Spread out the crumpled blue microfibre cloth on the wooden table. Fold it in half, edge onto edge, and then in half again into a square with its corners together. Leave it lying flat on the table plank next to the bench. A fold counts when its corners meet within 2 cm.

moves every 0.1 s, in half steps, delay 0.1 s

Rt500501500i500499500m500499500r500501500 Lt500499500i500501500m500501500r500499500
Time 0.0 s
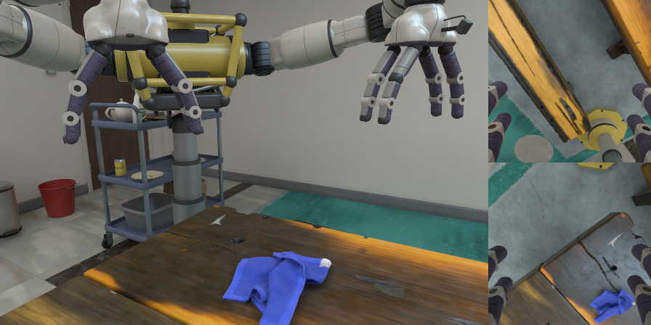C514 R443524414500600500593500537202t529383735i529616735m471616735r471384735e332457450 L601522452500600500407500463202t529617735i529383735m471383735r471617735e624454567

R507504493500496500500t500512500i500488500m500488500r500512500 L490504489500494500500t500488500i500512500m500512500r500488500
R516508482497488501500 L476508473497486501500
R527516468494478501500t500510499i500489499m500489499r500511499 L458516450496478500500t500490500i500511500m500511500r500489500
R538522458493472503500t500506499i500490499m500490499r500510499 L443522433493468500500t500494500i500511500m500511500r500489500
R544524449492468502500t500505500i500489500m500489500r500511500 L434524425493464500500t500495500i500511500m500511500r500489500
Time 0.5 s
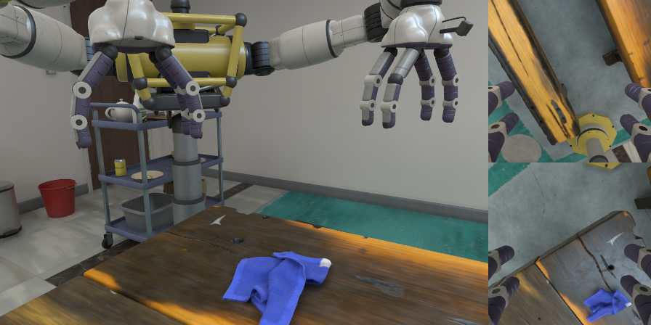C514 R448526410499600498588501548180t529397734i529602735m471602735r471398735e336457449 L594524445499600498413499451181t529604735i529397735m471397735r471603735e621454563

R545524450490466501500t500506500i500488500m500488500r500512500e550502496 L433524423492464502500t500494500i500511500m500511500r500489500
R544522449490468501500t500508500i500488500m500488500r500512500 L433524423490464501500t500493500i500511500m500511500r500489500
R545524450488468500500t500508500i500488500m500488500r500512500 L431526421488464500500t500492500i500511500m500511500r500489500
R544528449488468500500t500508500i500488500m500488500r500512500 L435530424488464500500t500492500i500511500m500511500r500489500e454506450
R544532449487466501500t500508500i500488500m500488500r500512500 L431532421488464500500t500492500i500511500m500511500r500489500e447506448
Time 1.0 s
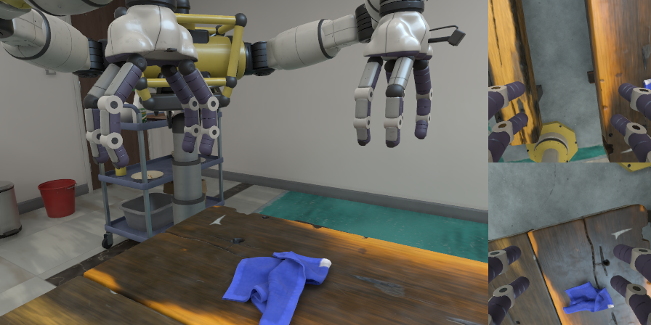C514 R459532396499600493569506572150t529408734i529584734m471584734r471416734e351460448 L577531424501600492435495424151t529592735i529415735m471415735r471585735e608456546

R544532449487468501500t500509500i500488500m500488500r500512500 L431534421489464503500t500491500i500511500m500511500r500489500e445512449
R545536450487468501500t500510500i500488500m500488500r500512500 L430538423488464504500t500491500i500511500m500511500r500489500
R546538449487468501500t500510500i500488500m500488500r500512500 L433542423488464504500t500491500i500512500m500512500r500488500
R545540450486468503500t500510500i500488500m500488500r500512500 L435542424488464504500t500491500i500512500m500512500r500488500
R542544451488468504500t500510500i500488500m500488500r500512500 L436542425488466504500t500490500i500512500m500512500r500488500
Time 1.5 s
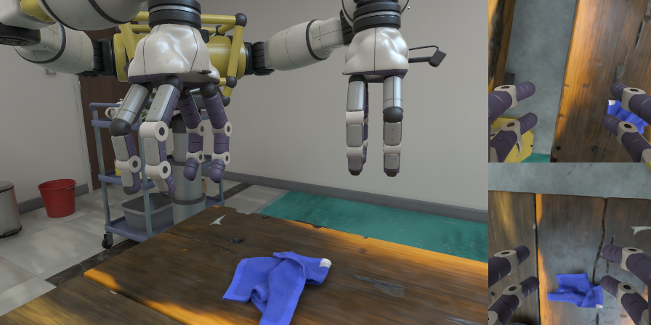C514 R471542382499599487544512589116t529423734i529565734m471565734r471435734e366465449 L559541404501599487465488407120t529578735i529432735m471432735r471568735e591460530

R545546450488468504500t500510500i500488500m500488500r500512500e551516509 L435548424486466503500t500490500i500512500m500512500r500488500
R544548449487468506500t500512500i500488500m500488500r500512500 L435550424486466503500t500490500i500512500m500512500r500488500
R542546451485468505500t500512500i500488500m500488500r500512500 L434550425486466503500t500489500i500512500m500512500r500488500
R540544454486472503500t500512500i500488500m500488500r500512500 L439544428486468503500t500488500i500512500m500512500r500488500
R537540457487474501500t500512500i500488500m500488500r500512500 L444542434488470504500t500488500i500512500m500512500r500488500
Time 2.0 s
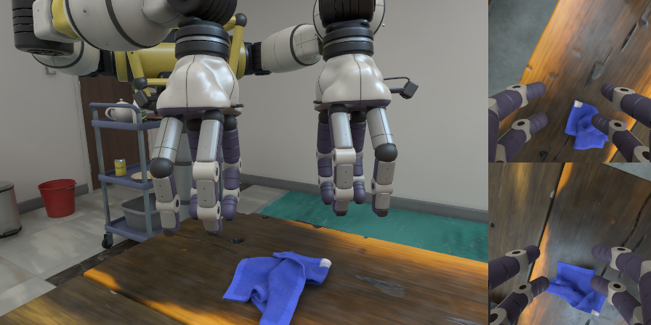C514 R482554369499598480514520597080t529441734i529547735m471547735r471453735e384471452 L542553384502598480497480402086t529562735i529450735m471450735r471550735e569469517

R532532464489478503500t500512500i500489500m500489500r500511500 L454534445489474503500t500488500i500513500m500513500r500487500
R525526471490482501500t500512500i500495500m500495500r500505500 L464528456490480501500t500487500i500513500m500513500r500487500
R516514482490490501500t500512500i500496500m500496500r500504500 L478516472491488499500t500487500i500506500m500506500r500494500
R507506493493496500500t500506500i500499500m500499500r500501500 Lt500487500i500505500m500505500r500495500
Rt500509497i500482495m500482495r500518495 Lt500497499
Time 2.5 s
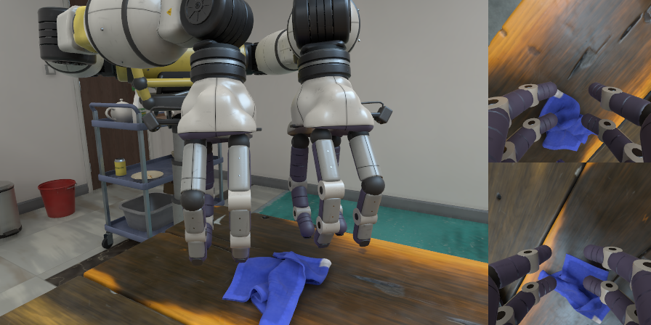C514 R488561362500597475498525597049t529460734i529535734m471535734r471464734e395476455 L532561373504597476516476404049t529541735i529466735m471467735r471534735e549476509

Rt500504500i500499500m500499500r500501500 Lt500489496i500519494m500519494r500481494
Rt500511497i500485495m500485495r500515495 Lt500494500i500501500m500501500r500499500
R501512498t500500502i500508503m500508503r500492503 L500512500t500487497i500515495m500515495r500485495
R501530498i500507502m500507502r500493502 L500528500t500500502i500491503m500491503r500509503
R500548500 L500546500i500493502m500493502r500507502
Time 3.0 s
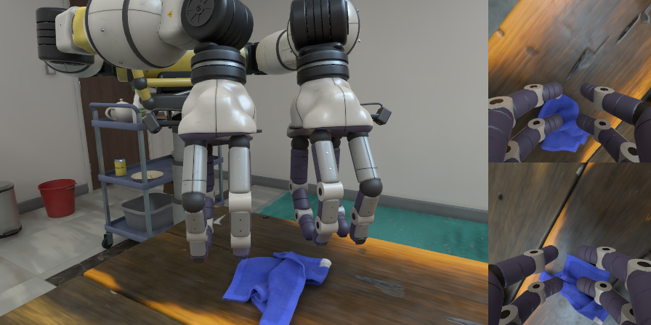C514 R488562362500597474499526597033t529468733i529527733m471527733r471473733e394476455 L533562373504597474515474405022t529527732i529479732m471479732r471521732e551476510

R501556498499500497500e492526497 L498556499
R501546498e492520497 L498546499
R500532500e498510499 L500530500
R499516502e497508498 L501518503
L501500498
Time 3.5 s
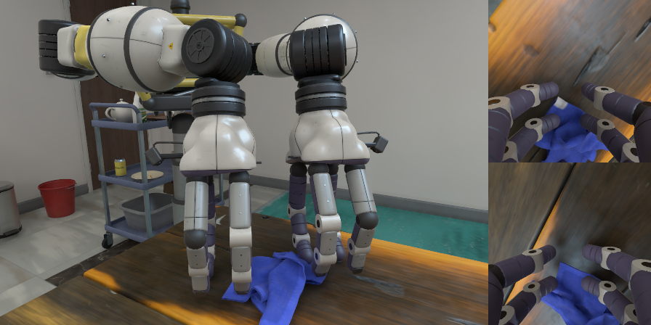C514 R489573362501597474499526597042t529466735i529533734m471532734r471466734e394483455 L532573373504597475515474405036t529531735i529469735m471471734r471531735e550482510

hold
hold
Rm500503501 Lm500497501
L500502500498500499500
R499504502 L501504503
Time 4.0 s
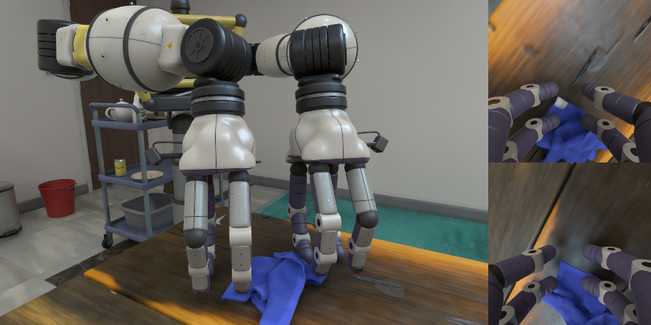C514 R488573362501597474499526597042t529466735i529534734m471533734r471466734e394483454 L532573373504597474515474405036t529531735i529469735m471471734r471531735e550482510

R496504514502500501500m500503501 L496504514502500501500m500496501
R489506529505500503500m500504501 L489506529504500500500
R483508546508500503500m500505502 L483508546509500501500m500495502
R478510557511500502500i500502501 L482510559511500502500m500494502
R476512561513498501500m500506502 L479514564513500501500
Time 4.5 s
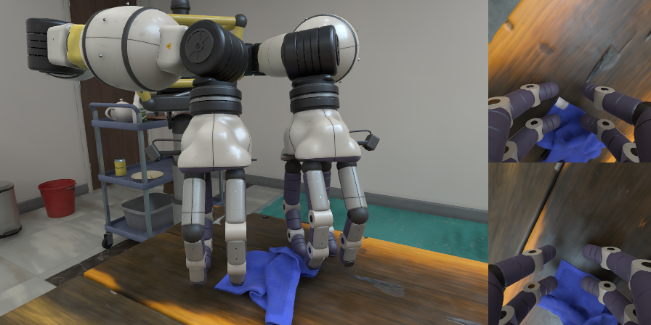C514 R486574369501597477499523597042t529466735i529533734m471532734r471466734e389482453 L530573380504597477516477404036t529531735i529469735m471472733r471531735e557481512

R475514560515498502500m500507503 L480514563515502502500m500492503
R477514556518500502500i500503501m500508503 L478514557517502503500m500490503
R478514550518500502500i500504501m500509503 L482514552517502503500m500488504
R484512540515500502500i500505501m500510503 L486512541515500502500m500487504
R487510532m500511503 L489510533512500500500i500497501m500486505
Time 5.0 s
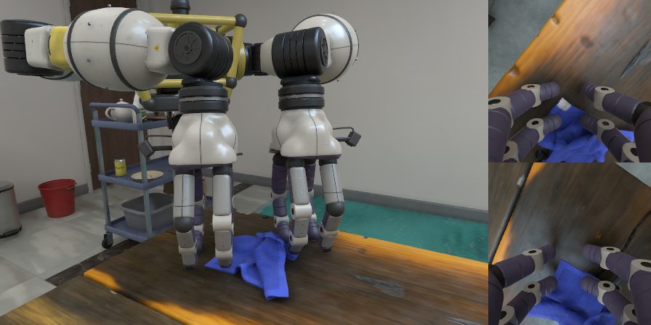C514 R481574383501599487499513599041t529466735i529532734m471531734r471466734e377483450 L525574394502599486516486402035t529531735i529471734m471474733r471531735e566479515

R494510517507500504500i500505501m500511503 L493510519m500486505
R496510507m500511503 Lm500485505
Ri500503501
Ri500502501m500511503 L499512502503500499500i500501500m500485504
hold
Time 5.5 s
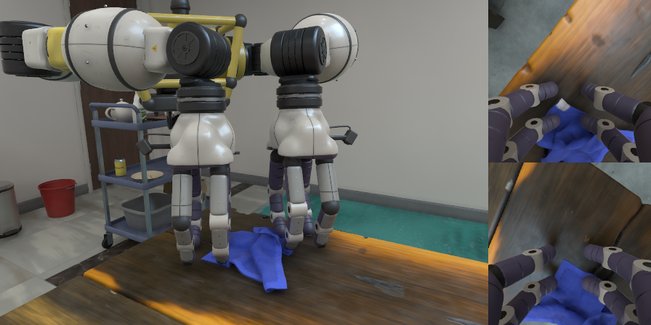C514 R480574387500600491499509600045t529466735i529536735m471533734r471466734e376483449 L524574398501599490517490402037t529531735i529468735m471471734r471531735e566479515

Ri500501501 Lm500485504
hold
R500510500500498500500i500500501m500510503 L499512502502502497500m500485504
R501512498504494500500i500499500 L500514500507502497500
R501514494508490503500 L499514497510502499500
R503514492510488504500 L500516496513502499500m500486504
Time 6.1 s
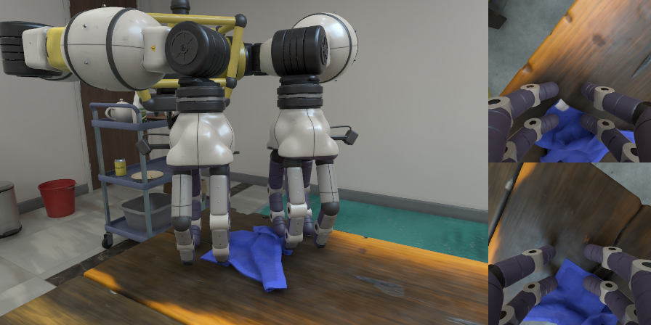C514 R480574387501600493497507600045t529466735i529536735m471536735r471466734e376484450 L524574398501600492516492402036t529531735i529469735m471469734r471531735e564479514

R503516495508488503500 L499516497513502499500m500487504r500501500
R502518497503492502500i500499499m500507503e520504506 L498518499m500488504
R499518497501496503500m500507503e510500504 L499520502503500495500
R501518498m500506503 Lm500490503r500503501
Lm500491503
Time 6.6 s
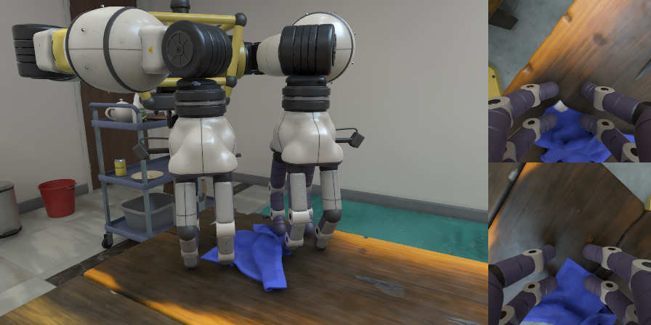C514 R480575386501600501489499599043t529466735i529535735m471537735r471466734e383485451 L524574397498600500516501401036t529531735i529469735m471466735r471530734e553481510

R500518500m500505502 Lm500492503
Lr500504502
Rm500504502r500499501 L499518502m500493503
R500514500 L499516502
R498512499m500504502r500499501 L499512502m500493503r500504502
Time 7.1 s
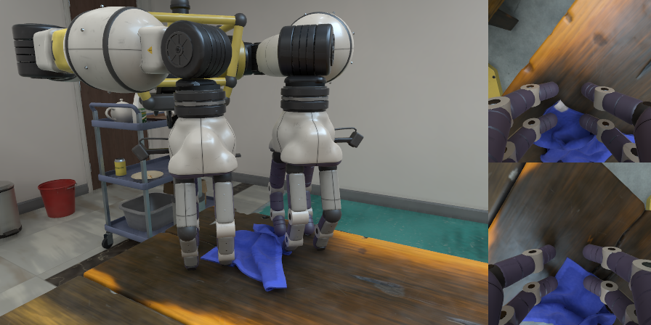C514 R480575386501600501489499599043t529466735i529534734m471536735r471466734e383485451 L524574397499600501516501401036t529531735i529469735m471466735r471530734e553481510

Rm500504502 Lm500494502
R500512500m500503502 L500512500
Lm500494502r500504502
Rr500498500 Lm500495502
Rm500502501 Lm500495501
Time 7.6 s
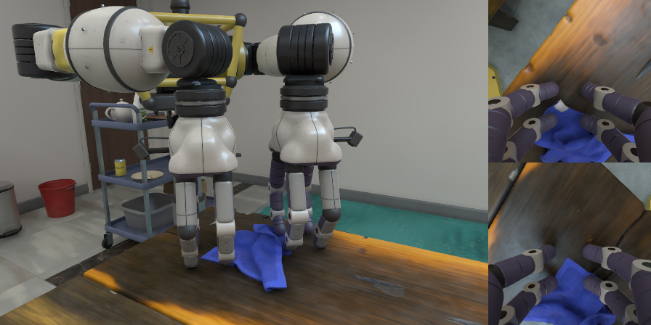C514 R480575386500600501489499599043t529466735i529534734m471536735r471466735e383485451 L524574397500600501516501401036t529531735i529469735m471467736r471530734e553481510

R499512497 Lm500496501r500505502
hold
Lm500497501
Rm500501501
Rt500506500i500495500m500494500r500504500 Lt500495500i500506500m500506500r500497501
Rm500493499r500505500 Lm500507499r500496500
Rt500506500m500498499 Lt500495500i500506500m500507499r500495500
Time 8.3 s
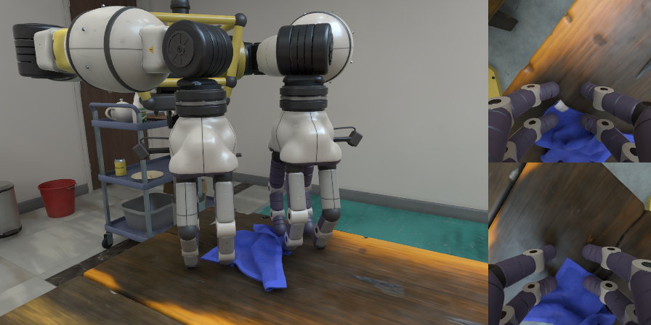C514 R480575386500600501488499599038t529469735i529532734m471535735r471467734e383485451 L524574397500600500516500401031t529528735i529472735m471469735r471529735e553481511

Rt500506500i500495500r500505500 Lt500495500i500506500m500507500r500495500
Rt500505500r500504500 Lt500495500i500506500m500505500r500495500
Rt500506500i500495501r500504501 Lt500495500i500506500m500505500
Rt500506500i500495500r500504501 Lt500495500i500506500m500506500r500496501
Rt500505500i500495500m500502501r500504501 Lt500495500i500506500r500496501
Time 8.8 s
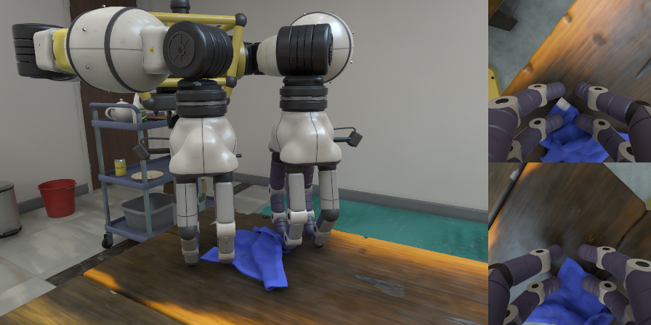C514 R480575385500600500489500599022t529478735i529526735m471533734r471473734e383485451 L524574397500600500516500401014t529521735i529481735m471477735r471523734e554481511

Rt500506500i500494500r500505500 Lt500495500i500506500m500505500
R499510502t500506500i500495500r500505500 Lt500495500i500506499m500505500r500501500
Rt500506500i500495500r500505500 Lt500495500i500506499m500505500
Rt500506500i500494500r500505500 Lt500495500i500506500m500505500
Rt500506500i500495500r500505500 Lt500495500i500505500m500505500
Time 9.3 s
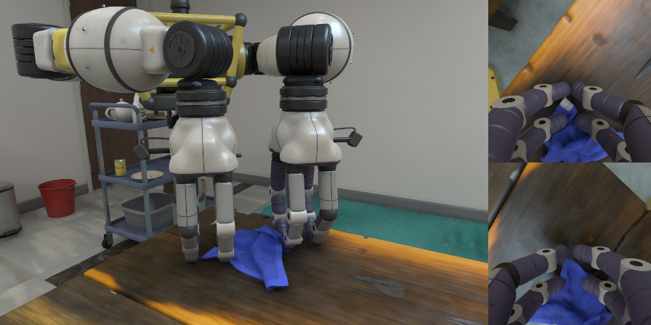C514 R480575385500600500489500599005t529487735i529518735m471533734r471479734e382484451 L524574397500600500516500401000t529513735i529489735m471485734r471522734e554481511

Rt500506500i500494500r500504501 Lt500494500i500506500m500505500
Rt500505500i500494500r500504501 Lt500493499m500505500r500502501
Ri500494499r500505500 Lm500505500
Ri500492499r500506500 Li500506498m500505500
Ri500492499r500506500 Lm500505500
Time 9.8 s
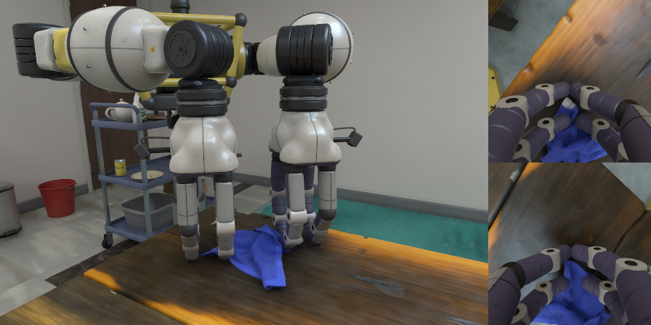C514 R480575386500600500489500599000t529492736i529514736m471533734r471486735e383484451 L524574397500600500516500401000t529510736i529489737m471490735r471522734e553481511

Ri500492499r500505500 Lt500492496i500512495m500505497r500496499
Ri500492498r500505500 Lt500486494i500520491m500513494r500487496
Rt500506497i500492496m500497499r500504498 Lt500480491i500528486m500520489r500479492
Rt500513494i500483492m500487496r500511494 Lt500479490i500530485m500522489r500478491
Rt500519491i500474488m500478493r500519490
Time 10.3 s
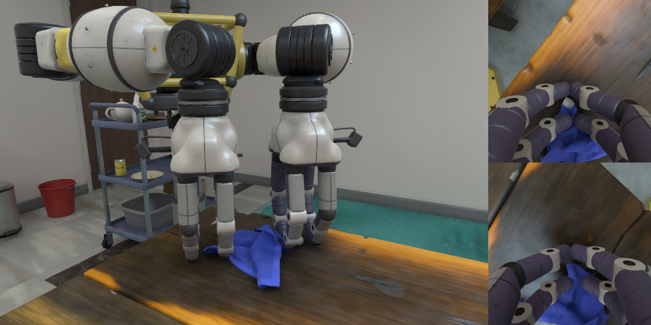C514 R480575386499600500489500599000t529492736i529512736m471532734r471494734e384484451 L524575397500600500516500401000t529509736i529490736m471493734r471520733e553481511

Rt500520490i500470486m500479493r500519490 Lr500479492
hold
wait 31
R498506496 L500504500
R499496494 L500496500
R496474491497498498500 L502474497499500497500
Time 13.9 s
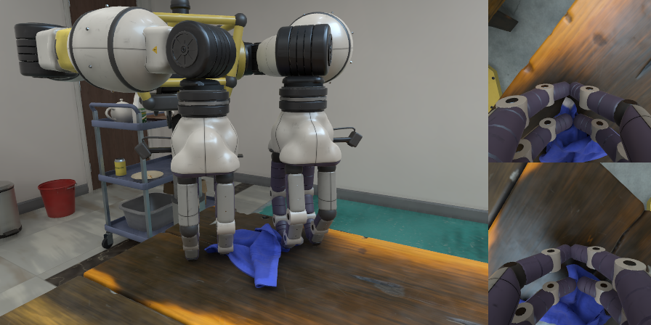C514 R480575386499600500489500599000t529493735i529512736m471525732r471499731e384484451 L524574397500600500516500401000t529509736i529490736m471493734r471520733e553481511

R496436483 L507440493497498498500
R496410476494496499500 L510412488495494497500
R499406468490490496500e492448497 L513406482492492497500
R495416464489488495500e486450496 L514416478490490496500
R491416454489488495500e487454499 L518416476489490495500
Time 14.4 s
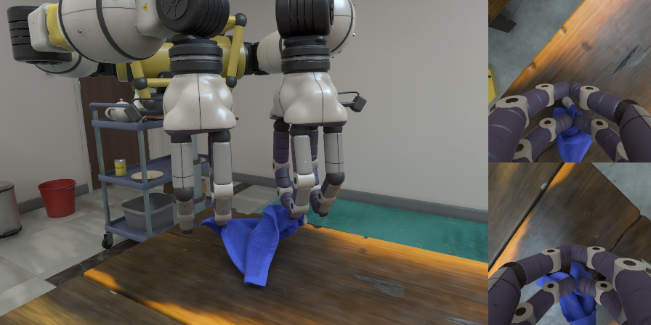C514 R480557379501600494483506598000t529493735i529512736m471525732r471499731e382476451 L526556394503600495520495402000t529509736i529490736m471493734r471519733e555472511

R492416453489486495500e496460500 L518416476489490495500
R491420450488486497500e495462504 L518422476489488495500
R491424443484486495500e491462499 L521424471486486496500
R491430440483484497500e491468504 L520432472484486495500
R490436437482484496500e491472499 L524436470483486494500
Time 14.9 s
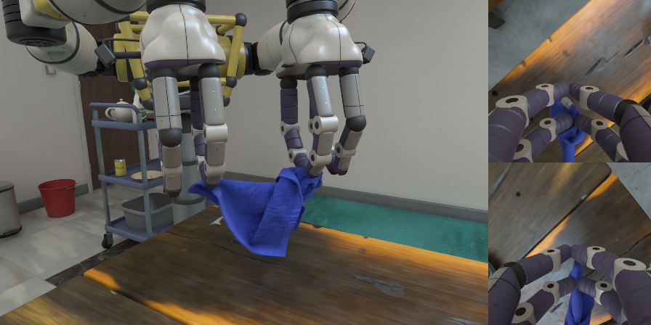C514 R477535365507598484471517594000t529493735i529512736m471525732r471499731e380465451 L532535386508598485531483406000t529509736i529490736m471494733r471520733e555460513

R493446439483484497500e493480503 L521450471484486495500
R492460445483486497500e489484498 L520462472485488498500
R494470454485488498500e489490498 L517472477488492497500
R497482467488492500500e490492501 L511480486491494499500
R499492483e492496502 L504490493
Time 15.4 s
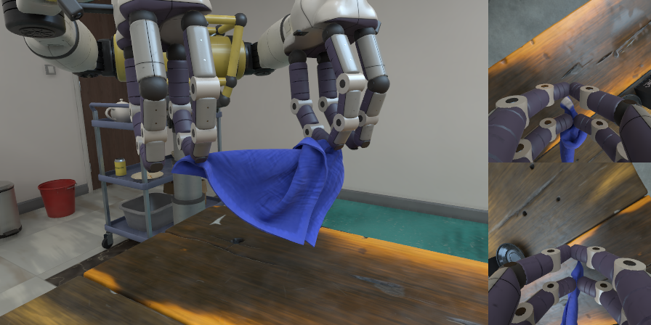C514 R476523351512596473459529587000t529493735i529512736m471525732r471499731e380460452 L537523379514596474539471413000t529509736i529490736m471494733r471520733e556454514

R500500496496500500500
L501502498498500499500
L500500500
hold
hold
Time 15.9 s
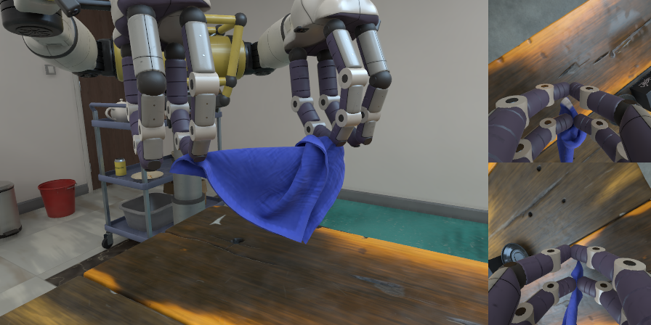C514 R476522349512595471459531586000t529493735i529512736m471525732r471499731e379459452 L537523378514595472540469414000t529509736i529490736m471494733r471520733e557453515

hold
hold
hold
hold
hold
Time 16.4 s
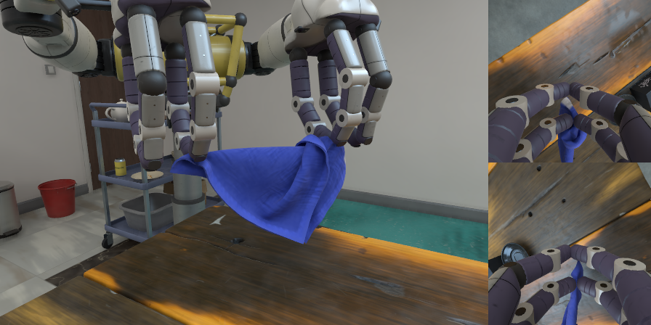C514 R476522349512595471459531586000t529493735i529512736m471525732r471499731e378459452 L537523378514595472540469414000t529509736i529490736m471494733r471520733e558453515

hold
hold
hold
hold
hold
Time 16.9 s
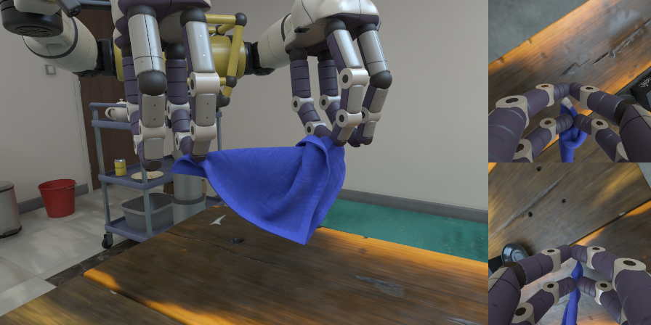C514 R476522349512595471459531586000t529493735i529512736m471525732r471499731e378459452 L537523378514595472540469414000t529509736i529490736m471494733r471520733e558453515

hold
hold
hold
hold
hold
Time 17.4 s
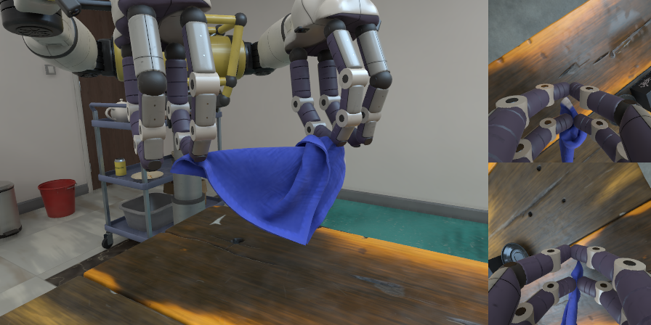C514 R476522349512595471459531586000t529493735i529512736m471525732r471499731e378459452 L537523378514595472540469414000t529509736i529490736m471494733r471520733e558453515

hold
hold
hold
hold
hold
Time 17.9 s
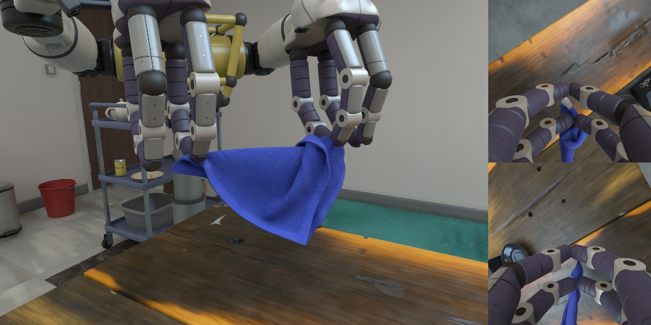C514 R476522349512595471459531586000t529493735i529512736m471525732r471499731e378459452 L537523378514595472540469414000t529509736i529490736m471494733r471520733e558453515

hold
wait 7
R495512508 L496512510
R490526520 L490526520
R483542532 L484542533
R480550539501500498500 L482550540
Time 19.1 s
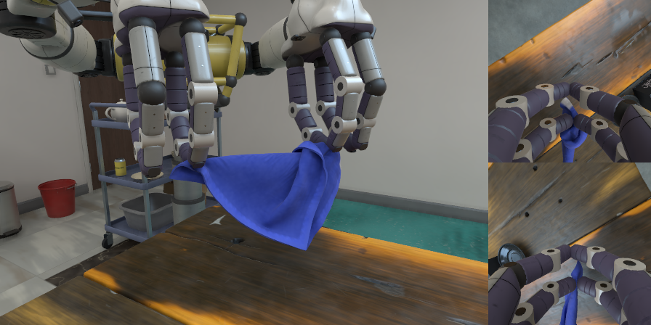C514 R475526352512595470459532585000t529493735i529512736m471525732r471499731e375460451 L536526381514595472540469414000t529509736i529490736m471494733r471520733e561453516

R477558544502500497500 L480556547
R477560544e435526490 L480558547501500503500
R477558544e445520494 L481556545501500503500
R477556544e451520495 L480558547
R476556546e449522499 L479556548
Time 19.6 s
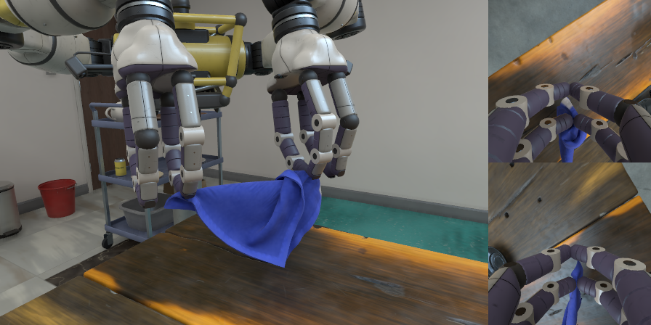C514 R469541364513594469460533585000t529493735i529512736m471525732r471499731e357467448 L531541393515594470540467415000t529509736i529490736m471494733r471520733e574456521

R477556544504500498500 L477554547
R476558549 L478556550502500501500
R476552549 L479552548
R475552551 L478550550
R475554551503500499500 L477552552e518508509
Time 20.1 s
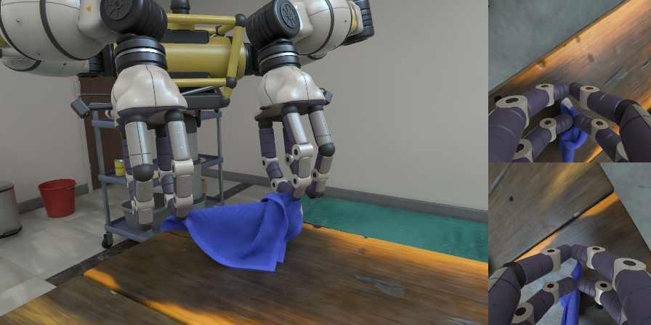C514 R463555376514594469460534585000t529493735i529512736m471525732r471499731e343473447 L525555406515594469540466415000t529509736i529490736m471494733r471520733e582460525

R475552551 L475550551502500501500
R473546554 L475548555
R472544556502498501500 L474544557502500501500
R474540557 L474540557
R475530555502500501500e466504505 L475530555
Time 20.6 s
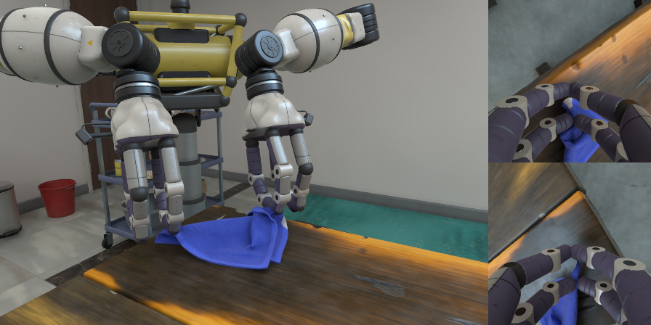C514 R456568391515594468460535585000t529493735i529512736m471525732r471499731e331479448 L518568420515594468540465415000t529509736i529490736m471494733r471520733e587463527

R476520549 L475520551
R481514538 L483512539
R486508529 L487506528e502492501
R490504515 L493502515
L498500503
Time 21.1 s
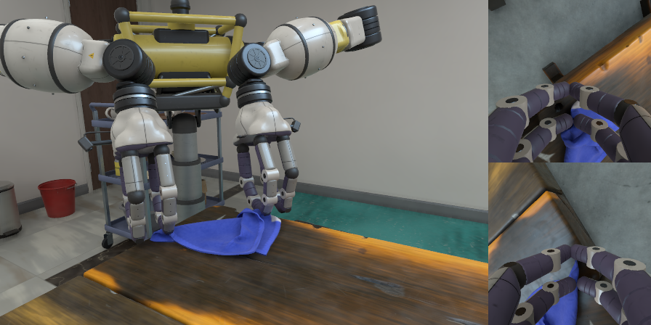C514 R451572402515594468460535585000t529493735i529512736m471525732r471499731e324480450 L513572431515594469540465415000t529509736i529490736m471494733r471520733e590464529

hold
hold
hold
hold
hold
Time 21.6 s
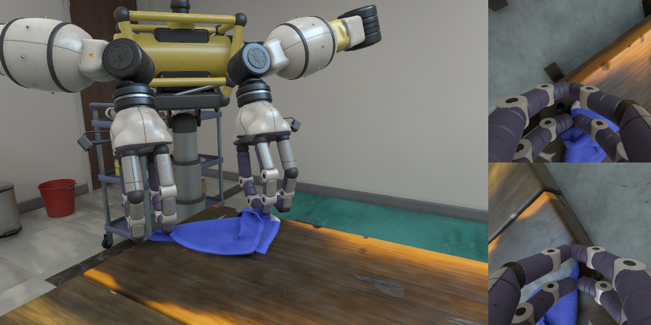C514 R451572402514594469460534585000t529493735i529512736m471525732r471499731e324479450 L513573431514594470540466415000t529509736i529490736m471494733r471520733e590464529

L500500500
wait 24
L500498500t500481491i500529486m500520490r500480492
L501494503t500492494i500516491m500508494r500489495
L502490504t500511497i500493496m500488499r500503499
L504486505t500522499i500479498m500475501r500512501
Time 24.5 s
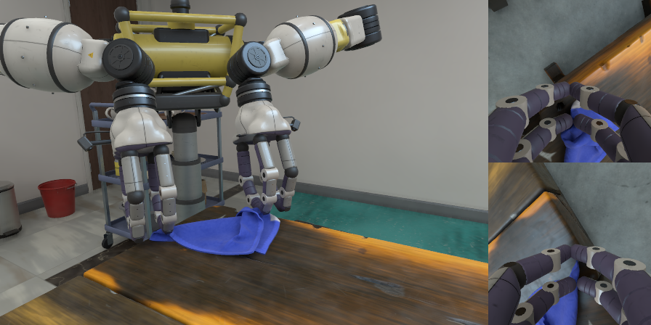C514 R451573402514594469460534585000t529493735i529512736m471525732r471499731e324479450 L513572431514594470540466415000t529510735i529490735m471493733r471519733e590464529

L505480508t500521500i500478500m500474502r500515502
L505476510t500513501i500483502m500483502r500511502
L509472513m500494501r500504501
L507470511501502498500
L501476498504510498500
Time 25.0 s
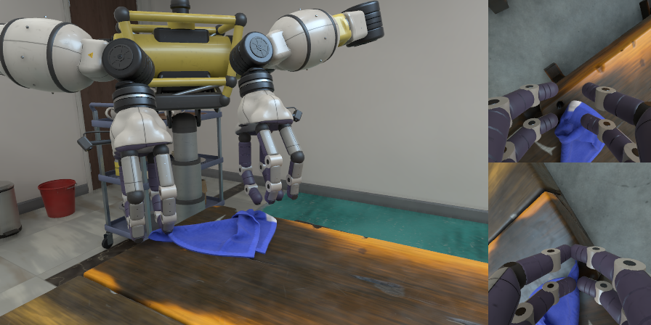C514 R451573402514594469460534585000t529493735i529512736m471525732r471499731e324479450 L515566434514594469540466415038t529532734i529468734m471467735r471533734e592461531

L495482482505518496500
L490486468508526495500
L487484461507532493500
L484482457508536491500
L483482459508536491500
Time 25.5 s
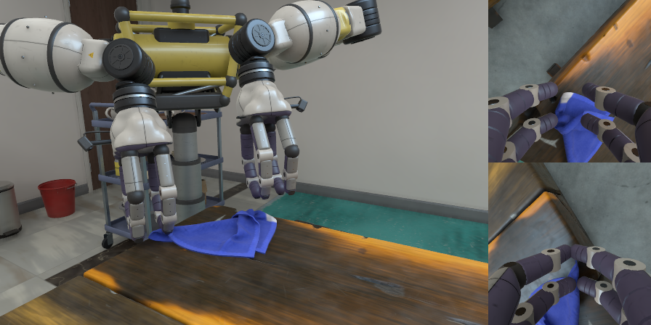C514 R451573402514594469460534585000t529493735i529512736m471525732r471499731e324479450 L513561428512595472519470407039t529532734i529468735m471467735r471533734e589459529

L484484457507536493500
L486484458505536492500
L488486459505536492500
L486486458505536492500
L485490460504536493500
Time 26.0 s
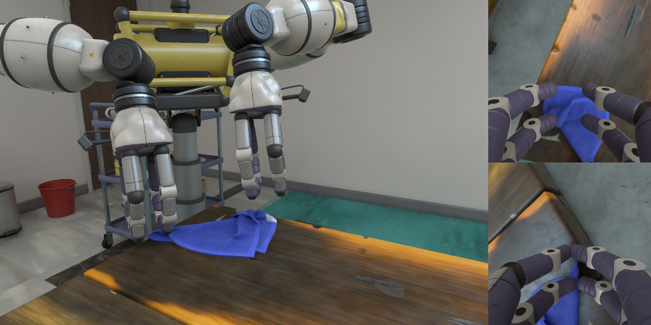C514 R451572402514594469460534585000t529493735i529512736m471525732r471499731e324479450 L509556417510597477484478404039t529532734i529468735m471467735r471533734e580459523

L486492458504536493500
L486494458504534493500
L484496457504536493500
L486500458503536495500
L485502460503536495500
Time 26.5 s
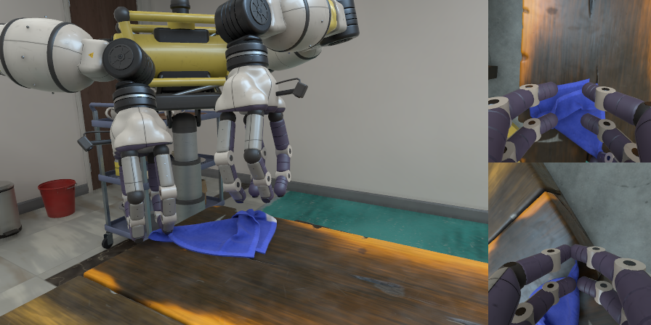C514 R451573402514594469460534585000t529493735i529512736m471525732r471499731e324479450 L504555406508598481451487414039t529532734i529468735m471467735r471533734e568461517

L486504458503536495500
L486506458503536495500
L488510459503536495500
L486512458501536494500
L484510457501536494500
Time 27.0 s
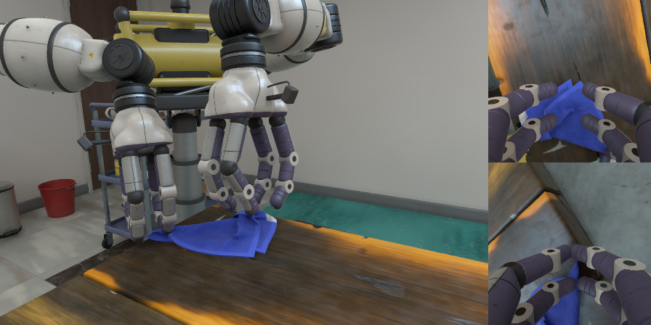C514 R451573402514594469460534585000t529493735i529512736m471525732r471499731e324479450 L501556395505599485424494435039t529532734i529468735m471467735r471533734e555466512

L484510457501536494500
L487510461500532496500
L488508466500528496500
L492506471500522496500
L492506479499516494500
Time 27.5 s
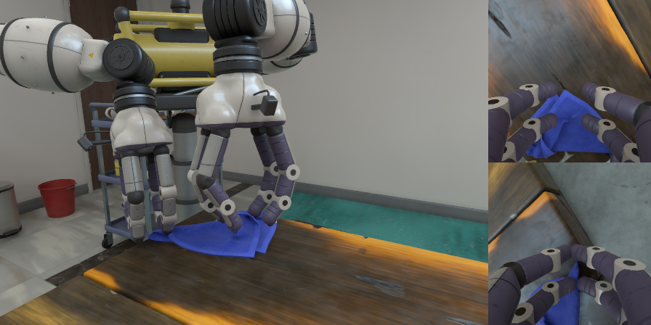C514 R451573402514594469460534585000t529493735i529512736m471525732r471499731e324479450 L497559385503599488408498462039t529532734i529468735m471467735r471533734e536472507

L496504488498510496500
hold
hold
hold
hold
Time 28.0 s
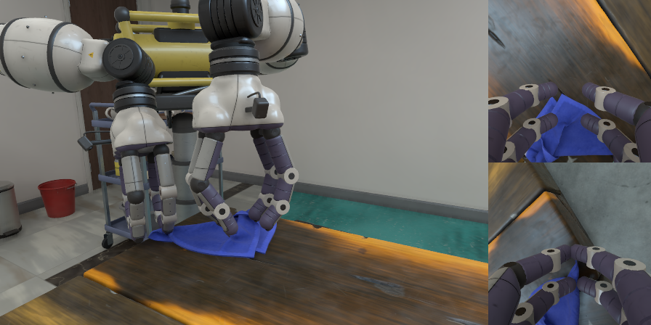C514 R451572402514594469460534585000t529493735i529512736m471525732r471499731e324479450 L497559383504599487405500467039t529532734i529468735m471467735r471533734e529473506

L504510500500490500500
L507522504500482500500
L507532504500476500500
L508536505500474500500
L506544506500480500500
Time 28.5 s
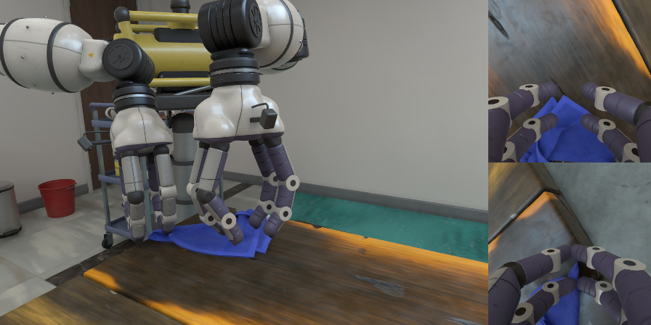C514 R451573402514594469460534585000t529493735i529512736m471525732r471499731e324479450 L498564384506599488411500455039t529532734i529468735m471467735r471533734e529475506

L504552505500486500500
L503546502
L503528499
L500510500
hold
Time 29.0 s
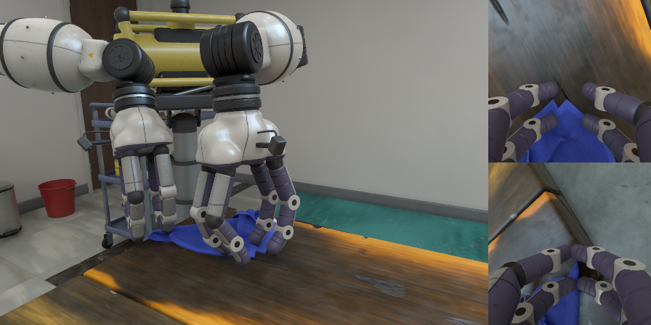C514 R451572402514594469460534585000t529493735i529512736m471525732r471499731e324479450 L499574385507599489415500447039t529532734i529468735m471468734r471533734e529481506

hold
L498506499500500500500
hold
hold
Lt500496500i500505500m500504501r500495500
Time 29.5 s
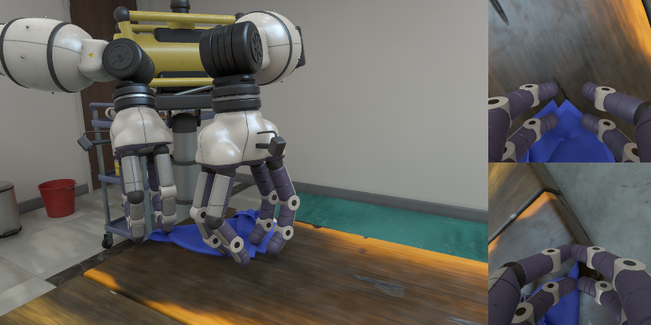C514 R451573402514594469460534585000t529493735i529512736m471525732r471499731e324479450 L499574385507599490415501447039t529532734i529468735m471468734r471533734e527481506

hold
Lt500496500i500505500r500495500
Lt500496500i500505500m500505500r500495500
Lt500496500i500505500m500505500r500495500
Lt500496500i500505500m500505500r500495500
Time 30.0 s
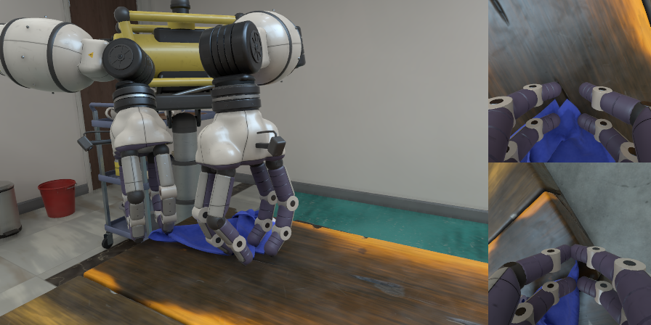C514 R451572402514594469460534585000t529493735i529512736m471525732r471499731e324479450 L499574385507599490415501447026t529526734i529474735m471472734r471526735e527481506

Lt500496500i500505500m500504500r500495500
Lt500496500i500505500m500504500r500495500
Lt500496500i500505500m500504500r500495500
Lt500496500i500505500r500495500
Lt500496500i500505500m500503501r500495500
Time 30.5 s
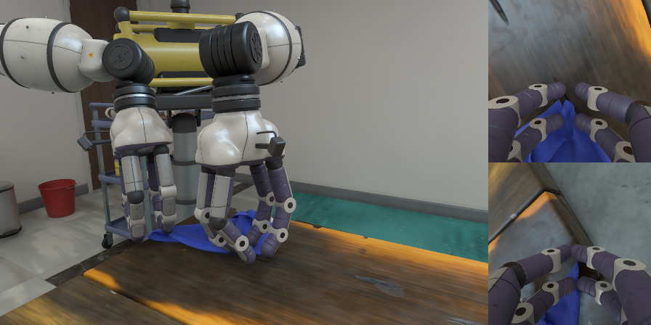C514 R451572402514594469460534585000t529493735i529512736m471525732r471499731e324479450 L499574385507599490415501447012t529520734i529482735m471478734r471519735e527481506

Lt500496500i500505500m500503501r500495500
Lt500496500i500505500m500498501r500495500
Lt500496501i500505500r500495500
Lt500496501i500505500r500495500
Lt500495500i500505500r500495500
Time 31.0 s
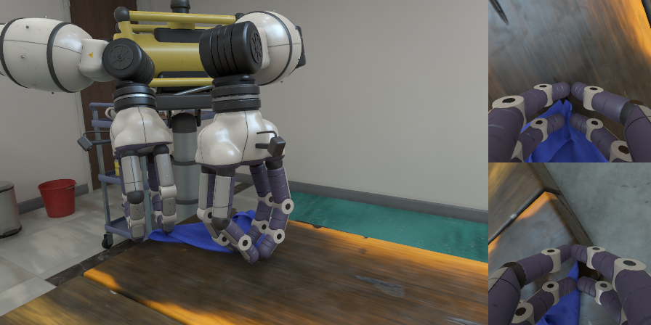C514 R451572402514594469460534585000t529493735i529512736m471525732r471499731e324479450 L499574385507599490415500447000t529514735i529489735m471479734r471512735e527481506

L500506500t500494500i500506500r500494500
Lt500493499r500494500
Lt500497498i500504498m500499500r500498499
Lt500492496i500512494m500507498r500492496
Lt500486493i500520490m500516495r500484492
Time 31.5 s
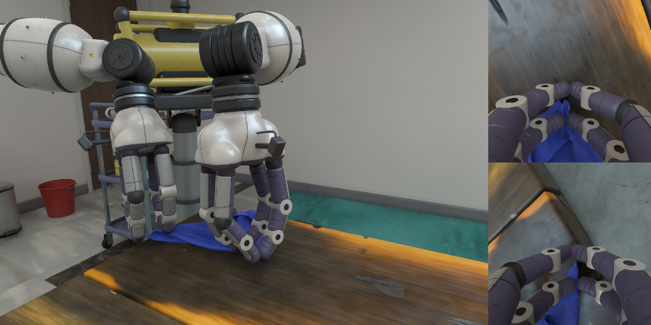C514 R451572402514594469460534585000t529493735i529512736m471525732r471499731e324479450 L499574385507599490415500447000t529511736i529490736m471479734r471507735e528481506

Lt500480491i500528486m500523491r500477488
R500498500 Lt500480491i500529486m500523491r500476488
R501492503 L500494500m500523491
R504480505 L502478504500502500500
R509450513502500501500 L508446510500504500500
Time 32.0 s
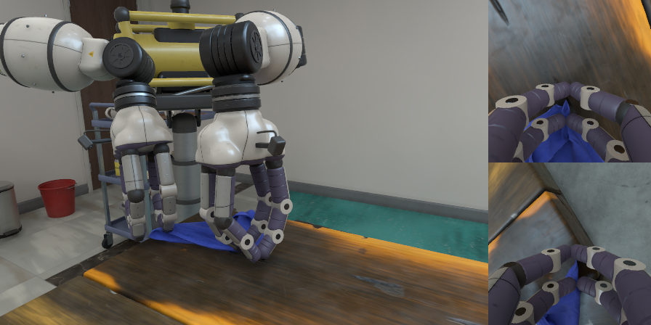C514 R451572402514594469460534585000t529493735i529512736m471525732r471499731e324479450 L499573385507599490415500447000t529510735i529491735m471482733r471506734e528481506

R517424522504502500500 L515416517499506502500
R525410532508504503500i500471486 L525400525501508503500
R529414540511506505500 L530404531503510502500
R535412543513508506500 L534410533505512503500
R537416547512508507500e559446497 L536414537505512503500
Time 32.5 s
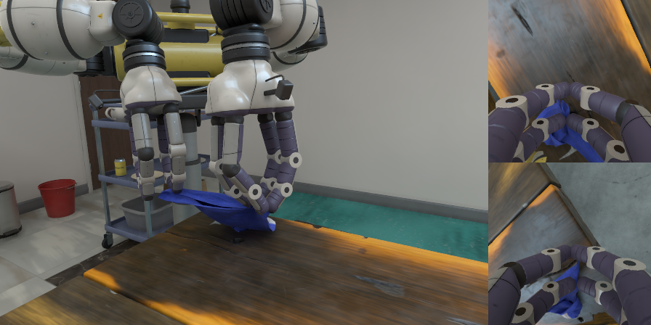C514 R456551410513596474463529588000t529493735i529512736m471525732r471499731e328471449 L504551391507599488412500453000t529510735i529491735m471482733r471506734e543468509

R539416550512506507500 L539416539505512503500e554446520
R541420554514506508500 L539422539506512501500e549450524
R543422555515508507500 L543422541506512501500
R547428560516508508500 L543428544508514503500
R546434562515508510500 L548434544506514501500
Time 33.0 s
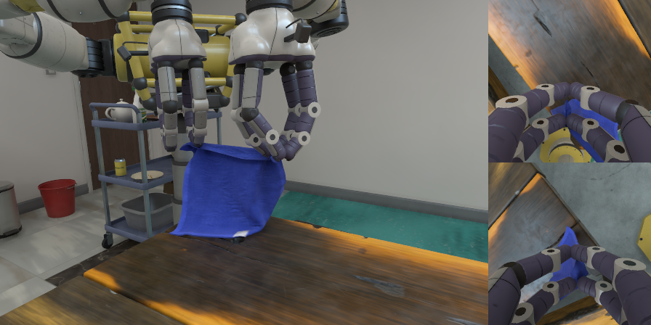C514 R467530424506599484469517593000t529493735i529512736m471525732r471499731e343458449 L514531402504599490407500463000t529510735i529491735m471482733r471506734e560454515

R548438563515508510500r500516492 L549438547506514501500
R546450562514508508500 L547450546506514501500
R542462557512508507500e565474510 L544460539506512501500
R534474547510506506500e553478510 L536474532506510501500
R525480535508502505500r500516492 L529480525504508500500
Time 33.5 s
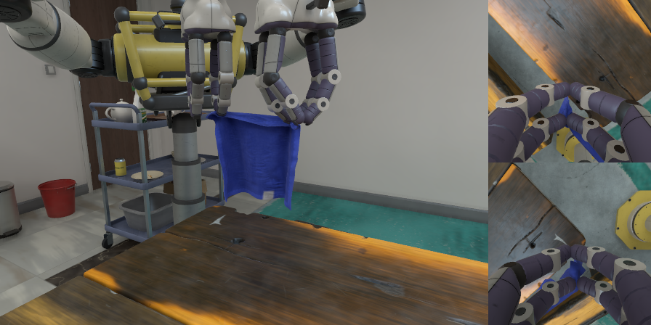C514 R479516441499600496476504597000t529493735i529512736m471525732r471499731e362450451 L524517413502600493403500474000t529510735i529491735m471483733r471506734e575447523

R512490519 L518488513
R504498505503500499500 L502494504502502501500
L498500499
Lt500483491i500524487m500519492r500481489
Lt500488494i500517491m500511495r500489493
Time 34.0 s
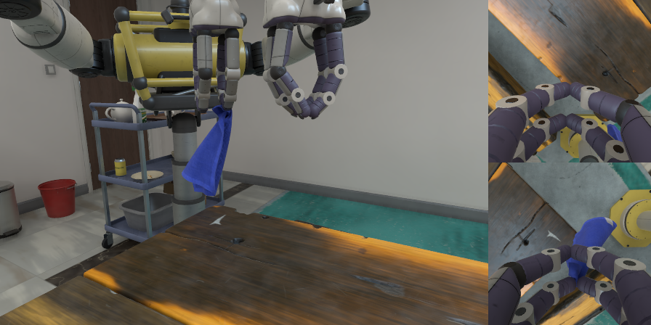C514 R481514444497600499477500597000t529493735i529512736m471525732r471499731e367448452 L527515416501600494403499477000t529510735i529491735m471485732r471504734e579446526

Lt500495497i500508495m500502499r500497497
Lt500499499i500502498m500497501r500502500
Lt500499498m500496501r500502500
hold
Lm500499500r500500499
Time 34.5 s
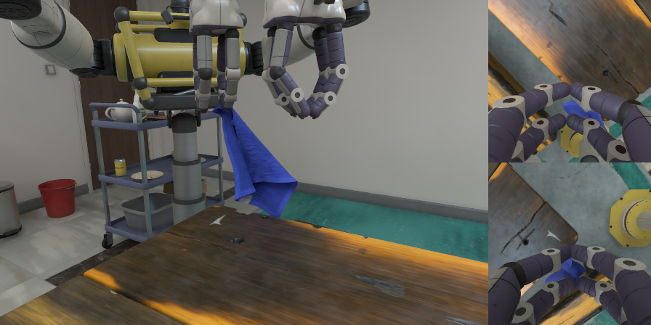C514 R481514444497600499477500597000t529493735i529512736m471525732r471499731e367448452 L527515416501600494403500477000t529511734i529489735m471482733r471507733e579446526

Lt500498499i500503499m500501500r500499500
hold
Lt500503501i500498501m500498502r500503502
Lt500501500m500501501
Lm500502501
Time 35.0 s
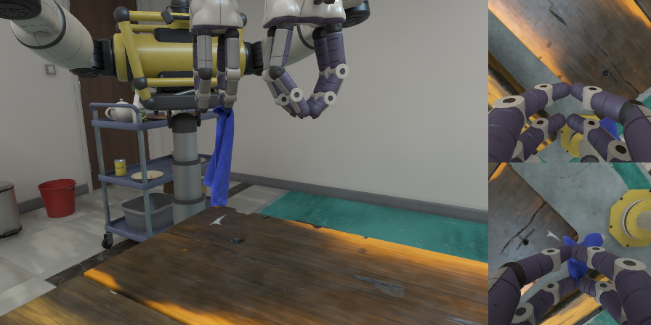C514 R481514444497600499477500597000t529493735i529512736m471525732r471499731e367448452 L527515416501600494403500477000t529513734i529489735m471480734r471508734e579446526

Lt500498500i500500499m500504500
Lm500504500
Lt500498500i500502500m500505500
Li500502500m500505500r500499500
Lm500505500r500499500
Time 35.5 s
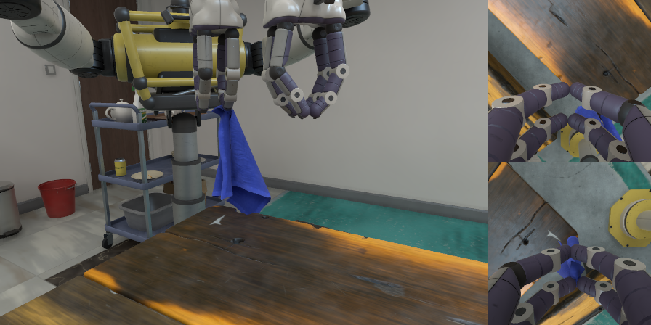C514 R481514444497600499477500597000t529493735i529512736m471525732r471499731e367448452 L527515416501600494403500477000t529512734i529488735m471486735r471510735e579446526

Li500503498m500503498r500496498
Lt500493496i500512494m500512494r500487494
Lt500489495i500518492m500517492r500481492
Lt500495498i500508497m500508497r500491497
Lt500499500i500502499m500503499r500497499
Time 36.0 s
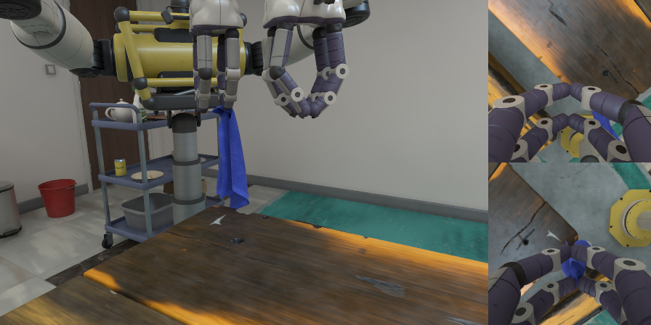C514 R481514444497600499477500597000t529493735i529512736m471525732r471499731e367448452 L527515416501600494403500477000t529511733i529490734m471488734r471508734e579446526

Lt500500499m500502499
Lr500497498
Lt500499499r500497498
hold
hold
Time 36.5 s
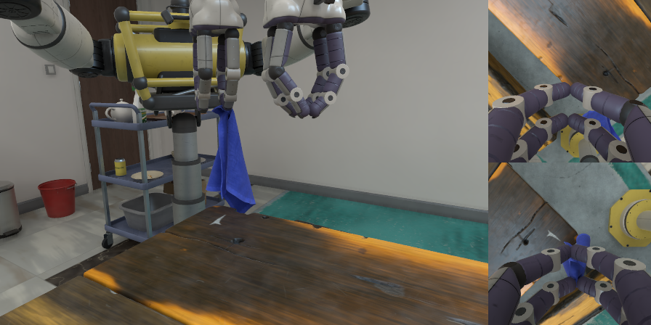C514 R481514444497600499477500597000t529493735i529512736m471525732r471499731e367448452 L527515416501600494403500477000t529512733i529490734m471487734r471509734e579446526

hold
Lr500497499
hold
hold
hold
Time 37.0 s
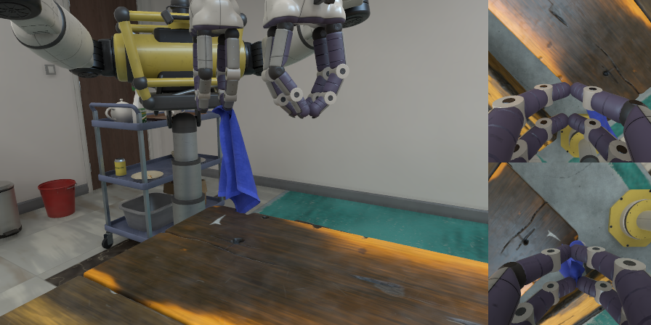C514 R481514444497600499477500597000t529493735i529512736m471525732r471499731e367448452 L527515416501600494403500477000t529512734i529490734m471487734r471509734e579446526

hold
hold
hold
hold
hold
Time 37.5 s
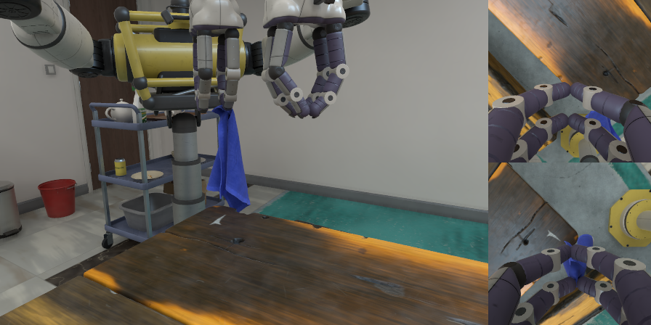C514 R481514444497600499477500597000t529493735i529512736m471525732r471499731e367448452 L527515416501600494403500477000t529512734i529490734m471487734r471509734e579446526

hold
hold
hold
hold
Li500503499
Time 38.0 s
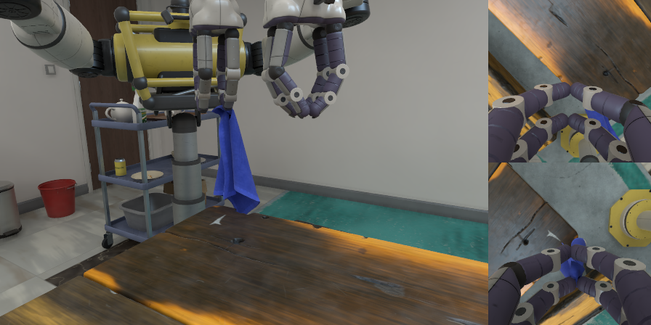C514 R481514444497600499477500597000t529493735i529512736m471525732r471499731e367448452 L527515416501600494403500477000t529512734i529490734m471487734r471509734e579446526

hold
Lt500498500
hold
hold
hold
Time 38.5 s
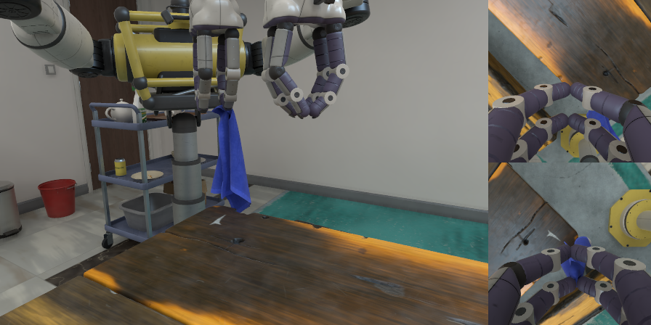C514 R481514444497600499477500597000t529493735i529512736m471525732r471499731e367448452 L527515416501600494403500477000t529512734i529489734m471487734r471509734e579446526

Lt500498499m500502499
hold
hold
hold
hold
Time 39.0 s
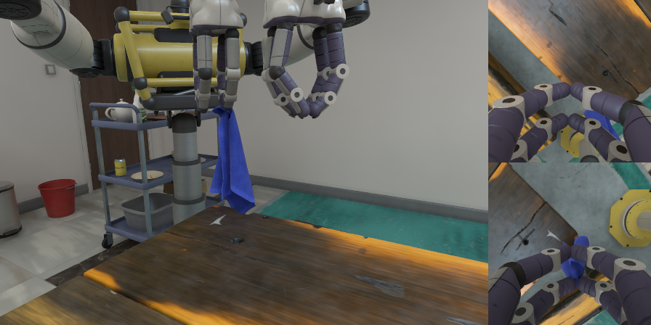C514 R481514444497600499477500597000t529493735i529512736m471525732r471499731e367448452 L527515416501600494403500477000t529512734i529489734m471486734r471509734e579446526

hold
hold
hold
hold
Lm500503499
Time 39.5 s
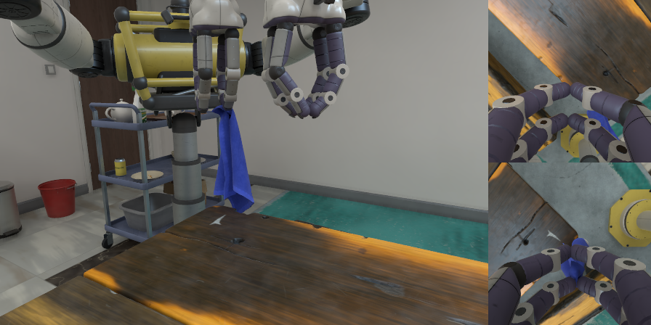C514 R481514444497600499477500597000t529493735i529512736m471525732r471499731e367448452 L527515416501600494403500477000t529512734i529489734m471486734r471509734e579446526

hold
Li500503499
hold
hold
hold
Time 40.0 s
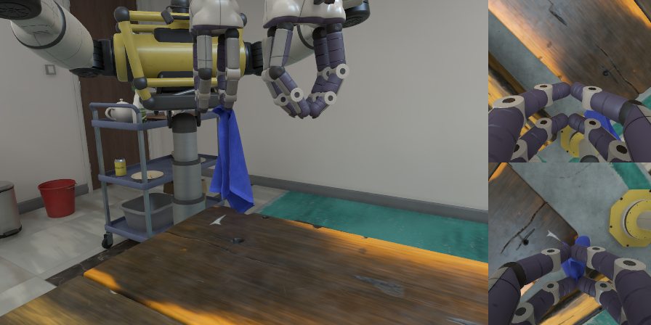C514 R481514444497600499477500597000t529493735i529512736m471525732r471499731e367448452 L527515416501600494403500477000t529512734i529489734m471487734r471509734e579446526

hold
hold
hold
hold
hold
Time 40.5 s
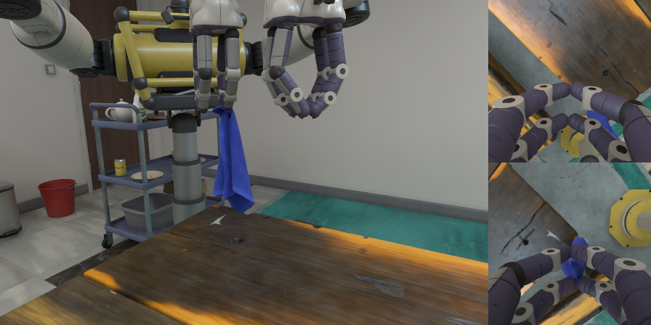C514 R481514444497600499477500597000t529493735i529512736m471525732r471499731e367448452 L527515416501600494403500477000t529512734i529489734m471487734r471509734e579446526

hold
hold
hold
hold
hold
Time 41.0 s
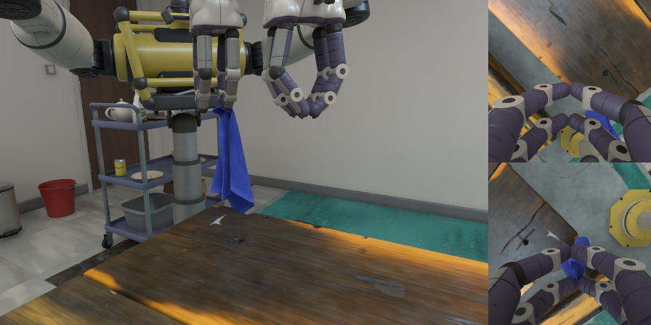C514 R481514444497600499477500597000t529493735i529512736m471525732r471499731e367448452 L527515416501600494403500477000t529512734i529489734m471487734r471509734e579446526

hold
hold
hold
hold
hold
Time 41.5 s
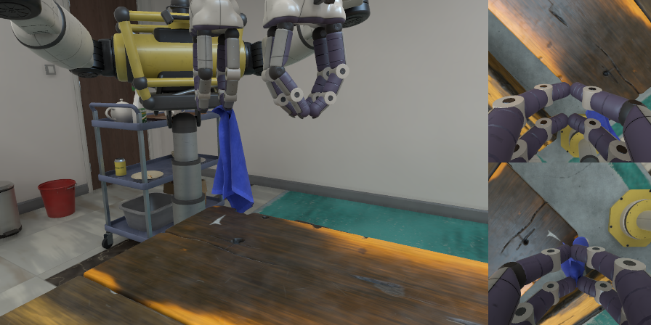C514 R481514444497600499477500597000t529493735i529512736m471525732r471499731e367448452 L527515416501600494403500477000t529512734i529489734m471487734r471509734e579446526

hold
hold
Lt500499499
hold
hold
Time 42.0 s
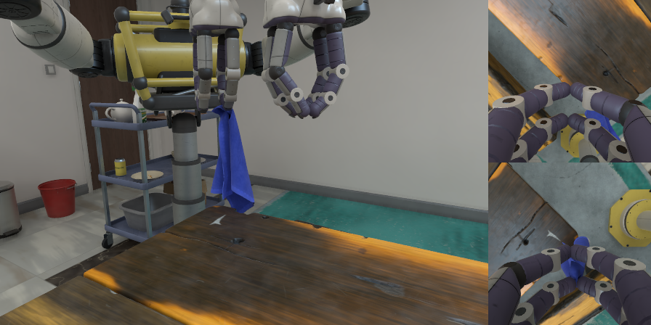C514 R481514444497600499477500597000t529493735i529512736m471525732r471499731e367448452 L527515416501600494403500477000t529512734i529489734m471487734r471509734e579446526

hold
hold
hold
hold
hold
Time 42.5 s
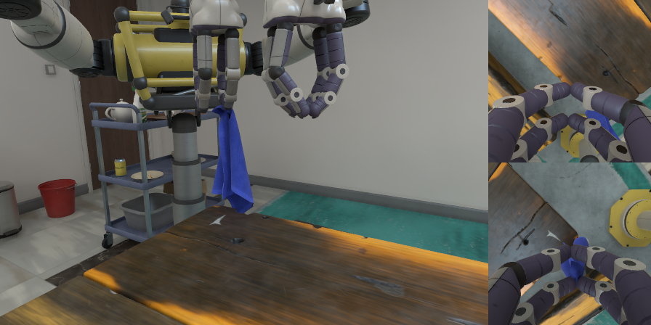C514 R481514444497600499477500597000t529493735i529512736m471525732r471499731e367448452 L527515416501600494403500477000t529512734i529490734m471487734r471509734e579446526

Lt500498500
hold
hold
R499500497 L498502499502498501500t500506501i500495501m500495501r500505501
R497498493 L497504498503494502500t500533504i500467504m500469504r500533504
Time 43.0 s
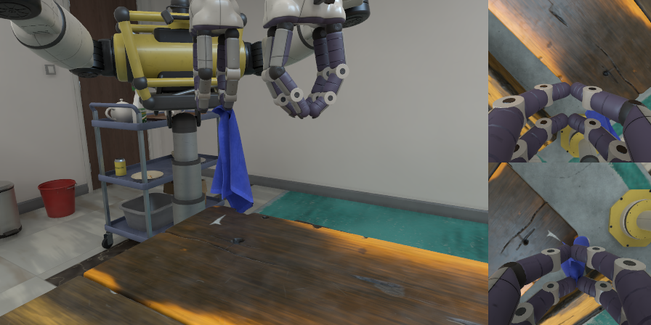C514 R481514444497600499477500597000t529493735i529512736m471525732r471499731e367448452 L527515416501600494403500477000t529512734i529489734m471486734r471509734e579446526

R495496485 L492510495507486504500t500557502i500443503m500443502r500561502
R492496479 L486516492510476506500t500547500i500440499m500443499r500561499
R490496475 L481520488512472507500t500534496
R488496474 L481522488512472507500
R490494475501500498500 L482520491511472509500
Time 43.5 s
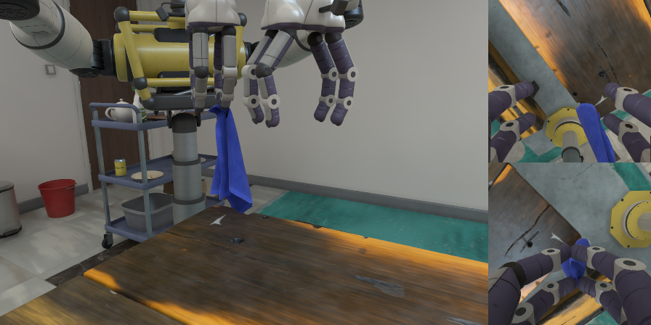C514 R479513439497600500477500597000t529493735i529512736m471525732r471499731e366449452 L524519414495600502409497459124t529574735i529424735m471424735r471576735e573449522

R490492475 L485520490509472508500t500501500i500499499m500499499r500501499
R491494473 L483520489510472506500
R491494473498500499500 L483522489510474506500
R491494473 L483520489511474509500
R490494475e492490502 L485520490511472509500
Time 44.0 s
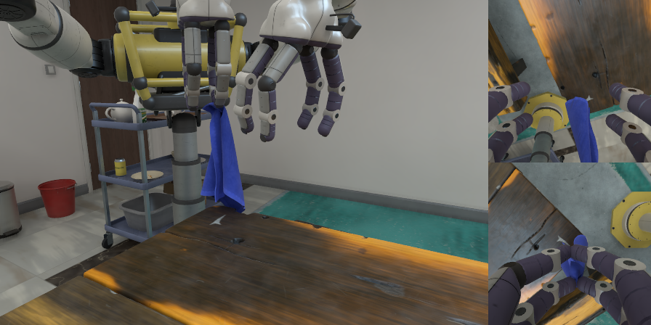C514 R476512432498600500476499597000t529493735i529512736m471525732r471499731e364449451 L519524412486598510423495437130t529578735i529422734m471422734r471578734e564454517

R490494475 L483520489511472509500
R489494472499502497500 L482520491510474506500
R488494474 L482518491510474506500
R490496475 L482520491509472508500
R493496477 L488520490509474508500
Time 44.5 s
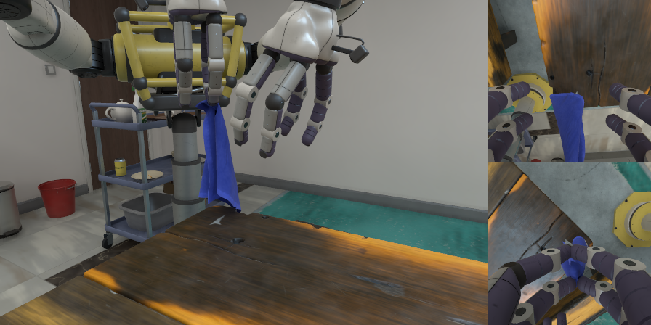C514 R474510425499600501477499597000t529493735i529512736m471525732r471499731e362449451 L514529410475596515442498418130t529577735i529422734m471422734r471578734e556461513

R494496480 L488518493509478508500
R493496484 L489514495507484504500
R496498488 L493508496503488502500
R499498494 L497502498502494501500
hold
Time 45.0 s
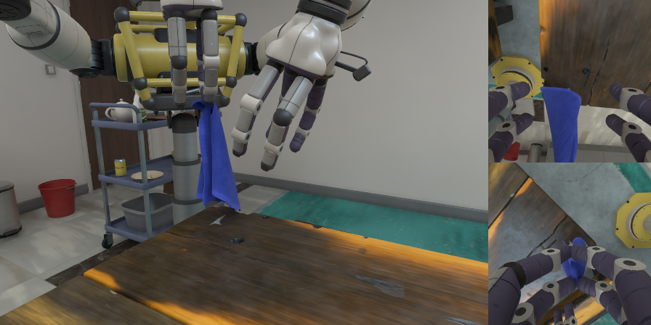C514 R472509421500600501477499597000t529493735i529512736m471525732r471499731e361449451 L511532408467593517457501410130t529577735i529422734m471422734r471578734e552465511

hold
hold
hold
hold
R500500500501500498500
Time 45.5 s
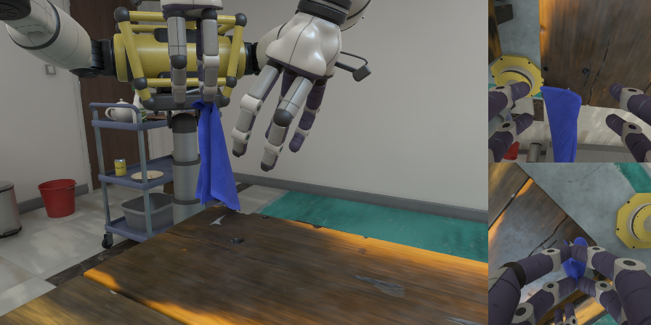C514 R472509421499600500477500597000t529493735i529512736m471525732r471499731e361449451 L511532408467593517457501410130t529577735i529422734m471422734r471578734e552465511

hold
hold
hold
hold
hold
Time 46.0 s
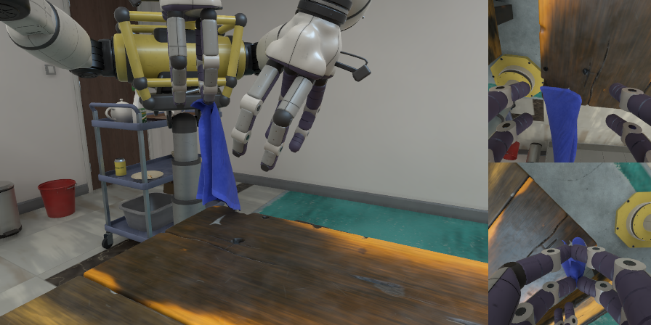C514 R472509421500600501477500597000t529493735i529512736m471525732r471499731e361449451 L511532408467593517457501410130t529577735i529422734m471422734r471578734e552465511

hold
hold
hold
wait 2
R504498493 L512502503501496498500t500491500i500509500m500509500r500491500
R511496486 L527502510500492496500t500488500i500513500m500513500r500487500
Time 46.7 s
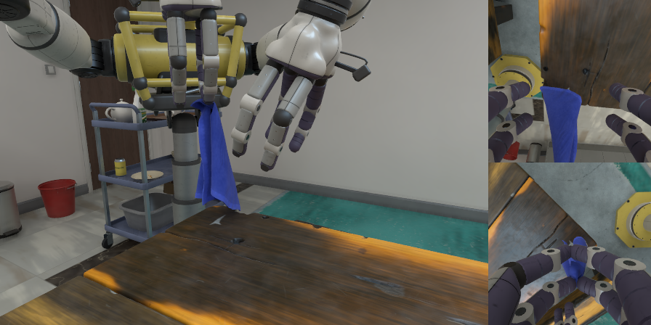C514 R472509421500600501477500597000t529493735i529512736m471525732r471499731e361449451 L511532408467593517457501410130t529577735i529422734m471422734r471578734e552465511

R519494477 L547502515500486493500i500513500m500513500r500487500
R526492474 L561502519500482493500t500490500i500512500m500512500r500488500
R526490469 L569502522501482491500t500489500i500512500m500512500r500488500
R525492468e535490508 L569504522501482491500t500489500i500512500m500512500r500488500
R518498467e531490507 L565506524502480489500t500488500i500512500m500512500r500488500
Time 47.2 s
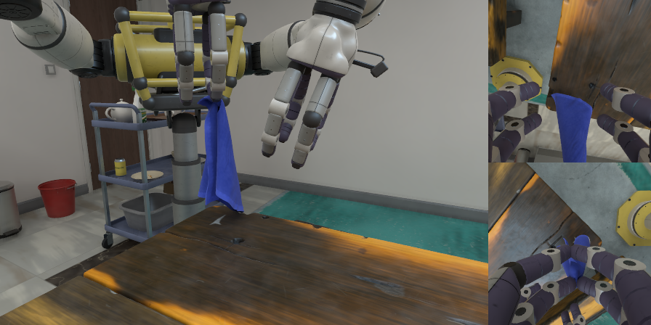C514 R477507415500600502477499597000t529493735i529512736m471525732r471499731e368449452 L523533412472595513469504405095t529560735i529440734m471440734r471560734e568463517

R515506465496498500500 L563508528502478489500t500488500i500512500m500512500r500488500
R506524461 L556510528501476487500t500488500i500512500m500512500r500488500e557484533
R495540459 L547512527501476487500t500489500i500512500m500511500r500489500e551482535
R481552462 L530510524499480490500t500496499i500506499m500506499r500494499e541484525
R474556467 L519512522500484493500t500496500i500503500m500503500r500497500
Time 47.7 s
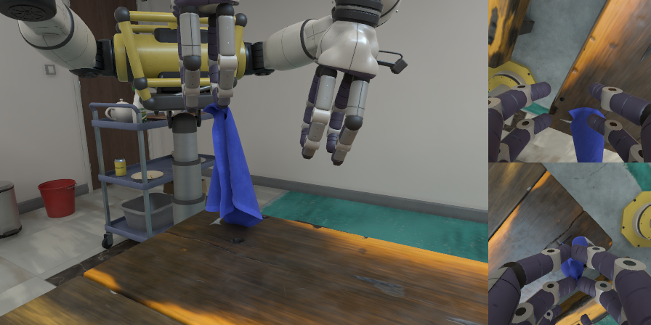C514 R480511405500600501476499597000t529493735i529512736m471525732r471499731e375450453 L539536419481598508491507401057t529542735i529458734m471458734r471542734e584459526

R470558472 L513510517500486493500t500495499i500506499m500506499r500494499
R470558476 L507510516500486493500t500488497i500515496m500515496r500485496
R467558477 L502510515500486493500t500498500i500503500m500503500r500497500
R467558477e468526491 L499512516501488494500t500504502i500496502m500496502r500504502
R468556475e469526493 L499514513501488494500t500506502
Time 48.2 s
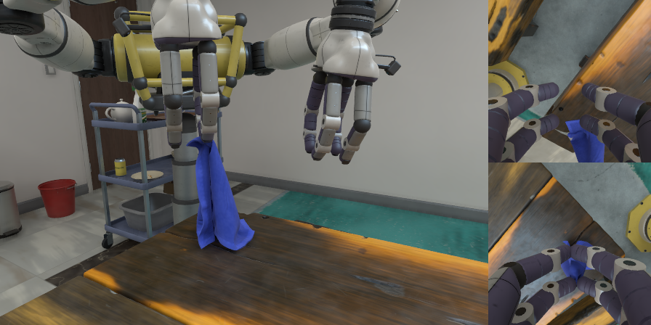C514 R472527398500600500476500597000t529493735i529512736m471525732r471499731e368459450 L542539424488599504506505400035t529531732i529471732m471471732r471530732e592457531

R467558477e468526494 L500512512499486494500
R466558479 L497510512499486494500t500501500i500498500
R465556480 L496512514500488496500
R464556482 L492514509500490496500
R464556482 L490516508500490496500
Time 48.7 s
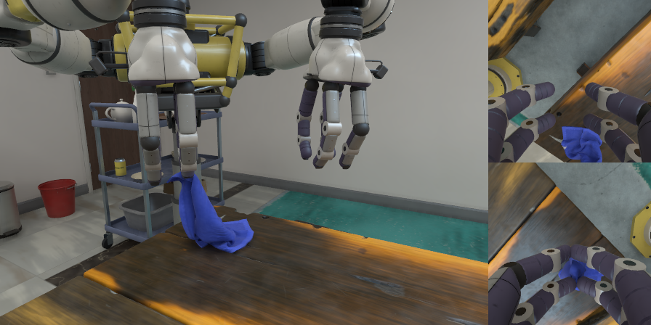C514 R464542392500600500476500597000t529493735i529512736m471525732r471499731e360466448 L542542427493600502519504402049t529537735i529463735m471463735r471537735e594456534

R461558483 L487516509499490494500
R461558483e466526498 L486516508498492496500
R461556483e465520499 L484518507498492496500
R462554486 L481518504499490497500
R460554484 L478518505499490497500
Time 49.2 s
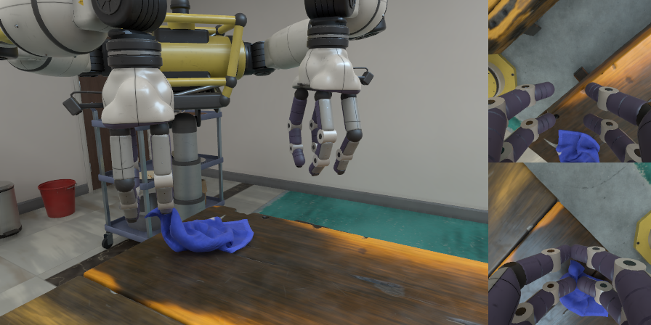C514 R453557387500600500476500597000t529493735i529512736m471525732r471499731e352474447 L539547429498600500528501404049t529538735i529462735m471463735r471537735e594455534

R458552483 L477516502499492497500
R459546486 L478516501
R464536487 L478516498
R471526489 L480514497
R476520492 L485510498500500500500
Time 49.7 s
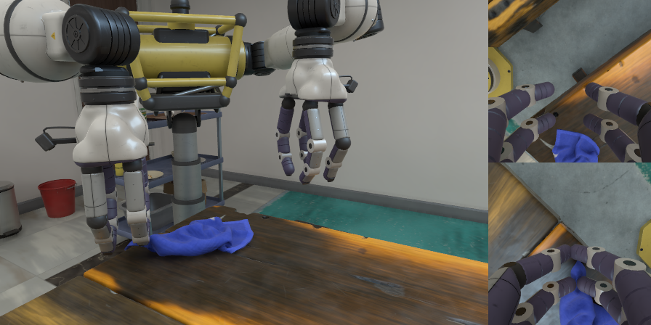C514 R443570383500600500476500597000t529493735i529512736m471525732r471499731e344480447 L533551429500600500533500406049t529538735i529462735m471463735r471537735e592456532

R488510497 L491506499
hold
hold
hold
hold
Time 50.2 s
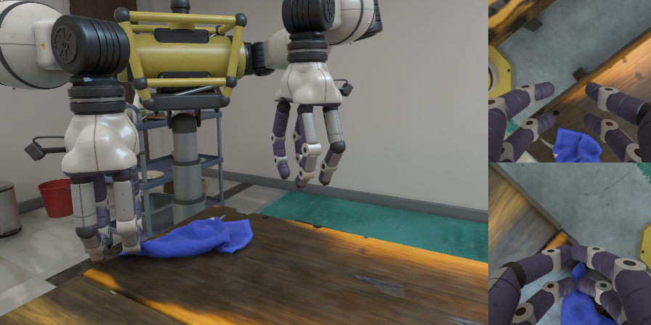C514 R440573382500600500476500597000t529493735i529512736m471525732r471499731e341482447 L531553429500600500533500406049t529538735i529462735m471463735r471537735e590457531

L487500499500492500500t500498499i500502499m500502499r500498499
L475502498500482500500t500494499i500508498m500509498r500491498
L462504497500474500500t500497499i500504499m500505499r500495499
L455504496500468500500t500492498i500511497m500511497r500489497
L449504494500464500500t500502501i500497501m500496501r500504501
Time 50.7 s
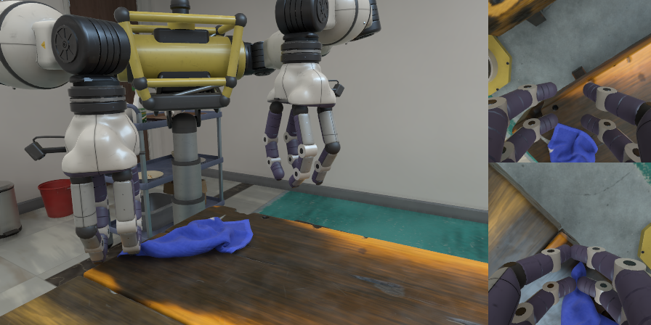C514 R440573382500600500476500597000t529493735i529512736m471525732r471499731e341482447 L526553429500600500544500410040t529533734i529467733m471469733r471531733e588457529

L448504496500466500500
L448506496500464500500e465490480
L449506494500466500500i500497501
L448506493500466500500t500501500
L448508496500464500500
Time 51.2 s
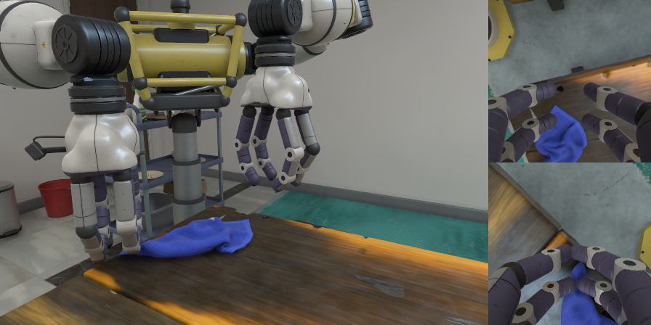C514 R440573382500600500476500597000t529493735i529512736m471525732r471499731e342482447 L513555427500600500571500430044t529535735i529465734m471465734r471535734e579455524

L448508496499464502500
L451508495499466502500
L451508495499466502500
L448510496500466500500
L448510496500466500500
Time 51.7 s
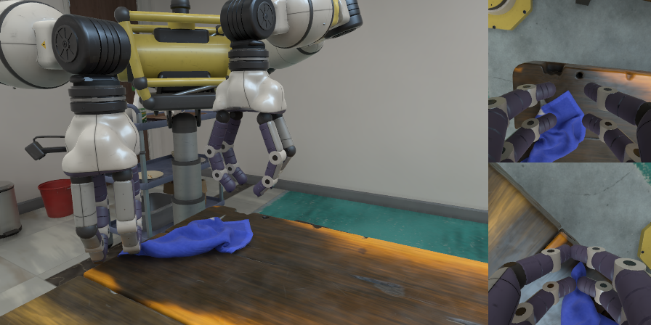C514 R440573382500600500476500597000t529493735i529512736m471525732r471499731e342482447 L499557426500600500591500458045t529536735i529465734m471465734r471535734e569455519

L450510497500466500500
L455510496499470502500
L460508496499474502500
L469506497499478502500
L476504497499484502500
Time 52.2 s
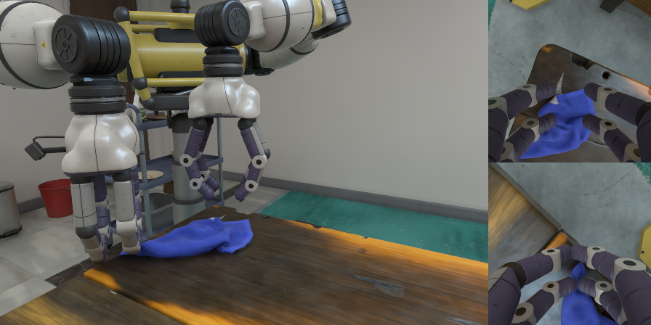C514 R440573382500600500476500597000t529493735i529512736m471525732r471499731e342482447 L486560425500600501599500487045t529536735i529465734m471465734r471535734e560455515

L487504499500492500500
L496502500500498500500
hold
hold
L493518496499490502500
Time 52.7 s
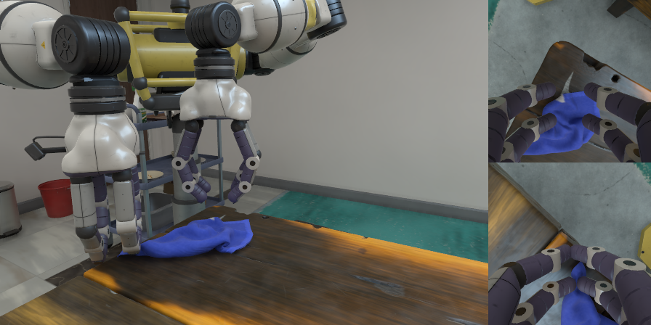C514 R440573382500600500476500597000t529493735i529512736m471525732r471499731e341482447 L483560425500600501600500495045t529536735i529465734m471465734r471535734e557456514

L484538492497482501500
L482558491498482499500
L484564492500484500500
L490552496
L498534499497496501500
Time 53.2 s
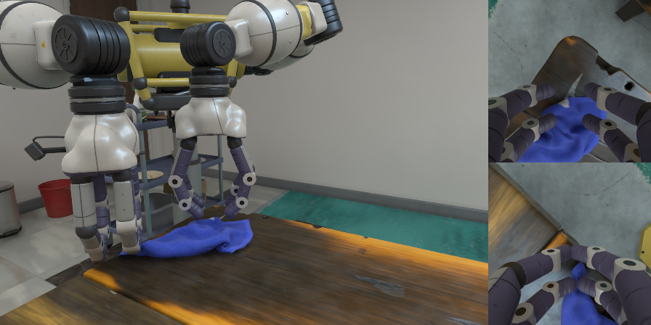C514 R440573382500600500476500597000t529493735i529512736m471525732r471499731e341482447 L480571423500600500600500508045t529536735i529465734m471465734r471535734e553461512

L500514500
Lm500498501
L503508499
Lm500497502
hold
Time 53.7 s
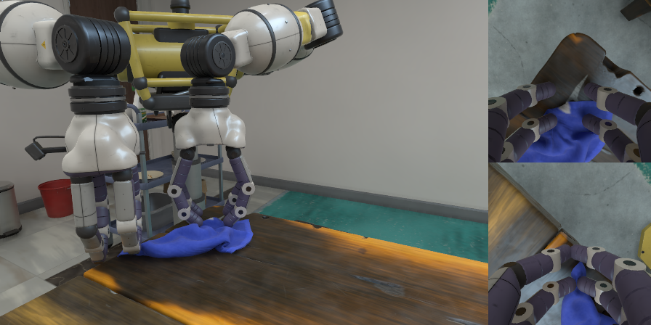C514 R440573382500600500476500597000t529493735i529512736m471525732r471499731e341482447 L479574423499600499600501509045t529536735i529465734m471466733r471535734e554463512

Lm500496502
Lt500495500i500504500m500502501r500496500
Lm500503501
Lt500495500i500505500r500496500
Lt500495500i500504500m500503501r500496500
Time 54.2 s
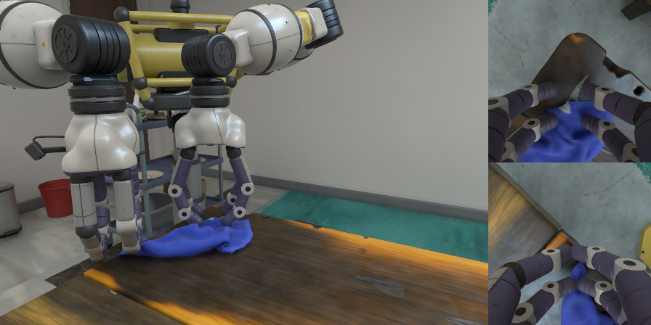C514 R440573382500600500476500597000t529493735i529512736m471525732r471499731e341482447 L479574423499600498600502509038t529531735i529468734m471468734r471532734e554463512

Lt500495500i500504500m500504501r500496500
Lt500495500i500504500r500496500
Lt500495500i500504500m500498500r500496500
Lt500495500i500504500r500496500
Lt500495500i500504500r500496500
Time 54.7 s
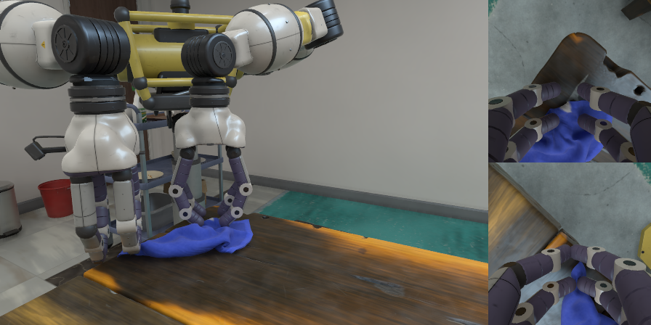C514 R440573382500600500476500597000t529493735i529512736m471525732r471499731e341482447 L479574423499600498600502509024t529523735i529474734m471469734r471526734e554463512

Lt500495500i500504500m500498501r500496500
Lt500495500i500504500m500498501r500496500
Lt500495500i500504500r500496500
Lt500495500i500504500r500496500
Lt500495500i500504500m500497501r500496500
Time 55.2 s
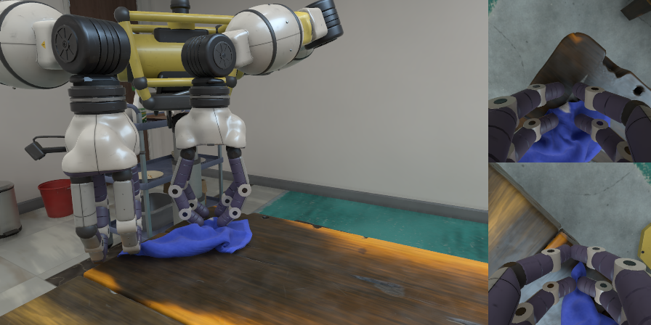C514 R440573382500600500476500597000t529493735i529512736m471525732r471499731e341482447 L479574423499600498600501509010t529515735i529479734m471468733r471521734e554463512

Lt500495500i500504500r500496500
Lt500495500i500505500r500496500
Lt500495500i500505500r500495500
Lt500495500i500505500r500495500
Li500505500r500495500
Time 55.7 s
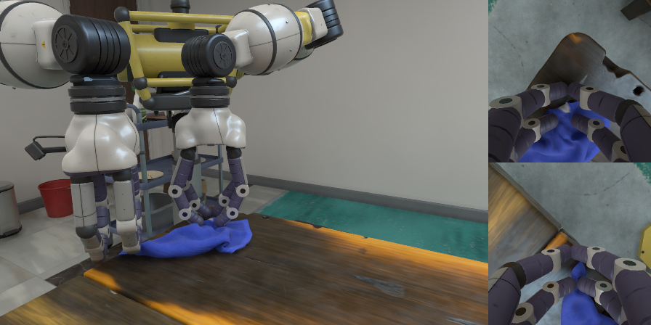C514 R440573382500600500476500597000t529493735i529512736m471525732r471499731e341482447 L479574423499600498600501509000t529508735i529485735m471468733r471514734e554463512

Li500506499r500495500
Li500507499r500495500
Li500508499r500495500
Li500508499r500495500
Lt500496498i500506497m500499501r500499499
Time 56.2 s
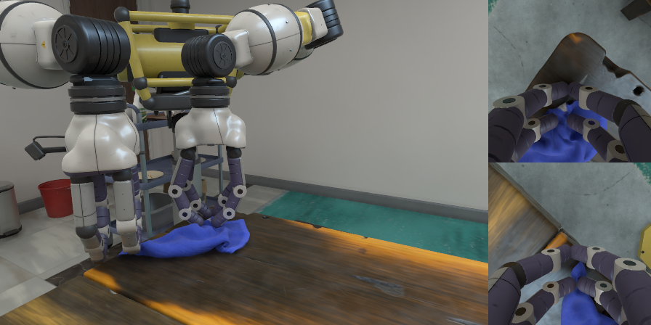C514 R440573382500600500476500597000t529493735i529512736m471525732r471499731e341482447 L479574423499600498600501509000t529508736i529487737m471468733r471507735e554463512

Lt500490496i500513494m500506499r500492496
Lt500484493i500521490m500515496r500485492
Lt500480490i500528486m500522493r500479489
hold
hold
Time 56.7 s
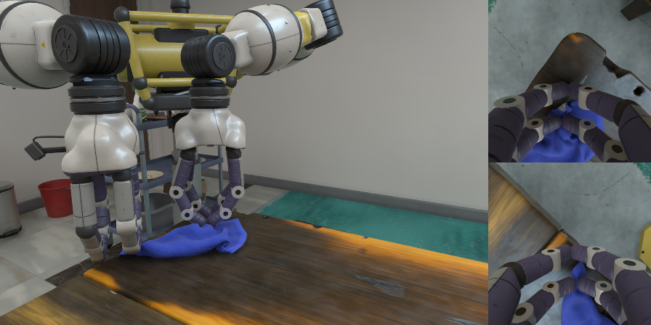C514 R440573382500600500476500597000t529493735i529512736m471525732r471499731e341482447 L479575423499600499600501509000t529507735i529488736m471474732r471499731e554463512

R501498498 L503502499r500485492
R502492497 L506492499501502498500t500481491
R505480496e503484499 L509478496501504498500e498496499
R511456490498500499500e510472499 L519450488502506497500e497472505
R517436485498498499500e517468499 L528430482500510496500e495462504
R522434481497496498500e522468499 L534424476498520496500e505462508
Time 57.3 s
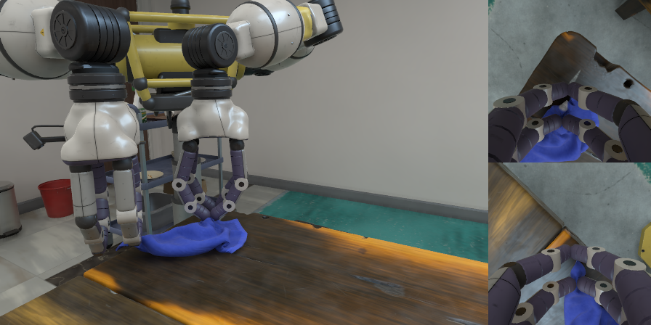C514 R442566380501600499476501597000t529493735i529512736m471525732r471499731e342479447 L482568421501600499600499506000t529507735i529488736m471475732r471499731e553461512

R525440478494494499500 L539436475496526495500e508466510
R528444475492494497500 L546442468494530494500
R530440471490494496500 L548440464494532494500
R534436469490494496500 L554438463493534493500
R535442467490494496500 L555442461493532493500
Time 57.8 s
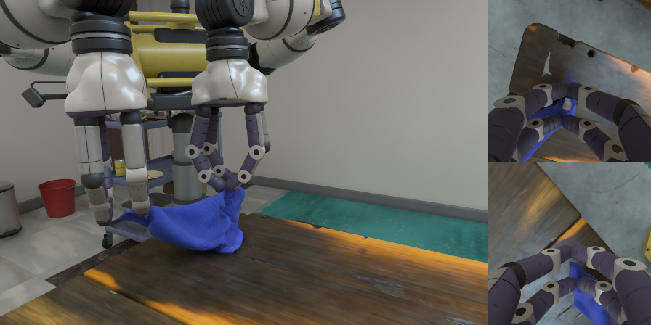C514 R449550374504600494471507595000t529493735i529512736m471525732r471499731e349471447 L494550413504600495598495480000t529507735i529488736m471475732r471499731e556452514

R535446467490494496500 L553446460493532493500
R534450469490494496500e534474502 L553450460494532491500
R534454469490494496500e533472504 L553454460495532490500
R535456467488494497500 L554458459493532489500
R534460469488494497500 L552462459492532490500
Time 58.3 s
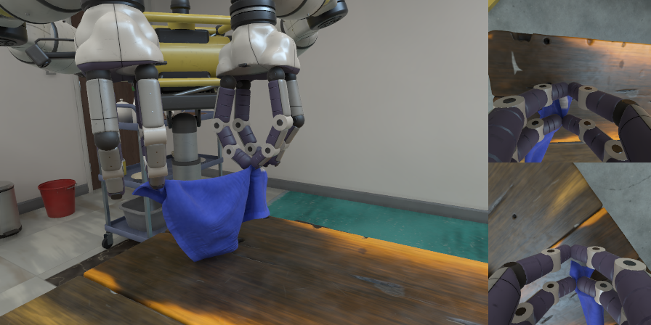C514 R458536365507599488466514593000t529493735i529512736m471525732r471499731e359465448 L508537402508599488586488451000t529507735i529488736m471475732r471499731e557448516

R535464470488494497500 L553460457492532490500
R535466470489492498500 L553464457492532490500
R536468468489492498500 L552468455493532489500
R536470468489494495500 L553472453494532487500
R535474470489496495500 L549474455494530487500
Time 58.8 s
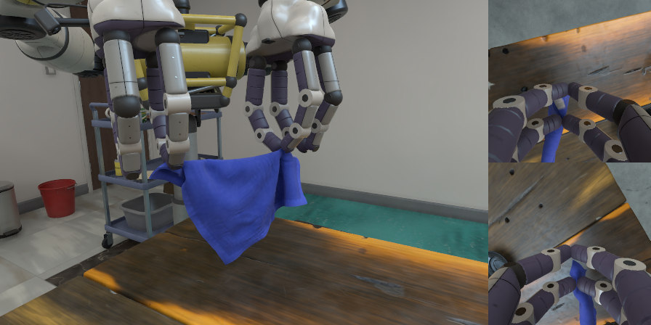C514 R468526356511598481460522589000t529493735i529512736m471525732r471499731e370461450 L523527390511598481566478428000t529507735i529488736m471475732r471499731e557447516

R531480472488496497500 L545480458493528489500
R529484476489494498500 L542482463493524489500
R524488480491496499500 L532486471494520491500
R515492483494498499500 L521488478495514492500
R510496492 L512494489496508495500
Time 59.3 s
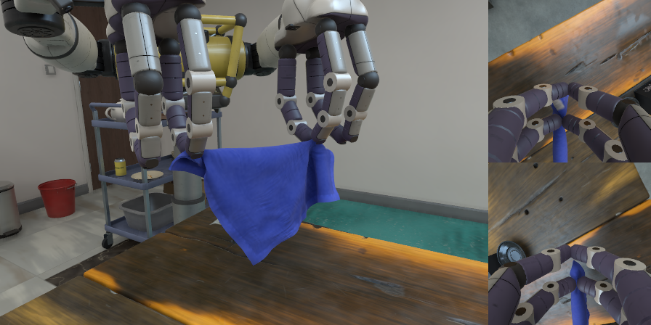C514 R475521350514596475457529586000t529493735i529512736m471525732r471499731e379459452 L534522381513596475545472415000t529507735i529488736m471475732r471499731e554448515

R502498497496500500500 L503498495
hold
R500500500 L500500500
hold
hold
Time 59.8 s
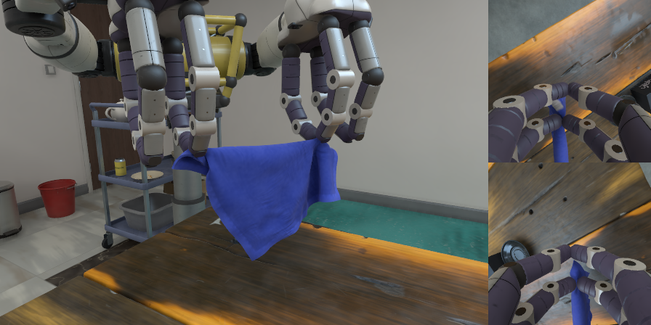C514 R476521349514595473457531585000t529493735i529512736m471525732r471499731e379459452 L535521380515595474543470415000t529507735i529488736m471475732r471499731e555448515

hold
hold
hold
hold
hold
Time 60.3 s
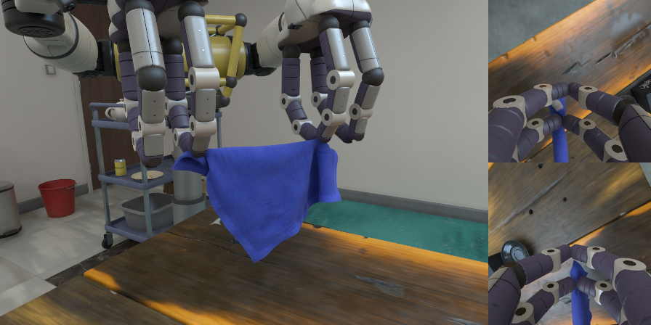C514 R476521349514595473457531585000t529493735i529512736m471525732r471499731e379459452 L535521380515595473543470415000t529507735i529488736m471475732r471499731e555448515

hold
hold
hold
hold
hold
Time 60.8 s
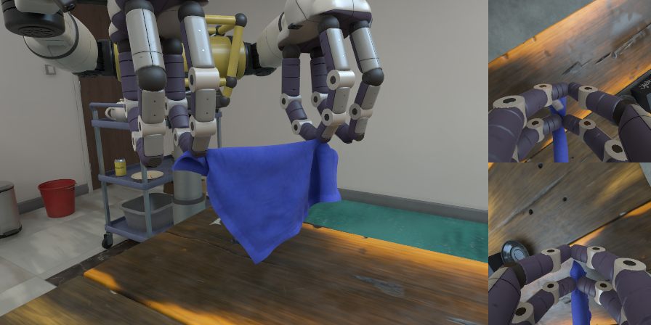C514 R476521349514595473457531585000t529493735i529512736m471525732r471499731e379459452 L535521380515595473543470415000t529507735i529488736m471475732r471499731e555448515

hold
hold
hold
hold
hold
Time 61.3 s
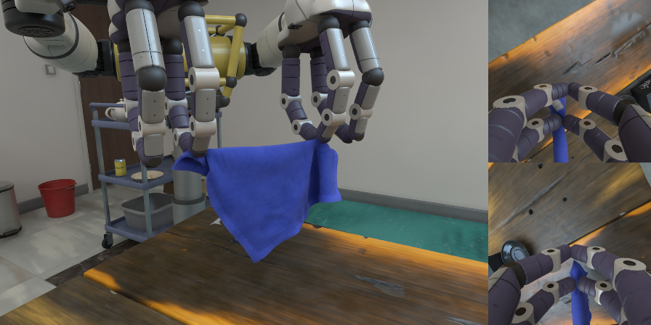C514 R476521349514595473457531585000t529493735i529512736m471525732r471499731e379459452 L535521380515595473543470415000t529507735i529488736m471475732r471499731e555448515

hold
hold
hold
hold
hold
hold
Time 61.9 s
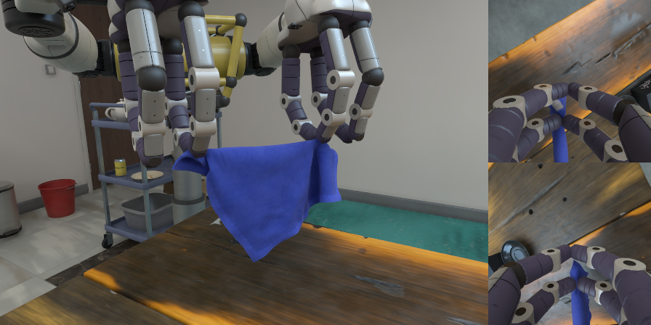C514 R476521349514595473457531585000t529493735i529512736m471525732r471499731e379459452 L535521380515595473543470415000t529507735i529488736m471475732r471499731e555448515

hold
hold
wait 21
R495512508e476498497 L495512508
R489526521 L490526520
R483542532 L484542533498500499500
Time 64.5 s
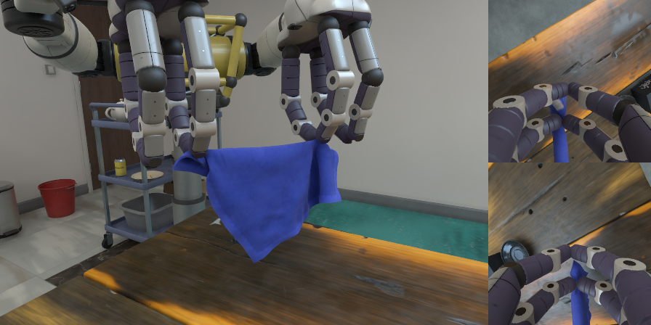C514 R476522350514595473457531585000t529493735i529512736m471525732r471499731e378459451 L535522380515595474543470415000t529507735i529488736m471475732r471499731e556447516

R477554540501498498500 L481552542
R477560544501498498500 L477558544499500502500
R476558546 L477558544
R477560547e439520495 L477558547501500503500
R476560546503498499500 L479558546
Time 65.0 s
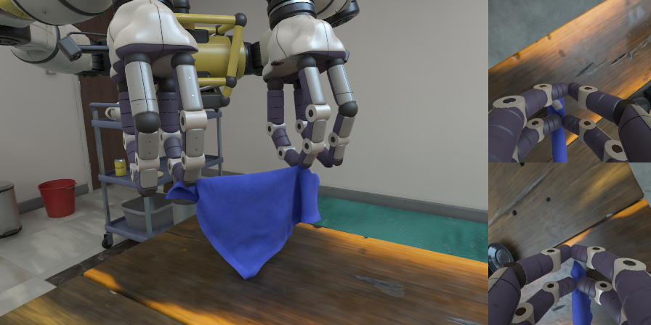C514 R470535360514595471457533584000t529493735i529512736m471525732r471499731e359465448 L529536390516594471543467416000t529507735i529488736m471475732r471499731e568448520

R474558545 L477558547e526506511
R476556546504500498500 L476556546502500501500
R475556548 L475554548
R474556550503500499500 L474554550502500501500
R473554551 L475554551
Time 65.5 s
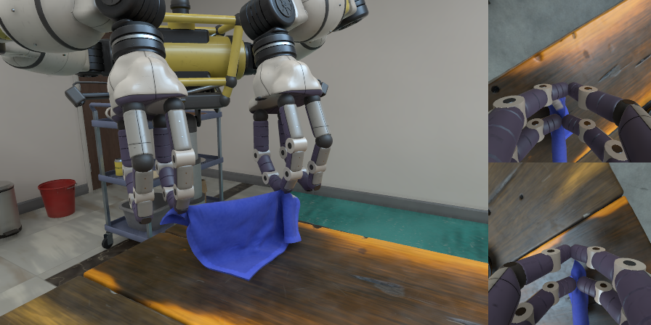C514 R464551372515594470457534584000t529493735i529512736m471525732r471499731e344471447 L523551403516594469543465417000t529507735i529488736m471475732r471499731e575449523

R473552554501498498500 L474552552502500501500
R473552554e452516505 L473550554
R472548553 L472546553502500501500
R471544557 L472546556e506504501
R468540558502500501500 L470542559502500501500
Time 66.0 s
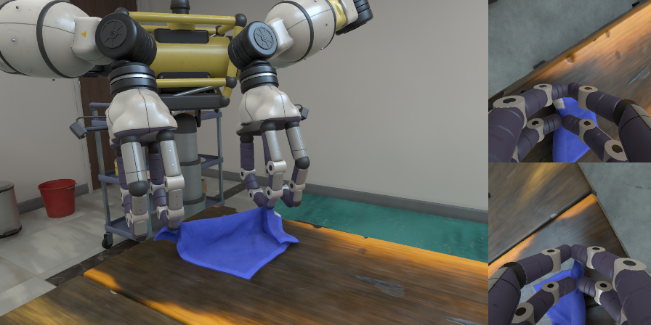C514 R457564386517594469457535583000t529493735i529512736m471525732r471499731e331476448 L516564416516593468544464417000t529507735i529488736m471475732r471499731e580451525

R470532555 L469532556
R475524551 L474524552
R480514539 L480516539
R485508528 L486508529
R490504515 L492504516
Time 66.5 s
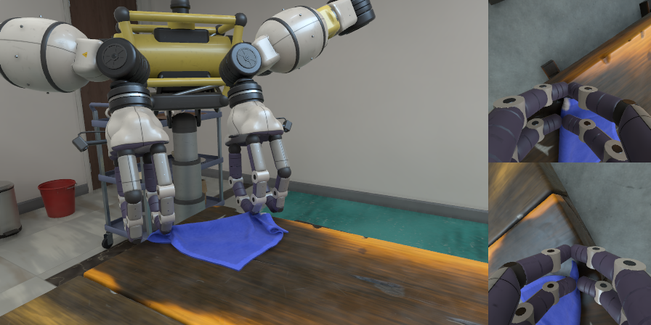C514 R450572400517593468457536583000t529493735i529512736m471525732r471499731e321479450 L509572430516593468544464418000t529507735i529488736m471475732r471499731e581451526

hold
hold
hold
hold
L500498500t500483491i500526487m500515495r500486493
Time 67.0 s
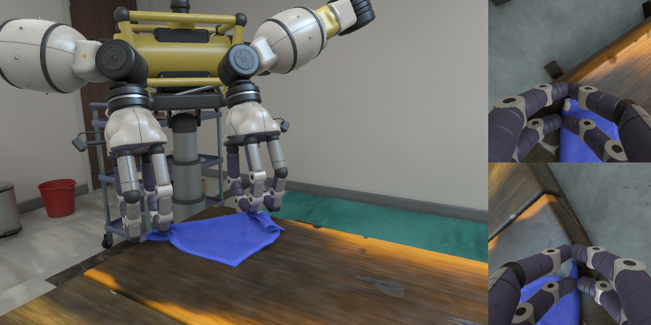C514 R449573402516594469457535583000t529493735i529512736m471525732r471499731e320479450 L508573432516594469544465417000t529507735i529488736m471475732r471499731e581451526

L501496503t500496495i500512492m500508498r500501498
L502490504t500516499i500491498m500497502r500523503
L503484507t500526500i500478500m500491503r500534504
L505480508t500524501m500488503r500532504
L505476510r500518501e505478510
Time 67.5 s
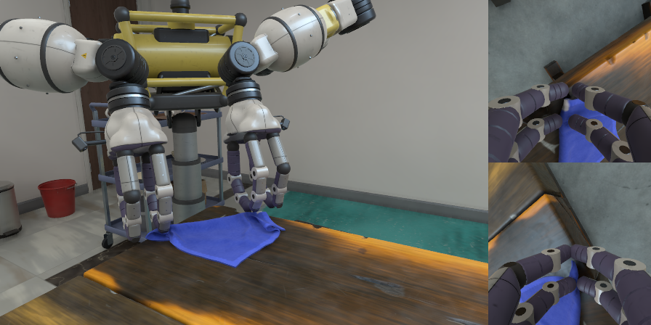C514 R449572402516594469457535583000t529493735i529512736m471525732r471499731e320479450 L508571433516594469544465417015t529521734i529481733m471473733r471517733e582450527

L507470511m500497500r500506500
L505468510501502498500
L502476497502510497500
L496486481505518496500
L491490466507526493500
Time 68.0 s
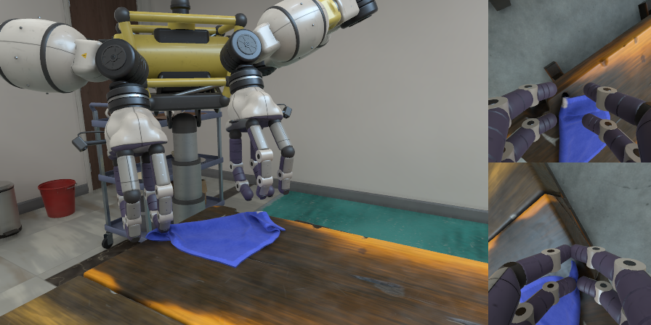C514 R449572402516594469457535583000t529493735i529512736m471525732r471499731e320480450 L509564435516593468541464416043t529535734i529466735m471465734r471535734e584445529

L489488458508532491500
L488486455508534491500
L488488455506534490500
L489488453505536492500
L488488455505536492500
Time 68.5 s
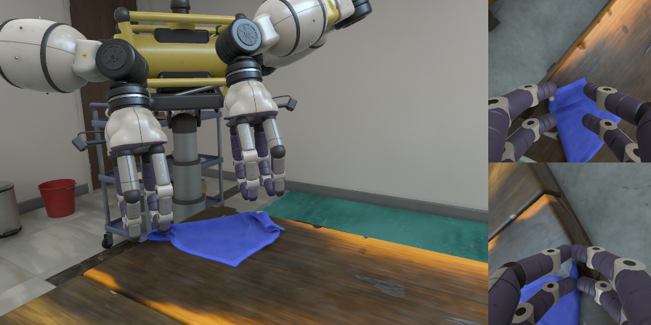C514 R449572402516594469457535583000t529493735i529512736m471525732r471499731e320480450 L507561425514595472512470405043t529535734i529466735m471465734r471535734e577447525

L488488455505536492500
L488490455504534490500
L488490455504534490500
L488492455504536490500
L486496454503536492500
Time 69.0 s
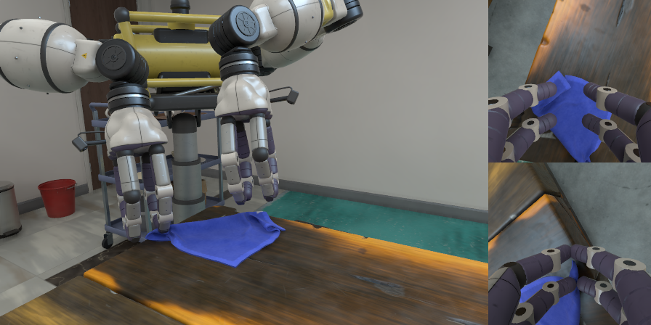C514 R449573402516594469457535583000t529493735i529512736m471525732r471499731e320480450 L503558413513596475478478405043t529535734i529466735m471465734r471535734e569450520

L489498453503536492500
L490498456503534492500
L490498456503534492500
L487502457503536492500
L488504452503536492500
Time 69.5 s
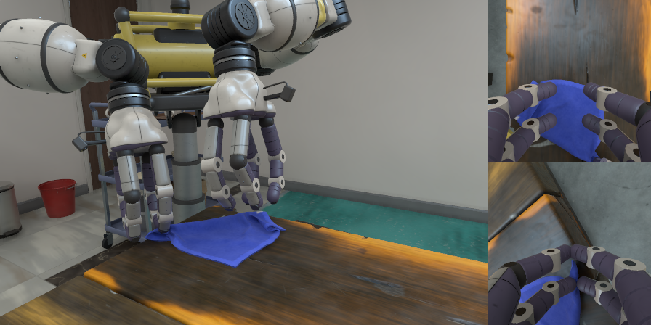C514 R449572402516594469457535583000t529493735i529512736m471525732r471499731e320480450 L500557401511597477447486417043t529535734i529466735m471465734r471535734e559456515

L489504453503536492500
L488506455503536492500
L488504455503534492500
L487504457503534492500
L489504458500532493500
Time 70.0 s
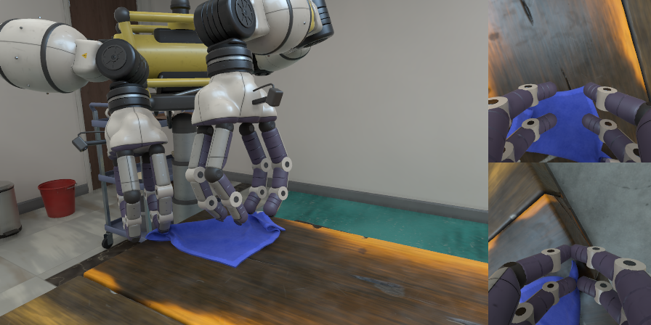C514 R449572402516594469457535583000t529493735i529512736m471525732r471499731e320480450 L497558389509598480421494439043t529535734i529466735m471465734r471535734e545463510

L491506461500528493500
L491504469499522494500
L492502476499516494500
L497500486498508496500
hold
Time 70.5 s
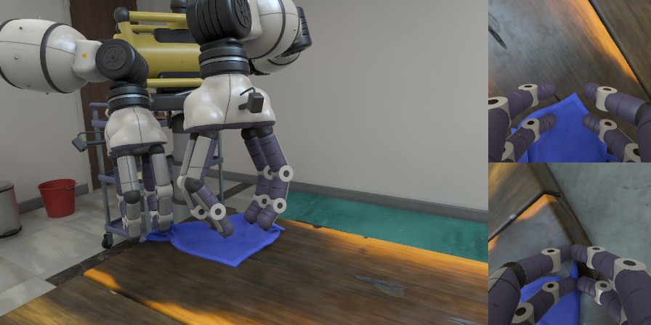C514 R449573402516594469457535583000t529493735i529512736m471525732r471499731e320480450 L495559380508598481408500460043t529535734i529466735m471465734r471535734e529470506

hold
hold
R503502499 L499520502498502499500
R507502497 L500542504498506499500
R509502496 L502562504
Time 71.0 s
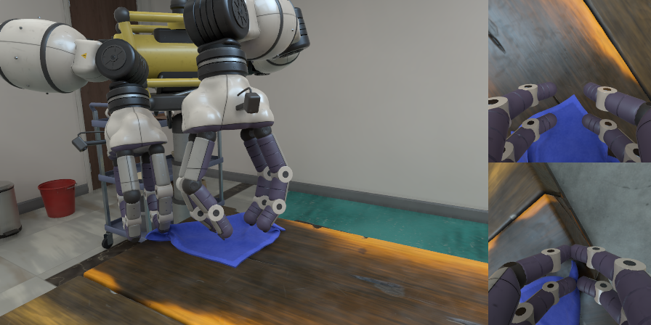C514 R449572402516594469457535583000t529493735i529512736m471525732r471499731e320480450 L494560380509598480408500462043t529535734i529466735m471465734r471535734e529470506

R509502496 L503564502497504501500
R507502497 L500548500
L499532502
hold
L500508500
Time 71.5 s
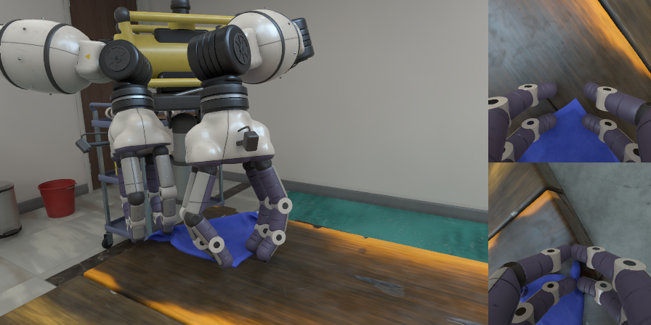C514 R451573401516594469457534583000t529493735i529512736m471525732r471499731e322480450 L495573380508597478406500465043t529535734i529466735m471465734r471534734e532476506

hold
Lm500500501r500500501
Lt500495500i500506500m500504501r500496501
hold
Li500506499m500505500r500495500
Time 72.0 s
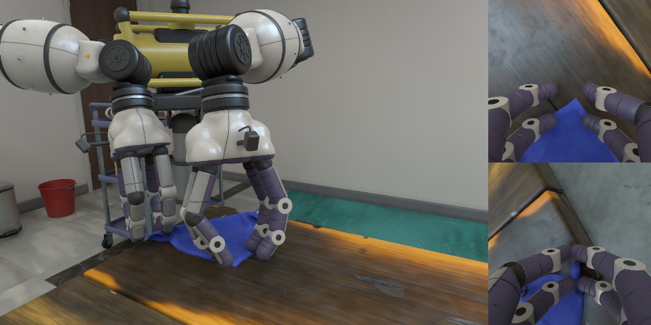C514 R451573401516594469457535583000t529493735i529512736m471525732r471499731e322480450 L495573380508597478406500465038t529532734i529469735m471466735r471533735e532476506

Lt500496500i500506499m500505500r500495500
Lt500496500i500506500m500505500r500495500
Lt500496500m500505500r500495500
Lt500496500i500505500m500505500r500495500
Lt500496500i500505500m500505500r500495500
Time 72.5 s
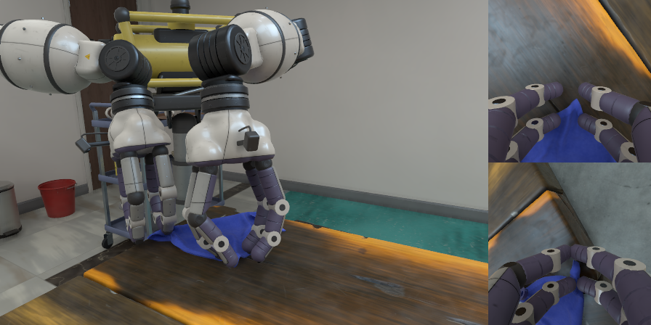C514 R451573401516594469457535583000t529493735i529512736m471525732r471499731e322480450 L495573380508597479406500465023t529526734i529477735m471473734r471527734e532476506

Lt500496500i500505500m500504500r500496500
Lt500496500i500505500m500504500r500496500
Lt500496501i500505500m500504501r500496501
Lt500496501i500505500
Lt500495500i500505500m500504501r500496501
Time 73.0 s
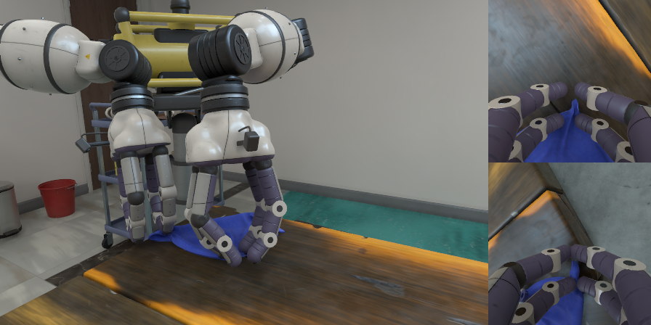C514 R451573401516594469457535583000t529493735i529512736m471525732r471499731e322480450 L495573380508597479406500465009t529519735i529484735m471479734r471521734e532476506

Lt500494500i500505500m500505500r500495500
Lt500494500i500506500m500505500r500495500
Lt500494500i500506500m500505500r500495500
Lt500494499i500506499m500505500r500495500
Lt500493499m500505500r500495500
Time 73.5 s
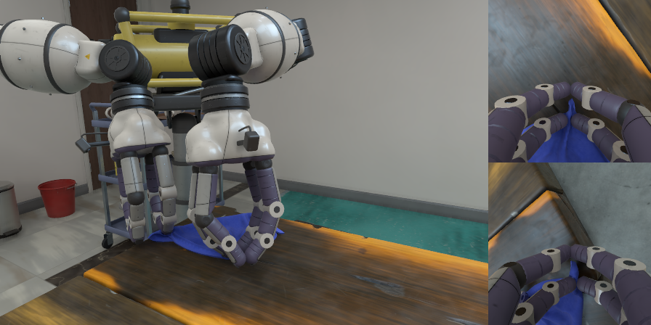C514 R451573401516594469457535583000t529493735i529512736m471525732r471499731e322480450 L495573380508597479406500465000t529512736i529490736m471485734r471515734e532476506

Lt500493499m500505500r500495500
Lt500495497i500507497m500504498r500496498
Lt500489495i500517493m500513495r500488495
Lt500483492i500525489m500521491r500479491
Lt500479490i500530485m500526488r500474488
Lm500526488
hold
Lt500480491i500529486
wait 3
R502492501 L502496501
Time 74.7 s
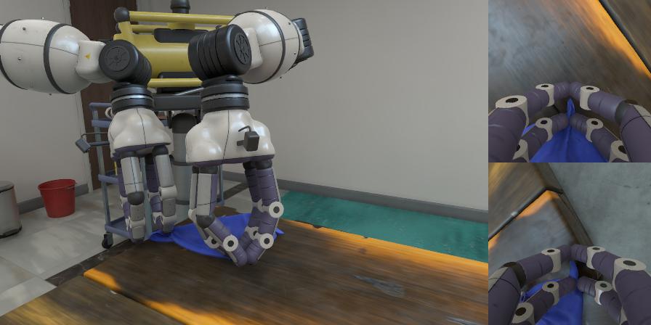C514 R451573401516594469457535583000t529493735i529512736m471525732r471499731e322480450 L495573380508597479406500465000t529509735i529490736m471487734r471512734e532476506

R505478503502500501500 L502482504500500500500
R510452511 L509452508
R514432518504502500500e515458498 L513424513503500499500
R520422524506504501500e524454496 L521414523506502501500e525440509
R526422530510506504500e536458495 L522418528508504503500e533444511
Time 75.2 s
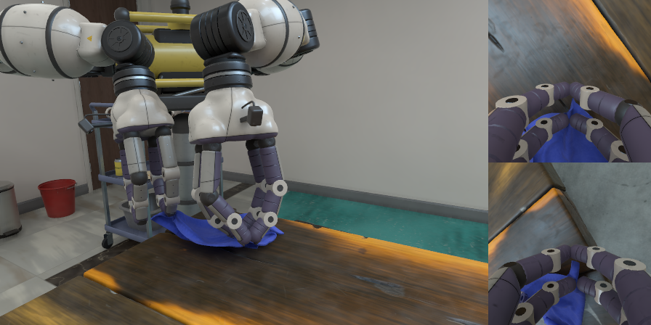C514 R453562404516594471458533584000t529493735i529512736m471525732r471499731e323475450 L497562382508597479406501465000t529509735i529490736m471487734r471513734e536471507

R531426534511508505500e544462494 L530422531508502503500
R533426537511508505500e545462495 L533426535510502504500
R533428542511506505500e552458497 L534426536510504504500
R535428543511506505500 L533430537510504504500
R536432544513508506500 L536434541511504502500
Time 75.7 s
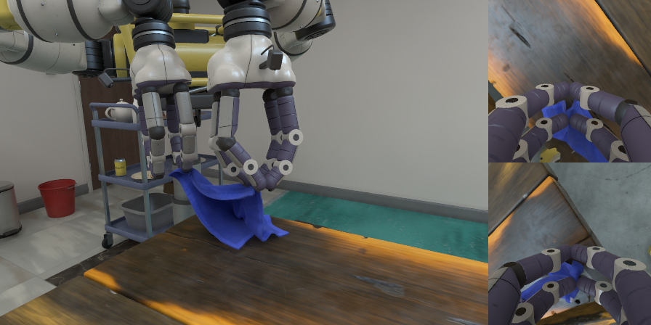C514 R461542415512597479462524589000t529493735i529512736m471525732r471499731e333465449 L504542391506599484405500468000t529509735i529490736m471487734r471513734e548457511

R540436546513508506500 L537434542511504502500
R542438550513510506500 L539436543512506503500
R544440551513510506500 L542440545512506503500
R545444552515510507500e570462506 L543448548512504503500
R546450555515508507500 L545452549512504503500
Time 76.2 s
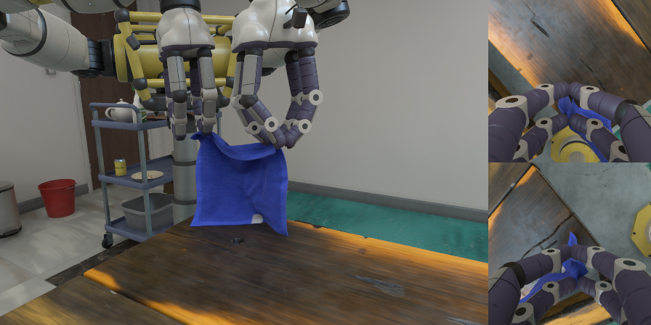C514 R471525428507599489469512594000t529493735i529512736m471525732r471499731e347456449 L514526403504600491404501472000t529509735i529490736m471487734r471513734e560448517

R546456555512508507500 L543458548511504505500
R539468550512508507500 L539468543511504505500
R534476540510508506500 L532478536511504502500
R525484528508506503500 L524482527509504501500
R512492515504502500500 L512488515
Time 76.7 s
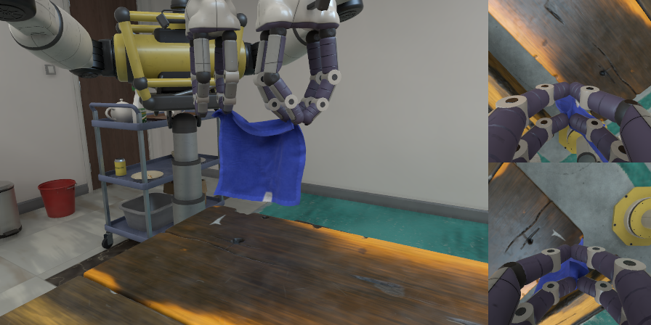C514 R481516441500600499476501597000t529493735i529512736m471525732r471499731e364449451 L524517415501600498403500476000t529509735i529490736m471487734r471513734e571443523

hold
R500500500
hold
hold
hold
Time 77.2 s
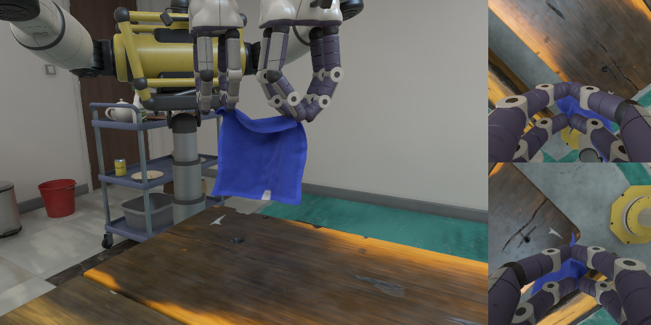C514 R482515442500600500477500597000t529493735i529512736m471525732r471499731e366449451 L525516416501600500403501477000t529509735i529490736m471487734r471513734e572442524

L500500500
hold
hold
hold
hold
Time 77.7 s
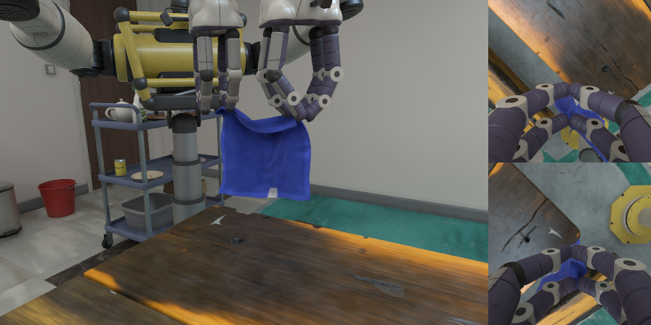C514 R482515442500600500477500597000t529493735i529512736m471525732r471499731e366449451 L525516416501600500403501477000t529509735i529490736m471487734r471513734e572442524

hold
hold
hold
hold
hold
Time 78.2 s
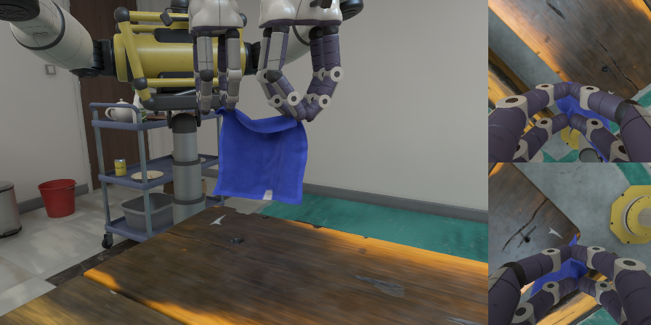C514 R482515442500600500477500597000t529493735i529512736m471525732r471499731e366449451 L525516416501600500403501477000t529509735i529490736m471487734r471513734e572442524

hold
hold
hold
hold
hold
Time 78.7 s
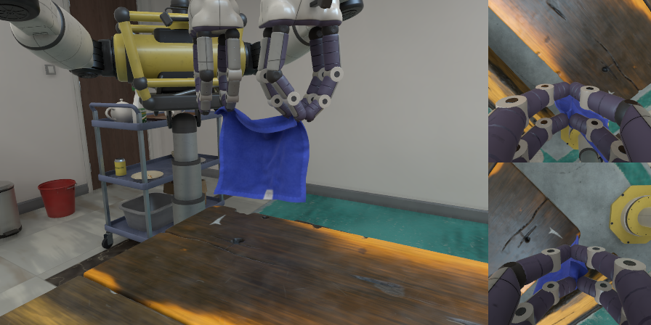C514 R482515442500600500477500597000t529493735i529512736m471525732r471499731e366449451 L525516416501600500403501477000t529509735i529490736m471487734r471513734e572442524

hold
hold
hold
hold
hold
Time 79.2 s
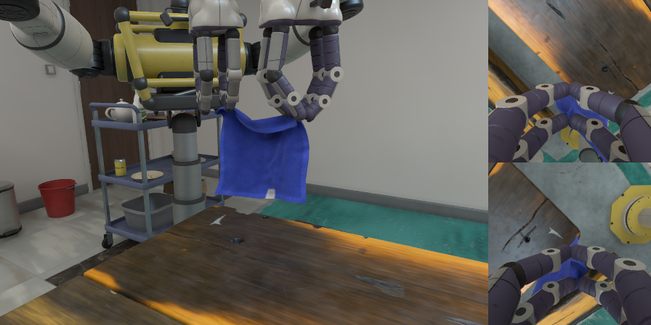C514 R482515442500600500477500597000t529493735i529512736m471525732r471499731e366449451 L525516416501600500403501477000t529509735i529490736m471487734r471513734e572442524

hold
hold
hold
hold
hold
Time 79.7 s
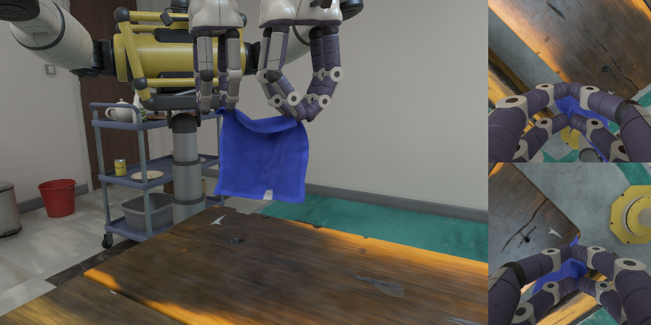C514 R482515442500600500477500597000t529493735i529512736m471525732r471499731e366449451 L525516416501600500403501477000t529509735i529490736m471487734r471513734e572442524

hold
hold
hold
hold
hold
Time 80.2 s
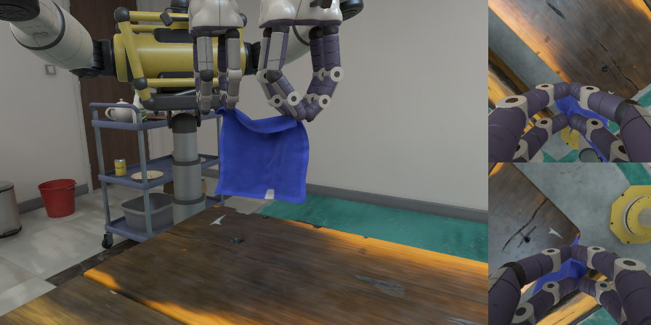C514 R482515442500600500477500597000t529493735i529512736m471525732r471499731e366449451 L525516416501600500403501477000t529509735i529490736m471487734r471513734e572442524

hold
hold
hold
hold
hold
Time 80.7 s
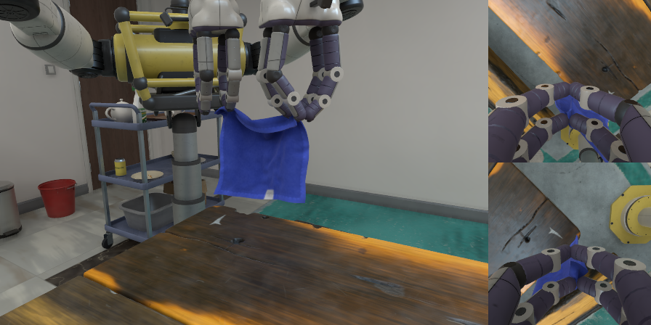C514 R482515442500600500477500597000t529493735i529512736m471525732r471499731e366449451 L525516416501600500403501477000t529509735i529490736m471487734r471513734e572442524

hold
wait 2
R495514492 L495512492
R489530484e486510496 L489528484497500501500
R480550471e481520493 L481548474496500500500
R477560465e475528491 L478558467494500499500
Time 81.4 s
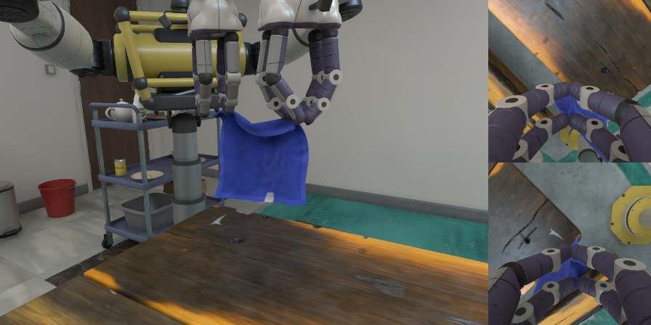C514 R481518441500600500477500597000t529493735i529512736m471525732r471499731e365450451 L524518414500600499403500477000t529509735i529490736m471487734r471513734e571444523

R474566462 L475564465492500497500
R474566462 L476562464491500499500
R475566465 L477562465491500499500
R474564462 L477562465491500499500
R474564462e473528495 L474562462489500498500
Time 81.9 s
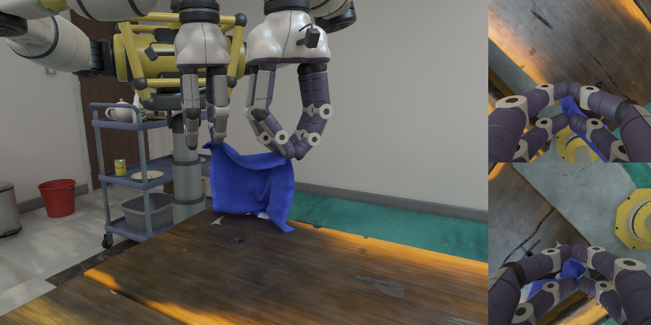C514 R475535431500600501477499597000t529493735i529512736m471525732r471499731e359460449 L518534405501600494403500476000t529509735i529490736m471487734r471513734e565452518

R472564461 L474562462489500498500
R472562461 L472558461489502498500
R471560460 L473558460488502497500
R470560458 L472558459488500497500
R469560455 L470558458488500497500
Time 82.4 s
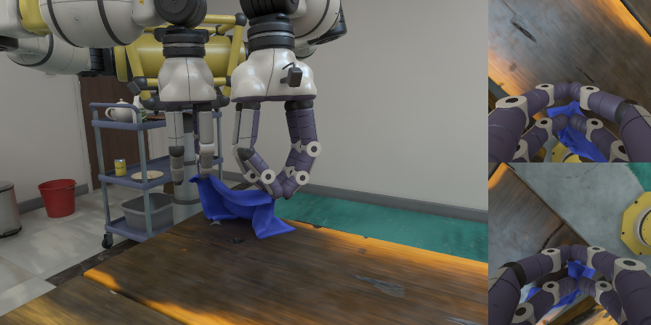C514 R468551421500600501476499597000t529493735i529512736m471525732r471499731e353469447 L511550394503599487403500477000t529509735i529490736m471487734r471513734e557461513

R469556452498502496500e472522499 L469554455485500498500
R468554454 L469554452483500497500e469524490
R466550453 L466552453483500497500
R466544448 L465540450483500497500
R467542455498500499500 L468540457485500498500
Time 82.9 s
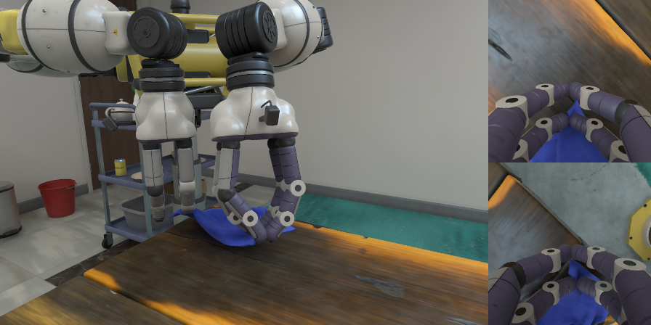C514 R459566408501600501477499597000t529493735i529512736m471525732r471499731e347475447 L503565382506597477403500477000t529509735i529490736m471487734r471513734e545470509

R471534456 L471532456486500496500
R476522464 L477522465488500497500
R483512475 L480512476
R491506487 L491506485494502499500
R496502495
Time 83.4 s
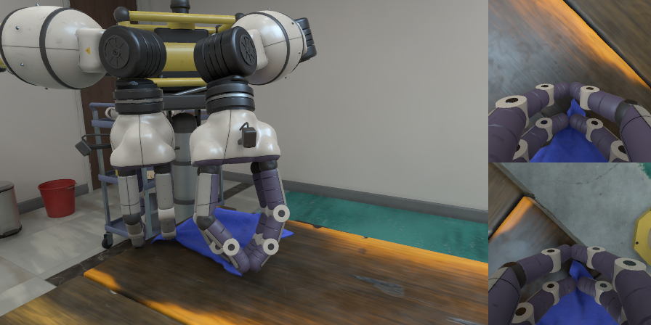C514 R452575398502600501477499597000t529493735i529512736m471525732r471499731e344480447 L496572372508595469403500476000t529509735i529490736m471487734r471513734e533477507

L498500499496500500500
hold
L500502500
hold
hold
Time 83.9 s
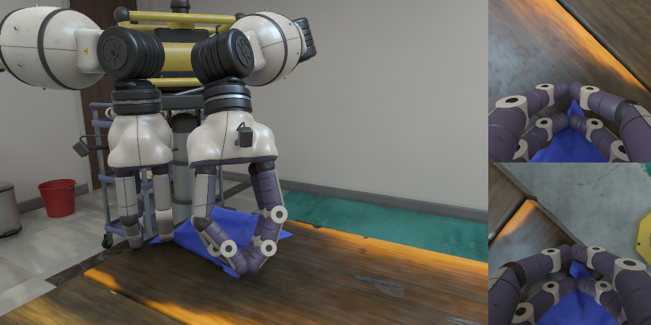C514 R451575397502600500477500597000t529493735i529512736m471525732r471499731e344480447 L496572371508594467403500477000t529509735i529490736m471487734r471512734e534476507

hold
hold
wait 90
R506484506 L504486505502500501500
R510466514501500498500 L510466511503500502500
R517442522 L518442516504500500500
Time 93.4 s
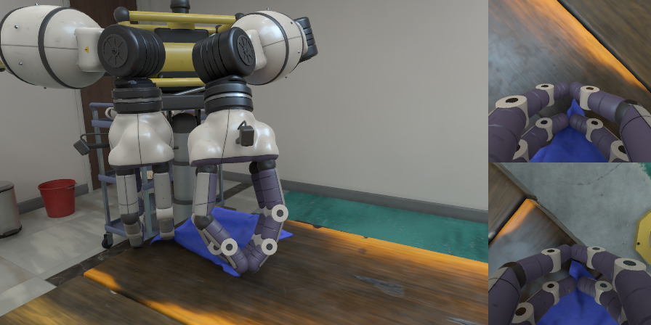C514 R452573398502600500477500597000t529493735i529512736m471525732r471499731e344480447 L496571372508594468403500477000t529509735i529490736m471487734r471513734e535476507

R518428528 L519426522506500501500
R521424530501498498500 L519424526508500503500
R523424531e506462501 L525422528510500504500
R523426535e513460501 L523426531510502504500
R523428535e515460502 L525428532509500501500
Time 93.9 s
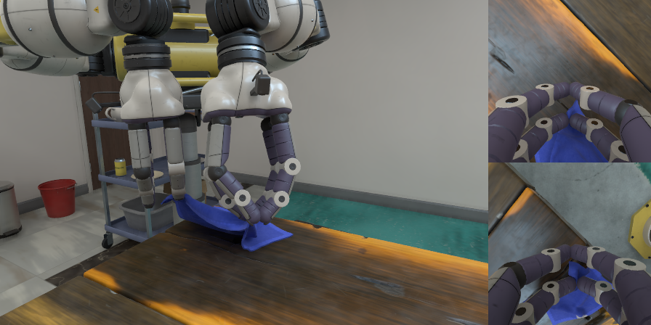C514 R457554406504600500477501597000t529493735i529512736m471525732r471499731e344472447 L502552378506596472403499477000t529509735i529490736m471487734r471513734e544464509

R523436535e515468502 L524434534509500501500
R519442531e515472502 L520444532508500503500
R517454525e515476502 L517454525506500501500
R513468517 L513470517506500501500
R504496505 L501492503
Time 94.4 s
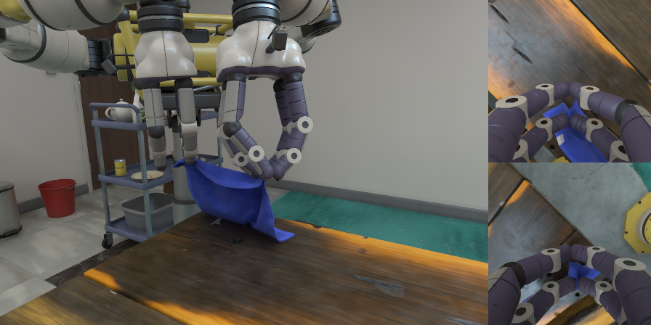C514 R463539414504600500476501597000t529493735i529512736m471525732r471499731e346463448 L507537387505597476403499477000t529509735i529490736m471487734r471513734e553455513

R494520491 L495518490501500498500
R487544480 L485542479497500498500
R484554473 L480554471494500499500
R483558471e489524498 L479556470494500499500
R481558469 L479558470492500497500
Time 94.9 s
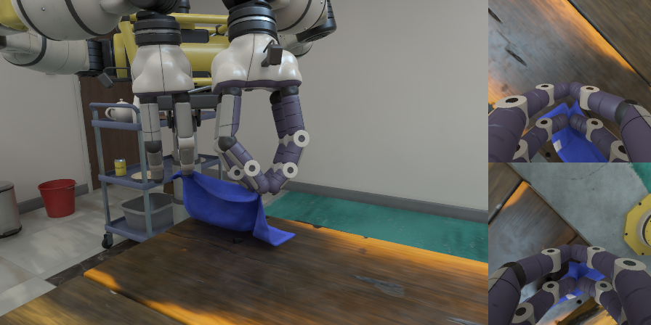C514 R460547410503600501476499597000t529493735i529512736m471525732r471499731e346467447 L504545382505597475403499477000t529509735i529490736m471487734r471513734e549458511

R481558469 L479556470490500496500
R480554471 L479554470489500498500
R481554469 L477552469489500498500
R480554468 L478552467489500498500
R479552466 L475552465488500497500
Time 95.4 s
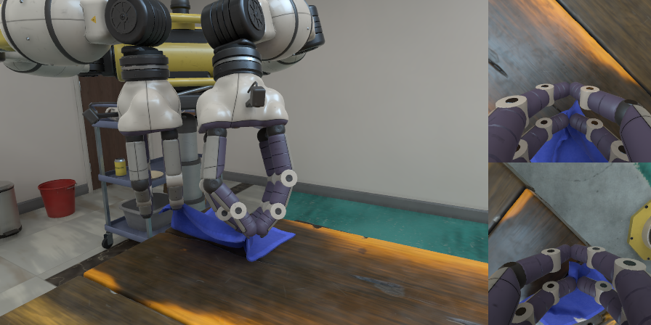C514 R455562402503600502476499597000t529493735i529512736m471525732r471499731e344475447 L499559374507595469403500477000t529509735i529490736m471487734r471513734e540468508

R479552466e490518501 L475552465486500496500
R479544466 L474542467486500496500
R480534468 L477534469488500497500
R483524475 L480522471489500498500
R488516481497500498500 L485514479491502499500
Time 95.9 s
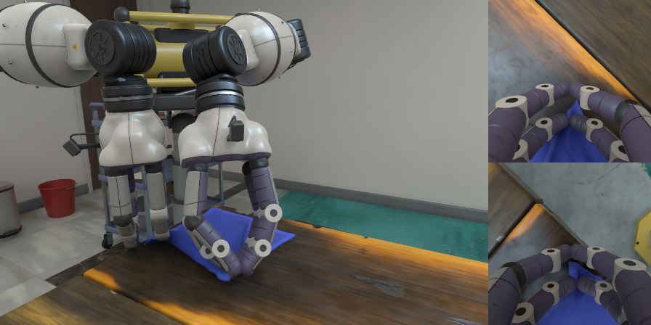C514 R450574393503600502476499597000t529493735i529512736m471525732r471499731e343480447 L493571365509592462403500477000t529509735i529490736m471487734r471513734e530477506

R495508490 L491508487493502500500
R498504496498502499500 L498502496496500500500
hold
hold
hold
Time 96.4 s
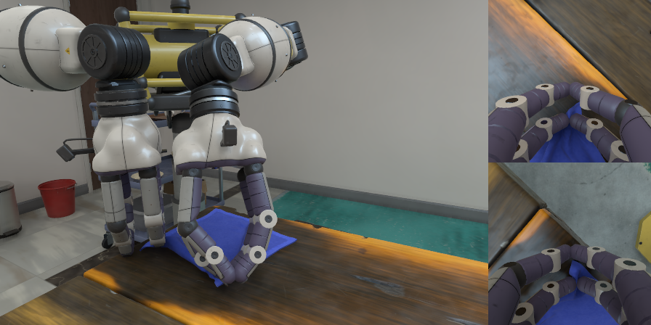C514 R449575391504600501477500597000t529493735i529512735m471525732r471499731e342482447 L491572363510590458403500477000t529509735i529490736m471487734r471513734e528479506

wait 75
Ri500472487r500515492 L499502497t500481491m500525489r500475489
R498504499t500508495i500484492m500491497r500503497 L499502494498502499500t500491494i500516491m500514493r500486493
R497504498t500487498i500506497m500502500r500482502 L497502489497504501500t500511498i500492497m500493498r500507498
R493504496t500475499i500522499m500510502r500468503 L495502482496506500500t500524499i500476499m500479500r500521500
R492504495500502500500t500474500i500524500m500513503r500466504 L492500479494508499500t500524501i500474501m500476501r500524501
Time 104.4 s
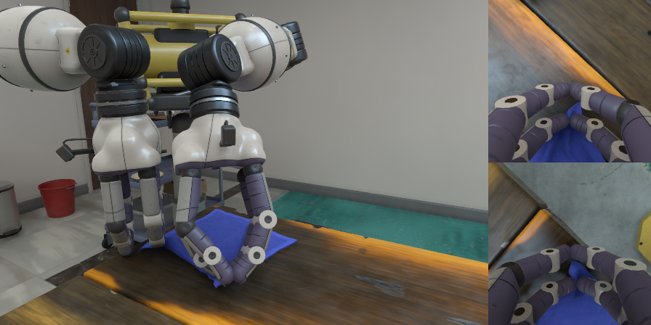C514 R448575391504600501477500597000t529490734i529512734m471523731r471496731e342482447 L491572362509590457402500479000t529512734i529490734m471486734r471513733e527479506

R488502493500504500500t500479502r500479503 L489496476491510499500m500479502r500520502
R486504492500504500500t500487501i500510501m500504501r500492501 L490498475491512499500t500505500i500492500m500487501r500513501
R485504490500504500500t500492501r500499500 L492500476491510499500m500498500r500503500
R484506492i500501501 L489500476491510499500m500502500r500499500
R488506493500502500500i500499500 L491502480494508499500m500504500
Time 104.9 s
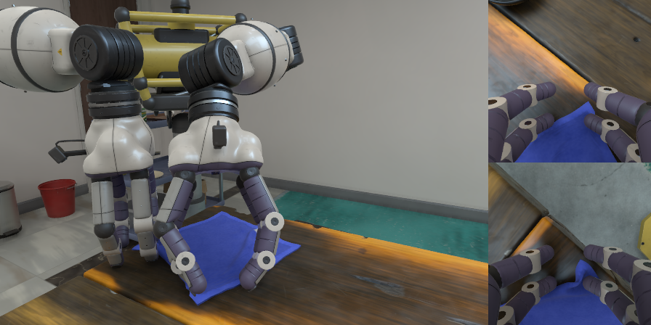C514 R446575389504600500480501598049t529461734i529537734m471535734r471464735e340482447 L489571356506587452401499487045t529535735i529465735m471460735r471539735e525481506

R490506494t500499501 L495504482496506500500r500498500
R493504496502502501500t500500501 L497504486496504500500r500499500
Rt500501501m500501501 Lr500499500
R498506499 L500502496
R497506501t500502501 L500502496
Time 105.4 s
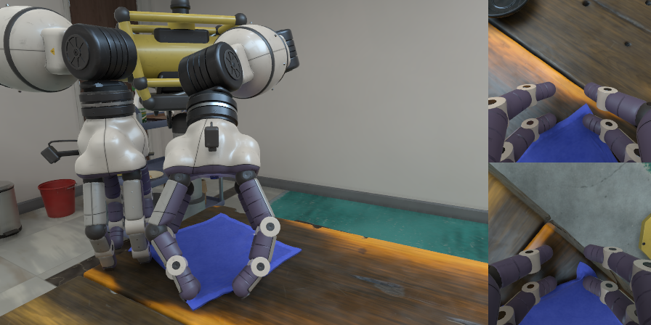C514 R444575388504600500481501598050t529461735i529536735m471536734r471464735e339482447 L487571352503586449400500493045t529536734i529464734m471464734r471536734e522483506

Rt500502500 Lr500500501
Rt501503500
hold
R499502502t500503499i500498499m500497499r500502499 L500498500500498500500t500499500i500502500m500502500r500498500
R500488500502498501500t500507498i500491498m500490498r500509498 L503486502502490504500t500494499i500509498m500509498r500491498
R502474497500496500500t500513496i500482495m500482495r500518495 L505472510504482509500t500488497i500517495m500518495r500483495
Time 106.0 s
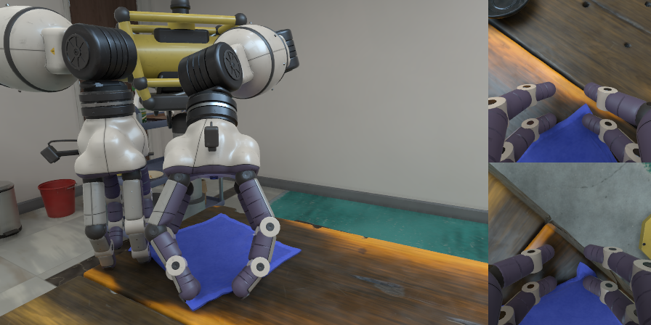C514 R443575388504600500481501598046t530464735i529536734m471535735r471465734e339482447 L487571352504586449400499492045t529535734i529464734m471465735r471535735e522483506

R508462491499494502500t500517494i500476492m500476492r500524492 L509464527506474513500t500483495i500524492m500524492r500476492
R510462488499492502500t500497502i500505502m500506502r500494502 L513468539508468514500t500503501i500495502m500494502r500506502
R510474488499492502500r500486505 L511480535509466513500
R506486490499492502500 L510488530510466514500
R506488490499490502500 L506488532510466514500
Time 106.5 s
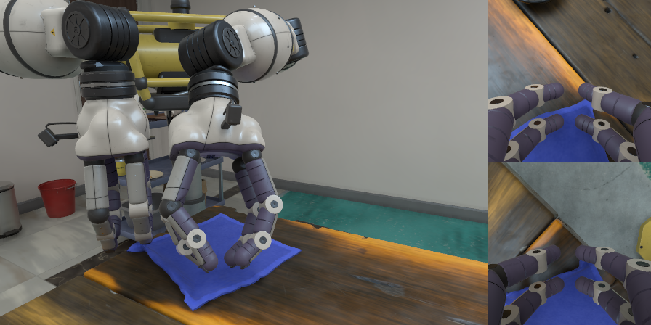C514 R445567385503600500475501597031t530470734i529527733m471526733r471473733e342479447 L489564358506588453406490468030t529529733i529473733m471473733r471527733e528476506

R508484491498490503500 L512486534510466514500
R508482491498492503500 L511488535510466514500
R507482488498492503500 L512490538510464514500
R508484486499492502500e522482499 L513490539510464514500
R510486488499492502500e524484499 L512488541510466514500
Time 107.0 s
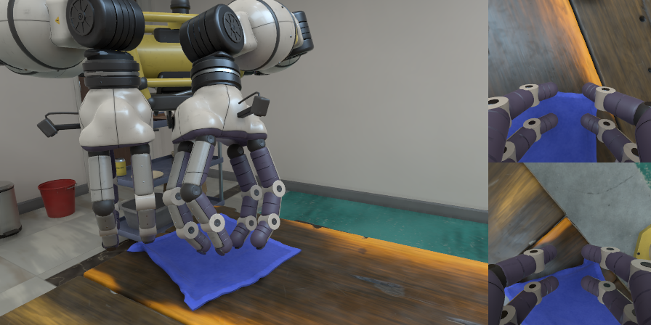C514 R446563383501600499467501594039t530467735i529532734m471532735r471467735e347477447 L492561368508592462423482439038t529532734i529468734m471467734r471532735e533471507

R510486488498490503500 L514488542510464514500
R508486486496490502500 L513490539510466514500
R508488486496492502500 L513492539512466515500
R507490488498492503500 L515492540511464512500
R509492489499492502500 L513492539511464509500
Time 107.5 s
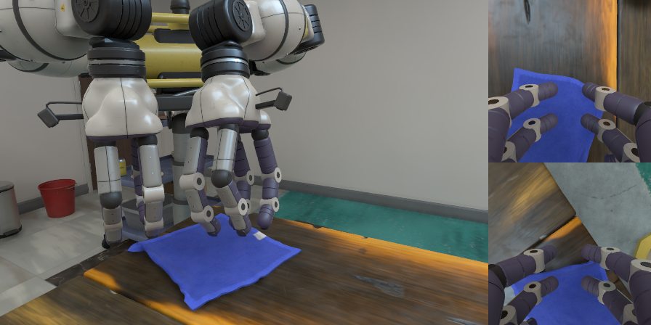C514 R449559379499600498459502591039t530467735i529532734m471532735r471467735e352474447 L495558379507596471449479416039t529532734i529468734m471467734r471532735e541467508

R509492489499492502500 L512494538509464508500
R507494488498490503500 L510496537510464506500
R509494489498490503500 L511498535510464504500
R507496488498492503500 L511498535511462502500
R507496488499492502500 L511498535511462502500
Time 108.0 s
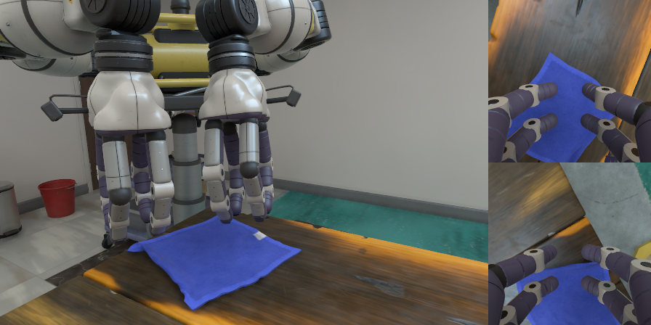C514 R451557376497600497451501587039t530467735i529532734m471532735r471467735e358473447 L498557389509598480482482403039t529532734i529468734m471467734r471532735e545464510

R509498489499492502500 L511498535510462504500
R507500488498492503500 L513500536508462503500
R509500489496490502500 L513500536508464503500
R509498489496490502500 L510500537511464502500
R507498488498492503500 L510500537510462504500e503492499
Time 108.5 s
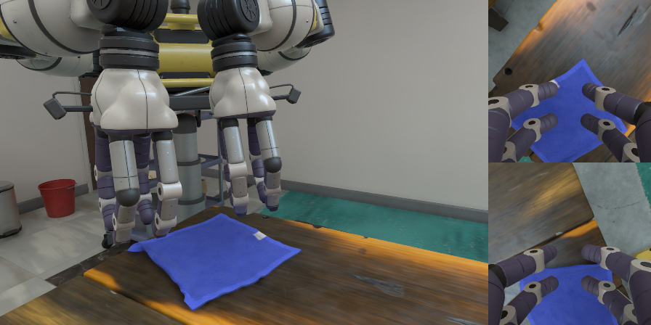C514 R453557373495600496444500583039t530467735i529532734m471532735r471467735e364473448 L502556399512599490517488402039t529532734i529468734m471467734r471532735e548462510

R507500488499492502500 L511500535510462504500
R509500489499492502500 L514500535510464504500
R509500489498492503500 L512500534510464504500
R509500489498492503500 L511500531508466503500
R505500492499492502500 L510500530508470503500
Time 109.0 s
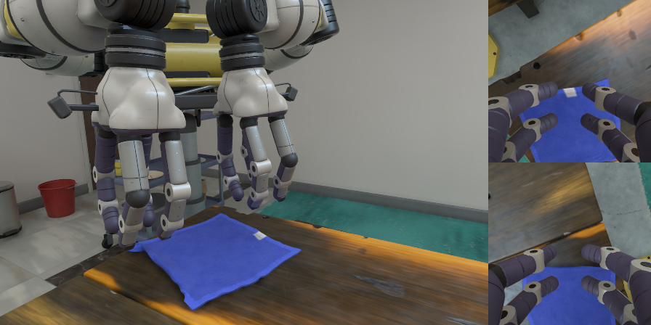C514 R455556370493600495438500578039t530467735i529532734m471532735r471467735e370472448 L504556408510599500550495413039t529532734i529468734m471467734r471532735e552461512

R504500493497494501500 L506500525508476503500
R503500495497496501500 L507500516506484501500
hold
hold
hold
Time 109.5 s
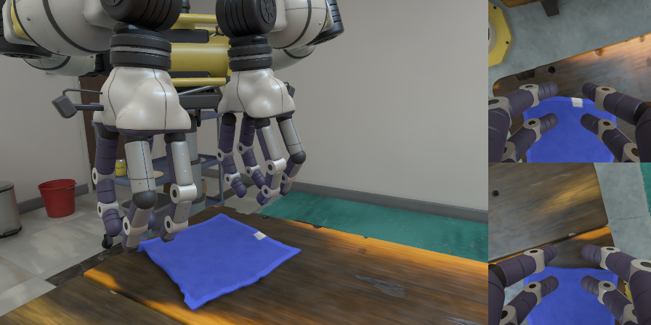C514 R456556368492600494434500575039t530467735i529532734m471532735r471467735e372472449 L506556414508600506566499425039t529532734i529468734m471467734r471532735e555460512

hold
L501528498
L501554498
L501580498
L502582497500502500500
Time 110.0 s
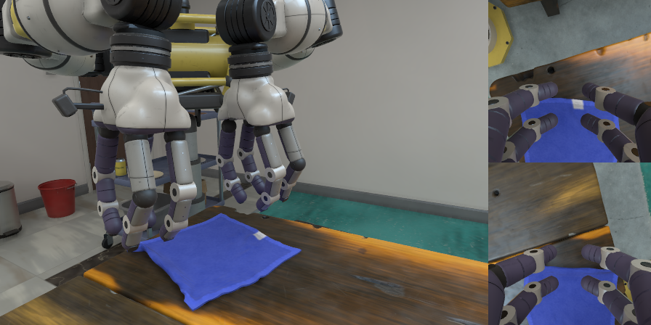C514 R456556368493600493434500575039t530467735i529532734m471532735r471467735e372472449 L506561414508599507565500424039t529532734i529468734m471467734r471532735e554464512

L498562499
L498536499
L500514500
hold
hold
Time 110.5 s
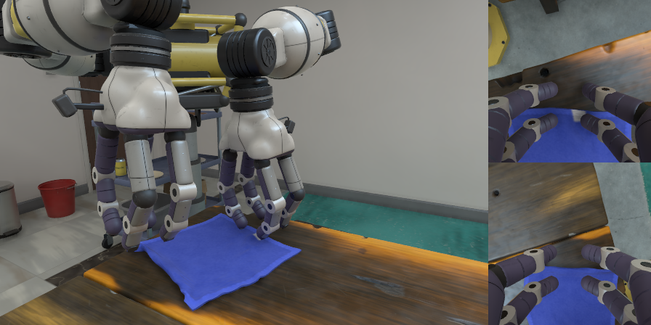C514 R456556368493600494434500575039t530467735i529532734m471532735r471467735e372472449 L506574413508599507565500424039t529532734i529468734m471467734r471532734e553471511

R499502497
hold
L504508505r500502501
L509506508
L518506513m500500501
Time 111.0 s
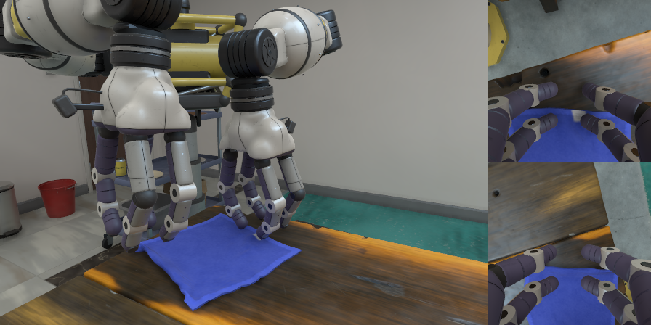C514 R456556368493600494434500575039t530467735i529532734m471532735r471467735e372472449 L506574414507600506565500424039t529532734i529468734m471467734r471532734e554471511

L524506518r500502501
R500500500 L527504521
L527504521r500502501
L523504519m500498501r500502501
L521504515
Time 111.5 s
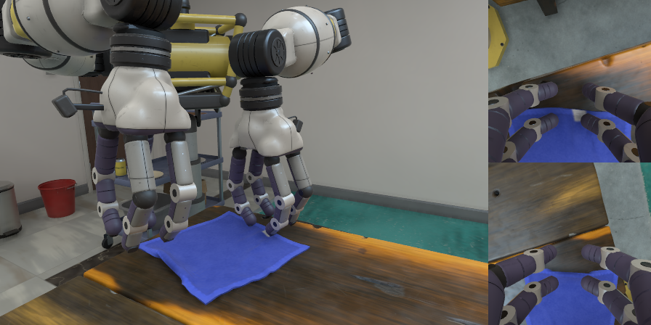C514 R456556368493600493434500575039t530467735i529532734m471532735r471467735e372472449 L512574418508600506565499424039t529532734i529468734m471468734r471533735e562469514

L514504511
L509506508
hold
Lm500498500
hold
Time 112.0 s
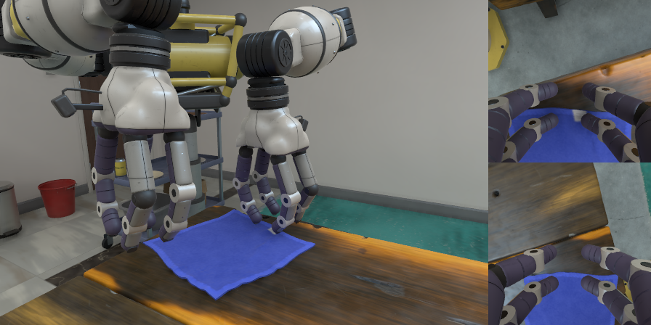C514 R456556368493600494434500575039t530467735i529532734m471532735r471467735e372472449 L514574420507600506565500424039t529532734i529468734m471468735r471533735e566468515

Lm500497500
R502502501 Lm500498501
R510516506 Lm500498501
R518532513500502500500
R522546518499504502500 L502508501
R523552517499504502500e515520502 Lr500501500
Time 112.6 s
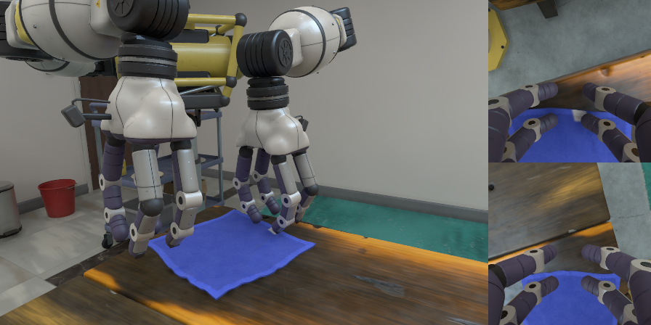C514 R459561370492600494435500576039t530467735i529532734m471532735r471467735e373474449 L514574420507600506565500424039t529532734i529468734m471467735r471533735e566468515

R521560515500504500500e513522501 L503510502
R514558511 L503512502
R506546506
R503524499 L502512501
R500510500 Lr500501501
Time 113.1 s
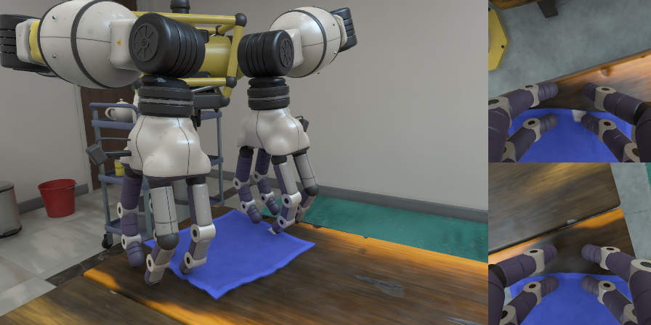C514 R462574373491599494437500577039t530467735i529532734m471532735r471468734e376481449 L515574420507600506565500424039t529532734i529468734m471467734r471533734e566468516

hold
Rm500501500
hold
R500508500 Lm500499501
hold
R500508500 L502510501
R500510500m500501501r500499501
L502508501
Rr500498501 Lr500501501
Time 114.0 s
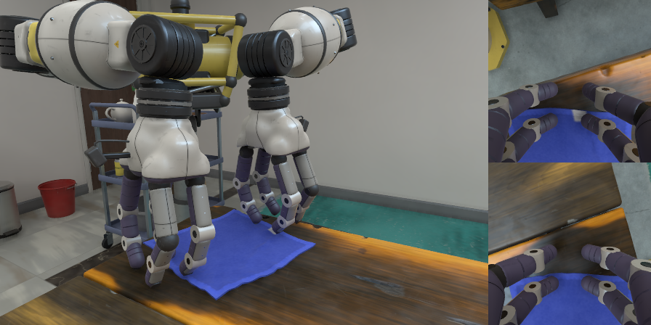C514 R462574373493600494437500577039t530467735i529532734m471532734r471468734e375481449 L514574420507600506565500424039t529532734i529468734m471467734r471533734e566468515

hold
Lm500499501
Rm500502501 Lr500501501
Rt500506500i500496501m500496501r500504501 Lt500496500i500505500m500504501r500496501
Ri500496500m500496500r500504500 Lm500505500r500495500
Rt500506499i500495500m500495500r500505500 Lt500496500m500506500r500494500
Rt500506500i500494500m500495500r500505500 Lt500496500i500505500m500506499r500494499
Rt500506500m500495500r500505500 Lt500496500m500506500r500495500
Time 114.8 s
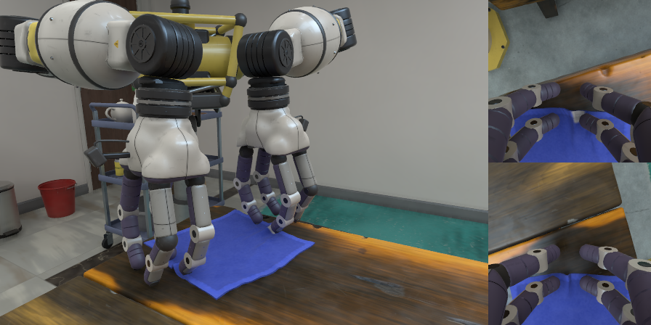C514 R462574373493600494437500577030t530473735i529529735m471529734r471471734e375481449 L515574420507600506565500424030t529528734i529472734m471471735r471529735e566468515

Rt500505500i500495500m500496500r500504500 Lt500496500i500505500m500505500r500495500
Rt500506499i500494499m500495500r500504500 Lt500496500i500505500m500504500
Rt500506500i500494500r500504501 Lt500496500i500505500m500504500r500496500
Ri500495500m500496501r500504501 Lt500496500i500505500m500504500r500496500
Rt500504500i500495500m500496500r500504500 Lt500496500i500505500m500504500
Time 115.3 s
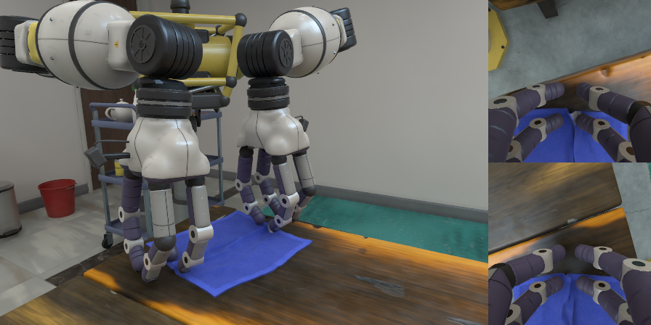C514 R462574373493600494437500577012t530483734i529520734m471523734r471477734e375481449 L515574420507600506565500424017t529522734i529479734m471478734r471523734e566468515

Rt500505500i500495500m500496500r500505500 Lt500496500i500505500m500504500r500497500
Rt500505500i500495500m500495500r500505500 Lt500496501i500505500m500504501r500497501
Rt500505500i500495500 Lt500496500i500505500r500497501
Rt500505500i500495500m500496501r500504501 Lt500495500i500505500m500504501r500497501
Rt500505500i500494500m500496501r500504501 Lt500495500i500505500m500505500r500496500
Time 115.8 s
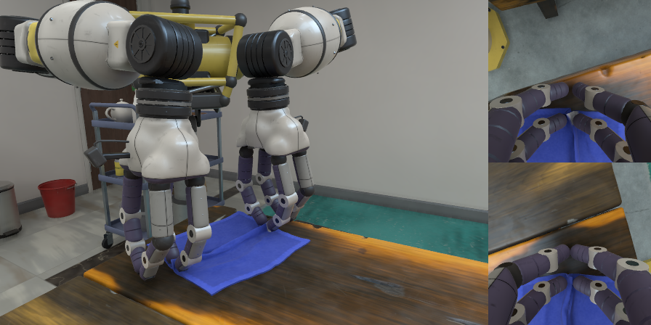C514 R462574373493600494437500577000t530490735i529513735m471518734r471483734e375481449 L515574420507600506565500424003t529515735i529486735m471483734r471518734e566468515

Rt500505499i500493499m500495500r500504500 Lt500495500i500505500m500505500r500495500
Ri500492499m500499500r500505500 Lt500495500i500506500m500505500
Rr500505500 Lt500494499m500505500r500496500
Rr500505500 Lt500496499i500503499m500501500r500499500
Rt500506497i500491496m500494498r500504498 Lt500493497i500510495m500508497r500492497
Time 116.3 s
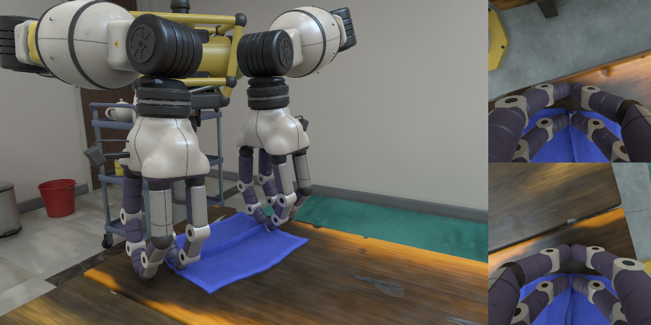C514 R462574373493600494437500577000t530491736i529512737m471516735r471488735e375481449 L514574420507600506565500424000t529511736i529489736m471488735r471515735e566468515

Rt500512495i500484492m500486495r500511495 Lt500487494i500519491m500516493r500484493
Rt500517492i500476488m500478491r500519491 Lt500482491i500527487m500524489r500476489
Rt500521490i500471485m500474488r500524488 Lt500481491i500528486m500526488r500474488
Li500528486m500525488
Ri500471486
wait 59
R501500498 L503500499501500498500
R503488495 L505488496499500497500
R506464487496500500500 L508462486
R509440482495500497500 L511438479497500498500
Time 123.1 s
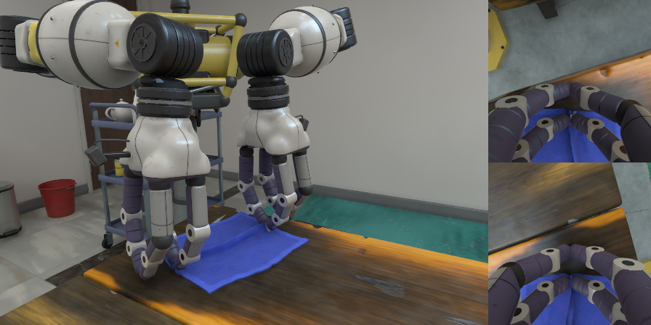C514 R463574373492600494437500577000t530492735i529511736m471515734r471489734e376481449 L515574420508600506565499424000t529510735i529490736m471489734r471514734e566468515

R513432475495498492500 L516432470490500496500
R521436466493498489500 L522440464487500494500
R523446460491498487500e503474499 L527448460487500494500
R524452458491498487500e505474503 L527450458487502494500
R527454453491498485500 L531454451484502495500
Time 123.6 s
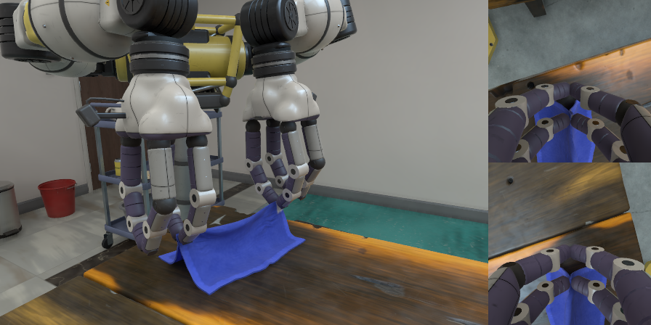C514 R467558365499599489436508576000t530492735i529511736m471515734r471489734e377474450 L520558411511599498565491424000t529510735i529490736m471489734r471514734e565459516

R528462451489498484500 L534462450483500494500
R528470451489498484500 L531468451483500494500
R525476459490500486500 L527476458484502492500
R521484463491500487500 L523482463485502493500
R515490472492500490500 L518488471489500495500
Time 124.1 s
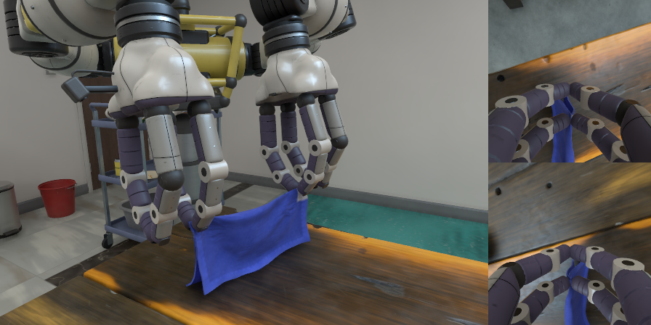C514 R475548353512598482437522574000t530492735i529511736m471514734r471489734e381472451 L528548398516598485563478425000t529510735i529490736m471489734r471514734e565455517

R508496484 L508494486
L502498497
hold
hold
hold
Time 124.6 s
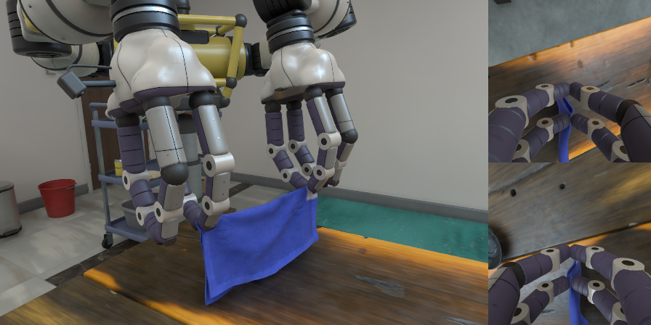C514 R477546349516596479438526574000t530492735i529511736m471514734r471489734e382472451 L531546394518596480562473427000t529510735i529490736m471489734r471514734e565455517

hold
hold
hold
hold
hold
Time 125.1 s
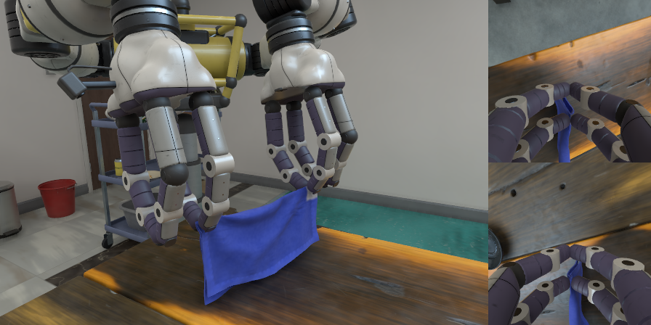C514 R477546349516596479438527574000t530492735i529511736m471514734r471489734e381472451 L531546394518596480562473427000t529510735i529490736m471489734r471514734e565455517

hold
hold
hold
hold
hold
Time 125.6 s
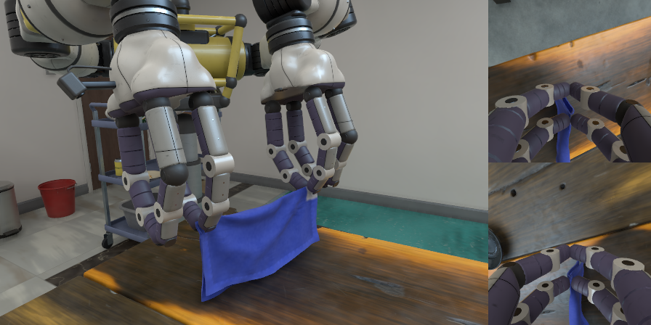C514 R477546349516596479438527574000t530492735i529511736m471514734r471489734e381472451 L531546394518596480562473427000t529510735i529490736m471489734r471514734e565455517

hold
hold
hold
hold
hold
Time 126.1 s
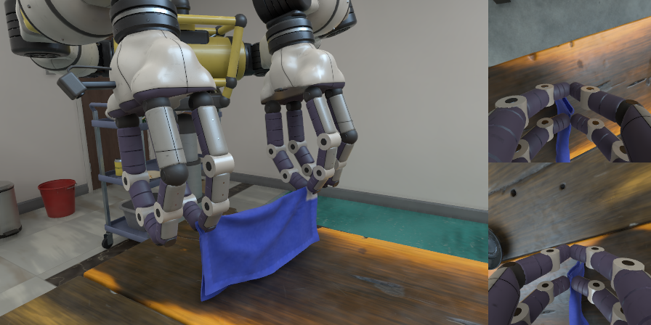C514 R477546349516596479438527574000t530492735i529511736m471514734r471489734e381472451 L531546394518596480562473427000t529510735i529490736m471489734r471514734e565455517

hold
hold
hold
hold
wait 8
R491508511496498495500 L491508511495500497500
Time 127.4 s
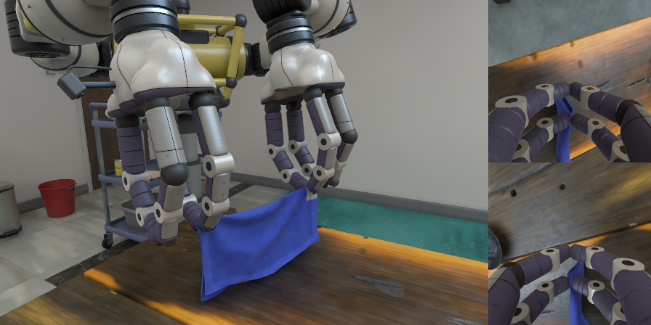C514 R477546349516596479438527574000t530492735i529511736m471514734r471489734e381472451 L531546394518596480562473427000t529510735i529490736m471489734r471514734e565455517

R479516522491498492500 L481518523490500494500
R464524534489500488500e365510479 L469526535488500490500e524476515
R465528542488500485500 L465528542486500489500
R460534548487498483500 L461532547484500488500
R455540552486496482500m500475489 L455538552484502488500
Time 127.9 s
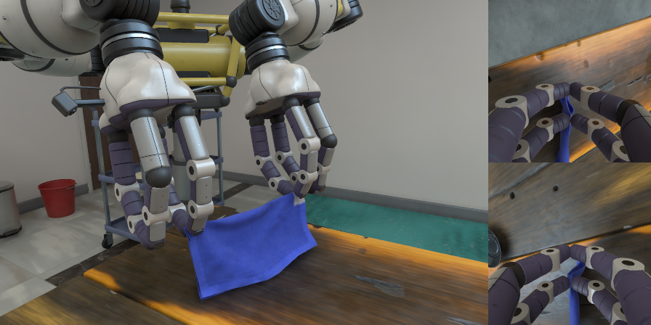C514 R471551356524592468441539570000t530492735i529511736m471514734r471488734e356474447 L525551401526591469560460431000t529510735i529490736m471489734r471514734e570450520

R452542555487496483500 L454540554487502487500
R452544555491498485500e384528515 L455540552490500489500e491496499
R454540554494498487500 L456542551494498491500e476494492
R457544553498498492500 L459544550497498493500
R454546554499498494500 L456542551498500496500
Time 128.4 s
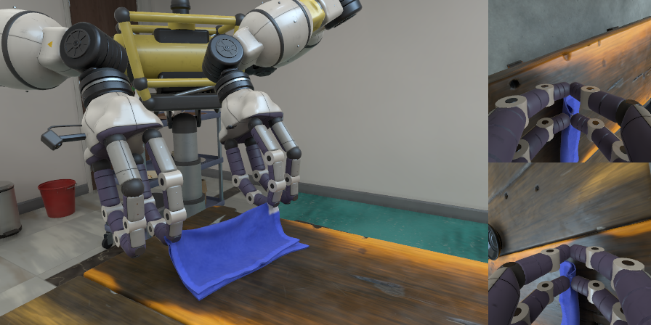C514 R460562369535583457446555563000t530492735i529511736m471514734r471488734e323481450 L513562415535583457554445437000t529510735i529490736m471489734r471514734e568447521

R456542551499498497500 L456540551499500497500
R459538550499498497500 L459538550499500497500
R461530547 L460530546
R466522540 L467520538
R476514530 L475512529e483498494
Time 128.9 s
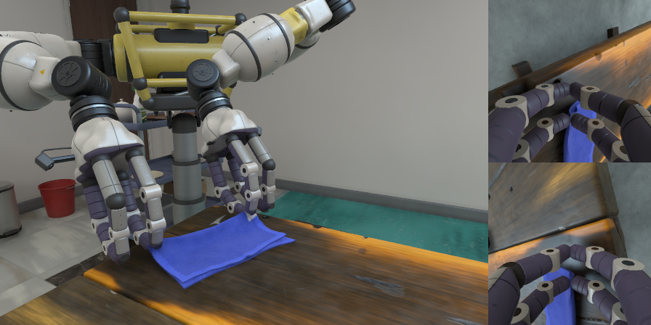C514 R449571382538581455447559561000t530492735i529511736m471514734r471488734e306487455 L502571427537581454553441438000t529510735i529490736m471489734r471514734e563449518

R484508518 L486508519
L496502507
R499502502
hold
L498500499
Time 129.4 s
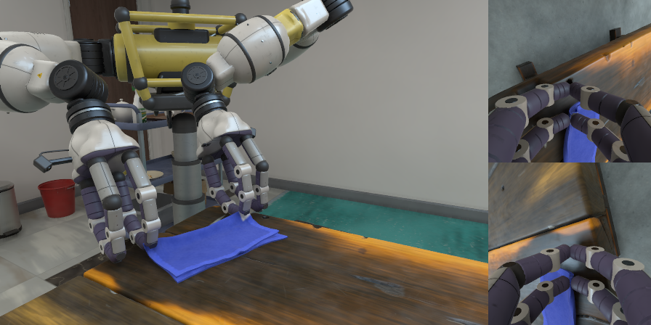C514 R446573385538581456447558562000t530492735i529511736m471514734r471488734e302488457 L500572431537581455553442438000t529510735i529490736m471489734r471514734e561449517

R500498500 L500500500
hold
R500498500
L500500500
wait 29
R506492494503500502500 L507492493503500502500
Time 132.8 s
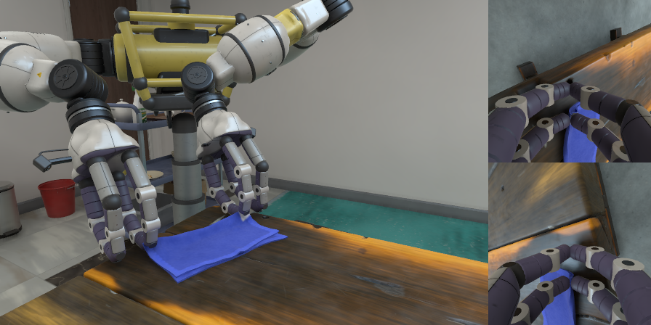C514 R446572385538582456447558562000t530492735i529511736m471514734r471488734e302488456 L500572431537582456553442438000t529510735i529490736m471489734r471514734e561449517

R511484486505500503500 L513480482505500503500
R520474479507500507500 L522468472507500507500
R523470474511502509500 L528462466511500509500
R525466471511502509500 L532458461511500509500
R528466470510502511500e565466479 L534458460511498509500
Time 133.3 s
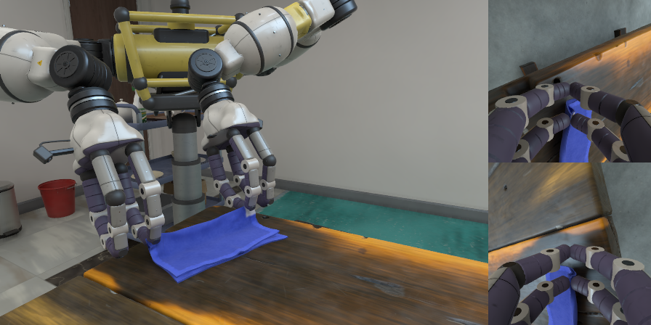C514 R449568381534585461445552565000t530492735i529511736m471514734r471488734e310484454 L504567426534585461555448435000t529510735i529490736m471489734r471514734e565447519

R527468472510500511500 L532460461510500511500
R529466469510500511500 L534462460508500510500
R527468468511502509500 L533462459508500510500
R527468468509502508500 L530464460509500508500
R525472471506500509500 L531468463507500507500
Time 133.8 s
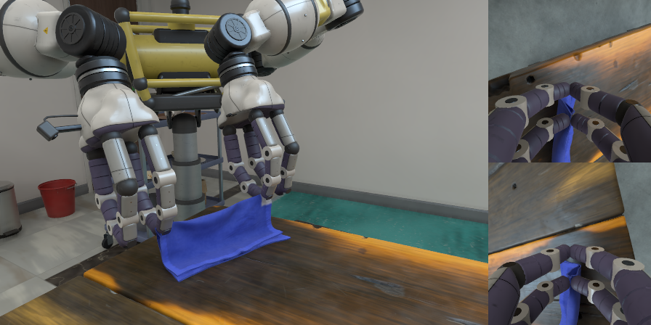C514 R456559374526592471441539570000t530492735i529511736m471514734r471488734e327477449 L512556416526592471560461430000t529510735i529490736m471489734r471514734e571448521

R523476474505500508500 L527472468506500506500e502498501
R517482480503502507500 L522478476504500505500
R512484484502502504500 L514482481501500503500
R508492491501500503500 L508492491
L502498497
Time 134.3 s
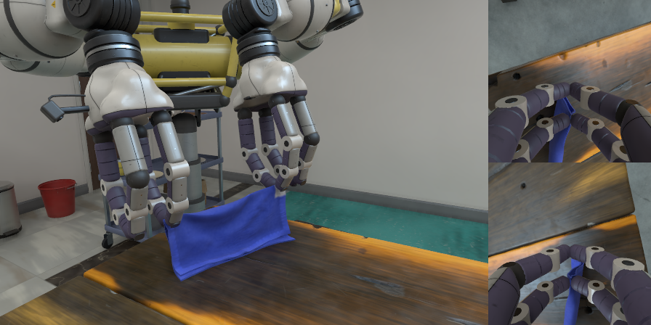C514 R461553368521595477439531573000t530492735i529511736m471514734r471488734e342473447 L518549408520595478562470427000t529510735i529490736m471489734r471514734e570449521

hold
hold
L500500500500500500500
hold
R498502499
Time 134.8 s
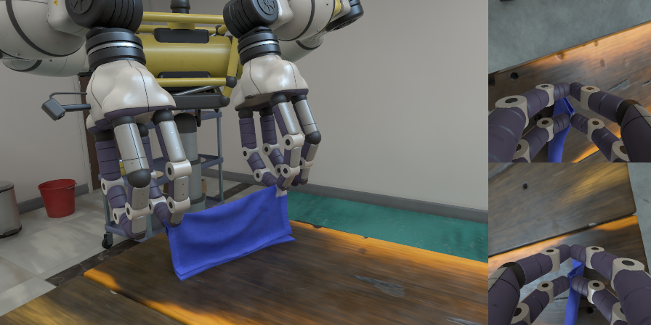C514 R461553368520595477438531573000t530492735i529511736m471514734r471488734e343473447 L519549408520595477562469427000t529510735i529490736m471489734r471514734e571449521

hold
hold
hold
hold
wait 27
R498488503502500504500 L497492505503500502500
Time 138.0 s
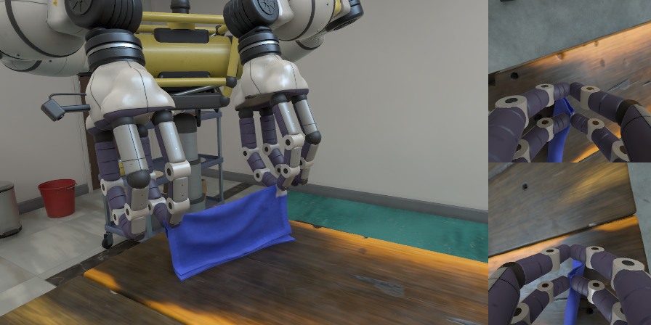C514 R461553367520595477438531573000t530492735i529511736m471514734r471488734e343473447 L519549408520595477562469427000t529510735i529490736m471489734r471514734e571449521

R497474508506500506500 L494482510507500504500
R498456511508500510500 L491472518512500507500
R495448516510500514500e541460502 L486466522515500510500
R492446516514502516500 L479470529517500511500
R491448518515502517500 L472474537517498511500
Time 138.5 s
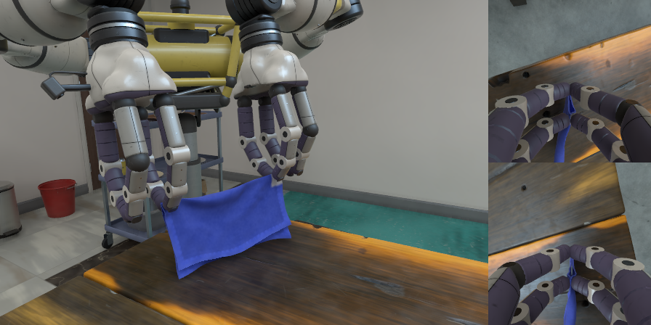C514 R460546370514597482437523574000t530492735i529511736m471514734r471489734e348468447 L517544412515597484563478425000t529510735i529490736m471489734r471514734e571448521

R490458515512500515500 L470484536515498510500
R492468514510500514500 L471492531514500508500
R494480510507500511500 L477498526512500507500
R496484507506500509500 L484500518510500504500
R501490503503500507500 L494504506
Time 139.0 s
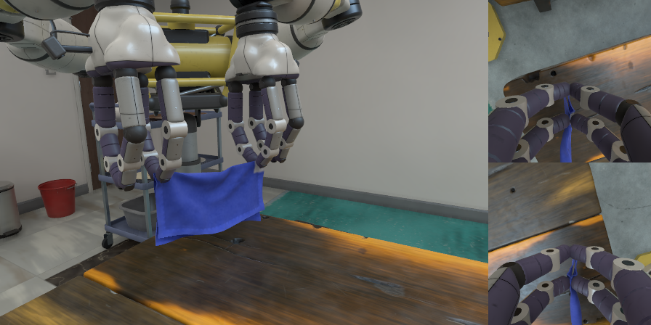C514 R457536374503600492435508576000t530492735i529511736m471514734r471489734e358462448 L509540421507600496565492424000t529510735i529490736m471489734r471514734e570448521

R504492498 L501510494504500500500
R509494494500500504500 L511518486
R510492492 L515524479504500500500
R513492491500500504500 L518522476
R511494490 L516518475
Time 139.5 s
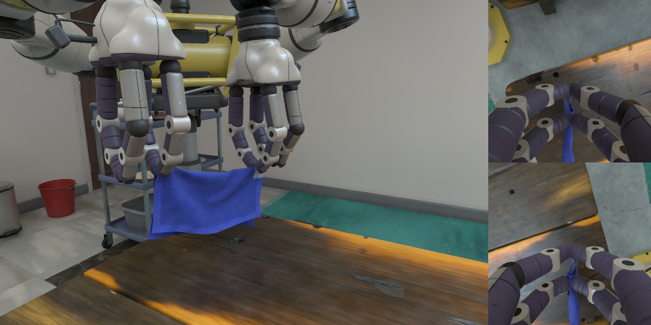C514 R458533374499600494435504576000t530492735i529511736m471514734r471489734e364460449 L510543419506600501564496424000t529510735i529490736m471489734r471514734e567452519

R511496493 L514516478
R509498494 L514516481
R506498494 L512512484
R505500496 L510508488
R504500498 L505504492
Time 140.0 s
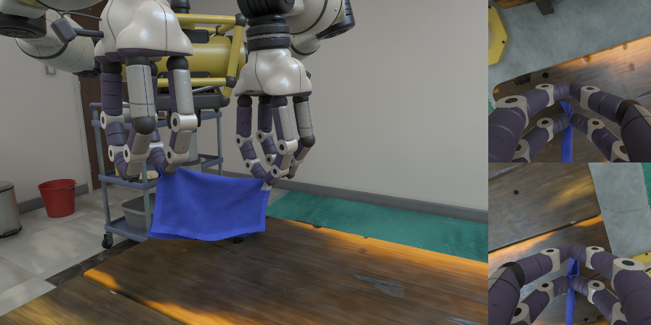C514 R460532372498600494435503576000t530492735i529511736m471514734r471489734e370460450 L514548414506600501564497424000t529510735i529490736m471489734r471514734e564456516

hold
hold
hold
hold
hold
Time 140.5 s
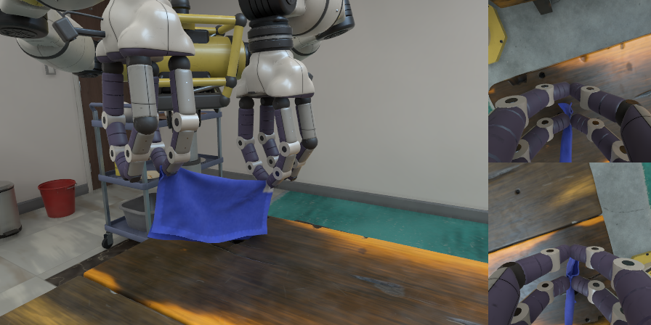C514 R461532371498600493435504576000t530492735i529511736m471514734r471489734e371460450 L515548413506600501564496424000t529510735i529490736m471489734r471514734e564456516

hold
hold
hold
hold
hold
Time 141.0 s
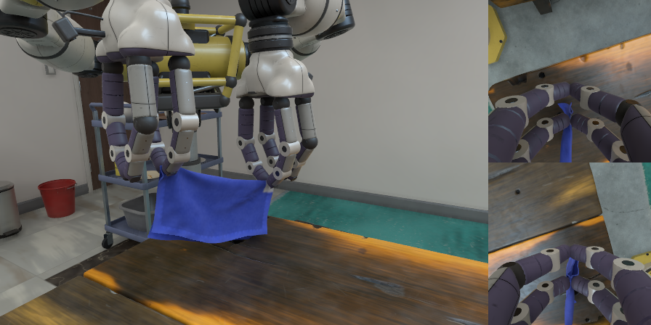C514 R461532371498600493435504576000t530492735i529511736m471514734r471489734e371460450 L515548413506600500564496424000t529510735i529490736m471489734r471514734e564456516

hold
hold
hold
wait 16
L497504501
R501502503 L495510504
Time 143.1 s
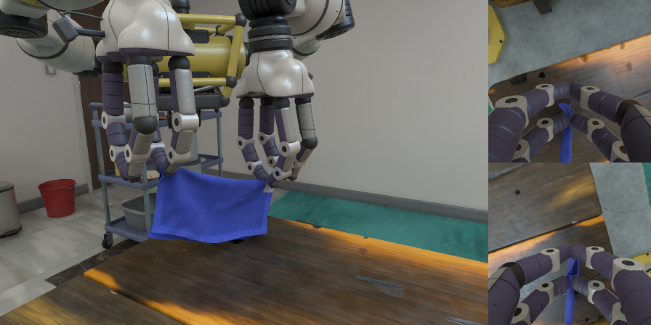C514 R461532371498600493435504576000t530492735i529511736m471514734r471489734e371460450 L515548413506600501564496424000t529510735i529490736m471489734r471514734e564456516

R501504503 L492516505501500498500
R501504503 L492518505
R501506503 L492518505
R501508503 L494518506
R501508503499500502500e500496500 L494518506501498498500
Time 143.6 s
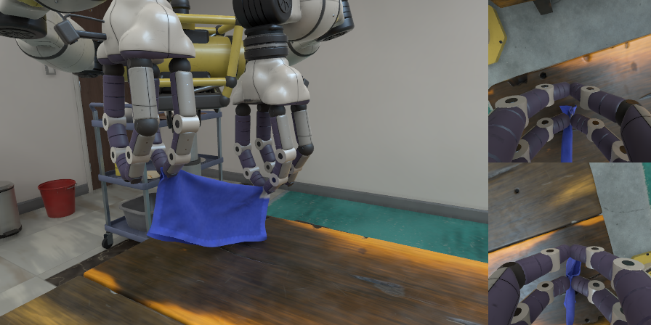C514 R461533372498600493435504576000t530492735i529511736m471514734r471489734e370460450 L513552414507600501564496424000t529510735i529490736m471489734r471514734e563457516

R499508502 L492516505
R501506503 L492512505
R499508502 L495510504
L499506502
L500502500
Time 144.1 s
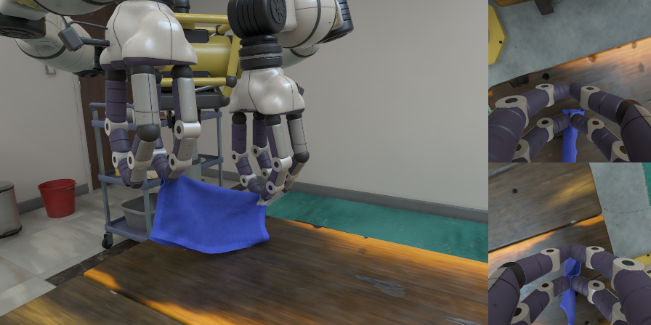C514 R461535372497600493435504576000t530492735i529511736m471514734r471489734e370461450 L511556415508600501565496424000t529510735i529490736m471489734r471514734e563459515

L500500500
hold
hold
hold
hold
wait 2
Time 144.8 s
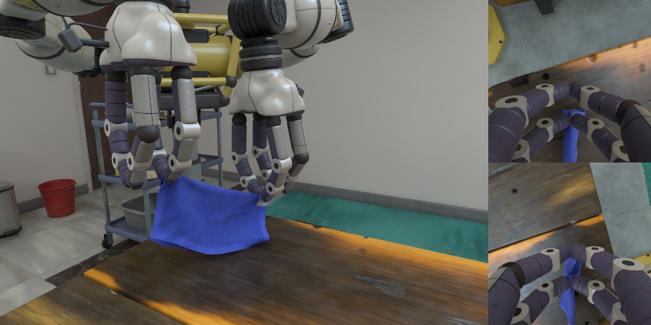C514 R461535372497600493435504576000t530492735i529511736m471514734r471489734e370461450 L511556415508600501565496424000t529510735i529490736m471489734r471514734e563459515

hold
hold
hold
hold
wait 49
R499502497498500499500 L503488499498502499500
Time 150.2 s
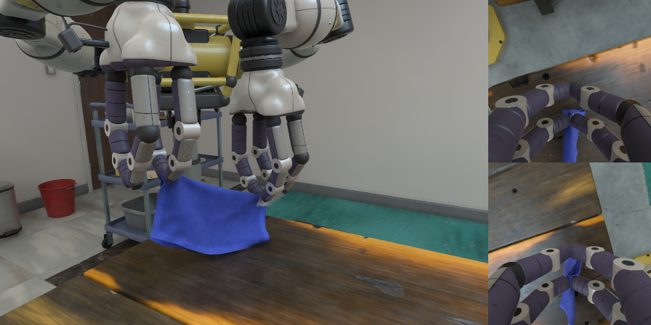C514 R461535372497600493435504576000t530492735i529511736m471514734r471489734e370461450 L511556415508600501565496424000t529510735i529490736m471489734r471514734e563459515

R500504493498500496500 L508474498496502500500
R502508485496500491500 L515458495491500499500
R507510478496500488500 L521454489489500498500
R514514471492500486500 L527456479486502496500
R521512466489500484500 L530464471484502495500
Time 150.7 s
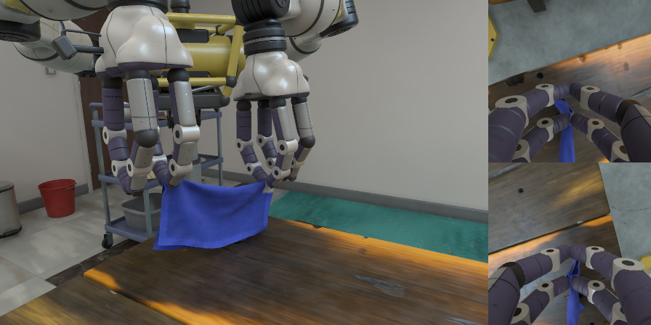C514 R462537369504599490436510576000t530492735i529511736m471514734r471489734e367462449 L515548413510599494564489424000t529510735i529490736m471489734r471514734e567454518

R523512467490500486500 L531472470485500493500
R522512469491500487500 L529478473487500494500
R519510474492500490500e491506499 L522484476490500494500
R512506481494500491500 L516492486493500496500
R503504495494500494500 L502500497495500497500
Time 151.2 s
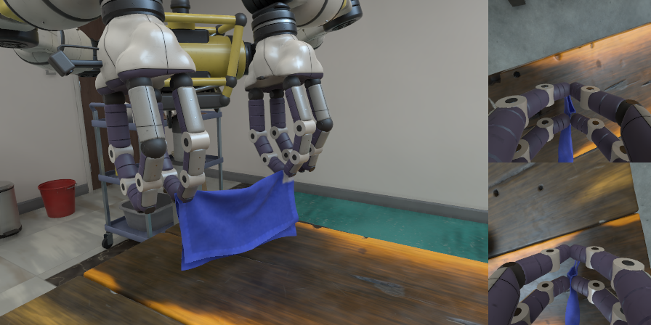C514 R468540361514598483437522575000t530492735i529511736m471514734r471489734e365466448 L522541405515597483563477425000t529510735i529490736m471489734r471514734e570449521

R494510506 L496508507
R488516516495500497500 L486514515497500498500e506490506
R483522520 L483516520497500498500
R478522524498500496500 L481516523497500498500
R479522522 L481518523
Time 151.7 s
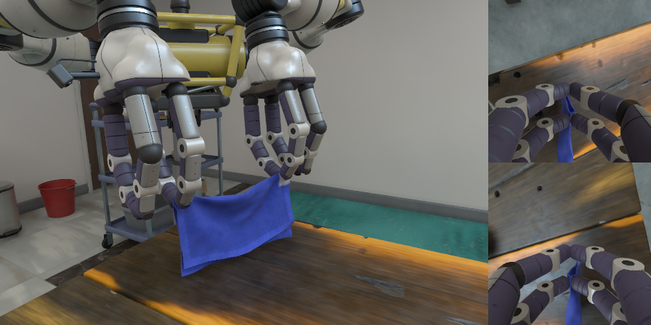C514 R466544363516596479438527574000t530492735i529511736m471514734r471489734e357468448 L519544408517596479562473426000t529510735i529490736m471489734r471514734e571447522

R482520522 L483518523
R484518518 L486516519
R488512516 L488512516
R488510511 L487510513
hold
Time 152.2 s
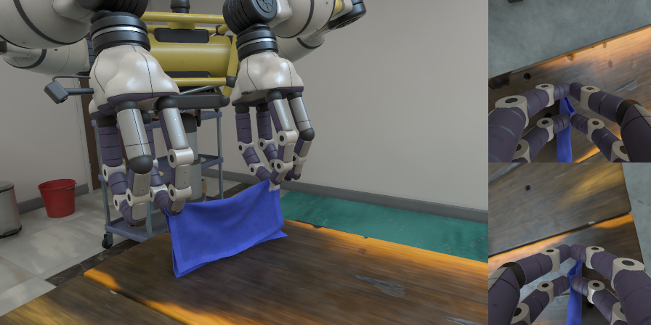C514 R462548368517596478438528574000t530492735i529511736m471514734r471489734e346470447 L516548413517596479562473427000t529510735i529490736m471489734r471514734e573447523

R499502502 L499502502
R502500501
hold
hold
hold
hold
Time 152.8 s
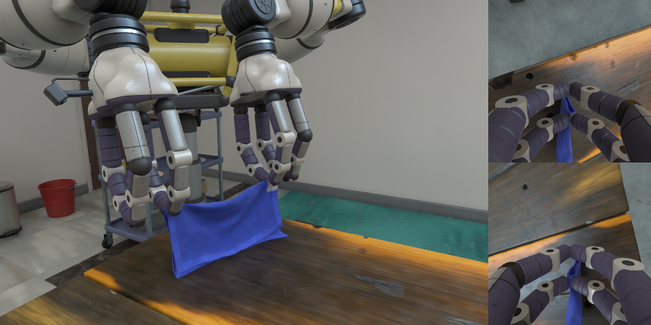C514 R461549369517596479438527574000t530492735i529511736m471514734r471489734e346471447 L515549414517596479562473427000t529510735i529490736m471489734r471514734e573448522

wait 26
R500502500 L501504498499500497500
R498506499500498500500 L502508497
R498508499e497498501 L504510493
R500506500 L508508491
R502504501499500497500 L509506489
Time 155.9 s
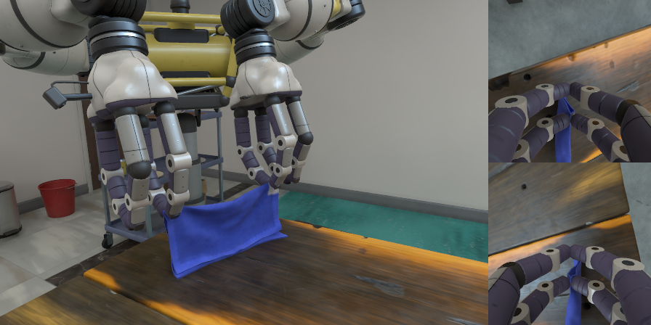C514 R461550369517596479438527573000t530492735i529511736m471514734r471489734e346471447 L516550413518596479562472427000t529510735i529490736m471489734r471514734e572448522

L509504489
R498504499 L509506489
L508506491
R502502501 L507504493
L504502493
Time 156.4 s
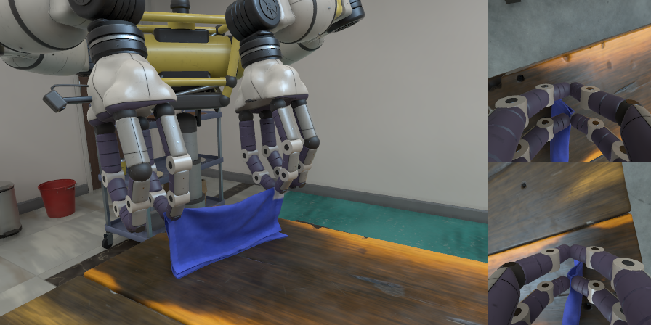C514 R461551369518596479438528573000t530492735i529511736m471514734r471489734e345471447 L518552410518596479562473427000t529510735i529490736m471489734r471514734e572450521

R500502500
L501500498
hold
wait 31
L500496500
L501494498
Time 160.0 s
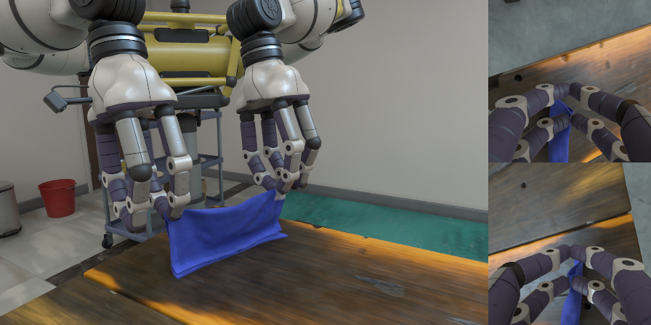C514 R461551369518596479438528573000t530492735i529511736m471514734r471489734e345471447 L519552409518596479562472427000t529510735i529490736m471489734r471514734e572450521

R500500500501500503500 L501490498
L500492500
L502494501499500502500
hold
hold
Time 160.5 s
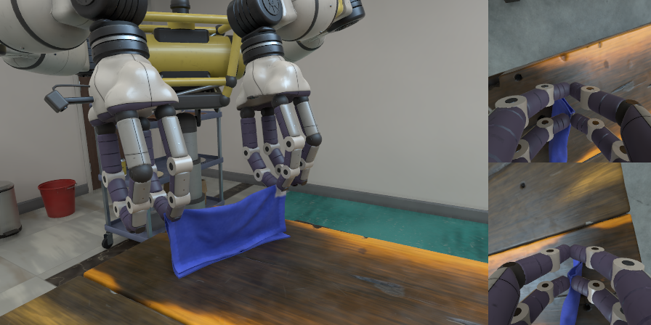C514 R461551369517596479438527573000t530492735i529511736m471514734r471489734e346471447 L519550409518596479562472427000t529510735i529490736m471489734r471514734e572450521

R502500501
L498500499
hold
hold
hold
hold
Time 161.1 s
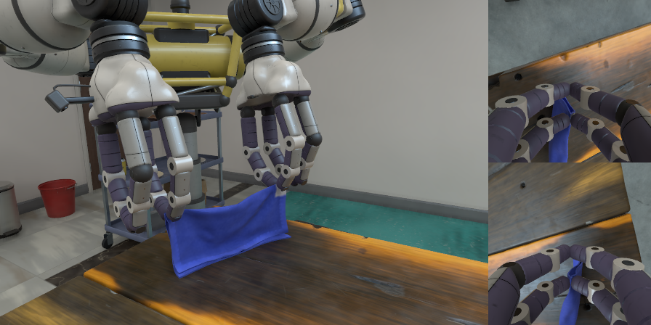C514 R461551369517596479438527573000t530492735i529511736m471514734r471489734e346471447 L519550409518596479562472427000t529510735i529490736m471489734r471514734e572450522

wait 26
R500502500499500497500 L501506498
R500504500 L500512500501500498500
R495510504498500496500 L497516505499500497500
R493514512496500495500 L493516512496500495500
R485524524493500493500 L485522524493498493500
R483532532489500491500 L481532531489500491500
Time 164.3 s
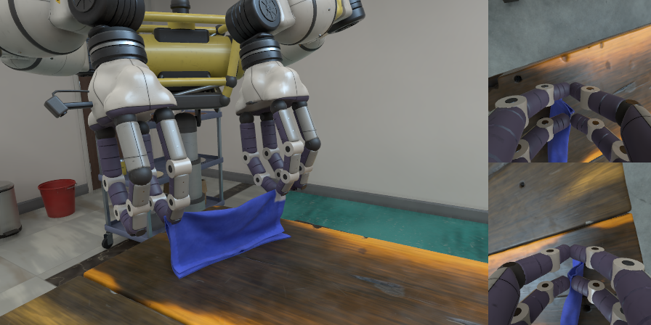C514 R461553370519595477438530573000t530492735i529511736m471514734r471489734e342472447 L518553410519596478562471427000t529510735i529490736m471489734r471514734e572450521

R478538536488500490500 L479540537488500490500
R478538536487500487500e419520513 L479538537486500489500
R479536534488500485500e422520515 L480534535487500487500e485484498
R478538536488498485500 L478536536489500488500
R478536536490498489500 L476536535490500489500
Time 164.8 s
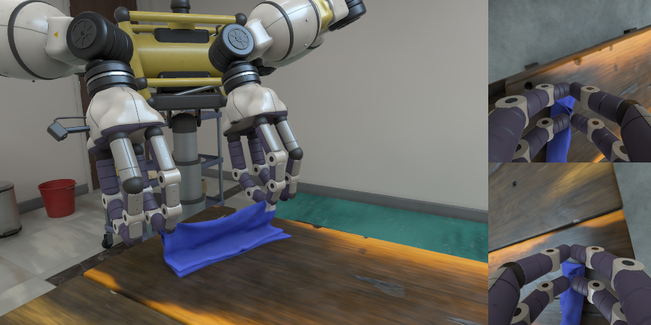C514 R456562378528589465443545568000t530492735i529511736m471514734r471488734e323477450 L514562419529589466558455432000t529510735i529490736m471489734r471514734e572447522

R478536536492498490500 L478536536494500491500
R480532535494500491500 L479532534493500493500
R481528531494500494500 L481528531494500494500
R485522524496498495500 L486522526496500495500
R489518517498498496500 L491516518498500496500
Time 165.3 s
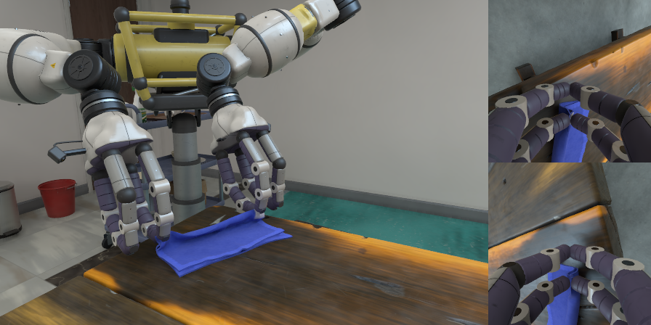C514 R451570387536583457447556563000t530492735i529511736m471514734r471488734e308484454 L508570427536583457554444437000t529510735i529490736m471489734r471514734e567448520

R494510510 L492508509
hold
L500500500
hold
hold
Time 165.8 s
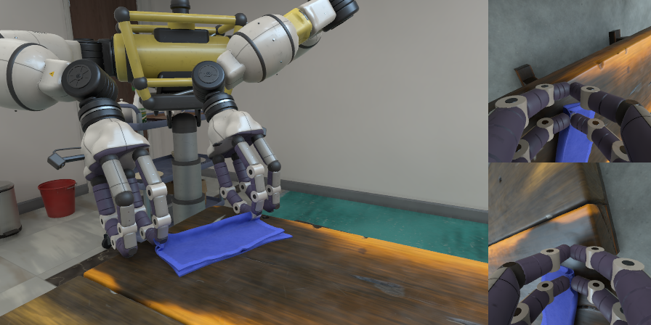C514 R450572389538582456447558562000t530492735i529511736m471514734r471488734e305486455 L507572430537582456553442438000t529510735i529490736m471489734r471514734e566448519

hold
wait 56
R501498498 L501498498
R500484496504502505500 L499484497505500503500
R500468493509502508500 L498468499509498508500
R501444487515500514500 L498446496515498514500e523476517
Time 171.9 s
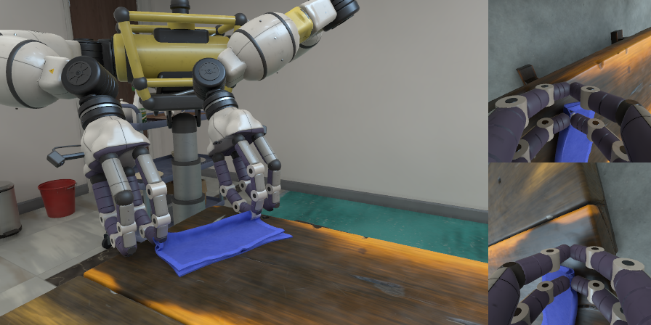C514 R449571389536583458446555564000t530492735i529511736m471514734r471488734e306485455 L506570429536583458554445436000t529510735i529490736m471489734r471514734e566448519

R500432486522500518500 L492434497522500518500e526476519
R497424489524500522500 L488426500523500519500e524480518
R490428496523500524500 L481430507525500520500e519486514
R483432504523502524500 L474436515523500519500e512494507
R479438508521502523500 L469440519524500518500e505498503
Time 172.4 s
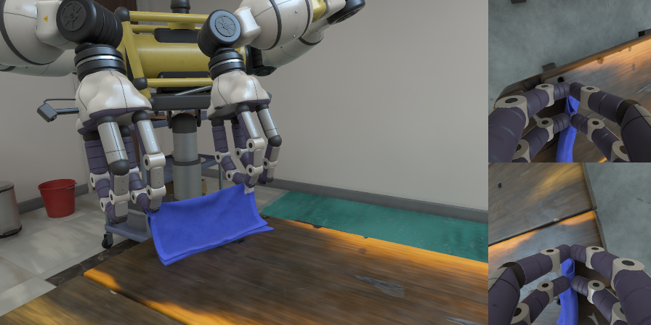C514 R447554388522594475439533572000t530492735i529511736m471514734r471488734e318473451 L502553431521595476562468428000t529510735i529490736m471489734r471514734e572443523

R482446510521500520500 L468450520521500515500e498500499
R482458510517500518500 L472458518518500513500e497500498
R484466507512502515500 L477468514514500511500
R490476505509502513500 L485478509512500507500
R500494496506500509500 L498496499507500504500
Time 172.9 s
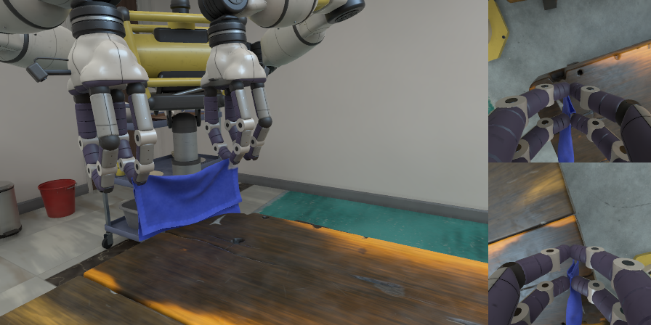C514 R442542391508599489436513576000t530492735i529511736m471514734r471489734e328463450 L495542436509599492564488424000t529510735i529490736m471489734r471514734e572442524

R512512484503500507500 L512512484505500503500
R525528471501500506500e552504492 L525528471506498501500
R533534462500500504500e562506492 L533534462506498501500
R535536458500500504500 L534538460505500503500
R534538460500500504500 L533540462505500503500r500475489
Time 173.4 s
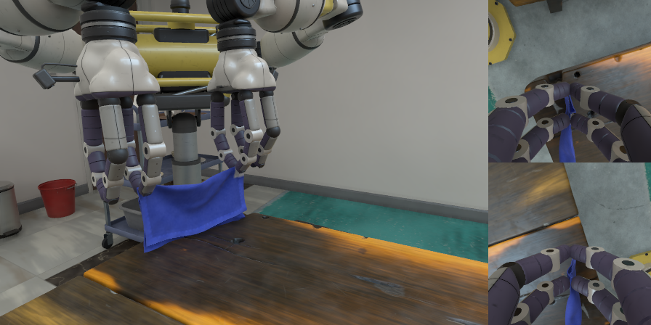C514 R447547385503600493435507576000t530492735i529511736m471514735r471489734e340464448 L500547431507600499565495424000t529510735i529490736m471489734r471514734e571448521

R533542462 L532544464505500503500
R532546464498502503500 L531544463507500504500
R531546465 L531544465506500506500
R533546466495500504500 L531544465506500506500
R531544465495500504500 L531546465505500503500
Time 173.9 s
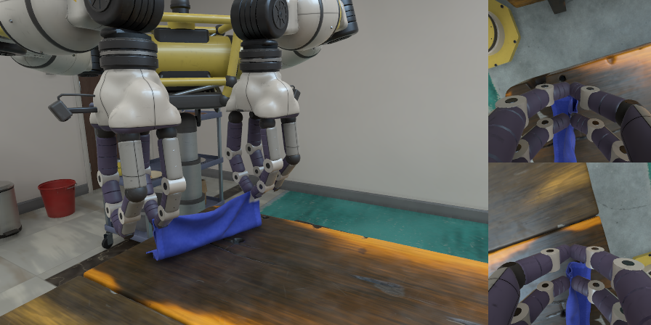C514 R455558375499600496436503577000t530492735i529511736m471514735r471489734e358471447 L508558421501600507565505424000t529510735i529490736m471489734r471514734e567459517

R531542465 L531544465505500503500
R532544464494500501500e563518509 L535542463507498504500
R533540462493500503500 L534540460507498504500
R534532465 L532536464506500501500
R530524467 L530526467504500500500
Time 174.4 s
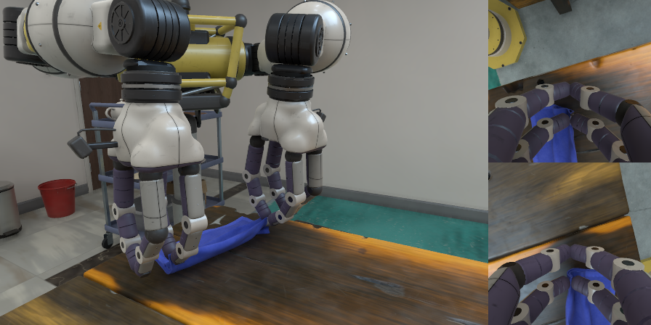C514 R464569366497600496436501576000t530492735i529511736m471514735r471489734e378477450 L517569412494598517565516426000t529510735i529490736m471489734r471514734e556473512

R523516474 L524518473
R519510481493500500500 L517512477498500496500
R509504489 L508504486498500496500
hold
R499500497
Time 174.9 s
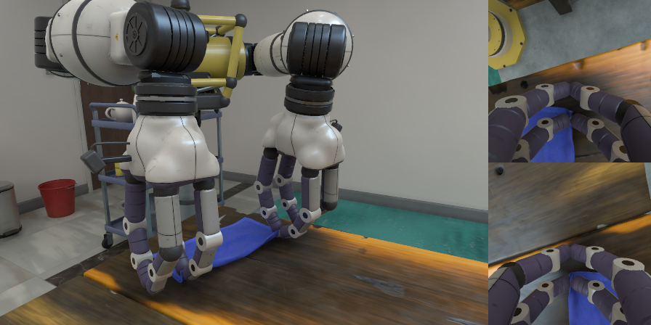C514 R468572361496600494436503576000t530492735i529511736m471514735r471489734e392481454 L521573407493598519565519426000t529510735i529490736m471489734r471514734e542481508

L501500498
hold
hold
hold
hold
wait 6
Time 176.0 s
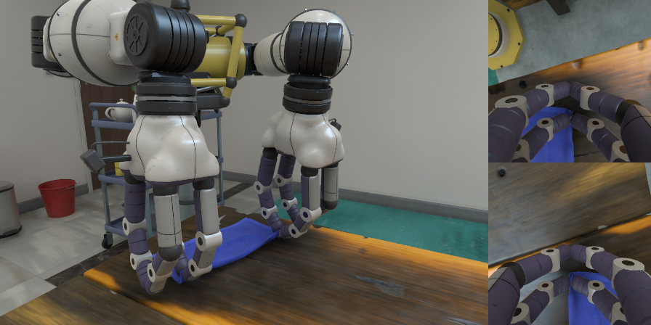C514 R468572361497600492436504576000t530492735i529511736m471514735r471489734e391481453 L521573407494598518565518426000t529510735i529490736m471489734r471514734e543480508

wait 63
R501500498t500517492i500475487m500477490r500521490 L501500498498502499500t500484492i500525488m500522490r500478490
R503500495499500497500t500502496i500492493m500492495r500506495 L502498497497502498500t500499496i500507494m500506495r500492495
R508500491498500496500t500483499i500513498m500510499r500487500 L504496493497502498500t500516499i500486498m500487499r500511499
R510498488495500497500t500476499i500521499m500518500r500479500 L507496488495500497500t500522500i500477499m500479500r500518500
R513496487493500496500t500479501i500521501m500521501r500478501 L510496485493500496500i500478502m500477502r500521502
R513494487493498493500m500512501r500487501 L513494487492500495500m500487502r500512502
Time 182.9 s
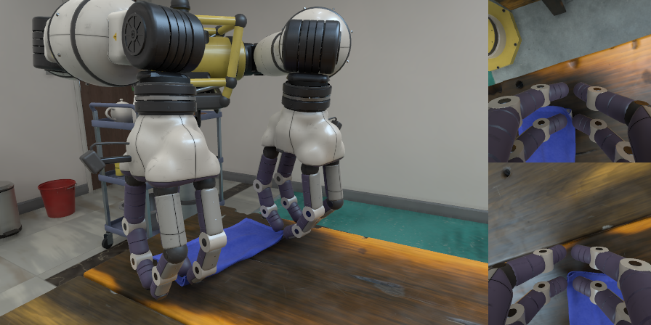C514 R470572359499600491436506576017t530477734i529520733m471521733r471479733e392481454 L522572406496599516564515425017t529523734i529480733m471479733r471522733e544479508

R507488488493498493500r500496501 L509486489492500495500m500496500
R505480492493500493500 L504480493493500493500i500498500r500499500
R493470507493500493500m500499500r500501500 L492472509489500491500m500501500r500499500
R477466526490500494500 L477466526487502487500
R465468542490500494500 L465468544485502486500e567430525
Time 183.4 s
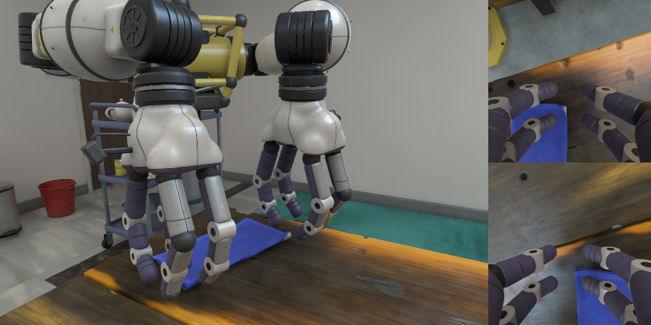C514 R472568357503599484436514575040t530467735i529533734m471533734r471466735e383479451 L524568403503600508565504424039t529533735i529468735m471467734r471533735e552473510

R458478552493498493500 L455476552485502486500
R453490556494498491500 L450488561483500485500
R450500561494500491500 L443500568485500483500
R448508564494500491500 L441506572486502484500
R454510558495498492500 L448506564490502486500
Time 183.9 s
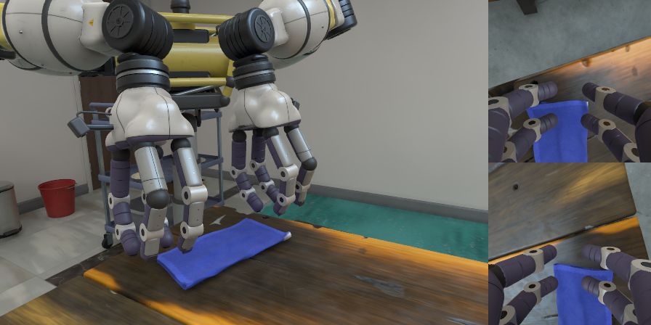C514 R461563370509595472437528573040t530467735i529533734m471532734r471467734e349473447 L513563417520598490563480425040t529533735i529467735m471467735r471533735e565455517

R460510548499498494500 L458508552492500490500
R469508537500500496500 L466508540495500492500
R481506523 L477506526499500494500
R491504511
L499502502
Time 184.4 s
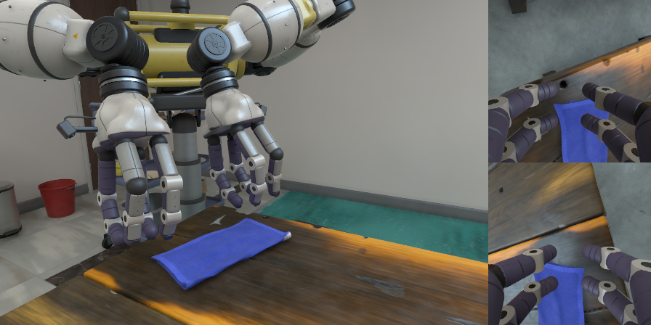C514 R452565382515593466438536570040t530467735i529533734m471532734r471467734e329474449 L502565429530593479559465427040t529533734i529467735m471467735r471533735e563447518

hold
hold
hold
hold
L498500499
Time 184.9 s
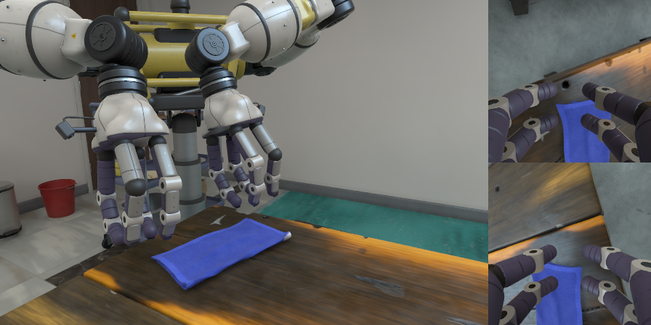C514 R452565382514594468438534571040t530467735i529533734m471532734r471467734e329474449 L502565430530593481559466427040t529533734i529467735m471467735r471533735e562447518

hold
L498500499
hold
hold
R501512498498498499500 L504512498
R505524496 L507524497498500499500
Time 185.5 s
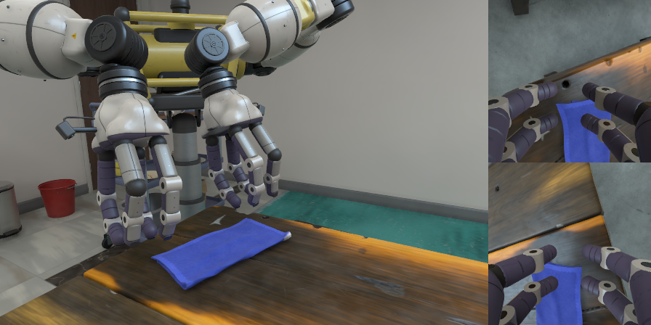C514 R452565382514594468438534571040t530467735i529533734m471532734r471467734e330474449 L502565429530594481559466427040t529533734i529467735m471467735r471533735e562448518

R506534494 L508532495
R507530493 L506528494
R506520494 L505520496
R506512494 L505514496
R506506494 L507506493
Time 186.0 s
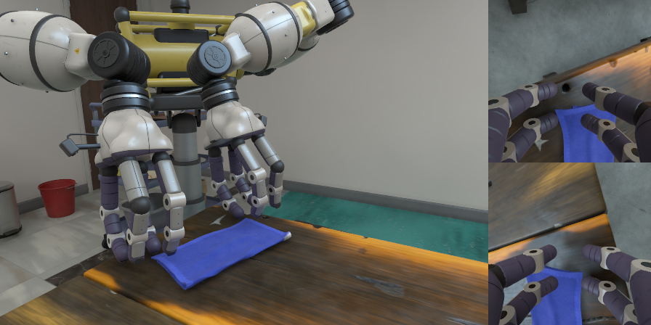C514 R454572380515593468438534570040t530467735i529533734m471532734r471467734e331478448 L503572428530593480559465427040t529533734i529467735m471467735r471533735e562451517

R504500493 L511502490
R504500493m500501501 L512502489
R505500492 L511502486
R507500493 L512502484m500498501
R507502493 L512502484
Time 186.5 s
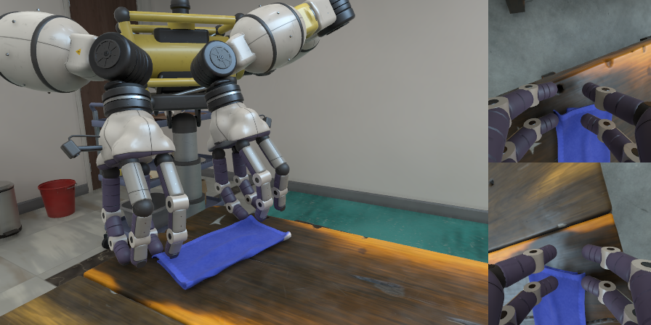C514 R455572379515593468438534570040t530467735i529533734m471533734r471467734e333478448 L506572425530593480559466427040t529533734i529467735m471468734r471533735e563453517

R507502493 L511502486
R507502493 L511502486
R506502494 L510502488
R503502495 L508502491
R503502495 L506502494m500498501
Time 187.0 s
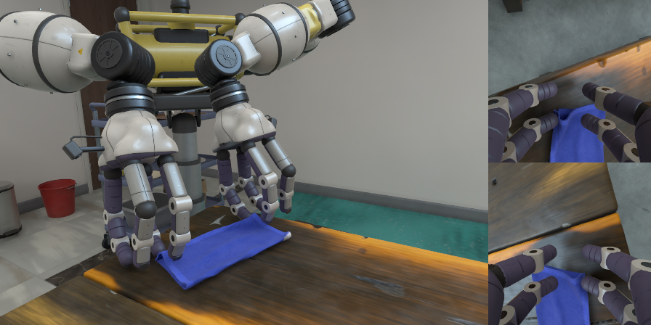C514 R456572377515593468438534570040t530467735i529533734m471532734r471467734e335479448 L509572422530594480559466427040t529533734i529467735m471468734r471533735e563454517

L505502496
hold
Lm500498500
hold
Rm500501500
R501502498499500502500
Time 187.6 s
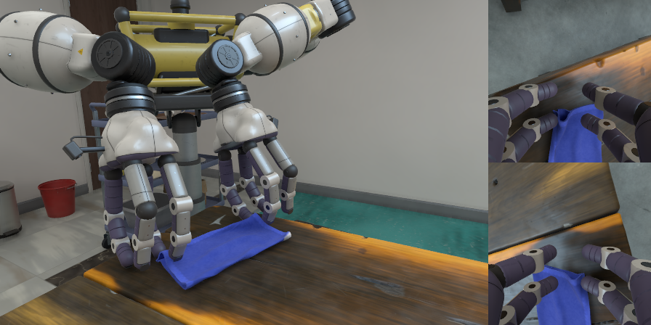C514 R457572377515593468438534570040t530467735i529533734m471532734r471467734e336479448 L509572421530593480559466427040t529533734i529467735m471467734r471533735e563454517

R500504496505500508500m500502501 L503504499507498504500m500498501
R501506494511502512500 L504506498514498508500
R505508492515502514500 L508508495518498513500
R504508493517502515500e569494496 L505508496517498515500
R503508495515502514500m500503501e563494497 L505508496515498514500
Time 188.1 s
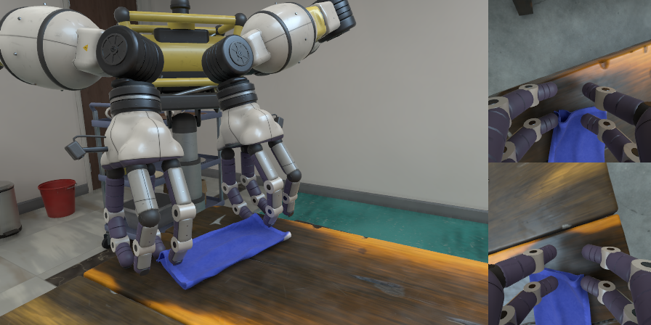C514 R457573376507597476436523573040t530467735i529533734m471531734r471467734e343478447 L510573421523597489562477425040t529533734i529467735m471468734r471533735e564457516

R503506495509502513500m500504501 L504508498511500509500
R501506498m500504501 L501506498505500503500m500496502
hold
R500504500499500502500m500505502 Lm500495502
hold
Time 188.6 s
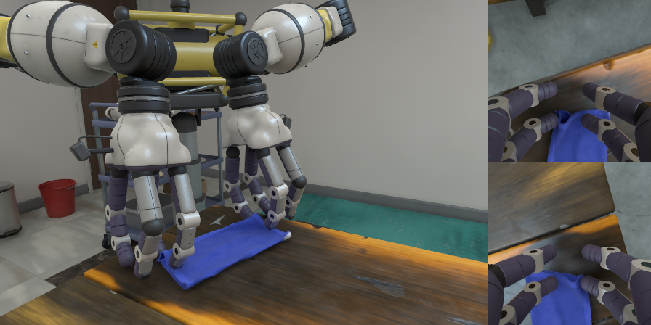C514 R457573375501598483435514575040t530467735i529533734m471531734r471467734e354478447 L510573421517599496564486424040t529533734i529467735m471468734r471533735e564461516

hold
R499506502498500499500t500505500i500496500m500498501r500505500 L496508502t500495500i500505500m500502501r500495500
R498508503m500497501 L495510504m500504501
R498508503t500505500i500496500m500496500r500505500 L494510506t500495500i500505500m500504501r500494500
R499510502497500501500t500505500i500496500m500496500r500505500 L497510505501500498500t500495500i500505500m500504501r500494500
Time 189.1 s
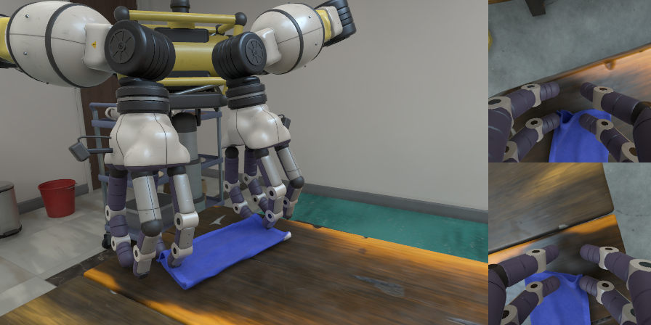C514 R457573376501599483435514575032t530472734i529530734m471529734r471471734e354478447 L510574421517598496564486424031t529528734i529471735m471473734r471529735e565461516

Rt500505500i500496500m500496500r500505500 L497510505t500495500i500505500m500503501r500495500
R498508499t500505500i500496500m500497501r500505500 L497510505t500495500i500505500m500503501r500494500
R498508499t500505500i500496500m500497501r500505500 L498510503t500495500i500505500m500503501r500494500
R497508501t500505500i500496500m500498501r500505500 L498508503t500495500i500505500m500502501r500494500
Rt500505500i500496500m500497501r500505500 L499510502501500498500t500495500i500505500m500502501r500494500
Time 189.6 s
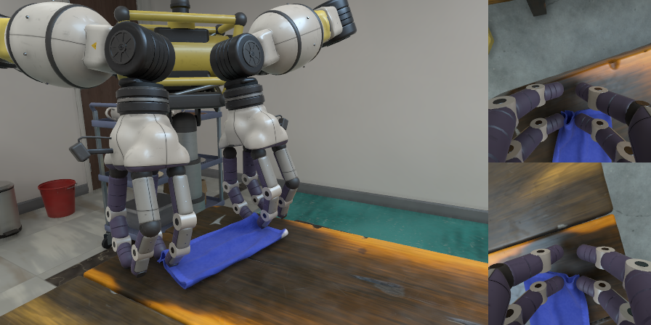C514 R457574376501598483435514575019t530479734i529524734m471523734r471478735e353478447 L508574423517599496564486424016t529520734i529478735m471480733r471521735e565461516

Rt500505500i500496500m500497501r500505500 L499510502t500495500i500505500m500503501r500494500
Rt500505500i500496500m500497501r500505500 Lt500495500i500505500r500494499
Rt500505500i500496500m500497501r500505500 Lt500495500i500505500m500503501r500493499
Rt500505500i500496500m500497501r500505500 Lt500495500i500505500m500503501r500494499
Rt500505500i500496500m500497501r500505500 Lt500495500i500505500m500503501r500494500
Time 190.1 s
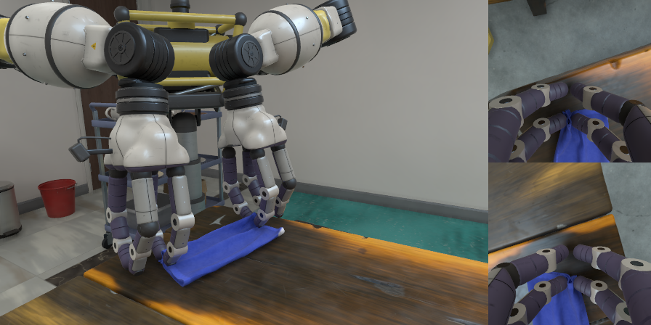C514 R456574377501598483435514575005t530487734i529518734m471518734r471484735e352478447 L508574423517599496563486424001t529512734i529486735m471484734r471514735e565461516

Rt500505500i500496500m500496500r500506499 Lt500495500i500506500m500504501r500499500
Rt500505500i500496500m500496500r500506499 Lt500495500i500506499m500505500
Ri500495500m500495500r500502499 Li500507499m500506500
Ri500495500 Lt500495499i500508499m500501500
R499510497i500494499m500499500 Lt500493497i500510496m500507498r500490497
Ri500493499m500501500 Lt500487494i500519491m500515494r500481493
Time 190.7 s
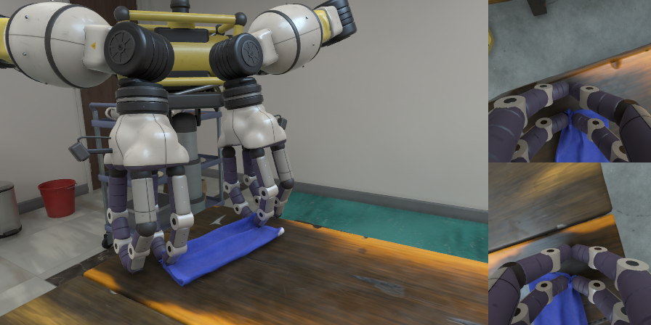C514 R456574377501598482435514575000t530492735i529514736m471515735r471485735e352478447 L508574423516599496563486424000t529509736i529488737m471486735r471515736e565461516

Ri500492499m500501500r500502499 L503510499t500481490i500527486m500524489r500473488
Ri500492499 Lt500480490i500529486m500526488r500472487
Rt500504498i500494497m500498499r500503499 Li500528486r500472487
Rt500509496i500489494m500492497r500509496
Rt500515493i500482491m500484494r500517493
Rt500520491i500473487m500476490r500525489
Rt500519491i500473487r500525489
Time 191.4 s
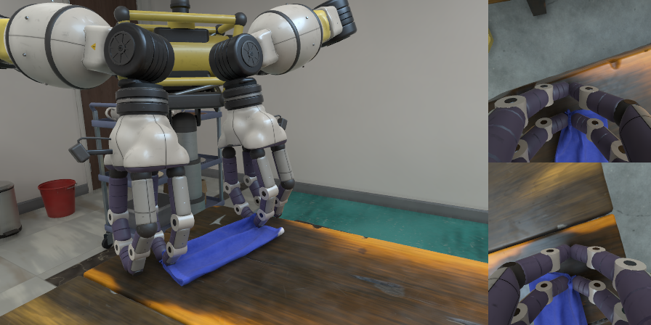C514 R457574376501598482435514575000t530492735i529512736m471515733r471487734e352478447 L508574423517598496563486424000t529508735i529489736m471487734r471514735e565461516

Rm500477490
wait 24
R498500499500500500500 L503504499501500498500
R499494497 L504496498
R503482495499500497500 L507484497498500499500
R508470491498500496500 L509472494497500498500
R507464488498500496500 L509466489497500498500
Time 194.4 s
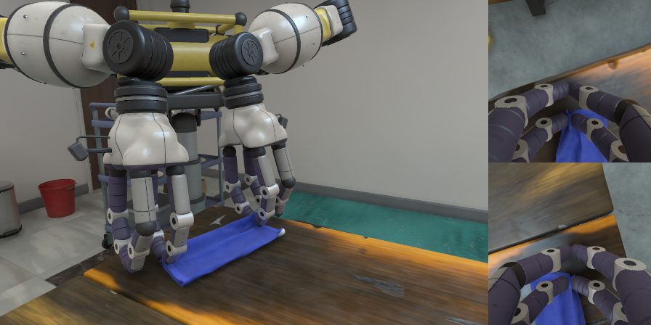C514 R457573376502598482435515575000t530493735i529512735m471515734r471488734e352478447 L509573423517598495563485424000t529508735i529489736m471487734r471514735e565460516

R510468488498500496500 L510466485497500498500
R510476488498500496500 L511474486498500496500
R508482491497500498500 L508482491498500496500
R503490495 L502490497
Re503490499 L501496498
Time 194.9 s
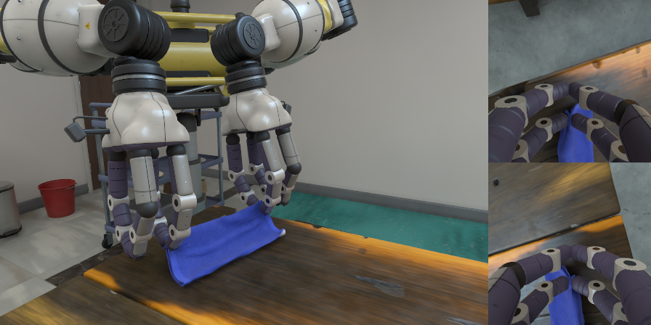C514 R459565373505598480436519574000t530493735i529512735m471514734r471488734e352475447 L511565420520598492563481425000t529508735i529489736m471487734r471514735e565456517

hold
hold
hold
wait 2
L499500502
hold
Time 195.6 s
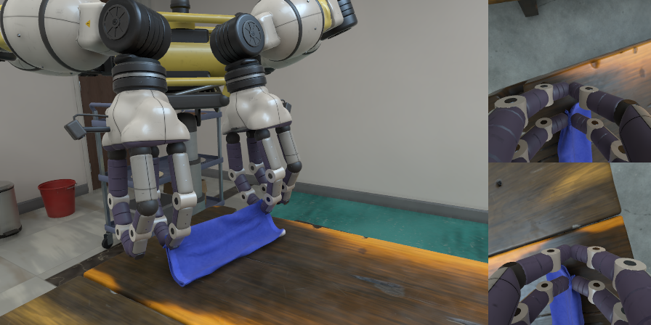C514 R459564372505598479436519574000t530493735i529512735m471514734r471488734e352474447 L512565419520598492563481425000t529508735i529489736m471487734r471514735e565455517

hold
hold
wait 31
R498506503 L498506503
R495514508502500501500 L495514508501500503500
R493524512503500502500 L491524511502500504500e501510498
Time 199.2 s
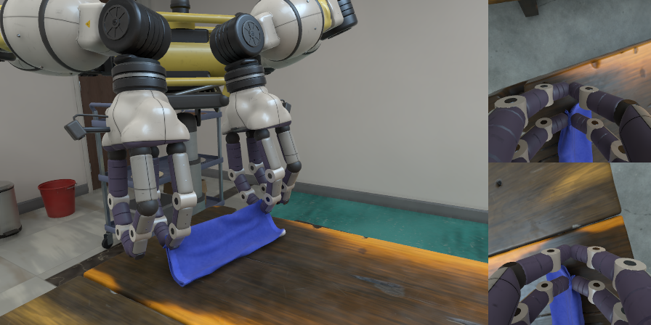C514 R459565373505598479436519574000t530493735i529512735m471514734r471488734e352474447 L511565420520598492563481425000t529508735i529489736m471487734r471514735e565456517

R492528514505500503500 L491526511504500505500e499512497
R490530512 L488528511e498514496
R489528510501502503500 L491528511502498501500
R493524507 L494526510503498499500
R497518505499500502500 L497518505
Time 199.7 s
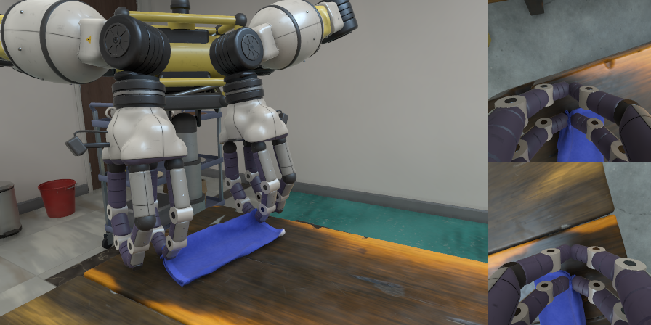C514 R457572376503598482436516575000t530493735i529512735m471515734r471488734e351477447 L508572423517598494564484424000t529508735i529489736m471487734r471514735e565459517

L499508502
hold
R500502500
hold
hold
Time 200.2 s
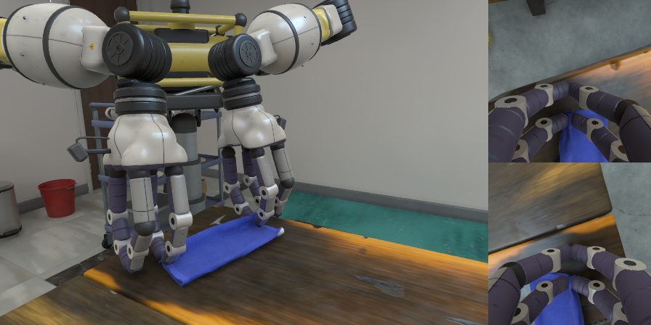C514 R456574376503598481436516575000t530493735i529512735m471514734r471488734e350478447 L508574423518598495564484425000t529508735i529489736m471487734r471514735e565460516

hold
hold
R502502497504500505500 L502504497504502500500
R504504493507500507500t500511494i500481491m500484493r500517492 L504506493507502504500t500489494i500519490m500517492r500481491
R508504491507500507500t500495497i500498496m500499498r500501497 L508506491508500505500t500506497i500500495m500500497r500499496
R506502490506500506500t500483499i500512499m500510501r500488500 L511506490507500504500t500518499i500485498m500487500r500512499
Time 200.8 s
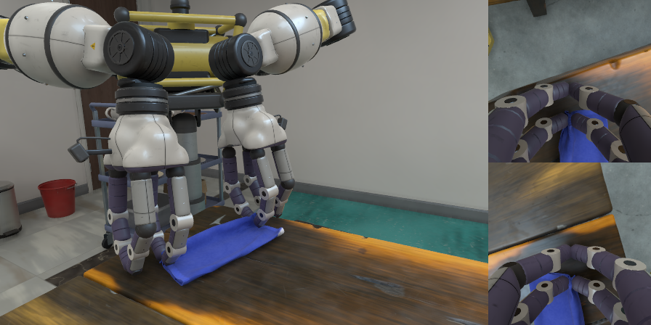C514 R457574376500599484435512575000t530493735i529512735m471515734r471488734e354478447 L508574423516599497563487424000t529508735i529489736m471487734r471514735e564461516

R508504491504500505500t500483500i500515500m500512501r500486501 L509506489505500503500t500519500i500483500m500485501r500515500
R508502491m500512502r500485502 L509502489503500502500m500484502r500517502
R506502494500500504500m500509502r500488502 L505502492m500486502r500514502
R501504494m500506501r500492501 L503504495m500489502r500509501
Rm500505501 L501504498500500500500m500491502
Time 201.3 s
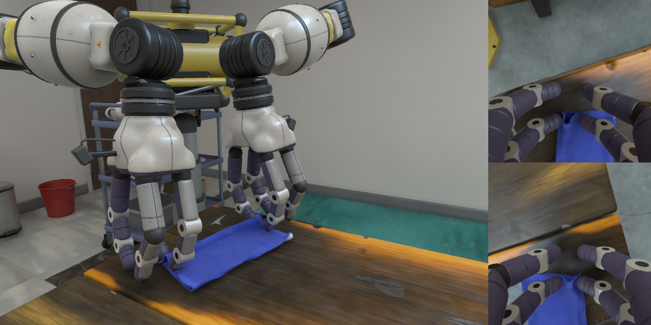C514 R458574374497599488435507576026t530474734i529526735m471525734r471473734e362479447 L511574421513599501564493423030t529528734i529473734m471473733r471530734e564464515

R498504499497500501500m500505501
R497502501490500494500r500499501 L496502502494500491500r500501500
R495500504482500487500m500504502r500500501e427492497 L494500506485502483500m500494503r500499501
R491500506475498480500m500502502r500502500 L490498508476502478500r500498501
R490500508473498476500r500504499 L491498511473502476500m500496503r500495500
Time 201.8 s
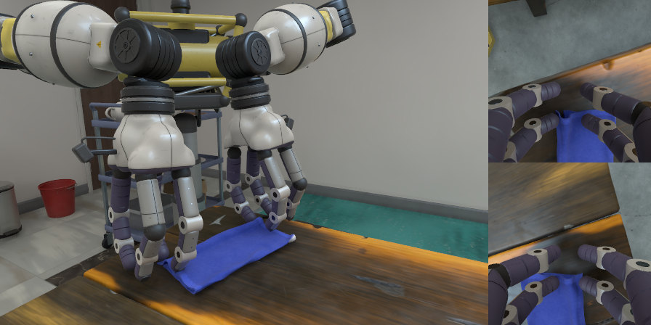C514 R458573374501598482436514575027t530474734i529526735m471528734r471469735e356478447 L511573420517598495563485424031t529529734i529472734m471469734r471534735e564461516

R490500508473498476500m500501502r500504499 L492500509474502477500
R493502507476498478500m500500501e410504508 L493502507479502477500m500497502
R497502505485498486500 L498504503488502485500m500498502
L500504500m500498502
R501504498501498498500m500501501 Lm500498501
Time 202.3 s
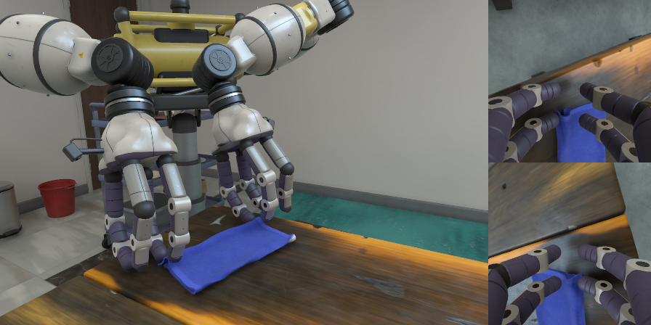C514 R457572375518590461440541568027t530474734i529527735m471527735r471473734e333478448 L509572422534590474557458429031t529529734i529472734m471469735r471529735e562451517

Lm500498501
R500502500 Lm500498501
Rt500498500i500501500m500503501r500499500 Lt500496500i500503500m500503500r500496500
R503502495502500504500m500504500 L505506496503498499500t500496499i500506498m500507498r500493498
R506504490506500506500 L506508494504498500500t500491497i500514495m500516495r500485495
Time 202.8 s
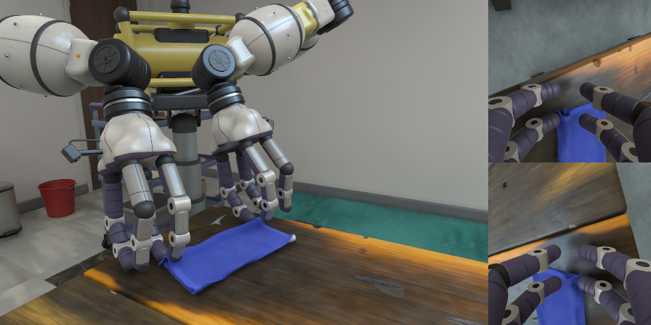C514 R458572375519590462439541568027t530474734i529527735m471526735r471473734e332478448 L509572422534591475557459429029t529528734i529473734m471471735r471528735e561451516

R512504484509502508500 L507506493505498503500t500486494i500522491m500523491r500478491
R514504485511502509500m500503501 L507504493508498505500t500487495i500519493m500520492r500481493
R510506488511502512500 L507502493511498509500t500506504i500489505m500489505r500511505
R507506493513502513500 L507504493513498513500t500511505m500486505r500514505
R506506494512502515500 L506504494515498514500m500485505r500516506
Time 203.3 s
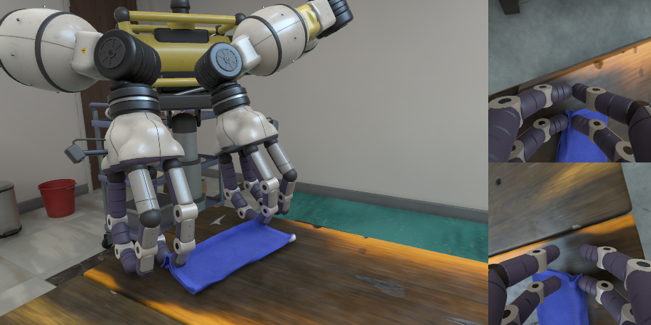C514 R460573372513595471437530572030t530472734i529527735m471528734r471472735e343478447 L511573420531593482559466427000t529516731i529490729m471485731r471515731e561455516

R506506494512502515500 L505504496515500514500m500491503r500506502
R503506495511502512500 L502506497512500510500m500492502r500499499
R502506497508500510500 L502508497509500508500m500492502r500497499
L500506500505500503500
Rm500504502 L500506500502500501500m500492503r500499500
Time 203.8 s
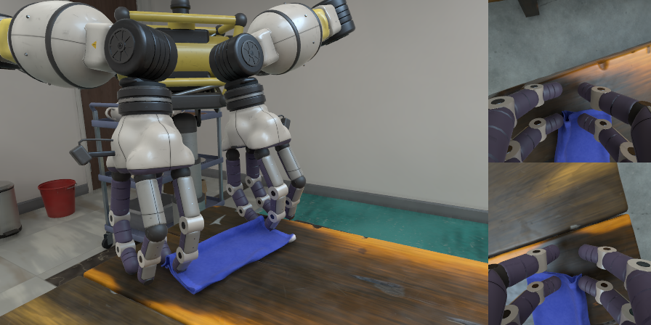C514 R460574372502599483435514575030t530472734i529527735m471527734r471472735e358479447 L512574419520598494563482425024t529525734i529475735m471477733r471526735e563460515

R500504500 Lm500492503
Lm500491504
R500504500t500505500i500495500m500497501r500505500 L497504501t500496500i500505500m500499503r500495500
R495502504492500497500m500496500 L495500504498502496500m500501502
R491498506486500492500t500505500i500495500m500495500r500505500 L493494507494502494500t500496500i500505500m500504501r500495500
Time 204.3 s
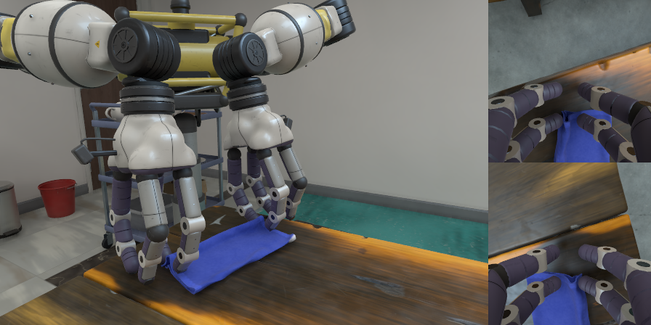C514 R460573372502599483435514575028t530473734i529527735m471527735r471473735e359478447 L512574419519598495564484425023t529524734i529476735m471477734r471525735e564461515

R489494507485500490500t500505500i500495500m500495500r500505500e437490498 L492490509493502493500i500503499m500503499r500496499
R491492506488500490500t500501500i500498500m500499500r500501500e445486501 L493488507494500494500t500493498i500511496m500511496r500489496
Rt500505498i500492497m500493497r500507497e469490504 L498492503t500487495i500518492m500519492r500482492e494486501
Rt500510496i500484494m500485494r500515494 Lt500501501i500498501m500498501r500502501
R501500498500500500500t500501501i500500501m500499501r500501501 Lt500505503r500506503
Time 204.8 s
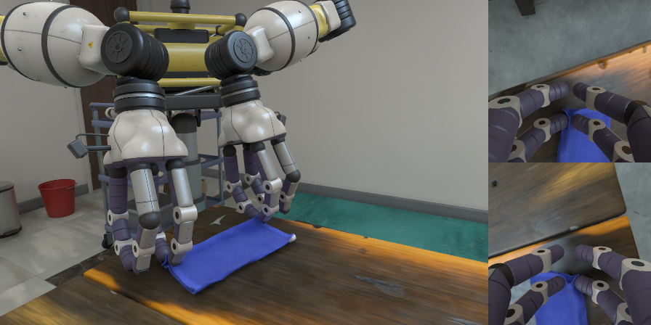C514 R459572373508596473437526573014t530480734i529520734m471521734r471480734e347476447 L510572421523597490562477425000t529514732i529489731m471486732r471514732e564457516

Rt500501500i500497500m500497500r500503500 Lm500493503r500507503
Rt500495502i500508503m500505503r500495503 Lt500502500r500503501
Lm500499500
Rr500496501
Rt500499501
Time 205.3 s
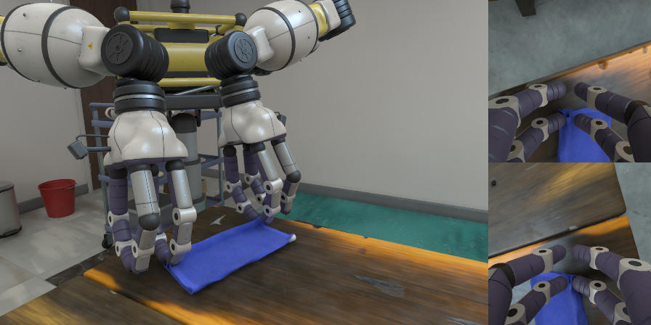C514 R459572373508596473437526573009t530482734i529517734m471518734r471482734e347476447 L510572421523597490562478425012t529519734i529481734m471480735r471520735e563456516

hold
Rt500502500i500499500m500497500r500502500 Lt500499500i500502500m500502500r500497500
Rt500505500i500496500m500495500r500504500 L500502500t500496500i500504500m500505500r500495500
Rt500505500m500495500r500504500 L499506502r500495500
R500502500t500505500i500496500m500494500r500505500 L499508502t500496500i500504500m500505500r500494500
Rt500505500i500496500m500494500r500505500 Lt500496500i500504500m500505500r500494500
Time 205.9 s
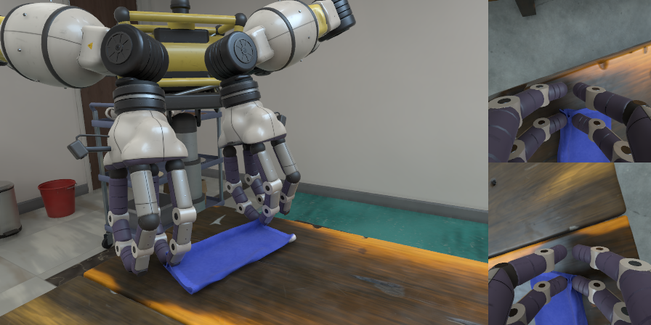C514 R459572373508596473437526573005t530485735i529516734m471515735r471484734e347476447 L510572421523597490562478425006t529516734i529484734m471484734r471516735e563457516

Rt500505500i500496500m500494500r500505500 Lt500496500i500504500m500505500r500494499
Rt500505500i500496500m500493499r500506499 Lt500496500i500504500m500506499r500493499
Rt500505500i500495500m500492499r500508499 Lt500496500i500505500m500507499r500493499
Rt500505500i500494500m500497499r500503499 Lt500496500i500505500m500502499r500497499
R501496498t500505499i500493499m500497498r500503498 L501496498t500495500i500506500
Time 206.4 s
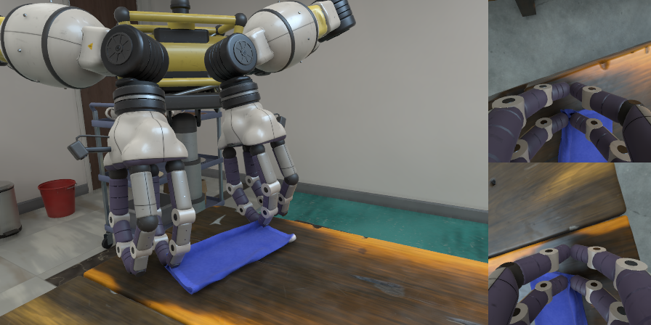C514 R459572373508596473437526573000t530490735i529513735m471512737r471485736e347476447 L510573421523597490562478425000t529511735i529488735m471486736r471513736e563457516

R501492498502500501500t500504498i500495498m500492497r500507497 L502492497t500494499i500506499
R502486497t500509496i500489495m500485495r500515495 L503486495t500496498i500506497m500508497r500492497
R505480496504498500500t500514493i500481491m500477491r500523491 L505480496502502501500t500491495i500515493m500516494r500483493
R504476493506498501500t500520490i500472486m500470485r500531486 L506476494t500485492i500523488m500525489r500475489
R505474492505500503500 L507474493t500481491i500528486m500529487r500470486
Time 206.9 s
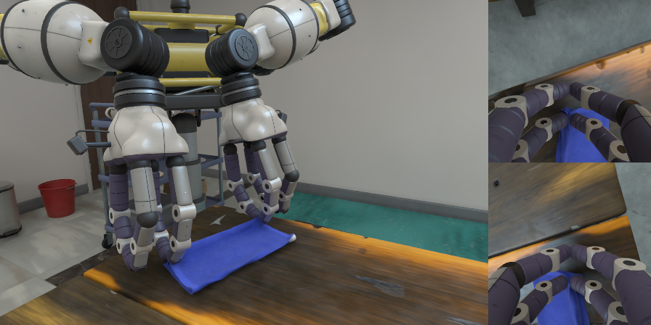C514 R459570372508596475436524573000t530492736i529512736m471511737r471485737e348475447 L511570420523597490562478425000t529510735i529490736m471486736r471512736e564456516

R506478494m500470485 L504478493
R505482496502500504500 L503484495501500503500i500527487
R502488497502500501500 L501490498
R501496498
L500500500
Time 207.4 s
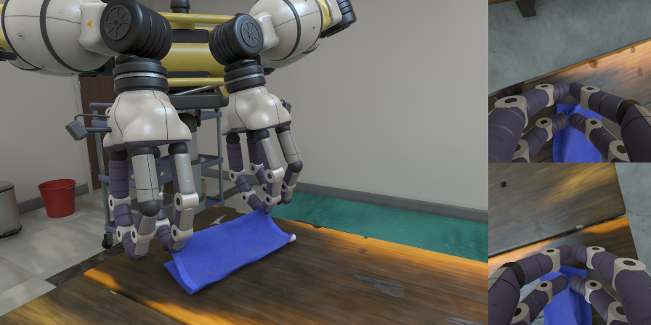C514 R461564371506597478436521574000t530492735i529511735m471511737r471485736e353473447 L512564419521597491562480424000t529509735i529490735m471486736r471512736e564454517

hold
hold
hold
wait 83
R501498498 L501498498
R505494492 L508492491
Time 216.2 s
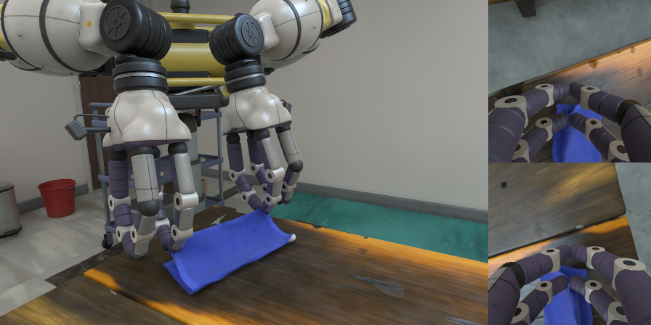C514 R460564371506597478436521574000t530492735i529511735m471511737r471485736e353473447 L512564419521597491562479424000t529509735i529490735m471486736r471512736e564454517

R512488484 L515486483500498500500
R520480475 L523478474
R525476468499502502500 L528474470
R526476467 L530476467498500499500
R530478467496500500500 L531480465498500496500
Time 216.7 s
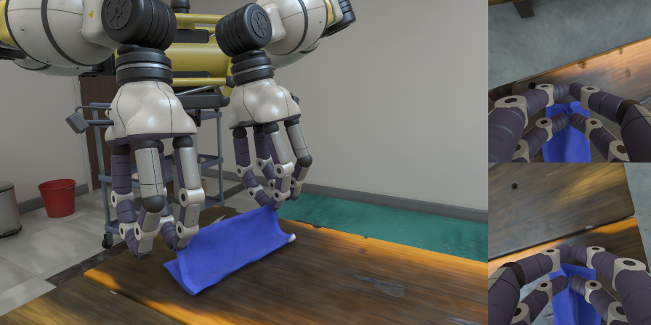C514 R464561366506597479436520574000t530492735i529511735m471511737r471485736e360473447 L517560414521597491563480425000t529509735i529490735m471486736r471512736e564454517

R530482464e542490508 L532482464496500495500
R528484463494500499500 L532484464
R528488466492500497500 L530488467495500497500
R525492471492500497500 L525494471493500496500
R518496476493500496500 L519496477493500496500
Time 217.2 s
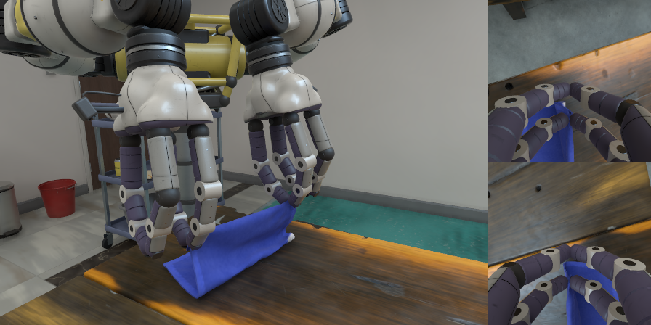C514 R472556357507597477436522574000t530492735i529511735m471511737r471485736e373472449 L525555405523597490562478425000t529509735i529490735m471486736r471512736e561455515

R514498481 L516498482495500497500
R506500490
hold
R500500500 L500500500
hold
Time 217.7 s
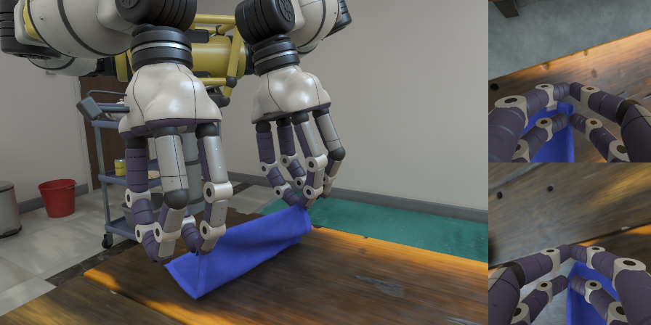C514 R475555353508596475436525573000t530492735i529511735m471511737r471485736e377473450 L529555401524596488562475426000t529509735i529490735m471486736r471512736e560455515

hold
L500500500
hold
hold
hold
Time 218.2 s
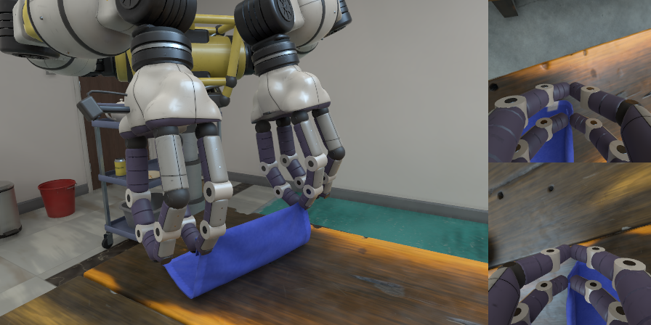C514 R475555353508596474436525573000t530492735i529511735m471511737r471485736e376473450 L528555401525596487562474426000t529509735i529490735m471486736r471512736e560455515

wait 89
R493504507501500503500 L493506507502500501500
R486510515504500505500 L488512516505500503500
R482518522509500508500 L481518523509500508500
R479524527511500509500 L479520527511500509500
R479526529512502510500 L479524527512500510500
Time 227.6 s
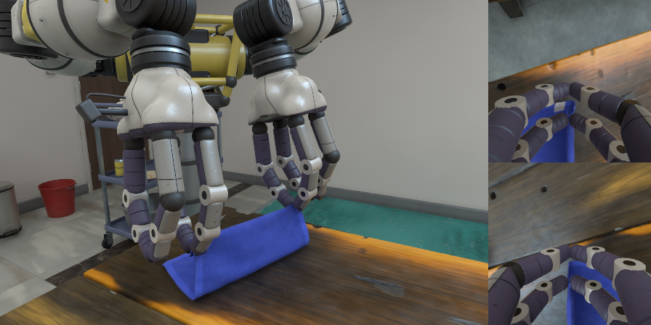C514 R472557356505597477436521574000t530492735i529511735m471511737r471485736e376473450 L526557404522597490563479425000t529509735i529490735m471486736r471512736e561456515

R476526527514502511500 L476526527514500511500
R479526527514500511500e526504504 L476528527514500511500
R478528524514500511500 L479530527514498511500
R483526520512502510500 L482526522512498510500
R488524516511502509500 L487526518509500508500
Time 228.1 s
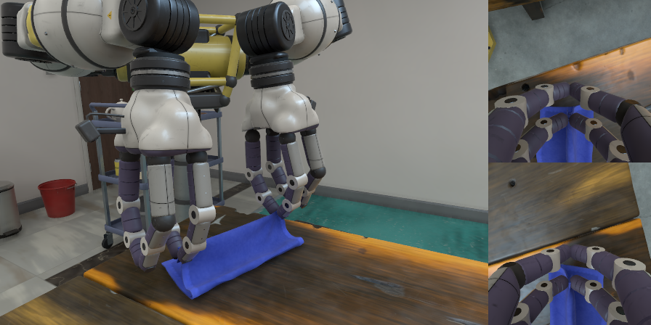C514 R466565363497599488435507576000t530492735i529511735m471511737r471486736e378475450 L519564411513599502564493424000t529509735i529490735m471486736r471512736e561462514

R494522510 L491524511
R494516506502500504500 L496516507502500501500
L498508503
R502502501
hold
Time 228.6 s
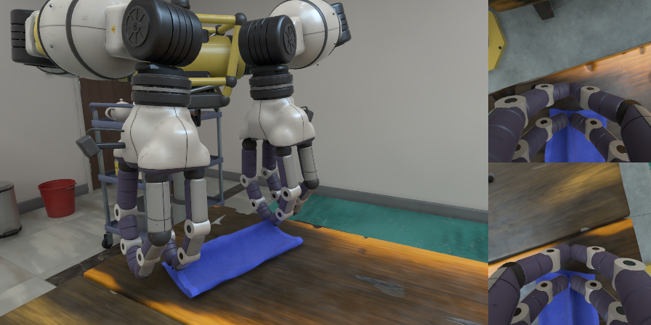C514 R463569366492599493435501576000t530492735i529511735m471511737r471486736e382478451 L517569414509599506564499423000t529509735i529490735m471486736r471512736e561466514

R500500500
hold
R500500500
hold
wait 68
R500504500 L502502497501500503500
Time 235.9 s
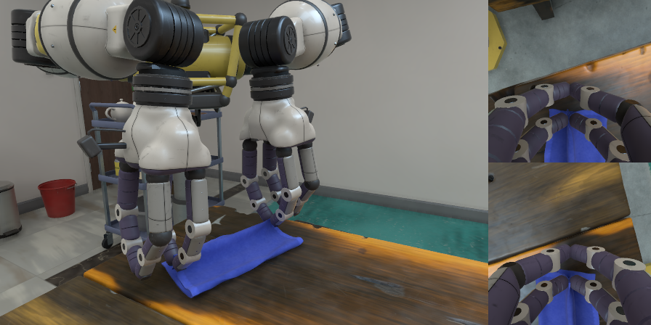C514 R463569366492599493435501576000t530492735i529511735m471511737r471486736e382478451 L517569414509599506564499424000t529509735i529490735m471486736r471512736e561466514

R501506498502500501500 L504504493
R502508497 L507506493502498501500
R505508496 L504508493
R502508497 L501510494500500500500
R504508498 L500512496
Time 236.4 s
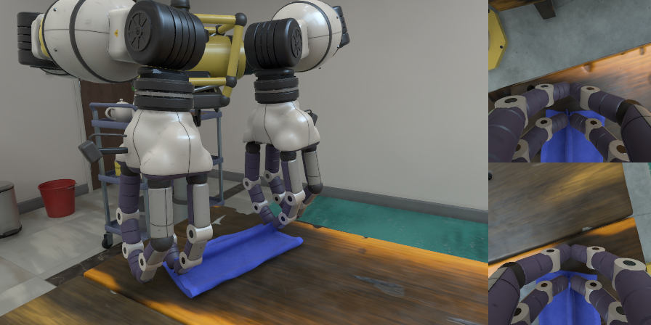C514 R464571365492599494435500576000t530492735i529511735m471511737r471486736e385479452 L518571413507599507565501424000t529509735i529490735m471486736r471512736e560468513

R504508498 L501512498
R503508499 L501508498
R501504498
L500502500
hold
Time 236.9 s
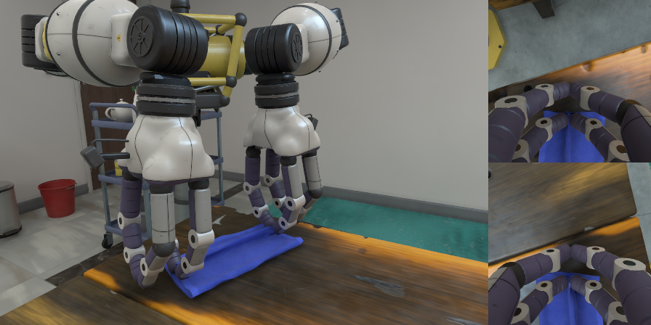C514 R464573365492599493435500576000t530492735i529511735m471511737r471486736e386480452 L518573412508599507565500424000t529509735i529490735m471486736r471512736e559469513

hold
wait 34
R498500503i500473487 L498500503t500483492r500471486
R494500506t500510494i500483491m500480489r500521490 L494500506t500491494i500517491m500520490r500481490
R493498507t500492497i500503496m500501495r500500495 L493500507t500508498i500496497m500500496r500502496
R493498507t500478500i500518499m500518498r500485498 L493500507t500520500i500480499m500484499r500518499
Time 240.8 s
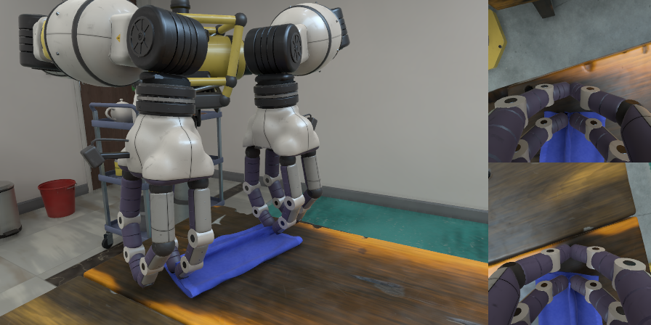C514 R464573366492599493435500576000t530492735i529511735m471512737r471486736e385480452 L518573413508599507565500424000t529510734i529490735m471486736r471512736e560469513

R493500507t500478501i500521501m500520499r500481500 L495500508t500520501i500478501m500481500r500520500
R493500507i500517502m500520501r500482501 L493498507i500482502m500482502r500519502
R493500507m500508501r500492501 L493498507m500492501r500508501
R494498506r500499500 L496498507m500498500r500501500
R494500506m500499500 L497500505
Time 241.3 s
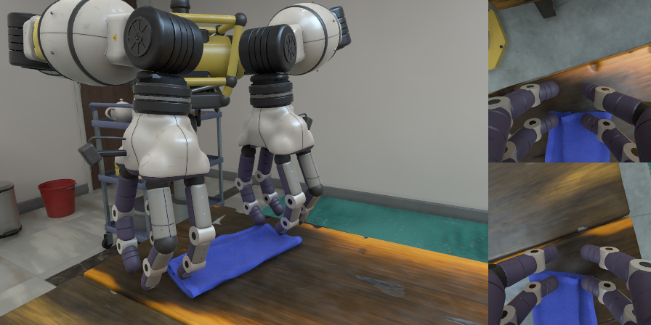C514 R462572368492599493435500576037t530469735i529531734m471533734r471467734e380480450 L516572415508599507565500424037t529531734i529469735m471467735r471533735e561468513

R497500505 L498500503m500501500
R498500503
L499500502
hold
hold
R510498504501500498500t500494500i500506500m500505500r500495500 L495498492499500502500t500506500i500494500m500494500r500506500
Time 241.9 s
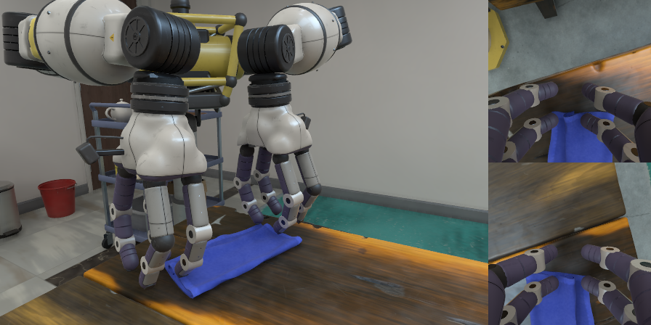C514 R461572369492599493435500576038t530468735i529532734m471532735r471468734e378479450 L515572416508599507565500424038t529532734i529468735m471468735r471532735e561468514

R519498507502498497500t500485500i500514500m500514500r500486500 L491496485498500503500t500515500i500485500m500485500r500515500
R528496513503498495500 L484494476495498504500r500514500
R531498515503498495500i500509500e515496502 L482496472495498504500
R534500514504498493500 L480500471495498504500e476502492
R534504514504498493500 L480506471492498505500
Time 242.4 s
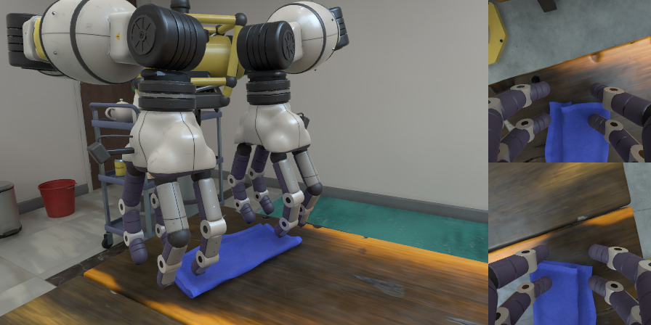C514 R467572371495600495434500576065t530454735i529545735m471545735r471455735e381479450 L512571412505600505565501424066t529546734i529454735m471454735r471546735e558469513

R530504512503498495500 L482506472492498505500
R526508514503498495500 L483508478493500503500
R524510510503500495500 L487510480494500501500
R515508507502500497500 L491506485494498501500
R510504504 L495504492
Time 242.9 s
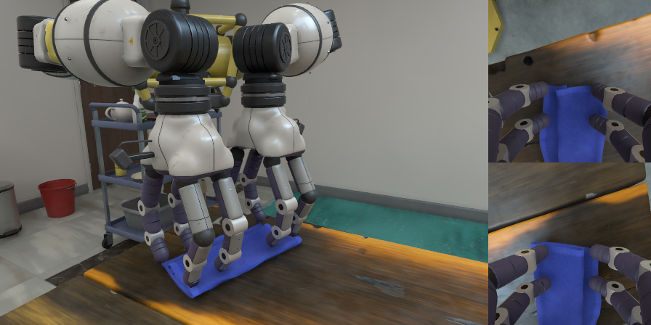C514 R475573375500600499433501575067t530453735i529546735m471546735r471454735e385481452 L507573405502600501566500425067t529546734i529453735m471453735r471547735e553471511

R503500502
hold
R500500500
R501500498t500507500i500494500m500494500r500506500 Lt500494500i500506500m500507500r500493500
R503500495t500513500i500488500m500488500r500512500 L503500495t500488500i500512500m500513500r500487500
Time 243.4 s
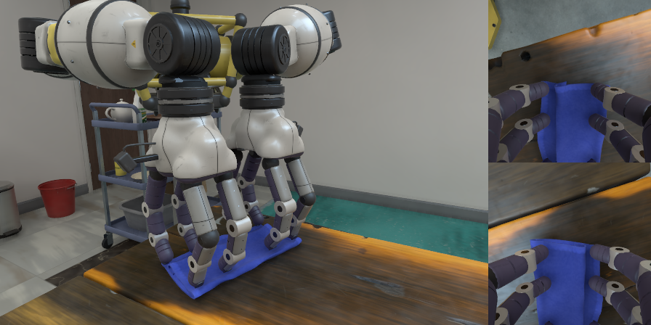C514 R476574375500600499433501574067t530453735i529546735m471546735r471454735e385482452 L507574404501600499567499426067t529546734i529453735m471453735r471547735e553471511

R508498491499500497500t500513500i500488500m500488500r500512500 L506498490t500488500i500512500m500513500
R509498489t500513500i500488500m500488500r500512500 L507498488t500488500i500513500m500513500r500487500
R509496489498500499500t500513500i500488500m500488500r500512500 L507496488t500488500i500513500m500513500r500487500
R509496489t500511500i500488500m500488500r500512500 L507496488t500488500i500513500m500512500r500487500
R507496488497500498500i500495500m500495500r500505500 L509496489t500496499i500506498m500507498r500494498
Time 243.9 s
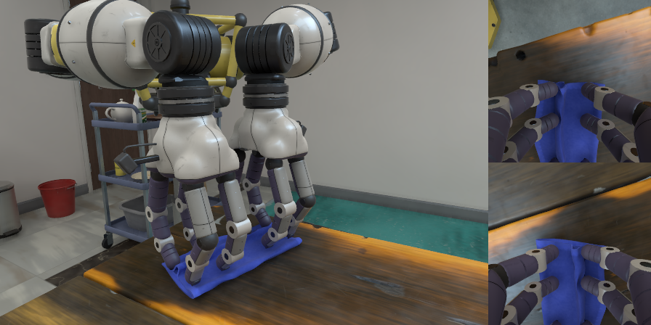C514 R478573373502600499433502574031t530473735i529530735m471530735r471470735e389482453 L508573401501600499567499426033t529529734i529470735m471471735r471529735e551472510

R508498491i500495500m500494500r500505500 L508498491498502499500t500490496i500515494m500516494r500485494
R506498490t500505498i500494498m500494498r500505498 L507500493t500497499i500505498m500505498r500495498
R507500493t500511496i500485495m500485495r500515495 L506502494t500492498i500511497m500511497r500489497
R504504493t500499500i500499500m500499500r500501500 L504504493t500490497i500515495m500514495r500485495
Rt500496502i500503502 Lt500488495i500517493m500517493r500483493
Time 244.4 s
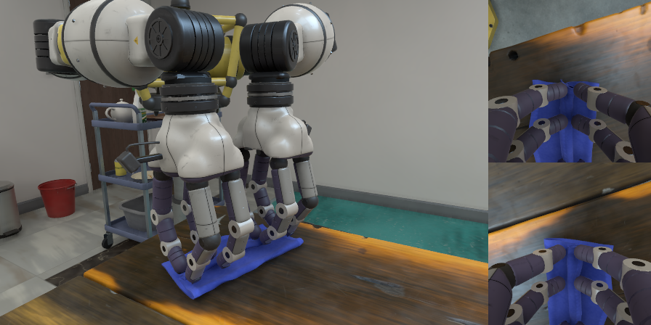C514 R480573371503600498433503574008t530484733i529517733m471517733r471482733e393482454 L510573399501600499566499425008t529518732i529484731m471486731r471515731e550473510

R503502499r500494503 L501502498t500492497i500511496m500510496r500489496
Lt500496499i500506499m500505499r500495499
R500500500498500499500 L500500500t500498500i500502500m500501500r500499500
Lt500499501i500500501m500500501r500500501
Lt500500501i500499501m500499501r500501501
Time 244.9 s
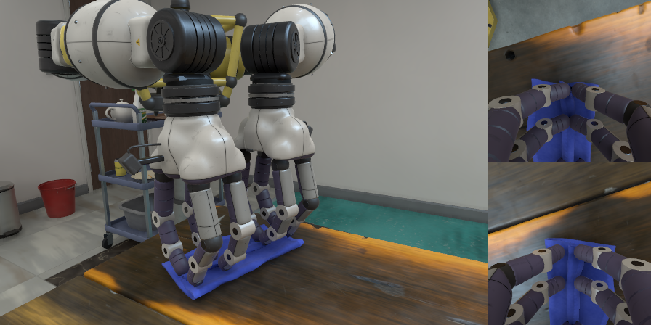C514 R480573370503600498433504574014t530480735i529520735m471520734r471480735e393483454 L511573398501600499566498425001t529515732i529488731m471489731r471511731e549473510

Li500498501m500498501r500502501
R500500500 Lm500498501r500501501
Li500499501r500501501
R501500498t500499500i500501500m500502500r500499500 Lt500501500i500498501m500498501r500502501
R502500497499502502500 L506498494t500501501
R502500497501502503500i500501500m500501500 L509496489
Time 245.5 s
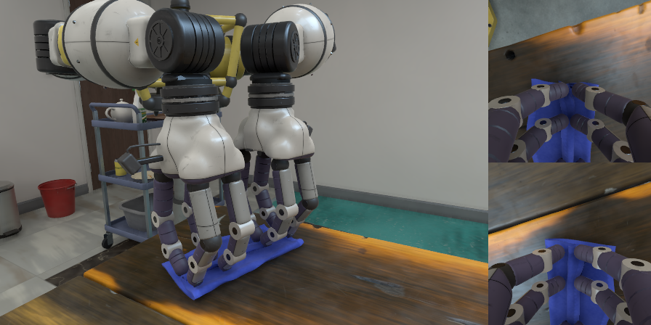C514 R480573370503600497433504574014t530480735i529520735m471520734r471480735e393483454 L511573398501600499566498425004t529516733i529486733m471487733r471514733e549473510

L508498491m500499501r500501501
R503500499 L502500497502500501500
L500504500501500503500
R501504498 L501506498502500504500
R500506500 L504508498
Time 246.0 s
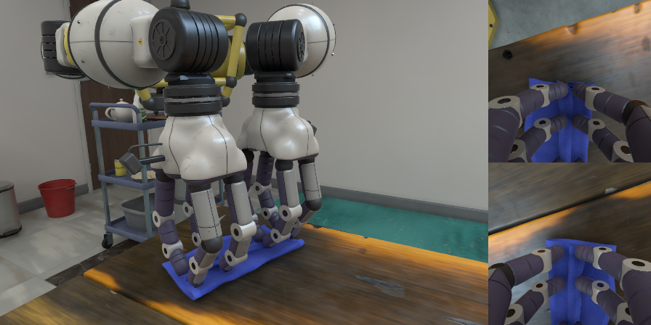C514 R480573370502600498434503575016t530479735i529521735m471521734r471479735e396483455 L512573397500600500566500425006t529517734i529485733m471485734r471515734e547474509

R500508500 L501508498
hold
hold
hold
R500502500502500501500t500494500i500506500m500505500r500495500 Li500499501
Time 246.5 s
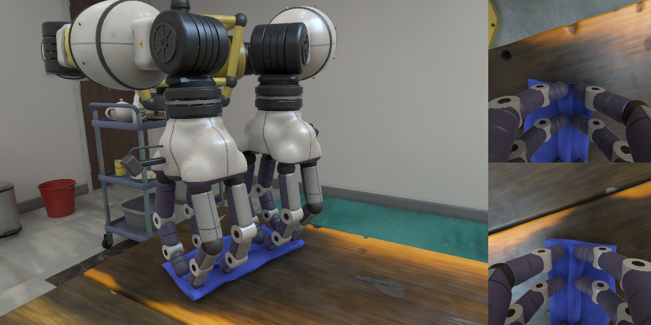C514 R480574370502600498434503575016t530479735i529521734m471521734r471479735e396483455 L512574397498600501566501425006t529517734i529485733m471485734r471515734e546476509

R498502503t500488500i500515500m500514500r500488500 L498502503t500503500i500496501m500497500r500503500
R494504506i500516500m500515500 L496504507t500508500i500491501m500491500r500509500
R493504507501500503500i500514500m500508500 L493504507t500511500i500488500m500487501r500512500
R493502507t500497500i500510501m500501500 L493502507t500509501i500489501m500487502r500510501
R496504507r500498500 L496502507t500507501i500492501m500492501r500507501
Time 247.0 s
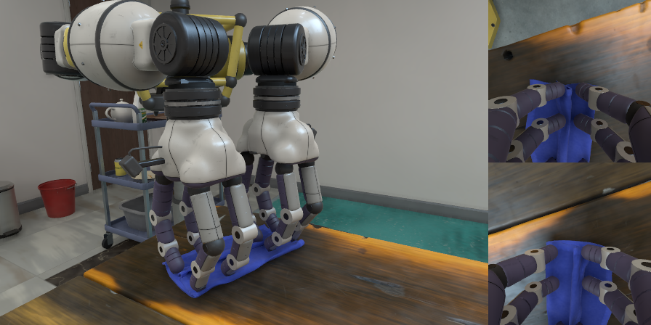C514 R479574370501600498434502575040t530468735i529534734m471535734r471468735e395483455 L511574398499600500566501425020t529523734i529478734m471479734r471522734e548475509

R492504505503500499500 L497502505t500505501i500494501m500497501r500505501
Rt500501500i500504501r500501500 L495502504t500504500m500499500
R499502502t500506498i500495499m500494498r500508498
Rt500510497i500488497m500487496r500514496
Rt500511496i500485496m500485495r500516495 Li500501499m500503499r500499499
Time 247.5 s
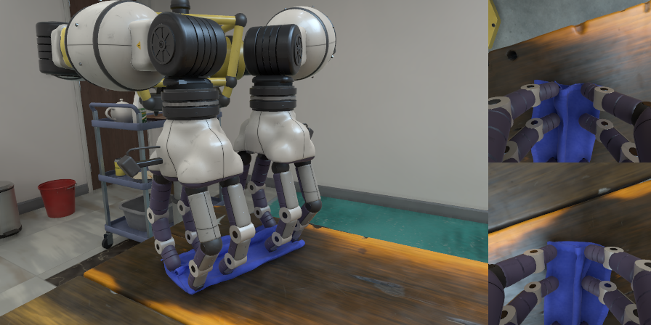C514 R478574372501600499434501575042t530469734i529536734m471532734r471469734e394483454 L510574399499600500566501425035t529530734i529470735m471471735r471529735e549474509

Rt500506499i500491498m500492498r500508498 Lt500493498i500510497m500511497r500489497
Rt500501501i500499501m500499501r500501501 Lt500487495i500519493m500519493r500481493
Ri500503502m500503502r500497502 Lt500484495i500523492m500522492r500477492
Ri500503502m500503502r500497502 Li500515495m500514495r500485495
Rt500500501m500502502 Lt500497500i500504500m500505499r500494499
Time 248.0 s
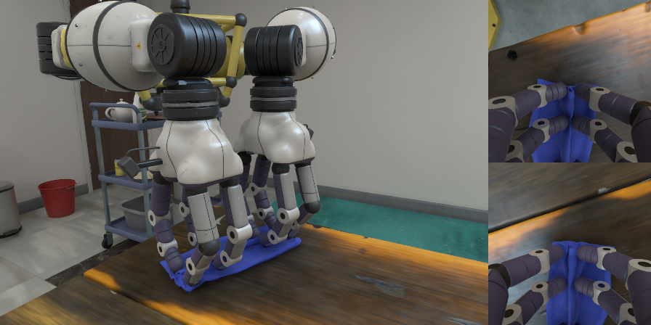C514 R478574372501600500434501575022t530478732i529525732m471521731r471481732e394484454 L510574399499600501566501425006t529518730i529486729m471487729r471514729e549475509

Rt500499501i500503501m500502501r500497501 Lt500500501i500499502m500502500r500498500
R500498500t500497501i500504501m500504501r500496501 L500496500t500503501i500495502m500498501r500502501
R500494500t500492501i500507502m500508501r500490502 L500494500t500511503i500486504m500488503r500512503
R500492500t500488501i500508502m500511501r500487502 L500490500t500517503i500479504m500479504r500521504
R500490500t500490501i500507501m500510501r500488501 L500490500t500515502i500481503m500480503r500520503
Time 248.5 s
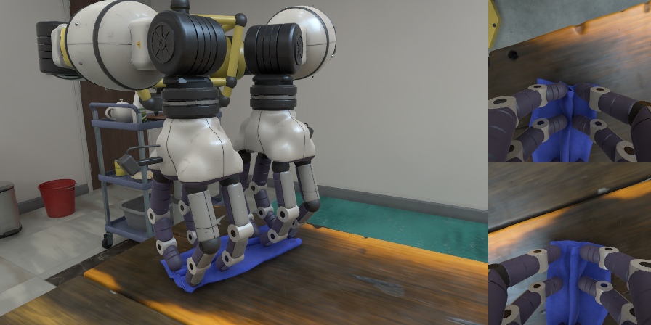C514 R478574372501600500434501575033t530472734i529531734m471529734r471473734e394483454 L510574399499600501566501425020t529525733i529479732m471480732r471520732e549474509

R500488500 L501488498
R500484500 L500486500
R500480500t500499500 L500482500
R500478500500502500500 L500478500
R492478502501510503500 L502478508501492498500
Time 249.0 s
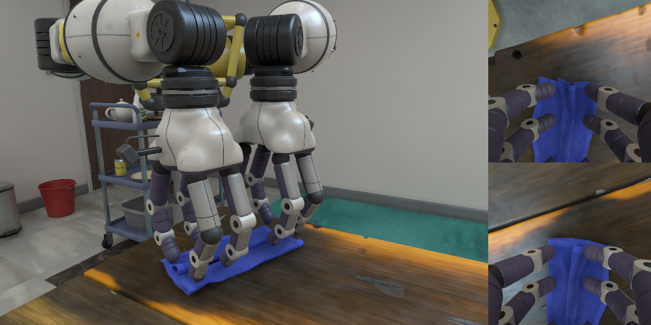C514 R478570372501600499434501575046t530464735i529536734m471536734r471464734e393482454 L510570399499600500566501425047t529536734i529464734m471464734r471536734e549472510

R480482506501518503500 L500482519503482499500
R470484510501528503500 L501486529503472499500
R464484513501534503500 L501484532506468499500
R467484515502536504500 L500484533507466500500
R469484516502536504500 L500484531507466500500
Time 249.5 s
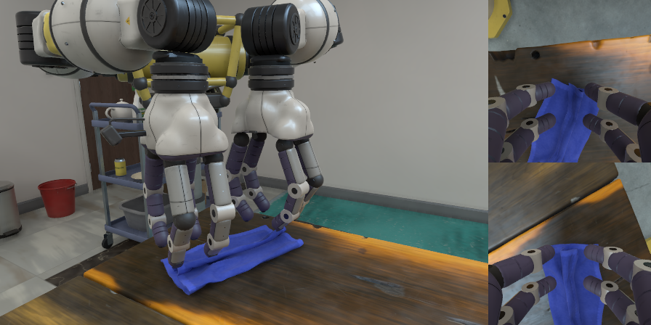C514 R472565374498600498453500588047t530464735i529536734m471536734r471464734e385478452 L510565405500600502581501441047t529536734i529464734m471464734r471536734e554467511

R472486515502536504500 L497488527506466499500
R476488516501536506500e482482496 L495490523506466499500e503494499
R480492513501536506500e488482497 L493492519506468499500e497488501
R482494514501536506500e488488497 L496492518506466499500e496486500
R482494514502532504500e488494497 L494492517506468499500e496488500
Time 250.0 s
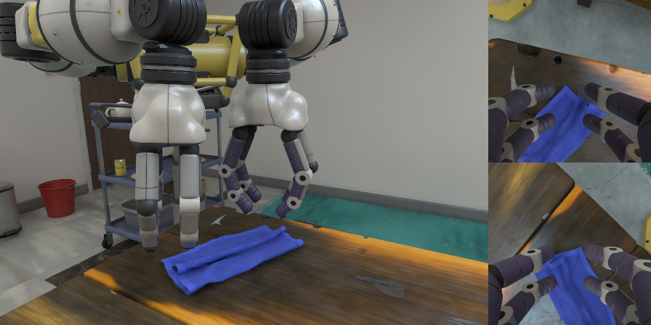C514 R465562378494600499485500599047t530464735i529536734m471536734r471464734e376475450 L509562412501600505595501470047t529536734i529464734m471464734r471536734e558463513

R483494513501528503500 L495496516506472499500e497498498
R488496511501524503500 L494498513504478498500
R492496509501518503500 L496496510504484498500
R494498506501510503500 L499498506503490499500
R497500501502504501500 L499500502
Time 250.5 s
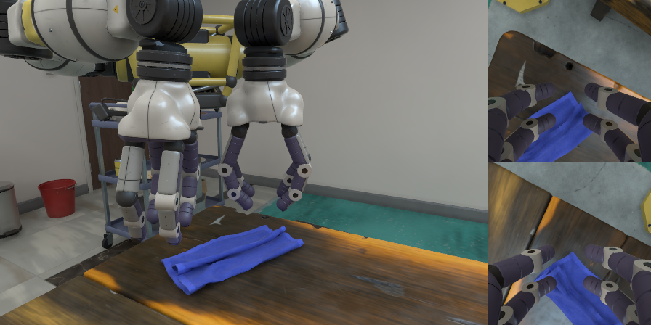C514 R462560381491600500508501600047t530464735i529536734m471536734r471464734e373473449 L508561415501600509600500491047t529536734i529464734m471464734r471536734e558461513

hold
hold
R498510503500508500500t500504500i500497500m500497500r500503500 L497508501498502499500t500498500i500503500m500503500r500497500
R496520507499518497500t500503499i500497499m500497499r500503499 L493518500497504498500t500496500i500504500m500504500r500495500
R495530508499526494500t500508498i500489497m500489497r500511497 L490528501495504497500i500504500m500504500
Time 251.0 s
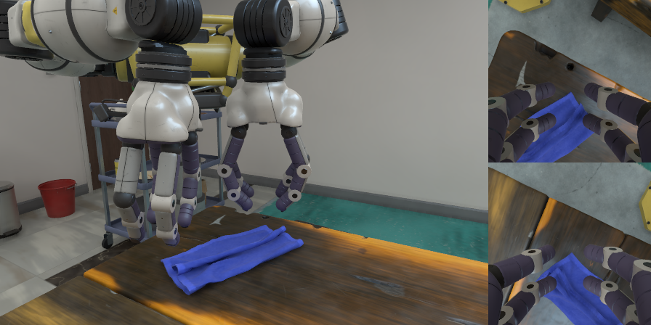C514 R461562382491600501513500599043t530466735i529535734m471535734r471465734e373474449 L508562415501600508600500491045t529535734i529465734m471465734r471535734e558461513

R495534508500528493500t500502499i500497499m500497499r500503499 L489534503492504497500t500499500i500501500m500502500r500498500
R495544511499524494500t500507498i500490498m500490498r500510498 L492542502492504497500t500495499i500509498m500509498r500491498
R497550508500516496500t500500501i500500501m500500501r500500501e480522497 L494548501496504500500t500498500i500504499m500504499r500496499
R498544503t500506499i500492498m500492498r500508498 L496544500t500492498i500512497m500512497r500488497
R499530502501502498500t500496502i500506502m500506502r500494502 L498530499t500502501i500496501m500496501r500504501
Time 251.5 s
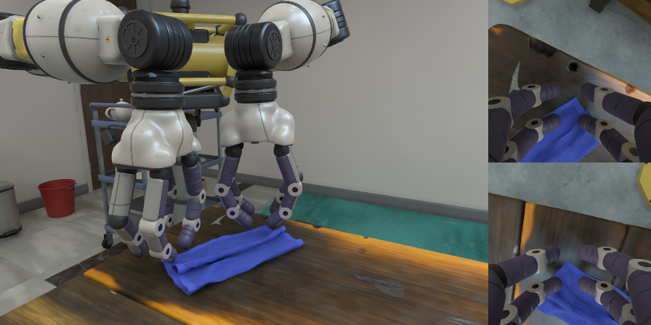C514 R460573384496600501533500594029t530472733i529527733m471527733r471474733e366479448 L506573415504600503599497488032t529530734i529472733m471473733r471527733e559464513

R499514502t500496501 L500512500i500495502m500495502
Lr500508502
Rm500506502r500494502 Lm500493502r500505501
Rm500506502r500494502 Lm500494502r500504501
L499504502501500498500m500493502
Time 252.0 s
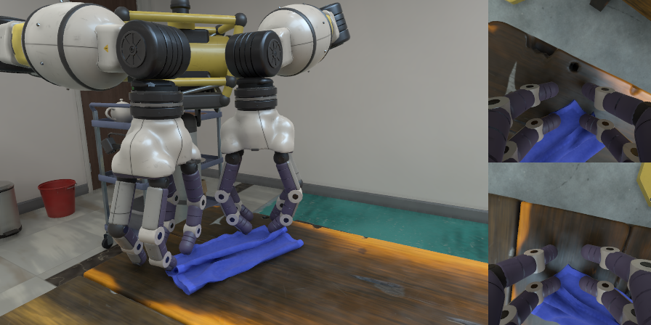C514 R460575384497600501533500594037t530468734i529532734m471529733r471471733e365481448 L506575415503600503599497488037t529532734i529469735m471472733r471530734e559466513

Rm500506502r500493502 Lm500493502r500503501
Rm500507502 L499506502m500493502r500503501
R500508500m500507503r500493503 Lm500492502
Rm500507503r500493503 L500508500r500502501
Rm500507503r500493503 Lm500492503
R498510499
Rm500508502r500492502 L499508502m500492503r500501501
hold
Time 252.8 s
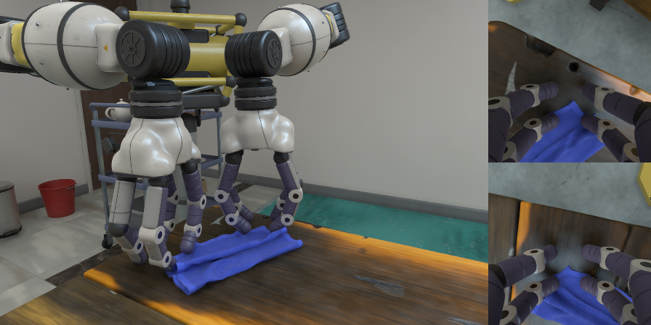C514 R461575384497600501533500594037t530468734i529532734m471530734r471470734e365481448 L506575415503600503599497488037t529532734i529469735m471470734r471532735e559466513

Lm500492503
R500510500t500504500i500496500m500499501r500502501 L497508501t500495500i500505500m500501502r500494500
R503510502m500497501r500503501 L495508497m500503501
R506510506t500504500m500496500r500504500 L492510495t500495500i500505500m500504500r500493499
R507510507t500504500i500496500m500496500r500505500 L491510492t500495500i500505500m500504500r500494499
R507510507t500504500i500496500m500496500r500505500 L493508493t500495500i500505500m500503501r500494500
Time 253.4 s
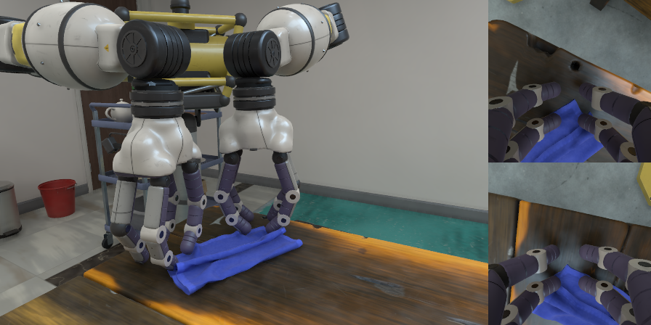C514 R461575384497600501533500594030t530472734i529528734m471527734r471472734e365481448 L505575415503600503599497488028t529527734i529473735m471474734r471527735e558466513

R507510507t500504500 L494508494t500495500i500505500m500502501
R506508506t500504500i500496500m500497501r500504500 L495508497t500495500i500505500m500502501r500496500
R505508503t500504500i500496500m500498501r500504500 L497508498t500495500i500505500m500503501r500495500
R503508502t500504500i500496500m500498501 Lt500495500i500505500r500495500
Rt500504500i500496500m500497501r500503501 Lt500495500i500505500m500503501r500495500
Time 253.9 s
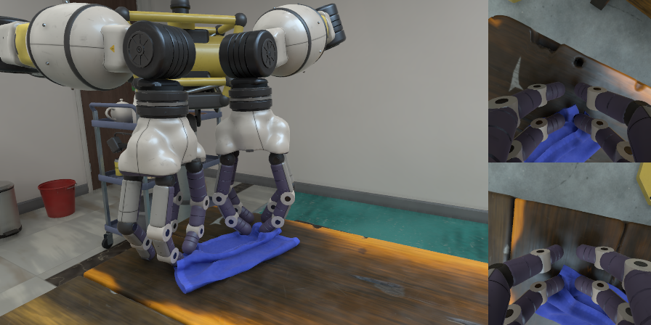C514 R462575386497600501533500594018t530479734i529523734m471520734r471478734e366481448 L503575413504600503599497488012t529519734i529481735m471480733r471520734e556467512

Rt500504500i500496500m500497501r500503501 Lt500495500i500505500m500503501r500495500
Rt500504501i500496501m500497501r500503501 L500508500t500495500i500506500m500503501r500495500
Rt500504500i500496500m500496500r500504500 Lt500495500i500506500m500503501r500495500
Rt500505500i500495500m500496500r500504500 Lt500495500i500506500m500504501r500495500
Rt500505500i500495500m500496500r500504500 Lt500495500i500506499m500504500r500495500
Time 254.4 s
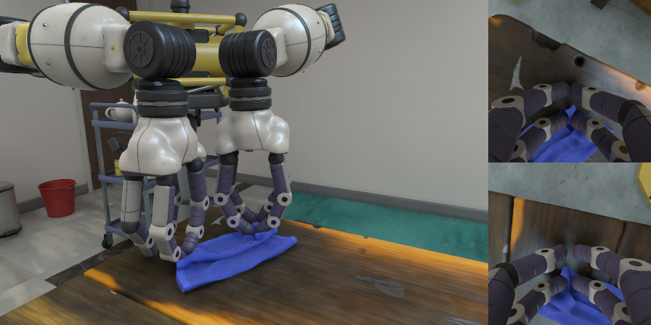C514 R463575386497600501533500594006t530485735i529517735m471516734r471483734e366481448 L503575413504600502599497488000t529511735i529488735m471485734r471513735e556467512

Rt500505500i500495500m500497501r500504501 Lt500498499i500504498m500501499r500498499
Rt500505500i500495500m500497501r500504501 Lt500493497i500511495m500509497r500490496
Rt500506499i500494499m500496500r500499500 Lt500487494i500520491m500517493r500482492
Rt500505499i500493499m500500499r500499499 Lt500481491i500528487m500526489r500474488
Ri500492499m500500499
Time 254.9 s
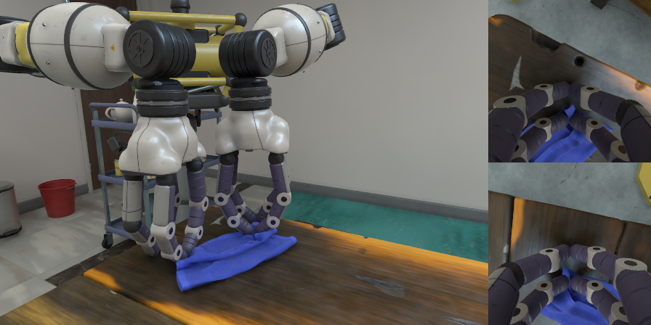C514 R463574386497600501533500594000t530491735i529513736m471513735r471486735e366481448 L503575413504600502599497488000t529509735i529489735m471486734r471512735e556467512

Rt500503499i500496498m500498500r500502500 Lr500474488
Rt500507497i500490495m500492498r500508498 Li500527487
Rt500513494i500482491m500484494r500516494
Rt500519491i500474487m500476489r500524489
Rt500519491i500473487m500476489r500525489
Rm500476489r500524489
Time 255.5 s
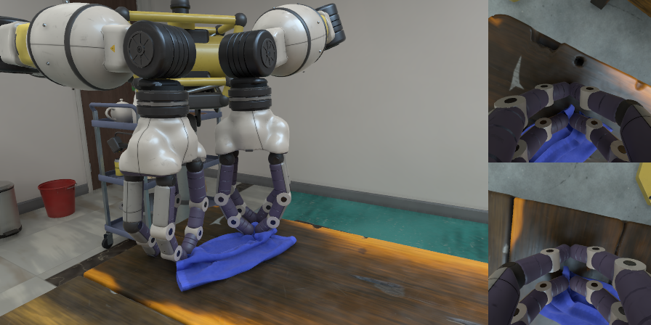C514 R463575386497600501533500594000t530492735i529512735m471511734r471486734e366481448 L503575413504600502599497488000t529509735i529490735m471486734r471512735e556467512

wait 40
R500504500 L502502501502500501500
R501494498500498500500 L502494501499500502500
R503476495498498496500 L503474499496500502500
R505454492497498493500 L505454496495498504500
R507442488494496494500 L509442494494498501500
R508448486494492494500e488470500 L510446492495500497500
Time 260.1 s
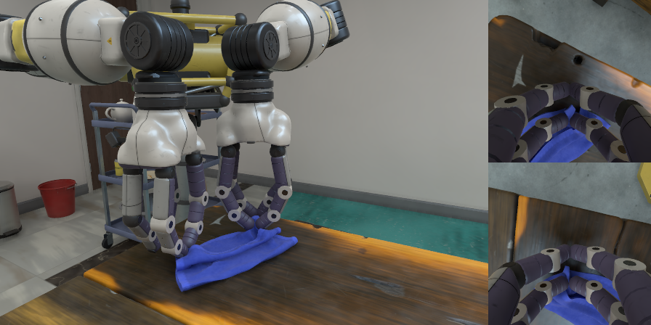C514 R463570385500600499532501595000t530492735i529512735m471511734r471486734e364479448 L503570413502600500599498488000t529509735i529490735m471486734r471512735e560463514

R508456486494492494500 L507454493496500495500
R508458486496494495500 L507458493496500495500
R509462489497494498500 L508464495
R505474492497496498500 L508474495497500498500
R503488495 L505486496
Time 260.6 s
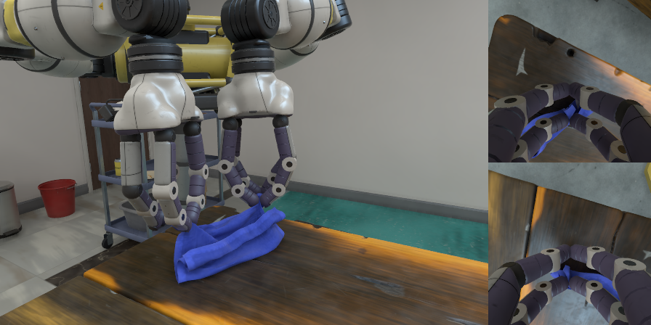C514 R466557381504600495526504596000t530492735i529512735m471511734r471486734e362473448 L506557411505600495599494488000t529509735i529490735m471486734r471512735e561456515

hold
hold
hold
hold
hold
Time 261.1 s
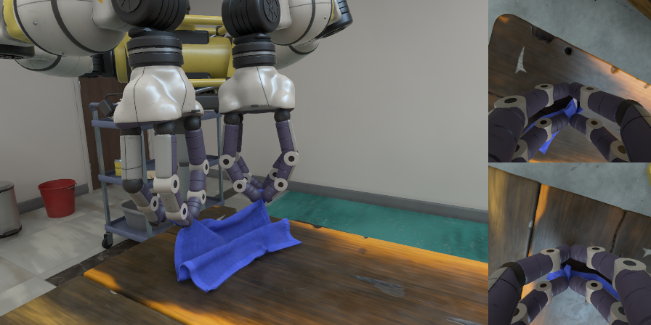C514 R466556380505600494526505597000t530492735i529512735m471511734r471486734e362473448 L506555410506600494599494489000t529509735i529490735m471486734r471512735e561455516

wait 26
R504484493498498499500 L505484496498500499500
R508466486497496498500 L510466492498500496500
R514442481493494496500 L515442488496498495500
R519428477492492495500e507462504 L517430485493498496500
R521422471492492495500e513458506 L523422482492498495500
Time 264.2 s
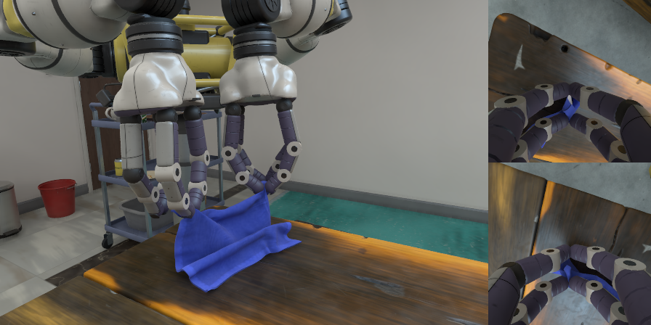C514 R468549378507599492523506597000t530492735i529512735m471511734r471486734e363470448 L508549409508599492599492489000t529509735i529490735m471486734r471512735e561451516

R524424470492492495500e517464506 L524426480492498495500
R527432465490492494500e523474505 L528432475493498493500
R530432460490492494500e528474508 L531436470493500493500
R533438459490492494500e537474509 L534438465491500492500
R537440457487494494500 L539442461491498492500
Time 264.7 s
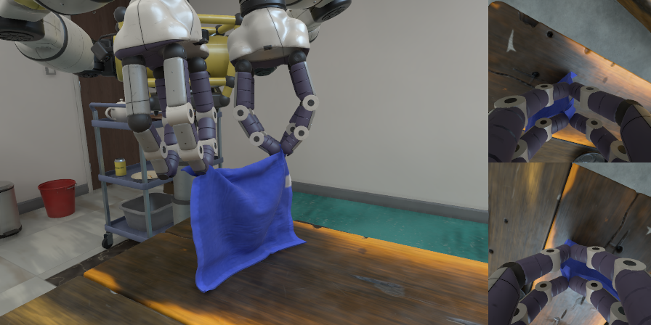C514 R475530369513598486516512598000t530492735i529512735m471511734r471486734e370461450 L515529402513598485599486491000t529509735i529490735m471486734r471512735e560441519

R537450457487494494500 L539448461490498494500
R532460461489494495500 L533460466492498495500
R526468467490496496500 L527470472494498494500
R520476475492498497500 L518478478494500494500
R511488486494498499500 L509488489
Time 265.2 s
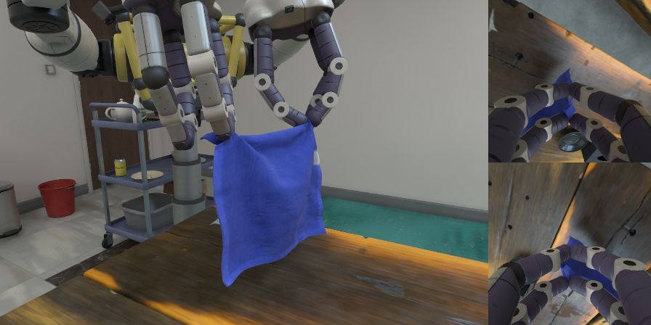C514 R484517358518596480510518598000t530492735i529512735m471511734r471486734e383456453 L525517393517596480598481493000t529509735i529490735m471487734r471512735e556438518

hold
R500500500
hold
hold
L500500500
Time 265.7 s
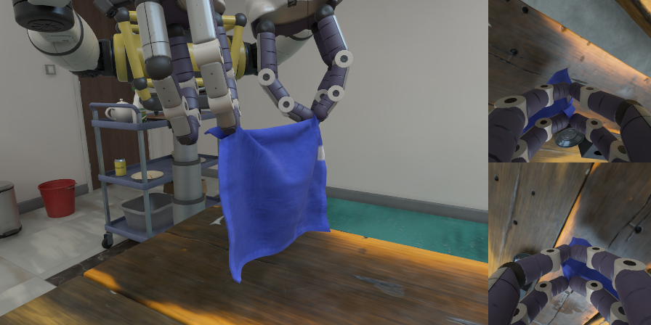C514 R485515356519596478509521597000t530492735i529512735m471511734r471486734e384456454 L526515391519596478598479494000t529509735i529490735m471487734r471512735e556437519

hold
hold
hold
hold
hold
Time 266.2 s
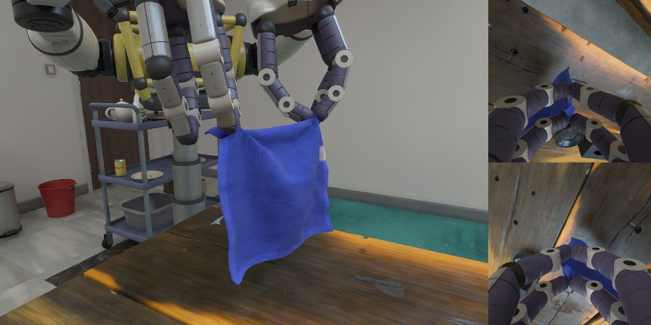C514 R485515357519596478509521597000t530492735i529512735m471511734r471486734e384456454 L526515391519596478598479494000t529509735i529490735m471487734r471512735e556437519

hold
hold
hold
hold
hold
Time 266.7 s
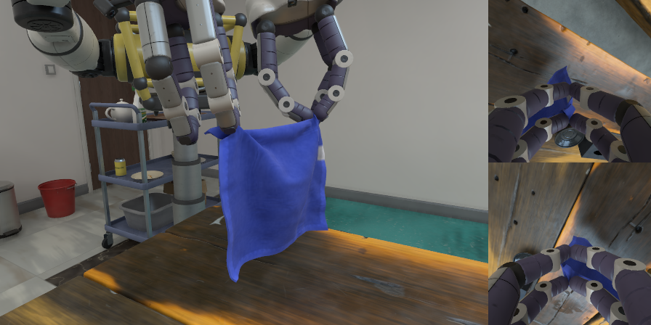C514 R485515356519596478509521597000t530492735i529512735m471511734r471486734e384456454 L526515391519596478598479494000t529509735i529490735m471487734r471512735e556437519

hold
hold
hold
hold
hold
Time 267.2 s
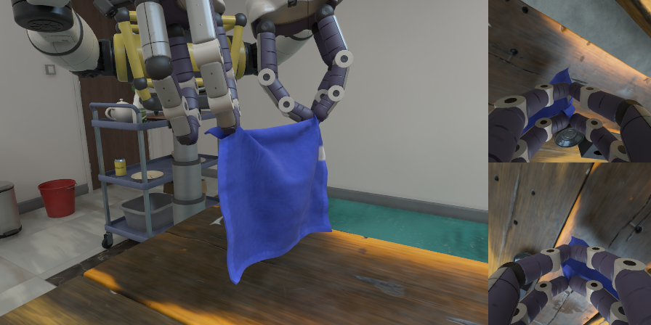C514 R485515356519596478509521597000t530492735i529512735m471511734r471486734e384456454 L526515391519596478598479494000t529509735i529490735m471487734r471512735e556437519

hold
hold
hold
hold
hold
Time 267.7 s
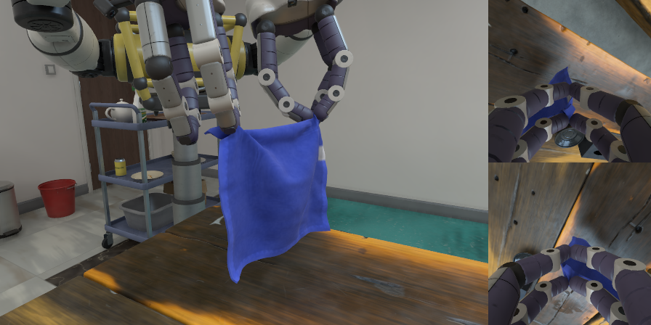C514 R485515356519596478509521597000t530492735i529512735m471511734r471486734e384456454 L526515391519596478598479494000t529509735i529490735m471487734r471512735e556437519

hold
hold
hold
hold
hold
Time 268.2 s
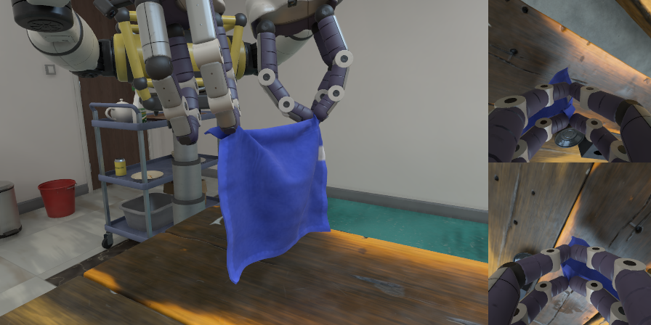C514 R485515356519596478509521597000t530492735i529512735m471511734r471486734e384456454 L526515391519596478598479494000t529509735i529490735m471487734r471512735e556437519

hold
hold
hold
hold
R507502493497502498500 L507502493497498498500
R514504485493502496500 L512504484495498497500
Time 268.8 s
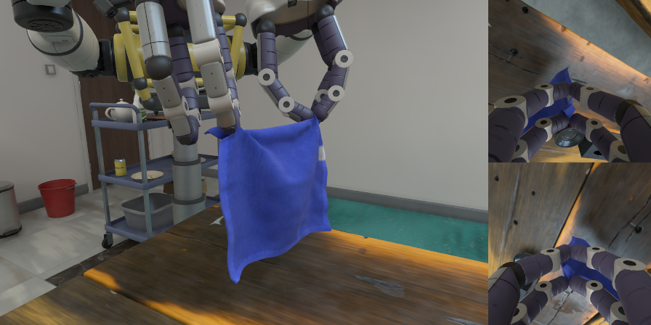C514 R485515356519596478510521597000t530492735i529512735m471511734r471486734e384456454 L526515391519596478598479494000t529509735i529490735m471487734r471512735e556437519

R520506479493500493500 L518506478492500495500
R522506476491500492500 L522506476491500492500
R521504478491502492500 L523504479491500492500
R517506485492502495500 L515506483492500495500
R504514498e481504493 L503514495
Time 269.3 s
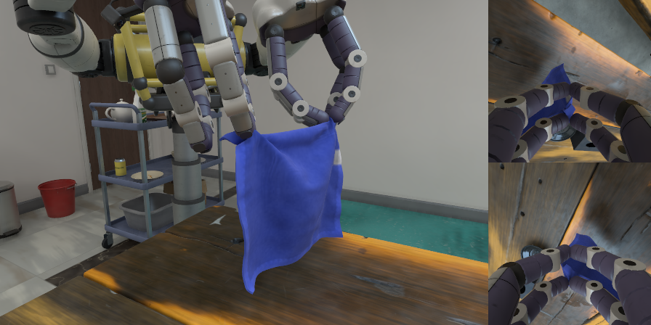C514 R491516351524593471512527596000t530492735i529512735m471511734r471486734e385458453 L532516385525593472596473496000t529509735i529490735m471487734r471512735e555438518

R494524510500500500500e469504493 L492524509500500500500
R480538521503500502500 L480538521504500505500
R474552526505498503500 L475550529506500506500
R474560531507498504500 L474560531506500506500
R473560532508500505500 L471560531508500505500
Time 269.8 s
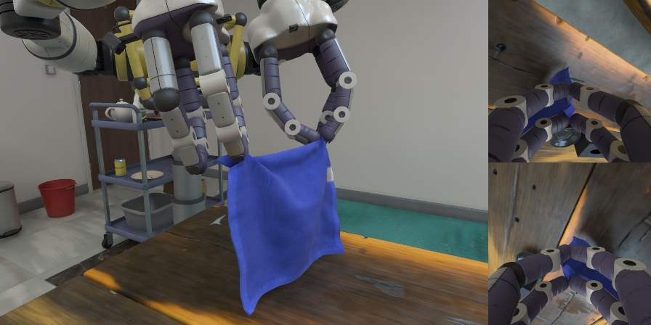C514 R487526355522593471512527596000t530492735i529512735m471511734r471486734e377461451 L528526390523593473597475496000t529509735i529490735m471487734r471512735e559439519

R472558534510500506500e470518495 L473558532508500505500
R473558532510500506500 L473558532507500507500e508516498
R472558530508500505500 L474558533507500507500
R473556532508498505500 L473554532507500507500
R469556535510500506500 L470556533509500508500
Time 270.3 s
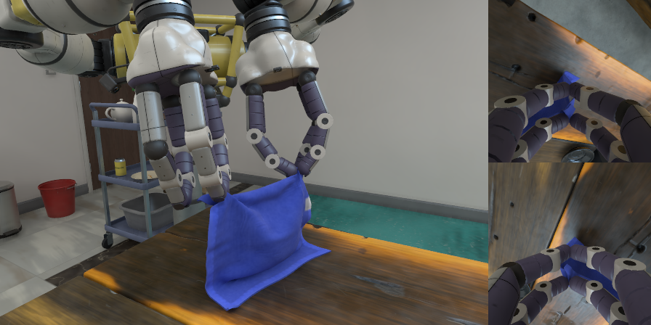C514 R480542364518596477511522597000t530492735i529512735m471511734r471486734e368466449 L520542398518596478598480495000t529509735i529490735m471487734r471512735e562444519

R472556534510500506500 L470554533509500508500
R470556536512500507500 L470554536509500508500
R468554536512500507500 L469554537511500509500
R469550537512500507500e488516497 L468550536511500509500
R468550536512500510500e490512501 L468550536511500509500
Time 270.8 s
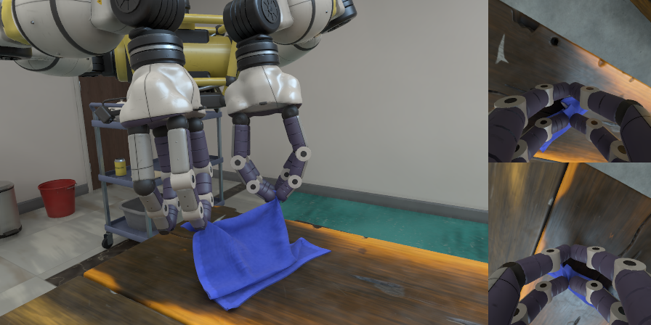C514 R471556374512598484510515598000t530492735i529512735m471511734r471486734e360473447 L512556408512598485599487494000t529509735i529490735m471487734r471512735e564450518

R468546539512500510500e491514499 L467546538511500509500e503528495
R466548543512498510500e492522497 L466548543514500508500
R466540540512498510500e489512495 L464540539514500508500
R463542543512500510500e492514497 L462544545514502508500
R467536541511500512500 L467536538512500507500
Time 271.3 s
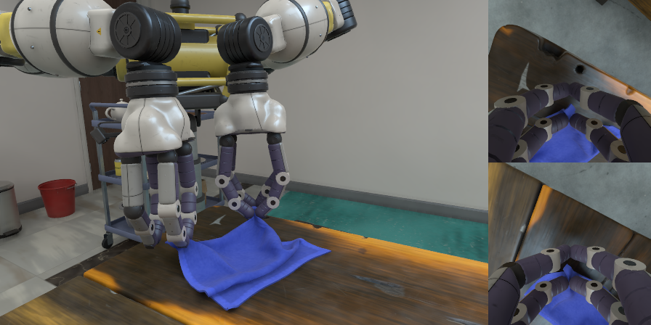C514 R462569385504600494509506599000t530492735i529512735m471511734r471486734e356477447 L502569419504600496600495493000t529509735i529490735m471486734r471512735e565457517

R469524537509500513500 L468524536513500506500
R476514530507500511500 L474514531511500505500
R482510522505500508500 L482510522510500504500
R491506511504500505500 L491508511
L495504504
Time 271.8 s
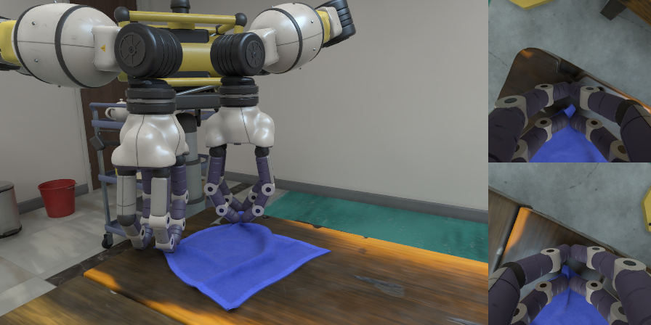C514 R455575393496600499508502600000t530492735i529512735m471511734r471486734e353479447 L495574427500600504600500493000t529509735i529490735m471486734r471512735e564462515

hold
hold
hold
hold
hold
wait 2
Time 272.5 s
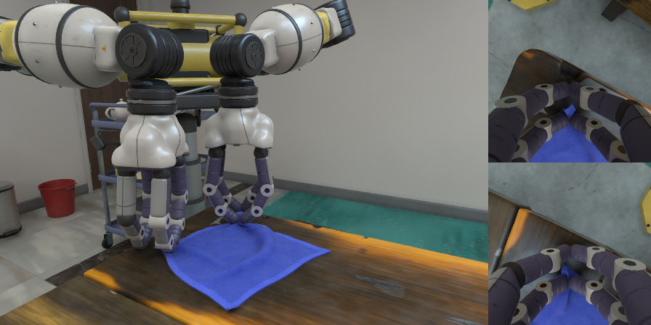C514 R455574393495600500509501600000t530492735i529512735m471511734r471486734e354479447 L495574428500600505600500493000t529509735i529490735m471486734r471512735e564462515

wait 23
Rt500517491i500474487m500477489
R499502502t500507494i500486491m500488493r500513493 Lt500493495i500515492m500514493r500486493
R496504502t500487498i500507497m500509498r500494498 L500502504t500512499i500492498m500494498r500507498
R491504504t500474500i500522500m500523501r500480501 L498502511t500525500i500476499m500480500r500522500
R485504505t500475502i500524502m500525502r500477502 L497502517t500524501i500474501m500477501r500524501
R481504507m500520502r500481502 L496500518
R477506507t500495500m500514501r500487501 L494502520m500490501r500512501
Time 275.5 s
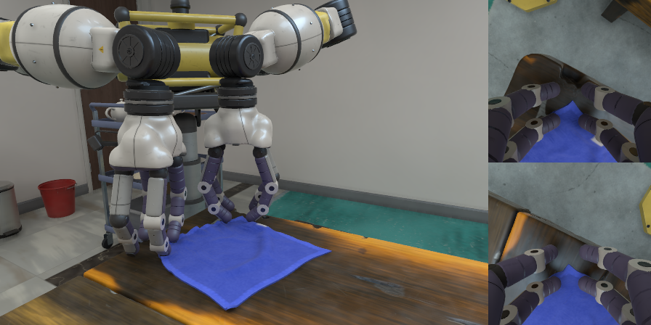C514 R453575394495600499508501600039t530467735i529531735m471530733r471469734e352479447 L494574430500600504600500493040t529534735i529468734m471468734r471531734e565462516

R478504510m500511502r500491501 L496504521i500498500m500494501r500507500
R479504508m500511503r500492502 L496502521
R484504507 L497502517
R488506504 L496502510m500496501r500501501
R493506503r500503500 Lr500497500
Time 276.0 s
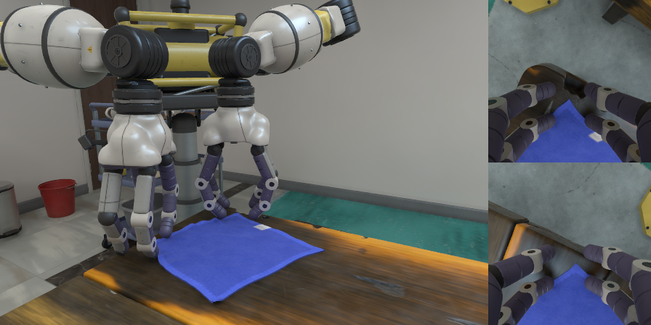C514 R448574396496600499509501600045t530464734i529535735m471539734r471459735e346479447 L493575435500600504600500493046t529536735i529464735m471463734r471540734e568460517

Rm500504502r500505499 Lm500498501r500496500
Rm500503502 L500502500
Rm500502502
Rr500502500 Lm500499501
R498502499i500499500m500501500r500501500 L501498498501502498500t500499500i500501500r500499500
R500484496499496502500t500505499i500492498m500492498r500507499 L504480498501506498500t500494498i500508498m500507498r500492498
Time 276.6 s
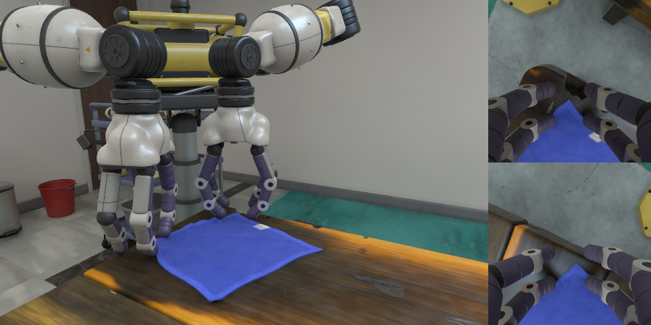C514 R448574396496600500509500600045t530464734i529535735m471538735r471464734e345479447 L493574435500600504600500493046t529536735i529464735m471463734r471536735e568460517

R505468489498488503500t500501500i500498499m500498499r500501500 L508464491501512498500t500499500i500501500m500501500r500499500
R513456480498478503500t500506498i500490497m500489497r500509497 L519456481503520499500t500494498i500509497m500511497r500491497
R521458471500470504500t500500501i500500501m500499500r500501500 L529460473504530498500t500501500i500500501m500500501r500501500
R527466460500466504500t500506499i500491498m500491498r500509498 L536468466504536498500t500494499i500509498m500509498r500491498
R528472459498464503500t500498501i500505502m500502502r500497502 L539472463502536497500t500502502i500496502m500497502r500503502
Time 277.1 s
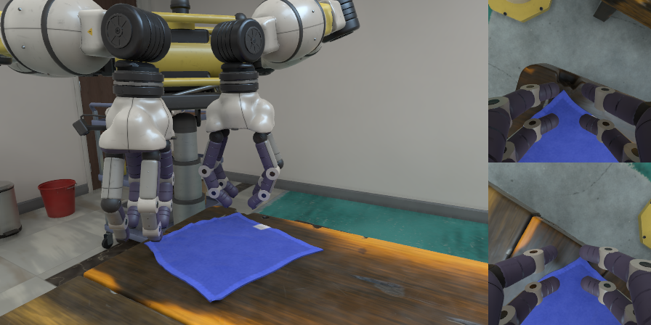C514 R450566392494600499494501600033t530469733i529528733m471531733r471471733e350476447 L497566432502600506597500477033t529531733i529471733m471470733r471529733e567458518

R529476457496464502500i500505501e550482503 L539476463501536498500t500502501i500496501m500498501
R528482456496464502500 L539482463501538498500
R527488458497464505500 L539490463502538497500
R525492459497464505500 L538494465502536497500
R523496463495468504500r500499500 L532496468500532496500r500501500
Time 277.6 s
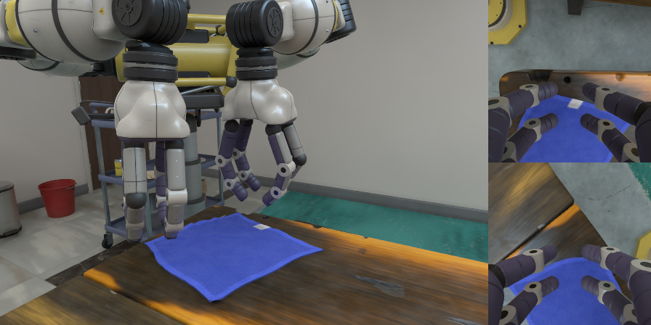C514 R457561381492600497461499592039t530467734i529532734m471532735r471468735e365473448 L508560422504600508583501445039t529533734i529468734m471468735r471532734e564459516

R520498468496472502500 L530498471500528496500
R517500473496476502500 L522500476499524497500
R514500478494482501500 L518500483499518497500
L510500492499510497500
hold
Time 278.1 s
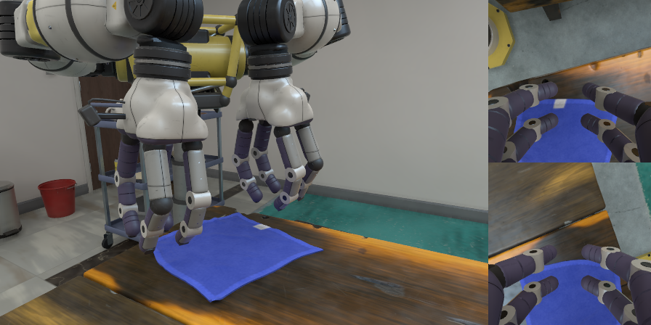C514 R462560373491599495439498579040t530467734i529533734m471532735r471467735e377474450 L515560416507599509567502426039t529533734i529468734m471468735r471533734e560462514

R498500499
hold
R498500499500500500500
R500500500 L500502500
R500514500500496500500 L500516500497504501500
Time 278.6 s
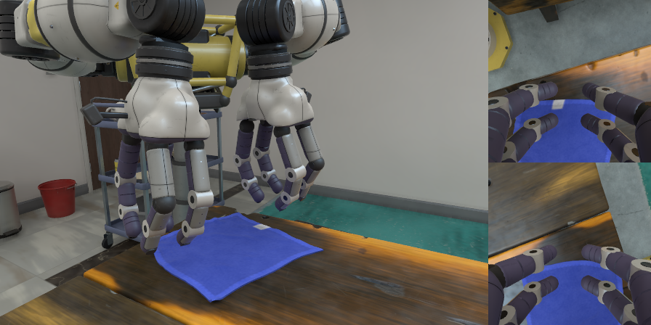C514 R462560373491599493438499579040t530467734i529533734m471532735r471467735e376474450 L515559415508599508566501425039t529533734i529468734m471468735r471533734e559462514

R499534497501492498500e494514499 L500536500497510501500
R496556495501490498500e490524496 L503558499497512501500
R496566495499492497500e488528497 L502566497497510501500
R497560501 L502560501499506502500
R500538500 L502538501
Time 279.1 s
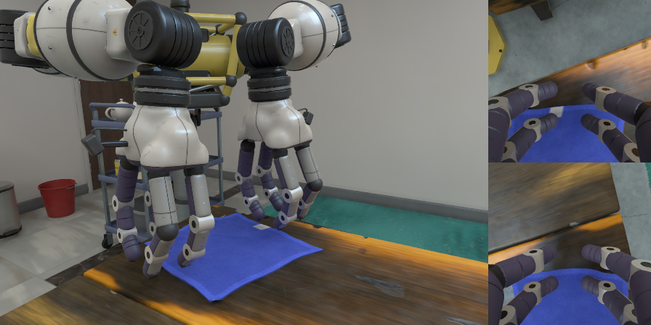C514 R462572372492599493433500575040t530467734i529533734m471532735r471467735e376478449 L516572415509599506560500420039t529533734i529468734m471468735r471533734e561466514

R502514501 L500512500
hold
Rm500501500 L501508498
hold
Lm500499501r500501501
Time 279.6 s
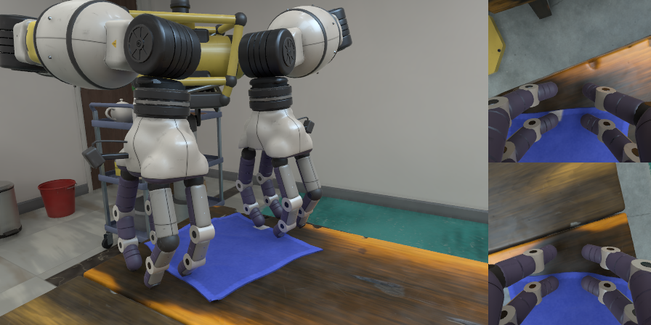C514 R462574372493599493433500575040t530467734i529533734m471532734r471468734e375481449 L516574415508600505559500420039t529533734i529468734m471468734r471532734e562469514

hold
R500508500 Lm500498501
R500510500r500498501 L500508500
L500510500r500502501
hold
Rm500501501
hold
Lr500503501
Rt500502500i500498500m500499501r500500501 Lt500498500i500502500m500501501r500499501
Rt500504500i500495500m500496500r500504500 Lt500496500i500505500m500504500r500496500
Rt500504500 Lt500496500r500495500
Rt500504500i500495500m500495500r500505500 Lt500496500i500505500m500505500r500495500
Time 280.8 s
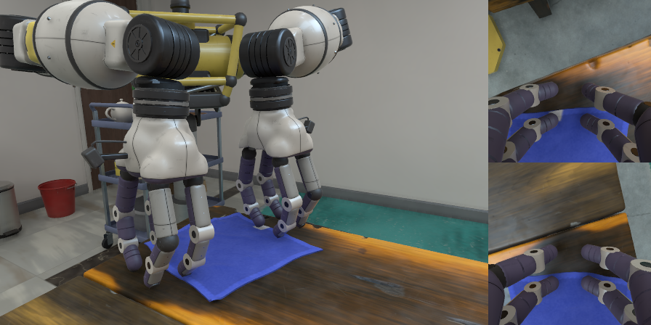C514 R462574372493600493433500575036t530469734i529531734m471532734r471468734e375481449 L516574415507600505559500420036t529531734i529469734m471468734r471531735e562469514

Rt500504500i500495500r500504500 Lt500496500i500505500m500504500r500495500
Rt500504500i500495500m500496500r500504500 Lt500496500i500505500m500504500r500496500
Rt500504500i500495500m500496500r500504500 Lt500496500i500505500m500504500r500496500
Rt500504500i500495500 Lt500496500i500505500r500496500
Rt500504500i500495500m500497501r500503501 L502508501t500496500i500505500m500503500r500496500
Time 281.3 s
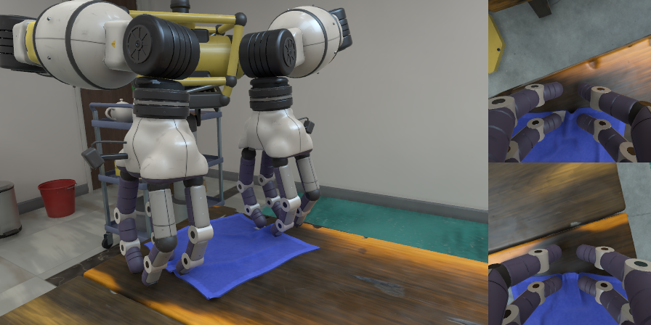C514 R462574372493600493433501575022t530476734i529523734m471526734r471474734e374481449 L515574415507600505560499420021t529524734i529477734m471474734r471525734e562469514

Rt500504500i500495500m500497501r500503501 Lt500496500i500505500m500503501r500496500
Rt500504500i500495500m500497501r500503501 Lt500496500i500505500m500503501r500496501
Rt500504500i500495500m500496500r500504500 Lt500496500i500505500m500503501
Rt500504500i500495500m500496500r500505500 Lt500496500i500505500m500504500r500496500
Rt500504500i500495500m500496500 Lt500496500i500505500m500504500r500495500
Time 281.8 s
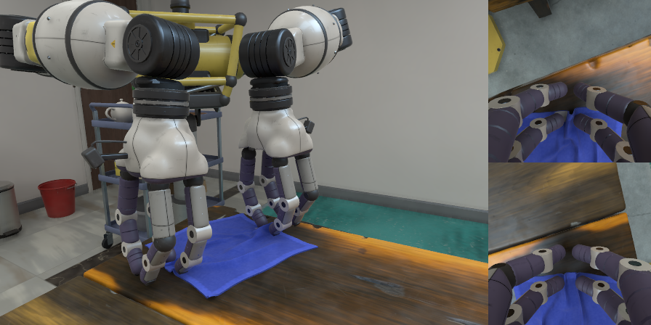C514 R462574372493600493434501575008t530482734i529516735m471522734r471479734e374481449 L515574415507600505559500420008t529518734i529484735m471478734r471519734e562469514

Rt500504500i500495500m500496500r500504500 Lt500496500i500505500m500504500r500495500
Rt500504500i500495500m500501500r500504500 Lt500496501i500505500m500504501
Rt500504500i500495500r500504500 Lt500496501i500505500m500504501r500496501
Rt500504500i500494500r500503501 Lt500495500i500506500m500504501r500496501
Rt500505500m500502501r500503501 Lt500493499m500505500r500495500
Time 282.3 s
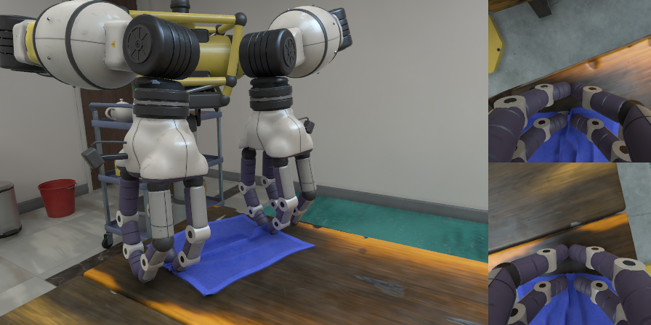C514 R462574372493600493433501575000t530487735i529510735m471519734r471485734e375481449 L516574415507600505560500420000t529513735i529490735m471484734r471514734e562469514

Rt500506500m500502501r500503501 Lt500496498i500505498m500502499r500497499
Rt500507499r500504500 Lt500491496i500512494m500510496r500490496
R499508502501498503500r500504501 L502510501502500497500t500485493i500521490m500518492r500482492
Rt500506498r500504501 Lt500480491i500529486m500527488r500474488
Rr500504501 Lt500480491r500474488
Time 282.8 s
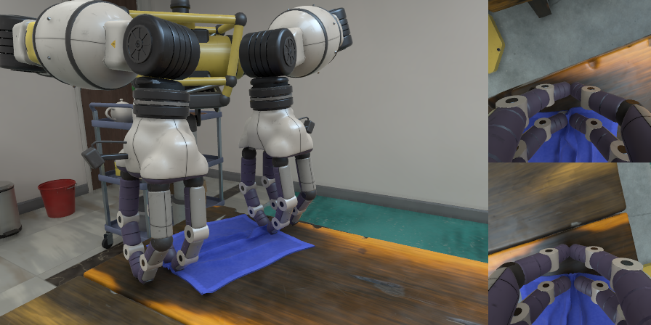C514 R462574372493600493433501574000t530489737i529511737m471520734r471490734e375481449 L516574415508600505559499420000t529511735i529491736m471485735r471512735e562469514

Rt500506497i500492496m500499500r500501499
R499510502t500511495i500485493m500492497r500507496
Rt500516492i500477489m500484494r500514492
R500504500t500521490i500469485m500478491r500521489 L502506501
R500500500 L502502501
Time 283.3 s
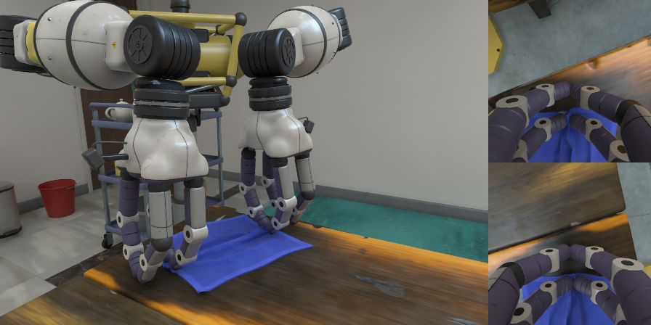C514 R462574372493600493433500574000t530491736i529510736m471518733r471494733e375481449 L516574415508600505559499420000t529510735i529491736m471485734r471511735e562469514

R500490500r500519491 L502492501
R502478501i500470485m500481492 L501480503
R502468501 L499470502
R502466501 L498466499
R500474500 L499472497
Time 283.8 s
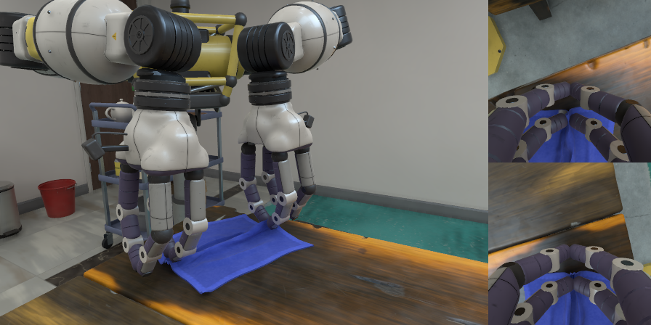C514 R462570372492599493433500574000t530491736i529510736m471516733r471496732e375479449 L516571415509599505559499420000t529510735i529491736m471485734r471511735e562467514

R500482500 L500480500
R500490500
L500496500
Rt500509495i500485492m500492497r500507497
Rt500504496i500492495m500498499r500501499
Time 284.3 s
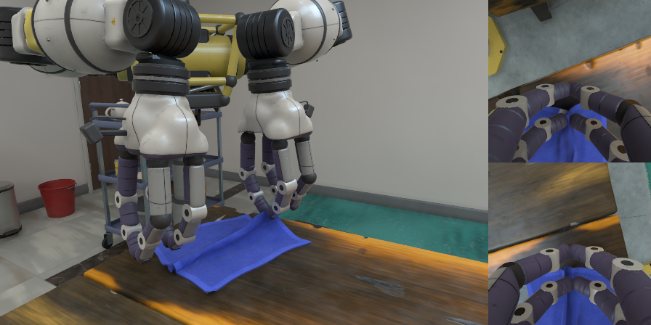C514 R462566372492599493433500574000t530491736i529510736m471516733r471496732e375477449 L516566415509599505560499420000t529510735i529491736m471485734r471511735e562464514

Rt500501498i500497497m500504501r500496501
Rm500502500r500498500
hold
Rt500502499
Rm500499500
Ri500496498r500501500
hold
hold
Rt500502499m500499500
Rr500501500
Rt500501499i500497498
hold
hold
Rr500501500
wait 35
Rt500502499
hold
hold
hold
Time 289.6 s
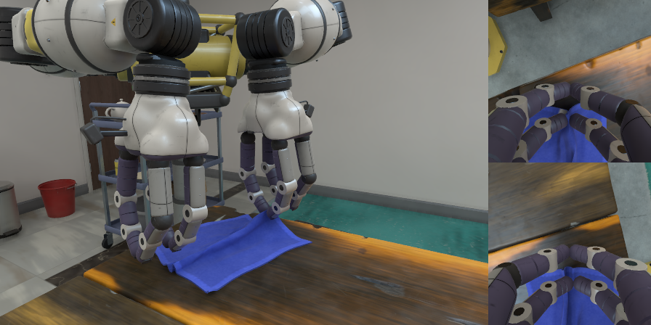C514 R462566372492599493433500574000t530489733i529511734m471518734r471494733e375477449 L516566415509599506560499420000t529510735i529491736m471485734r471511735e561464514

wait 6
Rt500501499
hold
Ri500497499
hold
hold
Rt500499501i500501501m500497501r500497502
hold
Rm500496501r500498501
Rt500501500i500499500m500495500r500499500
Rm500494500
Rt500498500i500500499m500494500
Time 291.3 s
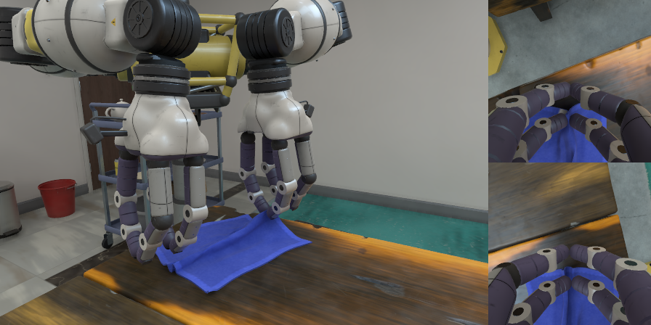C514 R462566372492599493433500574000t530488734i529512735m471514735r471491735e375477449 L516566415509599506560499420000t529510735i529491736m471485734r471511735e561464514

Rt500501499i500495498m500495498r500506498
Rt500508496i500486494m500487493r500515493
Rt500515493i500478489m500479488r500524488
Ri500480490m500479490r500522489
Rt500507497i500489495m500488495r500513494
Rt500501499i500498499m500497498r500504498
Rt500499500i500501500m500499499r500502499
Rm500499499r500502499
Rr500502499
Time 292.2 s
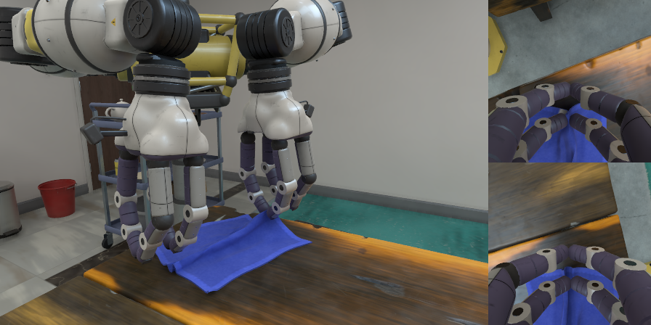C514 R462566372492599493433500574000t530487734i529510734m471513734r471491734e375477449 L516566415509599506560499420000t529510735i529491736m471485734r471511735e561464514

Rt500501499i500498499m500497498r500503498
Rt500508497i500488495m500488495r500512494
Rt500514493i500480490m500480490r500520489
Rt500511495i500484492m500483492r500517492
Rt500504498i500493497m500492497r500508497
Rt500498500i500501500m500501500r500499500
hold
Rt500499500i500501500
Rt500501500i500499500m500498499r500502499
Rt500507497i500490496m500489495r500511495
Rt500513494i500481491m500481491r500519490
Rt500513494i500481491m500481491r500519490
Rt500506497i500490495m500490495r500510495
Rt499500500i500499500m500498500r500501500
Rt500497501i500503501m500502501r500498501
Rm500502501r500498501
Rr500499500
Rt500504498i500494497m500495497r500505497
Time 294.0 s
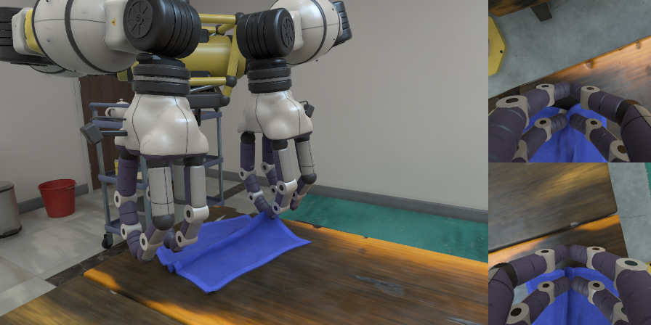C514 R462566372492599493433500574000t530486733i529511733m471515733r471490733e375477449 L516566415509599506560499420000t529510735i529491736m471485734r471511735e561464514

Rt500511496i500484493m500485493r500515493
Rt500515494i500479490m500479490r500521490
Rt500511495i500484493m500484493r500516493
R499504502t500506497i500490495m500490495r500509495
R501510503t500493500i500506500m500504500r500493500
R501518506500502500500t500482501i500521502m500518502r500478502
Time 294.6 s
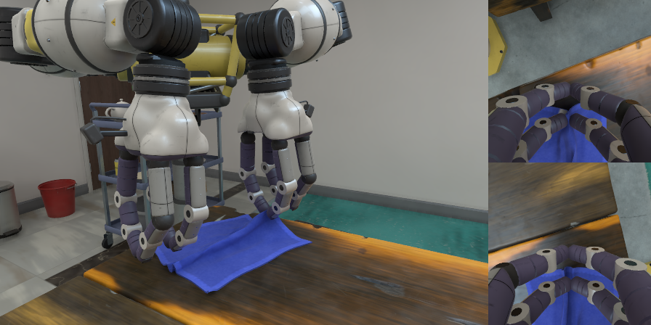C514 R462566372492599493433500574000t530488732i529509732m471513732r471492732e375477449 L516566415509599506560499420000t529510735i529491736m471485734r471511735e561464514

R502524508t500480502i500524503m500521503r500475503
R500528507500502500500t500487502i500517503m500516503r500482503
R500528504t500496501m500506501r500493501
R499524502t500501500i500501500m500500501r500500501
R499516502t500502500i500499500m500498500
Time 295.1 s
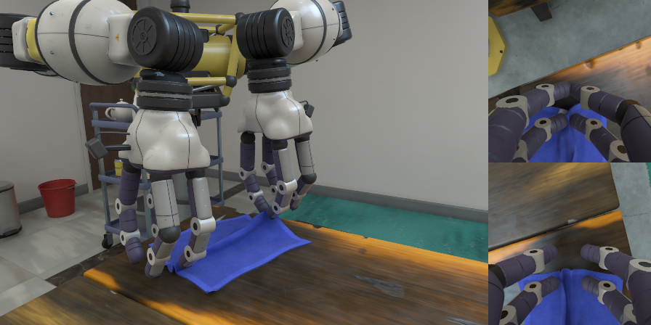C514 R462572374492599493434500575037t530468734i529531735m471532735r471468734e374480449 L516566415509599506560499420000t529510735i529491736m471485734r471511735e561464514

R500508500r500502500
Ri500498500m500497500r500503500
Rt500501501m500497500r500503500
Rt500501500m500496500r500504500
Rt500501500
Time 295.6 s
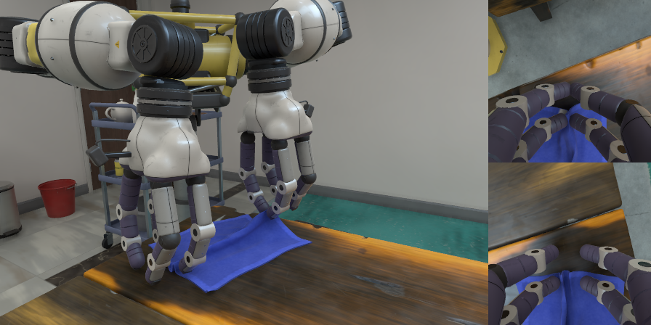C514 R462574374492599493434500575033t530470734i529529735m471530734r471471735e374482449 L516566415509599506560499420000t529510735i529491736m471485734r471511735e561464514

Rt500501500i500499500m500497500
R500500500500500500500r500502500
Rt500501500
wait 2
Rr500499500
Rt500491500i500509500m500511501r500489500
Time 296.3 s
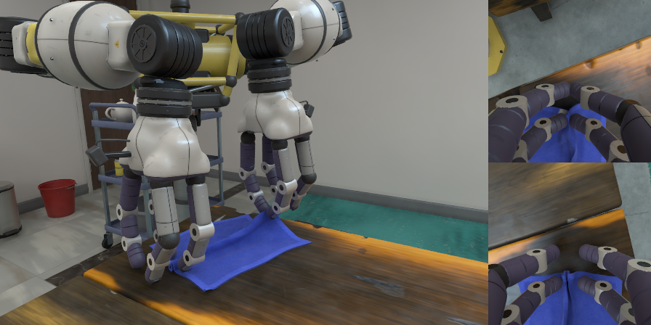C514 R462574374492600494434500575031t530472734i529528735m471526734r471474734e374482449 L516566415509599506560499420000t529510735i529491736m471485734r471511735e561464514

Rt500483500i500516500m500521500r500478500
Rt500485500m500524500r500477500
Rm500520500r500481500
Rm500512500
hold
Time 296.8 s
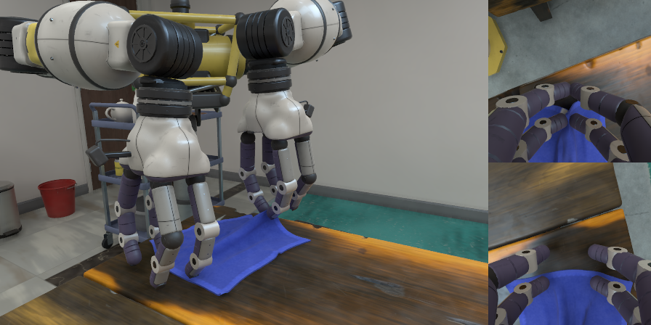C514 R462574374492600494434500575063t530455735i529544735m471550734r471450734e374482449 L516566415509599506560499420000t529510735i529491736m471485734r471511735e561464514

Rm500502500r500498500
Rm500499500r500501500
Rm500498500r500502500
Rm500497500r500503500
Rm500496500r500504500
R500498500m500495501r500505501
R500492500497500501500m500495501
R500482500m500496500r500504500
R500480500500500500500
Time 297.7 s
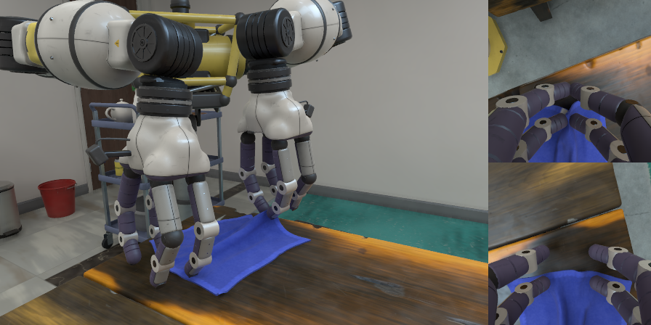C514 R462573374492599493434500575063t530455735i529544735m471547735r471453735e373481449 L516566415509599506560499420000t529510735i529491736m471485734r471511735e561464514

R500486500
hold
hold
hold
hold
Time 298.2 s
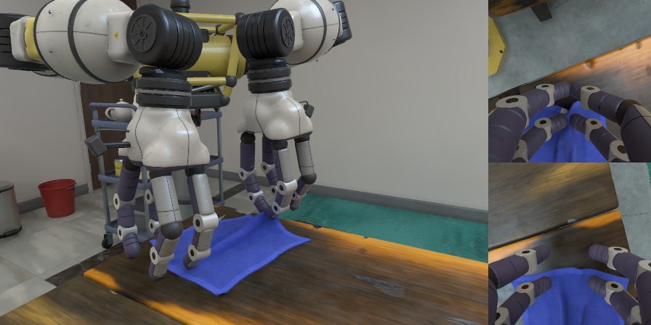C514 R462571374492599493434500575063t530455735i529544735m471545734r471455734e373480449 L516566415509599506560499420000t529510735i529491736m471485734r471511735e561464514

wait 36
R498502499t500512500i500488500m500488500r500512500
R497502498500502500500
R497502498t500512500i500487500m500488500r500512500
R497502498t500512500i500487500m500488500r500512500
Rt500511500i500489500m500488500r500512500
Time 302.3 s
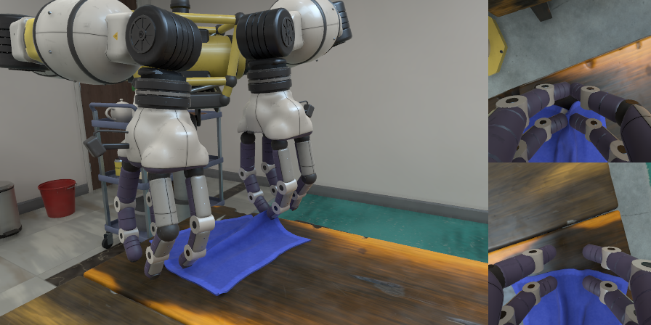C514 R462571373492599493435500576040t530467735i529533735m471534735r471467734e373480449 L516566415509599506560499420000t529510735i529491736m471485734r471511735e561464514

R498502499t500503499i500495498m500496499r500504499
R498504499t500508497i500487495m500488496r500512496
R500506500t500502499i500496499m500497499r500503499
R500510500t500508498i500489497m500489497r500511497
R500512500t500511496i500485494m500484494r500515494
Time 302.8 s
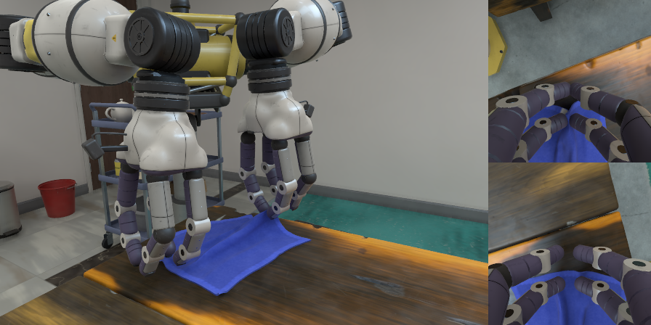C514 R461572373492599493435500576011t530480733i529517732m471519732r471481732e373481449 L516566415509599506560499420000t529510735i529491736m471485734r471511735e561464514

R499512502t500498502i500505502m500503502r500497502
R500510500t500499501i500502501m500501501r500499501
R500506500t500493503i500511505m500510504r500491504
R500504500
Rm500506503r500494503
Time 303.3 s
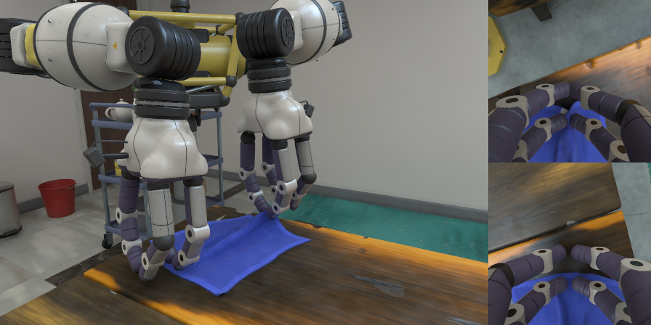C514 R461575373492599493435500576008t530482733i529516732m471516732r471484732e373482449 L516566415509599506560499420000t529510735i529491736m471485734r471511735e561464514

R500504500t500499501m500506503r500494503
Rm500506503
Ri500501500m500507502r500494502
Rm500507503r500493502
Rm500508503
Rm500508503r500493503
Rm500509503r500493503
Rr500493503
Rm500509503r500492503
Rm500509503
Rm500510503
Rr500491503
hold
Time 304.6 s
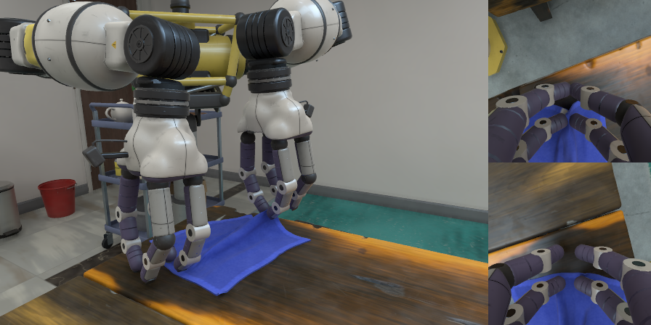C514 R461574373493599493435501576017t530479735i529521734m471521734r471480734e373482449 L516566415509599506560499420000t529510735i529491736m471485734r471511735e561464514

Rm500510503
Rm500509503
Rr500491502
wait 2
Rm500507503r500494502
hold
Rr500496502
Rm500506503
Rr500497502
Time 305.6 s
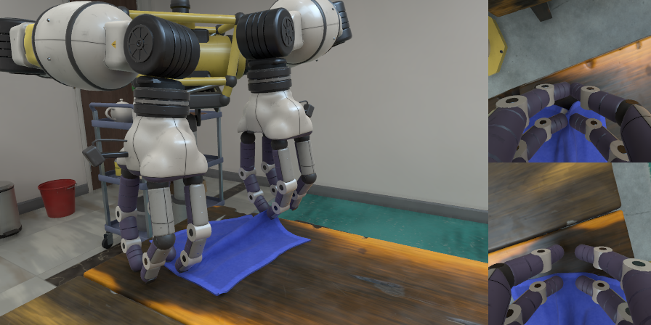C514 R461574373493600493435500576017t530479735i529521734m471522735r471476735e373482449 L516566415509599506560499420000t529510735i529491736m471485734r471511735e561464514

Rm500506502r500498501
hold
Rr500498501
Rm500505502r500499501
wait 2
Rm500504501r500499500
Rr500500499
hold
Rr500501500
Rm500503501
Rt500505500i500495500m500497501r500505500
Rm500495500r500506500
Rt500505500i500495500m500495500
R498510499t500501500i500499500m500499500r500501500
Rt500505498i500494498m500493498r500506498
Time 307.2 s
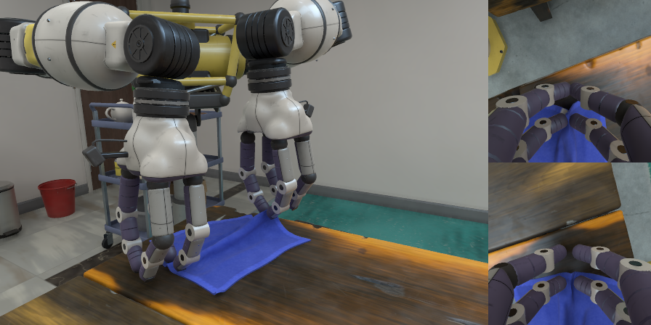C514 R461574373493600493435500576007t530484735i529517734m471519735r471482735e373482449 L516566415509599506559499420000t529510735i529491736m471485734r471511735e561464514

Rt500501500i500499500m500497500r500502500
Rt500505498i500493497m500492497r500508497
Rt500510496i500486494m500486494r500514494
Rt500498501i500501501m500500501r500499501
Rr500497502
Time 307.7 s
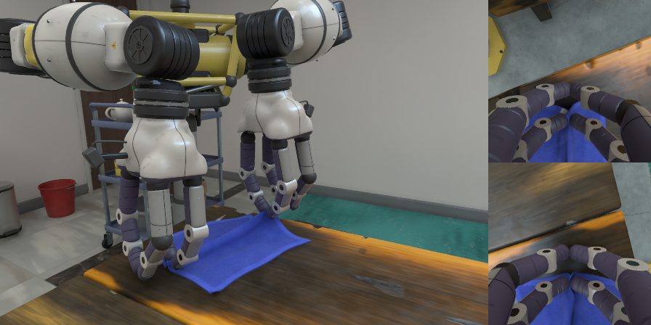C514 R461575373493600493435500576000t530489733i529511732m471514733r471487733e373482449 L516566415509599506560499420000t529510735i529491736m471485734r471511735e561464514

Ri500504502m500502502
Rm500502502r500497502
hold
Rr500497502
R500508500m500503502
hold
Rr500497502
Rm500504502
hold
Rr500496501
Rm500504502
hold
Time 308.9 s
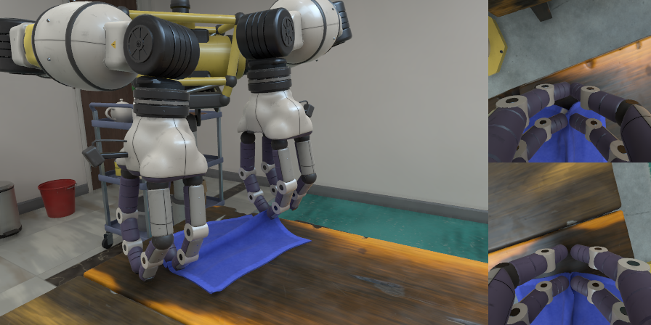C514 R461574373493600493435500576004t530485735i529514734m471514734r471485735e373482449 L516566415509599506560499420000t529510735i529491736m471485734r471511735e561464514

Rm500505502
hold
hold
hold
Rm500506502
hold
hold
hold
hold
Rm500506502
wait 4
Rm500506503
hold
hold
R499506502
R499502502
R499492502
R500482500m500505502
R500484500m500502500r500501500
R500492500m500497498r500502499
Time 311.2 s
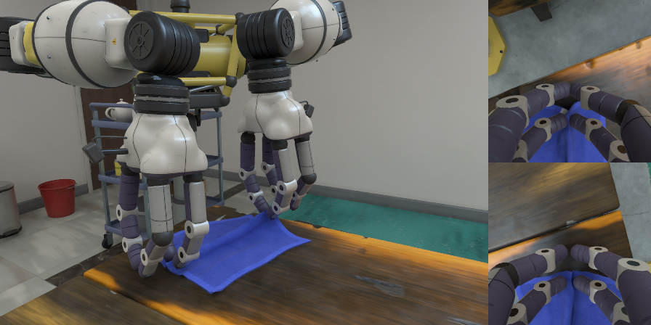C514 R461572373492599493435500576004t530485735i529514734m471520737r471483736e372481449 L516566415509599506560499420000t529510735i529491736m471485734r471511735e561464514

Rm500495498
Rr500502499
hold
hold
hold
hold
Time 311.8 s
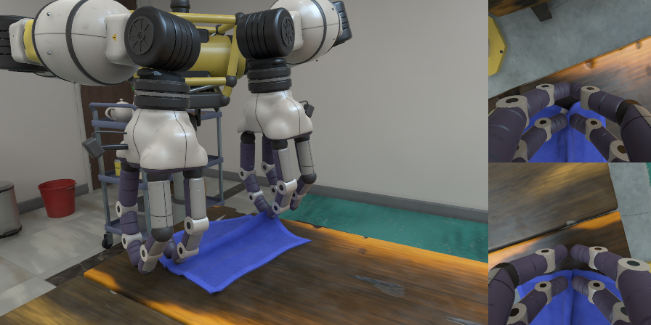C514 R461571373492599493435500576004t530485735i529514734m471515735r471485735e373481449 L516566415509599506560499420000t529510735i529491736m471485734r471511735e561464514

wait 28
R499498502t500494500i500506500m500505500r500494500
R498498503t500487500i500513500m500512500r500487500
hold
Rm500508500
R500506500502500501500
R500510500
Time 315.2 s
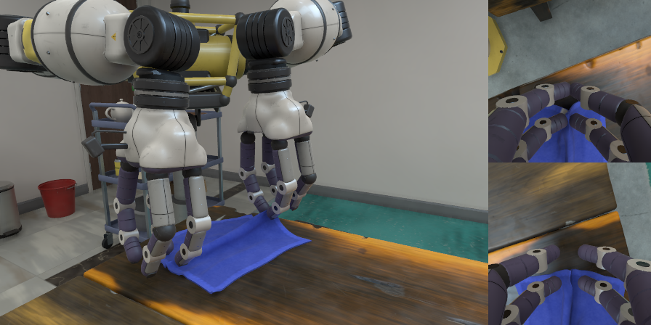C514 R461571374492599493435500576029t530472735i529527734m471527735r471472735e372481449 L516566415509599506560499420000t529510735i529491736m471485734r471511735e561464514

R500514500i500501500
R500512500
R500512500
R500508500
R500508500e500496500
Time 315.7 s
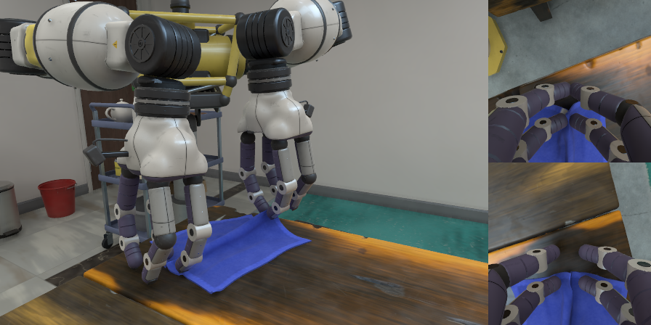C514 R461574374492599494435500576030t530472735i529528734m471528735r471472734e373482449 L516566415509599506560499420000t529510735i529491736m471485734r471511735e561464514

hold
hold
R500508500
hold
hold
Rr500499501
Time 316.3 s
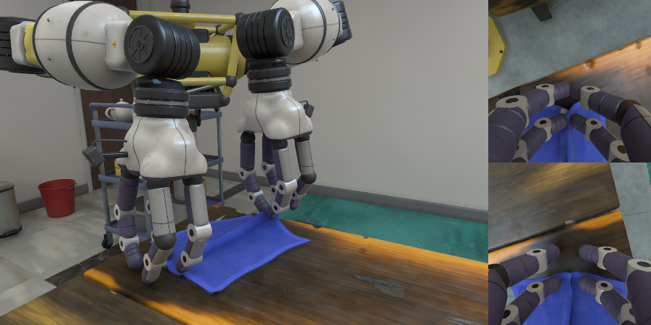C514 R461574374492600494435500576030t530472735i529528734m471528735r471473734e373482449 L516566415509599506560499420000t529510735i529491736m471485734r471511735e561464514

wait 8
Rr500498501
Rm500501500
hold
hold
hold
hold
hold
hold
Rr500497502
Rm500500501
hold
hold
hold
hold
Rr500496501
Rt500506500i500495500m500495500r500505500
hold
R500510500t500506500i500495500m500494500
Rt500506500i500495500m500495500r500505500
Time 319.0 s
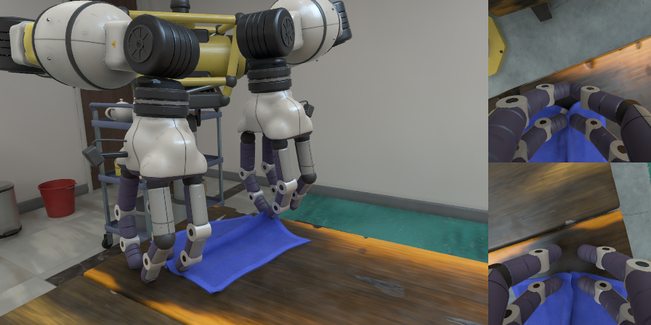C514 R461574374493600494435500576022t530477735i529525734m471525735r471475735e373482449 L516566415509599506560499420000t529510735i529491736m471485734r471511735e561464514

Rt500506500i500495500m500495500r500505500
Rt500506500i500495500m500495500
Rt500506499i500495500m500495500r500504500
Rt500506499i500495500m500496500r500504500
Rt500505500i500495500m500496501r500504501
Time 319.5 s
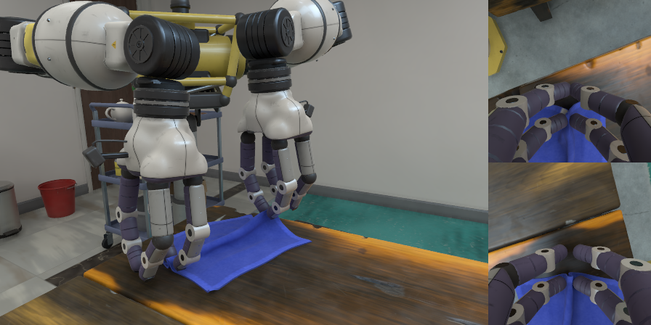C514 R461574374493600494435500576006t530486735i529518735m471518734r471482734e373482449 L516566415509599506560499420000t529510735i529491736m471485734r471511735e561464514

Rt500504501i500495500m500496501
Rt500504500i500495500m500500501r500499500
Rt500505500i500494500m500501500
Ri500493499
Ri500492499m500501500
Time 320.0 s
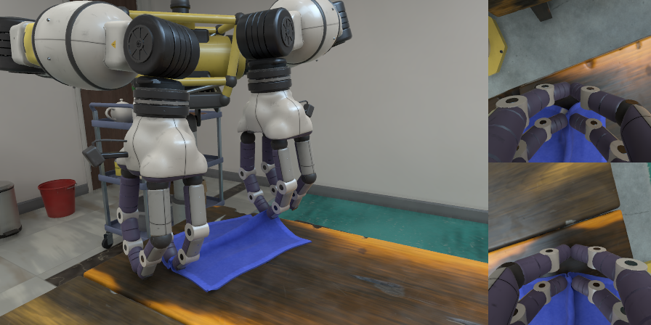C514 R461574374493600494435500576000t530491735i529513736m471515735r471483734e373482449 L516566415509599506560499420000t529510735i529491736m471485734r471511735e561464514

Rt500505498i500493497m500496499r500503500
Rt500511495i500485493m500489496r500511496
Rt500517492i500477489m500480492r500519493
Rt500520490i500472486m500478490r500522490
Rm500478490
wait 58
R500502500
R500498500
R500486500
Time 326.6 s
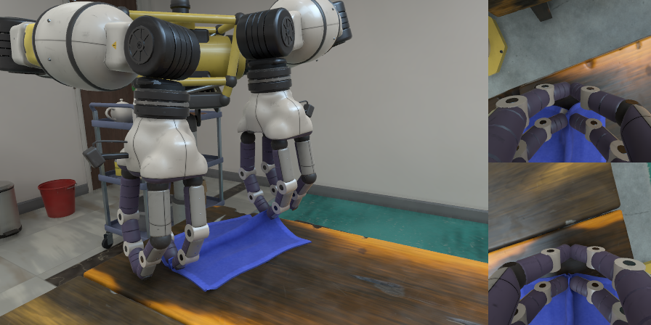C514 R461574374492600494435500576000t530493735i529512736m471512733r471485733e373482449 L516566415509599506560499420000t529510735i529491736m471485734r471511735e561464514

R500474500
R500468500
R500470500
R500476500
R500482500
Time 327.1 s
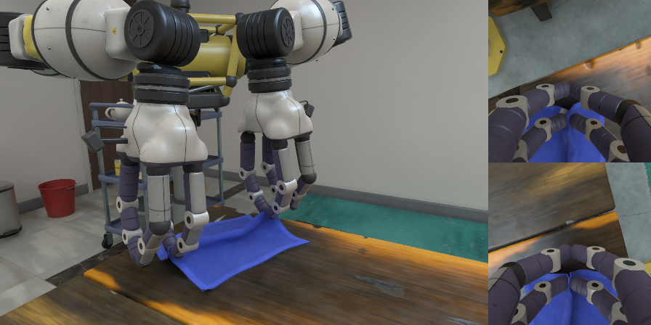C514 R461568374492599493435500576000t530493735i529512736m471512733r471485733e373479449 L516566415509599506560499420000t529510735i529491736m471485734r471511735e561464514

hold
hold
hold
hold
hold
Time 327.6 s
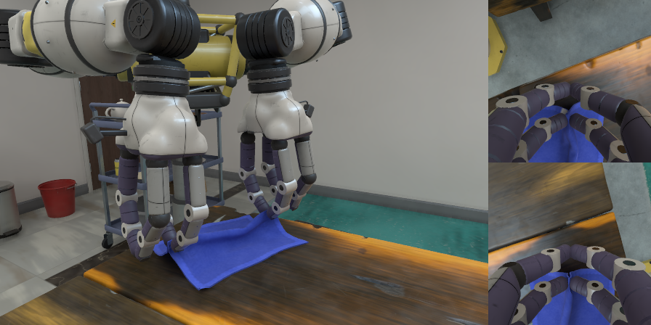C514 R461566374492599493435500576000t530493735i529512736m471512733r471485733e373478449 L516566415509599506560499420000t529510735i529491736m471485734r471511735e561464514

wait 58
R501490498498500499500 L502492497
R504478493 L506480494497500501500
R512458481496500495500 L513460482492500497500
R524444470495500490500e505470503 L521446473489500495500
R527442460492502486500 L528442463486500496500
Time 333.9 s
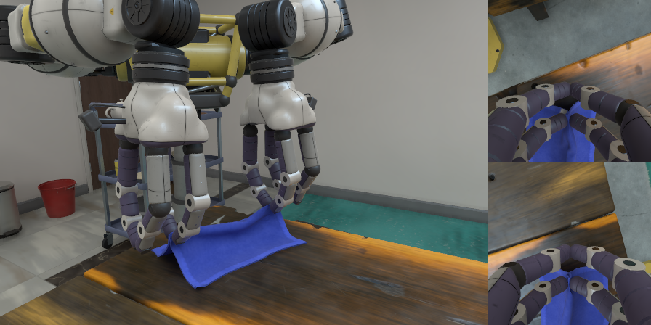C514 R463560371494599491435503576000t530493735i529512736m471512733r471485733e373476449 L518560412510599502559496420000t529510735i529491736m471485734r471511735e562462515

R530448455491502485500 L532448461484498495500
R536458450487502483500 L538456455483498494500
R537464448486502482500 L537464452480500494500
R535474449488502481500 L536474454480500494500
R534480450487500483500r500522490 L534480457480498494500
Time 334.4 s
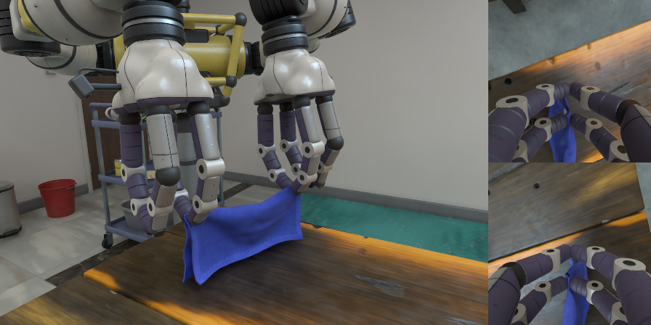C514 R473548358509598483438518576000t530493735i529512736m471512733r471485733e376471450 L527548400515598487560481422000t529510735i529491736m471486734r471512735e564455517

R527490460490500486500 L528488466484498495500
R521492471490500489500 L521490473486500496500
R512496484493502493500 L511496486
hold
hold
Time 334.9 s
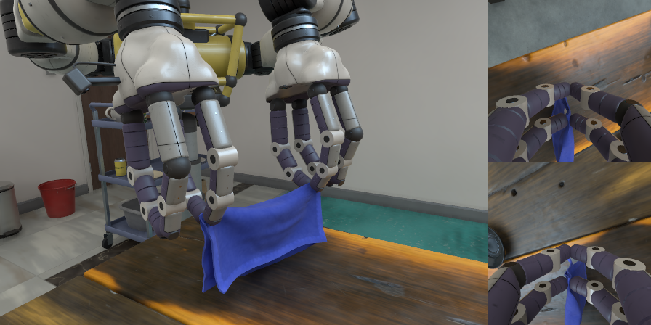C514 R478545350517596478440528575000t530493735i529512736m471511733r471485733e379472450 L533545393517596478559472425000t529510735i529491736m471486734r471512735e567453518

hold
hold
hold
hold
hold
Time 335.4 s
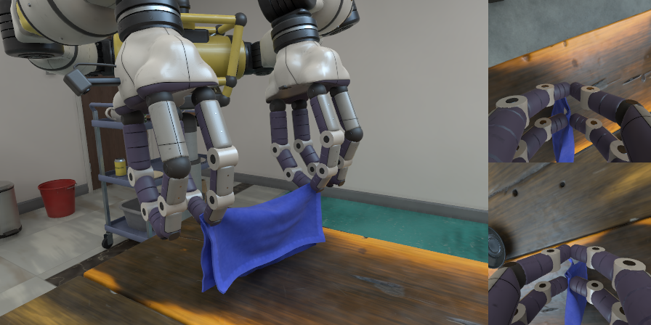C514 R478545350517596477441529575000t530493735i529512736m471511733r471485733e377472450 L533545393518596477559471425000t529510735i529491736m471486734r471512735e567453518

hold
hold
hold
hold
hold
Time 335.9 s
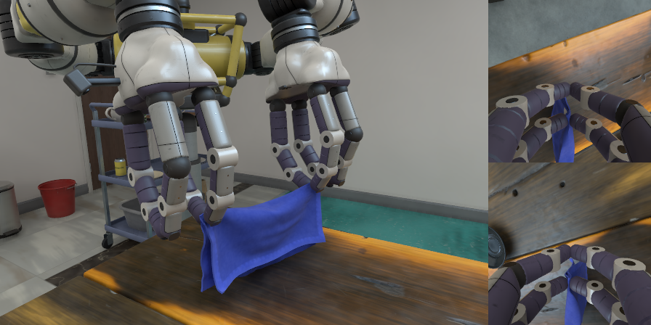C514 R478545350518596477441529575000t530493735i529512736m471511733r471485733e377472450 L533545393518596477559471425000t529510735i529491736m471486734r471512735e567453518

hold
hold
hold
hold
hold
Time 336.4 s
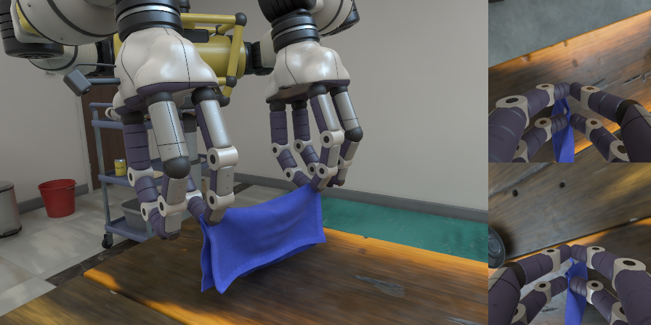C514 R478545350518596477441529575000t530493735i529512736m471511733r471485733e377472450 L533545393518596477559471425000t529510735i529491736m471486734r471512735e567453518

hold
hold
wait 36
R493506507498500496500 L494508510497500498500
R486516519494500494500e425504488 L485516521494500494500
R471528531489500491500 L472526534489500491500e520482513
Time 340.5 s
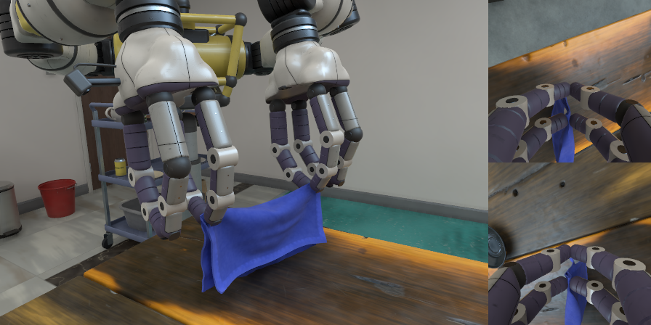C514 R478545351518595476441530575000t530493735i529512736m471511733r471485733e375473449 L532546393518596477559470425000t529510735i529491736m471486734r471512735e568453519

R465534542487498487500 L467530541486500489500e518472513
R461536547486498484500 L465534544484500488500e514476511
R460540548488498485500 L463540548487500487500e505484508
R463542543490498486500 L465538544489500488500
R464544546490498486500 L465538544489500488500
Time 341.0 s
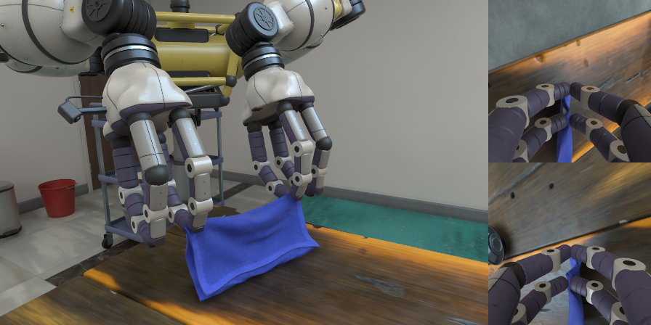C514 R470553360527589463445546569000t530493735i529512736m471511733r471485734e344476447 L524554403528589463555454431000t529510735i529491736m471486734r471512735e572447522

R464538546493498489500 L465538544493500493500
R465538544498498492500 L468536544498500496500
R466542543500498496500 L468540544499500497500
R466540543499498497500 L465538542499500497500
R465538544499500497500 L463536543499500497500
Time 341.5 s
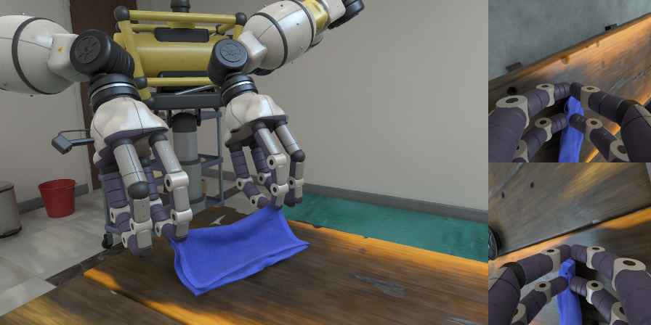C514 R461563372535583456449556565000t530493735i529512736m471511733r471485734e322483450 L516564415534583456551444435000t529510735i529491736m471486734r471512735e570447521

R465534544499500497500 L467534545499498497500e480506490
R467528541 L469526542e481498493
R469522537 L470518536
R476512527 L476512527
R483508523 L483510523
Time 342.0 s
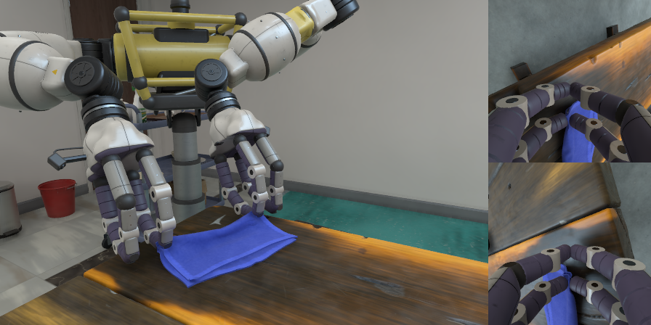C514 R453571382536581454450559564000t530493735i529512736m471511733r471485734e310488454 L507571426536581454550442436000t529510735i529491736m471486734r471512735e565448519

R491504511 L493506512
hold
hold
hold
hold
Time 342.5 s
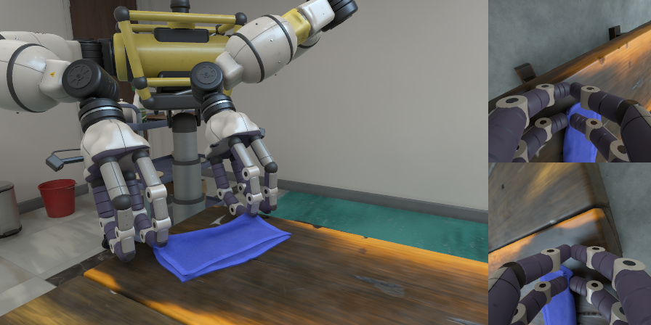C514 R450572385536582455450558564000t530493735i529512736m471511733r471485734e307488455 L505573429536582455551442436000t529510735i529491736m471486734r471512735e565448518

R500500500
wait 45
R499498502r500522490 L499498502t500481491i500528486m500525489
R497496501t500510493i500482490m500488494r500514493 L498494503t500497496i500511493m500510495r500490494
R496490502t500491498i500503496m500506499r500498498 L497490505t500529501i500474500m500476501r500525501
R494486506t500477500i500519499m500519502r500485501 L496486507t500553500i500446500m500451501r500552500
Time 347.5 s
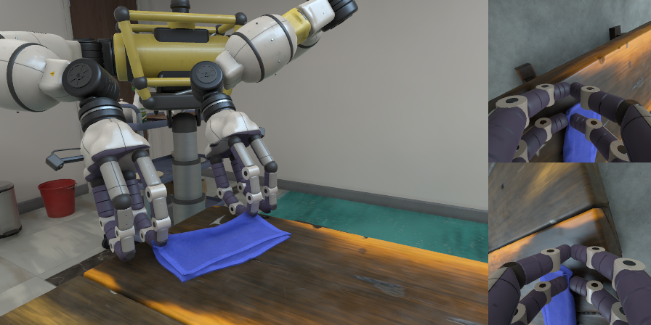C514 R450572386536582455450558564000t530492735i529512735m471511733r471485734e307488455 L504572429536582455551442436000t529511735i529491735m471486734r471512735e565448519

R491480506t500477501i500521501m500522503r500482502 L496482510i500443501m500446501r500555501
R489474507m500518502r500484502 L494476513t500530498m500466499r500536499
R486468508m500507501r500493501 L493476519t500511499i500479499m500477499r500514499
R485470509 L496474518i500490499m500485499r500503499
R496478510504508500500i500501500 L506476509503500502500i500497500m500493500
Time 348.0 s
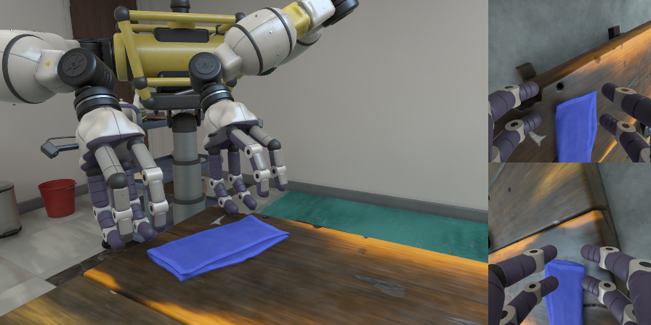C514 R447566387536581455450558564038t530468735i529532735m471533735r471467735e304485456 L503566432536582455551443436107t529566735i529434735m471434735r471567735e566445520

R512488507510516499500r500501500 L517486499507500504500i500501500m500502500e520488513
R527492505515524498500 L533494492510500506500
R532490506520528498500 L540494492511500509500m500505500
R532486509521532497500 L542488493510498511500
R532486509520532498500 L542490493511498509500
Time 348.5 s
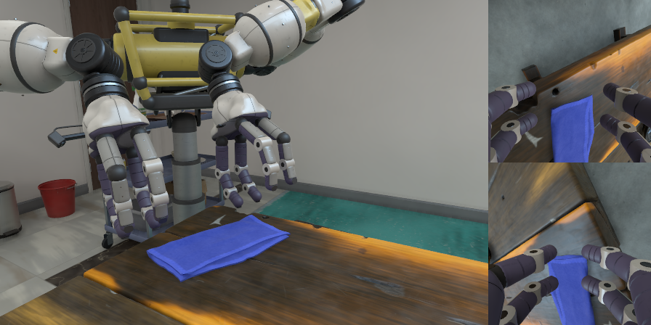C514 R450562390531585458462551577039t530467735i529533735m471533735r471467735e310483453 L508562432532586460553449432110t529568735i529432735m471431734r471567734e573442524

R533490507521532497500 L540490492511500509500
R533490507520530498500 L540492492511500509500
R532490509518530497500 L543490492509498508500
R533490507518532497500e554488489 L540492492509498508500
R529492506519532496500 L540494492509500508500
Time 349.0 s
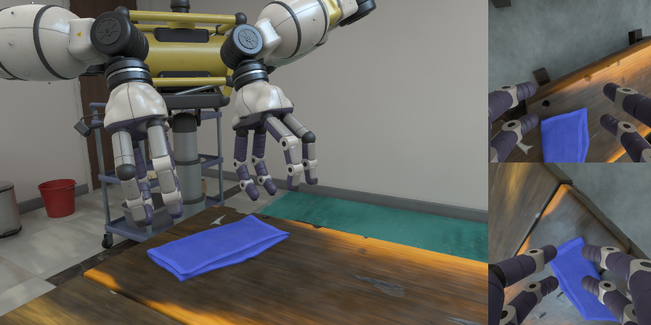C514 R459559392523592467489536593039t530467735i529533735m471533735r471467735e325482449 L519560431525592469557460428110t529568735i529432735m471432734r471567734e583444529

R531492507518530497500 L540494492510500511500
R531494507517530499500 L542494493511498509500
R533494507516532501500 L542494493509498508500
R531494507514534504500 L540496492509498508500e519506512
R531494507511534505500 L540496492509500508500
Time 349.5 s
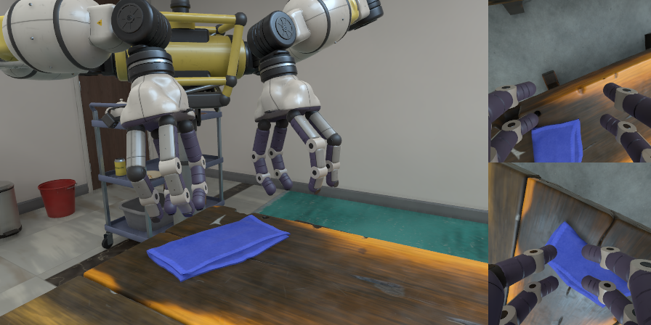C514 R466557395517596478518519597039t530467735i529533735m471533735r471467735e339481447 L530559430517596479561473425110t529568735i529432735m471432734r471567734e591448533

R533496507511532505500 L540496492509500508500
R532498506513534506500 L542498493509498508500
R532498509513534506500 L543498492509498508500
R532498509511534505500e562488503 L540500492509498508500
R531498507511534505500 L539500491510498506500
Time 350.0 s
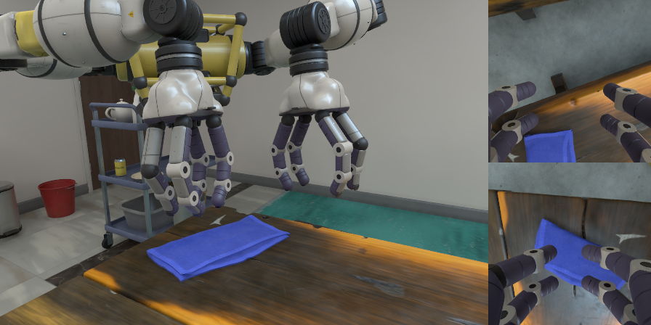C514 R474557397507599487548508587039t530467735i529533735m471533735r471467735e357480447 L540558428509599489563486424110t529568735i529432735m471432734r471568734e595451535

R529498506511532505500 L539500494510500506500
R529500506511530505500 L539498491507500507500
R526500504510526504500 L535500493507498507500
R520500506508520503500 L527500495507498504500
R512500503506516501500 L519500496503500502500
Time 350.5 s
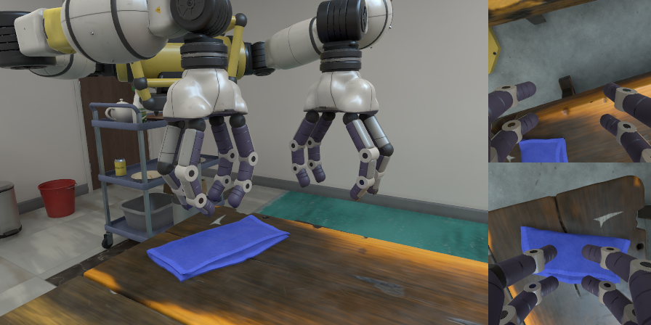C514 R482556400501600498571501570039t530467735i529533735m471533735r471467735e373479449 L550558427501600498564498423110t529568735i529432735m471432734r471568734e596457535

R508500503502508501500
hold
R500500500
L500500500501500498500
R500500500
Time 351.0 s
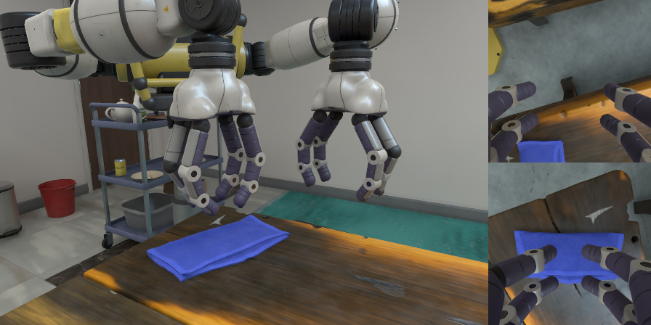C514 R484556400499600500576500565039t530467735i529533735m471533735r471467735e377479450 L552558426499600500564500423110t529568735i529432735m471432734r471568734e596457535

hold
R500502500t500495500i500506500m500505500r500494500
R500514500500504500500t500485500i500515500m500515500r500485500
R500528500501506498500
R502542501
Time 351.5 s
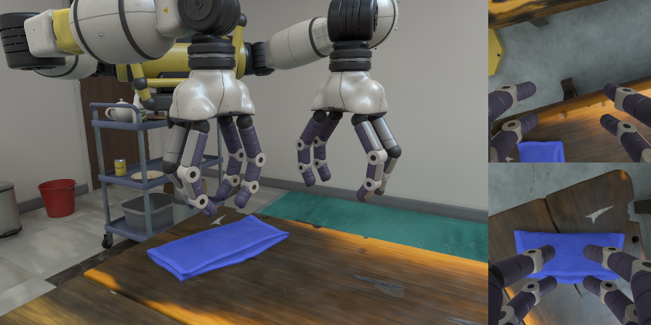C514 R484557400500600500577500564051t530461735i529538735m471538735r471462735e377480450 L552558426500600500564500423110t529568735i529432735m471432734r471568734e596457534

R503548499e497518501
R502550501
R502546501
R502538501
R503528499
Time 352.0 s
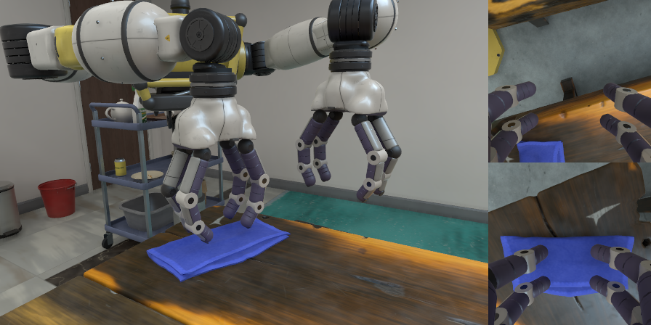C514 R484569400500600501578499563069t530452735i529547735m471548735r471453735e377485450 L552558426500600500564500423110t529568735i529432735m471432734r471568734e596457535

R502520501 L502500501
R500516500
R500512500
R500508500
Rr500499500
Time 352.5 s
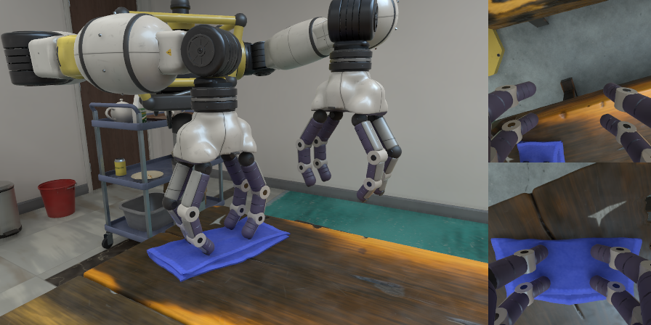C514 R484574400500600500578499563069t530452735i529547735m471548735r471453735e378488450 L553558426500600500564500423110t529568735i529432735m471432734r471568734e596457535

R500508500i500501500
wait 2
R500510500t500512500i500488500m500488500r500511500
hold
Rt500512500i500488500m500488500r500512500
Ri500495500r500505500
Ri500497500m500496500r500504500
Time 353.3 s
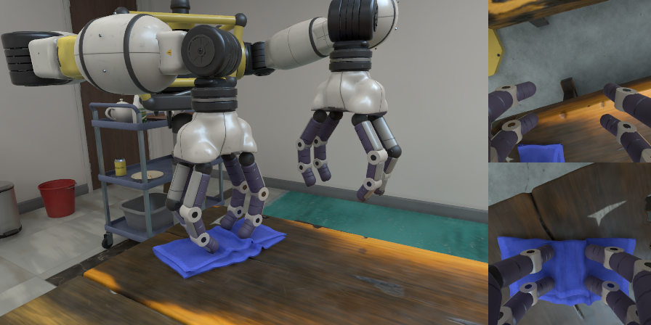C514 R485574400500600500578499563048t530464735i529537734m471537735r471462734e378488450 L553558426500600500564500423110t529568735i529432735m471432734r471568734e596457535

Rt500506498i500491498m500491498r500508498
Rt500512496i500482495m500483495r500517495
Rt500515495i500479493m500479493r500520494
Rt500508498i500489497m500489497r500511497
R500504500t500502501i500498501m500498501r500501501
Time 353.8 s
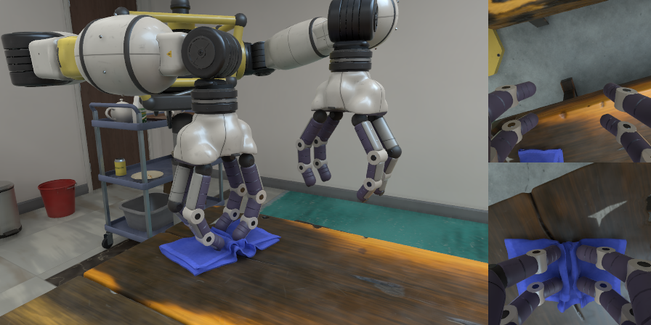C514 R484575400500600500578500563018t530476731i529520730m471521730r471478730e378489450 L553558426500600500564500423110t529568735i529432735m471432734r471568734e596458535

Rt500499503i500503503m500503503r500496503
R500504500t500498502i500504502m500504502r500496503
Rt500499502i500502502m500503502
Ri500502501
R500500500t500498501i500502501m500503501r500497501
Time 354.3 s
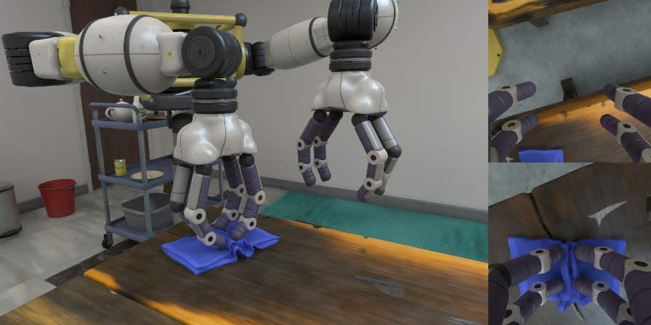C514 R485575400500600501578500563016t530479733i529521732m471521732r471478732e378489450 L553558426500600500564500423110t529568735i529432735m471432734r471568734e596457535

Rt500499501i500501501m500501501r500498501
Rr500499501
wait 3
R500500500
hold
Ri500499500
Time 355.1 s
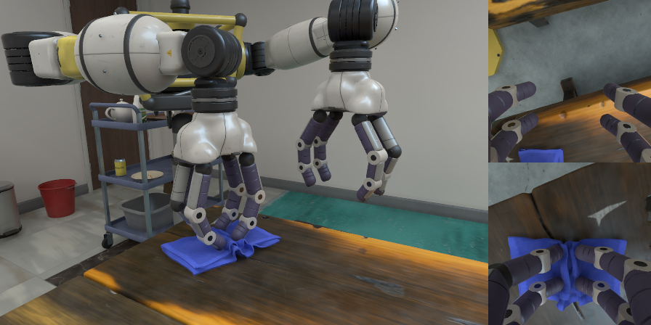C514 R485574400500600501578499563018t530478733i529522733m471522733r471477733e378488450 L553558426500600500564500423110t529568735i529432735m471432734r471568734e596457535

Rt500501500
R500500500
Rm500499500r500501500
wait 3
Rt500494501i500506501m500506501r500494501
Rt500482502i500518502m500518502r500483502
Rt500474501i500526502m500527502r500475502
Rt500477500i500524501m500524501r500477501
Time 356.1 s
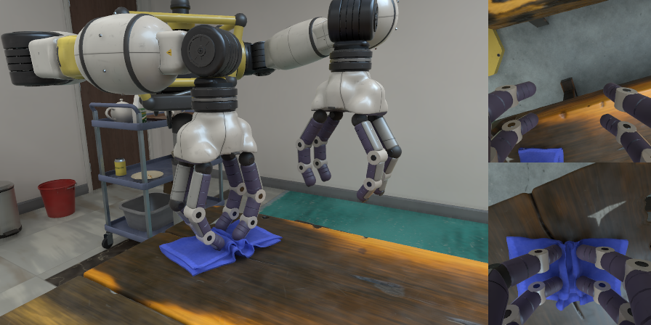C514 R485574400500600501578499563029t530472735i529527734m471527734r471472734e378488450 L553558426500600500564500423110t529568735i529432735m471432734r471568734e596457535

Rt500483499i500519499m500519499r500482499
Rt500490499i500513499m500512499r500487499
Rm500509499
Rt500502500i500496500m500496500r500503500
Rt500511499i500483498m500483498r500516498
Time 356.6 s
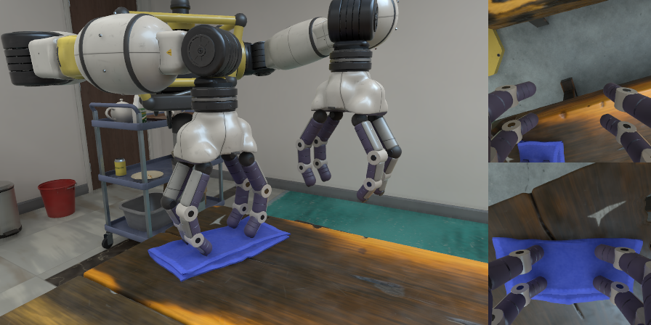C514 R485574400500600501578499563084t530445734i529555734m471555734r471446734e378488450 L553558426500600500564500423110t529568735i529432735m471432734r471568734e596457535

Rt500518498i500474496m500474496r500526496
Rt500517497i500475495m500475495r500525495
Ri500486498m500486498r500515498
Rt500505500i500495501m500495501r500504501
Ri500501502m500501502r500498502
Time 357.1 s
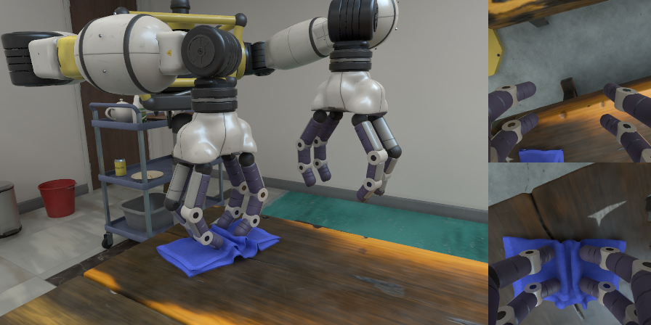C514 R485574400500600501578499563036t530465731i529527730m471527730r471473729e378488450 L553558426500600500564500423110t529568735i529432735m471432734r471568734e596457535

Rt500500502i500503502m500503502r500497502
Ri500503502m500503502r500497502
Ri500503502m500503502r500497502
Rt500500501
Ri500502501m500502501
R500498500r500499501
R500490500
R500482500
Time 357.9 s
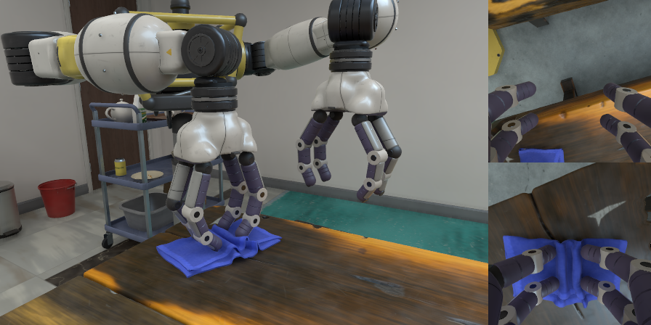C514 R485574400500600501578499563039t530466734i529531734m471531734r471469734e378488450 L553558426500600500564500423110t529568735i529432735m471432734r471568734e596457535

R500484500
Rt500490501i500513501m500513501r500488501
Rt500484501i500519501m500519501r500482501
hold
Rr500491500
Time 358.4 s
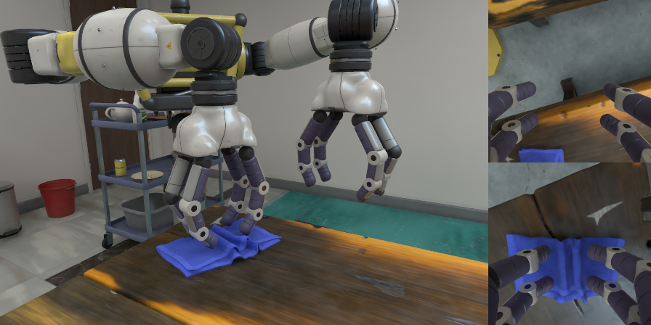C514 R485572400500600501578499563065t530454735i529545735m471545735r471456735e377487450 L553558426500600500564500423110t529568735i529432735m471432734r471568734e596457535

Ri500503500m500503500
R498502499
R497508501499502502500
R497516501
R499518502
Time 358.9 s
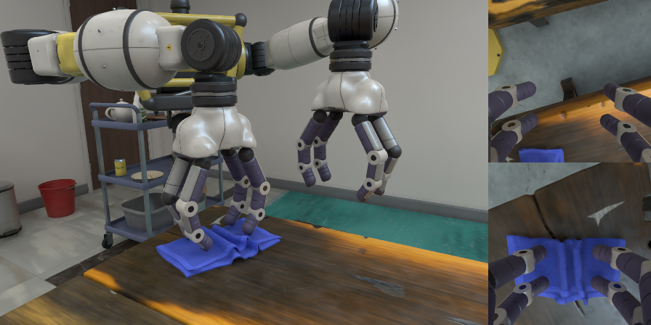C514 R484573400500600500578500562074t530450735i529550735m471550735r471450735e377487450 L553558426500600500564500423110t529568735i529432735m471432734r471568734e596457535

R498514499
R500508500
R500510500
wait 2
R500500500
hold
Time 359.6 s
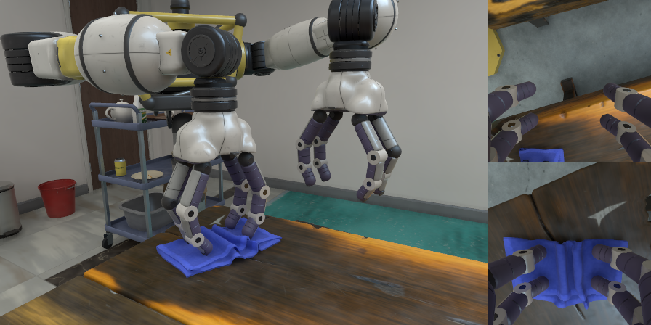C514 R484574401500600500578500562074t530450735i529550735m471550734r471450735e377489450 L552558426500600500564500423110t529568735i529432735m471432734r471568734e596457535

Rr500499500
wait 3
R500500500
hold
hold
Ri500501500
Rt500496500i500505500m500505500r500495500
Rt500484500i500519500m500520500r500481500
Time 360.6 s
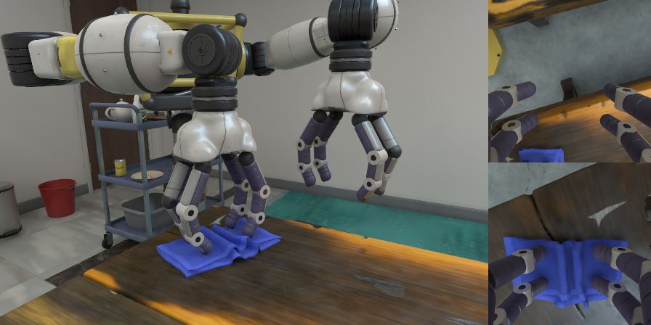C514 R484574401500600500578500562074t530450735i529550735m471550735r471450735e377489450 L553558426500600500564500423110t529568735i529432735m471432734r471568734e596457535

Rt500480500i500527499m500527499r500474499
Ri500526499m500526499r500475499
Ri500518498m500518498r500483498
Rm500508500
Rt500505500i500494501m500494501r500507501
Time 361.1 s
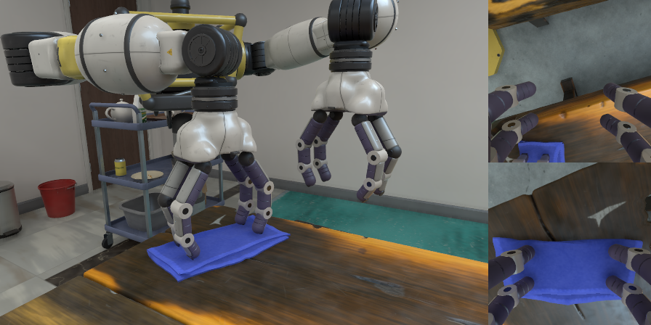C514 R484574401500600500578500562123t530430735i529579734m471579734r471422734e377489450 L553558426500600500564500423110t529568735i529432735m471432734r471568734e596457535

Rt500512499i500479501m500478501r500522501
Rt500518498i500468500m500469499r500531500
Rt500515498i500473498m500473498r500526498
Rt500512499
Rt500509500i500492500m500492500r500508500
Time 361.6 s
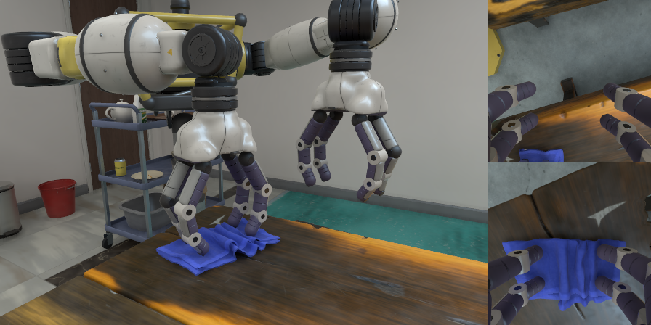C514 R484574401500600500578500562081t530447733i529553733m471553733r471447733e377489450 L553558426500600500564500423110t529568735i529432735m471432734r471568734e596457535

Rt500507501
Rr500502501
Rt500503501
Rm500499501
Ri500500501m500500501
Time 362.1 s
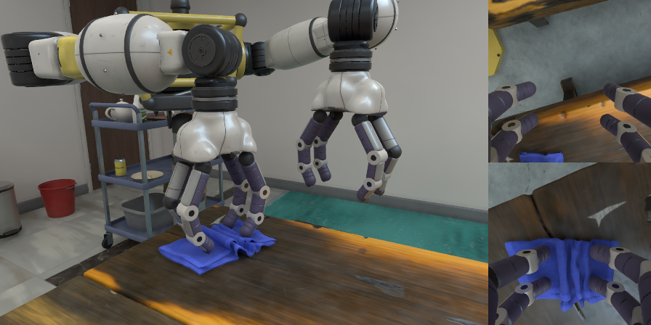C514 R484574401500600500578500562062t530458734i529546733m471545733r471454733e377489450 L553558426500600500564500423110t529568735i529432735m471432734r471568734e596457535

Rt500501500
Rr500501501
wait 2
Rt500501500 L482502496t500489500i500511500m500511500r500489500
R498500499 L462504493t500488500i500512500m500512500r500488500
R498490499 L440508491t500488500i500512500m500512500r500488500
R498476499 L426510489t500488500i500512500m500512500r500488500
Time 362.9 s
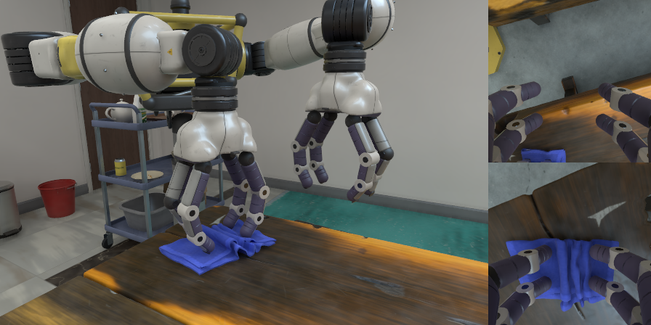C514 R484574400499600500578500562061t530459734i529546734m471546734r471455734e378489450 L548558425500600500564500423090t529558735i529441735m471442734r471558734e594458533

R498466499i500499500m500499500 L422510489501498498500t500488500i500512500m500512500r500488500
R496466495t500486500i500509500m500509500r500490500 L419510487t500487500i500512500m500512500r500488500
R486474489t500474500i500521500m500521500r500478500 L421510486t500487500i500512500m500512500r500488500
R478480482t500473500i500524500m500524500r500475500 L426510487t500494500i500511500m500511500r500490500
R470488476m500517500r500483500 L432508488t500496500i500505500m500505500r500495500
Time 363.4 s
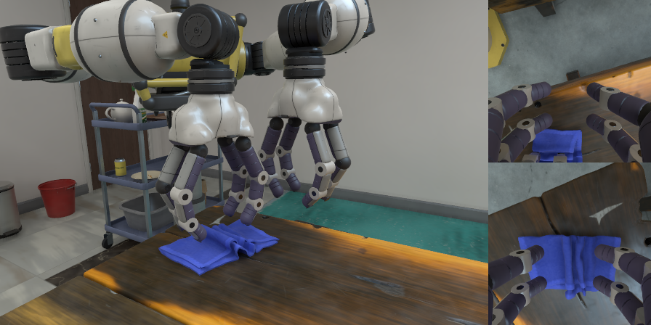C514 R482566399499600500578501562093t530440734i529559735m471559734r471441735e376485450 L527561422501600501565501424053t529538735i529459735m471459734r471541734e582459525

R468492473 L438506490498500499500t500498500m500501500r500499500
R471498475 L449506491t500493498i500506498m500505498r500494498
R477500481 L462506493t500499500i500501500m500501500r500499500
R488500490 L480504497t500501500i500501500
Lm500499501r500501501
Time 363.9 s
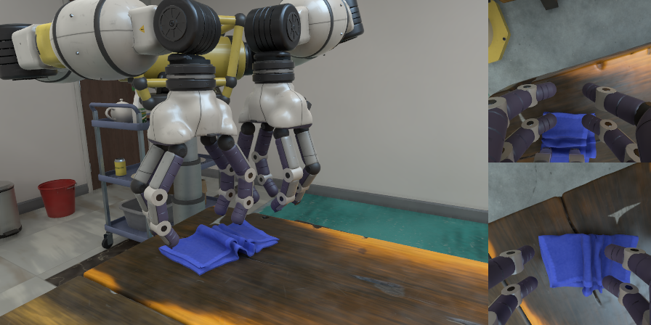C514 R475565393500600500578500562115t530430734i529570734m471570734r471430735e372485449 L513563419502600501565500424043t529533734i529465734m471465734r471535734e572460519

hold
hold
R498502496501500498500t500505500i500495500m500495500r500505500e493496500 L495502497
R495502492503500495500e489498498 L492506495
R495502490504500493500t500505500i500495500m500495500r500505500 L488508493
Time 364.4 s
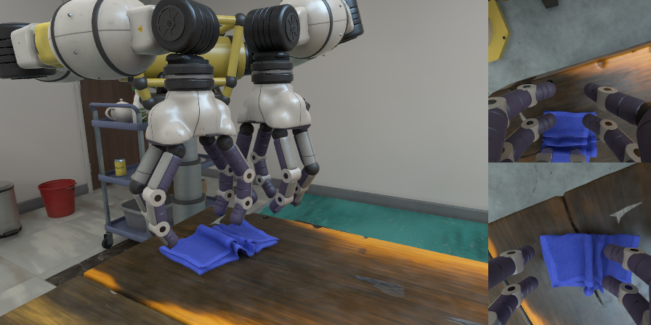C514 R475565392500600501578499562110t530432734i529568734m471568734r471432735e371484449 L512563419501600501565500424045t529535734i529465734m471464734r471535734e571461519

R494504491505500492500t500505500i500495500m500495500r500505500 L488510493
R492504490505500492500t500505500i500495500m500495500r500505500 L488508490500502500500
R490504489505500492500t500505500i500495500m500495500r500505500 L488508490
R493504489507500493500t500505500i500495500m500495500r500505500 L488510493500500500500
R495504490507500493500t500505500i500495500m500495500r500505500 L489510491
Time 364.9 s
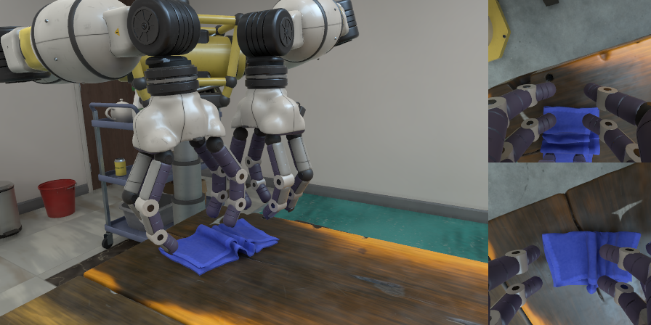C514 R473566390508600506578490562096t530440734i529561734m471561734r471439735e367486448 L509565417501600501564500424045t529535734i529465734m471464734r471535734e567463517

R495504490505500492500t500505500i500495500m500495500r500505500 L488508493
R494506491505498492500t500504500i500495500m500495500r500505500 L488508493
R495506492505500492500t500504500i500495500m500495500r500505500 L493508493
R497508493504500493500t500504500i500495500m500495500r500505500 L494512494
R494514494t500504500i500495500m500495500r500505500 L492516495
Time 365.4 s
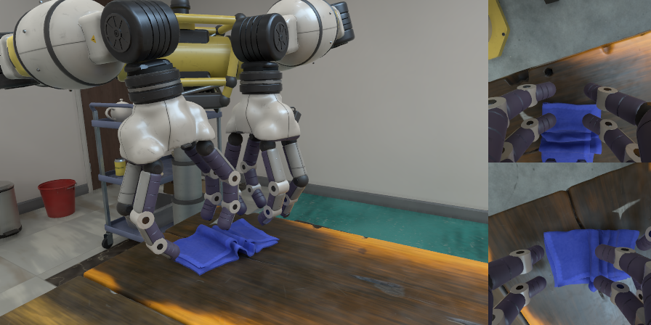C514 R472567388515598512576481562081t530447734i529554734m471554734r471446735e365489448 L507568415501600501565500424045t529535734i529465734m471464734r471535734e564465515

R494518494501500498500t500504500i500495500m500495500r500505500 L490518496
R498522496t500504500i500495500m500495500r500505500 L495520497
R499522497t500504500i500495500m500495500r500505500 L499520497
R500518500t500504500i500495500m500495500r500505500 L501516498
R500516500t500504500i500495500m500495500r500505500 L500512500
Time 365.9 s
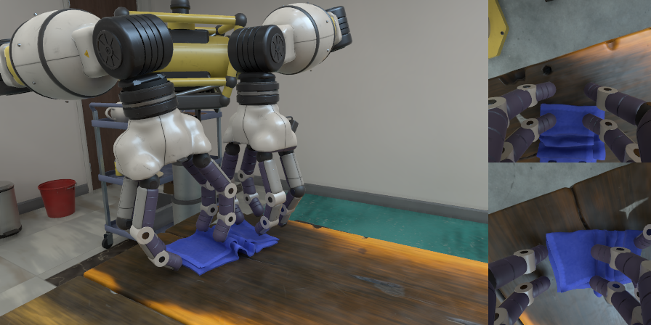C514 R471572387516598513576479562068t530453734i529547734m471547734r471453735e365492448 L505573414501600501565500424045t529535734i529465734m471464734r471535734e562468514

R500512500t500504500i500495500m500495500r500505500 L500508500
R502510501t500504500i500495500m500495500r500505500 L500506500
Rt500504500i500495500m500495500r500505500
R503510502i500495500m500495500r500505500
Rt500504501i500495500m500495500r500505500
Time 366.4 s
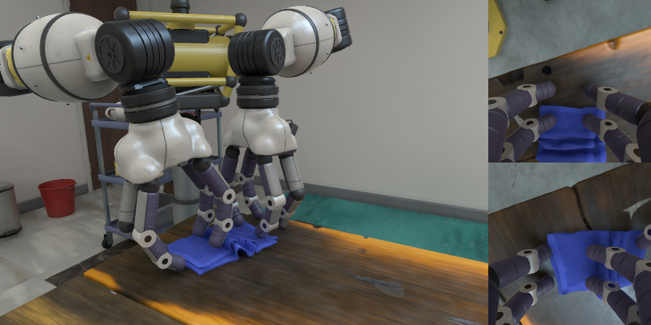C514 R471573386515598512576480562054t530459734i529539734m471539734r471461735e365493448 L505574414501600501565500424045t529535734i529465734m471464734r471535734e562469514

Ri500495500m500495500r500505500 Lr500501500
Rt500503501i500495500m500495500r500505500
Rt500504500i500495500m500496500r500505500
Rt500505500i500496500m500496500r500505500
Rt500505500i500496500m500496500r500505500 Lr500501501
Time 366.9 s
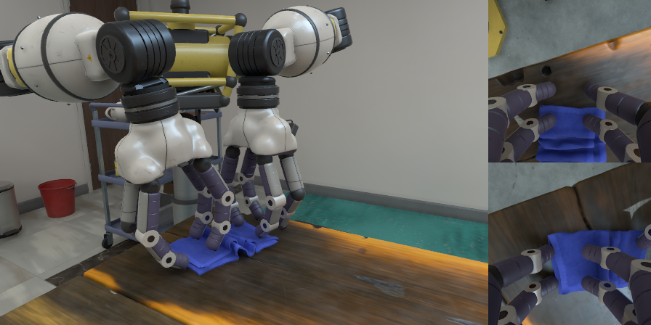C514 R471573386515598512576481562042t530464734i529532734m471532734r471468735e366493448 L505574414501600501565500424045t529535734i529465734m471464734r471535734e562469514

Rt500504500i500496500m500496500r500505500
Rt500504500i500496500m500496500r500505500
Rt500504500i500496500m500496500r500505500
Ri500496500m500496500r500505500 L500504500m500501501
Rt500503501i500496500m500496500r500505500
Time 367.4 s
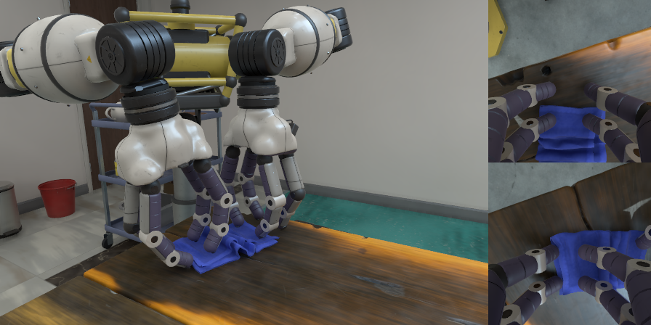C514 R471574387515598513576480562029t530472734i529526734m471526734r471476735e366494448 L505574414501600501565500424045t529535734i529465734m471464734r471535735e562469514

Rt500503501i500496500m500496500r500505500
Rt500504500i500496500m500496500r500505500
Rt500505500i500496500m500496500r500505500
Rt500505500i500496500m500496500r500505500
Ri500496500m500496500r500505500
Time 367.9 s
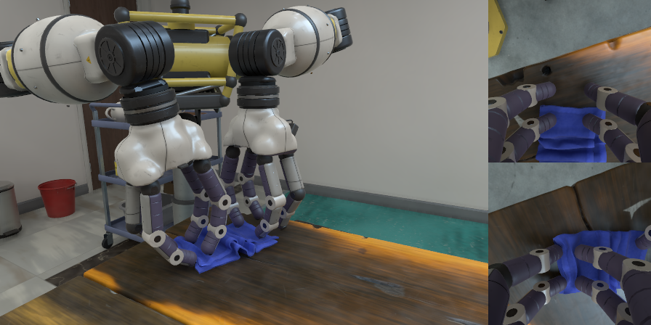C514 R471574387516598513576480562017t530478734i529520734m471521734r471483735e365494448 L505574414501600501565500424045t529535734i529465734m471465735r471536735e562469514

Rt500504500i500496500m500496500r500505500
Rt500504500i500495500m500495500r500505500 Lm500500499
Rt500504500i500495500m500495500r500506500
Rt500504500i500495500m500495500r500506500
Rt500504500i500495500m500495500r500506499 Lm500499500
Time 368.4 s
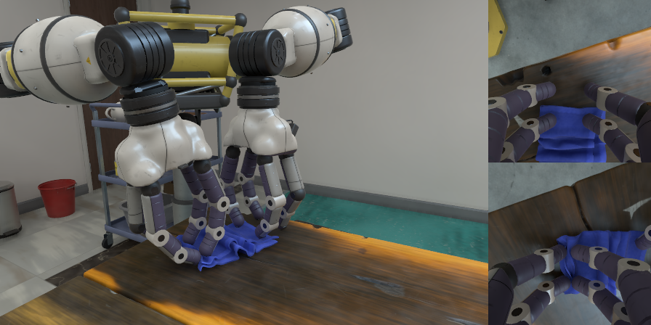C514 R471574387516598513576480562005t530484734i529514735m471515735r471490735e365494448 L505574414501600501565500424045t529535734i529465734m471465734r471535735e562469514

Rt500505500i500494500m500494500r500505499
Rt500505500i500494499m500493499
Rt500506500i500492499m500498499
Rt500507497i500490496m500490496r500510496 Lr500502500
R498504499t500513494i500479491m500480491r500520491 L502504501
R497504498t500519490i500471485m500471486r500528486 L503504502
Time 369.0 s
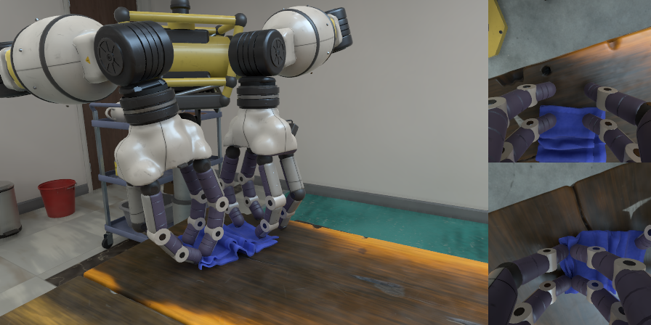C514 R471574387516598513576479562001t530487736i529513737m471514736r471491736e365494448 L505574414501600501565500424045t529535734i529465734m471464734r471535735e562469514

R494504494t500520491i500470486m500471487r500528486 L507504504
R489504491 L507504507m500499501
R486506489m500473487 L511504509
R486506489 L512504510
R486506489 L512504510r500501501
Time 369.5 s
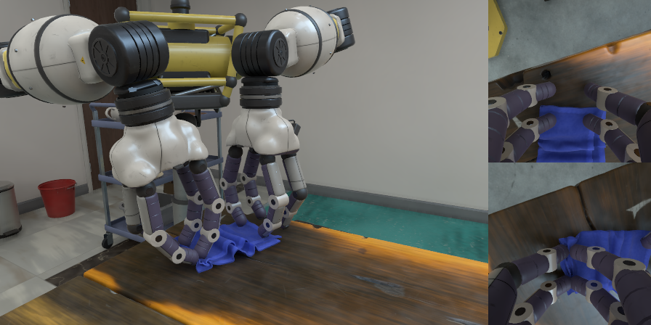C514 R470574385516598513576479562000t530487735i529512736m471512735r471493735e364494448 L507574415501600500565500424045t529535734i529465734m471464734r471536734e565468515

R485506486 L512504510
R484508488 L511504509
R488508490 L509504508
R489508491 L507504507
R491508492 L506504506r500500501
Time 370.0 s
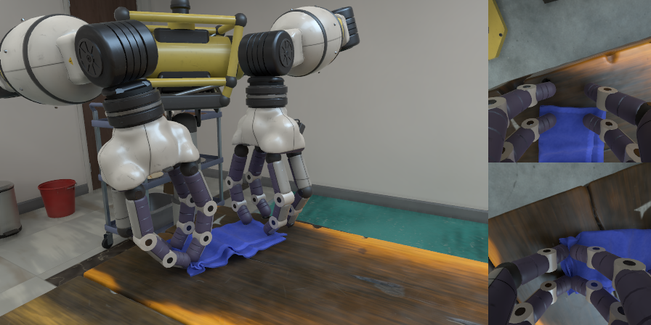C514 R467574383517598513576479562000t530487735i529512736m471512735r471493735e363494448 L510574418501600500565500424045t529535734i529465734m471464735r471536735e569467517

hold
L502504501
Lr500500499
hold
R500502500500500500500
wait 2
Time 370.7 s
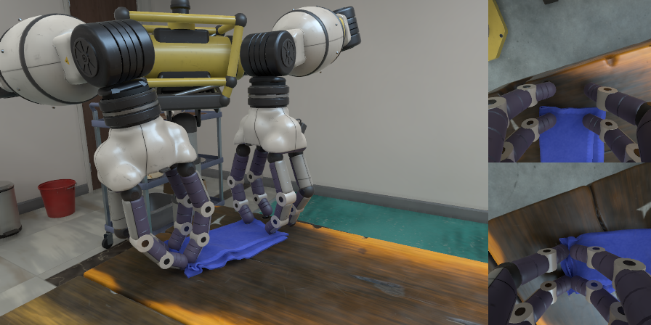C514 R466574382517598513576479561000t530487735i529512736m471512735r471493735e363494448 L510574418501600501565500424045t529535734i529465734m471464735r471536734e570467517

Lr500500501
hold
R500500500500500500500
hold
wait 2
R499506497501498503500t500516492i500474487m500476488r500523488
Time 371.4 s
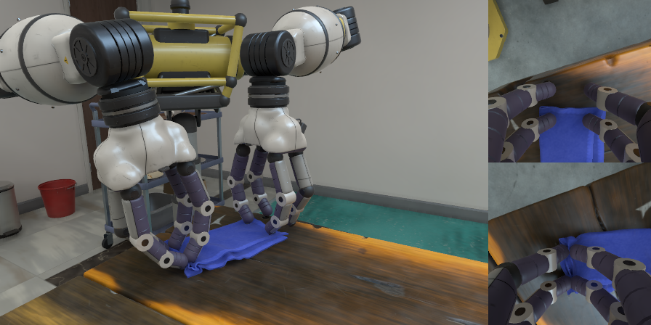C514 R466574382517598513576479561000t530487735i529512736m471512735r471493735e362494448 L510574418501600501565500424045t529535734i529465734m471464735r471536735e570467517

R498508496500498504500t500494497i500499495m500500496r500498496 Lm500500499
R497508498t500465500i500533499m500534500r500462500 Lm500500499
R495506497t500455500i500550499m500550500r500451500 Lm500500499
R493504496499500502500t500455501i500550500m500553500r500450501 Lm500500501r500501500
R492512495498500503500t500462500i500526499m500527499r500460499
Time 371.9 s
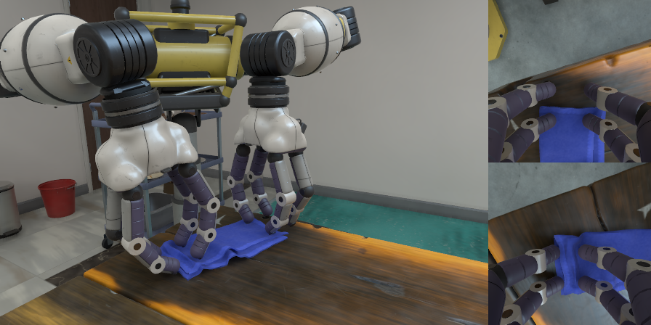C514 R466574382515598513576480562048t530464733i529538735m471538735r471468734e364494448 L511574419501600501565500424045t529535734i529465734m471464734r471536735e570467517

R490516494498500503500t500471500i500508500m500508500r500474500
R488516493498500503500t500477500m500498501r500479500
R488516493499500502500r500485500 L501504498
R486516492500500500500t500504501i500492499m500493499r500506501
R486516489502500501500t500519501i500483498m500484498r500521500
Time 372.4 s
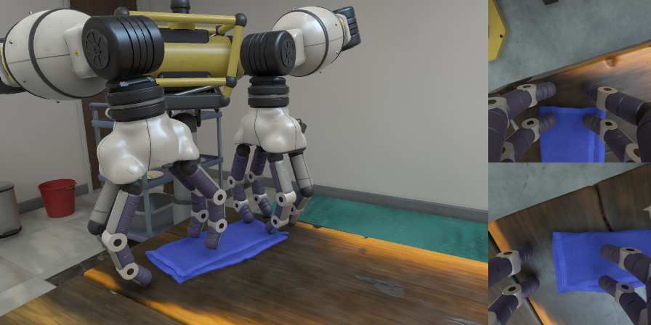C514 R464573380511599509576486563112t530426733i529563735m471563735r471432733e365492448 L511574419501600501565500424045t529535734i529465734m471465735r471536734e569467517

R488514490502500501500t500525499i500474496m500476496r500531497
R493512496500500500500t500521499m500480497
R495506497t500496501i500515502m500514502r500486502
R493498496500500500500t500486503 L498504499
R493490493499500502500t500482502
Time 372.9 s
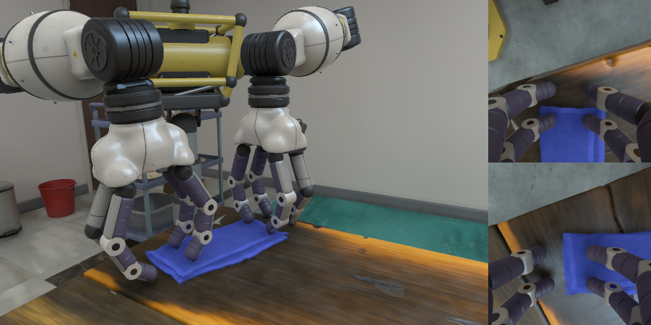C514 R461574378508599507577490563066t530450733i529542732m471543732r471458731e365492448 L511574419501600501565500424045t529535734i529465734m471464735r471535734e570467517

R491480492497500501500t500490501r500490501
R489468491497500501500t500500499 L500502500
R491460492498500503500t500504500r500499500
R494462494498500503500 L500504500m500499500
R499478497
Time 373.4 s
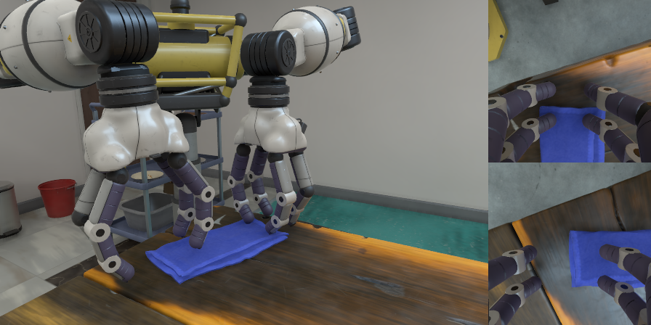C514 R459568376506600505577493563101t530435734i529562735m471562735r471437735e364488448 L511574419501600501565500424045t529535734i529465734m471465735r471535734e570467517

R498492499
Lr500502501
hold
Rt500506500i500494500m500494500r500506500 L500502500
R503498502t500512500i500488500m500488500r500512500 L500496500
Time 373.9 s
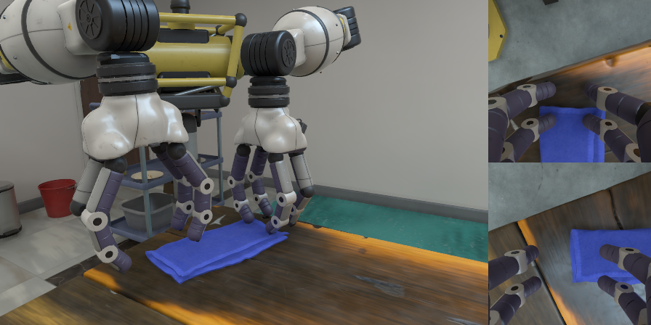C514 R458565376505600504577493564099t530437735i529562735m471562735r471437735e364487448 L511574419501600501565500424045t529535734i529465734m471464734r471536734e570467517

R508498505499500502500t500512500i500488500m500488500r500512500 L503486502
R515498514t500512500i500488500m500488500r500512500 L510470506
R522498521498500503500t500512500i500488500m500488500r500512500e512492500 L520458510r500499500
R526500526t500513500i500488500m500488500r500512500e514492500 L532462513m500501500
R531502529499500502500t500513500i500488500m500487500r500512500e511496502 L544474513
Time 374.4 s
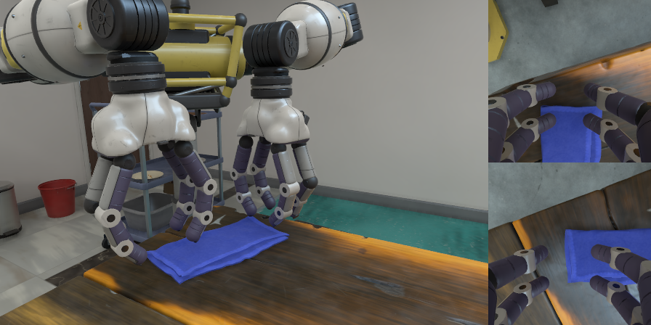C514 R461565378504600503577495564066t530455735i529546735m471546735r471453735e365486448 L513569420501600501565500424045t529535734i529465734m471464735r471537735e572464519

R533506530499500502500t500513500i500488500m500488500r500512500 L553484514
R535506531t500513500i500488500m500487500r500512500 L552488516
R534504533499500502500t500506500i500489500m500489500r500512500 L553488517
R530504531t500505500i500495500m500494500r500505500 L552486516502500501500
R530506531t500502500i500496500m500497500r500505500 L552486516
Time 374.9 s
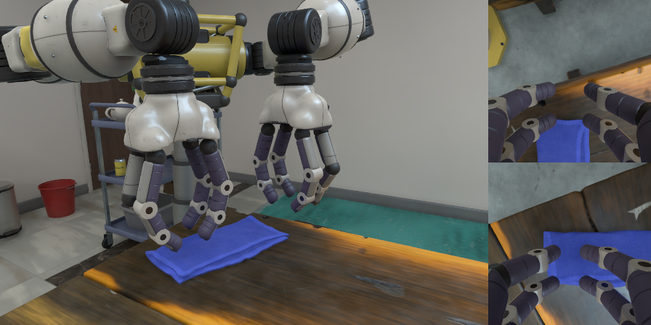C514 R470565386502600501577498563028t530474735i529528735m471527735r471471735e369486448 L526564424501600500565500424045t529535734i529465734m471465735r471536735e582461525

R531506529501500503500t500506498i500495498m500494498r500505498 L553486514
R533506530t500500499i500498500m500499500r500503500 L552486516500500500500
R535504531t500499500r500501500 L550486515
R530504528499500502500 L548488514
R526504523e517496503 L539492513
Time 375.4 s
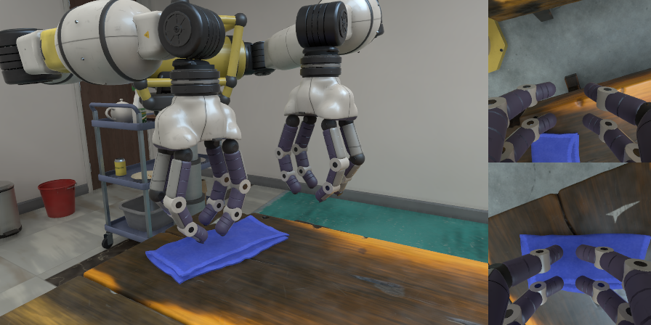C514 R478567394500600501577499563021t530477734i529523734m471523734r471477734e374487449 L540560428500600500564500423045t529535734i529465734m471465735r471536735e593459532

R519502519e511494502 L531494510
R513500513 L522494507
L512496503
R503502502
hold
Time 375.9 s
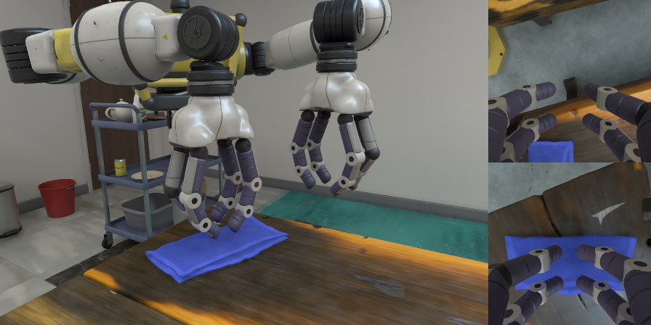C514 R483568399499600500577500563022t530476734i529524735m471523735r471476734e377487450 L547558430500600500564500423045t529535734i529465734m471465735r471536735e597458535

hold
R497506501500496500500i500499500m500499500
R497512501498494499500t500504499i500493498m500493498r500506498
R497518501t500503500i500497500m500498500r500503500
R500520500500498500500t500506498i500492497m500492497r500508497
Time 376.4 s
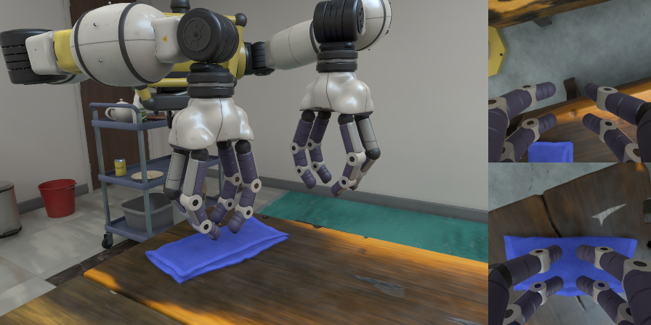C514 R483569399500600500576500565020t530477734i529522734m471522734r471477734e376487450 L547558430500600500564500424045t529535734i529465734m471465735r471536735e597458535

R500520500t500499501i500501501m500501501r500498501
R500520500t500499501i500502501m500502501r500498501
R498518499r500497502
R500514500
R500510500
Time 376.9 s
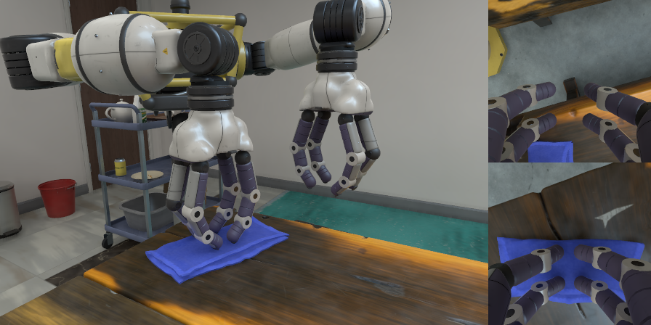C514 R483574399500600500575500566016t530479735i529520734m471520734r471479734e376490450 L547558430500600500564500424045t529535734i529465734m471465735r471536735e597458535

R500508500
R500510500
L500502500
hold
Ri500502501
Rt500505500i500496500m500496500r500504500
hold
Rt500505500i500495500m500496500r500505500
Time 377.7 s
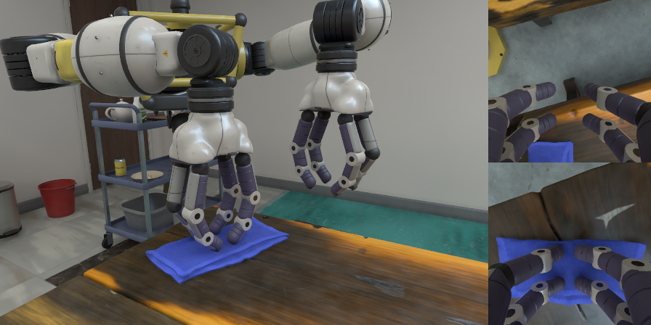C514 R483574399500600500575500566014t530480735i529520734m471520734r471480734e376491450 L547558430500600500564500424045t529535734i529465734m471465735r471536735e597458535

Rt500503499i500495499m500495499r500505499
Rt500509496i500487495m500487495r500513495
Rt500515494i500479491m500479491r500521491
Rt500513494i500481491m500480491r500520491
Rt500512495i500483492m500482492r500517492
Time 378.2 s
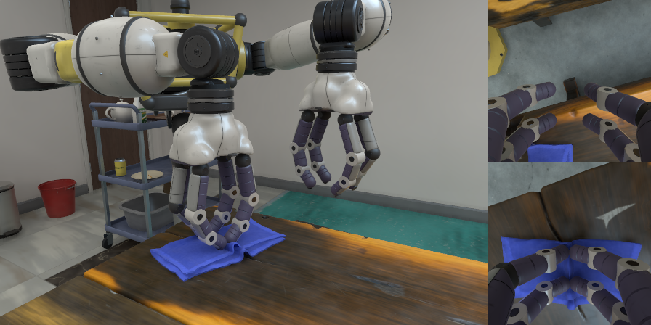C514 R483575399500600500575500566000t530488733i529512733m471512733r471488732e377491450 L547558430500600500564500424045t529535734i529465734m471465735r471536735e597458535

Rt500510495i500484493m500484493r500515493
Rt500509496i500485494m500485494r500514494
Ri500486494m500486494r500513494
Rt500509497i500487495m500487495r500513495
Rt500508497r500512495
Ri500488495m500488495
Rt500507497i500489496m500489496r500511496
R500506500t500505498i500492497m500492497r500508497
R500502500i500493497m500493497r500507497
R500496500t500504499i500494498m500494498r500506498
R500484500t500503499i500495498m500495498r500505498
R500472500m500496499r500504499
R500478500t500502499i500497499m500497499r500503499
R500492500t500501500i500498500m500498500r500501500
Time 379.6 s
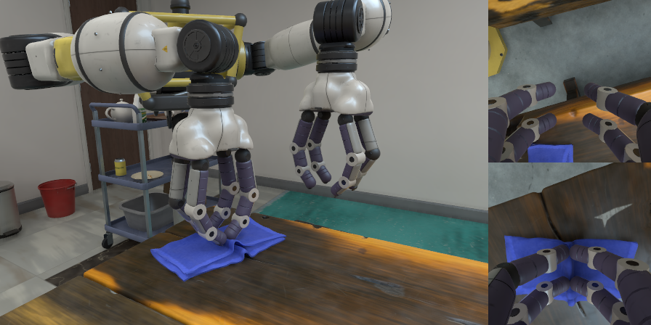C514 R483572399500600500575500566000t530488734i529512733m471512733r471488733e376489450 L547558430500600500564500424045t529535734i529465734m471465735r471536735e597458535

Ri500499500m500499500
Rr500500501
Rt500501500
hold
hold
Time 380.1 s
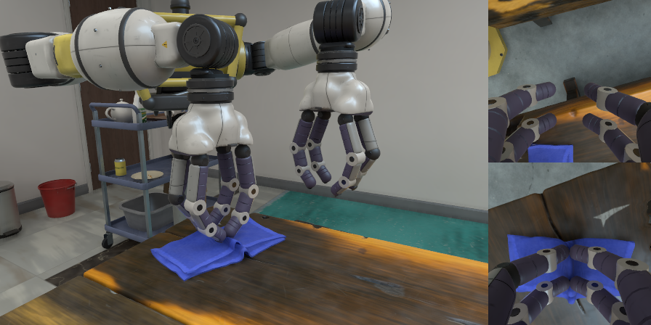C514 R483570399500600500575500566000t530488734i529512734m471512734r471487734e376489450 L547558430500600500564500424045t529535734i529465734m471465735r471536735e597458535

hold
R500504500
R500508500t500498500i500502501m500502501r500498500
Rt500492500i500508501m500509501r500492500
R500504500t500486500i500514501m500514501r500486500
R500500500500502500500t500487500i500513500m500514500r500487500
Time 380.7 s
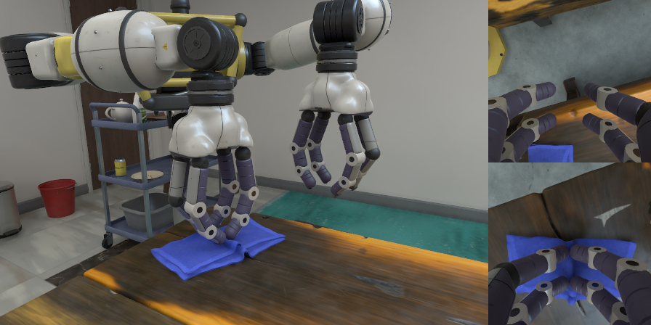C514 R483572399500600500575500566004t530485734i529515734m471514734r471485734e376490450 L547558430500600500564500424045t529535734i529465734m471465735r471536735e597458535

R500500500500504500500
R500500500500506500500i500504500m500504500
R499500502500506500500
R501500503500506500500
R502500501501506498500e498496499
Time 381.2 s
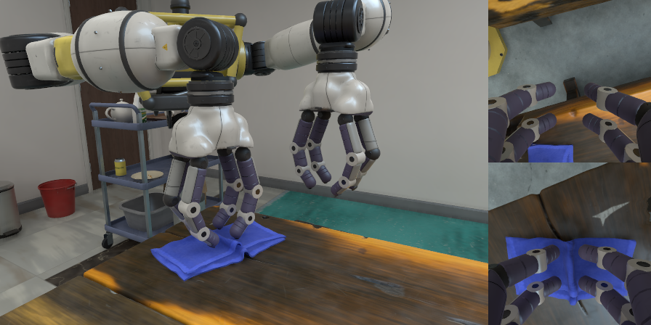C514 R483572399500600500578500563030t530472734i529527735m471528734r471472734e376490450 L547558430500600500564500424045t529535734i529465734m471465735r471536735e597458535

Re498494499
hold
hold
R500506500
R500512500499500502500
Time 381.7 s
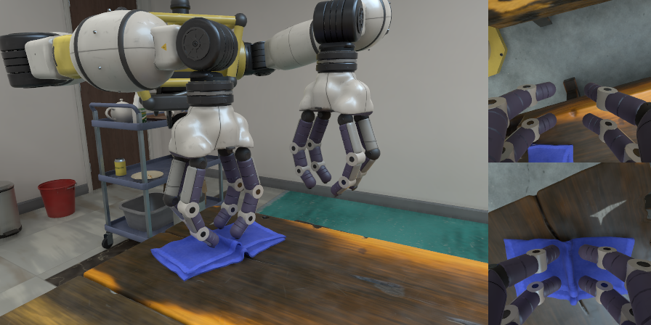C514 R483572399500600500579499561030t530472734i529528735m471528734r471472734e376489450 L547558430500600500564500424045t529535734i529465734m471465735r471536735e597458535

R500516500
R500514500
R500512500
R500510500
hold
hold
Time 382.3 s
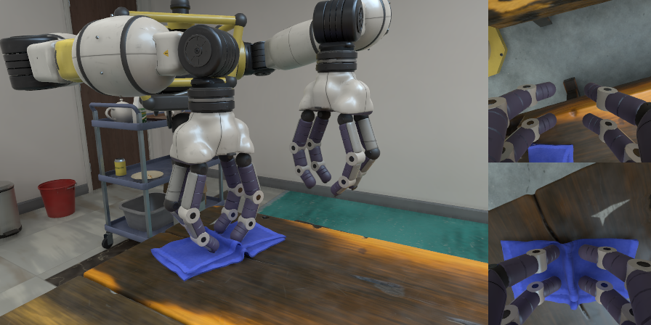C514 R483574399500600500579500561030t530472734i529527734m471528734r471472734e377491450 L547558430500600500564500424045t529535734i529465734m471465735r471536735e597458535

Rt500504500i500496500m500496500r500504500
hold
Rt500504500i500496500
Rt500504500i500496500m500496500r500504500
Rt500504500i500496500
Rt500504501m500496501r500504501
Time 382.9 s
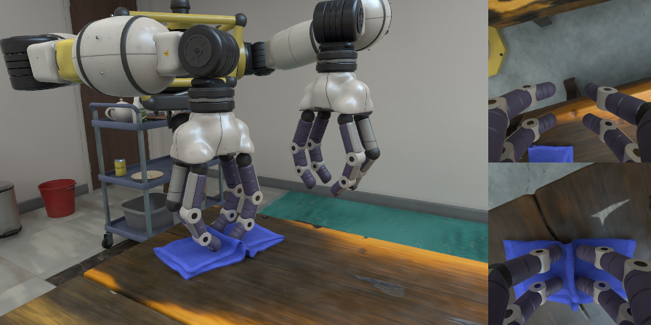C514 R483574399500600500579500561019t530478734i529523734m471523734r471477734e377491450 L547558430500600500564500424045t529535734i529465734m471465735r471536735e597458535

Rt500504501i500496501m500496501r500504501
Rt500504500m500496500r500504500
Rt500506500i500496501m500495500r500506500
Rt500506500i500495500m500495500r500505500
Rt500505500i500494500m500495500r500505500
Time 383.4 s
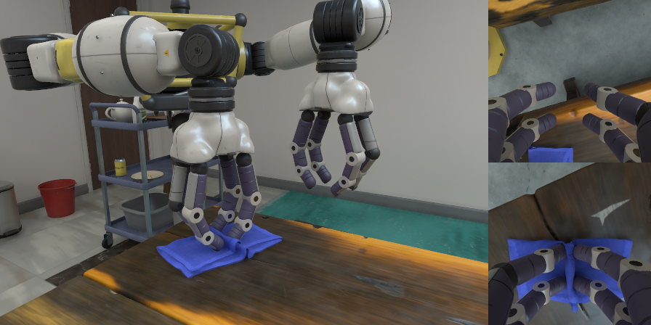C514 R483574399500600500579500561008t530484735i529518735m471517735r471483735e377490450 L547558430500600500564500424045t529535734i529465734m471465735r471536735e597458535

Rt500506500i500494500m500495500r500506500
Rt500502499i500499499m500494499r500506499
Rm500498499r500502499
Rt500509496i500487495m500489495r500512495
Rt500516494i500478492m500480491r500521491
Rt500520492i500471488m500473488r500527488
Rr500527488
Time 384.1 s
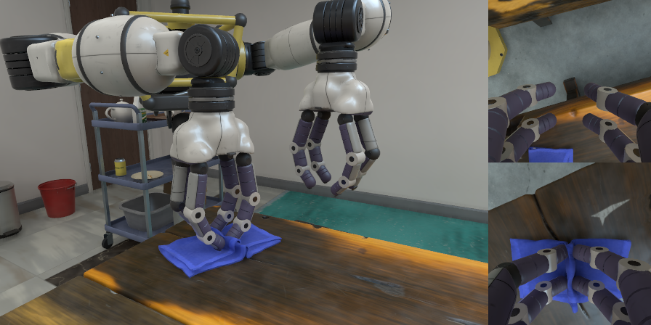C514 R483574399500600500579500561003t529488735i529516735m471515735r471486735e377490450 L547558430500600500564500424045t529535734i529465734m471465735r471536735e597458535

Rt500519491
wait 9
R498504499 L507498504
R497496498 L515496514
R493478496499500502500 L531490529
R492460495498500503500 L544486542
R488448493495500504500 L553482547e549484550
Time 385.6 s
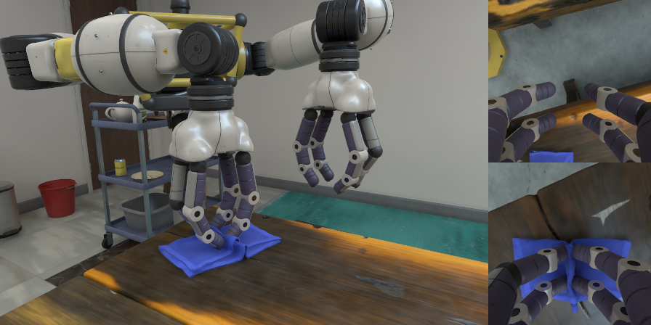C514 R482573399499600500579501561003t529488735i529516735m471515735r471486735e376490450 L550557433501600500564500423045t529535734i529465734m471465735r471536735e600457538

R484448488496500507500 L552484549e548486551
R477452483495500508500 L550484548e543488548
R475454480493500512500 L555484548e542490550
R471452479492500514500 L554484550e541492552
R471456479492500514500 L550484548
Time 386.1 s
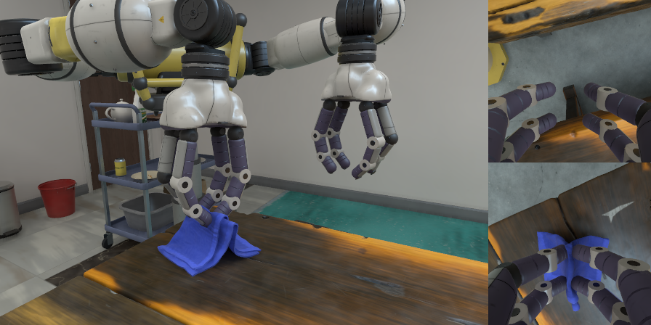C514 R477559395494600494579509561003t529488735i529516735m471515735r471486735e375481449 L564552446501600499564499423045t529535734i529465734m471465735r471536735e614453553

R467460474490500515500 L551484546502498501500
R461466471489500517500 L551484546
R463468472489500517500e510464504 L548488544
R465476473489500517500 L542488538
R470482476492500514500 L533490530
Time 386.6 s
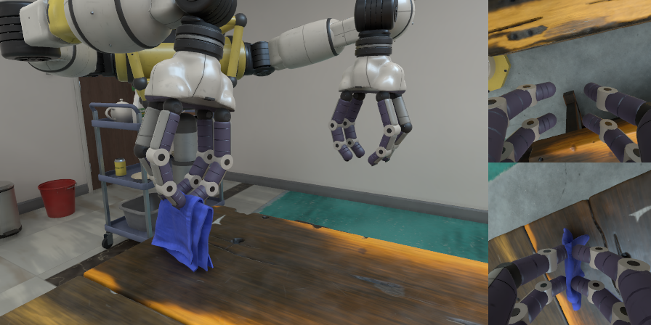C514 R467549388482597485577524559002t529488735i529516735m471514734r471485735e376473450 L577548459500600498565499424045t529535734i529465734m471465735r471536735e624453567

R477486483494500510500 L524492522e510492518
R486492489496500507500 L513496513e503492507
Rr500527487
hold
hold
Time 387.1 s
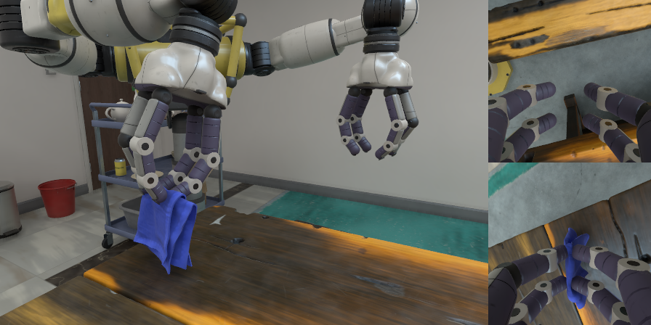C514 R462546384475595481575532558002t529487735i529516735m471514734r471485735e376470450 L583546464500600499565500424045t529535734i529465734m471465735r471536735e627452573

hold
hold
R500500500
hold
hold
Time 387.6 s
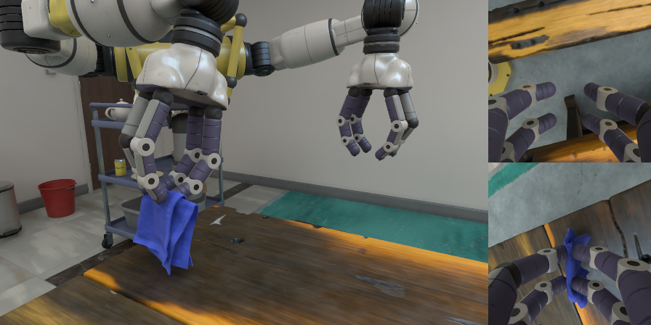C514 R462546383474595480575532558002t529487735i529516735m471514734r471485735e377470450 L583547464500600500565500424045t529535734i529465734m471465735r471536735e627452573

hold
hold
hold
hold
hold
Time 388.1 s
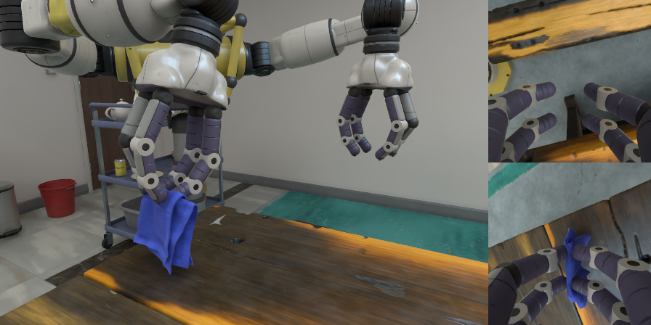C514 R462546384474595480575532558002t529487735i529516735m471514734r471485735e377470450 L583547464500600500565500424045t529535734i529465734m471465735r471536735e627452573

hold
hold
R509508508494500506500
R523516517490500512500
R539528529486500519500
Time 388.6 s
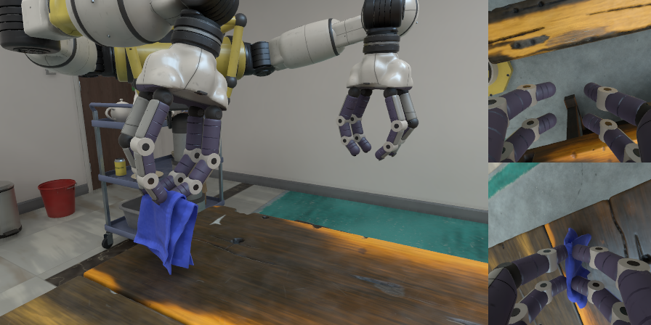C514 R462546384473594479575534558002t529487735i529516735m471514734r471485735e377470450 L583546464500600500565500424045t529535734i529465734m471465735r471536735e627452573

R547534534482500524500
R549538538480500525500
R549538538481500523500
R548540537487500518500
R546540536491500511500
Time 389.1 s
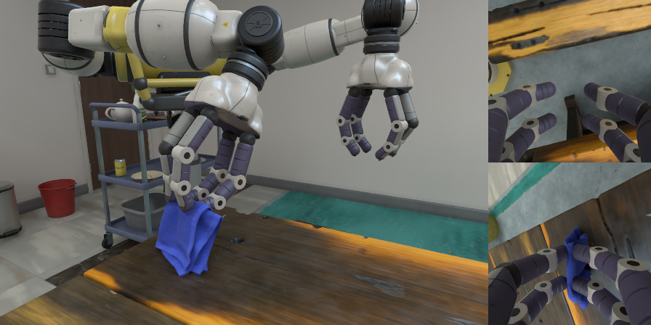C514 R473554392456583466566555551002t529487735i529515735m471514734r471485736e398474456 L583547464500600500565500424045t529535734i529465734m471465735r471536735e627452573

R544540535494500506500
R544540535e552520523
R545538533498500503500
R544534532
R541528533498498499500
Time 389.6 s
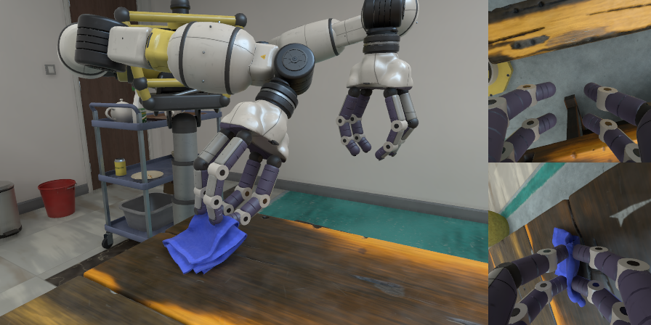C514 R484565401450579463563562547002t529487735i529515735m471514734r471485736e414480464 L583546464500600500565500424045t529535734i529465734m471465735r471536735e627452573

R539522529
R531514522
R523510517
R511506509
hold
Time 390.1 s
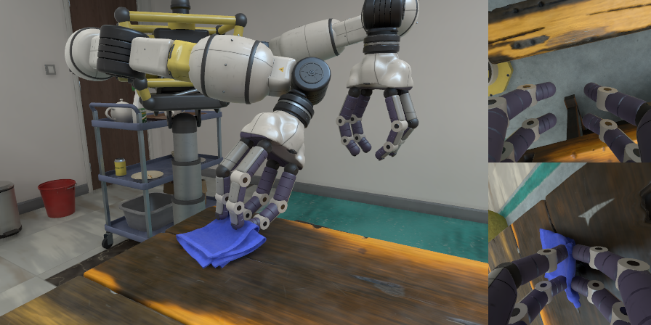C514 R493570407451578462562562547002t529487735i529515735m471514734r471485736e422485469 L583547464500600500565500424045t529535734i529465734m471465735r471536735e627452573

hold
hold
R494486494506498499500
R487470487512494496500
R476450473519492493500
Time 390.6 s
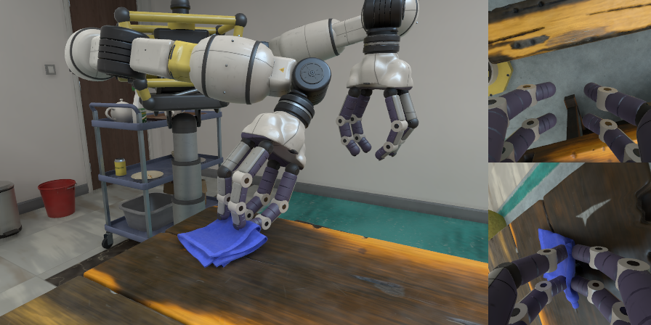C514 R494570407451579463562561549002t529487735i529515735m471514734r471485736e422484469 L583547464500600500565500424045t529535734i529465734m471465735r471536735e627452573

R467438465525490490500e445456468 Le500500500
R461432457527488491500
R459438453528488494500
R458446450525490497500
R456450446522490499500
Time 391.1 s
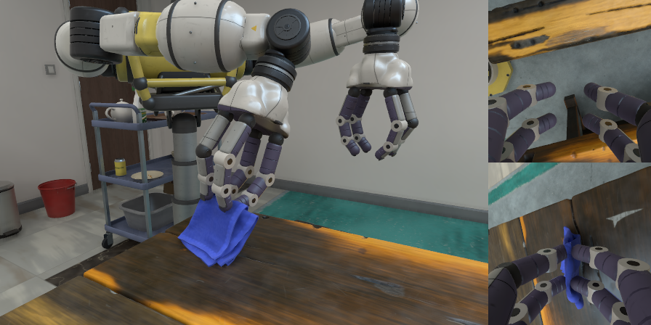C514 R486555399461589476560545566002t530487735i529516735m471514734r471485735e409475461 L583546464500600500565500424045t529535734i529465734m471465735r471536735e627452573

R453456447518488502500
R451462446515488502500
R447468441510490506500
R449474442506490509500
R453480447501490510500
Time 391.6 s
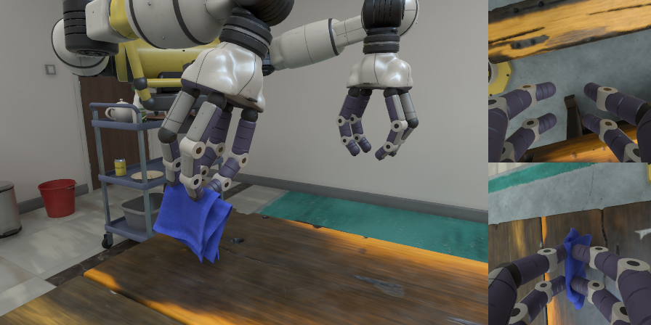C514 R473544385462592489553531579002t530488735i529516735m471514734r471485735e408470461 L583547464500600500565500424045t529535734i529465734m471465735r471536735e627452573

R460484454499490509500
R467488463499492509500
R474490470499494506500
R487494483
hold
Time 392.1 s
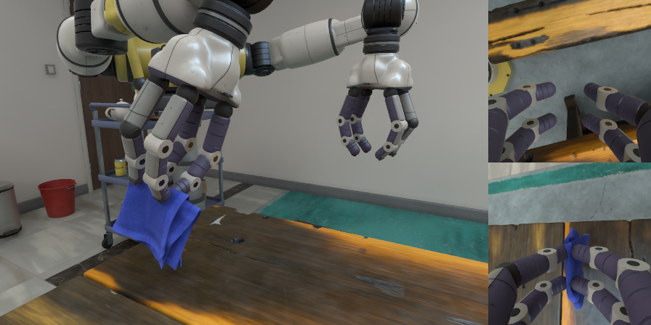C514 R462540374458590490546531584002t530488735i529516735m471514734r471485735e412470463 L583547464500600500565500424045t529535734i529465734m471465735r471536735e627452573

hold
hold
hold
hold
hold
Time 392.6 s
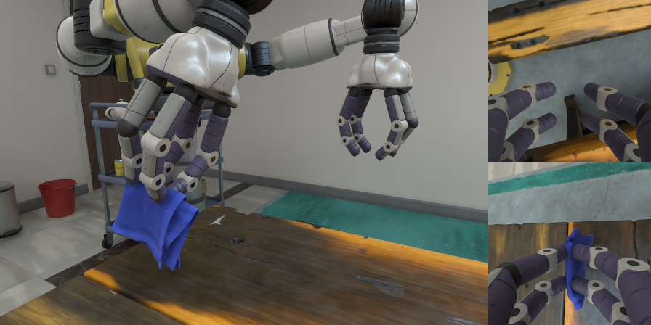C514 R462540373457590488545532583002t530488735i529516735m471514734r471485735e412469463 L583547464500600500565500424045t529535734i529465734m471465735r471536735e627452573

hold
R500498500
hold
R500500500
hold
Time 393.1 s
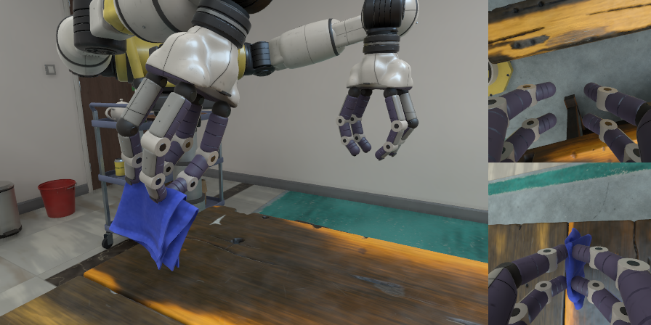C514 R462539373457589488545532583002t530488735i529516735m471514734r471485735e412469463 L583547464500600500565500424045t529535734i529465734m471465735r471536735e627452573

hold
hold
hold
hold
hold
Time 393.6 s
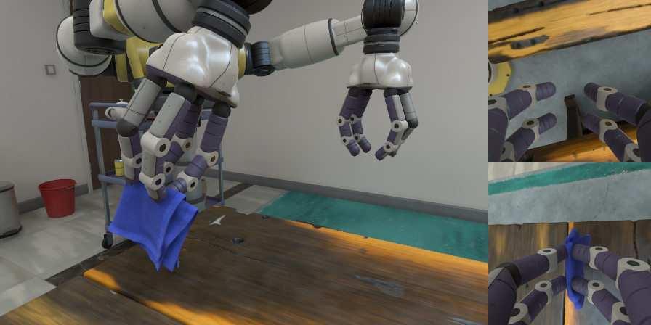C514 R462540373457589488545532583002t530488735i529516735m471514734r471485735e412469463 L583547464500600500565500424045t529535734i529465734m471465735r471536735e627452573

hold
hold
hold
R506506509497498505500e494494499
R515514521493496507500e484496492 Le500500500
R525522532486494510500
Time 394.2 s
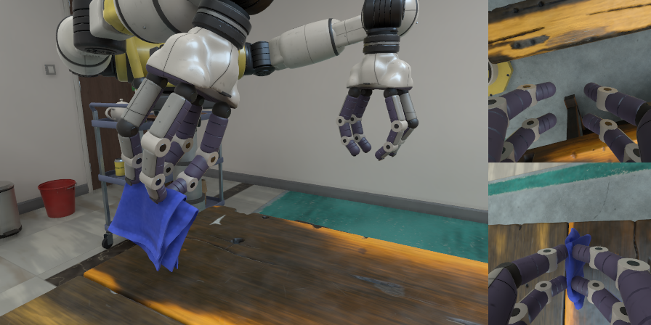C514 R462540374456589488544533583002t530488735i529516735m471514734r471485735e411469463 L583547464500600500565500424045t529535734i529465734m471465735r471536735e627451573

R528534541483492513500
R533530545484492511500
R532526546488494511500
R533524545490496508500
R537528547493496507500
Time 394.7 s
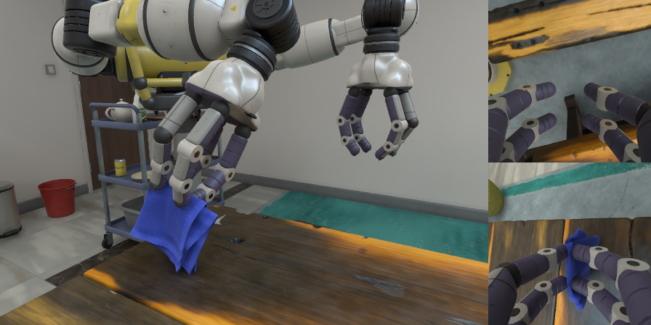C514 R469546383449581471534550579002t530487735i529515735m471514734r471485736e408471461 L583546464500600500565500424045t529535734i529465734m471465735r471536735e627452573

R533526545494498506500
R532528543495498504500e525510513
R533530542494498501500
R533532542494498499500
R526528538
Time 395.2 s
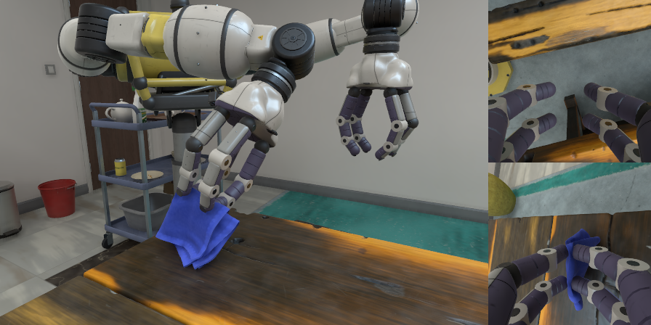C514 R478554395446576464530558576002t530487735i529515735m471513734r471485736e413474464 L583547464500600500565500424045t529535734i529465734m471465735r471536735e627452573

R521524530497500498500
R518520523
R514516518498500499500
hold
R501502503
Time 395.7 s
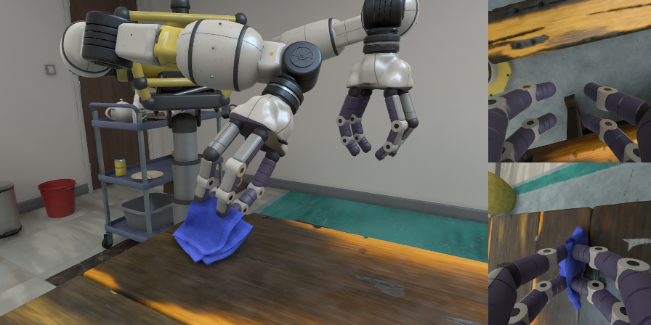C514 R484560402447575461530560574002t530487735i529515735m471513734r471485736e416478465 L583547464500600500565500424045t529535734i529465734m471465735r471536735e627452573

hold
hold
hold
hold
R494488494501500494500
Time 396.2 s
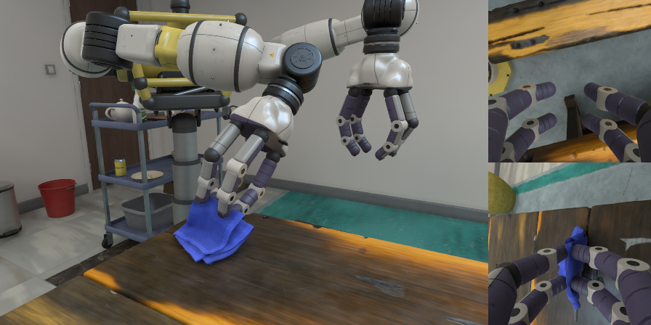C514 R484560403447575461531560574002t530487735i529515735m471513734r471485736e416478465 L583547464500600500565500424045t529535734i529465734m471465735r471536735e627452573

R487476487503502488500
R472458473507504478500
R463450465508504472500e398462455
R456448461506502468500e379464452
R452454463502502466500e368472455
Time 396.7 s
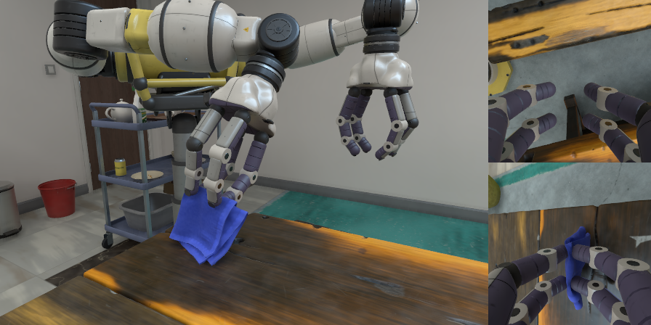C514 R479552397460584464541552575002t530487735i529515735m471513734r471485736e402473458 L583547464500600500565500424045t529535734i529465734m471465735r471536735e627452573

R449458461501502465500
R446466462501502465500
R444474458498500466500
R442480454494500468500
R443486452492500471500
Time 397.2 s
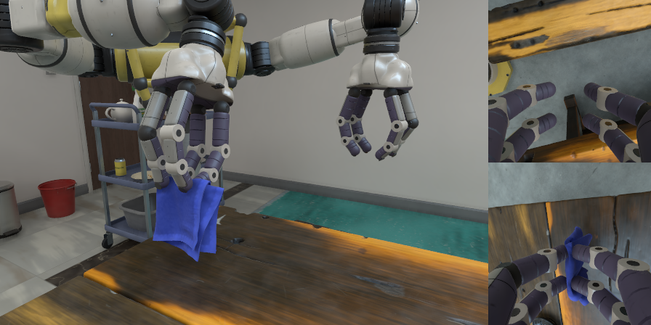C514 R467543387487592462555539574002t529488735i529516735m471514734r471485735e367469448 L583547464500600499565500424045t529535734i529465734m471465735r471536735e627452573

R449492456493500474500
R457498463494500480500e410510500
R468500473495500485500
R483498485495500492500
hold
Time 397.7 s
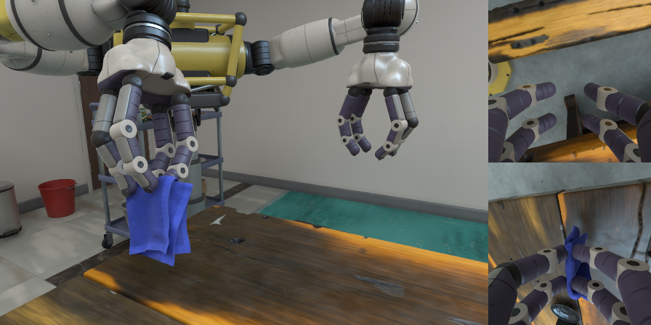C514 R457541377505590456562532572002t529488735i529516735m471514734r471485735e341472447 L583546464500600500565500424045t529535734i529465734m471465735r471536735e627452573

R500500500
hold
hold
hold
hold
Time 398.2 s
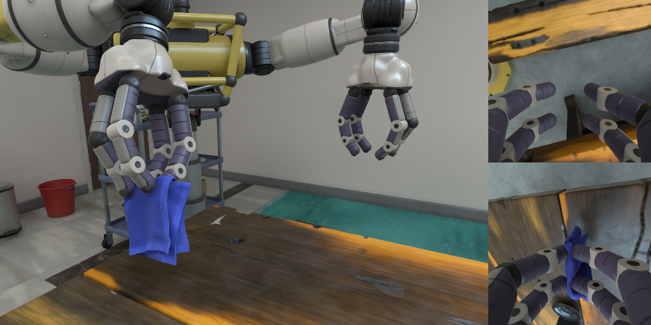C514 R457541377505589456561532572002t529488735i529516735m471514734r471485735e340472447 L583547464500600500565500424045t529535734i529465734m471465735r471536735e627452573

hold
hold
hold
hold
hold
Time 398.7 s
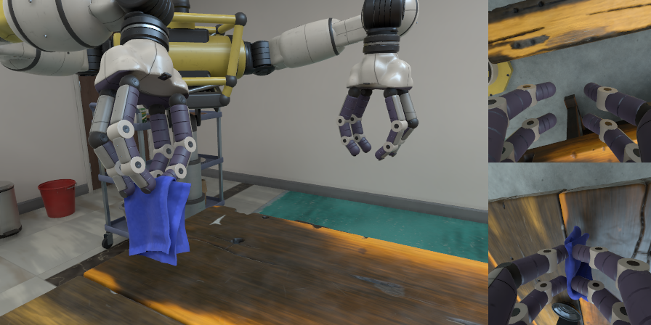C514 R457541377505589456561533572002t529488735i529516735m471514734r471485735e340472447 L583547464500600500565500424045t529535734i529465734m471465735r471536735e627452573

hold
hold
hold
hold
hold
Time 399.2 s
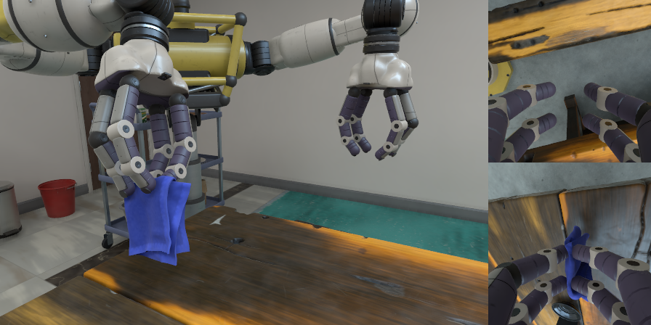C514 R457541377505589456561533572002t529488735i529516735m471514734r471485735e340472447 L583547464500600500565500424045t529535734i529465734m471465735r471536735e627452573

hold
hold
hold
R510508506496502502500
R519516514492504505500
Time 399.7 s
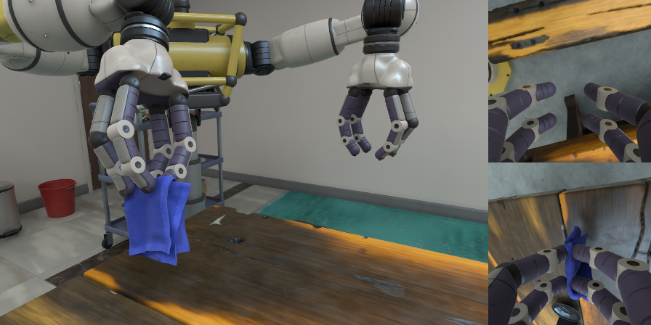C514 R457541377504589455562533572002t529488735i529516735m471514734r471485735e340472447 L583547464500600500565500424045t529535734i529465734m471465735r471536735e627452573

R533526526487506509500
R543530529484508511500
R548530532484508511500
R554526531487506509500
R554524531490504508500
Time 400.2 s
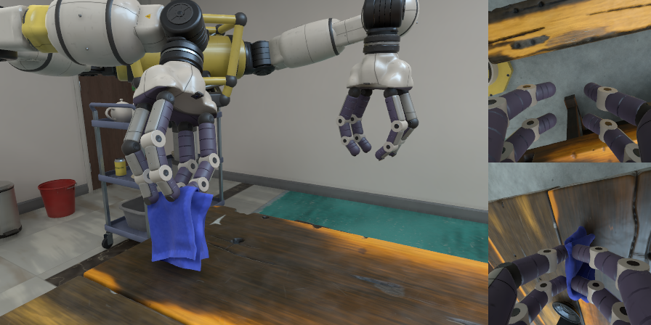C514 R466548383495583445562546563002t529488735i529516735m471514734r471485736e352474447 L583547464500600500565500424045t529535734i529465734m471465735r471536735e627452573

R554522531490502508500e570500506
R551524535491502506500
R547524534493504507500
R539520532496502507500
R535522531497502508500
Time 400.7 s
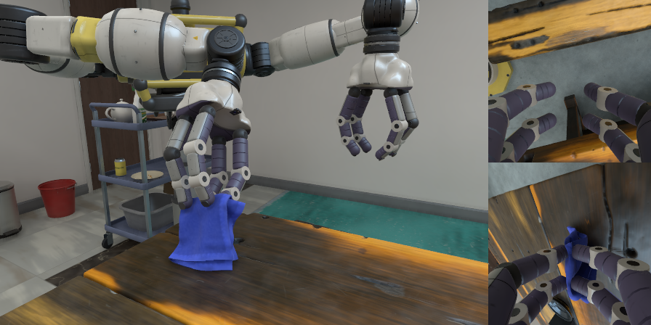C514 R479554392488578439561554558002t529487735i529515735m471514734r471485736e371476449 L583546464500600500565500424045t529535734i529465734m471465735r471536735e627452573

R523518524497502505500
R519516519498500503500
R510508511
hold
hold
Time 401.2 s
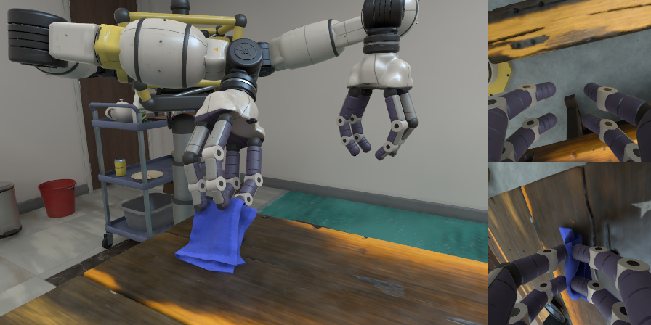C514 R484557397484577438559558556002t529487735i529515735m471513734r471485736e381478450 L583547464500600500565500424045t529535734i529465734m471465735r471536735e627452573

hold
hold
hold
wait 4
R500500500499502502500
hold
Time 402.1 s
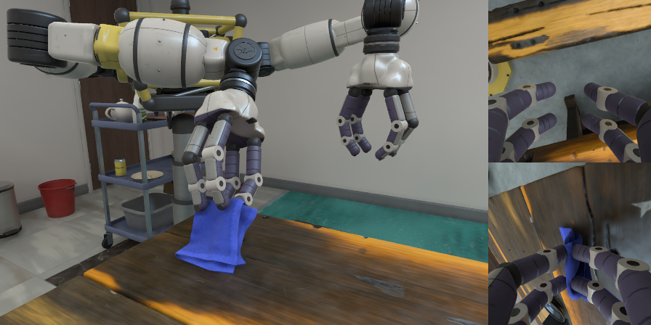C514 R484557397484577438559557557002t529487735i529515735m471513734r471485736e380478450 L583547464500600500565500424045t529535734i529465734m471465735r471536735e627452573

R506500509
R514500518499500502500
R528502531501500506500
R535504538502500508500
R528504534500502507500
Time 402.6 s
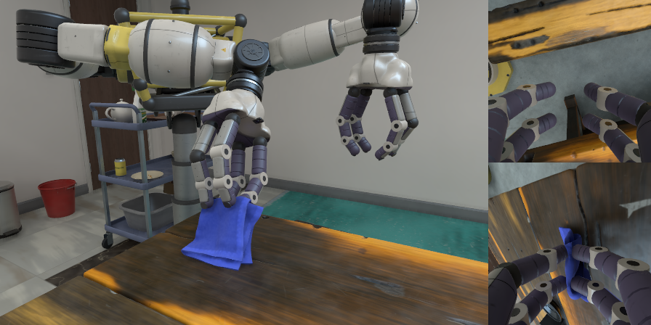C514 R488558401482577439558559557002t529487735i529515735m471513734r471485736e385478451 L583546464500600500565500424045t529535734i529465734m471465735r471536735e627452573

R520504524501502506500
R508502510
hold
R500500500
hold
L500500500
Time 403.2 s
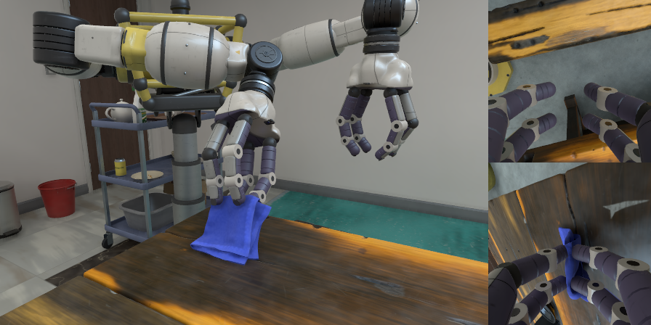C514 R491558406479577439556560557002t529487735i529515735m471513734r471485736e392479454 L583547464500600500565500424045t529535734i529465734m471465735r471536735e627452573

Rt500495498i500504499m500494497r500506497
hold
Rt500495498
Rt500491500i500505499m500493497
Rt500490501i500505500r500508497
Rt500489501i500506500
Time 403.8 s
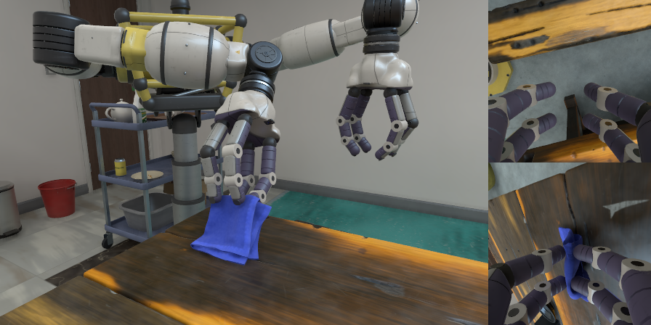C514 R491558405479577439556560557014t529480733i529519734m471514734r471484736e392479454 L583547464500600500565500424045t529535734i529465734m471465735r471536735e627452573

Ri500507501
Ri500507501
Ri500506501
hold
hold
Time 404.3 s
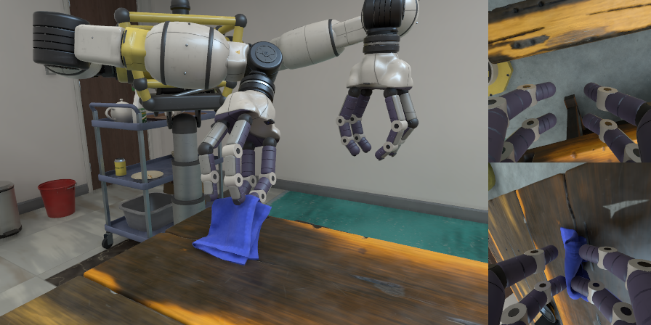C514 R491558405479577439556560557034t529469734i529529734m471514734r471484736e392479454 L583547464500600500565500424045t529535734i529465734m471465735r471536735e627452573

hold
R496490495503498495500
R489478488507496493500e462486488
R476462478511494486500e432476481 Le500496500
R469452471515492479500
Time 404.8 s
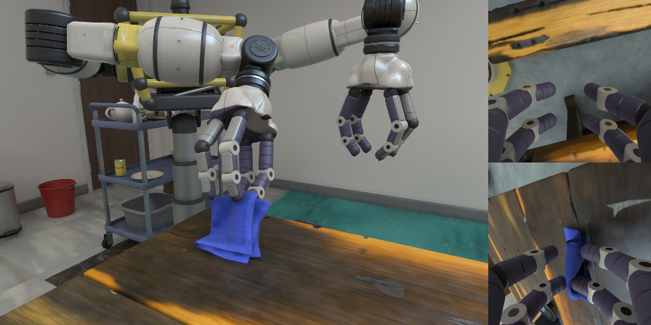C514 R490556404483579441557556560036t529469734i529531735m471514734r471484735e389478453 L583546464500600500565500424045t529535734i529465734m471465735r471536735e627452573

R463454465519492477500
R460456458521492478500
R458460455521492478500r500508497
R456466454519490477500
R454472452519490477500r500508497
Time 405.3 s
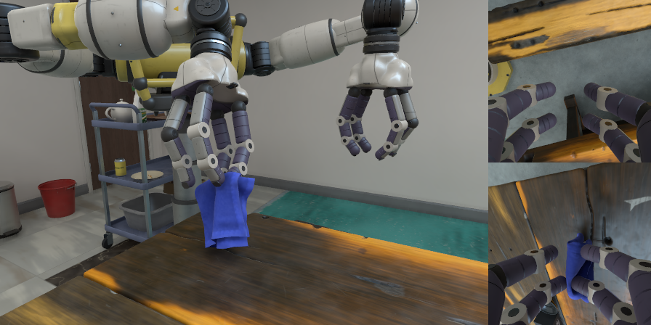C514 R481544395504589455561533572036t529469734i529531735m471515734r471484735e364475448 L583546464500600500565500424045t529535734i529465734m471465735r471536735e627452573

R453474451519492477500
R453478451517492480500r500508497
R452484449516492482500e432512502
R454492452515492483500r500508497
R462494459511494486500
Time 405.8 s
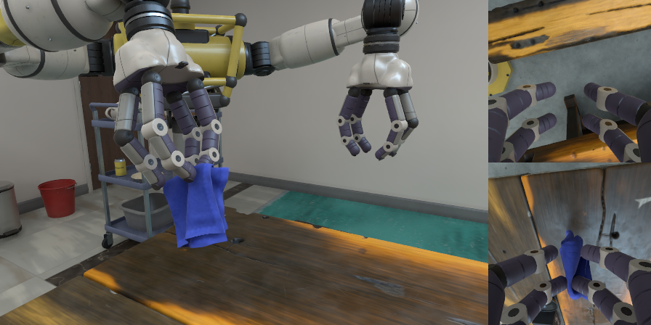C514 R470539383523593472559509580036t529469734i529531735m471515734r471485735e343478447 L583546464500600500565500424045t529535734i529465734m471465735r471536735e627452573

R470496469507496488500r500508497
R479496477505498492500
R487498487502498497500
hold
Rr500508497
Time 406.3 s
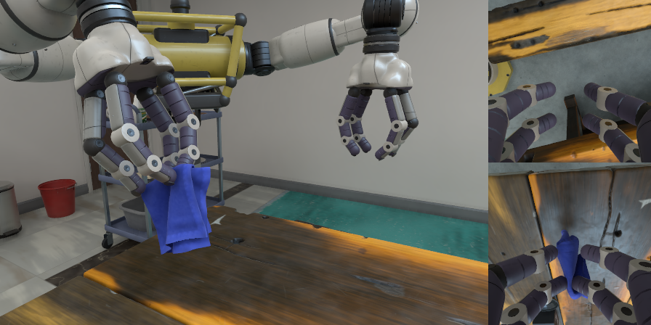C514 R464538377532593480556499583036t529469734i529531735m471515734r471485735e335482448 L583547464500600500565500424045t529535734i529465734m471465735r471536735e627452573

hold
hold
hold
hold
hold
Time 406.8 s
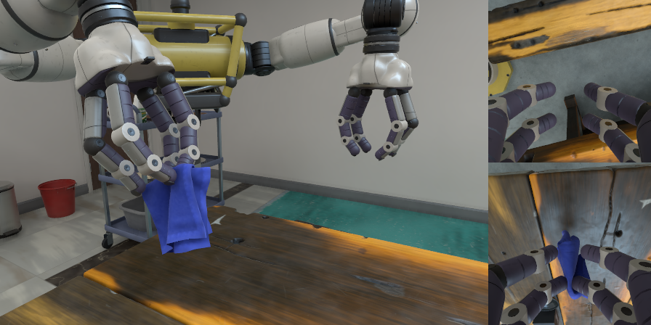C514 R464538377531593479556500583036t529469734i529531735m471515734r471485735e335482448 L583547464500600500565500424045t529535734i529465734m471465735r471536735e627452573

hold
hold
hold
hold
hold
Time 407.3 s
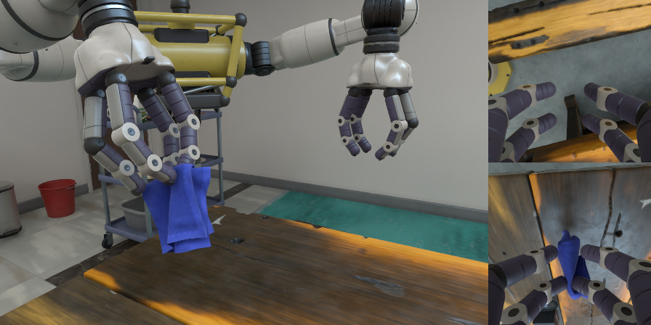C514 R464538377531593479556500583036t529469734i529531735m471515734r471485735e335482448 L583547464500600500565500424045t529535734i529465734m471465735r471536735e627452573

hold
hold
hold
hold
hold
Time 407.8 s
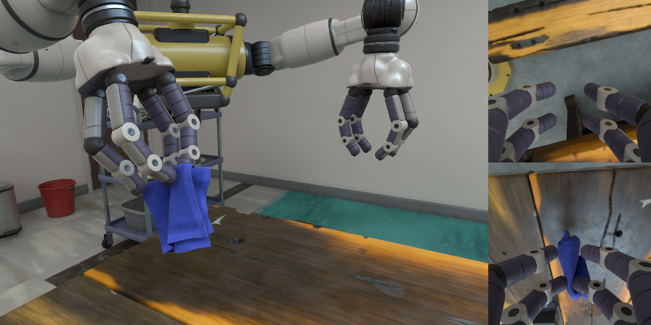C514 R464538377531593479556500583036t529469734i529531735m471515734r471485735e335482448 L583547464500600500565500424045t529535734i529465734m471465735r471536735e627452573

hold
hold
hold
hold
hold
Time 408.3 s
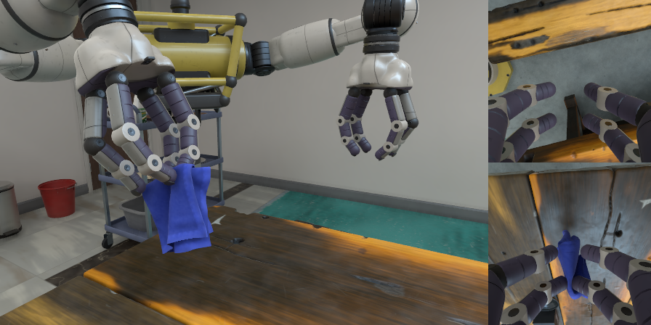C514 R464538377531593479556500583036t529469734i529531735m471515734r471485735e335482448 L583547464500600500565500424045t529535734i529465734m471465735r471536735e627452573

hold
hold
hold
hold
hold
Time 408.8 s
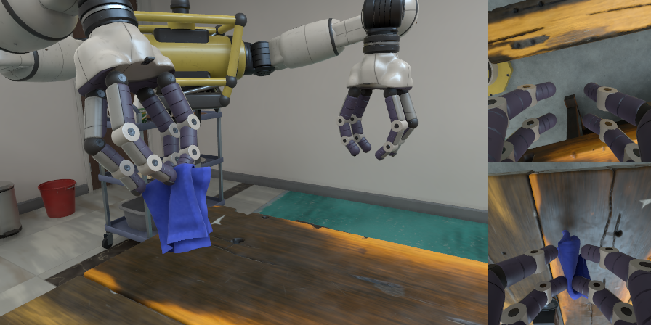C514 R464538377531593479556500583036t529469734i529531735m471515734r471485735e335482448 L583547464500600500565500424045t529535734i529465734m471465735r471536735e627452573

hold
hold
hold
hold
hold
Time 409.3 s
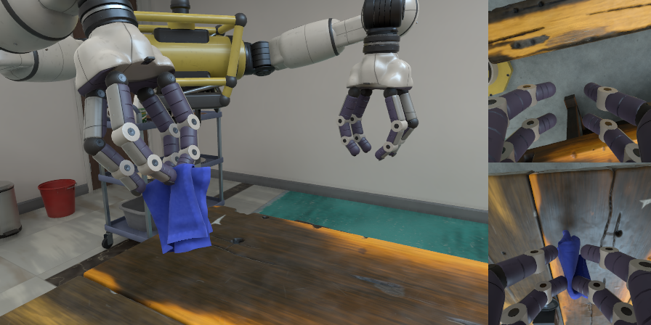C514 R464538377531593479556500583036t529469734i529531735m471515734r471485735e335482448 L583547464500600500565500424045t529535734i529465734m471465735r471536735e627452573

hold
hold
hold
R500504500496502495500
R500506500492502490500
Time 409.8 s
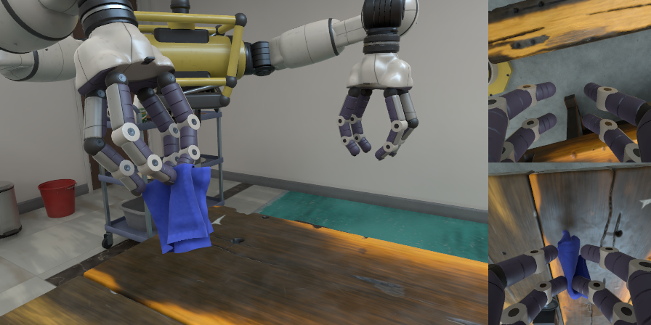C514 R464538377531593479556500583036t529469734i529531735m471515734r471485735e335482448 L583547464500600500565500424045t529535734i529465734m471465735r471536735e627452573

R498508503487502487500
R496506502485502483500
R500508504484504480500
R499508502484504480500
R499508502486502484500
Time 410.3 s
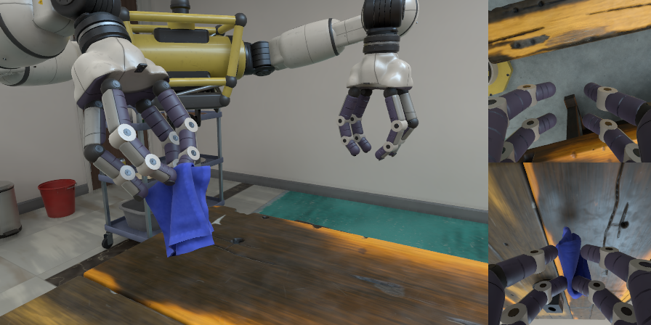C514 R465539377542584466559503581036t529469734i529531735m471515734r471485735e324487450 L583547464500600500565500424045t529535734i529465734m471465735r471536735e627452573

R499504502490500489500e462516512
R499502502494500494500
hold
hold
hold
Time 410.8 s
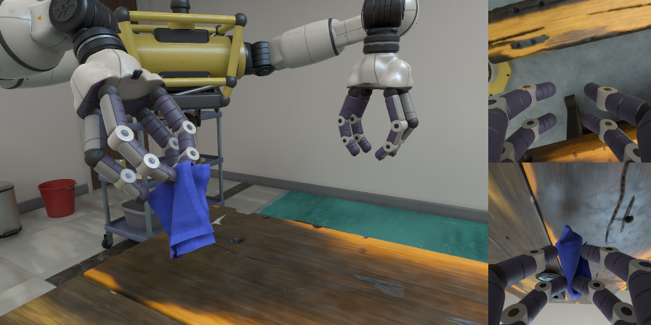C514 R465540377547579460560505580036t529469734i529531735m471515734r471485735e316491452 L583547464500600500565500424045t529535734i529465734m471465735r471536735e627452573

hold
hold
hold
hold
hold
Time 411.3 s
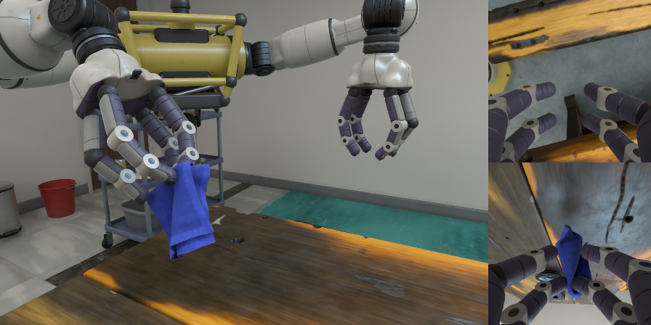C514 R465540377547579460560505580036t529469734i529531735m471515734r471485735e316491452 L583547464500600500565500424045t529535734i529465734m471465735r471536735e627452573

hold
hold
hold
hold
hold
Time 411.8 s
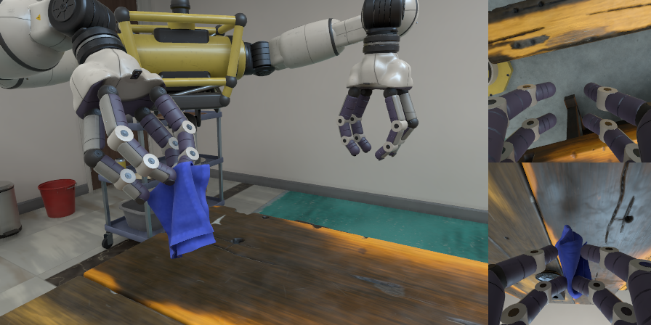C514 R465540377547579460560505580036t529469734i529531735m471515734r471485735e316491452 L583547464500600500565500424045t529535734i529465734m471465735r471536735e627452573

hold
hold
Rt500506502i500496501
Rt500507501i500494500
Rt500508500i500493499
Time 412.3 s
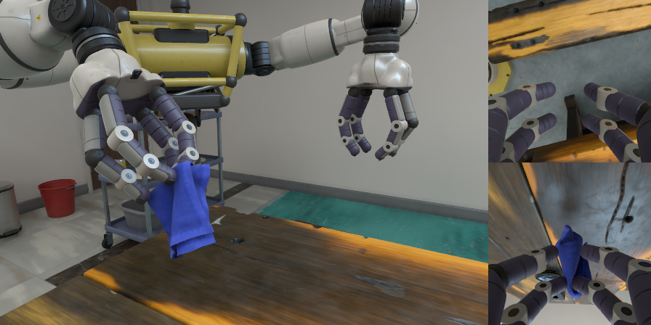C514 R465540377547579460560505580031t529472735i529529735m471515734r471485735e316491452 L583547464500600500565500424045t529535734i529465734m471465735r471536735e627452573

Rt500511498i500492499
Rt500511498i500493499
Rt500511498i500493499
Rt500510498i500492498
Ri500492498
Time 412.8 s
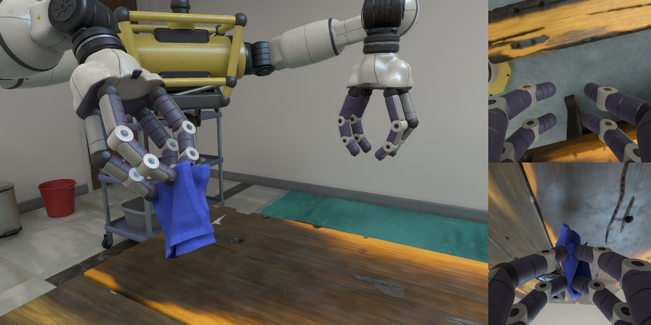C514 R465540377547579460560505580007t529487733i529520734m471515734r471485735e316491452 L583547464500600500565500424045t529535734i529465734m471465735r471536735e627452573

hold
hold
Ri500491498
hold
Ri500491497
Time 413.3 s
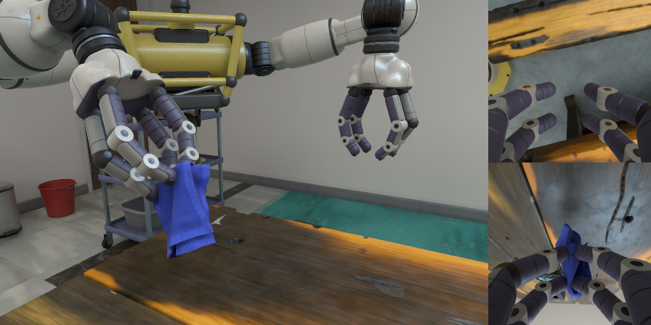C514 R465540377547579460560505580005t529488734i529519735m471515734r471485735e316491452 L583547464500600500565500424045t529535734i529465734m471465735r471536735e627452573

Ri500490497
Ri500490496
hold
R500500500502500501500
R499498497505500508500
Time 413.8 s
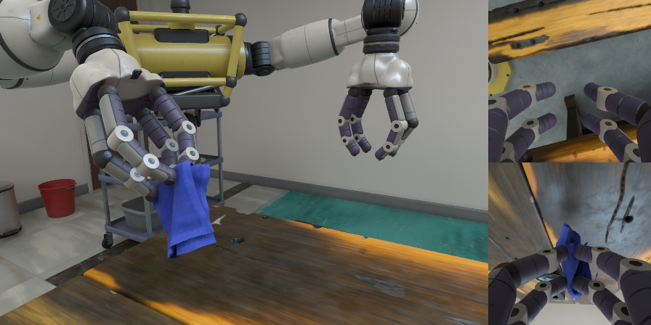C514 R465540377547579460560505580005t529488734i529518735m471515734r471485735e316491452 L583547464500600500565500424045t529535734i529465734m471465735r471536735e627452573

R501496494508500514500
R503492492511502524500
R504490493513504532500
R505490492515504536500
R504492490517502537500
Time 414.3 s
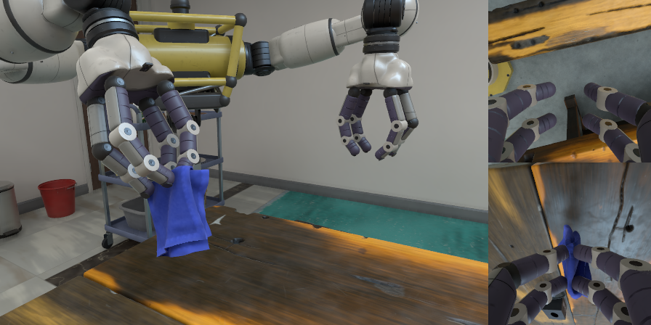C514 R464539375531589468559508580004t529488734i529518735m471515734r471485735e328484449 L583546464500600500565500424045t529535734i529465734m471465735r471536735e627452572

R504494490516504538500
R503496492513504539500
R506498494512502538500
R504502493509502539500
R506504494508500540500
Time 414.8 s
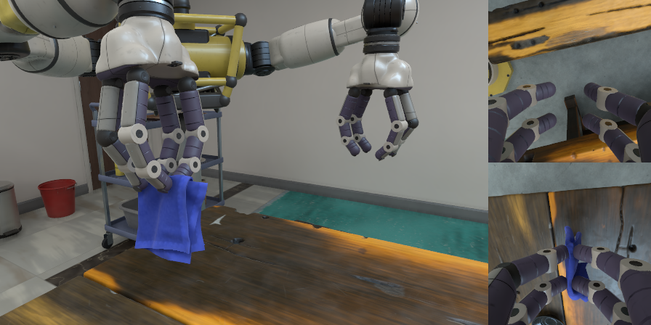C514 R463539374501598482557514581004t529488734i529518735m471515734r471485735e358473447 L583547464500600500565500424045t529535734i529465734m471465735r471536735e627452572

R506504494506500539500
R505504496505500536500
R505506496504500531500
R505504496502500527500
R504502498501500522500
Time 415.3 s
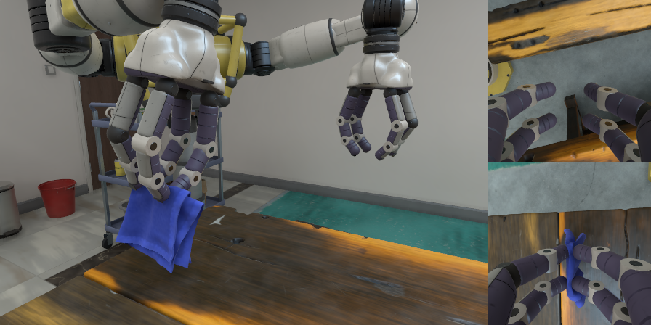C514 R463540373473596491551522583004t529488734i529518734m471515734r471485735e392469454 L583547464500600500565500424045t529535734i529465734m471465735r471536735e627452572

hold
hold
hold
R501500498496500502500
hold
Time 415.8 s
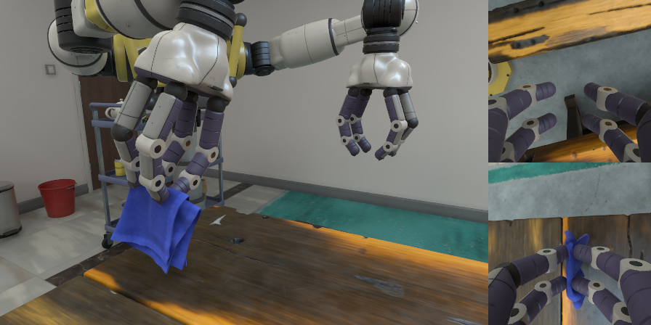C514 R463540373466594491549526583004t529488734i529518734m471515734r471485735e404469459 L583546464500600500565500424045t529535734i529465734m471465735r471536735e627452573

R500500500
hold
hold
hold
hold
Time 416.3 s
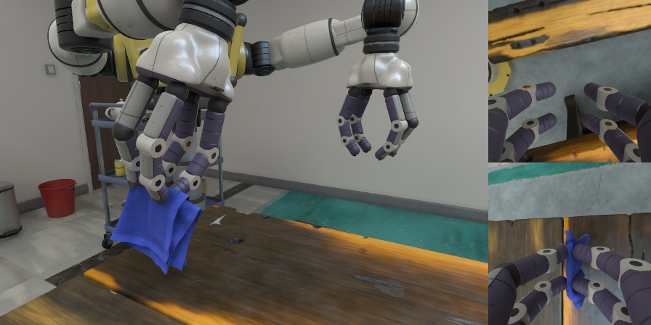C514 R463540373465593490549527583004t529488734i529518734m471515734r471485735e404469459 L583547464500600500565500424045t529535734i529465734m471465735r471536735e627452573

hold
hold
hold
R507508511495498504500
R516516524487496509500e478502491
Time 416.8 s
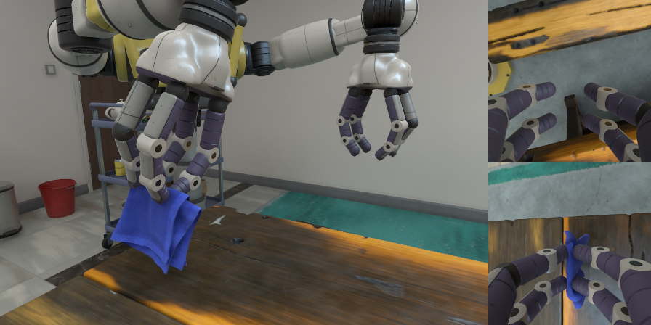C514 R463540373465593490549527583004t529488734i529518734m471515734r471485735e404469459 L583547464500600500565500424045t529535734i529465734m471465735r471536735e627452573

R528528539480492513500e483502489
R534532547478492517500
R540536556480494516500
R540532553483496513500
R539530550486496510500
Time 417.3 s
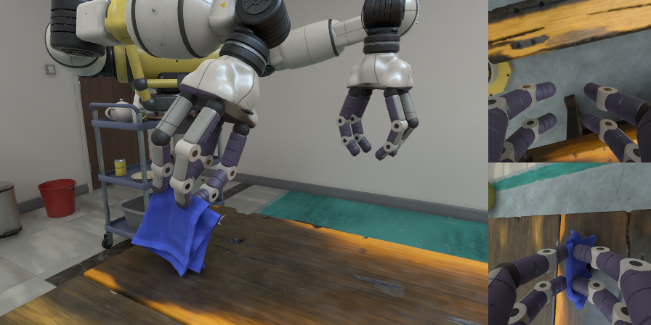C514 R471547383455584470539549578004t529488734i529518734m471514734r471484735e401471458 L583547464500600500565500424045t529535734i529465734m471465735r471536735e627452573

R540528553489496510500
R541530552491498506500
R539532550493498503500
R532530543496498500500
R526526538497500498500e519508507
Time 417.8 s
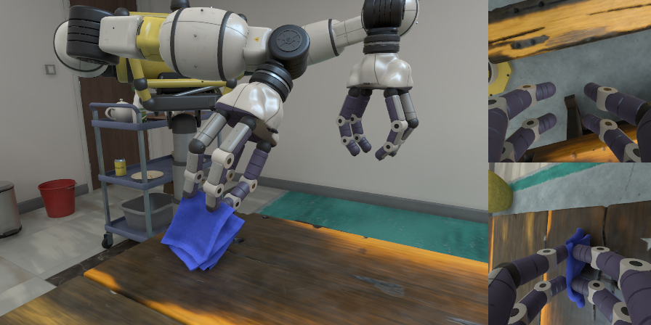C514 R481555396451577460534559573004t529487734i529517734m471514734r471484735e408475461 L583547464500600500565500424045t529535734i529465734m471465735r471536735e627452573

R521522530498500499500
R518516521
R508510510501500498500
hold
R499500502
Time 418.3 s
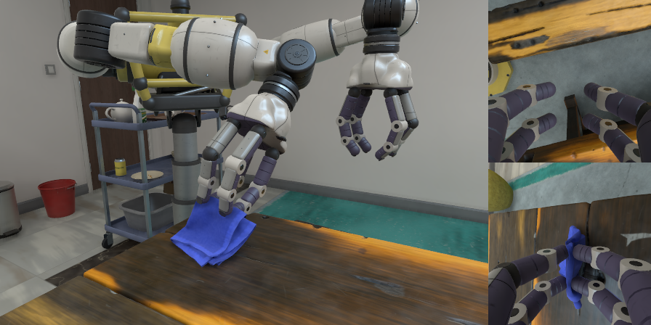C514 R485560402452577458534560572004t529487734i529517734m471514734r471484735e412478463 L583547464500600500565500424045t529535734i529465734m471465735r471536735e627452573

hold
R500500500
hold
hold
hold
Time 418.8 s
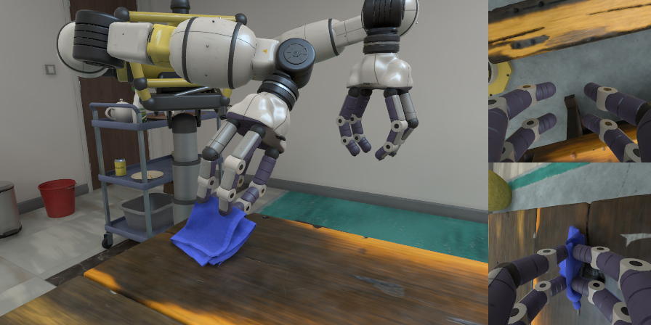C514 R485559402452577459534560573004t529487734i529517734m471514734r471484735e411477462 L583547464500600500565500424045t529535734i529465734m471465735r471536735e627452573

hold
R495486492501500494500
R490470486504500486500
R483450478508500476500
R483440475510498469500
R485442474507490469500
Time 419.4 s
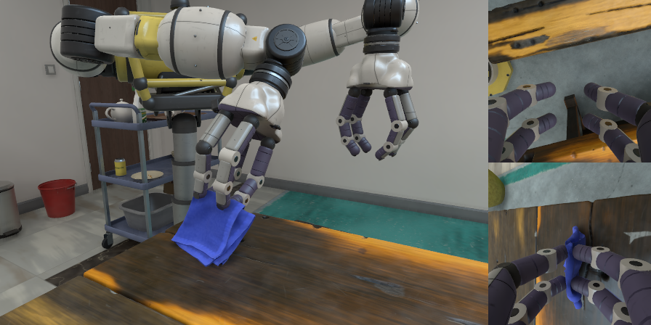C514 R484554400459582460539555574004t529488734i529518734m471514734r471484735e403474458 L583547464500600500565500424045t529535734i529465734m471465735r471536735e627452573

R489456479505482473500
R496468483502476475500
R498470485502474475500e403486477
R498472485502472475500e408494480
R501474484502472475500e406504484
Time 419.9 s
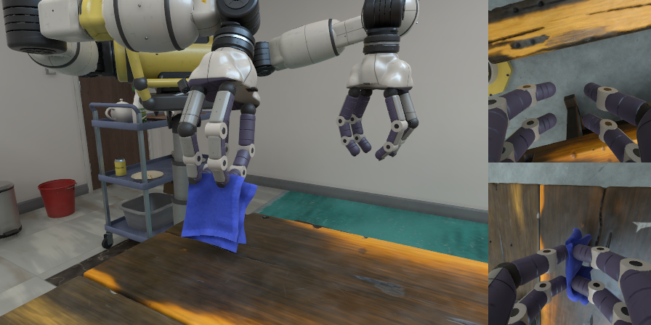C514 R483543395487590459538543582004t529488734i529518734m471515734r471484735e378469450 L583547464500600500565500424045t529535734i529465734m471465735r471536735e627452573

R502480485502472475500
R503484483499474476500
R504488482500474474500
R506492483502474471500
R506496480503476469500
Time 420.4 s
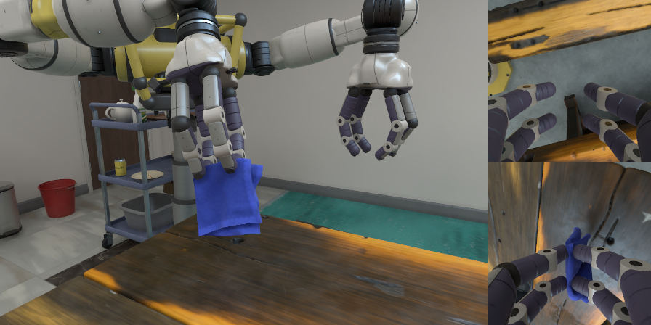C514 R485538391517590459525537590004t529488734i529518734m471515734r471485735e356472447 L583547464500600500565500424045t529535734i529465734m471465735r471536735e627452573

R508500479502476471500
R510504480502476471500
R511504479502476471500
R508504479502478471500
R507504481502480475500
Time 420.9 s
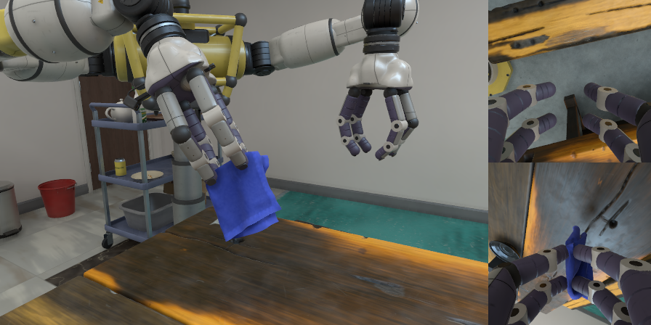C514 R489537386546583468513529595004t529488734i529518735m471515734r471485735e339484447 L583547464500600500565500424045t529535734i529465734m471465735r471536735e627452573

R506506487501484479500
R506504490501490484500
R503502492499494490500
R500500496499498494500
R500500500
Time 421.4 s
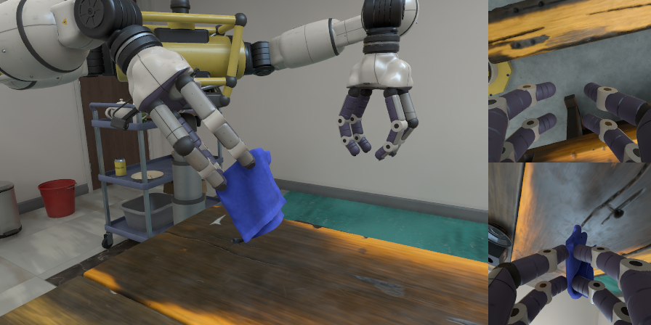C514 R491538383562575476505527596004t529488734i529518735m471515734r471485734e332492449 L583547464500600500565500424045t529535734i529465734m471465735r471536735e627452573

hold
hold
hold
R500502500
hold
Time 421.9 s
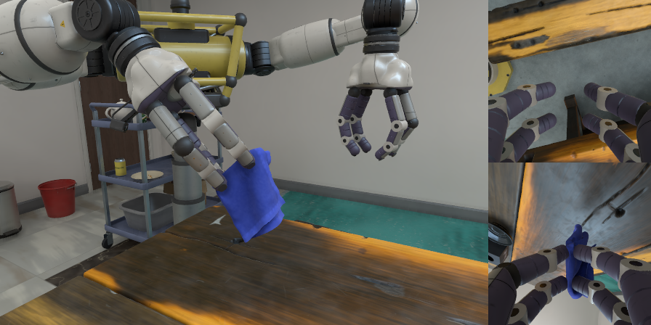C514 R491538383563574476505527596004t529488734i529518735m471515734r471485734e331493449 L583547464500600500565500424045t529535734i529465734m471465735r471536735e627452573

hold
R502500501
hold
hold
hold
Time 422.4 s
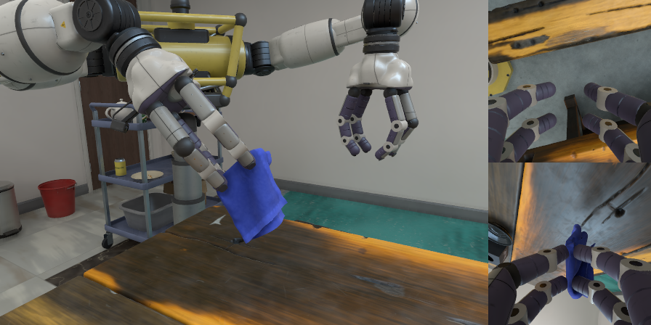C514 R492538383563574476505527596004t529488734i529518735m471515734r471485734e331493449 L583547464500600500565500424045t529535734i529465734m471465735r471536735e627452573

hold
Rt500494498i500504499
hold
Rt500493499i500504499
Rt500489502i500506501
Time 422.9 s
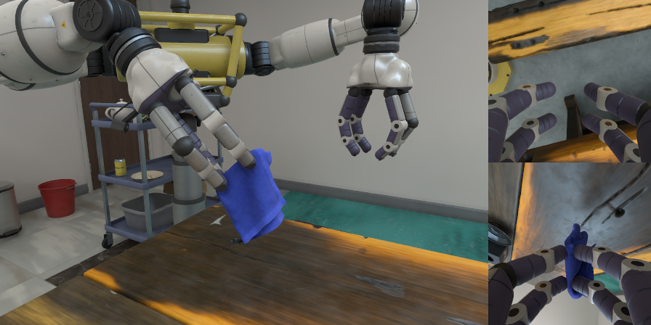C514 R492538383563574476505527596010t529484732i529520734m471515734r471485734e331493449 L583547464500600500565500424045t529535734i529465734m471465735r471536735e627452573

Rt500488503i500507501
Rt500490502i500507501
Ri500506500
hold
Ri500502500
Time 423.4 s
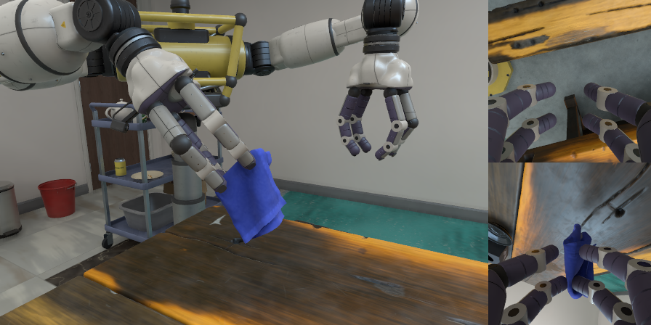C514 R492538383563574476505527596033t529470735i529529735m471515734r471485734e331493449 L583547464500600500565500424045t529535734i529465734m471465735r471536735e627452573

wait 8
Rt500507500i500495501
Rt500508500i500495500
Rt500509500i500494500
Rt500510499i500493499
Rt500511498i500493499
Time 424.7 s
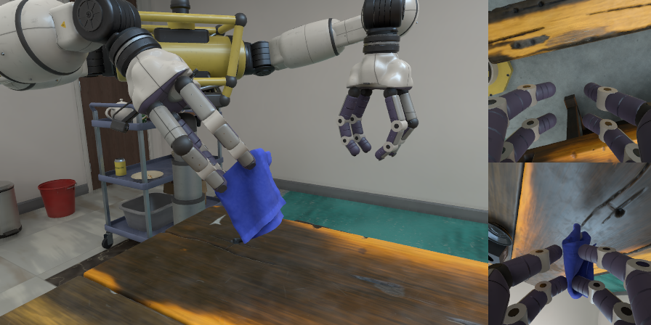C514 R492538383563574476505527596023t529477735i529526735m471515734r471485734e331493449 L583547464500600500565500424045t529535734i529465734m471465735r471536735e627452573

Rt500511498i500493499
Rt500509498i500493499
Ri500492498
hold
Ri500491497
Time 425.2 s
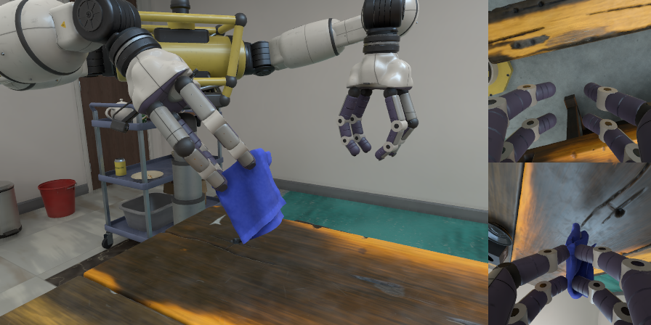C514 R492538383563574476505527596005t529489733i529520735m471515734r471485734e331493449 L583547464500600500565500424045t529535734i529465734m471465735r471536735e627452573

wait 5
R506500494496498507500
R515500488490496512500e533472492
R525498483485494521500
R530496479480494525500
R533496474478494528500
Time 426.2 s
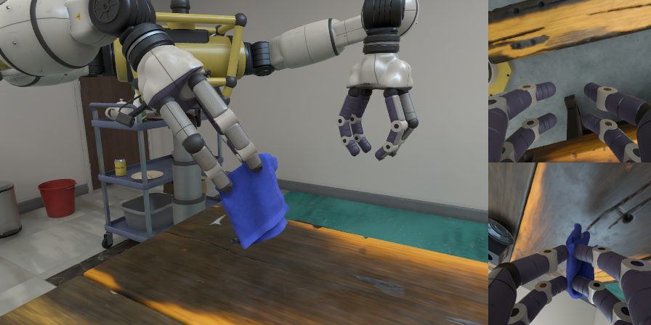C514 R495538380556578472498535594005t529489733i529520735m471515734r471485734e338489448 L583547464500600500565500424045t529535734i529465734m471465735r471536735e627452573

R531498472476494530500
R533498474476494530500i500491497
R530498474475494529500
R529502476475494529500
R528504475474494526500
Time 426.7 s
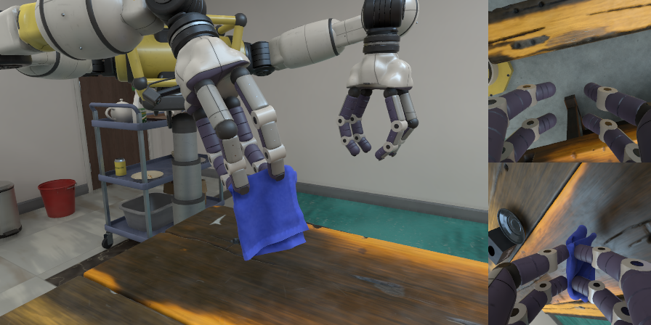C514 R502538372537583458481551584004t530489734i529519735m471515734r471485735e358478447 L583547464500600500565500424045t529535734i529465734m471465735r471536735e627452572

R528506475470492521500
R523508474465490514500
R520512475462488507500e504500500
R519514477464488505500e500502500
R518514478464488505500
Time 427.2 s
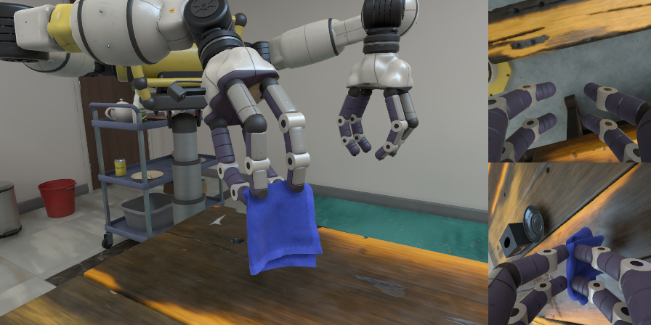C514 R508540364530574439465568565004t530489734i529519734m471515734r471485735e370475448 L583546464500600500565500424045t529535734i529465734m471465735r471536735e627452573

R520516479465486507500i500491497
R518516478468488506500
R516514482472490504500
R513512487477490502500
R508510491482492503500
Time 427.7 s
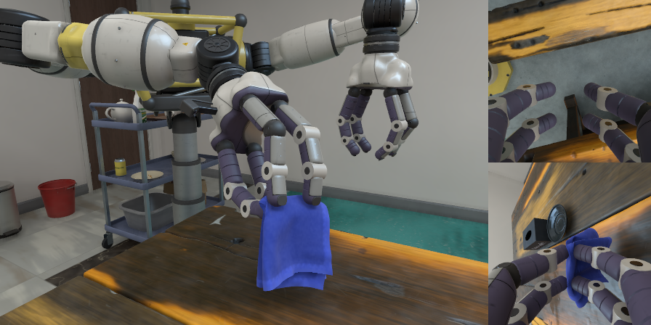C514 R513543358533556424456580540004t530488734i529518734m471515734r471485735e371478449 L583547464500600500565500424045t529535734i529465734m471465735r471536735e627452573

R503506495490496501500
hold
hold
hold
hold
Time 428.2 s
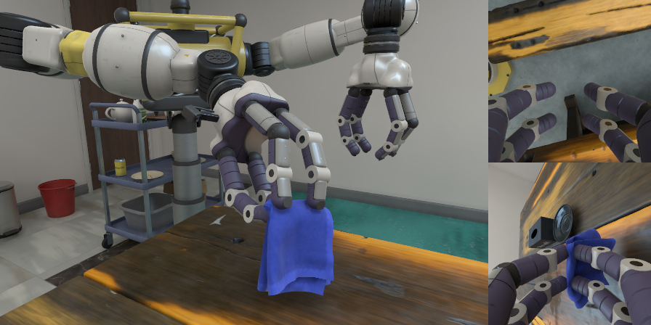C514 R513544357535551422454582534004t530488734i529518734m471515734r471485735e371480449 L583546464500600500565500424045t529535734i529465734m471465735r471536735e627452573

hold
hold
hold
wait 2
R497508508
R493518519
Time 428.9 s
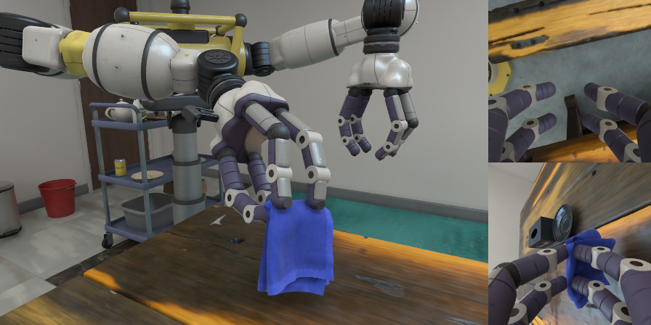C514 R513544357535552422454582534004t530488734i529518734m471515734r471485735e371480449 L583547464500600500565500424045t529535734i529465734m471465735r471536735e627452573

R490524534
R487524546500498500500
R485520554
R484516556
R484516556
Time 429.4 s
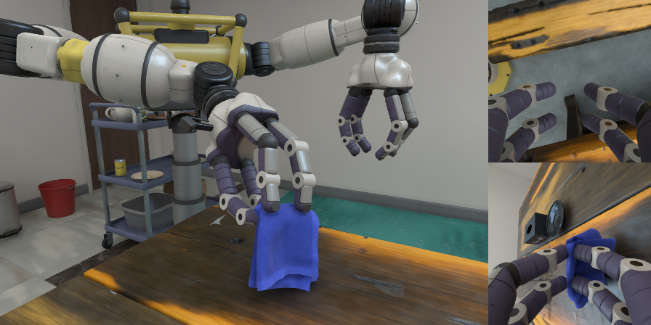C514 R510549368536551422454583533004t530488734i529518734m471515734r471485735e366482448 L583547464500600500565500424045t529535734i529465734m471465735r471536735e627452573

R480518554
R476522549503502499500
R475524548
R475526548507500500500e475502498
R471526546509502501500
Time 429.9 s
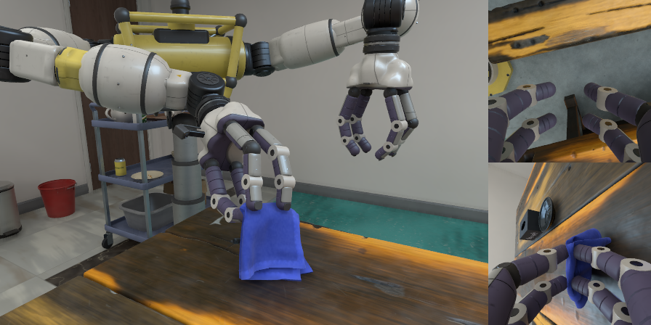C514 R504554382536552422455583534004t530488734i529518734m471515734r471485735e360485447 L583547464500600500565500424045t529535734i529465734m471465735r471536735e627452573

R475522541511502502500
R479522537512502503500
R484516525510502504500
R488512519508502503500
R494506510
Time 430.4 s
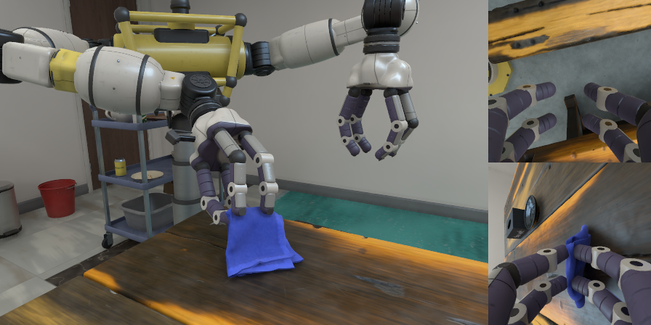C514 R498560392534558426455579541004t530488734i529518734m471515734r471485735e355486447 L583547464500600500565500424045t529535734i529465734m471465735r471536735e627452573

hold
hold
hold
hold
hold
R500484496502498501500
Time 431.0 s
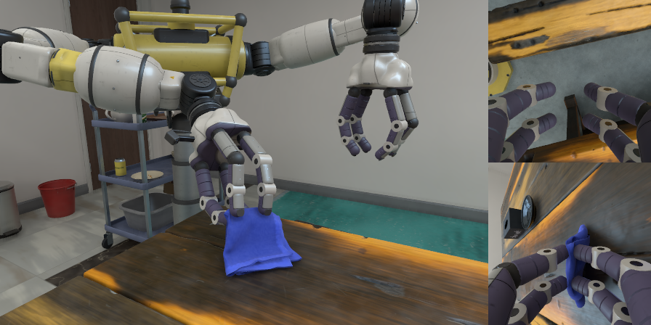C514 R498560392534559427455578543004t530488734i529518734m471515734r471485735e354486447 L583547464500600500565500424045t529535734i529465734m471465735r471536735e627452573

R499466490504496500500
R491444485509492501500
R477434483513488501500
R455432486516480501500
R435446495516472501500
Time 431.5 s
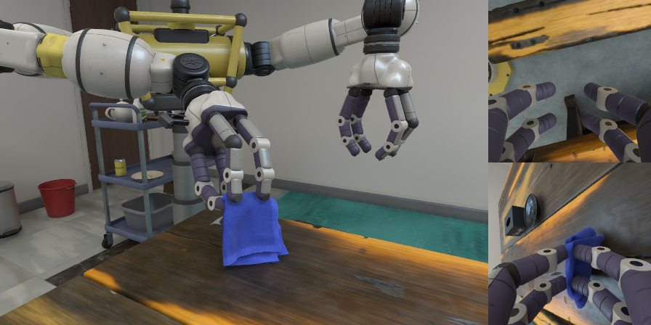C514 R496550390537563432452576544004t530488734i529518734m471515734r471485735e349478447 L583547464500600500565500424045t529535734i529465734m471465735r471536735e627452573

R418460503512472500500
R414472510510472499500
R413486514507476500500
R413492514506478499500
R421500517504482500500
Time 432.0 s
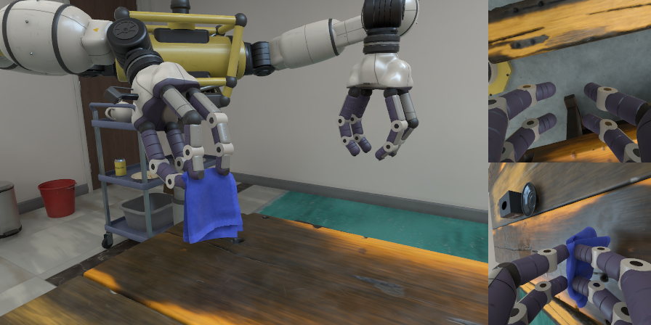C514 R477541392550569448442571539004t530489734i529519735m471515734r471485735e319471451 L583547464500600499565500424045t529535734i529465734m471465735r471536735e627452573

R431502516504484500500
R447504514504486500500e439490526
R457504508503490502500e455494519
R475502506e478498510
R492500502502498501500e493498503
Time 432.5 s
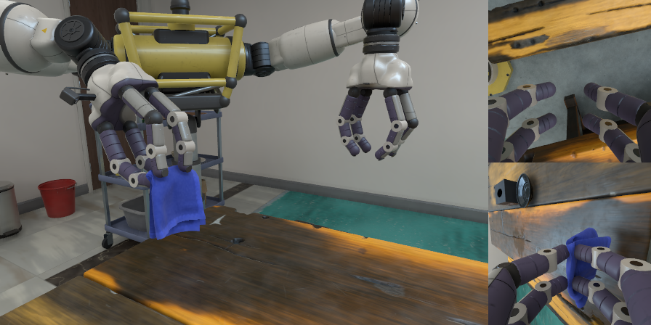C514 R461541396557570457437571532004t530489734i529519735m471515734r471485735e298470458 L583547464500600500565500424045t529535734i529465734m471465735r471536735e627452573

Re503498499
hold
hold
hold
hold
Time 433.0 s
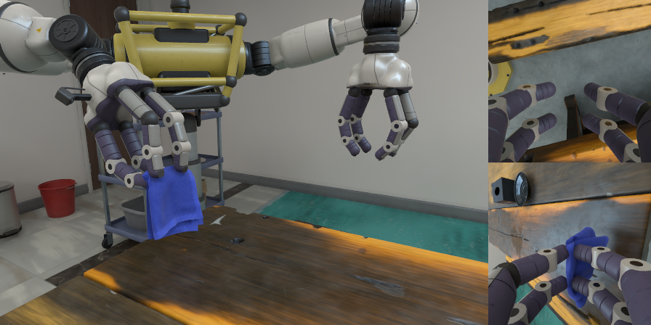C514 R459541396557571458436570532004t530489734i529519735m471515734r471485735e298470459 L583546464500600500565500424045t529535734i529465734m471465735r471536735e627452573

hold
hold
hold
hold
hold
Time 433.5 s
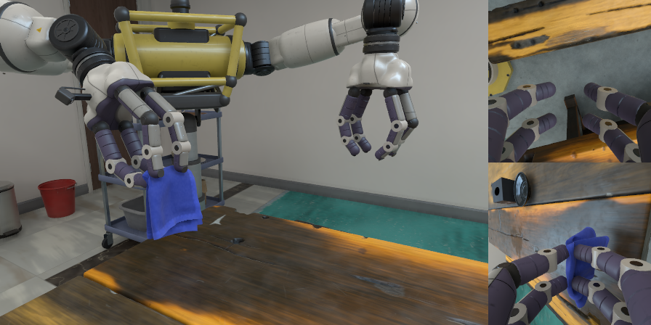C514 R460541396557571458436570532004t530489734i529519735m471515734r471485735e298470459 L583547464500600500565500424045t529535734i529465734m471465735r471536735e627452573

hold
hold
hold
hold
hold
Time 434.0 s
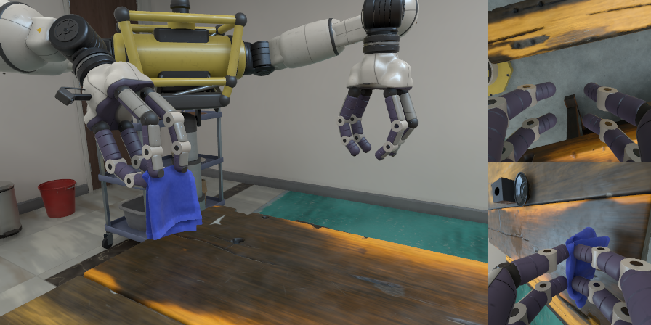C514 R460541396557571458436570532004t530489734i529519735m471515734r471485735e298470459 L583547464500600500565500424045t529535734i529465734m471465735r471536735e627452573

hold
hold
hold
hold
hold
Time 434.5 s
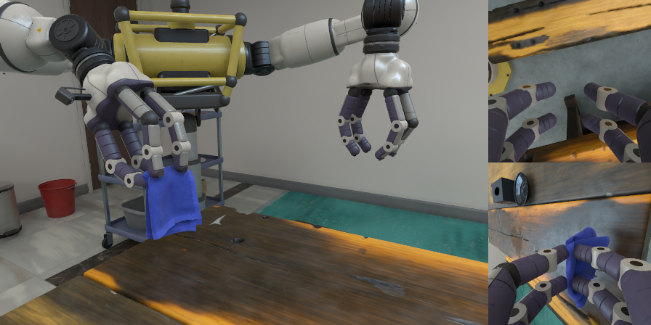C514 R460541396557571458436570532004t530489734i529519735m471515734r471485735e298470459 L583547464500600500565500424045t529535734i529465734m471465735r471536735e627452573

hold
hold
R501500498506500501500
R501502498513500506500
R503502495521500508500
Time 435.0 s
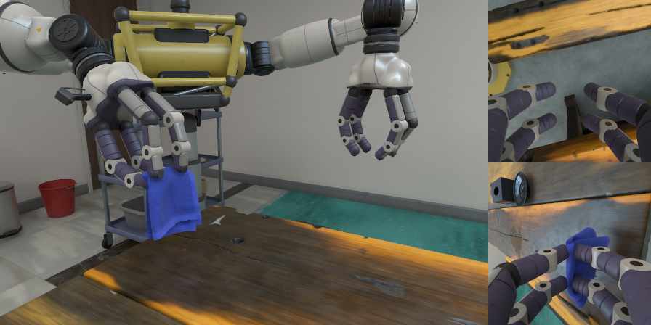C514 R459542396556572459436569533004t530489734i529519735m471515734r471485735e298470458 L583546464500600500565500424045t529535734i529465734m471465735r471536735e627452573

R503504492526500511500
R503504492530500512500
R503506495529498511500
R504510493528498513500e547492485
R504518493525500513500r500508497e553494484
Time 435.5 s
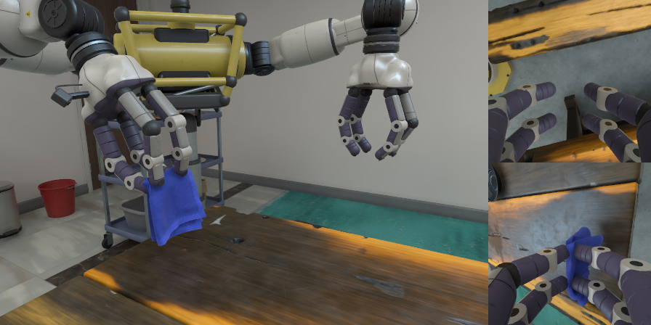C514 R460543396550584478430554548004t530489734i529519735m471515734r471485734e307467455 L583547464500600500565500424045t529535734i529465734m471465735r471536735e627452572

R507528493521500511500e550504484
R509534494514498508500e547508485
R506538494508498510500
R506534494505500510500
R508524495502500508500
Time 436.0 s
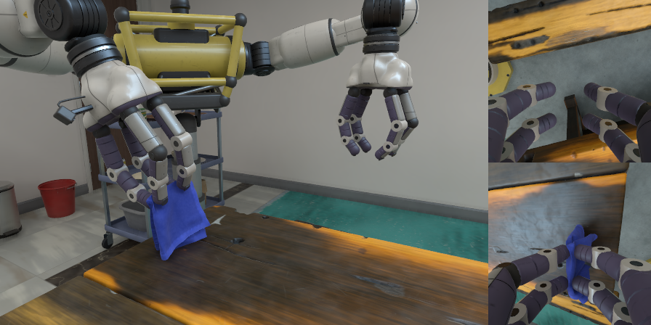C514 R461551395542591494425538554004t530489734i529519735m471516734r471486734e320468451 L583546464500600500565500424045t529535734i529465734m471465735r471536735e627452573

R505516496501500506500
R503508499
hold
hold
hold
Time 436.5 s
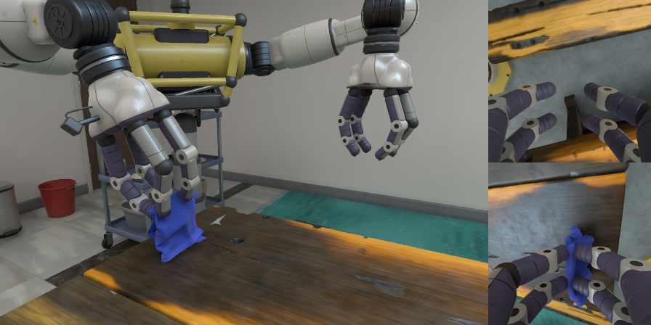C514 R462555394538592496423534555004t530489733i529519735m471516734r471486734e324469450 L583547464500600500565500424045t529535734i529465734m471465735r471536735e627452573

hold
hold
hold
hold
R499482502501506503500
R498462503500512504500
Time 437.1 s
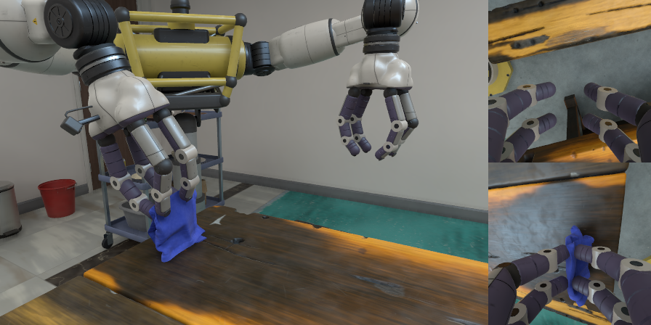C514 R462555394538593496424534555004t530489733i529519735m471516735r471486734e324469450 L583547464500600500565500424045t529535734i529465734m471465735r471536735e627452573

R497446508501522503500e500458504
R495448511503530502500e496454507
R495464508507534500500
R496482507509534496500
R496492507510536495500
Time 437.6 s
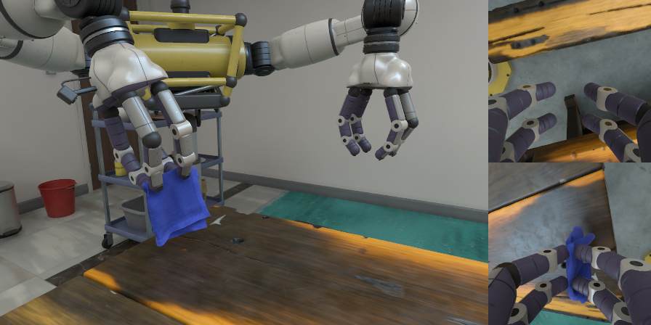C514 R460544396535593489440531573004t529489734i529519735m471516734r471486734e323460451 L583546464500600500565500424045t529535734i529465734m471465735r471536735e627452573

R496492507511536493500
R497492508511536493500e490486505
R496492507511536493500
R494492506511536493500
R493494507511536493500
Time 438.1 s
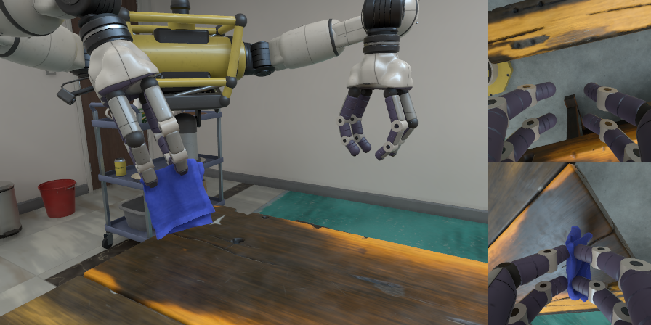C514 R459542398536592486470526592004t529489734i529519735m471515734r471486734e320457453 L583547464500600500565500424045t529535734i529465734m471465735r471536735e627452573

R495496508511534493500
R495496508511534493500
R495496508511536493500e490488505
R493496507511534493500e490486505
R493496507513534491500
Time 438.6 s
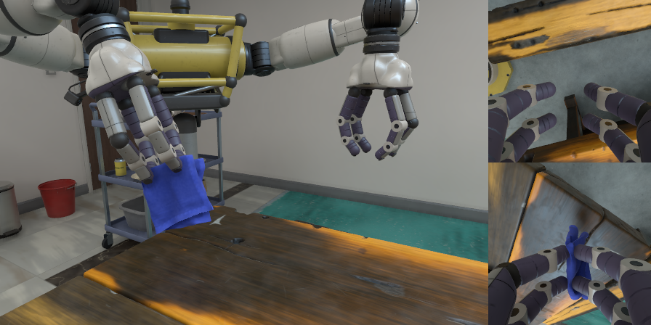C514 R458540400537591483505517598004t529489734i529519735m471515734r471486734e316456454 L583547464500600500565500424045t529535734i529465734m471465735r471536735e627452573

R492500509514534490500
R492502509512534489500
R494500510512534489500
R492500509512534489500e479498508
R490500508513532487500e476500508
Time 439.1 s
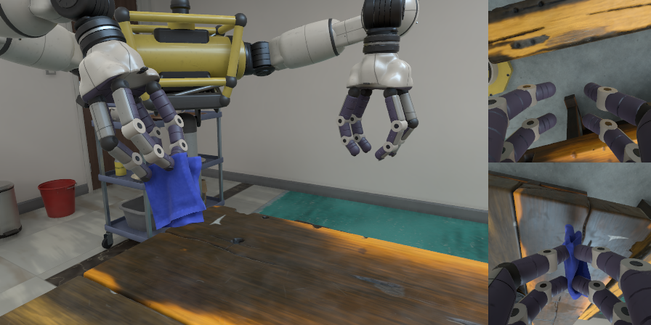C514 R456540402540589480538504593004t529489734i529519735m471515734r471486734e311456455 L583547464500600500565500424045t529535734i529465734m471465735r471536735e627452573

R491500511513532487500e476500508
R491500511513534487500
R492502509512534489500
R491502511512534489500
R492502509512534489500
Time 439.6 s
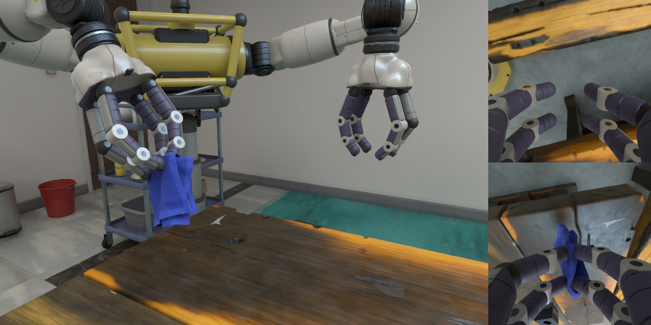C514 R454540404544587476564488576004t529489734i529519735m471515734r471486734e305456458 L583547464500600500565500424045t529535734i529465734m471465735r471536735e627452573

R491502511513534487500e480496509
R491502511513532487500e483498508
R491502511515532488500
R489502510516532486500i500491497
R490502508517532485500
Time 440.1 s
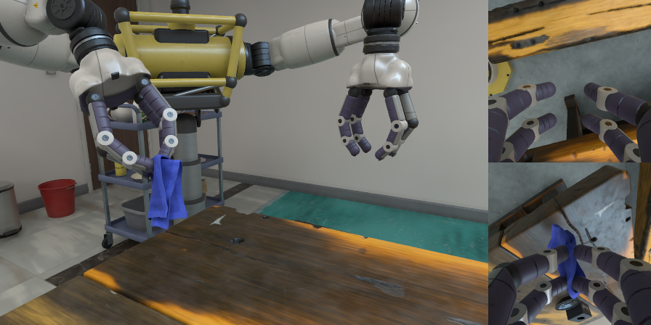C514 R452541407545585472582472549004t529489734i529519735m471515734r471486734e300456459 L583547464500600500565500424045t529535734i529465734m471465735r471536735e627452573

R490504508518530486500
R492504509518528486500
R492504509517528485500
R490504508517530485500e478506510
R490504508518530483500
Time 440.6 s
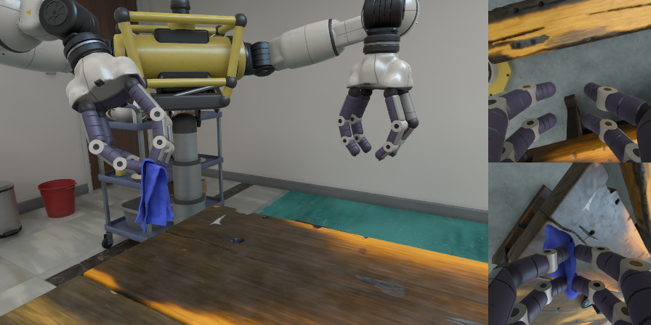C514 R449541409549582472587454519004t529489734i529518735m471515734r471486734e295460461 L583547464500600500565500424045t529535734i529465734m471465735r471536735e627452573

R491504511518530483500
R489506510518530486500
R490504508517528485500
R491504511518528483500i500491497
R491506511517530485500
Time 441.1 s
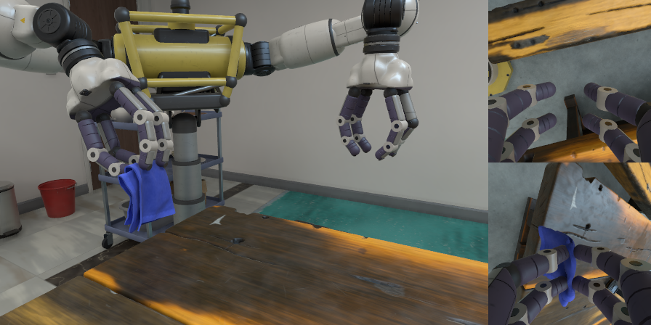C514 R447542412553580471580441486004t529489734i529518735m471515734r471486734e289463464 L583547464500600500565500424045t529535734i529465734m471465735r471536735e627452573

R492504509516528486500
R493502507515524488500e486508508
R492502505512520489500e489504507
R495502504510514492500
R498502503505508496500
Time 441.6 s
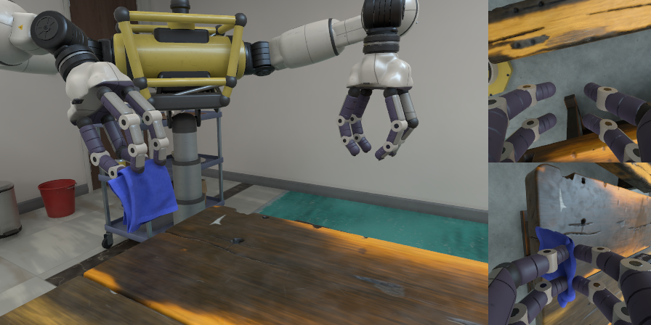C514 R445543413555577468566436460004t529489734i529518735m471515734r471486734e284466466 L583546464500600500565500424045t529535734i529465734m471465735r471536735e627452573

R499502502i500490497
hold
hold
Ri500490496
hold
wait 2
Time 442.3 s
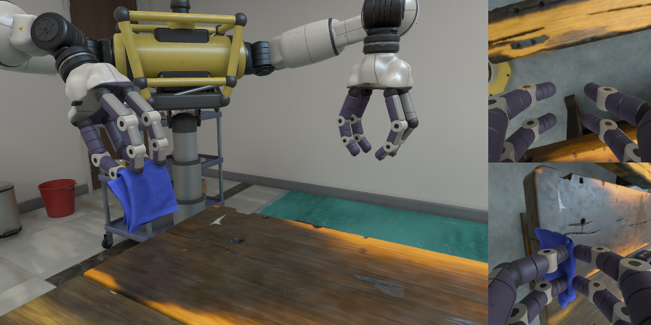C514 R445543414556577468564436458004t529488734i529518735m471515734r471486734e284466466 L583547464500600500565500424045t529535734i529465734m471465735r471536735e627452573

hold
hold
R504510498501500498500
R507520497
R511530493
R517534492
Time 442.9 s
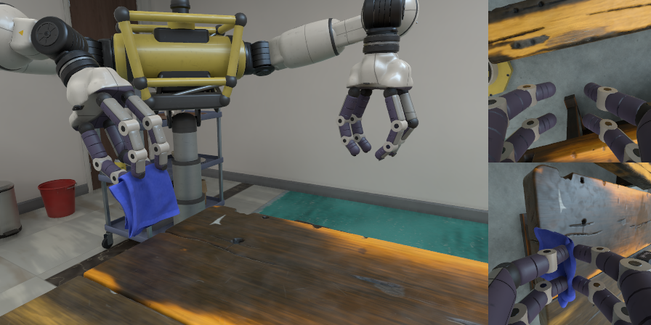C514 R446546413556577469564436458004t529488734i529518735m471515734r471486734e284468466 L583547464500600500565500424045t529535734i529465734m471465735r471536735e627452573

R521534489501498506500
R526532485504500509500
R531524481505500515500e561480470
R532524482505500518500
R529518483507500519500
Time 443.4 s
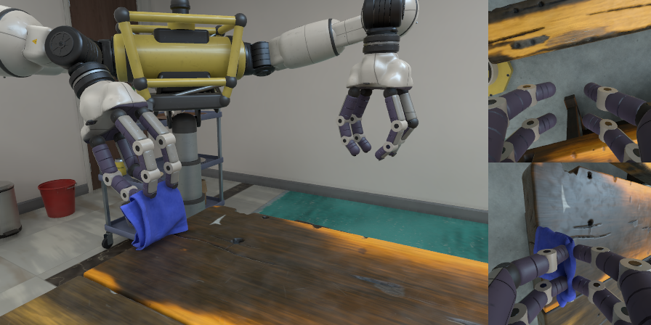C514 R452555410550582472569442457004t529488734i529518735m471515734r471485734e294468460 L583547464500600500565500424045t529535734i529465734m471465735r471536735e627452573

R527518484509502520500
R521514485507502516500
R518510490504500512500
R510506495503500507500
hold
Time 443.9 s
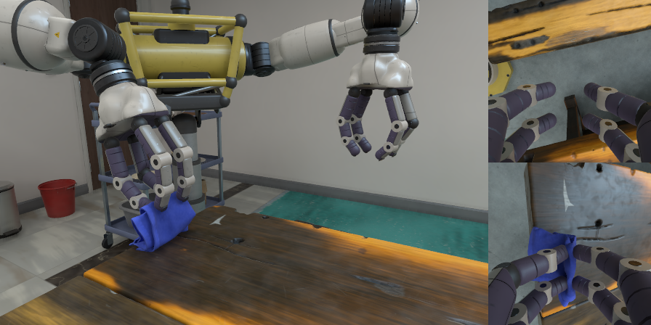C514 R457559406538590478577456453004t529488734i529517735m471515734r471485734e311465454 L583547464500600500565500424045t529535734i529465734m471465735r471536735e627452573

hold
hold
hold
hold
R495498504499500502500
R490498505501502503500
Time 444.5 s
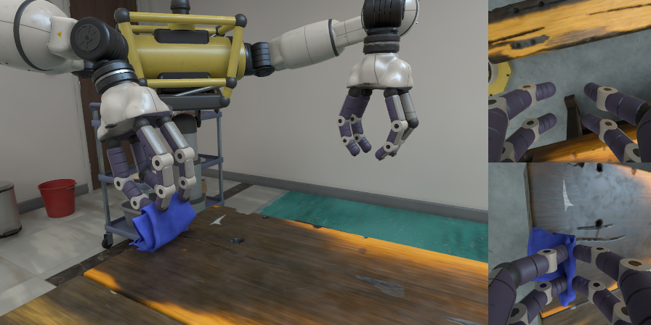C514 R458559406538590478577456453004t529488734i529517735m471515734r471485734e313465453 L583547464500600500565500424045t529535734i529465734m471465735r471536735e627452573

R487496509502502504500
R485498509503502507500
R485498509503500507500
R485498509504500505500
R486498508502500504500
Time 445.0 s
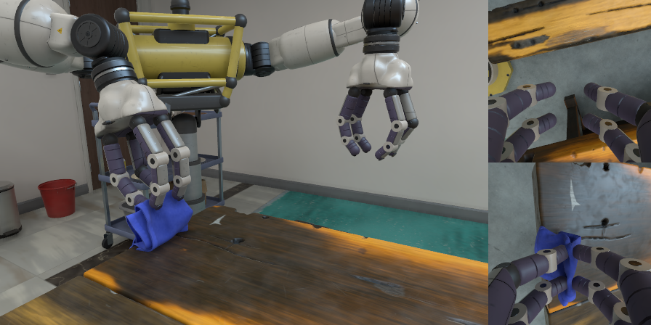C514 R454558408534591478578460452004t529488734i529517735m471515734r471485734e312463454 L583547464500600500565500424045t529535734i529465734m471465735r471536735e627452573

R490498505502500504500
hold
hold
hold
hold
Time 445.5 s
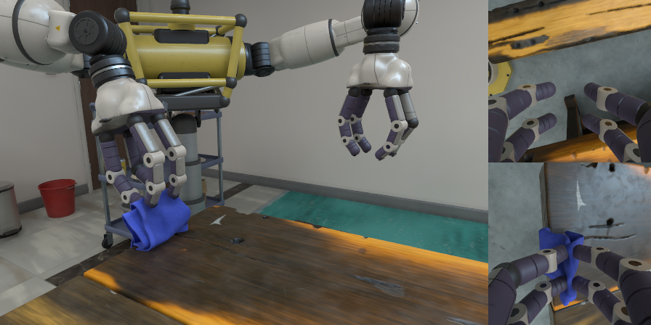C514 R452558410532593480579462451004t529488734i529517735m471515734r471485734e311462454 L583547464500600500565500424045t529535734i529465734m471465735r471536735e627452573

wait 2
R496500502
R491500506501500503500
R489504507502500504500
R492510505504500505500e506492499
R497518501
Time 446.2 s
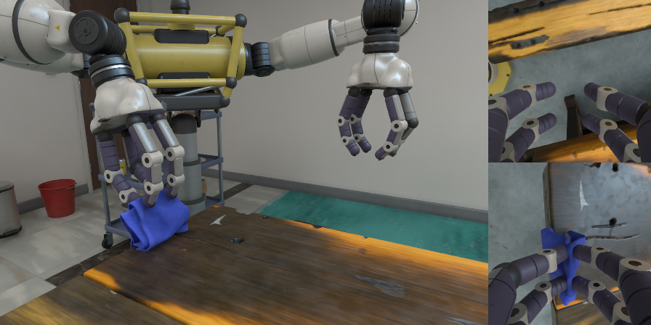C514 R450558411531593480579464451004t529488734i529517735m471515734r471485734e311462454 L583546464500600500565500424045t529535734i529465734m471465735r471536735e627452573

R504516498502500504500
R507516497502500504500
R511510493502500504500
R514508492502500504500
R515504491502500504500
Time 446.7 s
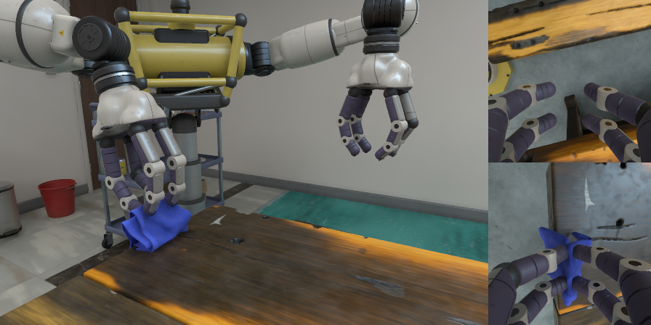C514 R451562410528595483581467451004t529488734i529517735m471515734r471485734e315462453 L583547464500600500565500424045t529535734i529465734m471465735r471536735e627452573

R513504491502500504500
R510504495502500504500
R507502497
hold
hold
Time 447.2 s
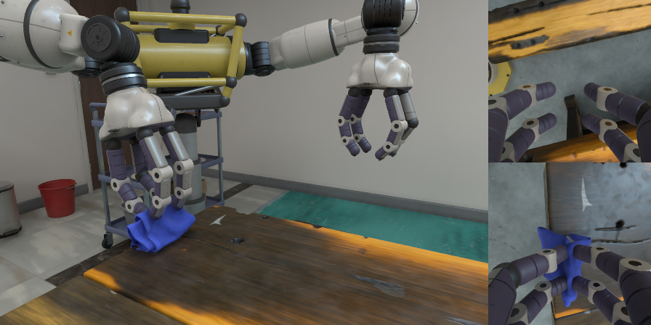C514 R454564409525596486582471450004t529488734i529517735m471515734r471485735e321463451 L583547464500600500565500424045t529535734i529465734m471465735r471536735e627452573

hold
hold
hold
R505502496502502504500
R511504493503502507500
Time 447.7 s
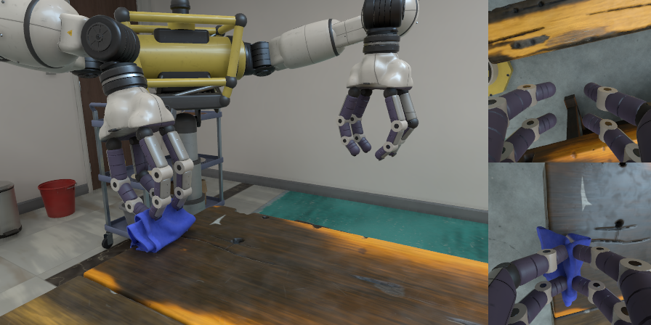C514 R454563408525596485582471450004t529488734i529517735m471515734r471485735e321463451 L583547464500600500565500424045t529535734i529465734m471465735r471536735e627452573

R518508490505500510500
R518508490506500513500
R516508489506500513500
R518510490506502513500
R517512487506502513500
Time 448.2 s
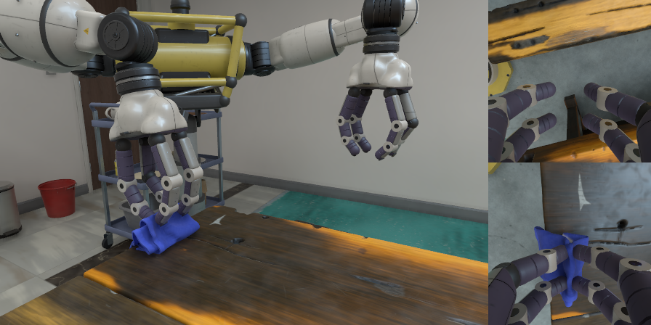C514 R458566406515598491584482448004t529487734i529517734m471515734r471485735e333463449 L583547464500600500565500424045t529535734i529465734m471465735r471536735e627452573

R518512490505500510500
R515512491505500510500
R514512492504500509500e552500497
R514510492502500508500e543498499
R510506495503500507500e536500499
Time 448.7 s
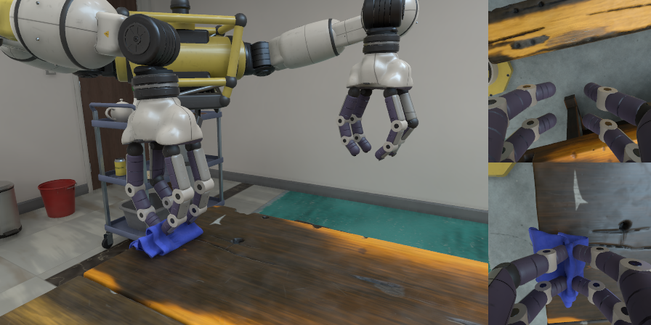C514 R461569404505600497585494447004t529487734i529517734m471514734r471485735e347464448 L583547464500600500565500424045t529535734i529465734m471465735r471536735e627452573

R504504498
R501502498499500502500
hold
hold
hold
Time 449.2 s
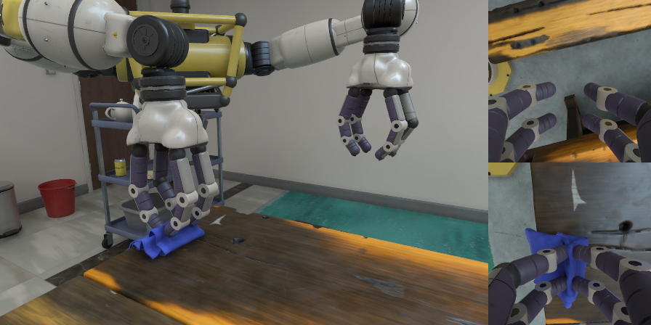C514 R462569403503600498585497447004t529487734i529517734m471514734r471485735e352464448 L583547464500600500565500424045t529535734i529465734m471465735r471536735e627452573

hold
hold
R497506501502500501500
R497510501502500504500
hold
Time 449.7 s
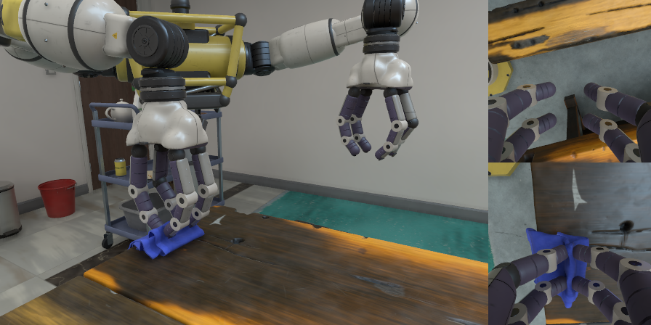C514 R462570403502600498585497447004t529487734i529517734m471514734r471485735e352464448 L583546464500600500565500424045t529535734i529465734m471465735r471536735e627452573

hold
hold
R500500500
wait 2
Rt500499499i500499500m500502501r500499500
Rt501483500i500512500m500515501r500486500
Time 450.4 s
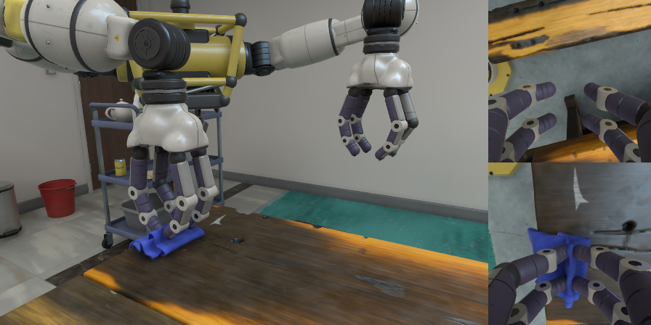C514 R462571403501600499585498447004t529487734i529517734m471514734r471485735e353465448 L583547464500600500565500424045t529535734i529465734m471465735r471536735e627452573

R502502501501500498500t501469499i500527500m500530500r500472499
Rt500472500m500526500
Rt500489500i500513500m500513500r500487500
Rt500501500i500502500m500501500r500499500
R499498502t500504500i500498500
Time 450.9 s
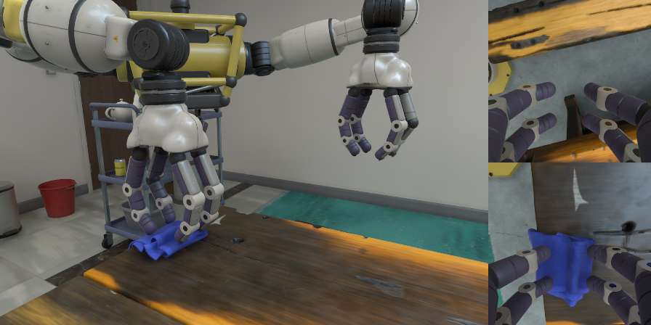C514 R462571403502600499585498447058t530458734i529541734m471541734r471459734e353465448 L583547464500600500565500424045t529535734i529465734m471465735r471536735e627452573

R499496502i500498500
R500494500
R501494498
R500492500
R500488500
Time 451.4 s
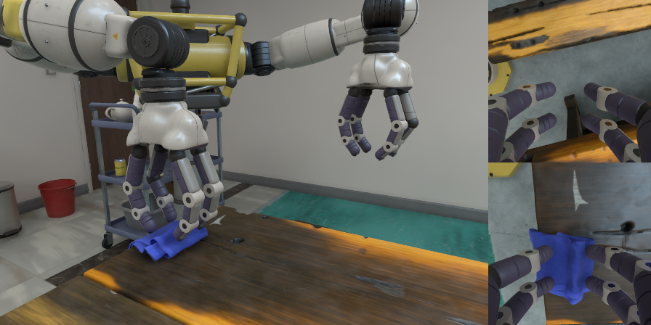C514 R462570403502600499585498447053t530461734i529539734m471540734r471461734e353465448 L583547464500600500565500424045t529535734i529465734m471465735r471536735e627452573

R500482500
R497476501498500496500
R493470503495500492500
R488464504491500487500e446480504
R484460507490500482500e425476507
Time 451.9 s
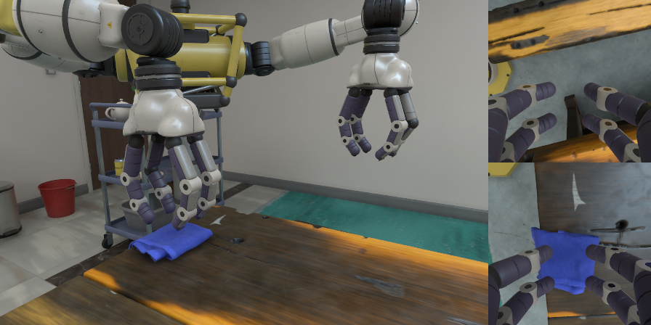C514 R461564404506600496585493448053t530461734i529539734m471540734r471461734e349462448 L583547464500600500565500424045t529535734i529465734m471465735r471536735e627452573

R478462510487500475500
R474468512486500473500
R474478515487500475500
R481484512492500483500
R490492508496498491500
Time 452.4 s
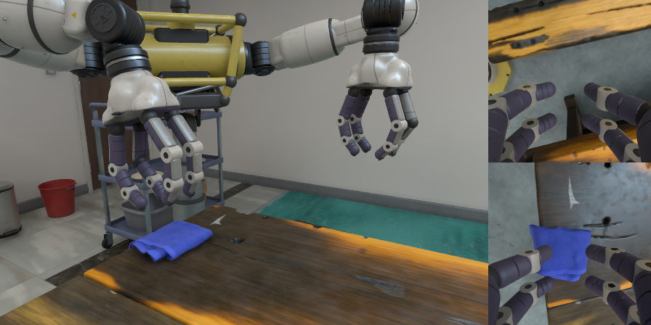C514 R457555406525595483581469450053t530461734i529539734m471540734r471461734e325459451 L582546464500600499565500424045t529535734i529465734m471465735r471536735e627452573

hold
R500502500503500499500
hold
R497502501
R491504504497500493500
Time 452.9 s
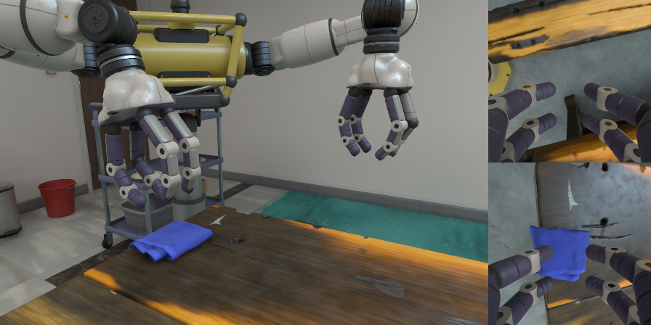C514 R456555407528594483580467450053t530461734i529539734m471540734r471461734e320459452 L583547464500600500565500424045t529535734i529465734m471465735r471536735e627452573

R480508509491500485500
R469514516486500477500
R461516521485500472500
R460520522483500471500e386540542
R460520522484500469500e396544546
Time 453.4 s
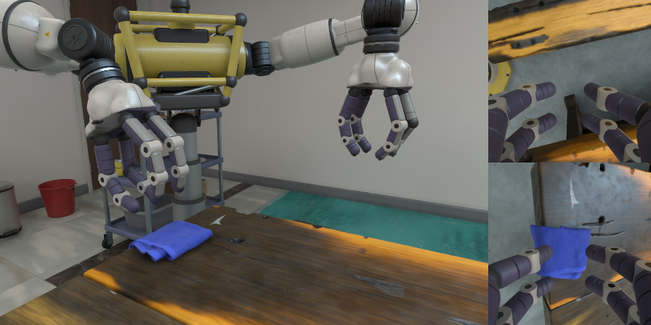C514 R450557409543586473573449454053t530461734i529539734m471540734r471461734e303465457 L583547464500600499565500424045t529535734i529465734m471465735r471536735e627452573

R465524523484498469500
R463526522484498469500
R460538522484500469500
R459542524481500469500e411570562
R462544523482500472500e425566559
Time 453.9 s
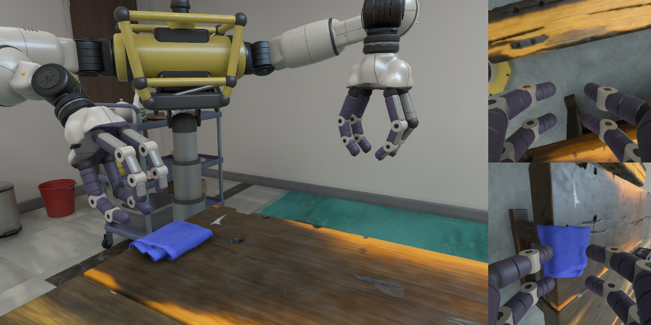C514 R441564414563566460556425464053t530461734i529539734m471540734r471461734e278479470 L583547464500600499565500424045t529535734i529465734m471465735r471536735e627452573

R469542519485498474500e440566554
R474540515489498476500e456562548
R478542512489500479500e465558542
R481540512490500482500e471560539
R487538509491500485500e479560534
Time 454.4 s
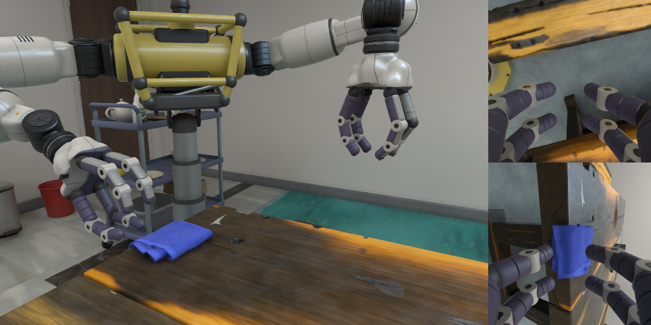C514 R435573418575547454539412475053t530461734i529539734m471539734r471461734e263495482 L583546464500600500565500424045t529535734i529465734m471465735r471536735e627452573

R492536505491500487500e485556528
R496524502494500491500e497540517
Re496520510
R500502500
hold
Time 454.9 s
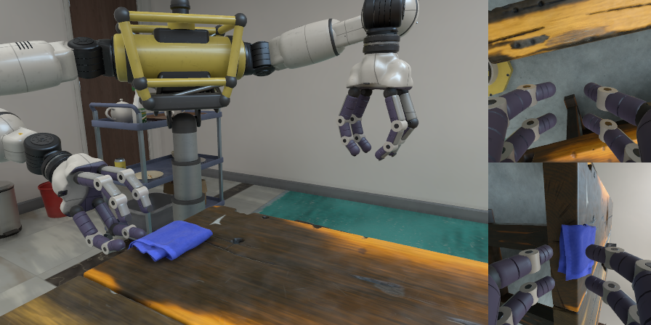C514 R433578419579538452532408479053t530461734i529539734m471539734r471461734e260506488 L583547464500600500565500424045t529535734i529465734m471465735r471536735e627452573

Rt500496500i500505500m500504500r500495500
R504504498499500497500t500487500i500514500m500513500r500486500
R509508496498500496500
R513514494498500496500
R517518492496500495500e513532499
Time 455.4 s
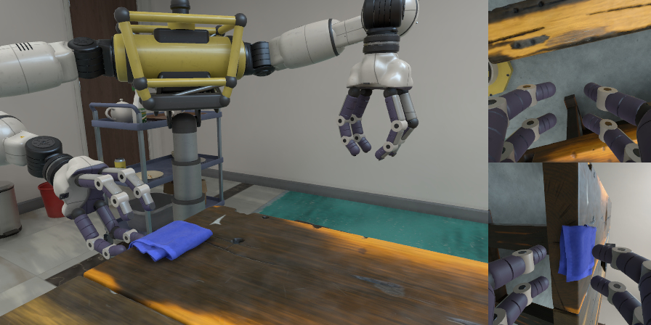C514 R435580418579537452531407480077t530449734i529551734m471551734r471449734e260509489 L583547464500600500565500424045t529535734i529465734m471465735r471536735e627452573

R518518490494502494500
R517518492496502495500
R517518492498500496500
R517514492498500496500
R515512491
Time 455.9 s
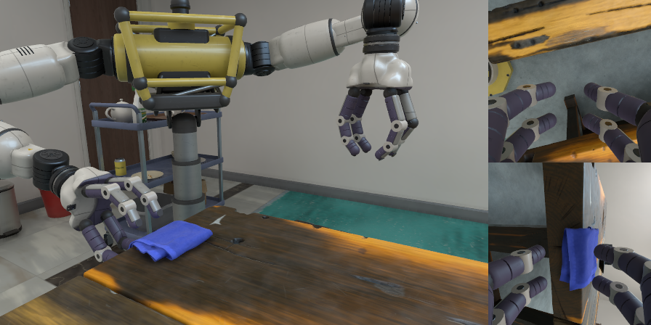C514 R440584416581532451527405483079t530448734i529553734m471552734r471447734e264518488 L583547464500600500565500424045t529535734i529465734m471465735r471536735e627452573

R514508492
hold
R503502499
hold
hold
hold
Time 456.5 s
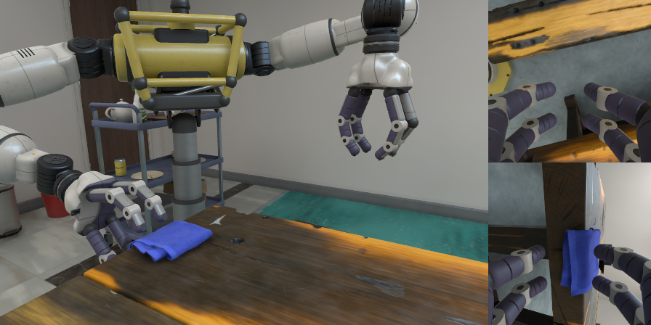C514 R442586415581531450526405483079t530448734i529553734m471552734r471447734e267521487 L583547464500600500565500424045t529535734i529465734m471465735r471536735e627452573

Lt500492502i500502503m500502503r500498502
Lt500464502i500502509m500508508r500491508
Lt500432493i500514511m500514512r500485512
Lt500418477i500522509m500515511r500484511
Lt500436473i500519505m500515505r500484505
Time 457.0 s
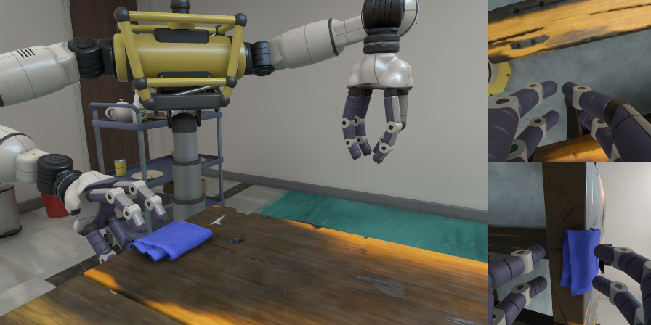C514 R442586415581531450526405483079t530448734i529553734m471552734r471447734e267521487 L583547464500600500565500424000t529486735i529467746m471472746r471528746e627452573

Li500522500r500489500
Lt500478485i500517499m500508499r500493499
Lt497489491i500532495m500506497r500494497
Lt488499495i500543479m500511482r500492482
Lt481517501i500536451m500504452r500490453
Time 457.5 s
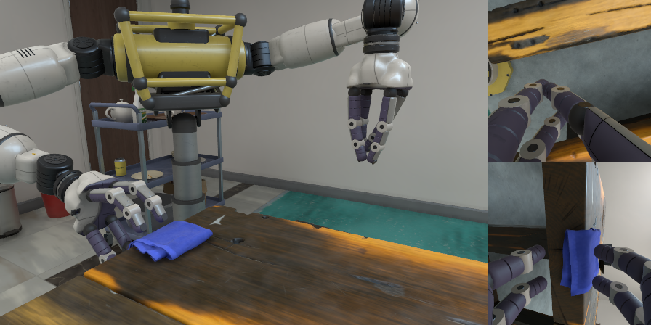C514 R442586415581531450526405483079t530448734i529553734m471552734r471447734e267521487 L583547464500600500565500424000t528469733i529453751m471488747r471512747e627452573

Lt478530502i500527429m500494433r500506432
Lt483528502i500522440m500492443r500508443
Lt494513499i500501468m500495473
Lt494507499i500493494m500495492
Li500497495m500498496r500502497
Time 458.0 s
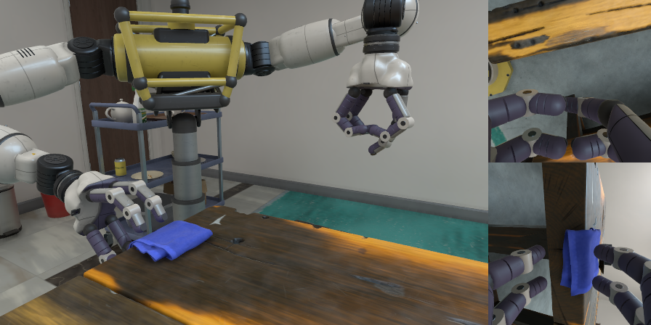C514 R442586415581531450526405483079t530448734i529553734m471552734r471447734e267521487 L583546464500600500565500424000t504498733i529481681m471483677r471517675e627452573

L498500499t497502501i500500494
L483500489499506502500
R498498499 L463500477496514502500i500501497
R499498497503500502500 L439502462494524501500t500500501i500501498
R499496497505500503500 L420502450493530500500t500499500i500501499e466496448
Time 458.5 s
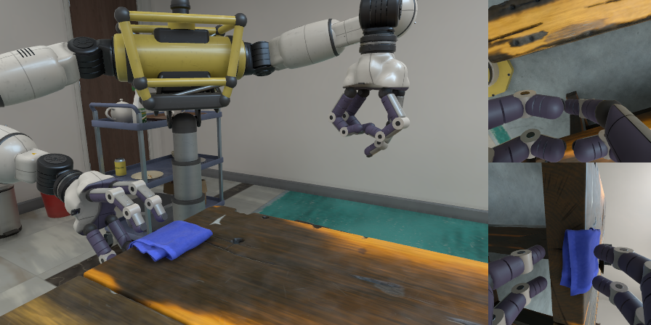C514 R442586415581531450526405483079t530448734i529553734m471552734r471447734e267521487 L578547460499600498560499420000t500501734i529480674m471482673r471518673e626453571

R500496496505500503500 L410502444490532501500t500499500e463496446
R499496497505500503500 L406502443489534503500e463502446
R499494497505500503500 L409500445489534503500t500499501i500501499e464506449
R501496498505498503500 L410502444489534503500e463508451
R499498497505498503500 L408502443488534504500e461508452
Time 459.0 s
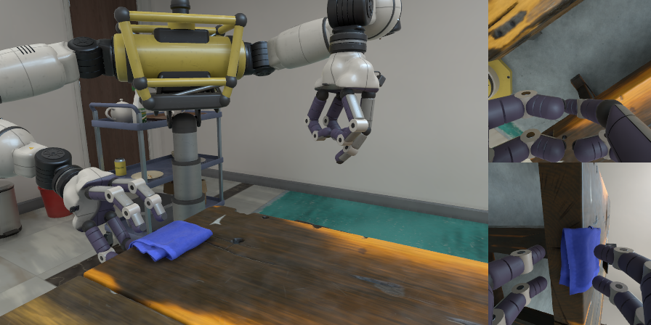C514 R442585414580535451529407479079t530448734i529553734m471552734r471447734e267516484 L554547446496600492533494406000t500500735i529481673m471482673r471518673e616453556

R500496496505500503500 L408502443488534504500
R499494497504500505500 L411502442488532504500
R501496498504500505500 L413502443486532503500
R499496497505498503500 L413502443486532503500
R501496498505498503500 L410504444489534503500
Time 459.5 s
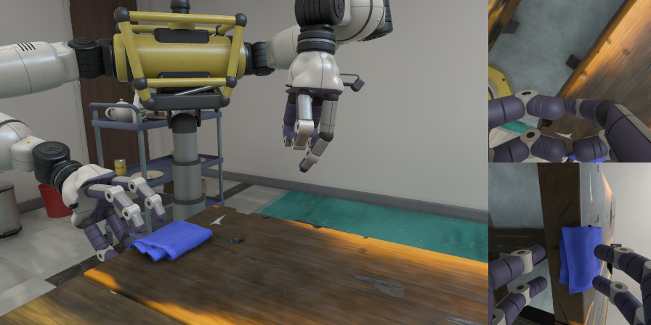C514 R442584413579540453531408475079t530448734i529553734m471552734r471447734e269510481 L530548430491599486502486401000t500500735i529482673m471482673r471518673e603456541

R499498497505500503500 L410504444489534503500
R502496497505500503500 L408508443486534503500
R501496498505500503500 L408510443485532502500e447518460
R502494497507500504500 L412514445486530500500e441516458
R500496496507498504500 L409516445486528500500e440520460
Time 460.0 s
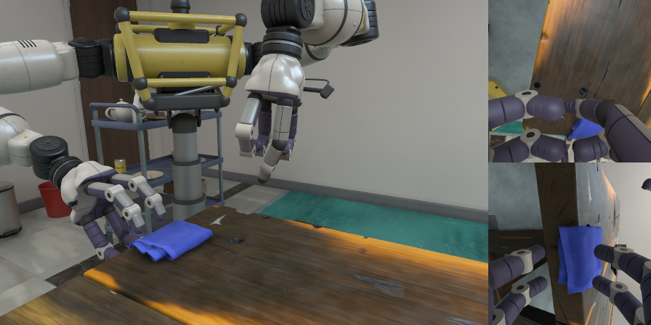C514 R442583413578543455533410471079t530448734i529553734m471552734r471447734e270505479 L506549415484597482472479407000t500500735i529482673m471482673r471518673e587461528

R500496496506498506500 L409520445484528499500e439524462
R502496497504498505500 L412520445482528498500e440520467
R503496499505500503500 L409522445482530498500
R501498498507500504500 L411524446484530499500
R502496497507500504500 L411524446484528499500
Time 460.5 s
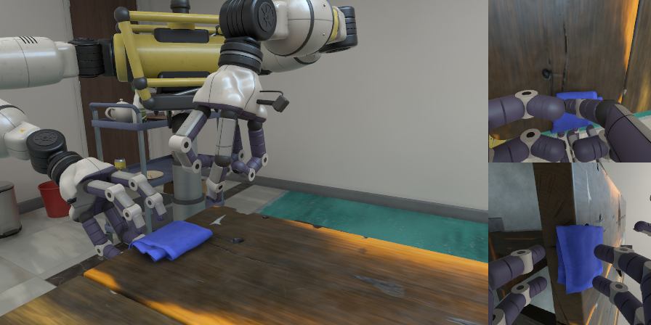C514 R442582412577548458536413468079t530448734i529553734m471552734r471447734e272497475 L481555400480595478447470421000t500500735i529482673m471482673r471518673e568467516

R502496497507498504500 L419524449482528498500
R502498497507498504500 L422524451482530498500
R500498496506500506500 L432530458484524499500
R502498497504500505500 L438536463488512500500
R504496498505500503500 L455540474
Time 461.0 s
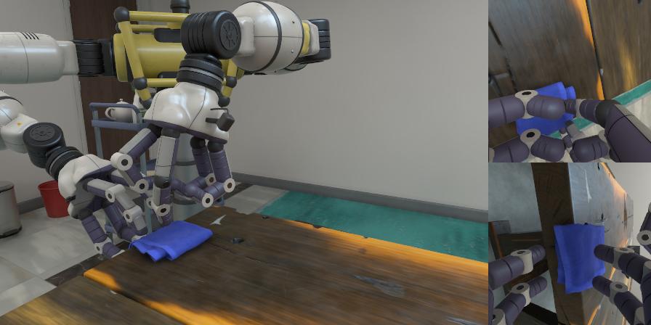C514 R443582411576552461539416463079t530448734i529553734m471552734r471447734e275489472 L460562388474593474428464440000t500500735i529482673m471482673r471518673e547476509

R502500497505500503500 L474542486
L493530493
R502498501501498503500
L503500499497500501500
L502498501
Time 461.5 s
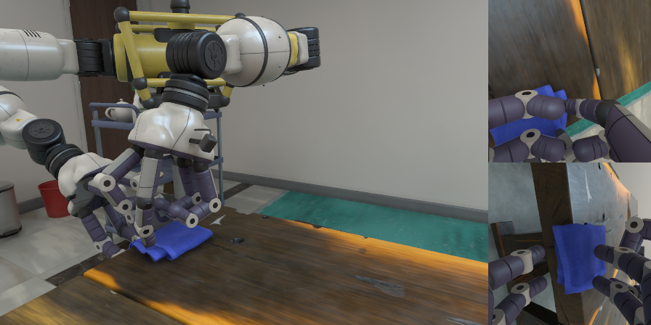C514 R443582411575555463541417461079t530448734i529553734m471552734r471447734e277485470 L455569385475593472429463441000t500500735i529482673m471482673r471518673e539481507

hold
hold
L501504498
L501510498
L501516498
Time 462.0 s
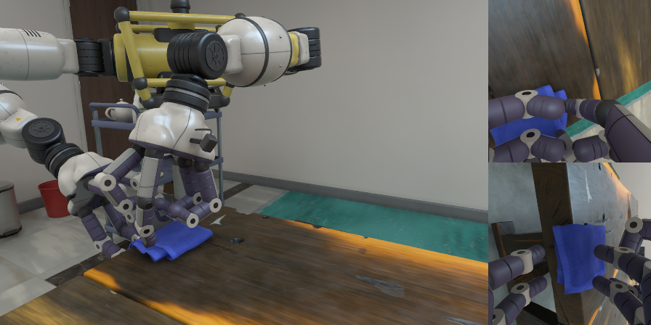C514 R443582411575555463541417461079t530448734i529553734m471552734r471447734e277484470 L455569385474592472428462441000t500500735i529482673m471482673r471518673e540481507

L501516498
R500500500 L501514498
L500514500
L500514500
L502510501
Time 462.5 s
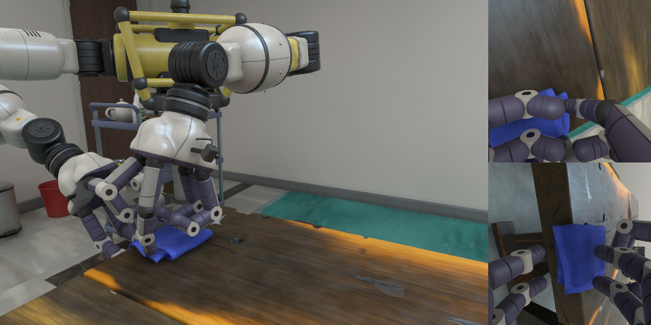C514 R443582411575555463541418461079t530448734i529553734m471552734r471447734e278484470 L455573385474592472428462441000t500500735i529482673m471482673r471518673e539483507

hold
hold
hold
R501508498502500501500 L499502502
R503514499 L501504503
R503514499 L501506503
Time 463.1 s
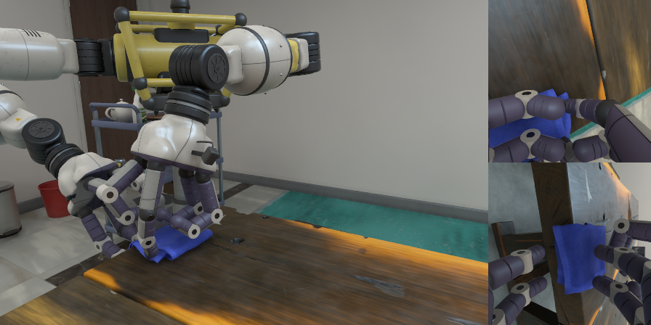C514 R443582411575555463542418461079t530448734i529553734m471552734r471447734e278484469 L455574385474592472429462441000t500500735i529482673m471482673r471518673e540484508

R500510500 L500506500
L500504500
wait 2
Lt501501500
L500504500
L500506500
Rm500500501
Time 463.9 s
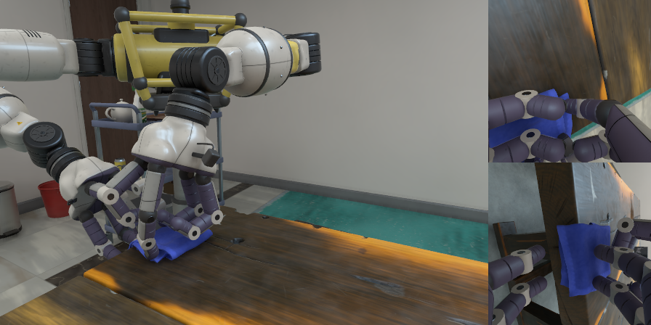C514 R443584411575555463542418461079t530448734i529553734m471553734r471447734e278485469 L456575385474592472429462441000t500500735i529482673m471482673r471518673e540484508

hold
R501500498501500498500
hold
hold
hold
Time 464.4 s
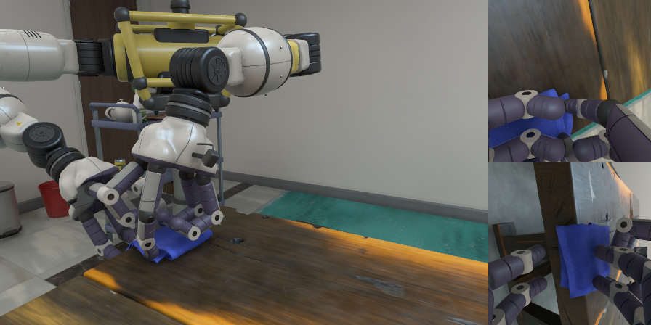C514 R443584411575555463541418461079t530448734i529553734m471553735r471447734e278486469 L455575385474592472429462441000t500500734i529482673m471482673r471518673e540484508

R500506500
R498508499499502502500m500499499
R498506499
hold
R500502500
hold
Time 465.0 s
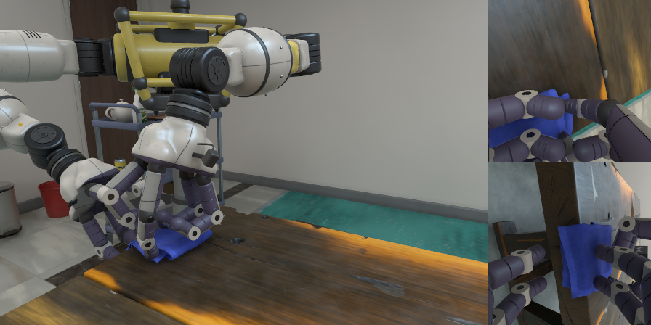C514 R443585411574555462541418461079t530448734i529553734m471554735r471447734e278487469 L455575385474592472429462441000t500500734i529482673m471482673r471518673e540485508

Rm500497500 Lt500500501
hold
R499502502502498501500m500496500
R497502505 L500506500
R497500508
R496502510m500496499
R495502508
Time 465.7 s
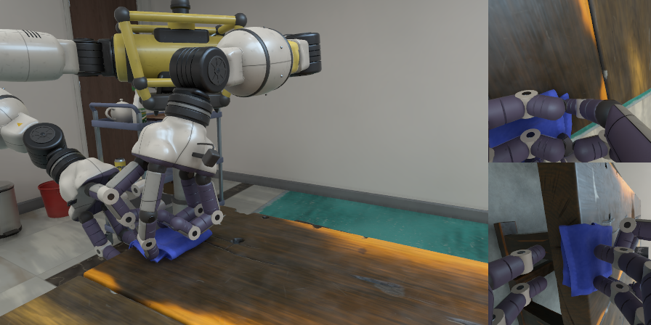C514 R443585412574556463542418461079t530448734i529553734m471554735r471447734e278486470 L456575385474592472429462441000t500500735i529482673m471482673r471518673e540484508

R495502508m500496499
R495502508
R496502507m500496500
R497502505 Lt500501500
R496502502
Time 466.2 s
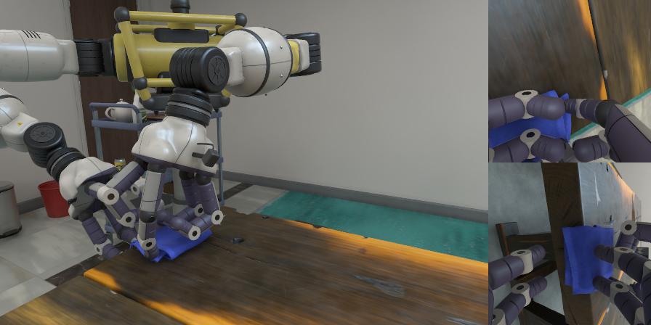C514 R442585414574556463542418461079t530448734i529553734m471553734r471447734e276486471 L456575385474592472429462441000t500500735i529482673m471482673r471518673e540484508

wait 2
R500500500
Lt501500500
hold
R502496501501500498500
R503488502504500498500e501486498
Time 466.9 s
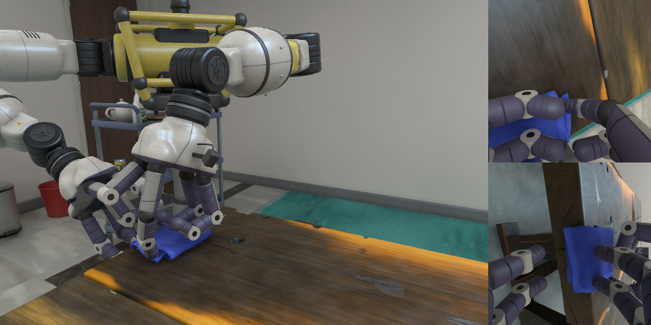C514 R441585414574556463542418461079t530448734i529553734m471552735r471447734e276486471 L455575385474592472429462441000t500500734i529482673m471482673r471518673e540485508

R512482507505500496500e506482494
R527484517505500496500m500500499e513496491
R536492525504500498500m500502500e516510489
R535500527504500498500m500503500e519516488
R526510523 Lt500499501
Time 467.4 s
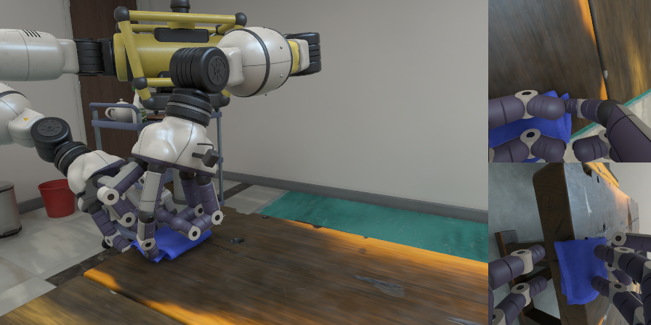C514 R447582418576555465540419457079t530448734i529553734m471551734r471447734e278485470 L456575385474592472429462441000t500500734i529482673m471482673r471518673e540484508

R515512510
R503514502
R500512500
hold
hold
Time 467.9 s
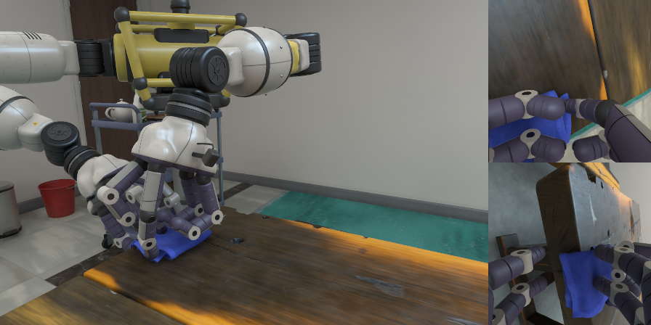C514 R450585421576555466539419457079t530448734i529553734m471553734r471447734e280489468 L456575385474592472429462441000t500499735i529482673m471482673r471518673e540484508

R500502500
hold
Lt500501500
hold
R500504500m500499501
R501504503
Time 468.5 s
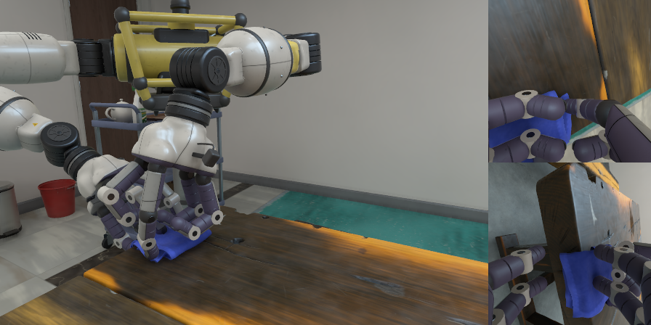C514 R450585421576555466539418457079t530448734i529553734m471553734r471447734e280490469 L456575385474592472429462441000t500500735i529482673m471482673r471518673e540484508

R500502507
R499502509
R499502509 Lt501500500
R500502507
R500502507m500497499
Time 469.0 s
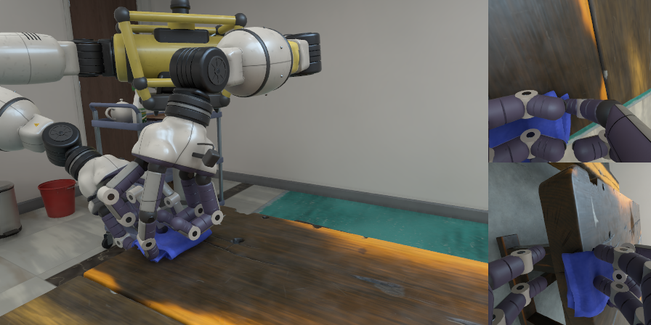C514 R449585423576555466539419457079t530448734i529553734m471554735r471447734e279491469 L456575385474592472429462441000t500500735i529482673m471482673r471518673e540484508

R499500509
R500500507
Rm500497499
R502502501
hold
Rm500497500 Lt499500500
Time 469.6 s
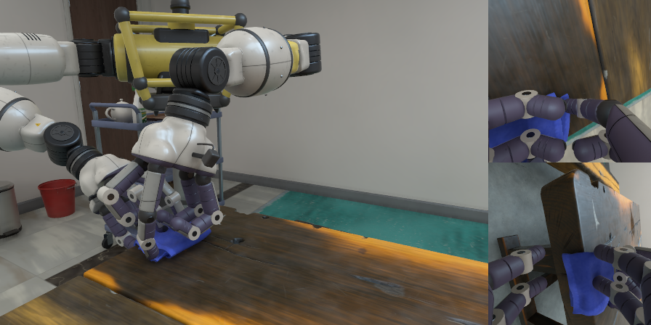C514 R449585424576555466539419457079t530448734i529553734m471553734r471447734e279491469 L455575385474592472429462441000t500500735i529482673m471482673r471518673e540485508

R500500500
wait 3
R497492498499500502500 Lt501500500
R490484494496500502500
R478482486487502499500
R469490478478504493500m500501500
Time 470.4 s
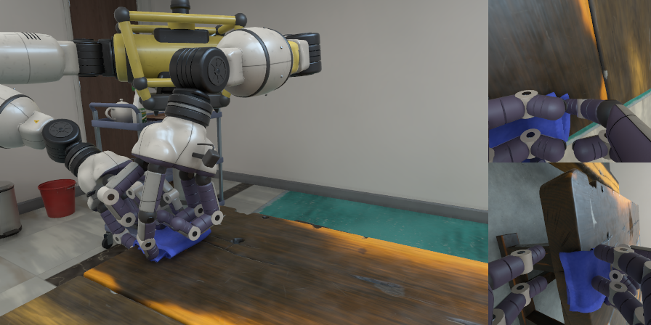C514 R448583423576554464540418459079t530448734i529553734m471551734r471447734e278490470 L456575385474592472429462441000t500500734i529482673m471482673r471518673e540485508

R465500476474504489500m500502500e451568547 Lt500499501
R468506480474502489500e456568548
R474510486477502488500e463572548
R478514493479502489500e470572545
R485514498485500490500e478560538
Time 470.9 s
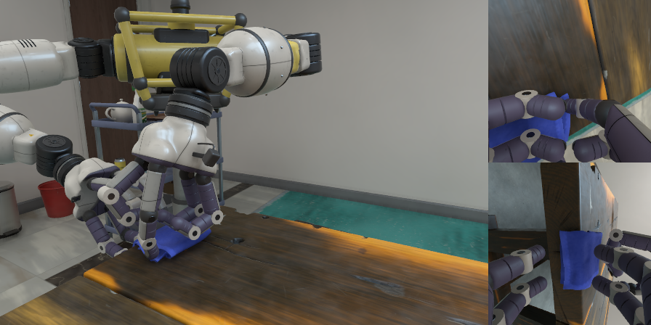C514 R440583418579540453532408477080t530448734i529553734m471552734r471447734e268503480 L456575385474592471429462441000t500500735i529482673m471482673r471518673e541484508

R493508500492500495500
hold
Lt500501500
R500502500
L500502500
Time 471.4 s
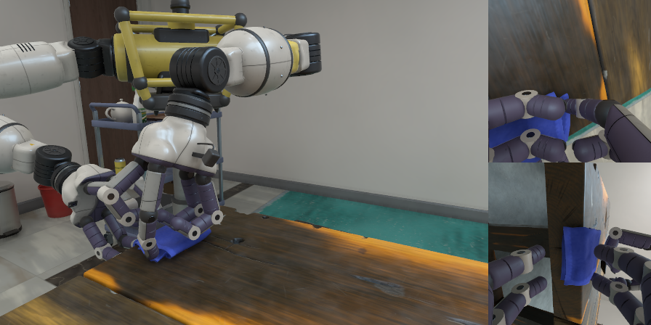C514 R439584418580535451530406482080t530448734i529553734m471552734r471447734e265511485 L456575385474592472429462441000t500500735i529482673m471482673r471518673e540484508

L500494500501498498500
L502482504
L505468510
L516464527
L529472549501500498500
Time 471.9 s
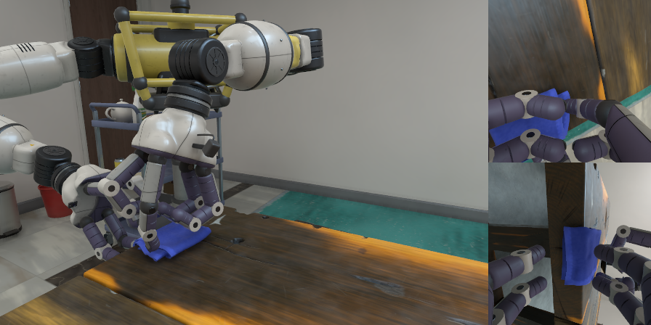C514 R439584418580535451530406482080t530448734i529553734m471552734r471447734e265511485 L456570387475593471429463441000t500500735i529482673m471482673r471518673e542482508

L537490561504502498500
L540508565506502499500
L530520550507502500500
L519526531
L508524514
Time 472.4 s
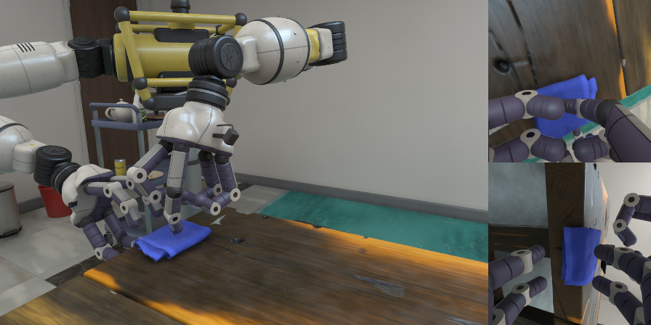C514 R439584418580535451530406482080t530448734i529553734m471552734r471447734e265511485 L465570401477593472428464440000t500500735i529482673m471482673r471518673e560477513

L502520504
L503512499
hold
hold
L500504500
Lt501499499
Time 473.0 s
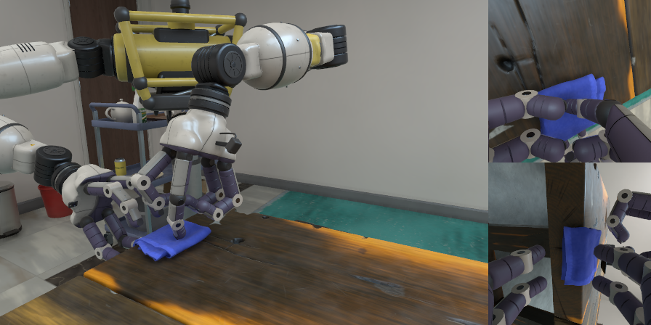C514 R439584418580535451530406482080t530448734i529553734m471552734r471447734e265511485 L465574402476594474428465440000t500501735i529482673m471482673r471518673e561479513

L503504499
L507502497
L510500495t500498500
L511500493
L514502492
L515502491
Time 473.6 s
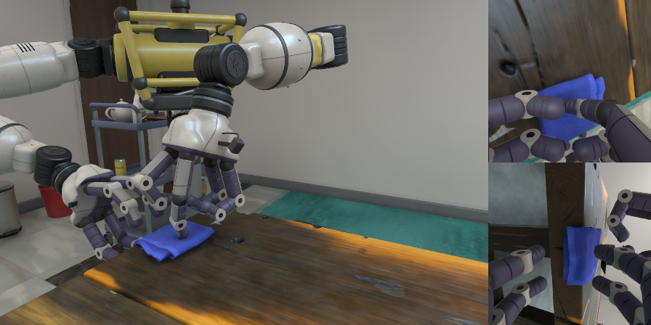C514 R439584418580535451530406482080t530448734i529553734m471552734r471447734e265511485 L467573401477594474428465440000t500500735i529482673m471482673r471518673e561479513

L515502491
L513502491
L509502494t501500500
L505502496501500498500
L504502498
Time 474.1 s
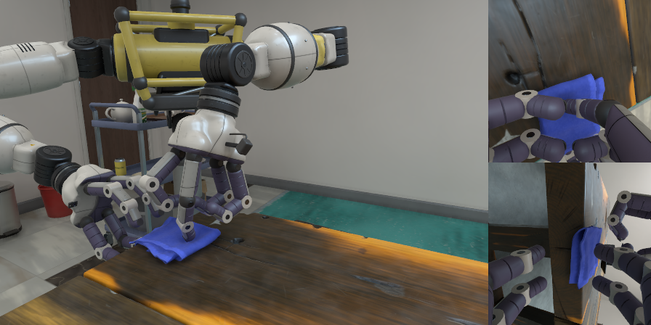C514 R439584418580535451530406482080t530448734i529553734m471552734r471447734e265511485 L470574399476594474428465440000t500499734i529482673m471482673r471518673e562480513

L501502498500500500500
hold
hold
Lt500501500
hold
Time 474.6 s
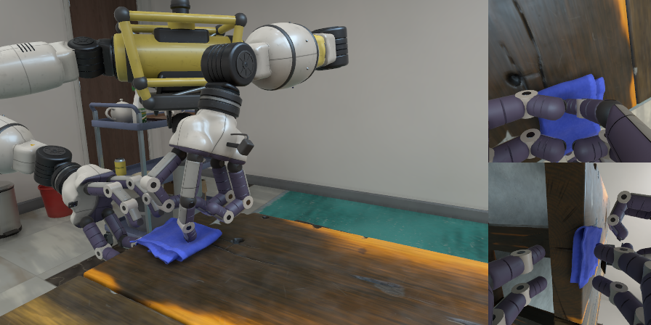C514 R439584418580535451530406482080t530448734i529553734m471552734r471447734e265511485 L471574399477594475428466440000t500500734i529482673m471482673r471518673e561480513

hold
R503496499503500502500 L501494498
R508494498510500504500 L499484497
R515490498515500507500e518460471 L495474490t501500501
R518490497519500507500e522448464 L487468480t500500501
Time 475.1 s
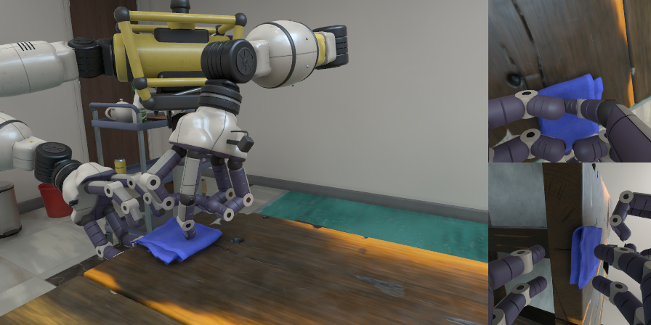C514 R440583417579538452531407478080t530448734i529553734m471552734r471447734e266509483 L471572398477594475428466440000t500500734i529482673m471482673r471518673e561479513

R521490497520498510500e530442460 L475474461499500502500
R520492494519498512500e533438459 L466486445496500502500
R517498496519498512500e533438462 L462506443494500501500t500500499
R511502497517498511500 L467518451493498500500
R506504499512498507500 L476528466493498500500
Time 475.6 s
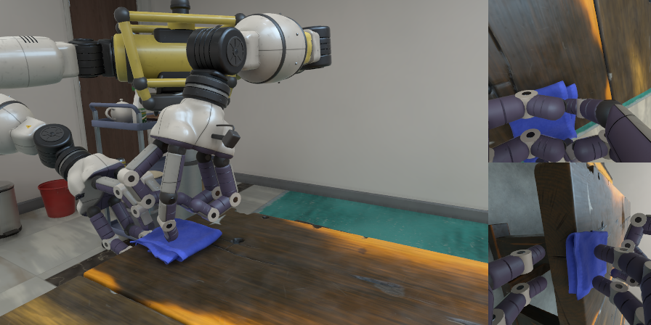C514 R445582417576551460538415463080t530448734i529553734m471552734r471447734e273496474 L463568387475593475428464441000t500500735i529482673m471482673r471518673e548480509

R503508499506498506500 L488530481
R502510501 L496526491
R502510501 L499520497
R499510502 L502516501
R500506500 L500510500
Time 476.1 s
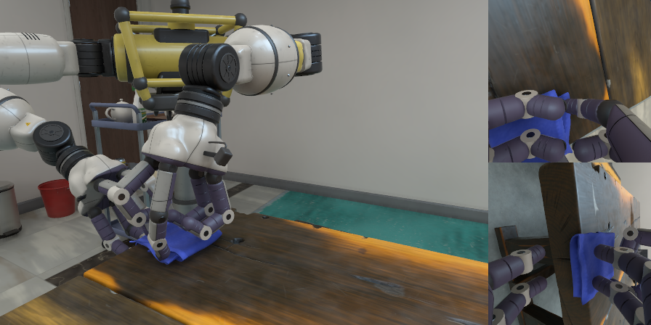C514 R445585417575555463541418460080t530448734i529553734m471552734r471447734e277490471 L461575383475593472428463441000t500500734i529482673m471482673r471518673e541484508

R500504500
L500504500t500500501
hold
R500500500
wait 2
R500502500
hold
R500504500
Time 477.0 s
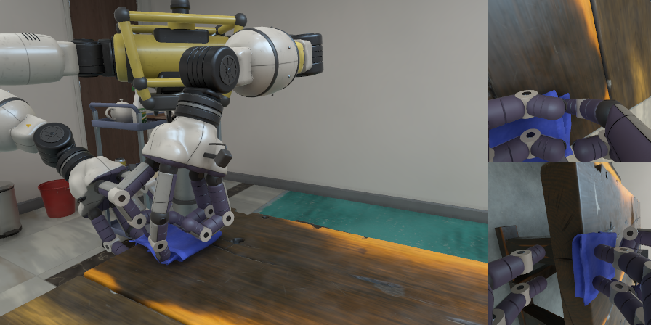C514 R445586417575555463541418461080t530448734i529553734m471553734r471447734e277491471 L461575383475592471428462441000t500499735i529482673m471482673r471518673e542485508

Lt500501501
hold
hold
L501508498502500501500
hold
L500508496t500502501
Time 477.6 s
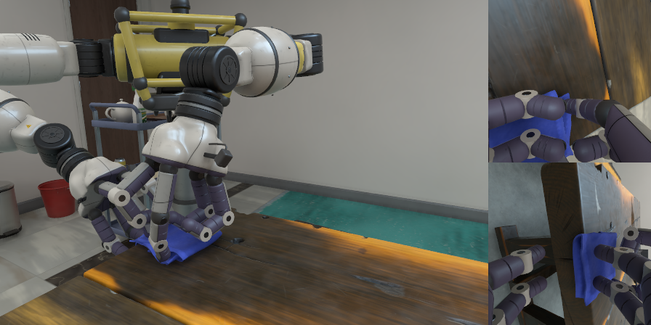C514 R445586417575555463541418461080t530448734i529553734m471553734r471447734e277492471 L461575383475592472428462441000t500499735i529482673m471482673r471518673e542485508

Rm500498500 L501510494
L503508492t501502501
L504508493
L504508493t501502501
L503508495
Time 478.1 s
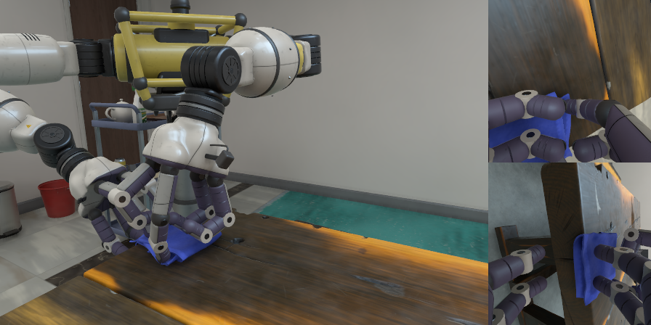C514 R445586417575555463541418461080t530448734i529553734m471554734r471447734e277492471 L462575382474593472429462441000t499500735i529482673m471482673r471518673e540486508

hold
L502508497t502501501
Rm500497500
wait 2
L502510497
L504510493t502500501
L505510492498500499500
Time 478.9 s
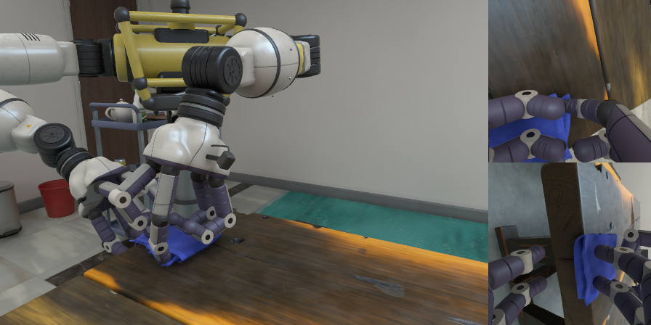C514 R445586417575555463541418461080t530448734i529553734m471553735r471447734e277492471 L462575381474592472429462441000t500501735i529482673m471482673r471518673e540486508

Rm500497500 L505510492
L507510493
Rm500496500 L507510493
L506510494501500498500t502500501
hold
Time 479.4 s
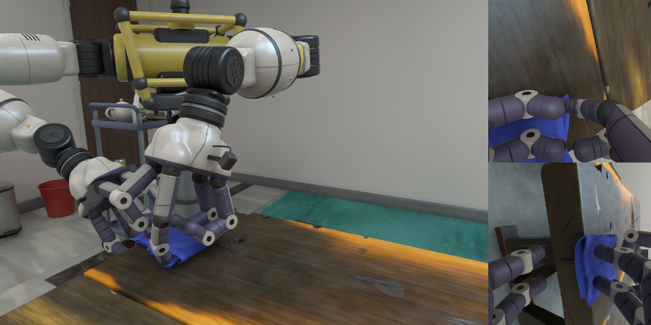C514 R445586417575555463541418461080t530448734i529553734m471553735r471447734e277492471 L463575380474592471429462441000t500500735i529482673m471482673r471518673e539486508

hold
L505510496
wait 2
R500496500
R498490499499500502500
R493486496494500501500m500496499 Lt502499501
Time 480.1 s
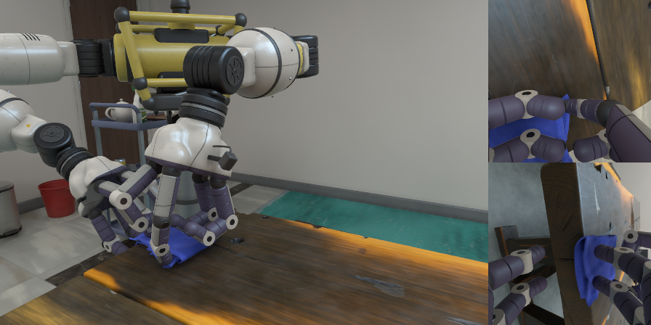C514 R445585417575555463541418461080t530448734i529553734m471552735r471447734e277492471 L463575380474592472428462441000t500500735i529482673m471482673r471518673e539486507

R488484493487500499500m500499499
R490490489482500498500m500502500 Lt502499501
R497496489478500498500m500503500
R506500490482500498500
R507502493489502498500
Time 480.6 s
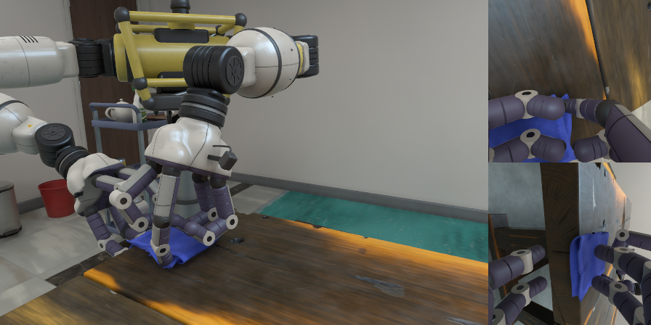C514 R444582415575550456542413473080t530448734i529553734m471552734r471447734e273496474 L463575379474592471428462441000t500500735i529482673m471482673r471518673e539486507

Rm500501500
R503502499
hold
Lt502500500
Rt500505500i500494500m500494500r500506500
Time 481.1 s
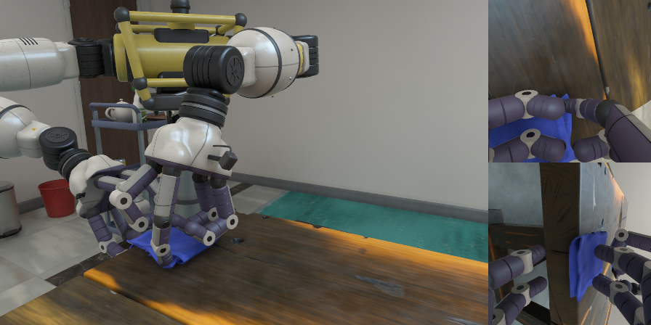C514 R444582414575548454541412475080t530448734i529553734m471552734r471447734e274500475 L463575379474592472428462441000t500500735i529482673m471482673r471518673e539486507

R502496497t500511500i500488500m500488500r500512500
R501494494t500511500i500488500
R503492492501500503500t500511500i500488500m500488500r500512500 L504510498501498498500
R503494492502500504500t500506500i500495500m500495500r500505500 Lt501499500
R503496492504500505500t500504499i500494499m500494499r500506499
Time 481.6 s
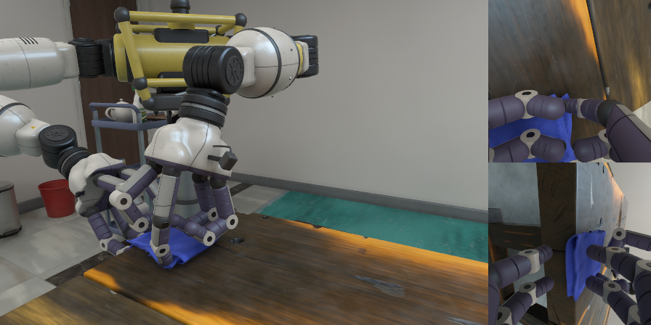C514 R445581413574548454541412475052t530462734i529539734m471539734r471461734e274499474 L463575379475592472429462441000t501500735i529482673m471482673r471518673e538486507

R503498492504500505500t500503500i500496500m500496500r500504500
R505498492504500505500t500504500i500496500m500496500 L504510500
R508500491501500506500t500503501i500497501r500503501
R510498492t500503500i500494499m500495499r500505499e516482486
R508498495502500501500t500509498i500485496m500485496r500515496 Lt501498500
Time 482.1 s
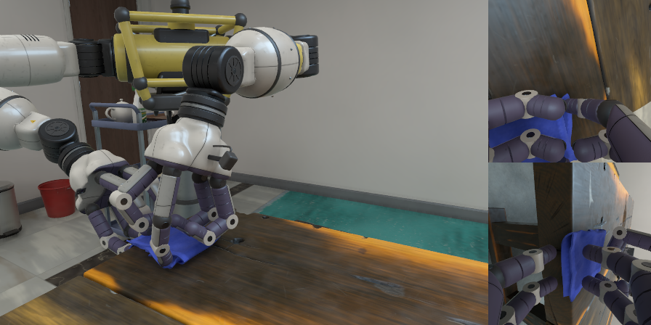C514 R446580411572552455545415473041t530467734i529533735m471533734r471466734e277494471 L463575380475592472429462441000t501501735i529482673m471482673r471518673e539486507

R506496494t500500501i500501500m500500501r500501500
R504498498t500498501
Ri500508502r500493502 Lt500497500
R500500500i500503501
Rm500501500
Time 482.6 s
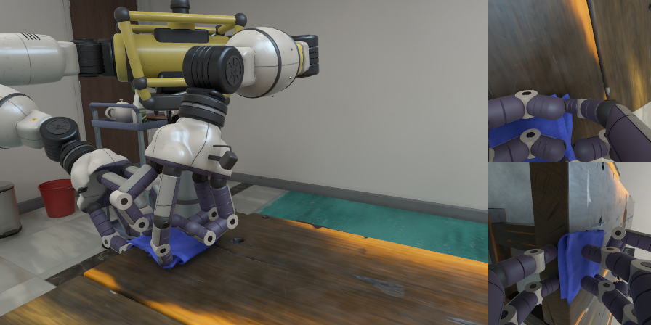C514 R447580411572552455545415473039t530468735i529532734m471532735r471468734e279492469 L463575379475592471429462441000t500501735i529482673m471482673r471518673e539486507

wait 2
R500500500 L500510500t501497499
R500496500 L500510500503502499500
R497494501
R497492501 Lt501498499
R497490501
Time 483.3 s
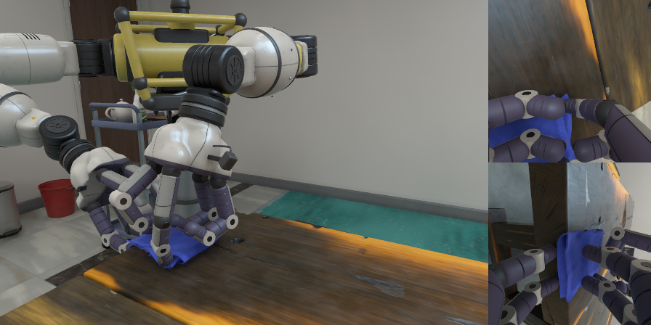C514 R447579411572553455545415473040t530468735i529533735m471533735r471468734e278491470 L463575379474593472428463441000t500499735i529482673m471482673r471518673e538486507

R497490501 Lt501498499
R497490501
R499490502
R502488501
R503490499
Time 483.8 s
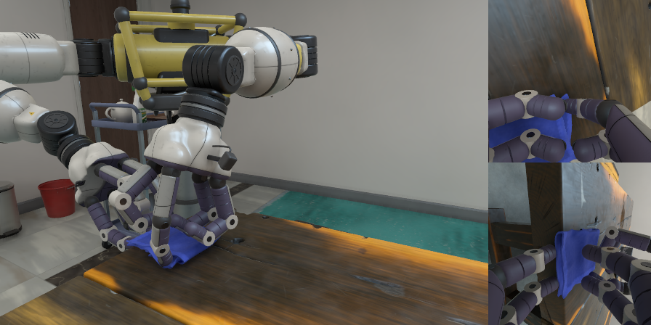C514 R446576411572552455545415472040t530468735i529533735m471533735r471468734e277489470 L463575379474593472428463441000t500500735i529482673m471482673r471518673e538486507

R502490497
R501492498
Lt500498500
hold
L502508501
R501500498
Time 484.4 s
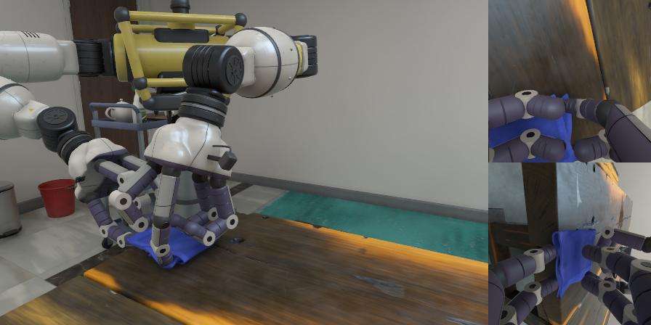C514 R447574411572553455545415473040t530468735i529533735m471533735r471468734e277488470 L463575379474593472428463441000t500500735i529482673m471482673r471518673e538486507

Lt501499499
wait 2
R502498501501502503500
R503492499
R504486498 Lt500499500
R505486496
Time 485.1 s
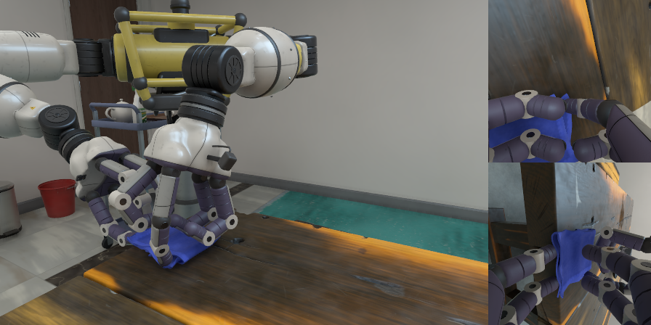C514 R447573411572553455545415472040t530468735i529533735m471533735r471468734e278487469 L463575379475593472428463441000t501500734i529482673m471482673r471518673e538486507

R508486495
R510488492
R510490492 Lt499498500
R510490492
R510490495
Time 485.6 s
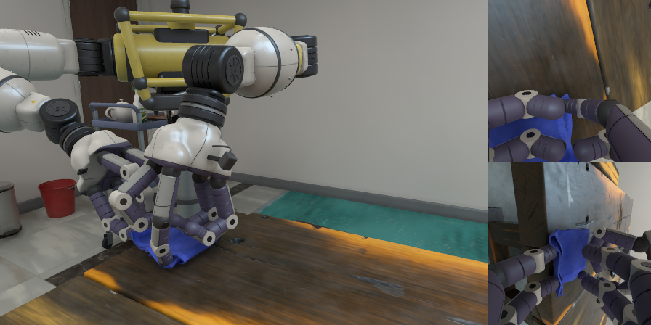C514 R449569410571554455546416472040t530468735i529533735m471533735r471468734e280484468 L463575379475593472428463441000t500500735i529482673m471482673r471518673e538486507

R508494495
R505498496
hold
Lt501499499
hold
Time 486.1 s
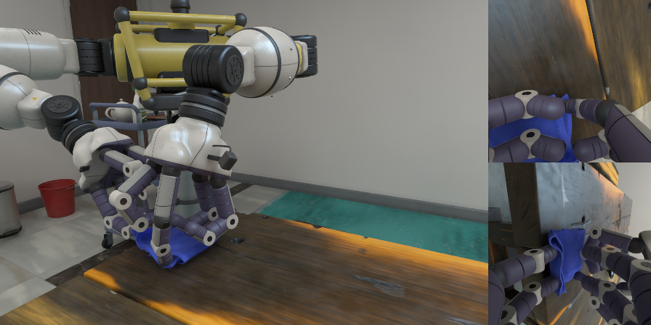C514 R451568409571554455546416472040t530468735i529533735m471533735r471468734e281483467 L463575379475593472428463441000t500500735i529482673m471482673r471518673e538486507

hold
R503502499502498504500t500505500i500495500m500495500r500504501e513474491
R506502499506498509500
R510504495509498513500t500505500i500495500m500494500r500505500
R509506494511500516500t500503499i500496499m500496499r500505499 Lt500499500
R509508494513500517500t500509497i500487496m500487496r500514496 L502508501
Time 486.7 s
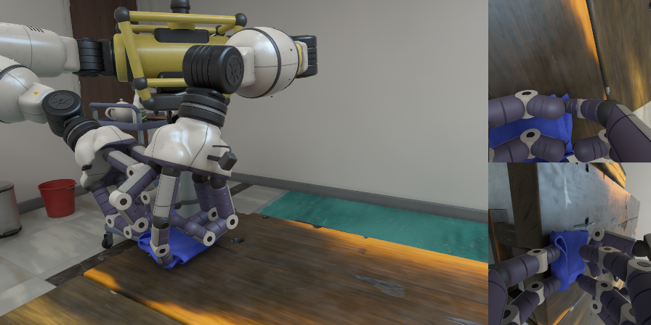C514 R452569408569559458551420469029t530473735i529528735m471527735r471472735e285476465 L463575379475593472428463441000t500500734i529482673m471482673r471518673e538486507

R508504495510502518500t500515494i500479492m500479492r500522492
R506502494509502515500t500514495i500480492m500480492r500520492
R505502496507500511500t500507498i500491497m500491497r500509497
R505502496505500508500t500500501i500500501m500500501r500500501 Lt500498500
R501502498t500498502i500502502m500503502r500497502
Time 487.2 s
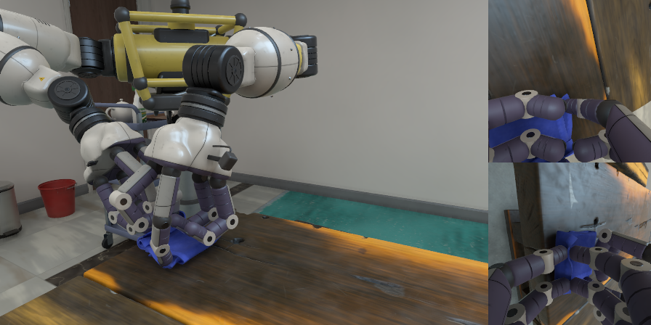C514 R453571407561570463559428463001t530486730i529512729m471511729r471489729e297461460 L463575379475593472428463441000t500500735i529482673m471482673r471518673e538486507

Rt500498502i500504503m500503503r500496503
Rt500498502i500504503m500504503r500495503
Ri500504502
Rm500502501
Ri500501501
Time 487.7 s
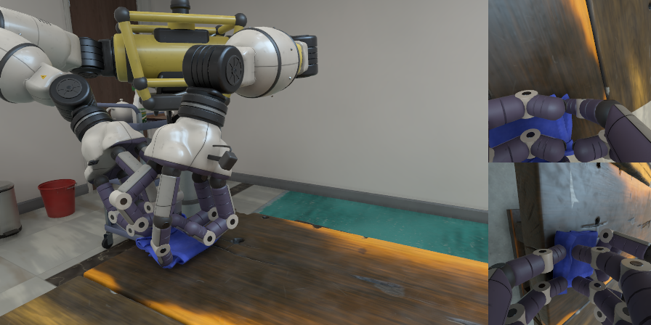C514 R453570407560571463560429463009t530483733i529517733m471516733r471484733e299459460 L463575379475593472428463441000t500500735i529482673m471482673r471518673e538486507

Ri500501501r500499501
Rt500499501i500501501m500502501r500498501 Lt500499499
R494500501
R487500506499500502500
R482502510497500501500 Lt501498499
R482504510497500498500
R479504511498500496500t500497501i500504501m500504501r500496501e468516513
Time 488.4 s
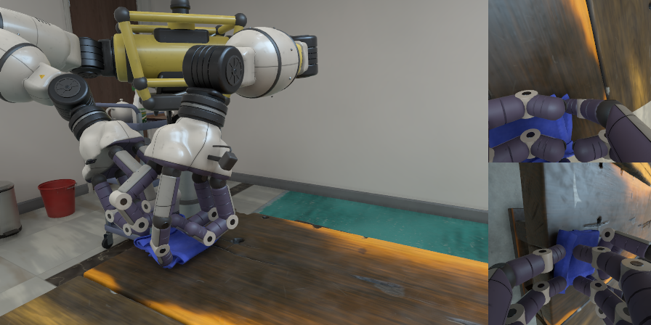C514 R451570409560571462560429463011t530482734i529518734m471518734r471482734e296459461 L463575379475593472428463441000t500500734i529482673m471482673r471518673e538486507

R478500512498500496500t500493501i500507501m500508501r500493501e467514515
R485500509498500496500t500493500e474510512
Re491504504 Lt500498500
R500502500r500498500
hold
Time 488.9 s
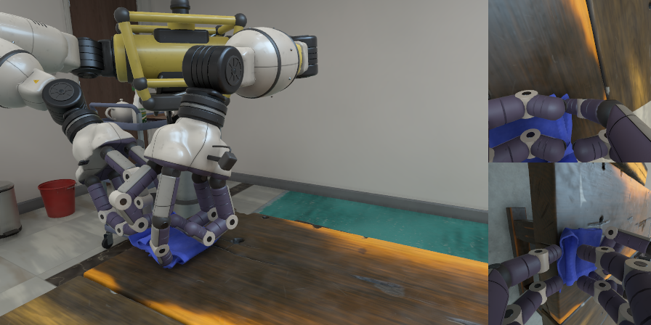C514 R447571411562568461558427465024t530474735i529525735m471525735r471475735e290463463 L463575379475593472428463441000t500500734i529482673m471482673r471518673e538486507

hold
hold
L500502500500500500500
hold
hold
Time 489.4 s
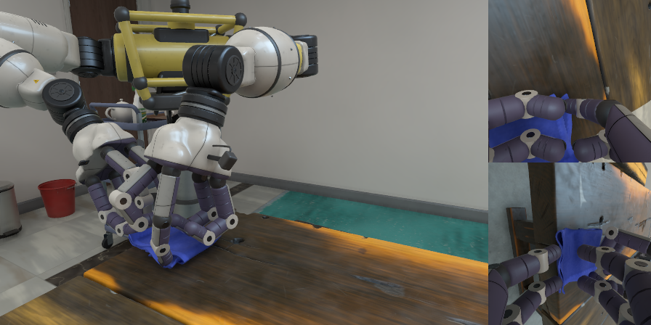C514 R447571411562568461558427465025t530474734i529525735m471526735r471475735e290463463 L463575379474592472428462441000t500499734i529482673m471482673r471518673e538486507

hold
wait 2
R491500506499500497500t500491501i500510500m500509500r500491500 Lt500500501
R481500512t500491501
R477500514499500494500t500493500
R483500513499500494500
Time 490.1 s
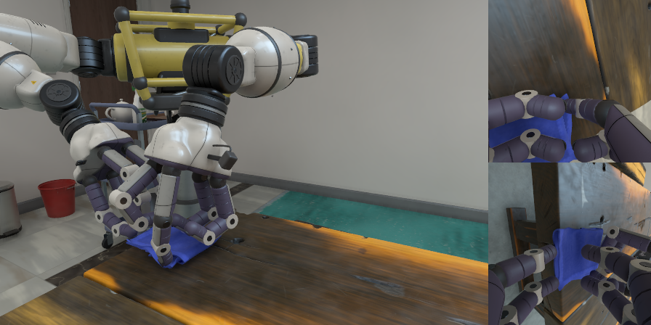C514 R444570412563567461557426465041t530466735i529533735m471533735r471467735e287464465 L463575379474592472428462441000t500499735i529482673m471482673r471518673e538486507

R486502508498500496500 Lt500501500
R490500505498500496500 Lt500501499
hold
R499500502
hold
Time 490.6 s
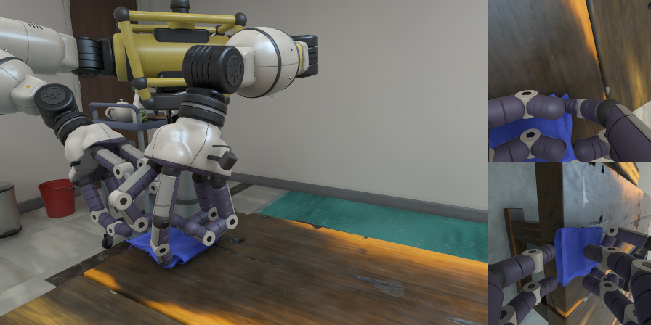C514 R442570414565564459555423466044t530465735i529535735m471534735r471466735e281469468 L463575379474593472428462441000t500500734i529482673m471482673r471518673e538486507

Lt500501500
L500498500
R501504498 L502488501t500500501
R501506498498498499500 L505474503
R503508499498498496500 L517452515502494501500
R503508499 L527440529503488502500
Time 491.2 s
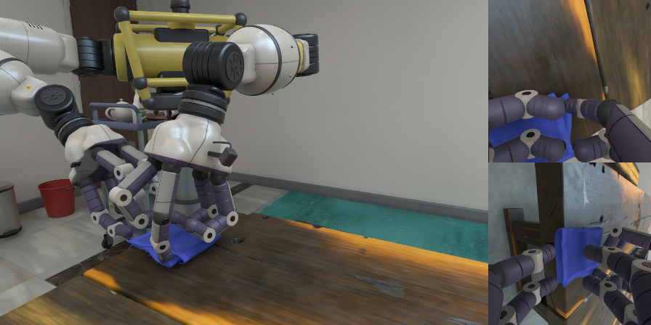C514 R442571414565564460555423467044t530465735i529535735m471534735r471466735e281469468 L463573380475593472428462441000t500500735i529482673m471482673r471518673e539484507

R503508499498500496500 L532446536507480504500
R504508498 L533458537510472506500
R502512497498500496500 L536466541512468507500
R504510498498500496500 L540466546511468509500
R503510499498500496500 L543468553512466510500
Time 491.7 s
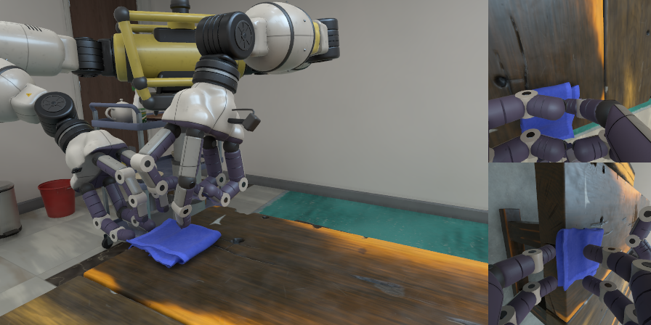C514 R443573413567562459553421468044t530465735i529535735m471535735r471466735e280474468 L471560389478593471444463426000t500500735i529482673m471482673r471518673e556474511

R502508497 L543470555514466508500
R501512498498500496500 L543478555515468507500
R504510498 L543482555515468507500
R504510498498500496500 L542488557514466508500
R504510498498500496500 L539490558512466507500
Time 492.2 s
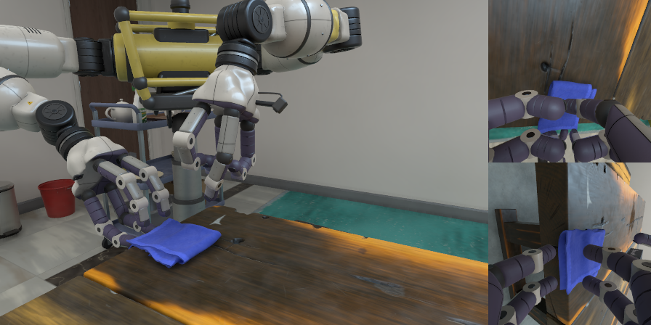C514 R444576413569559458550419469044t530465735i529535735m471535735r471466735e279480468 L483553403480594471473466410000t500500735i529482673m471482673r471518673e573466519

R501510498498500496500 L538494559512466507500
R501508498498500496500 L536498560513466506500
R503510499498500496500 L539502562513466506500e541482528
R506510499 L537502561512466507500e544480532
R504510498498500496500 L537500561512466507500
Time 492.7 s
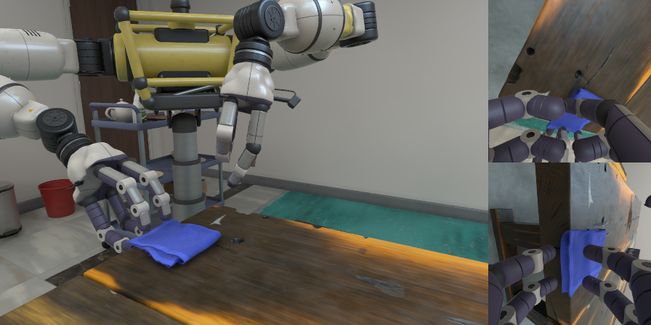C514 R445578412571556457548417471044t530465735i529535735m471535735r471466735e278485469 L493552419483594472506472404000t500500735i529482673m471482673r471518673e588461528

R506510499 L537502561514468508500
R503510499 L539502562515466507500
R504508498498500496500 L540502560513466506500
R502508497 L537502561512466507500
R501512498 L537502561512466507500
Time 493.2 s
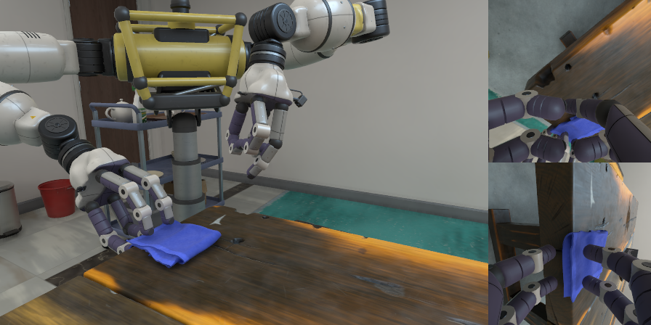C514 R446580412572554456546416472044t530465735i529535735m471535735r471466735e278490470 L503552435485595474538481409000t500500735i529482673m471482673r471518673e600458538

R504508498 L534502555511470505500
R503508499 L530502550511474505500e524488527
R498508499 L522500540510478504500
R500506500 L520500529508484503500
Re500502500 L511502516506492501500
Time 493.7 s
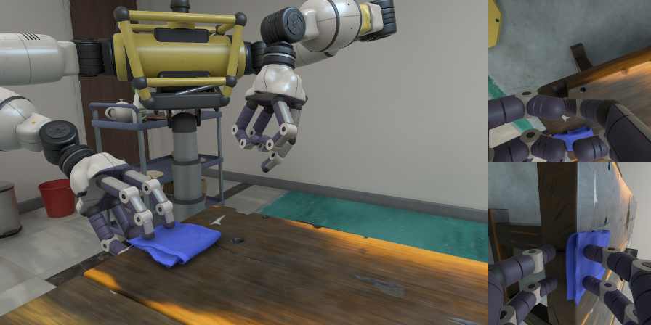C514 R446583411572553456546415472044t530465735i529535735m471535735r471466735e279492470 L512552449487596476562489422000t500500735i529482673m471482673r471518673e610455548

R500502500
hold
Rm500500499
Ri500499499
R499502502498502499500
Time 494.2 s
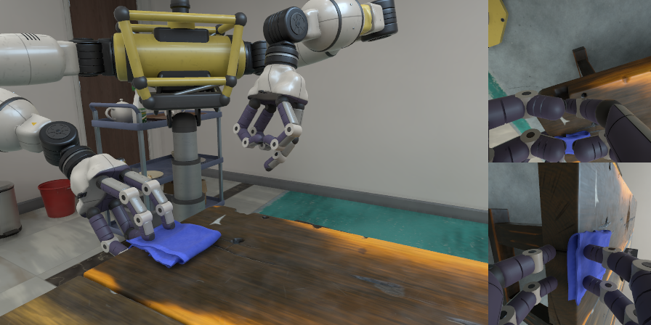C514 R446583412572553456545415472044t530465735i529535735m471535735r471466735e279493470 L513552451487597478565492424000t500500735i529482673m471482673r471518673e611455549

hold
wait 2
Rm500499500
Ri500499500
hold
R500502500502500501500
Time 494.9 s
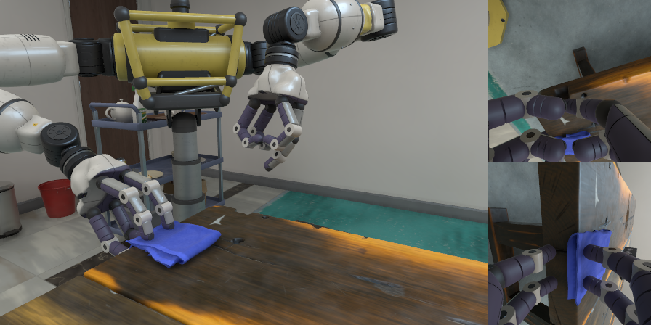C514 R446583412572553455545415473044t530465735i529535734m471535734r471466735e278494470 L513552451487597478565492424000t500500735i529482673m471482673r471518673e611455548

hold
R501502498
Ri500498500m500498500
hold
R500502500
hold
R497504501
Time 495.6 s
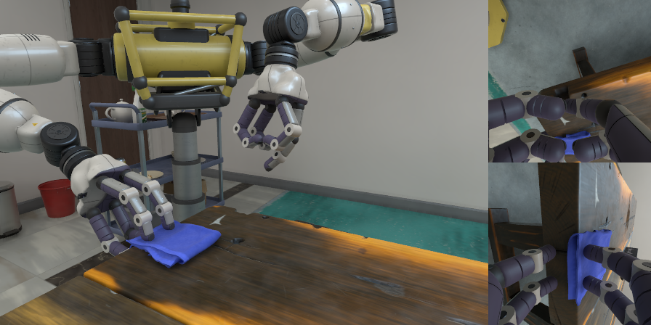C514 R446583412572553455545415472044t530465735i529535735m471535735r471466735e278494470 L513552451487597478565492424000t500500735i529482673m471482673r471518673e611455548

R496504502e498492499
R492504505
R492504505
R492502505
R493502503i500497500m500497500
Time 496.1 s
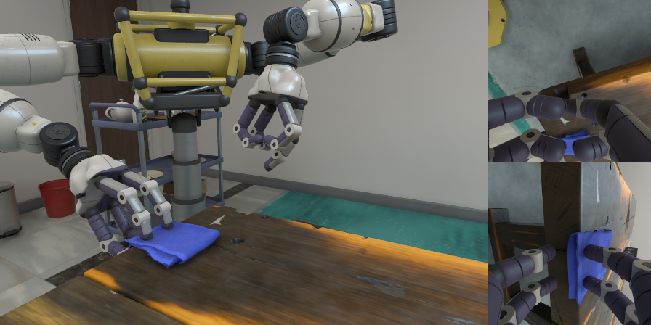C514 R445583412572553455545415472045t530465735i529536735m471536735r471466735e278493471 L513552451487597478565492424000t500500735i529482673m471482673r471518673e611455549

R494498501498500499500
R496496502498500496500i500496499m500496499
R496494502495500492500m500497499
R493492503493500489500i500498499
R493494503495500490500i500501500m500501500
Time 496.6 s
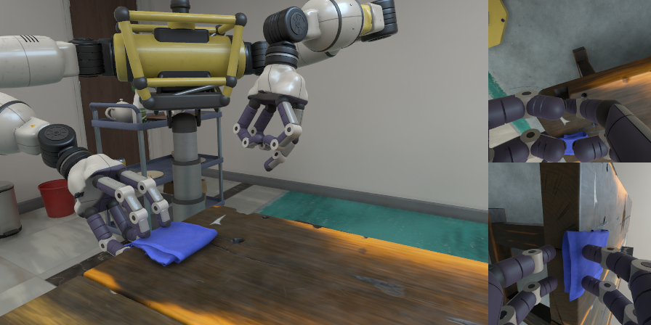C514 R444582413574549454542413474042t530465735i529533734m471533734r471466735e275496473 L513552451487597478565492424000t500500735i529482673m471482673r471518673e611455549

Ri500502500m500502500
hold
hold
hold
hold
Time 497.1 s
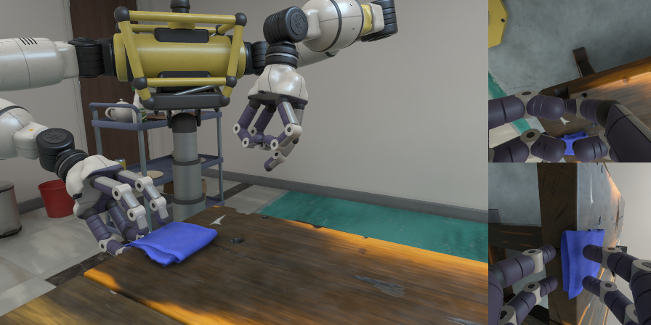C514 R443582413576546453539411476043t530465735i529534734m471534734r471466735e272500476 L513552451487597478565492424000t500500735i529482673m471482673r471518673e611455549

hold
hold
hold
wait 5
R505502496498500499500
R510502492
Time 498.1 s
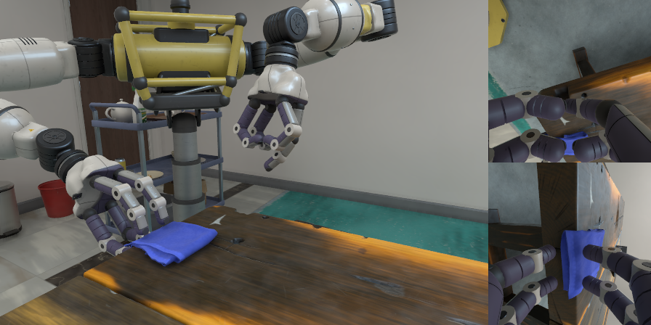C514 R443581413576546453539411476043t530465735i529534734m471535734r471466735e272500476 L513552451487597478565492424000t500500735i529482673m471482673r471518673e611455549

R514502490
R513500491
R509498494
R505496496
R503494499
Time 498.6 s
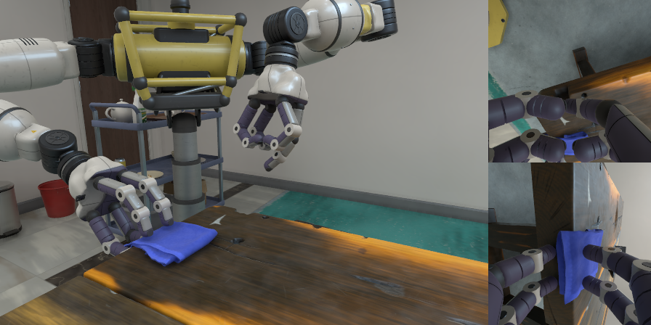C514 R446581411576545453538411476043t530465735i529534734m471535734r471466735e275502474 L513552451487597478565492424000t500500735i529482673m471482673r471518673e610455548

R502494501
R499492502499500502500
R496490502502500504500
R496486502503500507500
R497486501505500508500
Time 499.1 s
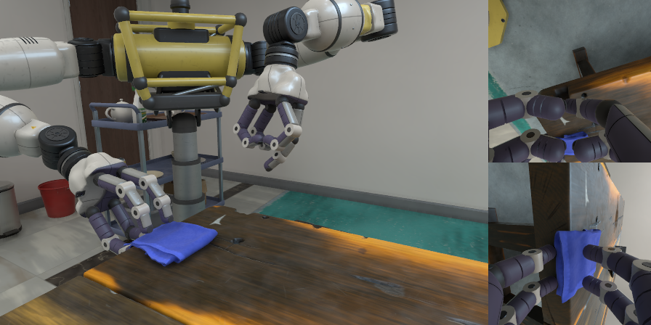C514 R446579411575546453540411476043t530465735i529534734m471535734r471466735e275499474 L513552451487597478565492424000t500500735i529482673m471482673r471518673e611455548

R500488500505500508500
R500488500506500509500
R502486501507500511500
R503484499509500513500e528424475
R504488498508500514500e533424474
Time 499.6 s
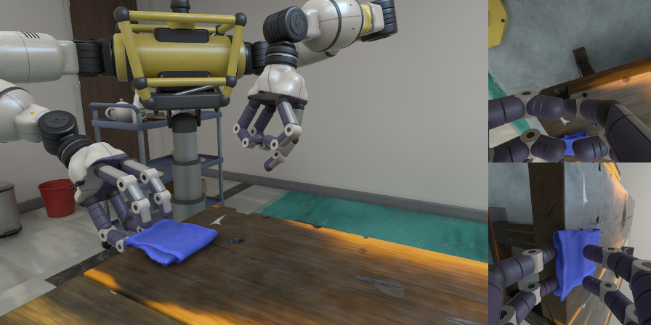C514 R446576412571554455546416472043t530465735i529534734m471535734r471466735e277488470 L513552451487597478565492424000t500500735i529482673m471482673r471518673e610455548

R505490496508500514500
R505492496509500513500
R505494496507500511500
hold
hold
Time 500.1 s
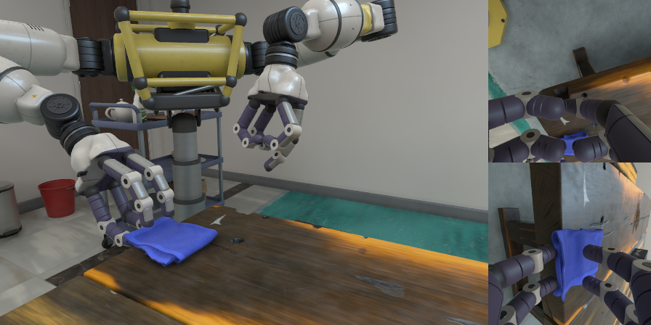C514 R446574411566563459554422467043t530465735i529534734m471535734r471466735e285473465 L513552451487597478565492424000t500500735i529482673m471482673r471518673e610455548

hold
hold
hold
hold
R499498502502500501500
R498496503
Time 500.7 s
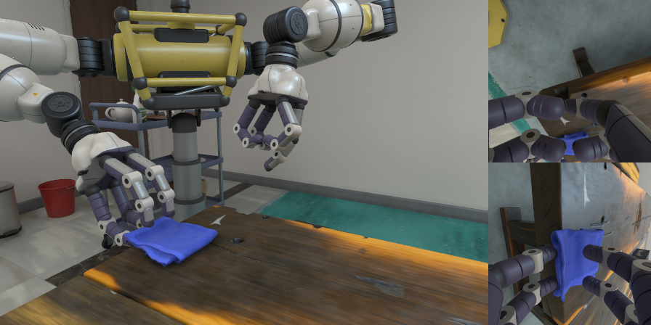C514 R446574411565564459555423467043t530465735i529534734m471535734r471466735e286472464 L513552451487597478565492424000t500500735i529482673m471482673r471518673e611455549

R497496505
R495498504
R496498502
R496496502
R499498502
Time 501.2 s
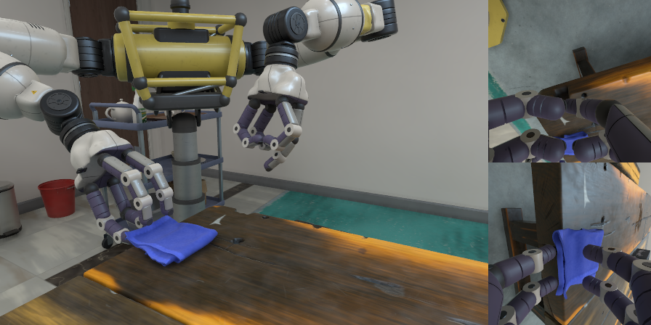C514 R445574412565564459555423466043t530465735i529534734m471535734r471466735e285470465 L513552451487597478565492424000t500500735i529482673m471482673r471518673e611455548

hold
hold
hold
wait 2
R501502503
R504502505501498498500
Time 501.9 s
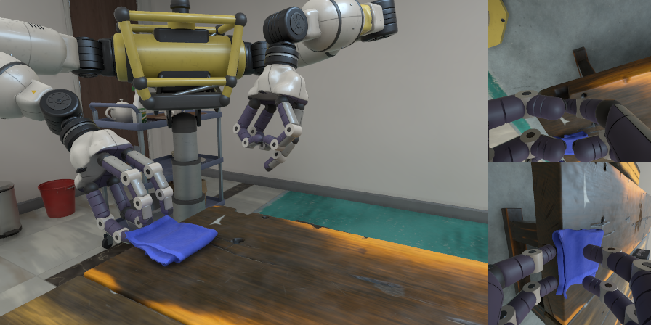C514 R445573412565564460555423466043t530465735i529534734m471535734r471466735e285470465 L513552451487597478565492424000t500500735i529482673m471482673r471518673e611455548

R507504507
R509504508
R509504508
R509502508
hold
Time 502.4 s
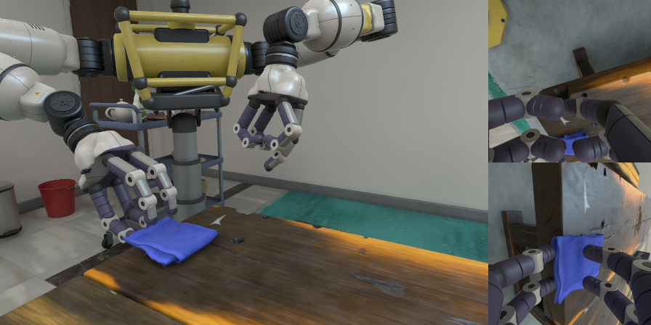C514 R447574414566564460555423466043t530465735i529534734m471535734r471466735e286471465 L513552451487597478565492424000t500500735i529482673m471482673r471518673e610455548

R503500502
R500500496
R498500492
R497500489
R497500489
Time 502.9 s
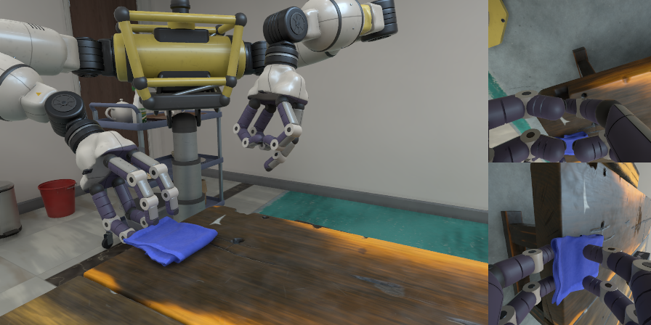C514 R448574413566564460555423466043t530465735i529534734m471535734r471466735e287472464 L513552451487597478565492424000t500500735i529482673m471482673r471518673e611455548

R497500489
R496500488
R496500488
R496500488
hold
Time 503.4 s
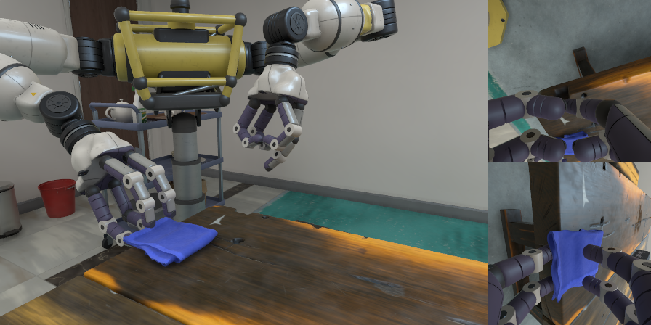C514 R447574410566564460555423466043t530465735i529534734m471535734r471466735e287471464 L513552451487597478565492424000t500500735i529482673m471482673r471518673e611455549

hold
hold
hold
R502500501499502502500t500505500i500496500m500495500r500506500
R503500499
Rt500505500i500496500r500506500
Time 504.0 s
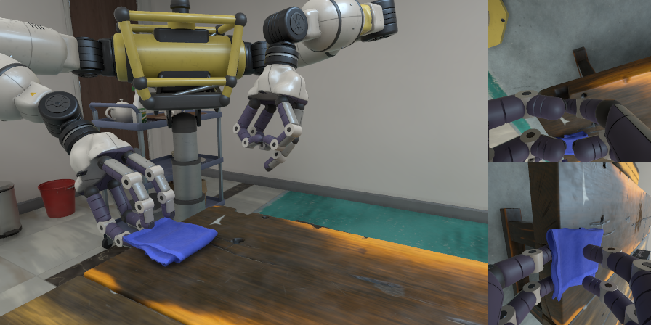C514 R447574410565564460555423466042t530466735i529534734m471534734r471467735e287471464 L513552451487597478565492424000t500500735i529482673m471482673r471518673e611455548

Rt500505500i500496500m500495500r500506499
Rt500505500i500496500r500506500
R499500502t500505500i500496500m500495500r500506500
R498498503t500505500i500496500m500495500r500505500
R496498502t500505500i500496500m500495500r500506500
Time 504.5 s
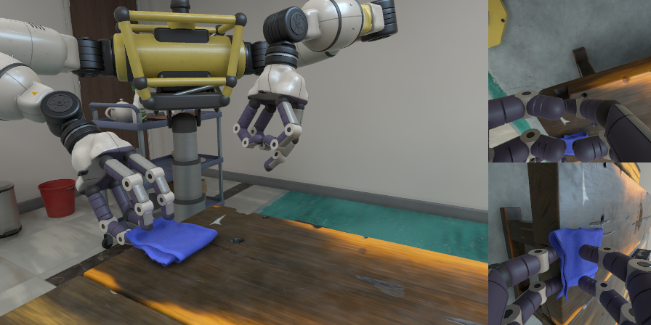C514 R447574410565564460555423466026t530475735i529527734m471526734r471476735e287471464 L513552451487597478565492424000t500500735i529482673m471482673r471518673e611455548

Rt500505500i500496500m500495500r500505500
R497500501t500505500i500496500m500495500r500505500
R497500501t500505500i500496500m500495500r500501500
R497498501t500505500i500496500m500495500
Rt500505500i500496500m500495500
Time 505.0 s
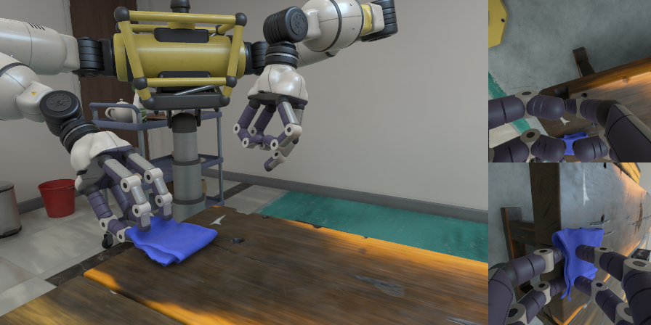C514 R446574410565564460555423466013t530483735i529522734m471519734r471483735e286471464 L513552451487597478565492424000t500500735i529482673m471482673r471518673e611455549

R499500502t500505500i500496500m500495500
Rt500505500i500496500m500495500e503494499
Rt500505500i500496500m500495500
Rt500506500i500495500m500495500
Rt500506499i500494500m500495500
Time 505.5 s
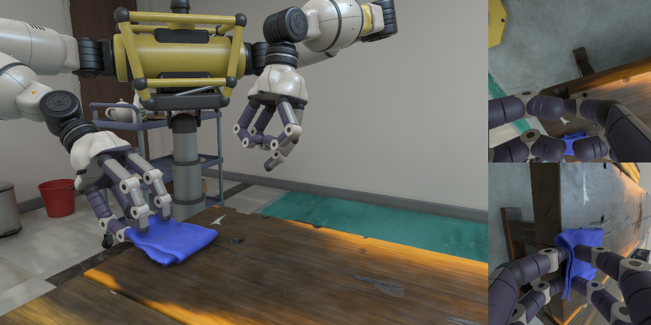C514 R446574411565564460555423466003t530489735i529518735m471512735r471482735e286470464 L513552451487597478565492424000t500500735i529482673m471482673r471518673e611456549

R498500499t500502499i500498499m500494500
Rt500508497i500492497m500494498r500507498
Rt500514494i500484493m500487493r500516494
Rt500519491i500476489m500480489r500524490
Rt500519491i500474489m500478489r500525490
Rm500478489r500524490
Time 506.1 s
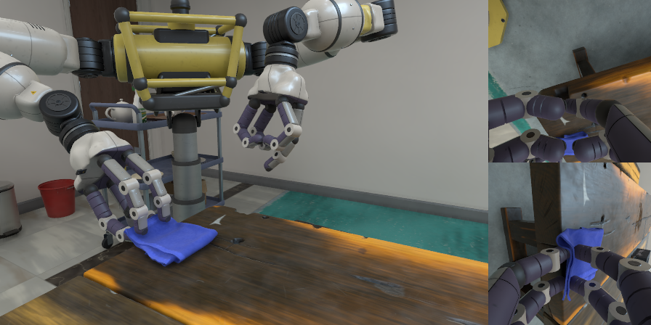C514 R446574410565564460555423466001t530491736i529518735m471509735r471482735e286470465 L513552451487597478565492424000t500500735i529482673m471482673r471518673e611456549

hold
R500498500502502501500
R504486498
R510472495502500504500
R516458489506500509500
R524448484509500515500e550422484
R532448480513500520500e562432480
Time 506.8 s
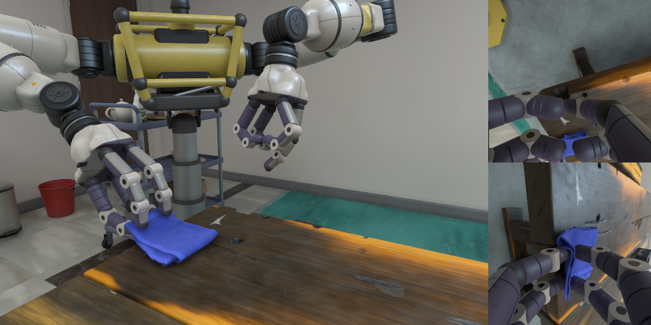C514 R447569409563567461556425464001t530491736i529518735m471509735r471482735e290463463 L513552451487597478565492424000t500500735i529482673m471482673r471518673e610456549

R537450478514500523500e579424479
R541454476515500526500e598414479
R545456474516500527500
R548460473516500527500
R550464470517500529500
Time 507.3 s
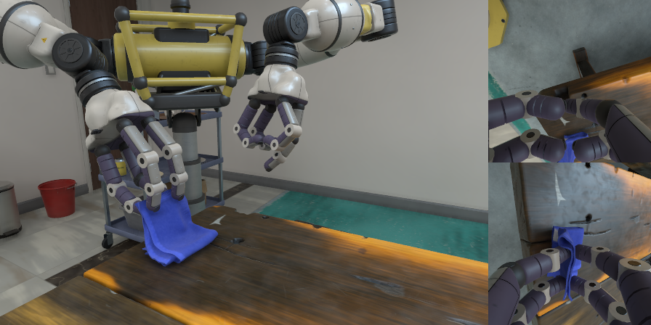C514 R456557404549582470569443456001t530491736i529518735m471508734r471482735e310444459 L513552451487597478565492424000t500500735i529482673m471482673r471518673e610455548

R552470469517500529500
R555474468515500528500
R549482471513500525500
R546484472511502521500
R537490478507502519500e596500497
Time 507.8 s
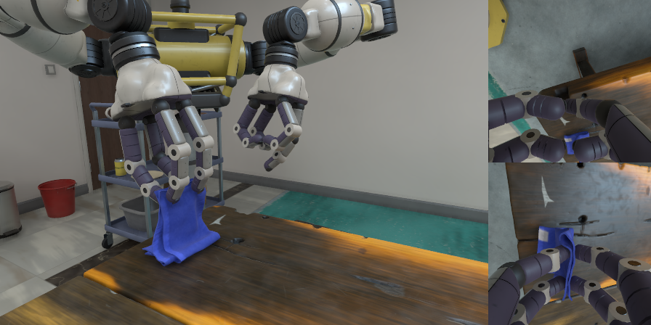C514 R468550397527595485581469450001t530491736i529517735m471508734r471482735e340440453 L513552451487597478565492424000t500500735i529482673m471482673r471518673e610455548

R528494485503500514500e574496502
R514498492500500507500
hold
R498500499
hold
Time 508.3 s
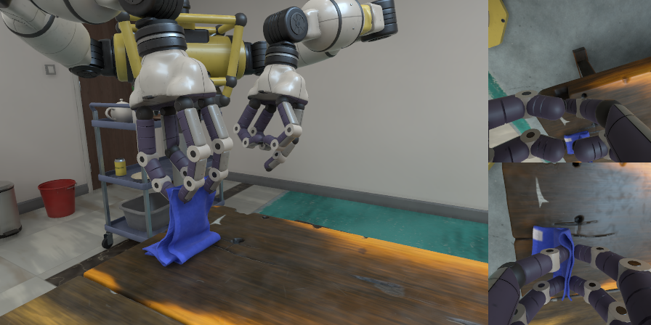C514 R473549393517598490583481448001t530491736i529517735m471508734r471482735e356441453 L513552451487597478565492424000t500500735i529482673m471482673r471518673e610455548

hold
hold
hold
hold
hold
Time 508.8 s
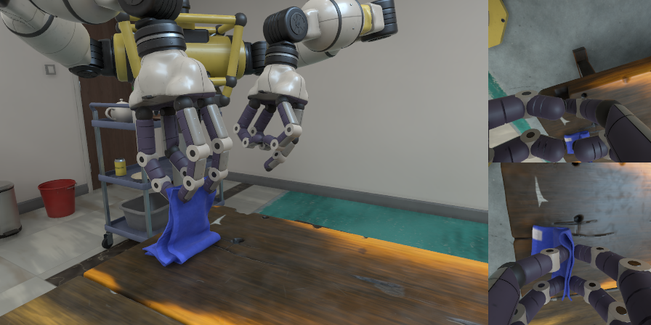C514 R473549393517598489583480448001t530491736i529517735m471508734r471482735e355440453 L513552451487597478565492424000t500500735i529482673m471482673r471518673e611455548

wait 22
R499488502
R496476502499500497500
R492462502498500496500
R487454501498500496500e473474509
R485450505498500496500e470470510
R484452507498500496500e468474510
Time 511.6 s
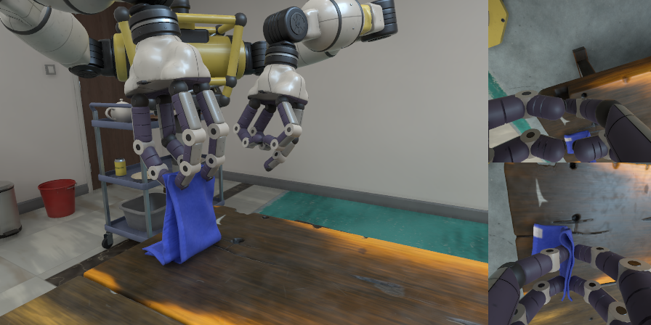C514 R472541394520597488583477448001t530491736i529517735m471508734r471482735e351436454 L513552451487597478565492424000t500500735i529482673m471482673r471518673e611455549

R481452507498498496500e466478509
R477454507499500497500e463480510
R477452507500500496500e462478512
R476454508499500494500
R475456510
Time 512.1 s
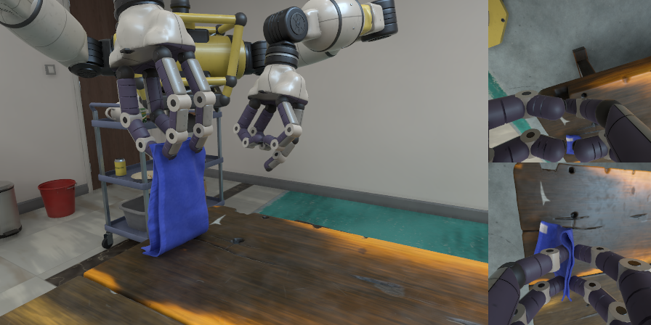C514 R466528395523596485582472449001t530491736i529517735m471508734r471482735e341430457 L513552451487597478565492424000t500500735i529482673m471482673r471518673e611455549

R473458509499500497500
R476462508
R477468507
R482478505500500500500
R488484504e487488509
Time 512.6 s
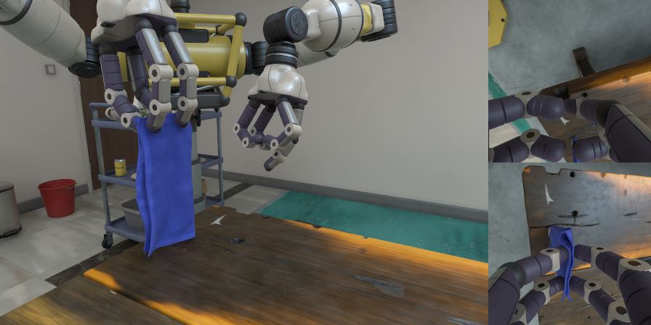C514 R460518398526595484581469450001t530491736i529517735m471508734r471482735e331426460 L513552451487597478565492424000t500500735i529482673m471482673r471518673e611455549

R493492503e497490505
hold
hold
hold
hold
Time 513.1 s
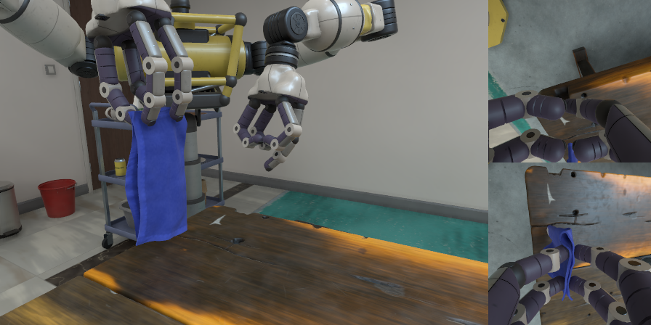C514 R458516398526595483581469450001t530491736i529517735m471508734r471482735e329424461 L513552451487597478565492424000t500500735i529482673m471482673r471518673e611455549

Lt501502500i500500502m500500502r500500502
Lt506523507i500492523m500492523r500508523
Lt515562511i500461553m500461553r500539553
Lt522592504i500421557m500421557r500579557
Lt520585494i500414534m500414534r500586534
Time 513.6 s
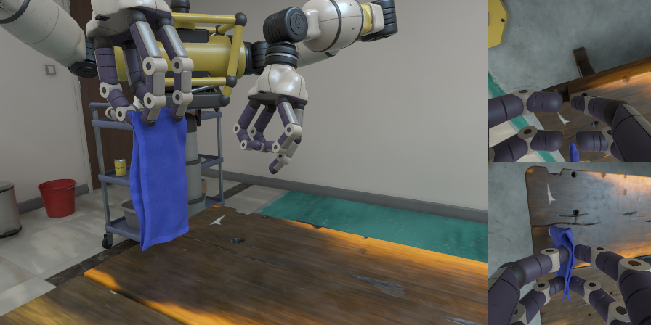C514 R458516398526595483581469450001t530491736i529517735m471508734r471482735e329424461 L513552451487597478565492424030t507527743i529471701m471471701r471529701e610455548

Lt510552489
Lt507525492
Li500492499m500492499r500507499
Lr500503499
hold
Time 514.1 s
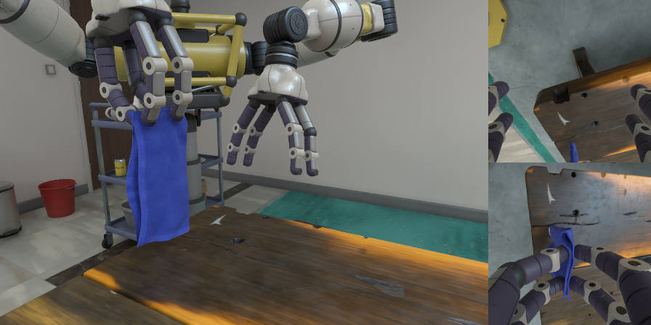C514 R458516398526595483581469450001t530491736i529517735m471508734r471482735e329424461 L513552451487597478565492424202t528616735i529385735m471385735r471615735e610455548

hold
hold
hold
hold
hold
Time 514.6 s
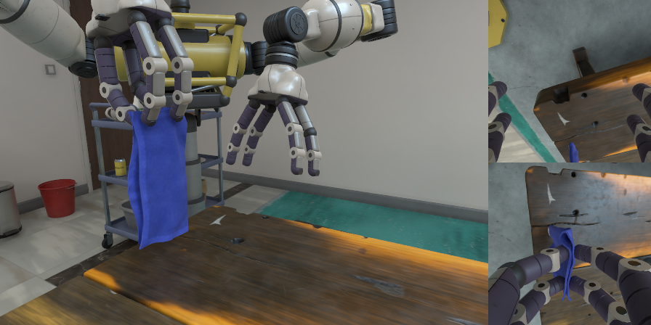C514 R458516398526595483581469450001t530491736i529517735m471508734r471482735e329424461 L513552451487597478565492424202t529617735i529383735m471383735r471616734e611455548

hold
hold
R505504503
R511508505500498500500
R513514501502498501500
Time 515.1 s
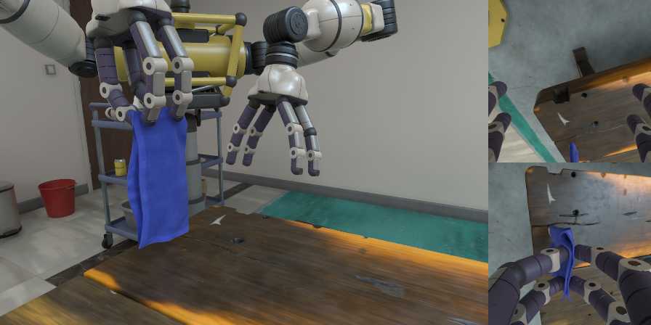C514 R459516398526595483581469450001t530491736i529517735m471508734r471482735e330424461 L513552451487597478565492424202t529617735i529383735m471383735r471616734e611455548

R514516492502500504500
R519518488502500504500
R524516484502500504500
R527514484502500504500
R527512484502500504500
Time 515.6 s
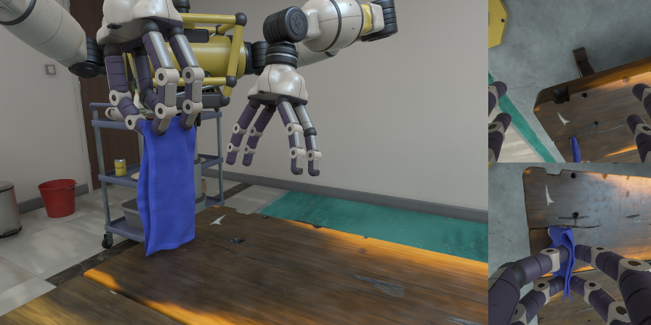C514 R463520397524596486582472450001t530491736i529517735m471508734r471482735e337427459 L513552451487597478565492424202t529617735i529383735m471383735r471616734e610455548

R529510483500500504500e547502496
R529510483500502504500e549502498
R527510484500502504500e544504497
R524514484501500503500e541510495
R524516484501500503500
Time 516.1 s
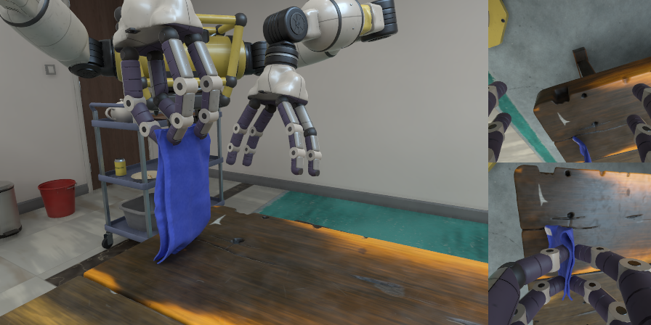C514 R471523393520597488583477449001t530491736i529517735m471508734r471482735e350429457 L513552451487597478565492424202t529617735i529383735m471383735r471616734e610455548

R522520488501500503500
R516520489
R513516491
R506508494
hold
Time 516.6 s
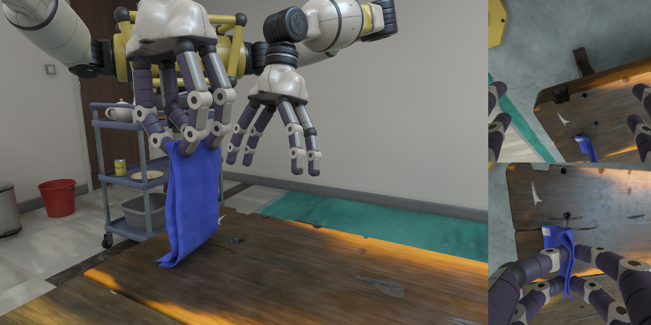C514 R475528389518598490583479449001t530491736i529517735m471508734r471482735e358433456 L513552451487597478565492424202t529617735i529383735m471383735r471616734e610455548

hold
hold
hold
hold
R496492502
R491480506
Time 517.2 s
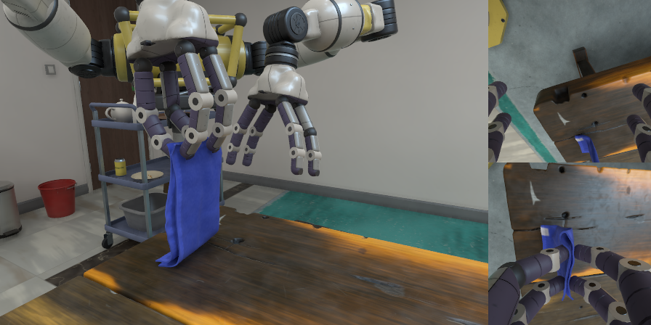C514 R476528389518598489583479449001t530491736i529517735m471508734r471482735e358433456 L513552451487597478565492424202t529617735i529383735m471383735r471616734e611455549

R485468509
R478462512e475474510
R474464515501500498500
R471470520
R466476521500500500500
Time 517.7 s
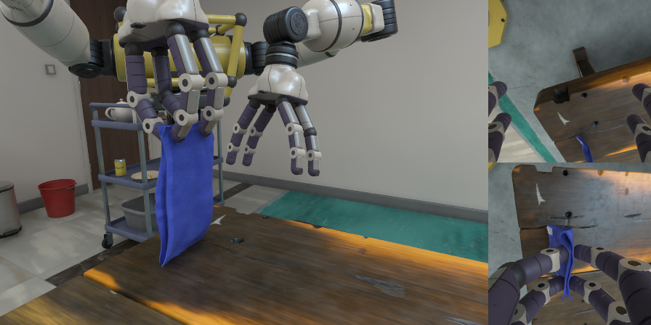C514 R471520392519597488583478449001t530491736i529517735m471508734r471482735e352429457 L513552451487597478565492424202t529617735i529383735m471383735r471616734e611455549

R463480522498500499500
R461486525
R458488526e453484511
R458494526503500499500e456486510
R459494524
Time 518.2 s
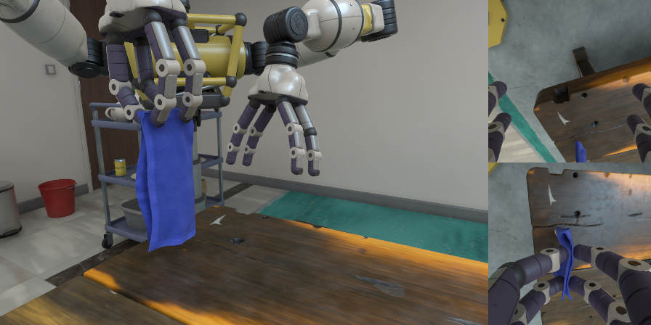C514 R461516398520597486583476449001t530491736i529517735m471508734r471482735e338424460 L513552451487597478565492424202t529617735i529383735m471383735r471616734e611455549

R461498525
R459500524
R461500525
R461500525e462494512
R459504524e464494513
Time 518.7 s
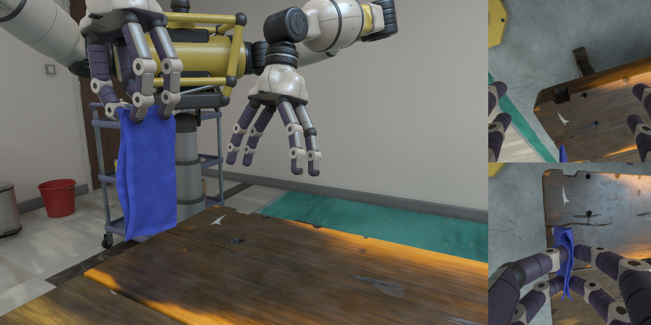C514 R451515405521597486582475449001t530491736i529517735m471508734r471482735e325422463 L513552451487597478565492424202t529617735i529383735m471383735r471616734e611455549

R461508525
R463518522
R469528519
R484536511
R492540505503500502500
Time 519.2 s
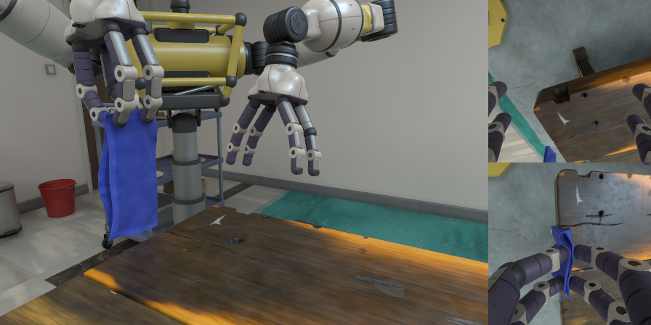C514 R441518411521597487582475449001t530491736i529517735m471508734r471482735e315423466 L513552451487597478565492424202t529617735i529383735m471383735r471616734e611455549

R497532501e506508494
R500524500e505504496
R502512501e503500499
hold
hold
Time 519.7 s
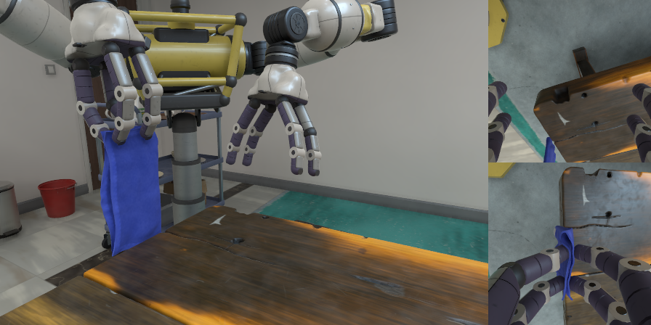C514 R440526411520597488583476449001t530491736i529517735m471508734r471482735e315425464 L513552451487597478565492424202t529617735i529383735m471383735r471616734e611455549

hold
hold
hold
hold
hold
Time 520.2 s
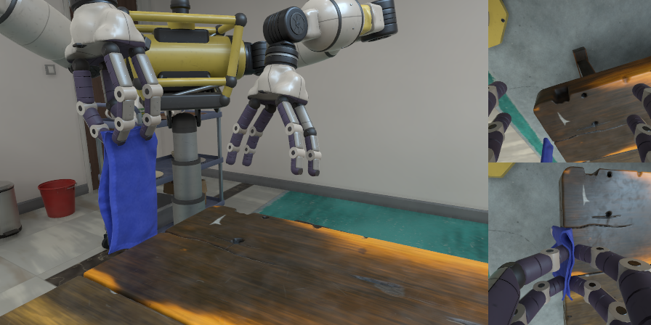C514 R440526411520597488583476449001t530491736i529517735m471508734r471482735e315425465 L513552451487597478565492424202t529617735i529383735m471383735r471616734e610455548

hold
hold
hold
hold
hold
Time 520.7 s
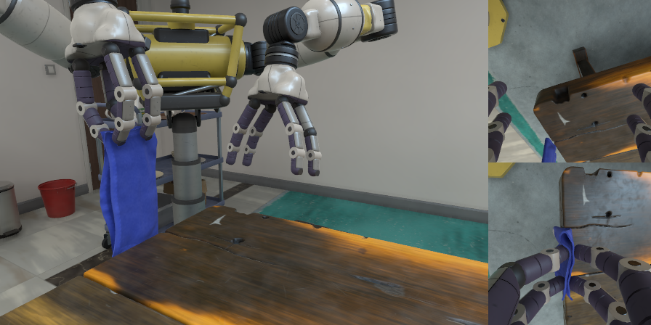C514 R440526411520597488583476449001t530491736i529517735m471508734r471482735e315425465 L513552451487597478565492424202t529617735i529383735m471383735r471616734e611455548

hold
hold
hold
hold
hold
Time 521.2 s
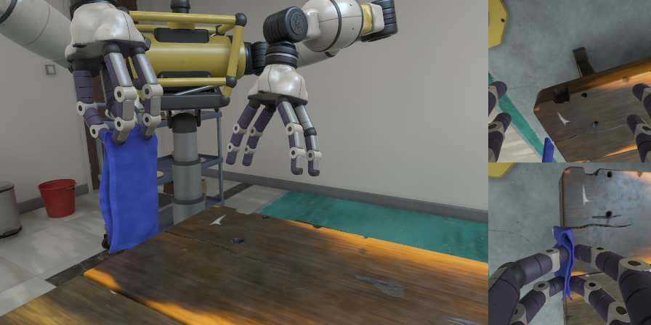C514 R440526411520597488583476449001t530491736i529517735m471508734r471482735e315425465 L513552451487597478565492424202t529617735i529383735m471383735r471616734e611455548

hold
hold
hold
hold
hold
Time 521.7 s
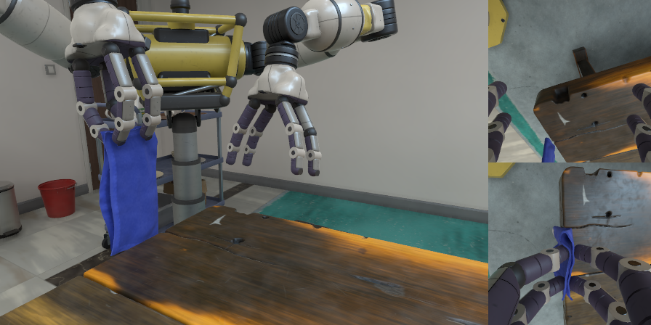C514 R440526411520597488583476449001t530491736i529517735m471508734r471482735e315425465 L513552451487597478565492424202t529617735i529383735m471383735r471616734e611455548

hold
hold
hold
hold
hold
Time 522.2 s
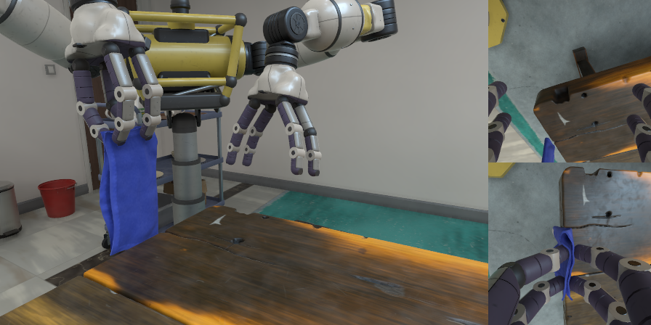C514 R440526411520597488583476449001t530491736i529517735m471508734r471482735e315425465 L513552451487597478565492424202t529617735i529383735m471383735r471616734e611455548

hold
hold
hold
hold
R505500496
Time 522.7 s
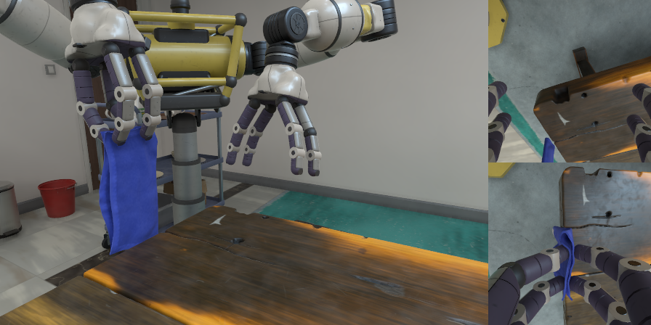C514 R440526411520597488583476449001t530491736i529517735m471508734r471482735e315425465 L513552451487597478565492424202t529617735i529383735m471383735r471616734e611455548

R514502490
R524502484
R531502481498500499500
R533500481
R534498479
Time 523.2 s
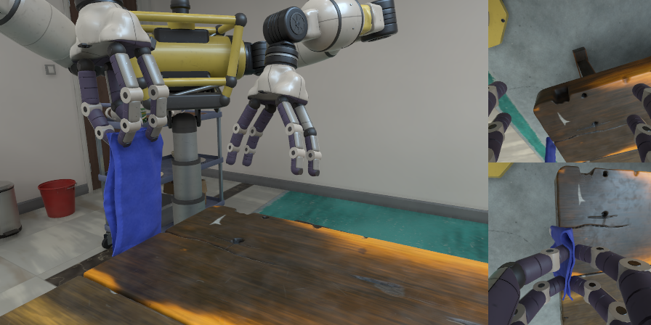C514 R444526408520597488583477449001t530491736i529517735m471508734r471482735e319426463 L513552451487597478565492424202t529617735i529383735m471383735r471616734e610455548

R534500479
R534502479e539498491
R533500478497500501500
R534498479
R533500481
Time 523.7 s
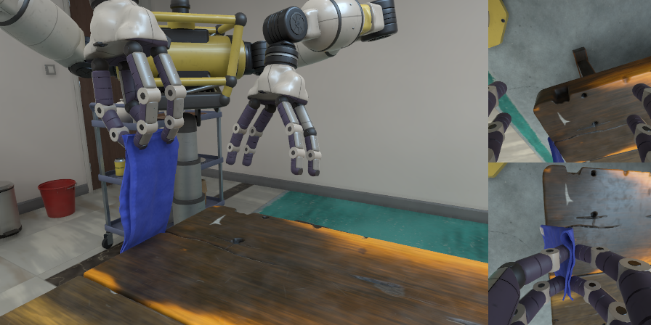C514 R453526403520597488583477449001t530491736i529517735m471508734r471482735e330427460 L513552451487597478565492424202t529617735i529383735m471383735r471616734e610455548

R533502478500500500500
R533500478
R534500479
R534502479499500502500e544500497
R534504479
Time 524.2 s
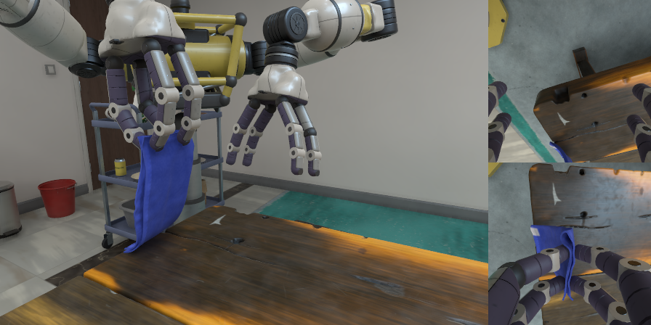C514 R462526397519597489583477449001t530491736i529517735m471508734r471482735e340429457 L513552451487597478565492424202t529617735i529383735m471383735r471616734e610455548

R534502479
R532502480
R531502481
R528502482499502502500
R523504486
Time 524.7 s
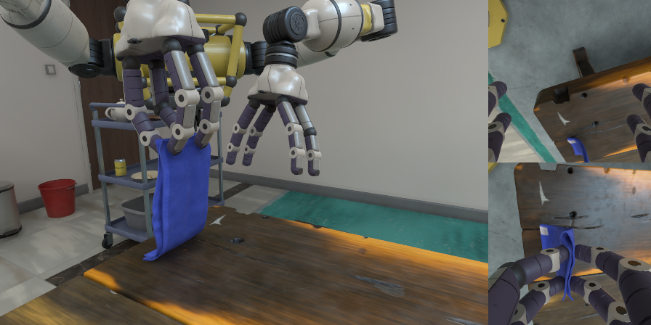C514 R471527392518598489583479449001t530491736i529517735m471508734r471482735e352432456 L513552451487597478565492424202t529617735i529383735m471383735r471616734e610455548

R518502490
R510502495
hold
hold
hold
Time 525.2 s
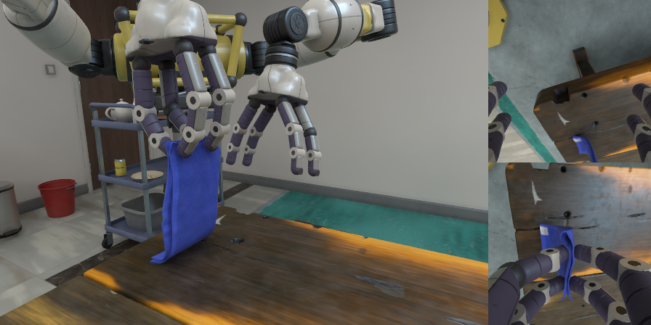C514 R475528389517598489583480448001t530491736i529517735m471508734r471482735e358433456 L513552451487597478565492424202t529617735i529383735m471383735r471616734e611455548

hold
hold
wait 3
R505506496
R510512492501498498500
R516522486e521512497
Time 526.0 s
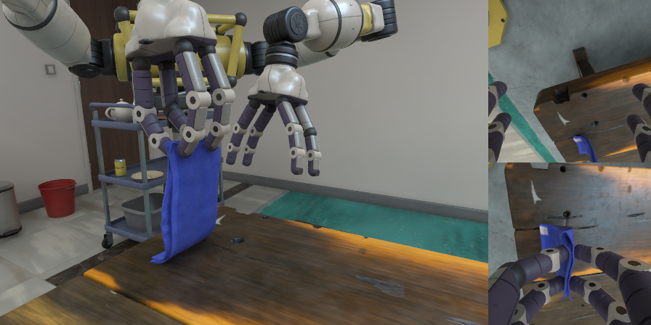C514 R475528389518598488583479448001t530491736i529517735m471508734r471482735e358434455 L513552451487597478565492424202t529617735i529383735m471383735r471616734e611455548

R519528481
R522528481500500500500
R520530479501500498500
R520530479
R520530479500500500500
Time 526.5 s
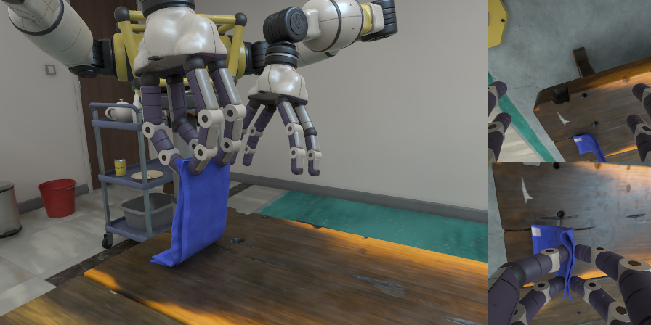C514 R480535385518598491583479449001t530491736i529517735m471508734r471482735e365440454 L513552451487597478565492424202t529617735i529383735m471383735r471616734e610455548

R522530481
R523530479500500500500
R521530478500500500500
R520528479500502500500
R518528483499502502500e538518503
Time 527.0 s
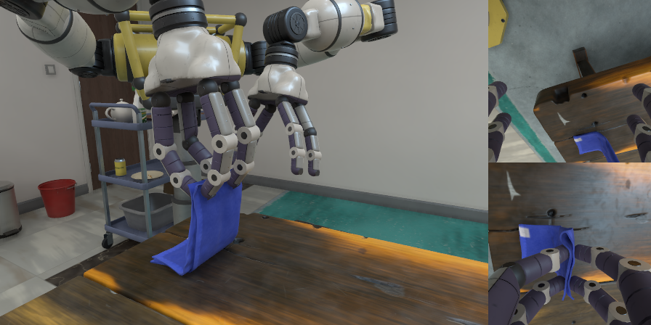C514 R485543379518598493584481449001t530491736i529517735m471508734r471482735e374448453 L513552451487597478565492424202t529617735i529383735m471383735r471616734e610455548

R518526483499500502500
R516520486
R511516490500500500500
R506508494
hold
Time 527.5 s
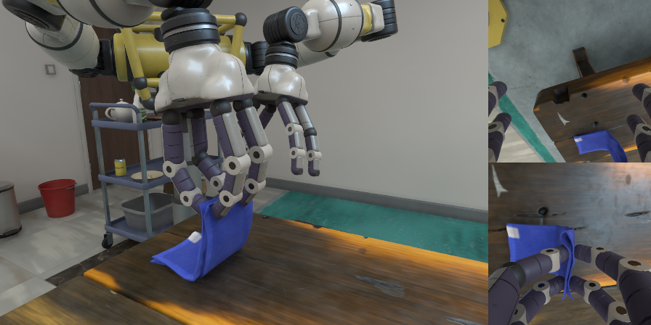C514 R489549375517598494584482448001t530491736i529517735m471508734r471482735e384454454 L513552451487597478565492424202t529617735i529383735m471383735r471616734e610455548

R500500500
hold
hold
hold
hold
hold
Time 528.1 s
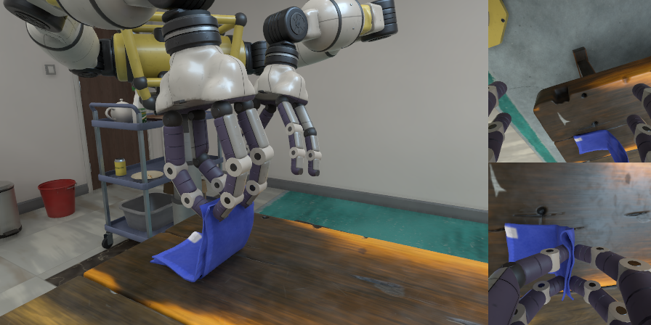C514 R490549375517598494584482448001t530491736i529517735m471508734r471482735e384455454 L513552451487597478565492424202t529617735i529383735m471383735r471616734e611455549

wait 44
R491504504497500498500
R481508512494502494500
R466512521490502489500
R460514527489500484500e383468488
R456520529488500481500
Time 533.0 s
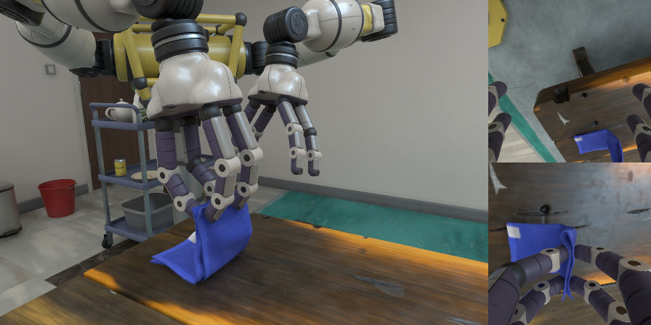C514 R485551378522597487582475449001t530491736i529517735m471508734r471482735e373451452 L513552451487597478565492424202t529617735i529383735m471383735r471616734e611455549

R458524530490500482500
R460526529490498482500
R462528526489498479500
R464528524491500480500e414500505
R470526521492500483500e435498506
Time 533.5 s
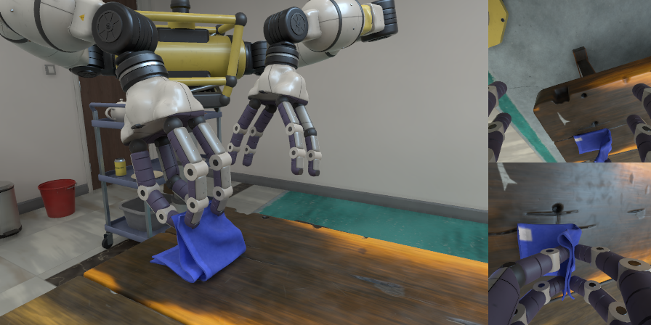C514 R476558384538589475576455453001t530491736i529518735m471508734r471482735e344446451 L513552451487597478565492424202t529617735i529383735m471383735r471616734e611455549

R478522517494498487500
R483516513496498491500
R490510508
R498502503
hold
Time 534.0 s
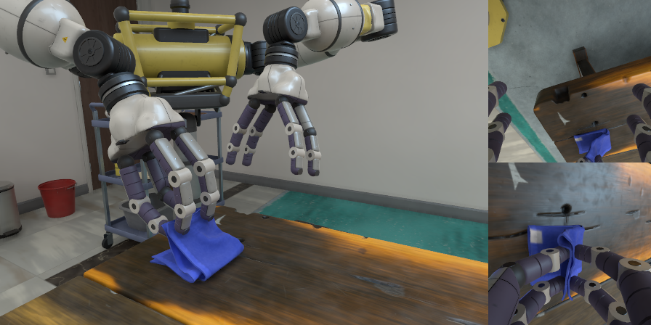C514 R472562388546584471571445456001t530491736i529518735m471509734r471482735e332446453 L513552451487597478565492424202t529617735i529383735m471383735r471616734e611455549

hold
R500502500
hold
hold
R500498500498500499500
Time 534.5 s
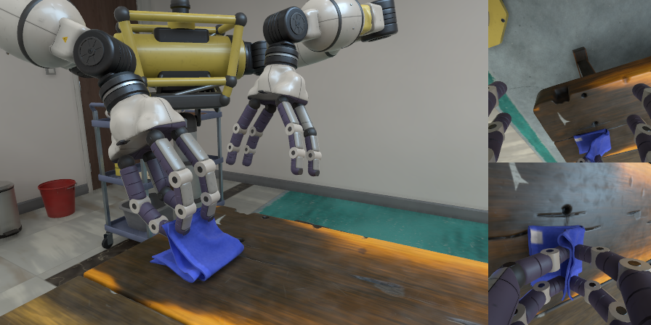C514 R472562388546584472572446456001t530491736i529518735m471509734r471482735e332447452 L513552451487597478565492424202t529617735i529383735m471383735r471616734e611455548

hold
hold
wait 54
R495506504499500497500
R490512508497500493500e472522499
R484518511494500491500e452534501
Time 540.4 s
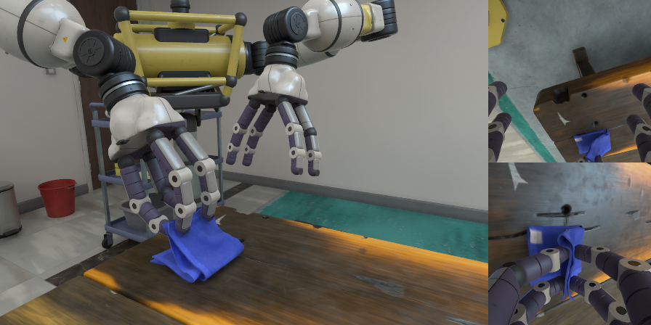C514 R472562388547584471571445456001t530491736i529518735m471509735r471482735e331447453 L513552451487597478565492424202t529617735i529383735m471383735r471616734e611455548

R481520512491500487500e450538501
R479524515492500486500e447532505
R480524516492498486500e452530505
R483524513493498489500e456530506
R485522512495500490500e459536505
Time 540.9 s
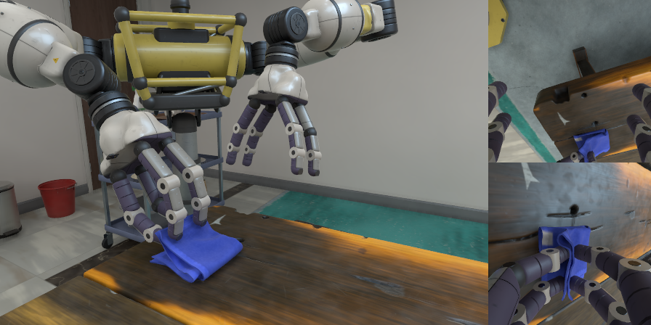C514 R467567391555576465565435460001t530491736i529518735m471509735r471482735e319455453 L513552451487597478565492424202t529617735i529383735m471383735r471616734e611455549

R487516509496500491500e464532505
R491510506495500492500e472530504
R497504505
hold
hold
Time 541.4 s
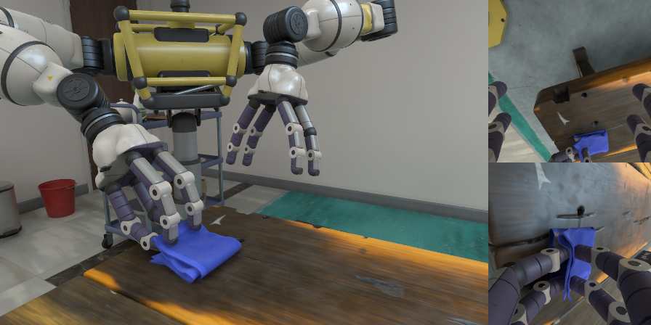C514 R465570393560571462560429463001t530491736i529518735m471509735r471482735e311463454 L513552451487597478565492424202t529617735i529383735m471383735r471616734e611455549

hold
R505492492503500502500e515484498
R511482486506500509500e531468496
R522470481510498514500e547462492
R528462478513498517500e563458490
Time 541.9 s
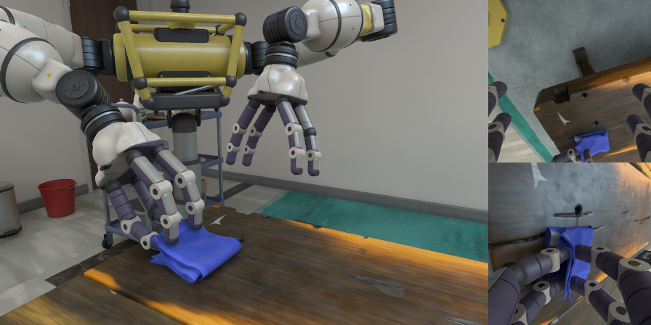C514 R465569391558573464562431462001t530491736i529518735m471509735r471482735e313460454 L513552451487597478565492424202t529617735i529383735m471383735r471616734e610456548

R531458472512500522500
R532464475514500523500
R532466480512500522500
R526470481510502518500
R522476483506502513500
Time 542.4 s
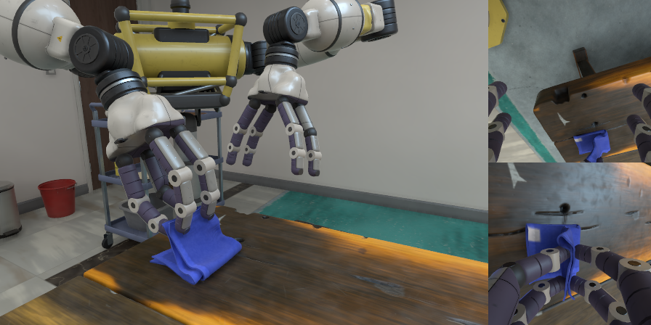C514 R472560386545586474573448455001t530491736i529518735m471509735r471482735e331452451 L513552451487597478565492424202t529617735i529383735m471383735r471616734e610455548

R517484487504500509500
R505498496
R493508503495502497500e486494503
R486518508492502490500e464496505
R481522512491500487500e452502505
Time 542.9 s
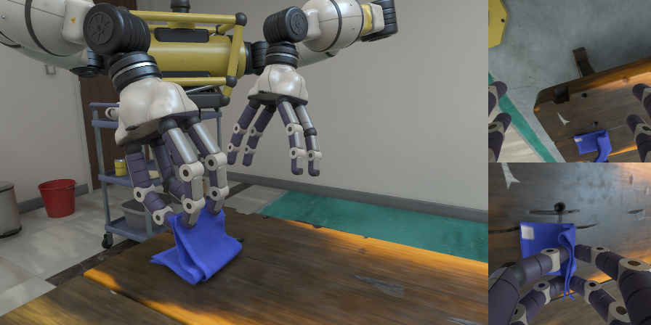C514 R475557384539589477576455453001t530491736i529517735m471509734r471482735e339450451 L513552451487597478565492424202t529617735i529383735m471383735r471616734e610455548

R478526512492500486500e447510505
R480524513492500486500e450514504
R480526513492500486500e452514505
R481524512492500486500e454514506
R480526513492498486500e454520506
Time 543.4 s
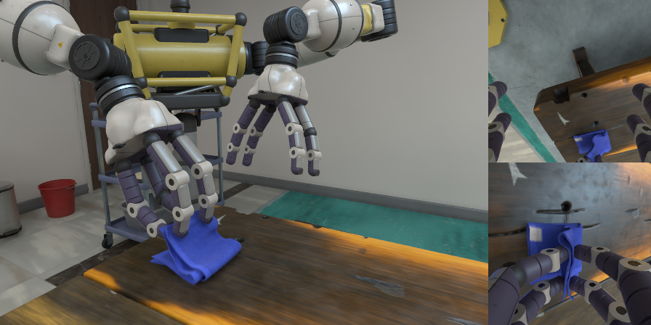C514 R471563386549582469570442457001t530491736i529518735m471509735r471482735e327452452 L513552451487597478565492424202t529617735i529383735m471383735r471616734e611455549

R481526512492498486500
R483526513494500487500
R485522512495500490500
R489516510496500491500
R493512507495500492500
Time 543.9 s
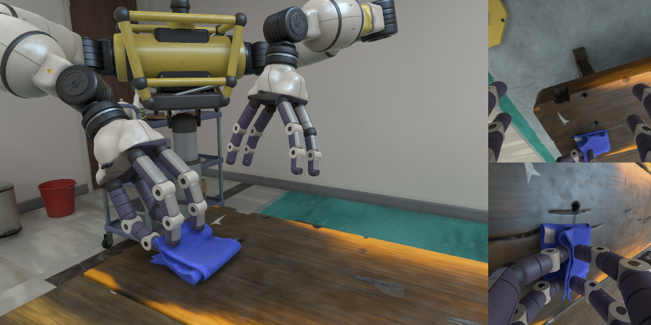C514 R466569389558573464562432462001t530491736i529518735m471509735r471482735e316459453 L513552451487597478565492424202t529617735i529383735m471383735r471616734e611456549

hold
hold
hold
hold
Ri500504500m500504500
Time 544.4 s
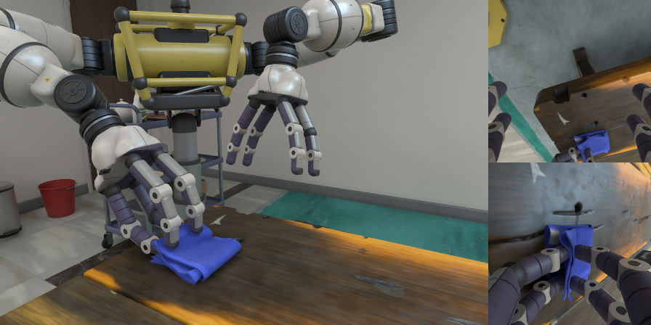C514 R466571390560571463560429463001t530491736i529518735m471509735r471482735e312463454 L513552451487597478565492424202t529617735i529383735m471383735r471616734e611456549

hold
Ri500504499m500504499
Ri500504499m500504500
Ri500504499m500504499
Ri500504499m500504499
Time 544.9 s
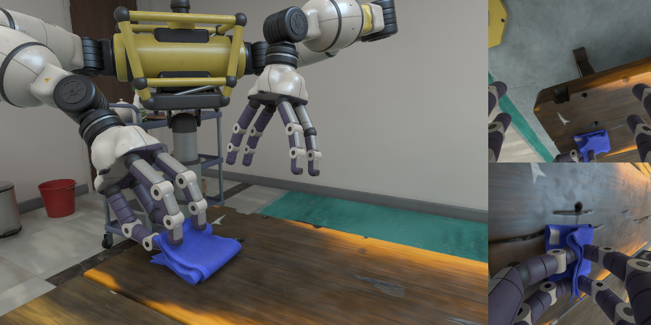C514 R466571390560571463560429463001t530504730i529531736m471523737r471496730e312463454 L513552451487597478565492424202t529617735i529383735m471383735r471616734e611456548

Ri500504499m500504499
Ri500504499m500504499
Ri500504499m500504499
Ri500504499m500504499
Ri500504499m500504499
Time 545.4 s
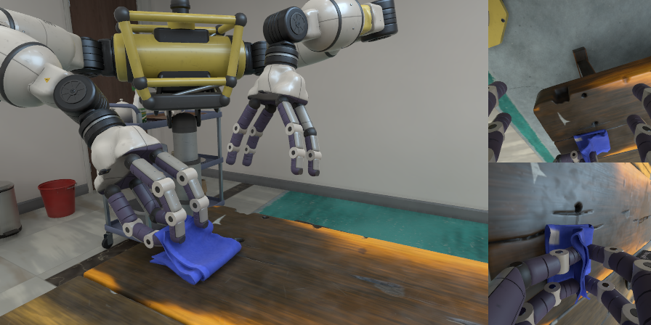C514 R466571390560571463560429463003t530509727i529539735m471532736r471504726e312463454 L513552451487597478565492424202t529617735i529383735m471383735r471616734e611456548

Ri500505500m500504499
Ri500506500m500505499
Rm500505500
Rm500506500
hold
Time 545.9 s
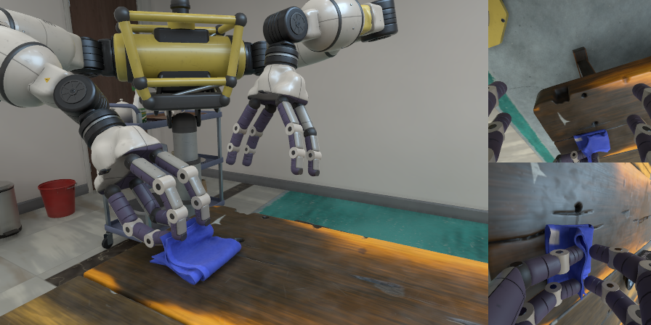C514 R466571390560571463560429463010t530510727i529546735m471538734r471506725e312463454 L513552451487597478565492424202t529617735i529383735m471383735r471616734e611456549

hold
hold
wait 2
R494504506
R488508511
R481510519e480504506
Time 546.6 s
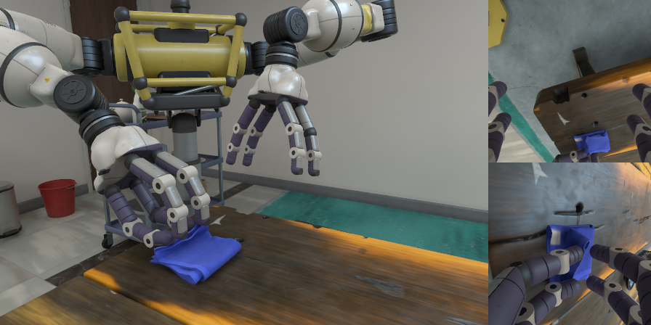C514 R465571391560571463560429463011t530510727i529546735m471542735r471506725e312464454 L513552451487597478565492424202t529617735i529383735m471383735r471616734e611456549

R478510524
R474508526
R471508524
R470506521
R472502522
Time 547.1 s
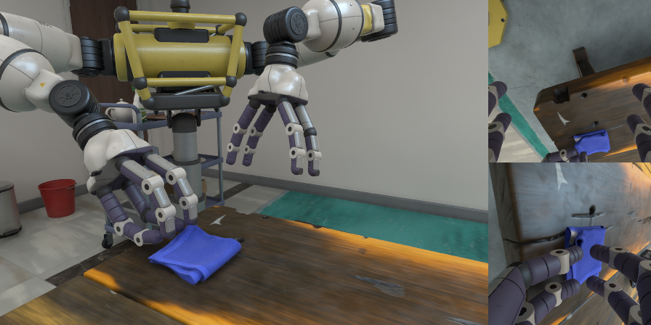C514 R458573397560570462560429463011t530510727i529546735m471542735r471506725e304466456 L513552451487597478565492424202t529617735i529383735m471383735r471616734e611456549

R478498517502500501500
R490496508
hold
R500502500502498501500
hold
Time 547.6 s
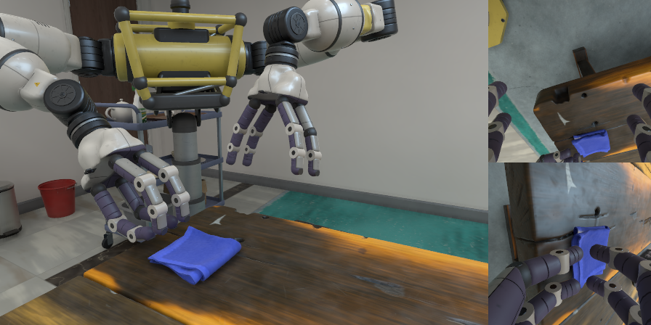C514 R454573400560571463560429463011t530510727i529546735m471542735r471506725e299466458 L513552451487597478565492424202t529617735i529383735m471383735r471616734e611455549

R500500500
R500500500t500491503i500490500m500489500r500486505
R496494500t500457508i500487500m500492500r500461510
R487486501501500503500t500449507i500501500m500505500r500452509
R480474502501500506500t500451504i500518500m500522500r500452505
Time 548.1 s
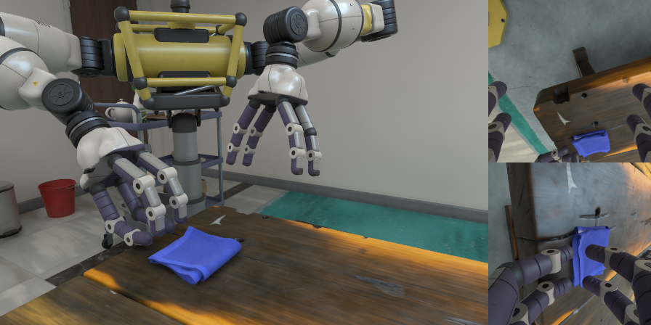C514 R453572400560571464561430463028t530483734i529537735m471534735r471482732e299465458 L513552451487597478565492424202t529617735i529383735m471383735r471616734e611455548

R475466503503500507500t500461501i500532500m500533500r500453501
R471466501506502509500t500450498i500533499m500534499r500449497
R471466498508502510500t500454496m500523499r500458496
R473460497506500509500t500482498r500484498e488476511
R476458497505498510500t500504501i500504500m500504500r500504501e486484510
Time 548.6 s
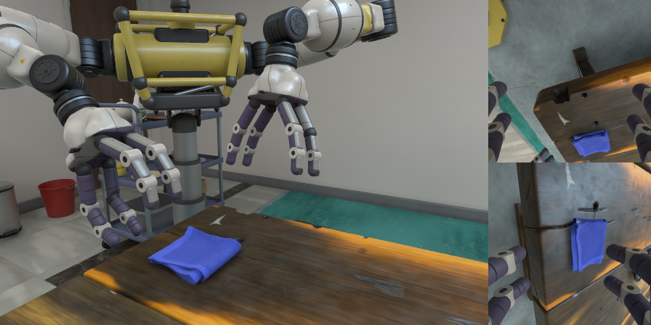C514 R446563400555576466565435460138t530411732i529575734m471575734r471412732e296456461 L513552451487597478565492424202t529617735i529383735m471383735r471616734e611456548

R476460497505500510500t500512502r500510502
R480464497506500509500t500507502r500508502
R484470499505500508500t500503501
R487478499504500505500
R492486497502500504500
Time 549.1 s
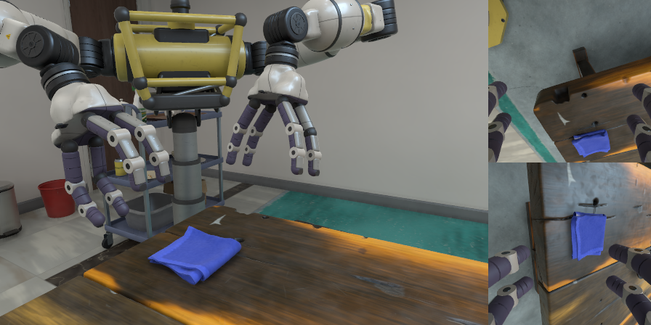C514 R440554400550581469569442458130t530422735i529578734m471577734r471422735e293451464 L513552451487597478565492424202t529617735i529383735m471383735r471616734e611456549

hold
hold
R507500493504506505500t500501500i500497500m500497500r500502500
R514500485507512511500t500511500i500488500m500487500r500512500
R522500476510518518500i500488500
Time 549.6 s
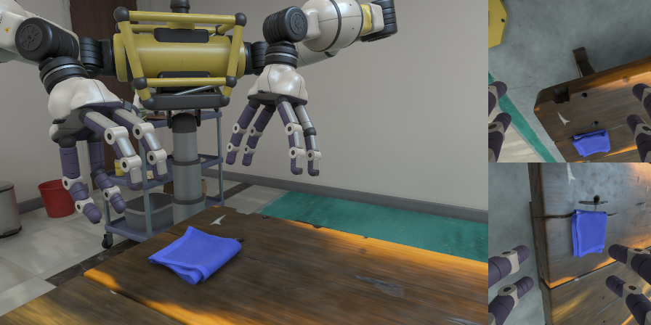C514 R440553398546583470570445454128t530423735i529576734m471576734r471423735e294450464 L513552451487597478565492424202t529617735i529383735m471383735r471616734e611456548

R525502471514522523500t500509500i500488500m500488500r500512500e603464468
R527500468516522524500t500510500i500488500m500488500r500512500e613462470
R530500467515524526500t500511500i500488500m500488500r500512500
R530500467513524525500t500511500i500488500m500488500r500512500
R530502467513524525500t500512500i500488500m500488500r500512500
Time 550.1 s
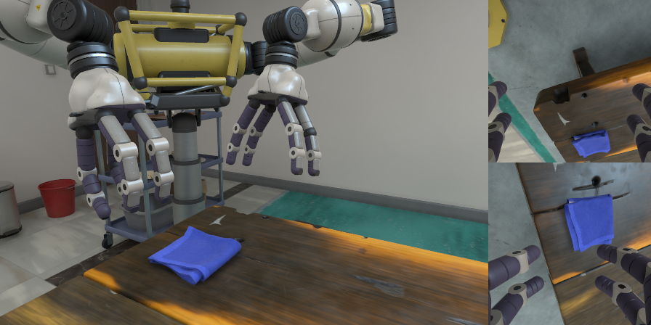C514 R446554391523594476568467435089t530441735i529556735m471556734r471443735e319442456 L513552451487597478565492424202t529617735i529383735m471383735r471616734e610455548

R528502466513524525500t500512500i500488500m500488500r500512500
R529504469513524525500t500512500i500488500m500488500r500512500
R530504467512524526500t500513500i500488500m500488500r500512500
R530506467510524525500t500503500i500499500m500499500r500501500e639516497
R531514465510520522500t500511497i500484496m500485496r500516496e635528502
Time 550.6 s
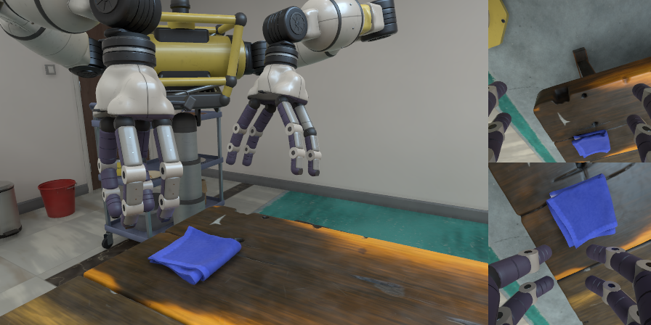C514 R452555383498599488556491418052t530461735i529539735m471538734r471461735e351443452 L513552451487597478565492424202t529617735i529383735m471383735r471616734e610455548

R531520465507516519500t500505500i500495500m500496500r500505500
R534532465506508513500t500515496i500480494m500480494r500521494
R538540462502502508500t500500501i500503502m500503502r500498502
R537542464500500504500m500504502
R534538469500500504500
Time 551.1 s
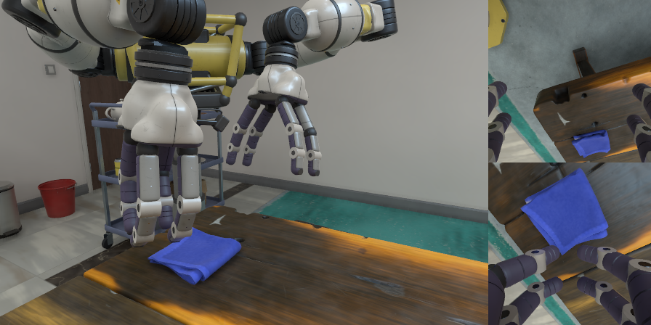C514 R460562375486599499548506413032t530470733i529528732m471528732r471473733e383457453 L513552451487597478565492424202t529617735i529383735m471383735r471616734e610455548

R525530475
R519524481496500502500
R508514486
hold
R500502496496498502500
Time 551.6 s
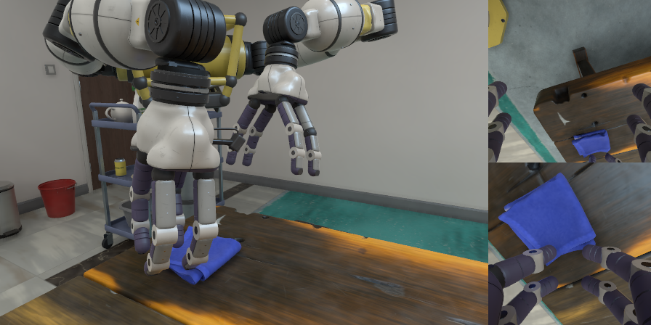C514 R465568370485599501548508413041t530467734i529533735m471533734r471467735e401471457 L513552451487597478565492424202t529617735i529383735m471383735r471616734e610455548

R501500498
hold
hold
R500504500
R502508501
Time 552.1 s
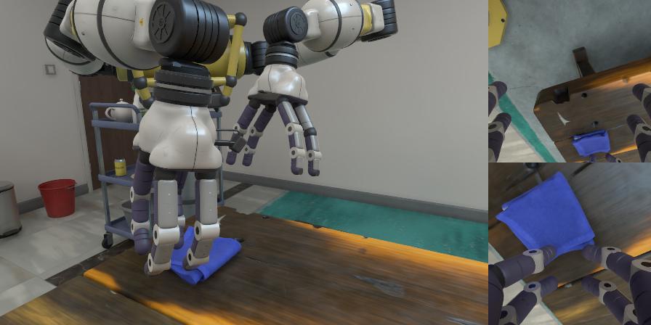C514 R465568370484599499549507413041t530467734i529533735m471533734r471467735e401471458 L513552451487597478565492424202t529617735i529383735m471383735r471616734e611455549

R503512502
R502512501
R500512500
R500510500
R500508500
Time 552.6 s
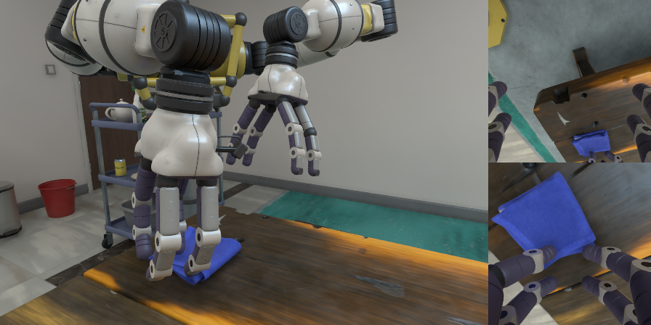C514 R466571370484599499548508413041t530467734i529533735m471533734r471467735e401472458 L513552451487597478565492424202t529617735i529383735m471383735r471616734e611455548

R500506500
R500506500
R501506498
R501504498
R500504500
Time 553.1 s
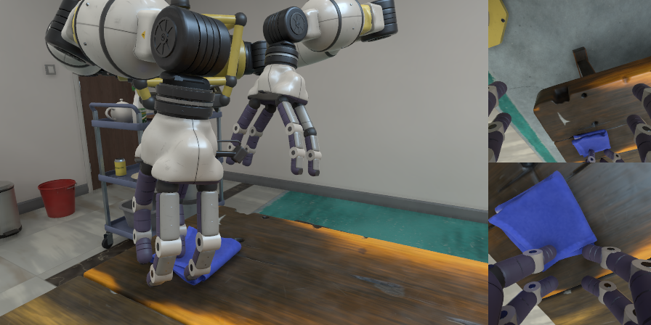C514 R466572370484599499548507413041t530467734i529533734m471533734r471467735e401473458 L513552451487597478565492424202t529617735i529383735m471383735r471616734e611455548

hold
R500500500
hold
R500500500500500500500t500500501
hold
hold
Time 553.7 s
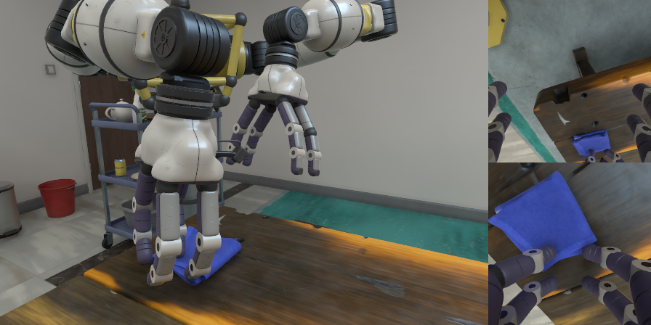C514 R466573370484599499549507413041t530466734i529533734m471533734r471467735e401473457 L513552451487597478565492424202t529617735i529383735m471383735r471616734e611455548

R500502500
Ri500501501
R500502500502500501500i500502501
R500502500503502502500
R501504498503502502500t500499499
R500504500503500502500
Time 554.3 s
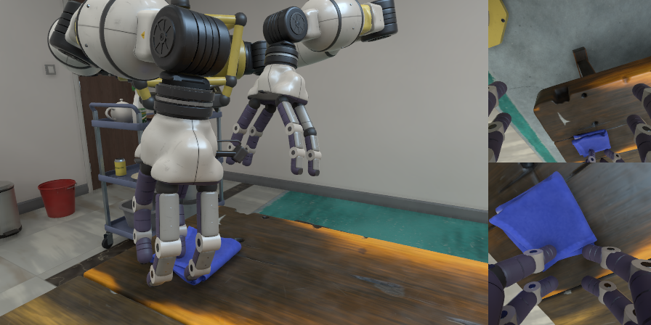C514 R466572370484599501548509413041t530467735i529533735m471533734r471467735e403475458 L513552451487597478565492424202t529617735i529383735m471383735r471616734e611455548

R501504498502500504500
R500504500504500505500i500502500
Rt500501500
R500506504
Re515510510
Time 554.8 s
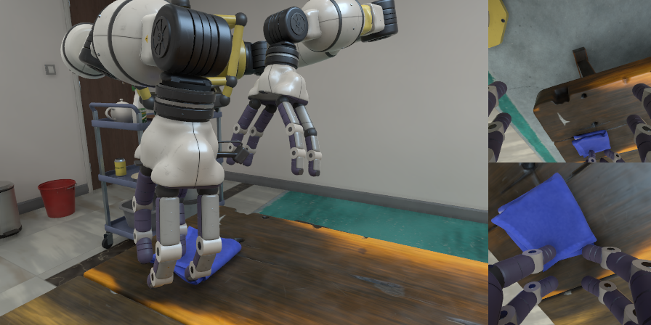C514 R466572370483598504548512413041t530466734i529533734m471533734r471467735e416483465 L513552451487597478565492424202t529617735i529383735m471383735r471616734e610455548

Re520514513
hold
R498504503i500502501
hold
hold
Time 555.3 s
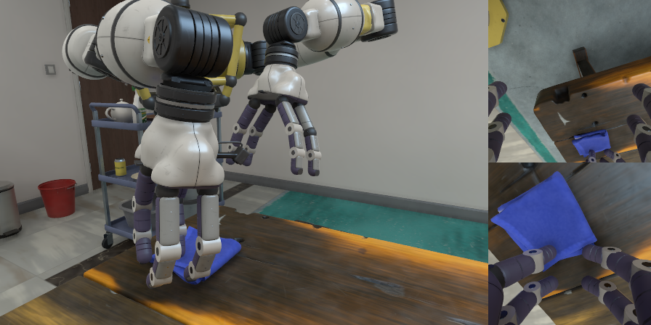C514 R466573370482598504548512413041t530467734i529533734m471533734r471467735e418485467 L513552451487597478565492424202t529617735i529383735m471383735r471616734e611455548

R499506502i500502502e468482483
R498504503498500499500e434460459
R495506504498500499500e435460461
hold
R500508504
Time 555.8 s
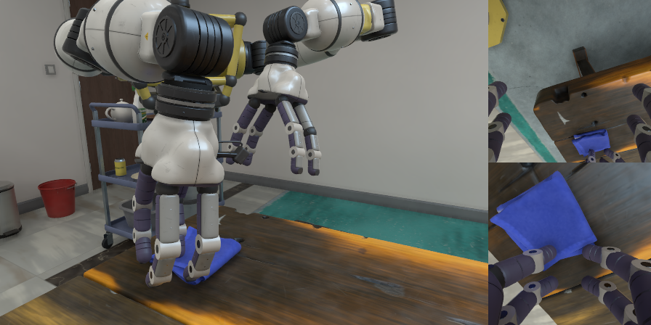C514 R466573370482598502548510413041t530467734i529534735m471533734r471467735e409478461 L513552451487597478565492424202t529617735i529383735m471383735r471616734e611455549

hold
Ri500503501
hold
R498506503500500500500
R498506503498498499500
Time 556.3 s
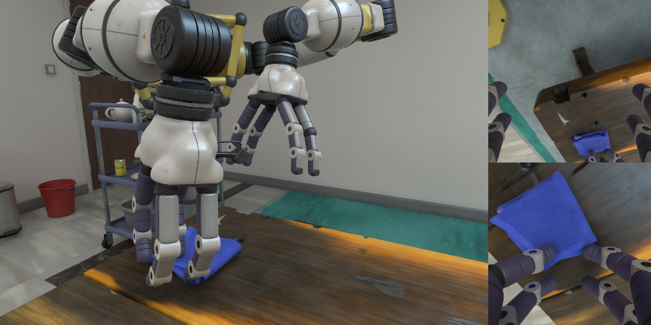C514 R466573370483599502547510413041t530467734i529533735m471533734r471467735e407477460 L513552451487597478565492424202t529617735i529383735m471383735r471616734e611455548

R498506503498498499500
R498506503498500499500
R499506502498500499500
R499506502498498499500t500499501
hold
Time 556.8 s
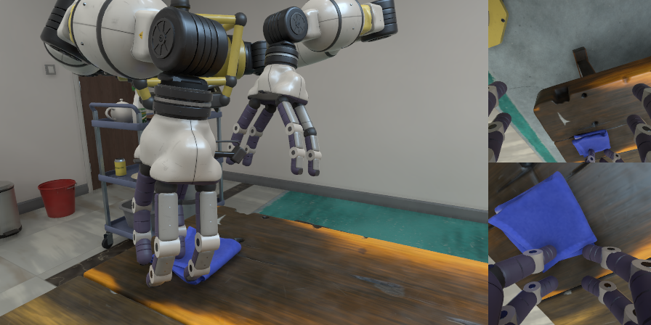C514 R466573370485599499548506413041t530467734i529534735m471533734r471467735e399473457 L513552451487597478565492424202t529617735i529383735m471383735r471616734e611455549

R499506502
hold
R500500500500500500500
hold
hold
Ri500501500
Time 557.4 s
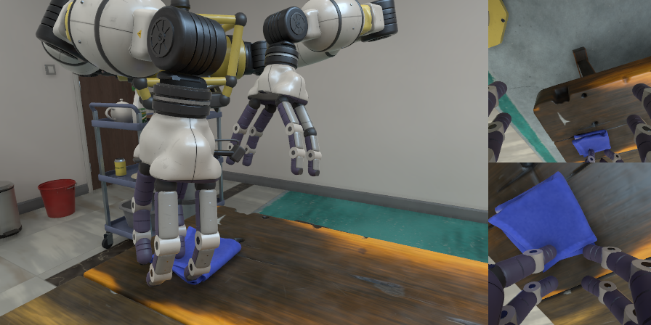C514 R466572370485599498549505413042t530467735i529535735m471533734r471467735e397471456 L513552451487597478565492424202t529617735i529383735m471383735r471616734e611455548

hold
R500500500
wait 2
Ri500500499
Rt500499500
R500502500t500493500i500506500m500506500r500494500
R499506502t500492499
R498508503502500501500t499492499
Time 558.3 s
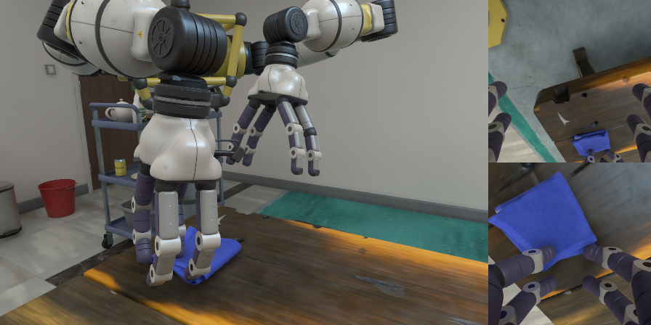C514 R466573370485599498549506413047t530463735i529536734m471536734r471464735e398472456 L513552451487597478565492424202t529617735i529383735m471383735r471616734e611455548

hold
R499504502i500504501
R497504505t500502500i500495499m500493498r500508498
R496504507t501512497i500482495m500481494r500520494
R497504505t501522494i500469490m500469490r500532489
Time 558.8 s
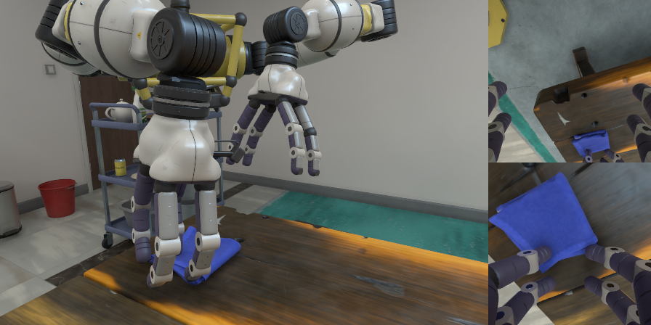C514 R465573371485599499548506413051t529460733i529536733m471535733r471465734e397472456 L513552451487597478565492424202t529617735i529383735m471383735r471616734e611455548

Rt500521494i500471490m500472490r500528490
Rt500511498i500487497m500488497r500512497
Rt500501502i500501503m500501503r500498503
Rt500498503i500505505m500505505r500495505
Rt500497502i500506504m500506504r500494504
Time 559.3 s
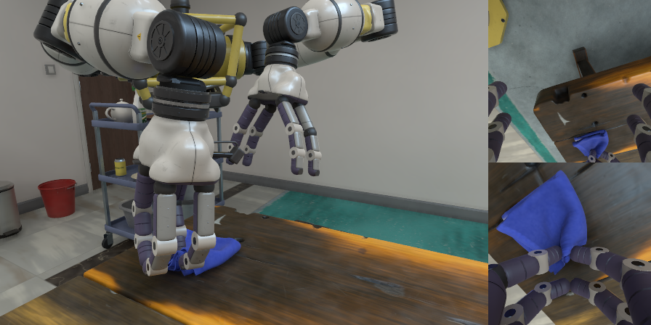C514 R465573371485599499549507413009t529478730i529513728m471513728r471488728e396471456 L513552451487597478565492424202t529617735i529383735m471383735r471616734e611455549

Rt500498502i500505503m500505503r500495503
Rt500498502i500504502m500504502r500496502
Rt500498502i500504502m500504502r500496502
Rr500497502
hold
Rt500491502i500514502m500513502r500486502
hold
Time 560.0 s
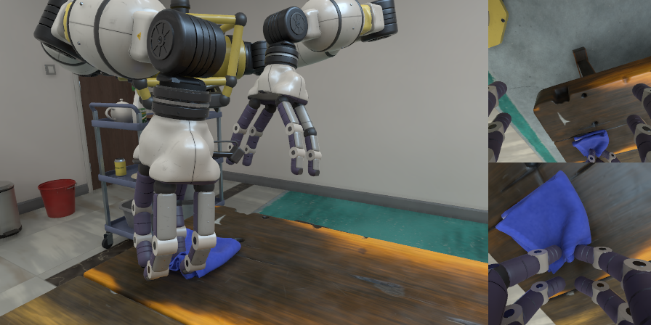C514 R465573371485599499549507413019t529475733i529520733m471521733r471480733e396471456 L513552451487597478565492424202t529617735i529383735m471383735r471616734e611455548

hold
hold
Rt500498500
hold
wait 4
R500504500497500501500
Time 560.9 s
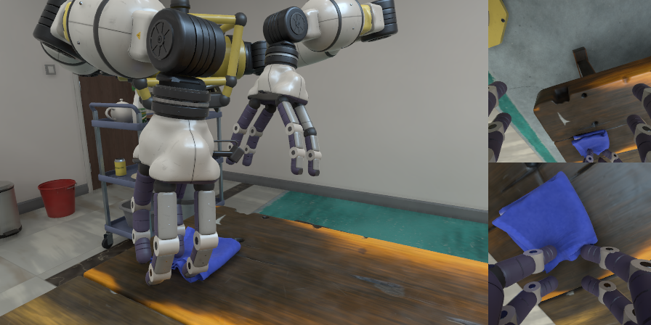C514 R465573371485599499549507413037t529467734i529531734m471533735r471467735e396471456 L513552451487597478565492424202t529617735i529383735m471383735r471616734e611455548

R499504502496500500500
R497504501
hold
hold
R500504500500500500500t500494501i500510501
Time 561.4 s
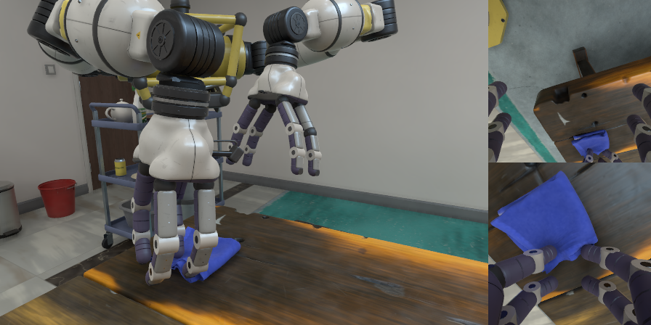C514 R465573371485599497549505413038t529467734i529531734m471533735r471467735e394470455 L513552451487597478565492424202t529617735i529383735m471383735r471616734e611455549

hold
hold
Rt500497500
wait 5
Rt500490501
hold
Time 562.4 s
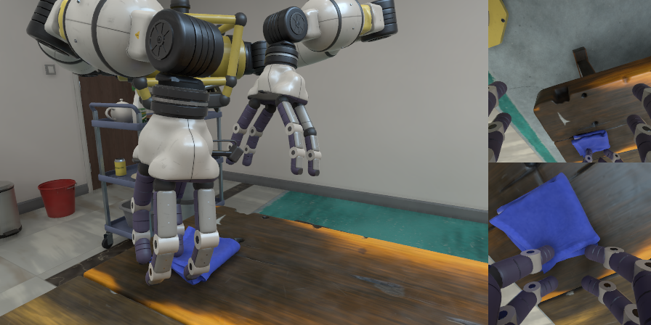C514 R465573372486599497549504413048t529463734i529537734m471533735r471467735e393469455 L513552451487597478565492424202t529617735i529383735m471383735r471616734e611455548

hold
hold
hold
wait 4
R498502499494500499500
R499498502490498496500
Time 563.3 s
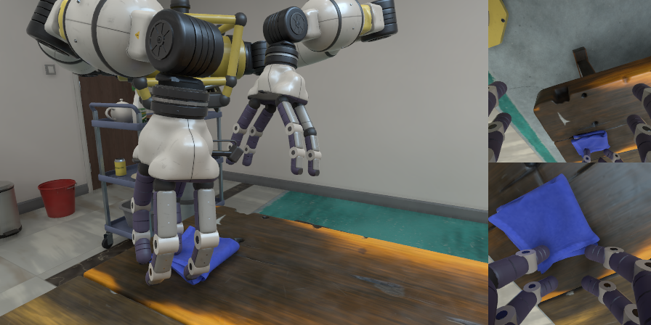C514 R465573372486599497549504413056t529455734i529537734m471533735r471467735e393469455 L513552451487597478565492424202t529617735i529383735m471383735r471616734e611455548

R497496505486498492500
R497496505485498490500
hold
R499500502498498496500
R500498500t500499500i500501500
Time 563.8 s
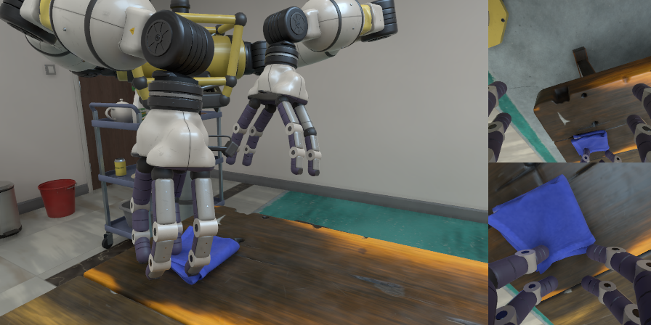C514 R465572372491599486550493414061t529454735i529541735m471533735r471467735e381461452 L513552451487597478565492424202t529617735i529383735m471383735r471616734e611456549

R498492499
hold
hold
hold
R494482501
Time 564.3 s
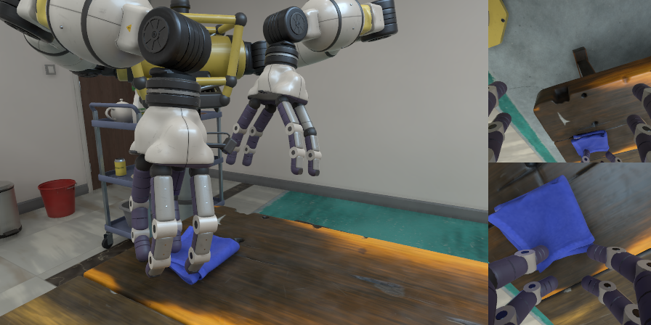C514 R465571372492599487550492414062t529454735i529541735m471533735r471467735e379461452 L513552451487597478565492424202t529617735i529383735m471383735r471616734e611455548

R486464503
R475458506497494493500
R466470512497486486500
R464480513497480479500
R465486514497476475500e369484494
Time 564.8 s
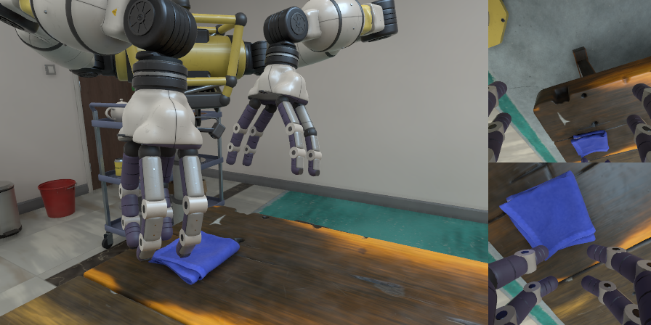C514 R461564373496599484554488417062t529454735i529541735m471533735r471467735e368454450 L513552451487597478565492424202t529617735i529383735m471383735r471616734e611456549

R465490514496476472500e366494499
R463492514497474470500e366506503
R461492513497474470500e365522508
R461490513496474472500
R463494514496474472500
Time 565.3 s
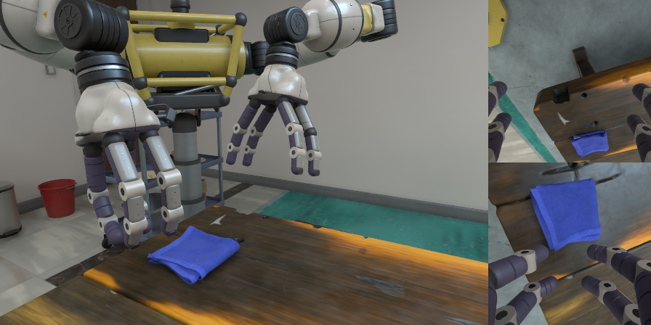C514 R452561376523595480566470432062t529453735i529541735m471533735r471467735e334453451 L513552451487597478565492424202t529617735i529383735m471383735r471616734e611456549

R464496513496476472500
R458502514497480470500
R455502515496484469500
R447506516495494466500e381554543
R439510518497504463500e377556553
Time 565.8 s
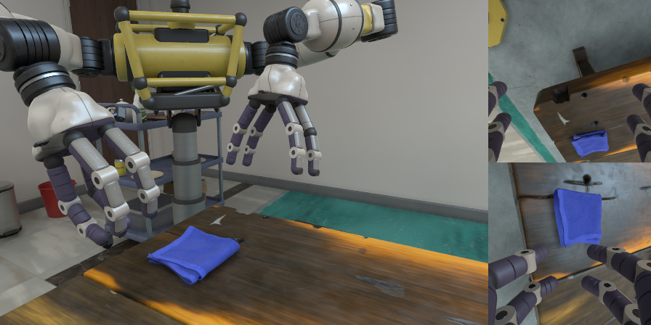C514 R443559381549585482568449447062t529453735i529541735m471533735r471466735e304464457 L513552451487597478565492424202t529617735i529383735m471383735r471616734e611456549

R438512520498506461500e379562561
R440516521498506461500
R443518519499506464500
R450514516499506468500
R461512513499504476500
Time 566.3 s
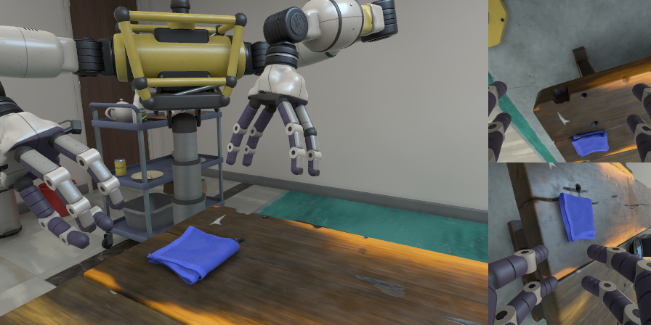C514 R429561385572565476546429447062t529453735i529542735m471533735r471466735e275479472 L513552451487597478565492424202t529617735i529383735m471383735r471616734e611456549

R470512510498504480500
R483506504
R493504500500500496500
hold
hold
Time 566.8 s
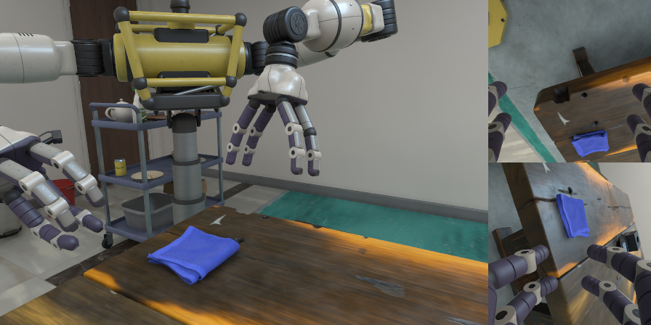C514 R423562387580554473534423446062t529453735i529542735m471533735r471466735e265487480 L513552451487597478565492424202t529617735i529383735m471383735r471616734e611456549

R511496497500498507500
R525488494501496517500
R541480491502496527500e557434451 Le502500501
R548478488500496533500e575420441 Le502502501
R551476487500494538500
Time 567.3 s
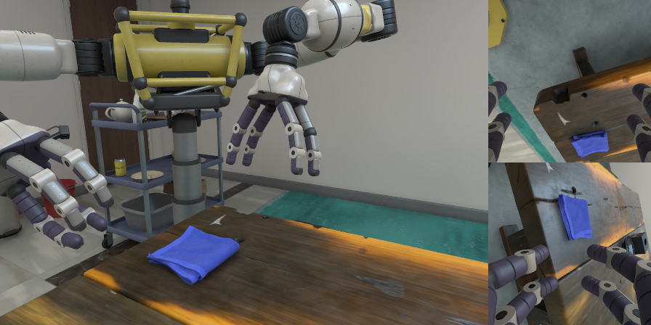C514 R427561386575562476543427447062t529453735i529542735m471533735r471466735e271481474 L513552451487597478565492424202t529617735i529383735m471383735r471616734e611456548

R552478485499494539500
R553478486499496539500
R551482487500496538500
R551484487501500536500
R547490489502506534500e615434463
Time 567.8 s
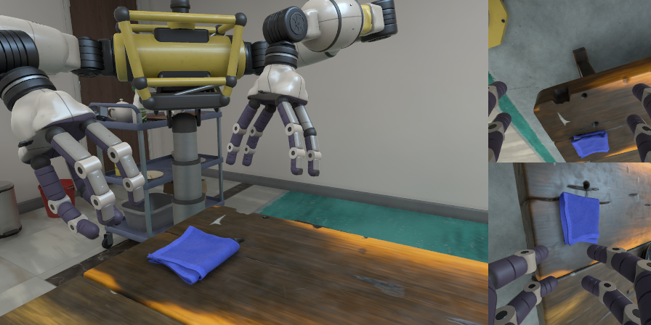C514 R440556383553582479566444450062t529453735i529542735m471533735r471466735e296464460 L513552451487597478565492424202t529617735i529383735m471383735r471616734e610456548

R539494494505516529500
R529496495506524525500
R525502494507528523500
R525502494507528523500
R528502496507528523500
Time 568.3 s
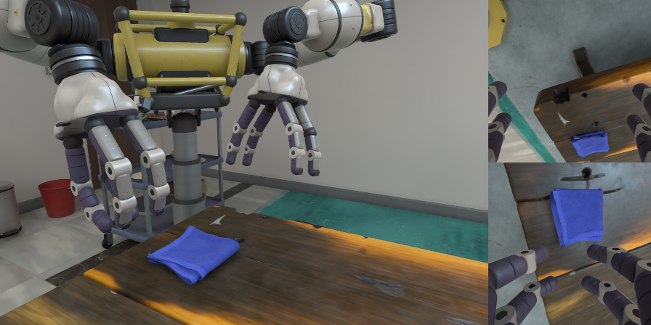C514 R448556381528594479569465437062t529453735i529542735m471533735r471466735e322452453 L513552451487597478565492424202t529617735i529383735m471383735r471616734e610456548

R528502496507530523500
R527504495507530523500e609480495
R528506494506528520500e610486498
R526506493506526520500
R523508493507528523500
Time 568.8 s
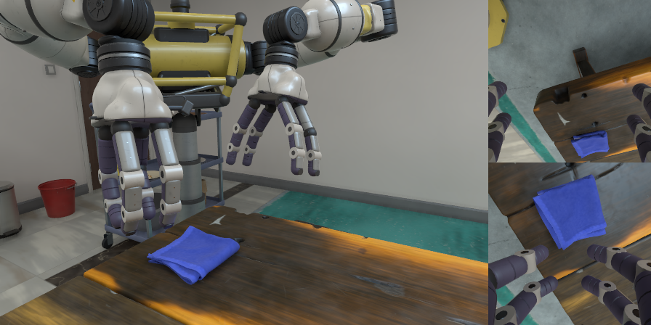C514 R453557380505598483555483418062t529453735i529542735m471533735r471466735e349447451 L513552451487597478565492424202t529617735i529383735m471383735r471616734e610456548

R523508493507528523500
R525510494505528522500
R523512493505526522500
R524516492504524519500
R530526486503514514500
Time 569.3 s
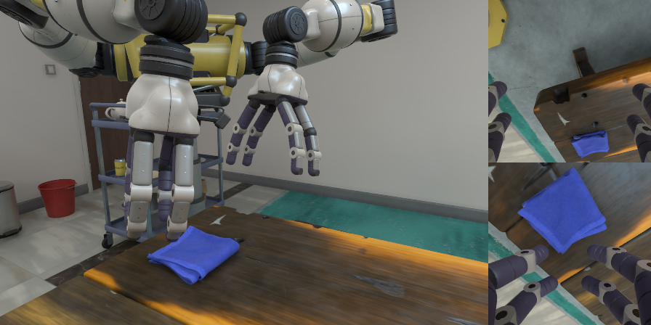C514 R458559379483598493534499406062t529453735i529542735m471533735r471466735e379454453 L513552451487597478565492424202t529617735i529383735m471383735r471616734e610456548

R534538479502504508500
R529540480500500504500
R521534482499500502500
R510518488
R504508493497498501500
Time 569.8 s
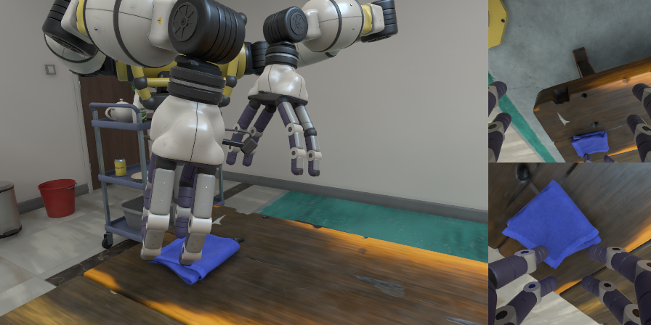C514 R465567375476597499527506404062t529453735i529542735m471533735r471466735e402469458 L513552451487597478565492424202t529617735i529383735m471383735r471616734e611456548

hold
hold
hold
R503504499497500501500
R504508498497500501500
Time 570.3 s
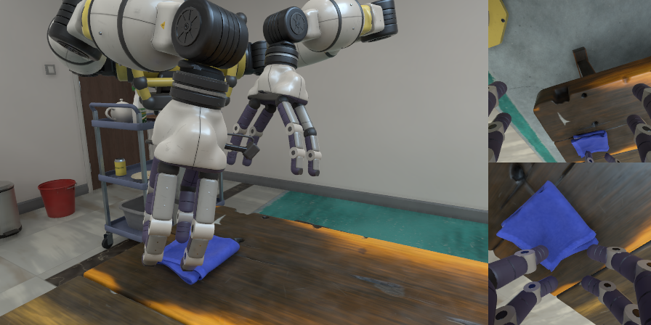C514 R465568374476597498528505404062t529453735i529542735m471533735r471466735e403470459 L513552451487597478565492424202t529617735i529383735m471383735r471616734e611456548

R503512499497500501500
R500512500
R498510499
R500510500
R500510500
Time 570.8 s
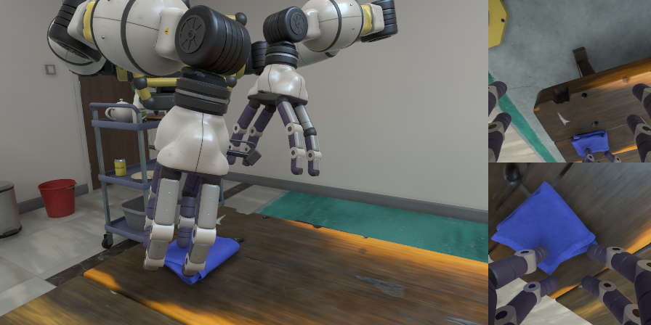C514 R466570374475597496528503404062t529453735i529542735m471533735r471466735e403471459 L513552451487597478565492424202t529617735i529383735m471383735r471616734e611456548

R500508500e503496502
hold
R503502499
hold
R500506500
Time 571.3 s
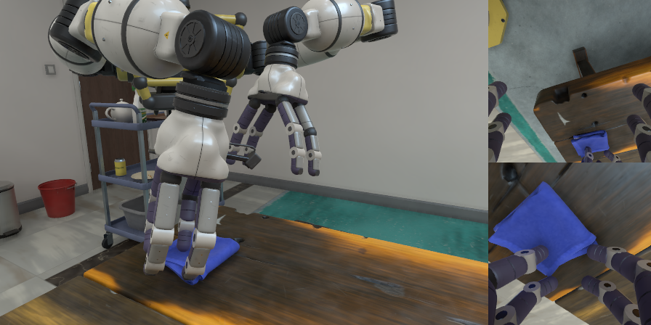C514 R466572374475597496528503404062t529453735i529541735m471533735r471466735e404471459 L513552451487597478565492424202t529617735i529383735m471383735r471616734e611456548

hold
R500504500
R500506500
hold
R500500500
hold
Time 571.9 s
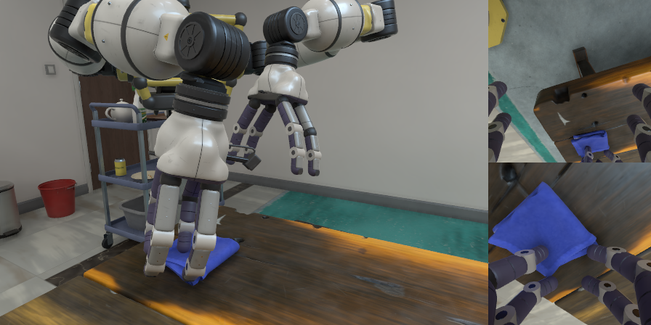C514 R466572374476597496528503404062t529453735i529541734m471533735r471466735e404472459 L513552451487597478565492424202t529617735i529383735m471383735r471616734e611456548

hold
hold
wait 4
R500504500502500501500
R500504500503500502500
hold
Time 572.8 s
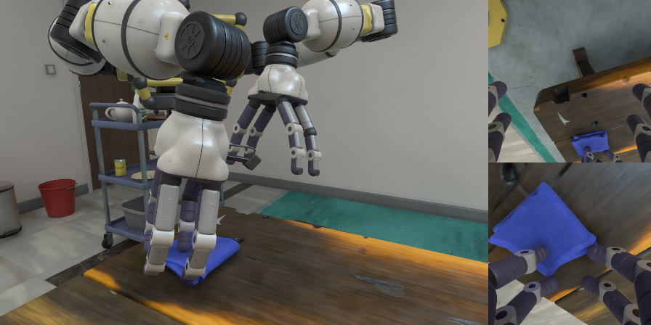C514 R466572374475597497528504404062t529453735i529541734m471533735r471466735e405472459 L513552451487597478565492424202t529617735i529383735m471383735r471616734e611456548

R498504499502500501500
hold
hold
Rt500490500
hold
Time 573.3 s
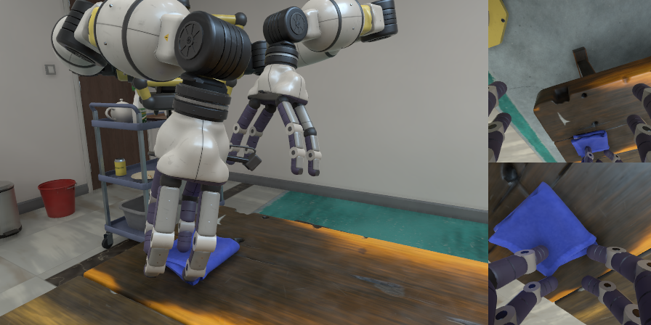C514 R466572374475597498528505404062t529453735i529541734m471533735r471466735e407474460 L513552451487597478565492424202t529617735i529383735m471383735r471616734e611456548

hold
R499504502
hold
hold
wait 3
R500502500497500501500
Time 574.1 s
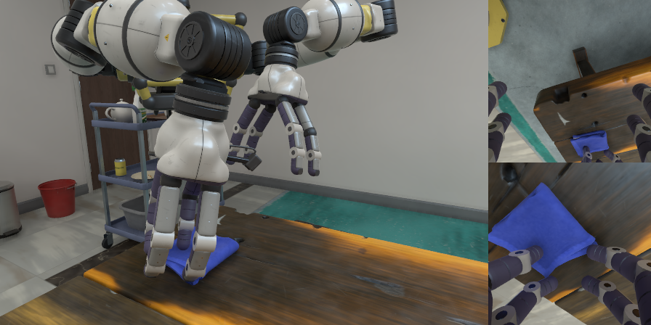C514 R466572374475597498528505404071t529444734i529541734m471533735r471466735e406474460 L513552451487597478565492424202t529617735i529383735m471383735r471616734e611456548

R499498502492498497500
R498496503489496498500
R498492503490496496500
R501490503495498497500
R500488500
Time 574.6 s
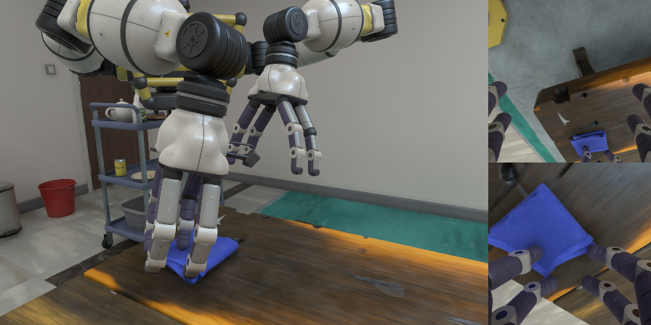C514 R466571374477597490530497405071t529444734i529541734m471533735r471466735e398467457 L513552451487597478565492424202t529617735i529383735m471383735r471616734e611456548

R500482500t500499500
R500476500
R496476502
R496486502500500500500
hold
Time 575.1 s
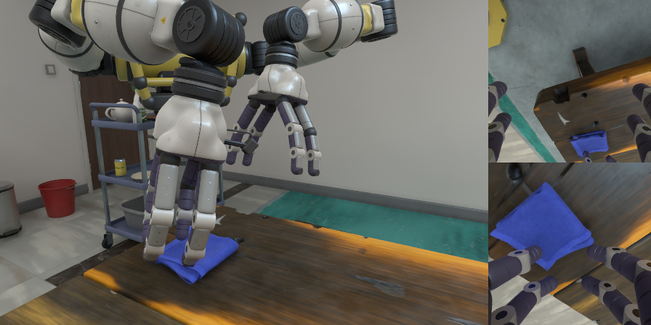C514 R466566374477597490530497405072t529443734i529541735m471533735r471466735e395463456 L513552451487597478565492424202t529617735i529383735m471383735r471616734e611456548

hold
R494482501
R489464503500498500500
R479458503499494494500
R471470508499488487500
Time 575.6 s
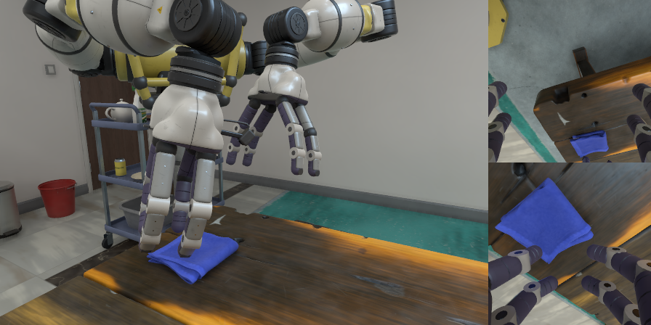C514 R464561374478597489531496405072t529443734i529541735m471533735r471466735e393460456 L513552451487597478565492424202t529617735i529383735m471383735r471616734e611456548

R469484509497480482500
R471490508496474476500e375462481
R473494509497474475500e376474486
R471496508499474476500e376488491
R470500507499472476500e377502494
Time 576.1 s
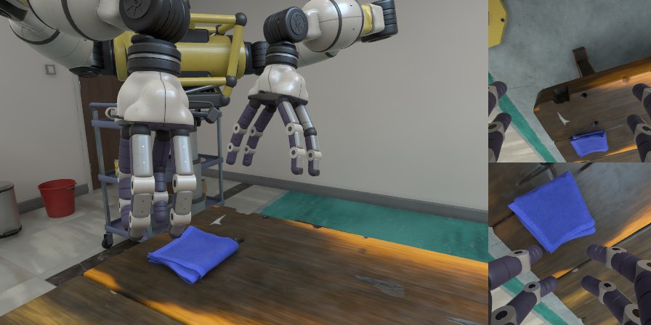C514 R458557376497598480548484414072t529443734i529541735m471533735r471466735e364448451 L513552451487597478565492424202t529617735i529383735m471383735r471616734e611456549

R470500507497472475500e376510498
R469500509497474475500e381520501
R470500507497474475500e384528505
R470500507497472475500e389534508
R469504509499472476500e397542511
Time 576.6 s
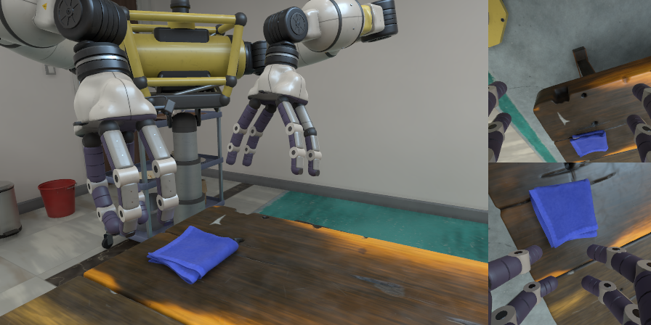C514 R451557378523595478563468429073t529443734i529541735m471533735r471466735e334450451 L513552451487597478565492424202t529617735i529383735m471383735r471616734e611456549

R470504507497472475500e399546515
R468504506497474475500e404550518
R464506508496478472500e404554522
R459510509497484470500
R449514513497494467500
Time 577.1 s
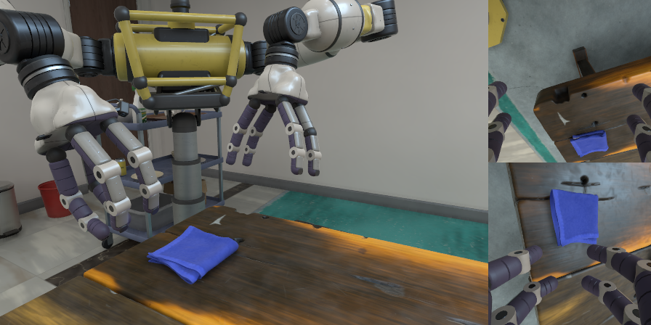C514 R444557381548586482569451447073t529443734i529541735m471533735r471466735e308461455 L513552451487597478565492424202t529617735i529383735m471383735r471616734e611456549

R443516516497504463500
R438518520497508463500
R438520520497508463500
R445520520498506466500
R452518517499504468500
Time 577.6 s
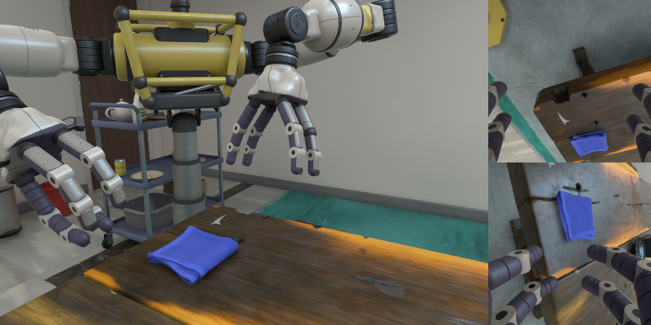C514 R430560385570567477548431447073t529443734i529541735m471533735r471466735e279477469 L513552451487597478565492424202t529617735i529383735m471383735r471616734e611456549

R462514512500504474500
R470512507500504481500
R482508505500502488500e477520521
hold
hold
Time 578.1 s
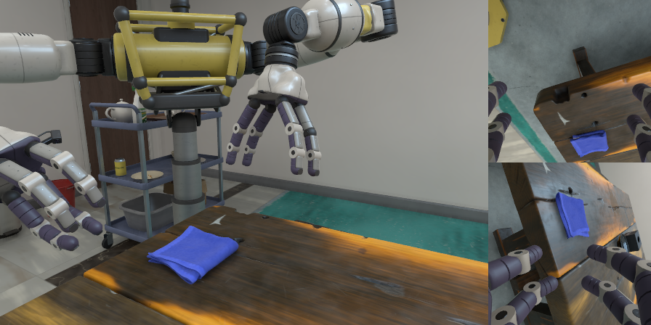C514 R423562387580553473534423446073t529443734i529541735m471533735r471466735e265488480 L513552451487597478565492424202t529617735i529383735m471383735r471616734e611456549

hold
R500502500
hold
hold
hold
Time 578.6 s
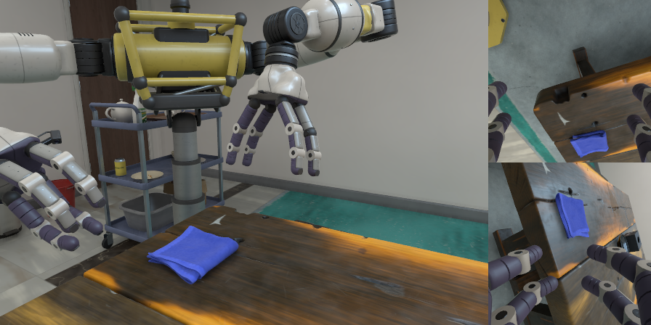C514 R423562387580554474534423446073t529443734i529541735m471533735r471466735e265488480 L513552451487597478565492424202t529617735i529383735m471383735r471616734e611456548

hold
hold
hold
hold
hold
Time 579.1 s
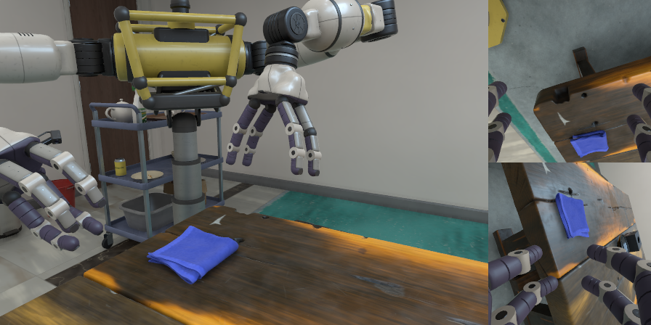C514 R423562387580554474534423446073t529443734i529541735m471533735r471466735e265488480 L513552451487597478565492424202t529617735i529383735m471383735r471616734e611456548

done
